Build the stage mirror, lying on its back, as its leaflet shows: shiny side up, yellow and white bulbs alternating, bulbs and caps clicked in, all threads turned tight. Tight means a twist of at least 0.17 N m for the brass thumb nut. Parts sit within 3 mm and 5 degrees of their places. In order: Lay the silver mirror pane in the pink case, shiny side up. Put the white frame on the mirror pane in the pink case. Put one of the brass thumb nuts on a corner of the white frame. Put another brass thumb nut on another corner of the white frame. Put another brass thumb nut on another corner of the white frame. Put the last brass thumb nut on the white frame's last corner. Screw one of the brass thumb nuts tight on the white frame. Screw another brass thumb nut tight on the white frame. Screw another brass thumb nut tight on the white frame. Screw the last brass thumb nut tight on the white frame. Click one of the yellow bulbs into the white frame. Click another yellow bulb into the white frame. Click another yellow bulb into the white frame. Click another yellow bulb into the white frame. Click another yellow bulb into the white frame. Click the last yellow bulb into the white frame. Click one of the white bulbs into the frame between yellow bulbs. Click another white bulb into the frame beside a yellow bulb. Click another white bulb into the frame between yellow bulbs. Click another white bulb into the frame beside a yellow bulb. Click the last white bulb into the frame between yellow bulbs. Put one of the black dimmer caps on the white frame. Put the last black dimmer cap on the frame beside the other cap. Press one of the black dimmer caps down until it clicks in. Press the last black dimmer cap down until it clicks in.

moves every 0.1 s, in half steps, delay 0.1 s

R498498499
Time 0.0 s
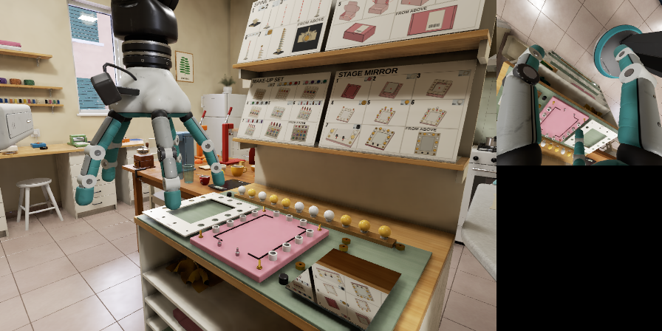C512 R465527344500600500450500586158t500410647i585472647m553573647r447573647l415472647e395394367

B501497501
B505491505
B510482509
B515472513
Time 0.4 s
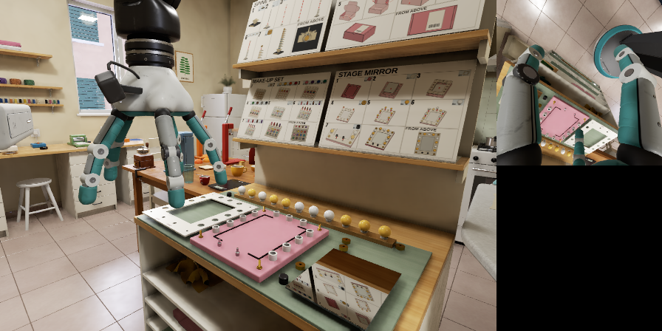C512 R468526344500600500448500586158t500410647i585472647m553573647r447573647l415472647e398394366

B519463518
B523456522
B527450525
B529446527
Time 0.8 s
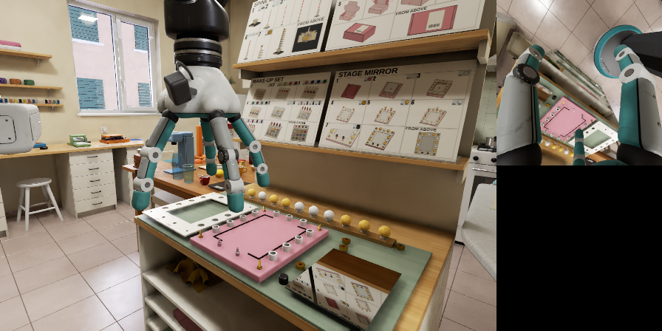C512 R485526341500600500444500583158t500410647i585472647m553573647r447573647l415472647e411394361

R502500501 B531443528
B532441529
B533440530
B532441530
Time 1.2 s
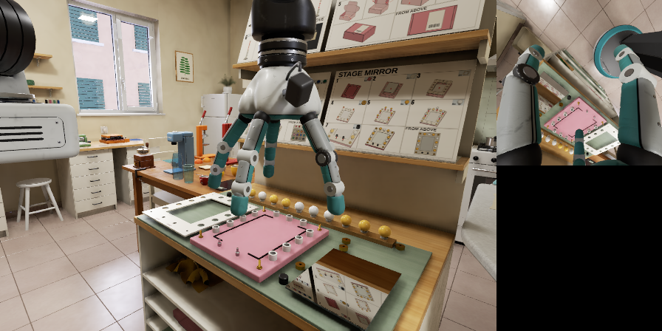C512 R512527339500600500437500578158t500410647i585472647m553573647r447573647l415472647e435394352

B530444528
B528448526
B525453523
B521460520
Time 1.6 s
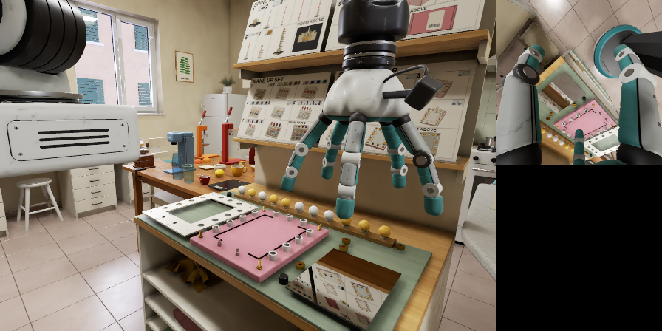C512 R540527339500600500430500572158t500410647i585472647m553573647r447573647l415472647e465394345

B517468516
B513476512
B508485507
R496498500
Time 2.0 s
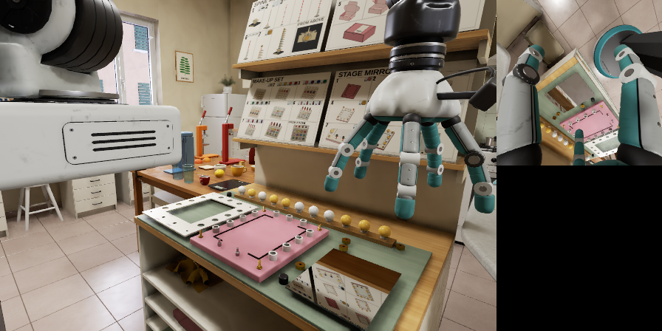C512 R551527340500600500428500569158t500410647i585472647m553573647r447573647l415472647e477394343

hold
hold
hold
hold
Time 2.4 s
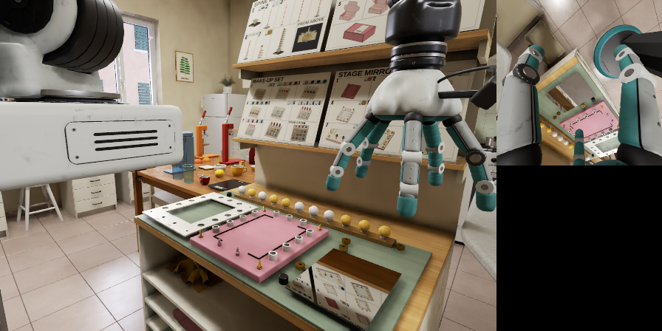C512 R551526340500600500428500569158t500410647i585472647m553573647r447573647l415472647e477394343

hold
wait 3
R498498499
hold
Re493508501
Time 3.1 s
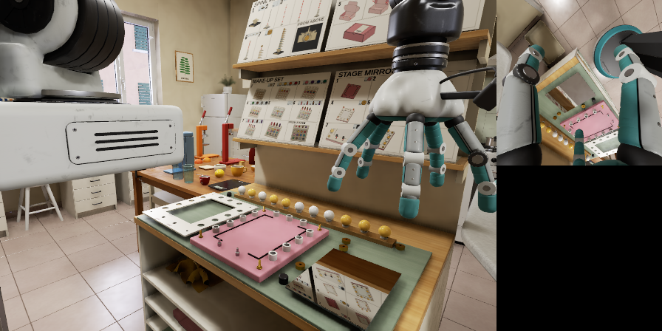C512 R551527340500600500428500569158t500410647i585472647m553573647r447573647l415472647e477394343

hold
Re487514500
Re484516501
Re482520501
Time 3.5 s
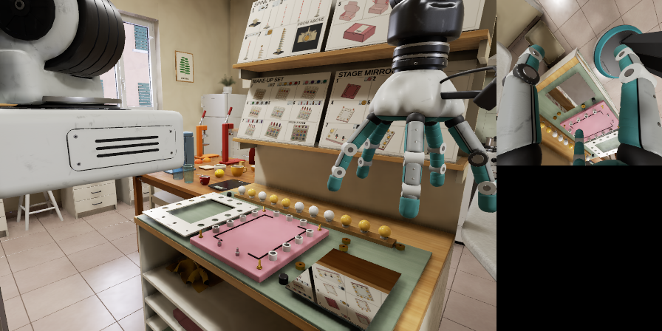C512 R551527340500600500428500569158t500410647i585472647m553573647r447573647l415472647e475396343

R498496499e482518501
Re482522501
Re480524500
Re479528502
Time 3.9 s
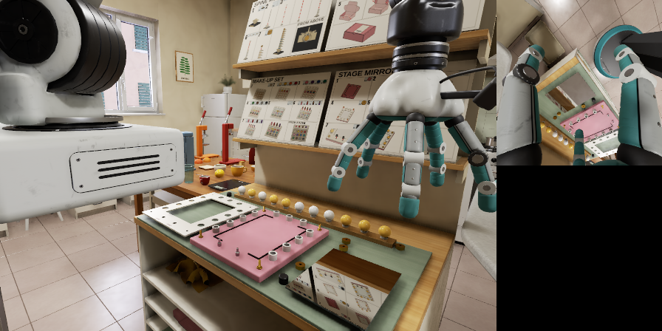C512 R551526340500600500428500569158t500410647i585472647m553573647r447573647l415472647e471400343

Re478530501
R500496500e478532501
Re478534501
Re478536501
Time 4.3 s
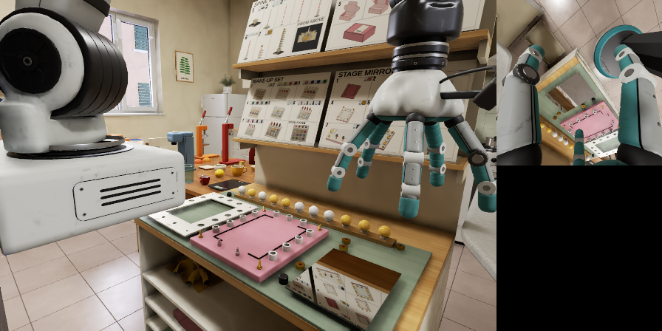C512 R551526340500600500428500569158t500410647i585472647m553573647r447573647l415472647e467407343

Re478536501
Re479536502
Re482536501
Re482536501
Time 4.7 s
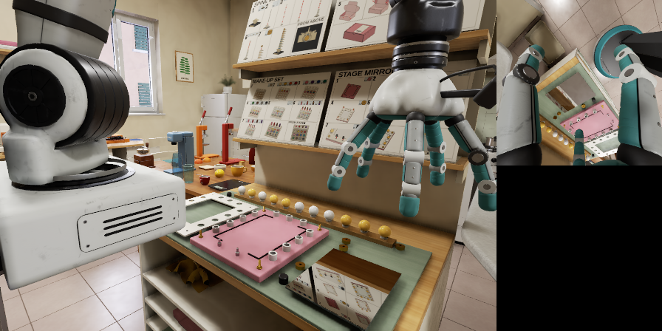C512 R551526340500600500428500569158t500410647i585472647m553573647r447573647l415472647e461416343

Re482536501
Re484538501
Re484538501
R498500499e485538500
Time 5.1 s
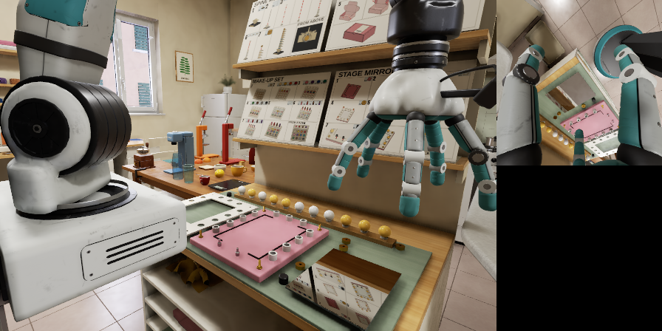C512 R551526340500600500428500569158t500410647i585472647m553573647r447573647l415472647e457424344

Re487538500
Re487538500
Re488538501
Re489538499
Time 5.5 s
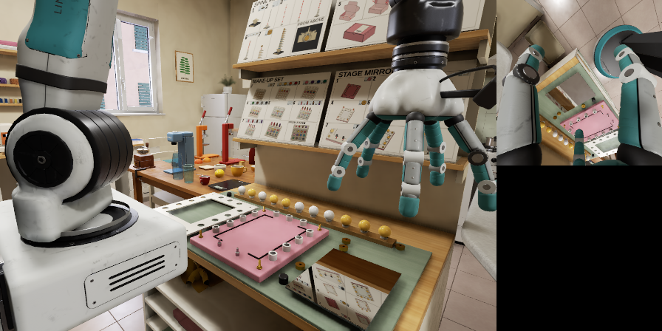C512 R551526340500600500428500569158t500410647i585472647m553573647r447573647l415472647e454433344

Re489538499
Re491540500
Re491540500
R500500500e493538501
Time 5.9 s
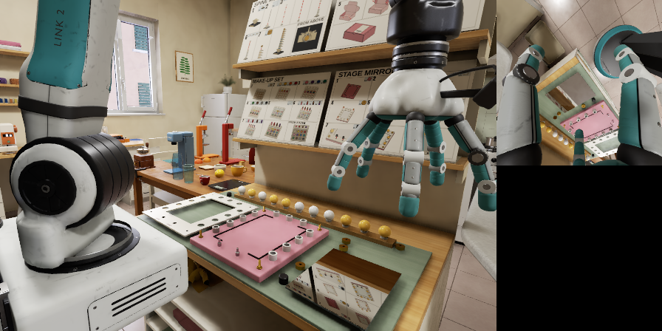C512 R551526340500600500428500569158t500410647i585472647m553573647r447573647l415472647e452439344

Re496532500
Re496524500
R498500499e497518501
Re498516499
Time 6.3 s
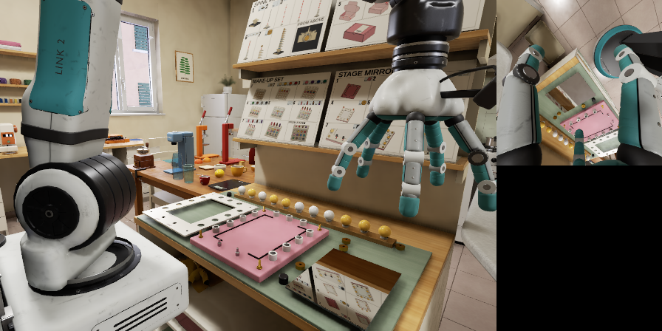C512 R551526340500600500428500569158t500410647i585472647m553573647r447573647l415472647e451447344

hold
Re500510500
R498502499
hold
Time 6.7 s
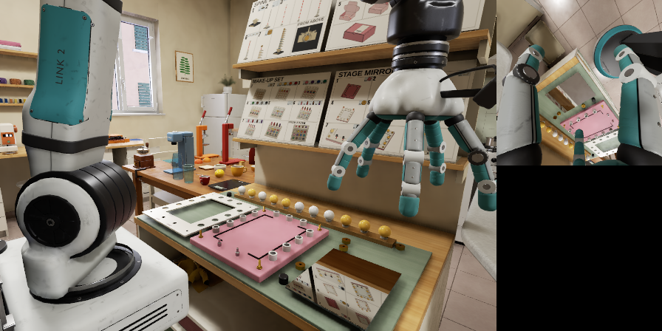C512 R551526340500600500428500569158t500410647i585472647m553573647r447573647l415472647e451448344

hold
R500516504500504500500
R502534514500512500500
R508550536500532500500
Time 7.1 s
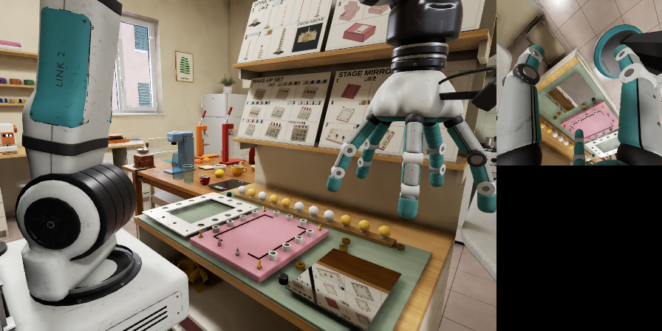C512 R551529341500600500429500571158t500410647i585472647m553573647r447573647l415472647e451449344

R514558561500550500500
R516570580499566502500
R518578590498574499500
R519584592498578499500
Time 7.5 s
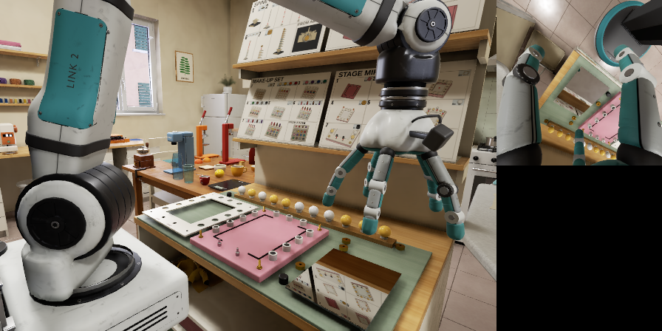C512 R554543355499600499463500593158t500410647i586472647m553573647r447573647l415472647e459450347

R519584592500578500500
R519582592500580500500
R518580592498580499500
R518580590499578497500
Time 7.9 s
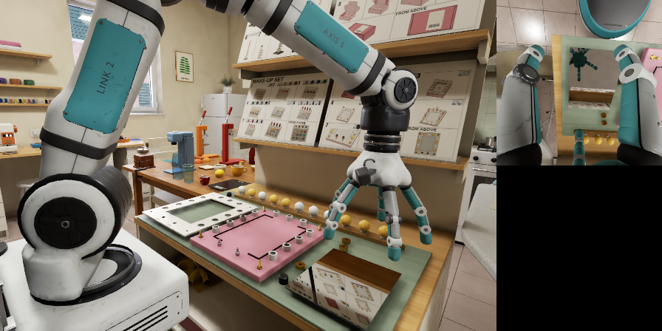C512 R558558373498600498513502599158t500410647i586472647m553573647r447573647l414472647e469454352

R517580587499574497500
R514574570501560498500
R511566549501542498500
R504550524501522498500
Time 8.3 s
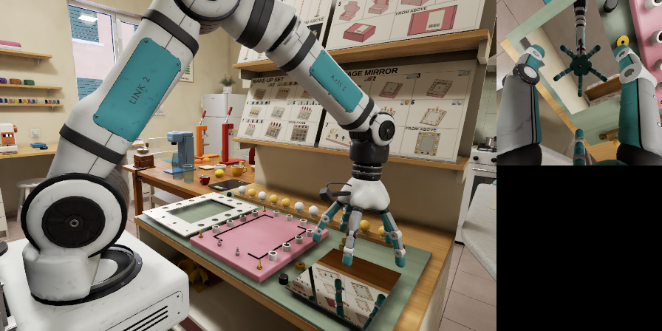C512 R562576391497600497561504579158t500410647i586472647m553573647r447573647l415472647e482461361

R501536507
R499518497
hold
hold
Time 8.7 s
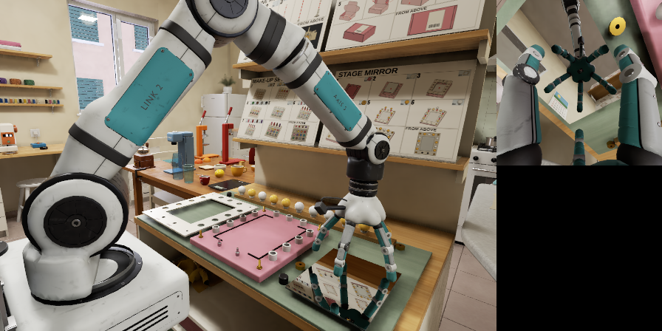C512 R562584394498600498569503572158t500410647i586472647m553573647r447573647l415472647e486464364

hold
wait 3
R498496499
hold
hold
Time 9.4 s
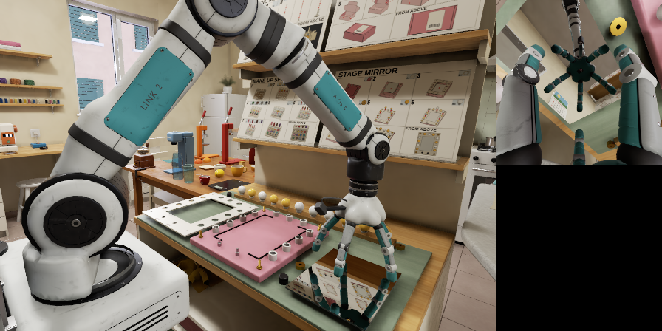C512 R562584394498600498569503573158t500410647i586472647m553573647r447573647l415472647e486464363

hold
Rt500484491i510497495m508512493r492512493l490497495
Rt500475485m510513492r490513492
Rt500475483m509513491r491513491
R499498497t500485488m507509492r493509492
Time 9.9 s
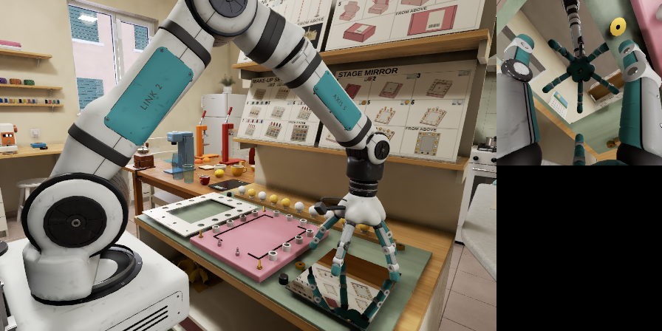C512 R562584394498600498569503573158t500392637i593470643m560583641r440583641l407470643e486464363

Rt500493493m506508492r494508492
Rm506509491r494509491
hold
hold
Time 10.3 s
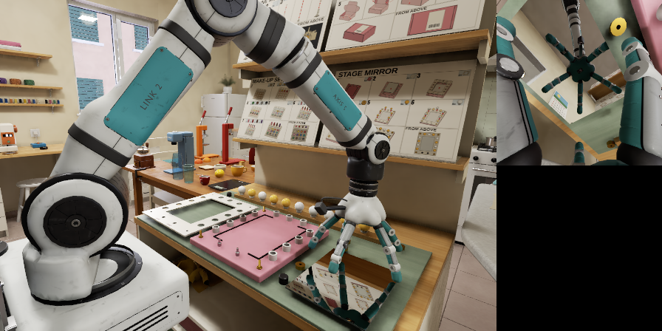C512 R562584394498600498569503573158t500381627i595469642m567593632r433593632l405469642e486464363

hold
R498514499
R496530498
R496542498
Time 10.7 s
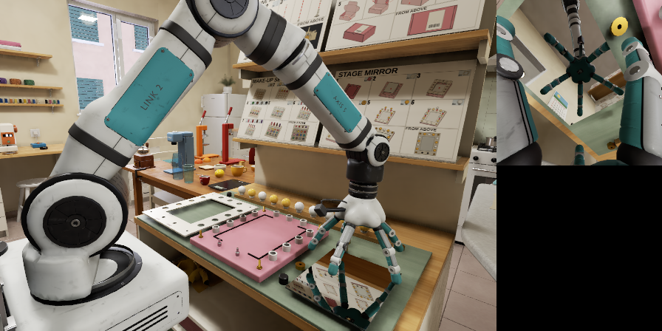C512 R562586394498600498569503573158t500381627i595469642m568595630r432595630l405469642e486464364

R497544497
R497536497
R494524493500502500500
R493516492
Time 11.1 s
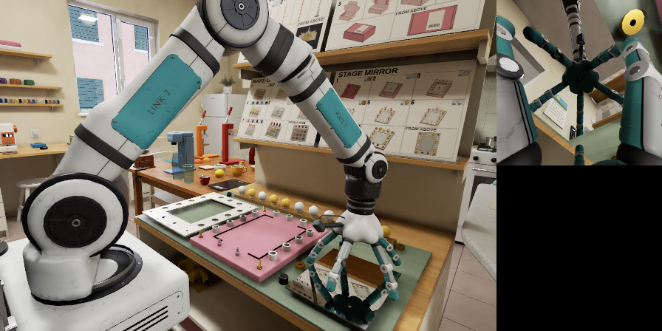C512 R562595393498600498569503572158t500381627i595469642m568595630r432595630l405469642e490467365

R493512492
R495506496
hold
hold
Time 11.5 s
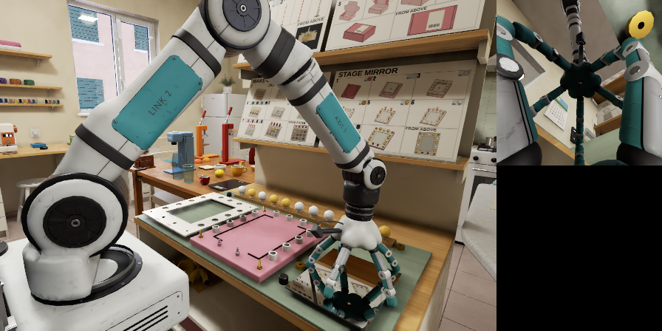C512 R561597392498600498569503572158t500381627i594470642m568595630r432595630l406470642e491468365

Ri494502503l506502503
Ri491503504l510503504
Ri482506507l503501501
Ri482505507l508502503
Ri481504507l518505507
Ri481503507l519505508
Ri480502506
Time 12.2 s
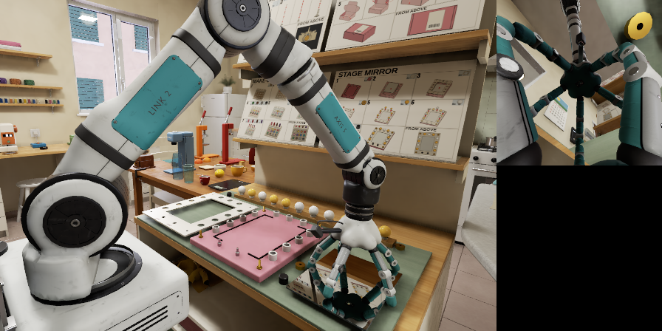C512 R561597392497600498569503572158t500381627i590472644m568595630r432595630l406471642e491468365

hold
Ri479503507l517503507
hold
Ri480503506l518503507
hold
Ri506498497l498499499
Ri510497494l497499498
Ri513496492l497499498
Ri509497494
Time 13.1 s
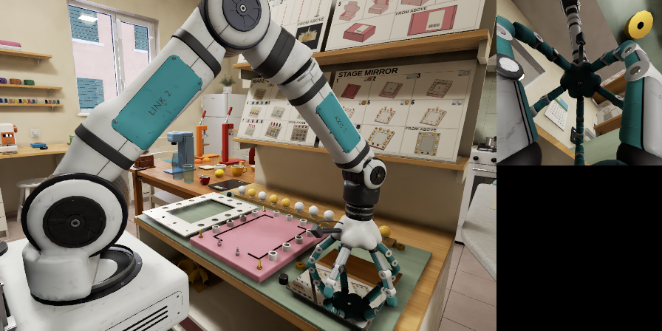C512 R561597392498600498569503572158t500381627i596470641m568595630r432595630l404470641e491468365

Ri500499500l500500501
Ri495501503l501500501
Ri494502504l502501501
Rl502500501
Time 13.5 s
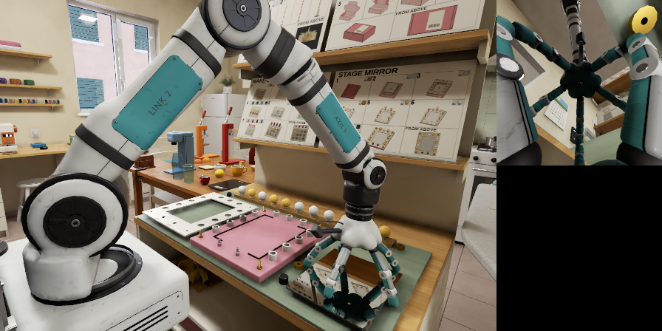C512 R561597393498600498569503572158t500381627i599468639m568595630r432595630l403470641e491468365

hold
Ri499500501l502499501
hold
Rl503499501
Rl503500501
Rl503500501
R501500498l503501501
R502500496l502501501
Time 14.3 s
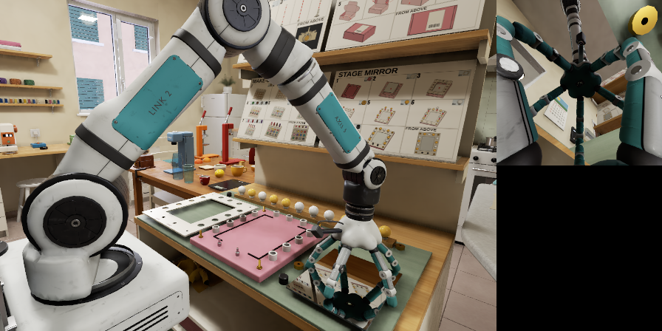C512 R561597392498600498569503572158t500381627i595470642m568595630r432595630l406470641e491468365

Rl501501501
R499498497l499501501
Rl498501500
Ri499500500l498500500
Rl507501503
Rl510502504
Ri498500502l518505508
Ri488503505l519504507
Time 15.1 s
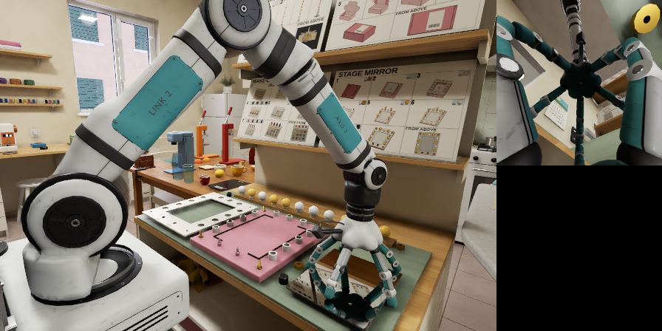C512 R561597392498600498569503572158t500381627i595470641m568595630r432595630l407471643e491468365

Rl519503506
Rl520501506
hold
hold
Rl519502506
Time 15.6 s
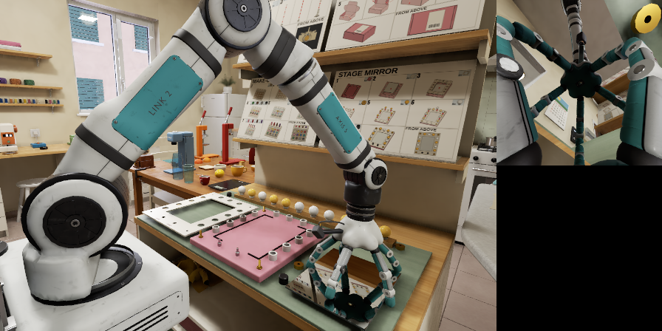C512 R561597392498600497569503572158t500381627i596470641m568595630r432595630l412472645e491468365

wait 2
Ri491500506l496499498
Rl494498497
Rl492497496
Rl495497497
Rl500499499
Rl504501502
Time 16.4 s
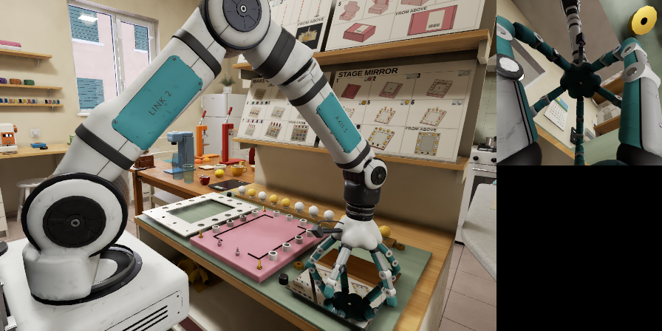C512 R561597392497600498569503572158t500381627i594469643m568595630r432595630l405470641e491468365

Ri492500504l505502503
Rl507503504
Rl510504505
Rl513505506
Rl515505507
Rl517505507
Ri494502503l517505507
Rl516504506
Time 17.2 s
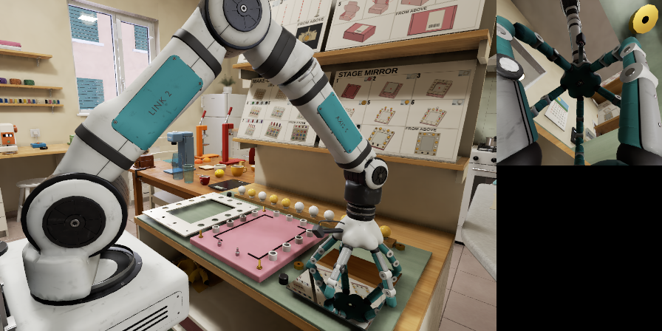C512 R561597392497600498570504572158t500381627i595469643m568595630r432595630l409472644e491468365

Rl515502505
Rl513501504
Rl511500503
Rl510500503
Ri493502503l509501503
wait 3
Ri504499497l489496493
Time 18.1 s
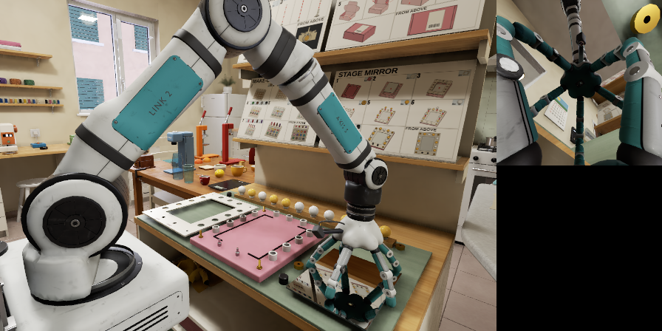C512 R561597392498600498569503572158t500381627i596470642m568595630r432595630l410471643e491468365

Ri506498496l486495491
Ri508497495l485495490
Ri503498498l493498495
Ri499500500l501501501
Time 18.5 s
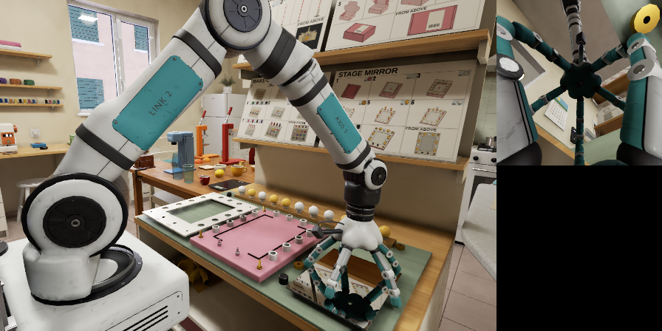C512 R561597392498600498569503572158t500381627i602468638m568595630r432595630l397466635e491468365

Ri497500502l505502504
hold
Rl503501503
Ri499500500
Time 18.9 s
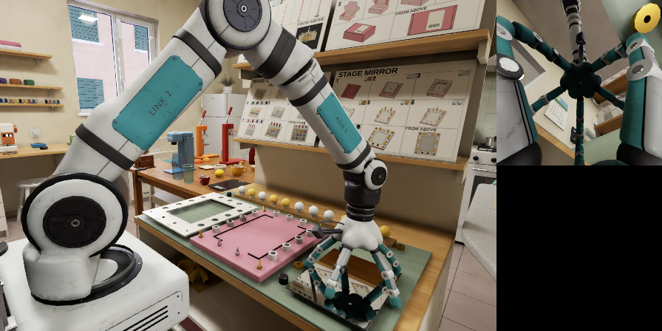C512 R561597392498600498569503572158t500381627i599468639m568595630r432595630l401468639e491468365

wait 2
R499498502
hold
R497498501
hold
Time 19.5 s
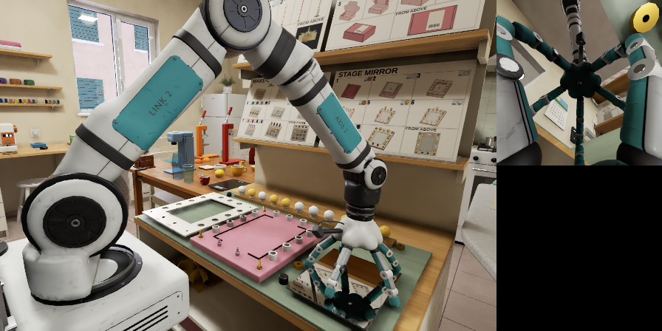C512 R561597392498600498569503572158t500381627i599468639m568595630r432595630l401468639e491468365

hold
hold
Ri487504507l513504507
Ri483505508l516505508
Ri482506508l518506508
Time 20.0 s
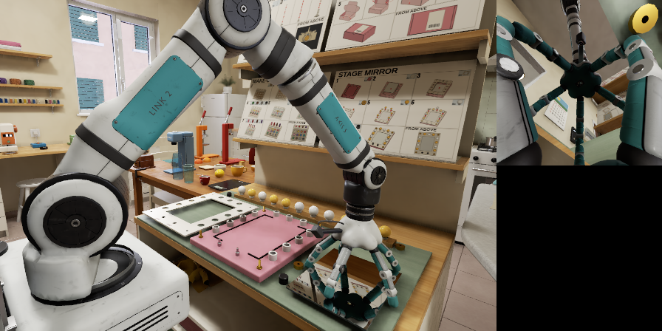C512 R561597393498600498569503572158t500381627i593470643m568595630r432595630l407470643e491468365

Ri482506507l518506507
R500500500i481505507l518505507
hold
Ri482503507l518503507
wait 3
R500498500
R500496500
R500494500
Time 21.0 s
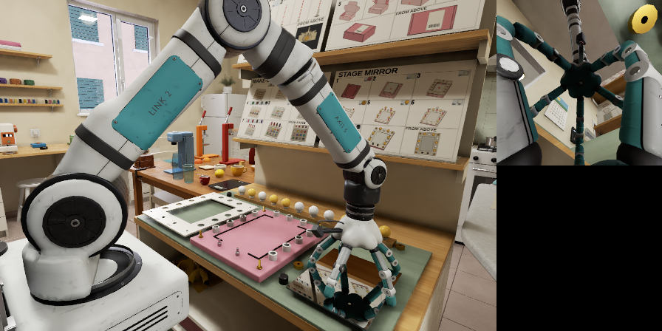C512 R561597393498600498569503572158t500381627i592471643m568595630r432595630l408471643e491468365

R498492499
R499488497
R499486497
R498486499
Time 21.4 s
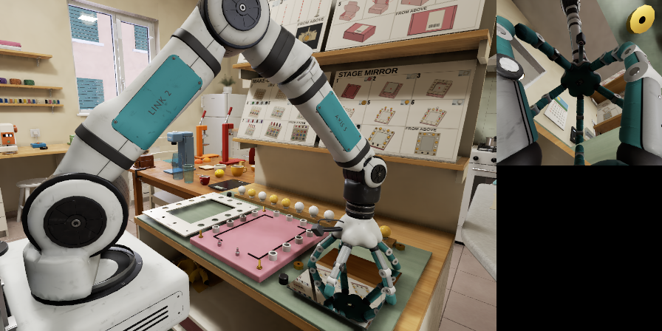C512 R561596393498600498569503572158t500381627i591473644m568595630r432595630l409473644e490467365

R498490499
R498492499
hold
hold
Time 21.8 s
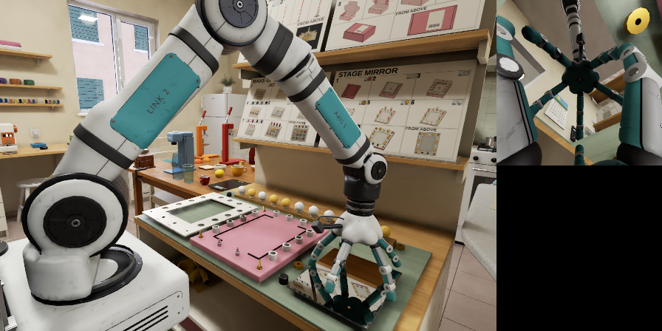C512 R561594393498600498569503572158t500381627i590473644m568595630r432595630l409473644e489466364

hold
hold
R499502497
R499506497
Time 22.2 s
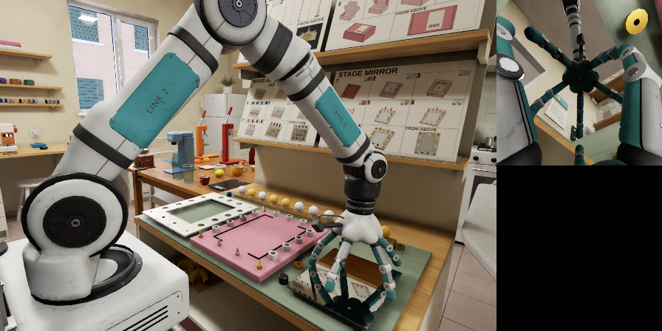C512 R561594393498600498569503572158t500381627i590473645m568595630r432595630l410473645e489466364

R498510499
R498514499
R498516499
R499516497
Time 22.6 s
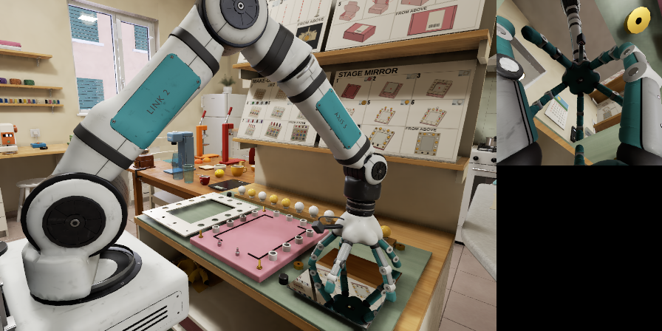C512 R561595393498600497569504572158t500381627i591472644m568595630r432595630l409472644e490467365

R497516497
R497516497
R496516498
hold
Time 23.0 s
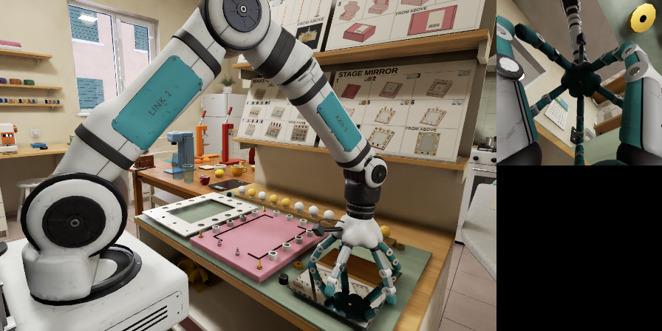C512 R561597393497600497569504572158t500381627i592472643m568595630r432595630l408472644e491468365

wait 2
Ri492501503l508501503
Ri491501503
hold
R497508497i491501503l509501503
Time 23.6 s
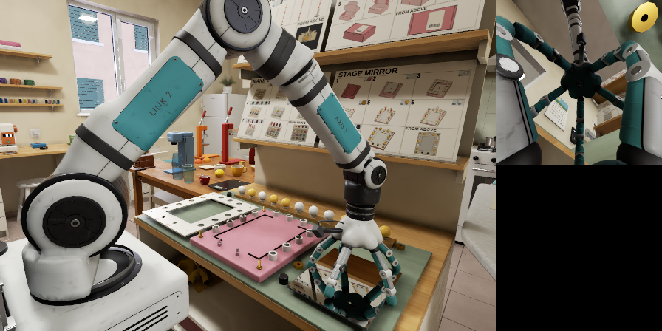C512 R561597393497600497569504572158t500381627i593472643m568595630r432595630l407472643e491468365

hold
hold
Rl508501503
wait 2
Ri510497494l488496493
Ri513495491l485495490
Ri513495491l485495490
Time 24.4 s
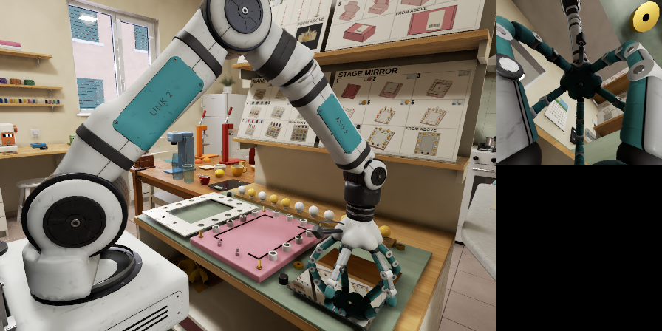C512 R561598393497600497569504572158t500381627i593472641m568595630r432595630l407472641e491468365

Rt500501501i506498496l494498496
Rt500502502i499501501r498500499l502501502
Rt500503503i496502504r497500499l506502504
Rt500504503i495502503r497500498
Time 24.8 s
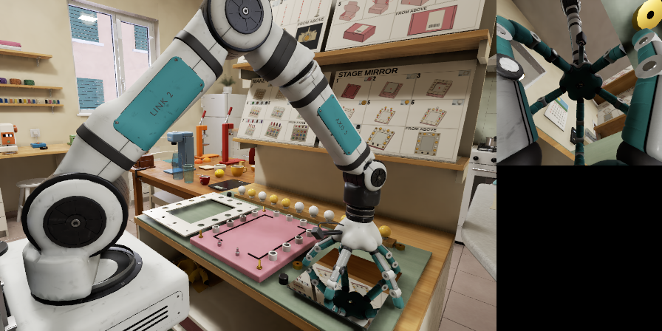C512 R561598393497600497569504572158t500381627i604468635m568595630r431595629l395468635e492468365

Rt500505503
Rt500506504m502500499r500499500
Rr500501500
Rm503500498r501502499
Rm503501498r502502499
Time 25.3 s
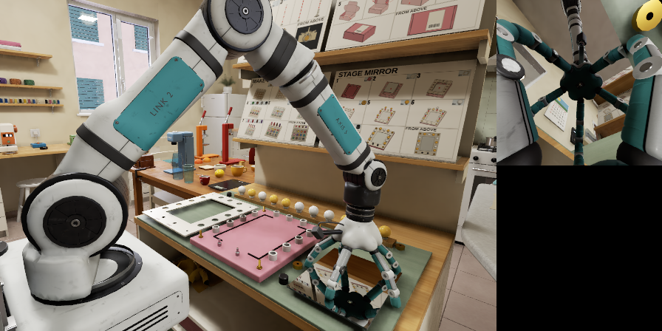C512 R561598392497600497569504572158t500384629i599470638m569594629r430596628l399469637e492468365

Rr502501500
R498498499m502502498r501500500
R498494499m499501499r498500499
Rm498500501r497499499
Rt500503502r495499498
Rr495500498
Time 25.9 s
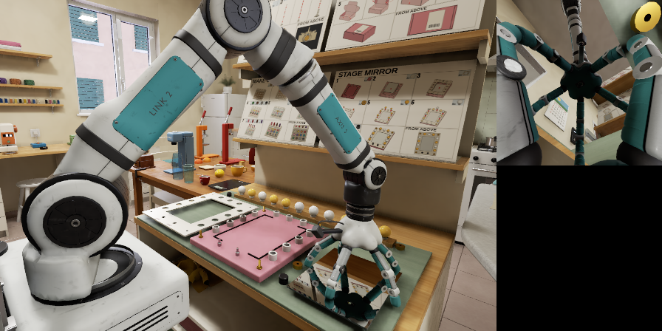C512 R561597392497600497569504572158t500386630i599470638m569595629r431594630l399469637e491468365

Rt500502502
Rt500502502i494500505r498502498l507500505
Ri482504508m499499501r502500501l518504509
Ri482504508r504500501l518504508
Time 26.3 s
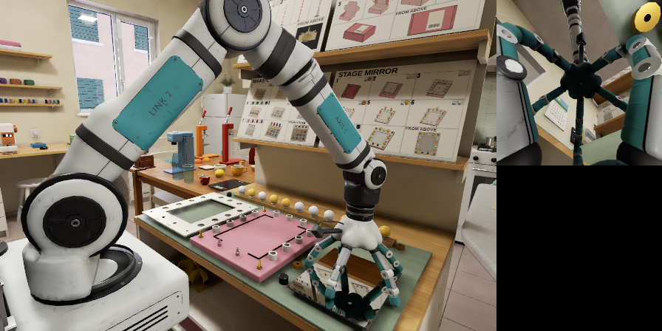C512 R561597392497600497569504572158t500386631i597470639m570596629r427595627l402469639e491468365

Ri482505507l518506507
Rt500501501i481504507r502500501l518505507
Rl519504506
Rr499502499
hold
Rr501500500l518503506
Rr501499501
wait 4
R498498499
R498496499
R500496500
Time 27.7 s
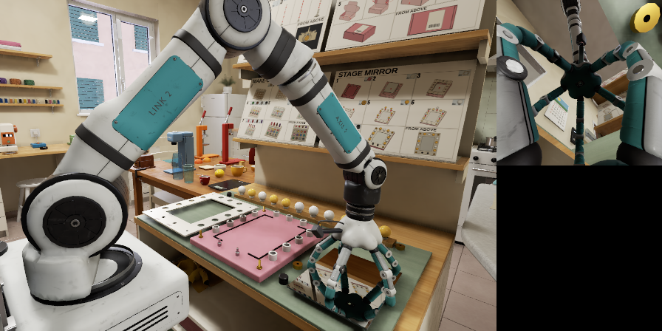C512 R561597392497600497569504572158t500387631i591472642m569595629r431596629l409472642e491468365

R500494500
R500492500
R499492497t500494496
R499490497
R498490499r500498501
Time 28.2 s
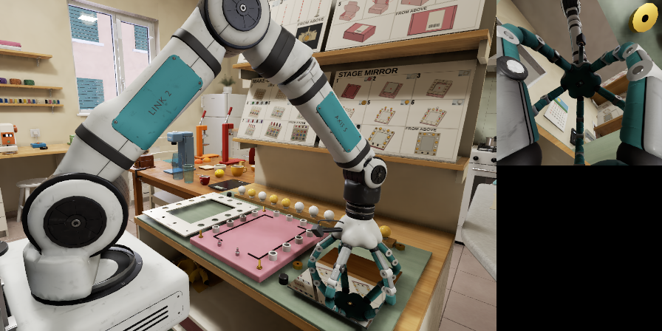C512 R561596392498600498569503572158t500384630i591473643m569595629r431596629l409472642e490467365

R498490499i482502506r500499500
Rt500500499
Rr501499501
R500492500
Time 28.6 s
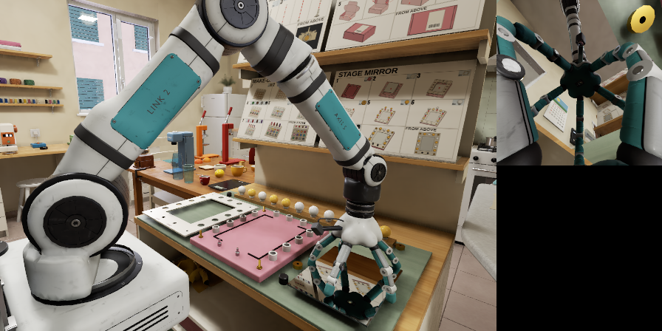C512 R561595392498600498569503572158t500381627i591473643m569595629r431595630l409472642e490467365

hold
R498494499
hold
hold
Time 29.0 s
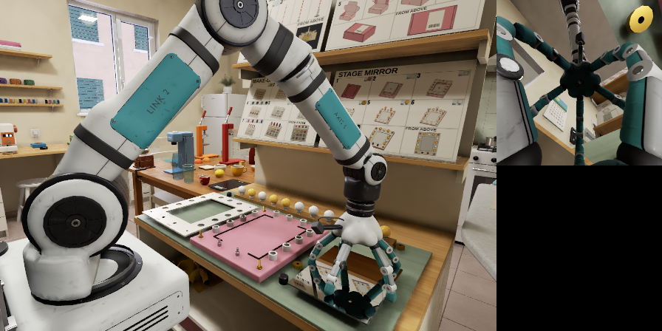C512 R561595392498600498569503572158t500382627i591473643m569595629r432595630l409472642e490467365

R499492497
R499486497
R498476499
R498470499
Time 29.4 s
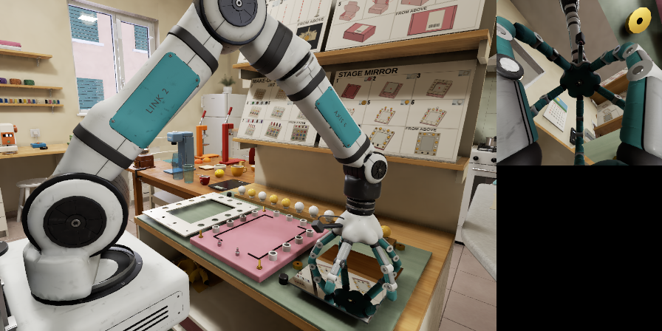C512 R561593392498600498569503572158t500382627i591473643m569595629r432595630l409472642e489466364

R497462503
R492460507
R484468517
R476480529
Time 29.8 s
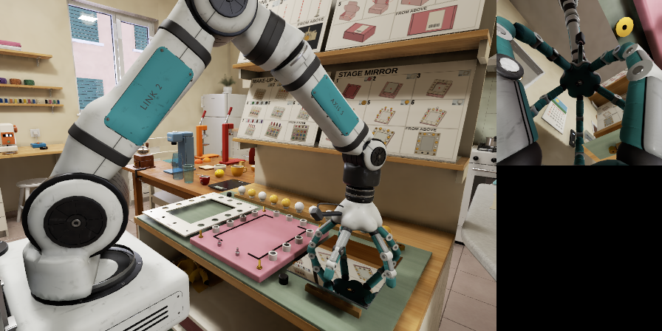C512 R560586394498600498570503572158t500382627i591473643m569595629r432595630l409472642e486464363

R468492536
R464496541
R459496547
R454496552
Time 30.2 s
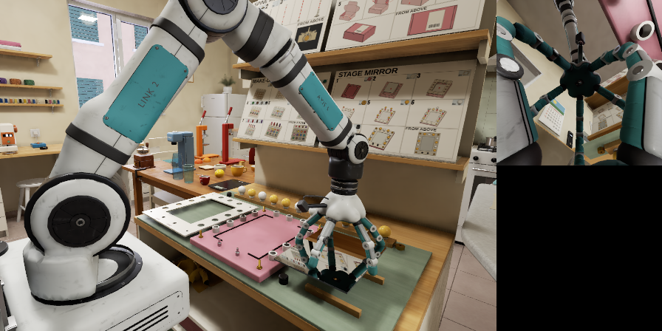C512 R552585403498600498569503572158t500382627i591473643m569595629r432595630l409472642e481462366

R452496553
R451496555
R453496555
R453496555
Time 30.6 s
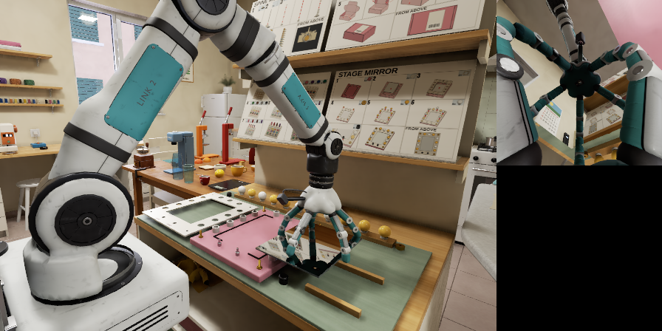C512 R542585416498600498569503572158t500382627i591473643m569595629r432595630l409472642e476461370

R453496555
R451496555
R451496555
R453496555
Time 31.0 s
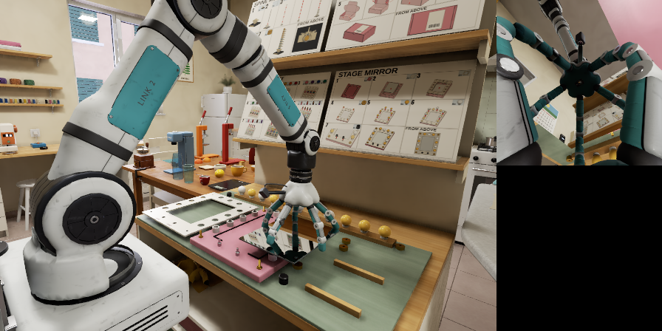C512 R531585428498600498569503572158t500382627i591473643m569595629r432595630l409472642e473460375

R454496554
R454496552
R459496547
R464496541
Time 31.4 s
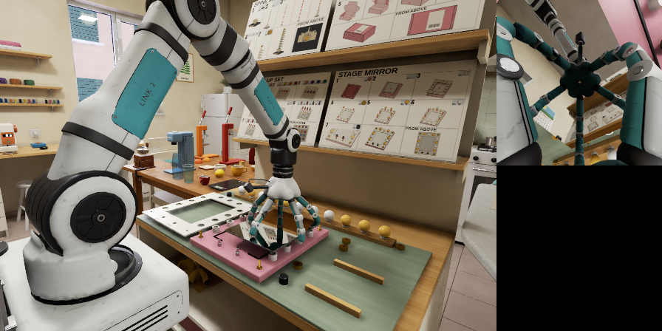C512 R523585438498600497569503572158t500382627i591473643m569595629r432595630l409472642e470461378

R471500535
R476504529
R483512519
R490518508
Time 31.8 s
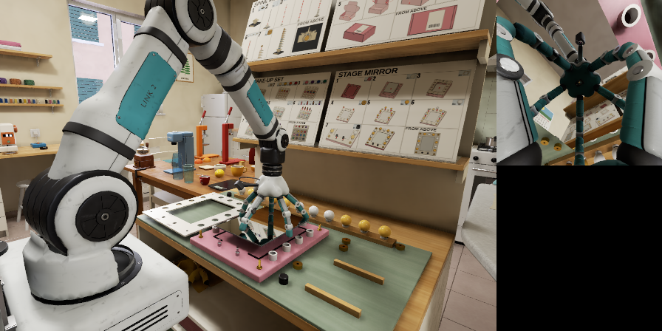C512 R517587446498600498569503572158t500382627i591473643m569595629r432595630l409472642e468462382

R497516501
R499510497
R499504497
hold
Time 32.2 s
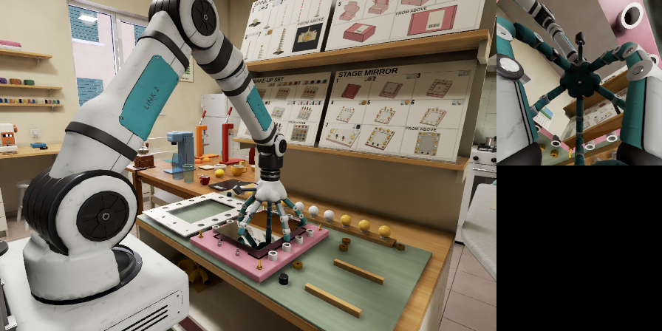C512 R516590447498600498569503572158t500382627i591473643m569595629r432595630l409472642e469464384

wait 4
R502498496
R503500497
R503500499
R503500499
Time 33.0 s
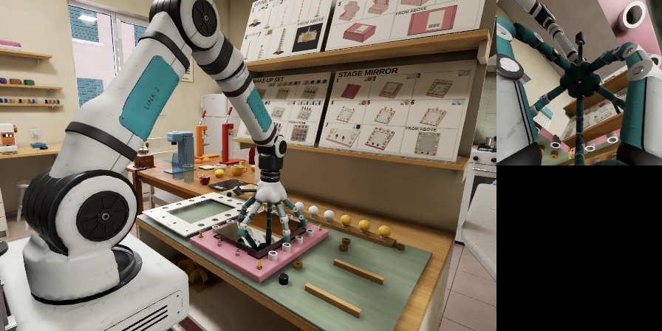C512 R516591447498600498569503572158t500382627i591473643m569595629r432595630l409472642e470464385

hold
hold
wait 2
Ri507498496r500501500l493498496
Ri514495491r499501499l486495492
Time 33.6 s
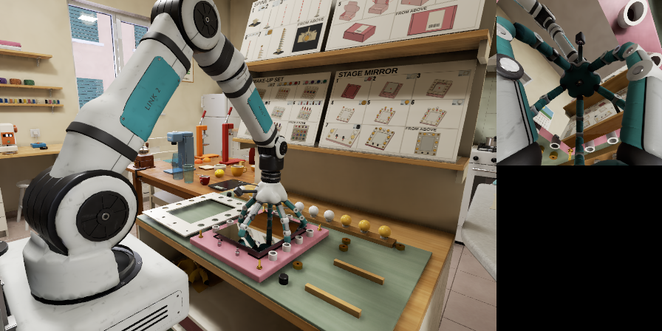C512 R516592447498600498569503572158t500382627i591473643m569595629r432595630l409472642e470464385

Ri516494490l485495491
R499500497i513495491l488495492
Ri507496495l493497495
Ri504497497r500499500l496497497
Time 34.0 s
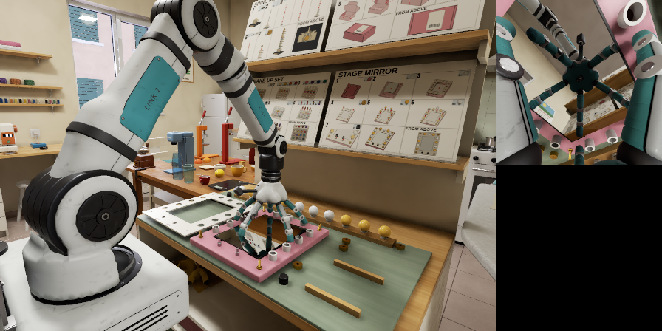C512 R516591447498600498569503572158t500382627i606467634m569595629r431596629l395467634e470464385

Ri502498499
Ri500499500
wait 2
R501482498t500532519i473509515m482475517r517476516l527509515
R497470501500498500500t500535519i470510515m480472517r519474516l531510515
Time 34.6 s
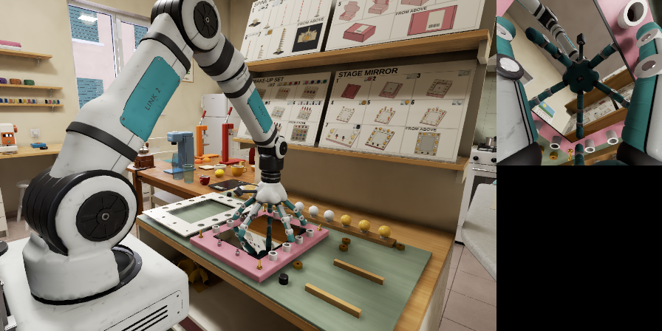C512 R516592447498600498569503572158t500382627i609464632m569595629r432593631l391465631e470464385

R480468515500484500500t500534515i471510512m481473513r519474513l530510512
R457478531502468501500t500517505i481506505m488483505r513483505l519506505
R436486550502452501500i487504501m492489501r509488501l513504501
R422492561502440501500t500504501i488504501m493490501r507490501l511504501
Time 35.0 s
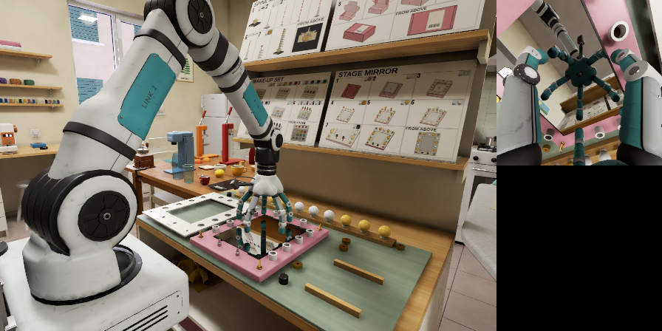C512 R512586450498600498560503580146t500419646i577475646m548566646r452566646l423475646e467463384

R411494569502432501500t500503500i496501500m497496500r503496500l505502500
R409492570504430502500t500503499i496501500m497496500r502497500l504501500
R408492572504430502500t500505499i498501500
R408494572502430501500t500507500
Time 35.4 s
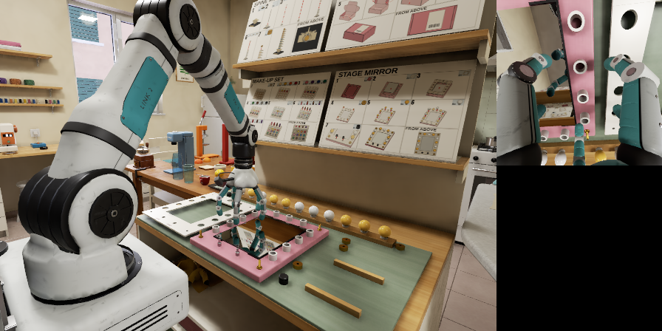C512 R491585467499600498510502600128t500425647i567478647m542557647r458557647l433478647e458464392

R408494572503428499500t500507501i487504500m492489500r508489500l513504500
R409494570504430502500t500500501i499500500m499500500r501499500l501500500
R411492569504432502500t500501500l499500500
R417494566502436501500
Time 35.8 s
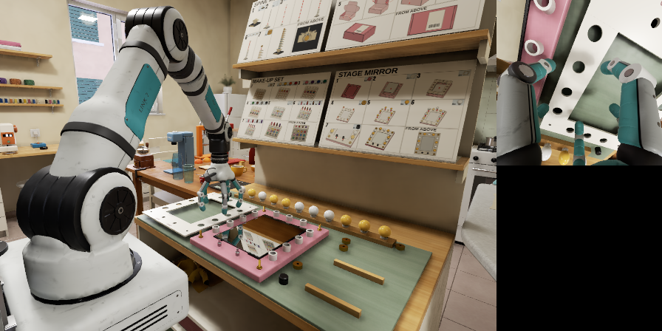C512 R474584481500600499464501593114t500431647i560480647m537551647r463551647l440480647e453467398

R432500553502448501500m502502500
R449510538502462501500m501501500
R472518518502478501500
R489522504
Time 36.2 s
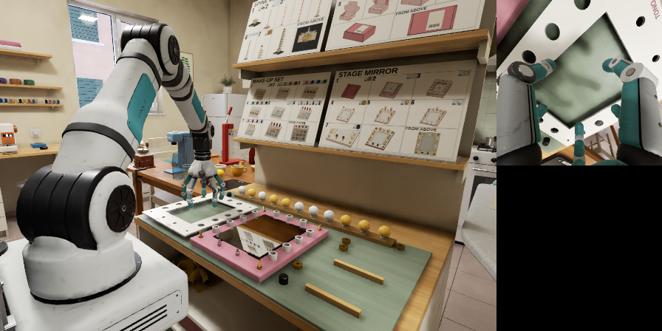C512 R459585493500600499430500572121t500431647i565479647m540556647r460555647l435479647e447472405

R501514498
hold
hold
hold
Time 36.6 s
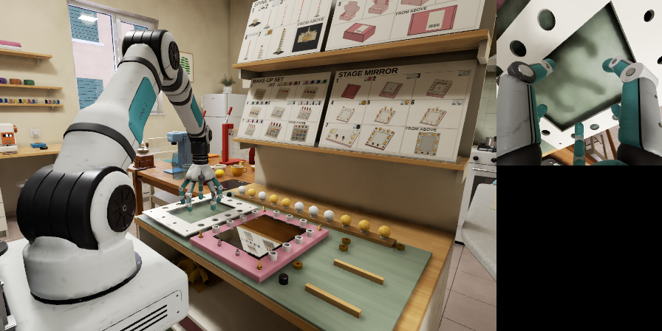C512 R457588494500600500428500569121t500431647i565479647m540556647r460555647l435479647e447474407

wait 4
R500508496
R500520496
R500526496
R499524497
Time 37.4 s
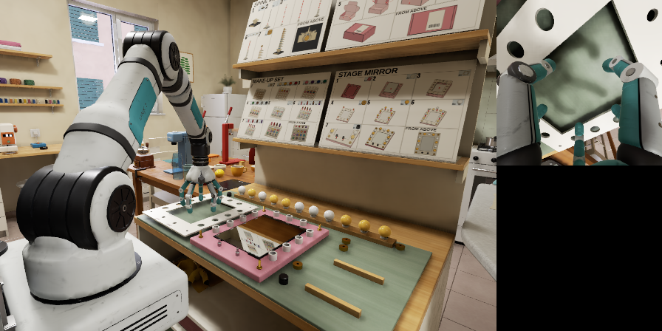C512 R457591494500600500428500569121t500431647i565479647m540556647r460555647l435479647e447475408

R499518497
R499510497
hold
hold
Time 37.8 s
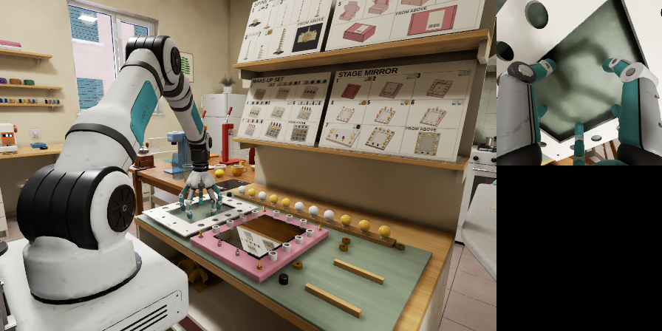C512 R457595494500600500428500569121t500431647i565479647m540556647r460555647l435479647e447476409

R501498498
hold
Rt500491500m505506500r495507500
hold
Rt500492500m505506500r495506500
Rt500493500m504506500r496505500
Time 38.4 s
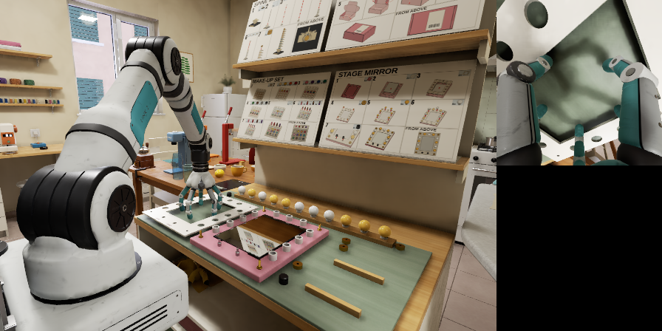C512 R457595494500600500428500569135t500424647i565479647m544561647r456561647l435479647e447477409

Rt500493500m503505500r496505500
Rt500493500m504505500
Rt500490498m505508498r496507499
Rt500486496m506510497r496509498
Rt500482494m506513496r495512497
Rt500478492m507516494r495514495
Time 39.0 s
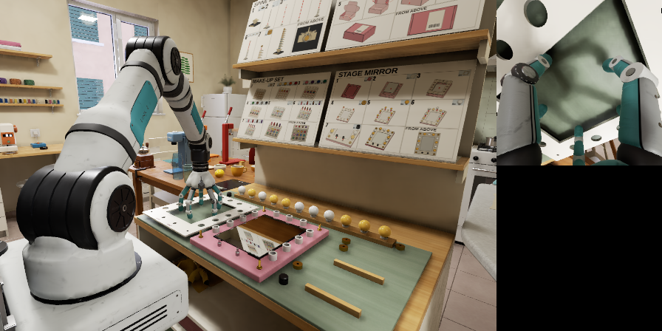C512 R457595494500600500428500570141t500423648i565479647m547563648r453563648l435479647e447477409

Rt500475490m507517493r494516494
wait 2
R500486496
R500470496500498500500t500489498m501506499r499505498
R501450498t500488497m502509498r498507497
R502440496t500486496m503512497r498510495
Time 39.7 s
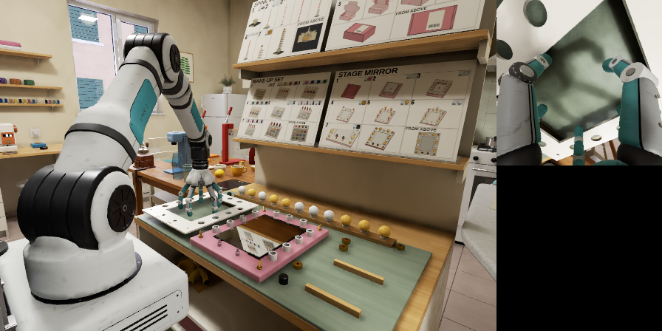C512 R457591494500600500428500569140t500423648i565479647m547562648r453563648l435479647e447475408

R513448486t500483494m503515495r497512495
R529466471t500481493m504517494r496515494
R545482455t500479492m503517494r496516495
R554492443
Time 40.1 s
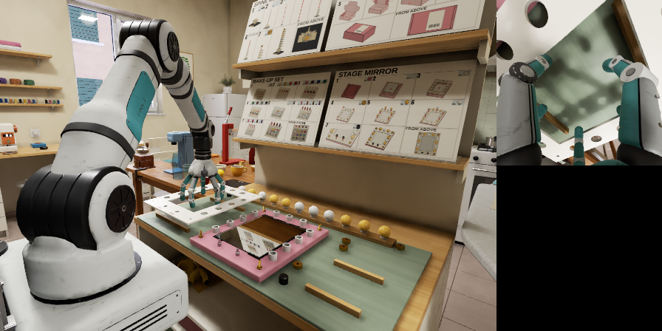C512 R463582489500600500428500569141t500424648i565479647m547565647r452564646l435479647e449469401

R565496435
R569496430t500490499m502502499r500502501
R570496429t500491499m503503499r501501502
R570498429t500490498m504504498r502501502
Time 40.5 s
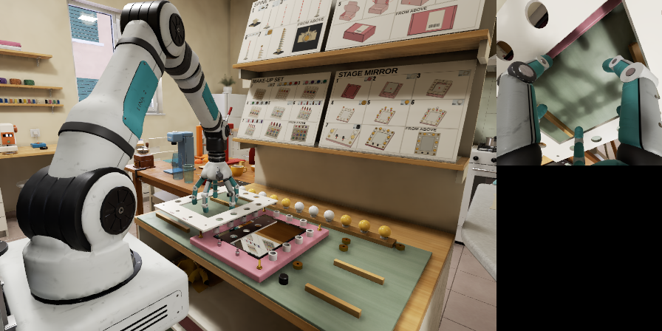C512 R476582477499600500427499569141t500424648i565479647m547564647r453564647l435479647e452465395

R572498429t500488497m505508497r501504501
R573498428t500486496m505511496r499507499
R570496429t500485496m504515495r497510497
R570496429
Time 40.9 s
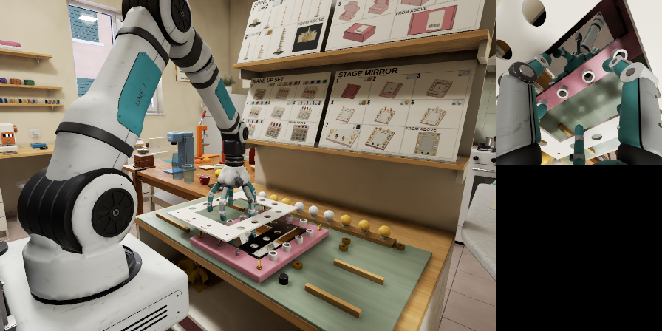C512 R491583462499600500427499569140t500422648i565479647m549562647r454563649l435479647e457461387

R569496430
R566498433t500491498m500505499r498503497
R556498444t500485496m500507499r497505496
R543502454t500483494m500510498r497506495
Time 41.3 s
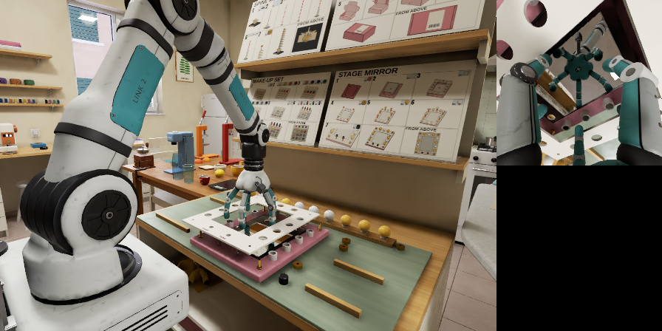C512 R507583446499600500427499569140t500422648i565479647m547562648r453562647l435479647e462458379

R527508470t500480493m501514497r497509495
R511512485t500478491m503518494r496514495
R504508495m504521493r498516496
hold
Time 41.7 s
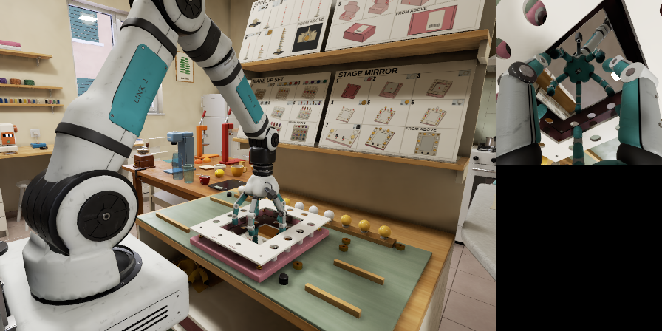C512 R510585443499600500427500569140t500422648i565479647m546562648r452562645l435479647e464459378

hold
hold
R496500498
R496504498497500501500
R498508499
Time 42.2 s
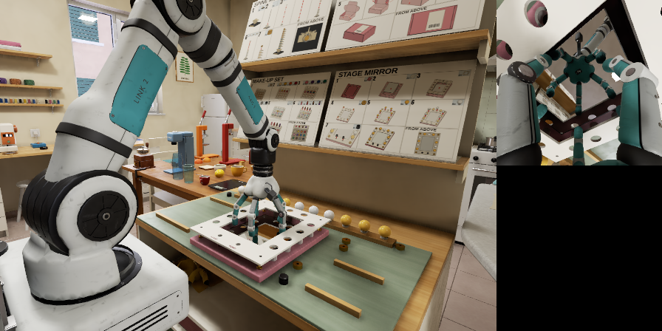C512 R510586443500600500428500569140t500423648i565479647m546564648r452563646l435479647e464459379

R501508498
R499508497
R499506497
R499502497
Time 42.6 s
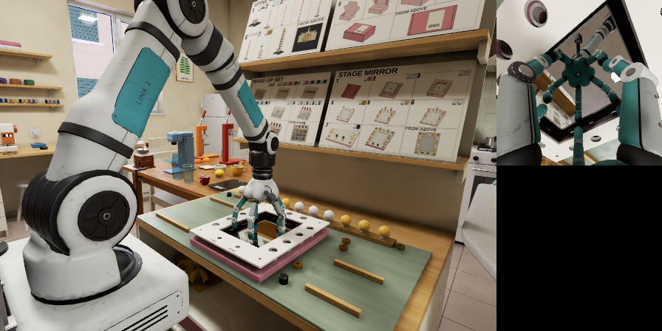C512 R510589443499600499428500569140t500423648i565479647m546564648r452563646l435479647e465460381

hold
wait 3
R499498497
hold
hold
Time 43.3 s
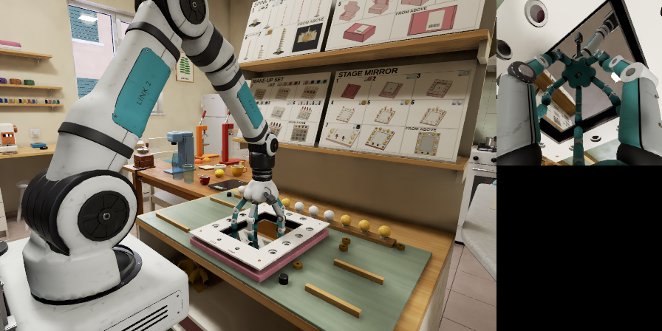C512 R510589443500600499428500569140t500423648i565479647m546564648r452563646l435479647e465460380

R499500497t500502499i506498500m500499499r504498501l494498500
Rm499498499
R501490498
R501476498t500501500i501500500m501501500l498499500
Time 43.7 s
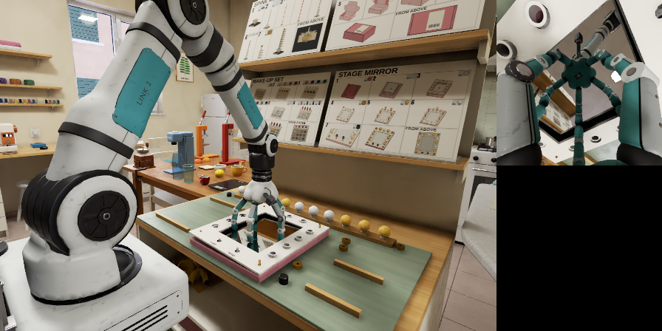C512 R510589443500600499428501569136t500425647i570477647m545562647r455562646l430477647e465460380

R499470497i501500500m499499500r501499500l499500500
R499470497
R501478498l499500500
R502488496
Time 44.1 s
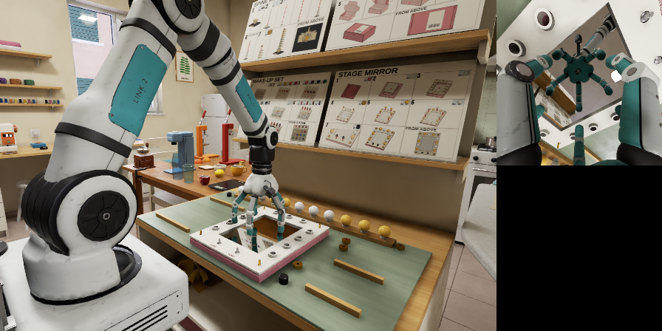C512 R510583443499600499428501569135t500425647i571477647m545561647r456561646l429477647e463458378

hold
hold
hold
Rt500522501i482506501m505507499r496506500l518506501
Rt500528502m511515494r489515494
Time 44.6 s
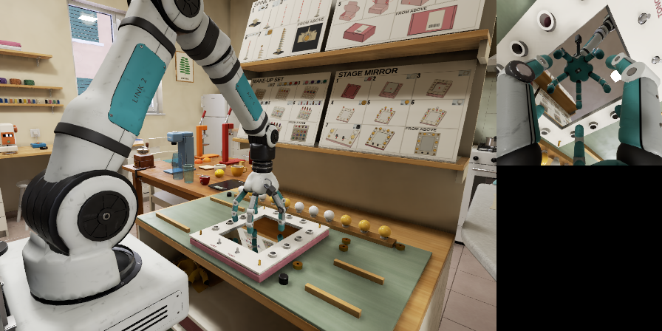C512 R510583443499600498428501569133t500429647i568478647m545562647r455562647l431478647e463458378

Rt500514505i482506501m511515494r489515494l518506501
Rt500523500i485505500m511515493r489515493l514505501
Rt500530493i486504500m510514492r490513493l513504501
Rt500534490i487504500m508512493r492511494l513504500
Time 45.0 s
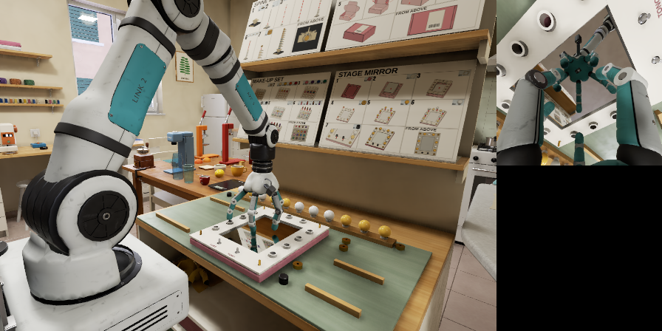C512 R510583443499600498428501569143t500455650i549484648m557578641r444578640l450484648e463458378

Rt500527489i487504499m507510493r493509494l513504499
Rt500522491i488504499m505507495r495507495l513504499
Rt500519492i488504499m504506496r496506496l513504499
Rt500518492i491503499m504505497r496505497l509503499
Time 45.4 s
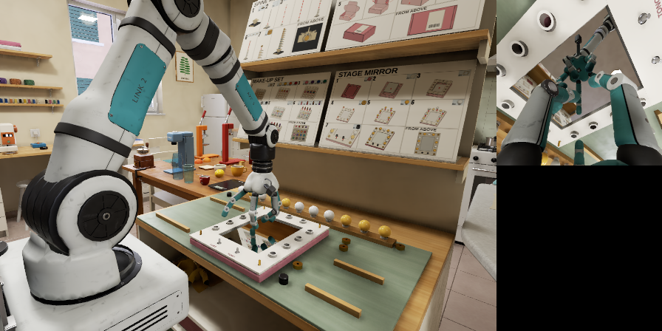C512 R510583443499600498428501569137t500494636i533489647m566591632r435589633l467489648e463458378

Rt500517490m503504497r497504497
Rt500517489r497504497
R501496498t500512492
R501482498502502501500t500512491
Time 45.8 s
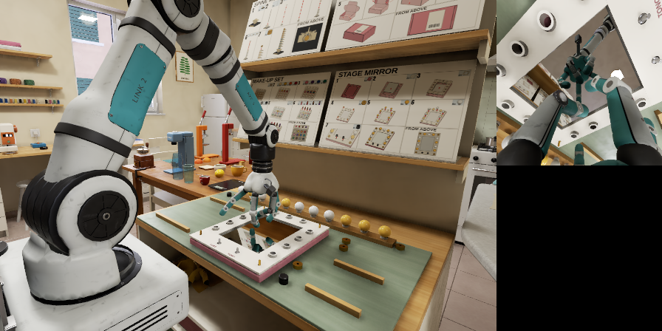C512 R510583443499600498428501569150t500514624i527491647m569595630r431595629l472491647e463458378

R503466497502504501500
R523468488503518497500t500505496
R548482482507538494500
R573498476510556493500
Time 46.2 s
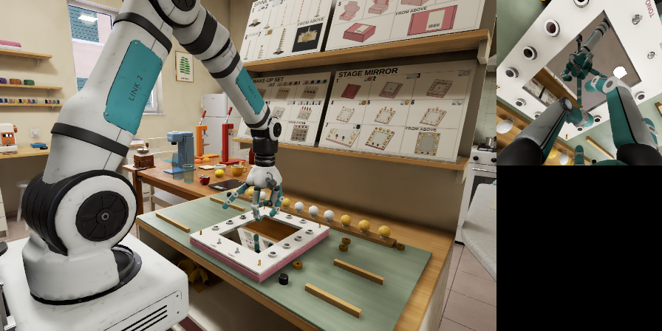C512 R515578441501600501438499579155t500522619i527491647m569595630r431595629l472491647e463457374

R589508473512570492500
R597512470514576493500
R599510466518578495500
R599510466520578496500
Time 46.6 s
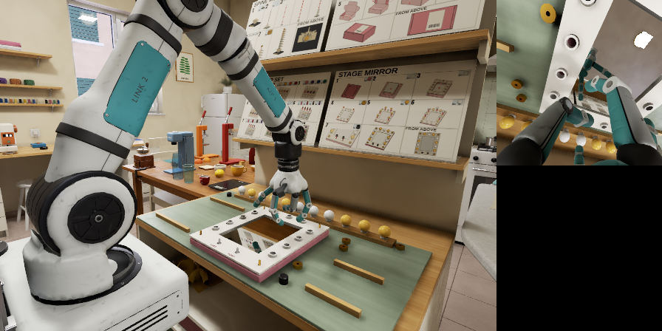C512 R536580436508599509488492599155t500522619i527491647m569595630r431595629l472491647e470459373

R601512467521578497500
R600514469522576499500
R597512470522574499500
R588512472522566501500
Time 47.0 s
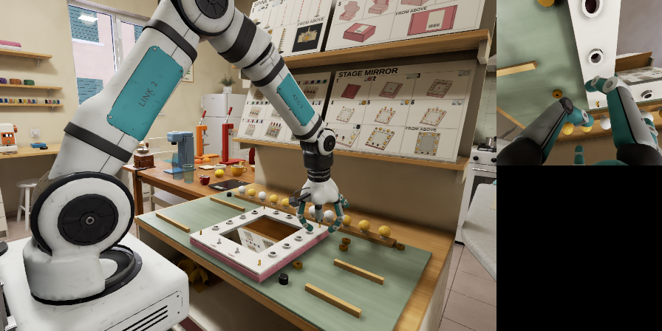C512 R555582430515597517537478590155t500522619i527491647m569595630r431595629l472491647e477461372

R573512476519556502500
R546518486513534500500
R520524496505514498500
R504518500
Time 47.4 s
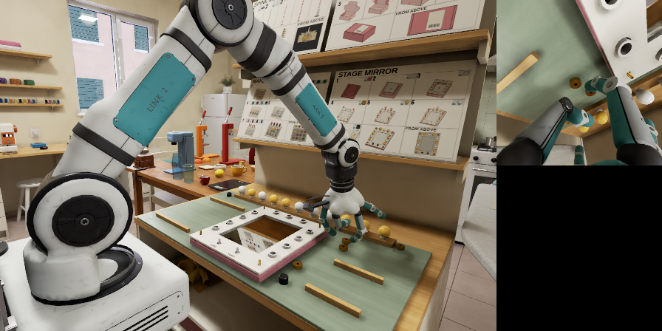C512 R568586427521595522565469569155t500522619i527491647m569595630r431595629l472491647e484465371

hold
hold
hold
hold
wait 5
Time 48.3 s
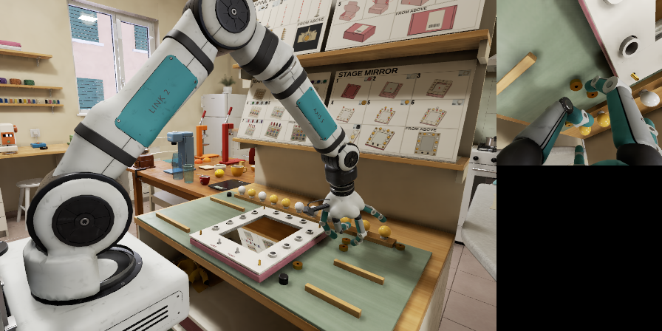C512 R569588427521595522566469569155t500522619i527491647m569595630r431595629l472491647e486466372

R498498499
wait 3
R500512500
R501526503
R503532503
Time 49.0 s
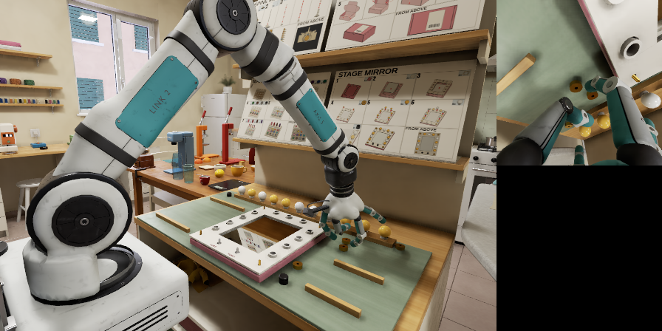C512 R569590427521595522566469569155t500522619i527491647m569595630r431595629l472491647e486467372

R503526503
R500516500
hold
hold
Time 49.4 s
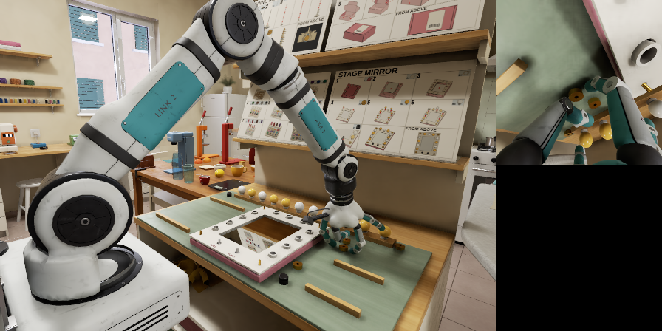C512 R569595428521595522566469569155t500522619i527491647m569595630r431595629l472491647e489470374

hold
Ri494502501l506502501
hold
Ri494502500l506502500
Ri494502500l506502500
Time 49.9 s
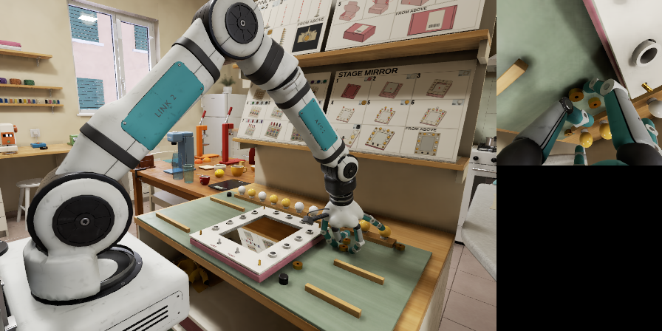C512 R569595428521595522566469569155t500522619i523492648m569595630r431595629l476492648e489469374

Ri493502499l507502499
Ri493502499l507502499
Ri493502498l508502498
Ri492503498l508502498
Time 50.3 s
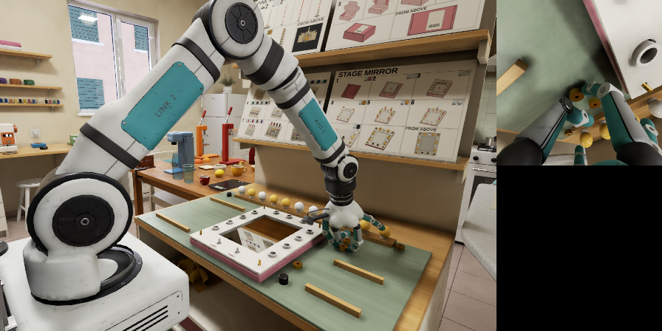C512 R569595428521595522566469569155t500522619i518494648m569595630r431595629l481494648e489469374

Rl509502498
Ri491502498l510502497
Rt500500499i489501496l512502495
Rt500501497i486501493l514502493
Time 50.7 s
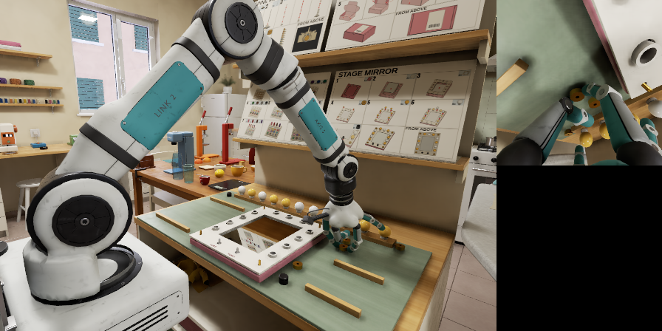C512 R569595428521595522566469569156t500522618i518496649m569595630r431595629l482495649e489469374

R500496500t500501496i485499493
R500484500
R497470503
R486460522
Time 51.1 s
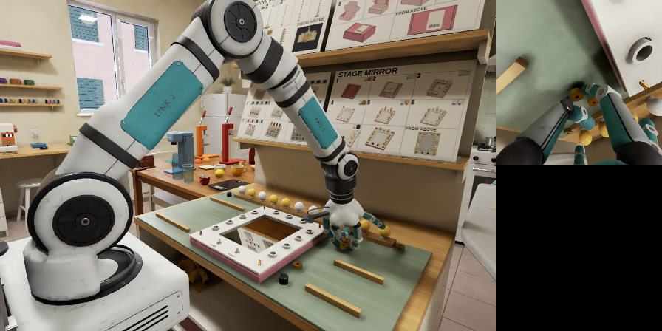C512 R569592428522595522566469569156t500523614i517494649m569595630r431595629l482496649e487468373

R474458543
R464456565
R458456573
R462462568
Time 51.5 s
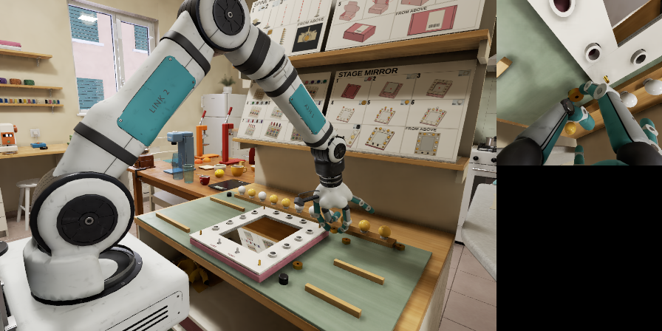C512 R563584439522595522566469569156t500523614i516491649m569595630r431595629l482498649e483466375

R469474554
R481496533502500501500
R492514512
R497514501
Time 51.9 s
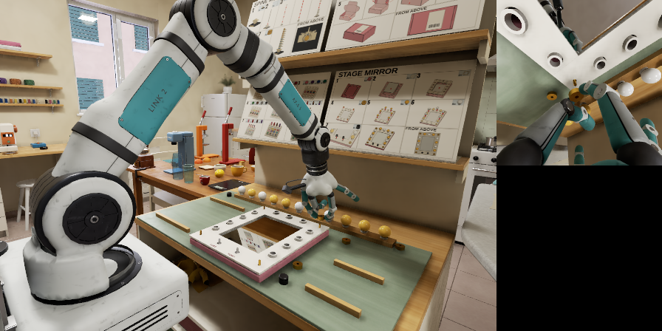C512 R558581449521595522566469569156t500523614i516491649m569595629r431595629l482498649e479466379

hold
hold
hold
hold
hold
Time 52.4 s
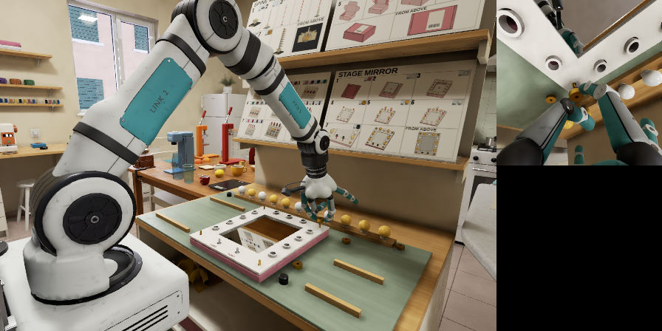C512 R558582449521595522566469569156t500523614i516491649m569595629r431595629l482498649e480466379

hold
R499500497505500504500
R500500496507500508500
R502500495509500509500
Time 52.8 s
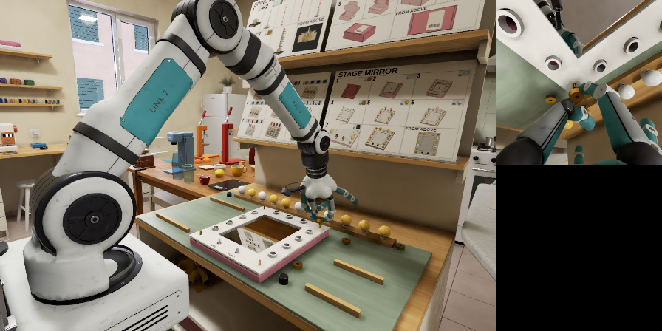C512 R557583449519595524566469568156t500523614i516491649m569595629r431595629l482498649e481466379

R502500496509500509500
R500506496506500505500
R499510497
R499512497
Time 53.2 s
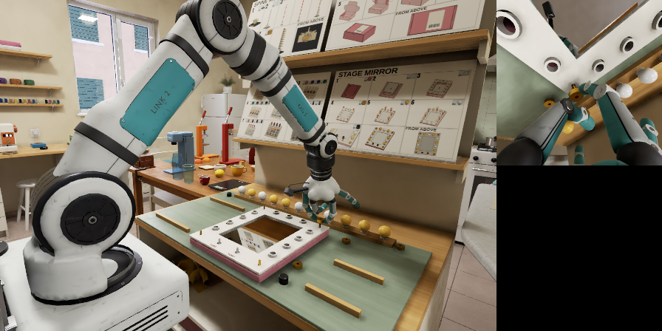C512 R558583449515595529568469567156t500523614i516491649m569595629r431595629l482498649e482467378

R501510498
R499506497
R499504497
hold
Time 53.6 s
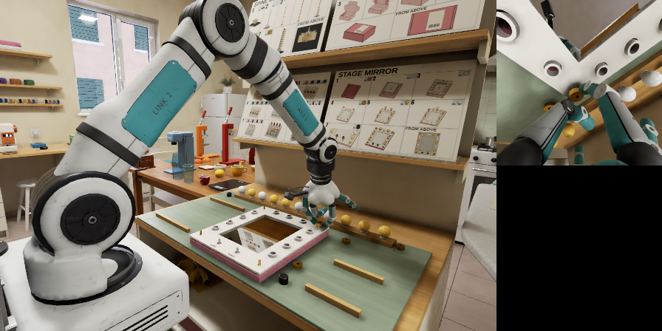C512 R558586449515594529568469567156t500523614i516491649m569595629r431595629l482498649e483468379

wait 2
Rt500500498i506498500l494498500
Rt500500499
Ri506498500
Rt500500501i507498500l494497500
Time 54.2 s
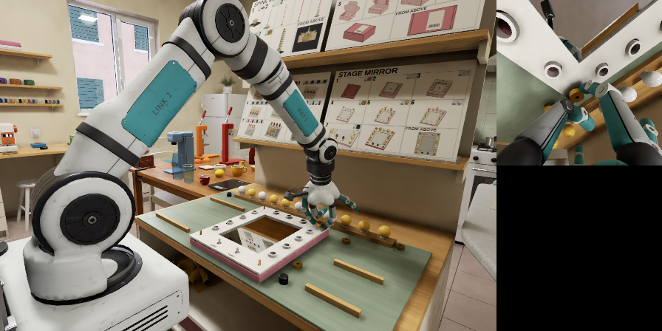C512 R558586449515595529568469567156t500523613i519490649m569595629r431595629l479497648e483468379

Rt500500501i505500499l495496499
Ri504501499l496496499
Ri502502499l498497499
Rt500499501
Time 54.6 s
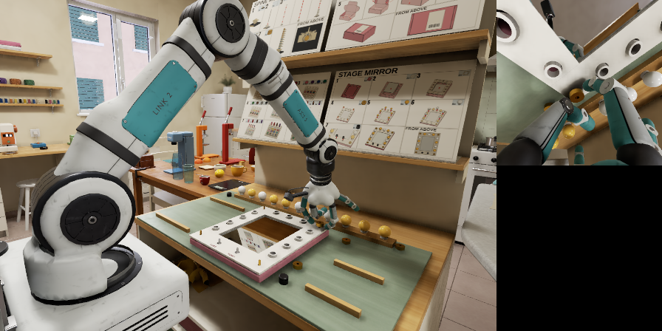C512 R558586449515594529568469567156t500523614i526490648m569595629r431595629l473493647e483468379

Ri501501499
Rt500499503l500499500
Rt500499503
Rt500499503
R500496500t500500502
R500482500
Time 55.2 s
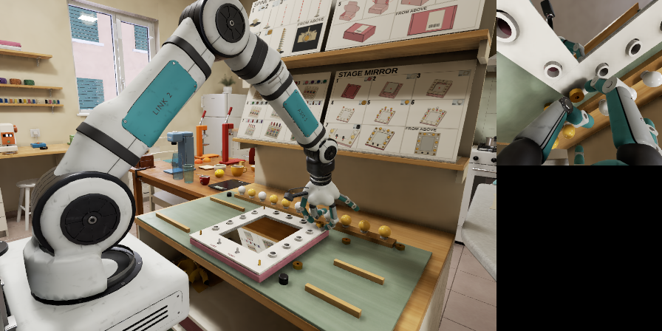C512 R558586449515594529568469567155t500522617i527491647m569595629r431595629l473492647e483468379

R502470496500502500500t500500501
R515468487496514500500
R531476475492530503500
R549490465489546504500
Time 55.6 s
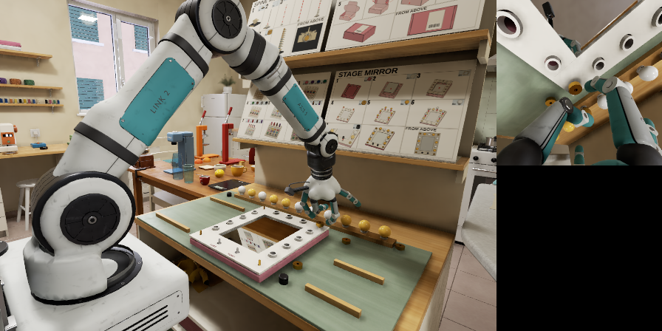C512 R559582448516595527571470564155t500522619i527491647m569595629r431595629l473491647e482466378

R559504457486554502500
R558516460487552500500
R547526469490544498500
R529530480495526498500
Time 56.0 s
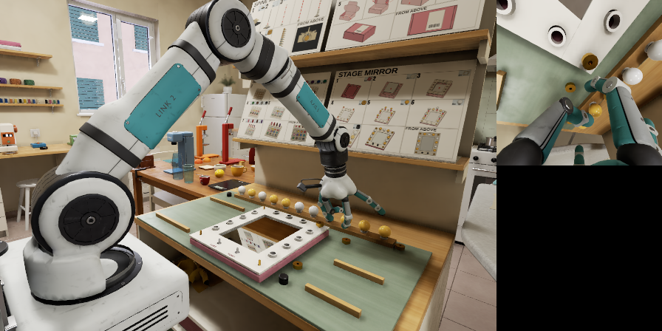C512 R571582440521597512590476537155t500522619i527491647m569595629r431595629l473491647e486470379

R512528492
R503516497
hold
hold
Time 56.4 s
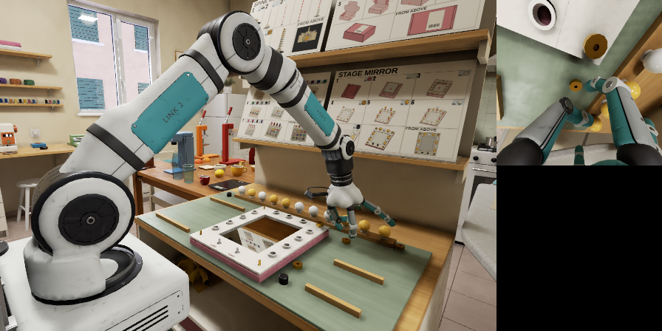C512 R575588438523597507593476527155t500522619i527491647m569595629r431595629l473491647e490474381

hold
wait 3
R501512498
R503526499
R504532500
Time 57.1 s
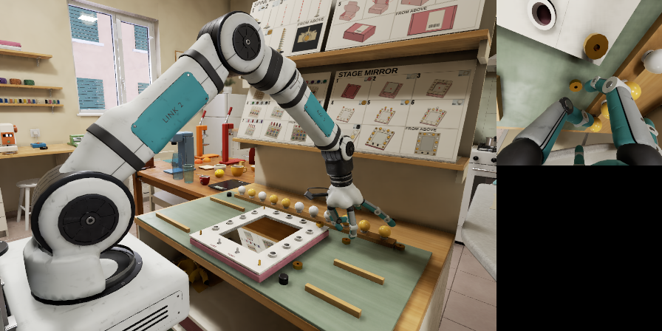C512 R575589438523597507593476527155t500522619i527491647m569595629r431595629l473491647e490475382

R503526499
R501516498
hold
hold
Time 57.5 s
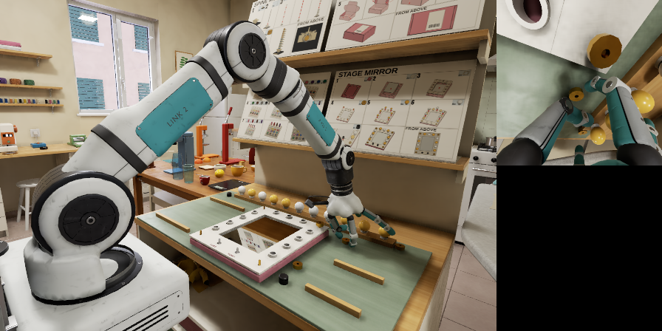C512 R576595438523597507593476527155t500522619i527491647m569595629r431595629l473491647e492477383

hold
R498498499i494502500l506502500
hold
Rl506502500
Ri494502500l506502500
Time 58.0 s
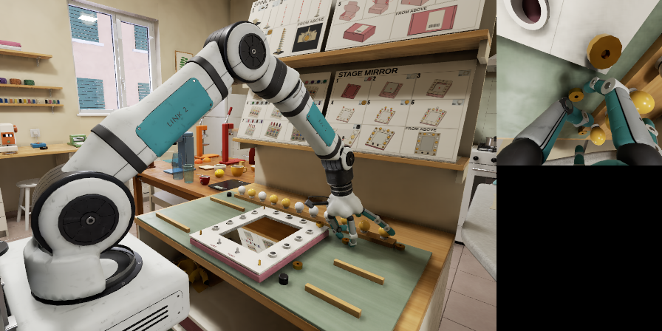C512 R576595438523597507593476527155t500522619i522492647m569595629r431595629l478493647e492477383

Ri494502500l506502500
Ri494502500l507502500
Ri494502499l507502499
Ri493503499l508502498
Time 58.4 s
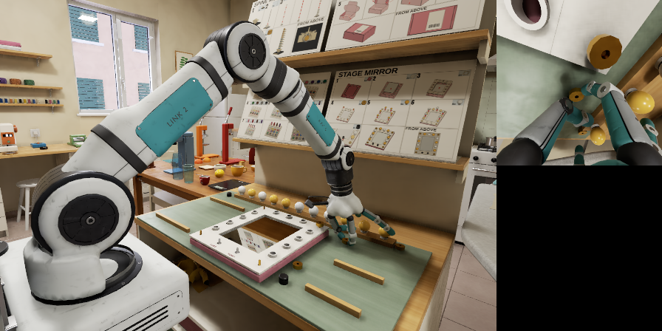C512 R576595438523597507593476527155t500522619i518494648m569595629r431595629l482494648e492477383

Rl510502497
Rt500500499i492502498l512502495
Rt500501497i489502496l514502493
Rt500501496i486501493l513501493
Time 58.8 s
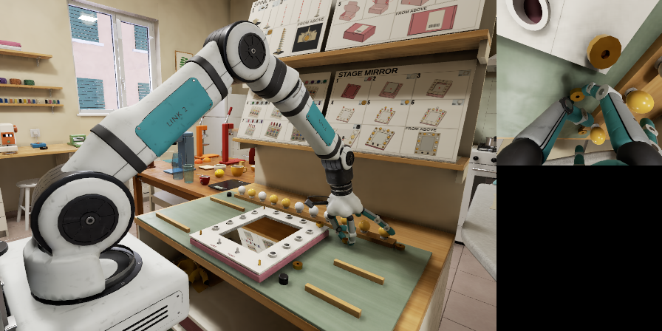C512 R576595438523597507593476527156t500522618i519496649m569595629r431595629l484496649e492477383

R501498498
R501484498
R499466497
R498444499
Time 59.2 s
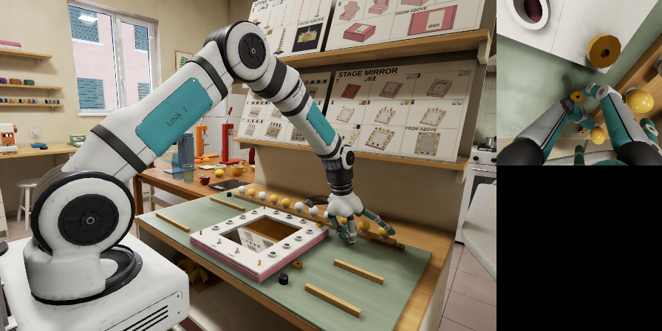C512 R576593438523597507593476527156t500523615i518496649m569595629r431595629l484496648e491476382

R495434502
R479448517
R458472534
R436486554
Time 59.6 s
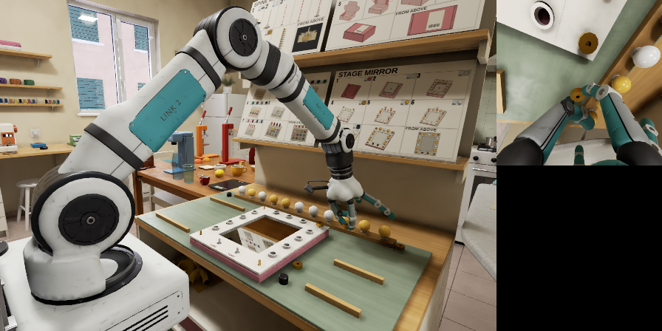C512 R574582439523597507593476527156t500523615i518496649m569595629r431595629l484495648e488472381

R422488565
R413488570
R412490572
R411490574
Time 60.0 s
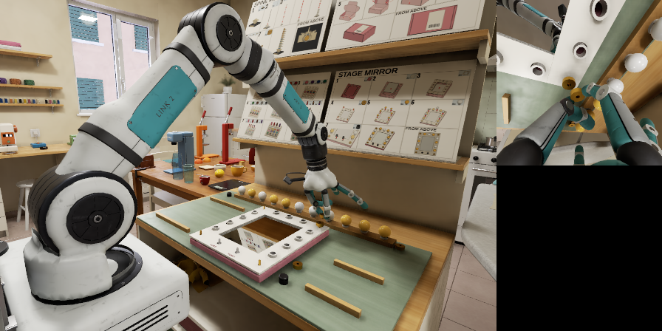C512 R558580453523597507593476527156t500523615i518496649m569595629r431595629l484495648e480470385

R413490575
R414490573
R412490572
R412488572
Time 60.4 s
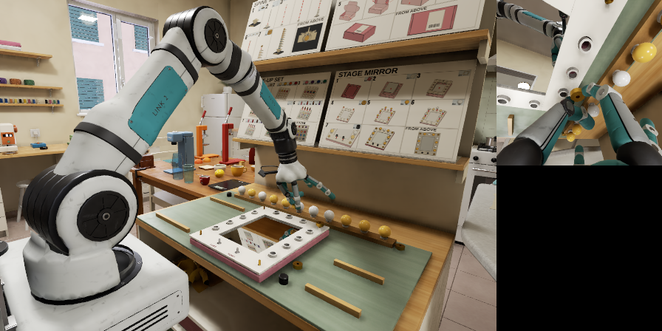C512 R539578469524597507593476527156t500523615i518496649m569595629r431595629l484495648e472469391

R416490569
R429502560
R443516547
R468524527
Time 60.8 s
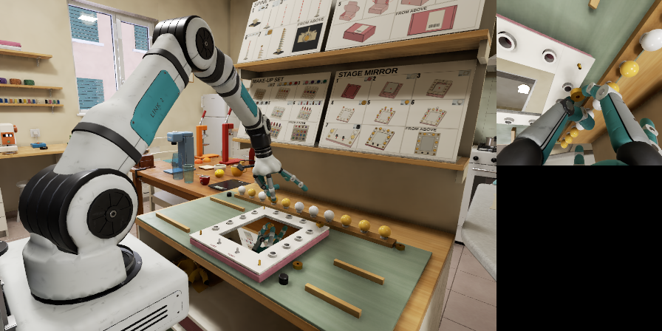C512 R520578485524597507593476527156t500523615i518496649m569595629r431595629l484495648e465472399

R488526508
R498516499
hold
hold
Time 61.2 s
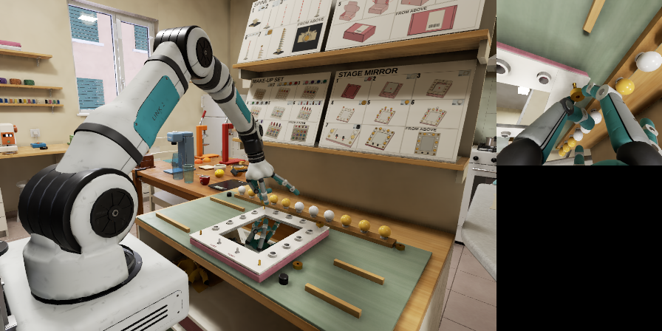C512 R517583488523597507593476527156t500523615i518496649m569595629r431595629l484495648e465474401

hold
hold
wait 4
R502496496
hold
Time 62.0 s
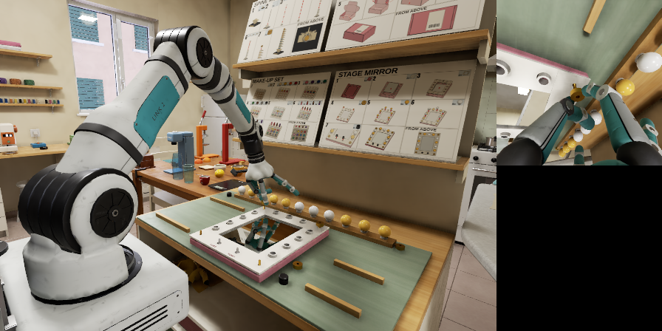C512 R517583488523597507593476527156t500523615i518496649m569595629r431595629l484495648e465474401

hold
hold
hold
R499500493504500500500
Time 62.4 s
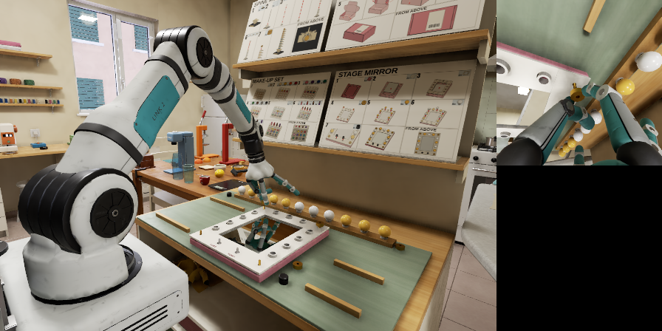C512 R517582488523597507593476527156t500523615i518496649m569595629r431595629l484495648e465474401

R498502490508500497500
R499504493
R499508497
R501512498
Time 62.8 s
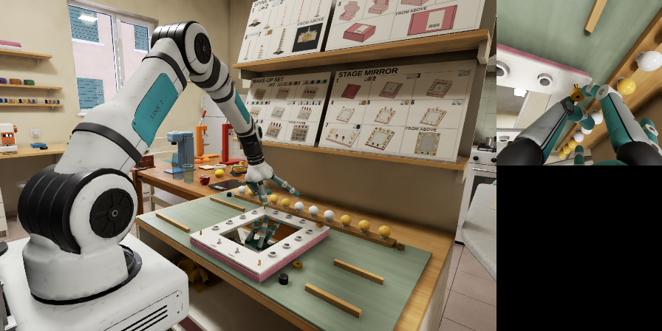C512 R517584487525596510593474527156t500523615i518496649m569595629r431595629l484495648e465473400

R501510498
R499506497
R499504497
hold
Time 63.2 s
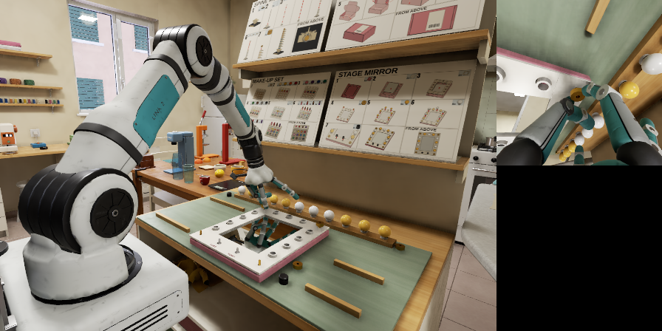C512 R517586487524596510593474526156t500523615i518496649m569595629r431595629l484495648e465473401

hold
Rt500500497i506498500l494498500
hold
Ri506498500l494498500
Ri506498499l494498499
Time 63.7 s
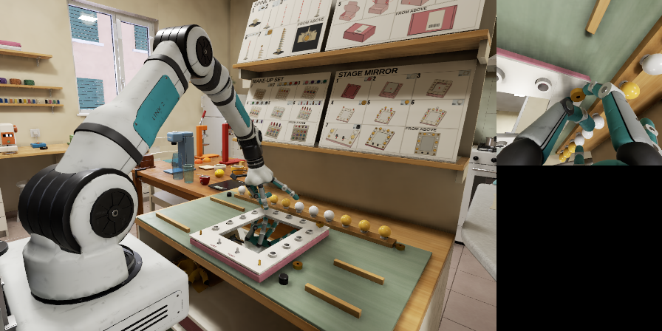C512 R517586487524596510593474527156t500523612i522495649m569595629r431595629l480494648e465474401

Ri505497499l494498499
Rt500500501
Rt500500502i502498499l496498500
Rt500500503l498499500
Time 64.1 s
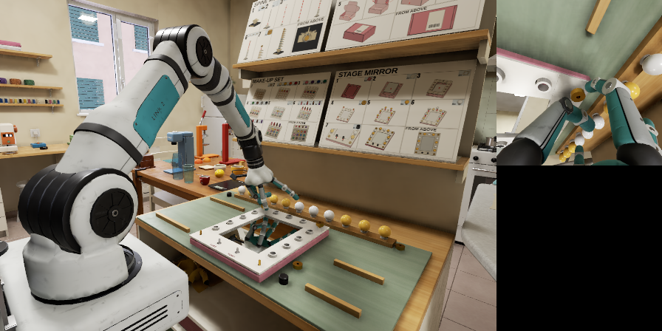C512 R517586487524596510593474527156t500523612i527492648m569595629r431595629l474492647e465474401

hold
hold
R502482496t500499503
R504468495t500499503
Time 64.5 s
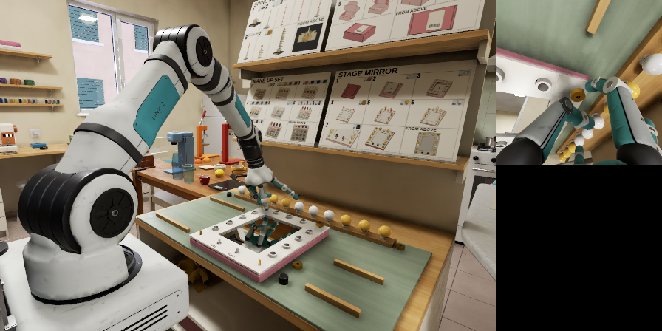C512 R517586487524596510593474527156t500523615i527492647m569595629r431595629l473492647e465474401

R518464484500490500500t500499503
R538474469499480502500
R564486452498468504500
R580494440498458504500
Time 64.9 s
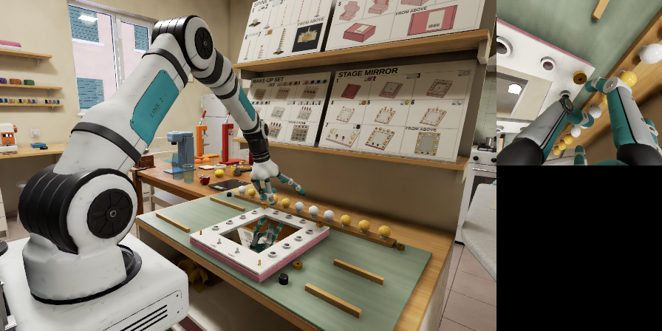C512 R525580482522597513588475540155t500522618i527492647m569595629r431595629l473492647e468470395

R592498432498452504500
R597498428499448502500
R599498427500446500500
R599500427503446499500
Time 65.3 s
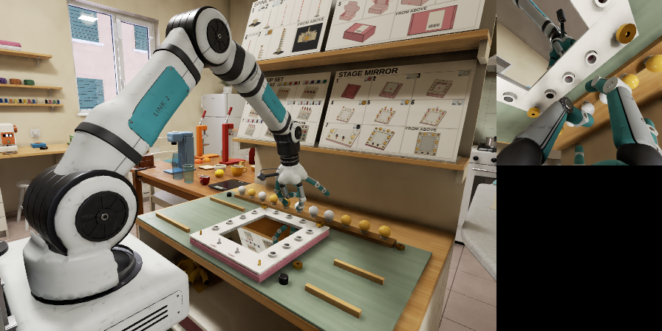C512 R545580467514597519568477570155t500522619i527492647m569595629r431595629l473492647e477470388

R599500427503448499500
R599500427503448499500
R599498428503446497500
R598500426506446496500
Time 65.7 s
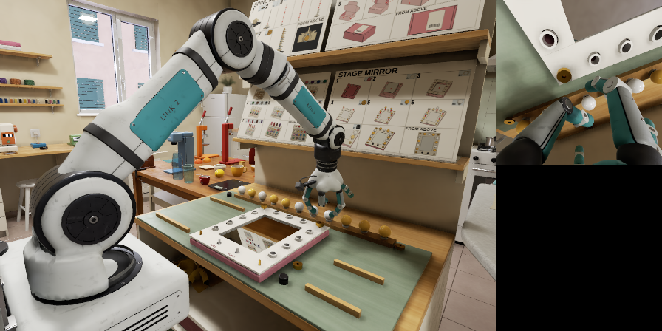C512 R567580452506597525536474590155t500522619i527492647m569595629r431595629l473492647e490474382

R598500426507448494500
R599500427508448493500
R599500428510448493500
R596500429510450493500
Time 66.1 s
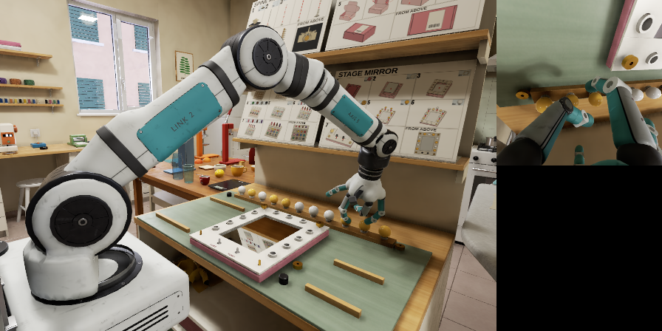C512 R585580439499595531503469595155t500522619i527492647m569595629r431595629l473492647e500481377

R593502437510454492500
R588506448510458492500
R572516471507472494500
R554524496503488497500
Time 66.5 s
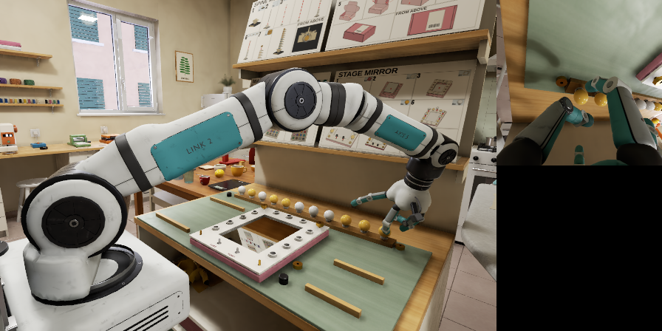C512 R605582427492593537471463588155t500522619i527492647m569595629r431595629l473492647e514498371

R531526510501496498500
R510526507
R500514504
R497504503
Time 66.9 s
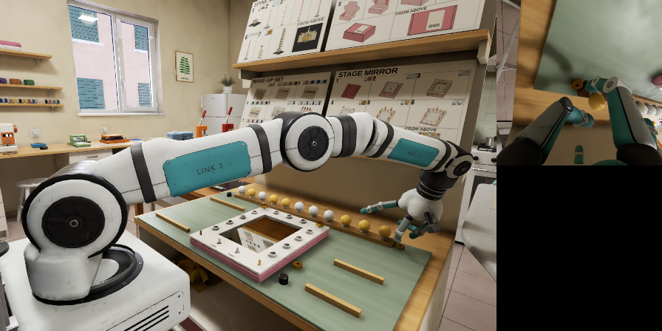C512 R611588428491593537468462587155t500522619i527492647m569595629r431595629l473492647e520515372

hold
hold
hold
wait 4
R496498500
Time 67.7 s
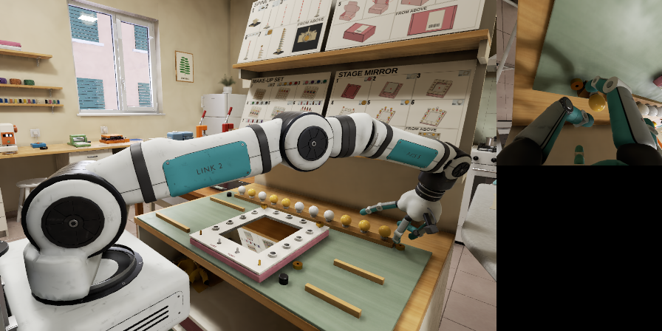C512 R611588428492593537468463587155t500522619i527492647m569595629r431595629l473492647e520515372

hold
hold
hold
R495512502
R493526506
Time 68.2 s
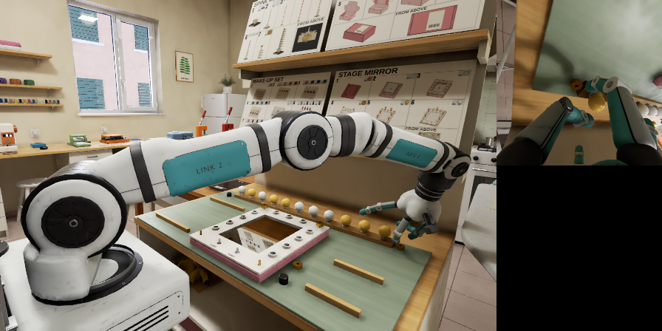C512 R611588428492593537468463587155t500522619i527492647m569595629r431595629l473492647e520514372

R493530506
R496526505
R497514503
hold
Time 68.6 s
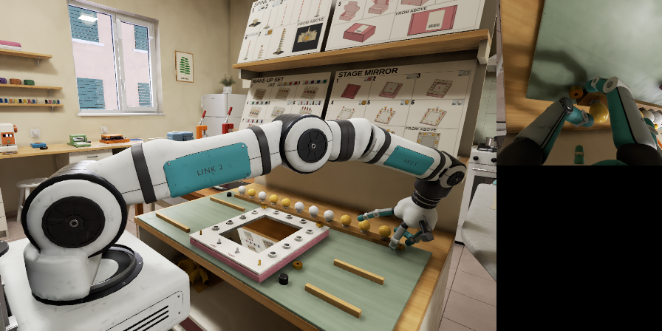C512 R610595430492593537468463587155t500522619i527492647m569595629r431595629l473492647e520517373

hold
hold
Ri494502501l506502501
hold
Ri494502500l506502500
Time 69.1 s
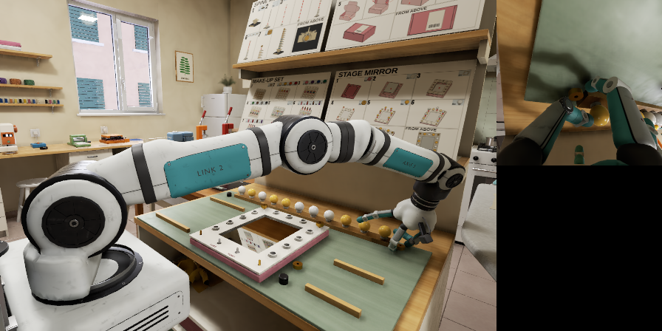C512 R610595430492593537468463587155t500522619i527492647m569595629r431595629l473492647e520516373

Ri494502500l506502500
Ri493502499l507502499
Ri493502499l507502499
Ri494501499l507502499
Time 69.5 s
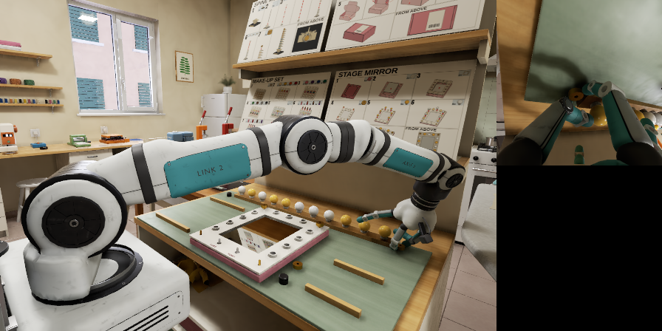C512 R610595430492593537468463587155t500522619i519494648m569595629r431595629l481494648e520516373

Ri492502498l508502498
Ri491501498l509502497
Ri490501497l512502495
Rt500501498i487500495l514501494
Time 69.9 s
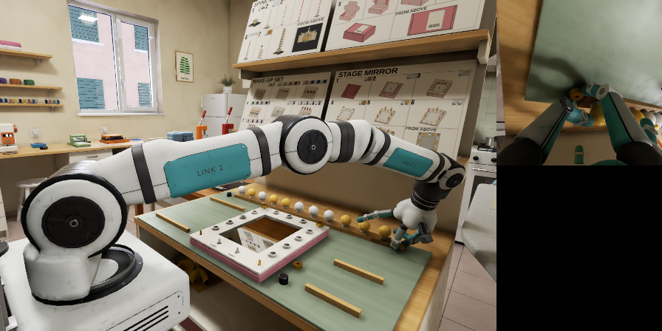C512 R610594430492593537468463587155t500522618i518495649m569595629r431595629l483495649e520516373

Rt500501496i485500493l514501493
R498496499i485499493l514500493
R495484498
R488470497
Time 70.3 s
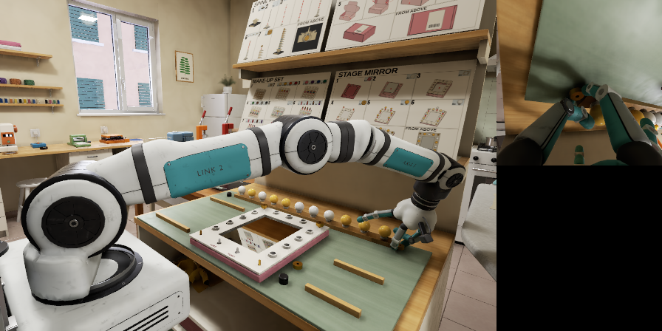C512 R610594430492593537468463587156t500523615i518495649m569595629r431595629l484495648e520516373

R469466490500498500500
R448476483500496500500
R433484478500496500500
R421486475499496502500
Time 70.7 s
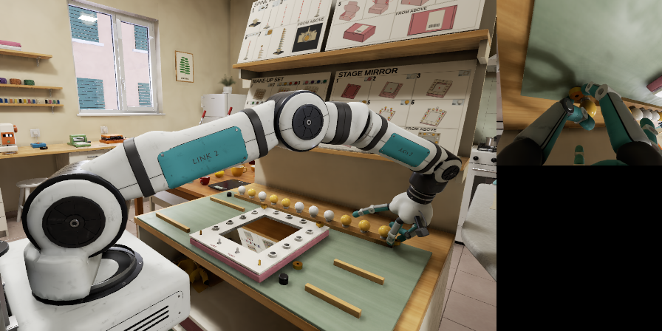C512 R604589428491593537467462586156t500523615i518494649m569595629r431595629l484494648e517503372

R411488473497494501500
R402486469497494501500
R390486465499494502500
R385486463498492504500
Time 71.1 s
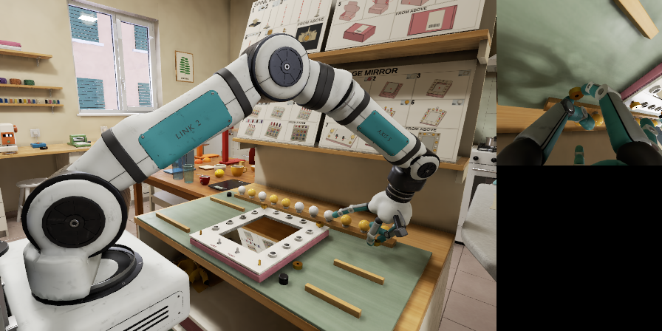C512 R583587421490593536463463585156t500523614i518494649m569595629r431595629l484494648e502479367

R385486463498492504500
R387486464498494504500
R387486464498494504500
R385486463499492502500
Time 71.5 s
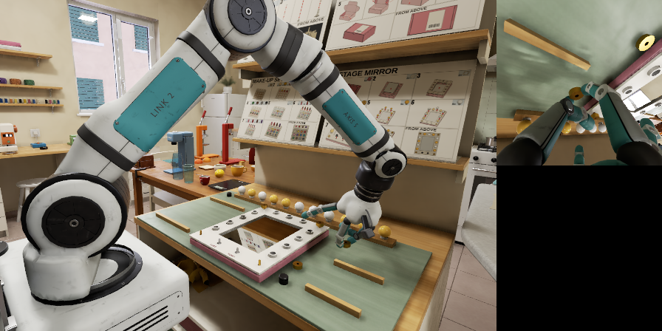C512 R561584414487593535460463584156t500523614i518494649m569595629r431595629l484494648e491467363

R385486463499492502500
R387486464498492504500
R387486464498492504500
R387486464498492504500
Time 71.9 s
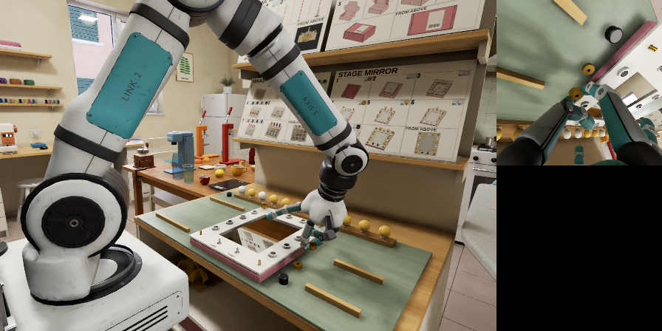C512 R537582407485593534456463582156t500523615i518494649m569595629r431595629l484494648e474456358

R389486465498492504500
R402488469
R418494472501496503500
R449508481501496503500
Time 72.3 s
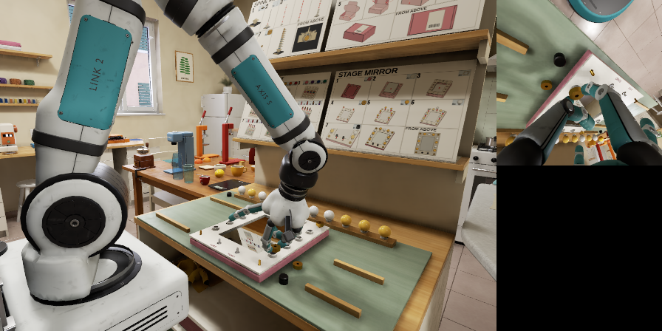C512 R513579399482593532453463580156t500523614i518494649m569595629r431595629l484494648e457450351

R477520492
R495518498
hold
hold
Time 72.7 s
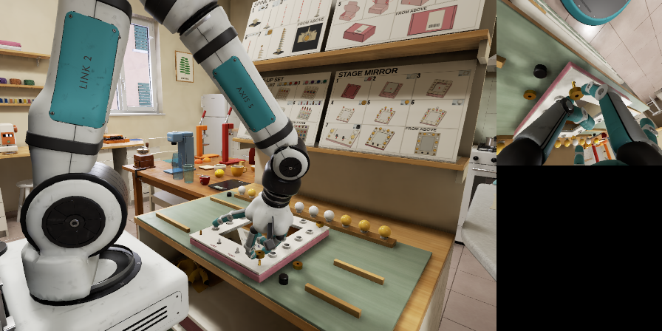C512 R506582397481593533452462579156t500523615i518494649m569595629r431595629l484494648e454449350

hold
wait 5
R501500498
hold
hold
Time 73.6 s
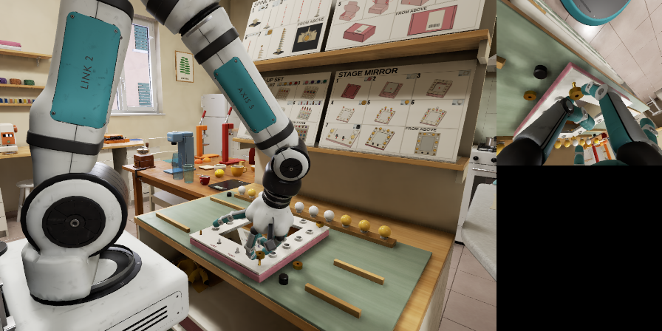C512 R506582397481593532452462579156t500523614i518494649m569595629r431595629l484494648e454449350

hold
hold
R503500499503500503500
R503502499504500506500
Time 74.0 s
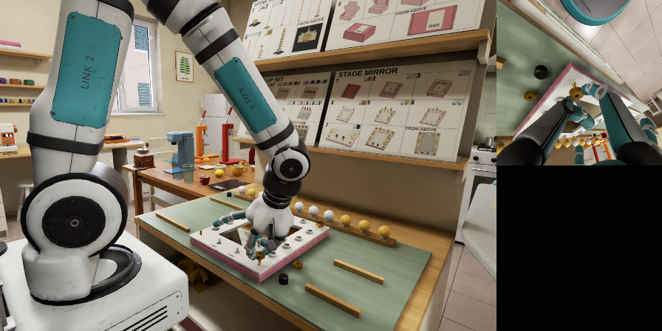C512 R506582397481592533452462579156t500523614i518494649m569595629r431595629l484494648e454449350

R503506497
R499508497
R498510499
R498512499
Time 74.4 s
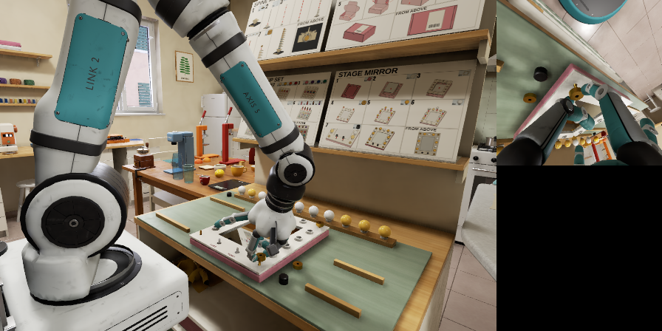C512 R507584397478591534453460579156t500523614i518494649m569595629r431595629l484495648e457450351

R498512499
R498510499
Rl514498494
Rt500500497
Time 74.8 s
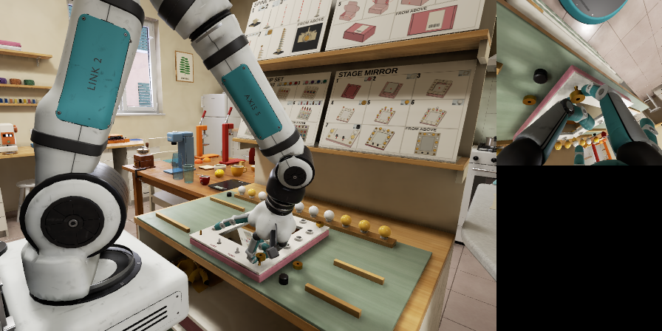C512 R507585397478591534453460579156t500523615i517495649m569595629r431595629l484497648e459450352

hold
hold
Rt500500499i506498500l494498500
hold
Ri506498500l494498500
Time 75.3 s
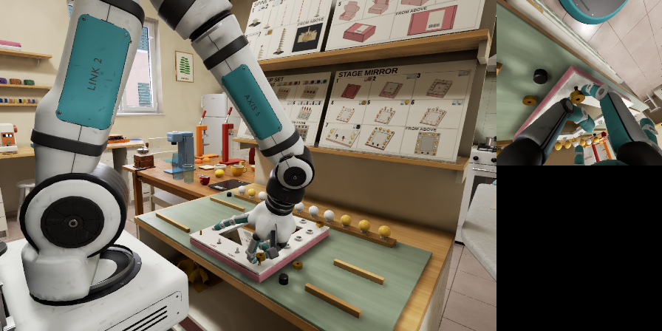C512 R507585397478592534453460579156t500523612i518495649m569595629r431595629l483497648e459450352

Rt500500501i506498500l494498500
Ri506498499l494497499
Rt500500502i504498499
Rt500500503i502499499
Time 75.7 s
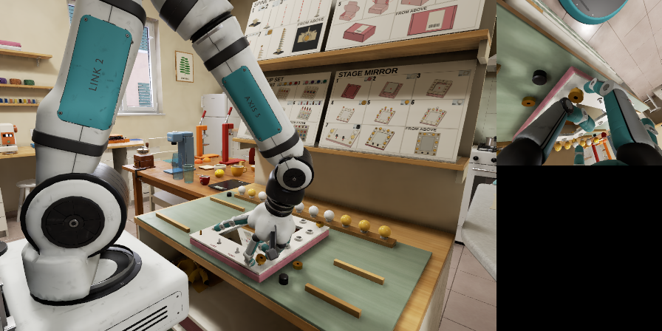C512 R507586397478592534453460579156t500523612i525492648m569595629r431595629l476494647e459451352

Rl498498500
hold
Rt500499501l500499500
Rt500499503
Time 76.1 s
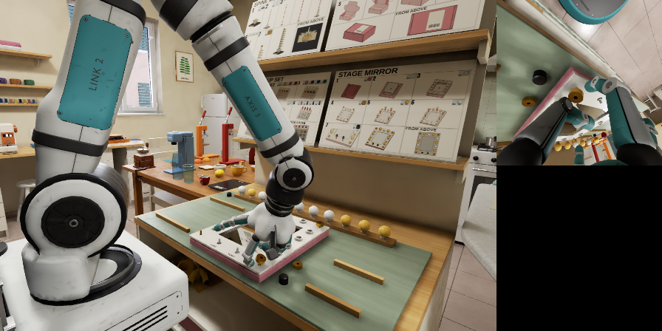C512 R507586397478592534453460579156t500522617i527492647m569595629r431595629l473491647e459451352

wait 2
R501484498t500500501
R504470500t500500501
R522470505496502498500
R544484514493504497500
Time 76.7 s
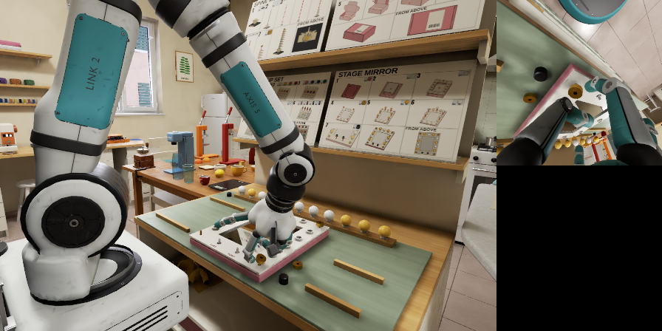C512 R508582397479592534453460579155t500522619i527491647m569595629r431595629l473491647e457450351

R572500524488506492500
R588512529484508491500
R586518528484508491500
R571520522489508491500
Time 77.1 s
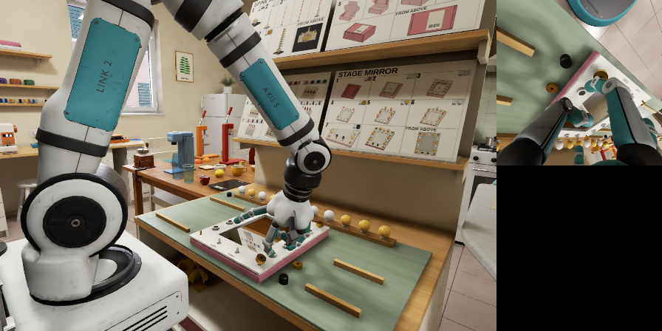C512 R521582401484595527455469584155t500522619i527491647m569595629r431595629l473491647e464452355

R542522515494506493500
R515524507
R504516502
hold
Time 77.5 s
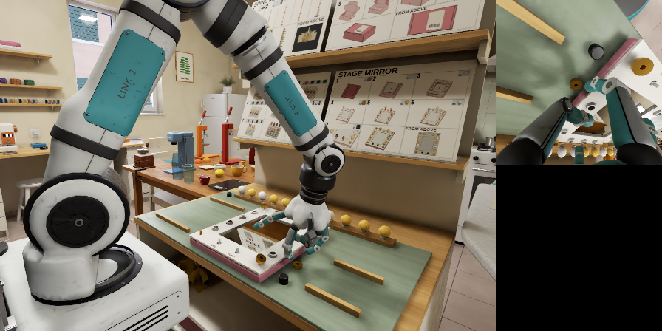C512 R532588405489597522457475587155t500522619i527491647m569595629r431595629l473491647e473456360

hold
hold
hold
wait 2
R496512500
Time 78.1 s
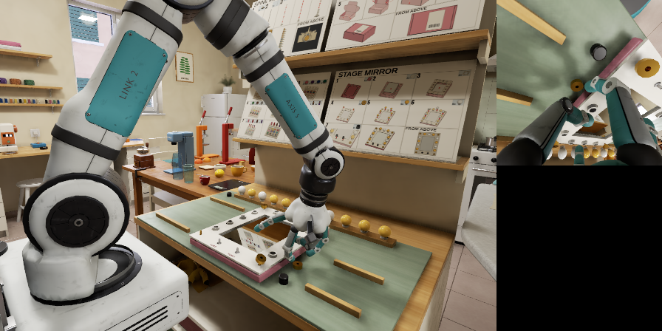C512 R532588405489597522457475587155t500522619i527491647m569595629r431595629l473491647e473456360

R495526502
R497532503
R497528501
R498516499
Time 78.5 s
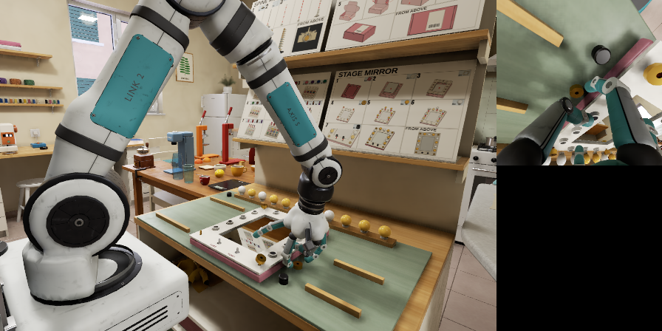C512 R531593406489597522457475587155t500522619i527491647m569595629r431595629l473491647e475458362

hold
hold
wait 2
Ri494502501l506502501
hold
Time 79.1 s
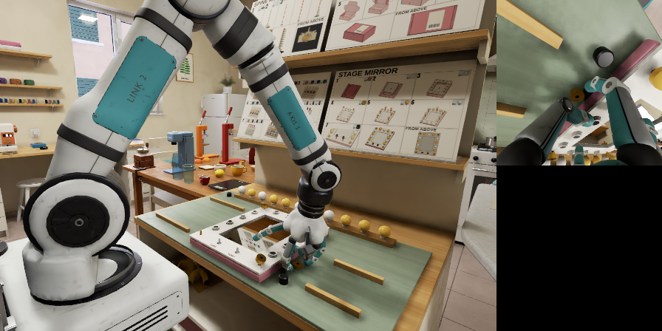C512 R531595406489597522457475587155t500522619i527492647m569595629r431595629l473491647e477458362

Ri494502500l506502500
Ri493502499l506502500
Ri492502499l507502500
Ri493502499l507502499
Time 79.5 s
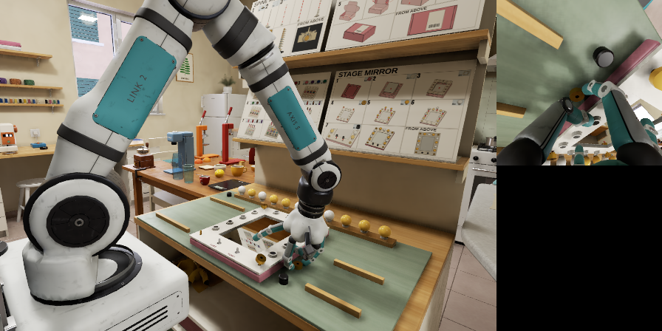C512 R531595406489597522457475587155t500522619i519494648m569595629r431595629l480493648e477458362

Ri494502498l507502498
Ri490503496l510503496
Ri489502495
Rt500500498i488501495l511503496
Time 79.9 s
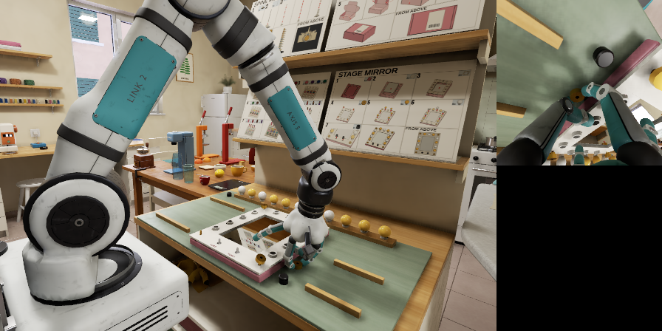C512 R531595406489597522457475587156t500522619i517496648m569595629r431595629l482495648e477458362

Rt500501496i486500494l512502495
Ri485499493l514501493
R498496499i485498493l515500493
R498484499
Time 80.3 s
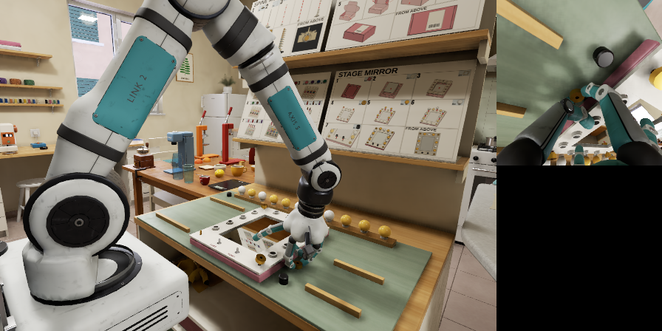C512 R531595406489597522457475587156t500523615i516495648m569595629r431595629l482496649e477458362

R495468498
R477450492
R457440489
R429448505498498499500
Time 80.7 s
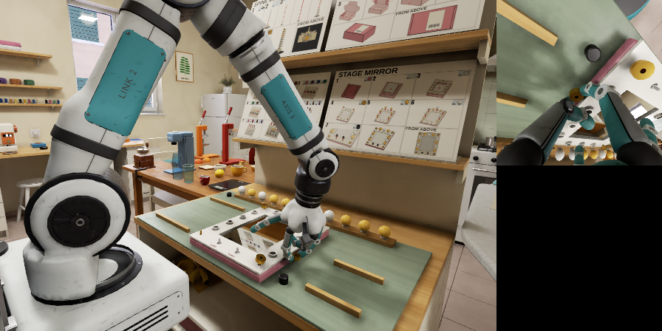C512 R526585405489597522457475587156t500523615i516493648m569595629r431595629l482495649e467454358

R410466529498496499500
R402482546499496502500
R402490550501496503500
R403494553502496501500
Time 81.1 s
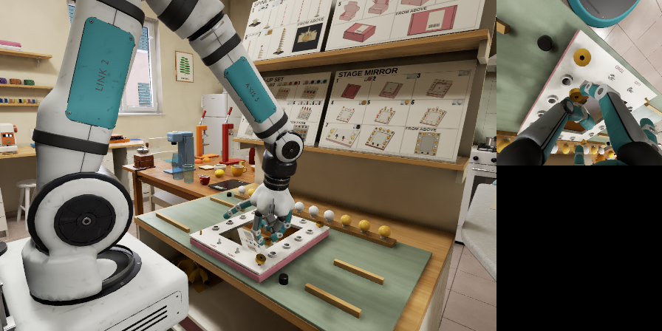C512 R509581412489597521455476586156t500523615i516493648m569595629r431595629l482495649e456450356

R403494554502496501500
R403494554501496503500
R401494554501496503500
R403494554502496501500
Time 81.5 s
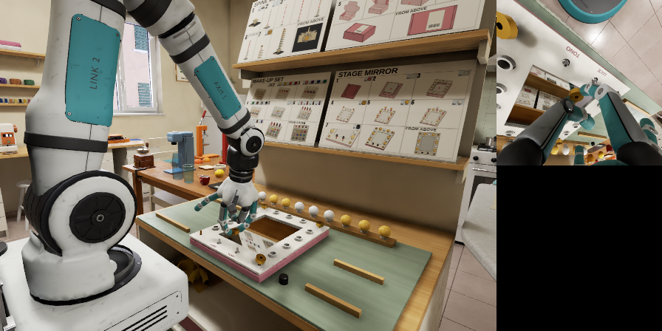C512 R488580424489597521453476585156t500523615i516493648m569595629r431595629l482495649e448449354

R406494552502494501500
R418498544
R435504536501498503500
R461514522501498503500
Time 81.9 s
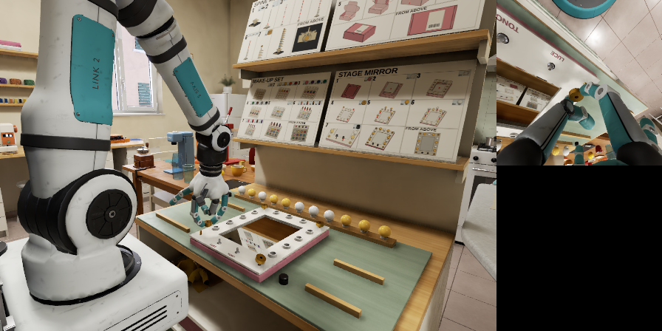C512 R469579434489597520450477584156t500523615i516493648m569595629r431595629l482495649e444449354

R485520509
R497514501
hold
hold
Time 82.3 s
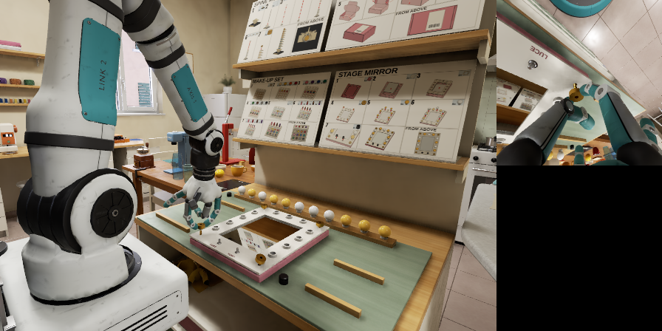C512 R465583436487597520450476583156t500523615i516493648m569595629r431595629l482495649e445449358

hold
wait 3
R500500496503500499500
R501504494505500498500
R501506494504500500500
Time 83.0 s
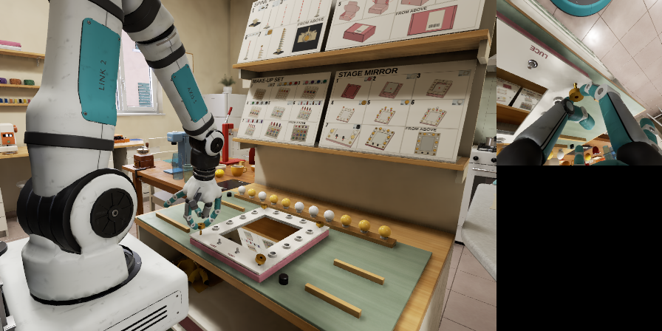C512 R465583436488597522450475583156t500523615i516493648m569595629r431595629l482495649e445449357

R500510496
R499512497
R501510498
R501508498
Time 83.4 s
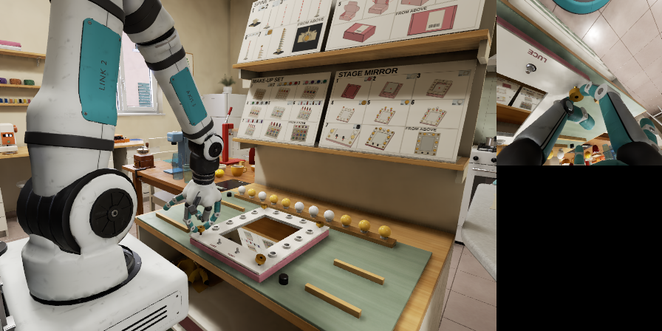C512 R465585436488597523450474582156t500523615i516493648m569595629r431595629l482495649e445449358

R501506498
hold
hold
Rt500500497i505498500l494498500
Rt500500498i506498500
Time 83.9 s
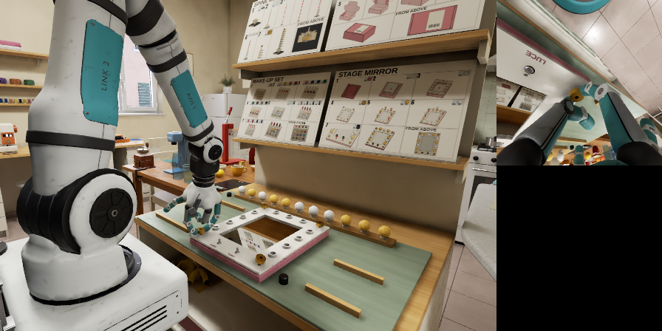C512 R465586436488597523450474582156t500523615i516493648m569595629r431595629l482495649e446449359

Ri506498500l494498500
Ri506498500l494498500
Rt500500501i506499500l495498499
Rt500500502i505500499
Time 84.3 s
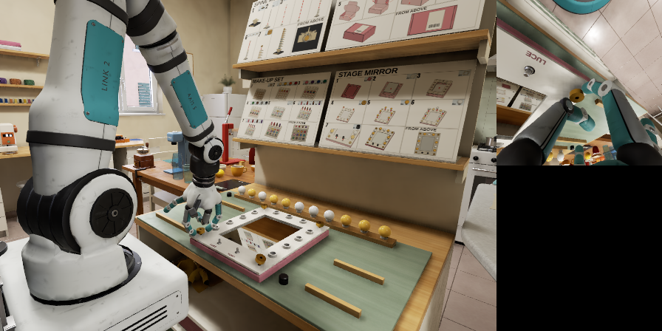C512 R465586436488597523450474582156t500523613i523491648m569595629r431595629l475493648e446450360

Rl498498499
hold
Rl500499499
Rt500499501
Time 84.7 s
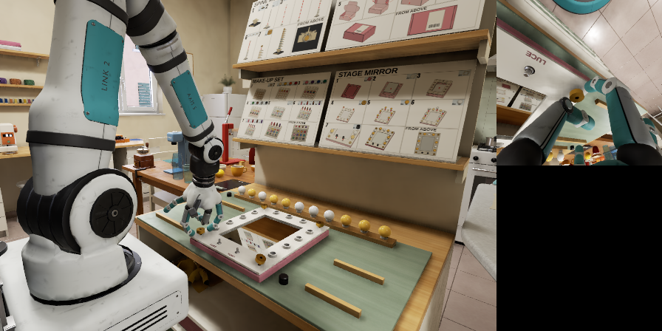C512 R465586436488597523450474582156t500523615i527491647m569595629r431595629l473491647e446450360

Rt500499503
Rt500499504
R501496498t500486515i497501500m486480515r515480516l502501500
R501488498t500453529m481474517r520473518l503501500
R501478498m481474515r520473515
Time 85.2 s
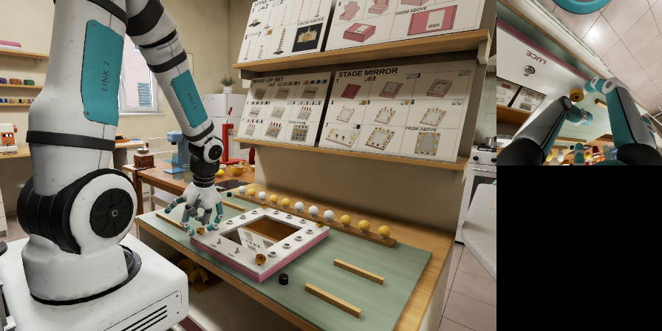C512 R465585436488597523450474582123t500508632i525492647m559581641r441582641l474492647e445449359

R499472497m487482506r513481506
R499474497501496498500m491487502r509488501
R501484498498472490500m493490500r507490500
R503494499492448483500m493491500r507491500
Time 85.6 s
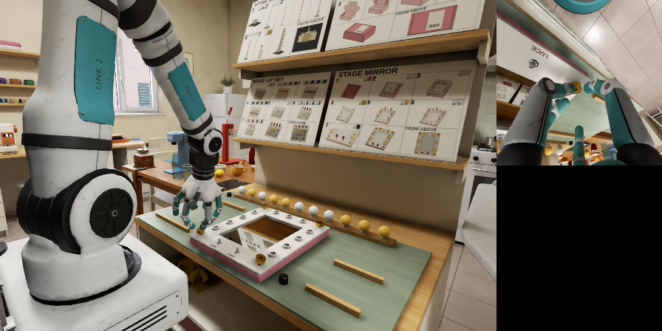C512 R465581436489597522442476578101t500476646i524492647m544561647r456561647l476492647e444449355

R503500499489434480500m493491500r507491500
R503500499490432482500m493491500r507491500
R501498498490432484500m493490500r507490500
R501498498487432485500m493490500r507490500
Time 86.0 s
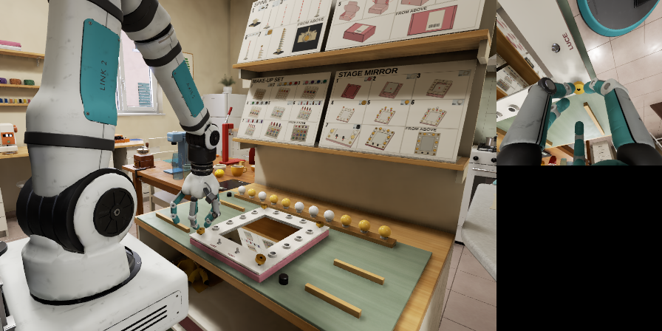C512 R466581436493599511412489547085t500476646i524492647m537552647r463551647l476492647e444449358

R501500498486432487500m493490500r507490500
R501500498487432490500m493490500r507490500
R501500498494432493500m493490500r507490500
R501500498499432497500m493490500r507490500
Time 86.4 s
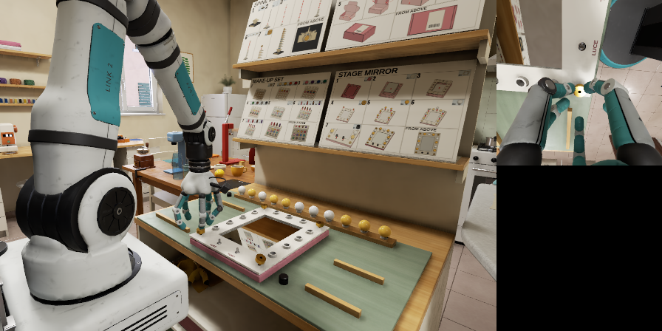C512 R466581435500600500400500498067t500476646i524492647m529540647r471540647l476492647e445450362

R501500498500432500500m493490500r507490500
R501498498500432500500m493490500r507490500
R499498497500432500500m493490500r507490500
R499500497500432500500m493490500r507490500
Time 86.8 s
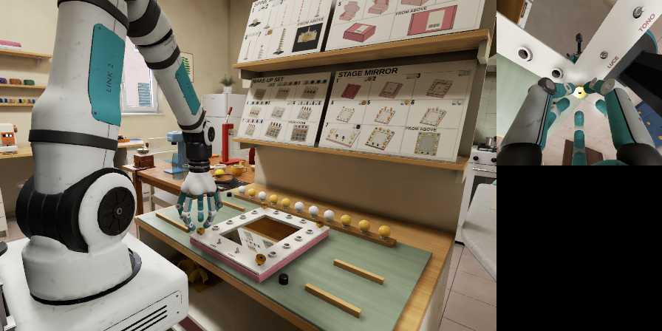C512 R466581435500600500417500444046t500476646i524492647m520528647r480527647l476492647e445450363

R501500498500432500500t500502500i497501499m499498499r501498499l503501499
R501500498500436500500t500505498i492503496m497496497r503496497l508503497
R501498498500460500500t500499500i500500499m498498500r502498500l499500500
Ri502499501m497497501l498499501
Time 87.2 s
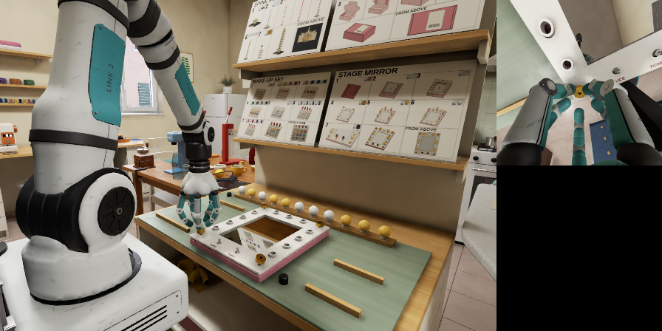C512 R466582435500600500447500415036t500478646i520494645m517523645r483522645l480494645e445450363

hold
Rl498499501
R500500496i501500500
R500512496
R501524498
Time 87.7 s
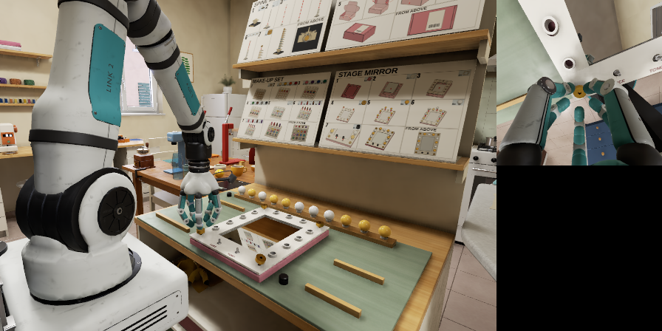C512 R466582435500600500449500414035t500475646i523492647m515520647r485521647l477492647e445450363

R501528498
R501522498
R501512498
hold
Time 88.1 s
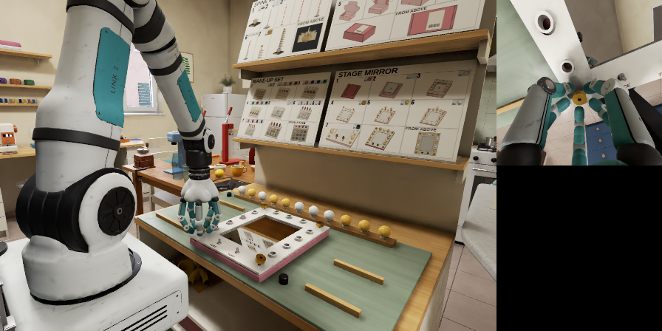C512 R466587435500600499448500414034t500475646i523492646m515520647r485521647l477492647e446451367

hold
R500498496
Rt500501500i499500500m499498500r501498500l502501500
R501498498502502501500t500504500i496501500m497496500r503496500l505502500
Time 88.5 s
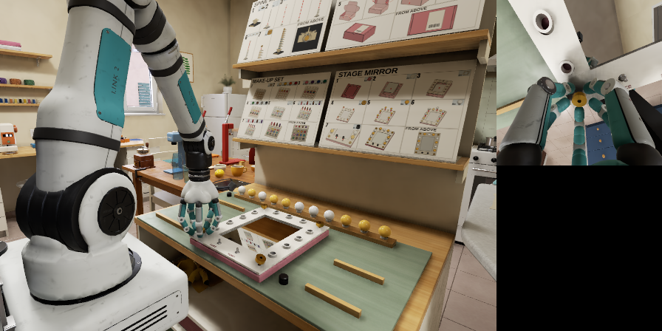C512 R466587435500600500448500414034t500475646i523492646m515520647r485521647l477492647e446451368

R500498500502504501500m497496500r503496500
R501498498500504500500t500504500i495502500m497495500r503496500l505502500
R499498497500506500500t500504500i495502500m497496500r503496500l504501500
R499498497500506500500t500501500i499500499m499498499r501498499l502500499
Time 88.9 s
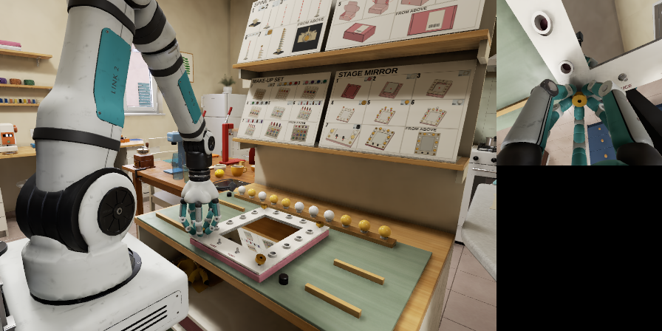C512 R466587435500600500446500416025t500479646i519494647m512516647r488517647l482494647e446451367

R501498498500512500500t500503498i495501497m496495496r504495496l506502496
R501500498500546500500t500506496i490503494m493491493r507491494l511504494
R501498498500584500500i491503495r506491494
R501496498500600500500l510502495
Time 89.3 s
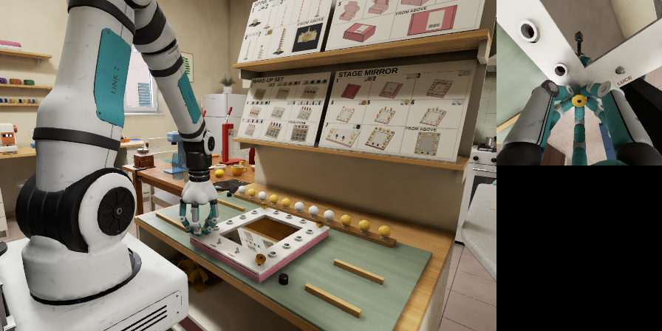C512 R466588435500600500427500432020t500482645i517493645m511514646r490515646l483495646e446451368

R501498498500604500500t500506497i490505494m492491494r506489494l512503493
R501498498500604500500t500507496i488506493m491489493r507488493l514503492
R501496498500604500500
R501496498500606500500m491490493
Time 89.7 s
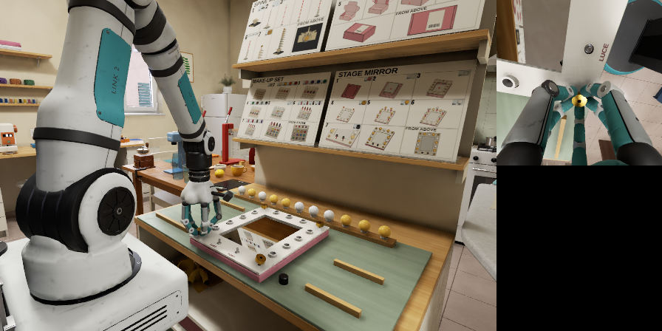C512 R466588435500600500400500502019t500482645i517493645m510514646r490515646l484495646e446451368

R501496498500606500500
R501496498500604500500t500507497
R501496498500604500500
R501496498500604500500
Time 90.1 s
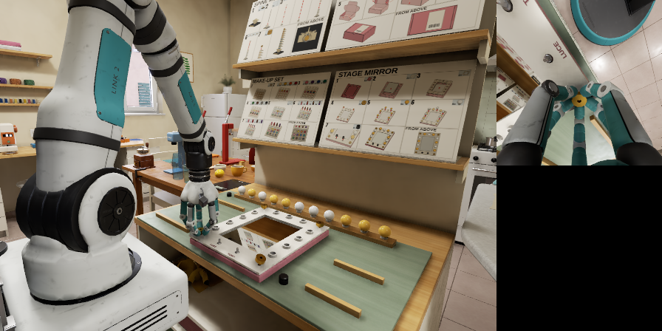C512 R466588435500600500430500572019t500482645i517493645m510514646r490514646l484495646e446451368

R501496498500604500500
R501496498500604500500
R501496498500606500500
R501496498500606500500i489507493
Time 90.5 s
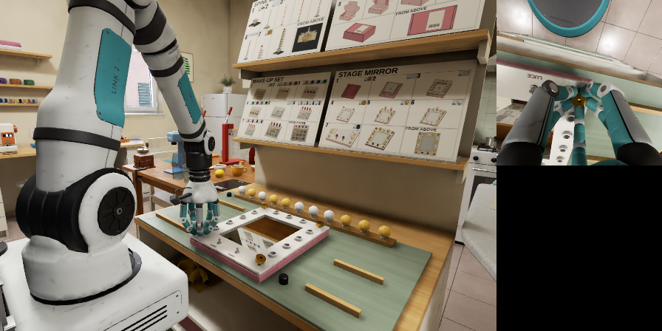C512 R466588435500600500500500600019t500482645i517493645m510513646r490514646l484495646e446451368

R499496497500604500500
R499496497500604500500
R501496498500604500500
R501496498500604500500
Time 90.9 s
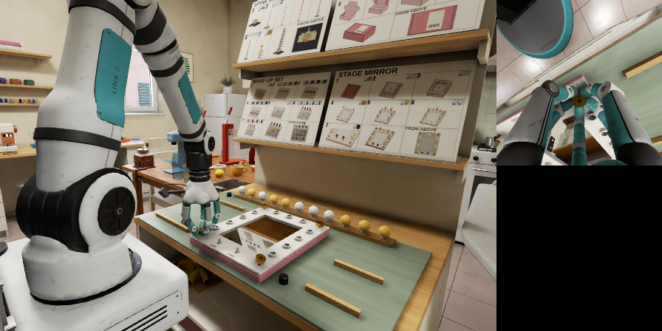C512 R466588435500600499570500571019t500482645i517494645m510514646r490514646l484495646e446451368

R501496498503606499500
R501496498503606499500
R501496498500604500500
R500496500500604500500
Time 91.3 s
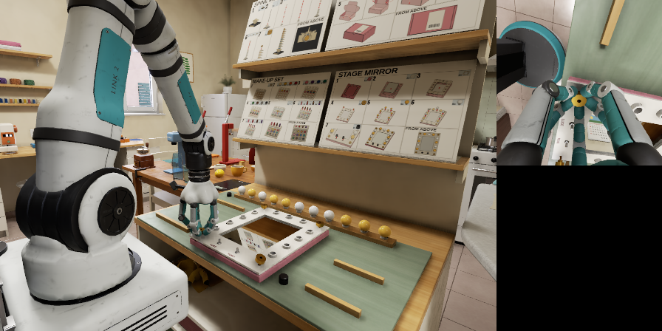C512 R466588435500600500600500501019t500482645i517494645m510514646r490514646l484495646e446451368

R500496500500604500500
R501496498502604501500
R501496498502606501500
R500496500500606500500
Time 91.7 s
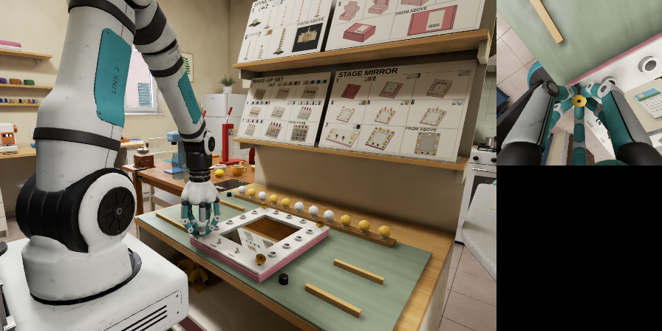C512 R466588435500600500572500431019t500482645i516494645m510514646r490514646l484495646e446451368

R500496500500604500500
R501496498501604498500
R501496498501578498500
R500496500500536500500
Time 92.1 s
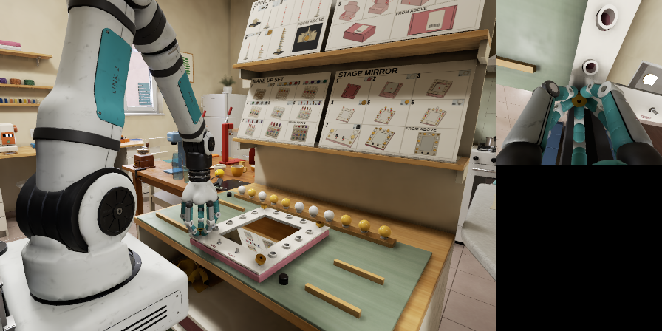C512 R466588435500600500500500400019t500482645i517494645m510514646r490514646l484495646e446451368

Rt500505497i491506495m494491494r506490493l512502493
Rt500506496i490506494m493490493r506488492l513503492
hold
R501496498t500503499i495503497m496495497r503494497l506501497
R501496498500496500500t500500501i499500500m499500500r500500501l500500501
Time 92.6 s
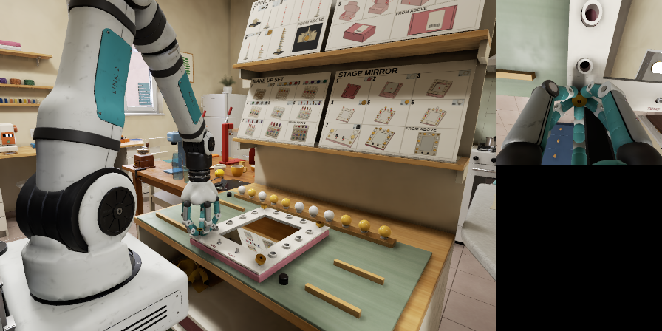C512 R466588435500600500496500400019t500482645i517495645m510514646r489514645l484495645e446451368

R501496498500494500500t500499500i501500500m500501500r500501500l499500500
R501498498502492501500i501500500
R501498498502468501500t500499499m501500499r500500499l500500499
R501498498500430500500t500498500i502499499m501500499r500501499l499499499
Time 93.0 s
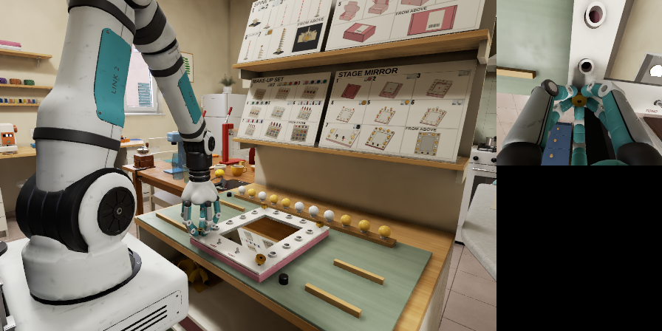C512 R466588435500600500502500400023t500481645i518494645m510516646r488516646l482494646e446451368

R499498497500404500500i502499500m502501500r499502500l498499500
R499498497500396500500m502501500
R502498496500394500500m501501500r499501500
R501498498500394500500t500499500i501500500m501502500r499501500l498500500
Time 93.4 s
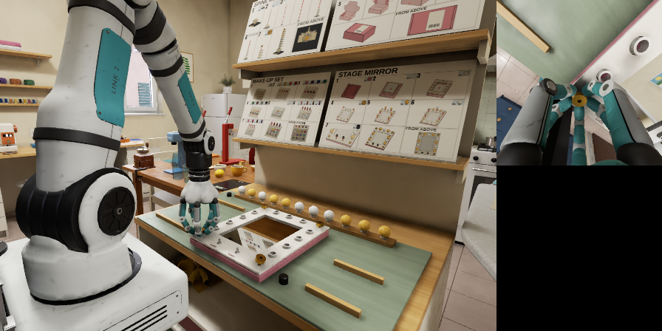C512 R466588435500600500573500432027t500479645i520493645m512517646r487518646l480493646e446451368

R501500498500396500500t500498501i502499501l497499501
R499500497500396500500i502499501m501502501r499501501
R499498497500394500500t500498501i502499501
R501498498500394500500
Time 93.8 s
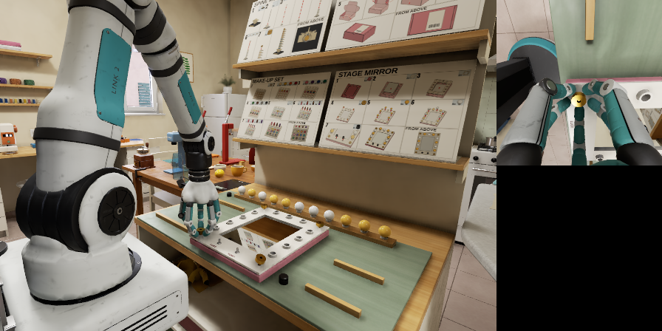C512 R466588435500600500600500493030t500477646i521493646m513519646r487519646l478493647e446451368

R501498498500396500500m501500500
R501498498500396500500
R502498496500396500500
R502498496500396500500
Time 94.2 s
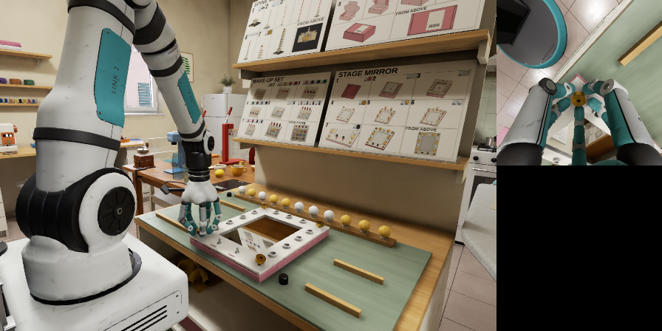C512 R466588435500600500576500566031t500476646i522493646m514519647r486519647l478493647e446451368

R501498498500394500500
R499498497500394500500i501500500
R499500497500396500500
R501500498500396500500
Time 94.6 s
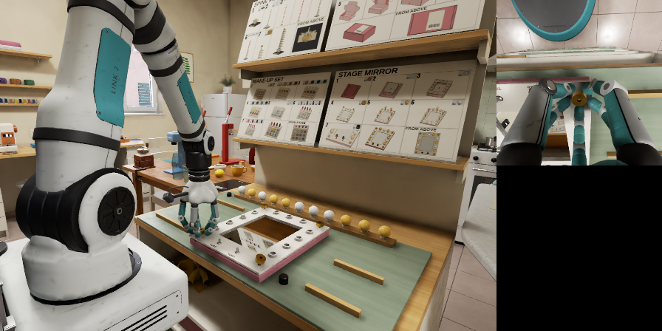C512 R466588435500600500507500600031t500476646i522492646m514519647r486519647l478492647e446451367

R501498498500394500500
R501498498500394500500
R499498497500396500500
R499498497500396500500
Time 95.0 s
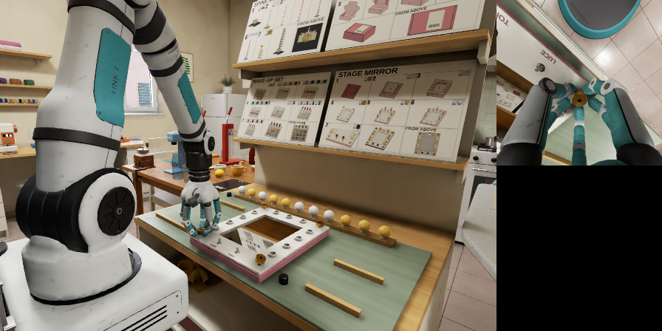C512 R466588435500600500435500576031t500476646i523493646m514519647r486519647l478492647e446451368

R501498498500396500500
R501498498500396500500
R501498498500394500500
R499498497500394500500
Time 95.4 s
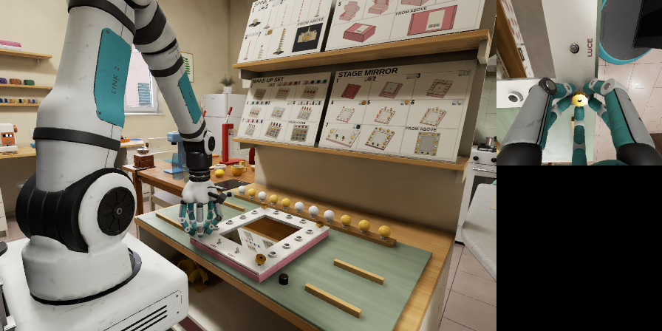C512 R466588435500600500400500509031t500476646i523493646m514519647r486519647l478492647e446451368

R501498498500396500500
R501498498500396500500
R501500498500396500500
R499500497502408501500
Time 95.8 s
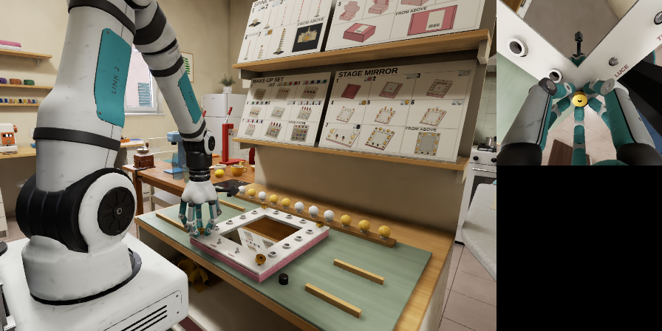C512 R466588435500600499423500436031t500476646i523493646m514519647r486519647l478492647e446451368

R499498497502446501500
hold
hold
R501498498500502500500m499500500r501499500l501500500
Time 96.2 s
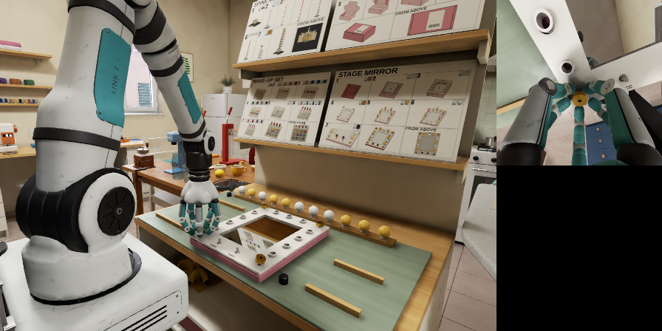C512 R466588435500600500449500414031t500476646i523493646m514519647r486519647l478492647e446451368

R501498498500504500500t500504500i497501500m497497500r503496500l504502500
R501500498500506500500i496501500m497496500l505502500
R501500498500506500500t500505500m497496500r503496500l505502500
R501498498500506500500t500504500i496501500m498496500
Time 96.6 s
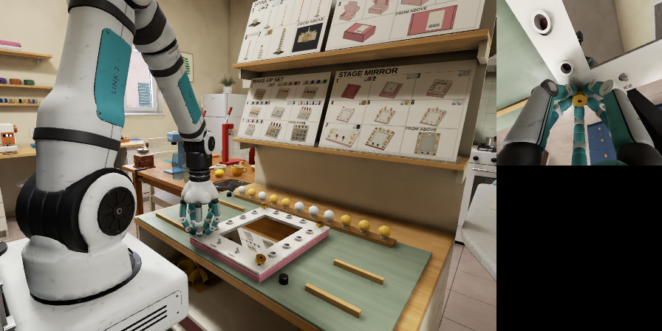C512 R466588435500600500446500416025t500480646i520493646m512517647r488516647l481494647e446451368

R501498498500512500500t500501500i499501500m499498499r502497499l502501499
R501498498501546498500t500503498i494502497m495494496r505493496l507502496
R501498498501584498500t500507495i490504493m492489492r508489492l512504492
R501498498500602500500t500509495i488504493m490488492r508487491l514504492
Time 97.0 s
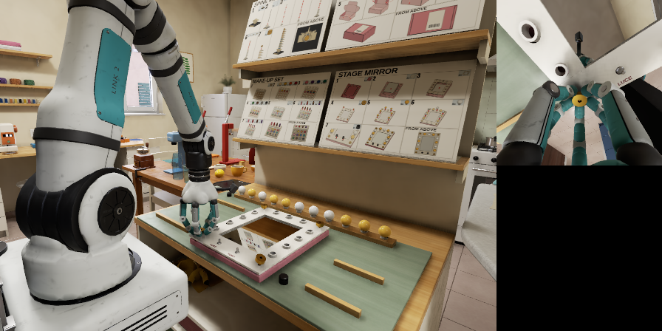C512 R466588435500600500427500431021t500481646i518494646m511515647r490515647l483495646e446451368

R501498498502604501500t500509495
R501496498502604501500l512503493
R501496498500604500500m492490493
R501496498500604500500r506488493
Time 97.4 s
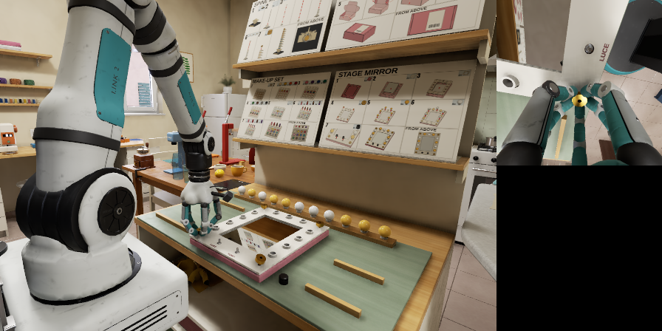C512 R466588435500600500400500502019t500482646i517494645m511514646r491514646l484495645e446451368

R501496498500606500500
R501496498500606500500
R501496498500604500500
R499496497500604500500
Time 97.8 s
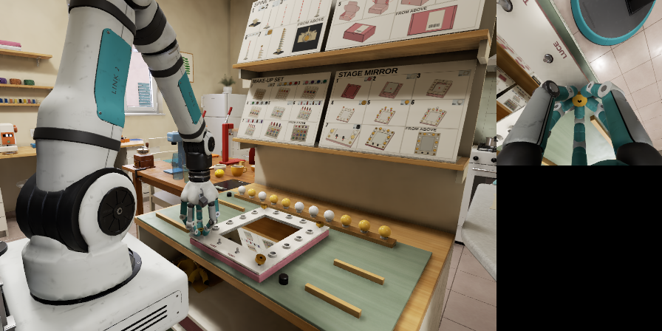C512 R466588435500600500430500572019t500482646i517494645m510514646r491514646l485494645e446451368

R499496497500604500500
R501496498500604500500
R501496498502606501500
R499496497502606501500r506488493l511505494
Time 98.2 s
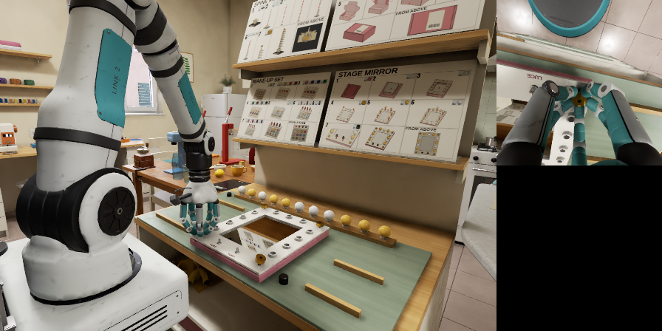C512 R466588435500600500500500600019t500482646i517494645m510514646r490514646l484494645e446451368

R499496497500604500500
R499496497500604500500
R501496498500604500500
R501496498500604500500
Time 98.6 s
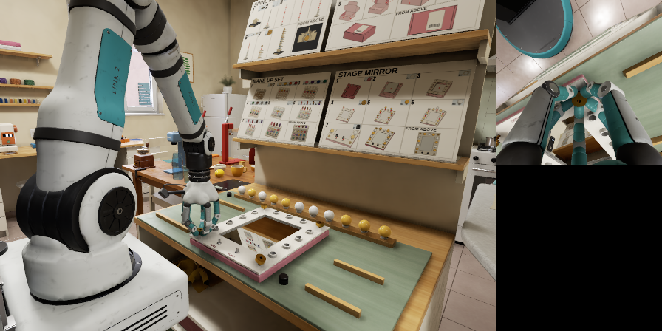C512 R466588435500600500570500571019t500482646i517494645m510514646r490514646l484494646e446451368

R500496500500606500500
R500496500502606501500
R501496498502604501500m494489493l512505493
R501496498500604500500
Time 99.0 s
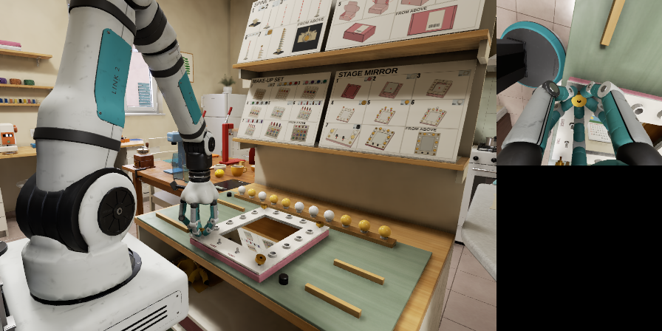C512 R466588435500600500600500491019t500482646i516494645m510514646r490514646l484494646e446451368

R500496500500604500500
R500496500501604498500
R501496498501606498500
R500496500500606500500
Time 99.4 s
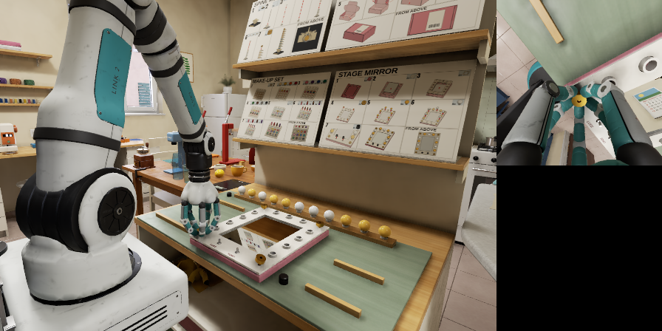C512 R466588435500600500572500431019t500482646i516494645m510514646r490514646l484495646e446451368

R500496500502604501500
R501496498503604499500
R501496498501578498500t500509495r506487492l513503493
R501496498500536500500
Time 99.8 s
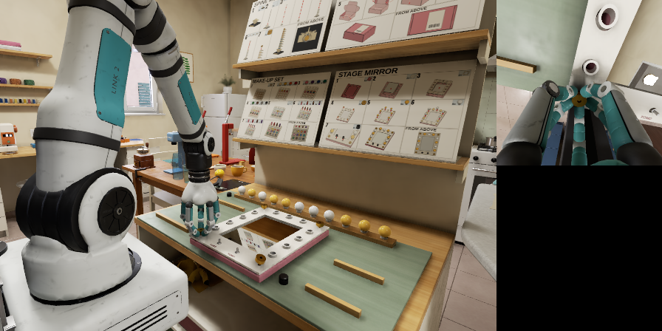C512 R466588435500600500500500400019t500482646i516494645m511514646r490514646l484495646e446451368

hold
hold
R501496498500496500500t500507497i493503497m495493496r504491495l509503496
Rt500502499i498501499m499498499r501497499l503501499
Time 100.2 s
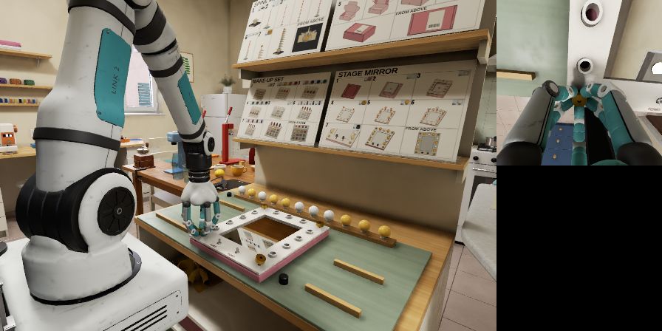C512 R466588435500600500496500400019t500482646i517494645m510514646r490514646l484494646e446451368

R501496498500496500500t500499500i500499500m501500500r500501500l499500500
R501496498500488500500i501500500m501500500
R501498498500452500500t500499499i501500499m501500499r500500499l499500499
R501498498500416500500i501500499m501500499r500500499
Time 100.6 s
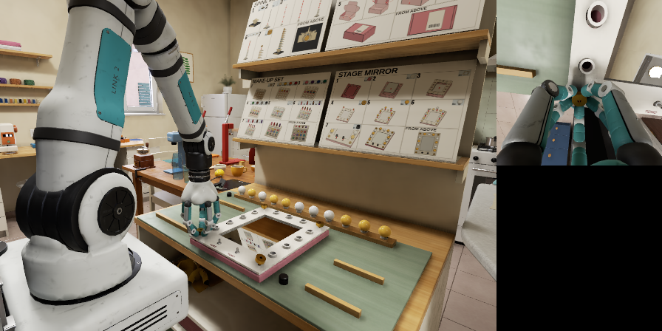C512 R466588435500600500506500400023t500480646i518494646m511516646r489515647l482494646e446451368

R501498498500398500500t500497500i502499500m501502500r499502500l498500500
R501498498500396500500t500498500m501502500l498500499
R501498498500396500500r499502499
R499500497500394500500m501501500l498499500
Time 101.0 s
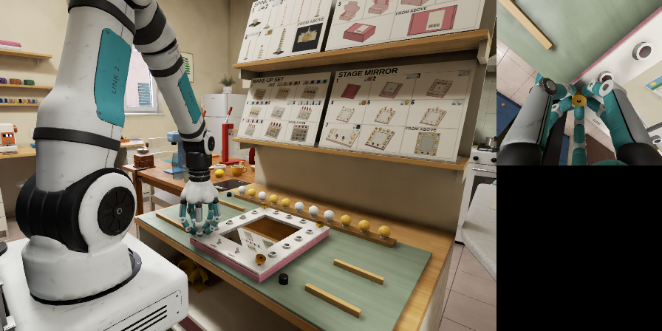C512 R466588435500600500572500430027t500478645i520493645m512517646r488517647l481493646e446451368

R499500497500394500500t500499501i501500501r498502500l498499501
R502498496500396500500i502500501m501501501
R502498496500396500500t500498501l498500501
R501498498500396500500m501501501
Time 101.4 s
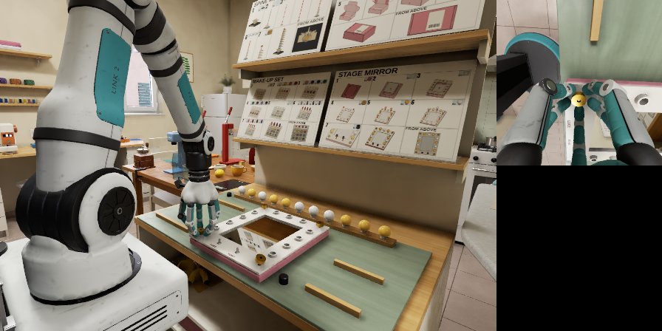C512 R466588435501600500599499511030t500477646i521493646m514518646r486519646l479492646e446451368

R501498498499394502500i502499500
R501498498499394502500
R499498497500396500500
R499498497500396500500
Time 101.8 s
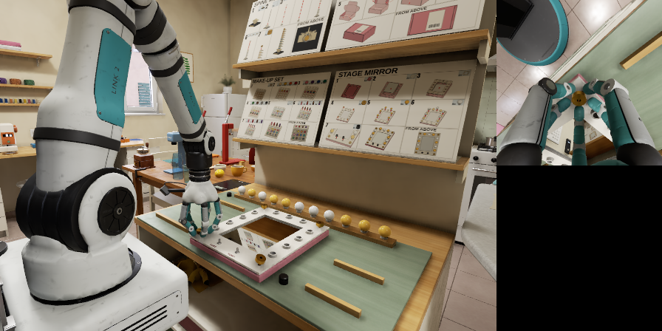C512 R466588435500600500563500578031t500476646i523493646m514519647r486519646l478493646e446451368

R501498498500394500500
R501500498500396500500
R501500498500396500500
R499498497500394500500
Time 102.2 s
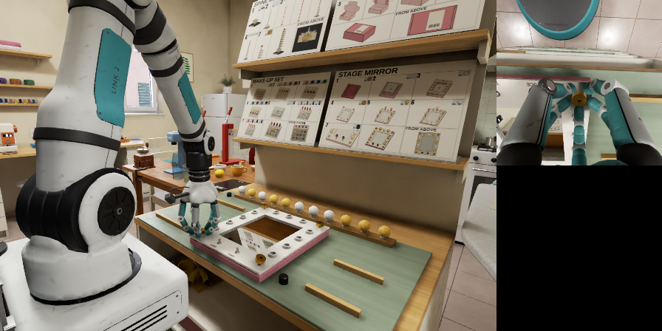C512 R466588435500600500500500600031t500476646i523492646m514519647r486519646l478493646e446451368

R501498498500394500500
R501498498500396500500
R501498498500396500500
R499498497500396500500
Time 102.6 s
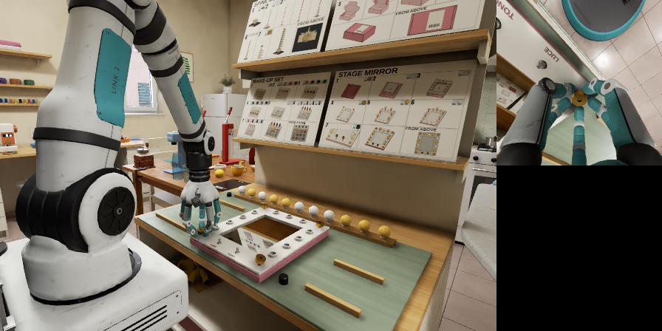C512 R466588435500600500423500564031t500476646i523492646m514519647r486519646l478493646e446451368

R499498497500396500500
R501498498500394500500
R501498498500394500500
R501500498500396500500
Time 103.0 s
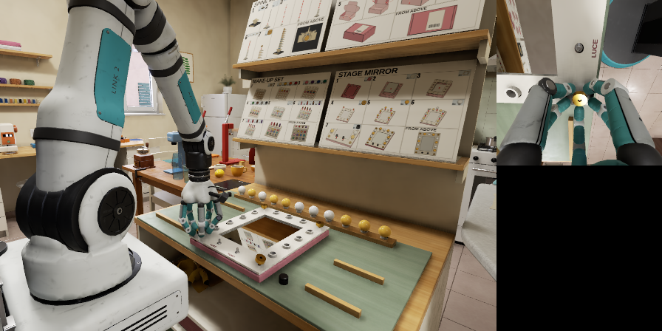C512 R466588435500600500400500491031t500476646i523492646m514519647r486519646l478493646e446451368

R499500497502396501500
R501498498502396501500
R502498496500396500500
R501498498500422500500
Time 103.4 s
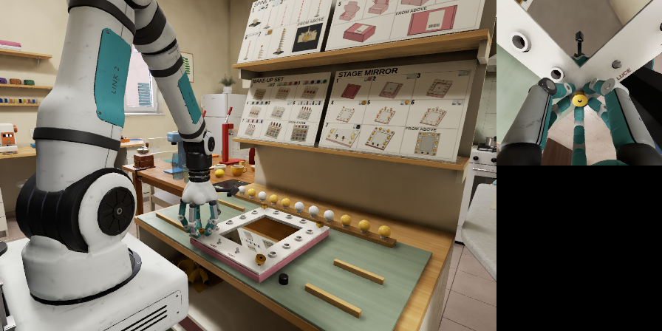C512 R466588435500600500435500424031t500476646i523492646m514519647r486519646l478493646e446451368

R499498497500464500500
hold
hold
Ri501500500m499499499
R501498498500502500500t500503500i497501500m497497499r502498500l503501500
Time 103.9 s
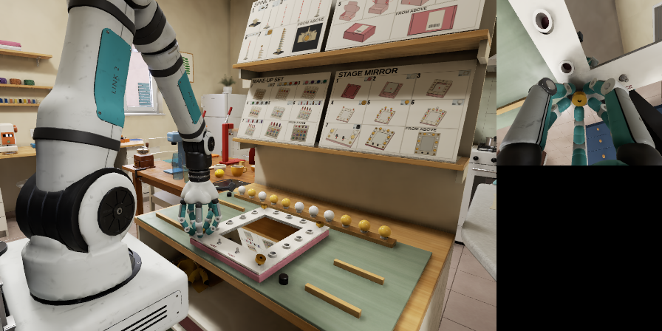C512 R466588435500600500448500414031t500476646i523492646m514519647r486519646l478493646e446451368

R501498498500504500500t500504500m497496500r503497500l504501500
R501498498500506500500t500504500i496501500l505501500
R501498498500506500500t500505500i496501500m498497500r503496500l504501500
R501500498500504500500i496501500m500500499l503501500
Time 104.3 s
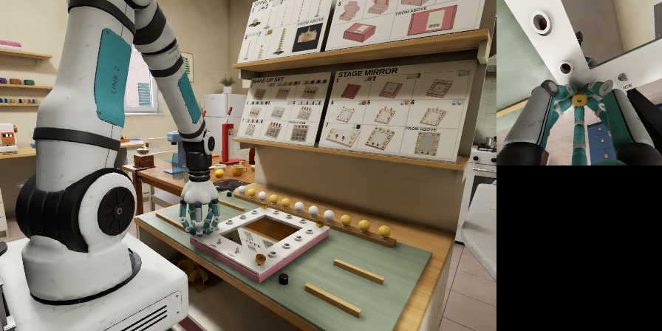C512 R466588435500600500445500416023t500481646i520493646m512516647r489516646l481494647e446451368

R501500498500512500500t500501499i499501499m498497498r501499499l502501498
R501498498502546501500t500503498i494502497m494493496r504494496l508503496
R501498498502584501500t500507496i490504494m491488493r507490493l513504493
R501498498500602500500t500509495i488504493m489487491r507488492l514504492
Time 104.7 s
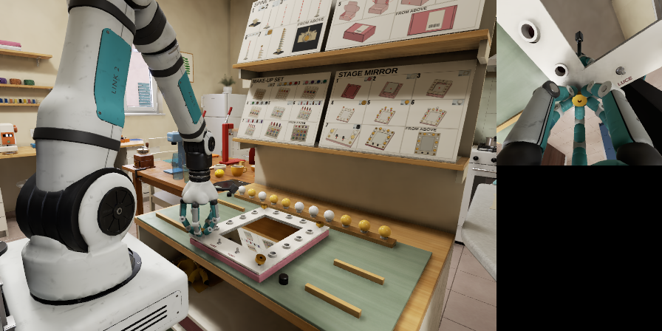C512 R466588435500600500427500431021t500482646i517494645m512515646r490515646l483494646e446451368

R501498498500604500500m489488492
R501498498500604500500
R501496498500604500500i490503494l512505493
R501498498500604500500m489489492
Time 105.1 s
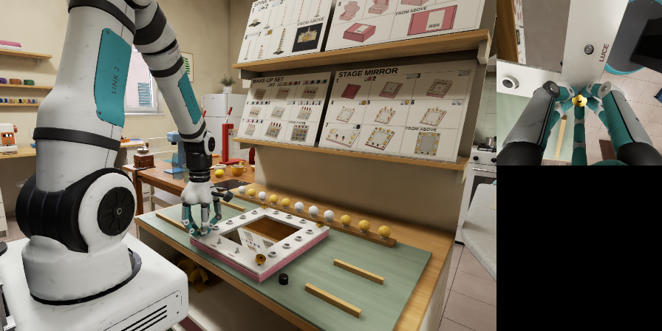C512 R466588435500600500401500512019t500483645i517495645m512514646r490514645l484494646e446451368

R501498498500604500500
R501496498500604500500
R501498498500606500500
R501498498500606500500
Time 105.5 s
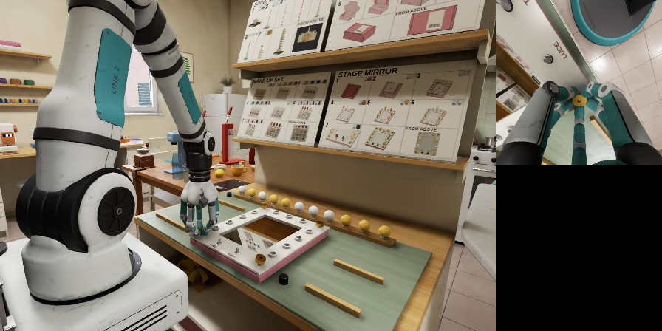C512 R466588435500600500437500578019t500483645i517495645m512514646r490514645l484494646e446451368

R501496498500604500500
R500498500500604500500
R500498500500604500500
R501496498500604500500i490503495m488490492r506490494l512506493
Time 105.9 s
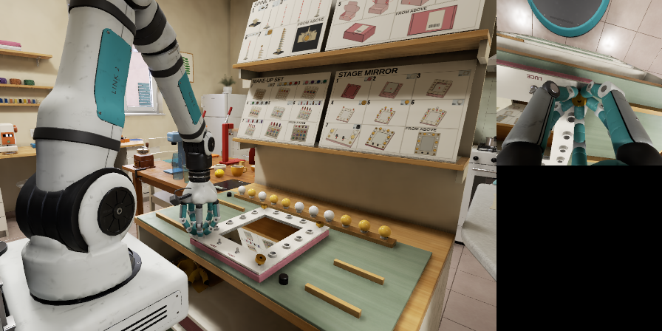C512 R466588435500600500510500600019t500482645i517494645m511513646r490514645l484494646e446451368

R501496498500606500500
R501498498502606501500
R501498498502604501500
R501496498500604500500
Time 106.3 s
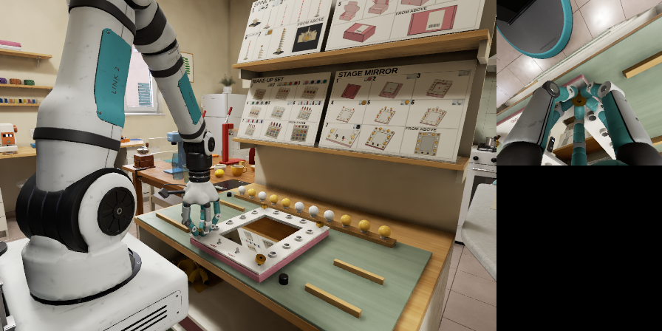C512 R466588435500600500571500571019t500483645i517494645m511514646r490514645l484494646e446451368

R501496498500604500500
R501498498500604500500
R501498498500606500500
R501496498500606500500
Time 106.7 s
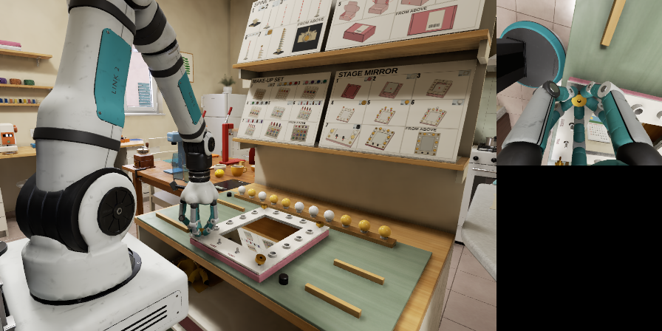C512 R466588435500600500600500501019t500483645i516494645m511514646r490514645l484494646e446451368

R501496498500604500500
R501498498500604500500
R501498498500604500500
R501496498501604498500
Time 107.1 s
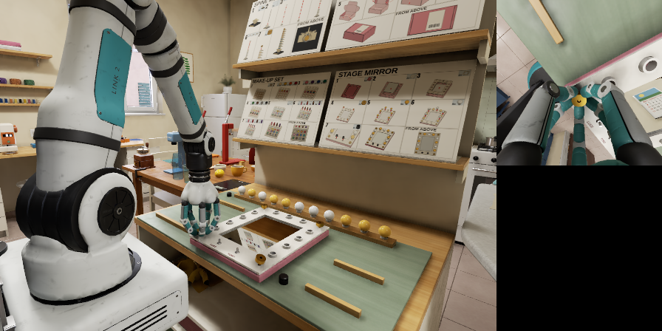C512 R466588435500600500572500431019t500483645i516494645m511514646r490514645l483494646e446451368

R501496498501606498500
R501498498500604500500
R501498498502578501500
R501496498500536500500
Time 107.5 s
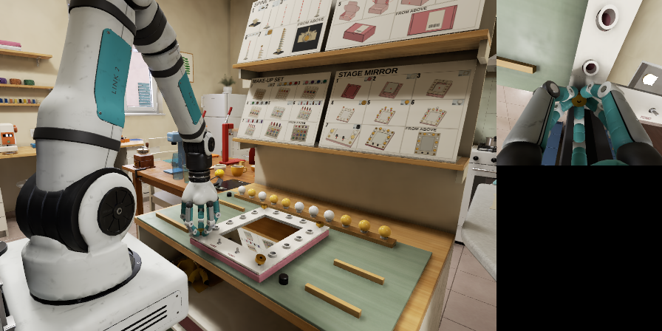C512 R466588435500600500505500400019t500483645i516495645m511514646r490514645l483494646e446452368

R501496498500508500500i491501495r508490493l512507492
hold
Rr508491494l512507493
Rt500504498i496501498m494495496r504495497l506503497
R501496498500496500500t500499500i500501500m500500501r499500500l500500501
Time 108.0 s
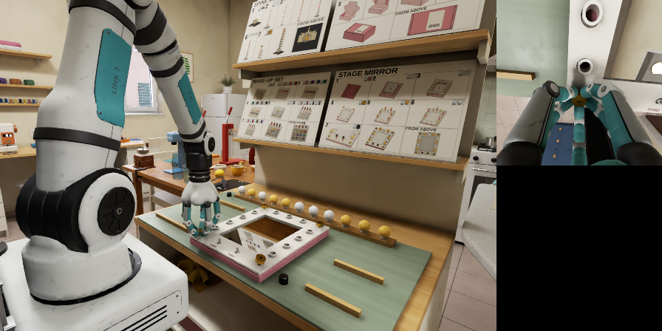C512 R466588435500600500496500400019t500483645i516494645m511514646r490514646l483494646e446451368

R499496497500494500500i501500500m500501500l499500500
R499498497500494500500t500499500m500501500r500501500
R499500497500470500500i501499499m500500499r500500499l499500499
R501498498500430500500t500498499m501501499r499501499l499500499
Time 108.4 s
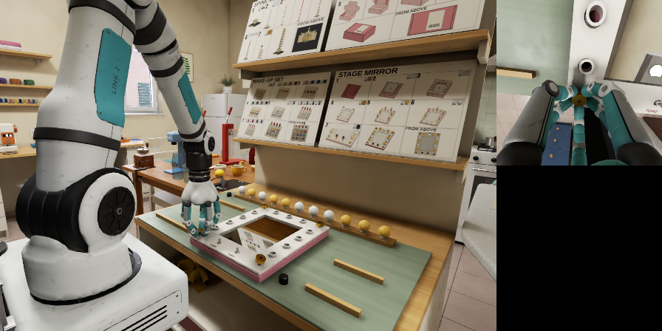C512 R466588435500600500502500400023t500481646i518495645m512516647r488515646l482493646e446451368

R501498498500404500500t500497500i502499500m502502500r499502500l498499500
R501498498502396501500t500498500i502499500m502502500r499503500
R501500498502394501500i501499500m501501500
R502498496500394500500t500499501i501500501m501502500l498500500
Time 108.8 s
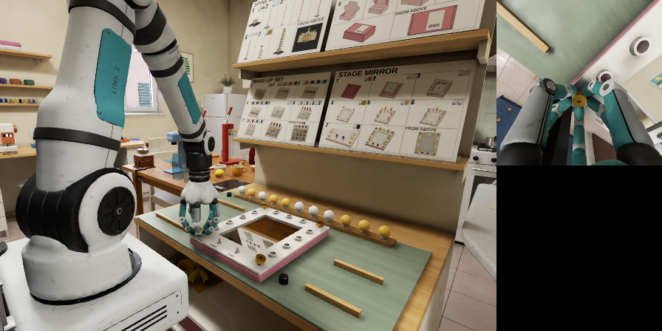C512 R466588435500600500573500432027t500479645i520493645m513518646r487518646l480493646e446451368

R500498496500396500500t500498501i501500501r499501501l498500500
R499498497500396500500i502500501
R501498498500394500500i502499501
R501498498500394500500t500499500l499500500
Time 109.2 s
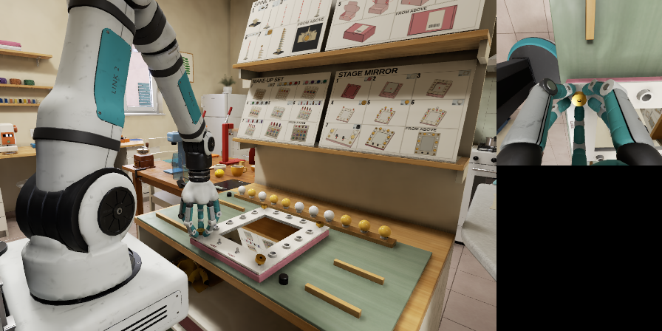C512 R466588435500600500600500493030t500477646i521493646m514519646r486519646l478493646e446451368

R501500498500396500500
R499500497500396500500
R501498498500396500500
R501498498500396500500
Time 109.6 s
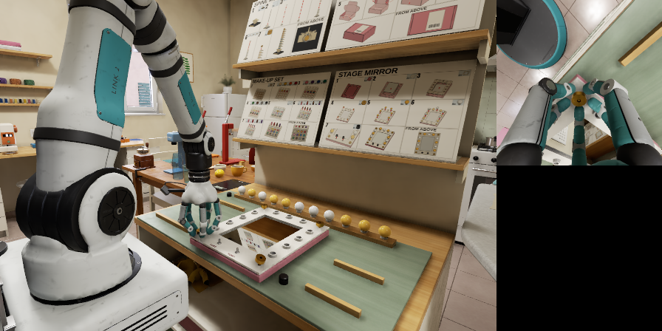C512 R466588435500600500576500566031t500477646i522493646m514519646r486519647l478493646e446451368

R501498498500394500500
R499498497500394500500
R499498497500396500500
R501498498500396500500
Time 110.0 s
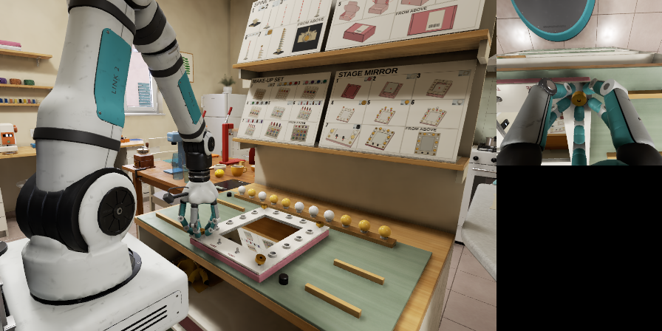C512 R466588435500600500498500600031t500477646i522493646m514519646r486519647l478493646e446451368

R501498498500396500500
R501498498500394500500
R501498498500394500500
R501500498500396500500
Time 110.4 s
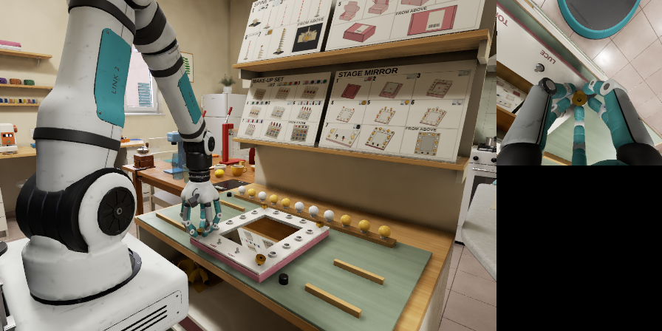C512 R466588435500600500435500576031t500477646i522493646m514519646r486519647l478493646e446451368

R499500497500396500500
R499498497500396500500
R501498498500394500500
R501498498500394500500
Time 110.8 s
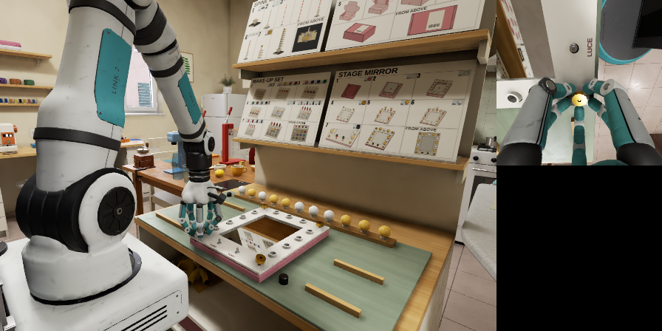C512 R466588435500600500400500509031t500477646i522493646m514519646r486519647l478493646e446451368

R501498498502396501500
R499498497502396501500
R500498496500396500500
R502498496500408500500
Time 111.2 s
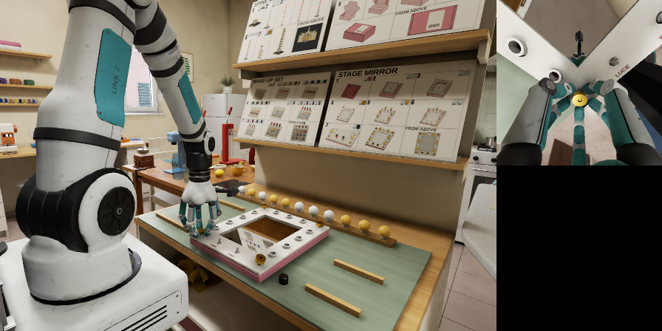C512 R466588435500600500430500429031t500477646i522493646m514519646r486519647l478493646e446451368

R501498498500446500500
hold
hold
R501498498502502501500
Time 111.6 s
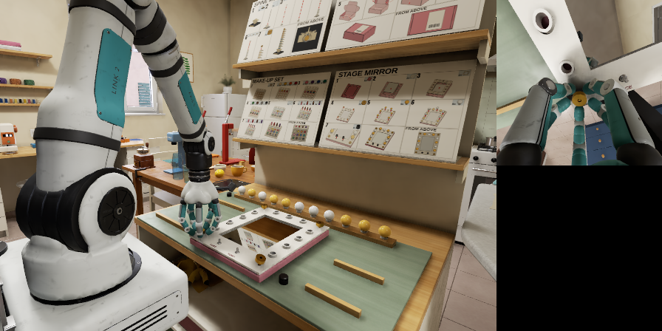C512 R466588435500600499449499414031t500477646i522493646m514519646r486519647l478493646e446451368

R501498498502504501500t500503500i496501500m498497500r502497500l503501500
R501498498500506500500t500504500i496502500m497496500r503496500
R501500498500506500500t500504500i495502500r503496500l504501500
R499500497500506500500t500504500i496502500m497496500r503496500l504501500
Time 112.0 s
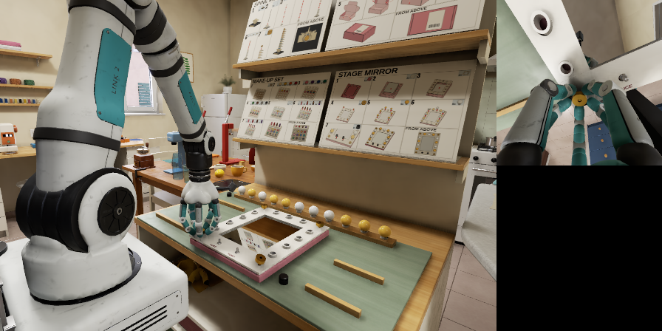C512 R466588435500600500446500416024t500480646i519494647m512516647r488516647l480493646e446451368

R499498497500512500500t500499500i499500499m499499499r501499499l500501500
R501498498500546500500t500502499i495502497m497496497r503495497l504501498
R501498498500584500500t500506497i489504494m493491494r506491494l509503495
R501498498500602500500t500510495i485505492m491488492r509488492l513504493
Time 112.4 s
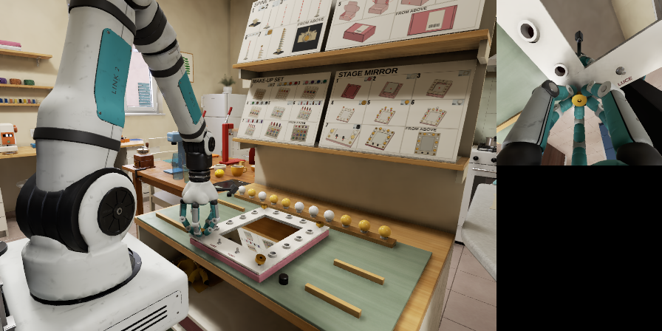C512 R466588435500600500427500431021t500481646i518494646m512515646r489515646l482494646e446451368

R501498498501604498500l513504493
R501498498501604498500i487504493
R500496500500604500500t500507496m490490493r508488492
R501496498500604500500l512503493
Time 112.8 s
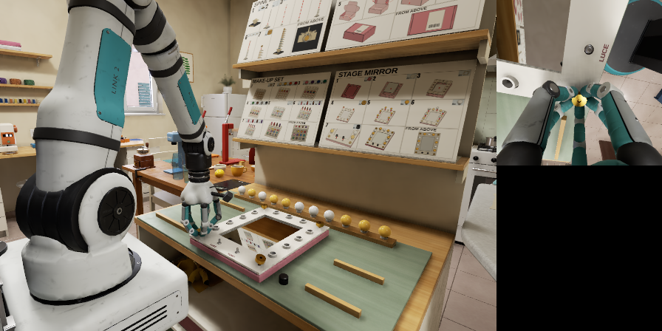C512 R466588435500600500400500502019t500483645i516494646m512513646r490514646l483495645e446451368

R501498498500606500500i487505493
R501498498502606501500
R501496498502604501500
R501496498500604500500
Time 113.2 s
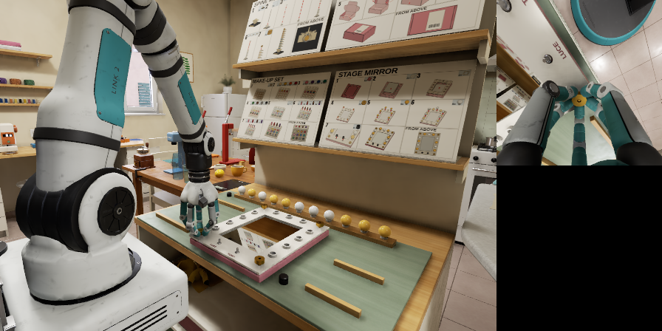C512 R466588435500600500430500572018t500483645i516494646m511513646r490514646l483494645e446451368

R501498498500604500500
R501498498500604500500
R501496498500606500500
R501496498500606500500
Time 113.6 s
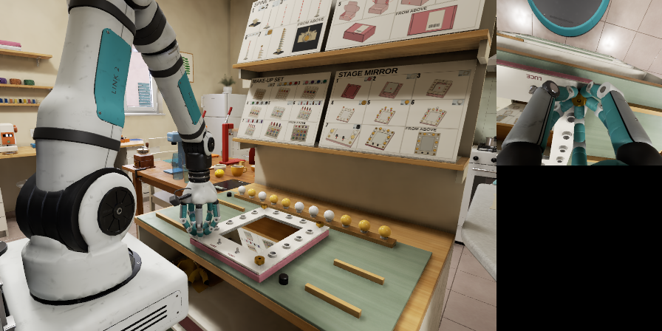C512 R466588435500600500500500600018t500482645i516494646m511513646r490514646l483494645e446451368

R501498498500604500500
R501496498502604501500
R501496498502604501500i487505492m490492493r507489493
R501498498500604500500
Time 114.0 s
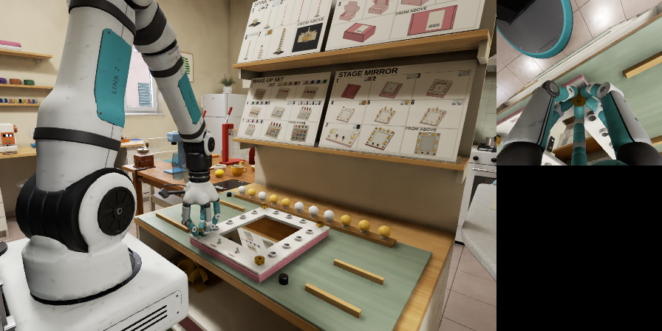C512 R466588435500600500570500571018t500482645i516494646m511513646r490514646l483494645e446451368

R501496498500606500500
R501496498500606500500
R501496498500604500500
R499496497500604500500
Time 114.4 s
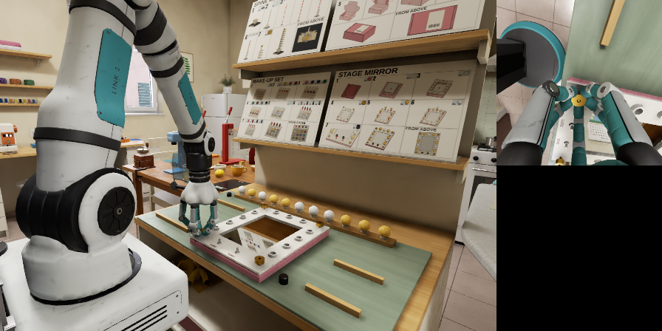C512 R466588435500600500600500501018t500482645i516495645m510513645r489513646l482494645e446452368

R499496497500604500500
R499496497500604500500i488503493m491491493r509490493l512505493
R499496497500606500500
R499496497501606498500
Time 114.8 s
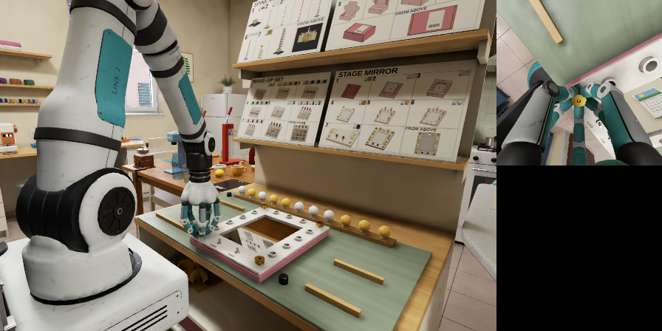C512 R466588435500600499572500431018t500483645i516495645m510513645r490514646l482494645e446452368

R501496498501604498500
R501496498502604501500
R501496498502578501500
R501496498500536500500
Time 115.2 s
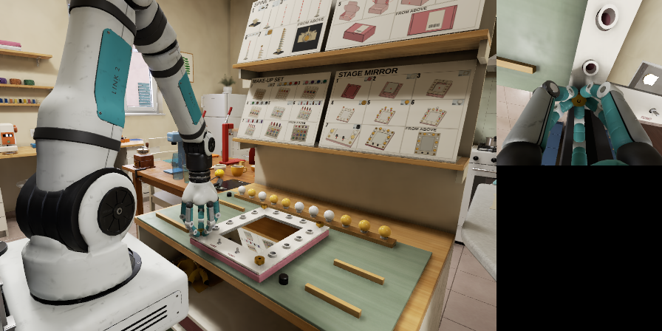C512 R466588435500600500500500400019t500483645i516494645m511513646r490514646l482495645e446451368

Rt500506497i490503494m492493494r507491494l510503494
Rt500504498i492503496m493495496r505493495l508502496
hold
Rt500502499i496501498m497497498r503496498l504501498
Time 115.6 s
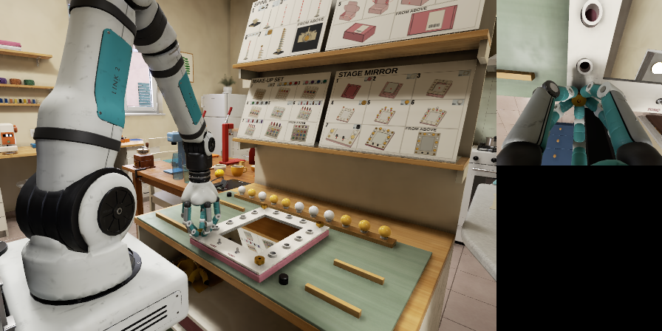C512 R466588435500600500496500400019t500482645i516494646m511514646r490514646l482495645e446452368

R499496497500496500500t500500499i499500500m500499500r501500500l500501500
R499496497500494500500t500499500i500499500m501500500r500501500l499500500
R501498498500494500500i500500499
R501498498500470500500t500499500i500500499m500501499r500500499l499500499
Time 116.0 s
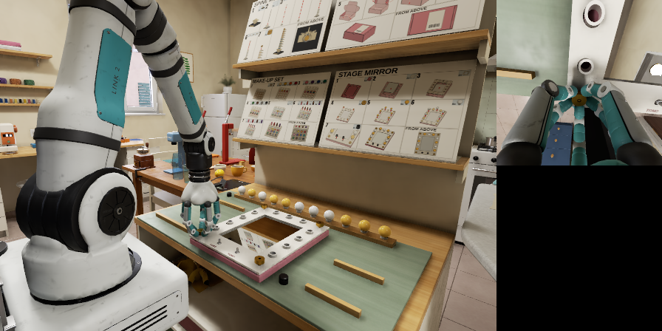C512 R466588435500600500499500400022t500481645i518494646m512515646r489516646l481494646e446451368

R499498497500430500500t500498500i501499499m501501499r499501499l499500499
R499498497502404501500i502499500m501502500r499502500l498499500
R501498498502398501500i502499500r499502500l499499500
R501498498500396500500r500501500
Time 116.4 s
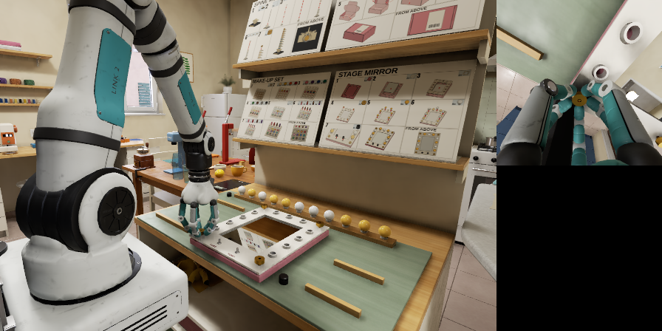C512 R466588435500600500550500413025t500479645i519493645m513516646r488517646l479494645e446451368

R501500498500396500500t500499500m501501500r499501500
R499500497500396500500t500498501i502500501m501502501l499500501
R502498496500396500500r499502501l498499501
R501498498500396500500t500498501i502500501m501502501
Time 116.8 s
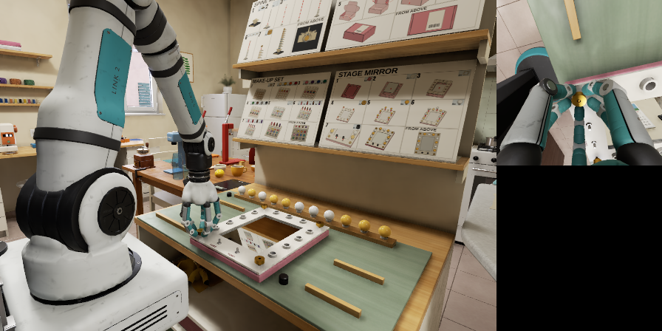C512 R466588435500600500598500482029t500478646i521493646m514518646r487518646l479493646e446451368

R501498498500396500500
R499498497500396500500
R499498497500396500500m500501500r499500500
R501498498500396500500
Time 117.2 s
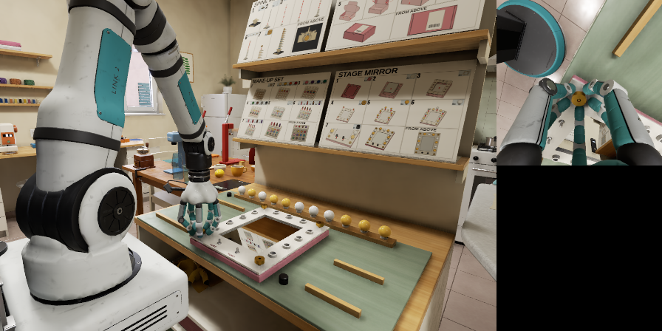C512 R466588435500600500583500556031t500477646i522493647m514519647r487519647l478493646e446451368

R501500498500398500500
R501500498500398500500
R501498498500396500500
R501498498500396500500
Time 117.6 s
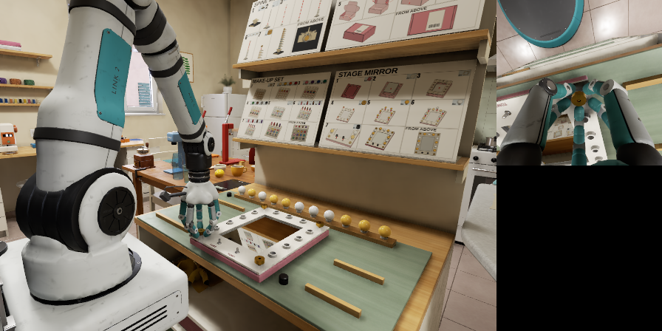C512 R466588435500600500530500595031t500477646i522493647m514519647r486519647l478493646e446451368

R499498497500396500500
R499498497500396500500
R501498498500396500500
R501498498500396500500
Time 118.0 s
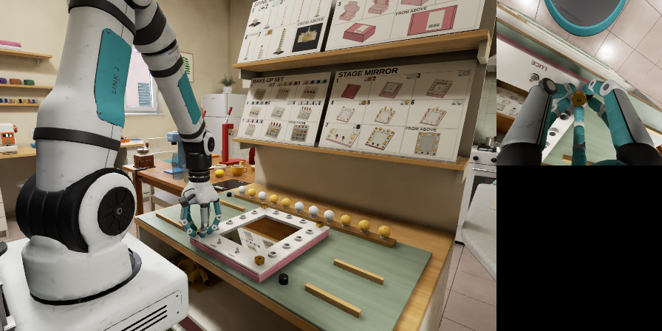C512 R466588435500600500454500589031t500477646i522493647m514519647r486519647l478493646e446451368

R502498496500396500500
R499498497500396500500
R499498497500420500500
R501498498500460500500
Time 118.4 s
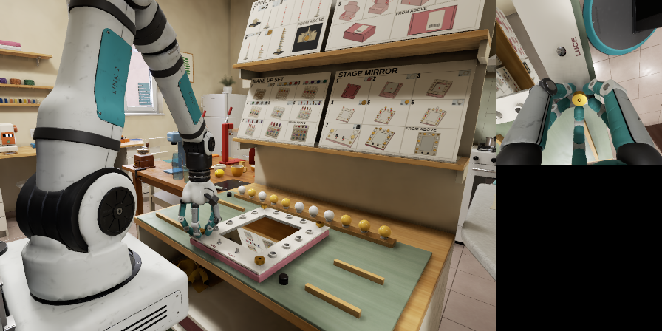C512 R466588435500600500404500529031t500477646i522493647m514519647r486519647l478493646e446451368

hold
hold
hold
R499500497500504500500t500503500i497501500m498497500r502497500l502501501
R499500497500506500500t500505500i495501500m497496500r503496500l504501501
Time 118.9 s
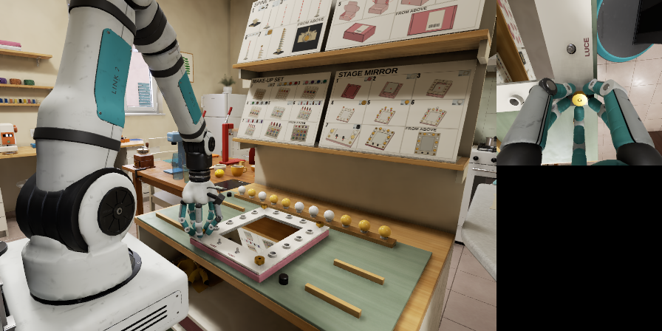C512 R466588435500600500403500524031t500477646i522493647m514519647r486519647l478493646e446451368

R501498498500506500500m497496500r503496500
R501498498500504500500t500505500i495502500m497495500r503496500l506502500
R501498498502504501500t500501499i499501499m499499499r501499499l502501499
R501498498502512501500t500507496i490503494m494491494r506492494l510503494
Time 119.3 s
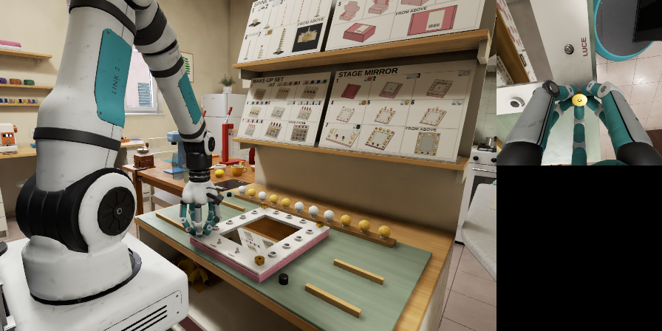C512 R466588435500600499404500528023t500481647i518494647m511516647r488515647l481494647e446452368

R501500498500546500500t500513492i481506488m488484488r511484488l518506488
R501498498500582500500t500515492i480507487m487483487r512483488l519506488
R501496498500600500500t500515492i480507487m487483487r511483488
R501496498500604500500t500517490i476509484m486480484r513480485l522507486
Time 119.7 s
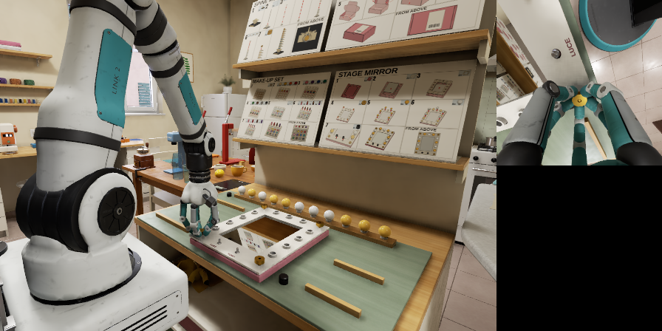C512 R466588435500600500418500557019t500482646i516494646m510514646r490514645l484495645e446452368

R499496497500604500500t500519488i474509481m484477481r515478482l524508483
R499496497500604500500
R501496498500604500500m485477482r514478483
R501496498500604500500
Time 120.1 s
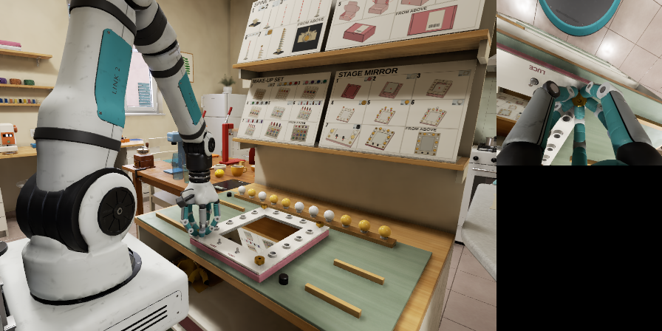C512 R466588435500600500481500598018t500483645i516494645m509514645r491514645l485495645e446452368

R501496498500604500500
R501496498500604500500
R500496500500604500500
R500496500500604500500
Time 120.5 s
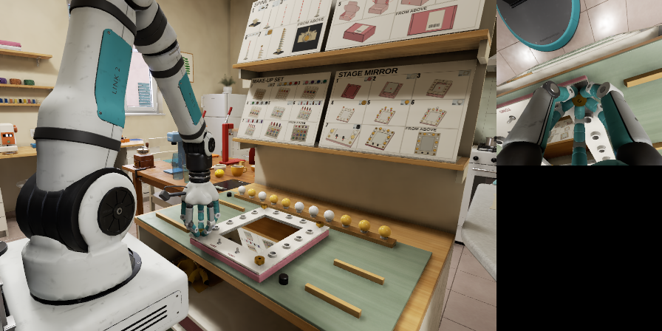C512 R466588435500600500555500583018t500483646i516494645m510514645r491514645l485495645e446452368

R501496498501604498500
R501496498503604499500
R501494498502604501500
R501494498500604500500i475510482m486477482r513477483l524507484
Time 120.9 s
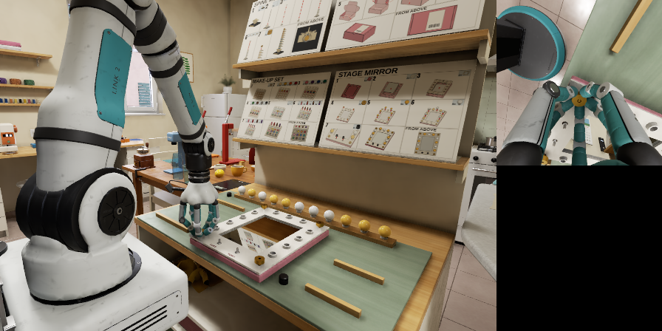C512 R466588435500600500599500512018t500483646i516494645m510514645r491514645l484495645e446452368

R500496500500600500500
R500496500500592500500
R501494498500586500500
R501494498500582500500
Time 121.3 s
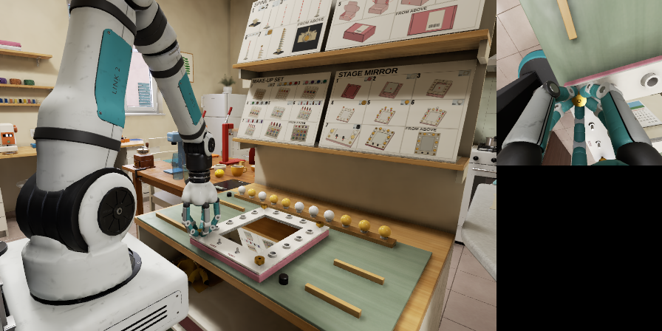C512 R466589435500600500587500450018t500483645i515494645m510514645r491514645l484495645e446452368

R501496498501580498500i476511483m486478483r512477483l523506484
R501496498501580498500t500513492i484511489m489485489r506482489l517502490
R501494498502580501500t500514491i483513487m487485487r506479487l520501488
R501494498502582501500t500513492i484514488m487486488r505479488l519499489
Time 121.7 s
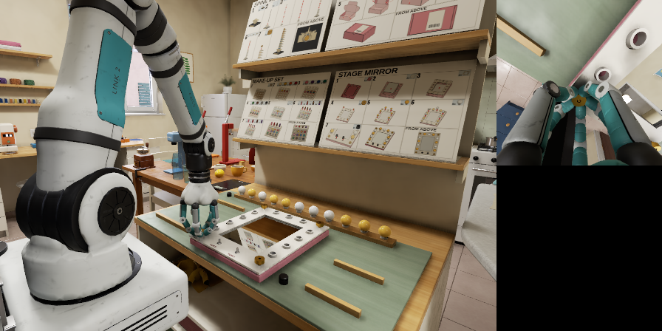C512 R466589435500600500543499410018t500483645i514492645m512512645r492515645l483497645e446452368

R500496500500572500500t500515491i481515486m485484486r507477486l522500487
R500496500500542500500t500517490i479516484m483482484r509475484l525500485
Rt500518488i478518481m480482482r510473481l527499483
R501494498t500518489r513477482l526496484
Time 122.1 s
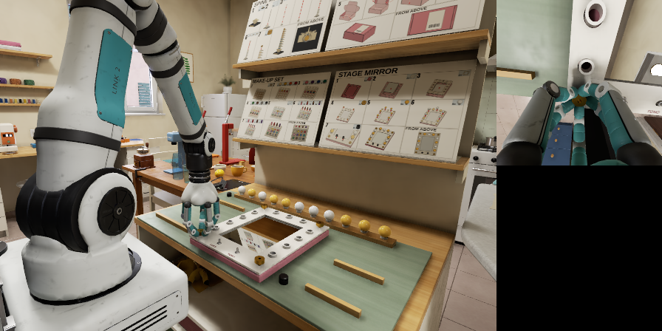C512 R466589435499600500496500400017t500484645i514491645m513511645r489512645l484499645e446452368

Ri478519481m479482481r514477482
Rt500512493i483511488m486487489r510485489l517500490
R501494498501498498500t500503499i496503498m496497498r503496498l505500498
R501494498501496498500t500499500i501500500m501500500r500501500l499500500
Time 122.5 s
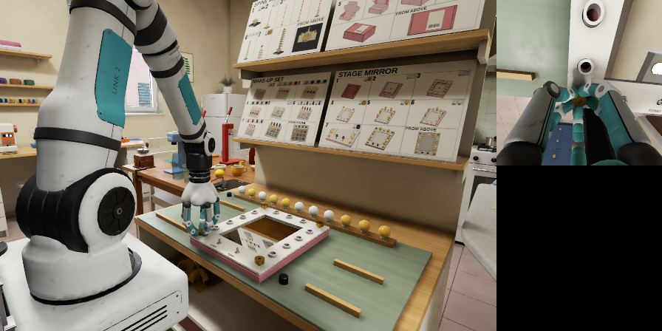C512 R466588435500600500497500400018t500484645i514491645m513512645r488512645l483498645e446452368

R501494498500496500500i501500500
R501492498500484500500t500499499m500500499r500500499
R502486496500446500500i501500499m500500499r500500499l500499499
R500478496500412500500t500496500i503499500m501502499r498502499l498498499
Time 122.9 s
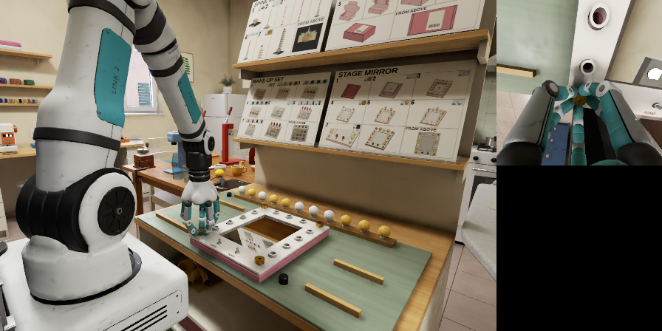C512 R466587435500600500508500400022t500482645i516491646m514513646r487515646l481498646e446451368

R503474493500398500500t500497500m502503499l497498499
R507474490500398500500t500496501i505500501m502505501r498504501l496497501
R513474486500400500500t500497501i505501501m500505501l497497501
R518472480500400500500t500497501i504502501r500503501l497497502
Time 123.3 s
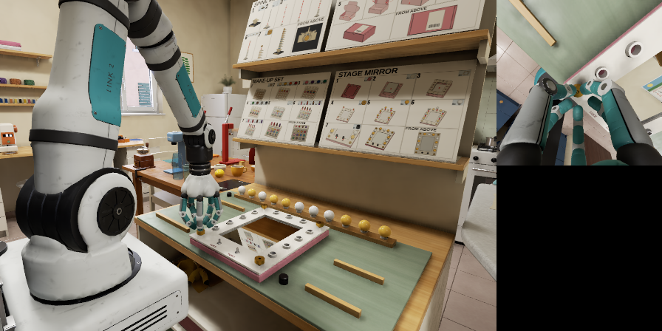C512 R467582434500600500574500432029t500478645i519490646m516516645r485517646l479496645e445450363

R526478472500404500500i503502501m499503501
R532486468500406500500t500498501l499498501
R536494464498408499500r500501500
R540498461498410499500i501500500
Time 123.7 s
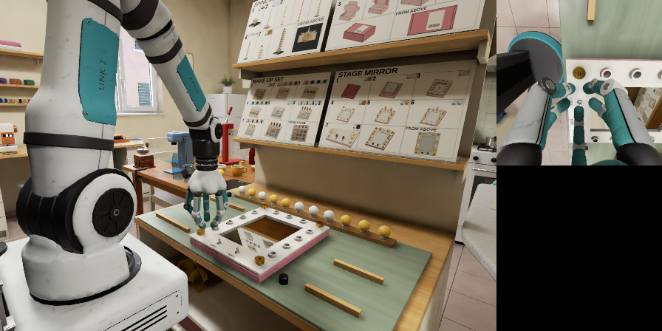C512 R473578429500600501600500497033t500476646i523492647m515520647r485519646l477493647e444449357

R541500459500412500500
R541498459500414500500
R541498457498416499500
R543498458498416499500
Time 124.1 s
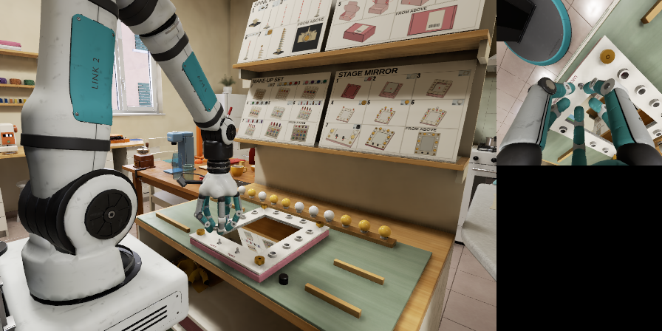C512 R483578419500600500577500564033t500475647i523492647m515520647r485520646l477492647e444449353

R544498456500416500500
R542500456501416498500
R541500457501414498500
R541498457498414499500
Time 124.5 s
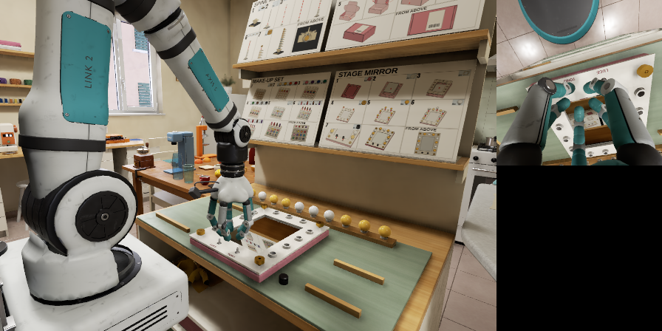C512 R491579411500600501532500595033t500475647i524492647m515520647r485520646l477492647e444448351

R542498460498414499500
R540500461501414498500
R537500462501412498500
R534502465499410497500
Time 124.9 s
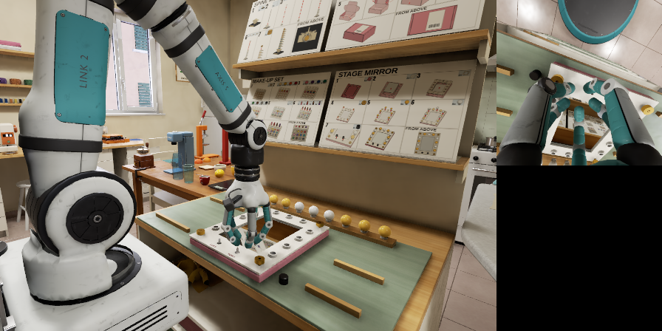C512 R500579403499600501469499595033t500475647i524492647m515520647r485520646l477492647e445448350

R532508468498408499500
R524518476498404499500
R516526483501400498500
R510526487501398498500
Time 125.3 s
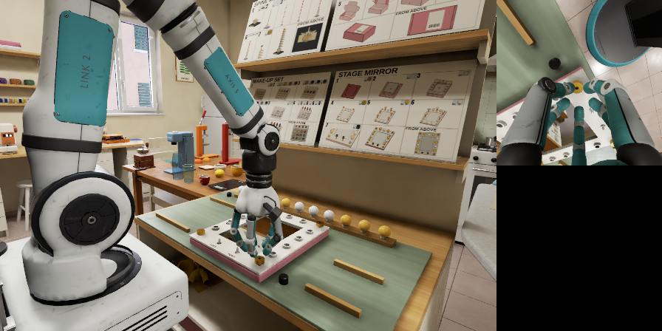C512 R506582397500600500410500544033t500475647i524492647m515520647r485520646l477492647e448449352

R509524491500396500500
R504520495500394500500
R501516498501400498500
R498508499501438498500
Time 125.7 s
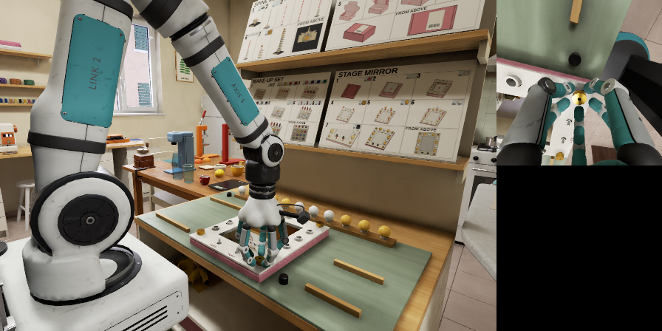C512 R507587396499600500402500479033t500475647i524492647m515520647r485520646l477492647e452449354

R499502497500478500500
hold
hold
R500500500500502500500t500502500i498501500m499499500r501499500l502501500
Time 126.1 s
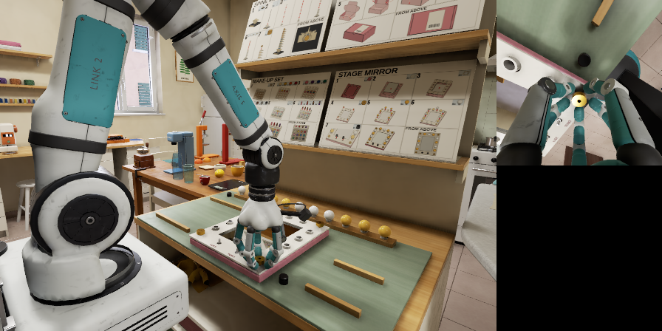C512 R507587396500600500408500461033t500475647i524492647m515520647r485520646l477492647e452450354

R498500499500504500500t500505500i495502500m497496500r503497500l505502500
R499498497500506500500
R501498498500506500500t500505500i495502500m497496500r503497500l505501500
R501500498500506500500t500504500i496501500m497496500r503496500l504501500
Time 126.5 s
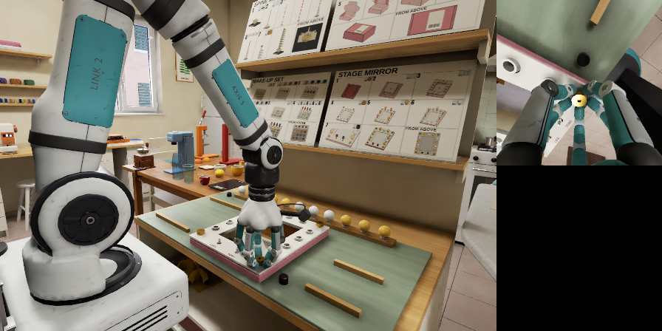C512 R507587396500600500407500464026t500480647i520494647m512517647r488517646l481494647e452450354

R501500498500512500500t500502499i497501498m498497498r501498499l504501498
R499498497500546500500t500504497i492502495m495493495r504494496l508503495
R501498498500584500500t500508495i488504492m492489492r507490493l513504492
R500498500500602500500t500509495i488504493m491489492r507489493l514504492
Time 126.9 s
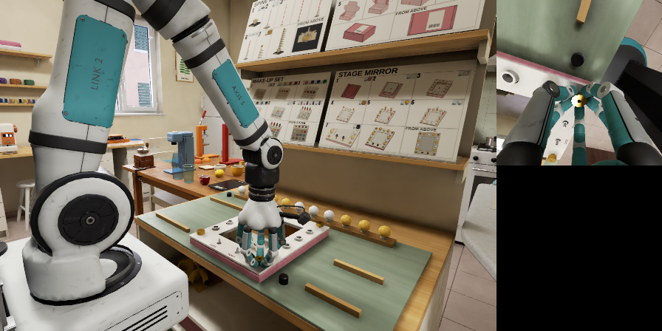C512 R507588396500600500401500488021t500482646i516494646m511514646r490515646l483495646e453450354

R500498500500604500500
R501496498501604498500
R501496498500604500500m490490493r506491494
R500496500500604500500
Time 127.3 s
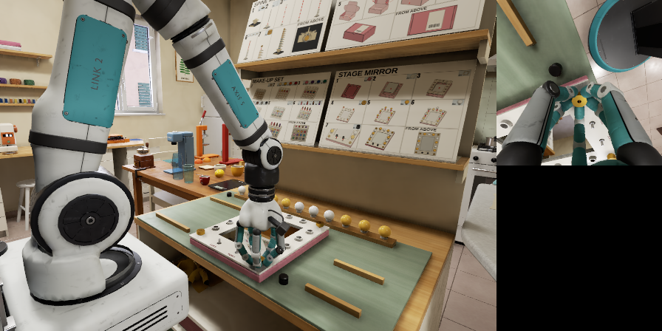C512 R507588396500600500426500568019t500483645i516495645m511514646r490514645l484494646e453450355

R501496498500606500500
R501496498500606500500
R501496498500604500500
R501496498500604500500
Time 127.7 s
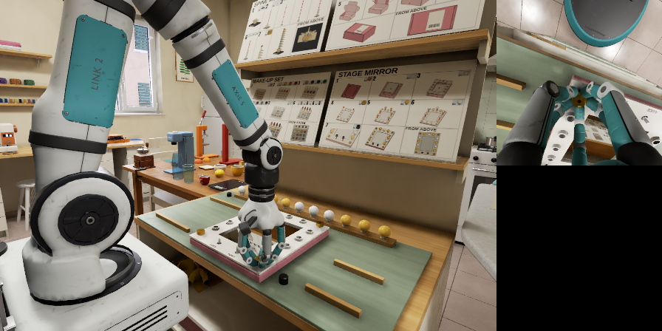C512 R507588396500600500486500599019t500483645i516495645m511514646r490514645l484494646e453450355

R501496498500604500500
R501496498500604500500
R501496498500604500500
R501496498500606500500
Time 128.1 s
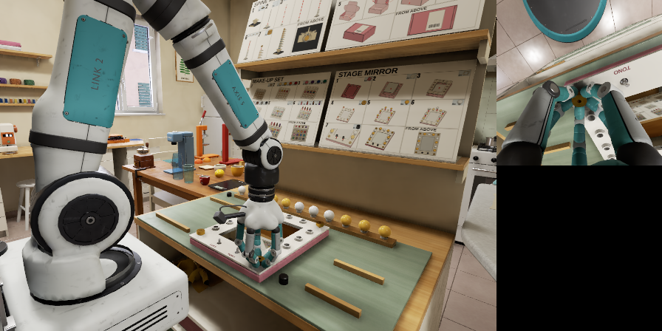C512 R507588396500600500567500575019t500483645i516495645m511514646r490514645l484494646e453450355

R501496498500606500500
R501496498501604498500
R501496498501604498500
R501496498500604500500
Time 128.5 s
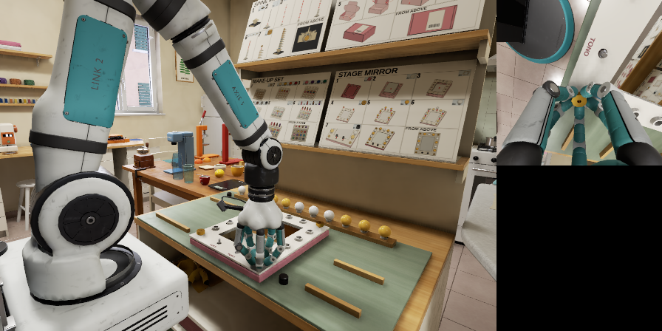C512 R507588396500600500599500516019t500483645i516495645m511514646r490514645l484494646e453450355

R501496498502604501500
R501496498500606500500
R501496498500606500500m490491493
R501496498500604500500
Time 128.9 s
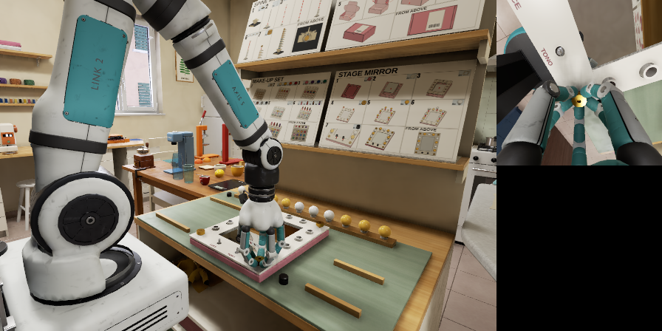C512 R507588396500600500581500442019t500483645i516495645m511514646r490514645l483494646e453450355

R501496498501604498500
R501496498500604500500
R501496498500604500500
R501496498500606500500
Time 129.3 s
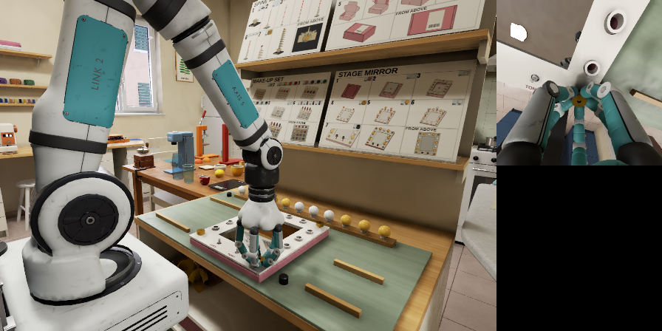C512 R507588396500600500517500402019t500483645i516495645m511514646r490514645l483494646e453450355

R499496497500606500500
R499496497500604500500
R501496498500576500500
R501496498501536498500
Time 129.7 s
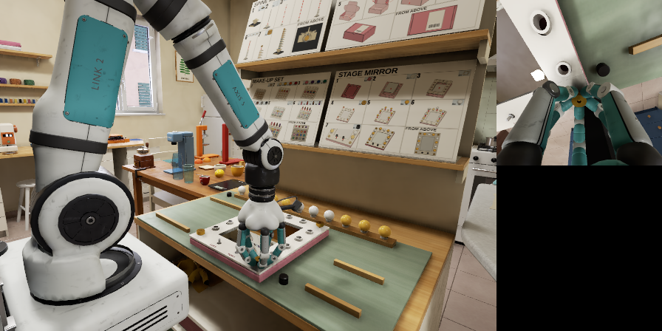C512 R507588396500600500441500419019t500483645i516495645m511514646r490514645l483494646e453450355

Ri489502495r506490494l513506493
R499496497500500500500
hold
hold
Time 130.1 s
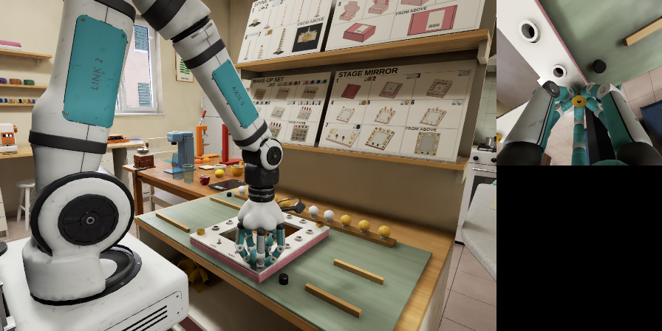C512 R507588396500600500438500421019t500483645i516495646m510514646r489514645l483494646e453450355

hold
hold
R499494497
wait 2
R499494497500498500500t500506497i492502496m493493495r505493496l510504494
R499494497500496500500t500502499i498501499m498498499r502498499l503501499
R499494497500494500500t500499500i501500500m500501500r500501500l499500500
R499496497500488500500m500501500
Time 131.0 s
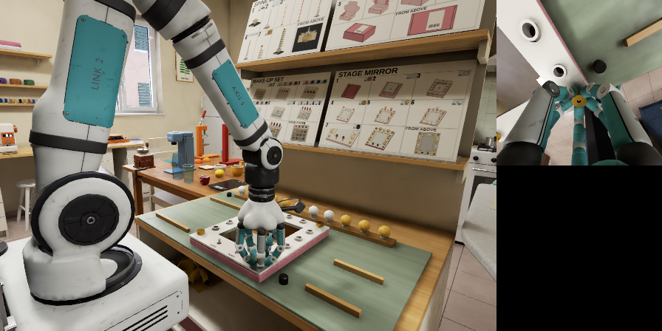C512 R507588396500600500439500420020t500482646i516495646m511515646r489514645l483494646e452450354

R499496497500454500500t500499500i501499500m500501500r499501500
R499498497500416500500m501501499l499500499
R499498497500398500500t500497499i502499499m502502499r498502499l498500499
R499500497500396500500i502499499m502502500
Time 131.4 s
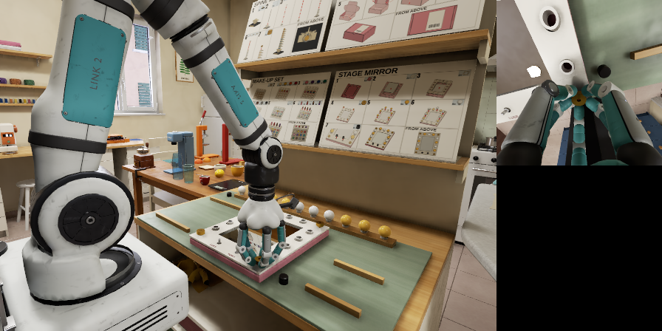C512 R507587396500600500469500405023t500480646i519494646m511516646r488516646l481493647e452449354

R499500497500396500500
R501500498500396500500t500499501i502499501r500501501l498499501
R500498500500396500500i502499501m501501501r500501502
R500498500500394500500t500499502i502499501r500501502l498500501
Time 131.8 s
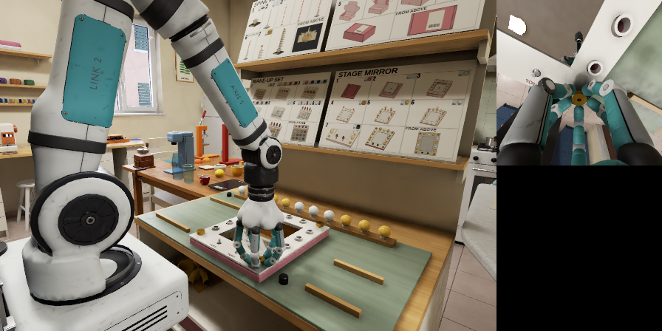C512 R507587396500600500545500411028t500478645i520493646m513518646r487517645l479493646e452449354

R501498498500394500500m501501500
R501498498500396500500t500499500m501501500r499501500l499500500
R501500498499396502500i501500500
R499500497499394502500
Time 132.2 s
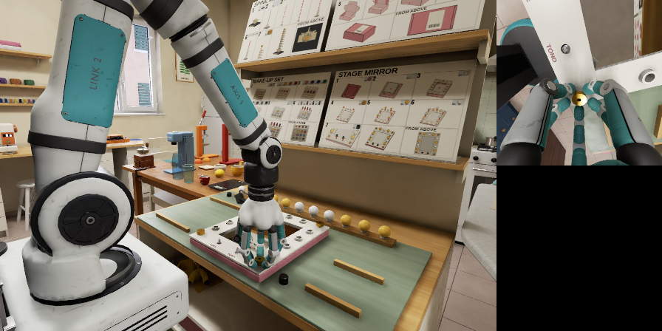C512 R507587396501600500595499468030t500477647i522493646m514519646r486518647l478493647e452449354

R499498497500394500500
R501498498500396500500
R501498498500396500500
R501500498500396500500
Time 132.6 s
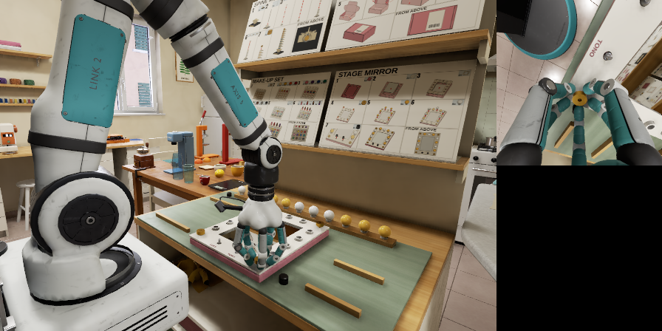C512 R507587396500600500590500544031t500476646i523493646m514519646r486519646l477493647e452449354

R498500499500396500500
R498500499500394500500
R501498498500394500500
R501498498500396500500
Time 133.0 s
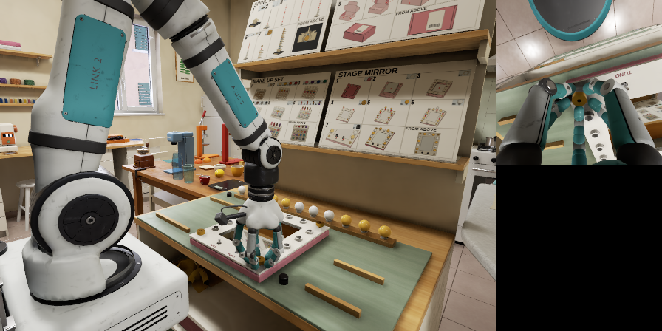C512 R507587396500600500523500597031t500476646i523493646m514519646r486519646l477493647e452449354

R501498498500396500500
R499498497500396500500
R499498497500396500500
R500500500500394500500
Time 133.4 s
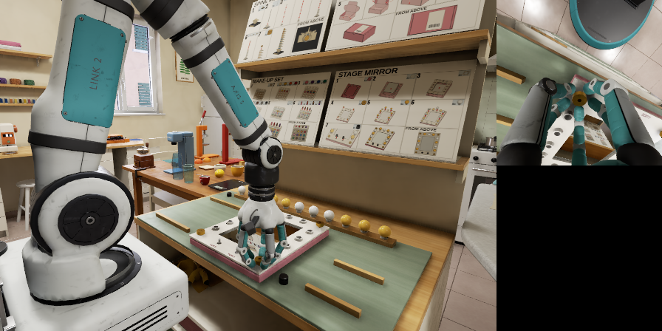C512 R507587396500600500449500586032t500476646i523493646m514519646r486519646l477493647e452449354

R500500500500394500500
R501498498500396500500
R499498497500396500500
R499498497500394500500
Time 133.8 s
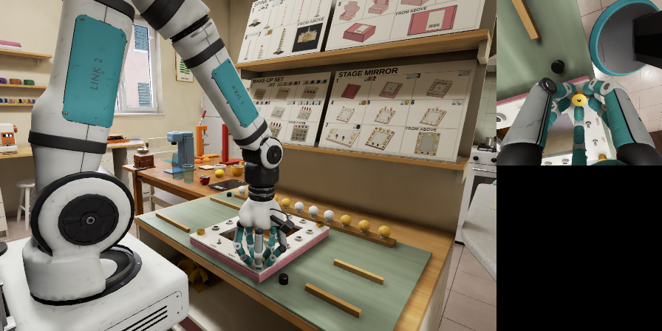C512 R507587396500600500406500534032t500476646i523493646m514519646r486519646l477493647e452449354

R501500498500396500500
R501500498500422500500
R501498498500464500500
hold
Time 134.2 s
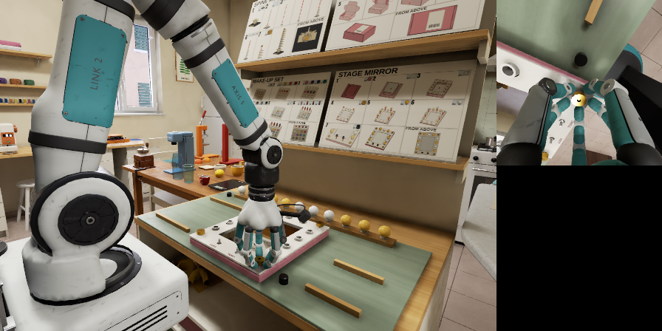C512 R507587396500600500407500464032t500476646i523493646m514519646r486519646l477493647e452450354

hold
hold
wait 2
R500502500
hold
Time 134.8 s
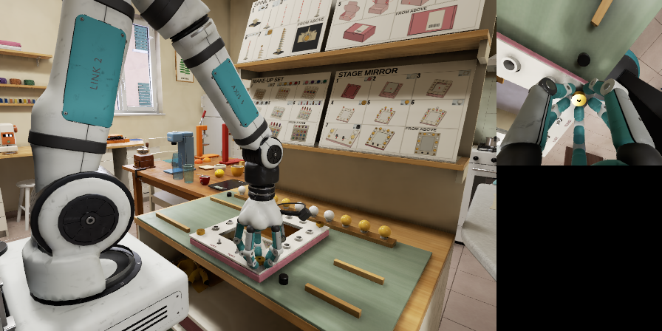C512 R507587396500600500408500461032t500476646i523493646m514519646r486519646l477493647e452449354

hold
hold
R501498498502502501500t500502500i498501500m499499500r501499500l502501500
R501500498502504501500t500504500i496501500m497496500r503496500l505502500
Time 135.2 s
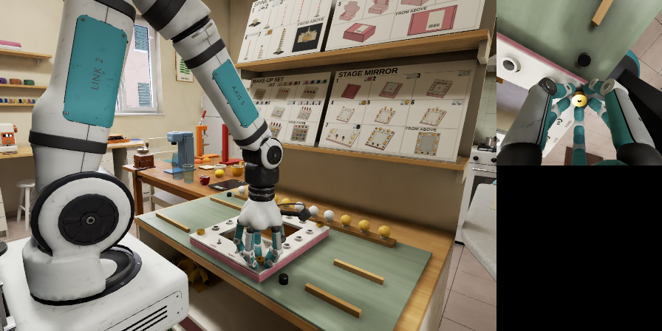C512 R507588396500600500408500462031t500477646i522493646m514519646r486519646l478493647e453450355

R499500497500506500500t500504500
Rt500504500i495501500m497496500r503496500l505502500
R501498498501504498500t500502500i497501499m498498499r502498499l503501499
R501498498500512500500t500504498i493503497m496494497r504494497l508502496
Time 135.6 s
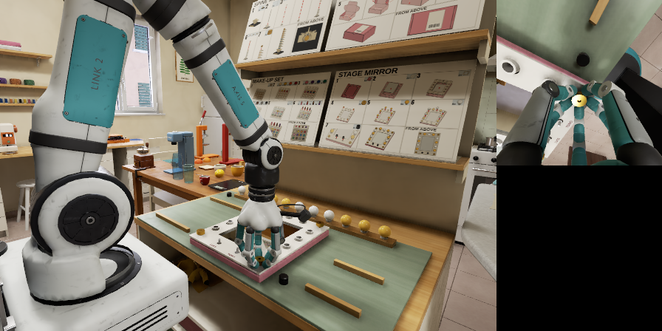C512 R507588396500600500407500464022t500481646i519494647m511515647r488516647l482494647e453450355

R501498498500548500500t500506496i490503494m494492494r506492494l511503493
R501498498500584500500l511503494
R501498498500600500500i490503495m494493495r506492495l511503494
R501498498500604500500t500507497i489504494m492491494r507491494l513503493
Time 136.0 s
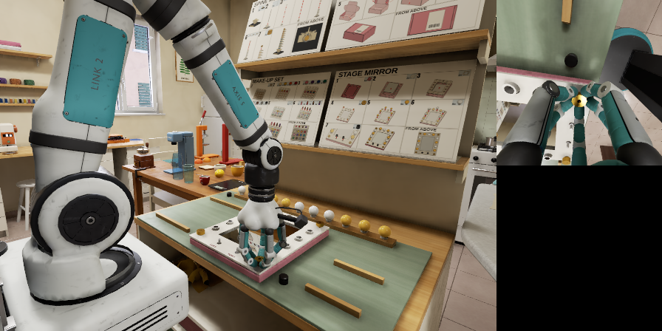C512 R507588396500600500401500516019t500483645i517494646m511514645r490514645l483495646e453450355

R501496498500606500500t500507496i488505493m491490493r507489493l514503492
R501496498500604500500
R501496498500604500500
R501496498500604500500
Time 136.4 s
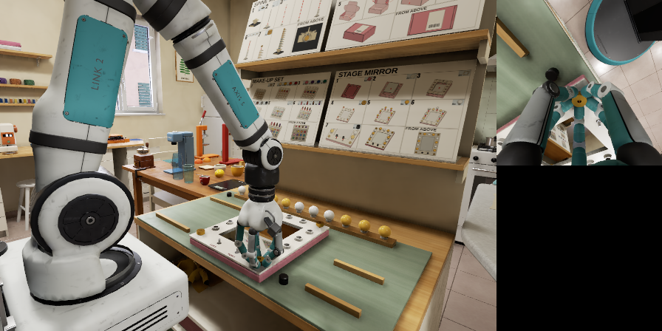C512 R507588396500600500441500581019t500483645i517495646m511514645r490514645l483495646e453450355

R501496498500606500500
R501496498500606500500
R501496498500604500500
R501496498500604500500
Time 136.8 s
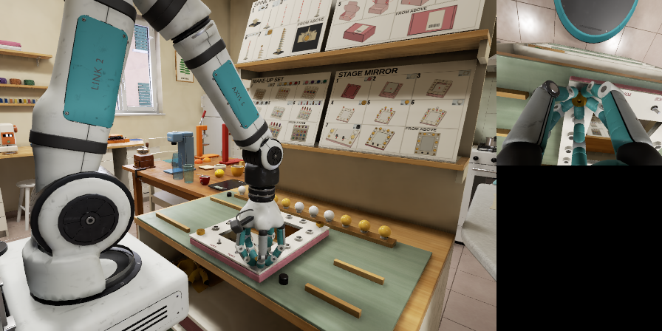C512 R507588396500600500515500599019t500483645i517495646m511514645r490514645l483495646e453450355

R501496498500604500500
R501496498500604500500t500507497i487504493r507491494l514502493
R501496498500604500500
R501496498500606500500
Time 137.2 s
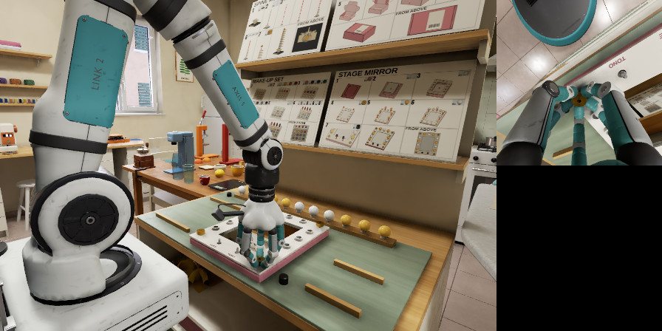C512 R507588396500600500574500568019t500482645i517494646m511513645r490514645l483495646e453450355

R501496498500606500500
R499496497501604498500m491492494l514503492
R499496497501604498500
R501496498500604500500
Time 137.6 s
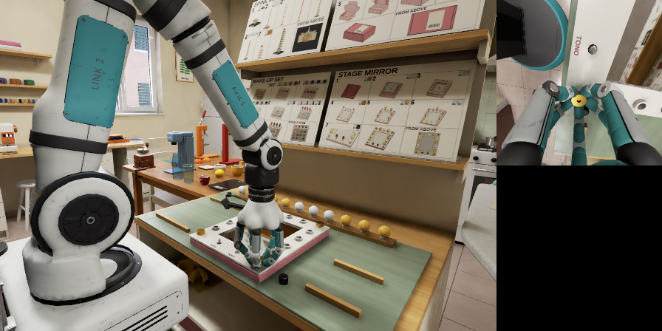C512 R507588396500600500599500487019t500483645i517494646m510514645r490514645l483495646e453450355

R501496498500604500500
R501496498500606500500
R501496498500606500500
R501496498500604500500
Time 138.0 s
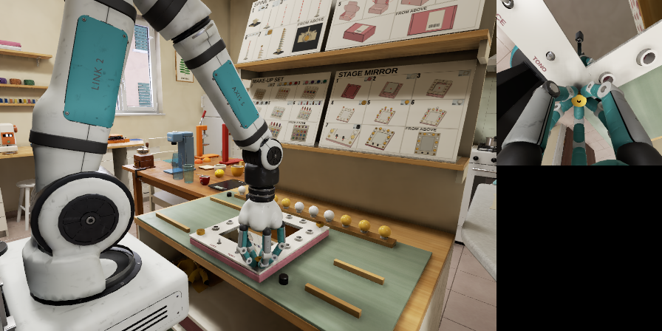C512 R507588396500600500568500427018t500482645i517494646m510514645r489514645l483495646e453450355

R501496498501604498500
R501496498501604498500
R501496498500604500500
R501496498500606500500
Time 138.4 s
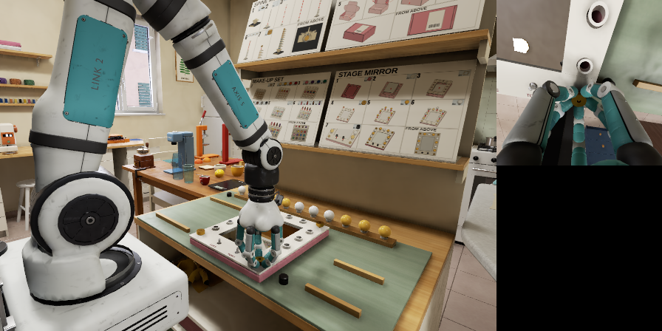C512 R507588396500600500498500400019t500483645i517494645m510514645r489514645l483495646e453450355

R501496498500606500500
R501496498500578500500i487503492m492491493r509491493
R501496498500536500500
hold
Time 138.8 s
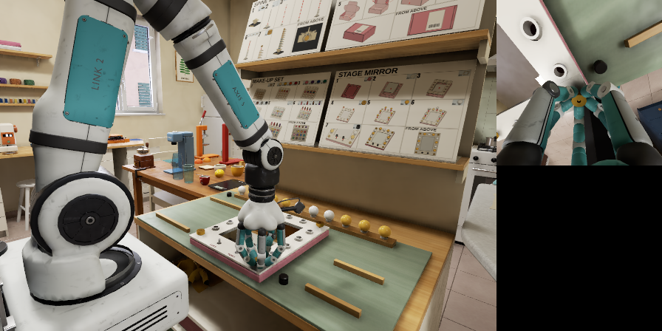C512 R507588396500600500439500421019t500483645i517494645m510514645r489514645l483495646e453450355

hold
R501496498501496498500t500505497i491502495m494494495r506493495l511502494
R501496498500494500500t500501500i497501499m498498499r502498499l503501499
R501496498500494500500t500499500i501500500m501500500r500501500l499500500
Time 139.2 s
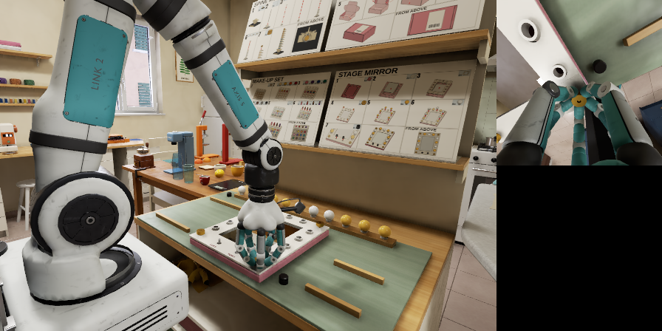C512 R507588396500600500439500421019t500483645i517494645m510514645r489514646l483495646e453450355

R501496498500488500500
R499498497500454500500t500499500m501500500r500500499
R499498497500416500500i501499499m500501499r500500499l499500499
R499500497500398500500t500497500i503499500m501502500r499502500l498499500
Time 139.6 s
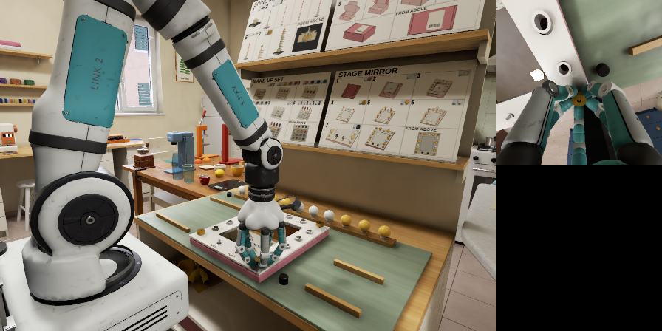C512 R507588396500600500460500408023t500481646i518494646m511515646r488516646l481495646e453450355

R499500497500396500500i502499500r499502500l497499500
R499500497500396500500t500498499m501502500l498499500
R501498498500396500500t500499500i501500500m501502500l498499500
R501498498500394500500t500498500i502500500m502502500r499501500
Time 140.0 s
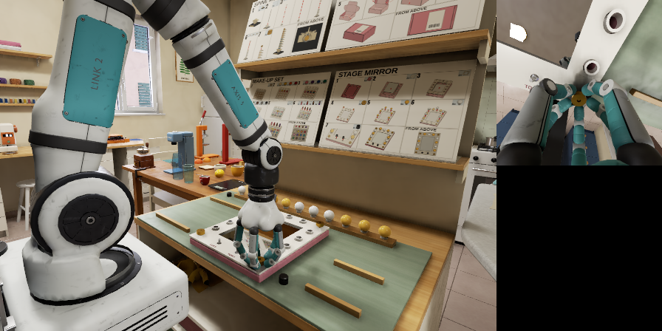C512 R507588396500600500536500407027t500478645i520493645m512517646r487517646l479494646e452450355

R500498500500394500500t500498501i502500501m502502501r499501501
R498500499500396500500r499502501
R499500497500396500500
R501500498499396502500i501500500
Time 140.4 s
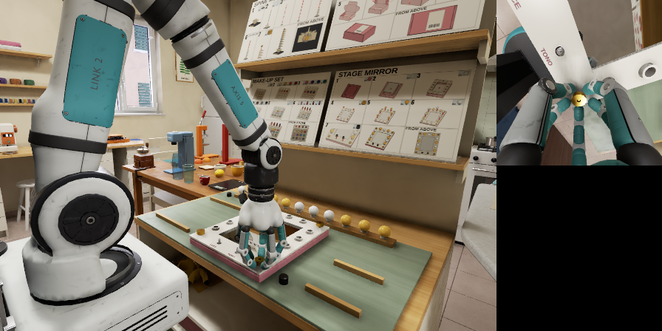C512 R507588396501600500595499468031t500476646i522493646m514519646r486519647l478493646e452450354

R501498498499394502500i501500500
R501498498500394500500
R499498497500396500500
R499498497500396500500
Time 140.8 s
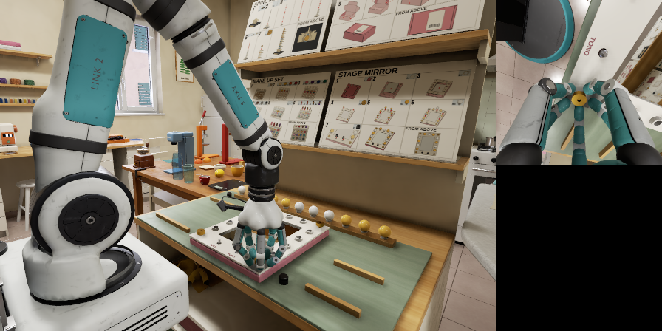C512 R507588396500600500590500544032t500476646i523493646m514519646r486519647l478493646e453450355

R500500500500396500500
R501500498500396500500
R501498498500394500500
R501498498500394500500
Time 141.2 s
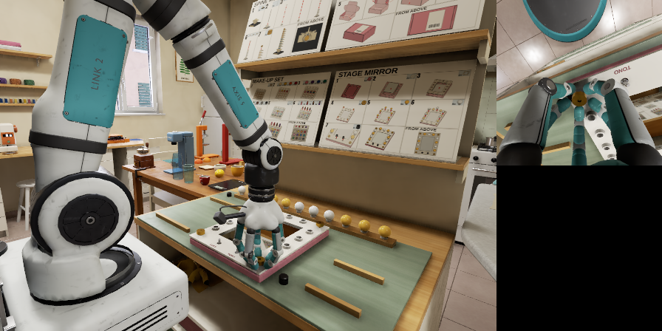C512 R507588396500600500542500591032t500476646i523493646m514519646r486519647l477493646e453450355

R500498500500396500500
R498500499500396500500
R499500497500394500500
R501498498500394500500
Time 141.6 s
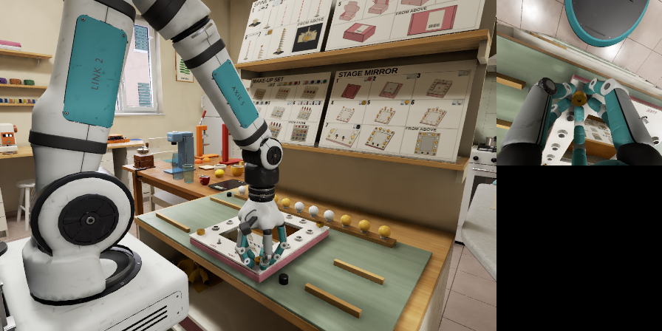C512 R507588396500600500466500594032t500476646i523493646m514519646r486519647l477493646e453450355

R501498498500396500500
R499498497500396500500
R499500497500396500500
R501500498500396500500
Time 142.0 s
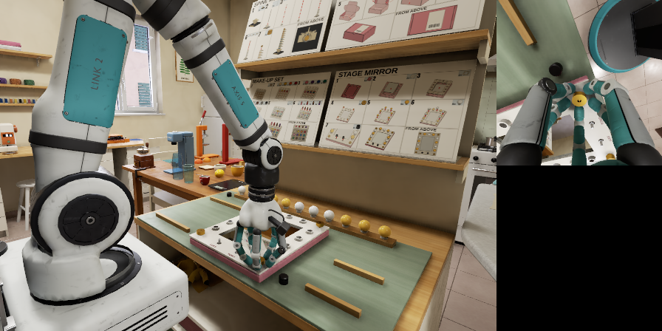C512 R507588396500600500406500534032t500476646i523493646m514519646r486519647l477493646e453450355

R501498498500394500500
R501498498500394500500
R498498499500422500500
R498500499500464500500
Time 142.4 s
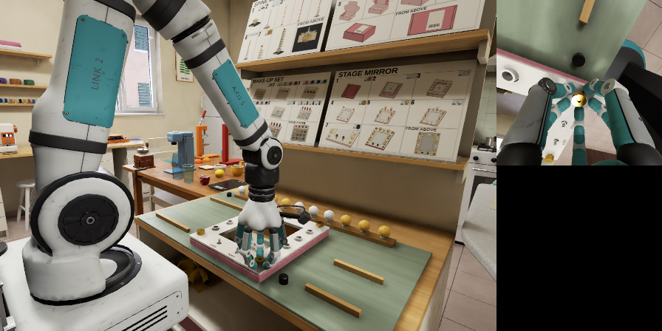C512 R507588396500600500405500468032t500476646i523493646m514519646r486519647l477493646e453450355

hold
hold
R501498498
R501498498502504501500t500503500i497501500m498497500r503497500l503501500
R501498498502506501500t500504500i496501500m497496500r503496500l504501500
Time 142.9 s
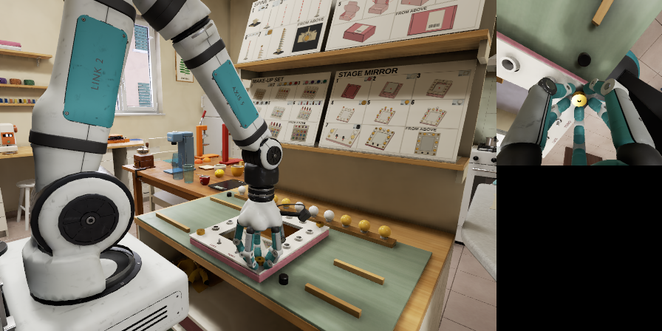C512 R507588396500600499408500461032t500476646i523493646m514519646r486519647l477493646e453450355

R501498498500506500500t500504500r503496500l504501500
R501498498500504500500t500504500i496501500m497496500r503496500l505501500
R501500498500504500500t500501499i498500499m499498499r502497498l502500499
R501500498500512500500t500503498i494502497m496495497r504494496l506502497
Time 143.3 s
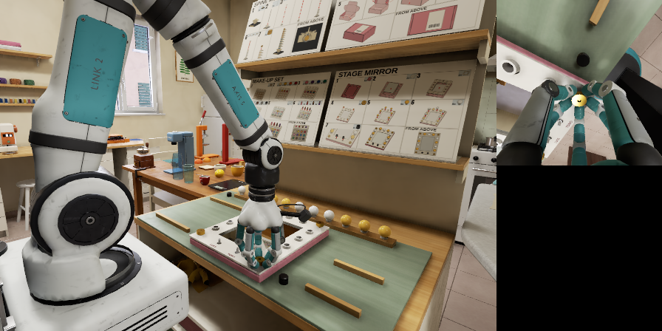C512 R507588396500600500407500464023t500481646i519494646m511516647r488516647l481494647e453450355

R501500498500546500500t500506496i490503494m494491494r507490493l510503494
R501498498500584500500t500508496i489504494m492490493r508488493l512504493
R501498498500602500500t500508496i489504494m492490493r508488492l512503493
R501498498501604498500i489505494l512503493
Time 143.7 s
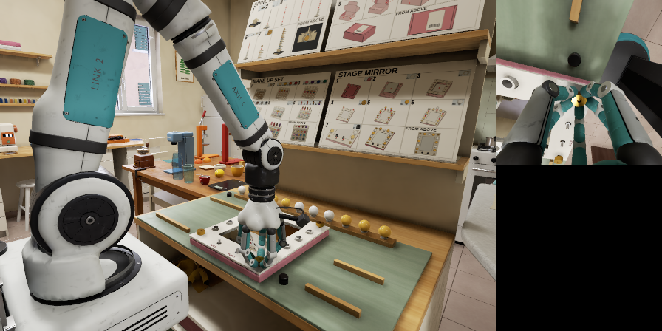C512 R507588396500600500400500497020t500482645i517494645m511514646r490515646l483495645e453450355

R501498498500604500500
R501496498500604500500
R501496498500606500500
R501498498500606500500
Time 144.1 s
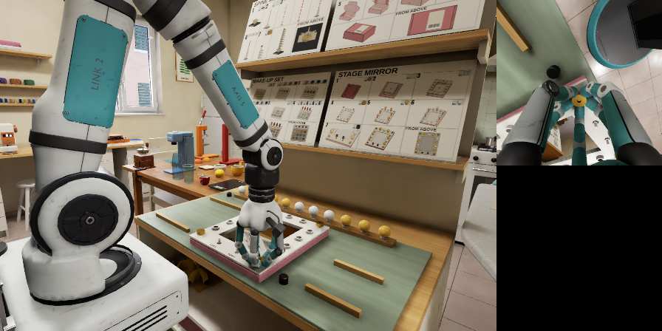C512 R507588396500600500426500568019t500483645i516494645m511514645r490515646l483495645e453450355

R501498498500604500500
R501496498500604500500
R501496498500604500500
R501498498500604500500
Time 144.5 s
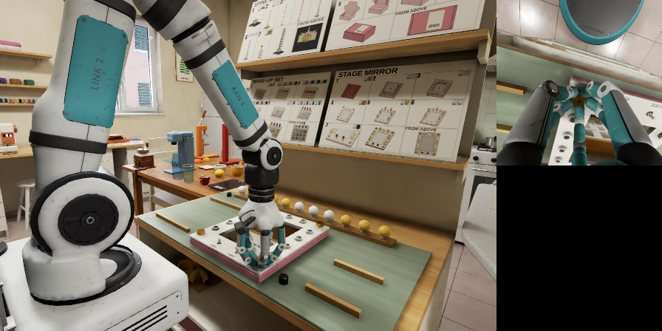C512 R507588396500600500495500600019t500483645i517494645m511513645r490515646l483495645e453450355

R501498498500604500500i489506493m491491493r507488493l512502494
R501496498500606500500
R501496498500606500500
R501498498500604500500
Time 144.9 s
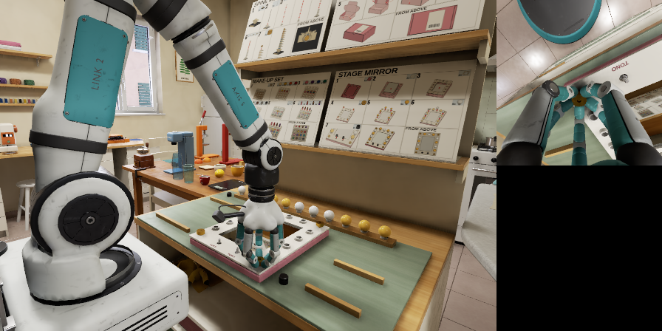C512 R507588396500600500567500574019t500482645i516494645m510513645r490515646l483495645e453450355

R501498498500604500500
R501496498500604500500
R501496498501604498500
R499496497501606498500
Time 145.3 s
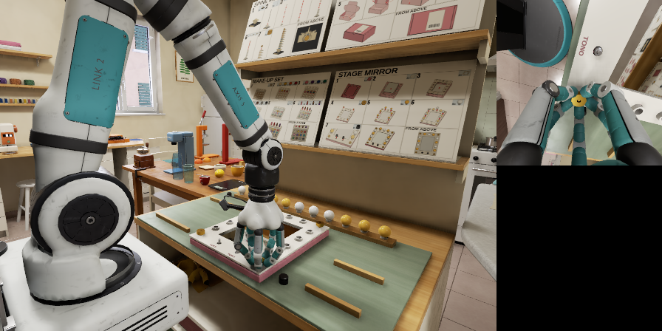C512 R507588396500600499600500497019t500482645i516494645m510514645r489514646l483494645e453450355

R499496497502606501500
R501498498502604501500
R501498498500604500500
R499496497500604500500
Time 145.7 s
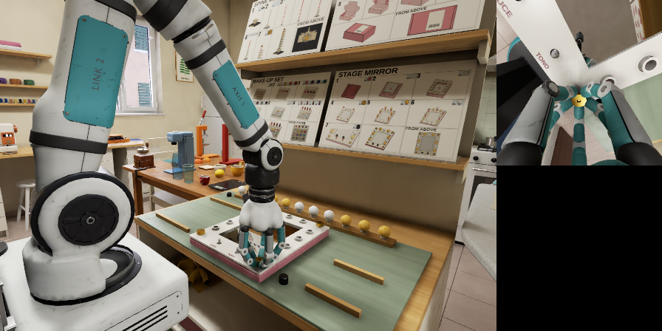C512 R507588396500600500575500434019t500482645i516494645m510514645r489514646l483494645e453450355

R499496497500604500500
R499498497500604500500
R501496498500606500500
R501496498500606500500
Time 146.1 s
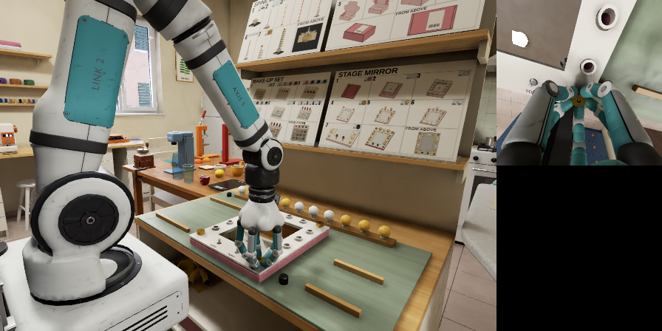C512 R507588396500600500508500400019t500482645i516494645m510514645r489514646l483494645e453450355

R501496498500604500500
R500496500501576498500
R500496500501536498500
hold
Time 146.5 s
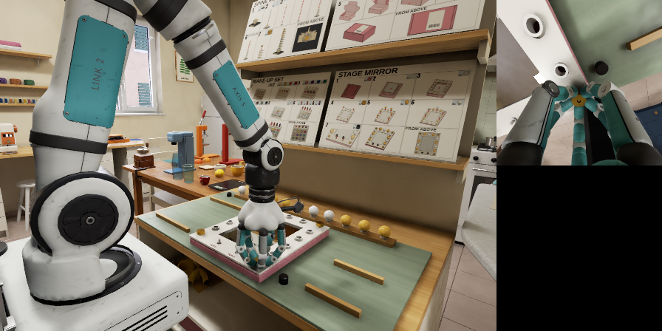C512 R507588396500600500439500421019t500482645i516494645m510514645r489515646l483494645e453450355

hold
R501496498500496500500t500505497i493504496m495494496r505492495l509502495
R501496498500494500500t500501499i498501499m498498499r502497499l503501499
R500496500500494500500t500499500i501500500m501500500r500501500l499500500
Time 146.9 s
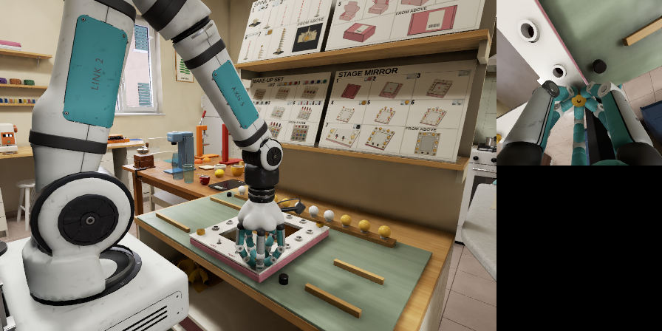C512 R507588396500600500439500421020t500482645i516495645m510514645r489515646l483494646e453450355

R500498500500488500500m501500500
R501498498500454500500t500499500i501500500m500500499r500500499
R499498497500416500500t500499500i501499500m500500499r500500499l499500500
R499498497500398500500t500498500i502499500m501501500r499501500l498499500
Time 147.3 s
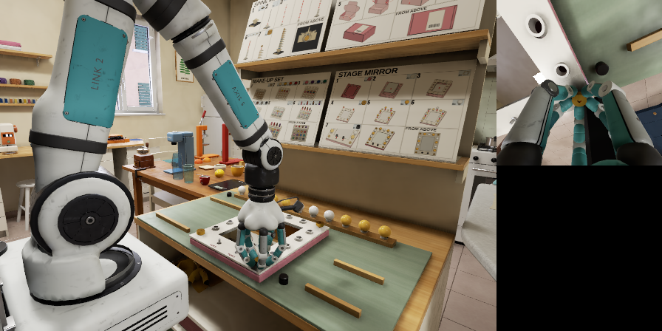C512 R507588396500600500460500408023t500480645i518494645m511516646r488516646l482494646e453450355

R499500497500396500500i501499500m501501500
R501500498500396500500t500499500r499501500
R501500498500394500500t500499500i501500500m502502500r498502500l498500500
R501498498500394500500t500498501i502500501
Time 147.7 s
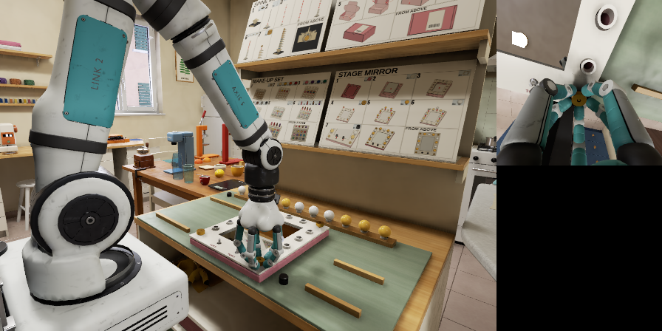C512 R507588396500600500526500404026t500479645i519493645m512517646r487517646l480493646e453450355

R499498497500396500500i503499501r499502500
R498498499500396500500t500498501m501501501l498499501
R498500499500396500500m501501501
R501500498500396500500
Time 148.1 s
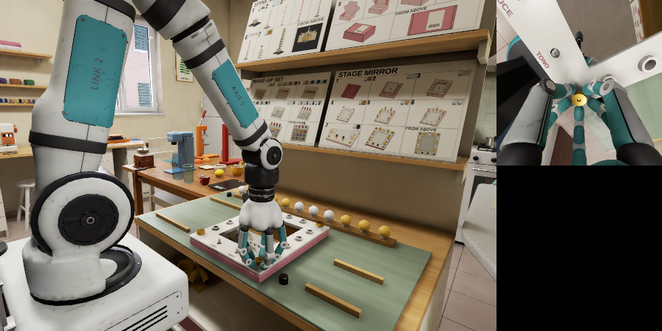C512 R507588396500600500591500459030t500477646i522493646m513519646r486519646l478493646e453450355

R501500498500394500500
R501498498500394500500
R499498497500396500500
R499498497500396500500
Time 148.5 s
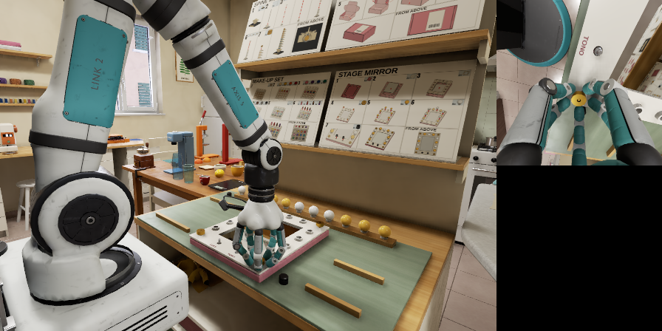C512 R507588396500600500597500526031t500477646i522492646m514519647r486519646l477492647e453450355

R501500498500396500500
R501500498500394500500
R501498498500394500500
R498498499500396500500
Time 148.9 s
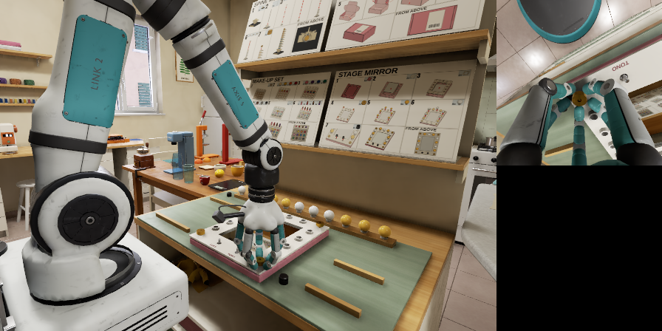C512 R507588396500600500550500586031t500477646i522492646m514519647r486519646l477492647e453450355

R498498499500396500500
R501500498498394499500
R501500498500394500500
R501498498500396500500
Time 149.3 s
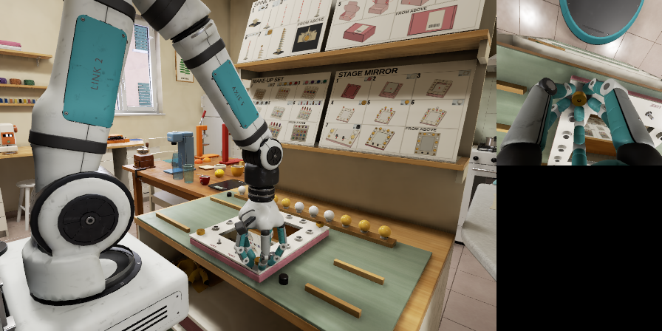C512 R507588396500600500475500597031t500477646i522492646m514519647r486519646l477492647e453450355

R501498498500396500500
R500498500500396500500
R498500499500396500500
R499498497501394498500
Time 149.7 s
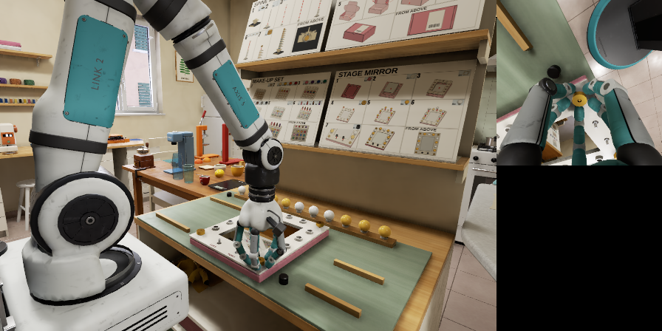C512 R507588396500600500410500543031t500477646i522492646m514519647r486519646l477492647e453450355

R501498498500394500500
R501498498500396500500
R501500498500424500500
R499500497502464501500
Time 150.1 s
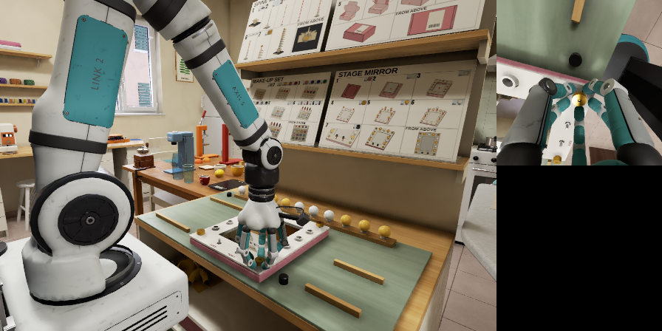C512 R507588396500600500405500469031t500477646i522492646m514519647r486519646l477492647e453450355

hold
R501498498500500500500
R501498498
Ri501500500
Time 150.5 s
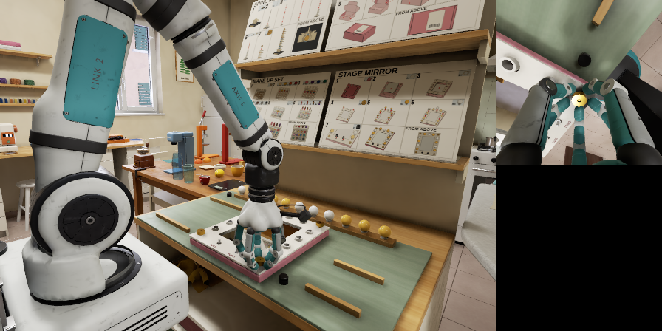C512 R507588396500600500408500461031t500477646i522492646m514519647r486519646l477492647e453450355

R499498497500502500500t500503500i497501500m498497500r502498500l504501500
R501498498500504500500t500504500m497496500r502497500l505502500
R501500498500504500500t500505500i496501500m497496500l505502500
R500500500500506500500t500504500i496502500m497496500r502497500l504502500
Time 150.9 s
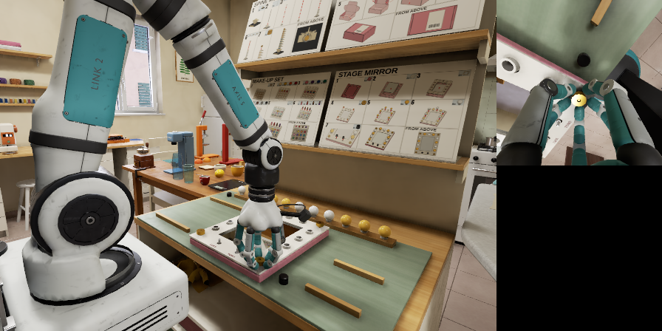C512 R507588396500600500407500462027t500479646i521493646m513517647r487518646l480493647e453450355

R498498499500506500500t500501500i499501500m499498499r501499500l503501499
R499498497500506500500t500504498i494502497m495493496r504494497l508502496
R501500498500530500500t500508495i489503493m491489492r507490493l512504492
R501500498500570500500t500510494i488504492m490488491r508489492l514505491
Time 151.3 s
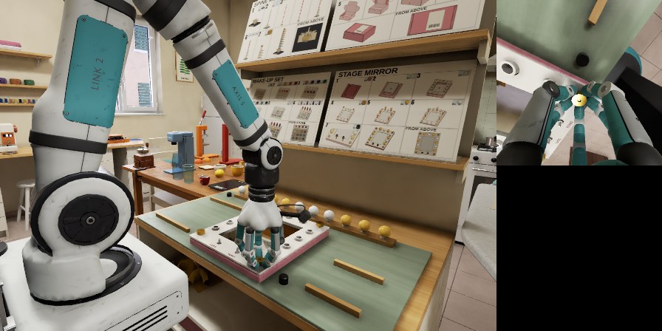C512 R507588396500600500406500466022t500481647i518494646m511515647r489516646l483494647e453450355

R501498498501596498500t500506497i494502497m494493495r504494496l509503495
R501496498501604498500t500506497i494503497m493492495r503493496
R501496498500604500500t500507496i492504496m492490493r505491495l511503494
R501498498502604501500t500508495i490504494m491489492r505489494l513503493
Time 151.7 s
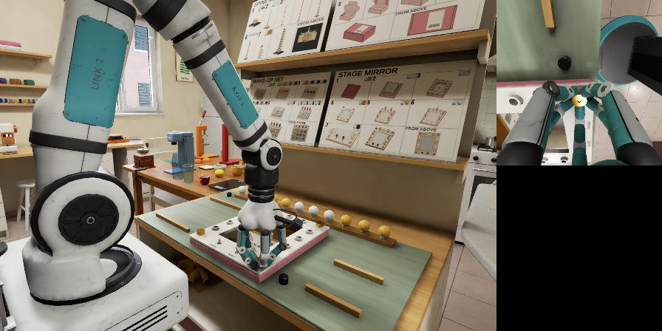C512 R507588396500600500407500537020t500482646i516494645m511515646r490515645l483495646e453450355

R501498498500606500500
R501496498500606500500
R501496498500604500500r505490494
R501496498500604500500
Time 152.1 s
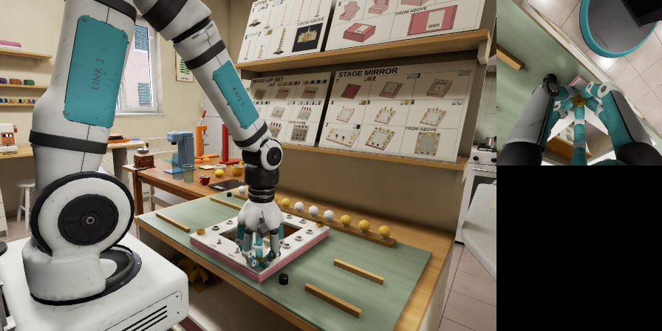C512 R507588396500600500451500587020t500482645i516494645m511514646r490515645l484495646e453450355

R501496498500604500500
R501496498500604500500
R501496498500606500500
R501496498500606500500
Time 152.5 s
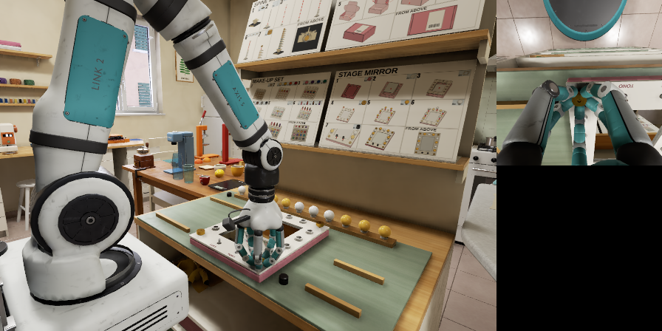C512 R507588396500600500535500594020t500482645i516494645m511514646r490514645l484494646e453450355

R501496498500604500500
R501496498500604500500
R501496498501604498500
R501496498501604498500
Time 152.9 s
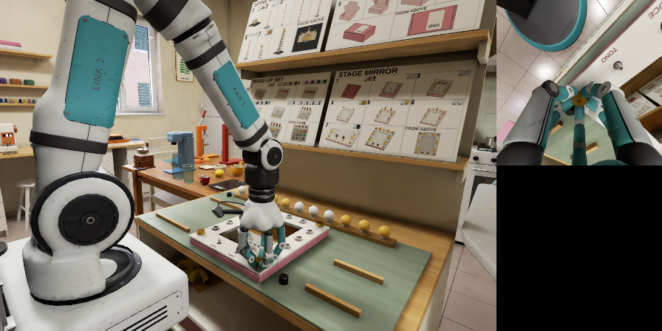C512 R507588396500600500591500542019t500482645i516494645m510514646r490514645l484494646e453450355

R501496498502604501500
R501496498502606501500
R501496498500606500500
R501496498500604500500
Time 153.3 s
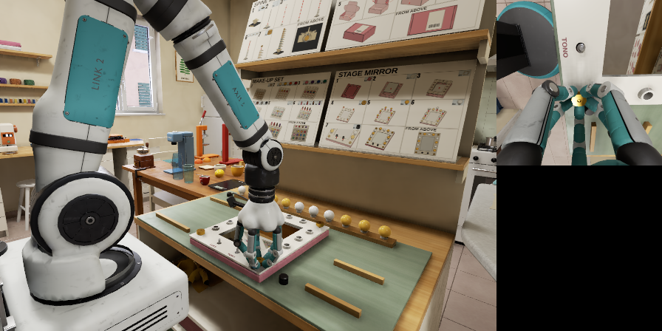C512 R507588396500600500597500475019t500482645i516494645m510514646r490514645l484494646e453450355

R501496498500604500500
R501496498500604500500i491505495m492489493r504490495
R501496498500604500500
R501496498500606500500
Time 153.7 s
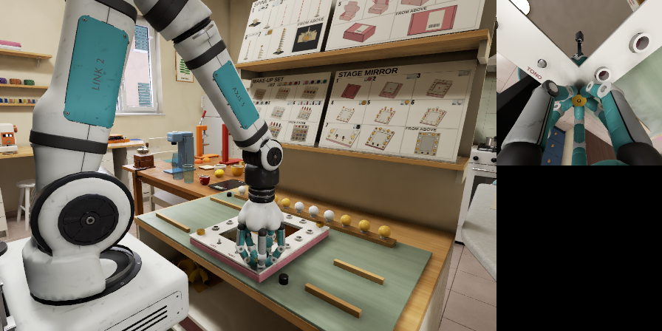C512 R507588396500600500543500410020t500482645i516494645m510514646r490514645l484494646e453450355

R501496498500606500500
R501496498501604498500
R501496498501604498500
R499496497500592500500
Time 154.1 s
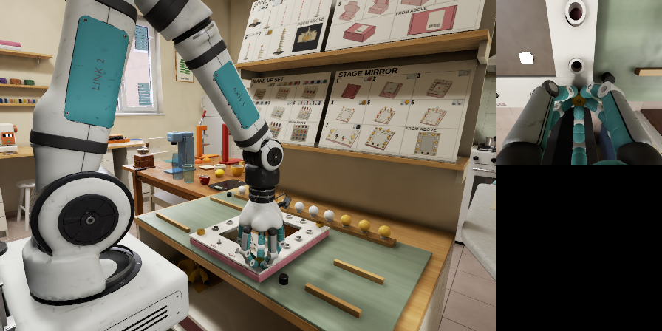C512 R507588396500600500477500403020t500482645i516495645m510514646r489514645l484494646e453450355

R501496498500554500500
hold
hold
R501496498500496500500t500508496i492503496m493489493r505491495l512504493
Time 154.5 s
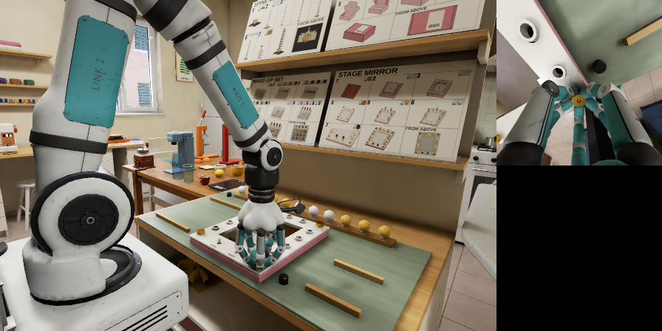C512 R507588396500600500438500422020t500482645i516495645m510514646r489514645l484494646e453450355

R501496498500494500500t500504498i496501498m497495497r502496498l505502497
Rt500499500i500500499m500501500r500501500l500501500
R501496498500488500500i501500500l499500500
R499498497500454500500t500499500m501500500r500501500
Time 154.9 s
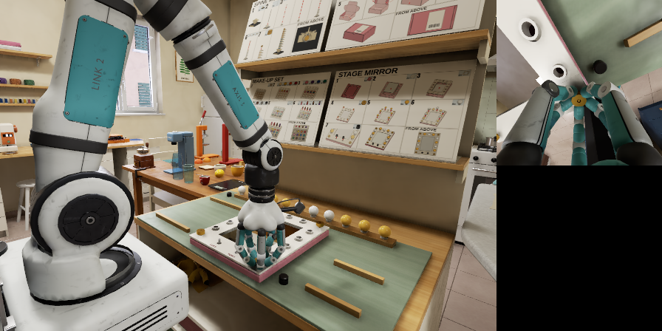C512 R507588396500600500441500420022t500481646i517495645m511516646r488515646l482494646e453450355

R499498497500418500500t500499500i501500500m501500500l500500499
R499498497500400500500t500498500i502499500m501501500r499501500l499500500
R499500497500396500500l499500500
R501500498500396500500t500499500r499501500l499500500
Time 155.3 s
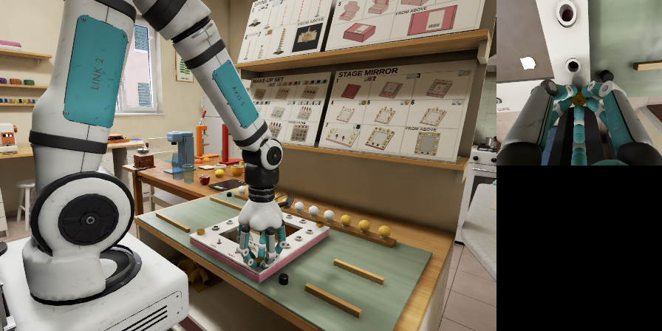C512 R507588396500600500487500401024t500480645i519495645m512516646r488516646l481493646e453450355

R500500500500396500500t500499500i501499500m502502500r499501500l497500500
R498498499500396500500i502499501r499502500l497500500
R499498497500396500500
R501498498499396502500t500498501i502499501m501501500
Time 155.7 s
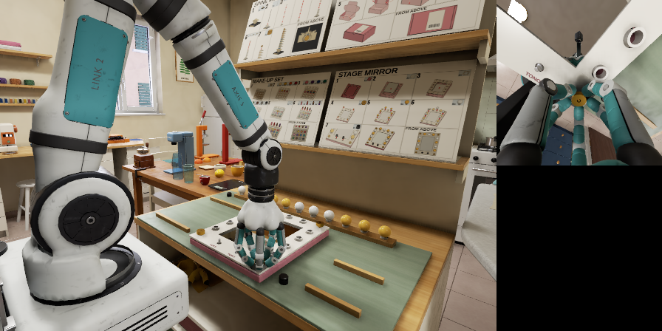C512 R507588396501600500560500420028t500478645i520494645m513518646r487517646l479493646e453450355

R501500498499396502500i502499501
R501500498500396500500r500501501
R499498497502396501500
R499498497500396500500
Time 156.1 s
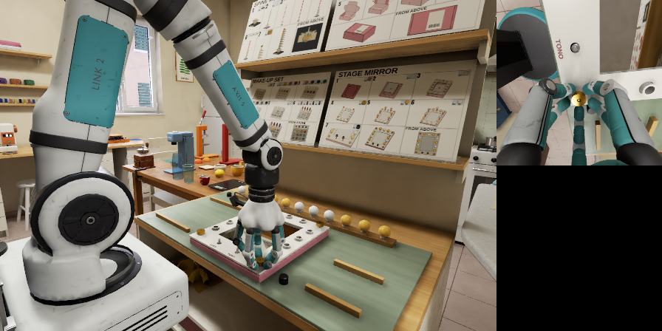C512 R507588396500600500599500485030t500477646i522493646m514519646r486518646l478493646e453450355

R501500498500396500500
R500500500500396500500
R501498498500398500500
R499498497500398500500
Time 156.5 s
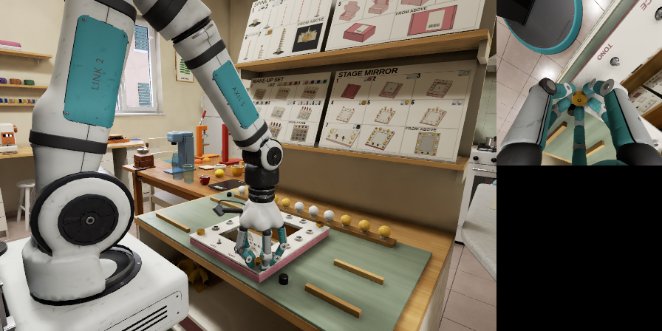C512 R507588396500600500575500566031t500477646i522493646m514519646r486519647l478493647e453450355

R499498497500396500500
R500498500500396500500
R500500500500396500500
R501500498500396500500
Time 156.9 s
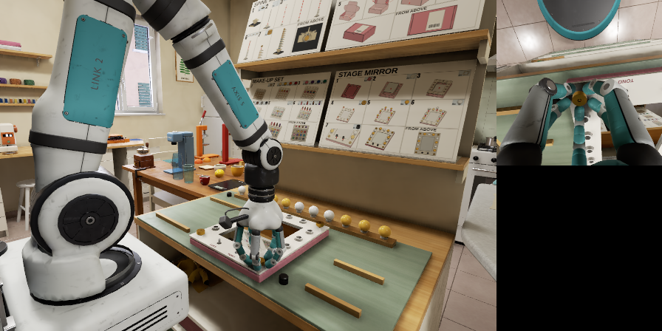C512 R507588396500600500518500598031t500477646i522493646m514519646r486519647l478493647e453450355

R501498498500396500500
R501498498500402500500
R499498497500436500500
R499500497500474500500
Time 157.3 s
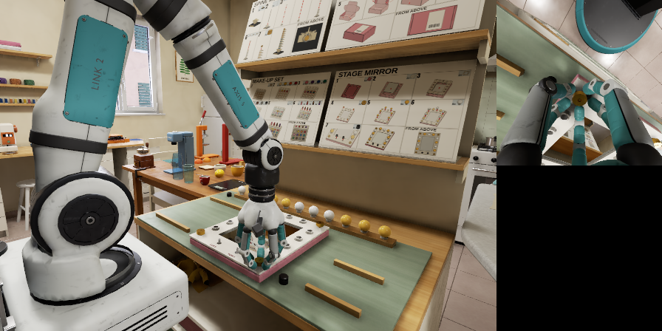C512 R507588396500600500440500580031t500477646i522493646m514519646r486519647l478493647e453450355

hold
hold
R501498498500504500500t500501500i499500500r501498500l501500500
R501498498500506500500t500504500i496501500m498497500r503496500l504502500
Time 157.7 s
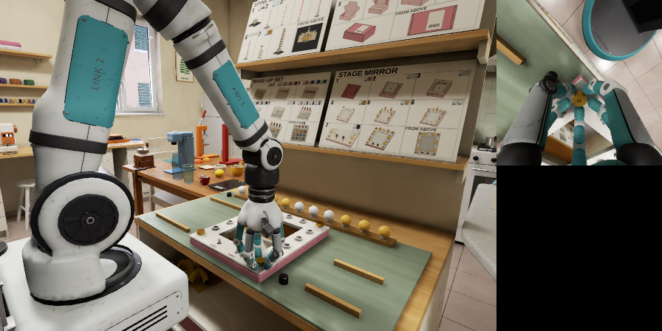C512 R507588396500600500436500577031t500477646i522493646m514519646r486519647l478493647e453450355

R500498500500506500500r503495500
R500498500500504500500t500505500i496502500m497497500r503495500l505502500
R499498497500504500500t500504500i496502500m497496500r503496500l505501500
R499500497500512500500i495502500r501499499
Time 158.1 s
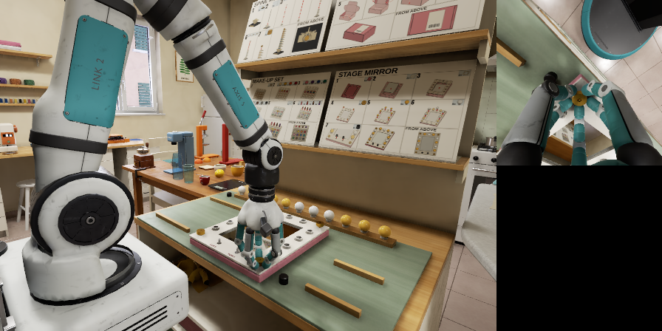C512 R507588396500600500439500579023t500480646i519494647m512516646r489516647l481494647e453450355

R499500497500546500500t500501499i498501499m500499499r502497498l502500499
R501500498500584500500t500507496i490504494m494492495r508489493l511503494
R501500498500602500500t500514492i482507488m489485489r513481487l519506488
R501500498501604498500t500517490i477508484m486481485r516477483l524507484
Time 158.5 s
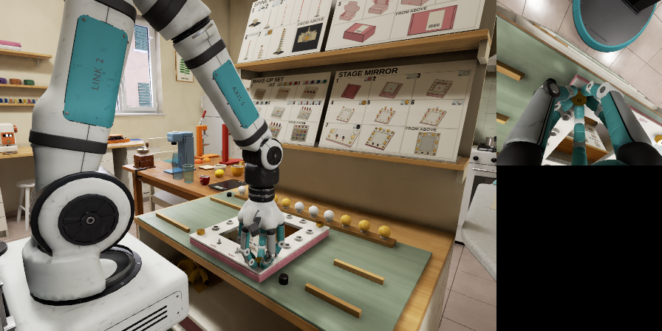C512 R507588396500600500477500597020t500482646i517494647m511514646r490515647l483495646e453450355

R499498497501604498500i477509484
R499498497502604501500i478510485r515479484l523505485
R501498498502604501500m485483486
R500496500500602500500i479511485l523504485
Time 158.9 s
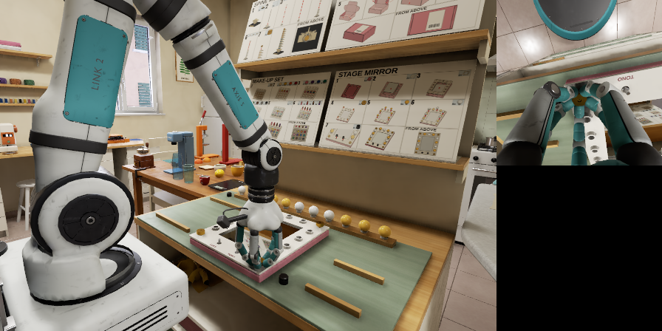C512 R507588396500600500543500590018t500483646i516493646m511513645r490513647l484496646e453450355

R500496500500602500500
R501498498500604500500
R501498498500604500500
R501496498500604500500
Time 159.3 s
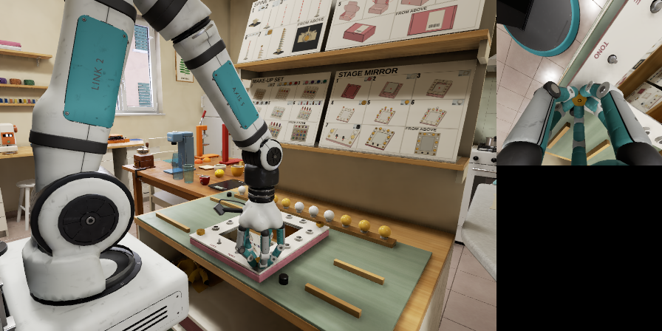C512 R507588396500600500594500535018t500483646i516493646m510514645r490513647l484496646e453450355

R501496498502604501500
R501496498502604501500
R501496498500604500500
R501496498500604500500
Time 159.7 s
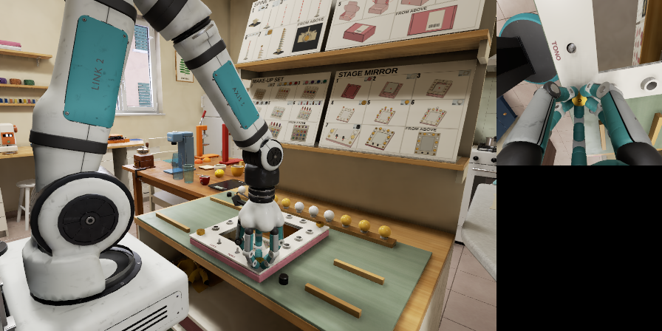C512 R507588396499600500591501460018t500483646i516493646m510514645r490513647l484496646e453450355

R501496498501602498500i479512485m485483486l523504485
R501496498501592498500
R501496498500584500500
R501496498500582500500
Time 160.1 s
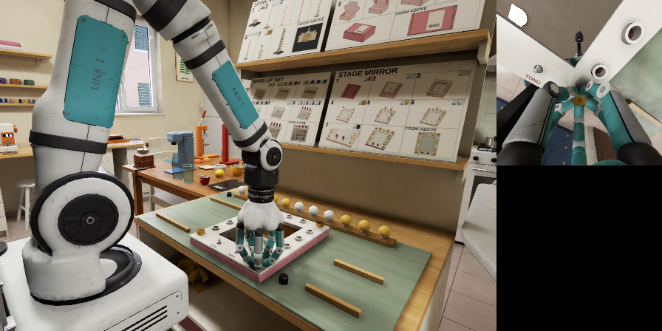C512 R507588396500600500534500406018t500483646i516493646m510514645r490513647l484496646e453450355

R501496498500580500500
R501496498500580500500i479513485m485484486l524502485
R501496498500582500500
R501496498500582500500
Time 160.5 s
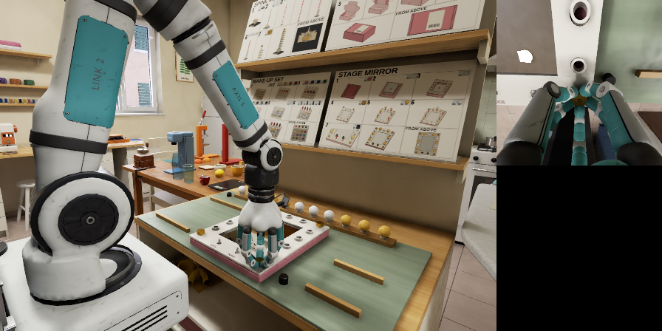C512 R507588396500600500475500403018t500483646i516493646m511513645r491514647l484497646e453450355

R501496498500572500500i480515485m482485486r512478484l525499485
R502496496500542500500
Ri479512485m479488486r509477485l525495485
Rm479489486l526494485
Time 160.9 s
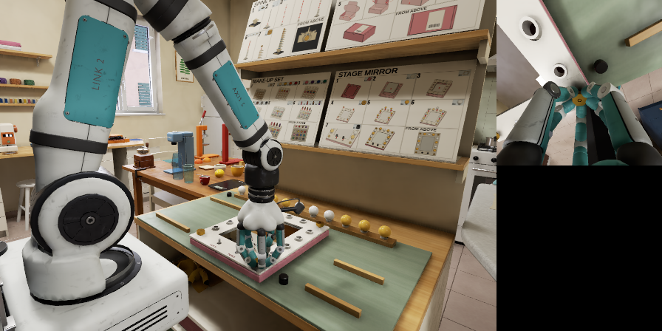C512 R507588396499600500439500421018t500483646i517496646m513511645r494515646l484499646e453450355

hold
Rt500510494i486507491m488490491r507485490l518499490
R501496498501498498500t500503499i496502498m497498498r502496498l504499498
R501496498501496498500t500499500i501500500m501500500r500501500l499500500
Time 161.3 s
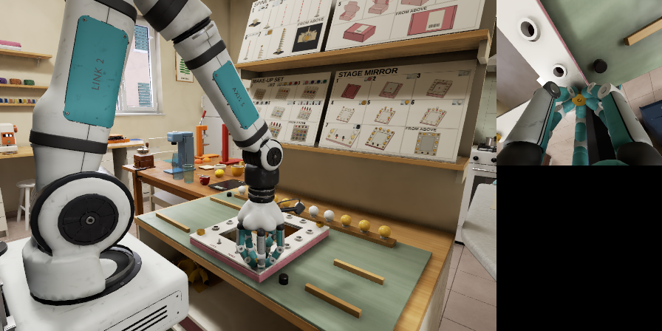C512 R507588396499600500439500421018t500483646i517496646m513511645r493515646l484499646e453450355

R501496498500496500500m500501500
R501494498500484500500i501500500m500501500
R501486498500446500500t500499499r500500499l500499499
R501478498500412500500t500496499i503499499m502503499r498502499l498498499
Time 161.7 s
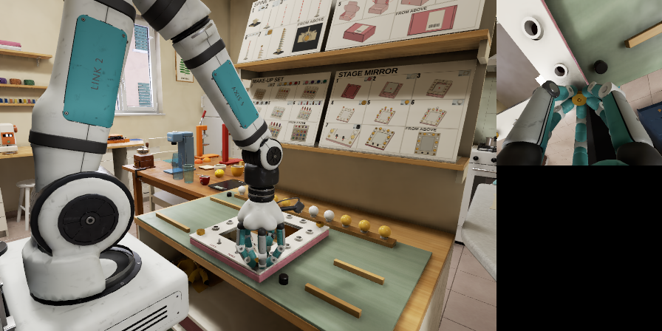C512 R507587396500600500448500415022t500481646i519496646m514513646r492517647l481499647e452449354

R504474502500398500500t500494500i505498500m502505500r495504499l494496500
R508474506500396500500i504497501m501506501r494504500l495495501
R514472513500396500500t500497501r495502500
R520474518500396500500m499503501
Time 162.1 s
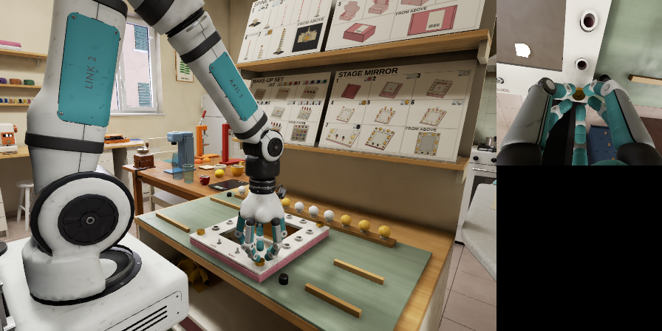C512 R508582397500600500520500402032t500476646i523494646m515518646r487520646l477495646e450449352

R529480529500396500500i501499500l499499500
R536488536500396500500
R543494541500396500500m500501500l500499500
R545498545500396500500
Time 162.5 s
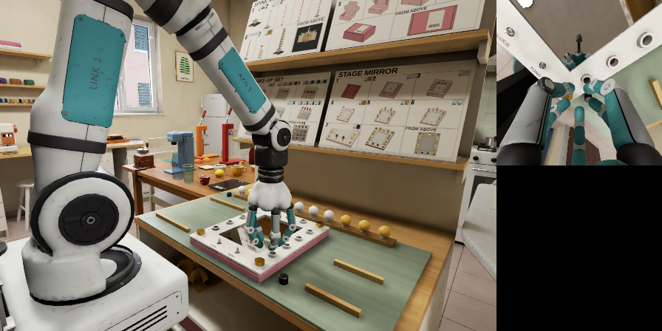C512 R515578404500600500583500444033t500475646i524493647m514519646r486520646l476493646e455450357

R548500548500396500500
R549500551500396500500
R551498552500396500500
R550498549500396500500
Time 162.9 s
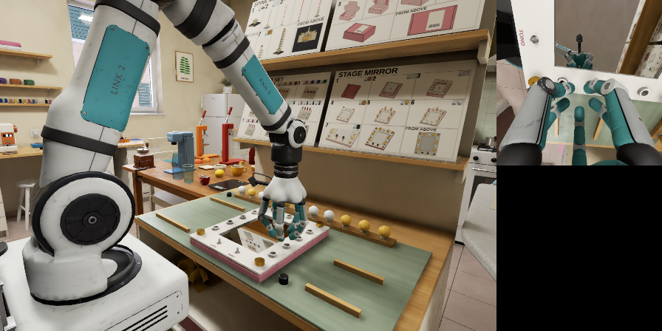C512 R524579414500600500600500509034t500475646i524492647m515520646r486520646l476492646e462453363

R550498549503396499500
R549498551503396499500
R551498552501396498500
R552498550501396498500
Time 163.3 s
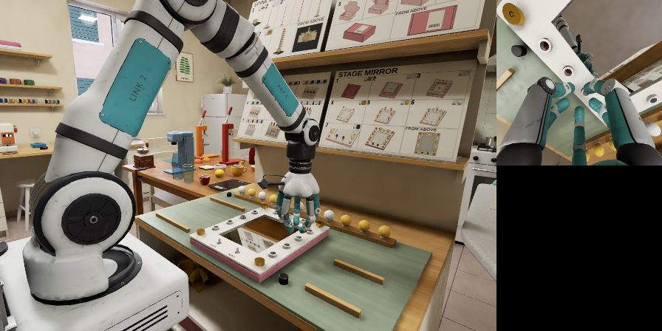C512 R535578425500600500565500576034t500475646i524492647m515520646r486520646l476492646e471458371

R550498549500396500500
R547498550500396500500
R546500548501396498500
R542500543503396499500
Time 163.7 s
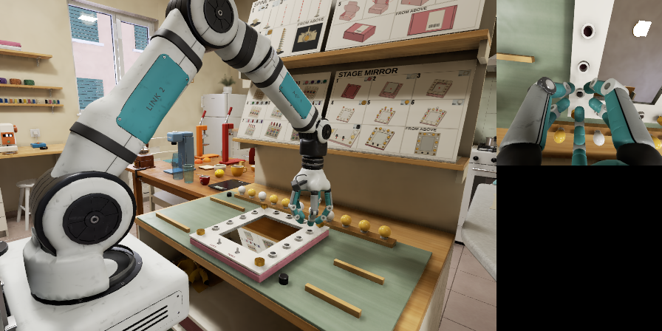C512 R546578437499600499493501600034t500475646i524492647m515520646r486520646l476492646e479465379

R538502537502396501500
R533510533500396500500
R524520524501396498500
R517526516503396499500
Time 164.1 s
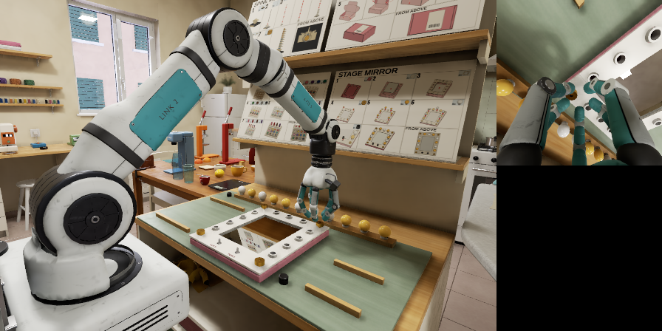C512 R554580446499600499425500566034t500475646i524492647m515520646r486520646l476492646e486473385

R510524507503398499500
R505522502501398498500
R502518501501396498500
R500514500500408500500
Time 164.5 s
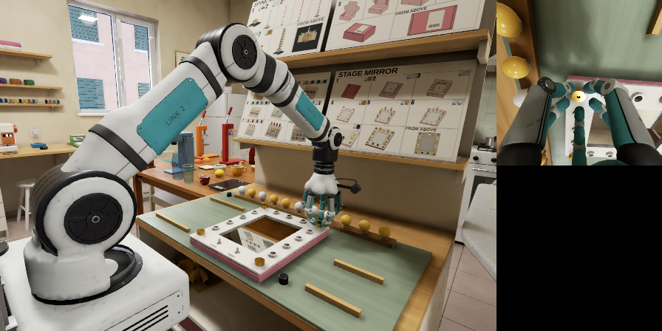C512 R557585448500600500400500496034t500475646i524492647m515520646r486520646l476492646e488477388

R501508498500448500500
hold
R499498497500498500500
hold
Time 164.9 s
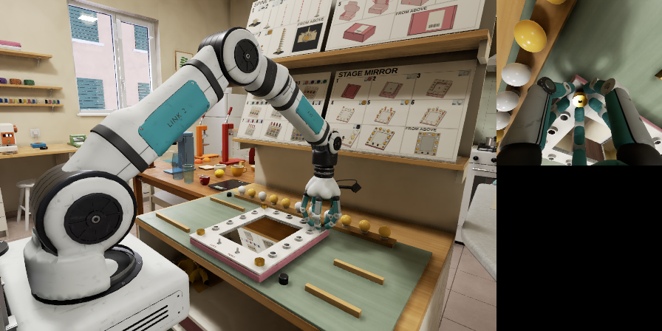C512 R557588449500600500411500455034t500475646i524492647m515520646r486520646l476492646e489478388

hold
R499498497503502499500t500502500i497501500m499498500r501499500l502501500
R499498497503504499500t500505500i495501500m497496500r502496500l504501500
R499498497500506500500l504501500
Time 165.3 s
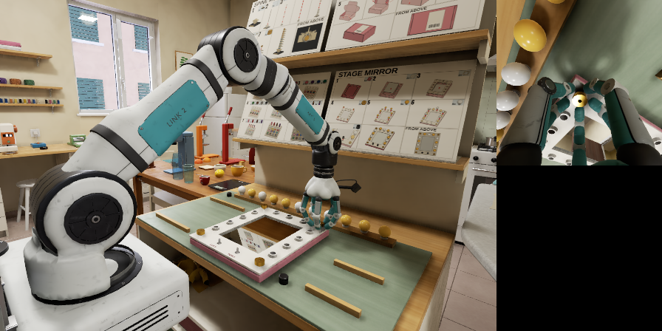C512 R557588448500600500410500456031t500477646i522493647m514519647r486520646l478493647e489478388

R501498498500506500500t500505500i495502500m497496500r502496500l505501500
R501498498500506500500t500504500i496501500m497496500r503496500l505502500
R499498497500512500500t500501500i498501499m499499499r501499500l502501499
R499498497500546500500t500503498i494502496m496495496r503496497l505502497
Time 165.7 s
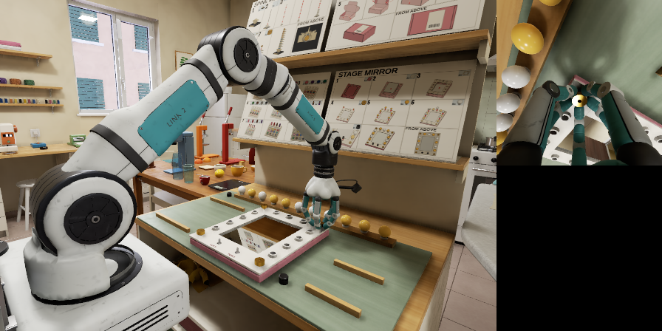C512 R557588448500600500409500460023t500481647i518494647m512516647r488516647l482494647e489478388

R499498497500584500500t500506496i490504494m494491494r505492495l508503495
R499498497500602500500t500507496r505492495l509502495
R501496498500604500500t500508496i489505494m493491494r506490494l510502494
R500496500500604500500t500508496i488506493m493490494r507489493l512502494
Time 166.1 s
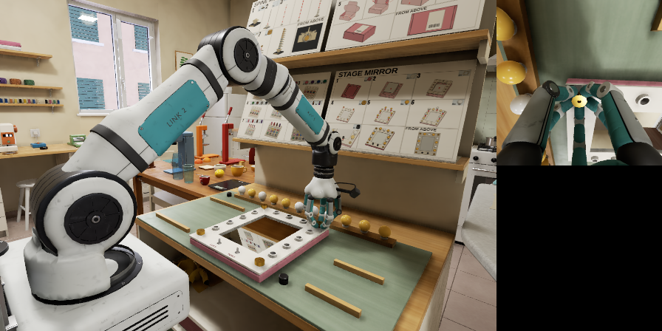C512 R557588448500600500402500519020t500482646i516494646m511514645r489515646l483495645e489478388

R500496500500604500500
R499496497500604500500r506489493l511502494
R499496497500604500500
R501496498500604500500m493491494
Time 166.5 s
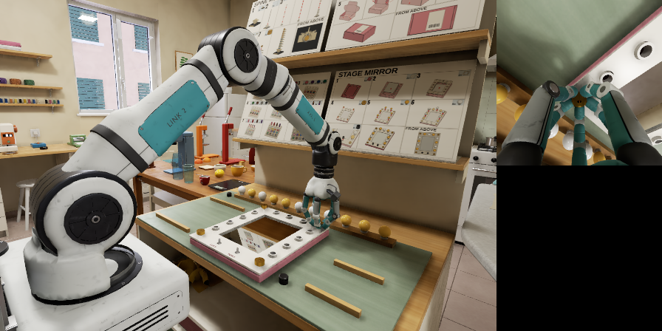C512 R557588448500600500451500587019t500482645i516494646m510514645r490515645l484495645e489478388

R501496498500606500500
R501496498501606498500
R500496500501604498500
R500496500502604501500
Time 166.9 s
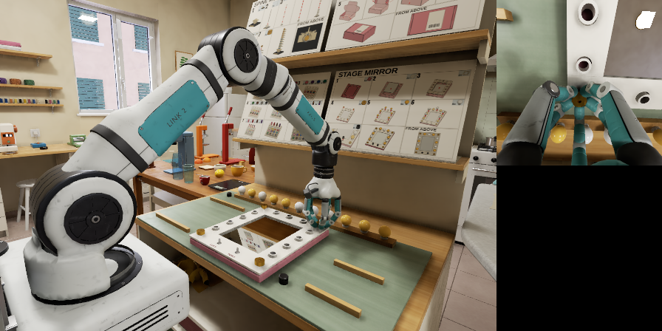C512 R557588448500600500517500598019t500482646i516494646m510514645r490515645l484495645e489478388

R501496498502604501500t500508495i489507493r505489494l511502494
R501496498500604500500
R501496498500606500500
R499496497500606500500
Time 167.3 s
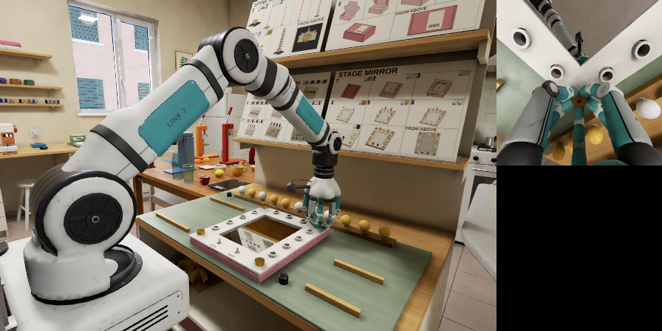C512 R557588448500600500587500550019t500482645i516494645m510514645r489514645l484494645e489478388

R499496497500604500500
R499496497500604500500
R499496497501604498500
R501496498501604498500
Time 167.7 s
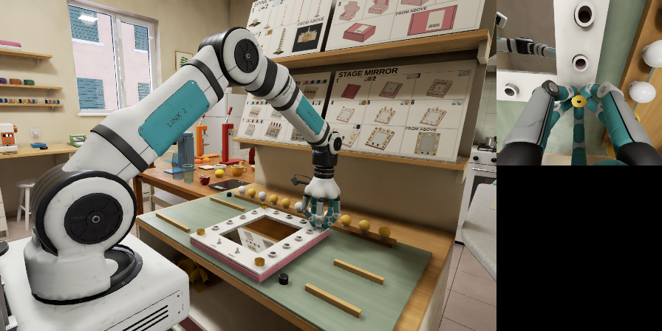C512 R557588448500600500599500484019t500482645i516494645m510514645r489514645l484494645e489478388

R501496498500606500500
R501496498502606501500
R499496497500604500500
R499496497500604500500
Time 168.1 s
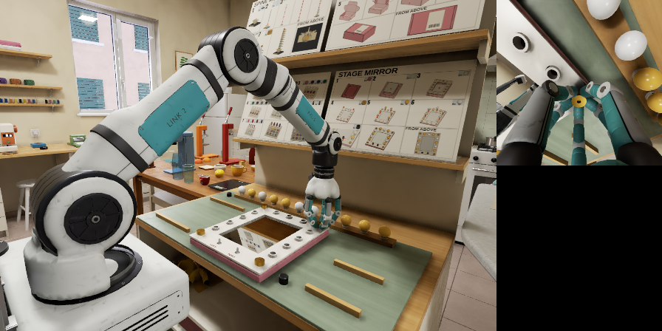C512 R557588448500600500559500419019t500482645i516494645m510514645r489514645l483494645e489478388

R498496499500604500500
R499496497500604500500m495491495r506489493l512502494
R499496497500604500500
R498496499501604498500
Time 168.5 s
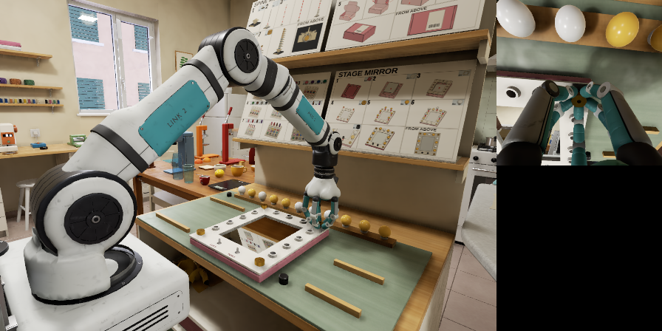C512 R557588448500600500476500403019t500482645i516494645m510514645r489514645l484494645e489478388

R500496500501578498500
R501496498500536500500
hold
Rt500507496i492505495m497492495r505491494l509502495
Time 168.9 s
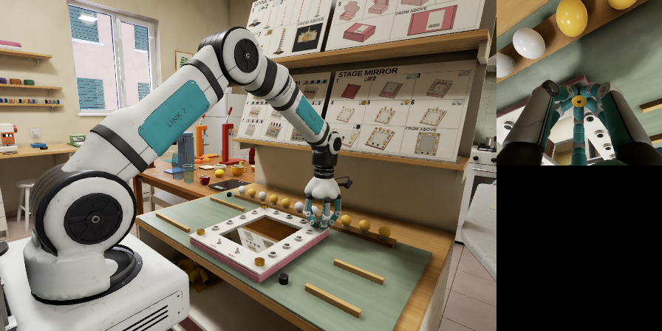C512 R557588448500600500444500417020t500482645i516494645m510514645r489514645l484494645e489478388

Rt500506497i494505496m498493496r504492495l507501496
Rt500503499i497502499m499497499r502496498l504501499
R498496499500498500500t500499500i499500500m499500500r500499500l501500500
R498496499500496500500i500499500m500501500r499500500l499500500
R499496497500494500500i500500499
R499496497502468501500t500499499i501500499m501500499r500500499l499499499
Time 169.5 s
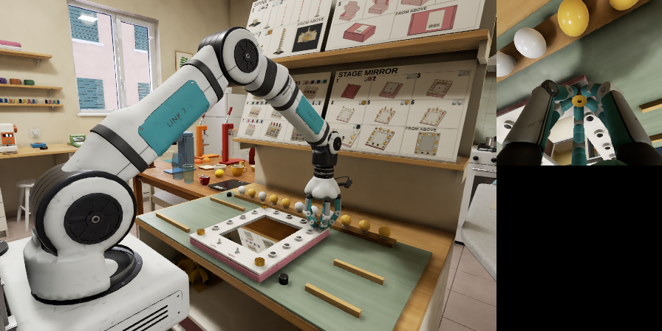C512 R557588448500600500445500416023t500481645i517494646m510516646r488515646l483494646e489478388

R499498497502428501500t500498500m501501500r499501500l499499500
R499498497500404500500t500498500i502499500m501501500l498499500
R499500497500396500500t500499500l499500500
R499500497500396500500r500501500
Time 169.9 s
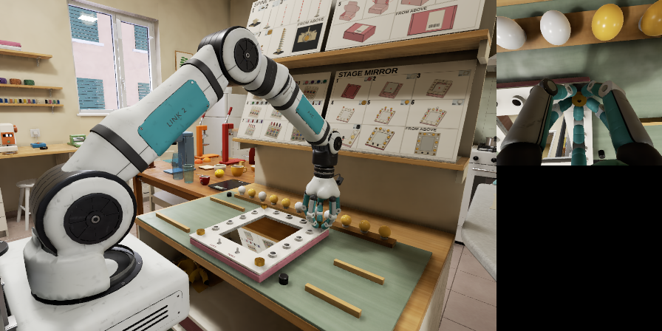C512 R557588448500600500487500401025t500479645i519494646m511517646r487516646l481493646e489478388

R501498498500396500500i502500500m501501500r500501500l498500500
R501498498500394500500t500498501m502501500r500502500
R499498497500394500500i502500501m502502501r499502501l497500501
R499498497500396500500i502499501
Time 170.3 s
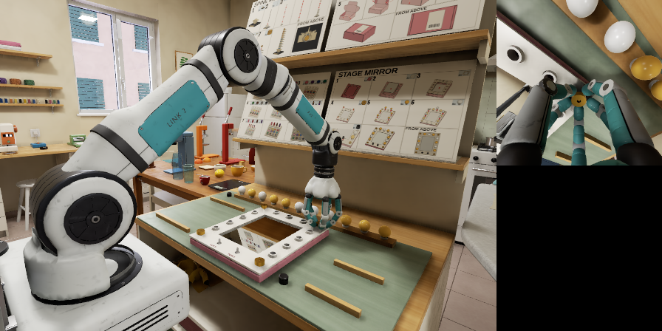C512 R557588448500600500568500427028t500478645i521493646m513518646r487517646l479493645e489478388

R499498497502396501500t500499501
R499498497502396501500r500501500
R501498498500396500500r500501500
R500498500500394500500t500499500
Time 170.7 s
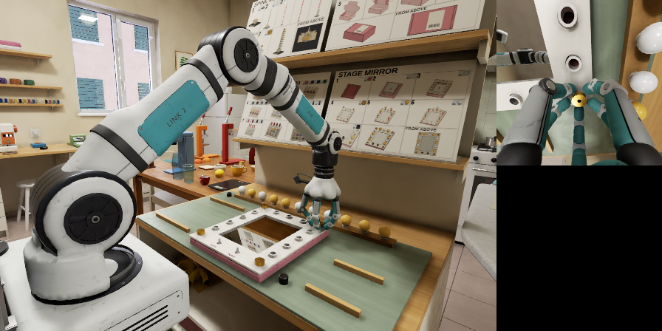C512 R557588448500600500600500496031t500477646i522493646m513519647r486519646l478493646e489478388

R498498499500394500500
R499498497500396500500
R499498497500396500500
R499498497500394500500
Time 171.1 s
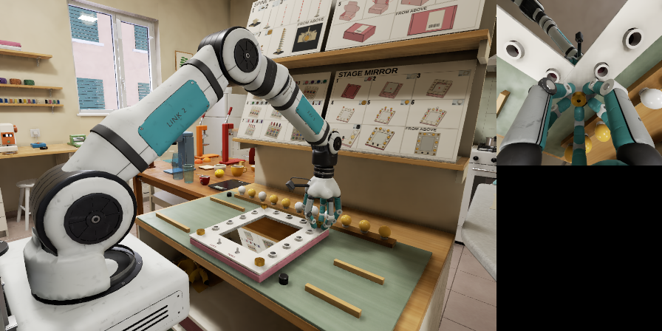C512 R557588448500600500574500567032t500476646i522492646m513519647r486519646l478493646e489478388

R499498497500394500500
R501498498500396500500
R501498498500396500500
R499498497500396500500
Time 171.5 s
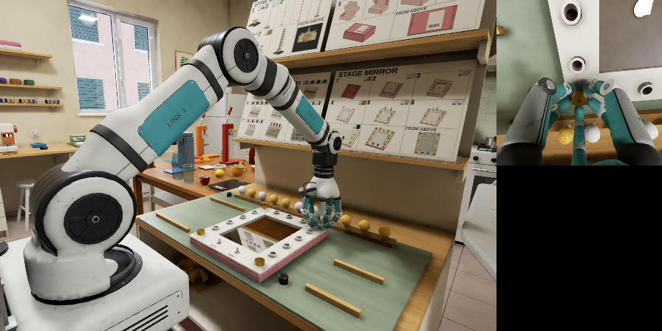C512 R557588448500600500505500600032t500476646i522492647m513519647r486519646l478493646e489478388

R499498497500396500500
R499498497500394500500
R499498497500394500500
R499498497502396501500
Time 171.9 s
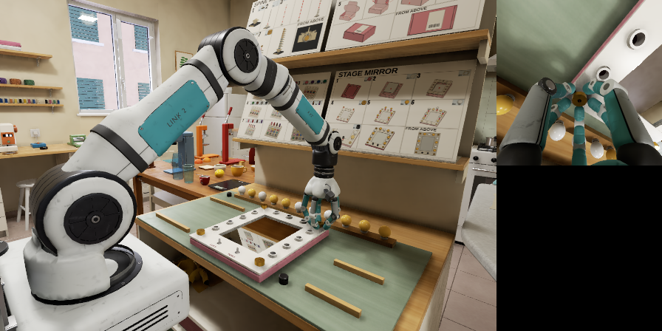C512 R557588448500600499433500574032t500476646i522492646m513519647r486519646l478493646e489478388

R500498500502396501500
R501498498501396498500
R499498497501394498500
R499498497500394500500
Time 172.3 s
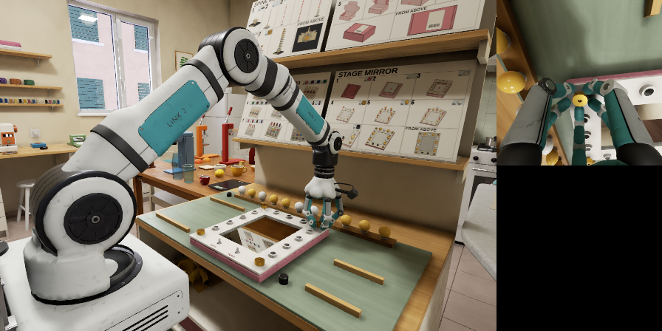C512 R557588449500600500401500516032t500476646i522492647m513519647r486519646l478493646e489478388

R499498497500408500500
R499498497500448500500
hold
R501498498500498500500
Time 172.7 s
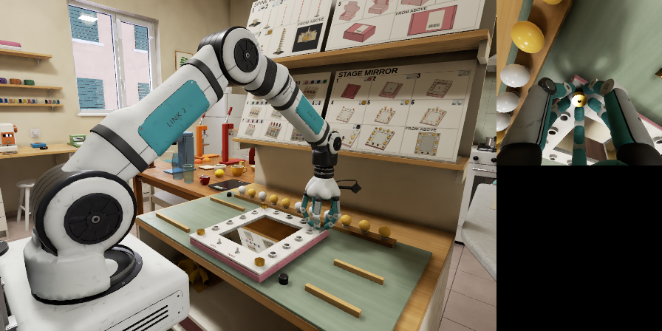C512 R557588448500600500411500455032t500476646i522492647m513519647r486519646l478493646e489478388

hold
hold
R499498497500502500500t500502500i498501500m499498500r501498500l502500500
R498498499500504500500t500505500i496502500m497496500r503496500l504501500
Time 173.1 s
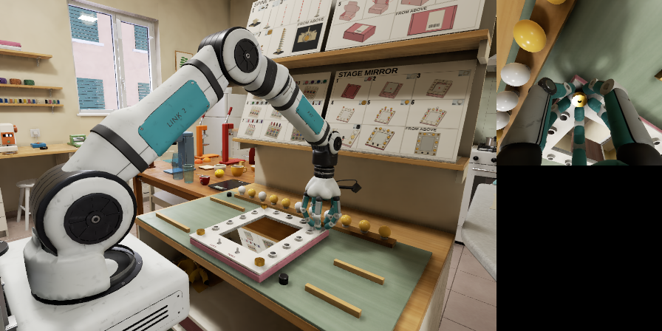C512 R557588448500600500411500454032t500476646i522492647m513519647r486519646l478493646e489478388

R498498499500506500500i495502500
R499498497500506500500t500505500i495502500m497496500r503496500l504501500
R499498497500506500500t500501499i498501499m498497498r501498499l502501499
R501498498502512501500t500503498i494502497m496494496r504495497l506502497
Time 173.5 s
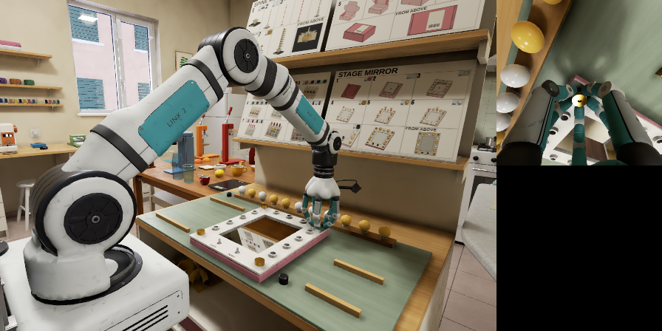C512 R557588448500600499409500458023t500481646i518494647m511516647r489516647l481494646e489478388

R501498498502546501500t500506496i491503494m494491494r506492494l509503495
R501496498501584498500r505493495
R501496498501602498500i491503495m493492494r505492495
R499496497500604500500t500507497i490504494m492490493r506491494l510503494
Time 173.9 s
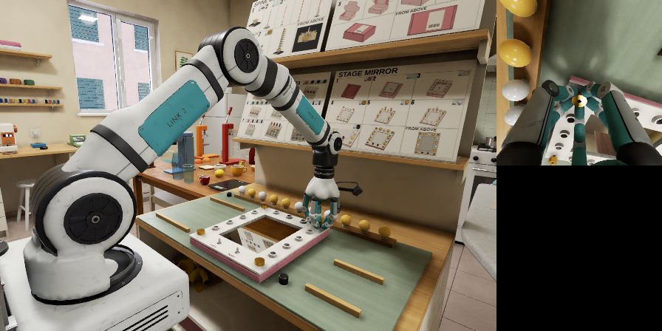C512 R557588448500600500401500490020t500482645i517494646m511515646r490515645l483495645e489478388

R501496498500604500500t500508496i488504493m491489492r506490493l511503493
R501496498500604500500m492489493
R499496497500604500500r506490494l511503494
R499496497500606500500i489505493
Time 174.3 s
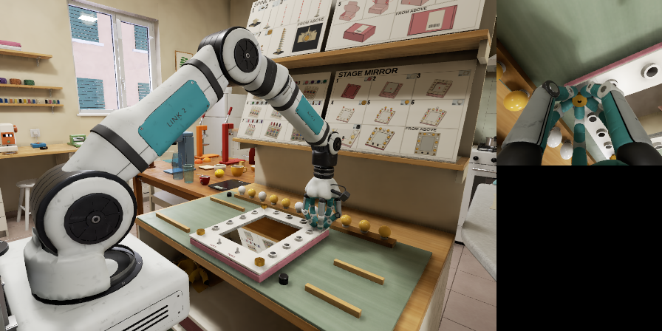C512 R557588448500600500422500562019t500482645i517494645m511515646r490514645l484495645e489478388

R499496497500606500500
R501496498500604500500
R501496498500604500500
R499496497500604500500
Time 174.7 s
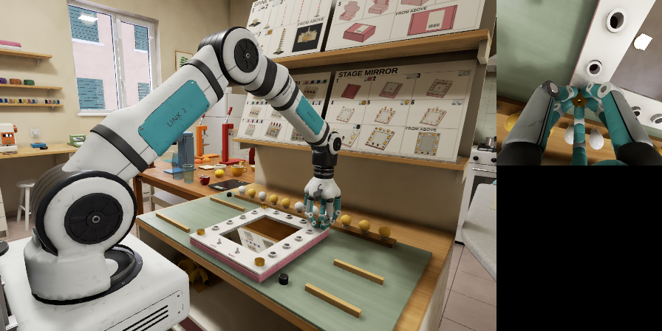C512 R557588448500600500498500600019t500482645i517495645m511515646r490514645l484494645e489478388

R499496497502604501500
R499496497502604501500
R498494499500606500500
R500494500500606500500
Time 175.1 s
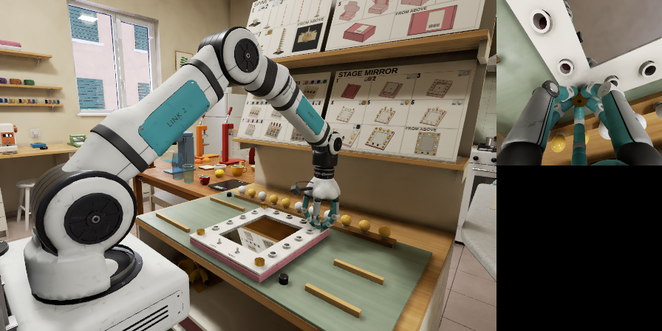C512 R557588448500600500561500579019t500482645i517495645m511515646r490514645l484494645e489478388

R500496500500604500500
R501496498500604500500
R499496497500604500500
R499496497501604498500
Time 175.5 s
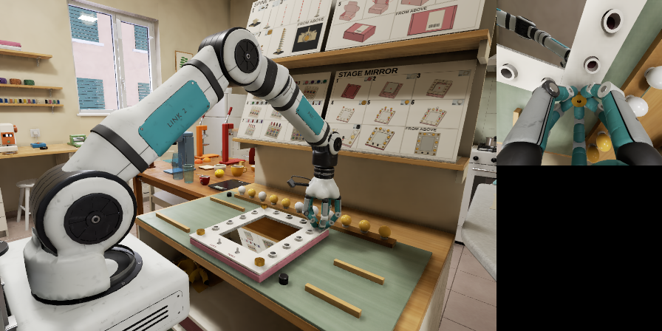C512 R557588448500600500599500513019t500482645i517495645m510514646r490514645l484494645e489478388

R500494500501606498500
R500494500500606500500
R501496498502604501500
R501496498502604501500i489503494l511505494
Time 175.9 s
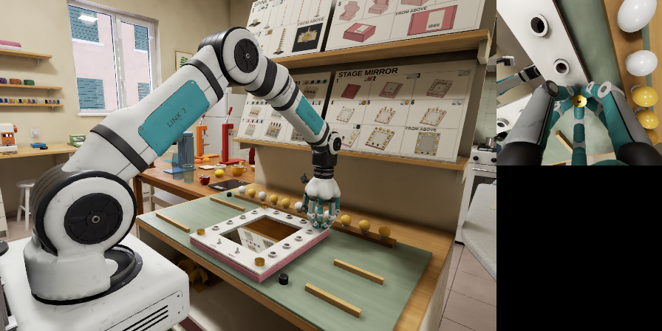C512 R557588448500600500580500440019t500482645i516495645m510515646r490514645l484494645e489478388

R500494500500604500500
R500494500500604500500
R498496499501604498500
R499496497501606498500
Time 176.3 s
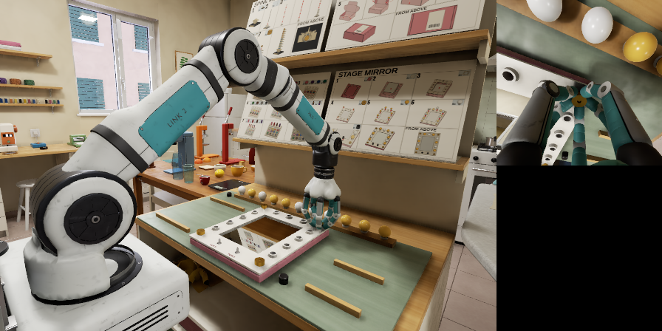C512 R557588448500600500505500400019t500482645i516494645m510515646r490514645l483495645e489478388

R501494498500606500500
R501496498500578500500
R501496498500536500500
Ri490505495l512503494
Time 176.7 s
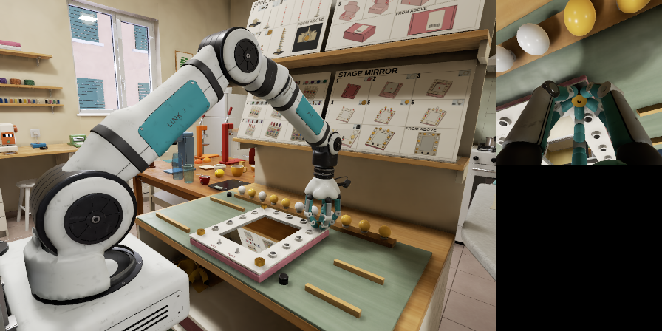C512 R557588448500600500445500417019t500482645i516494645m510515646r490514645l483495645e489478388

Rt500506497i492504496m494491494r504492495l509502495
Rt500507496i491504495m493490494r505491494l510503494
R501496498500498500500t500503498i495502497m497495497r503496497l505502497
R501496498500496500500t500499500i500499500m500499500r501500500l500501500
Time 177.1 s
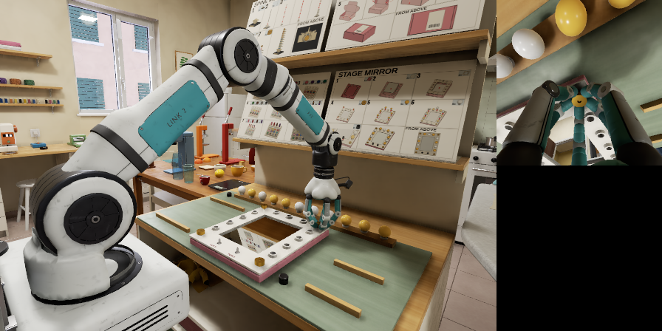C512 R557588448500600500443500418020t500482645i517495645m511515646r490514645l484494645e489478388

R499494497500494500500m501500500r500501500l499500500
R499496497500492500500t500499500i501499500m501500500
R499498497500468500500t500499500m500500499r500500499l499500499
R499498497500430500500t500498500i502499500m501501500r499501500
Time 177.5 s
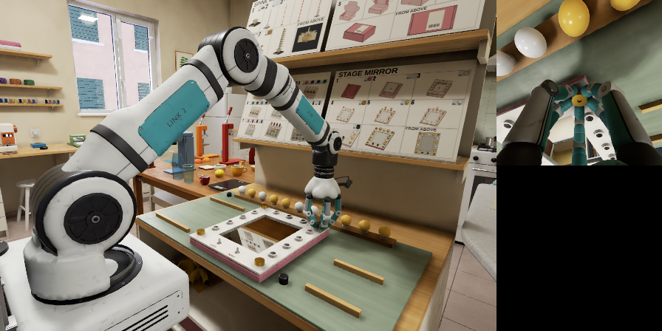C512 R557588448500600500447500415023t500481645i518494646m512516646r489516646l482494646e489478388

R499498497500404500500m501502500l498500500
R499498497500396500500i502499499r499501500
R499500497500394500500m500501500
R499498497502394501500i501500500m501501500r499501500
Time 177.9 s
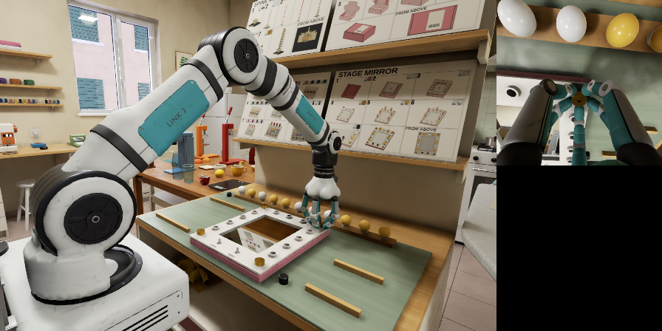C512 R557588448500600500506500400026t500479645i520493646m513517646r488517646l480494645e489478388

R499498497502394501500t500498501i502500501m501501500r499502501l498499501
R501498498500396500500r499502501
R501498498500396500500t500498501i502500501m501501500r499502501l498499501
R498498499500396500500
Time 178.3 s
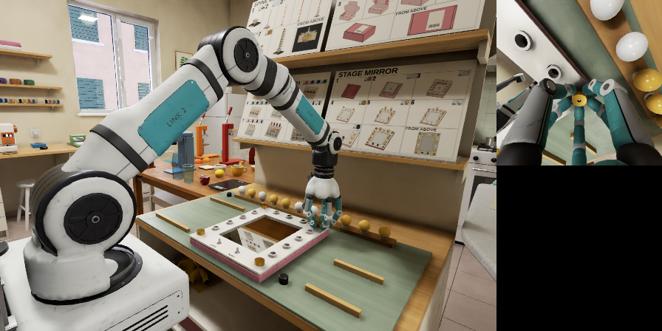C512 R557588448500600500575500434029t500478646i521493646m513518646r487518646l479493646e489478388

R499498497500394500500t500499500r499501500
R499498497500394500500
R501498498500396500500
R501498498500396500500
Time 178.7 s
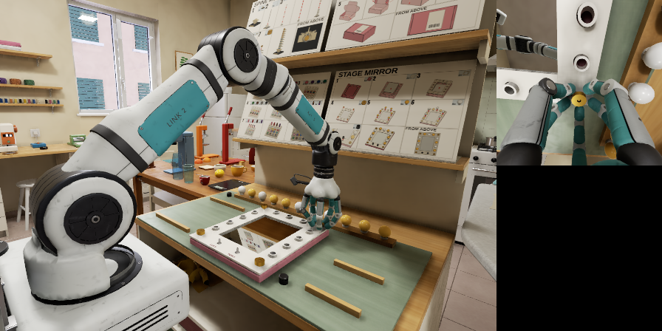C512 R557588448500600500600500506031t500477646i522493646m514519646r486519646l478493646e489478388

R499498497500396500500
R499498497500396500500
R499498497500394500500
R499498497500394500500
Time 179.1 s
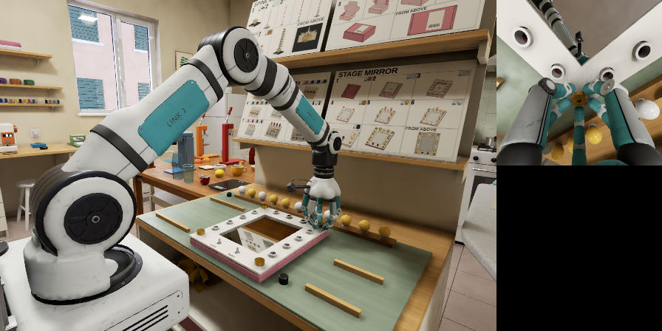C512 R557588448500600500559500580031t500476646i522493646m514519646r486519646l478493646e489478388

R499498497500396500500
R500498500500396500500
R500498500500396500500
R499498497500394500500
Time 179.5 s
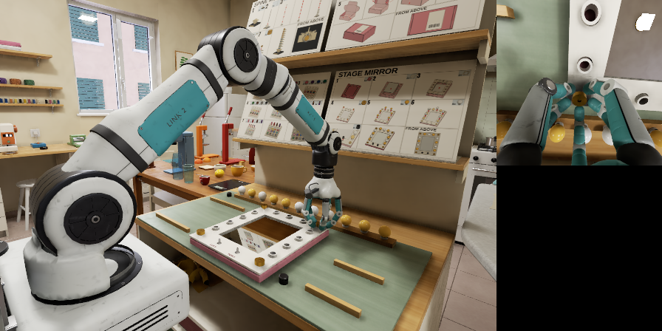C512 R557588448500600500495500600031t500476646i522493646m514519646r486519646l478493646e489478388

R499498497500394500500
R499498497500396500500
R499498497500396500500
R499498497500396500500
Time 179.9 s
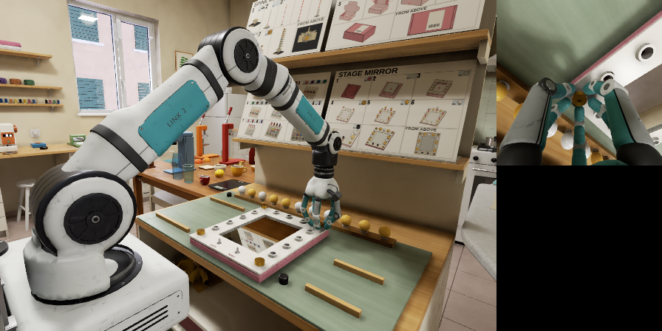C512 R557588448500600500426500567031t500476646i522493646m514519646r486519646l478493646e489478388

R501498498500394500500
R501498498500394500500
R499498497502396501500
R499498497502408501500
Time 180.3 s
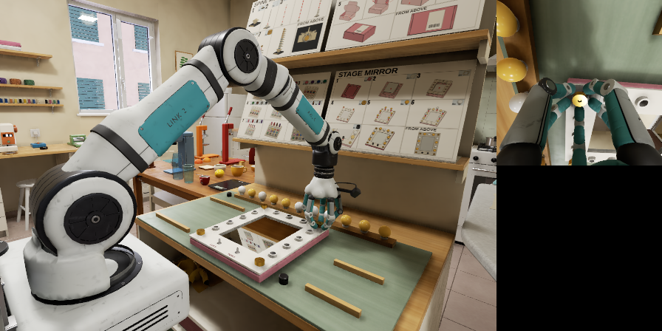C512 R557588448500600499400500496031t500476646i522493646m514519646r486519646l478493646e489478388

R499498497501448498500
R499498497501484498500
R498498499500498500500
hold
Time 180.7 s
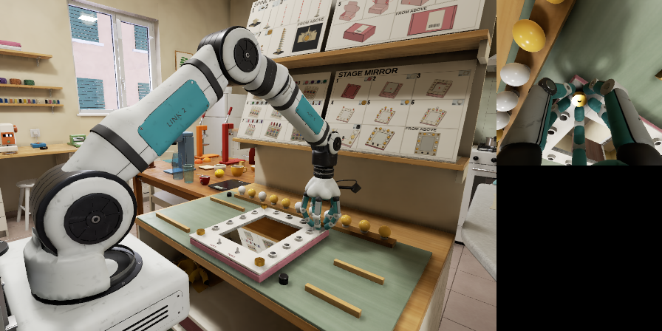C512 R557588448500600500411500454031t500476646i522493646m514519646r486519646l478493646e489478388

hold
R501498498500502500500t500502500i498500500m499499500r501498500l502501500
R499498497500504500500t500504500i496501500m498497500r503496500l504501500
R499498497500506500500t500504500
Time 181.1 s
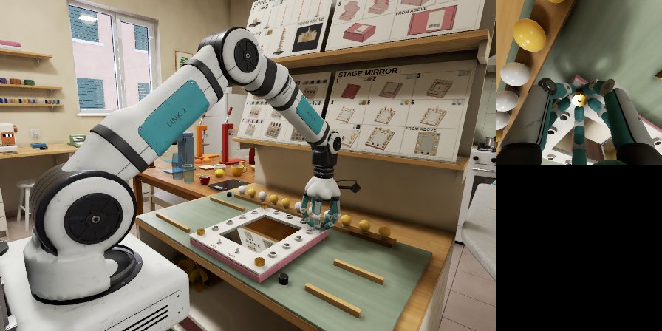C512 R557588449500600500411500455031t500477646i522493646m514519646r486519646l478493646e489478388

R499498497500506500500t500504500i496501500m497496500r503496500l505501500
R501498498500506500500t500500501i499500500m500499500r500499500l501500500
R501498498500512500500t500503499i495502498m497496498r503496498l505502498
R499498497500546500500t500506496i489503494m494492494r506491494l510503494
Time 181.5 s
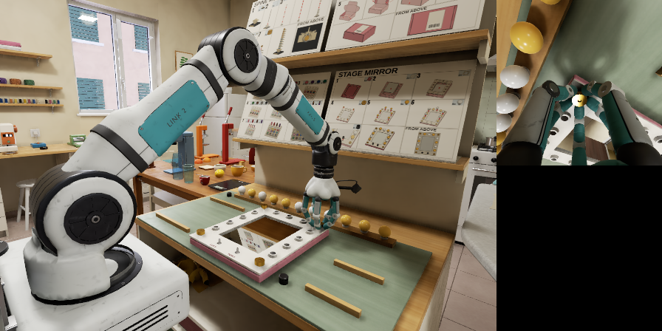C512 R557588449500600500408500460023t500481647i519494647m512516647r489516647l482494647e489478389

R499498497500582500500t500510495i485505492m491488492r509488492l515505492
R499496497501600498500t500508495l514504492
R501496498501604498500i487505493m492491494r507490493
R499496497502606501500
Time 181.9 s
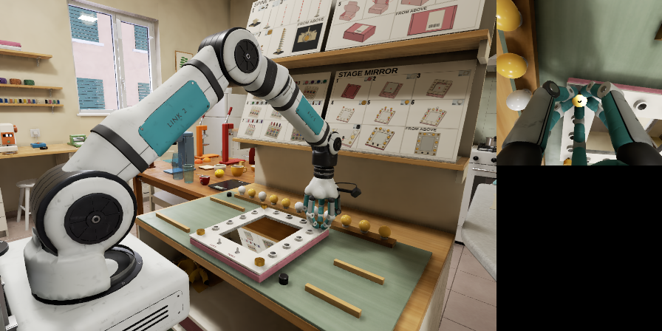C512 R557588448500600500402500518019t500483645i517494646m511514645r490514645l483495646e489478388

R499496497502606501500t500507496
R501496498500604500500
R498496499500604500500
R498496499500604500500
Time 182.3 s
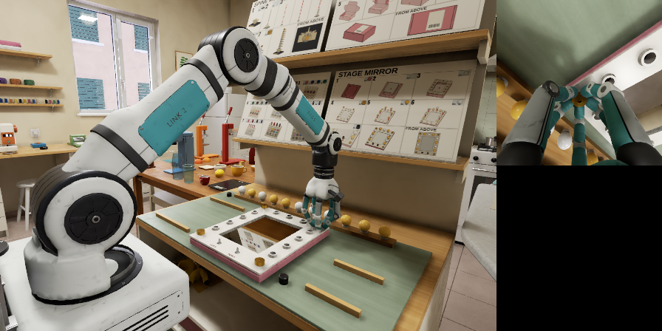C512 R557588448500600500435500576019t500483645i517494646m511514645r490514645l483495646e489478388

R499496497500604500500
R499496497500606500500
R501496498500606500500m491492493
R500496500500604500500
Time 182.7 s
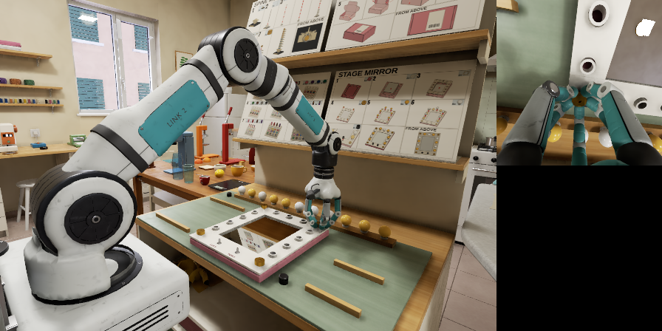C512 R557588448500600500518500598019t500483645i517494646m511514645r490514645l483495646e489478388

R498496499502604501500
R499496497502604501500
R501496498500604500500
R500496500500606500500
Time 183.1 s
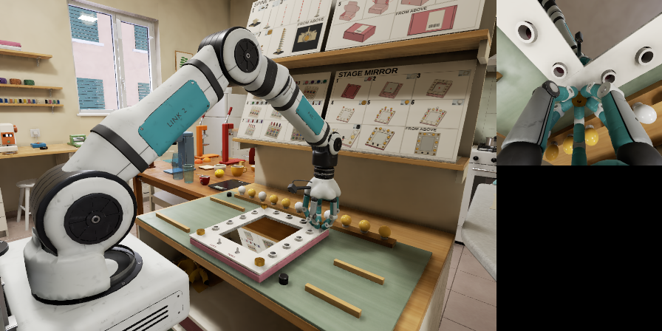C512 R557588448500600500575500566019t500483645i517494646m511514645r490514645l483495646e489478388

R498496499500606500500
R499496497500604500500
R501496498500604500500
R501496498501604498500
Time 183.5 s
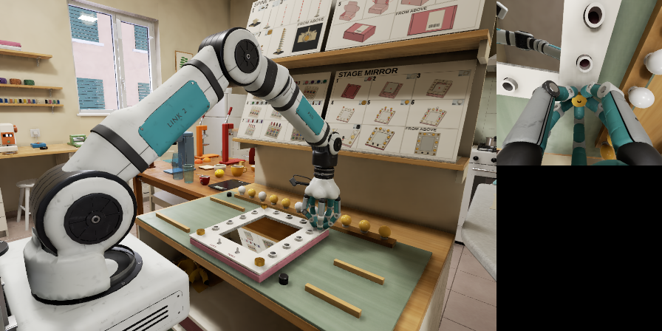C512 R557588448500600500600500494019t500483645i517494646m511514645r490514645l483495646e489478388

R501496498501604498500i487504493m492492495l514504492
R500496500500606500500
R500496500500606500500
R501496498501604498500
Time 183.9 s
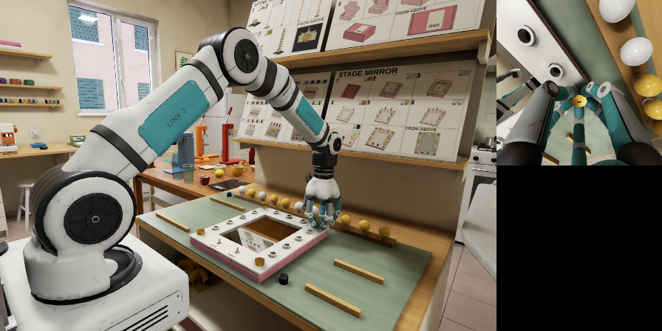C512 R557588448500600500559500419019t500483645i516494646m511514645r490514645l483495646e489479389

R499496497501604498500
R501496498500604500500
R501496498500604500500
R501496498500604500500
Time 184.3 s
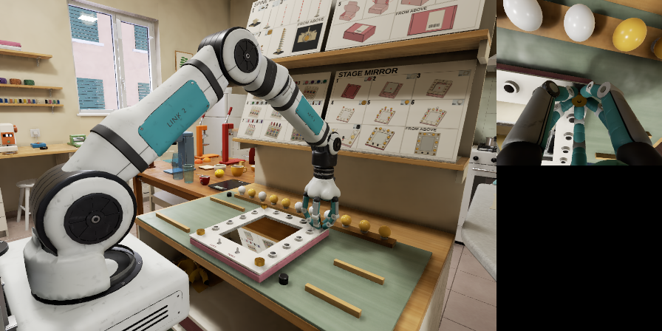C512 R557588448500600500495500400019t500483645i516494646m511514645r490514645l483495646e489478388

R499496497500578500500
R499496497501536498500
R499496497501510498500
hold
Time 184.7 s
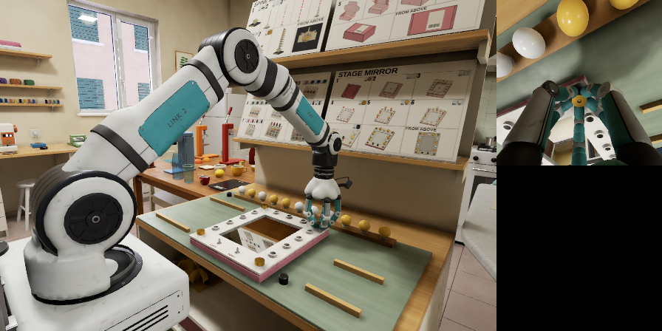C512 R557588448500600500444500417019t500483645i517495646m511514645r490514645l483495646e489478388

Rt500506497i488503493r507490494
R501496498500498500500t500503499i494502497m496496498r503495498l507502497
R501496498500496500500t500499500i500500501m500500501r501500500l500500501
R501496498502494501500i501500500m500501500r500501500l499500500
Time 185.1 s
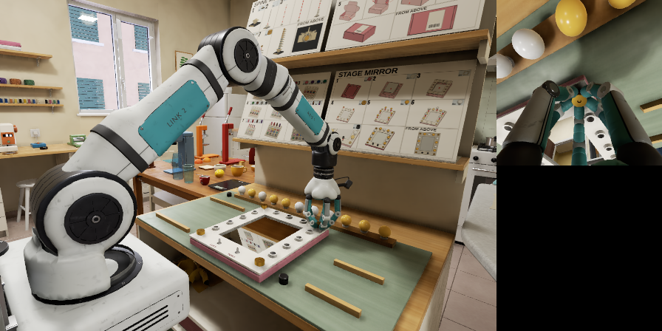C512 R557588448500600500444500417019t500483645i517494646m511514646r489514646l483495646e489478388

R499496497502494501500m500500499
R499498497500468500500t500499500i501499499m501500499r500500499l499500499
R499498497500430500500t500498500i501499499m501501499r499501499l499499499
R499498497500404500500i502499499r499502499l498499499
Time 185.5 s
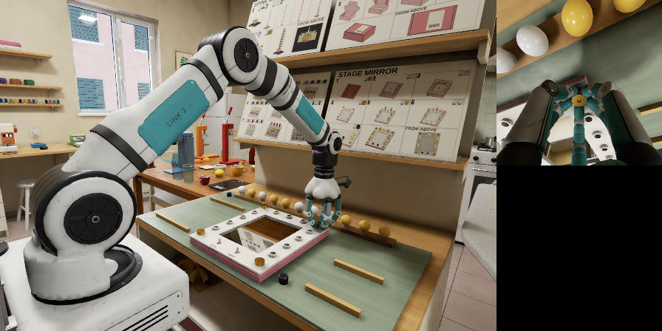C512 R557588448500600500460500408023t500481645i519494646m512515646r488516646l481494646e489478388

R499498497500396500500
R498498499500394500500i501500500m501501500l499500500
R500498500500394500500t500499501i502499501m501502501r499501501l498500501
R501500498500396500500t500498501m501502501r499501501l498499501
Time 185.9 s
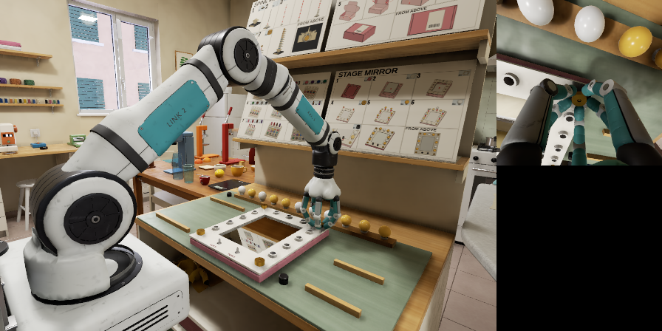C512 R557588448500600500526500403026t500479645i520493645m512516645r488517645l479493645e489478388

R499500497500396500500t500497501i502499501m501502501r499502501
R499498497500396500500
R499496497500394500500
R499498497500394500500
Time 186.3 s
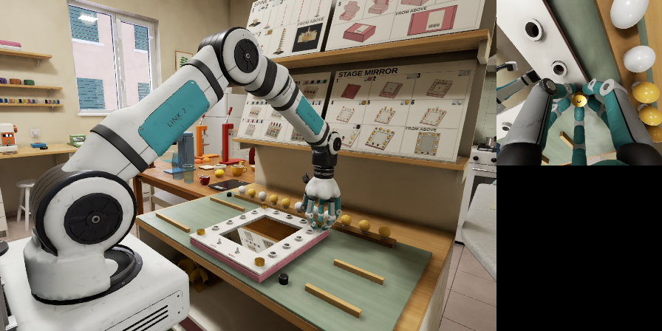C512 R557588449500600500591500458030t500477646i522493646m514518646r487519646l478493646e489478388

R499498497500396500500
R501498498500396500500
R501498498500396500500i501500500
R499498497500396500500
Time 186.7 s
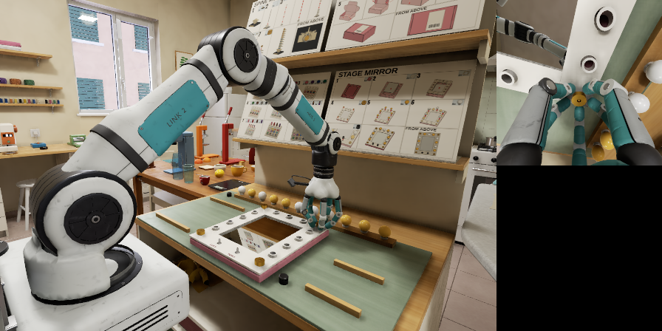C512 R557588449500600500594500534031t500476646i522492646m514519646r486519646l478492646e489478388

R499498497500394500500
R499498497500394500500
R501498498500396500500
R501498498500396500500
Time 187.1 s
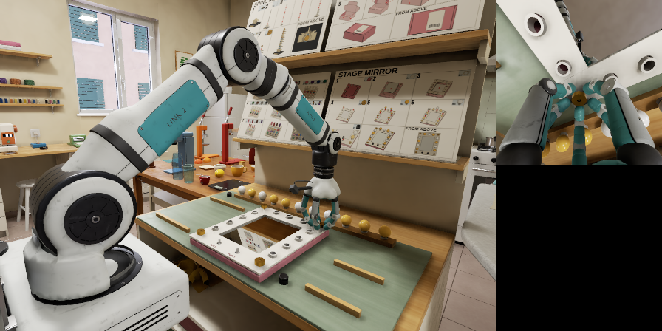C512 R557588448500600500551500586031t500476646i523492646m514519646r486519646l478492646e489478388

R499498497500396500500
R499498497500394500500
R498498499500394500500
R498498499500396500500
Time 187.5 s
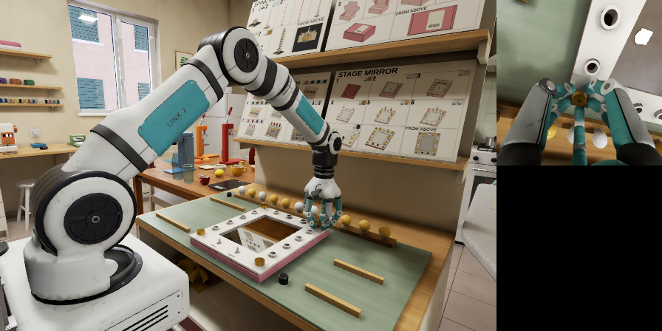C512 R557588448500600500476500597031t500476646i523492646m514519646r486519646l478492646e489478388

R499498497500396500500
R501498498500396500500
R501498498500396500500
R499498497500394500500
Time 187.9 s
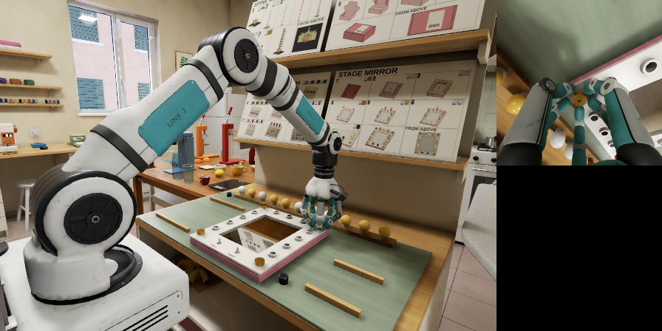C512 R557588449500600500410500544031t500476646i523492646m514519646r486519646l478492646e489478388

R499498497501394498500
R499498497501396498500
R499498497500408500500
R499498497500446500500
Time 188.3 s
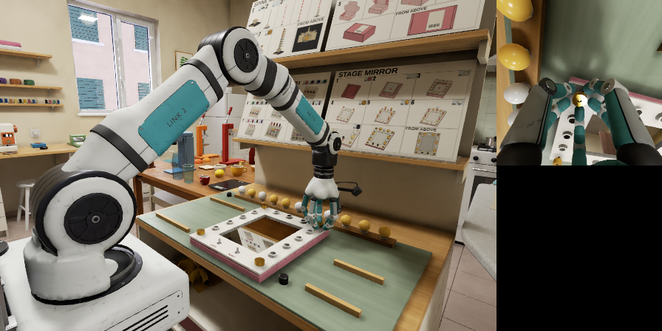C512 R557588448500600500403500477031t500476646i523492646m514519646r486519646l478492646e489478388

hold
hold
R501498498500504500500
Rt500504500i497501500m498497500r502497500l503501500
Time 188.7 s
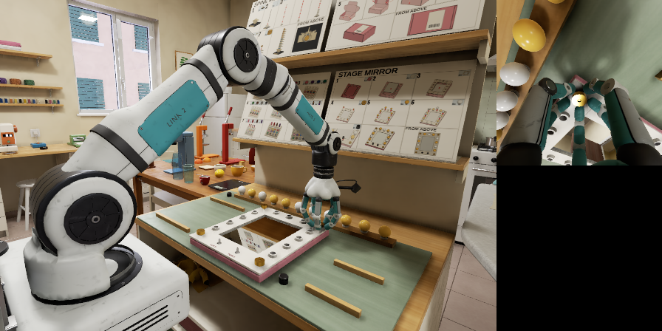C512 R557588448500600500411500455031t500476646i523492646m514519646r486519646l478492646e489478388

R499498497500506500500i496501500l504502500
R499498497502506501500t500505500m497497500r502496500l504502500
R498498499502506501500t500504500i496502500m497497500r502496500l504502500
R499498497500512500500t500501499i498501499m499498499r501498499l503501499
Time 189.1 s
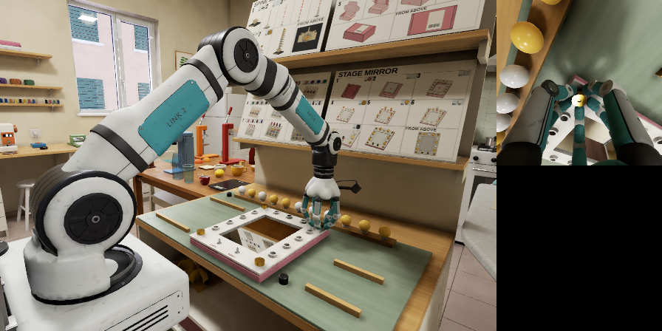C512 R557588448500600500409500458023t500481646i520493646m511516646r488516646l481494647e489478388

R499498497500546500500t500504498i493502497m496494497r504494497l507502497
R501498498500582500500t500507496i490503494m494492494r506492494l510503494
R501498498500602500500
R501498498500604500500t500508496i489504494m492491494r507491494l512502493
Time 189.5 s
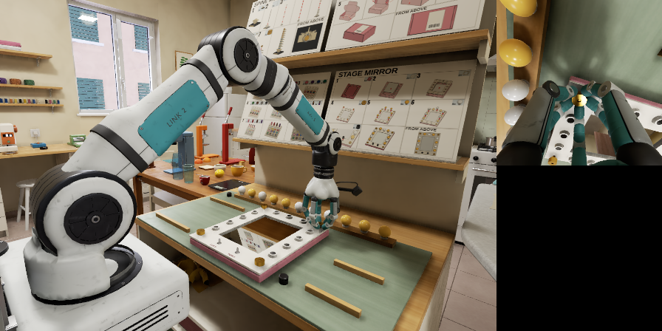C512 R557588448500600500401500490020t500482646i518494646m511514646r489515646l483495646e489478388

R499496497500604500500t500508496i488505493m491490493r507490494l513502493
R499496497500604500500l513501493
R500496500500606500500
R500496500500606500500m491491493
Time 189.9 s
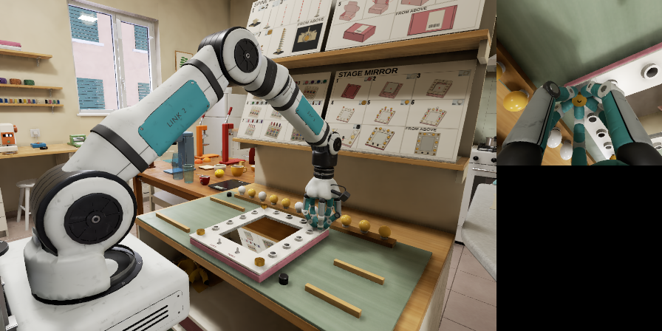C512 R557588448500600500428500570019t500483645i517494645m511514645r490514645l483496645e489478388

R499496497500604500500
R499496497500604500500
R501496498500604500500
R501496498500604500500
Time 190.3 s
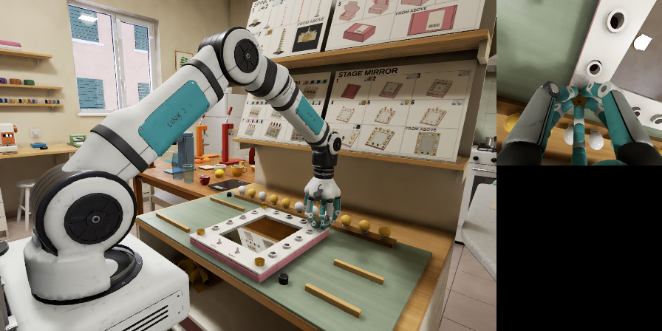C512 R557588448500600500488500599018t500483646i517494645m510514645r489514645l483495645e489478388

R499496497503606499500
R499496497503606499500
R501496498500604500500
R500496500499604502500
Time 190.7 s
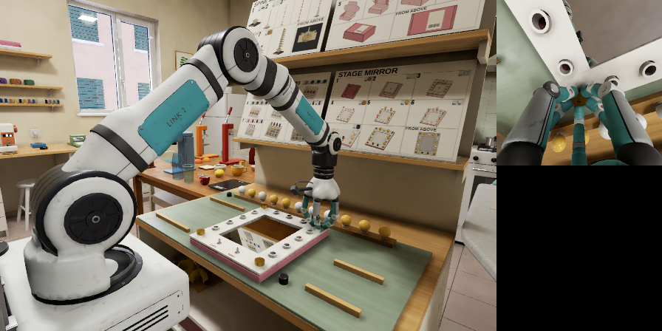C512 R557588448500600500562500579018t500483646i517494645m510514645r489514645l483495645e489478388

R500496500500604500500
R499496497500604500500
R499496497501604498500
R501496498501606498500
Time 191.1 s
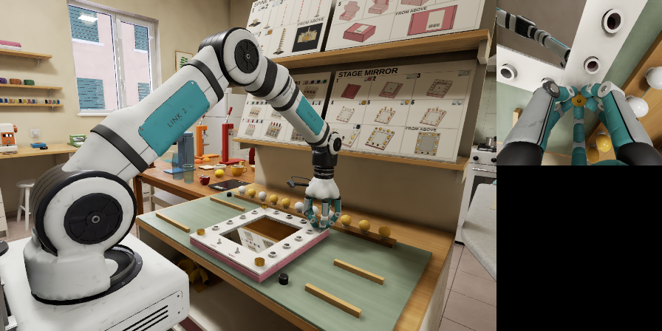C512 R557588448500600500600500504018t500483646i517494645m510514645r489514645l483495645e489478388

R501496498502606501500
R501496498502604501500t500509495i488504494r508492494l513501493
R498496499500604500500
R498496499500604500500
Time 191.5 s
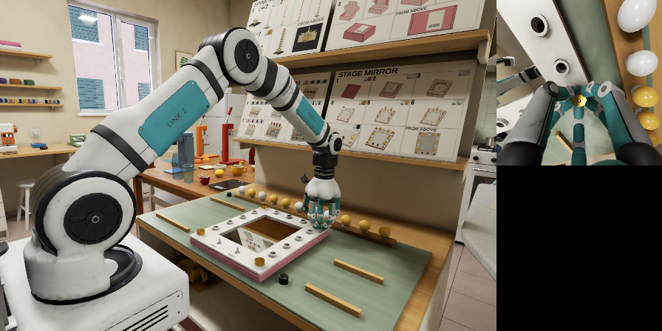C512 R557588448500600500574500432018t500483646i517494645m510514645r489514645l483495646e489478388

R501496498500604500500
R501496498500606500500
R499496497500606500500
R499496497501604498500
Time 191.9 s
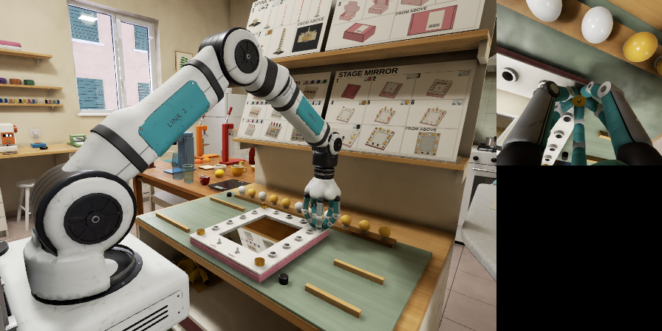C512 R557588448500600500515500401018t500483645i517494645m510514645r489514645l483495646e489478388

R501496498500604500500
R500496500500578500500
R500496500500536500500
hold
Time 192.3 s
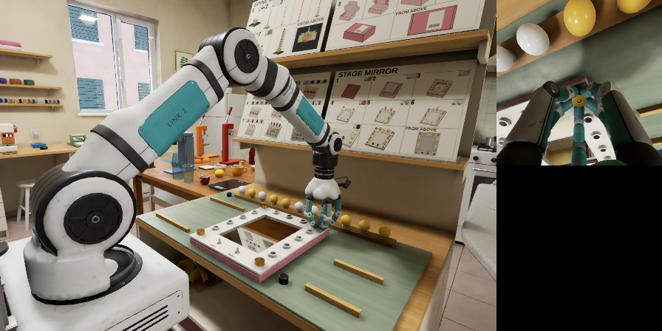C512 R557588448500600500445500417019t500483645i517494646m510514645r489514645l483495645e489478388

hold
R499496497500496500500t500506497i491502495m494494496r506494495l510500495
R499496497500494500500t500502499i497501499m498498499r502498499l503500499
R499496497500494500500t500499500i501500500m500501500r500501500l499500500
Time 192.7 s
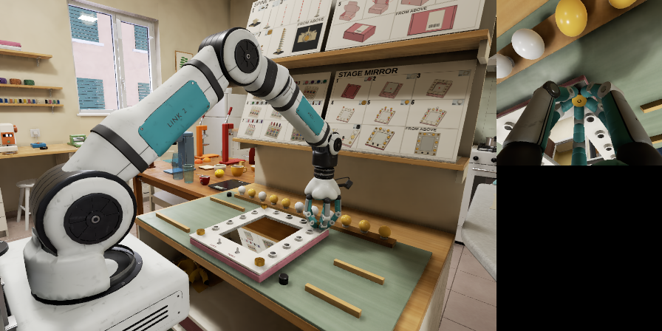C512 R557588448500600500444500417019t500483645i517494646m510514645r489514645l483495646e489478388

R499496497500488500500m501500500
R499498497500454500500t500499500i501500500m501500500r500501500
R498498499500416500500m501501499l499500499
R499498497500400500500t500498499i502499499m502502499r499502499l497499499
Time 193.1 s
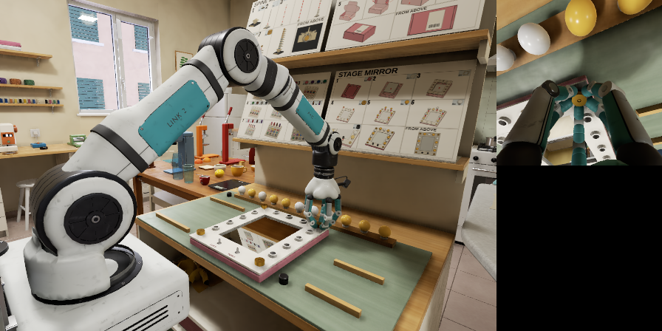C512 R557588448500600500458500409022t500481646i519494646m511515646r488516646l482495646e489478388

R501498498500396500500t500498499i502499500l497499500
R501498498500396500500i502499500
R499498497500396500500t500498501m501501501r499501501
R499498497502396501500t500498501i502499501m501501501r499501501l499499501
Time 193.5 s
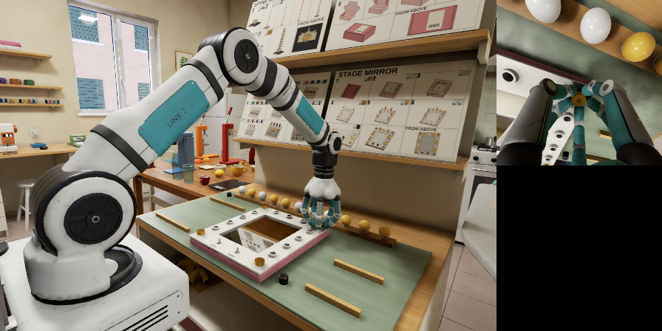C512 R557588449500600500533500405027t500479645i520493646m513517645r487517645l479494645e489478389

R499498497502396501500t500498501m501502501r499502501l499499501
R499500497500396500500l499499501
R499498497500396500500
R501498498500398500500i501500500l499500500
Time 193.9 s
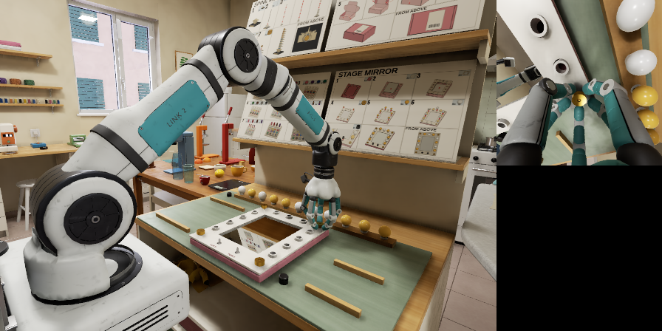C512 R557588448500600500589500455030t500477646i522493646m514519646r486519646l478493646e489478388

R501498498500398500500
R499498497500396500500
R498498499500396500500t500499500
R499498497500396500500
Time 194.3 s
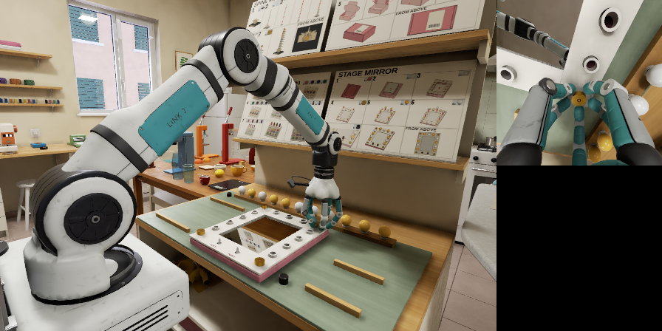C512 R557588448500600500595500530031t500477646i522493646m514519646r486519646l477493646e489478388

R499498497500396500500
R501498498500396500500
R501498498500396500500
R499498497500396500500
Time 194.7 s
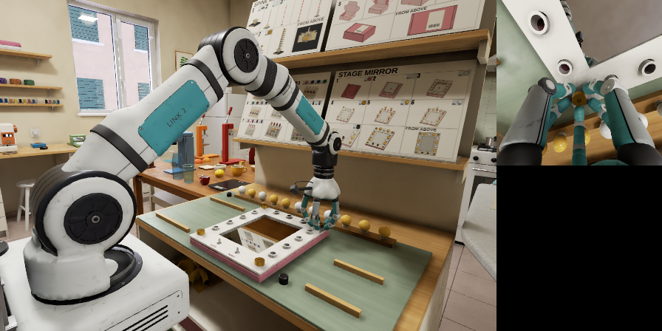C512 R557588448500600500547500588032t500476646i523493646m514519646r486519646l477493646e489478388

R499498497500396500500
R498498499500396500500
R498498499500398500500
R499498497500402500500
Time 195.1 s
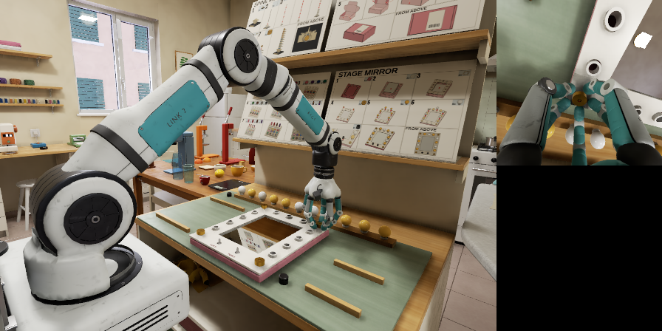C512 R557588448500600500472500596032t500476646i523493646m514519646r486519646l477493646e489478388

R501498498500434500500
hold
R499498497
hold
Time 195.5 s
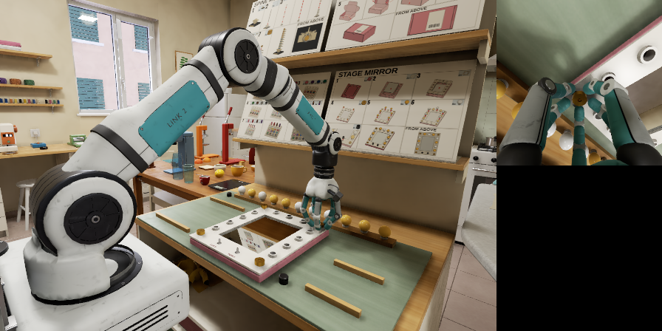C512 R557588449500600500431500572032t500476646i523493646m514519646r486519646l477493646e489479389

Ri499500500r500499500l501500500
Rt500504500i496501500m498497500r502497500l504501500
R501498498500504500500t500507500m496494500
R501498498500506500500t500504500i495502500m498497500r503497500l504501500
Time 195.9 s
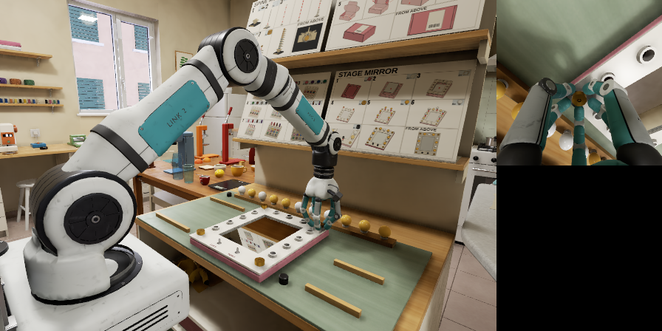C512 R557588448500600500431500573029t500478646i521493647m513518646r487518646l479493647e489478388

R499498497500506500500t500504500i495502500m498497500r503496500l505501500
R499498497502506501500t500500501i495502500m500501500
R499498497502510501500i499500499m500499500l502501500
R499500497500542500500t500506497i491503495m494492496r505494496l508503495
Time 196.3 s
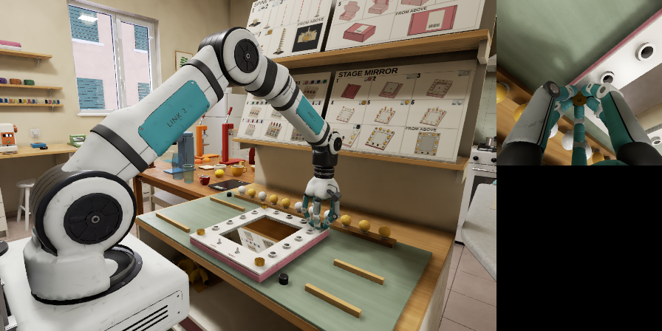C512 R557588448500600500436500577023t500481647i518494647m512516647r489515647l482494647e489478388

R498500499500580500500t500512493i482506489m489485490r510486490l517506489
R500498500500598500500t500515491i479508486m486482487r512482486l521506486
R501496498500602500500t500516490i477508484m486482485r512481485l522507485
R499496497500604500500
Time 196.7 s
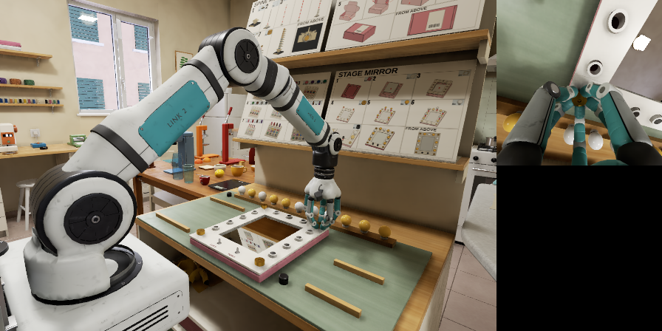C512 R557588448500600500487500599018t500483646i516494646m511514646r491514645l484495646e489478388

R498496499500604500500i478508485r512482486
R500496500500604500500
R501496498500604500500
R499496497501604498500
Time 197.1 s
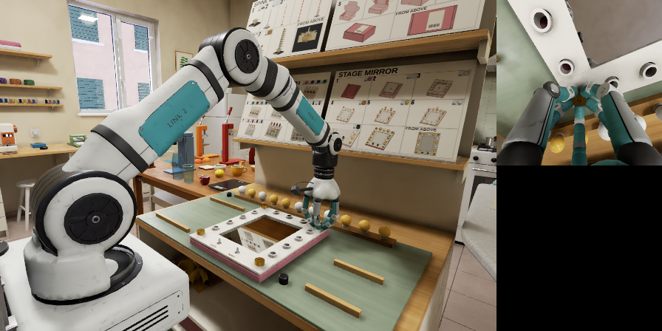C512 R557588448500600500560500580018t500483646i516494646m510514645r491514645l484494646e489478388

R499496497501604498500
R500496500500604500500m488481486r511481487l521508486
R500496500500604500500t500513492i480508487m489483488r509483488l518507488
R500496500500604500500t500511494i484507490m491486491r507486491l515505491
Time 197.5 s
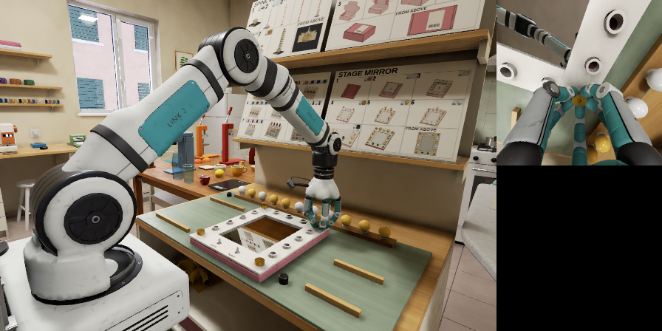C512 R557588448500600500600500506018t500483646i515494646m511514645r491514645l484495645e489478389

R501496498500604500500t500513492i482508488m489485489r508484489l518505489
R501496498500604500500t500515491i479510486m487482487r509481487l521506487
R501496498501604498500i479510485m486482486l522505486
R501496498501602498500t500516491r509480487
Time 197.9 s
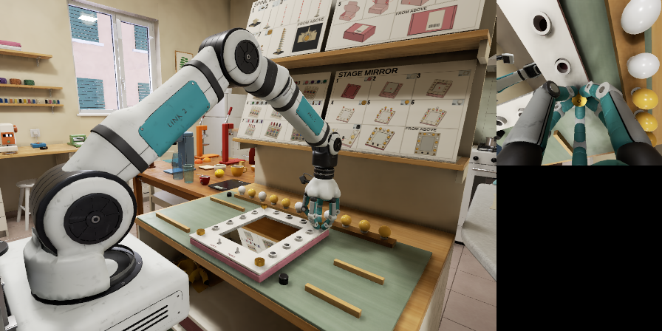C512 R557589448500600499582500442018t500482646i515493646m511513645r491514645l484496646e489479389

R498494499500594500500
R499494497500586500500t500513492i483510488m489486489r506482489l519503489
R499496497500582500500t500511494i486511491m489489491r504483491l517500491
R499494497501580498500t500512493i485514489m486488490r504480489l520499489
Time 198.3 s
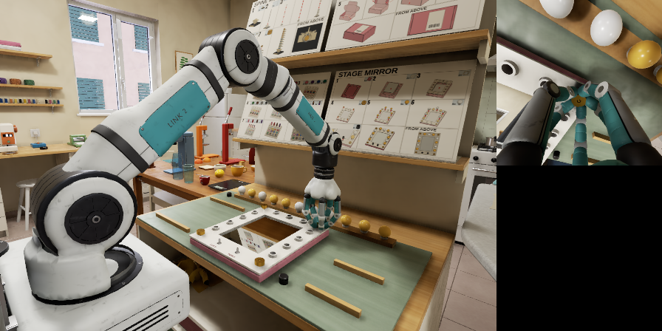C512 R557589448500600500527500404018t500483645i514491645m512512645r493516645l483498646e489479389

R498494499501582498500t500514492i483515487m484487488r505478487l523499487
R498496499500582500500t500515491i482516486m484486487r505476486l524499486
R498496499502582501500m483486487r504476486l524498486
R498494499500574500500i482517486l524497486
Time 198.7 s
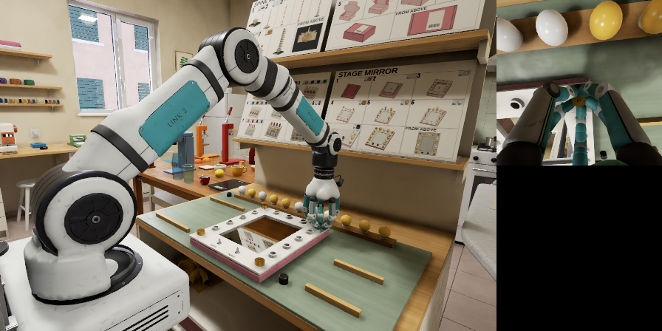C512 R557589448500600500468500405018t500483645i514491645m512512645r493516645l483498645e489478388

R498494499500544500500
R500494500500516500500i483518486m482487487r502475486l525496486
hold
Ri484519486m482488487r501474486l525495486
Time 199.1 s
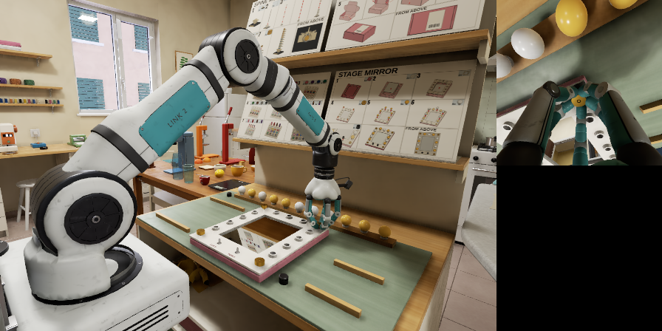C512 R557589448500600500444499417018t500483645i514491645m511512645r493516645l483497646e489479388

Rt500510494i488514490m489490491r501481490l518499490
R498494499501500498500t500503499i496504498m496497498r500494498l506500498
R498494499501496498500t500499500i500499500m501500500r500501500l500501500
R498494499500496500500l499501500
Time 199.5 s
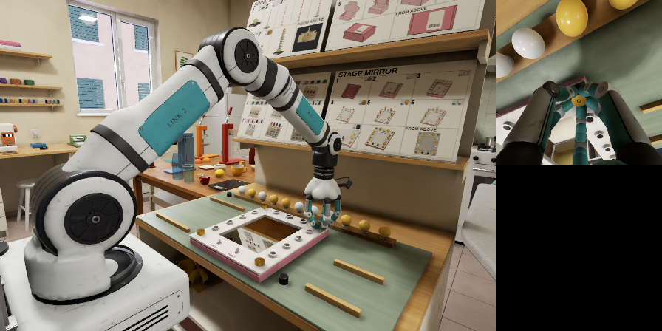C512 R557588448500600500446500416020t500482646i515491646m513513646r493517646l482497646e489478388

R498494499500486500500t500499499i501500499m500500499r499500499l499500499
R499488497500450500500m500500499r499500499
R499482497500414500500t500497499i503500499m501502499r497502499l497499499
R498480499500400500500t500496500i504499500m502503499r497503500l496499500
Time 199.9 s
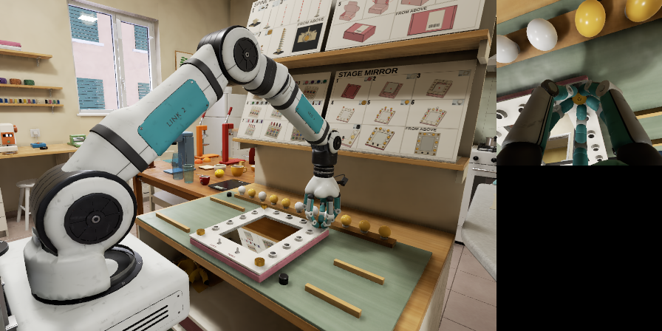C512 R557587448500600500469500405022t500481645i516490645m513514645r492518645l481497646e489478388

R497480501500398500500t500496501i506500501m502504501r496502501l496498501
R493476506500394500500t500497501i505501501m501504501r496501501l497497501
R486472511500392500500t500498501i504502501m500503501l498497501
R480474515500392500500m500503501r497500501
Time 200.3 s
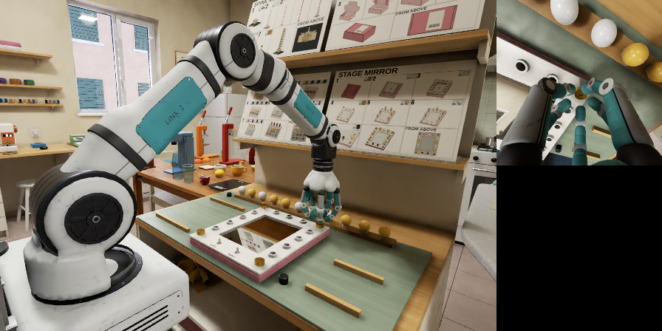C512 R556582450500600500544500410030t500477646i521491646m515518646r488520646l477494646e487476388

R476478518500390500500t500499501
R470486526500390500500i501501500
R463492534500392500500l500499500
R458498538499392502500
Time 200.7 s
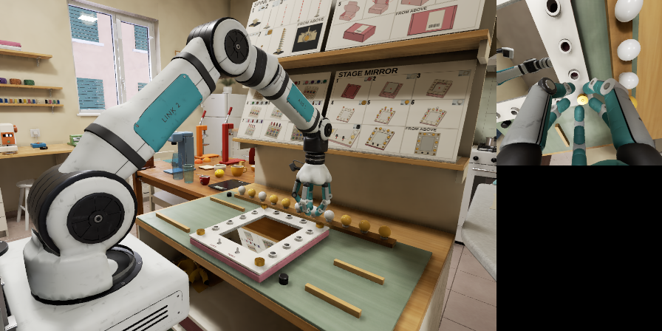C512 R550579455501600500596500471033t500475647i523492646m515520646r486520647l477493646e484474388

R458498538499390502500
R456498539500390500500
R453498540500392500500
R453498540500392500500
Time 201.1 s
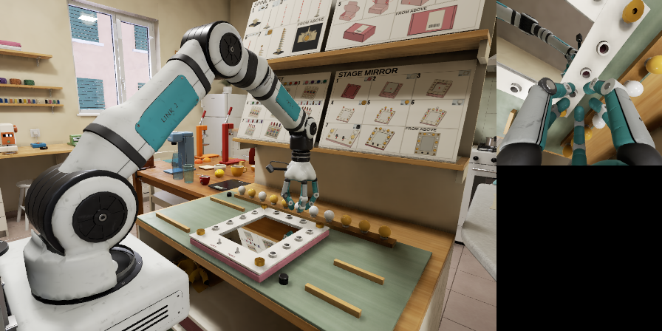C512 R541578464500600500587500549033t500475647i523493646m515520646r486520647l477492646e481475392

R455498541500392500500
R455498541502390501500
R455498541502390501500
R457498542500392500500
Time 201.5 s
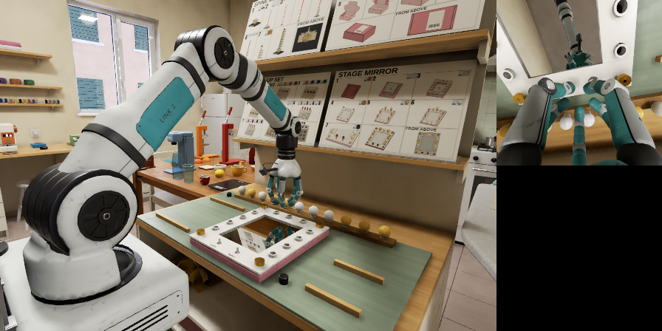C512 R531579473500600500524500597033t500475647i523493646m515520646r486520647l477492646e477475396

R458498538500392500500
R460498535500392500500
R463498534500390500500
R470506528500390500500
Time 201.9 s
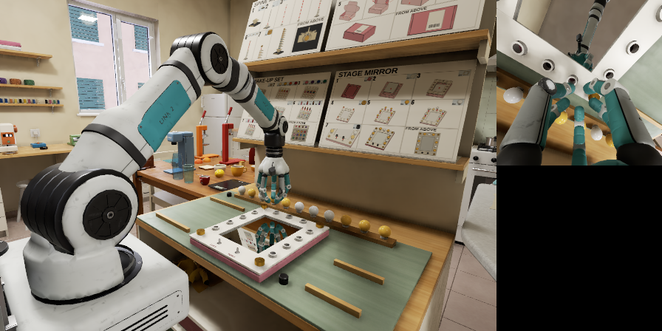C512 R521578483500600500438500578033t500475647i523493646m515520646r486520647l477492646e473478401

R476516520500392500500
R483522514502392501500
R486522511502392501500
R491520505500392500500
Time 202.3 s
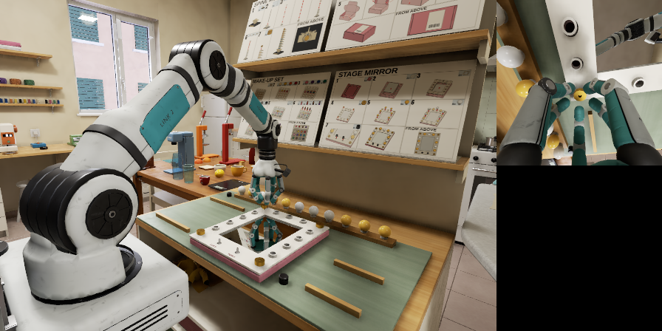C512 R517582487500600500402500519033t500475647i523493646m515520646r486520647l477492646e472480404

R496518500500394500500
R499514497500396500500
R501512498500398500500
R499508497502428501500
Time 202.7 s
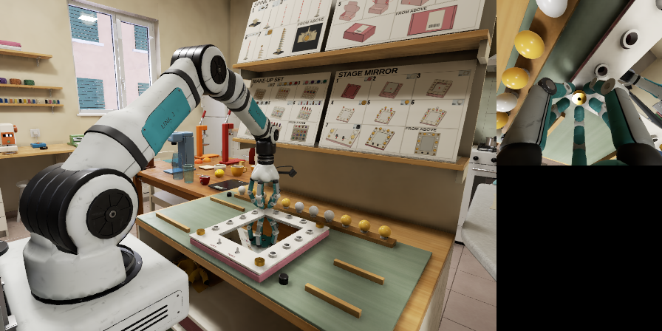C512 R516586487500600499417500444033t500475647i523493646m515520646r486520647l477492646e472482405

R499504497502468501500
hold
hold
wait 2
R502496496
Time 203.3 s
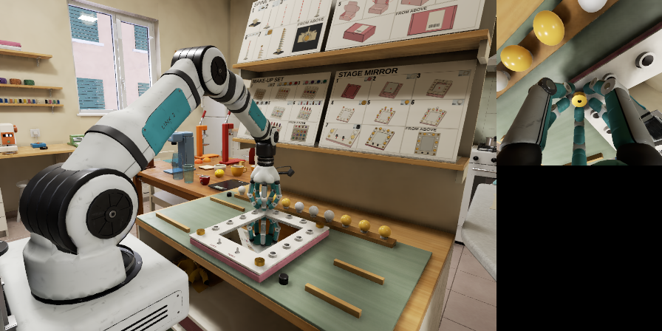C512 R516588488500600500432500426033t500475647i523493646m515520646r486520647l477492646e472482406

hold
hold
hold
R499496497500502500500t500503500i498500500m498498500r501498500l502501500
R499496497500504500500t500505500i496501500m497496500r503496500l504502500
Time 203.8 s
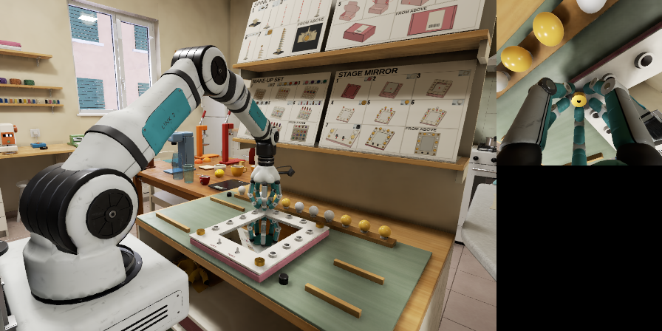C512 R516587487500600500432500426033t500475647i523493646m515520646r486520647l477492646e472482406

R499498497500506500500t500505500l504502500
R499498497500506500500t500505500i496502500m497496500r503496500l505502500
R501498498500506500500i496502500m497497500r503497500l504501500
R501498498500512500500t500503498i497501498m498497498r502497498l503501498
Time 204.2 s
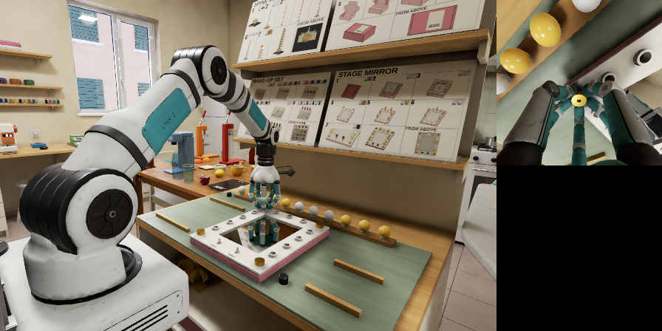C512 R516587487500600500429500429023t500481647i519494646m512516647r488516647l481494647e472482406

R500498496500546500500t500506496i493502496m495493495r505493495l508502495
R500498496501582498500t500509494i489503493m492489492r508488492l512504492
R501496498501600498500t500510495i489504494
R501496498500604500500m492490493
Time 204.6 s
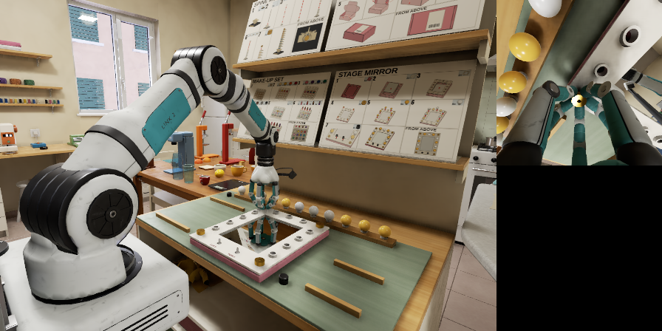C512 R516588487500600500404500474020t500482646i516494645m511514645r491515646l483495645e472482406

R502496496502606501500r506489493l511503494
R502496496502606501500
R499496497500604500500r505488493l511502494
R501496498500604500500
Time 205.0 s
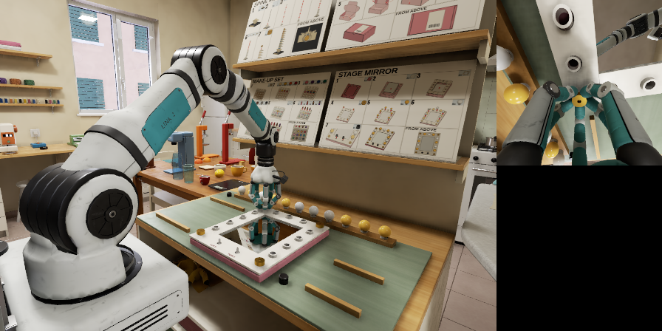C512 R516588487500600500409500541019t500482646i516494645m511514645r491515646l483495645e472482405

R501496498500604500500
R501496498500604500500
R501496498500606500500i491505494
R502496496500606500500
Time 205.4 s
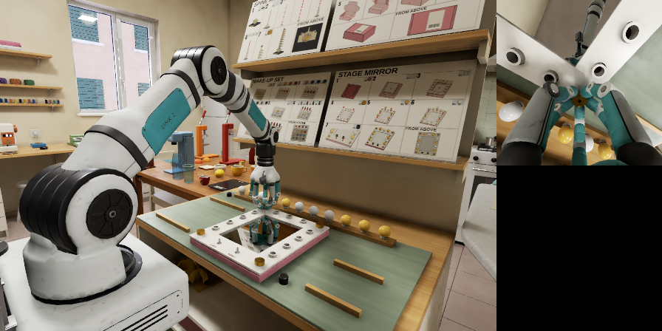C512 R516588487500600500463500593019t500482646i516494645m511514645r490515645l484495645e472482406

R502496496502604501500
R502496496502604501500
R501494498500604500500
R501496498500604500500
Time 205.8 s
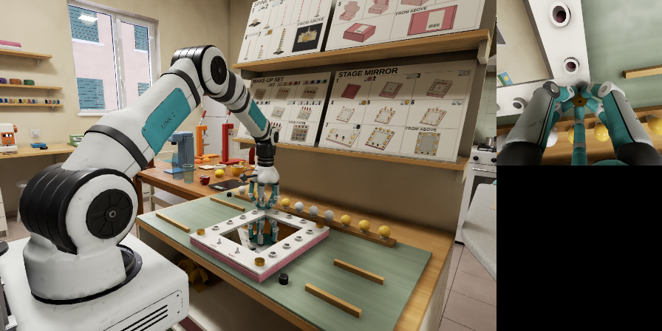C512 R516588487500600500539500592019t500482646i517495645m511514645r490514645l484494645e472482406

R502496496500606500500t500510495i490504495m493489493r505488493l510504495
R502494496500606500500
R502496496500604500500
R500496496501604498500
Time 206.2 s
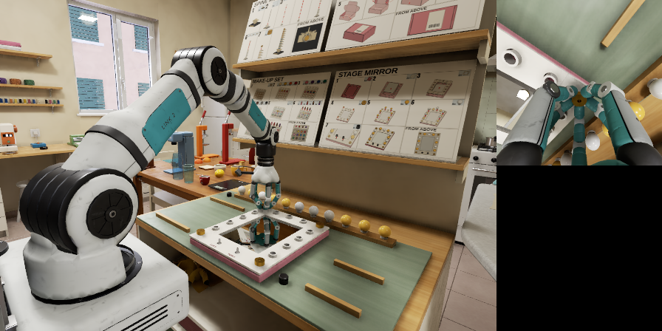C512 R516588487500600500593500538019t500482646i517495645m511514645r490514645l484495645e472482406

R500496496501604498500
R501496498500604500500
R501496498502606501500
R502496496502606501500
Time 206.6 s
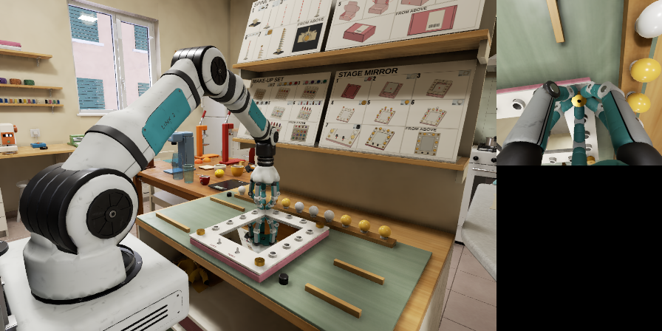C512 R516588488500600500588500453019t500482646i516495645m511514645r490514645l483495645e472482406

R500496496500604500500
R502496496500604500500
R501496498500604500500
R499496497500604500500
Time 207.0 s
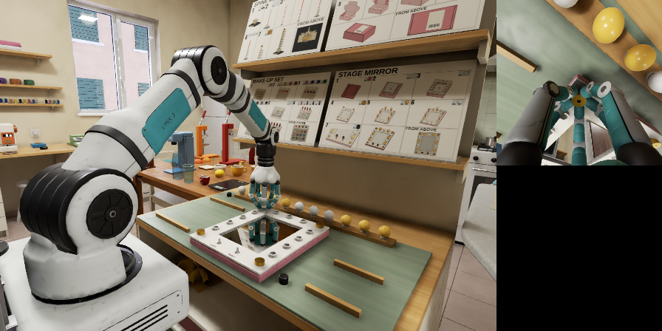C512 R516588487500600500539500408019t500482646i516495645m511514645r490514645l483495645e472482406

R499496497500604500500
R499496497500578500500
R502496496500536500500
hold
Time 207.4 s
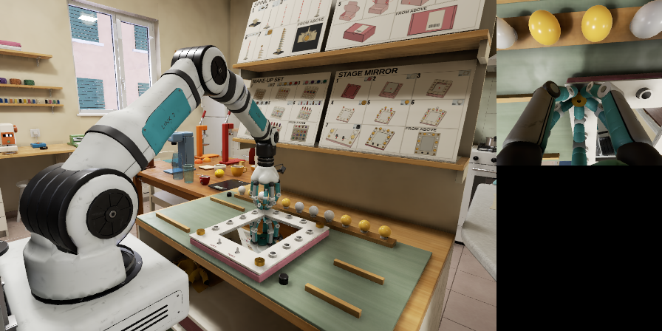C512 R516588487500600500477500403019t500482646i516495645m511514645r490514645l483495645e472482406

hold
Rt500507496i494503497m495493496r504492496l508503496
R499496497500496500500t500502499i498501499m499498499r501497499l502501499
R499496497500494500500t500499500i501500500m501500500r500501500l499500500
R499496497500488500500
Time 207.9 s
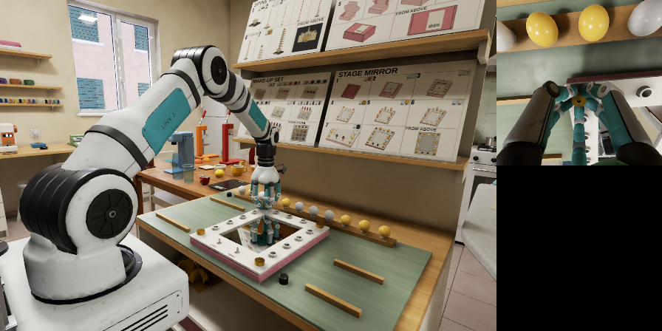C512 R516588487500600500478500402021t500481646i517494645m511515646r489515646l483494646e472482406

R499496497500454500500t500499500i501500500m500500499r500501500l499500500
R499496497500416500500m500501500r499501500
R501498498500398500500t500497500i503499500m502502500r498502500l498499500
R501498498500396500500i502498499l498499499
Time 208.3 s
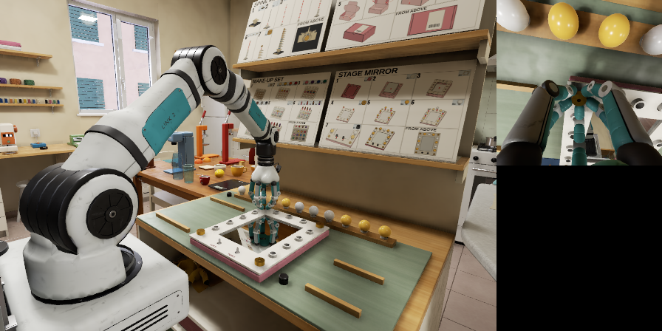C512 R516587487500600500511500401023t500480646i518495646m511515645r489516646l481494646e472482406

R500498496500396500500m501501500
R500498496500394500500i501499500m501501500r499501500l498500500
R499498497500394500500t500499500i502500501m501502500r499501500
R501498498502396501500i502500502m501502501l498500501
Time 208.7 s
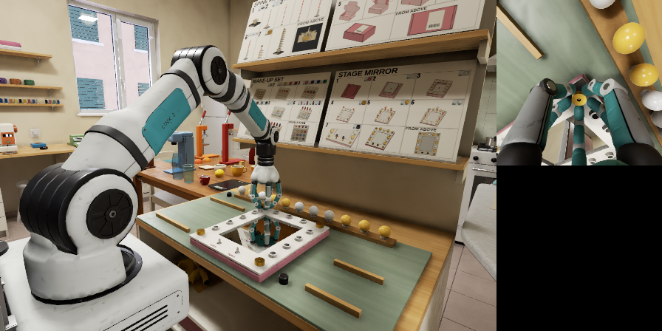C512 R516587487500600500578500437028t500477647i520493645m513517646r487518646l479493645e472482406

R501498498502396501500t500499500r499501501
R499498497500396500500i501500501
R499498497500394500500
R499498497500394500500r500501500
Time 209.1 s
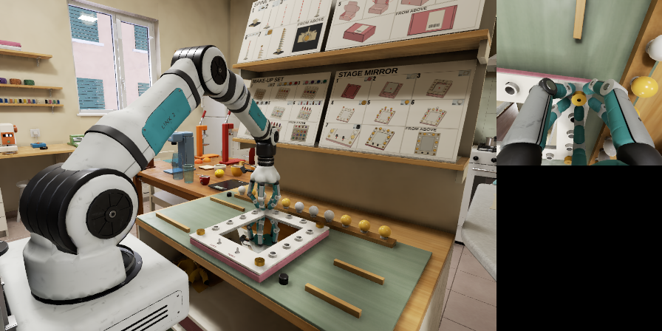C512 R516587487500600500600500510031t500476647i522493647m514519647r486519647l478493646e472482406

R502498496500396500500
R501498498500396500500
R501498498500396500500
R499498497500394500500
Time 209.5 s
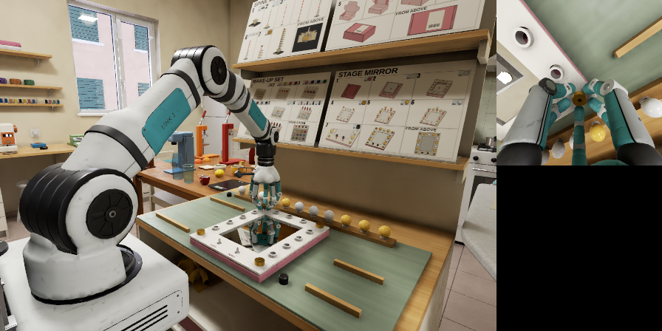C512 R516588487500600500564500577032t500476647i522493647m514519647r486519647l478493646e472482406

R499498497500394500500
R499496497500396500500
R499496497500396500500
R500498496500396500500
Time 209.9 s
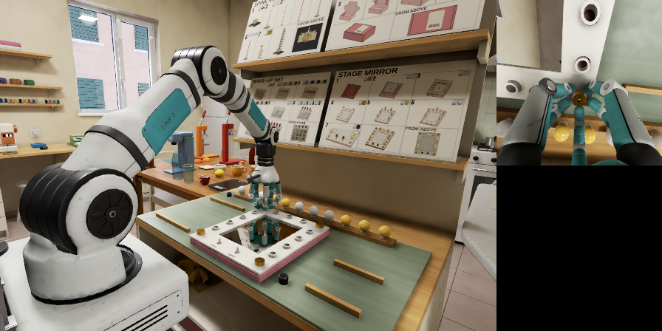C512 R516588487500600500491500600032t500476647i522493647m514519647r486520647l478493646e472482406

R502498496500396500500
R501498498500394500500
R501498498502394501500
R499498497502396501500
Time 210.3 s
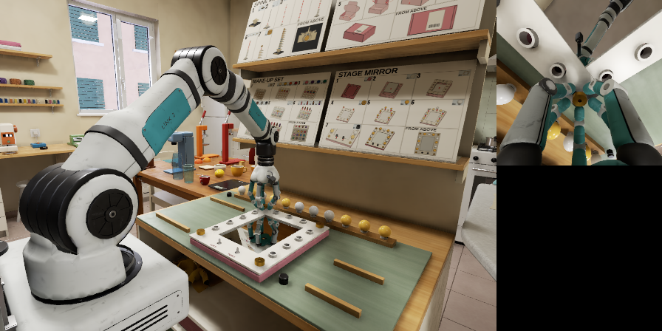C512 R516587487500600500423500564032t500476647i522493647m514519647r486520647l478493646e472482406

R499496497500396500500
R499498497501394498500
R501498498501394498500
R502498496500396500500
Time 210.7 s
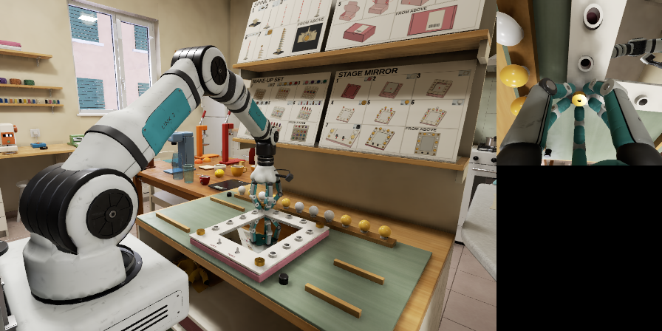C512 R516588487500600500402500482032t500476647i522493647m514519647r486520647l478493646e472482406

R499496497500396500500
R499498497500422500500
R499498497500464500500
hold
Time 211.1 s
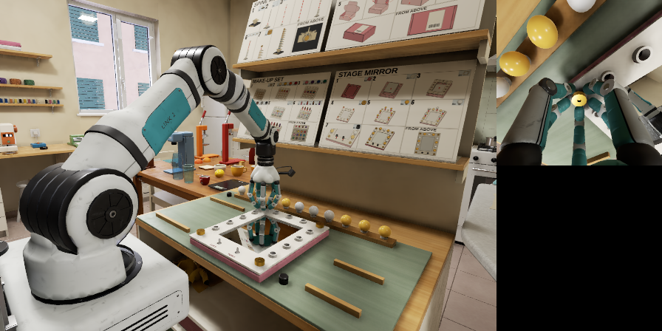C512 R516587487500600500430500429032t500476647i522493647m514519647r486520647l478493646e472482406

hold
R501498498500504500500t500502500i498500500m499498500r501498500l501500500
Rt500505500i495501500m497496500r503496500l504501500
R500498496502506501500r503496500
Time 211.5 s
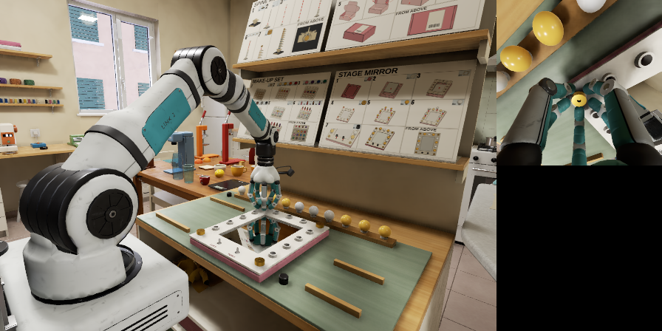C512 R516588488500600500431500427030t500477647i522493647m514518647r486519647l478493646e472482406

R500496496502506501500t500505500i495502500m497496500r503496500l504501500
R501496498500506500500t500501499i498501499m499499499r501498499l501500499
R501498498500512500500t500504498i494502497m496495497r504495497l506502497
R499498497500546500500t500507496i490503494m493491494r506491494l510503495
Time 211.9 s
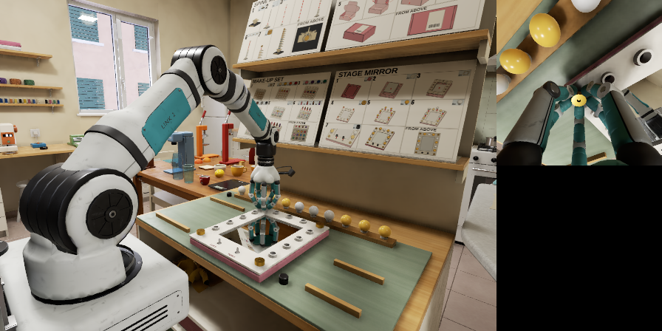C512 R516587487500600500429500430022t500481647i518494647m511515647r489516647l481494647e472482406

R499496497500584500500
R501496498500600500500
R501496498500604500500t500508496i489504494m492491493r506490494l511504494
R501496498500604500500t500509495i488504493m491489492r507489493l512504493
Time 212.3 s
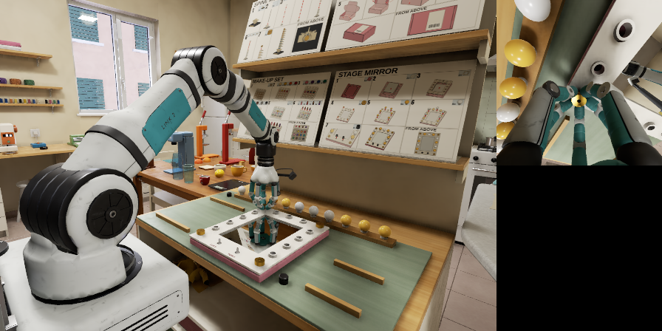C512 R516588487500600500403500474019t500482646i516494646m511514646r490515646l483494645e472482406

R501496498500604500500
R501496498500606500500m490490493
R501496498500606500500l511504494
R501496498500604500500
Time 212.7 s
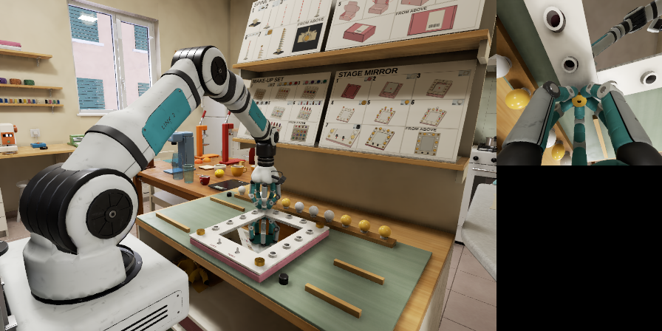C512 R516588487500600500418500558019t500483645i516495645m511514646r490515646l483494645e472482406

R501496498500604500500
R501496498500604500500
R501496498501604498500
R501496498501606498500
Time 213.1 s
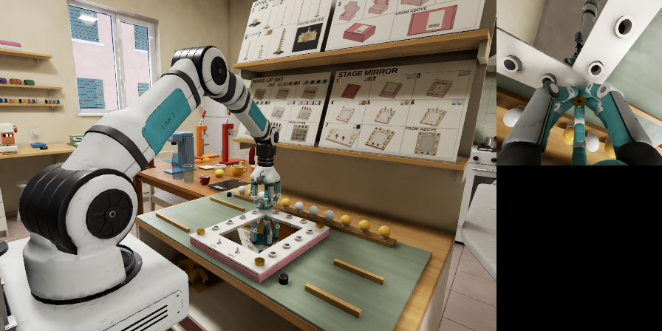C512 R516588487500600500472500596019t500483645i516495646m511514646r490514646l483494645e472482406

R502496496500606500500
R502496496500604500500
R502496496500604500500
R502494496502604501500
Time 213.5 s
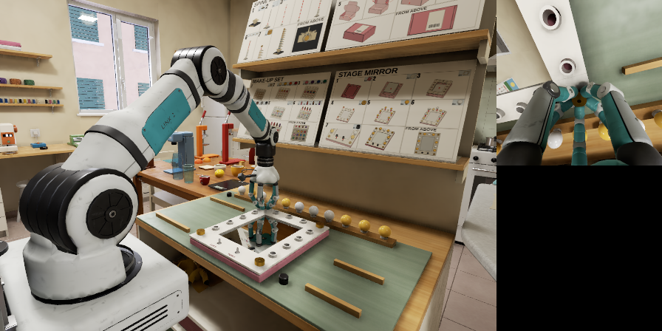C512 R516588487500600500548500588019t500483645i516495645m511514646r490514646l483494645e472482406

R502496496502604501500
R502496496500606500500
R502496496500606500500m489490492l511505494
R502496496500604500500
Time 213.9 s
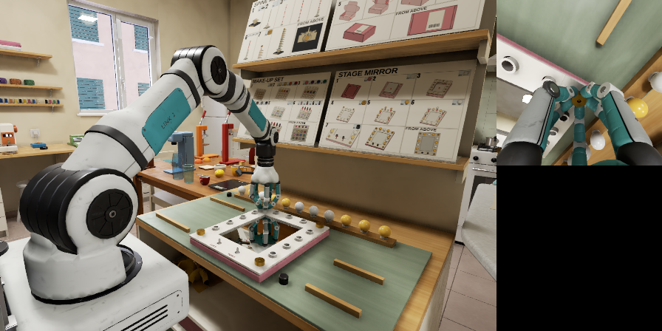C512 R516588488500600500598500519019t500483645i516495645m511513646r490514646l483494645e472482406

R502494496500604500500
R502496496500604500500
R500496496500604500500
R500494496500606500500
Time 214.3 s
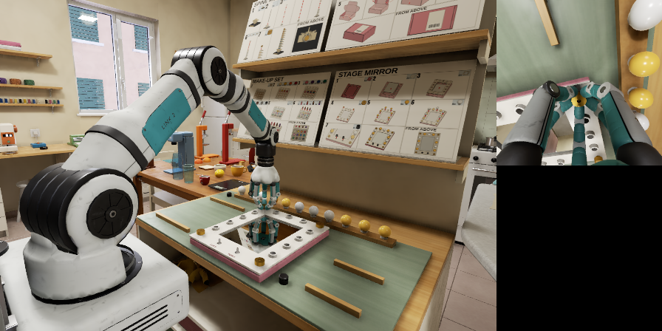C512 R516588488500600500589500453019t500483646i516495645m511514646r490514646l483494645e472482406

R500496496500606500500
R500496496500604500500
R500494496500604500500
R500496496500604500500
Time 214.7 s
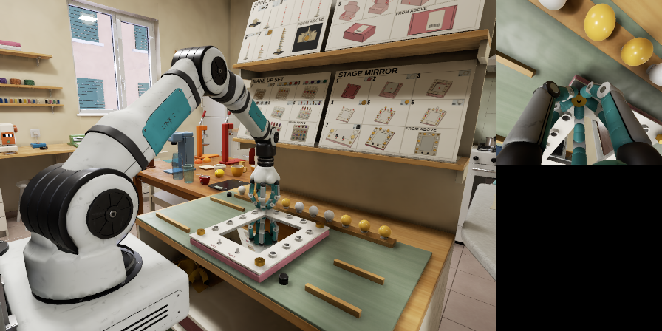C512 R516588488500600500530500405019t500483646i516495645m511514646r490514646l483494645e472482406

R500496496500578500500
R499494497500536500500
hold
hold
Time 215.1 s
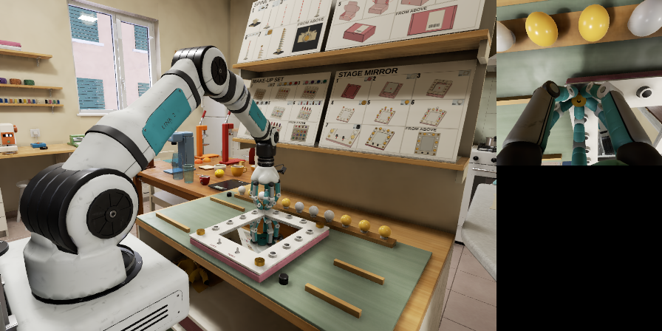C512 R516588487500600500476500403019t500483646i516495645m511514646r490514646l483494645e472482406

hold
Ri489503494m490491493l511506494
R500496496500498500500t500504498i494501497m495496497r503495497l505503497
R500496496500496500500t500499500i499500500m500499500r500500501l500499500
R499496497500494500500i501500500m500501500r500501500
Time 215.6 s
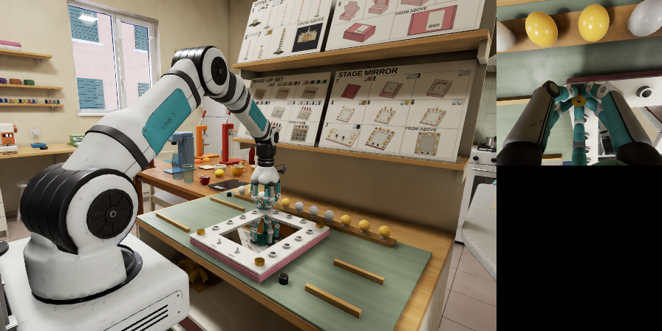C512 R516588487500600500477500403019t500482646i516494646m511514646r489514646l482494646e472482406

R499496497500488500500m501501500r500501500l499500500
R499496497500454500500t500500499i501500499r500501499
R501496498500416500500t500499499i501499499m501501499r499501499l498500499
R501498498502398501500t500497500i502499500m501502500r498502500l497500500
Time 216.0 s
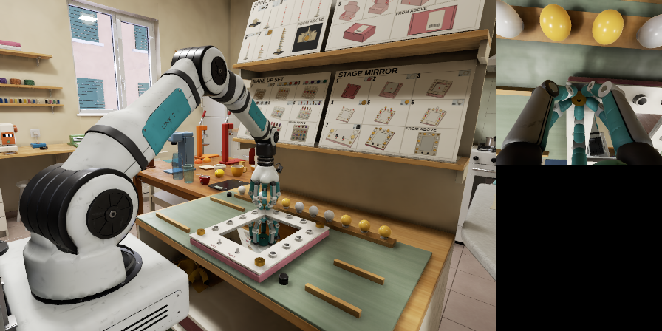C512 R516587487500600499502499400023t500481646i519495646m512515646r489516646l481493646e472482406

R500500496502396501500i502499500l498500500
R500498496500396500500i501499500l499500500
R501498498500396500500i502499500m501502500r499501500
R501498498500394500500t500499501i502499501r499502501l499500501
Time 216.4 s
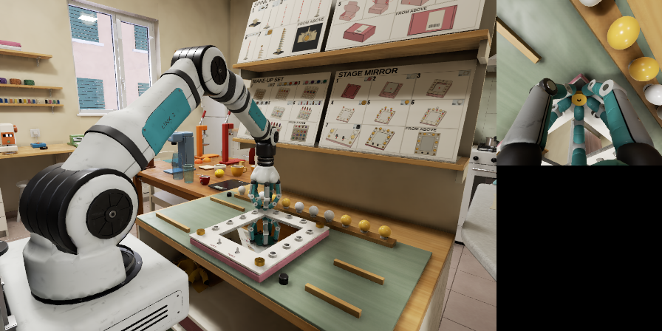C512 R516588487500600500578500437027t500478646i520493646m513517646r487517646l479493645e472482406

R499498497500394500500t500498501m501502501
R499496497500396500500i502500501l498500501
R501498498502396501500
R501498498502396501500
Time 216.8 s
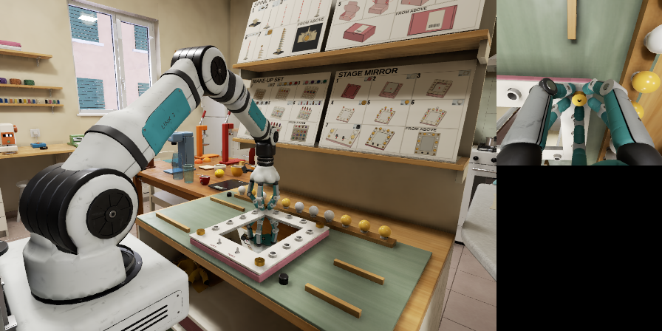C512 R516588488500600500599500510031t500476647i522493647m514519647r486519647l478493646e472482406

R500498496500396500500
R500496496500394500500
R499498497500394500500
R501498498500396500500
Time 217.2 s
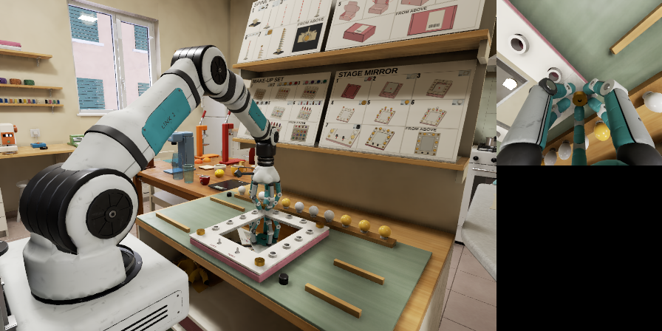C512 R516588487500600500571500571031t500476647i523493647m514519647r486519647l477493647e472482406

R501498498500396500500
R501498498500396500500
R499498497500394500500
R499498497500394500500
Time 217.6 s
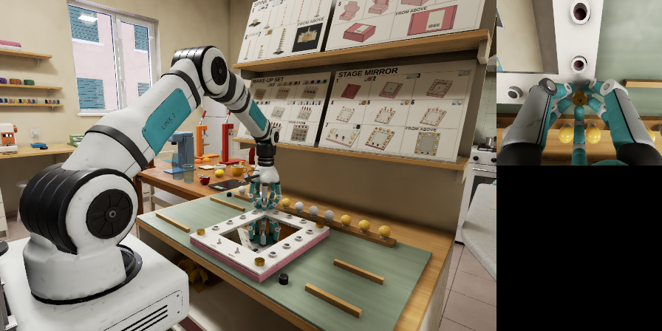C512 R516588487500600500501500600031t500476647i523493647m514519647r486519647l477493647e472482406

R499498497500396500500
R499498497500396500500
R499498497502396501500
R502496496502394501500
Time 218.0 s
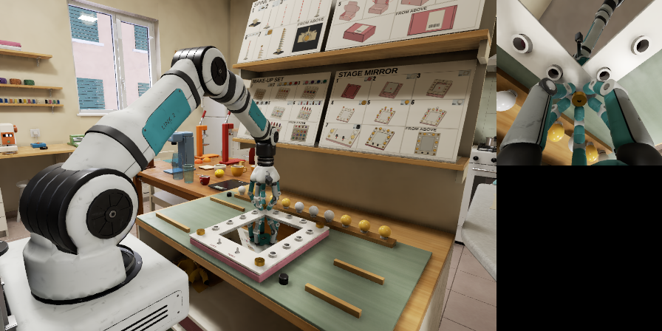C512 R516588487500600500430500571031t500476647i523493647m514519647r486519647l477493647e472482406

R502496496501394498500
R501498498501396498500
R499498497500396500500
R499498497500396500500
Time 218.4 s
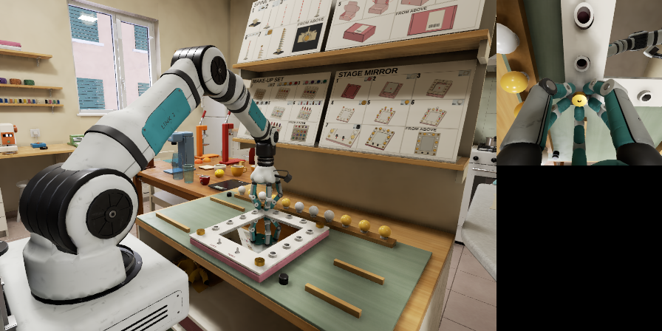C512 R516588487500600500400500502031t500476647i523493647m514519647r486519647l477493647e472482406

R499498497500396500500
R499498497500396500500
R501496498500422500500
R501498498500464500500
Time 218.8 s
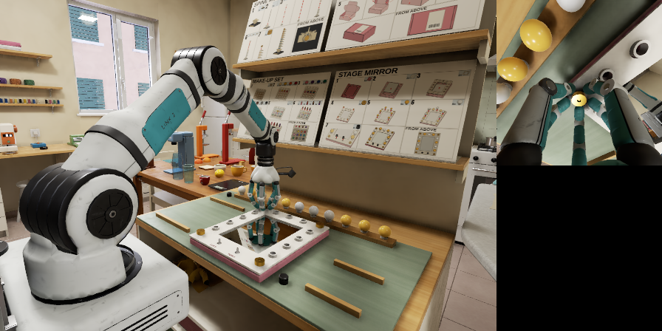C512 R516588487500600500426500433031t500476647i523493647m514519647r486519647l477493647e472482406

hold
R500498496
R500496496502500501500t500501500i499500500m499499500r500499500
Rt500504500i496501500m497496500r502496500l504501500
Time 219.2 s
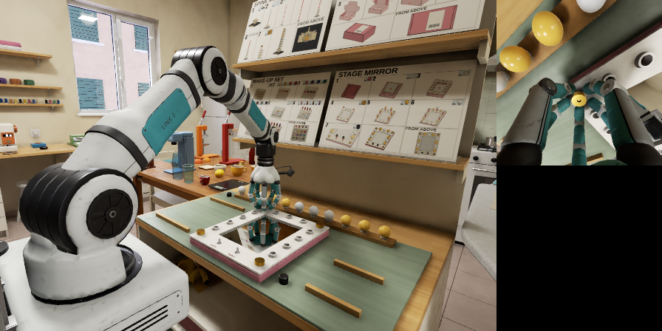C512 R516588487500600500432500427031t500476647i523493647m514519647r486519647l477493647e472482406

R501498498500504500500t500505500i495501500m496495500r503496500l505501500
R501498498500506500500t500505500i495502500r503496500
R499498497500506500500t500501499i498501499m498498499r502498499l502500499
R499498497500506500500t500504498i495502497m496495496r504495496l505502497
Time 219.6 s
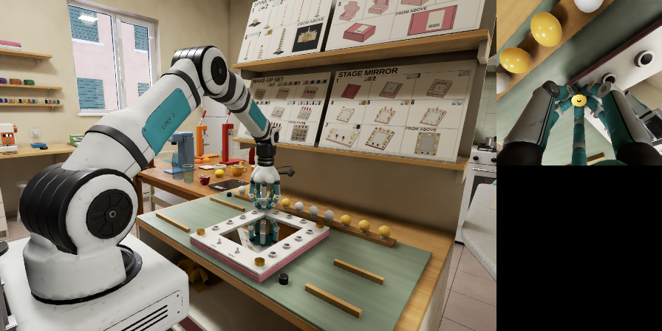C512 R516588487500600500430500428022t500481647i518494647m511515647r488516647l481494647e472482406

R499498497500506500500t500507496i490503494m493491493r507491493l510503494
R501496498500530500500t500509496i488504493m492489493r508489493l512504494
R501496498501570498500
R501496498501596498500m492491494
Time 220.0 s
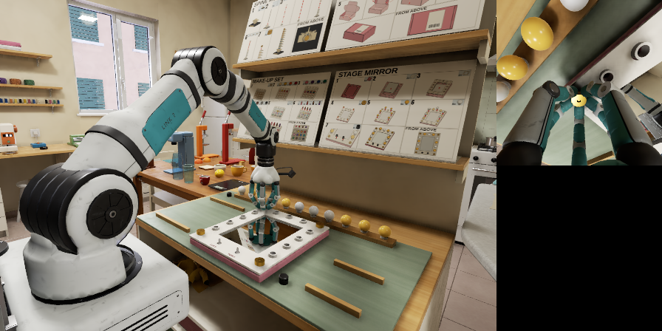C512 R516588487500600499419500442019t500483646i517494645m510513646r490514646l482495645e472482406

R501496498502604501500t500507496i488504494m491490493l512502494
R501496498502604501500t500508495i487505493m491489492r508489493l513502493
R501496498500604500500
R501496498500606500500
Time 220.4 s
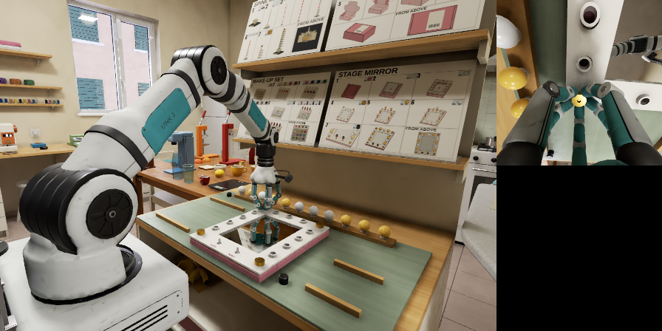C512 R516588487500600500403500524018t500483645i517495646m510513646r490514646l483495645e472482406

R502496496500606500500
R502496496500604500500
R502496496500604500500
R502494496500604500500
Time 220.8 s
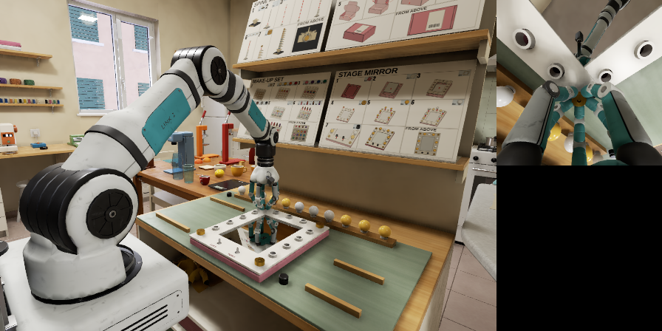C512 R516588488500600500440500580018t500483645i517495646m511513646r490514646l483495645e472482406

R502496496500604500500i487504493m490490492l513502493
R502496496500606500500
R502494496500606500500
R502496496500604500500
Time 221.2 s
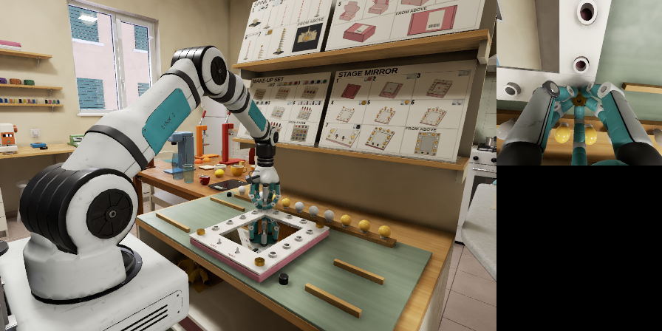C512 R516588488500600500513500599018t500483645i517495646m510513646r490514646l483495645e472482406

R502496496500604500500
R500494496500604500500
R500496496500604500500
R500496496500606500500
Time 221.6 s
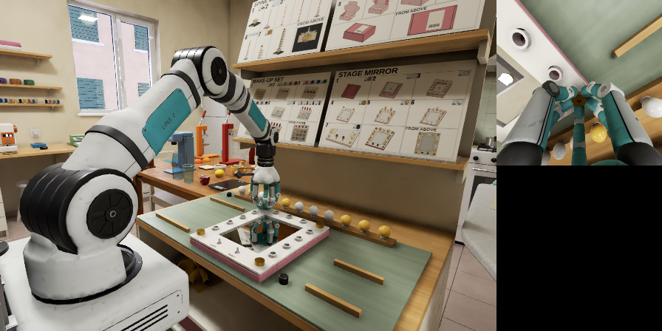C512 R516588488500600500584500554018t500482645i517494646m510513646r490514646l483495645e472482406

R500494496500606500500
R500496496500604500500
R500496496500604500500
R500494496502604501500
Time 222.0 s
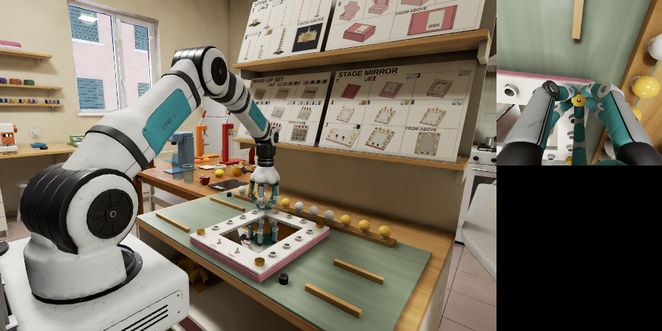C512 R516588487500600500598500479018t500482645i517494646m510513646r490514646l483495645e472482406

R500496496500604500500
R499496497500606500500m489491492l513501493
R499494497500606500500
R499494497500604500500
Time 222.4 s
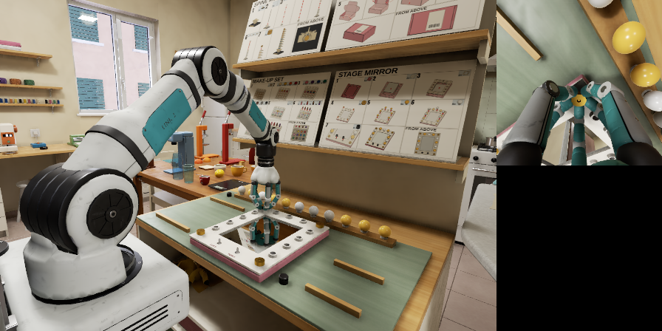C512 R516588487500600500554500416018t500482645i517494646m510513646r490514646l483494645e472482406

R499496497500604500500
R499494497501604498500m491491493
R501494498501592498500
R501494498500554500500
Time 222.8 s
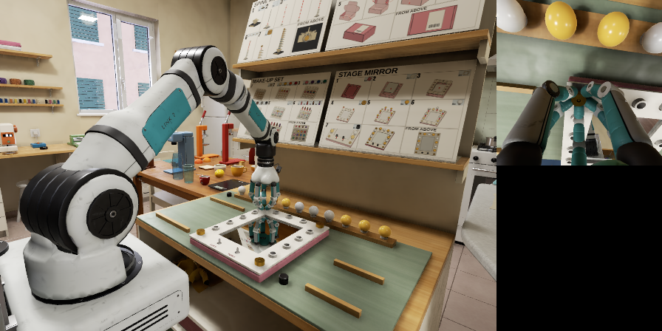C512 R516588487500600500491500400018t500482645i517495646m510513646r489514646l483494645e472482406

hold
hold
R501494498500498500500t500508496i488504493m492492494r508491494l512502494
R501494498500496500500t500504498i494502497m496496497r504496497l505501497
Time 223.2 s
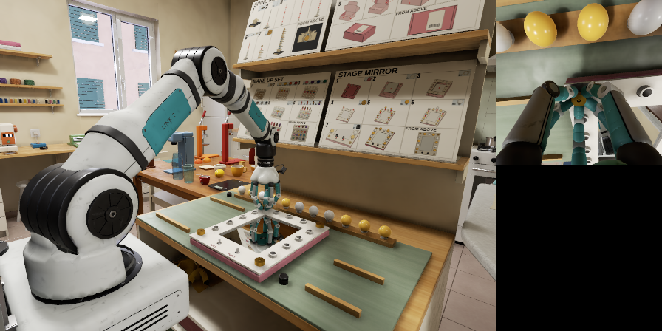C512 R516588487500600500476500403018t500482645i517495646m510513646r489514646l483494645e472482406

R501496498502494501500t500499500i500499500m501500500r500500499l499500500
R499496497502486501500i501500500r500501500
R499496497501454498500t500499500m501500500
R499496497501416498500t500499500i501500500m500500499r500500499l500499500
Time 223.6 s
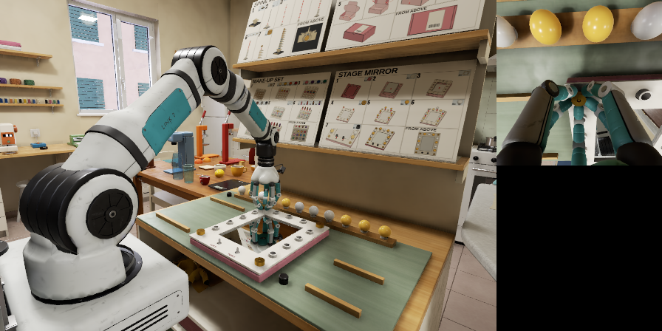C512 R516588487500600500486500401022t500481646i518494646m511515646r488515646l481494646e472482406

R499498497500398500500t500498500i502499500m501501500r500501500l498499500
R502498496500396500500t500497500m501501500r499502500
R501498498500396500500t500498500m501501499
R499498497500396500500i502499500m502502500
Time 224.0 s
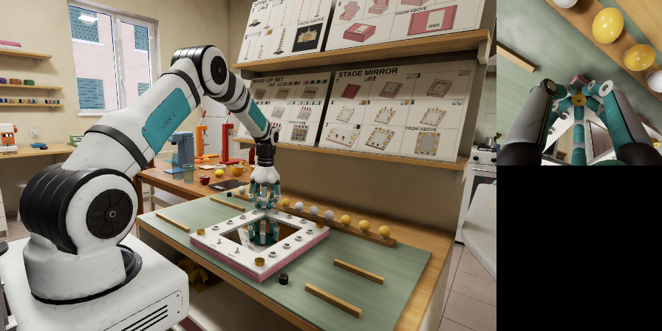C512 R517588487500600500556500417025t500478646i520494646m512516646r488516646l480493646e472482406

R499498497500394500500t500499500m502503500r499502500l498500500
R500498496500394500500t500499501
R500498496500396500500i502499501l498500501
R499498497500396500500t500499501
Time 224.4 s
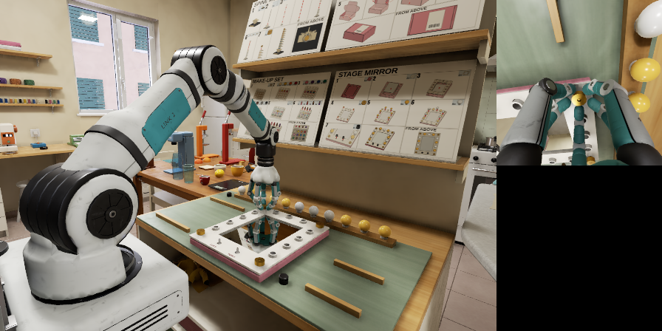C512 R516588487500600500598500481030t500477646i521493646m513519646r487518646l478493646e472482406

R501498498500396500500r499501500
R501498498500394500500
R501498498500394500500
R499498497500396500500
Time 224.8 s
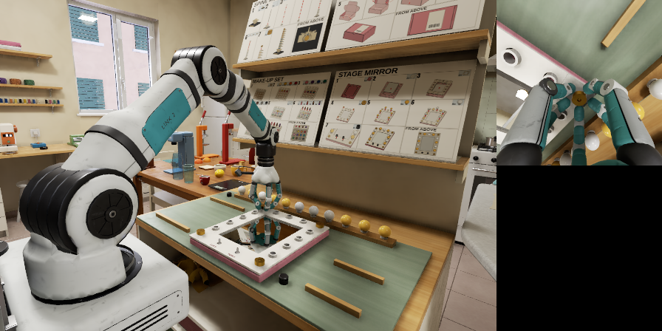C512 R516588488500600500577500564031t500477647i523493647m514519646r486519646l477493647e472482406

R500498496500396500500
R500498496500396500500
R501496498500396500500
R501498498500394500500
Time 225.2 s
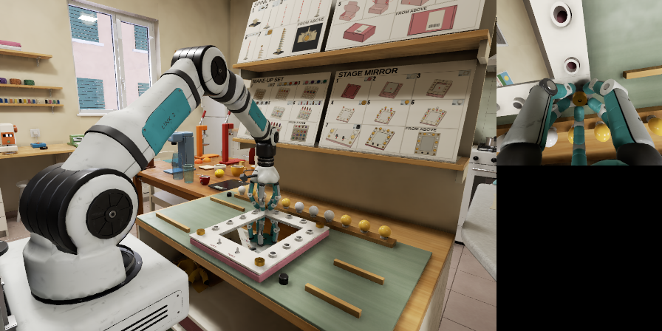C512 R516588487500600500511500599031t500477647i523492647m514519646r486519646l477493647e472482406

R499498497500394500500
R499498497500396500500
R499496497501396498500
R501498498501394498500
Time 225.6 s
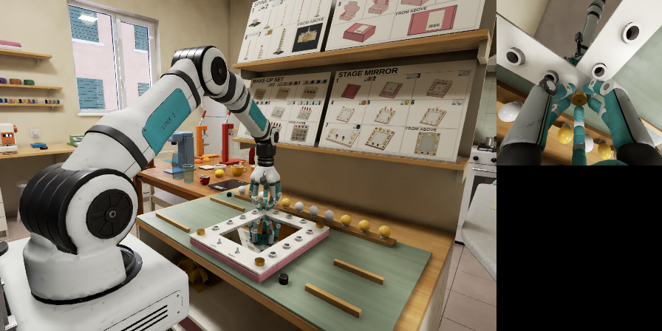C512 R516588487500600500437500578031t500477647i523492647m514519646r486519646l477493647e472482406

R499498497500394500500
R499498497500396500500
R501498498500396500500
R502498496500396500500
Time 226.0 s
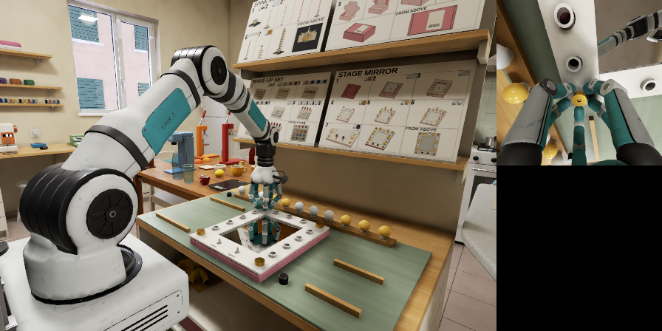C512 R516588488500600500401500511031t500477647i523492647m514519646r486519646l477493647e472482406

R500498496500396500500
R499496497500394500500
R499496497500394500500
R501498498500422500500
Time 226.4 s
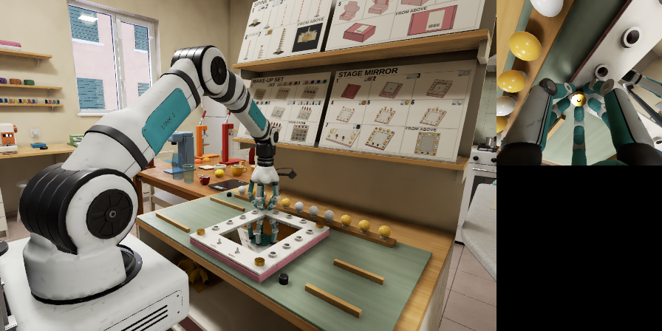C512 R516588487500600500422500438031t500477647i523492647m514519646r486519646l477493647e472482406

R501498498502464501500
hold
hold
R500498496500502500500t500501500i499500500m501501501l501500500
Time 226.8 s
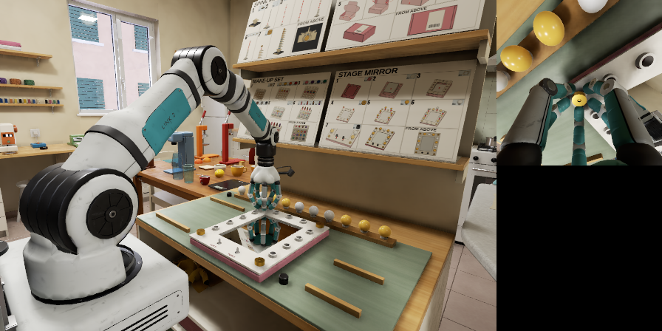C512 R516588487500600500433500426031t500477647i523492647m514519646r486519646l477493647e472482406

R499498497500504500500t500504500i496501500m499498501r502498501l504501500
R499498497500506500500t500505500i495502500m498497501r503497501l505502500
Rt500505500i495502500m497496500r503496500l505502500
R501498498500504500500t500501499i498501499m499498499r501498499l502501499
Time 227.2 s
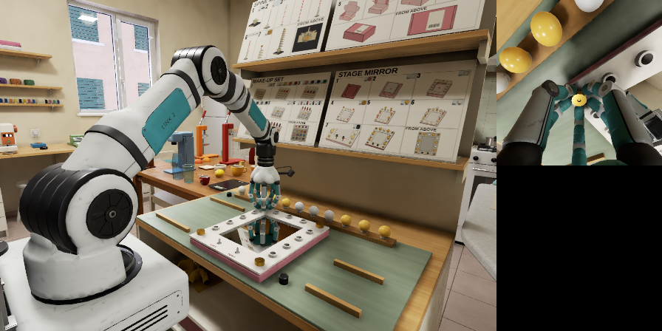C512 R516588487500600500431500428025t500481647i519494647m512517647r488517647l481494647e472482406

R501498498500506500500t500504498i495502497m497495497r503495497l505502497
R500498496500514500500t500507496i490503494m494491494r506491494l510503494
R500496496500546500500t500510495i486504492m491488492r509488492l514504492
R499496497500582500500m492490493r508489493
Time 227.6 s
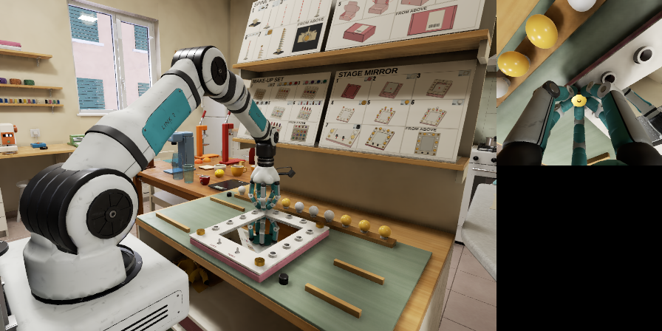C512 R516588487500600500424500435020t500482646i516494646m511514645r489515646l483495646e472482406

R501496498500600500500i488505493m493491494
R501496498500604500500i489506493r506489493
R501496498500606500500l513503493
R501494498500606500500
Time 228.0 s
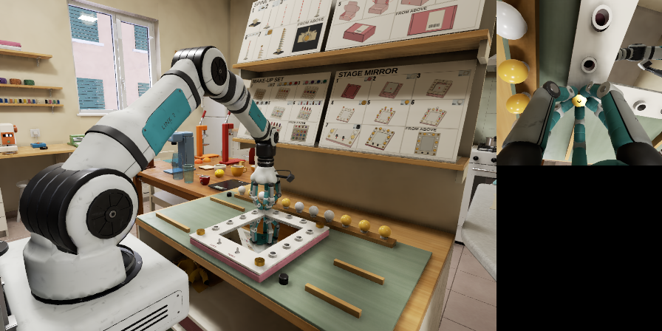C512 R516588487500600500400500503019t500483646i516494645m511514645r490515645l483495645e472482406

R501494498500604500500
R501496498500604500500
R499496497501604498500
R501494498500604500500
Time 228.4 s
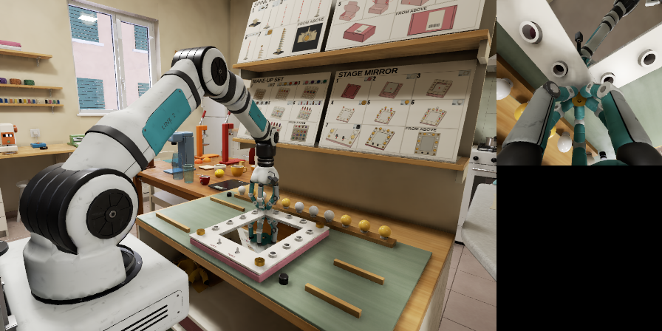C512 R516588487500600500431500572019t500483646i516494645m511514645r490515645l484495645e472482406

R502494496500606500500
R502496496500606500500m492491493l512502493
R501496498500604500500
R501494498502604501500
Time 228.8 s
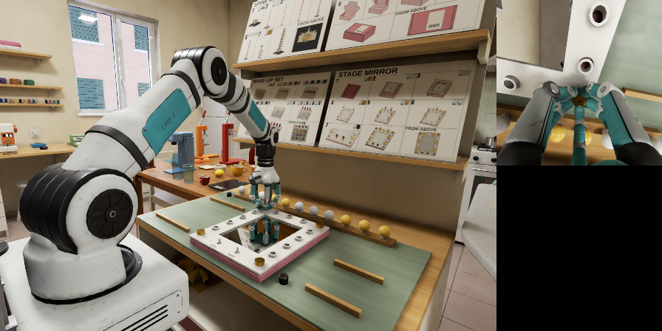C512 R516588487500600500501500600019t500483646i516494645m511514645r490515645l484495645e472482406

R502494496503604499500
R502494496500604500500
R501494498500606500500
R502494496500606500500
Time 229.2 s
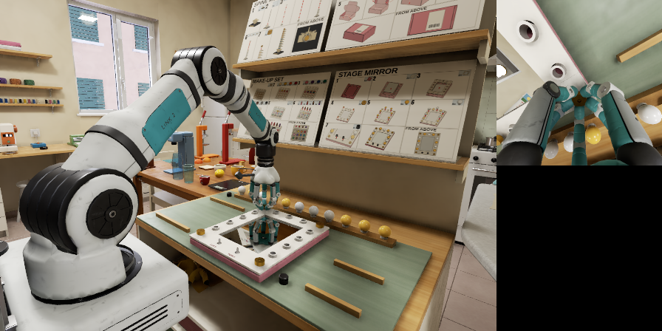C512 R516588487500600500571500570019t500482646i516494645m511514645r490515645l484495645e472482406

R502494496500604500500i489507493m492492494r505489494
R502494496500604500500
R502494496501604498500
R500494496501604498500
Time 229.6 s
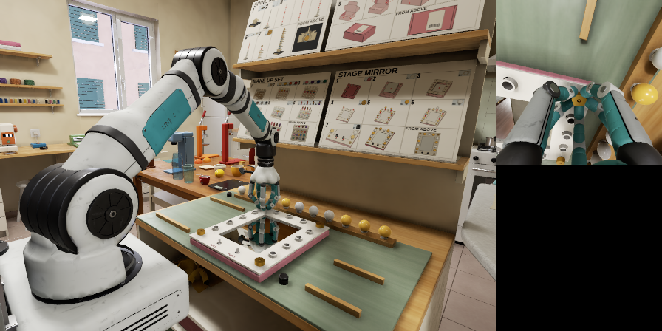C512 R516588488500600500600500491019t500482646i516494645m510514645r489514645l484494645e472482406

R500494496500606500500
R502496496500606500500
R502494496500604500500
R500494496500604500500
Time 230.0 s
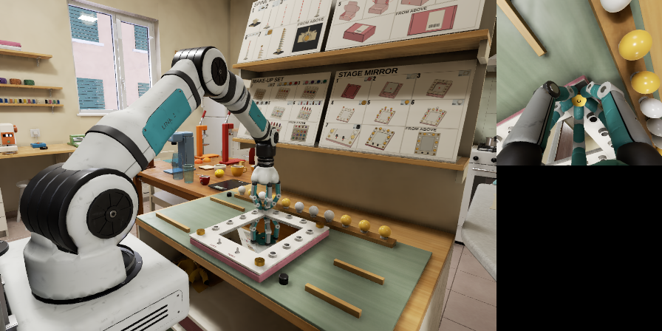C512 R516588488500600500564500423019t500482646i516495645m510514645r489514645l483494645e472482406

R500496496500604500500t500509495i489505493m494491494
R500494496501604498500
R500494496501604498500
R499494497500578500500
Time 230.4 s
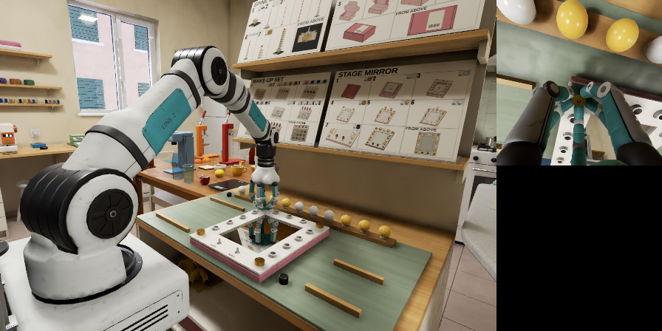C512 R516588487500600500502500400019t500482646i516494645m510514645r489514645l483494645e472482406

R499494497500536500500
hold
hold
R500494496500500500500
Ri490505494r506490494
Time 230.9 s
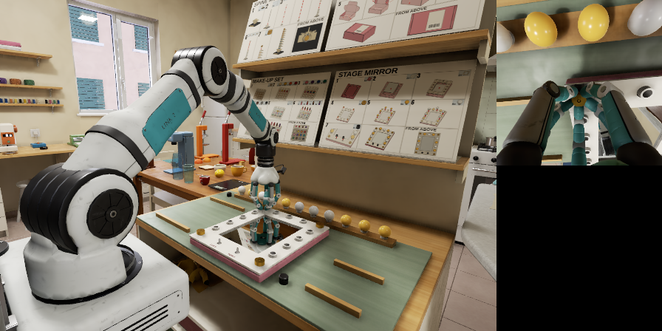C512 R516588487500600500476500403019t500482646i516494645m510514645r489514645l483494645e472482406

Rt500504498i495503497m497496497r503495497l506501497
R499494497500496500500t500500499i500501500m500501500r500500501l500501500
R499494497500494500500t500499500i501500500r500501500l499500500
R499496497500494500500m500501500r499501500
R501498498500470500500t500499500i501500500m501500500l499500500
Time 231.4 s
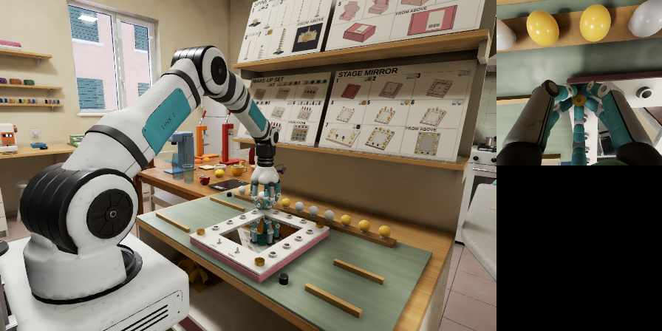C512 R516588487500600500479500402023t500481646i518494646m511515645r488516646l482494646e472482406

R501498498500430500500m501501500r499501500l499499500
R500498496500404500500t500498500i502499500m502502500r499502500l498499500
R500498496500396500500l498499499
R499498497500396500500m501500499r500501499
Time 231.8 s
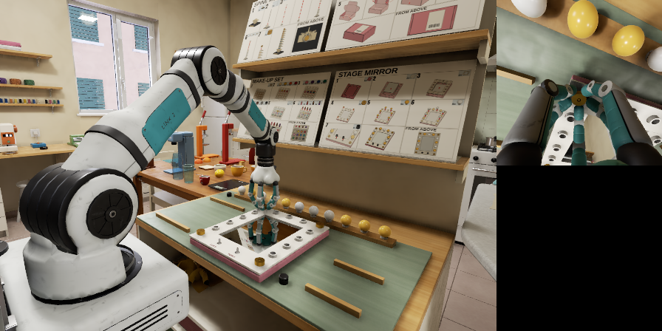C512 R516588487500600500541500409027t500479646i519494646m512517645r487517646l480493646e472482406

R501498498500396500500
R501498498500396500500t500499500i502500500m501501501r499501500l499500501
R501498498500396500500t500498500l499500501
R499498497500398500500i502499501m501502502r499502501l498500501
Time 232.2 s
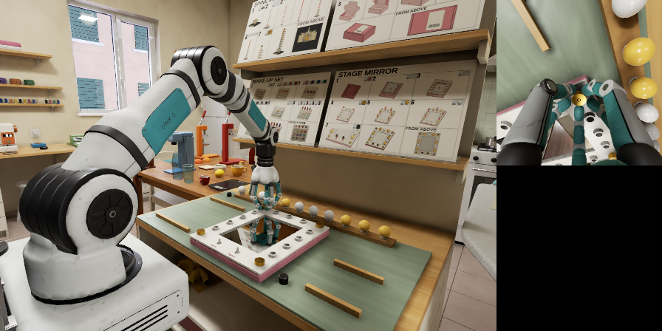C512 R516588487501600500589499454028t500478646i520493646m513517645r487518645l479493646e472482406

R500498496499398502500i502499501
R500498496499396502500
R501498498500396500500
R501498498502396501500
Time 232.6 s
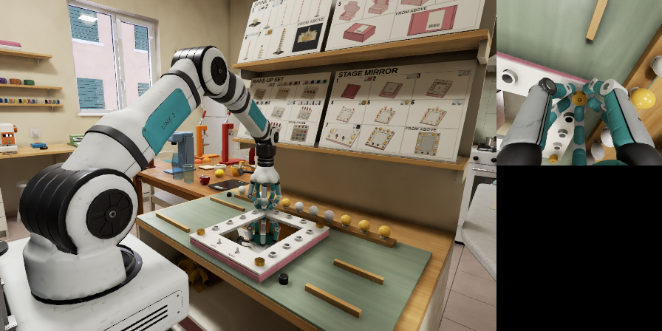C512 R516588487500600500596500529031t500476646i522492646m514519647r486519646l477493646e472482406

R499496497500396500500
R499496497500396500500
R499498497500396500500
R501498498500396500500
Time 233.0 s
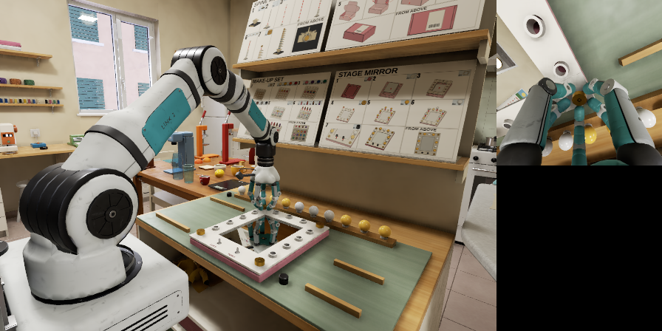C512 R516588487500600500548500588031t500476646i522492646m514519647r486519646l477493646e472482406

R501498498500396500500
R499498497500396500500
R500498496500398500500
R499498497500398500500
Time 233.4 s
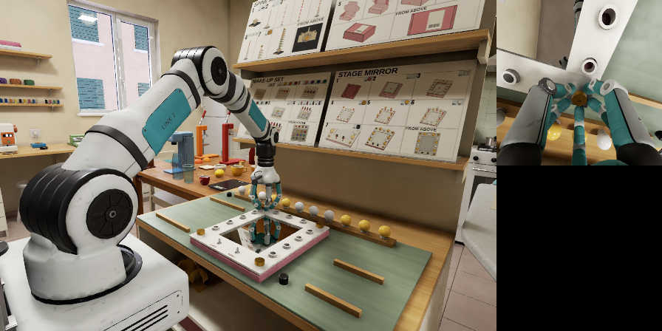C512 R516588487500600500473500596031t500476646i522492646m514519647r486519646l477493646e472482406

R501498498500396500500
R501498498500396500500
R500496496500420500500
R500496496502460501500
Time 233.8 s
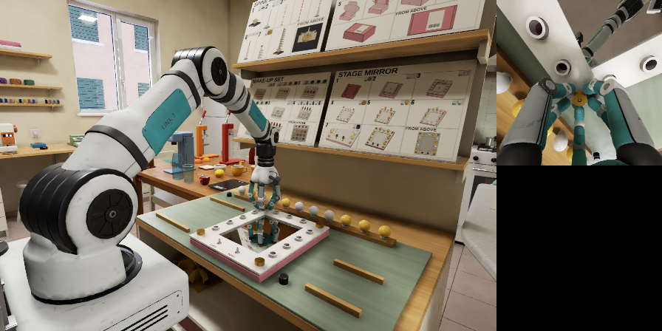C512 R516588487500600499412500548031t500476646i522492646m514519647r486519646l477493646e472482406

hold
R501498498
hold
Rt500503500i497501500m498497500r501498500l503501500
R499498497500504500500t500504500i496502500m497496500r502497500l504501500
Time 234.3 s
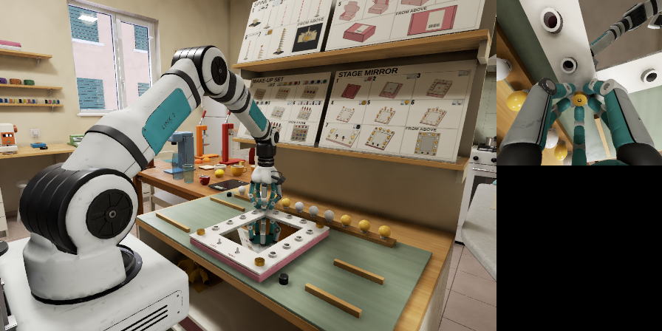C512 R516588487500600500410500544031t500476646i522492646m514519647r486519646l477493646e472482406

R499498497500506500500t500504500i495502500m497496500
R499498497500506500500t500504500i495502500m497495500r502497500l504501500
R501498498500504500500t500504500i495502500m497496500r502497500l504501500
R501498498501504498500t500504500i500500499m499499499r502497500l504501500
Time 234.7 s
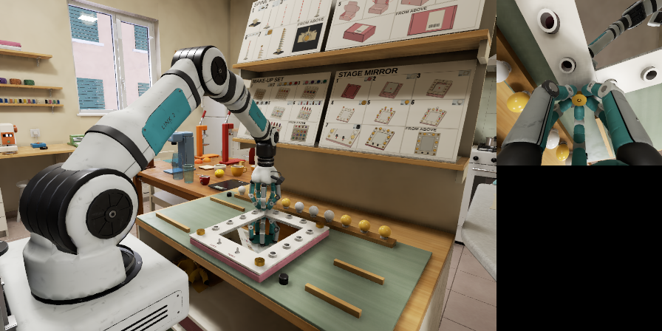C512 R516588487500600500411500547023t500481646i518494647m511515647r488516646l481494646e472482406

R501498498501528498500t500499500i500500499r503496500l499500500
R499498497500566500500t500504498i492502496m494492496r503496497l506502497
R499498497499594502500t500509495i484505492m489486491r507490493l514504492
R502498496500604500500t500514493i479507489m486482488r510486489l520505489
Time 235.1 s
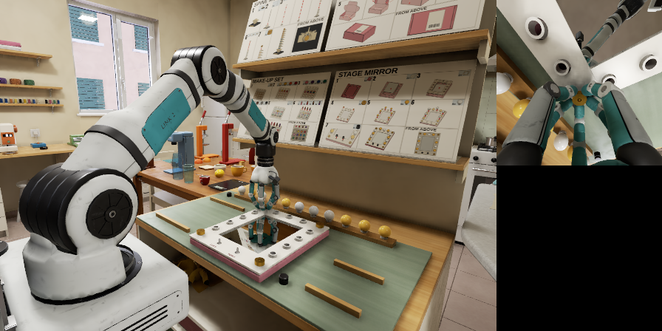C512 R516588488500600500425500566021t500482647i518494647m511514647r490515647l482495647e472482406

R502498496500604500500t500516491i478508487m484481485r512483487l523506486
R502496496500604500500t500517490i476508485m483479483r513482486l524506485
R502496496500604500500i476507485l524506484
R502496496501604498500
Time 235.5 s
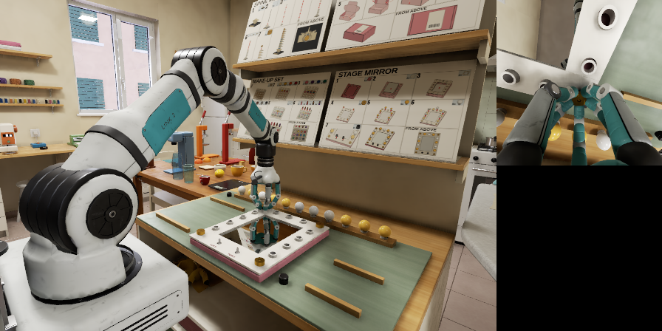C512 R516588487500600500502500600017t500484646i516496646m511513647r490514646l483495646e472482406

R502496496501604498500m483480483
R502496496500604500500
R502496496502604501500
R502496496500604500500
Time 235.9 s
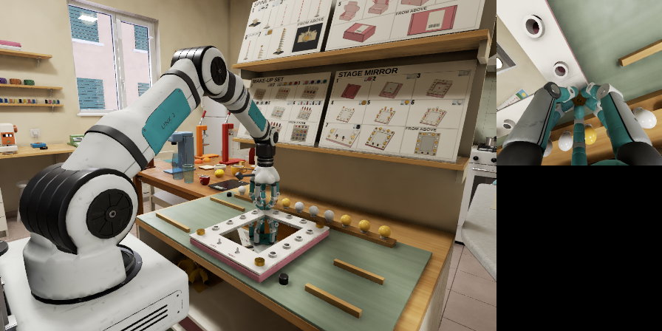C512 R516588487500600500564500577017t500484646i516496646m511513647r490514646l483495646e472482406

R502496496500604500500
R502496496500602500500
R502496496501604498500
R502496496500604500500i476506485m482481484l524505485
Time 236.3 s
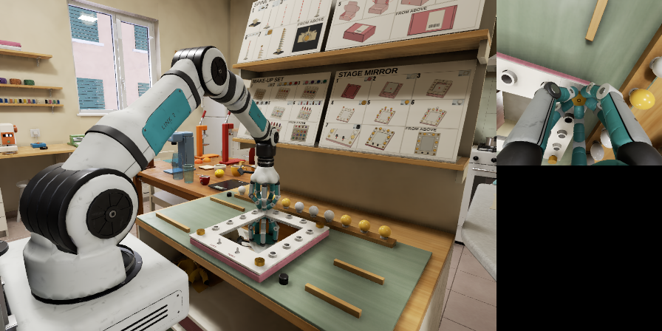C512 R516588488500600500600500501017t500483646i516496646m510513647r490513645l483495646e472482406

R500496496500604500500
R500496496500596500500
R500496496500588500500
R500496496500582500500
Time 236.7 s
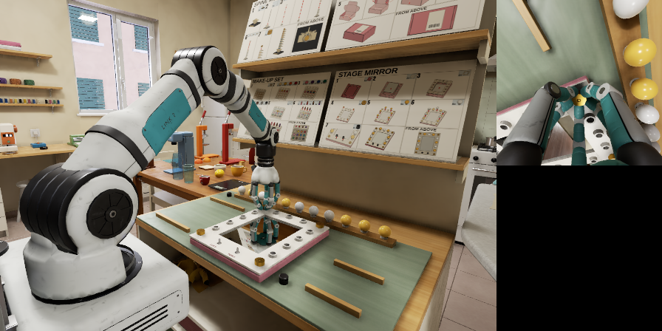C512 R516588488500600500575500434017t500483646i516495646m511513647r490514645l483495646e472482406

R502496496500580500500
R502496496500582500500m480482484l524504485
R502496496500582500500
R502496496500582500500i478509485m478484483r510480486l523503485
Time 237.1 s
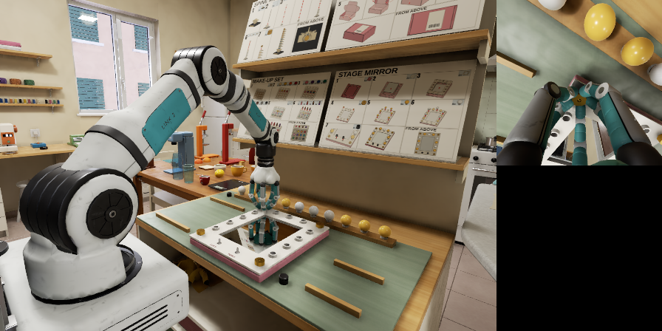C512 R516588488500600500531500405018t500483646i515493646m513511647r492515645l484495646e472482406

R500496496500580500500i480511486m477485483r508479486
R497496497500558500500i483514487m476488484r507478486l526500484
Rt500516490i485517488m474489485r504476487l527496485
R497494497500506500500i486519488m474490484r502475487l527493484
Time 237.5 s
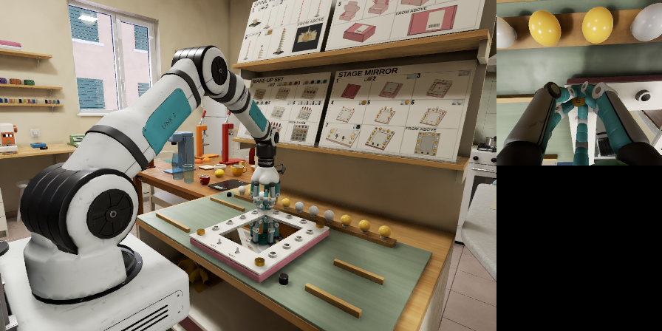C512 R517588487500600500479500402017t500484646i510489645m514508646r496517645l482499646e472482406

Ri487520488m473490484r501475487l528492484
Rt500515491i486516488m480485485r503478488l526497485
Rt500507496i494508495m491493494r503491495l512500494
Rt500501500i499499500m503498500r501501500l500503500
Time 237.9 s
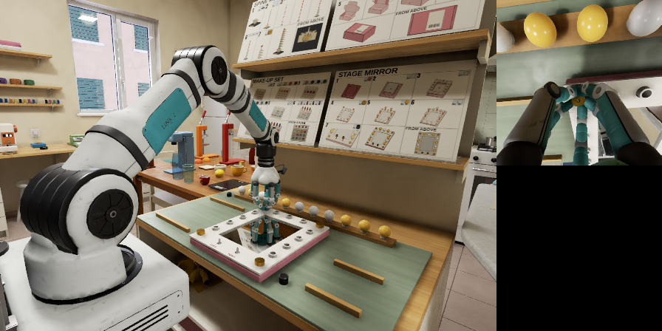C512 R517588487500600500476500403017t500483646i511489645m509512647r495516645l482496646e472482406

Rt500499500i500499500m502499500l499502500
R499496497m502499500r500501500
Rt500500499i500501499m501500499r499500499l499500499
Rt500499499i501501499r498501499l498500499
Rt500495499i506501499m503504499r495504500l495498499
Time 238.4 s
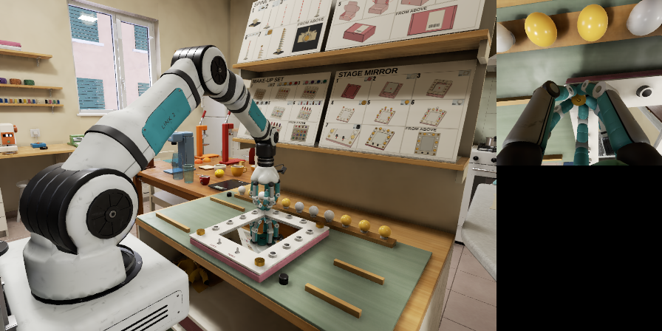C512 R516588487500600500476500403022t500481646i513487646m513513647r496519645l480498646e472482406

Rt500494500i509502500m503507499r492503501l496496500
Rt500496501i509504501m502506500r493501502l498496501
Ri506503501m500504500r495499501l500497501
hold
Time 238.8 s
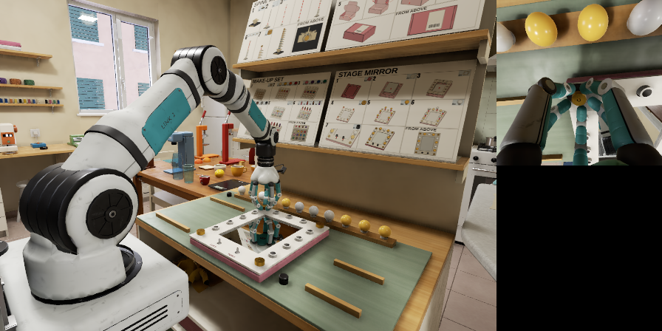C512 R516588487500600500476500403032t500476646i522491646m515519646r488521646l477494646e472482406

Ri501501500r499499500
Rl500499500
hold
Rt500499499i501500500m500501500r499500500l499499500
R499498497500498500500t500496499i504499500m502503500r497503500l496499500
R499498497500496500500t500496500
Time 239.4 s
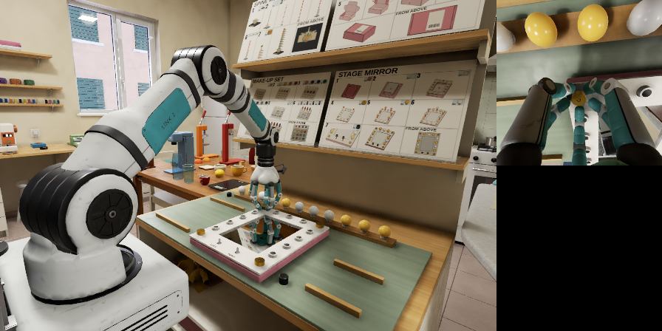C512 R516588487500600500477500403034t500475646i524492646m515520646r486520646l476492646e472482406

R501496498500496500500l497499500
R501496498500494500500
R499484497500476500500
R499470497500450500500
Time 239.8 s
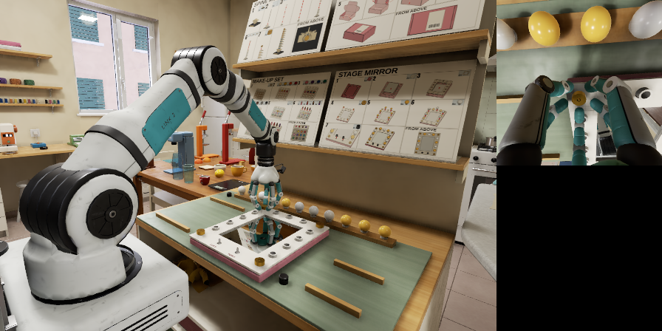C512 R516588487500600500482500402040t500472647i527491646m516522646r484523646l473492646e472482406

R501462498500430500500
R502466496500424500500
R500478496500444500500
hold
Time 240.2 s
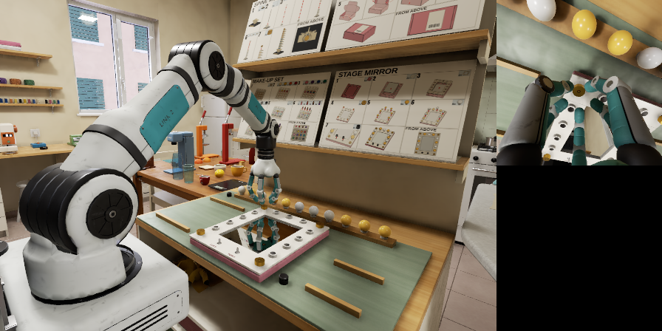C512 R517581487500600500530500405040t500472647i527491646m516522646r484523646l473492646e471480404

hold
hold
Rt500495502i507498503m503504502r497504502l493497503
Rt500478506i525492507m513518506r487518506l470490506
Rt500461505i561481499m526536505r474535505l444482500
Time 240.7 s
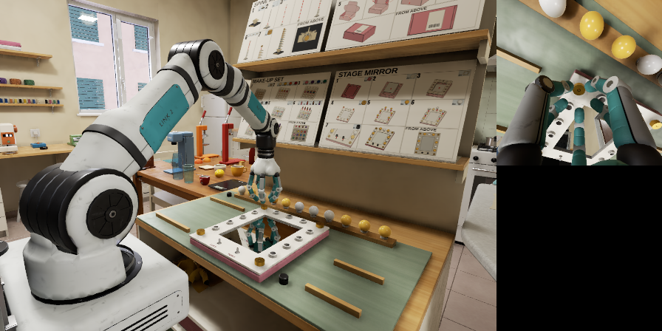C512 R516581487500600500535500406041t500471647i528491647m517523647r483523646l472491647e471479404

Rt500451499i575476482m530542499r470541499l428477484
Rt500459495i554482482m525535495r475535495l441481478
Ri528491485
Rt500489497i512496491
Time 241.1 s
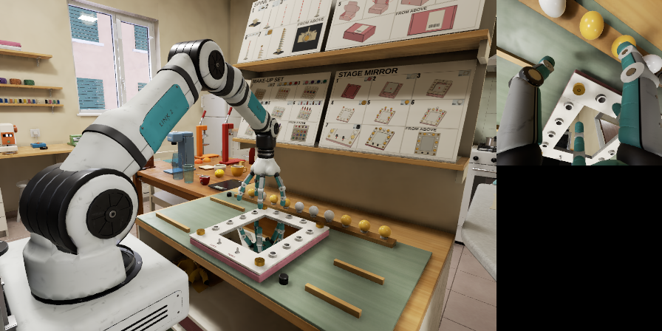C512 R516581487500600500535500406141t500421650i597468641m546564650r454563650l403469641e471479404

Ri508497494l494498495
R501496498t500501499i507498494m501500499r499500499
R501486498t500509499m498497499r502497499
R499472497500498500500t500512500m496494500r504494500
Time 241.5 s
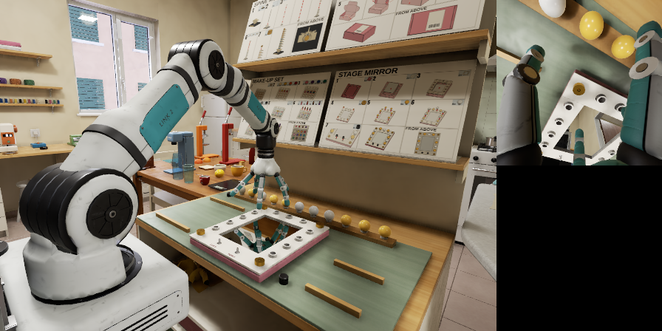C512 R516580487500600500535500406158t500411647i611464631m552572647r448573647l387464630e471479404

R501466503503486499500t500511500m495493500r506492500
R505472509503470497500t500508500m494492500r506492500
R509484515504452495500t500506500m494491500r506491500
R511496520503438493500t500504500m494492500r506491500
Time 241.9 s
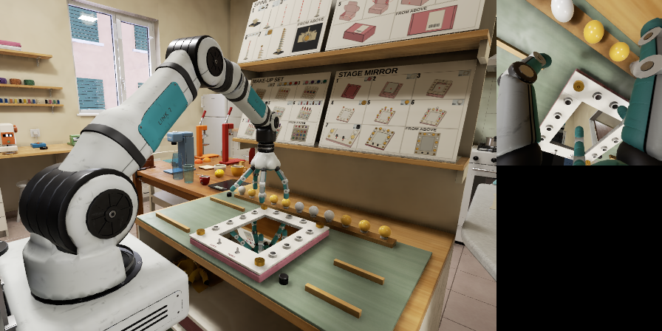C512 R517574489502600501549501413137t500425647i612464629m546563647r455563647l387463629e471478403

R511502525503430493500t500504500m494492500r506491500
R511504525504426491500t500505500m494492500r506491500
R511504525502426490500t500506500m494491500r507492500
R511502525503426488500t500507500m494491500r507491500
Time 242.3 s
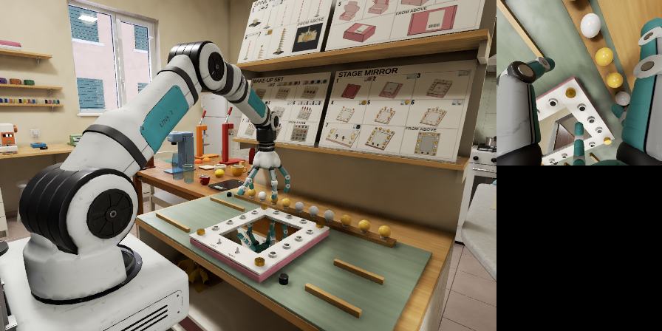C512 R519575494505600505582499443120t500430647i612464629m539554647r461553647l387463629e471480405

R511502525501426487500t500508500m494491500r507491500
R512502523501428487500t500508500m493491500r507491500
R511502525500428487500t500508500m493491500r507491500
R511502525499428484500t500508500m493491500r507490500
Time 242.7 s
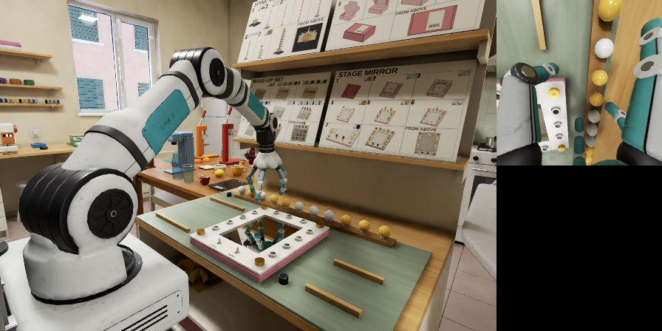C512 R522576500510599510599491495097t500439647i612464629m532544647r469543647l387463629e471483407

R511502525499428484500t500508500m493490500r507490500
R512504523497428483500t500509500m493490500r504494500
R511504520496434485500t500510500m496495500r503495500
R509506519498444486500t500511500m497496500r502496500
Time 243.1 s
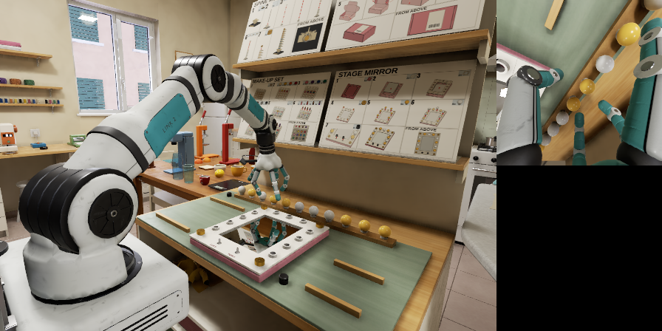C512 R524577506515598514586480547072t500449647i612464629m524533647r476533647l387463629e472486409

R507514514498464490500t500511499m498498499
R507520508500484496500t500503499m497496499r503496499
R505516502501494498500t500501500m499499500r501499500
Rt500503500
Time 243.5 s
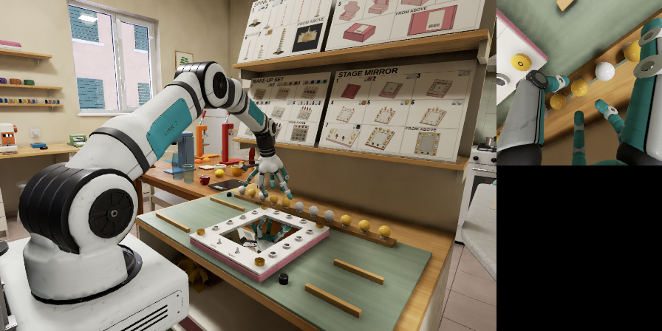C512 R526580510517597517568476570058t500461646i612464629m521529647r478529647l387463629e472489411

R499498497t500505499i499500501m498497499r502497499l501500501
Rt500501500i501500500m500501500r500501500l501500500
R499498497t500501500
Rl499500499
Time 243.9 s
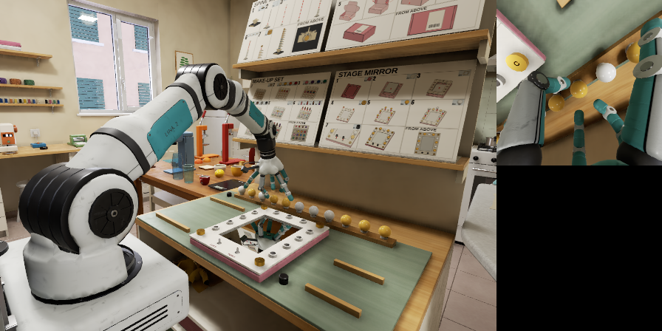C512 R526582510517597517567476570053t500464646i612464629m520527646r480527646l388463630e472490412

Rm501501500l496499496
Rl496499496
hold
Rl498499498
Rm500499500r500499500
R501508498t500503500m498497500r503496500
R504524502t500507500m496494500r505493500
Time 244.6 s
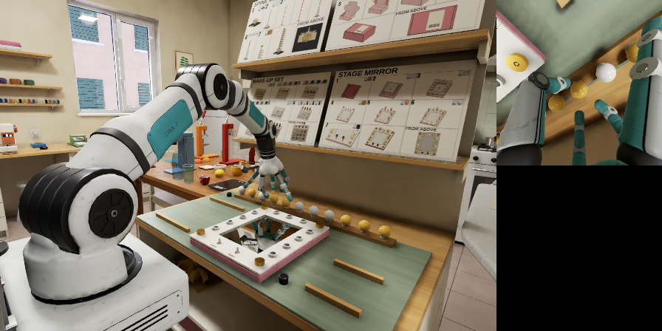C512 R526582510517597518567475570055t500464646i613464629m521529647r479529647l390464631e472490412

R505532502t500510500m494492500r506491500
R507530503t500511500m493490500r507491500
R504518502t500511500m493490500
R501506498t500504501m497496500r504495500
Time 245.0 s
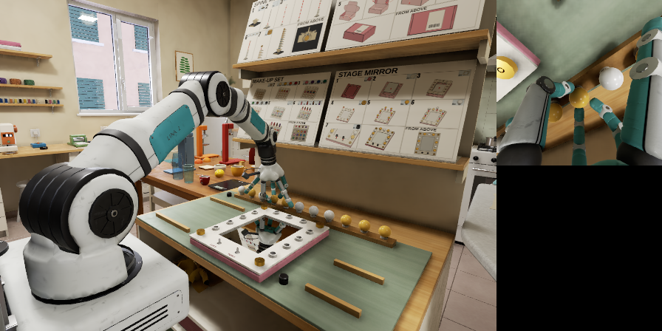C512 R528589511517597517567476570031t500476647i613464629m514519647r486519647l389464631e474494414

Rt500501500r501498499
Rt500509495i498500502m494492495r506491495l500500499
Rt500518489i495501504m490486490r510485490l503501502
Rt500523486i494502506m487483488r513482488l505502505
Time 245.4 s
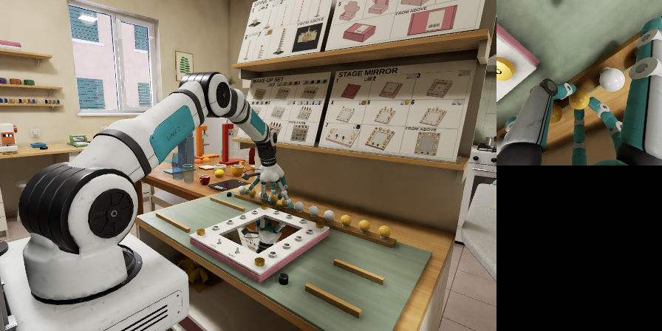C512 R527589511517597518567475570027t500478646i612464630m513517646r487517647l392465633e474494414

Ri494502505l505502504
Rt500521487i494502505r513483488l504501503
Ri494502505l504501503
R499486497i494502505l506502504
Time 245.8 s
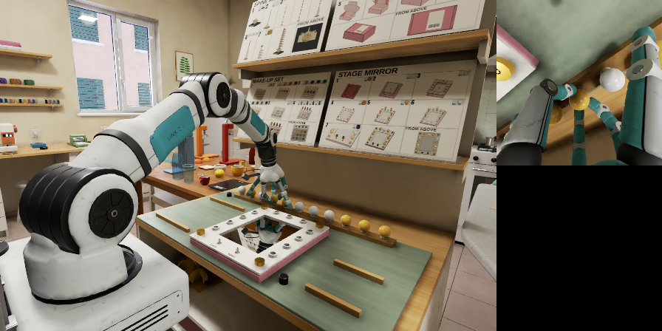C512 R528589511517597518567475570026t500479645i604466637m513517646r487517646l397467638e474494414

R500468496t500520488i494502504l504501503
R491454481i497501502
R479448460l502501501
R464446435i497501502l499500500
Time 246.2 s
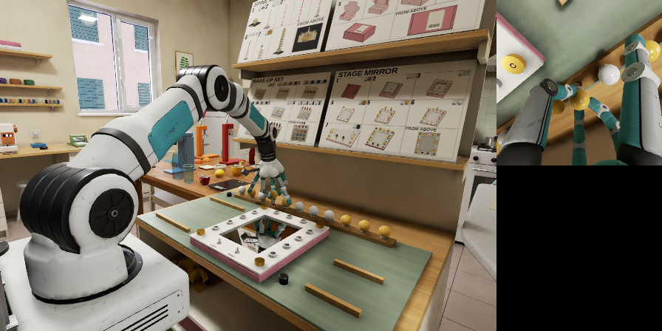C512 R525581508517597518567475570026t500479645i599468640m513517646r487517646l402468641e472486410

R449452413
R437466401500500500500l502501501
R428482397501500498500
R425492395501500498500
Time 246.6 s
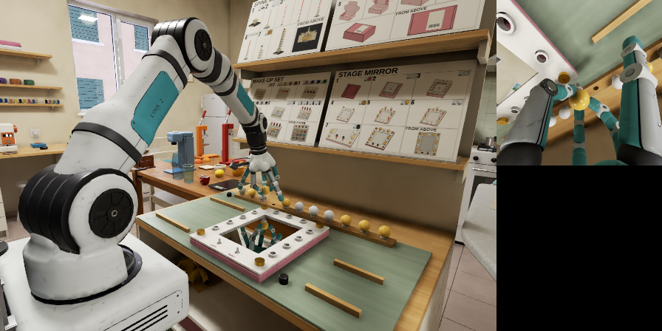C512 R515574491518597519567474570026t500479645i597469642m513517646r487517646l402468641e465471398

R426496396503500499500l503501502
R436500409
R446506425500500500500
R465514451
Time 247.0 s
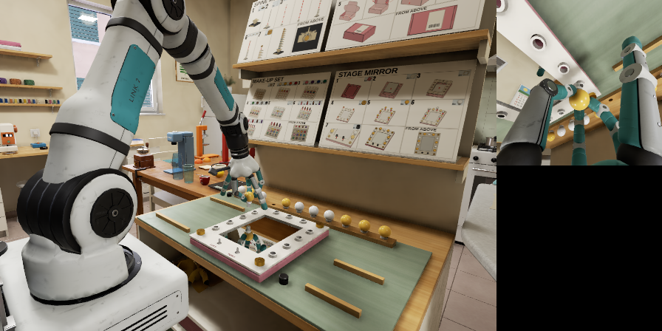C512 R500574471519596521566472569026t500479645i596469642m513517646r487517646l406469643e455458381

R485522475
R497520492
R499508497
hold
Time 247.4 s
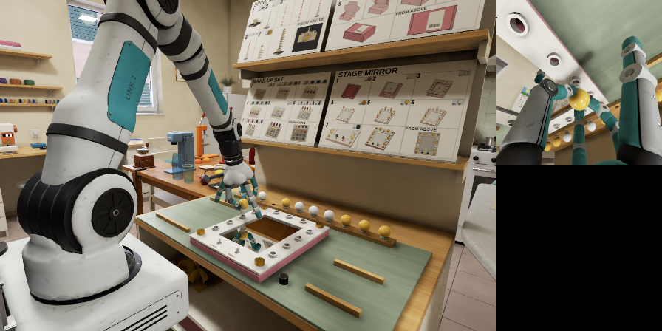C512 R497578466519596520566472570026t500479645i596469642m513517646r487517646l406470644e453456378

hold
hold
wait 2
R501500498501500498500t500522486m486483487r515482486l499500499
R503504499503500499500t500523485m485482486r516481485
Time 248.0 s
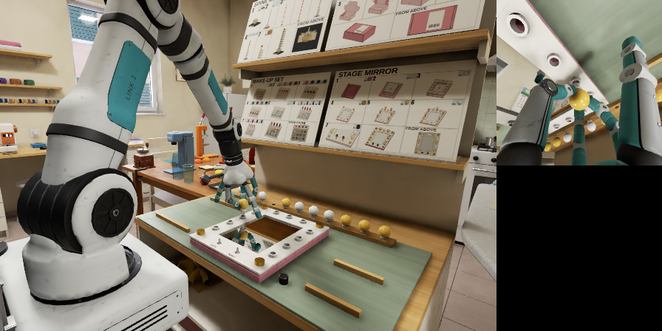C512 R497578466519596520566472570026t500479645i596469642m513517646r487517646l406470644e453456378

R502510496l500500499
R502514496r516480485l502500501
R499518497m485481486l503501502
R499520497l504501502
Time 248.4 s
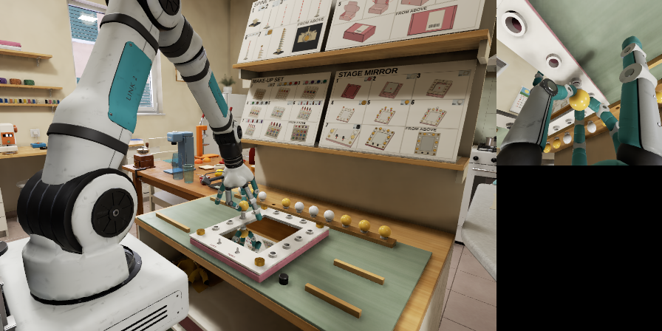C512 R497580466519596521566471569026t500480645i596469642m513517646r488518646l406470643e454457379

R499520497l502501501
R501520498
R502524496t500522487m484481486l501500500
R502528496t500522486m486481486r514479486
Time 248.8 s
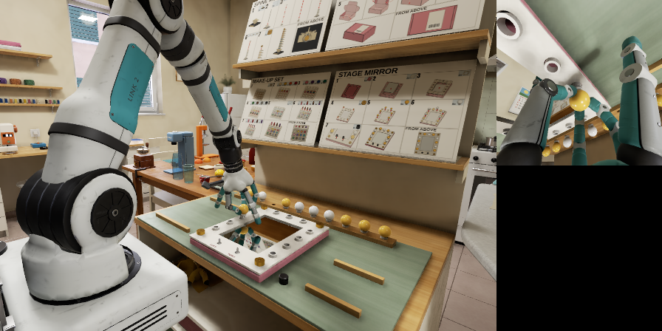C512 R497583466520596522566471569026t500480644i596469642m513517646r488518646l409471645e455457381

R502528496
R500526496
R500518496
R502508496
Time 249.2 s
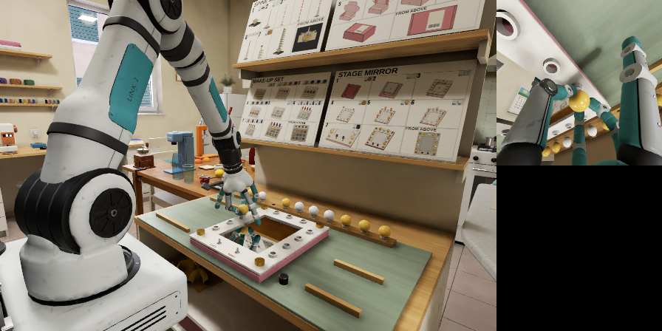C512 R497584466520595522566470569026t500480644i596469642m512517645r487517646l411471645e455458381

R502500496
R502496496
R502494496
hold
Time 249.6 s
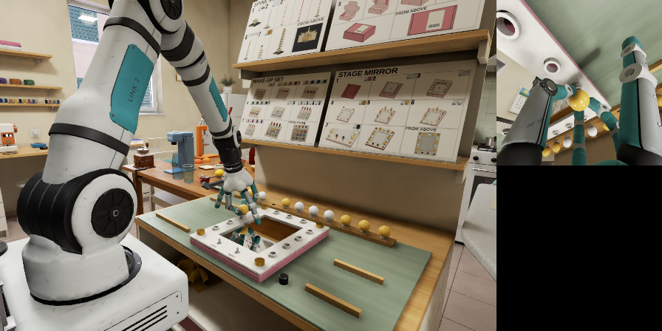C512 R497583466520596521566471569026t500479645i596469642m513516645r487517646l411471645e454457381

hold
R500496496500502500500t500513493m493491494r507490494
R500496496500504500500t500501500m499500500r500500501
R500496496501506503500t500499500m500501500r499500500
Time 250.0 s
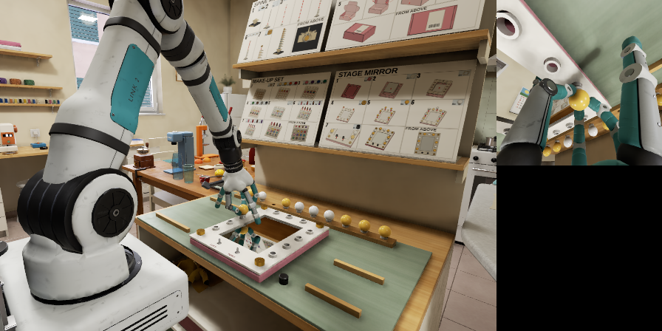C512 R497583466520596521567471568027t500478646i596469642m514517645r488517646l411471645e454457381

R499494497501506503500m500501500r499501500
R498484495t500500499
R494468495t500500499m500501499r499501499
R493450510500498500500t500497499i501500499m502504500r497504500l498500499
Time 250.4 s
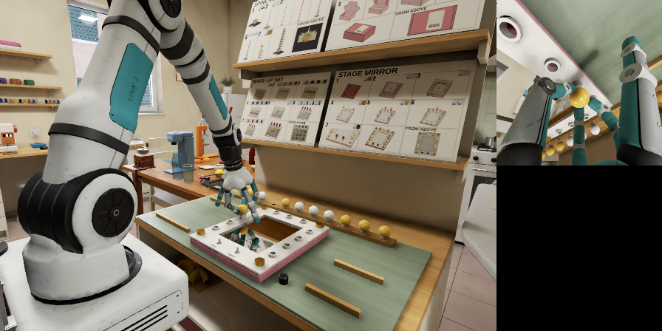C512 R496580466520596521569471566030t500476646i596469642m514518645r487518646l411471645e453456379

R496448533500496500500t500491500i509497494m505508500r494508500l488496493
R503468570500492500500t500489501i512496491m507510501r493510501l484495491
R512494598500490500500i513496490l484495490
R518510614500490500500l488496491
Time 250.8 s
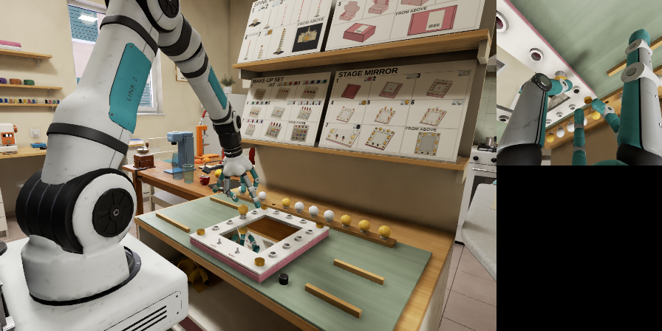C512 R496573476519596521566471569048t500467646i605466636m519525646r481526646l398467638e453457381

R519510617501488498500i507498494
R518508616501488498500t500499500i504499497
R518508616503488499500i503499497m500501500l496499496
R518508614503490499500i502499498
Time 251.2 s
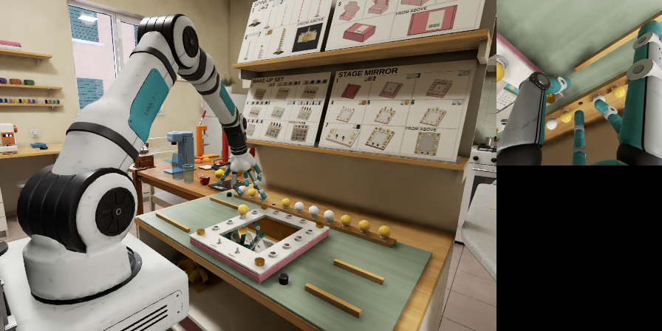C512 R500575502518596522560472575055t500464646i611464631m521528646r479529647l392465633e458469399

R516508609503490499500
R513510596503490499500l498499498
R512512580503492499500l495498495
R510516551
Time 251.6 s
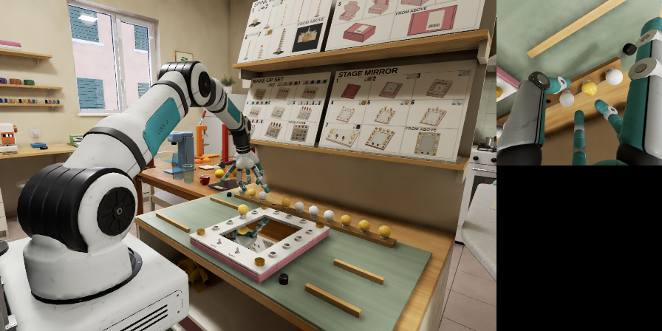C512 R503578525516596523555472579055t500464646i613463629m521529646r479529647l392465634e462488415

R507520523503498499500
R505514504l498499498
Rl498499498
hold
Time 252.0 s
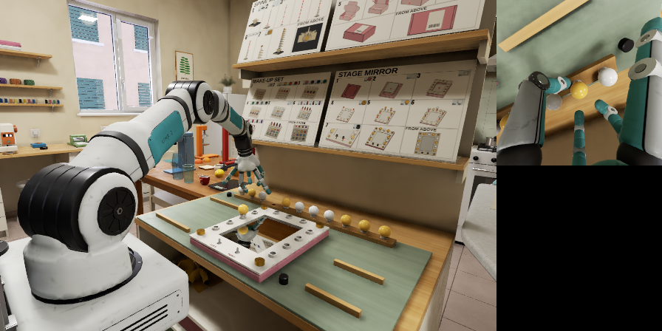C512 R505582530516596524553471579055t500464646i613463629m521529646r479529647l391464633e464498420

R501496498500500500500l496499496
hold
hold
Rl498499498
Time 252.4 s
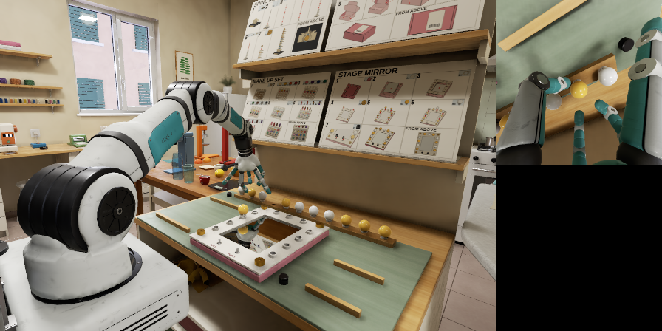C512 R505582530516596524553471579055t500464646i613463629m521529646r479529647l391465633e464498420

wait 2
R502512501t500502500m499498500r502497500l496499496
R505528504t500506500m497495500r504494500
R505534504t500509500m495492500r506492499
R505526504t500511500m493491500r507491499
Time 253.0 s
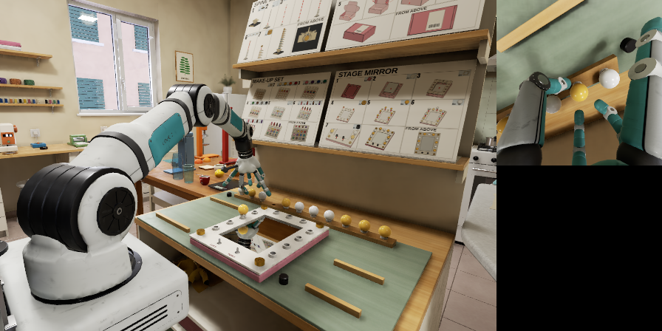C512 R505585531516596524553471579051t500466646i613463629m520528646r481527647l391464633e464501421

R502514501t500511500m493491500r507490500
R501502498t500503500m499499500r501499500
Rt500509496i498500502m495493496r505493496l498499498
Rt500515491i495501504m492489493r509488492l501500501
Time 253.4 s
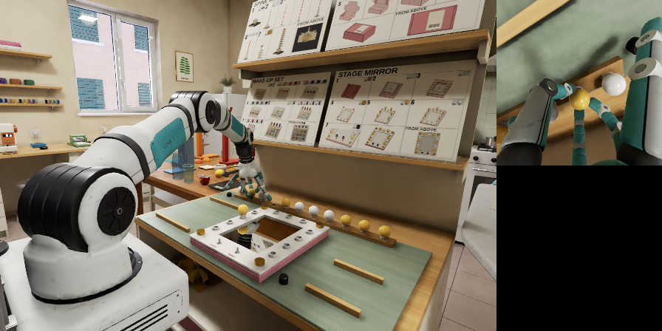C512 R506589532516596524553471579031t500477647i613463629m514519647r487519647l391465633e465503422

Rt500519489i493502506m490486491r511485490l504501503
Ri494502505l505502504
Rt500513493i494502505m493490494r507489493l506502505
Ri494502505l506502504
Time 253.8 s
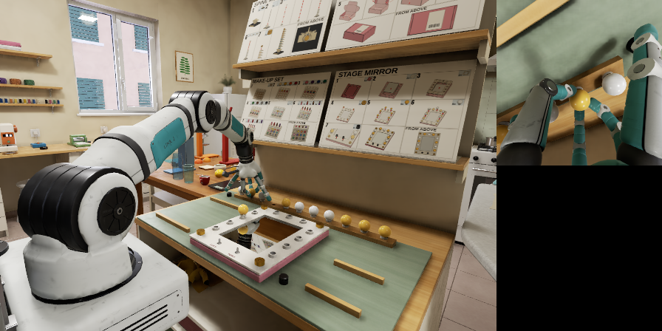C512 R506589532516596524553471579026t500479645i607465634m513518645r488517645l395466636e465503422

Ri494502505r507489494l506502504
Ri494502504m492490494
R499488497i498501502l505502503
R499474497
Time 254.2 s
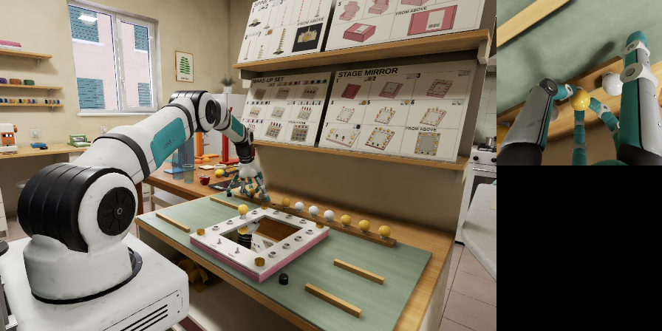C512 R506589532516596524553471579027t500479645i600467640m513518645r488517646l401468640e465503422

R496464485i498501501l504502502
R489462462i498501501l504501502
R482470439
R473480420501500498500i497501502l504501502
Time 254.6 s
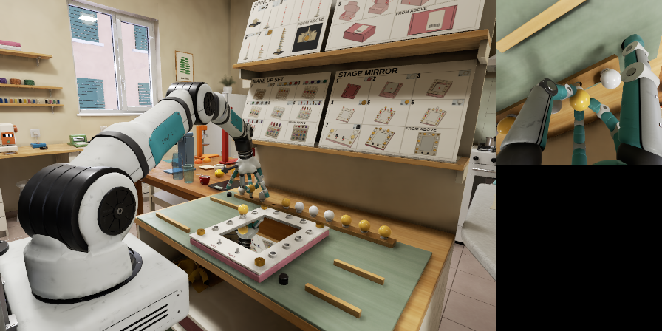C512 R505583529516596524553471579027t500479645i597468641m513518645r487517646l406470643e464496419

R468488406i496501502
R463488393r508488493
R461488383500500500500t500516492m491488493r510486492
R460486381t500518490i498501501m490486491r511485490
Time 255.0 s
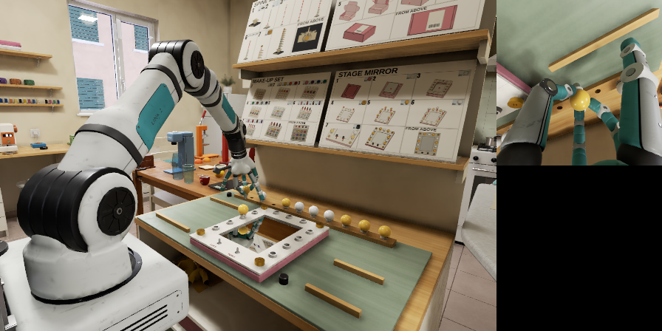C512 R497580507517595526553469579027t500479645i593470643m513518645r487517646l410471645e457471401

R460486381500500500500t500519488i498501501m489485490r512484489
R460488381500500500500i497501501l501500500
R460488381500500500500r511484489
R460488381t500518489i498501501
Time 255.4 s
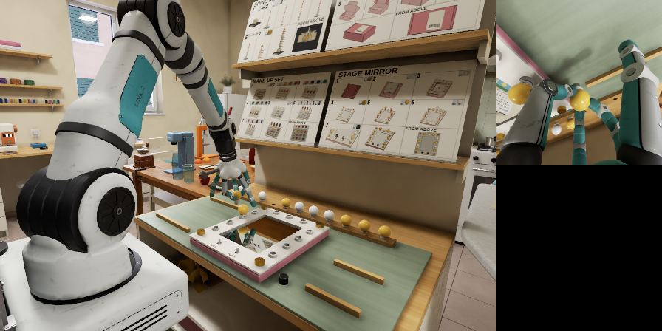C512 R488577481518595527553468579026t500480645i591471645m513518645r488517646l411471645e451458382

R460488381500500500500
R461488383
R464490391500500500500
R470496407
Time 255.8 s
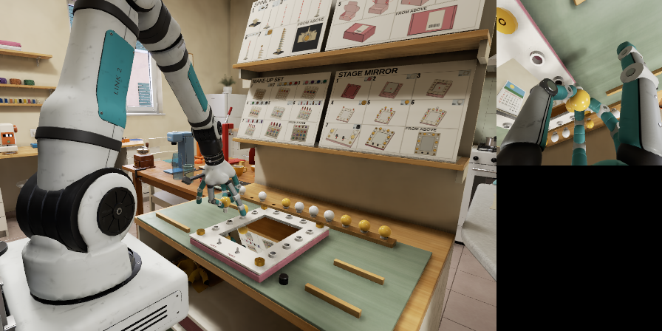C512 R481575459518594528552467578026t500480645i590471645m512518645r488517646l411471645e446451367

R477502430
R487514461
R496522485t500517490
Rt500511494i499500500m493490494r508488493l501501500
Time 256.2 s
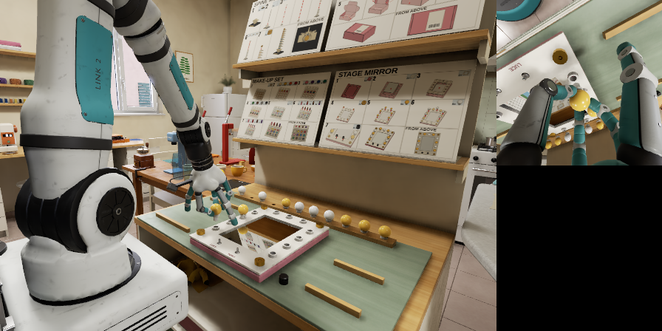C512 R476576444518594528552466578026t500480645i589471645m512518645r488517646l411471645e442449355

R501504498
Rt500512494
Rl499500500
hold
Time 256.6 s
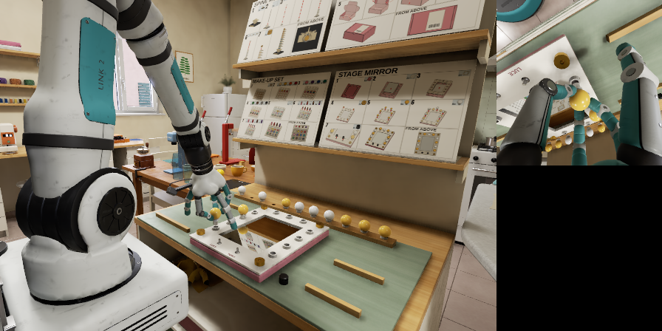C512 R476578444518594528552467579027t500479645i588471645m513518645r488517646l412472645e443449356

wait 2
R503500499t500514492i501500500m491489493r509488492
R503504499498500499500t500515492r509487492
R503510499m491488493
R501514498
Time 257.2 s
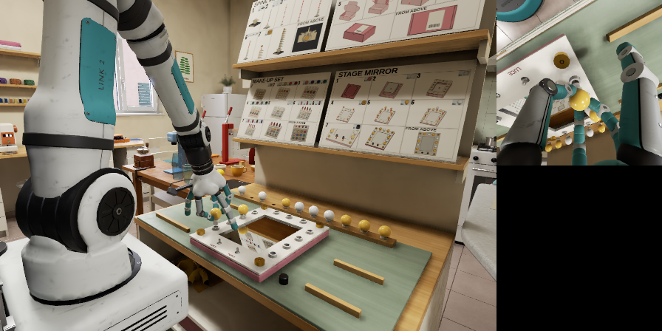C512 R476579444518594527552467579026t500479645i589471645m513518645r488517646l411471645e443449357

R502518496
R501520498
R501520498
R499520497
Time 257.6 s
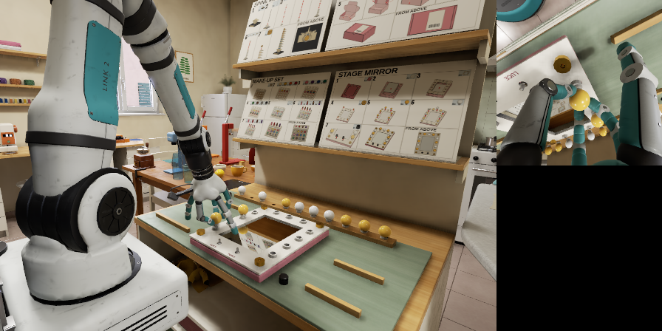C512 R476583444519595527552468579026t500479645i589471645m512517645r488517646l411471645e444450360

R500524496t500516492m490487492r510486491
R500526496t500518490m489485490r512483489
R500524496t500521487m488483489r513483489
Rt500522486m488482488r513482488
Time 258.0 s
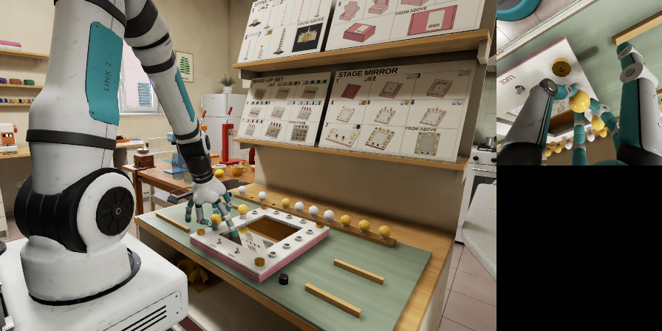C512 R476584445519594528552466578025t500480644i589471645m512518645r487517645l411471645e444450362

R502512496
R502504496
R502496496
R500490496
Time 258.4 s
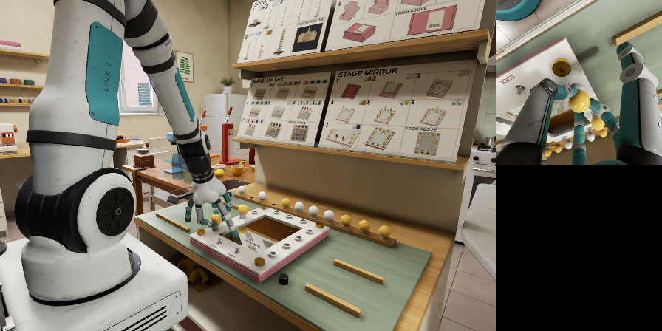C512 R476584445519594528552466579025t500480644i589471645m512517645r488517645l411471645e444450362

hold
hold
R500498496500500500500
hold
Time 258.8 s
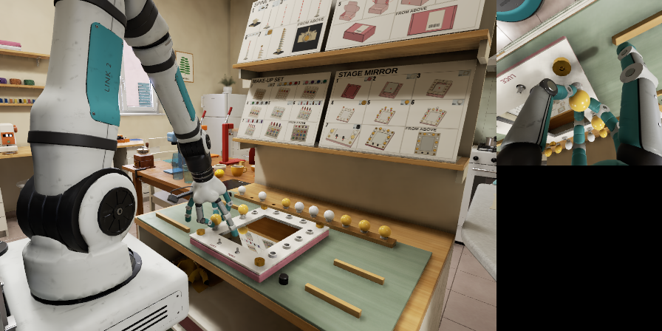C512 R476584445519594527552467579025t500479645i589471645m512517645r488516645l411471645e444450361

hold
hold
R501498498500500500500
hold
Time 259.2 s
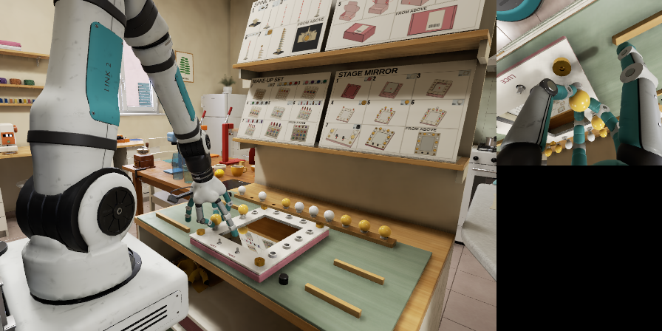C512 R476584444519594527552467579025t500479645i589471645m512517645r488516645l411471645e444450361

Rt500524484m488484489
hold
Rt500523486m488484490r512484489
R500496496499502502500t500511494m494492496r506492496
R500494496499504502500t500499500m500499500r500499500
R502492496499504502500m500500499r499500500
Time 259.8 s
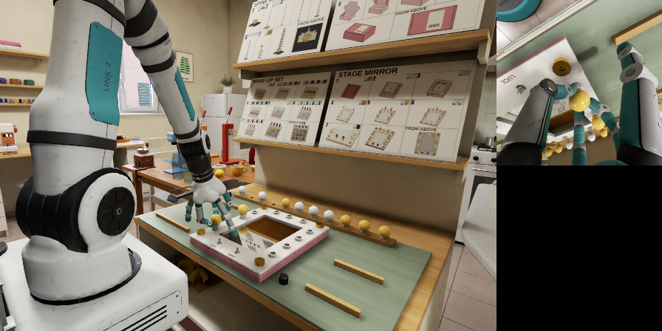C512 R476584444519594527553467578026t500479645i589471645m513517645r488517645l411471645e444450361

R500494496501504503500m500501499
R498488495501504503500t500501499m500501499r499501499
R495474491t500500499m500501500
R509468491t500495499i503499499m503504500r497505500l497499499
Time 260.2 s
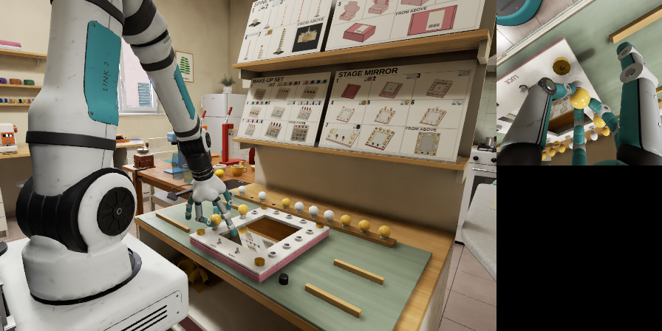C512 R476581444518595527556467576030t500477645i589471645m514519645r486518645l411471645e443449358

R530472492500502500500t500490500i513496493m506508501r494509501l488496493
R561482497t500489501i517494489m507509501r493510501l484495491
R588492500497502501500i515495489r495507501l483494488
R607498502497504501500t500496501i512496491m503504501r497504501l488496491
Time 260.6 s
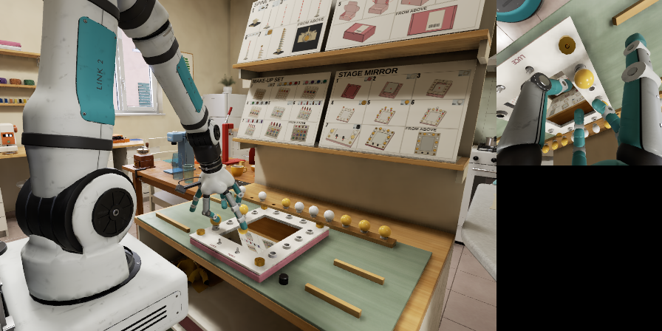C512 R485577443518595527557468576049t500467646i602467638m519526646r481526646l398467638e444449356

R617500503497504501500i508497493
R620500502497504501500
R621500500497506501500r500501500
R621500500l496499497
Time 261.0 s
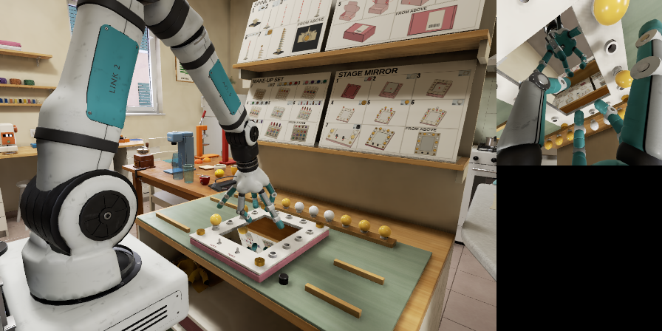C512 R510577444517596524559471575055t500464646i611464630m521528646r479528647l392465634e452451364

R622500503498504499500i501500499
R620498502498504499500l496499496
R620498502498506499500l497499497
R620498502498506499500
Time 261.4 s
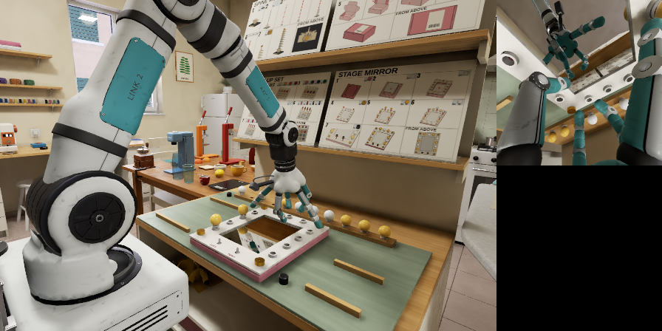C512 R539577445517596522562472573055t500464646i612464629m521528646r479529646l389464631e469458373

R620500502497504501500
R620500502498504499500
R618498501498504499500
R617498503498504499500
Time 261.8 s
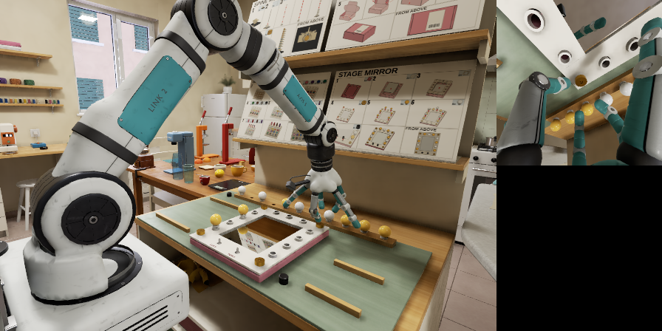C512 R562578446517597519564474572055t500464646i613464629m521528646r479529646l388464629e480465378

R616498502500504500500
R602502503500504500500
R585504501498504499500
R558512502
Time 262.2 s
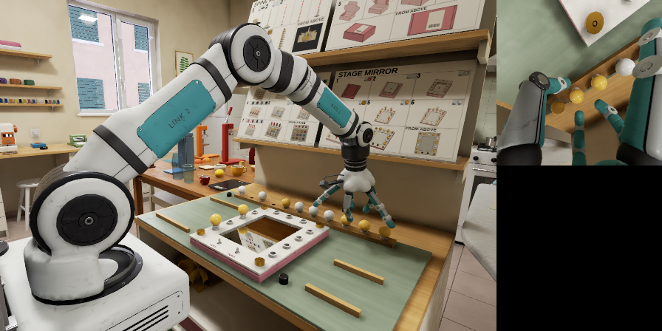C512 R585578447516597518567476571055t500464646i613464629m521528646r479529646l388464629e495479382

R530518503
R510516502
R502506501
hold
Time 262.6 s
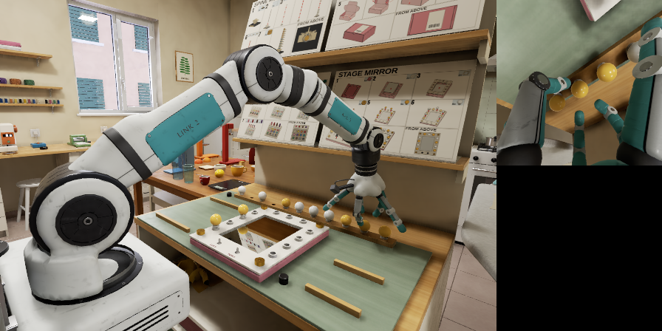C512 R592582448517597517567476570055t500464646i613464629m521528646r479529646l388464629e500486384

hold
R498498499
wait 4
R498498499
hold
hold
R498500499
R501512503t500503500m498498500r502497500
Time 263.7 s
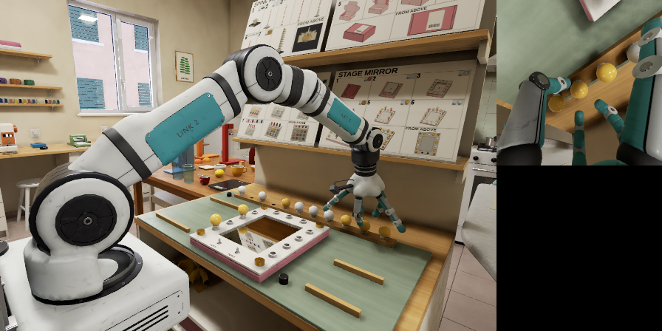C512 R591582448517597517567476570055t500464646i613464629m521528646r479529646l388464629e500486384

R503528503t500507500m496495500r504494500
R505534504t500510500m494492500r506492500
R503528503t500511500m493491500r507491500
R501516503t500511500m493491500r507490500
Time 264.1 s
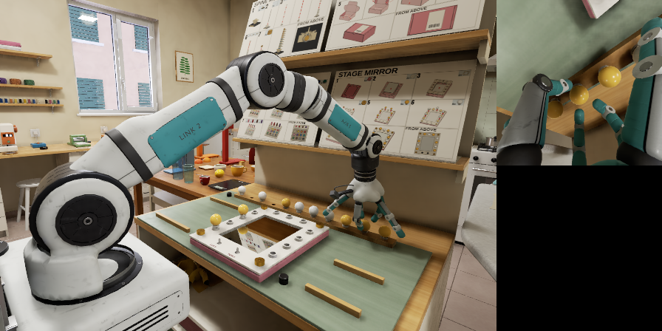C512 R592588449517597517567476570041t500472647i613464629m517523647r483523647l388464629e502490386

R500502500t500503499m498498499r502497499
Rt500510495i496501503m495493496r505492496l504501503
Rt500518489i494502505m491487491r510486490l506502505
Rt500522487i494502505m489484490r512483489l506502505
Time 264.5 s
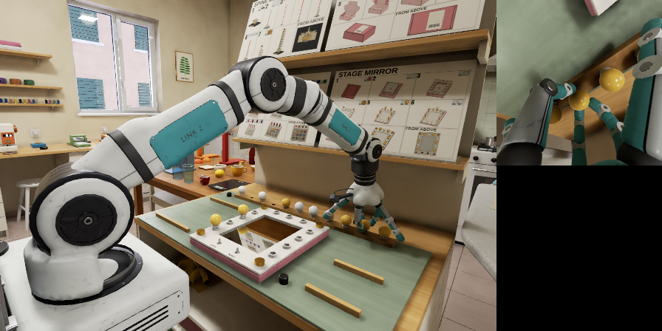C512 R592589449517597517567476570029t500478646i612464630m513519646r487519647l388464630e502491386

Rt500520488i494502505l506502505
Ri494502505m489485490r512483489l506502505
Rt500514492i494502504m492489493r509487492l506502504
R499496497t500513493i494502504m493490494r508488493l506502504
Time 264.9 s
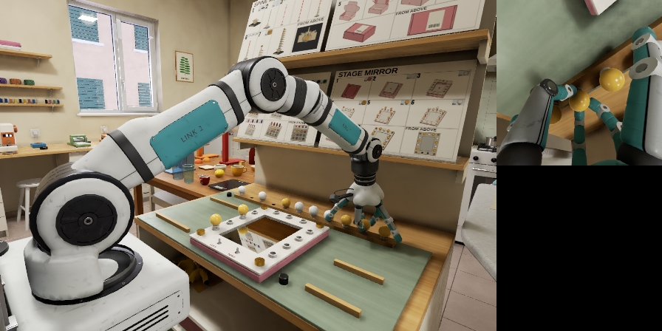C512 R592589449517597517567476570027t500480645i604466636m512518645r487518646l396467637e502491386

R499482497i494502504l507502504
R495468496i493502504l507502504
R479462488500498500500i493502504l507502504
R460468477500494500500i493502504l506502503
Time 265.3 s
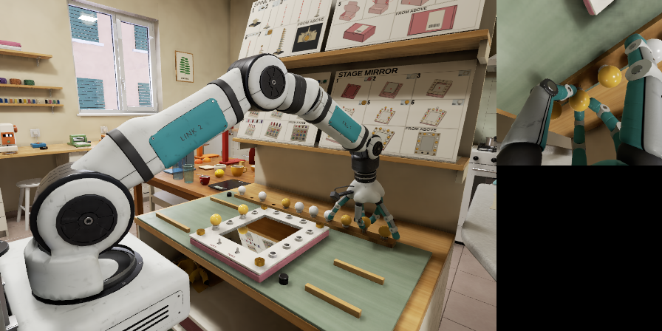C512 R592586449517597517567476570027t500479645i598468640m513518645r487518646l403469641e502489385

R435476464502488501500l506502503
R417484451502482501500i496501502
R405486443500480500500
R399486441499480502500t500516492i498501501m491488493r510487492
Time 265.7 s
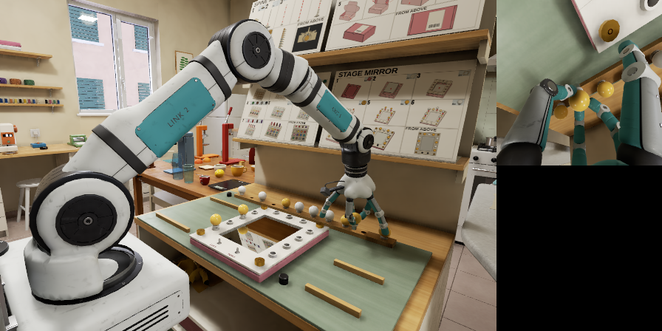C512 R580581442516597520561475575027t500479645i591470644m513518645r487518646l410471644e493475379

R395488441499480502500t500518490m490487492r511485490
R395488441500480500500t500520488m489485490r512483488
R395488441502480501500r512483489
R398488440502480501500
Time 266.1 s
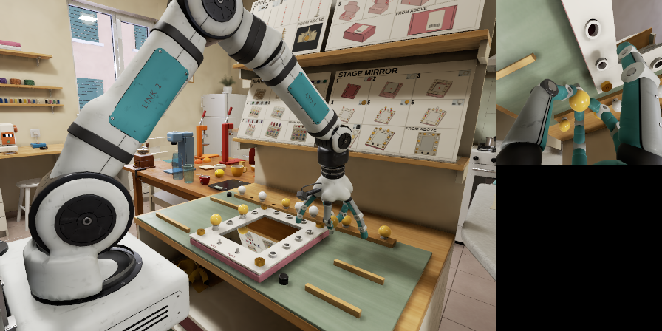C512 R557578430513597522549474584027t500480645i589471645m512518645r487518646l411471645e478461370

R398488440502480501500
R398486440500480500500
R399486441500480500500
R404490445502480501500
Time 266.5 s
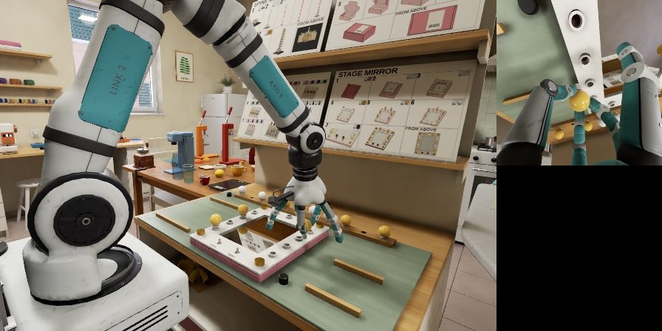C512 R535576417511596525536473589027t500480645i589471645m512518645r487518646l411471645e461452359

R419496452501484503500
R438502463499488502500
R463512479500492500500
R486520492
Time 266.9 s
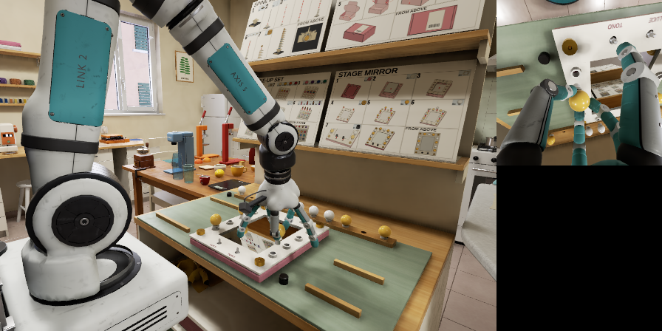C512 R517575407508596527525472593027t500480645i589471645m512518645r487518646l411471645e447448349

R499516497499498502500
hold
R501498498
hold
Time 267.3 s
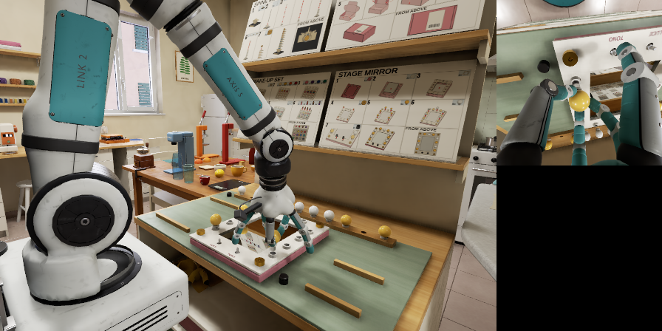C512 R516578406507596527523472593027t500480645i589471645m512518645r487518646l411471645e448449350

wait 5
R501500498
hold
hold
hold
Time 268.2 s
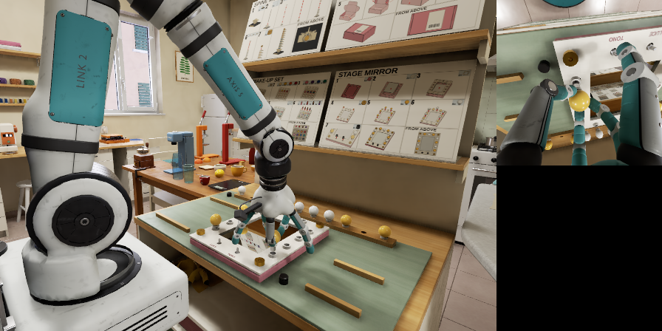C512 R516578406507596527523472593027t500480645i589471645m512518645r487518646l411471645e448449350

R501502498503500499500t500522486m488483488r514481486
R501506498503500497500m487482488r515481486
R499512497
R498516499
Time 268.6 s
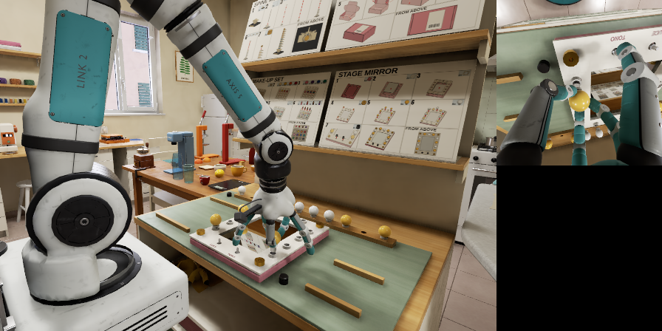C512 R516580406508596528522471593026t500480645i589471645m512518645r487518646l411471645e449449350

R500518500
R501520498t500517490i499500501m490486491r512484489l501500501
R499522497t500515492i499500500m491488492r511486490
R499522497
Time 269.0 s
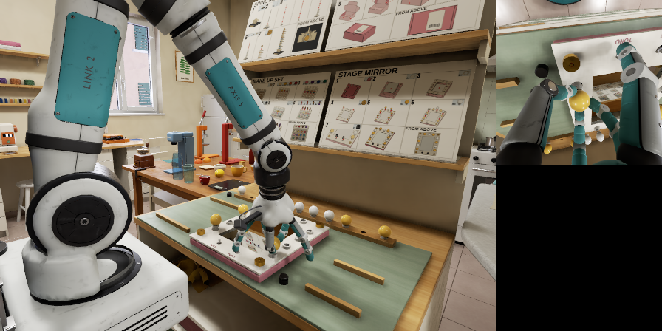C512 R516584406508596529522470593026t500480645i589471646m513518645r488518646l411471645e452449352

R499524497t500517490m489486491r512484489
R499526497t500520487i501500500m488483489r511482489
R499526497t500522485m487482488r512481488l499500499
R499522497t500522486m487482489
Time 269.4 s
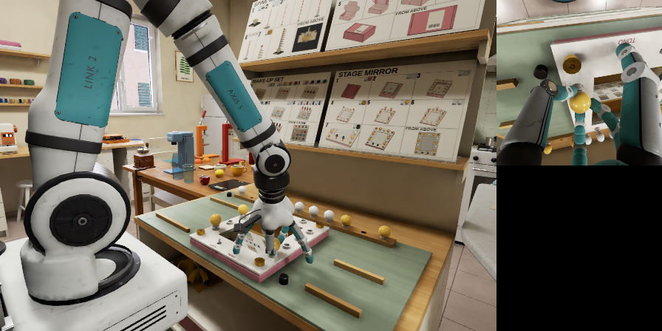C512 R516585406509595530522469593026t500481644i589471645m513518644r488518644l412471646e453449353

R499514497
R499504497
R499498497
R499492497
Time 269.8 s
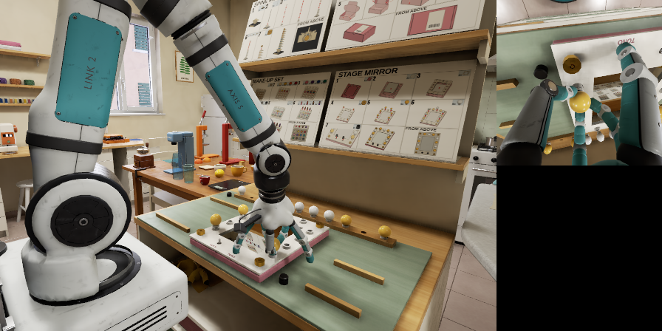C512 R516584406508595529522470593026t500481645i589471645m513518645r488518645l411471645e452449352

R499492497
hold
hold
R499498497500500500500t500524484
hold
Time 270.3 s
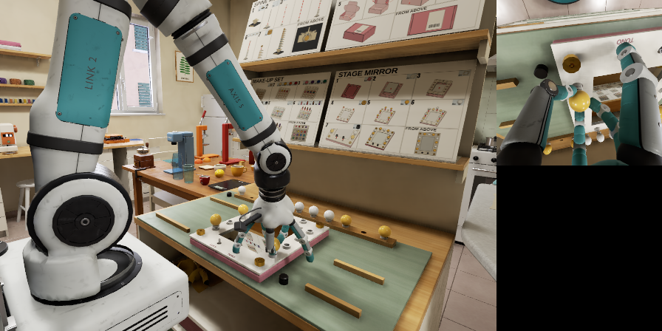C512 R516584406508595529522470593026t500480645i589471645m513517645r488518645l411471645e452449352

hold
hold
R499498497500500500500
hold
hold
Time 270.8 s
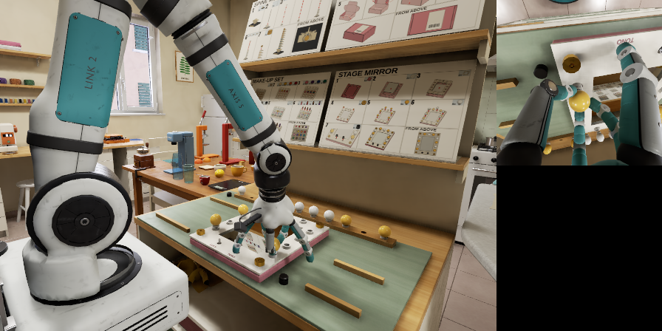C512 R516584406508595529522470593026t500480645i589471645m513517645r488517645l411471645e452449352

hold
R499496497499502502500t500518490m491488493r509487493
R499494497499506502500t500505497m497496498r503496498
R499494497499506502500t500499500m500501500r500500499
R499492497499506502500r499500500
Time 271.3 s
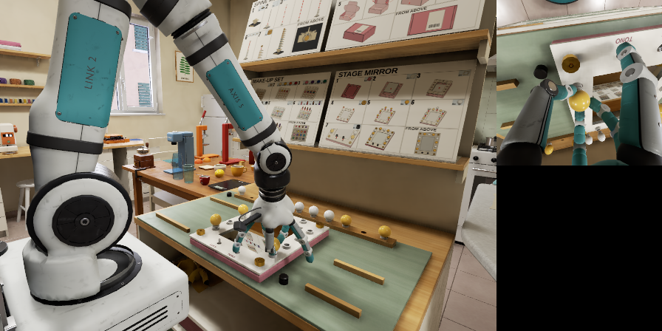C512 R516584406508595529525470592028t500478646i589471645m514517645r488518645l411471645e452449352

R497482492t500500499m500501499r499501499
R500470491m500501500r499501500
R519468498500504500500t500499499m502503500r498503500
R544476509499508502500t500492500i509497495m505506501r495506501l491497495
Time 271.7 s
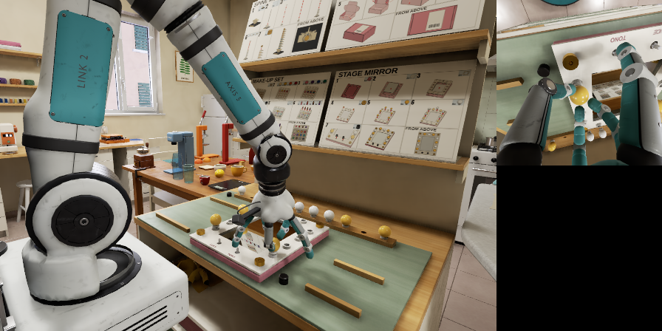C512 R516579405508595529527470592030t500478645i589471645m514519645r487519645l411471645e449449350

R573490522497512501500t500488501i515495491m507510501r493509501l484495491
R595496532497514501500t500490501i519494488l484495490
R605500539497516501500t500494501i514495490r496505501l488496491
R611500542497518501500i510497492l491497492
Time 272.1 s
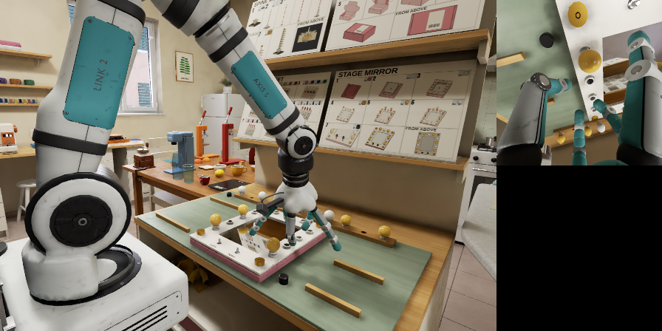C512 R536577412510596526537473589053t500466646i607465634m520528646r480528646l395466635e462452357

R613500541498518499500l493497494
R615500542498518499500t500499500l496499497
R613500541500520500500i504499496m500500501l498499499
R613498541500520500500l499500499
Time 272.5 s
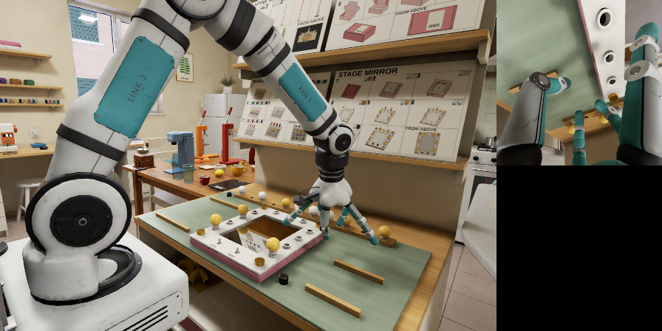C512 R557578420511597523548475584055t500465646i609465633m521529646r479529647l388464630e475458364

R613498541498518499500
R612498543499518497500i502499498
R611500542501520498500
R608500538501518498500l498499498
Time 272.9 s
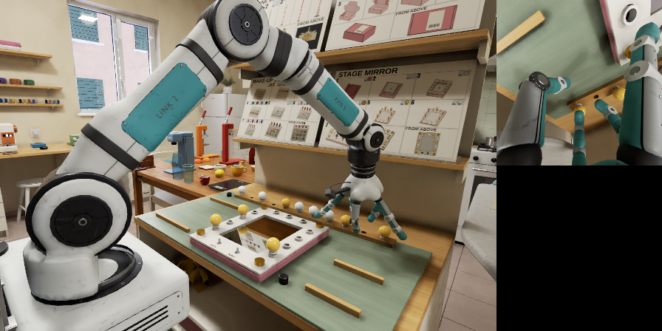C512 R582578430514597520559476577055t500464646i609465633m521529647r479529647l391465633e491470372

R592502533499514497500i504499496l498499498
R573504529499512497500
R544512520501508498500l496499496
R520520509i502499498
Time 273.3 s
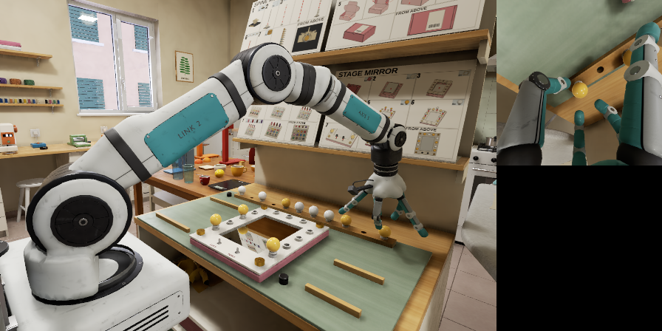C512 R601579437516597517567477571055t500464646i610465632m521529647r479529647l392465633e504487379

R505514502l497499498
hold
Ri504499496l496499496
Rl497499497
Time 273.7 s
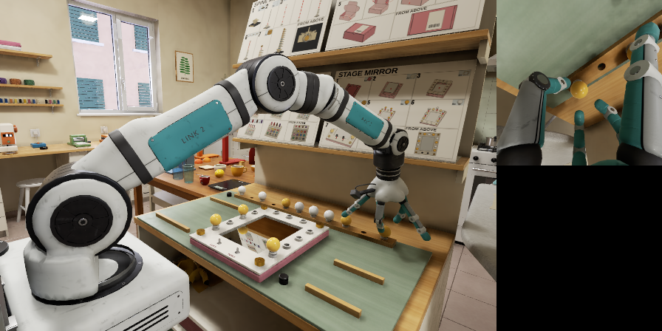C512 R602582437517597517567476570055t500464646i609465633m521529647r479529647l390464632e506491380

hold
Ri502499498
hold
hold
Ri504499496
hold
R496496498
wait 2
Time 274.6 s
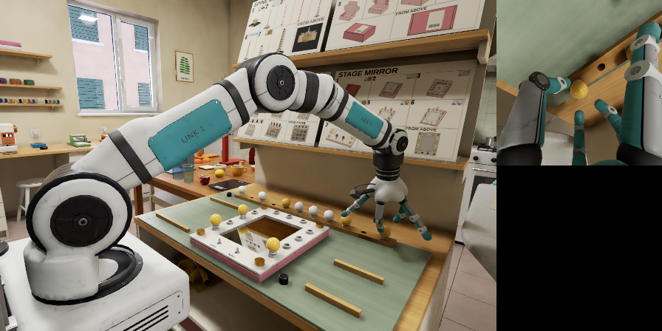C512 R602582437517597518567476570055t500464646i610465632m521529647r479529647l388464629e506490380

hold
R502514501t500503500i503499497m497496500r502497500
R503528503t500507500m495494500r504494500
R505534504t500510500m494491500r506492500
R503528503t500511500m493491500r507491500
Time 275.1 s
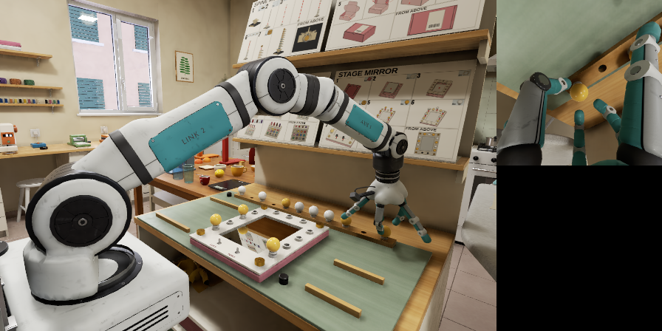C512 R602585438517597518567476570050t500467646i610465632m519526647r481527647l388464629e507492381

R502516501t500511500m493491499r507490500
Rt500505500m496495499r503495500
Rt500501500m499498499r501499499
Rt500509495i501499499m495493496r505493495l502501502
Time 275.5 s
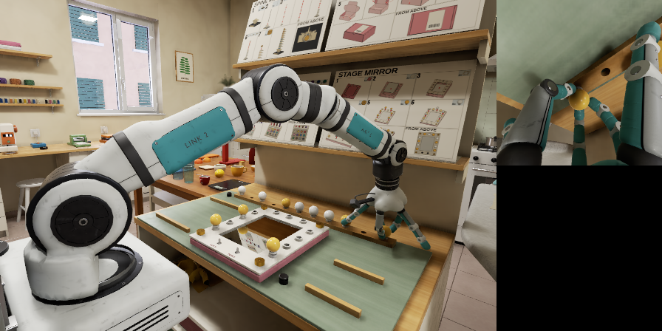C512 R603589439517597518567476570029t500477647i610465632m513518647r486519648l388464629e508495381

Rt500517490i499500501m490487492r510487491l506502505
R498498499t500523486i495501504m487483488r513483488
Ri493502506l506502505
Ri493502506m488483488l506502505
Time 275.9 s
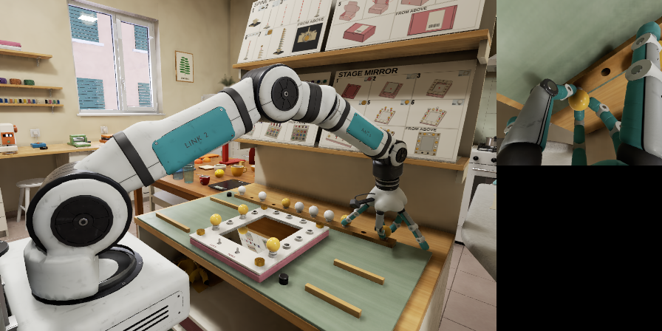C512 R603589439517597518567476570027t500479646i609465633m512517647r487518646l392465633e508495381

R496494498i494502504l506502505
R496480498l506502504
R493466497t500518489i498501502m489485490r511485490l506502504
R475462493t500514493m491488493r509488493l507502504
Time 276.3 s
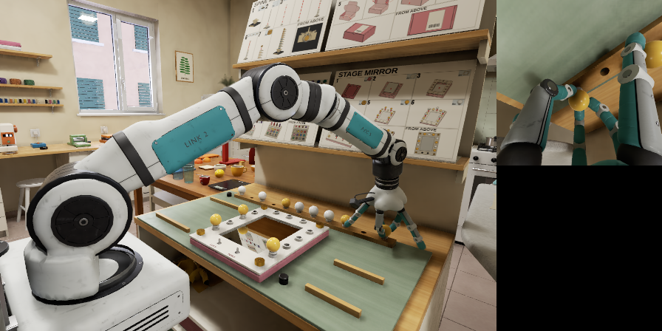C512 R603587439517597518567475570027t500479646i598468642m512517646r487518646l399468639e507493381

R450466490l507502504
R418474487501500498500l507502504
R394480482t500514492i499500500l506502503
R381482481501500498500
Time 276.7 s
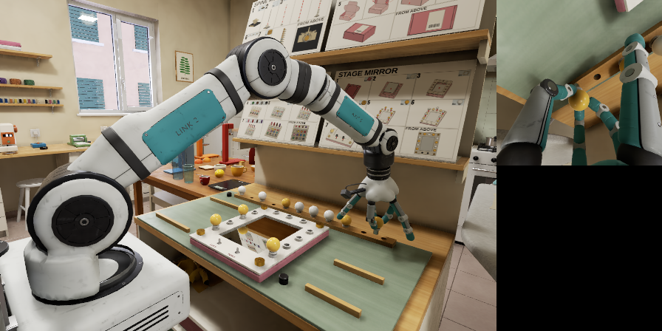C512 R593581437517597518567475570027t500479646i599468640m512517647r487518646l406470643e500482379

R378482479503500499500t500517490i498500501m490487491r510486491l503501501
R376484478t500518489i496501502m488485490r511484490
R376484478t500520488i496502503m487483488r512483488
R378484479500500500500
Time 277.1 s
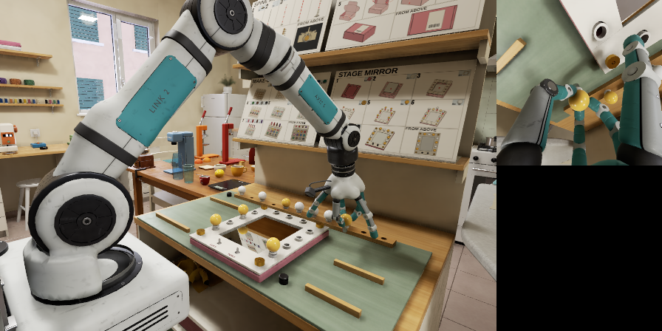C512 R567578433519596520567473569027t500479645i597468641m512517647r487518646l411471645e482464372

R382484479i497501501r513483488
R398490482502500501500i500500499
R421498486502500501500
R453512492i498501501
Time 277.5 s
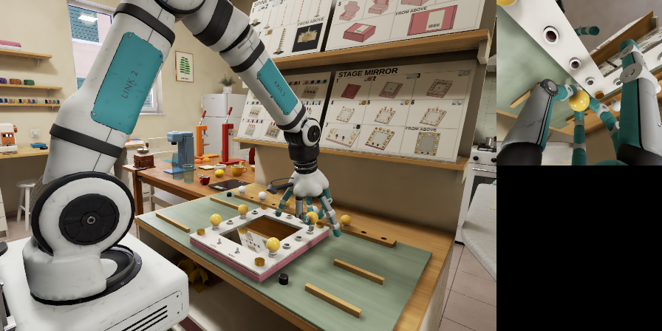C512 R540575428520596521567471569026t500480645i593470643m512517647r487518646l411471645e463454364

R480520495i495501502
R497516497
R501504498
hold
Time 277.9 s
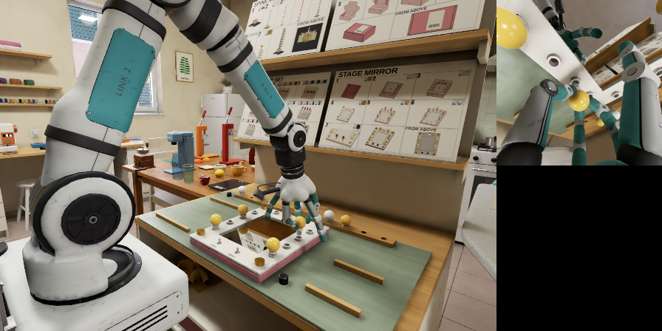C512 R536578428520596520567472569026t500480645i589471645m512517647r487518646l411471645e463454364

hold
hold
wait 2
R499502497503500497500t500522486m485482486r514481486
R499504497505500498500t500523486m485481486r514480486
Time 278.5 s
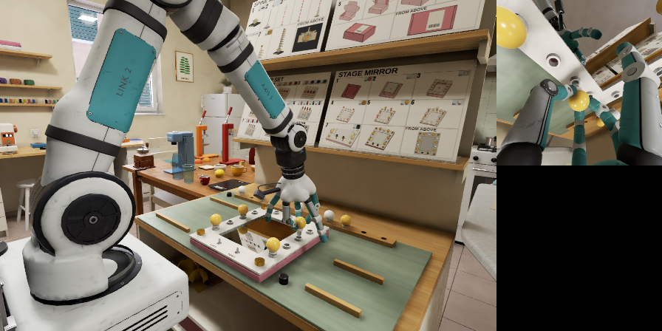C512 R536578428520596521567471569026t500480645i589471645m512517646r487518646l411471645e463454364

R500510496t500523485m485481485
R499514497
R499518497501500498500
R499520497
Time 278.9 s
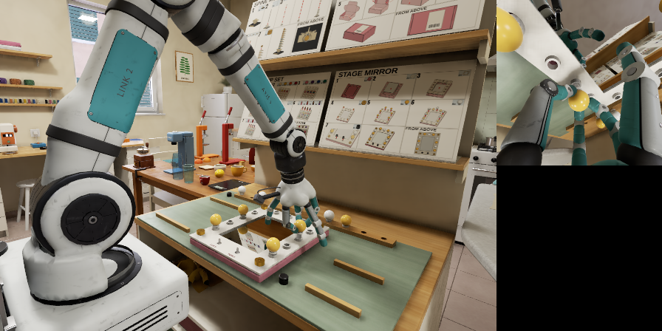C512 R536582428521595523566469568026t500480645i589471645m512517646r487518646l411471645e464454365

R499522497
R499520497
R499524497t500522487r515480486
R499528497r516479485
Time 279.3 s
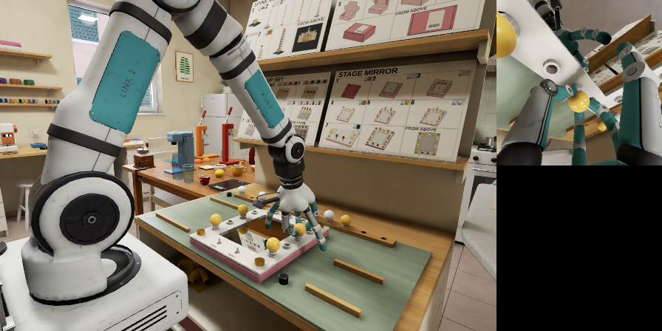C512 R536584428522595523566468568026t500481644i589471645m512518646r487519646l411471645e465455366

Rt500522486m486480486r514480486
hold
R499514497
R499506497
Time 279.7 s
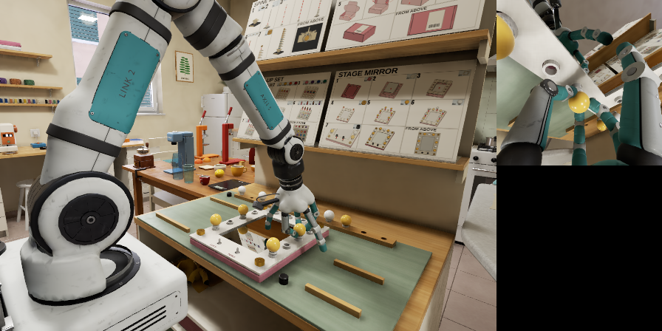C512 R536584428523594524566467568026t500481644i589471645m512518645r487519645l411471645e466455366

R499498497
R500492496
hold
Rt500521487m488482489r513482489
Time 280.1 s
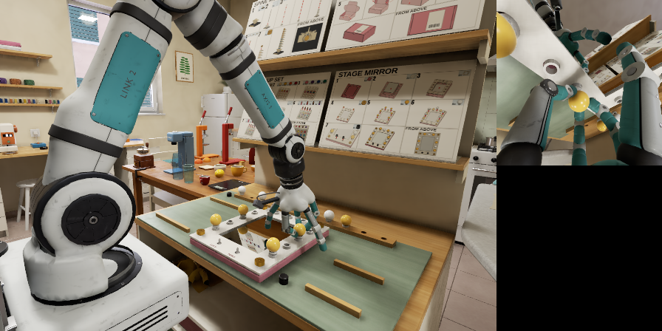C512 R536584428521595523566469568026t500480645i589471645m512517646r487518646l411471645e465455366

Rt500523485m487481487r514481487
R499494497
R499498497
hold
R499498497500500500500
hold
Rt500520487m488483489r512483489
R500496496499502502500t500509495m495493496r505493496
R500494496t500499500m500500501r500500501
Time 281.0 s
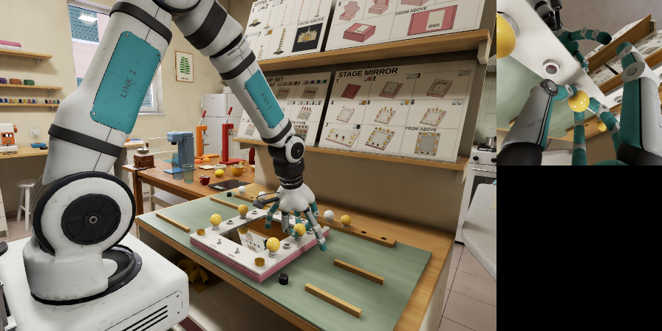C512 R536584428522595523566468568026t500480645i589471645m512517646r487518646l411471645e465455366

R500494496501504503500m500501500r500501500
R500494496501504503500m500501500r499501500
R496484494t500500499
R493468492500502500500t500498499i502500499m501502499r498501499l498499499
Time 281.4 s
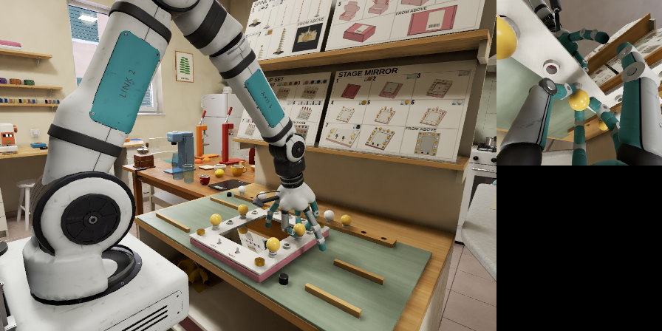C512 R536583428521595523568469566031t500478646i589471645m514519647r486520646l411471645e464454365

R491448487t500494500i507498497m504506499r496505500l493498497
R491436487t500489501i513496493m506508500r494508500l485495492
R508448502t500489502i513496492m507509501r494508501l484495490
R533474519499498502500t500493501i513496491l486495489
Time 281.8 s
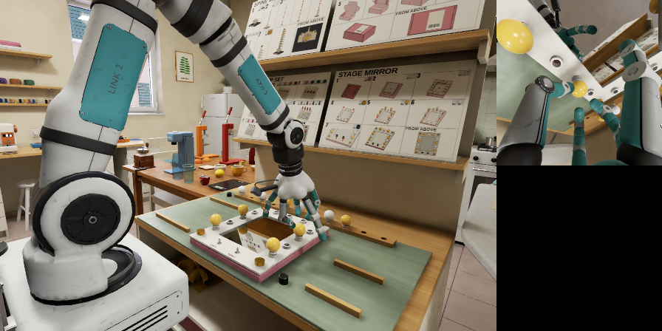C512 R534572426521595523569469565045t500470646i597468641m517524646r482525646l400468640e458451360

R562500542497498503500i511496492l491497493
R584510558497498503500i510497493l492497492
R595518566497498501500t500499500i506498495l493498494
R603518569497498501500
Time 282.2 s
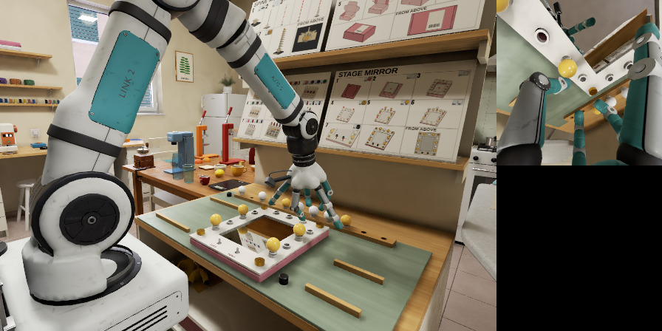C512 R546571434519596521569471567055t500465647i610464632m521529647r479528647l391465633e467456367

R604518571497498501500i502499498
R602518571497498501500
R591518561497498501500
R578518551498498499500i501500499
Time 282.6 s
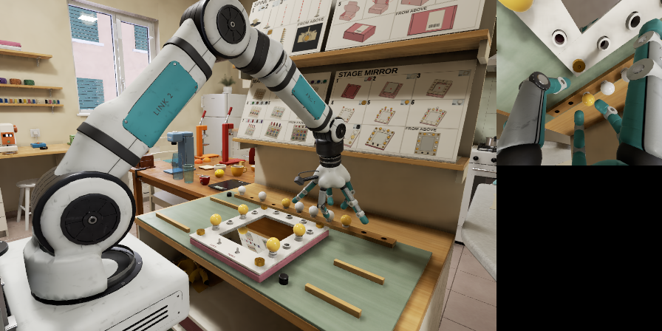C512 R568576450517597518568475569055t500464647i612463630m521529647r479529647l387463629e485470381

R552520535
R525524518
R508516506501500498500
hold
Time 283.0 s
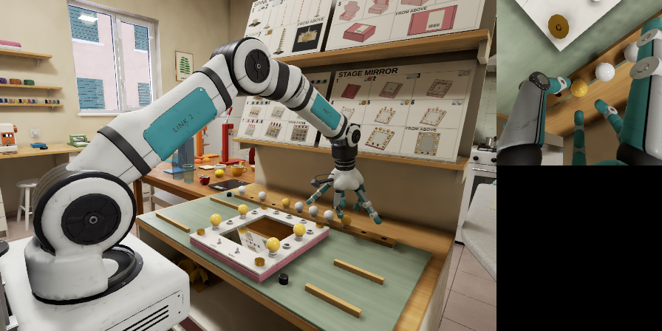C512 R580581458516597517567476570055t500464647i613463629m521529647r479529647l387463629e495483388

hold
hold
R499498497
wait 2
R502514501t500503500m498497500r502498500
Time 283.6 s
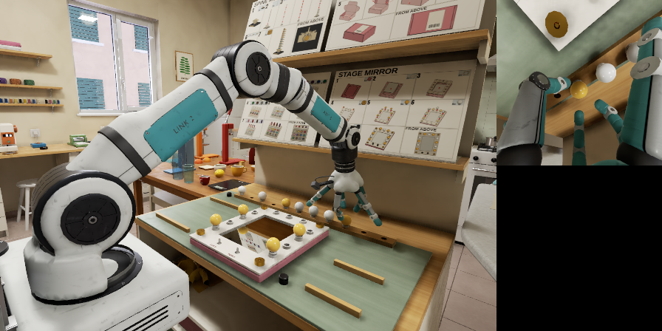C512 R580582458517597517567476570055t500464647i613463629m521529647r479529647l387463629e495484388

R505528502t500506500m496494500r504495500
R505534504t500509500m494492500r506492500
R503528503t500511500m493491500r507491500
R500516500t500511500m493490500r507490500
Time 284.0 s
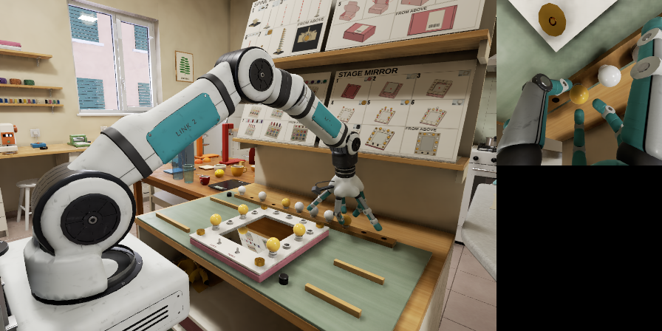C512 R581587459517597517567476570045t500470647i613463629m518525647r482525647l387463629e497487390

Rt500503499i499500500m498497499r502497499
Rt500510495i496501503m494492495r506492495l502501502
Rt500518490i494502505m490487491r510487491l505501504
Rt500522487i494502505m488483489r512483489l507502506
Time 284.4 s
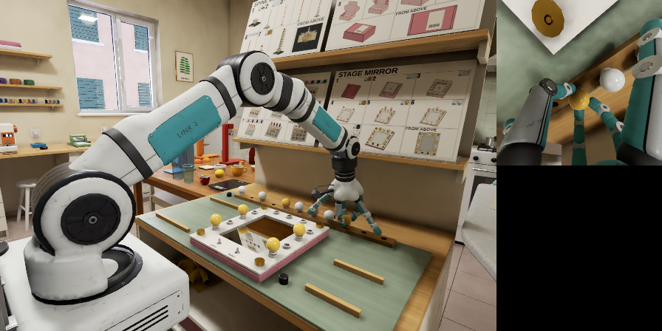C512 R581589459517597517567476570030t500477646i611464630m513518647r487518647l387464629e497488390

Ri494502505l506502505
Ri494502505r512483489l506502505
R499498497i494502504l506502505
R499496497i494502504m488484489l506502505
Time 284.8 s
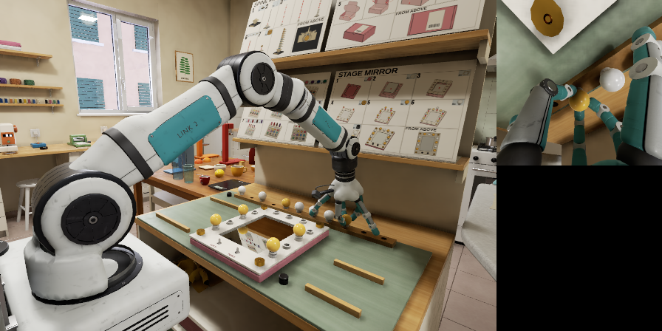C512 R582589459517597518567475570027t500479645i605466636m513518646r487518646l394466635e497488390

R499482497i494502504l506502504
R495468498i493502504l503501502
R477460496i493502504
R456462495t500519489i493502504l502501501
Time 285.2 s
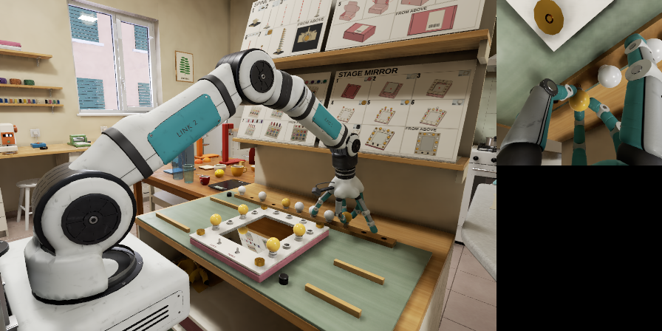C512 R581585459517597518567475570027t500480645i596469641m512518646r487518646l401468641e495484389

R429464496503500499500
R408472495503500497500i496502502l503501502
R393474493504500495500l503501502
R393474493
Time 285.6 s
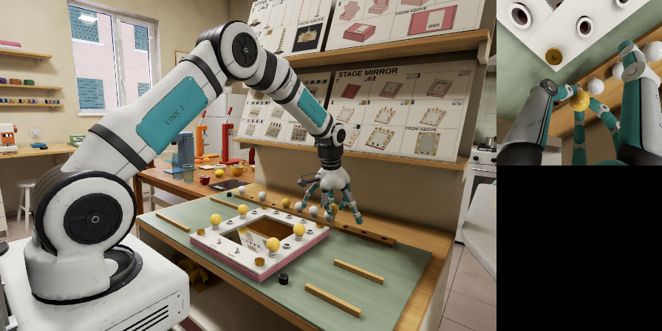C512 R567579459518596519567474569027t500480645i591470644m512518646r487518646l403469642e486474386

R408480493503500499500
R430492494503500499500
R460508497
R483518499
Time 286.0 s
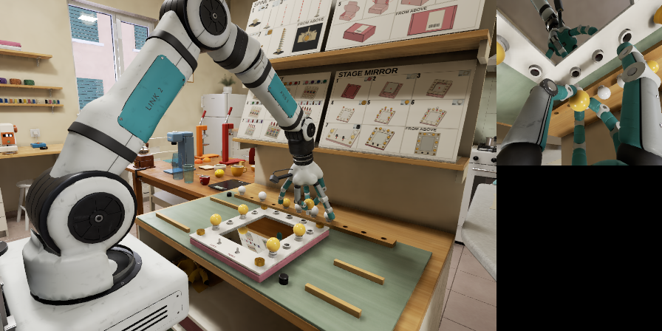C512 R548575458521595521566470569027t500480645i589471645m512518646r487518646l405469643e474464381

R496516498
hold
hold
hold
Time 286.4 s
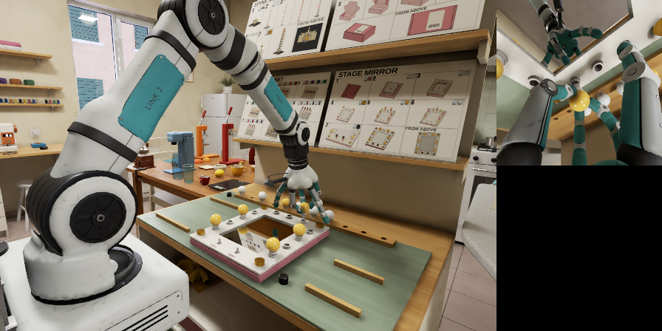C512 R546578458521595521566470569027t500480645i589471645m512518646r487518646l406469643e474464381

R502498496
hold
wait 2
R501500498499500502500t500521487m485482487r514481486l500500499
R503504499496500505500t500522487r514480486
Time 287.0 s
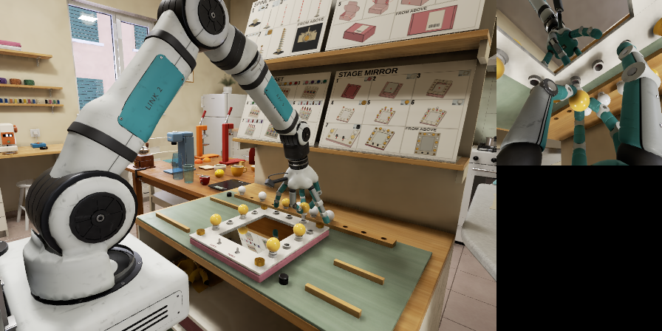C512 R546578458520596521566470569027t500480645i589471645m512518646r487518646l406470643e474464381

R503510499t500522486l501500500
R501516498l504501502
R499520497
R499520497
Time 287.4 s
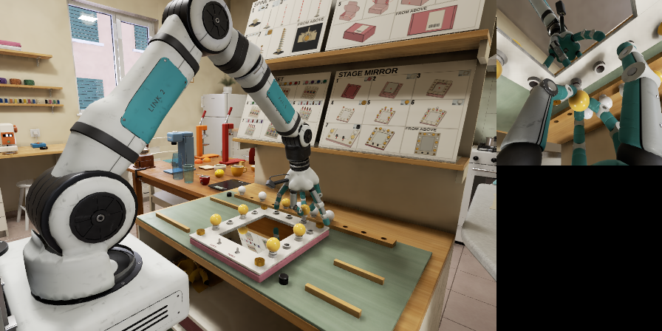C512 R546581458519596519567473569026t500480645i589471645m512518646r487518646l407470643e475466383

R499520497
R501520498
R502524496
R500528496
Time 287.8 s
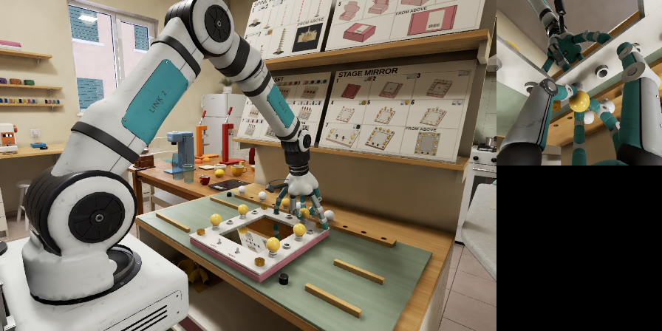C512 R546584458519596520567472569026t500480644i589471645m512518646r487518646l410471645e476467384

R500528496t500522486m487480487l501500500
R500526496
R500516496
R500508496
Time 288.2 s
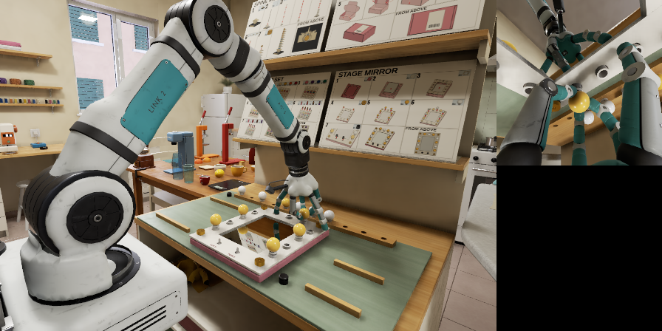C512 R546584458520596521567471569026t500480644i589471645m512517645r487518645l411471645e477467384

R500500496
R500494496
hold
R500494496
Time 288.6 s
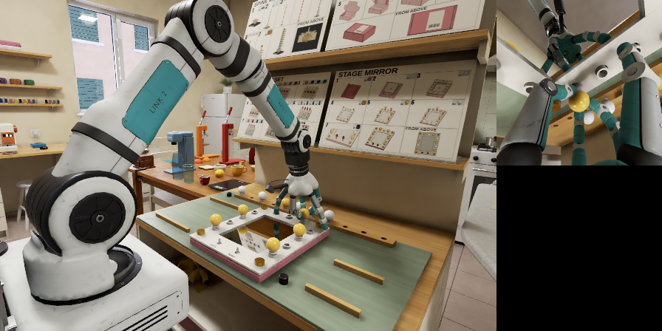C512 R546584458519596520567473569026t500479645i589471645m512517645r487517645l411471645e476467384

hold
hold
R499498497500500500500
hold
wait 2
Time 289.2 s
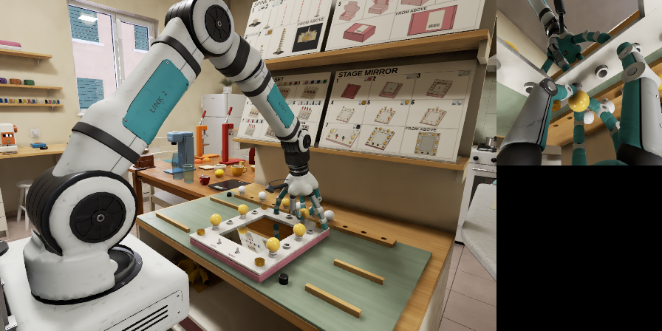C512 R546584458519596520567472569026t500479645i589471645m512517646r487517645l411471645e476466384

R499498497500500500500
hold
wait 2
R502496496499502502500t500517490m491487492r510487492
Rt500505498m497496498r503496498
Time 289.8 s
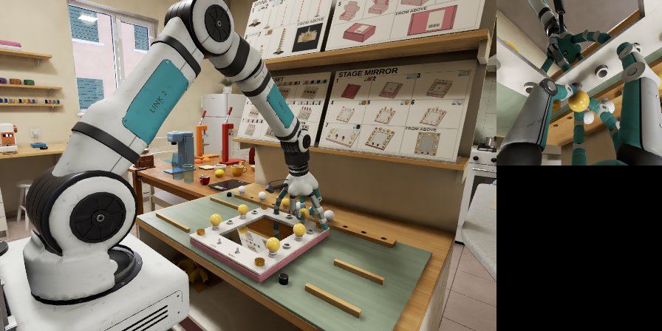C512 R546584458519596520567472569026t500479645i589471645m512517646r487517645l411471645e476466384

R500496496501504503500t500499500m500501500r499500500
R500492496501506503500r499501500
R496480494t500500499m500501500
R493466497t500500499
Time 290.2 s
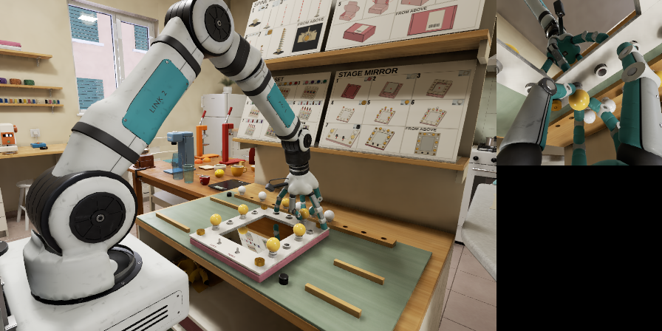C512 R546583458518596520570473566030t500476646i589471645m513518646r486518646l411471645e476466383

R489464519500498500500t500499499m502502500r498503500
R484474550t500493500i509497495m505507500r496506500l491497495
R480488583497498501500t500489501i516495491m507510500r494509501l487496492
R476492606497498501500t500490501m507509500r494508501l487496492
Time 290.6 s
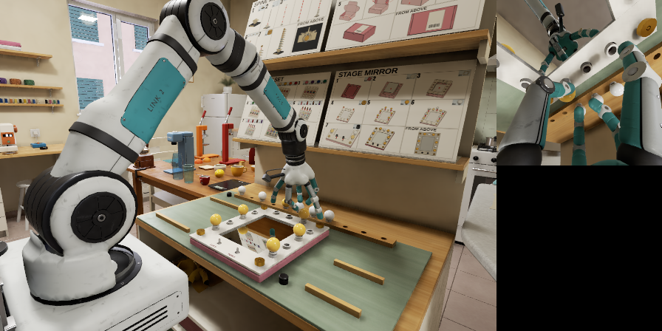C512 R543577465518596519569473567038t500473645i593470643m515522646r484522646l407470643e474465384

R475494618497496501500i512496492r496506501l488496492
R475494618i510497492l491497494
R479504605500498500500i508497493l493498494
R485514581500498500500m500500501l493498495
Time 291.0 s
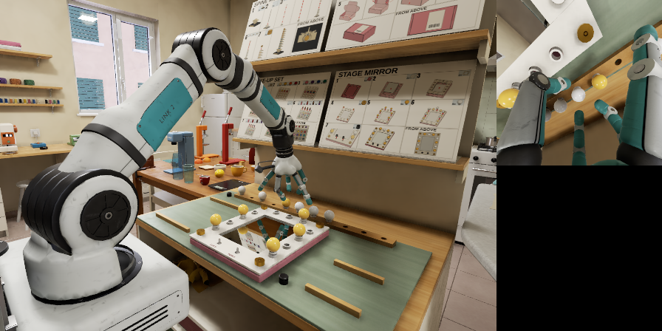C512 R537577493517597517568476569055t500465646i610465632m521529646r479529647l392465633e475479401

R495524548
R502526521
R503516503
hold
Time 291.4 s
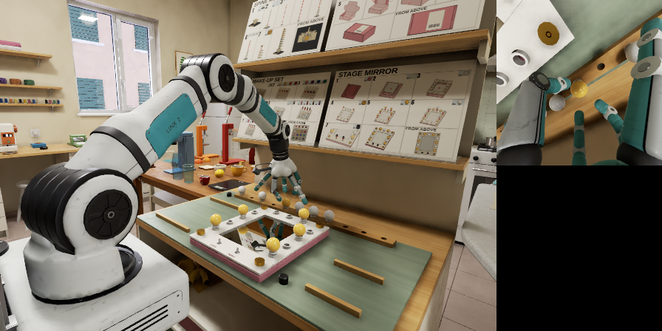C512 R537582500517597517568476570055t500465646i612464629m521529647r479529647l388463629e477486406

hold
hold
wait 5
R502498496
hold
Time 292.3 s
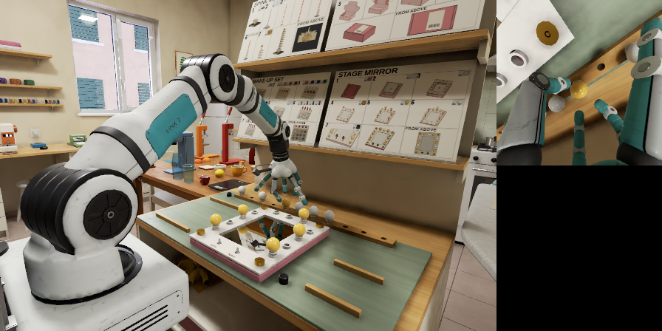C512 R537582500517597517567476570055t500465646i612464629m521529647r479529647l387463629e477486406

hold
hold
R503512499t500502501m497496500r502497500
R505528502t500506501m495494500r504494500
R505534502t500509500m494491500r506492500
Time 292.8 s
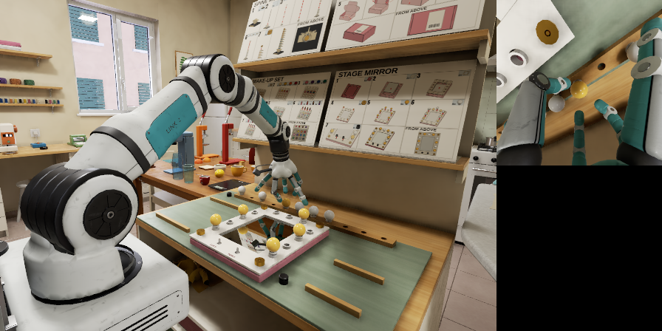C512 R538584500517597517567476570052t500466647i612464629m520527647r480528647l387463629e478488407

R505528502t500511500m493491500r507491500
R503514499t500511500r507490500
R501504498t500505500m496495500r504495500
Rt500501499m499498499r503495499
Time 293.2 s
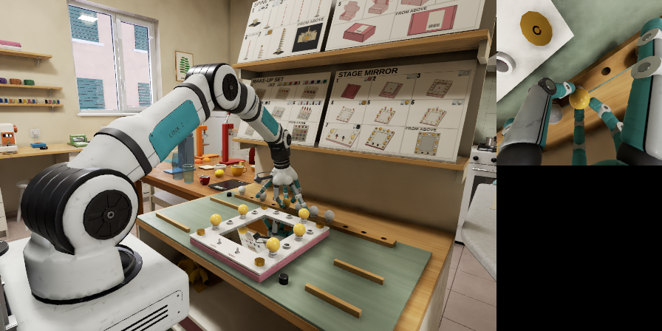C512 R539589501517597517567476570031t500476647i612464629m514519647r486519647l387463629e478490409

Rt500509495i498501502m494492495r505493495l502501502
Rt500518490i494502505m490486491r509488491l506502505
Rt500524486m487482488r512484488
Ri494502505l506502505
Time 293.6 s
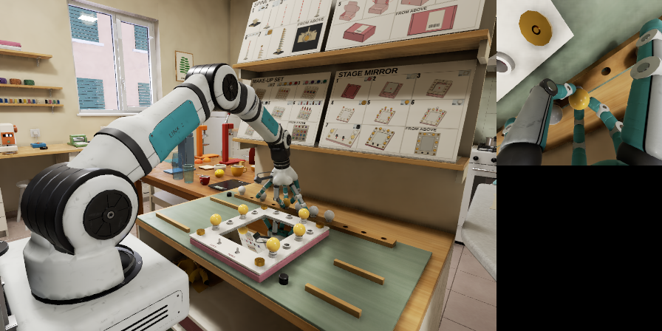C512 R539589501517597517567476570027t500478646i611464631m513517647r487517647l389464631e478490409

Ri494502505l506502505
R500494496i494502505m487482488r511483489l506502505
R500480496i494502504l506502504
R497464492i494502504l506502504
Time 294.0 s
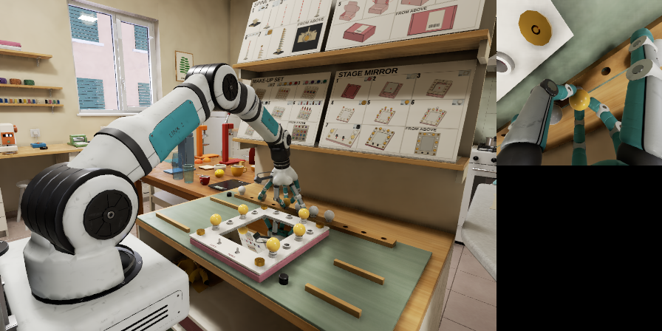C512 R539589501517597518567475570026t500479646i603467637m512517647r488517646l396467637e478490409

R485450475i493502504l506502504
R472446454i493502504m488482488r512484489l507502504
R461448427
R453458410503500499500i495502503
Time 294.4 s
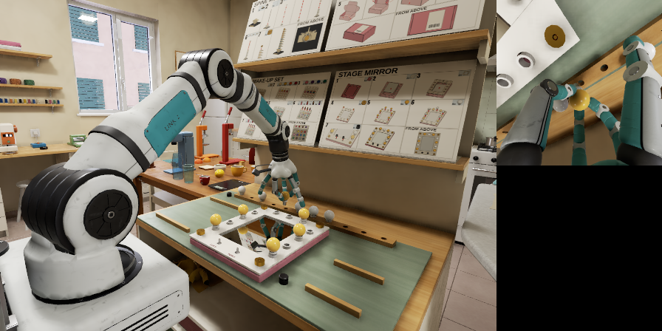C512 R536580496517597518567475570026t500479646i596469642m512517647r488517646l404469642e475481404

R457476412503500497500i496501502l503501502
R468494426504500495500
R483514455
R495524482
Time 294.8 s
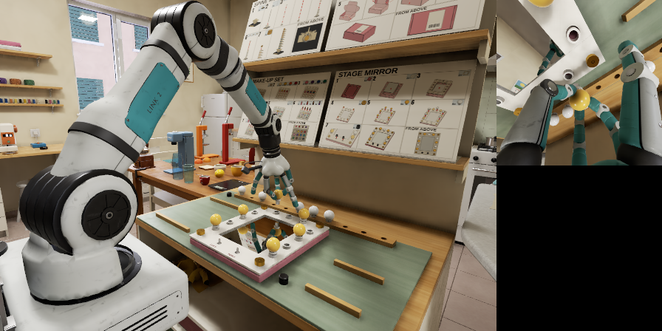C512 R527575479520596521567471569026t500479646i591470645m513517647r488517646l408470644e467466390

R500518496i499501500m487482488r511483489l500500499
hold
hold
Rl502501501
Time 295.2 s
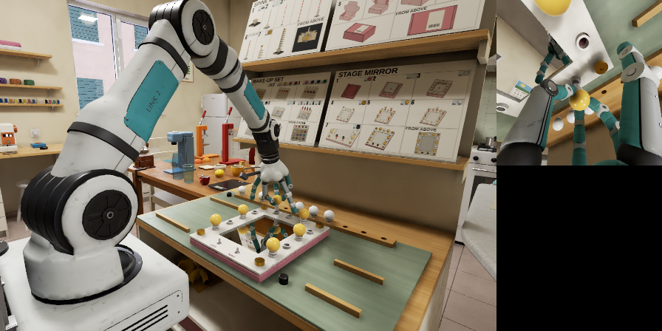C512 R526578477520596521567471569026t500479646i589471645m512517647r488517646l409470644e467466389

hold
hold
hold
R502502496501500503500t500524485m486480486r513481487
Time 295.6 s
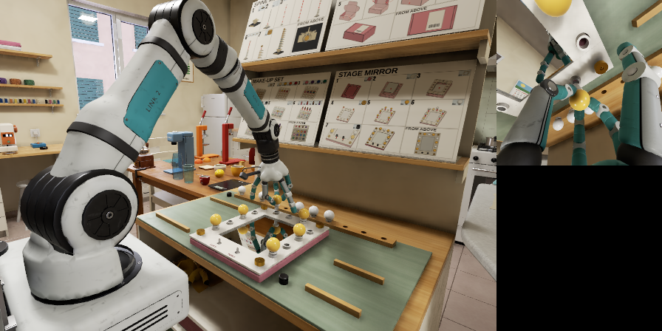C512 R526578477520596521567472569026t500479646i589471645m512517647r488517646l411471645e467466389

R503506497504500506500t500525484m485480485r513481486
R503510497
R502514496501500503500m485479485
R499518497
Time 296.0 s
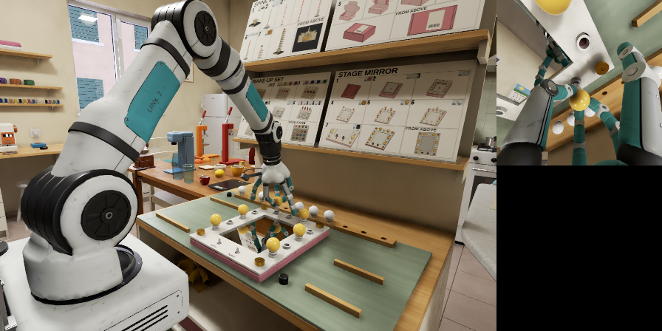C512 R527580477517596522567472568026t500479646i589471645m512517647r488517646l411471645e468466390

R499520497
R499520497
R499520497
R500526496
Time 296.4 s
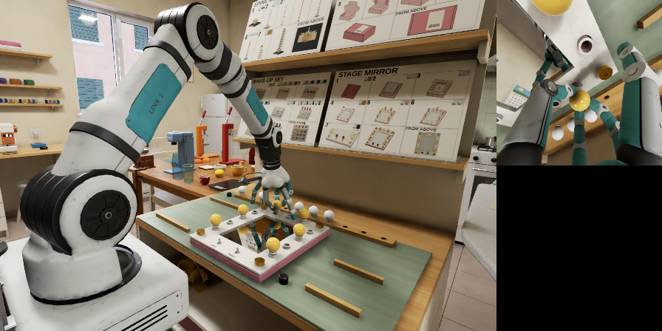C512 R526583477517596522567472568026t500480645i589471645m512518647r488517646l411471645e469468391

R500528496
R500528496
R500526496
R500518496
R500508496
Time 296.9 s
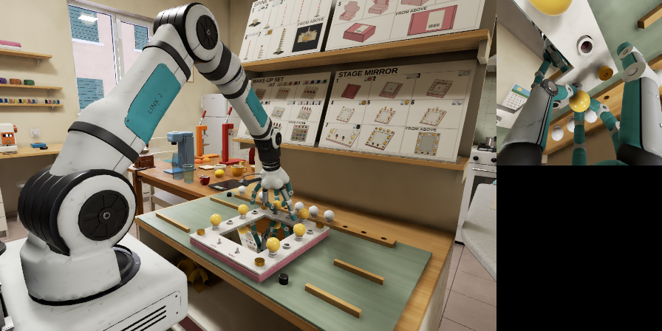C512 R526584477518596523567471568025t500480645i589471645m512517646r488517645l411471645e470468391

R500500496
R500496496
R500494496
hold
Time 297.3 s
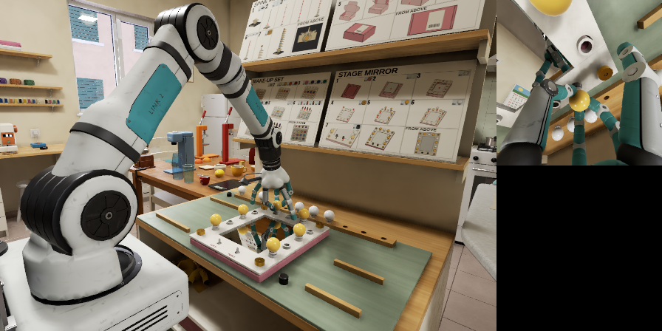C512 R526584477517596522567472568026t500479645i589471645m512517646r488517645l411471645e469468391

hold
R500496496500502500500t500514493m493489494r507490495
R502496496502504501500t500500499m500499500r500499500
R502496496501504503500t500499500m500501500r499500500
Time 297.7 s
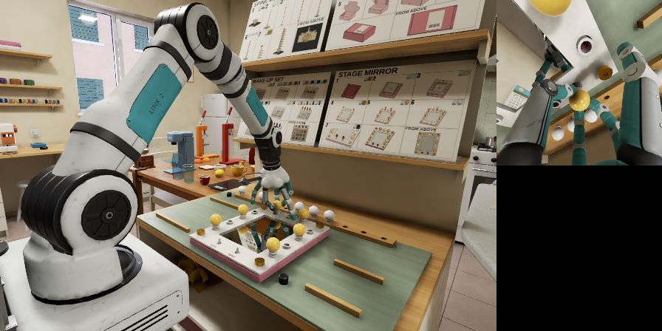C512 R526583477517596522568472567027t500478646i589471645m513517647r488517646l411471645e469467391

R500494496499504502500r499500500
R496482494t500501499m500501499r499501499
R494466495500500500500t500500499i502499499m500501499l498499499
R488458517500486500500t500496499i503499499m503504499r497504500l497499499
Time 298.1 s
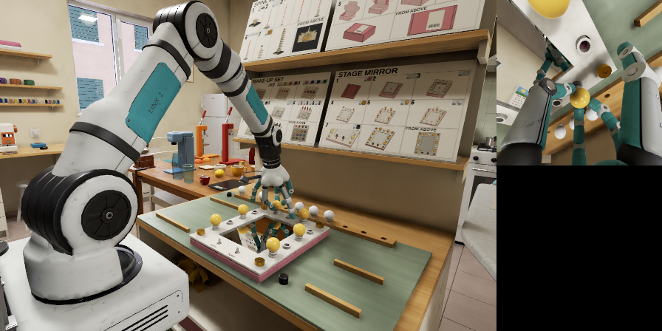C512 R526580476517596522570473566030t500477646i590471645m513519646r487518645l411471645e468466389

R484464545498472499500t500491500i513496493m506508500r495508501l487496493
R481482581498458499500t500488501i516495490m507510501r493510502l487496492
R480500605499446497500t500492501i515495490r495508501l487496492
R479510618500440496500i511496491l489496491
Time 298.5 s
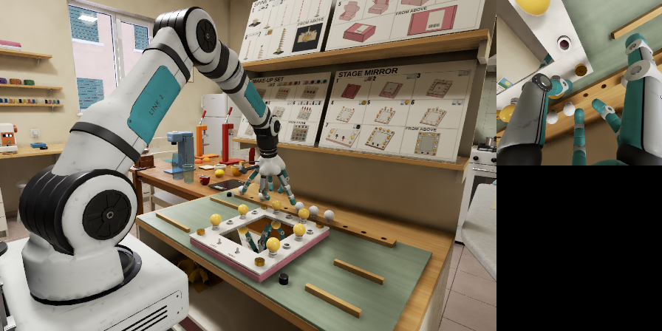C512 R522576493511596525547473584051t500466646i604467636m520528647r481527647l398467638e469472397

R479508618502442496500i508497494r498502500l490496492
R481508604503448497500t500499500l495498496
R484510583505458498500i503499497
R491518553503474497500l497499497
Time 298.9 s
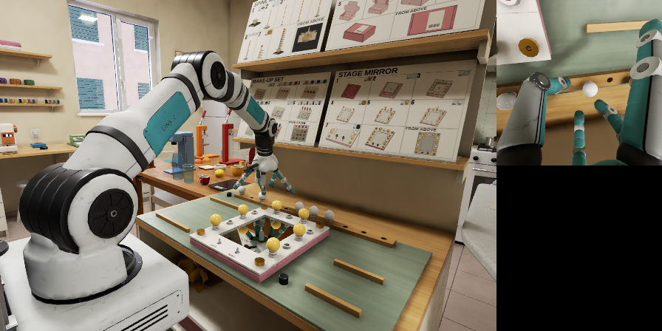C512 R518578513504596527514472595055t500464647i612464630m521529647r479529647l390464632e472484408

R496522527503488499500
R498514508
Rl499500499
Rl499500499
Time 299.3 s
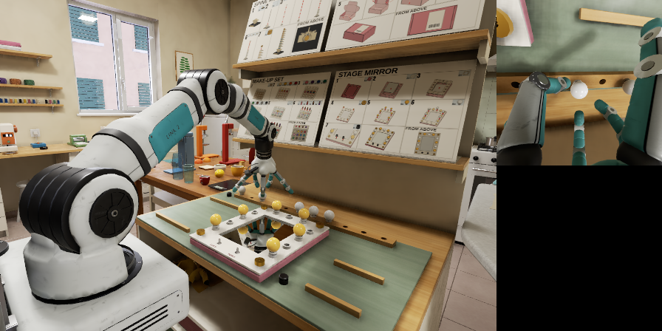C512 R517582519502596529506471596056t500464647i612464629m521529647r479529647l388463630e473492413

hold
hold
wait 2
R502512501t500503500m498497500r502497500
R502528505t500507500m496494500r504494500
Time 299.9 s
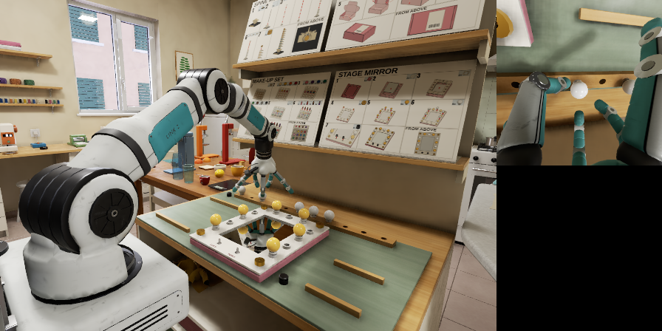C512 R517582519502596529506471595055t500464647i612464629m521529647r479529647l387463629e473492413

R500534509t500510500m494491500r506492500
R499528506t500511500m493490500r507491500
R499514502t500511500m493490500r507490500
Rt500504499i500500501m498497499r503497499l501500501
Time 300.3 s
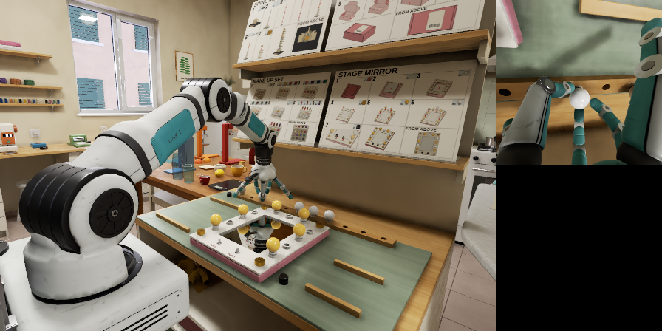C512 R517589521502596529506471596034t500475647i612464629m514520647r485520647l387463629e474497415

Rt500510495i498500502m494492495r506492495l504501504
Rt500518489i495501504m490486490r510487490l506502505
Rt500522486i494502505m488483488r512483488l506502505
Rt500521487i494502505r512484489l506502505
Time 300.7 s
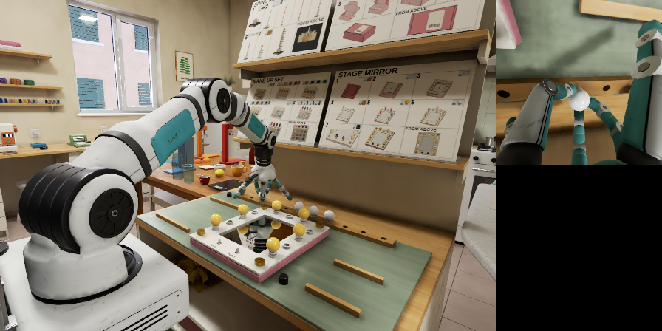C512 R517589521502596529506471595027t500479645i609464632m512517646r487517646l391465633e474497416

Rt500520488i494502505l506502505
Ri494502505l506502505
R499494497i494502504l506502504
R499480497i494502504l506502504
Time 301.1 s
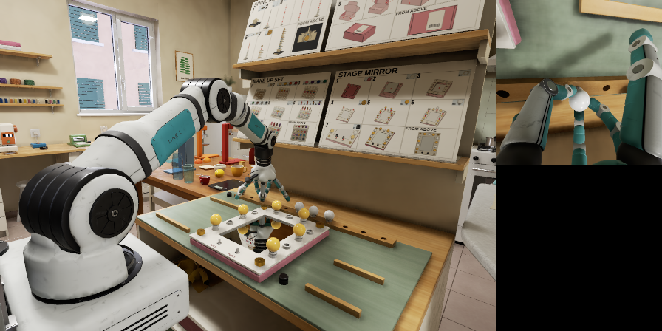C512 R517589521502596529506471595026t500479645i603466637m512517646r487517646l398467638e474497416

R499464493i494502504
R491450476500498500500i493502504r511485490l505502503
R480446453500494500500i493502504
R468454426500490500500
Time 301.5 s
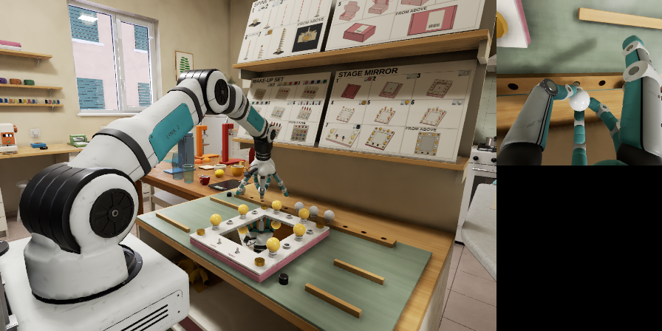C512 R515580517501596529504471596026t500480645i594469643m512517646r488517645l405469642e472488411

R459468407502486501500i495502502l503501501
R454474393502484501500
R452476388500484500500l503501501
R450476387500482500500l504501502
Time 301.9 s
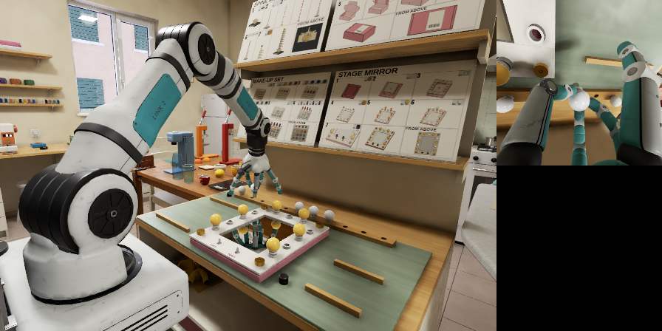C512 R505574496498595531494469595026t500480645i589471645m512517646r488517645l408470644e465468395

R450474387499482502500
R450474387501484503500
R450476387501484503500
R453478391500484500500
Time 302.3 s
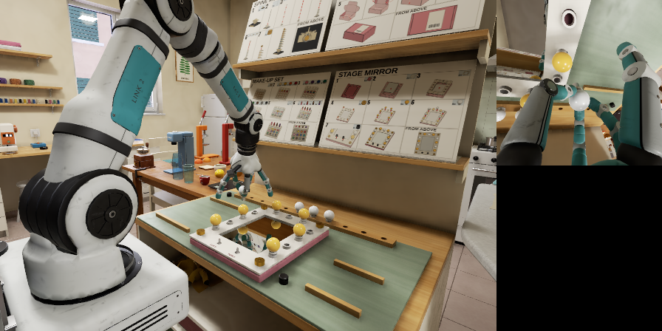C512 R496570475495595532484468593026t500480645i589471645m512517646r488517645l411471645e459458381

R456486399500484500500
R466516425499488502500
R481548454499492502500
R494554480
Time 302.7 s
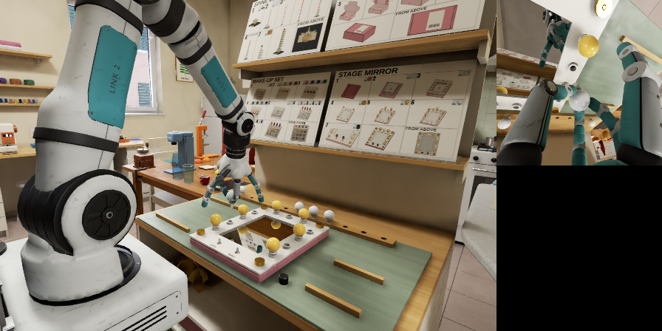C512 R487573455491594532474467591026t500480645i589471645m512517646r488517645l411471646e452452366

R499540493
R501518498
hold
hold
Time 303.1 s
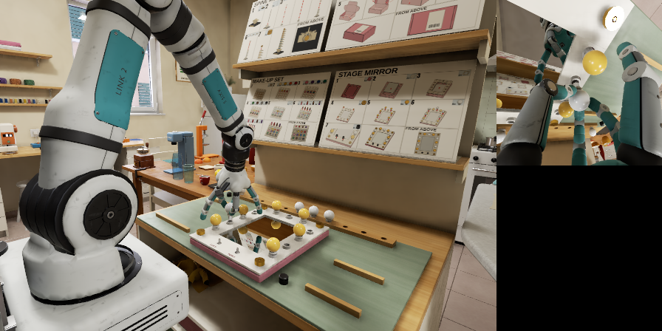C512 R487578455491595531474467591026t500480645i589471645m512517646r488517645l411471646e453453369

hold
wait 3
R499502497504500500500t500522487m487483488r511483489
R499506497506500501500t500523486m486482488r512482488
R501512498t500523485m486482487
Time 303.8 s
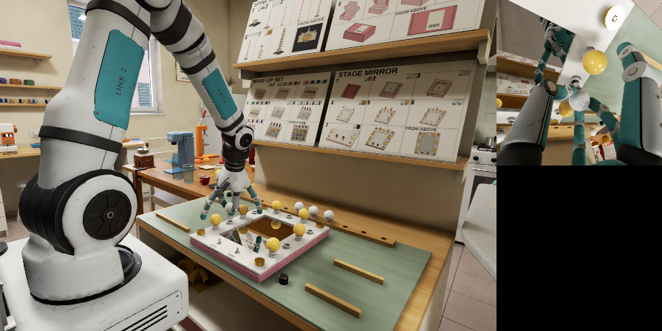C512 R487579455491594532474466590026t500480645i589471645m512517646r488517645l411471646e453453369

R501516498502500501500m487481487
R501518498
R500518496
R499520497
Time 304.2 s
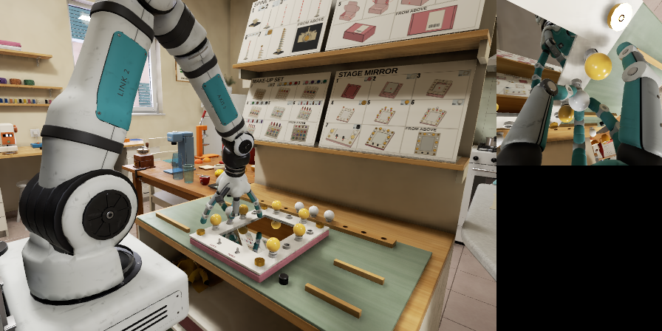C512 R487582455490594534474465590025t500480645i589471645m512517646r487517645l411471646e455453370

R501520498
R499524497
R501528498r513481487
hold
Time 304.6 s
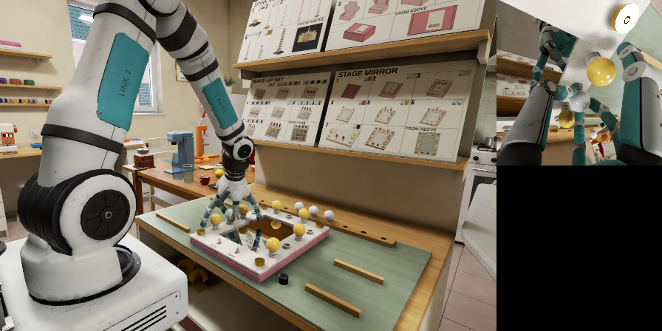C512 R487584455491593535474463589025t500481644i589471645m512518645r488518645l411471646e456454372

hold
R500516500
R498506499
R500500500
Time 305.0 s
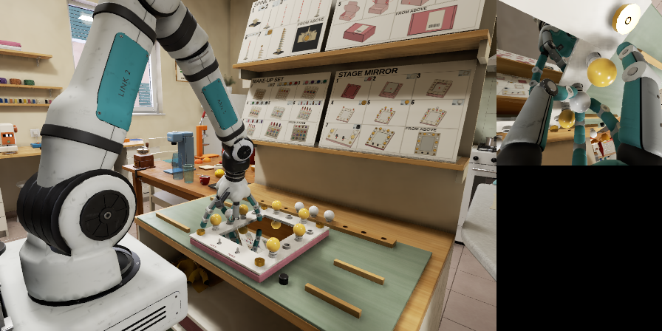C512 R487584455490593535474463589026t500482643i589471645m512518645r488518645l411471646e456454372

R501494498
hold
hold
R501496498
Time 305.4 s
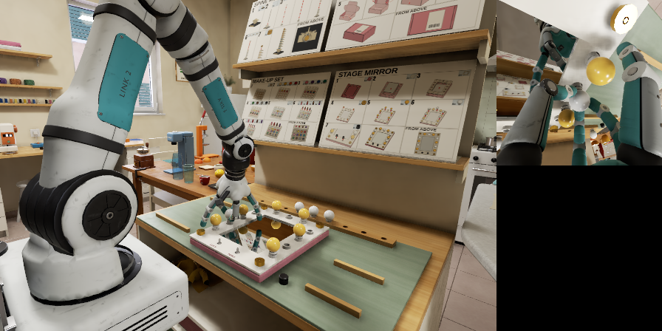C512 R487584455490593534474464590026t500480644i589471645m512518646r488517645l411471646e455454371

hold
Rt500518489m490486491r510486491
R501496498500502500500t500506497m496495498r504495498
R501496498499504502500t500499500m500501500r500501500
R501496498499504502500m500501500
R501496498499504502500t500500499r499501499
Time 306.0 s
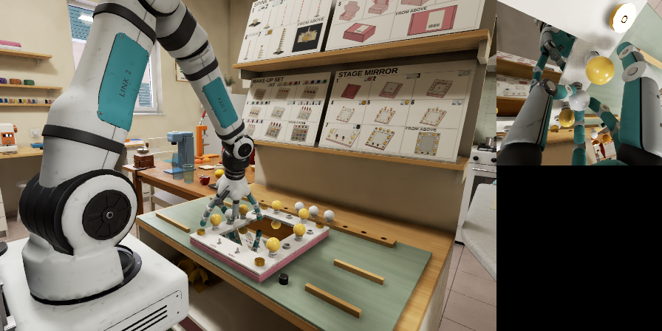C512 R487583455490594534476465590029t500478646i589471645m513518646r487518646l411471646e455454371

R502484492m500501500r499501500
R503468488500502500500t500499499i502499499m502503500r498503500l498499499
R503444493t500494500i509497496m505506500r495506501l491497495
R502432510500504500500t500488501i515495491m507509500r493509501l485495492
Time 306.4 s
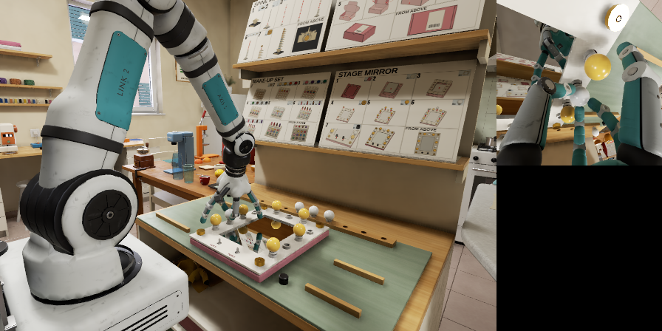C512 R487580454490594534478465591031t500477645i589471645m513519646r487519645l411471645e454453369

R505450546500508500500i513496492l482494488
R507478582498514499500i513496491m504505501r496505501l488496491
R508498607497518501500t500497501i510497492l492497493
R509506616500520500500i508497494l492497493
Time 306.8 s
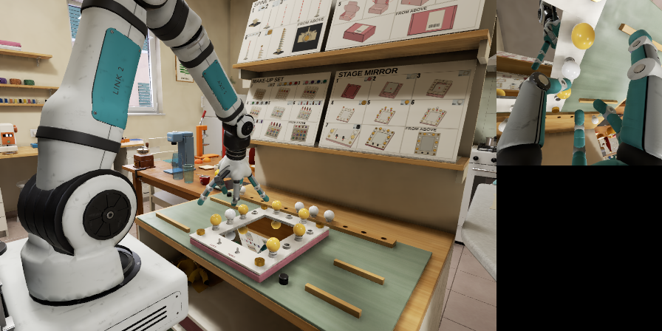C512 R488570464493594534483465592052t500465646i604466636m520528646r480528646l395466636e453453369

R510508617500520500500m501501500r499501500
R510508617501520498500i503499498l496499497
R510508617501520498500l498500498
R508508618503520499500
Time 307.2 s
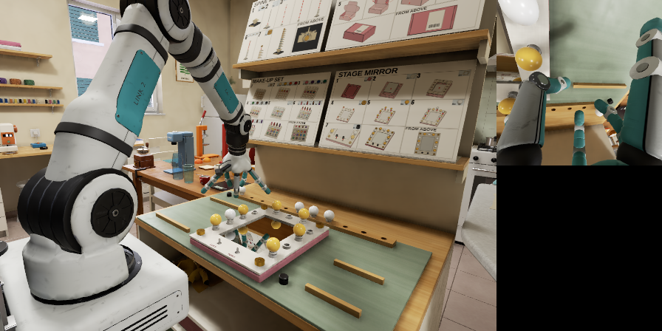C512 R490572490498594533497467594055t500464647i613463629m521529647r479529647l388463630e457461387

R508506618503520499500
R509506616503520499500
R510508612503518499500
R509508605503518499500i502499498
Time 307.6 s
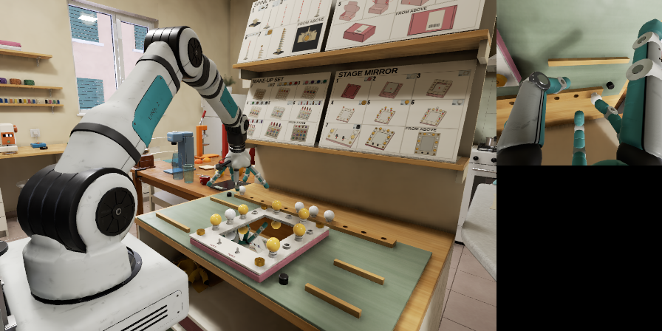C512 R492574516503594533511467594056t500464647i611464631m521529647r479529647l388464630e460476405

R509514592503516499500
R507524576503512499500
R506530549503506499500i501500499
R504526524
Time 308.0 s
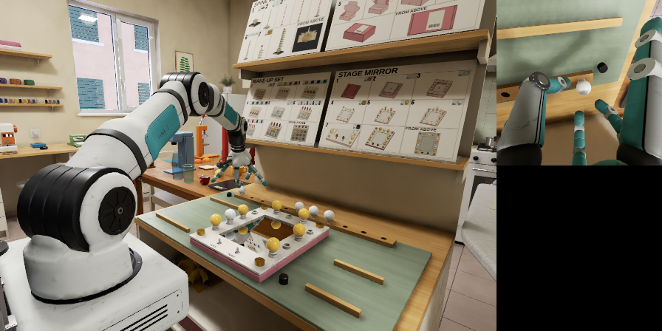C512 R494578536508594532522467592056t500464647i613463629m521529647r479529647l388464629e461496420

R504514506
hold
hold
hold
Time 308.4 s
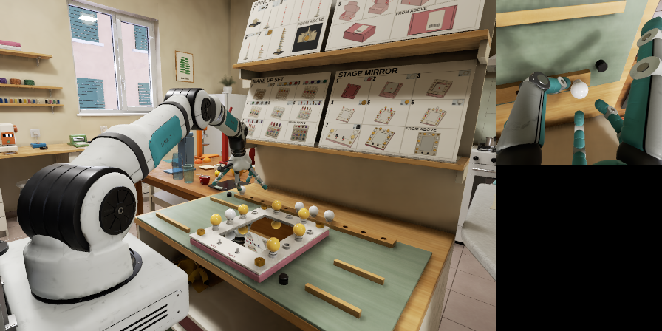C512 R495582540508594533522466591056t500464647i613463629m521529647r479529647l388464629e462502423

R499498497
hold
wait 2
R501512503t500503500m498498500r502498500
R501526507t500507500m496495500r504495500
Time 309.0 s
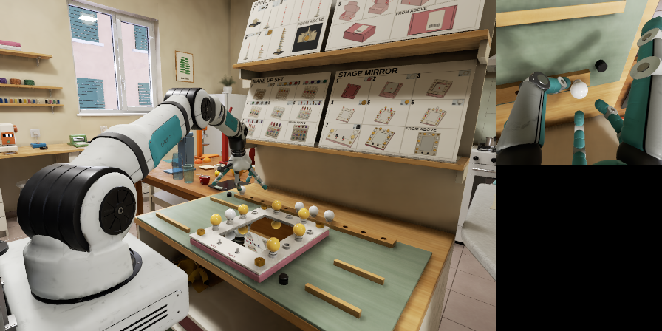C512 R495582540508594533522466591056t500464647i613463629m521529647r479529647l388464629e462502423

R500532509t500510500m494492500r505492500
R501526507t500511500m493491500r506491500
R501514503t500511500m493490500r507490500
Rt500503499i499500501m498497499r502498499
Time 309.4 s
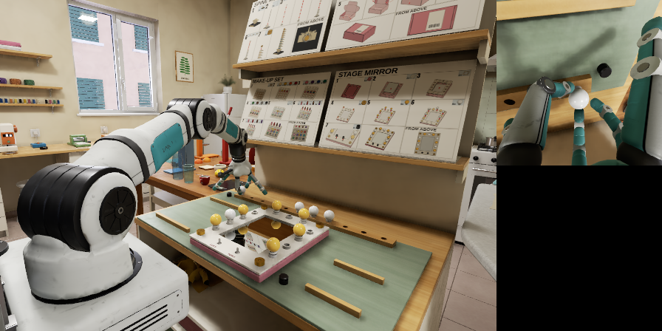C512 R495589542508594533522466591036t500475647i613463629m515521647r484521647l388464629e462508425

Rt500511495i497501503m494492496r506492496l503501503
Rt500517490i494502505m491488492r509488492l506502505
Rt500520489i493502506m490486491r511485491
Ri494502505m490486491r510485491l506502505
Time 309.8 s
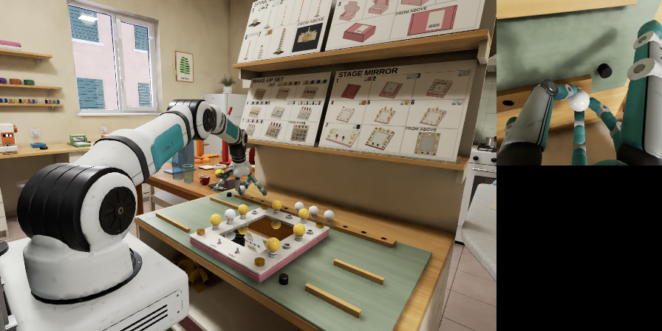C512 R495589542508594533522466591027t500480645i608465634m513518646r487518646l392465633e462509425

Ri494502505m490485490l506502505
Ri494502505m489485490r510484490l506502505
R500494496t500519489i494502504r511484490l506502504
R500480496t500520488i495502503l506502504
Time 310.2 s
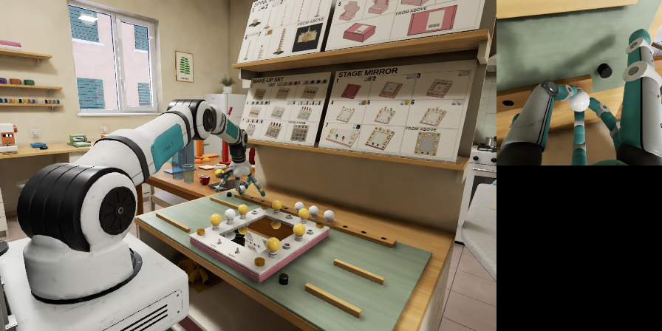C512 R495589542508594533522466591026t500480645i603467638m512517646r487518646l398467638e462509425

R501466494m489484490r511483489l506502504
R504458473i495502503l506502504
R509462447500496500500i494502503
R515470423502494501500
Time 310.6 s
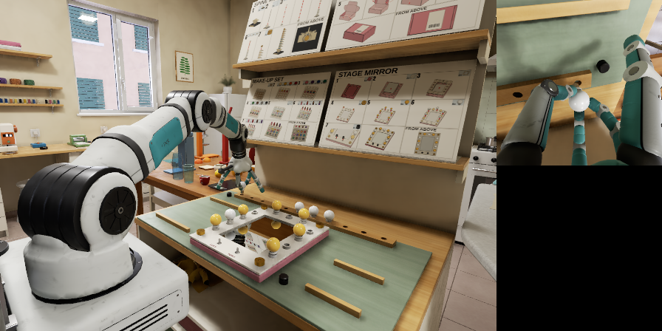C512 R496582537508594534521465591026t500480645i596469642m512517646r487518646l405469643e462498421

R517480409502494501500i496501502l501500500
R519482396503492499500i496501502
R520478384503490499500
R522478376502492501500l502501501
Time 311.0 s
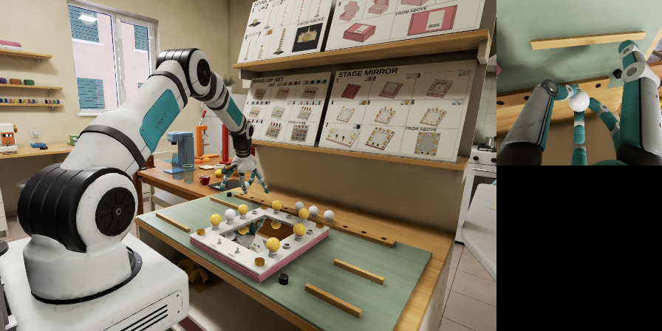C512 R499579519507593536516463592026t500480645i591470644m512517646r487518646l407470643e463482410

R522478374500492500500
R522480376500490500500
R523480378500490500500l502501501
R521490391500492500500
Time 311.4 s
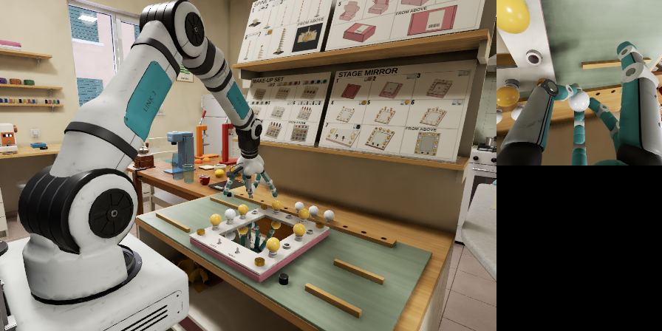C512 R504574493504592538510462592026t500480645i590471645m512517646r487518646l408470644e462466392

R517504411502494501500
R510518441500496500500
R506526472
R502522492
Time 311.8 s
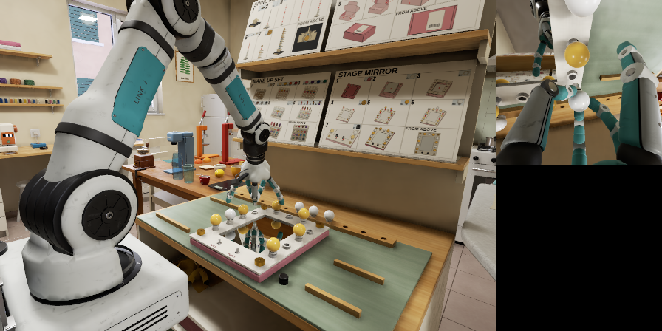C512 R507577477503592539506461592026t500480645i590471645m512517646r487518646l409471645e462459381

hold
hold
hold
hold
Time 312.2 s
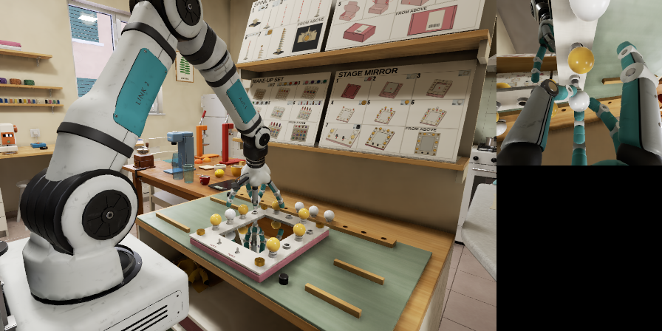C512 R507578476503592539506461592026t500480645i590471645m512517646r487518646l409471645e462460382

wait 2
R498502499497500503500t500522487m488483489r513482488l502500500
R498506499494500504500t500523485m487482487r513481486
R500512500l501500500
R501514498499500502500
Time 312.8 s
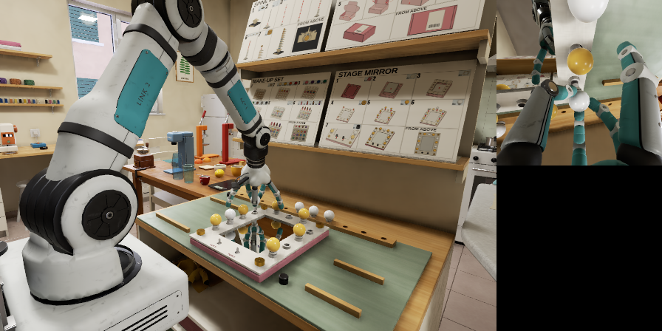C512 R507579477502593537507463593026t500480645i590471645m512517646r487518646l411471645e463461383

R499516497
R499518497
R499522497
R501522498
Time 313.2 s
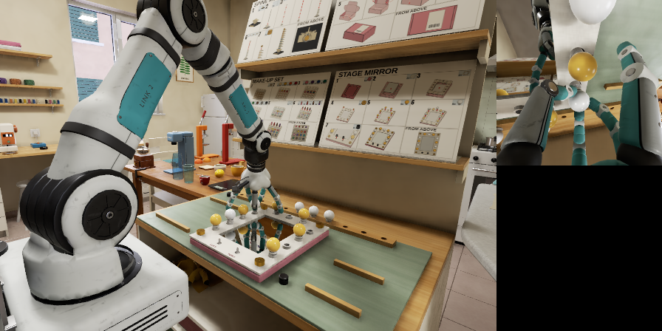C512 R507584477501593536507464593025t500481645i590471645m512517646r487518645l411471645e464462386

R502524496
R501526498
R499526497
hold
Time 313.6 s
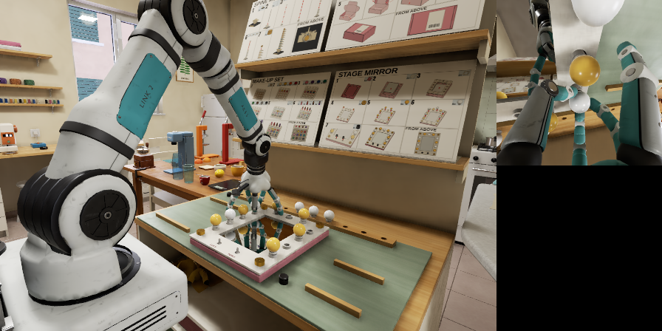C512 R507584477501593537507463592026t500482644i590471645m512518645r487519645l411471645e465463386

R501516498
R501506498
R500500500
R500494500t500522486r513480488
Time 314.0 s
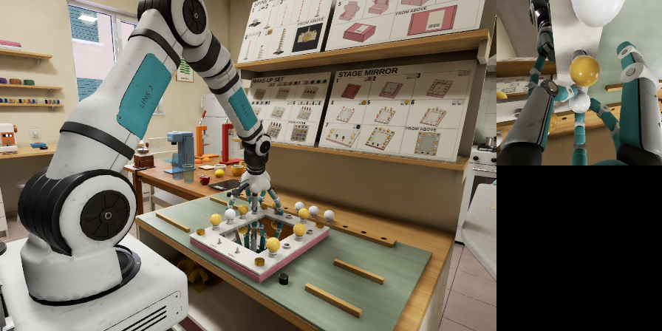C512 R507584477501593537507463593026t500482644i590471645m512518645r487519645l411471645e465463386

R501494498
R501494498
hold
hold
R501496498500502500500t500513493m493490494r507490494
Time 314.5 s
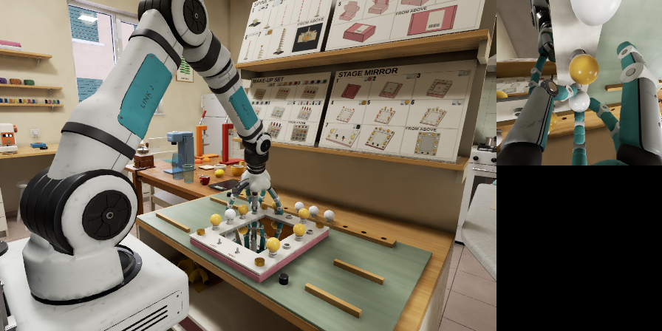C512 R507584477501593536507464593026t500481645i590471645m512517645r487518645l411471645e464462385

R501496498500504500500t500501500m499500500r501500500
R501496498501504503500t500499500m500501500r500501500
R499494497501504503500m500501500r499501500
R499482493t500501499m500501500
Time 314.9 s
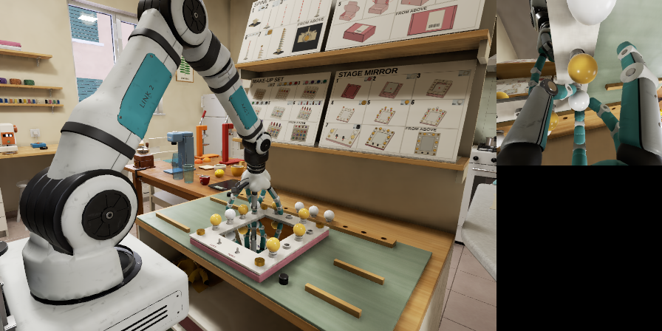C512 R507583477501593536510464593030t500478646i590471645m513519646r487519646l411471645e464462385

R504468486499504502500t500501499m501501500r499501500
R523462488495518502500t500497499i502500499m503504500r497504500l498500499
R545466494492534503500t500490500i512496493m506508501r494507501l489496494
R565472501489550506500t500487501i513496492m507509501r493509501l487496492
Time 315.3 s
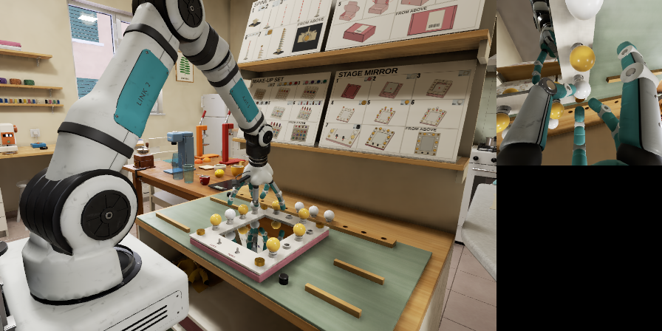C512 R512577475504594533523467591037t500474645i592470644m515522646r484522646l408470644e464461383

R582474504487564505500i515495490l484495490
R589474508488572503500i512496491m503504500l486496490
R593478514489572499500i509497493l489497492
R595488532493560497500t500499500i507498494l494498495
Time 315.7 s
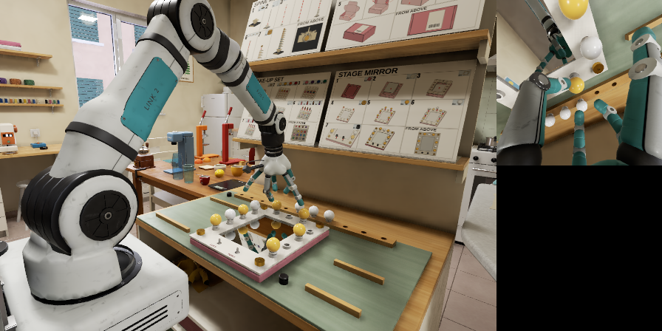C512 R528572477513597521561475575054t500465646i607465634m521528647r479529647l392465633e468464387

R590504552497542497500l497499497
R570528554499522497500l498499498
R545546545501508498500
R523544526
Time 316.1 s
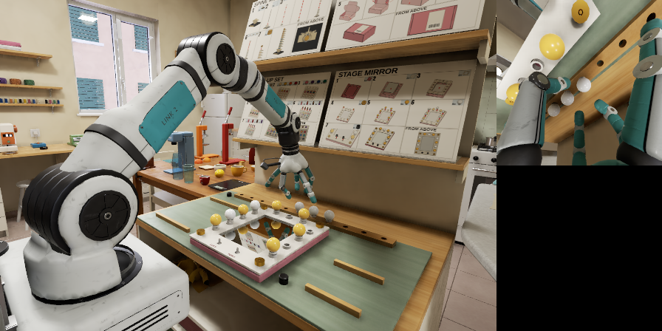C512 R546577488519597514579476557056t500464646i612464629m521529647r479529647l387464629e479481401

R509532509
R502516501
hold
hold
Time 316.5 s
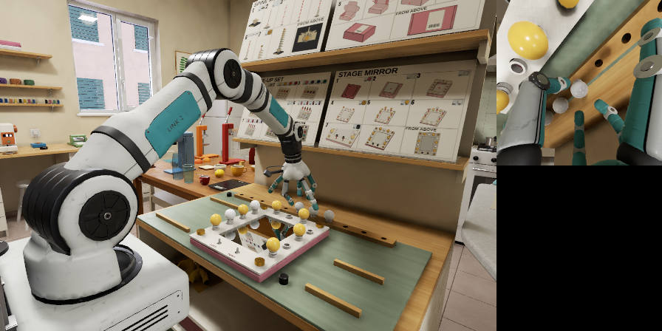C512 R548582490520597514578476557056t500464646i612464629m521529647r479529647l387463629e480484402

hold
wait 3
R503512499t500503500m498497500r502497500
R505528502t500506500m496494500r504494500
R507534503t500509500m494492500r506492500
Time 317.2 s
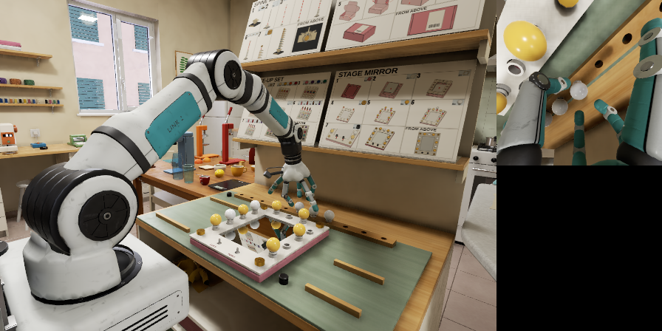C512 R548585490520597514578476557050t500467646i612464629m519527647r480527647l387463629e481486404

R506528501t500511500m493491500r507490500
R503516499t500511500m493490500r507490500
Rt500502499m498498499r502497499
Rt500509496i498500502m495492496r506492496l504501504
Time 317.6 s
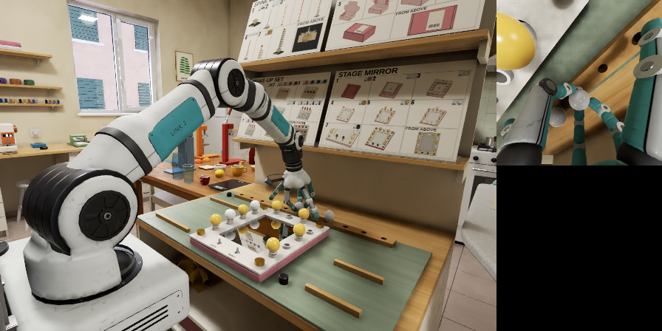C512 R549589491520597514578476557030t500477647i612464629m513518647r486518648l387463629e482488405

Rt500517490i496501504m491487491r510487491l506502505
Rt500522487i494502505m488484489r512484489l506502505
Ri494502505r512484489l506502505
Rt500520488i494502505m488484489r512483489l506502505
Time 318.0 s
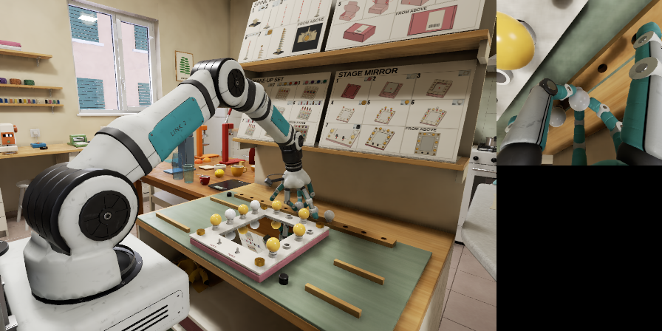C512 R549589491520597515578475557027t500479645i608465633m513517646r488518646l393465634e482488405

Ri494502505l506502505
R499494497i494502504l506502504
R499480497i494502504l506502504
R497464492i493502504l506502504
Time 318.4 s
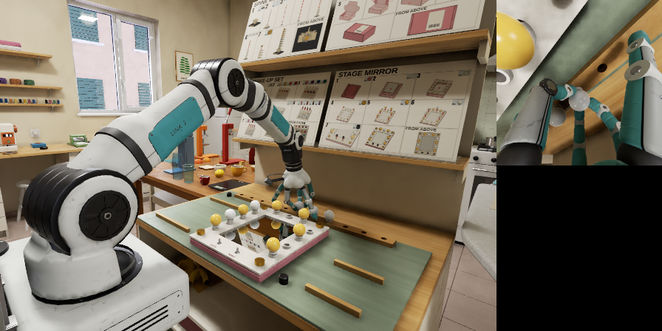C512 R549589491520597515578475557026t500479645i601467639m512517646r488518646l400467639e482488405

R487450476i493502504l507502504
R472448456499504502500i493502504
R462448430499516502500i494502503
R455454407498530504500t500519489i495502503l503501501
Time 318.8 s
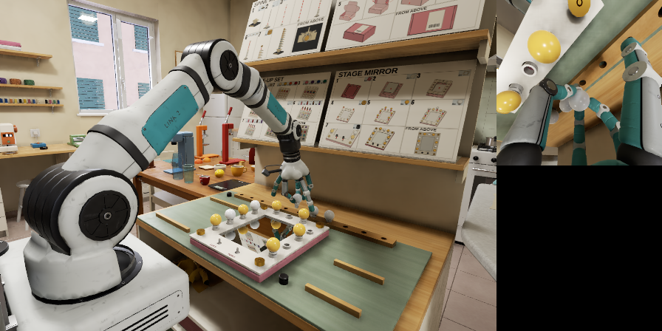C512 R545579485520597514580476555026t500479645i593470643m512517646r488517646l407470643e479480400

R458466391498548505500
R465478385497564507500l503501501
R470486383496572505500
R473488382495576502500
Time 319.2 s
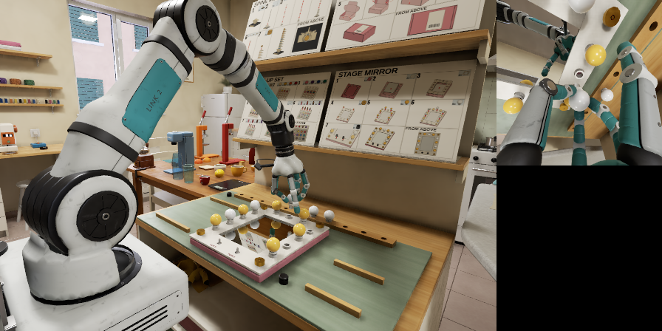C512 R536572461520598505595479521026t500479645i590471645m512517646r488517646l410471644e470465387

R471490381496578500500
R473490382496578498500
R474490383496576494500
R474494389494574493500
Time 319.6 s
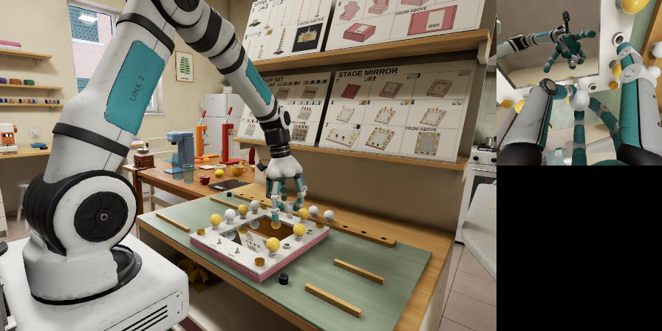C512 R530570436520598492592478467026t500479645i589471645m512517646r488517646l410471645e464457375

R477512406496562494500
R484534429496546494500
R491540461498524495500
R498532486499508497500
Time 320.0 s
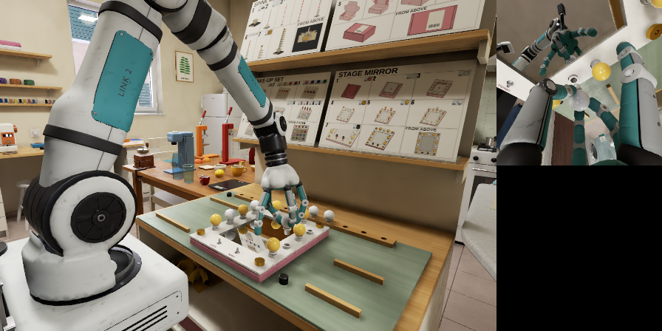C512 R526575418520596482571473434026t500479645i589471646m512517646r488517646l410471645e460454368

R500518496
hold
hold
hold
hold
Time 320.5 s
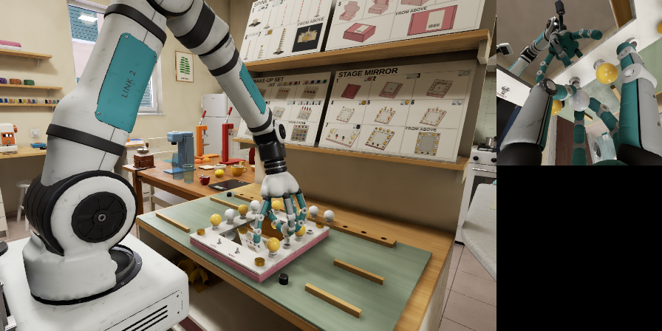C512 R526578418520596481570472434026t500479645i589471645m512517646r488517646l410471645e461454369

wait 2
R500502496t500522487m487482487r513481486
R501506494502502501500m486481487r514481486
R501512494
R500516496t500523486
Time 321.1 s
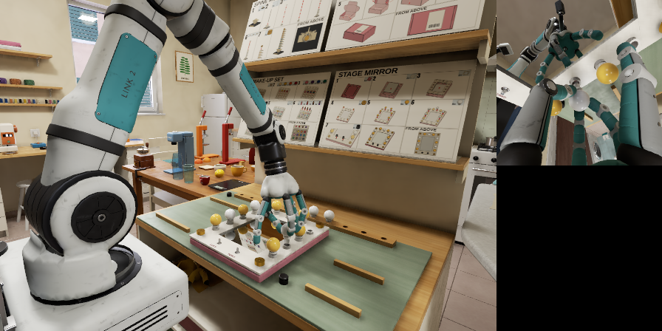C512 R526579417520596481569473433026t500479645i589471645m512517646r488517646l410471645e461455370

R499518497
R499520497
R499520497
R499520497
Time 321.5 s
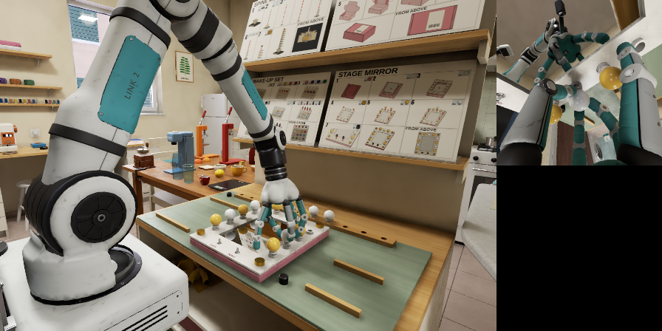C512 R526583417520596481569473433026t500479645i589471645m512517646r488517646l410471645e463456371

R499526497
R500528496
R500528496
R500526496
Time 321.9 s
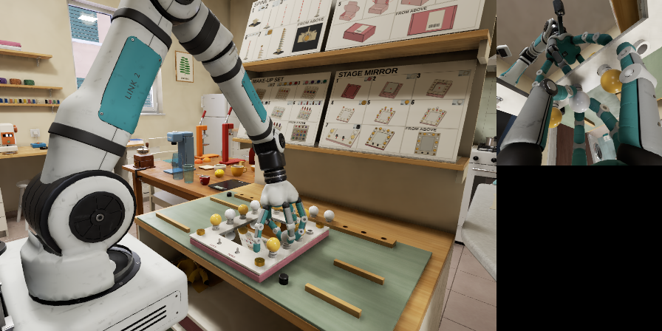C512 R526584417521596482569472433026t500480644i589471645m512518645r487518645l410471645e464456372

R500516496
R500506496
R500500496
R499494497
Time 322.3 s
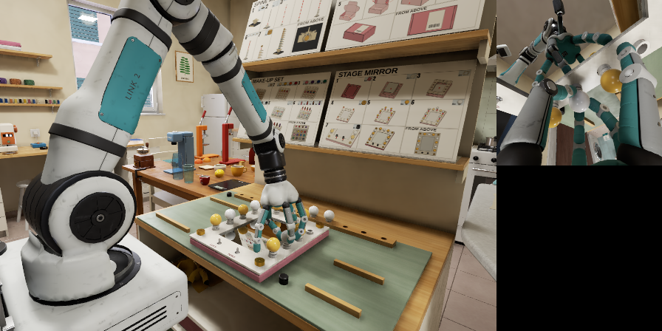C512 R526584417521596481569472433026t500480645i589471645m512517645r487517645l410471645e463456372

R499494497
Rt500524485
hold
hold
R499496497502502501500t500513493m493491494r507491494
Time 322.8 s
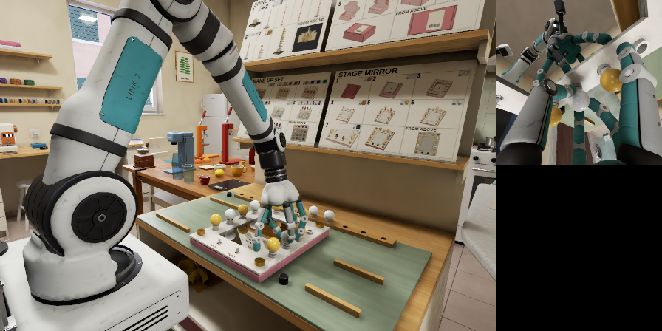C512 R526584417520596481569473433025t500479645i589471645m512517645r488517645l410471645e463456372

R499496497503504499500t500500499m499500500r500499500
R499496497503504499500t500499500m500501500r500501500
R498494499502504501500m500501500r499501500
R496482500t500501500
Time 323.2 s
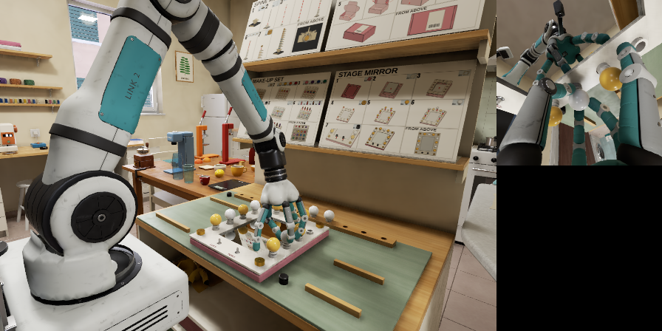C512 R526583417520596482567473431030t500476646i589471645m513518646r487518646l410471645e463456371

R495468506500498500500t500500499m500501499r499501499
R508458521501482503500t500497499i502499499m503504500r497504500l498500499
R525460538501466507500t500491500i512496493m506508501r495508501l489496494
R546476554502446510500t500489501i513496492m507510501r493509501l484495491
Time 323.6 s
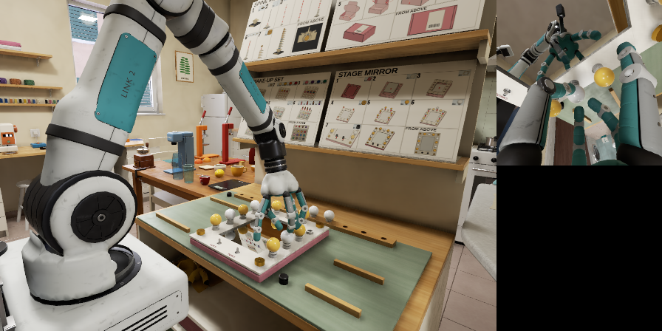C512 R527577421520597484573474437034t500475645i590471645m514520645r485520645l410471644e461455370

R559492562501432512500i513496492r495507501
R567500566502426510500i512496491l488496491
R567500566503424508500t500498500i511496491m502502500r498502500l492497493
R567500566505422504500
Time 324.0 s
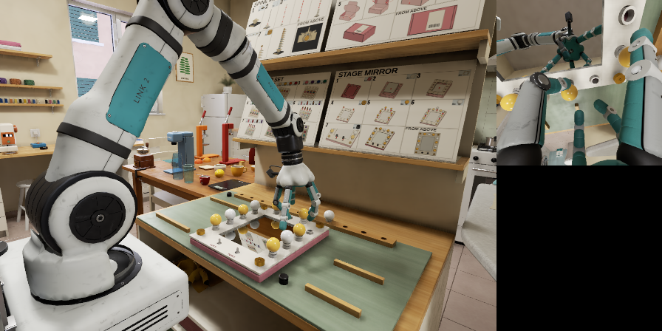C512 R540575435518598494596482480053t500465646i606466635m520528646r480528646l393465634e468459375

R566498567505422502500l496499496
R566498567504422500500i502499498r500501500
R567500566506422496500
R569500566507422494500i501500499
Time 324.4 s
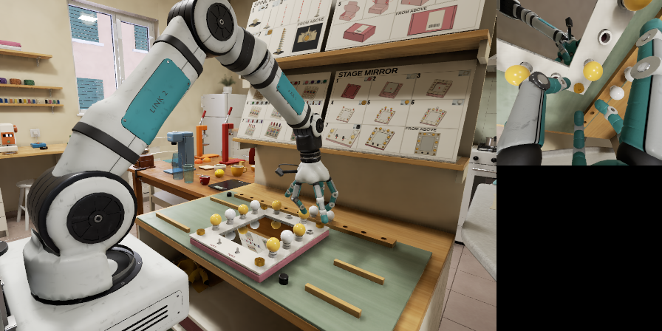C512 R556575453515599508589483542055t500464646i612463630m521529646r479529646l388464629e480469384

R567500566506424492500
R559510560506434492500
R546520549506448492500
R528528530504470495500
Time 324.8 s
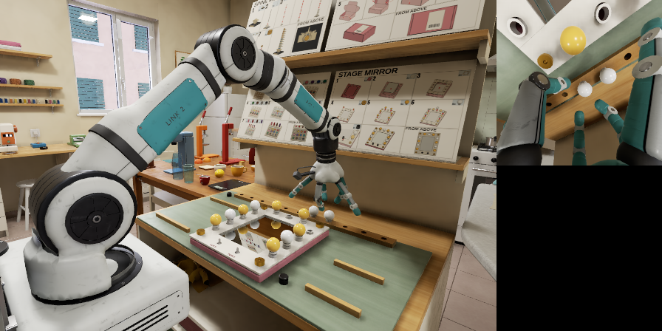C512 R567577465513598518562478576055t500464646i613464629m521529646r479529646l387464629e488477389

R512526512502488496500
R504516502
hold
hold
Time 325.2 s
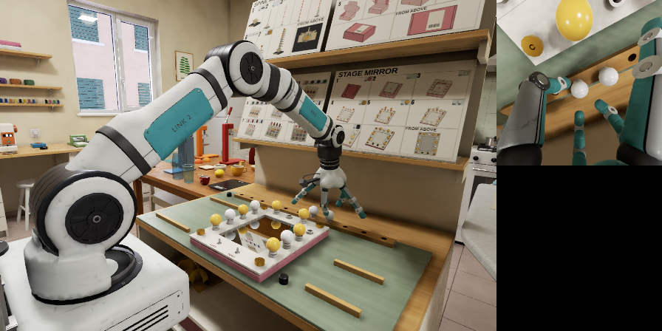C512 R570582468514597520554476581055t500464646i613464629m521529646r479529646l387464629e491483392

hold
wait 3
R501512503t500503500m498498500r501498500
R502528505t500506500m496495500r504495500
R504534506t500509500m494492500r505492500
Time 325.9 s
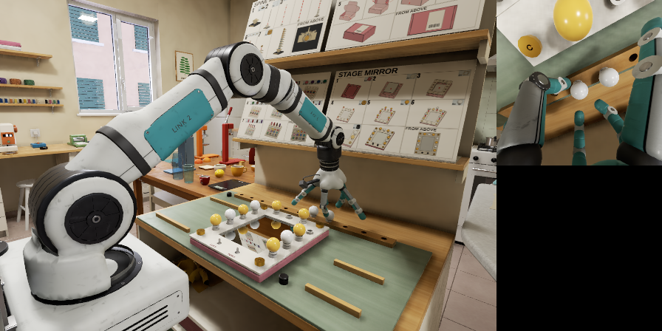C512 R570584469514597520554476581053t500466646i613464629m520528646r479528646l387464629e492484392

R503528503t500511500m493491500r507491500
R502516501t500511500m493490500r507491500
Rt500502499m499498499r501499499
Rt500508496i497501503m495493496r505493496l503501503
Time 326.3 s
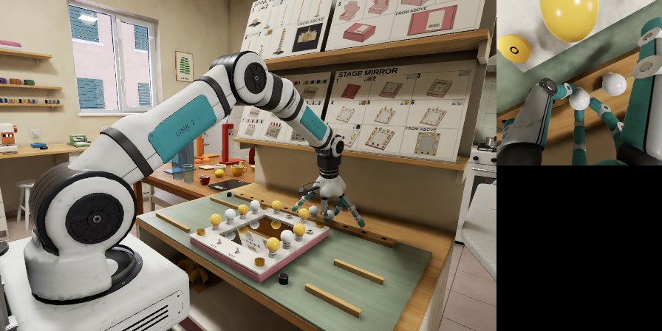C512 R571589470514597520554476581030t500478647i613464629m514519647r486519647l387464629e493487394

Rt500516491i494502505m491488492r509488492l505501504
Rt500522488m488484490r512484490l506502505
Ri494502505l506502505
Rt500519489i494502505l506502505
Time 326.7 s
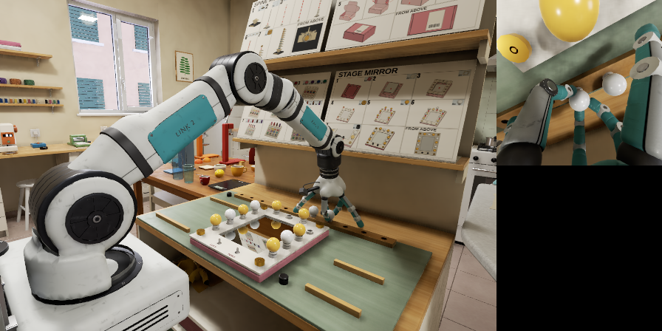C512 R571589470514597520554476581027t500480645i607465634m513518645r487518645l392465633e493487394

Ri494502505r510484490l506502505
R499494497i494502504l506502504
R499480497i494502504l506502504
R496466494i493502504r511484490l507502504
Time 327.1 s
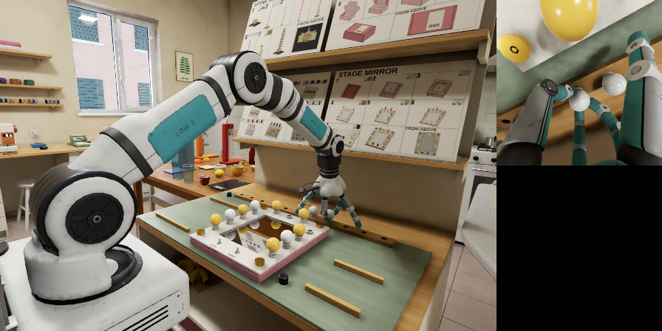C512 R571588470514597520554476581027t500480645i601467639m512518646r487518645l399467639e493487394

R482454481i493502504l507502504
R466448465502496501500i493502504l507502504
R448450441502486501500i494502503l507502503
R435458420500474500500
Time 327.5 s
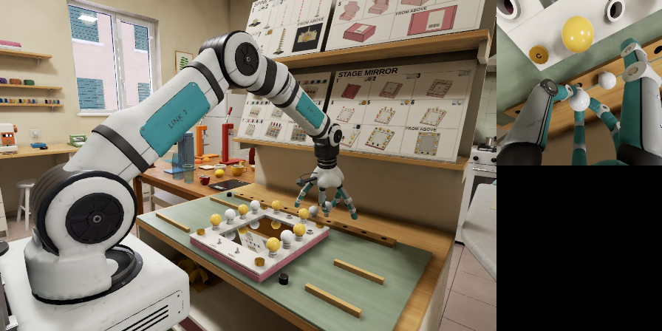C512 R564578463513597521550475583026t500480645i592470644m512518646r487518645l408470644e487475387

R432472408500458500500
R436484405502446501500
R445498413502446501500
R457506430502456501500
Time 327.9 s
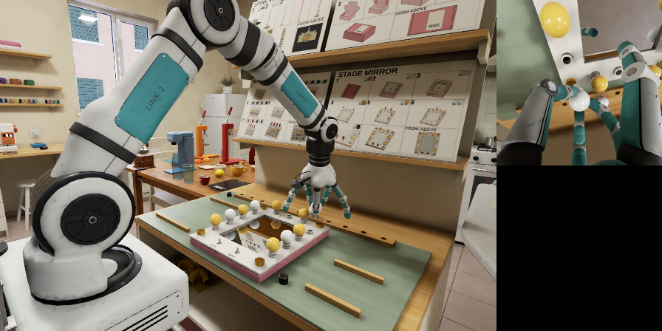C512 R550574444506596526519473595026t500480645i590471645m512518646r487518645l411471645e477462374

R475518458502472501500
R490524482
R498518495
hold
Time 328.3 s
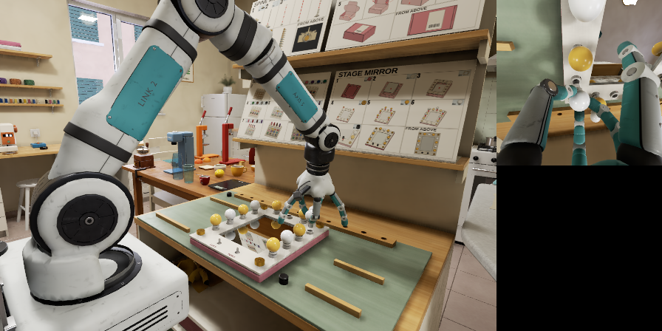C512 R547578438502596527507473596026t500480645i590471645m512518646r487518645l411471645e477461371

hold
R499496497500498500500
hold
R501498498500500500500
hold
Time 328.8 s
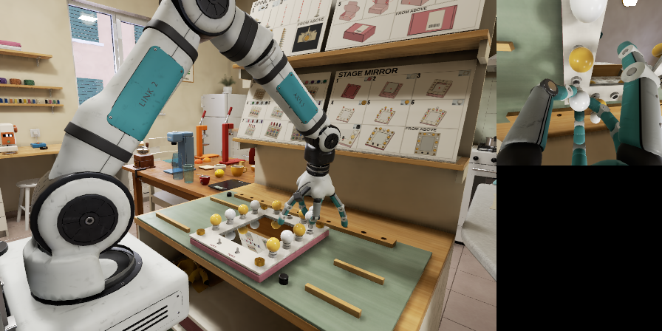C512 R547578438502596527506473596026t500480645i590471645m512518646r487518645l411471645e477461372

hold
R498502499502500501500t500520488i499500501m488483489r513483488l500500501
R498506499504500502500t500521487m487482488r514482487
R499512497
R499514497m487482487r513481487
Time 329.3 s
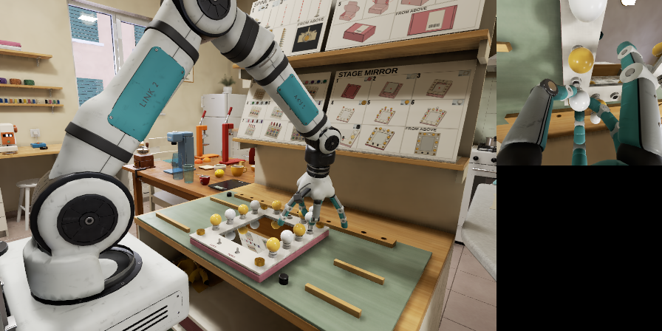C512 R547579439501596528507472596026t500480645i590471645m513518646r488518645l411471645e478462372

R498518499
R498520499
R499520497
R499520497
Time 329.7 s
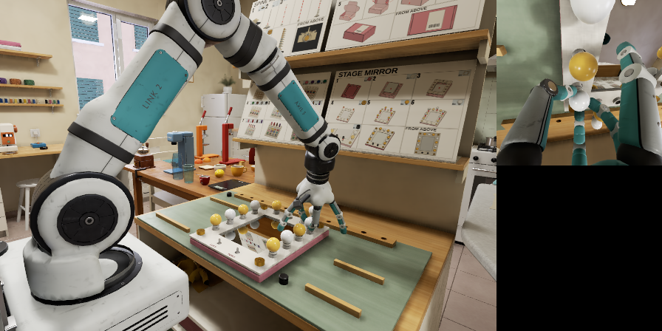C512 R547583439501596529507471596026t500480645i589471646m513517645r488518645l411471645e479463373

R499526497
R499530497t500522486r512482488
hold
hold
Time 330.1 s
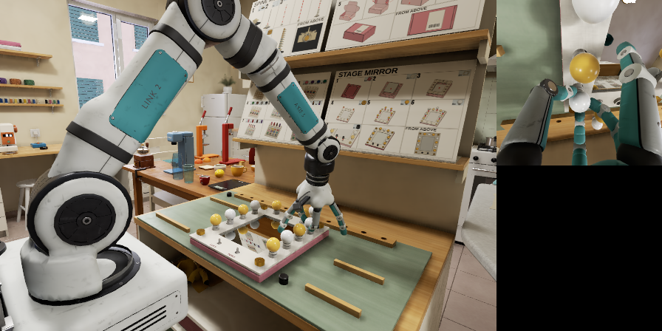C512 R547584439502595530506470595026t500481644i589471646m513517644r488518644l411471645e480463373

R499516497
R499506497
R499500497
R499494497
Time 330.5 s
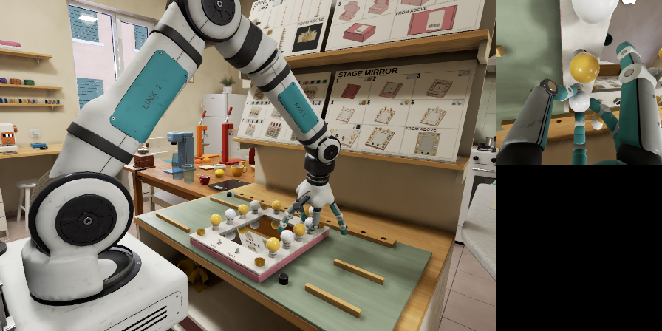C512 R547584439501596529507471595026t500480644i589471646m513517644r488518644l411471645e480463373

R499494497
hold
hold
R499496497500502500500t500512493m493491495r506491495
R499496497499504502500t500500499m500499500r501500500
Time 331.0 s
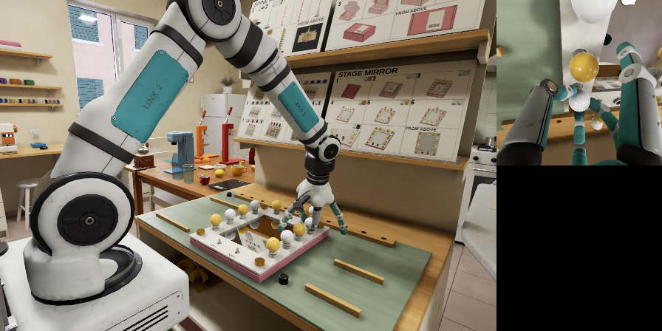C512 R547584439501596529507471596026t500480645i589471646m513517645r488518644l411471645e479463373

R499496497499506502500t500499500m500501500r500501500
R499494497m500501500r499501500
R499482493500502500500t500501500
R500466491500504500500t500500499m500501499r499501499
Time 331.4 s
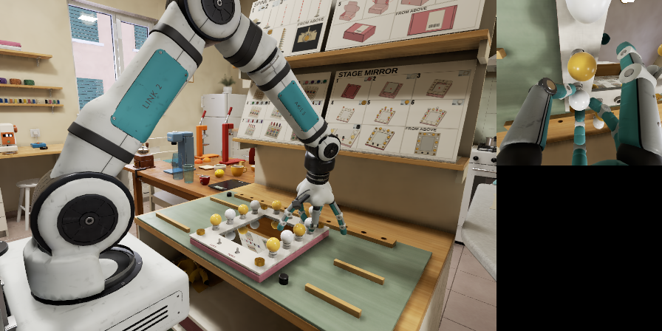C512 R547583438501596529510471595030t500477646i589471646m514518645r487519645l411471645e479463373

R498444504500516500500t500496499i502500499m503504500r497504500l498500499
R497434521498530499500t500490500i512496493m506508501r494508501l488496493
R498448548498544499500t500488502i513496492m506509502r493509502l484495490
R502470569499554497500t500491501i513496492m505507501l484495489
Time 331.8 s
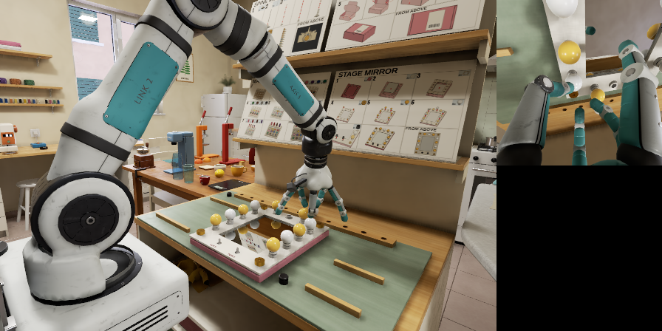C512 R547570443508596527529472591046t500469646i597468641m518524646r482525645l402468641e473459371

R503482580502558496500i512496491l488496491
R502482582504560495500t500498500i511496491l491497493
R506490584505560494500i508497493m501501500l494498495
R520514591507552494500l496499497
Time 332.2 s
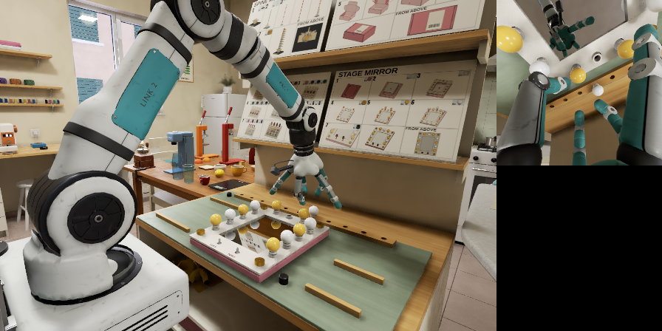C512 R548568459520595523561470574055t500464646i609464632m521528646r480529646l390464631e472461377

R535540591506540496500
R541556574505522498500i501500499
R536556547503508497500i501500499
R525544522503502499500
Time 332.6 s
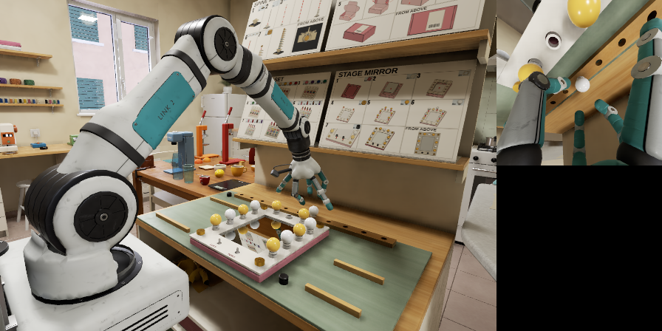C512 R555577476527594520576467556055t500464646i612463630m521529646r480529646l387464629e478472391

R514528508
R506512501
hold
hold
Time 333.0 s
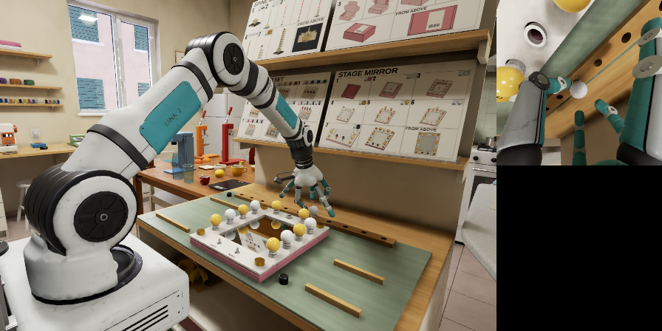C512 R558582479527594520576466556055t500464646i613463629m521529646r480529646l387464629e482478395

hold
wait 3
R504512500t500502500m499499500r501499500
R507528503t500505500m497496500r503496500
R509534504t500508500m495493500r505493500
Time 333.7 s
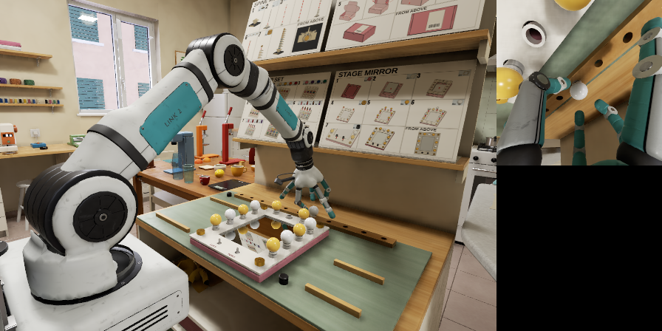C512 R559585479527594520576466556052t500466646i613463629m520528646r480528646l387464629e483480397

R507526503t500510500m493491500r506491500
R504514500t500511500m493491500r506491500
Rt500506500m496495500r503495500
Rt500506498i498501502m497496498r503495498l501500501
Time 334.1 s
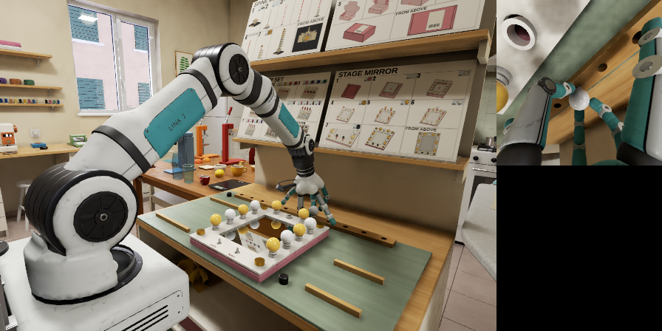C512 R560589480527594520576466556031t500477646i613463629m514519647r486519647l387464629e484482398

Rt500513493i495501504m493490494r507490494l504501503
Rt500521487i494502505m489484489r512484489l506502506
Ri494502505m489484489r512484489l506502505
Rt500520488i494502505m489485490l506502505
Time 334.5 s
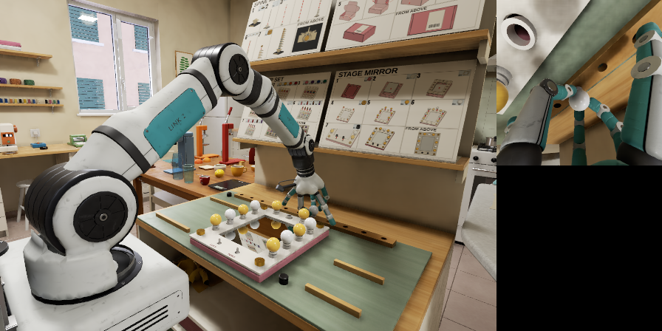C512 R560589480528594520576466556026t500480645i608465633m513517645r487518646l392465633e484482398

Ri494502505l506502505
R499494497i494502504l506502505
R499480497i494502504l506502504
R495464496500502500500i494502504l503501502
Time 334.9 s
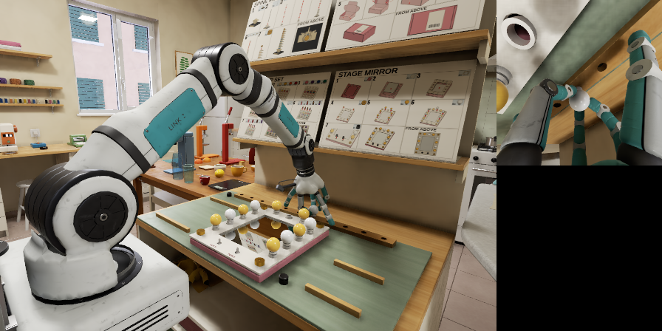C512 R560588480528594520576466556026t500480645i600467639m513517645r488518645l399467639e484482398

R482444487500508500500i493502504
R460434477501516498500i493502504l503501502
R430448461501528498500i493502504
R410472452502538496500
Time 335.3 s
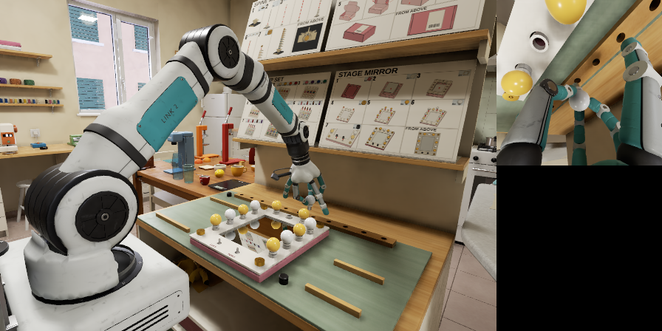C512 R551576476531594517582465546026t500480645i593470643m513517645r488518645l402468641e476472392

R412488453502538496500
R429496463502530496500
R458510476501518498500
R483522488
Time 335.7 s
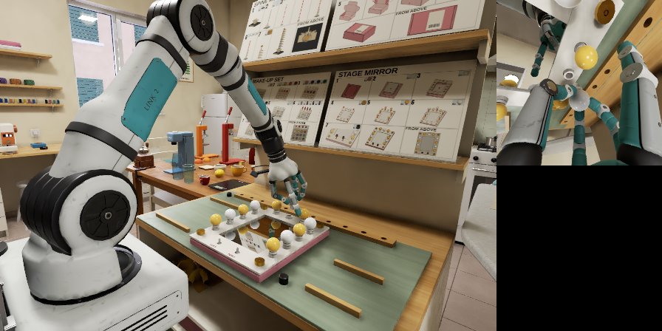C512 R537575468537592512588461527026t500480645i590470645m513517645r488518645l404469642e467465388

R496518494499502502500
hold
R499498497
hold
hold
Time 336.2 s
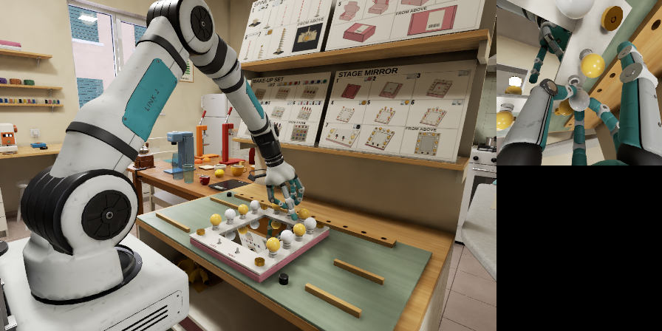C512 R536578467536593511589462526026t500480645i590470645m513517645r488518645l404469642e467465388

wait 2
R502500496498500504500t500522486i499501500m487483488r513482487
R503504497498500505500r513481487
R503510497
R501514498499500502500
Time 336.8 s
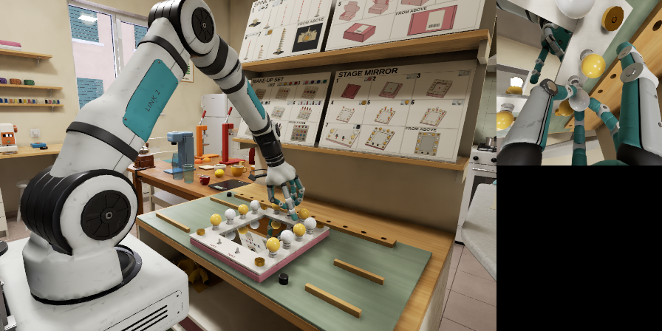C512 R536579467534593510590464526026t500480645i589471645m512517645r488517645l404469642e468466389

R499518497
R499520497
R499520497
R501520498
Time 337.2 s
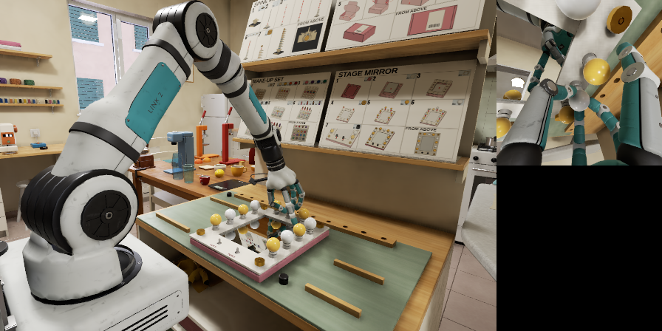C512 R536583468534594509590465526026t500480645i589471645m512517645r488517645l404469642e469467391

R502524496
R502528496
R502528496
R502526496
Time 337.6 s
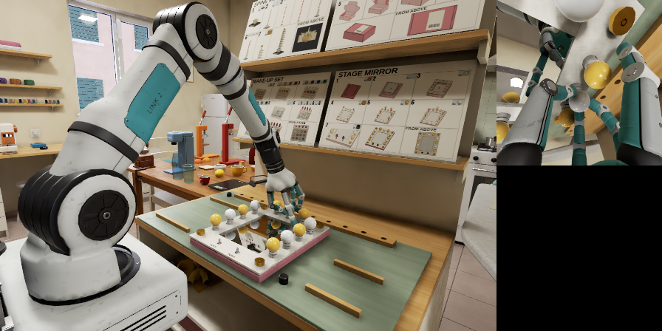C512 R536584468534593510590464526025t500481644i589471645m512518645r487518645l404469642e469468391

R502518496
R502508496
R502500496
R502496496
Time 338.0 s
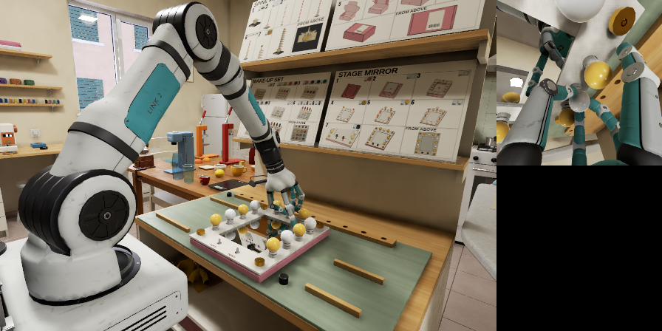C512 R536584468534593510590464526026t500481644i589471645m512518645r487518645l404469642e469468391

R502494496t500522486m487482488r513482488
hold
hold
R502496496500502500500t500512494m493491495r507491495
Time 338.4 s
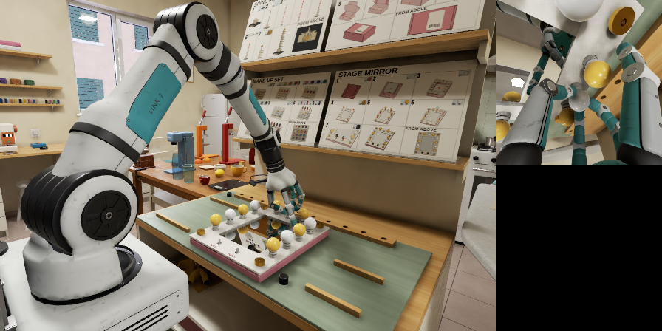C512 R536584468534594509590465526026t500480645i589471645m512517645r488517645l404469642e469467391

R502496496502504501500t500501500m499500500r500499500
R502496496502506501500t500499500m500501500r499500500
R502496496r499501500
R497486497500498500500t500501499m500501500
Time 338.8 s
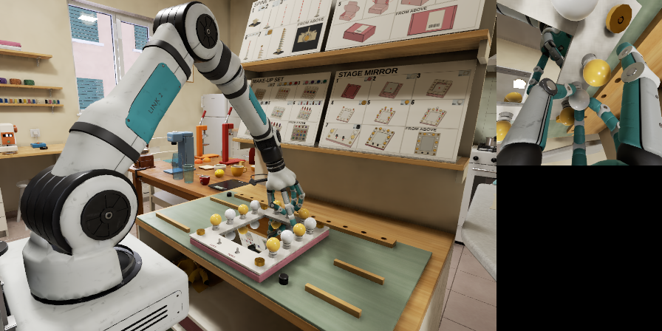C512 R536583467534594509591465523029t500477646i589471645m513518646r487518645l404469642e469467391

R491472496498494499500t500500499r499501500
R489456495t500497499i502499499m503504500r497504500l499500499
R489448495500498500500t500491500i512496494m506508501r494508501l492497494
R494454495i516495491l490497493
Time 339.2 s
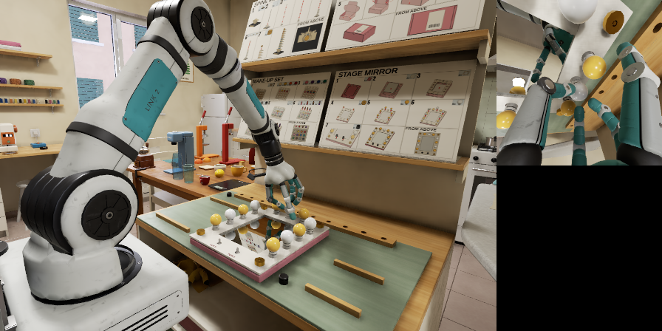C512 R534575467534594509590465526037t500473645i592470644m515521646r484522646l402468641e466464387

R497468497t500493501i515495490m504506501l489496492
R501484498t500497501i511496492m502503500r498503500l490497492
Ri509497492l493498494
Ri507498494r499501500
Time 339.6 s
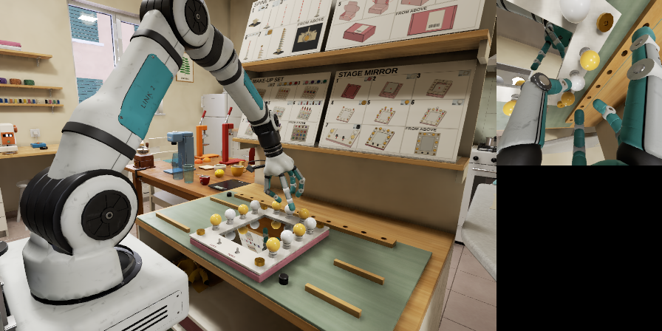C512 R534571467534594509590465526051t500467646i609465632m519527646r481527646l390464632e465463386

Ri503499497l497499497
Rt500509500i505498495m506508500r494508500l495498495
Rt500511502i499500501m509513503r491513503l502500502
Rt500516497i491503507m509513503r491513503l513504511
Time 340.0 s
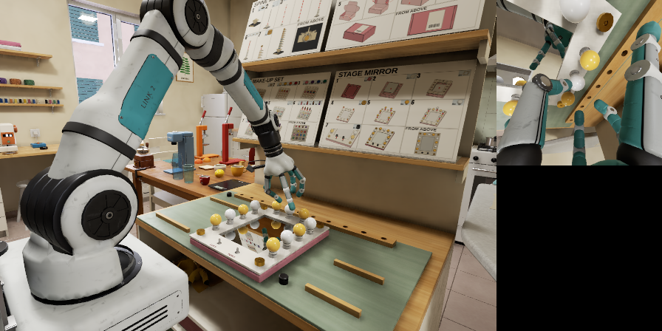C512 R534571467534594509590465526054t500471647i611464631m522530646r478530646l387463629e465463386

Rt500521491i487504510m510513502r491513502l513504511
Rt500523488i486505510m510513501r490513501l514505510
Rt500520489i486505509m510513500r490513500l514505509
Rt500517490i485505508m510513499r490513499l515505508
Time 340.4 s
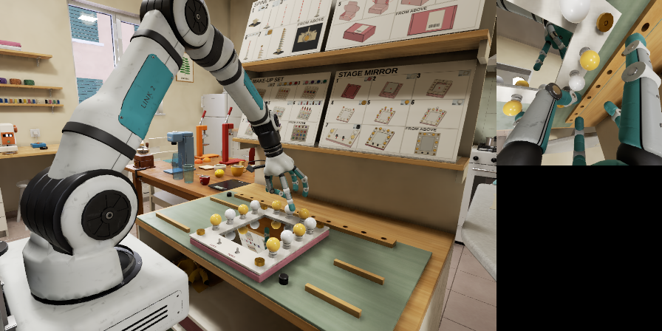C512 R534571467534594509590465526064t500495638i598468641m534547650r466547649l402468641e465463386

Rt500516489i485505507m510513498r490513498l515505507
Rt500515489i484505506m510513497r490513497l516505507
Rt500514488i484505505m509513496r491513496l516505506
Ri484505504m509513495r491513495l516505505
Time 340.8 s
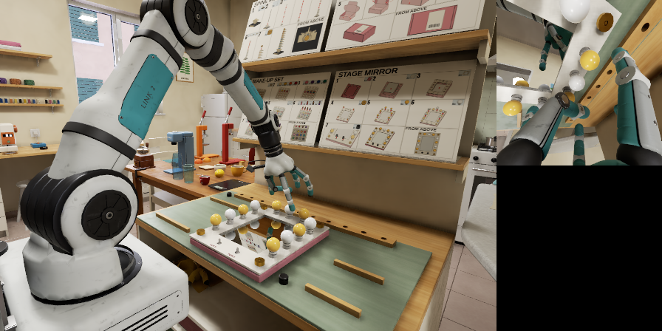C512 R534571467534594509590465526101t500517623i577475650m547564647r453564647l422475651e465463386

Ri484505503m509513495r491513495l516505504
Ri484505503m509513494r491513494l516505503
R501494498i481506502m510514492r490514492l519506502
R501480498i481506501m510513491r491513491l518506501
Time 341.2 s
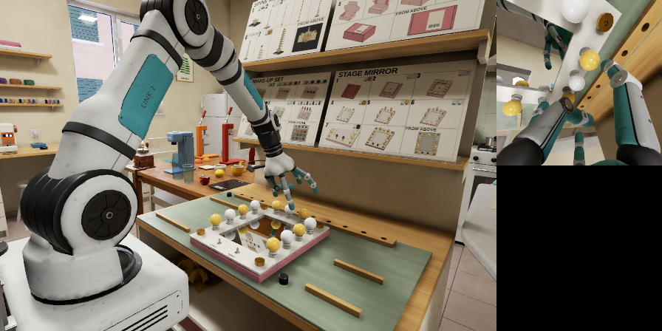C512 R534571467534594509590465526129t500522619i558481654m557579640r443579640l441481655e465463386

R497468501i482506500m508510493r492510493l514505500
R485472518501496498500i487504499m505507495r495507495l510503499
R468486541502494496500i491503498m504505496r496505497l507502499
R451504568504492495500i494502498m503505497r497504497l506502498
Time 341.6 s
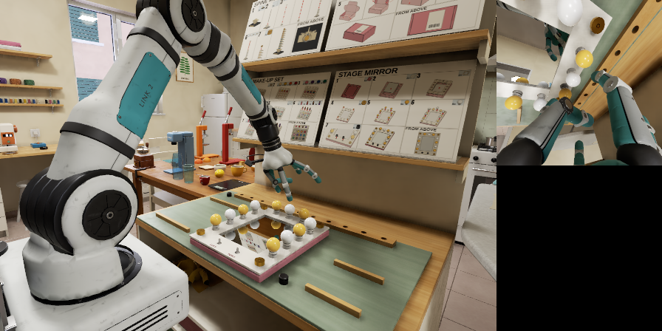C512 R531566471535593511589464528146t500522619i540487654m565589633r435589633l456486655e463462386

R439516584505488494500i495502498m503504497r497504497l506502498
R431522594505486494500i495502497m503504497r497504497l506502498
R427524597506486492500i495502497l506502498
R428524599506488492500i495501497l505502497
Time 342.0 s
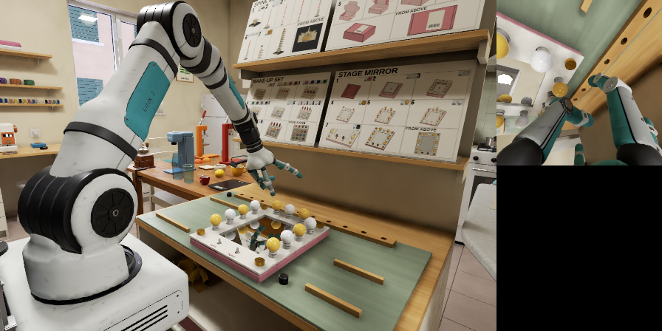C512 R519570489537591516585459534153t500522619i534489651m568594630r431594630l462488653e461466393

R428522599506488492500i495501497l505502497
R428522599506486492500i495501497l505501497
R429522597506486492500l505502497
R429522597506486492500l505501497
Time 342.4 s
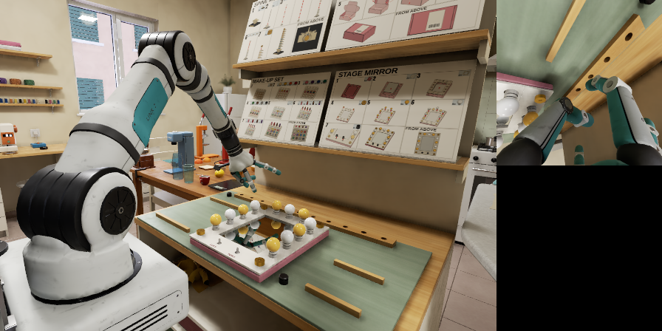C512 R503576511541588523578453540155t500522619i528491647m569595629r431595629l469490649e456475406

R427522598506486492500
R428524599506486492500
R430524596506488492500
R440522583506490492500
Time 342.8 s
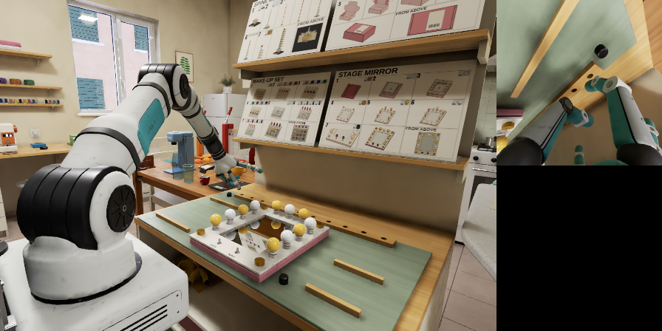C512 R486582536545584530570446546155t500522619i527491647m569595629r431595629l473491647e447494421

R454520567506490492500
R477522540
R494522519
R503514503
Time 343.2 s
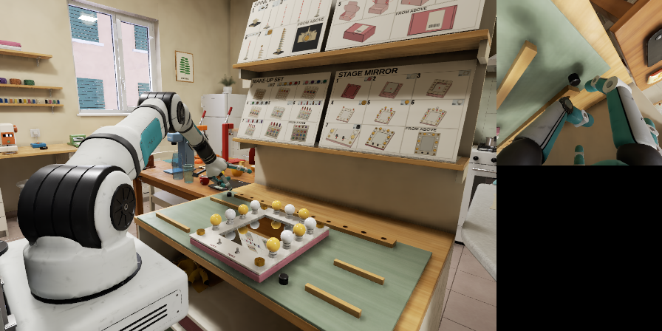C512 R480587546546582533566443548155t500522619i527491647m569595629r431595629l473491647e444506427

hold
hold
hold
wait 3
R504510500
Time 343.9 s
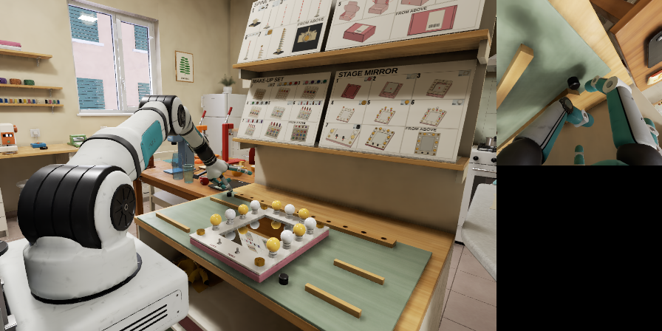C512 R480588546546582534566443548155t500522619i527491647m569595629r431595629l473491647e444506427

R507524503
R509530504
R507524503
R504514500
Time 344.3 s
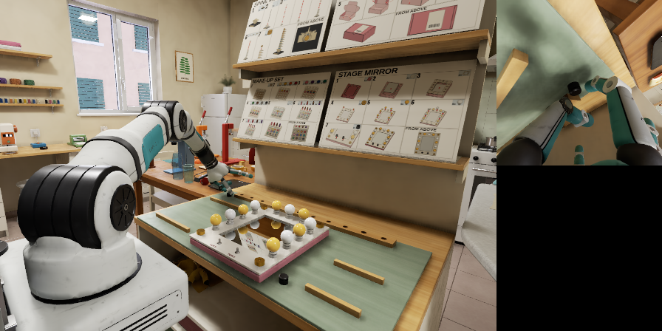C512 R481592548546582534566443548155t500522619i527491647m569595629r431595629l473491647e445510429

hold
hold
Ri492503501l507503501
Ri493503501
Ri493503501l507503501
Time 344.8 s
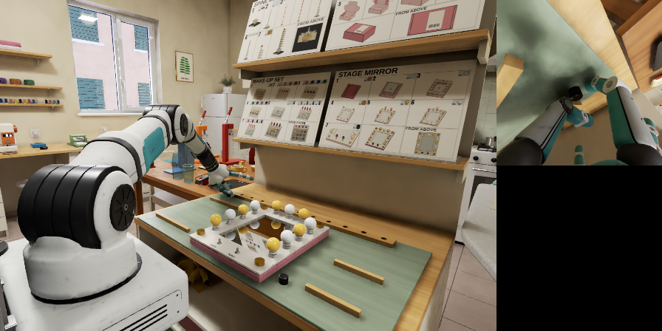C512 R482594548546582534566443548155t500522619i525492648m569595629r431595629l475492647e445512429

Ri492502500l508502500
Ri492502500l508502500
Ri492502499l508502500
Ri491503498l508503499
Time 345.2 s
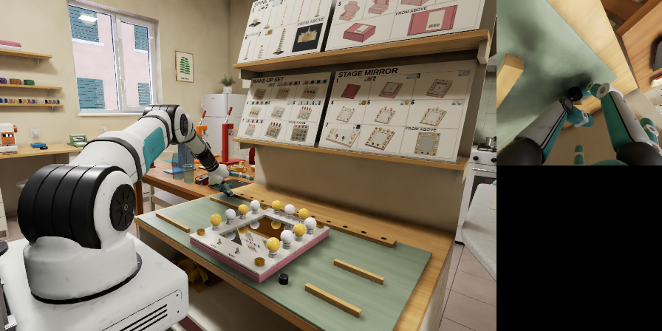C512 R482594548546582534566443548155t500522619i518494648m569595629r431595629l482494648e445512429

Ri491503498l509503498
Rt500501497i490502497l512503496
Rt500501496i488501496
Rl511501495
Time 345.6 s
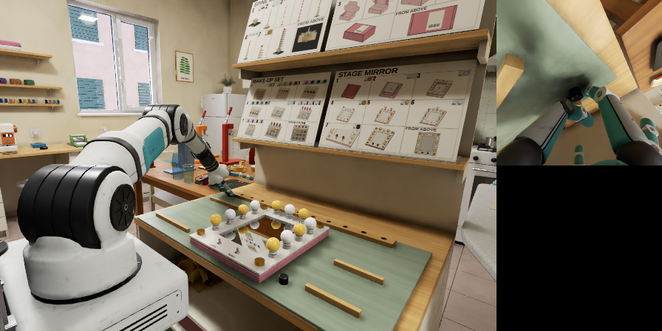C512 R482594548546582534566443548155t500522618i516496650m569595629r431595629l484497650e445512429

hold
R499496497
R500482496
R499464488
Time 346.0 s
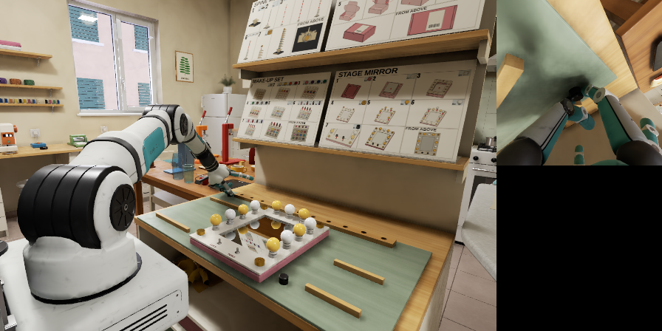C512 R482594548546582534566443548156t500523615i516497651m569595629r431595629l484497650e445512429

R494444469
R490434445500502500500
R488432420499508502500
R490442401498516505500
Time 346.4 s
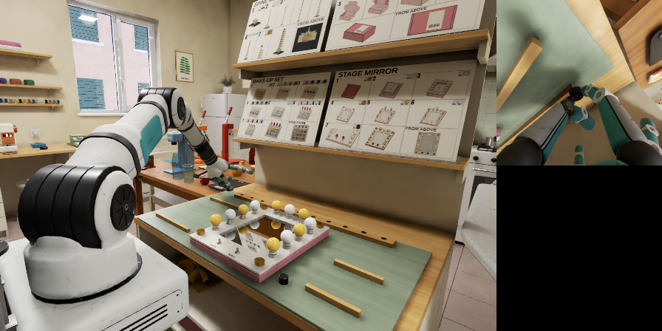C512 R480585542546582534567443548156t500523615i516496651m569595629r431595629l484497650e445499424

R495460390498526510500
R500476385497534512500
R502488384494540513500
R503492383495542511500
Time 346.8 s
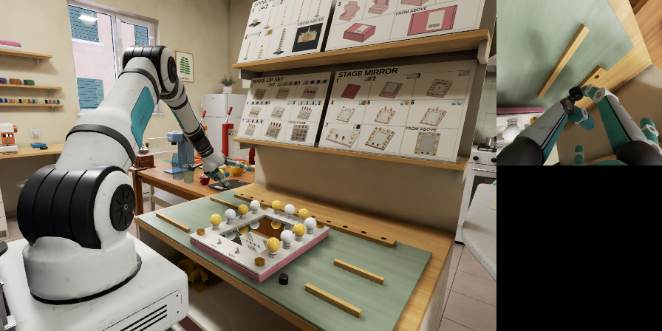C512 R479575517547585524579448533156t500523615i516496651m569595629r431595629l484497650e444476409

R503494383494542508500
R503494383495544506500
R503494383495544506500
R503494383496544505500
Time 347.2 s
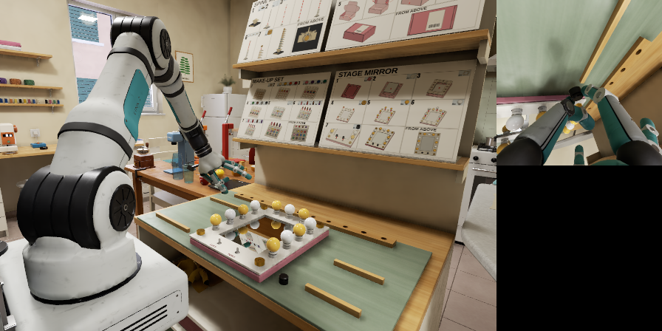C512 R480575495546588509587453512156t500523615i516496651m569595629r431595629l484497650e444468401

R503494383495544502500
R503496383494546499500
R503496383495546498500
R503494383495544496500
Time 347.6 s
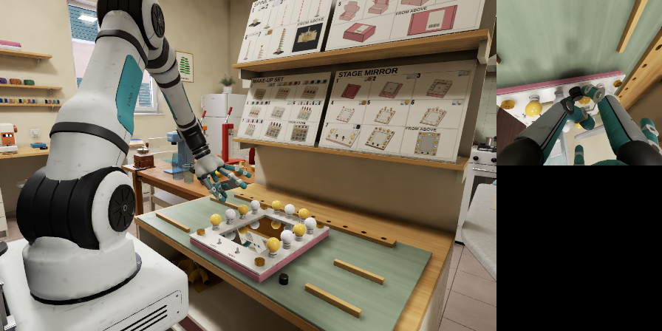C512 R480574469545589492588454485156t500523615i516496651m569595629r431595629l484497650e444461390

R503494383494542495500
R503496383493544492500
R504496385493544490500
R503498387494540489500
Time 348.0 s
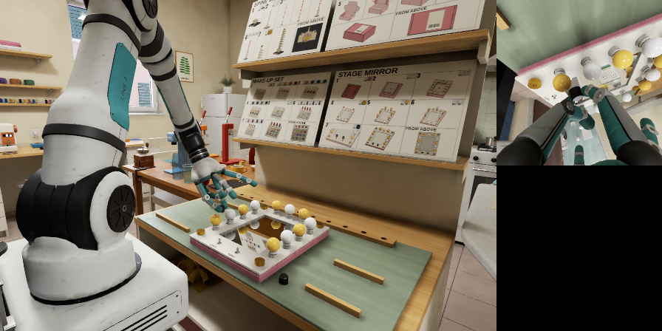C512 R481573444543587475577450460156t500523615i516496651m569595629r431595629l484497650e444456380

R502516404493534490500
R502536428495526491500
R502540461498516495500
R502532486
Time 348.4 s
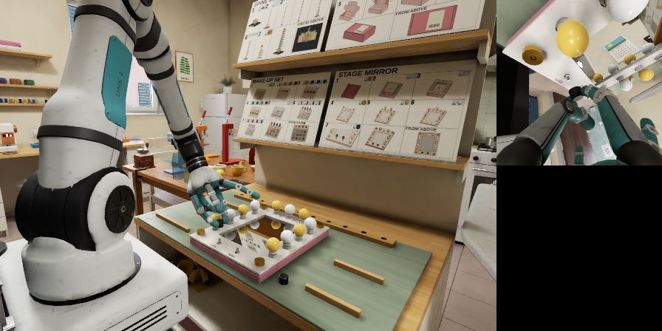C512 R481578423542582461560443444156t500523615i516496651m569595629r431595629l484497650e444454376

R500518496
hold
hold
hold
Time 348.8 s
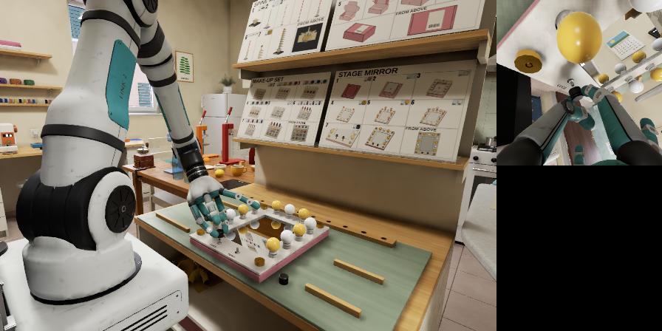C512 R481581422541582461559443443156t500523615i516496651m569595629r431595629l484497650e444455378

hold
R501500498
hold
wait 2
R499500497500500496500
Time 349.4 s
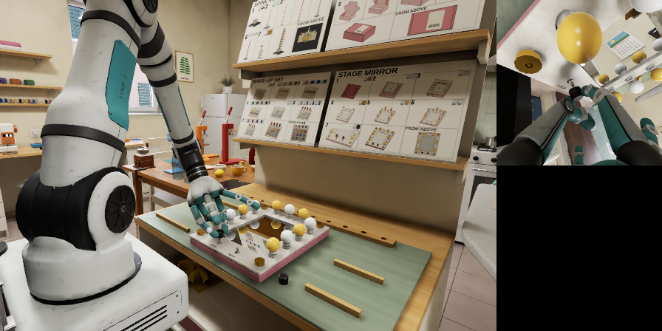C512 R481581422541582461559443443156t500523615i516496651m569595629r431595629l484497650e444455378

R498502499502500492500
R498508499
R499514497
R501514498
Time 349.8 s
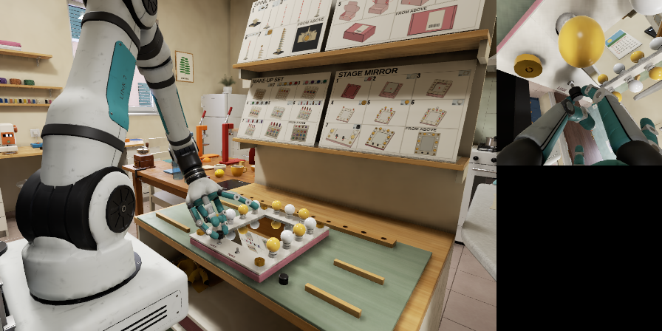C512 R481583422544581461557441443156t500523615i516496651m569595629r431595629l484497650e444455380

R501512498
R501508498
R499506497
hold
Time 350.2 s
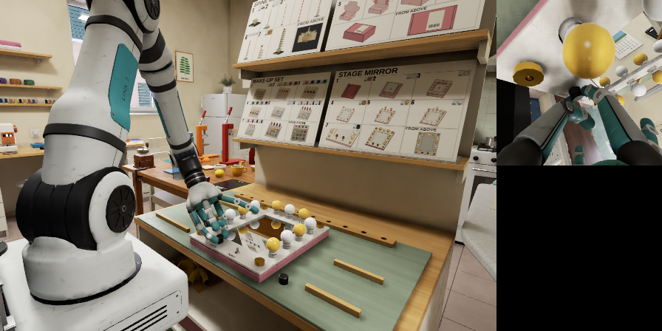C512 R481585422544581461557441443156t500523615i516496651m569595629r431595629l484497650e444456382

hold
hold
Rt500500498i506498500l493497500
Ri507497500
Ri507497500l493496500
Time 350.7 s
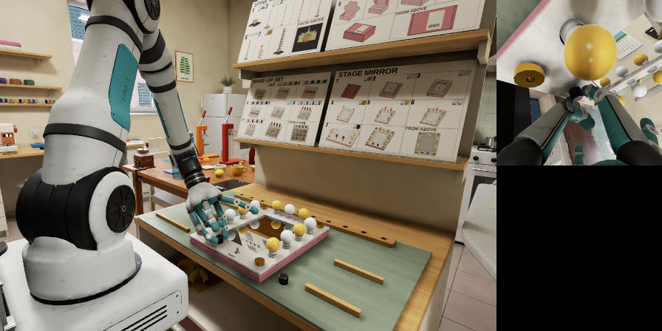C512 R481586422544581461557441443156t500523614i517496650m569595629r431595629l482496650e444457382

Ri507497500l493497500
Ri507497500l493497499
Rt500500501i507497499
Rl497498498
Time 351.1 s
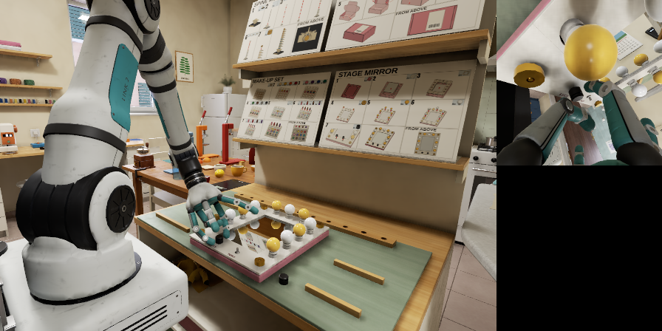C512 R481586422544581461557441443156t500523613i527492650m569595629r431595629l473492649e444457382

Rt500500502i502499498l500499498
Ri499500497
hold
hold
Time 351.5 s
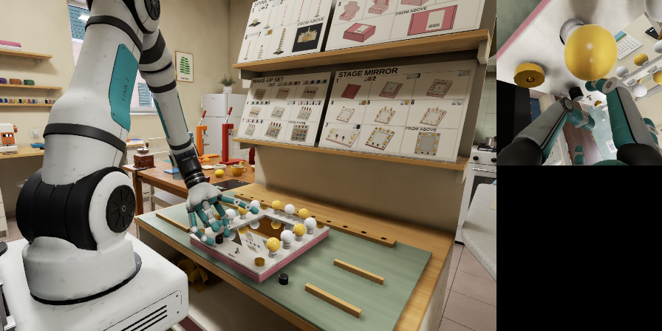C512 R481586422544581461557441443156t500523615i528491647m569595629r431595629l473491647e444457382

R501482498t500499502
R502468496499498502500t500499503
R509466489498486510500
R520474480495470520500
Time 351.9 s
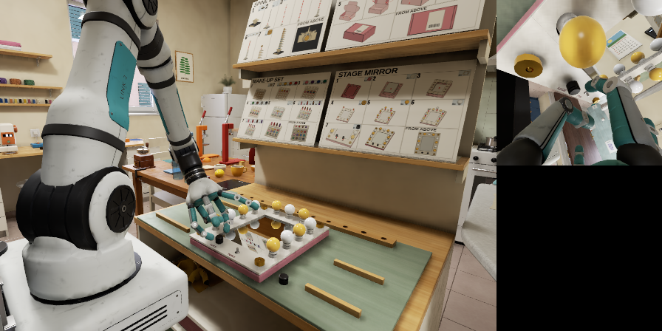C512 R481582422544581462559442444155t500522617i527491647m569595629r431595629l473491647e444455380

R532486473494456528500
R537496466494444532500
R541498464496438533500
R539498463497438531500
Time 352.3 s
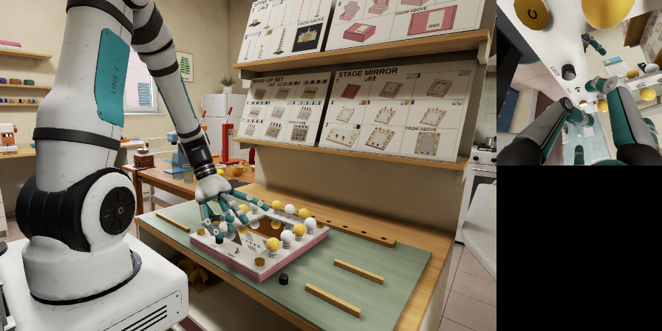C512 R488580417537589472585456472155t500522618i527491647m569595629r431595629l473491647e445451368

R538500465496438527500
R537500466498438523500
R534498469499440522500
R534498469501444518500
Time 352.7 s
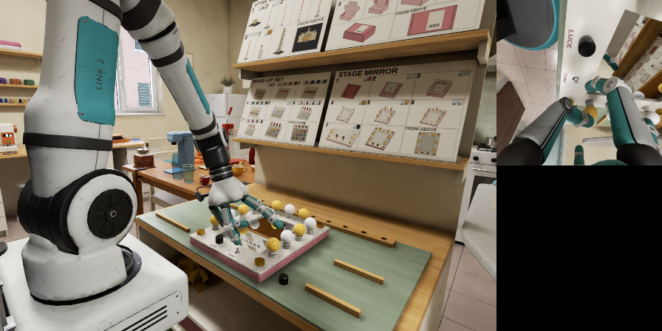C512 R496580410528595486595474515155t500522618i527491647m569595629r431595629l473491647e445449356

R533500471503446517500
R532500473505448513500
R530500474504448511500
R528500473505450509500
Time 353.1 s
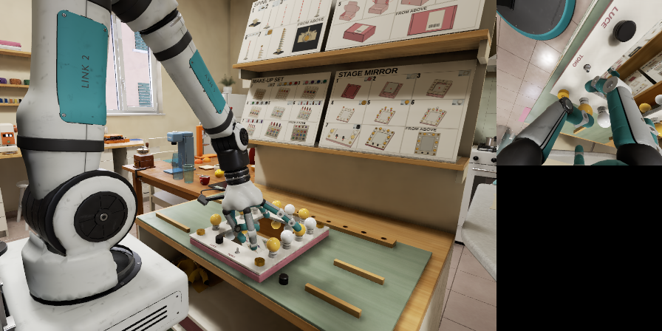C512 R502580405520598498585484551155t500522618i527491647m569595629r431595629l473491647e443448350

R530500474505450509500
R530500474506450507500
R529500476506450505500
R527500475509452504500
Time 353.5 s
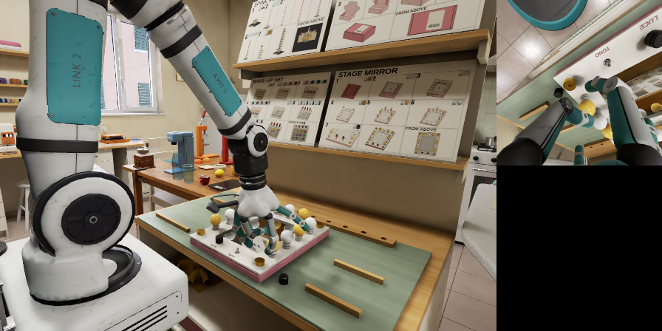C512 R509581399512599510558485580155t500522618i527491647m569595629r431595629l473491647e444448348

R527500475510452502500
R529500476510450502500
R530500474511450501500
R530502474512450499500
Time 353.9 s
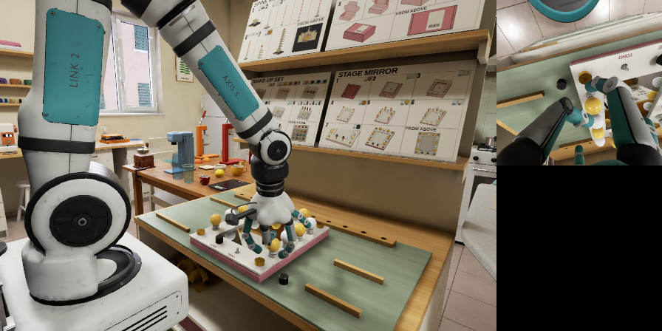C512 R514581395505598519531480593155t500522618i527491647m569595629r431595629l473491647e446448348

R530506474512450497500
R528516478512452497500
R521526483512460497500
R512530492508476497500
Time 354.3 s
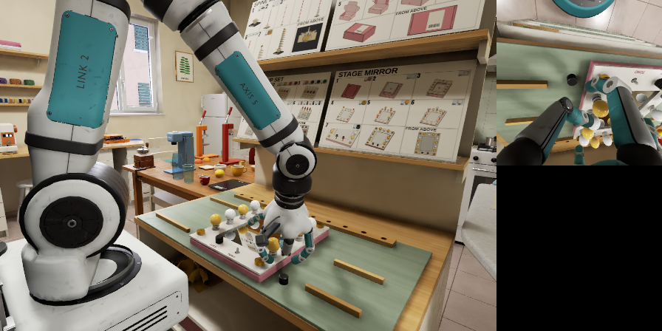C512 R520583391498596529496471596155t500522618i527491647m569595629r431595629l473491647e453449349

R503526499
R499514502
hold
hold
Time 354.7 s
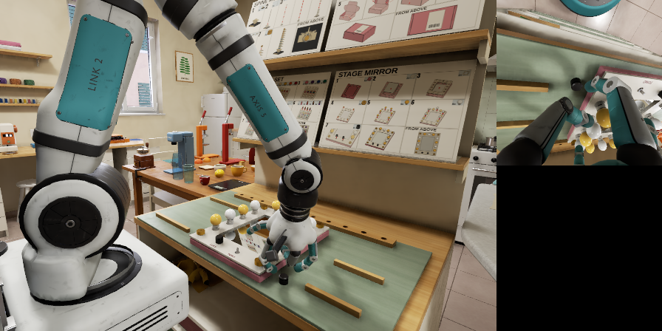C512 R521588391497595531490469594155t500522618i527491647m569595629r431595629l473491647e460451351

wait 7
R498500499
hold
hold
R499514502
R498528505
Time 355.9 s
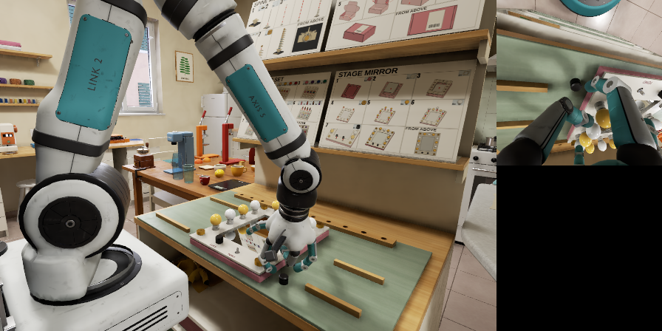C512 R521589391497595531490469594155t500522618i527491647m569595629r431595629l473491647e461451351

R498532505
R498526504
R499514502
hold
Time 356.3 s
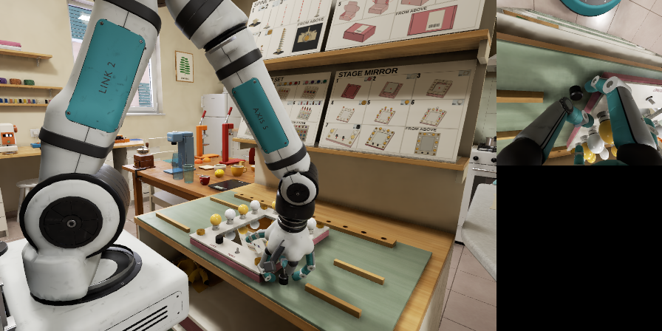C512 R520594392497595531490469594155t500522618i527491647m569595629r431595629l473491647e465452353

hold
Ri493502501l508503500
Rl507502501
R501500498i492502501l507502500
Ri492502500l508502500
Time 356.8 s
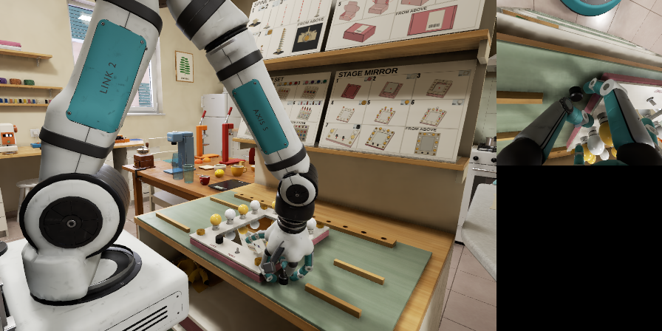C512 R520595392497595531490469594155t500522618i521493648m569595629r431595629l479493648e466453353

Ri493502500l507502500
Ri493503500l507503500
Ri493503499l507503499
Ri492502499l508503499
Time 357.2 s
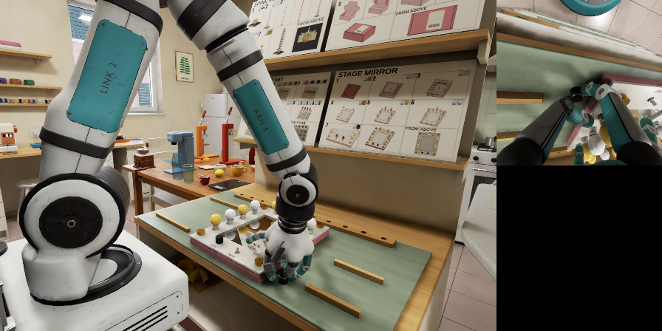C512 R520595392497595531490469594155t500522618i517495649m569595629r431595629l483495649e466453353

Rt500500497i491502498l510502498
Ri490501497l511501497
R498500499t500501497
Rt500500498
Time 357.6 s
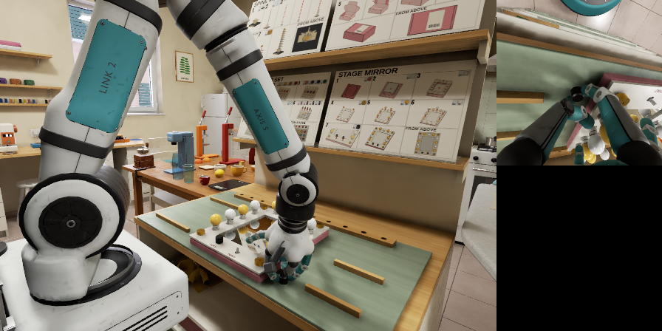C512 R521594392497595531490469594156t500523615i517496651m569595629r431595629l484496651e466453353

R498498499
R498486499
R496468500
R482444496500496500500
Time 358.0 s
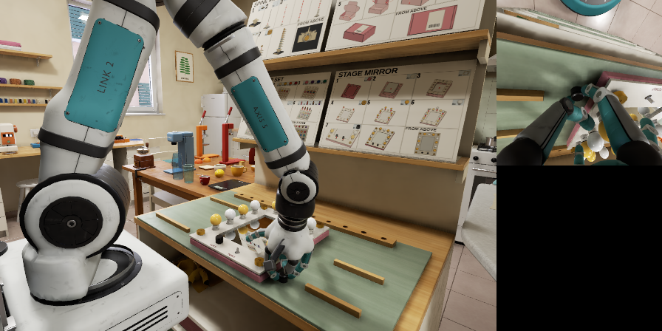C512 R520592392497595531490469594156t500523614i517496651m569595629r431595629l484496651e465452353

R467428496498490499500
R445432514498472499500
R426450541497452501500
R421474563497438501500
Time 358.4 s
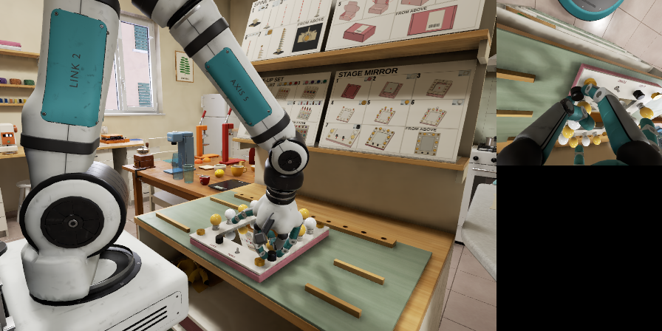C512 R509578395492595529471470591156t500523614i517496651m569595629r431595629l484496651e447448348

R425494573499432502500
R436506568501438503500
R448510556503450503500
R467518533503470503500
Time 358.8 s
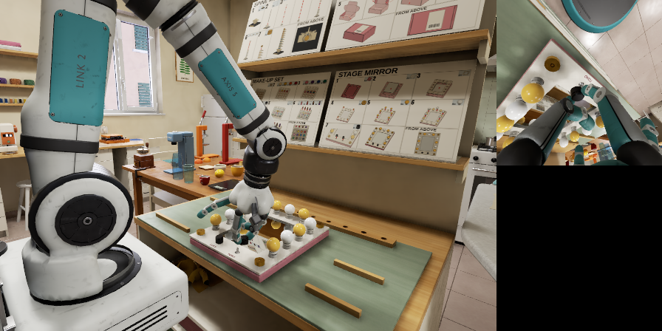C512 R496578408481596522438471573156t500523614i517496651m569595629r431595629l484496651e447448350

R487524514504488502500
R497516501
hold
hold
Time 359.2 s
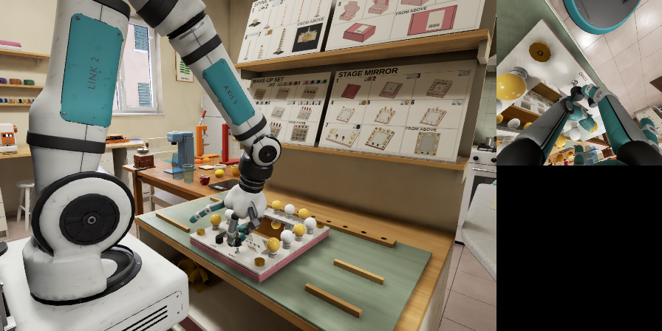C512 R493582411478595521432469566155t500522614i517496651m569595629r431595629l484496651e451449353

R501500498
hold
hold
hold
R503500497497498503500
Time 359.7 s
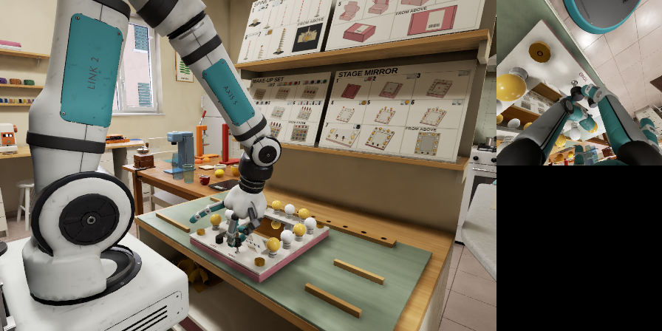C512 R493582411478595522432469566156t500523614i517496651m569595629r431595629l484496651e451449353

R506502496495498506500
R505508498496500505500
R501512498
R499512497
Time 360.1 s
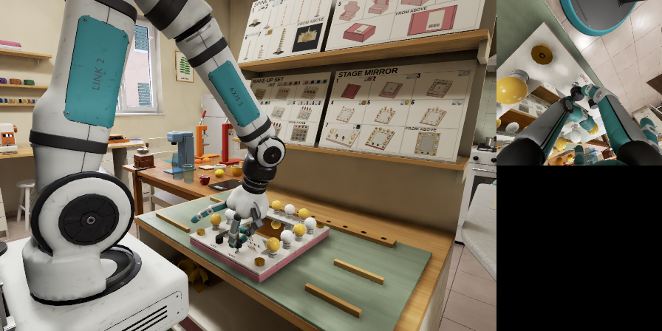C512 R493583411475595519432469567156t500523614i517496651m569595629r431595629l484496651e453450355

R499510497
R499510497
R500508500
hold
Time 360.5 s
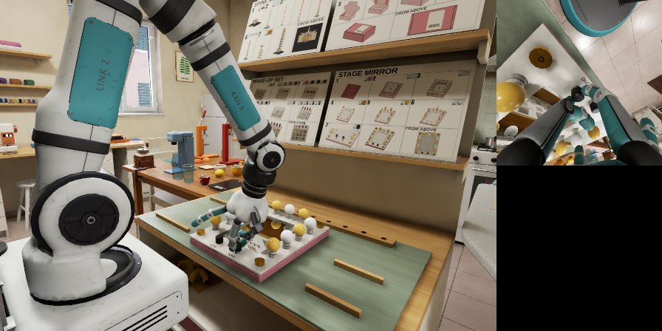C512 R493585411475595519432469567156t500523614i517496651m569595629r431595629l484497651e455450357

hold
hold
Ri507497500l493497501
hold
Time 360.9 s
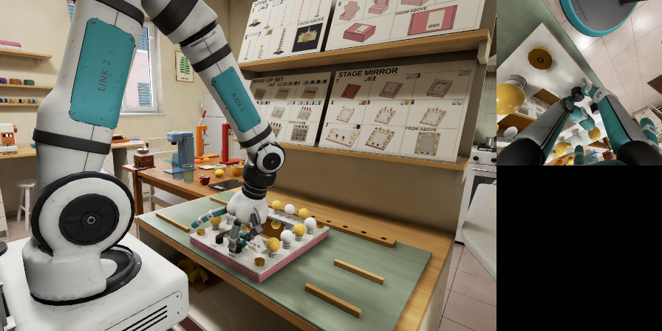C512 R493586411475595519432469567156t500523614i517496651m569595629r431595629l484497651e455450357

Rt500500501i507496500l493496500
Ri507497500l493497500
Rt500501498i507497499l493497500
Ri506498499l493497500
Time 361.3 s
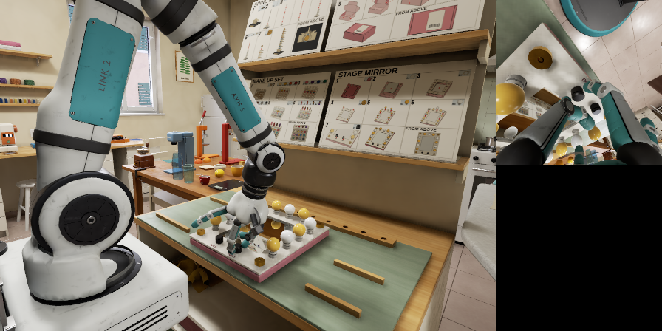C512 R493586411475595519432469567156t500522615i524492651m569595629r431595629l477493651e455450357

Ri503499498l493497499
Rt500499502i500500498
Ri498501497l498499498
Rl502501497
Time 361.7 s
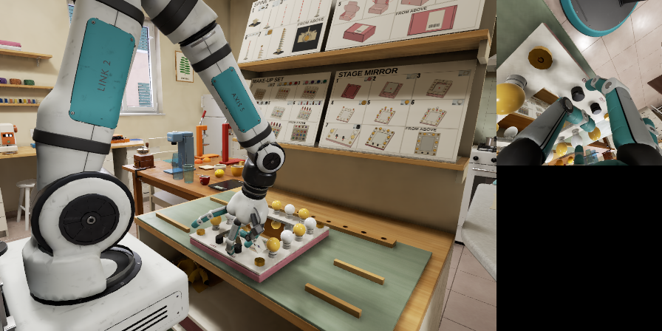C512 R493586411475595519432469567156t500523613i528491649m569595629r431595629l470490650e455450357

Rt500500501l503501497
Rt500500502l503501498
R499496497t500500503
R499486497
R499472497498500499500
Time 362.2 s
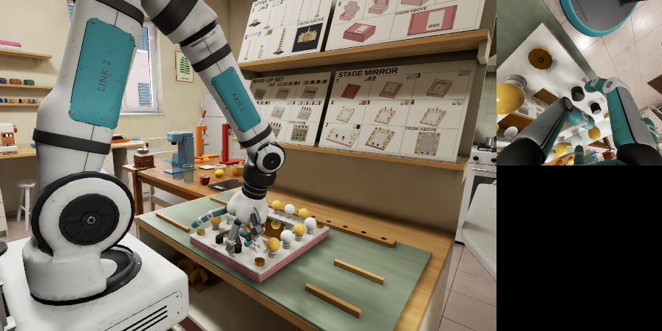C512 R493585411475595519432469567156t500523616i527492646m569595629r431595629l473491647e455450357

R499464497492500490500
R498466499485500480500
R496474498481500474500
R498484499479500473500
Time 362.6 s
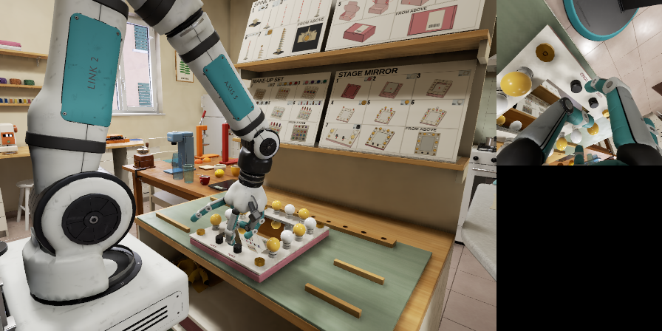C512 R493579411483598513430478568156t500523618i527492646m569595629r431595629l473491647e449449353

R498492499481500478500
R500494500487500485500
R501496498495500491500
hold
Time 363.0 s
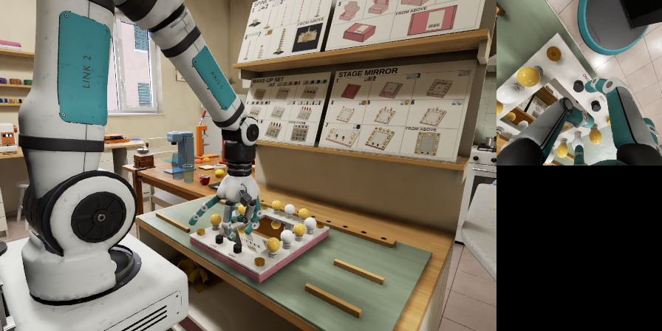C512 R493577410499600500428499570156t500523618i527492646m569595629r431595629l473491647e444448351

hold
hold
Ri500500501m498497503r503497504
Rt500501506i500501504m487483515r514482516l501502503
Rt500501512i498503506m466454527r536454527l501505506
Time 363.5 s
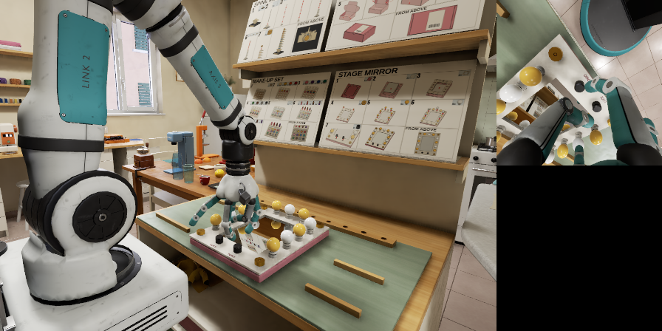C512 R494577410500600500428500570155t500523618i527492647m569594630r431595630l473491647e444448350

Rt500503510i503503508m455439524r547440523l501506507
Rt500502506i497504504m459444513r542446513l502506505
hold
Rt500502500i495502500
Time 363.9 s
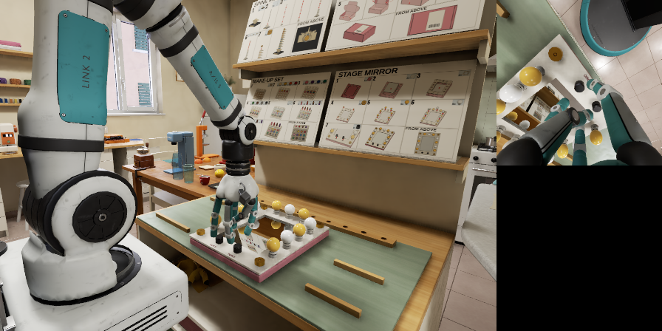C512 R494577410500600500428500570058t500525630i528495655m525535657r477536657l472497655e444448350

Rt500500501i497501499m494493498r505493498l503501499
Rt500494505i489502491m495493492r506490492l506500493
Rt500486510i495499475m495493476r503492475l509498476
Rt500475516i500497460m499499460r501495459l502495460
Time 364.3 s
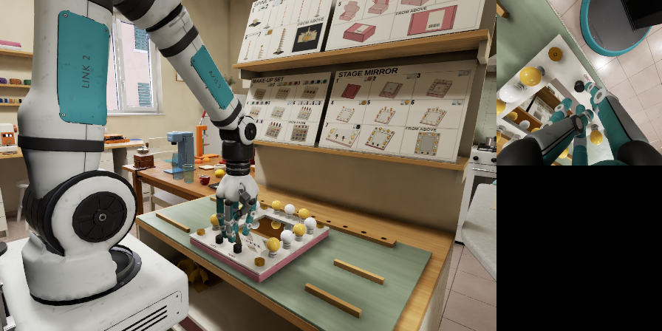C512 R494577410500600500428500570036t500524631i521497653m515522654r486523655l477499654e444448350

Rt500480512i510494463m503504464r495504460l493493461
Rt500486509i511495477r498506476l488494475
Rl492496490
Rt500498501m502503497r498503497
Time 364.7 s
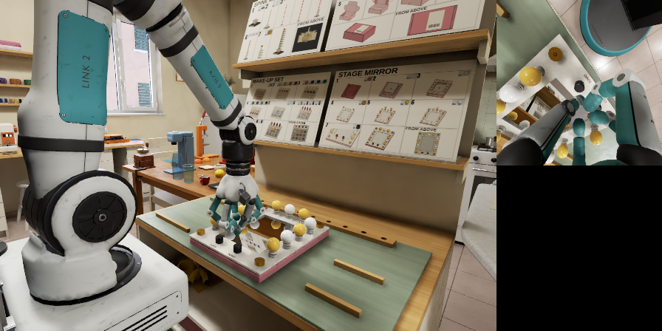C512 R494577410500600500428500570018t500502646i523493609m514520613r486520611l477493609e444448350

Rm501501496
R501506498
R501520498t500499500
R499528497
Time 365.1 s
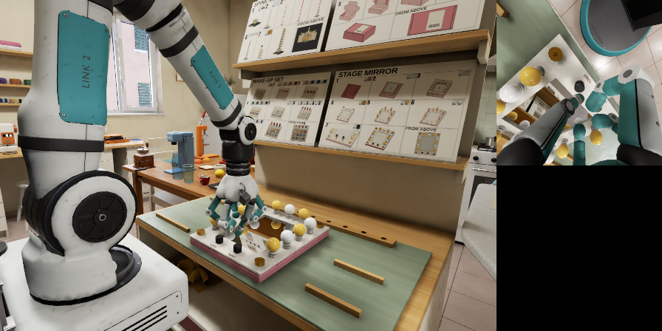C512 R494578410500600500428500570019t500500647i525492609m516521609r485522609l475492609e445448352

R499526497
R501522498
R501518498
R501516498
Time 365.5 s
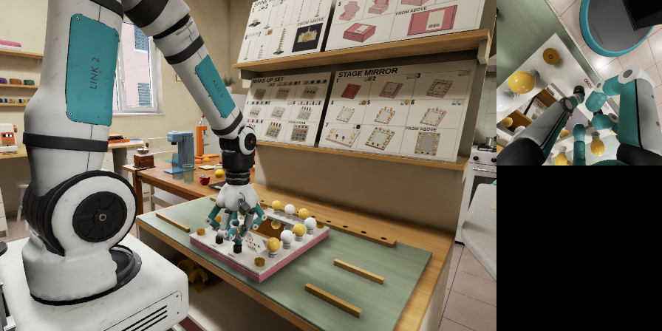C512 R493583410500600500428500570019t500500646i525492609m516521608r484522609l475492609e447449354

R498518499
R498518499t500497502
R497518501
Rt500495503
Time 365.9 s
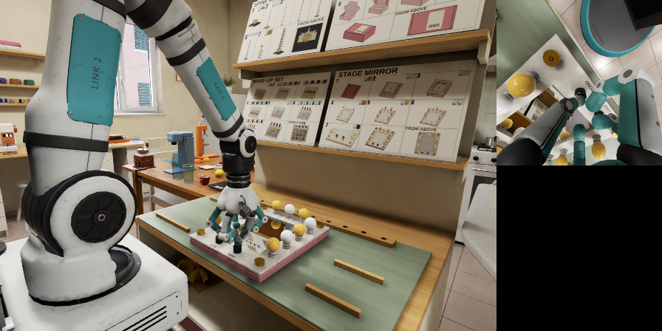C512 R494584410501600500428500570022t500504644i525492609m516521608r484522609l475492609e448449355

Rt500493504
Rt500492505
R497506503
R497490503t500491505
R489478510t500491505
R474470523
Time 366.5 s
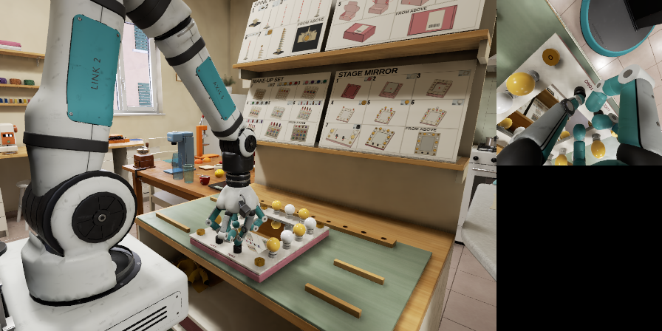C512 R493583410500600500428500570020t500500647i525492609m516521608r484522609l475492609e447449354

R458474538t500502499
R447488548t500505497
R451504546t500505497
R469520530
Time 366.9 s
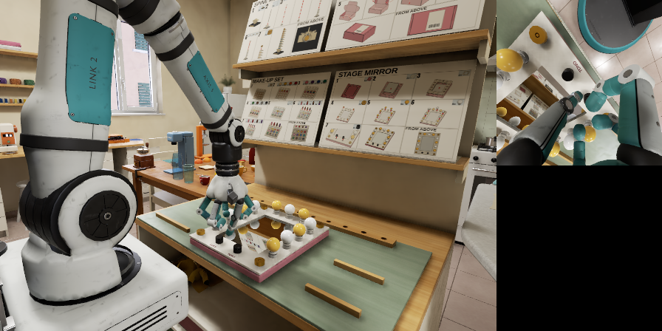C512 R484579420501600500428501570020t500499647i525492609m516521608r484522609l475492609e445449355

R485526513
R497522503
R499518497
R501518498
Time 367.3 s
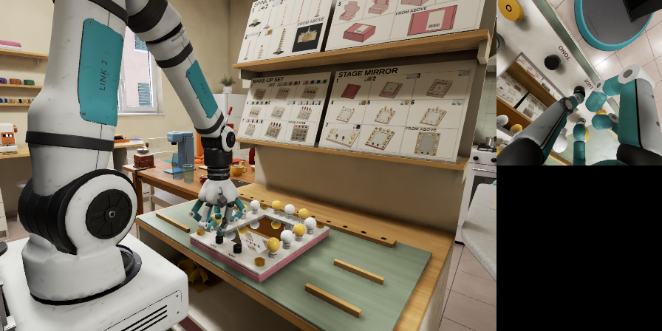C512 R481583423501600500428501570020t500501646i525492609m516521608r484522609l475492609e447449358

R499520497
R498518499t500496502
R497516501499500502500t500495503
hold
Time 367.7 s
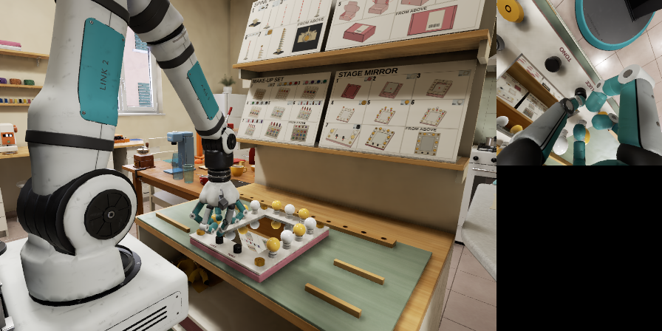C512 R481584422501600500428500570022t500504644i525492609m516521608r484522609l475492609e447449359

hold
R496502500t500494504
R496484500
R497456497t500493504
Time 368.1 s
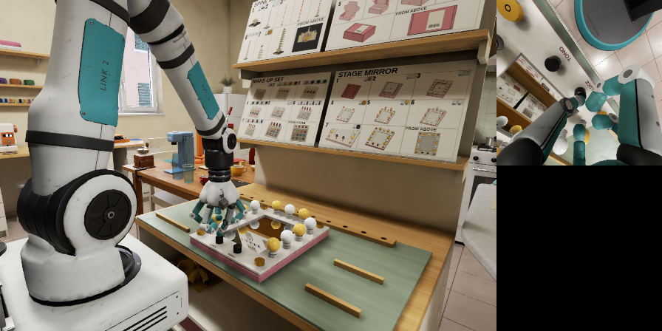C512 R481584422500600500428500570021t500502645i525492609m516521608r484522609l475492609e447450359

R498426495t500498501
R492408488t500502499
R487404481
R483410479
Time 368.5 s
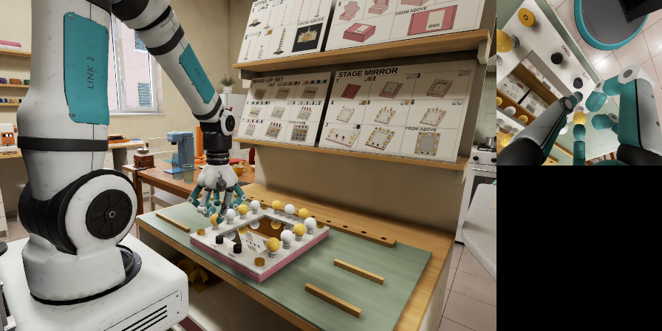C512 R480570422500600500428500570021t500497648i525492609m516521608r484522609l475492609e441448349

R483424479
R486446483
R492466490
R498484495
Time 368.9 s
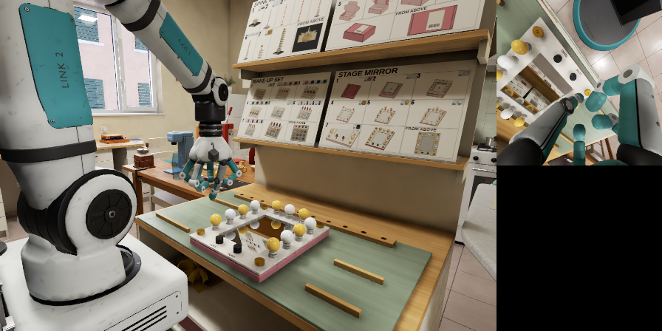C512 R476553417500600500428500570020t500500647i525492609m516521608r484522609l475492609e434449334

hold
R501500498
hold
Rm500501501
Rt500487505i504499511m502503511r498503511l496499511
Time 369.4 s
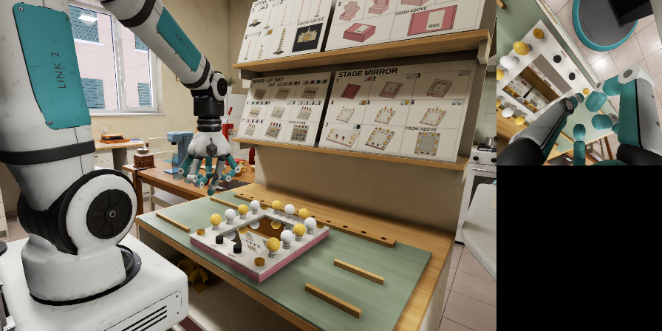C512 R476552417500600500428500570020t500500647i525492609m516521608r484522609l475492609e434449334

Rt500458510i519493531m512517531r488516531l481494531
Rt500434506i544485538m528538538r472538538l456486538
Rt500426495i553482526m533545526r467546526l447483526
Ri539487510m524533510r476533510l461487510
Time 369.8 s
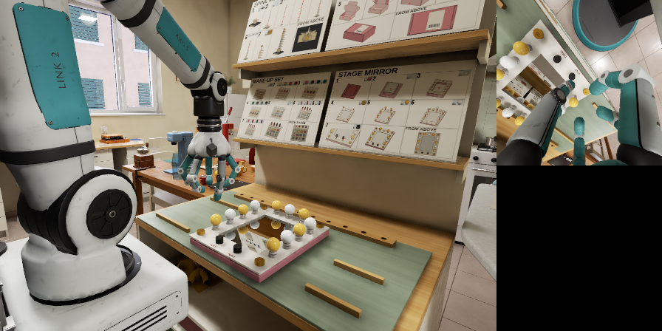C512 R476552417500600500428500570069t500462657i542486638m526536638r474536638l458486638e434449334

Rt500473491i523493499m514519499r486519499l477493499
hold
hold
hold
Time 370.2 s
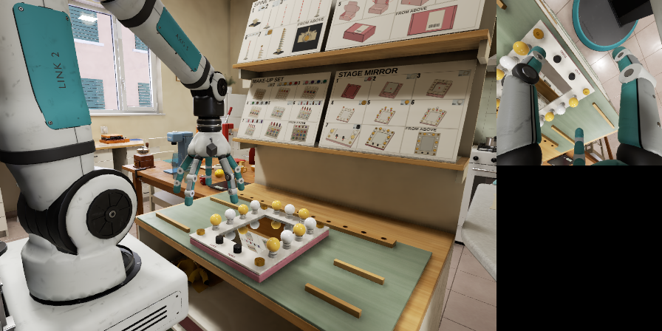C512 R476552417500600500428500570158t500411647i585472647m552573647r447572647l415473647e434449334

Rt500499500
hold
hold
hold
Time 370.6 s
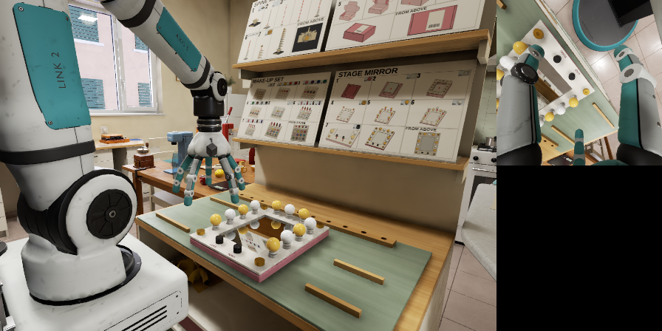C512 R476552417500600500428500570158t500410646i585472647m553573647r447573647l415473647e434449334

hold
hold
hold
hold
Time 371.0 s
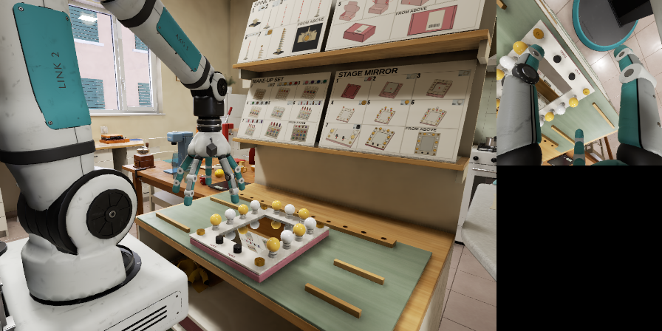C512 R476552417500600500428500570158t500410646i585472647m553573647r447573647l415473647e434449334

hold
hold
hold
hold
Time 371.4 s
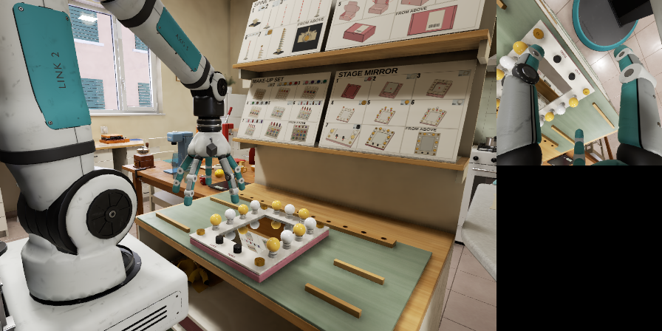C512 R476552417500600500428500570158t500410646i585472647m553573647r447573647l415473647e434449334

done
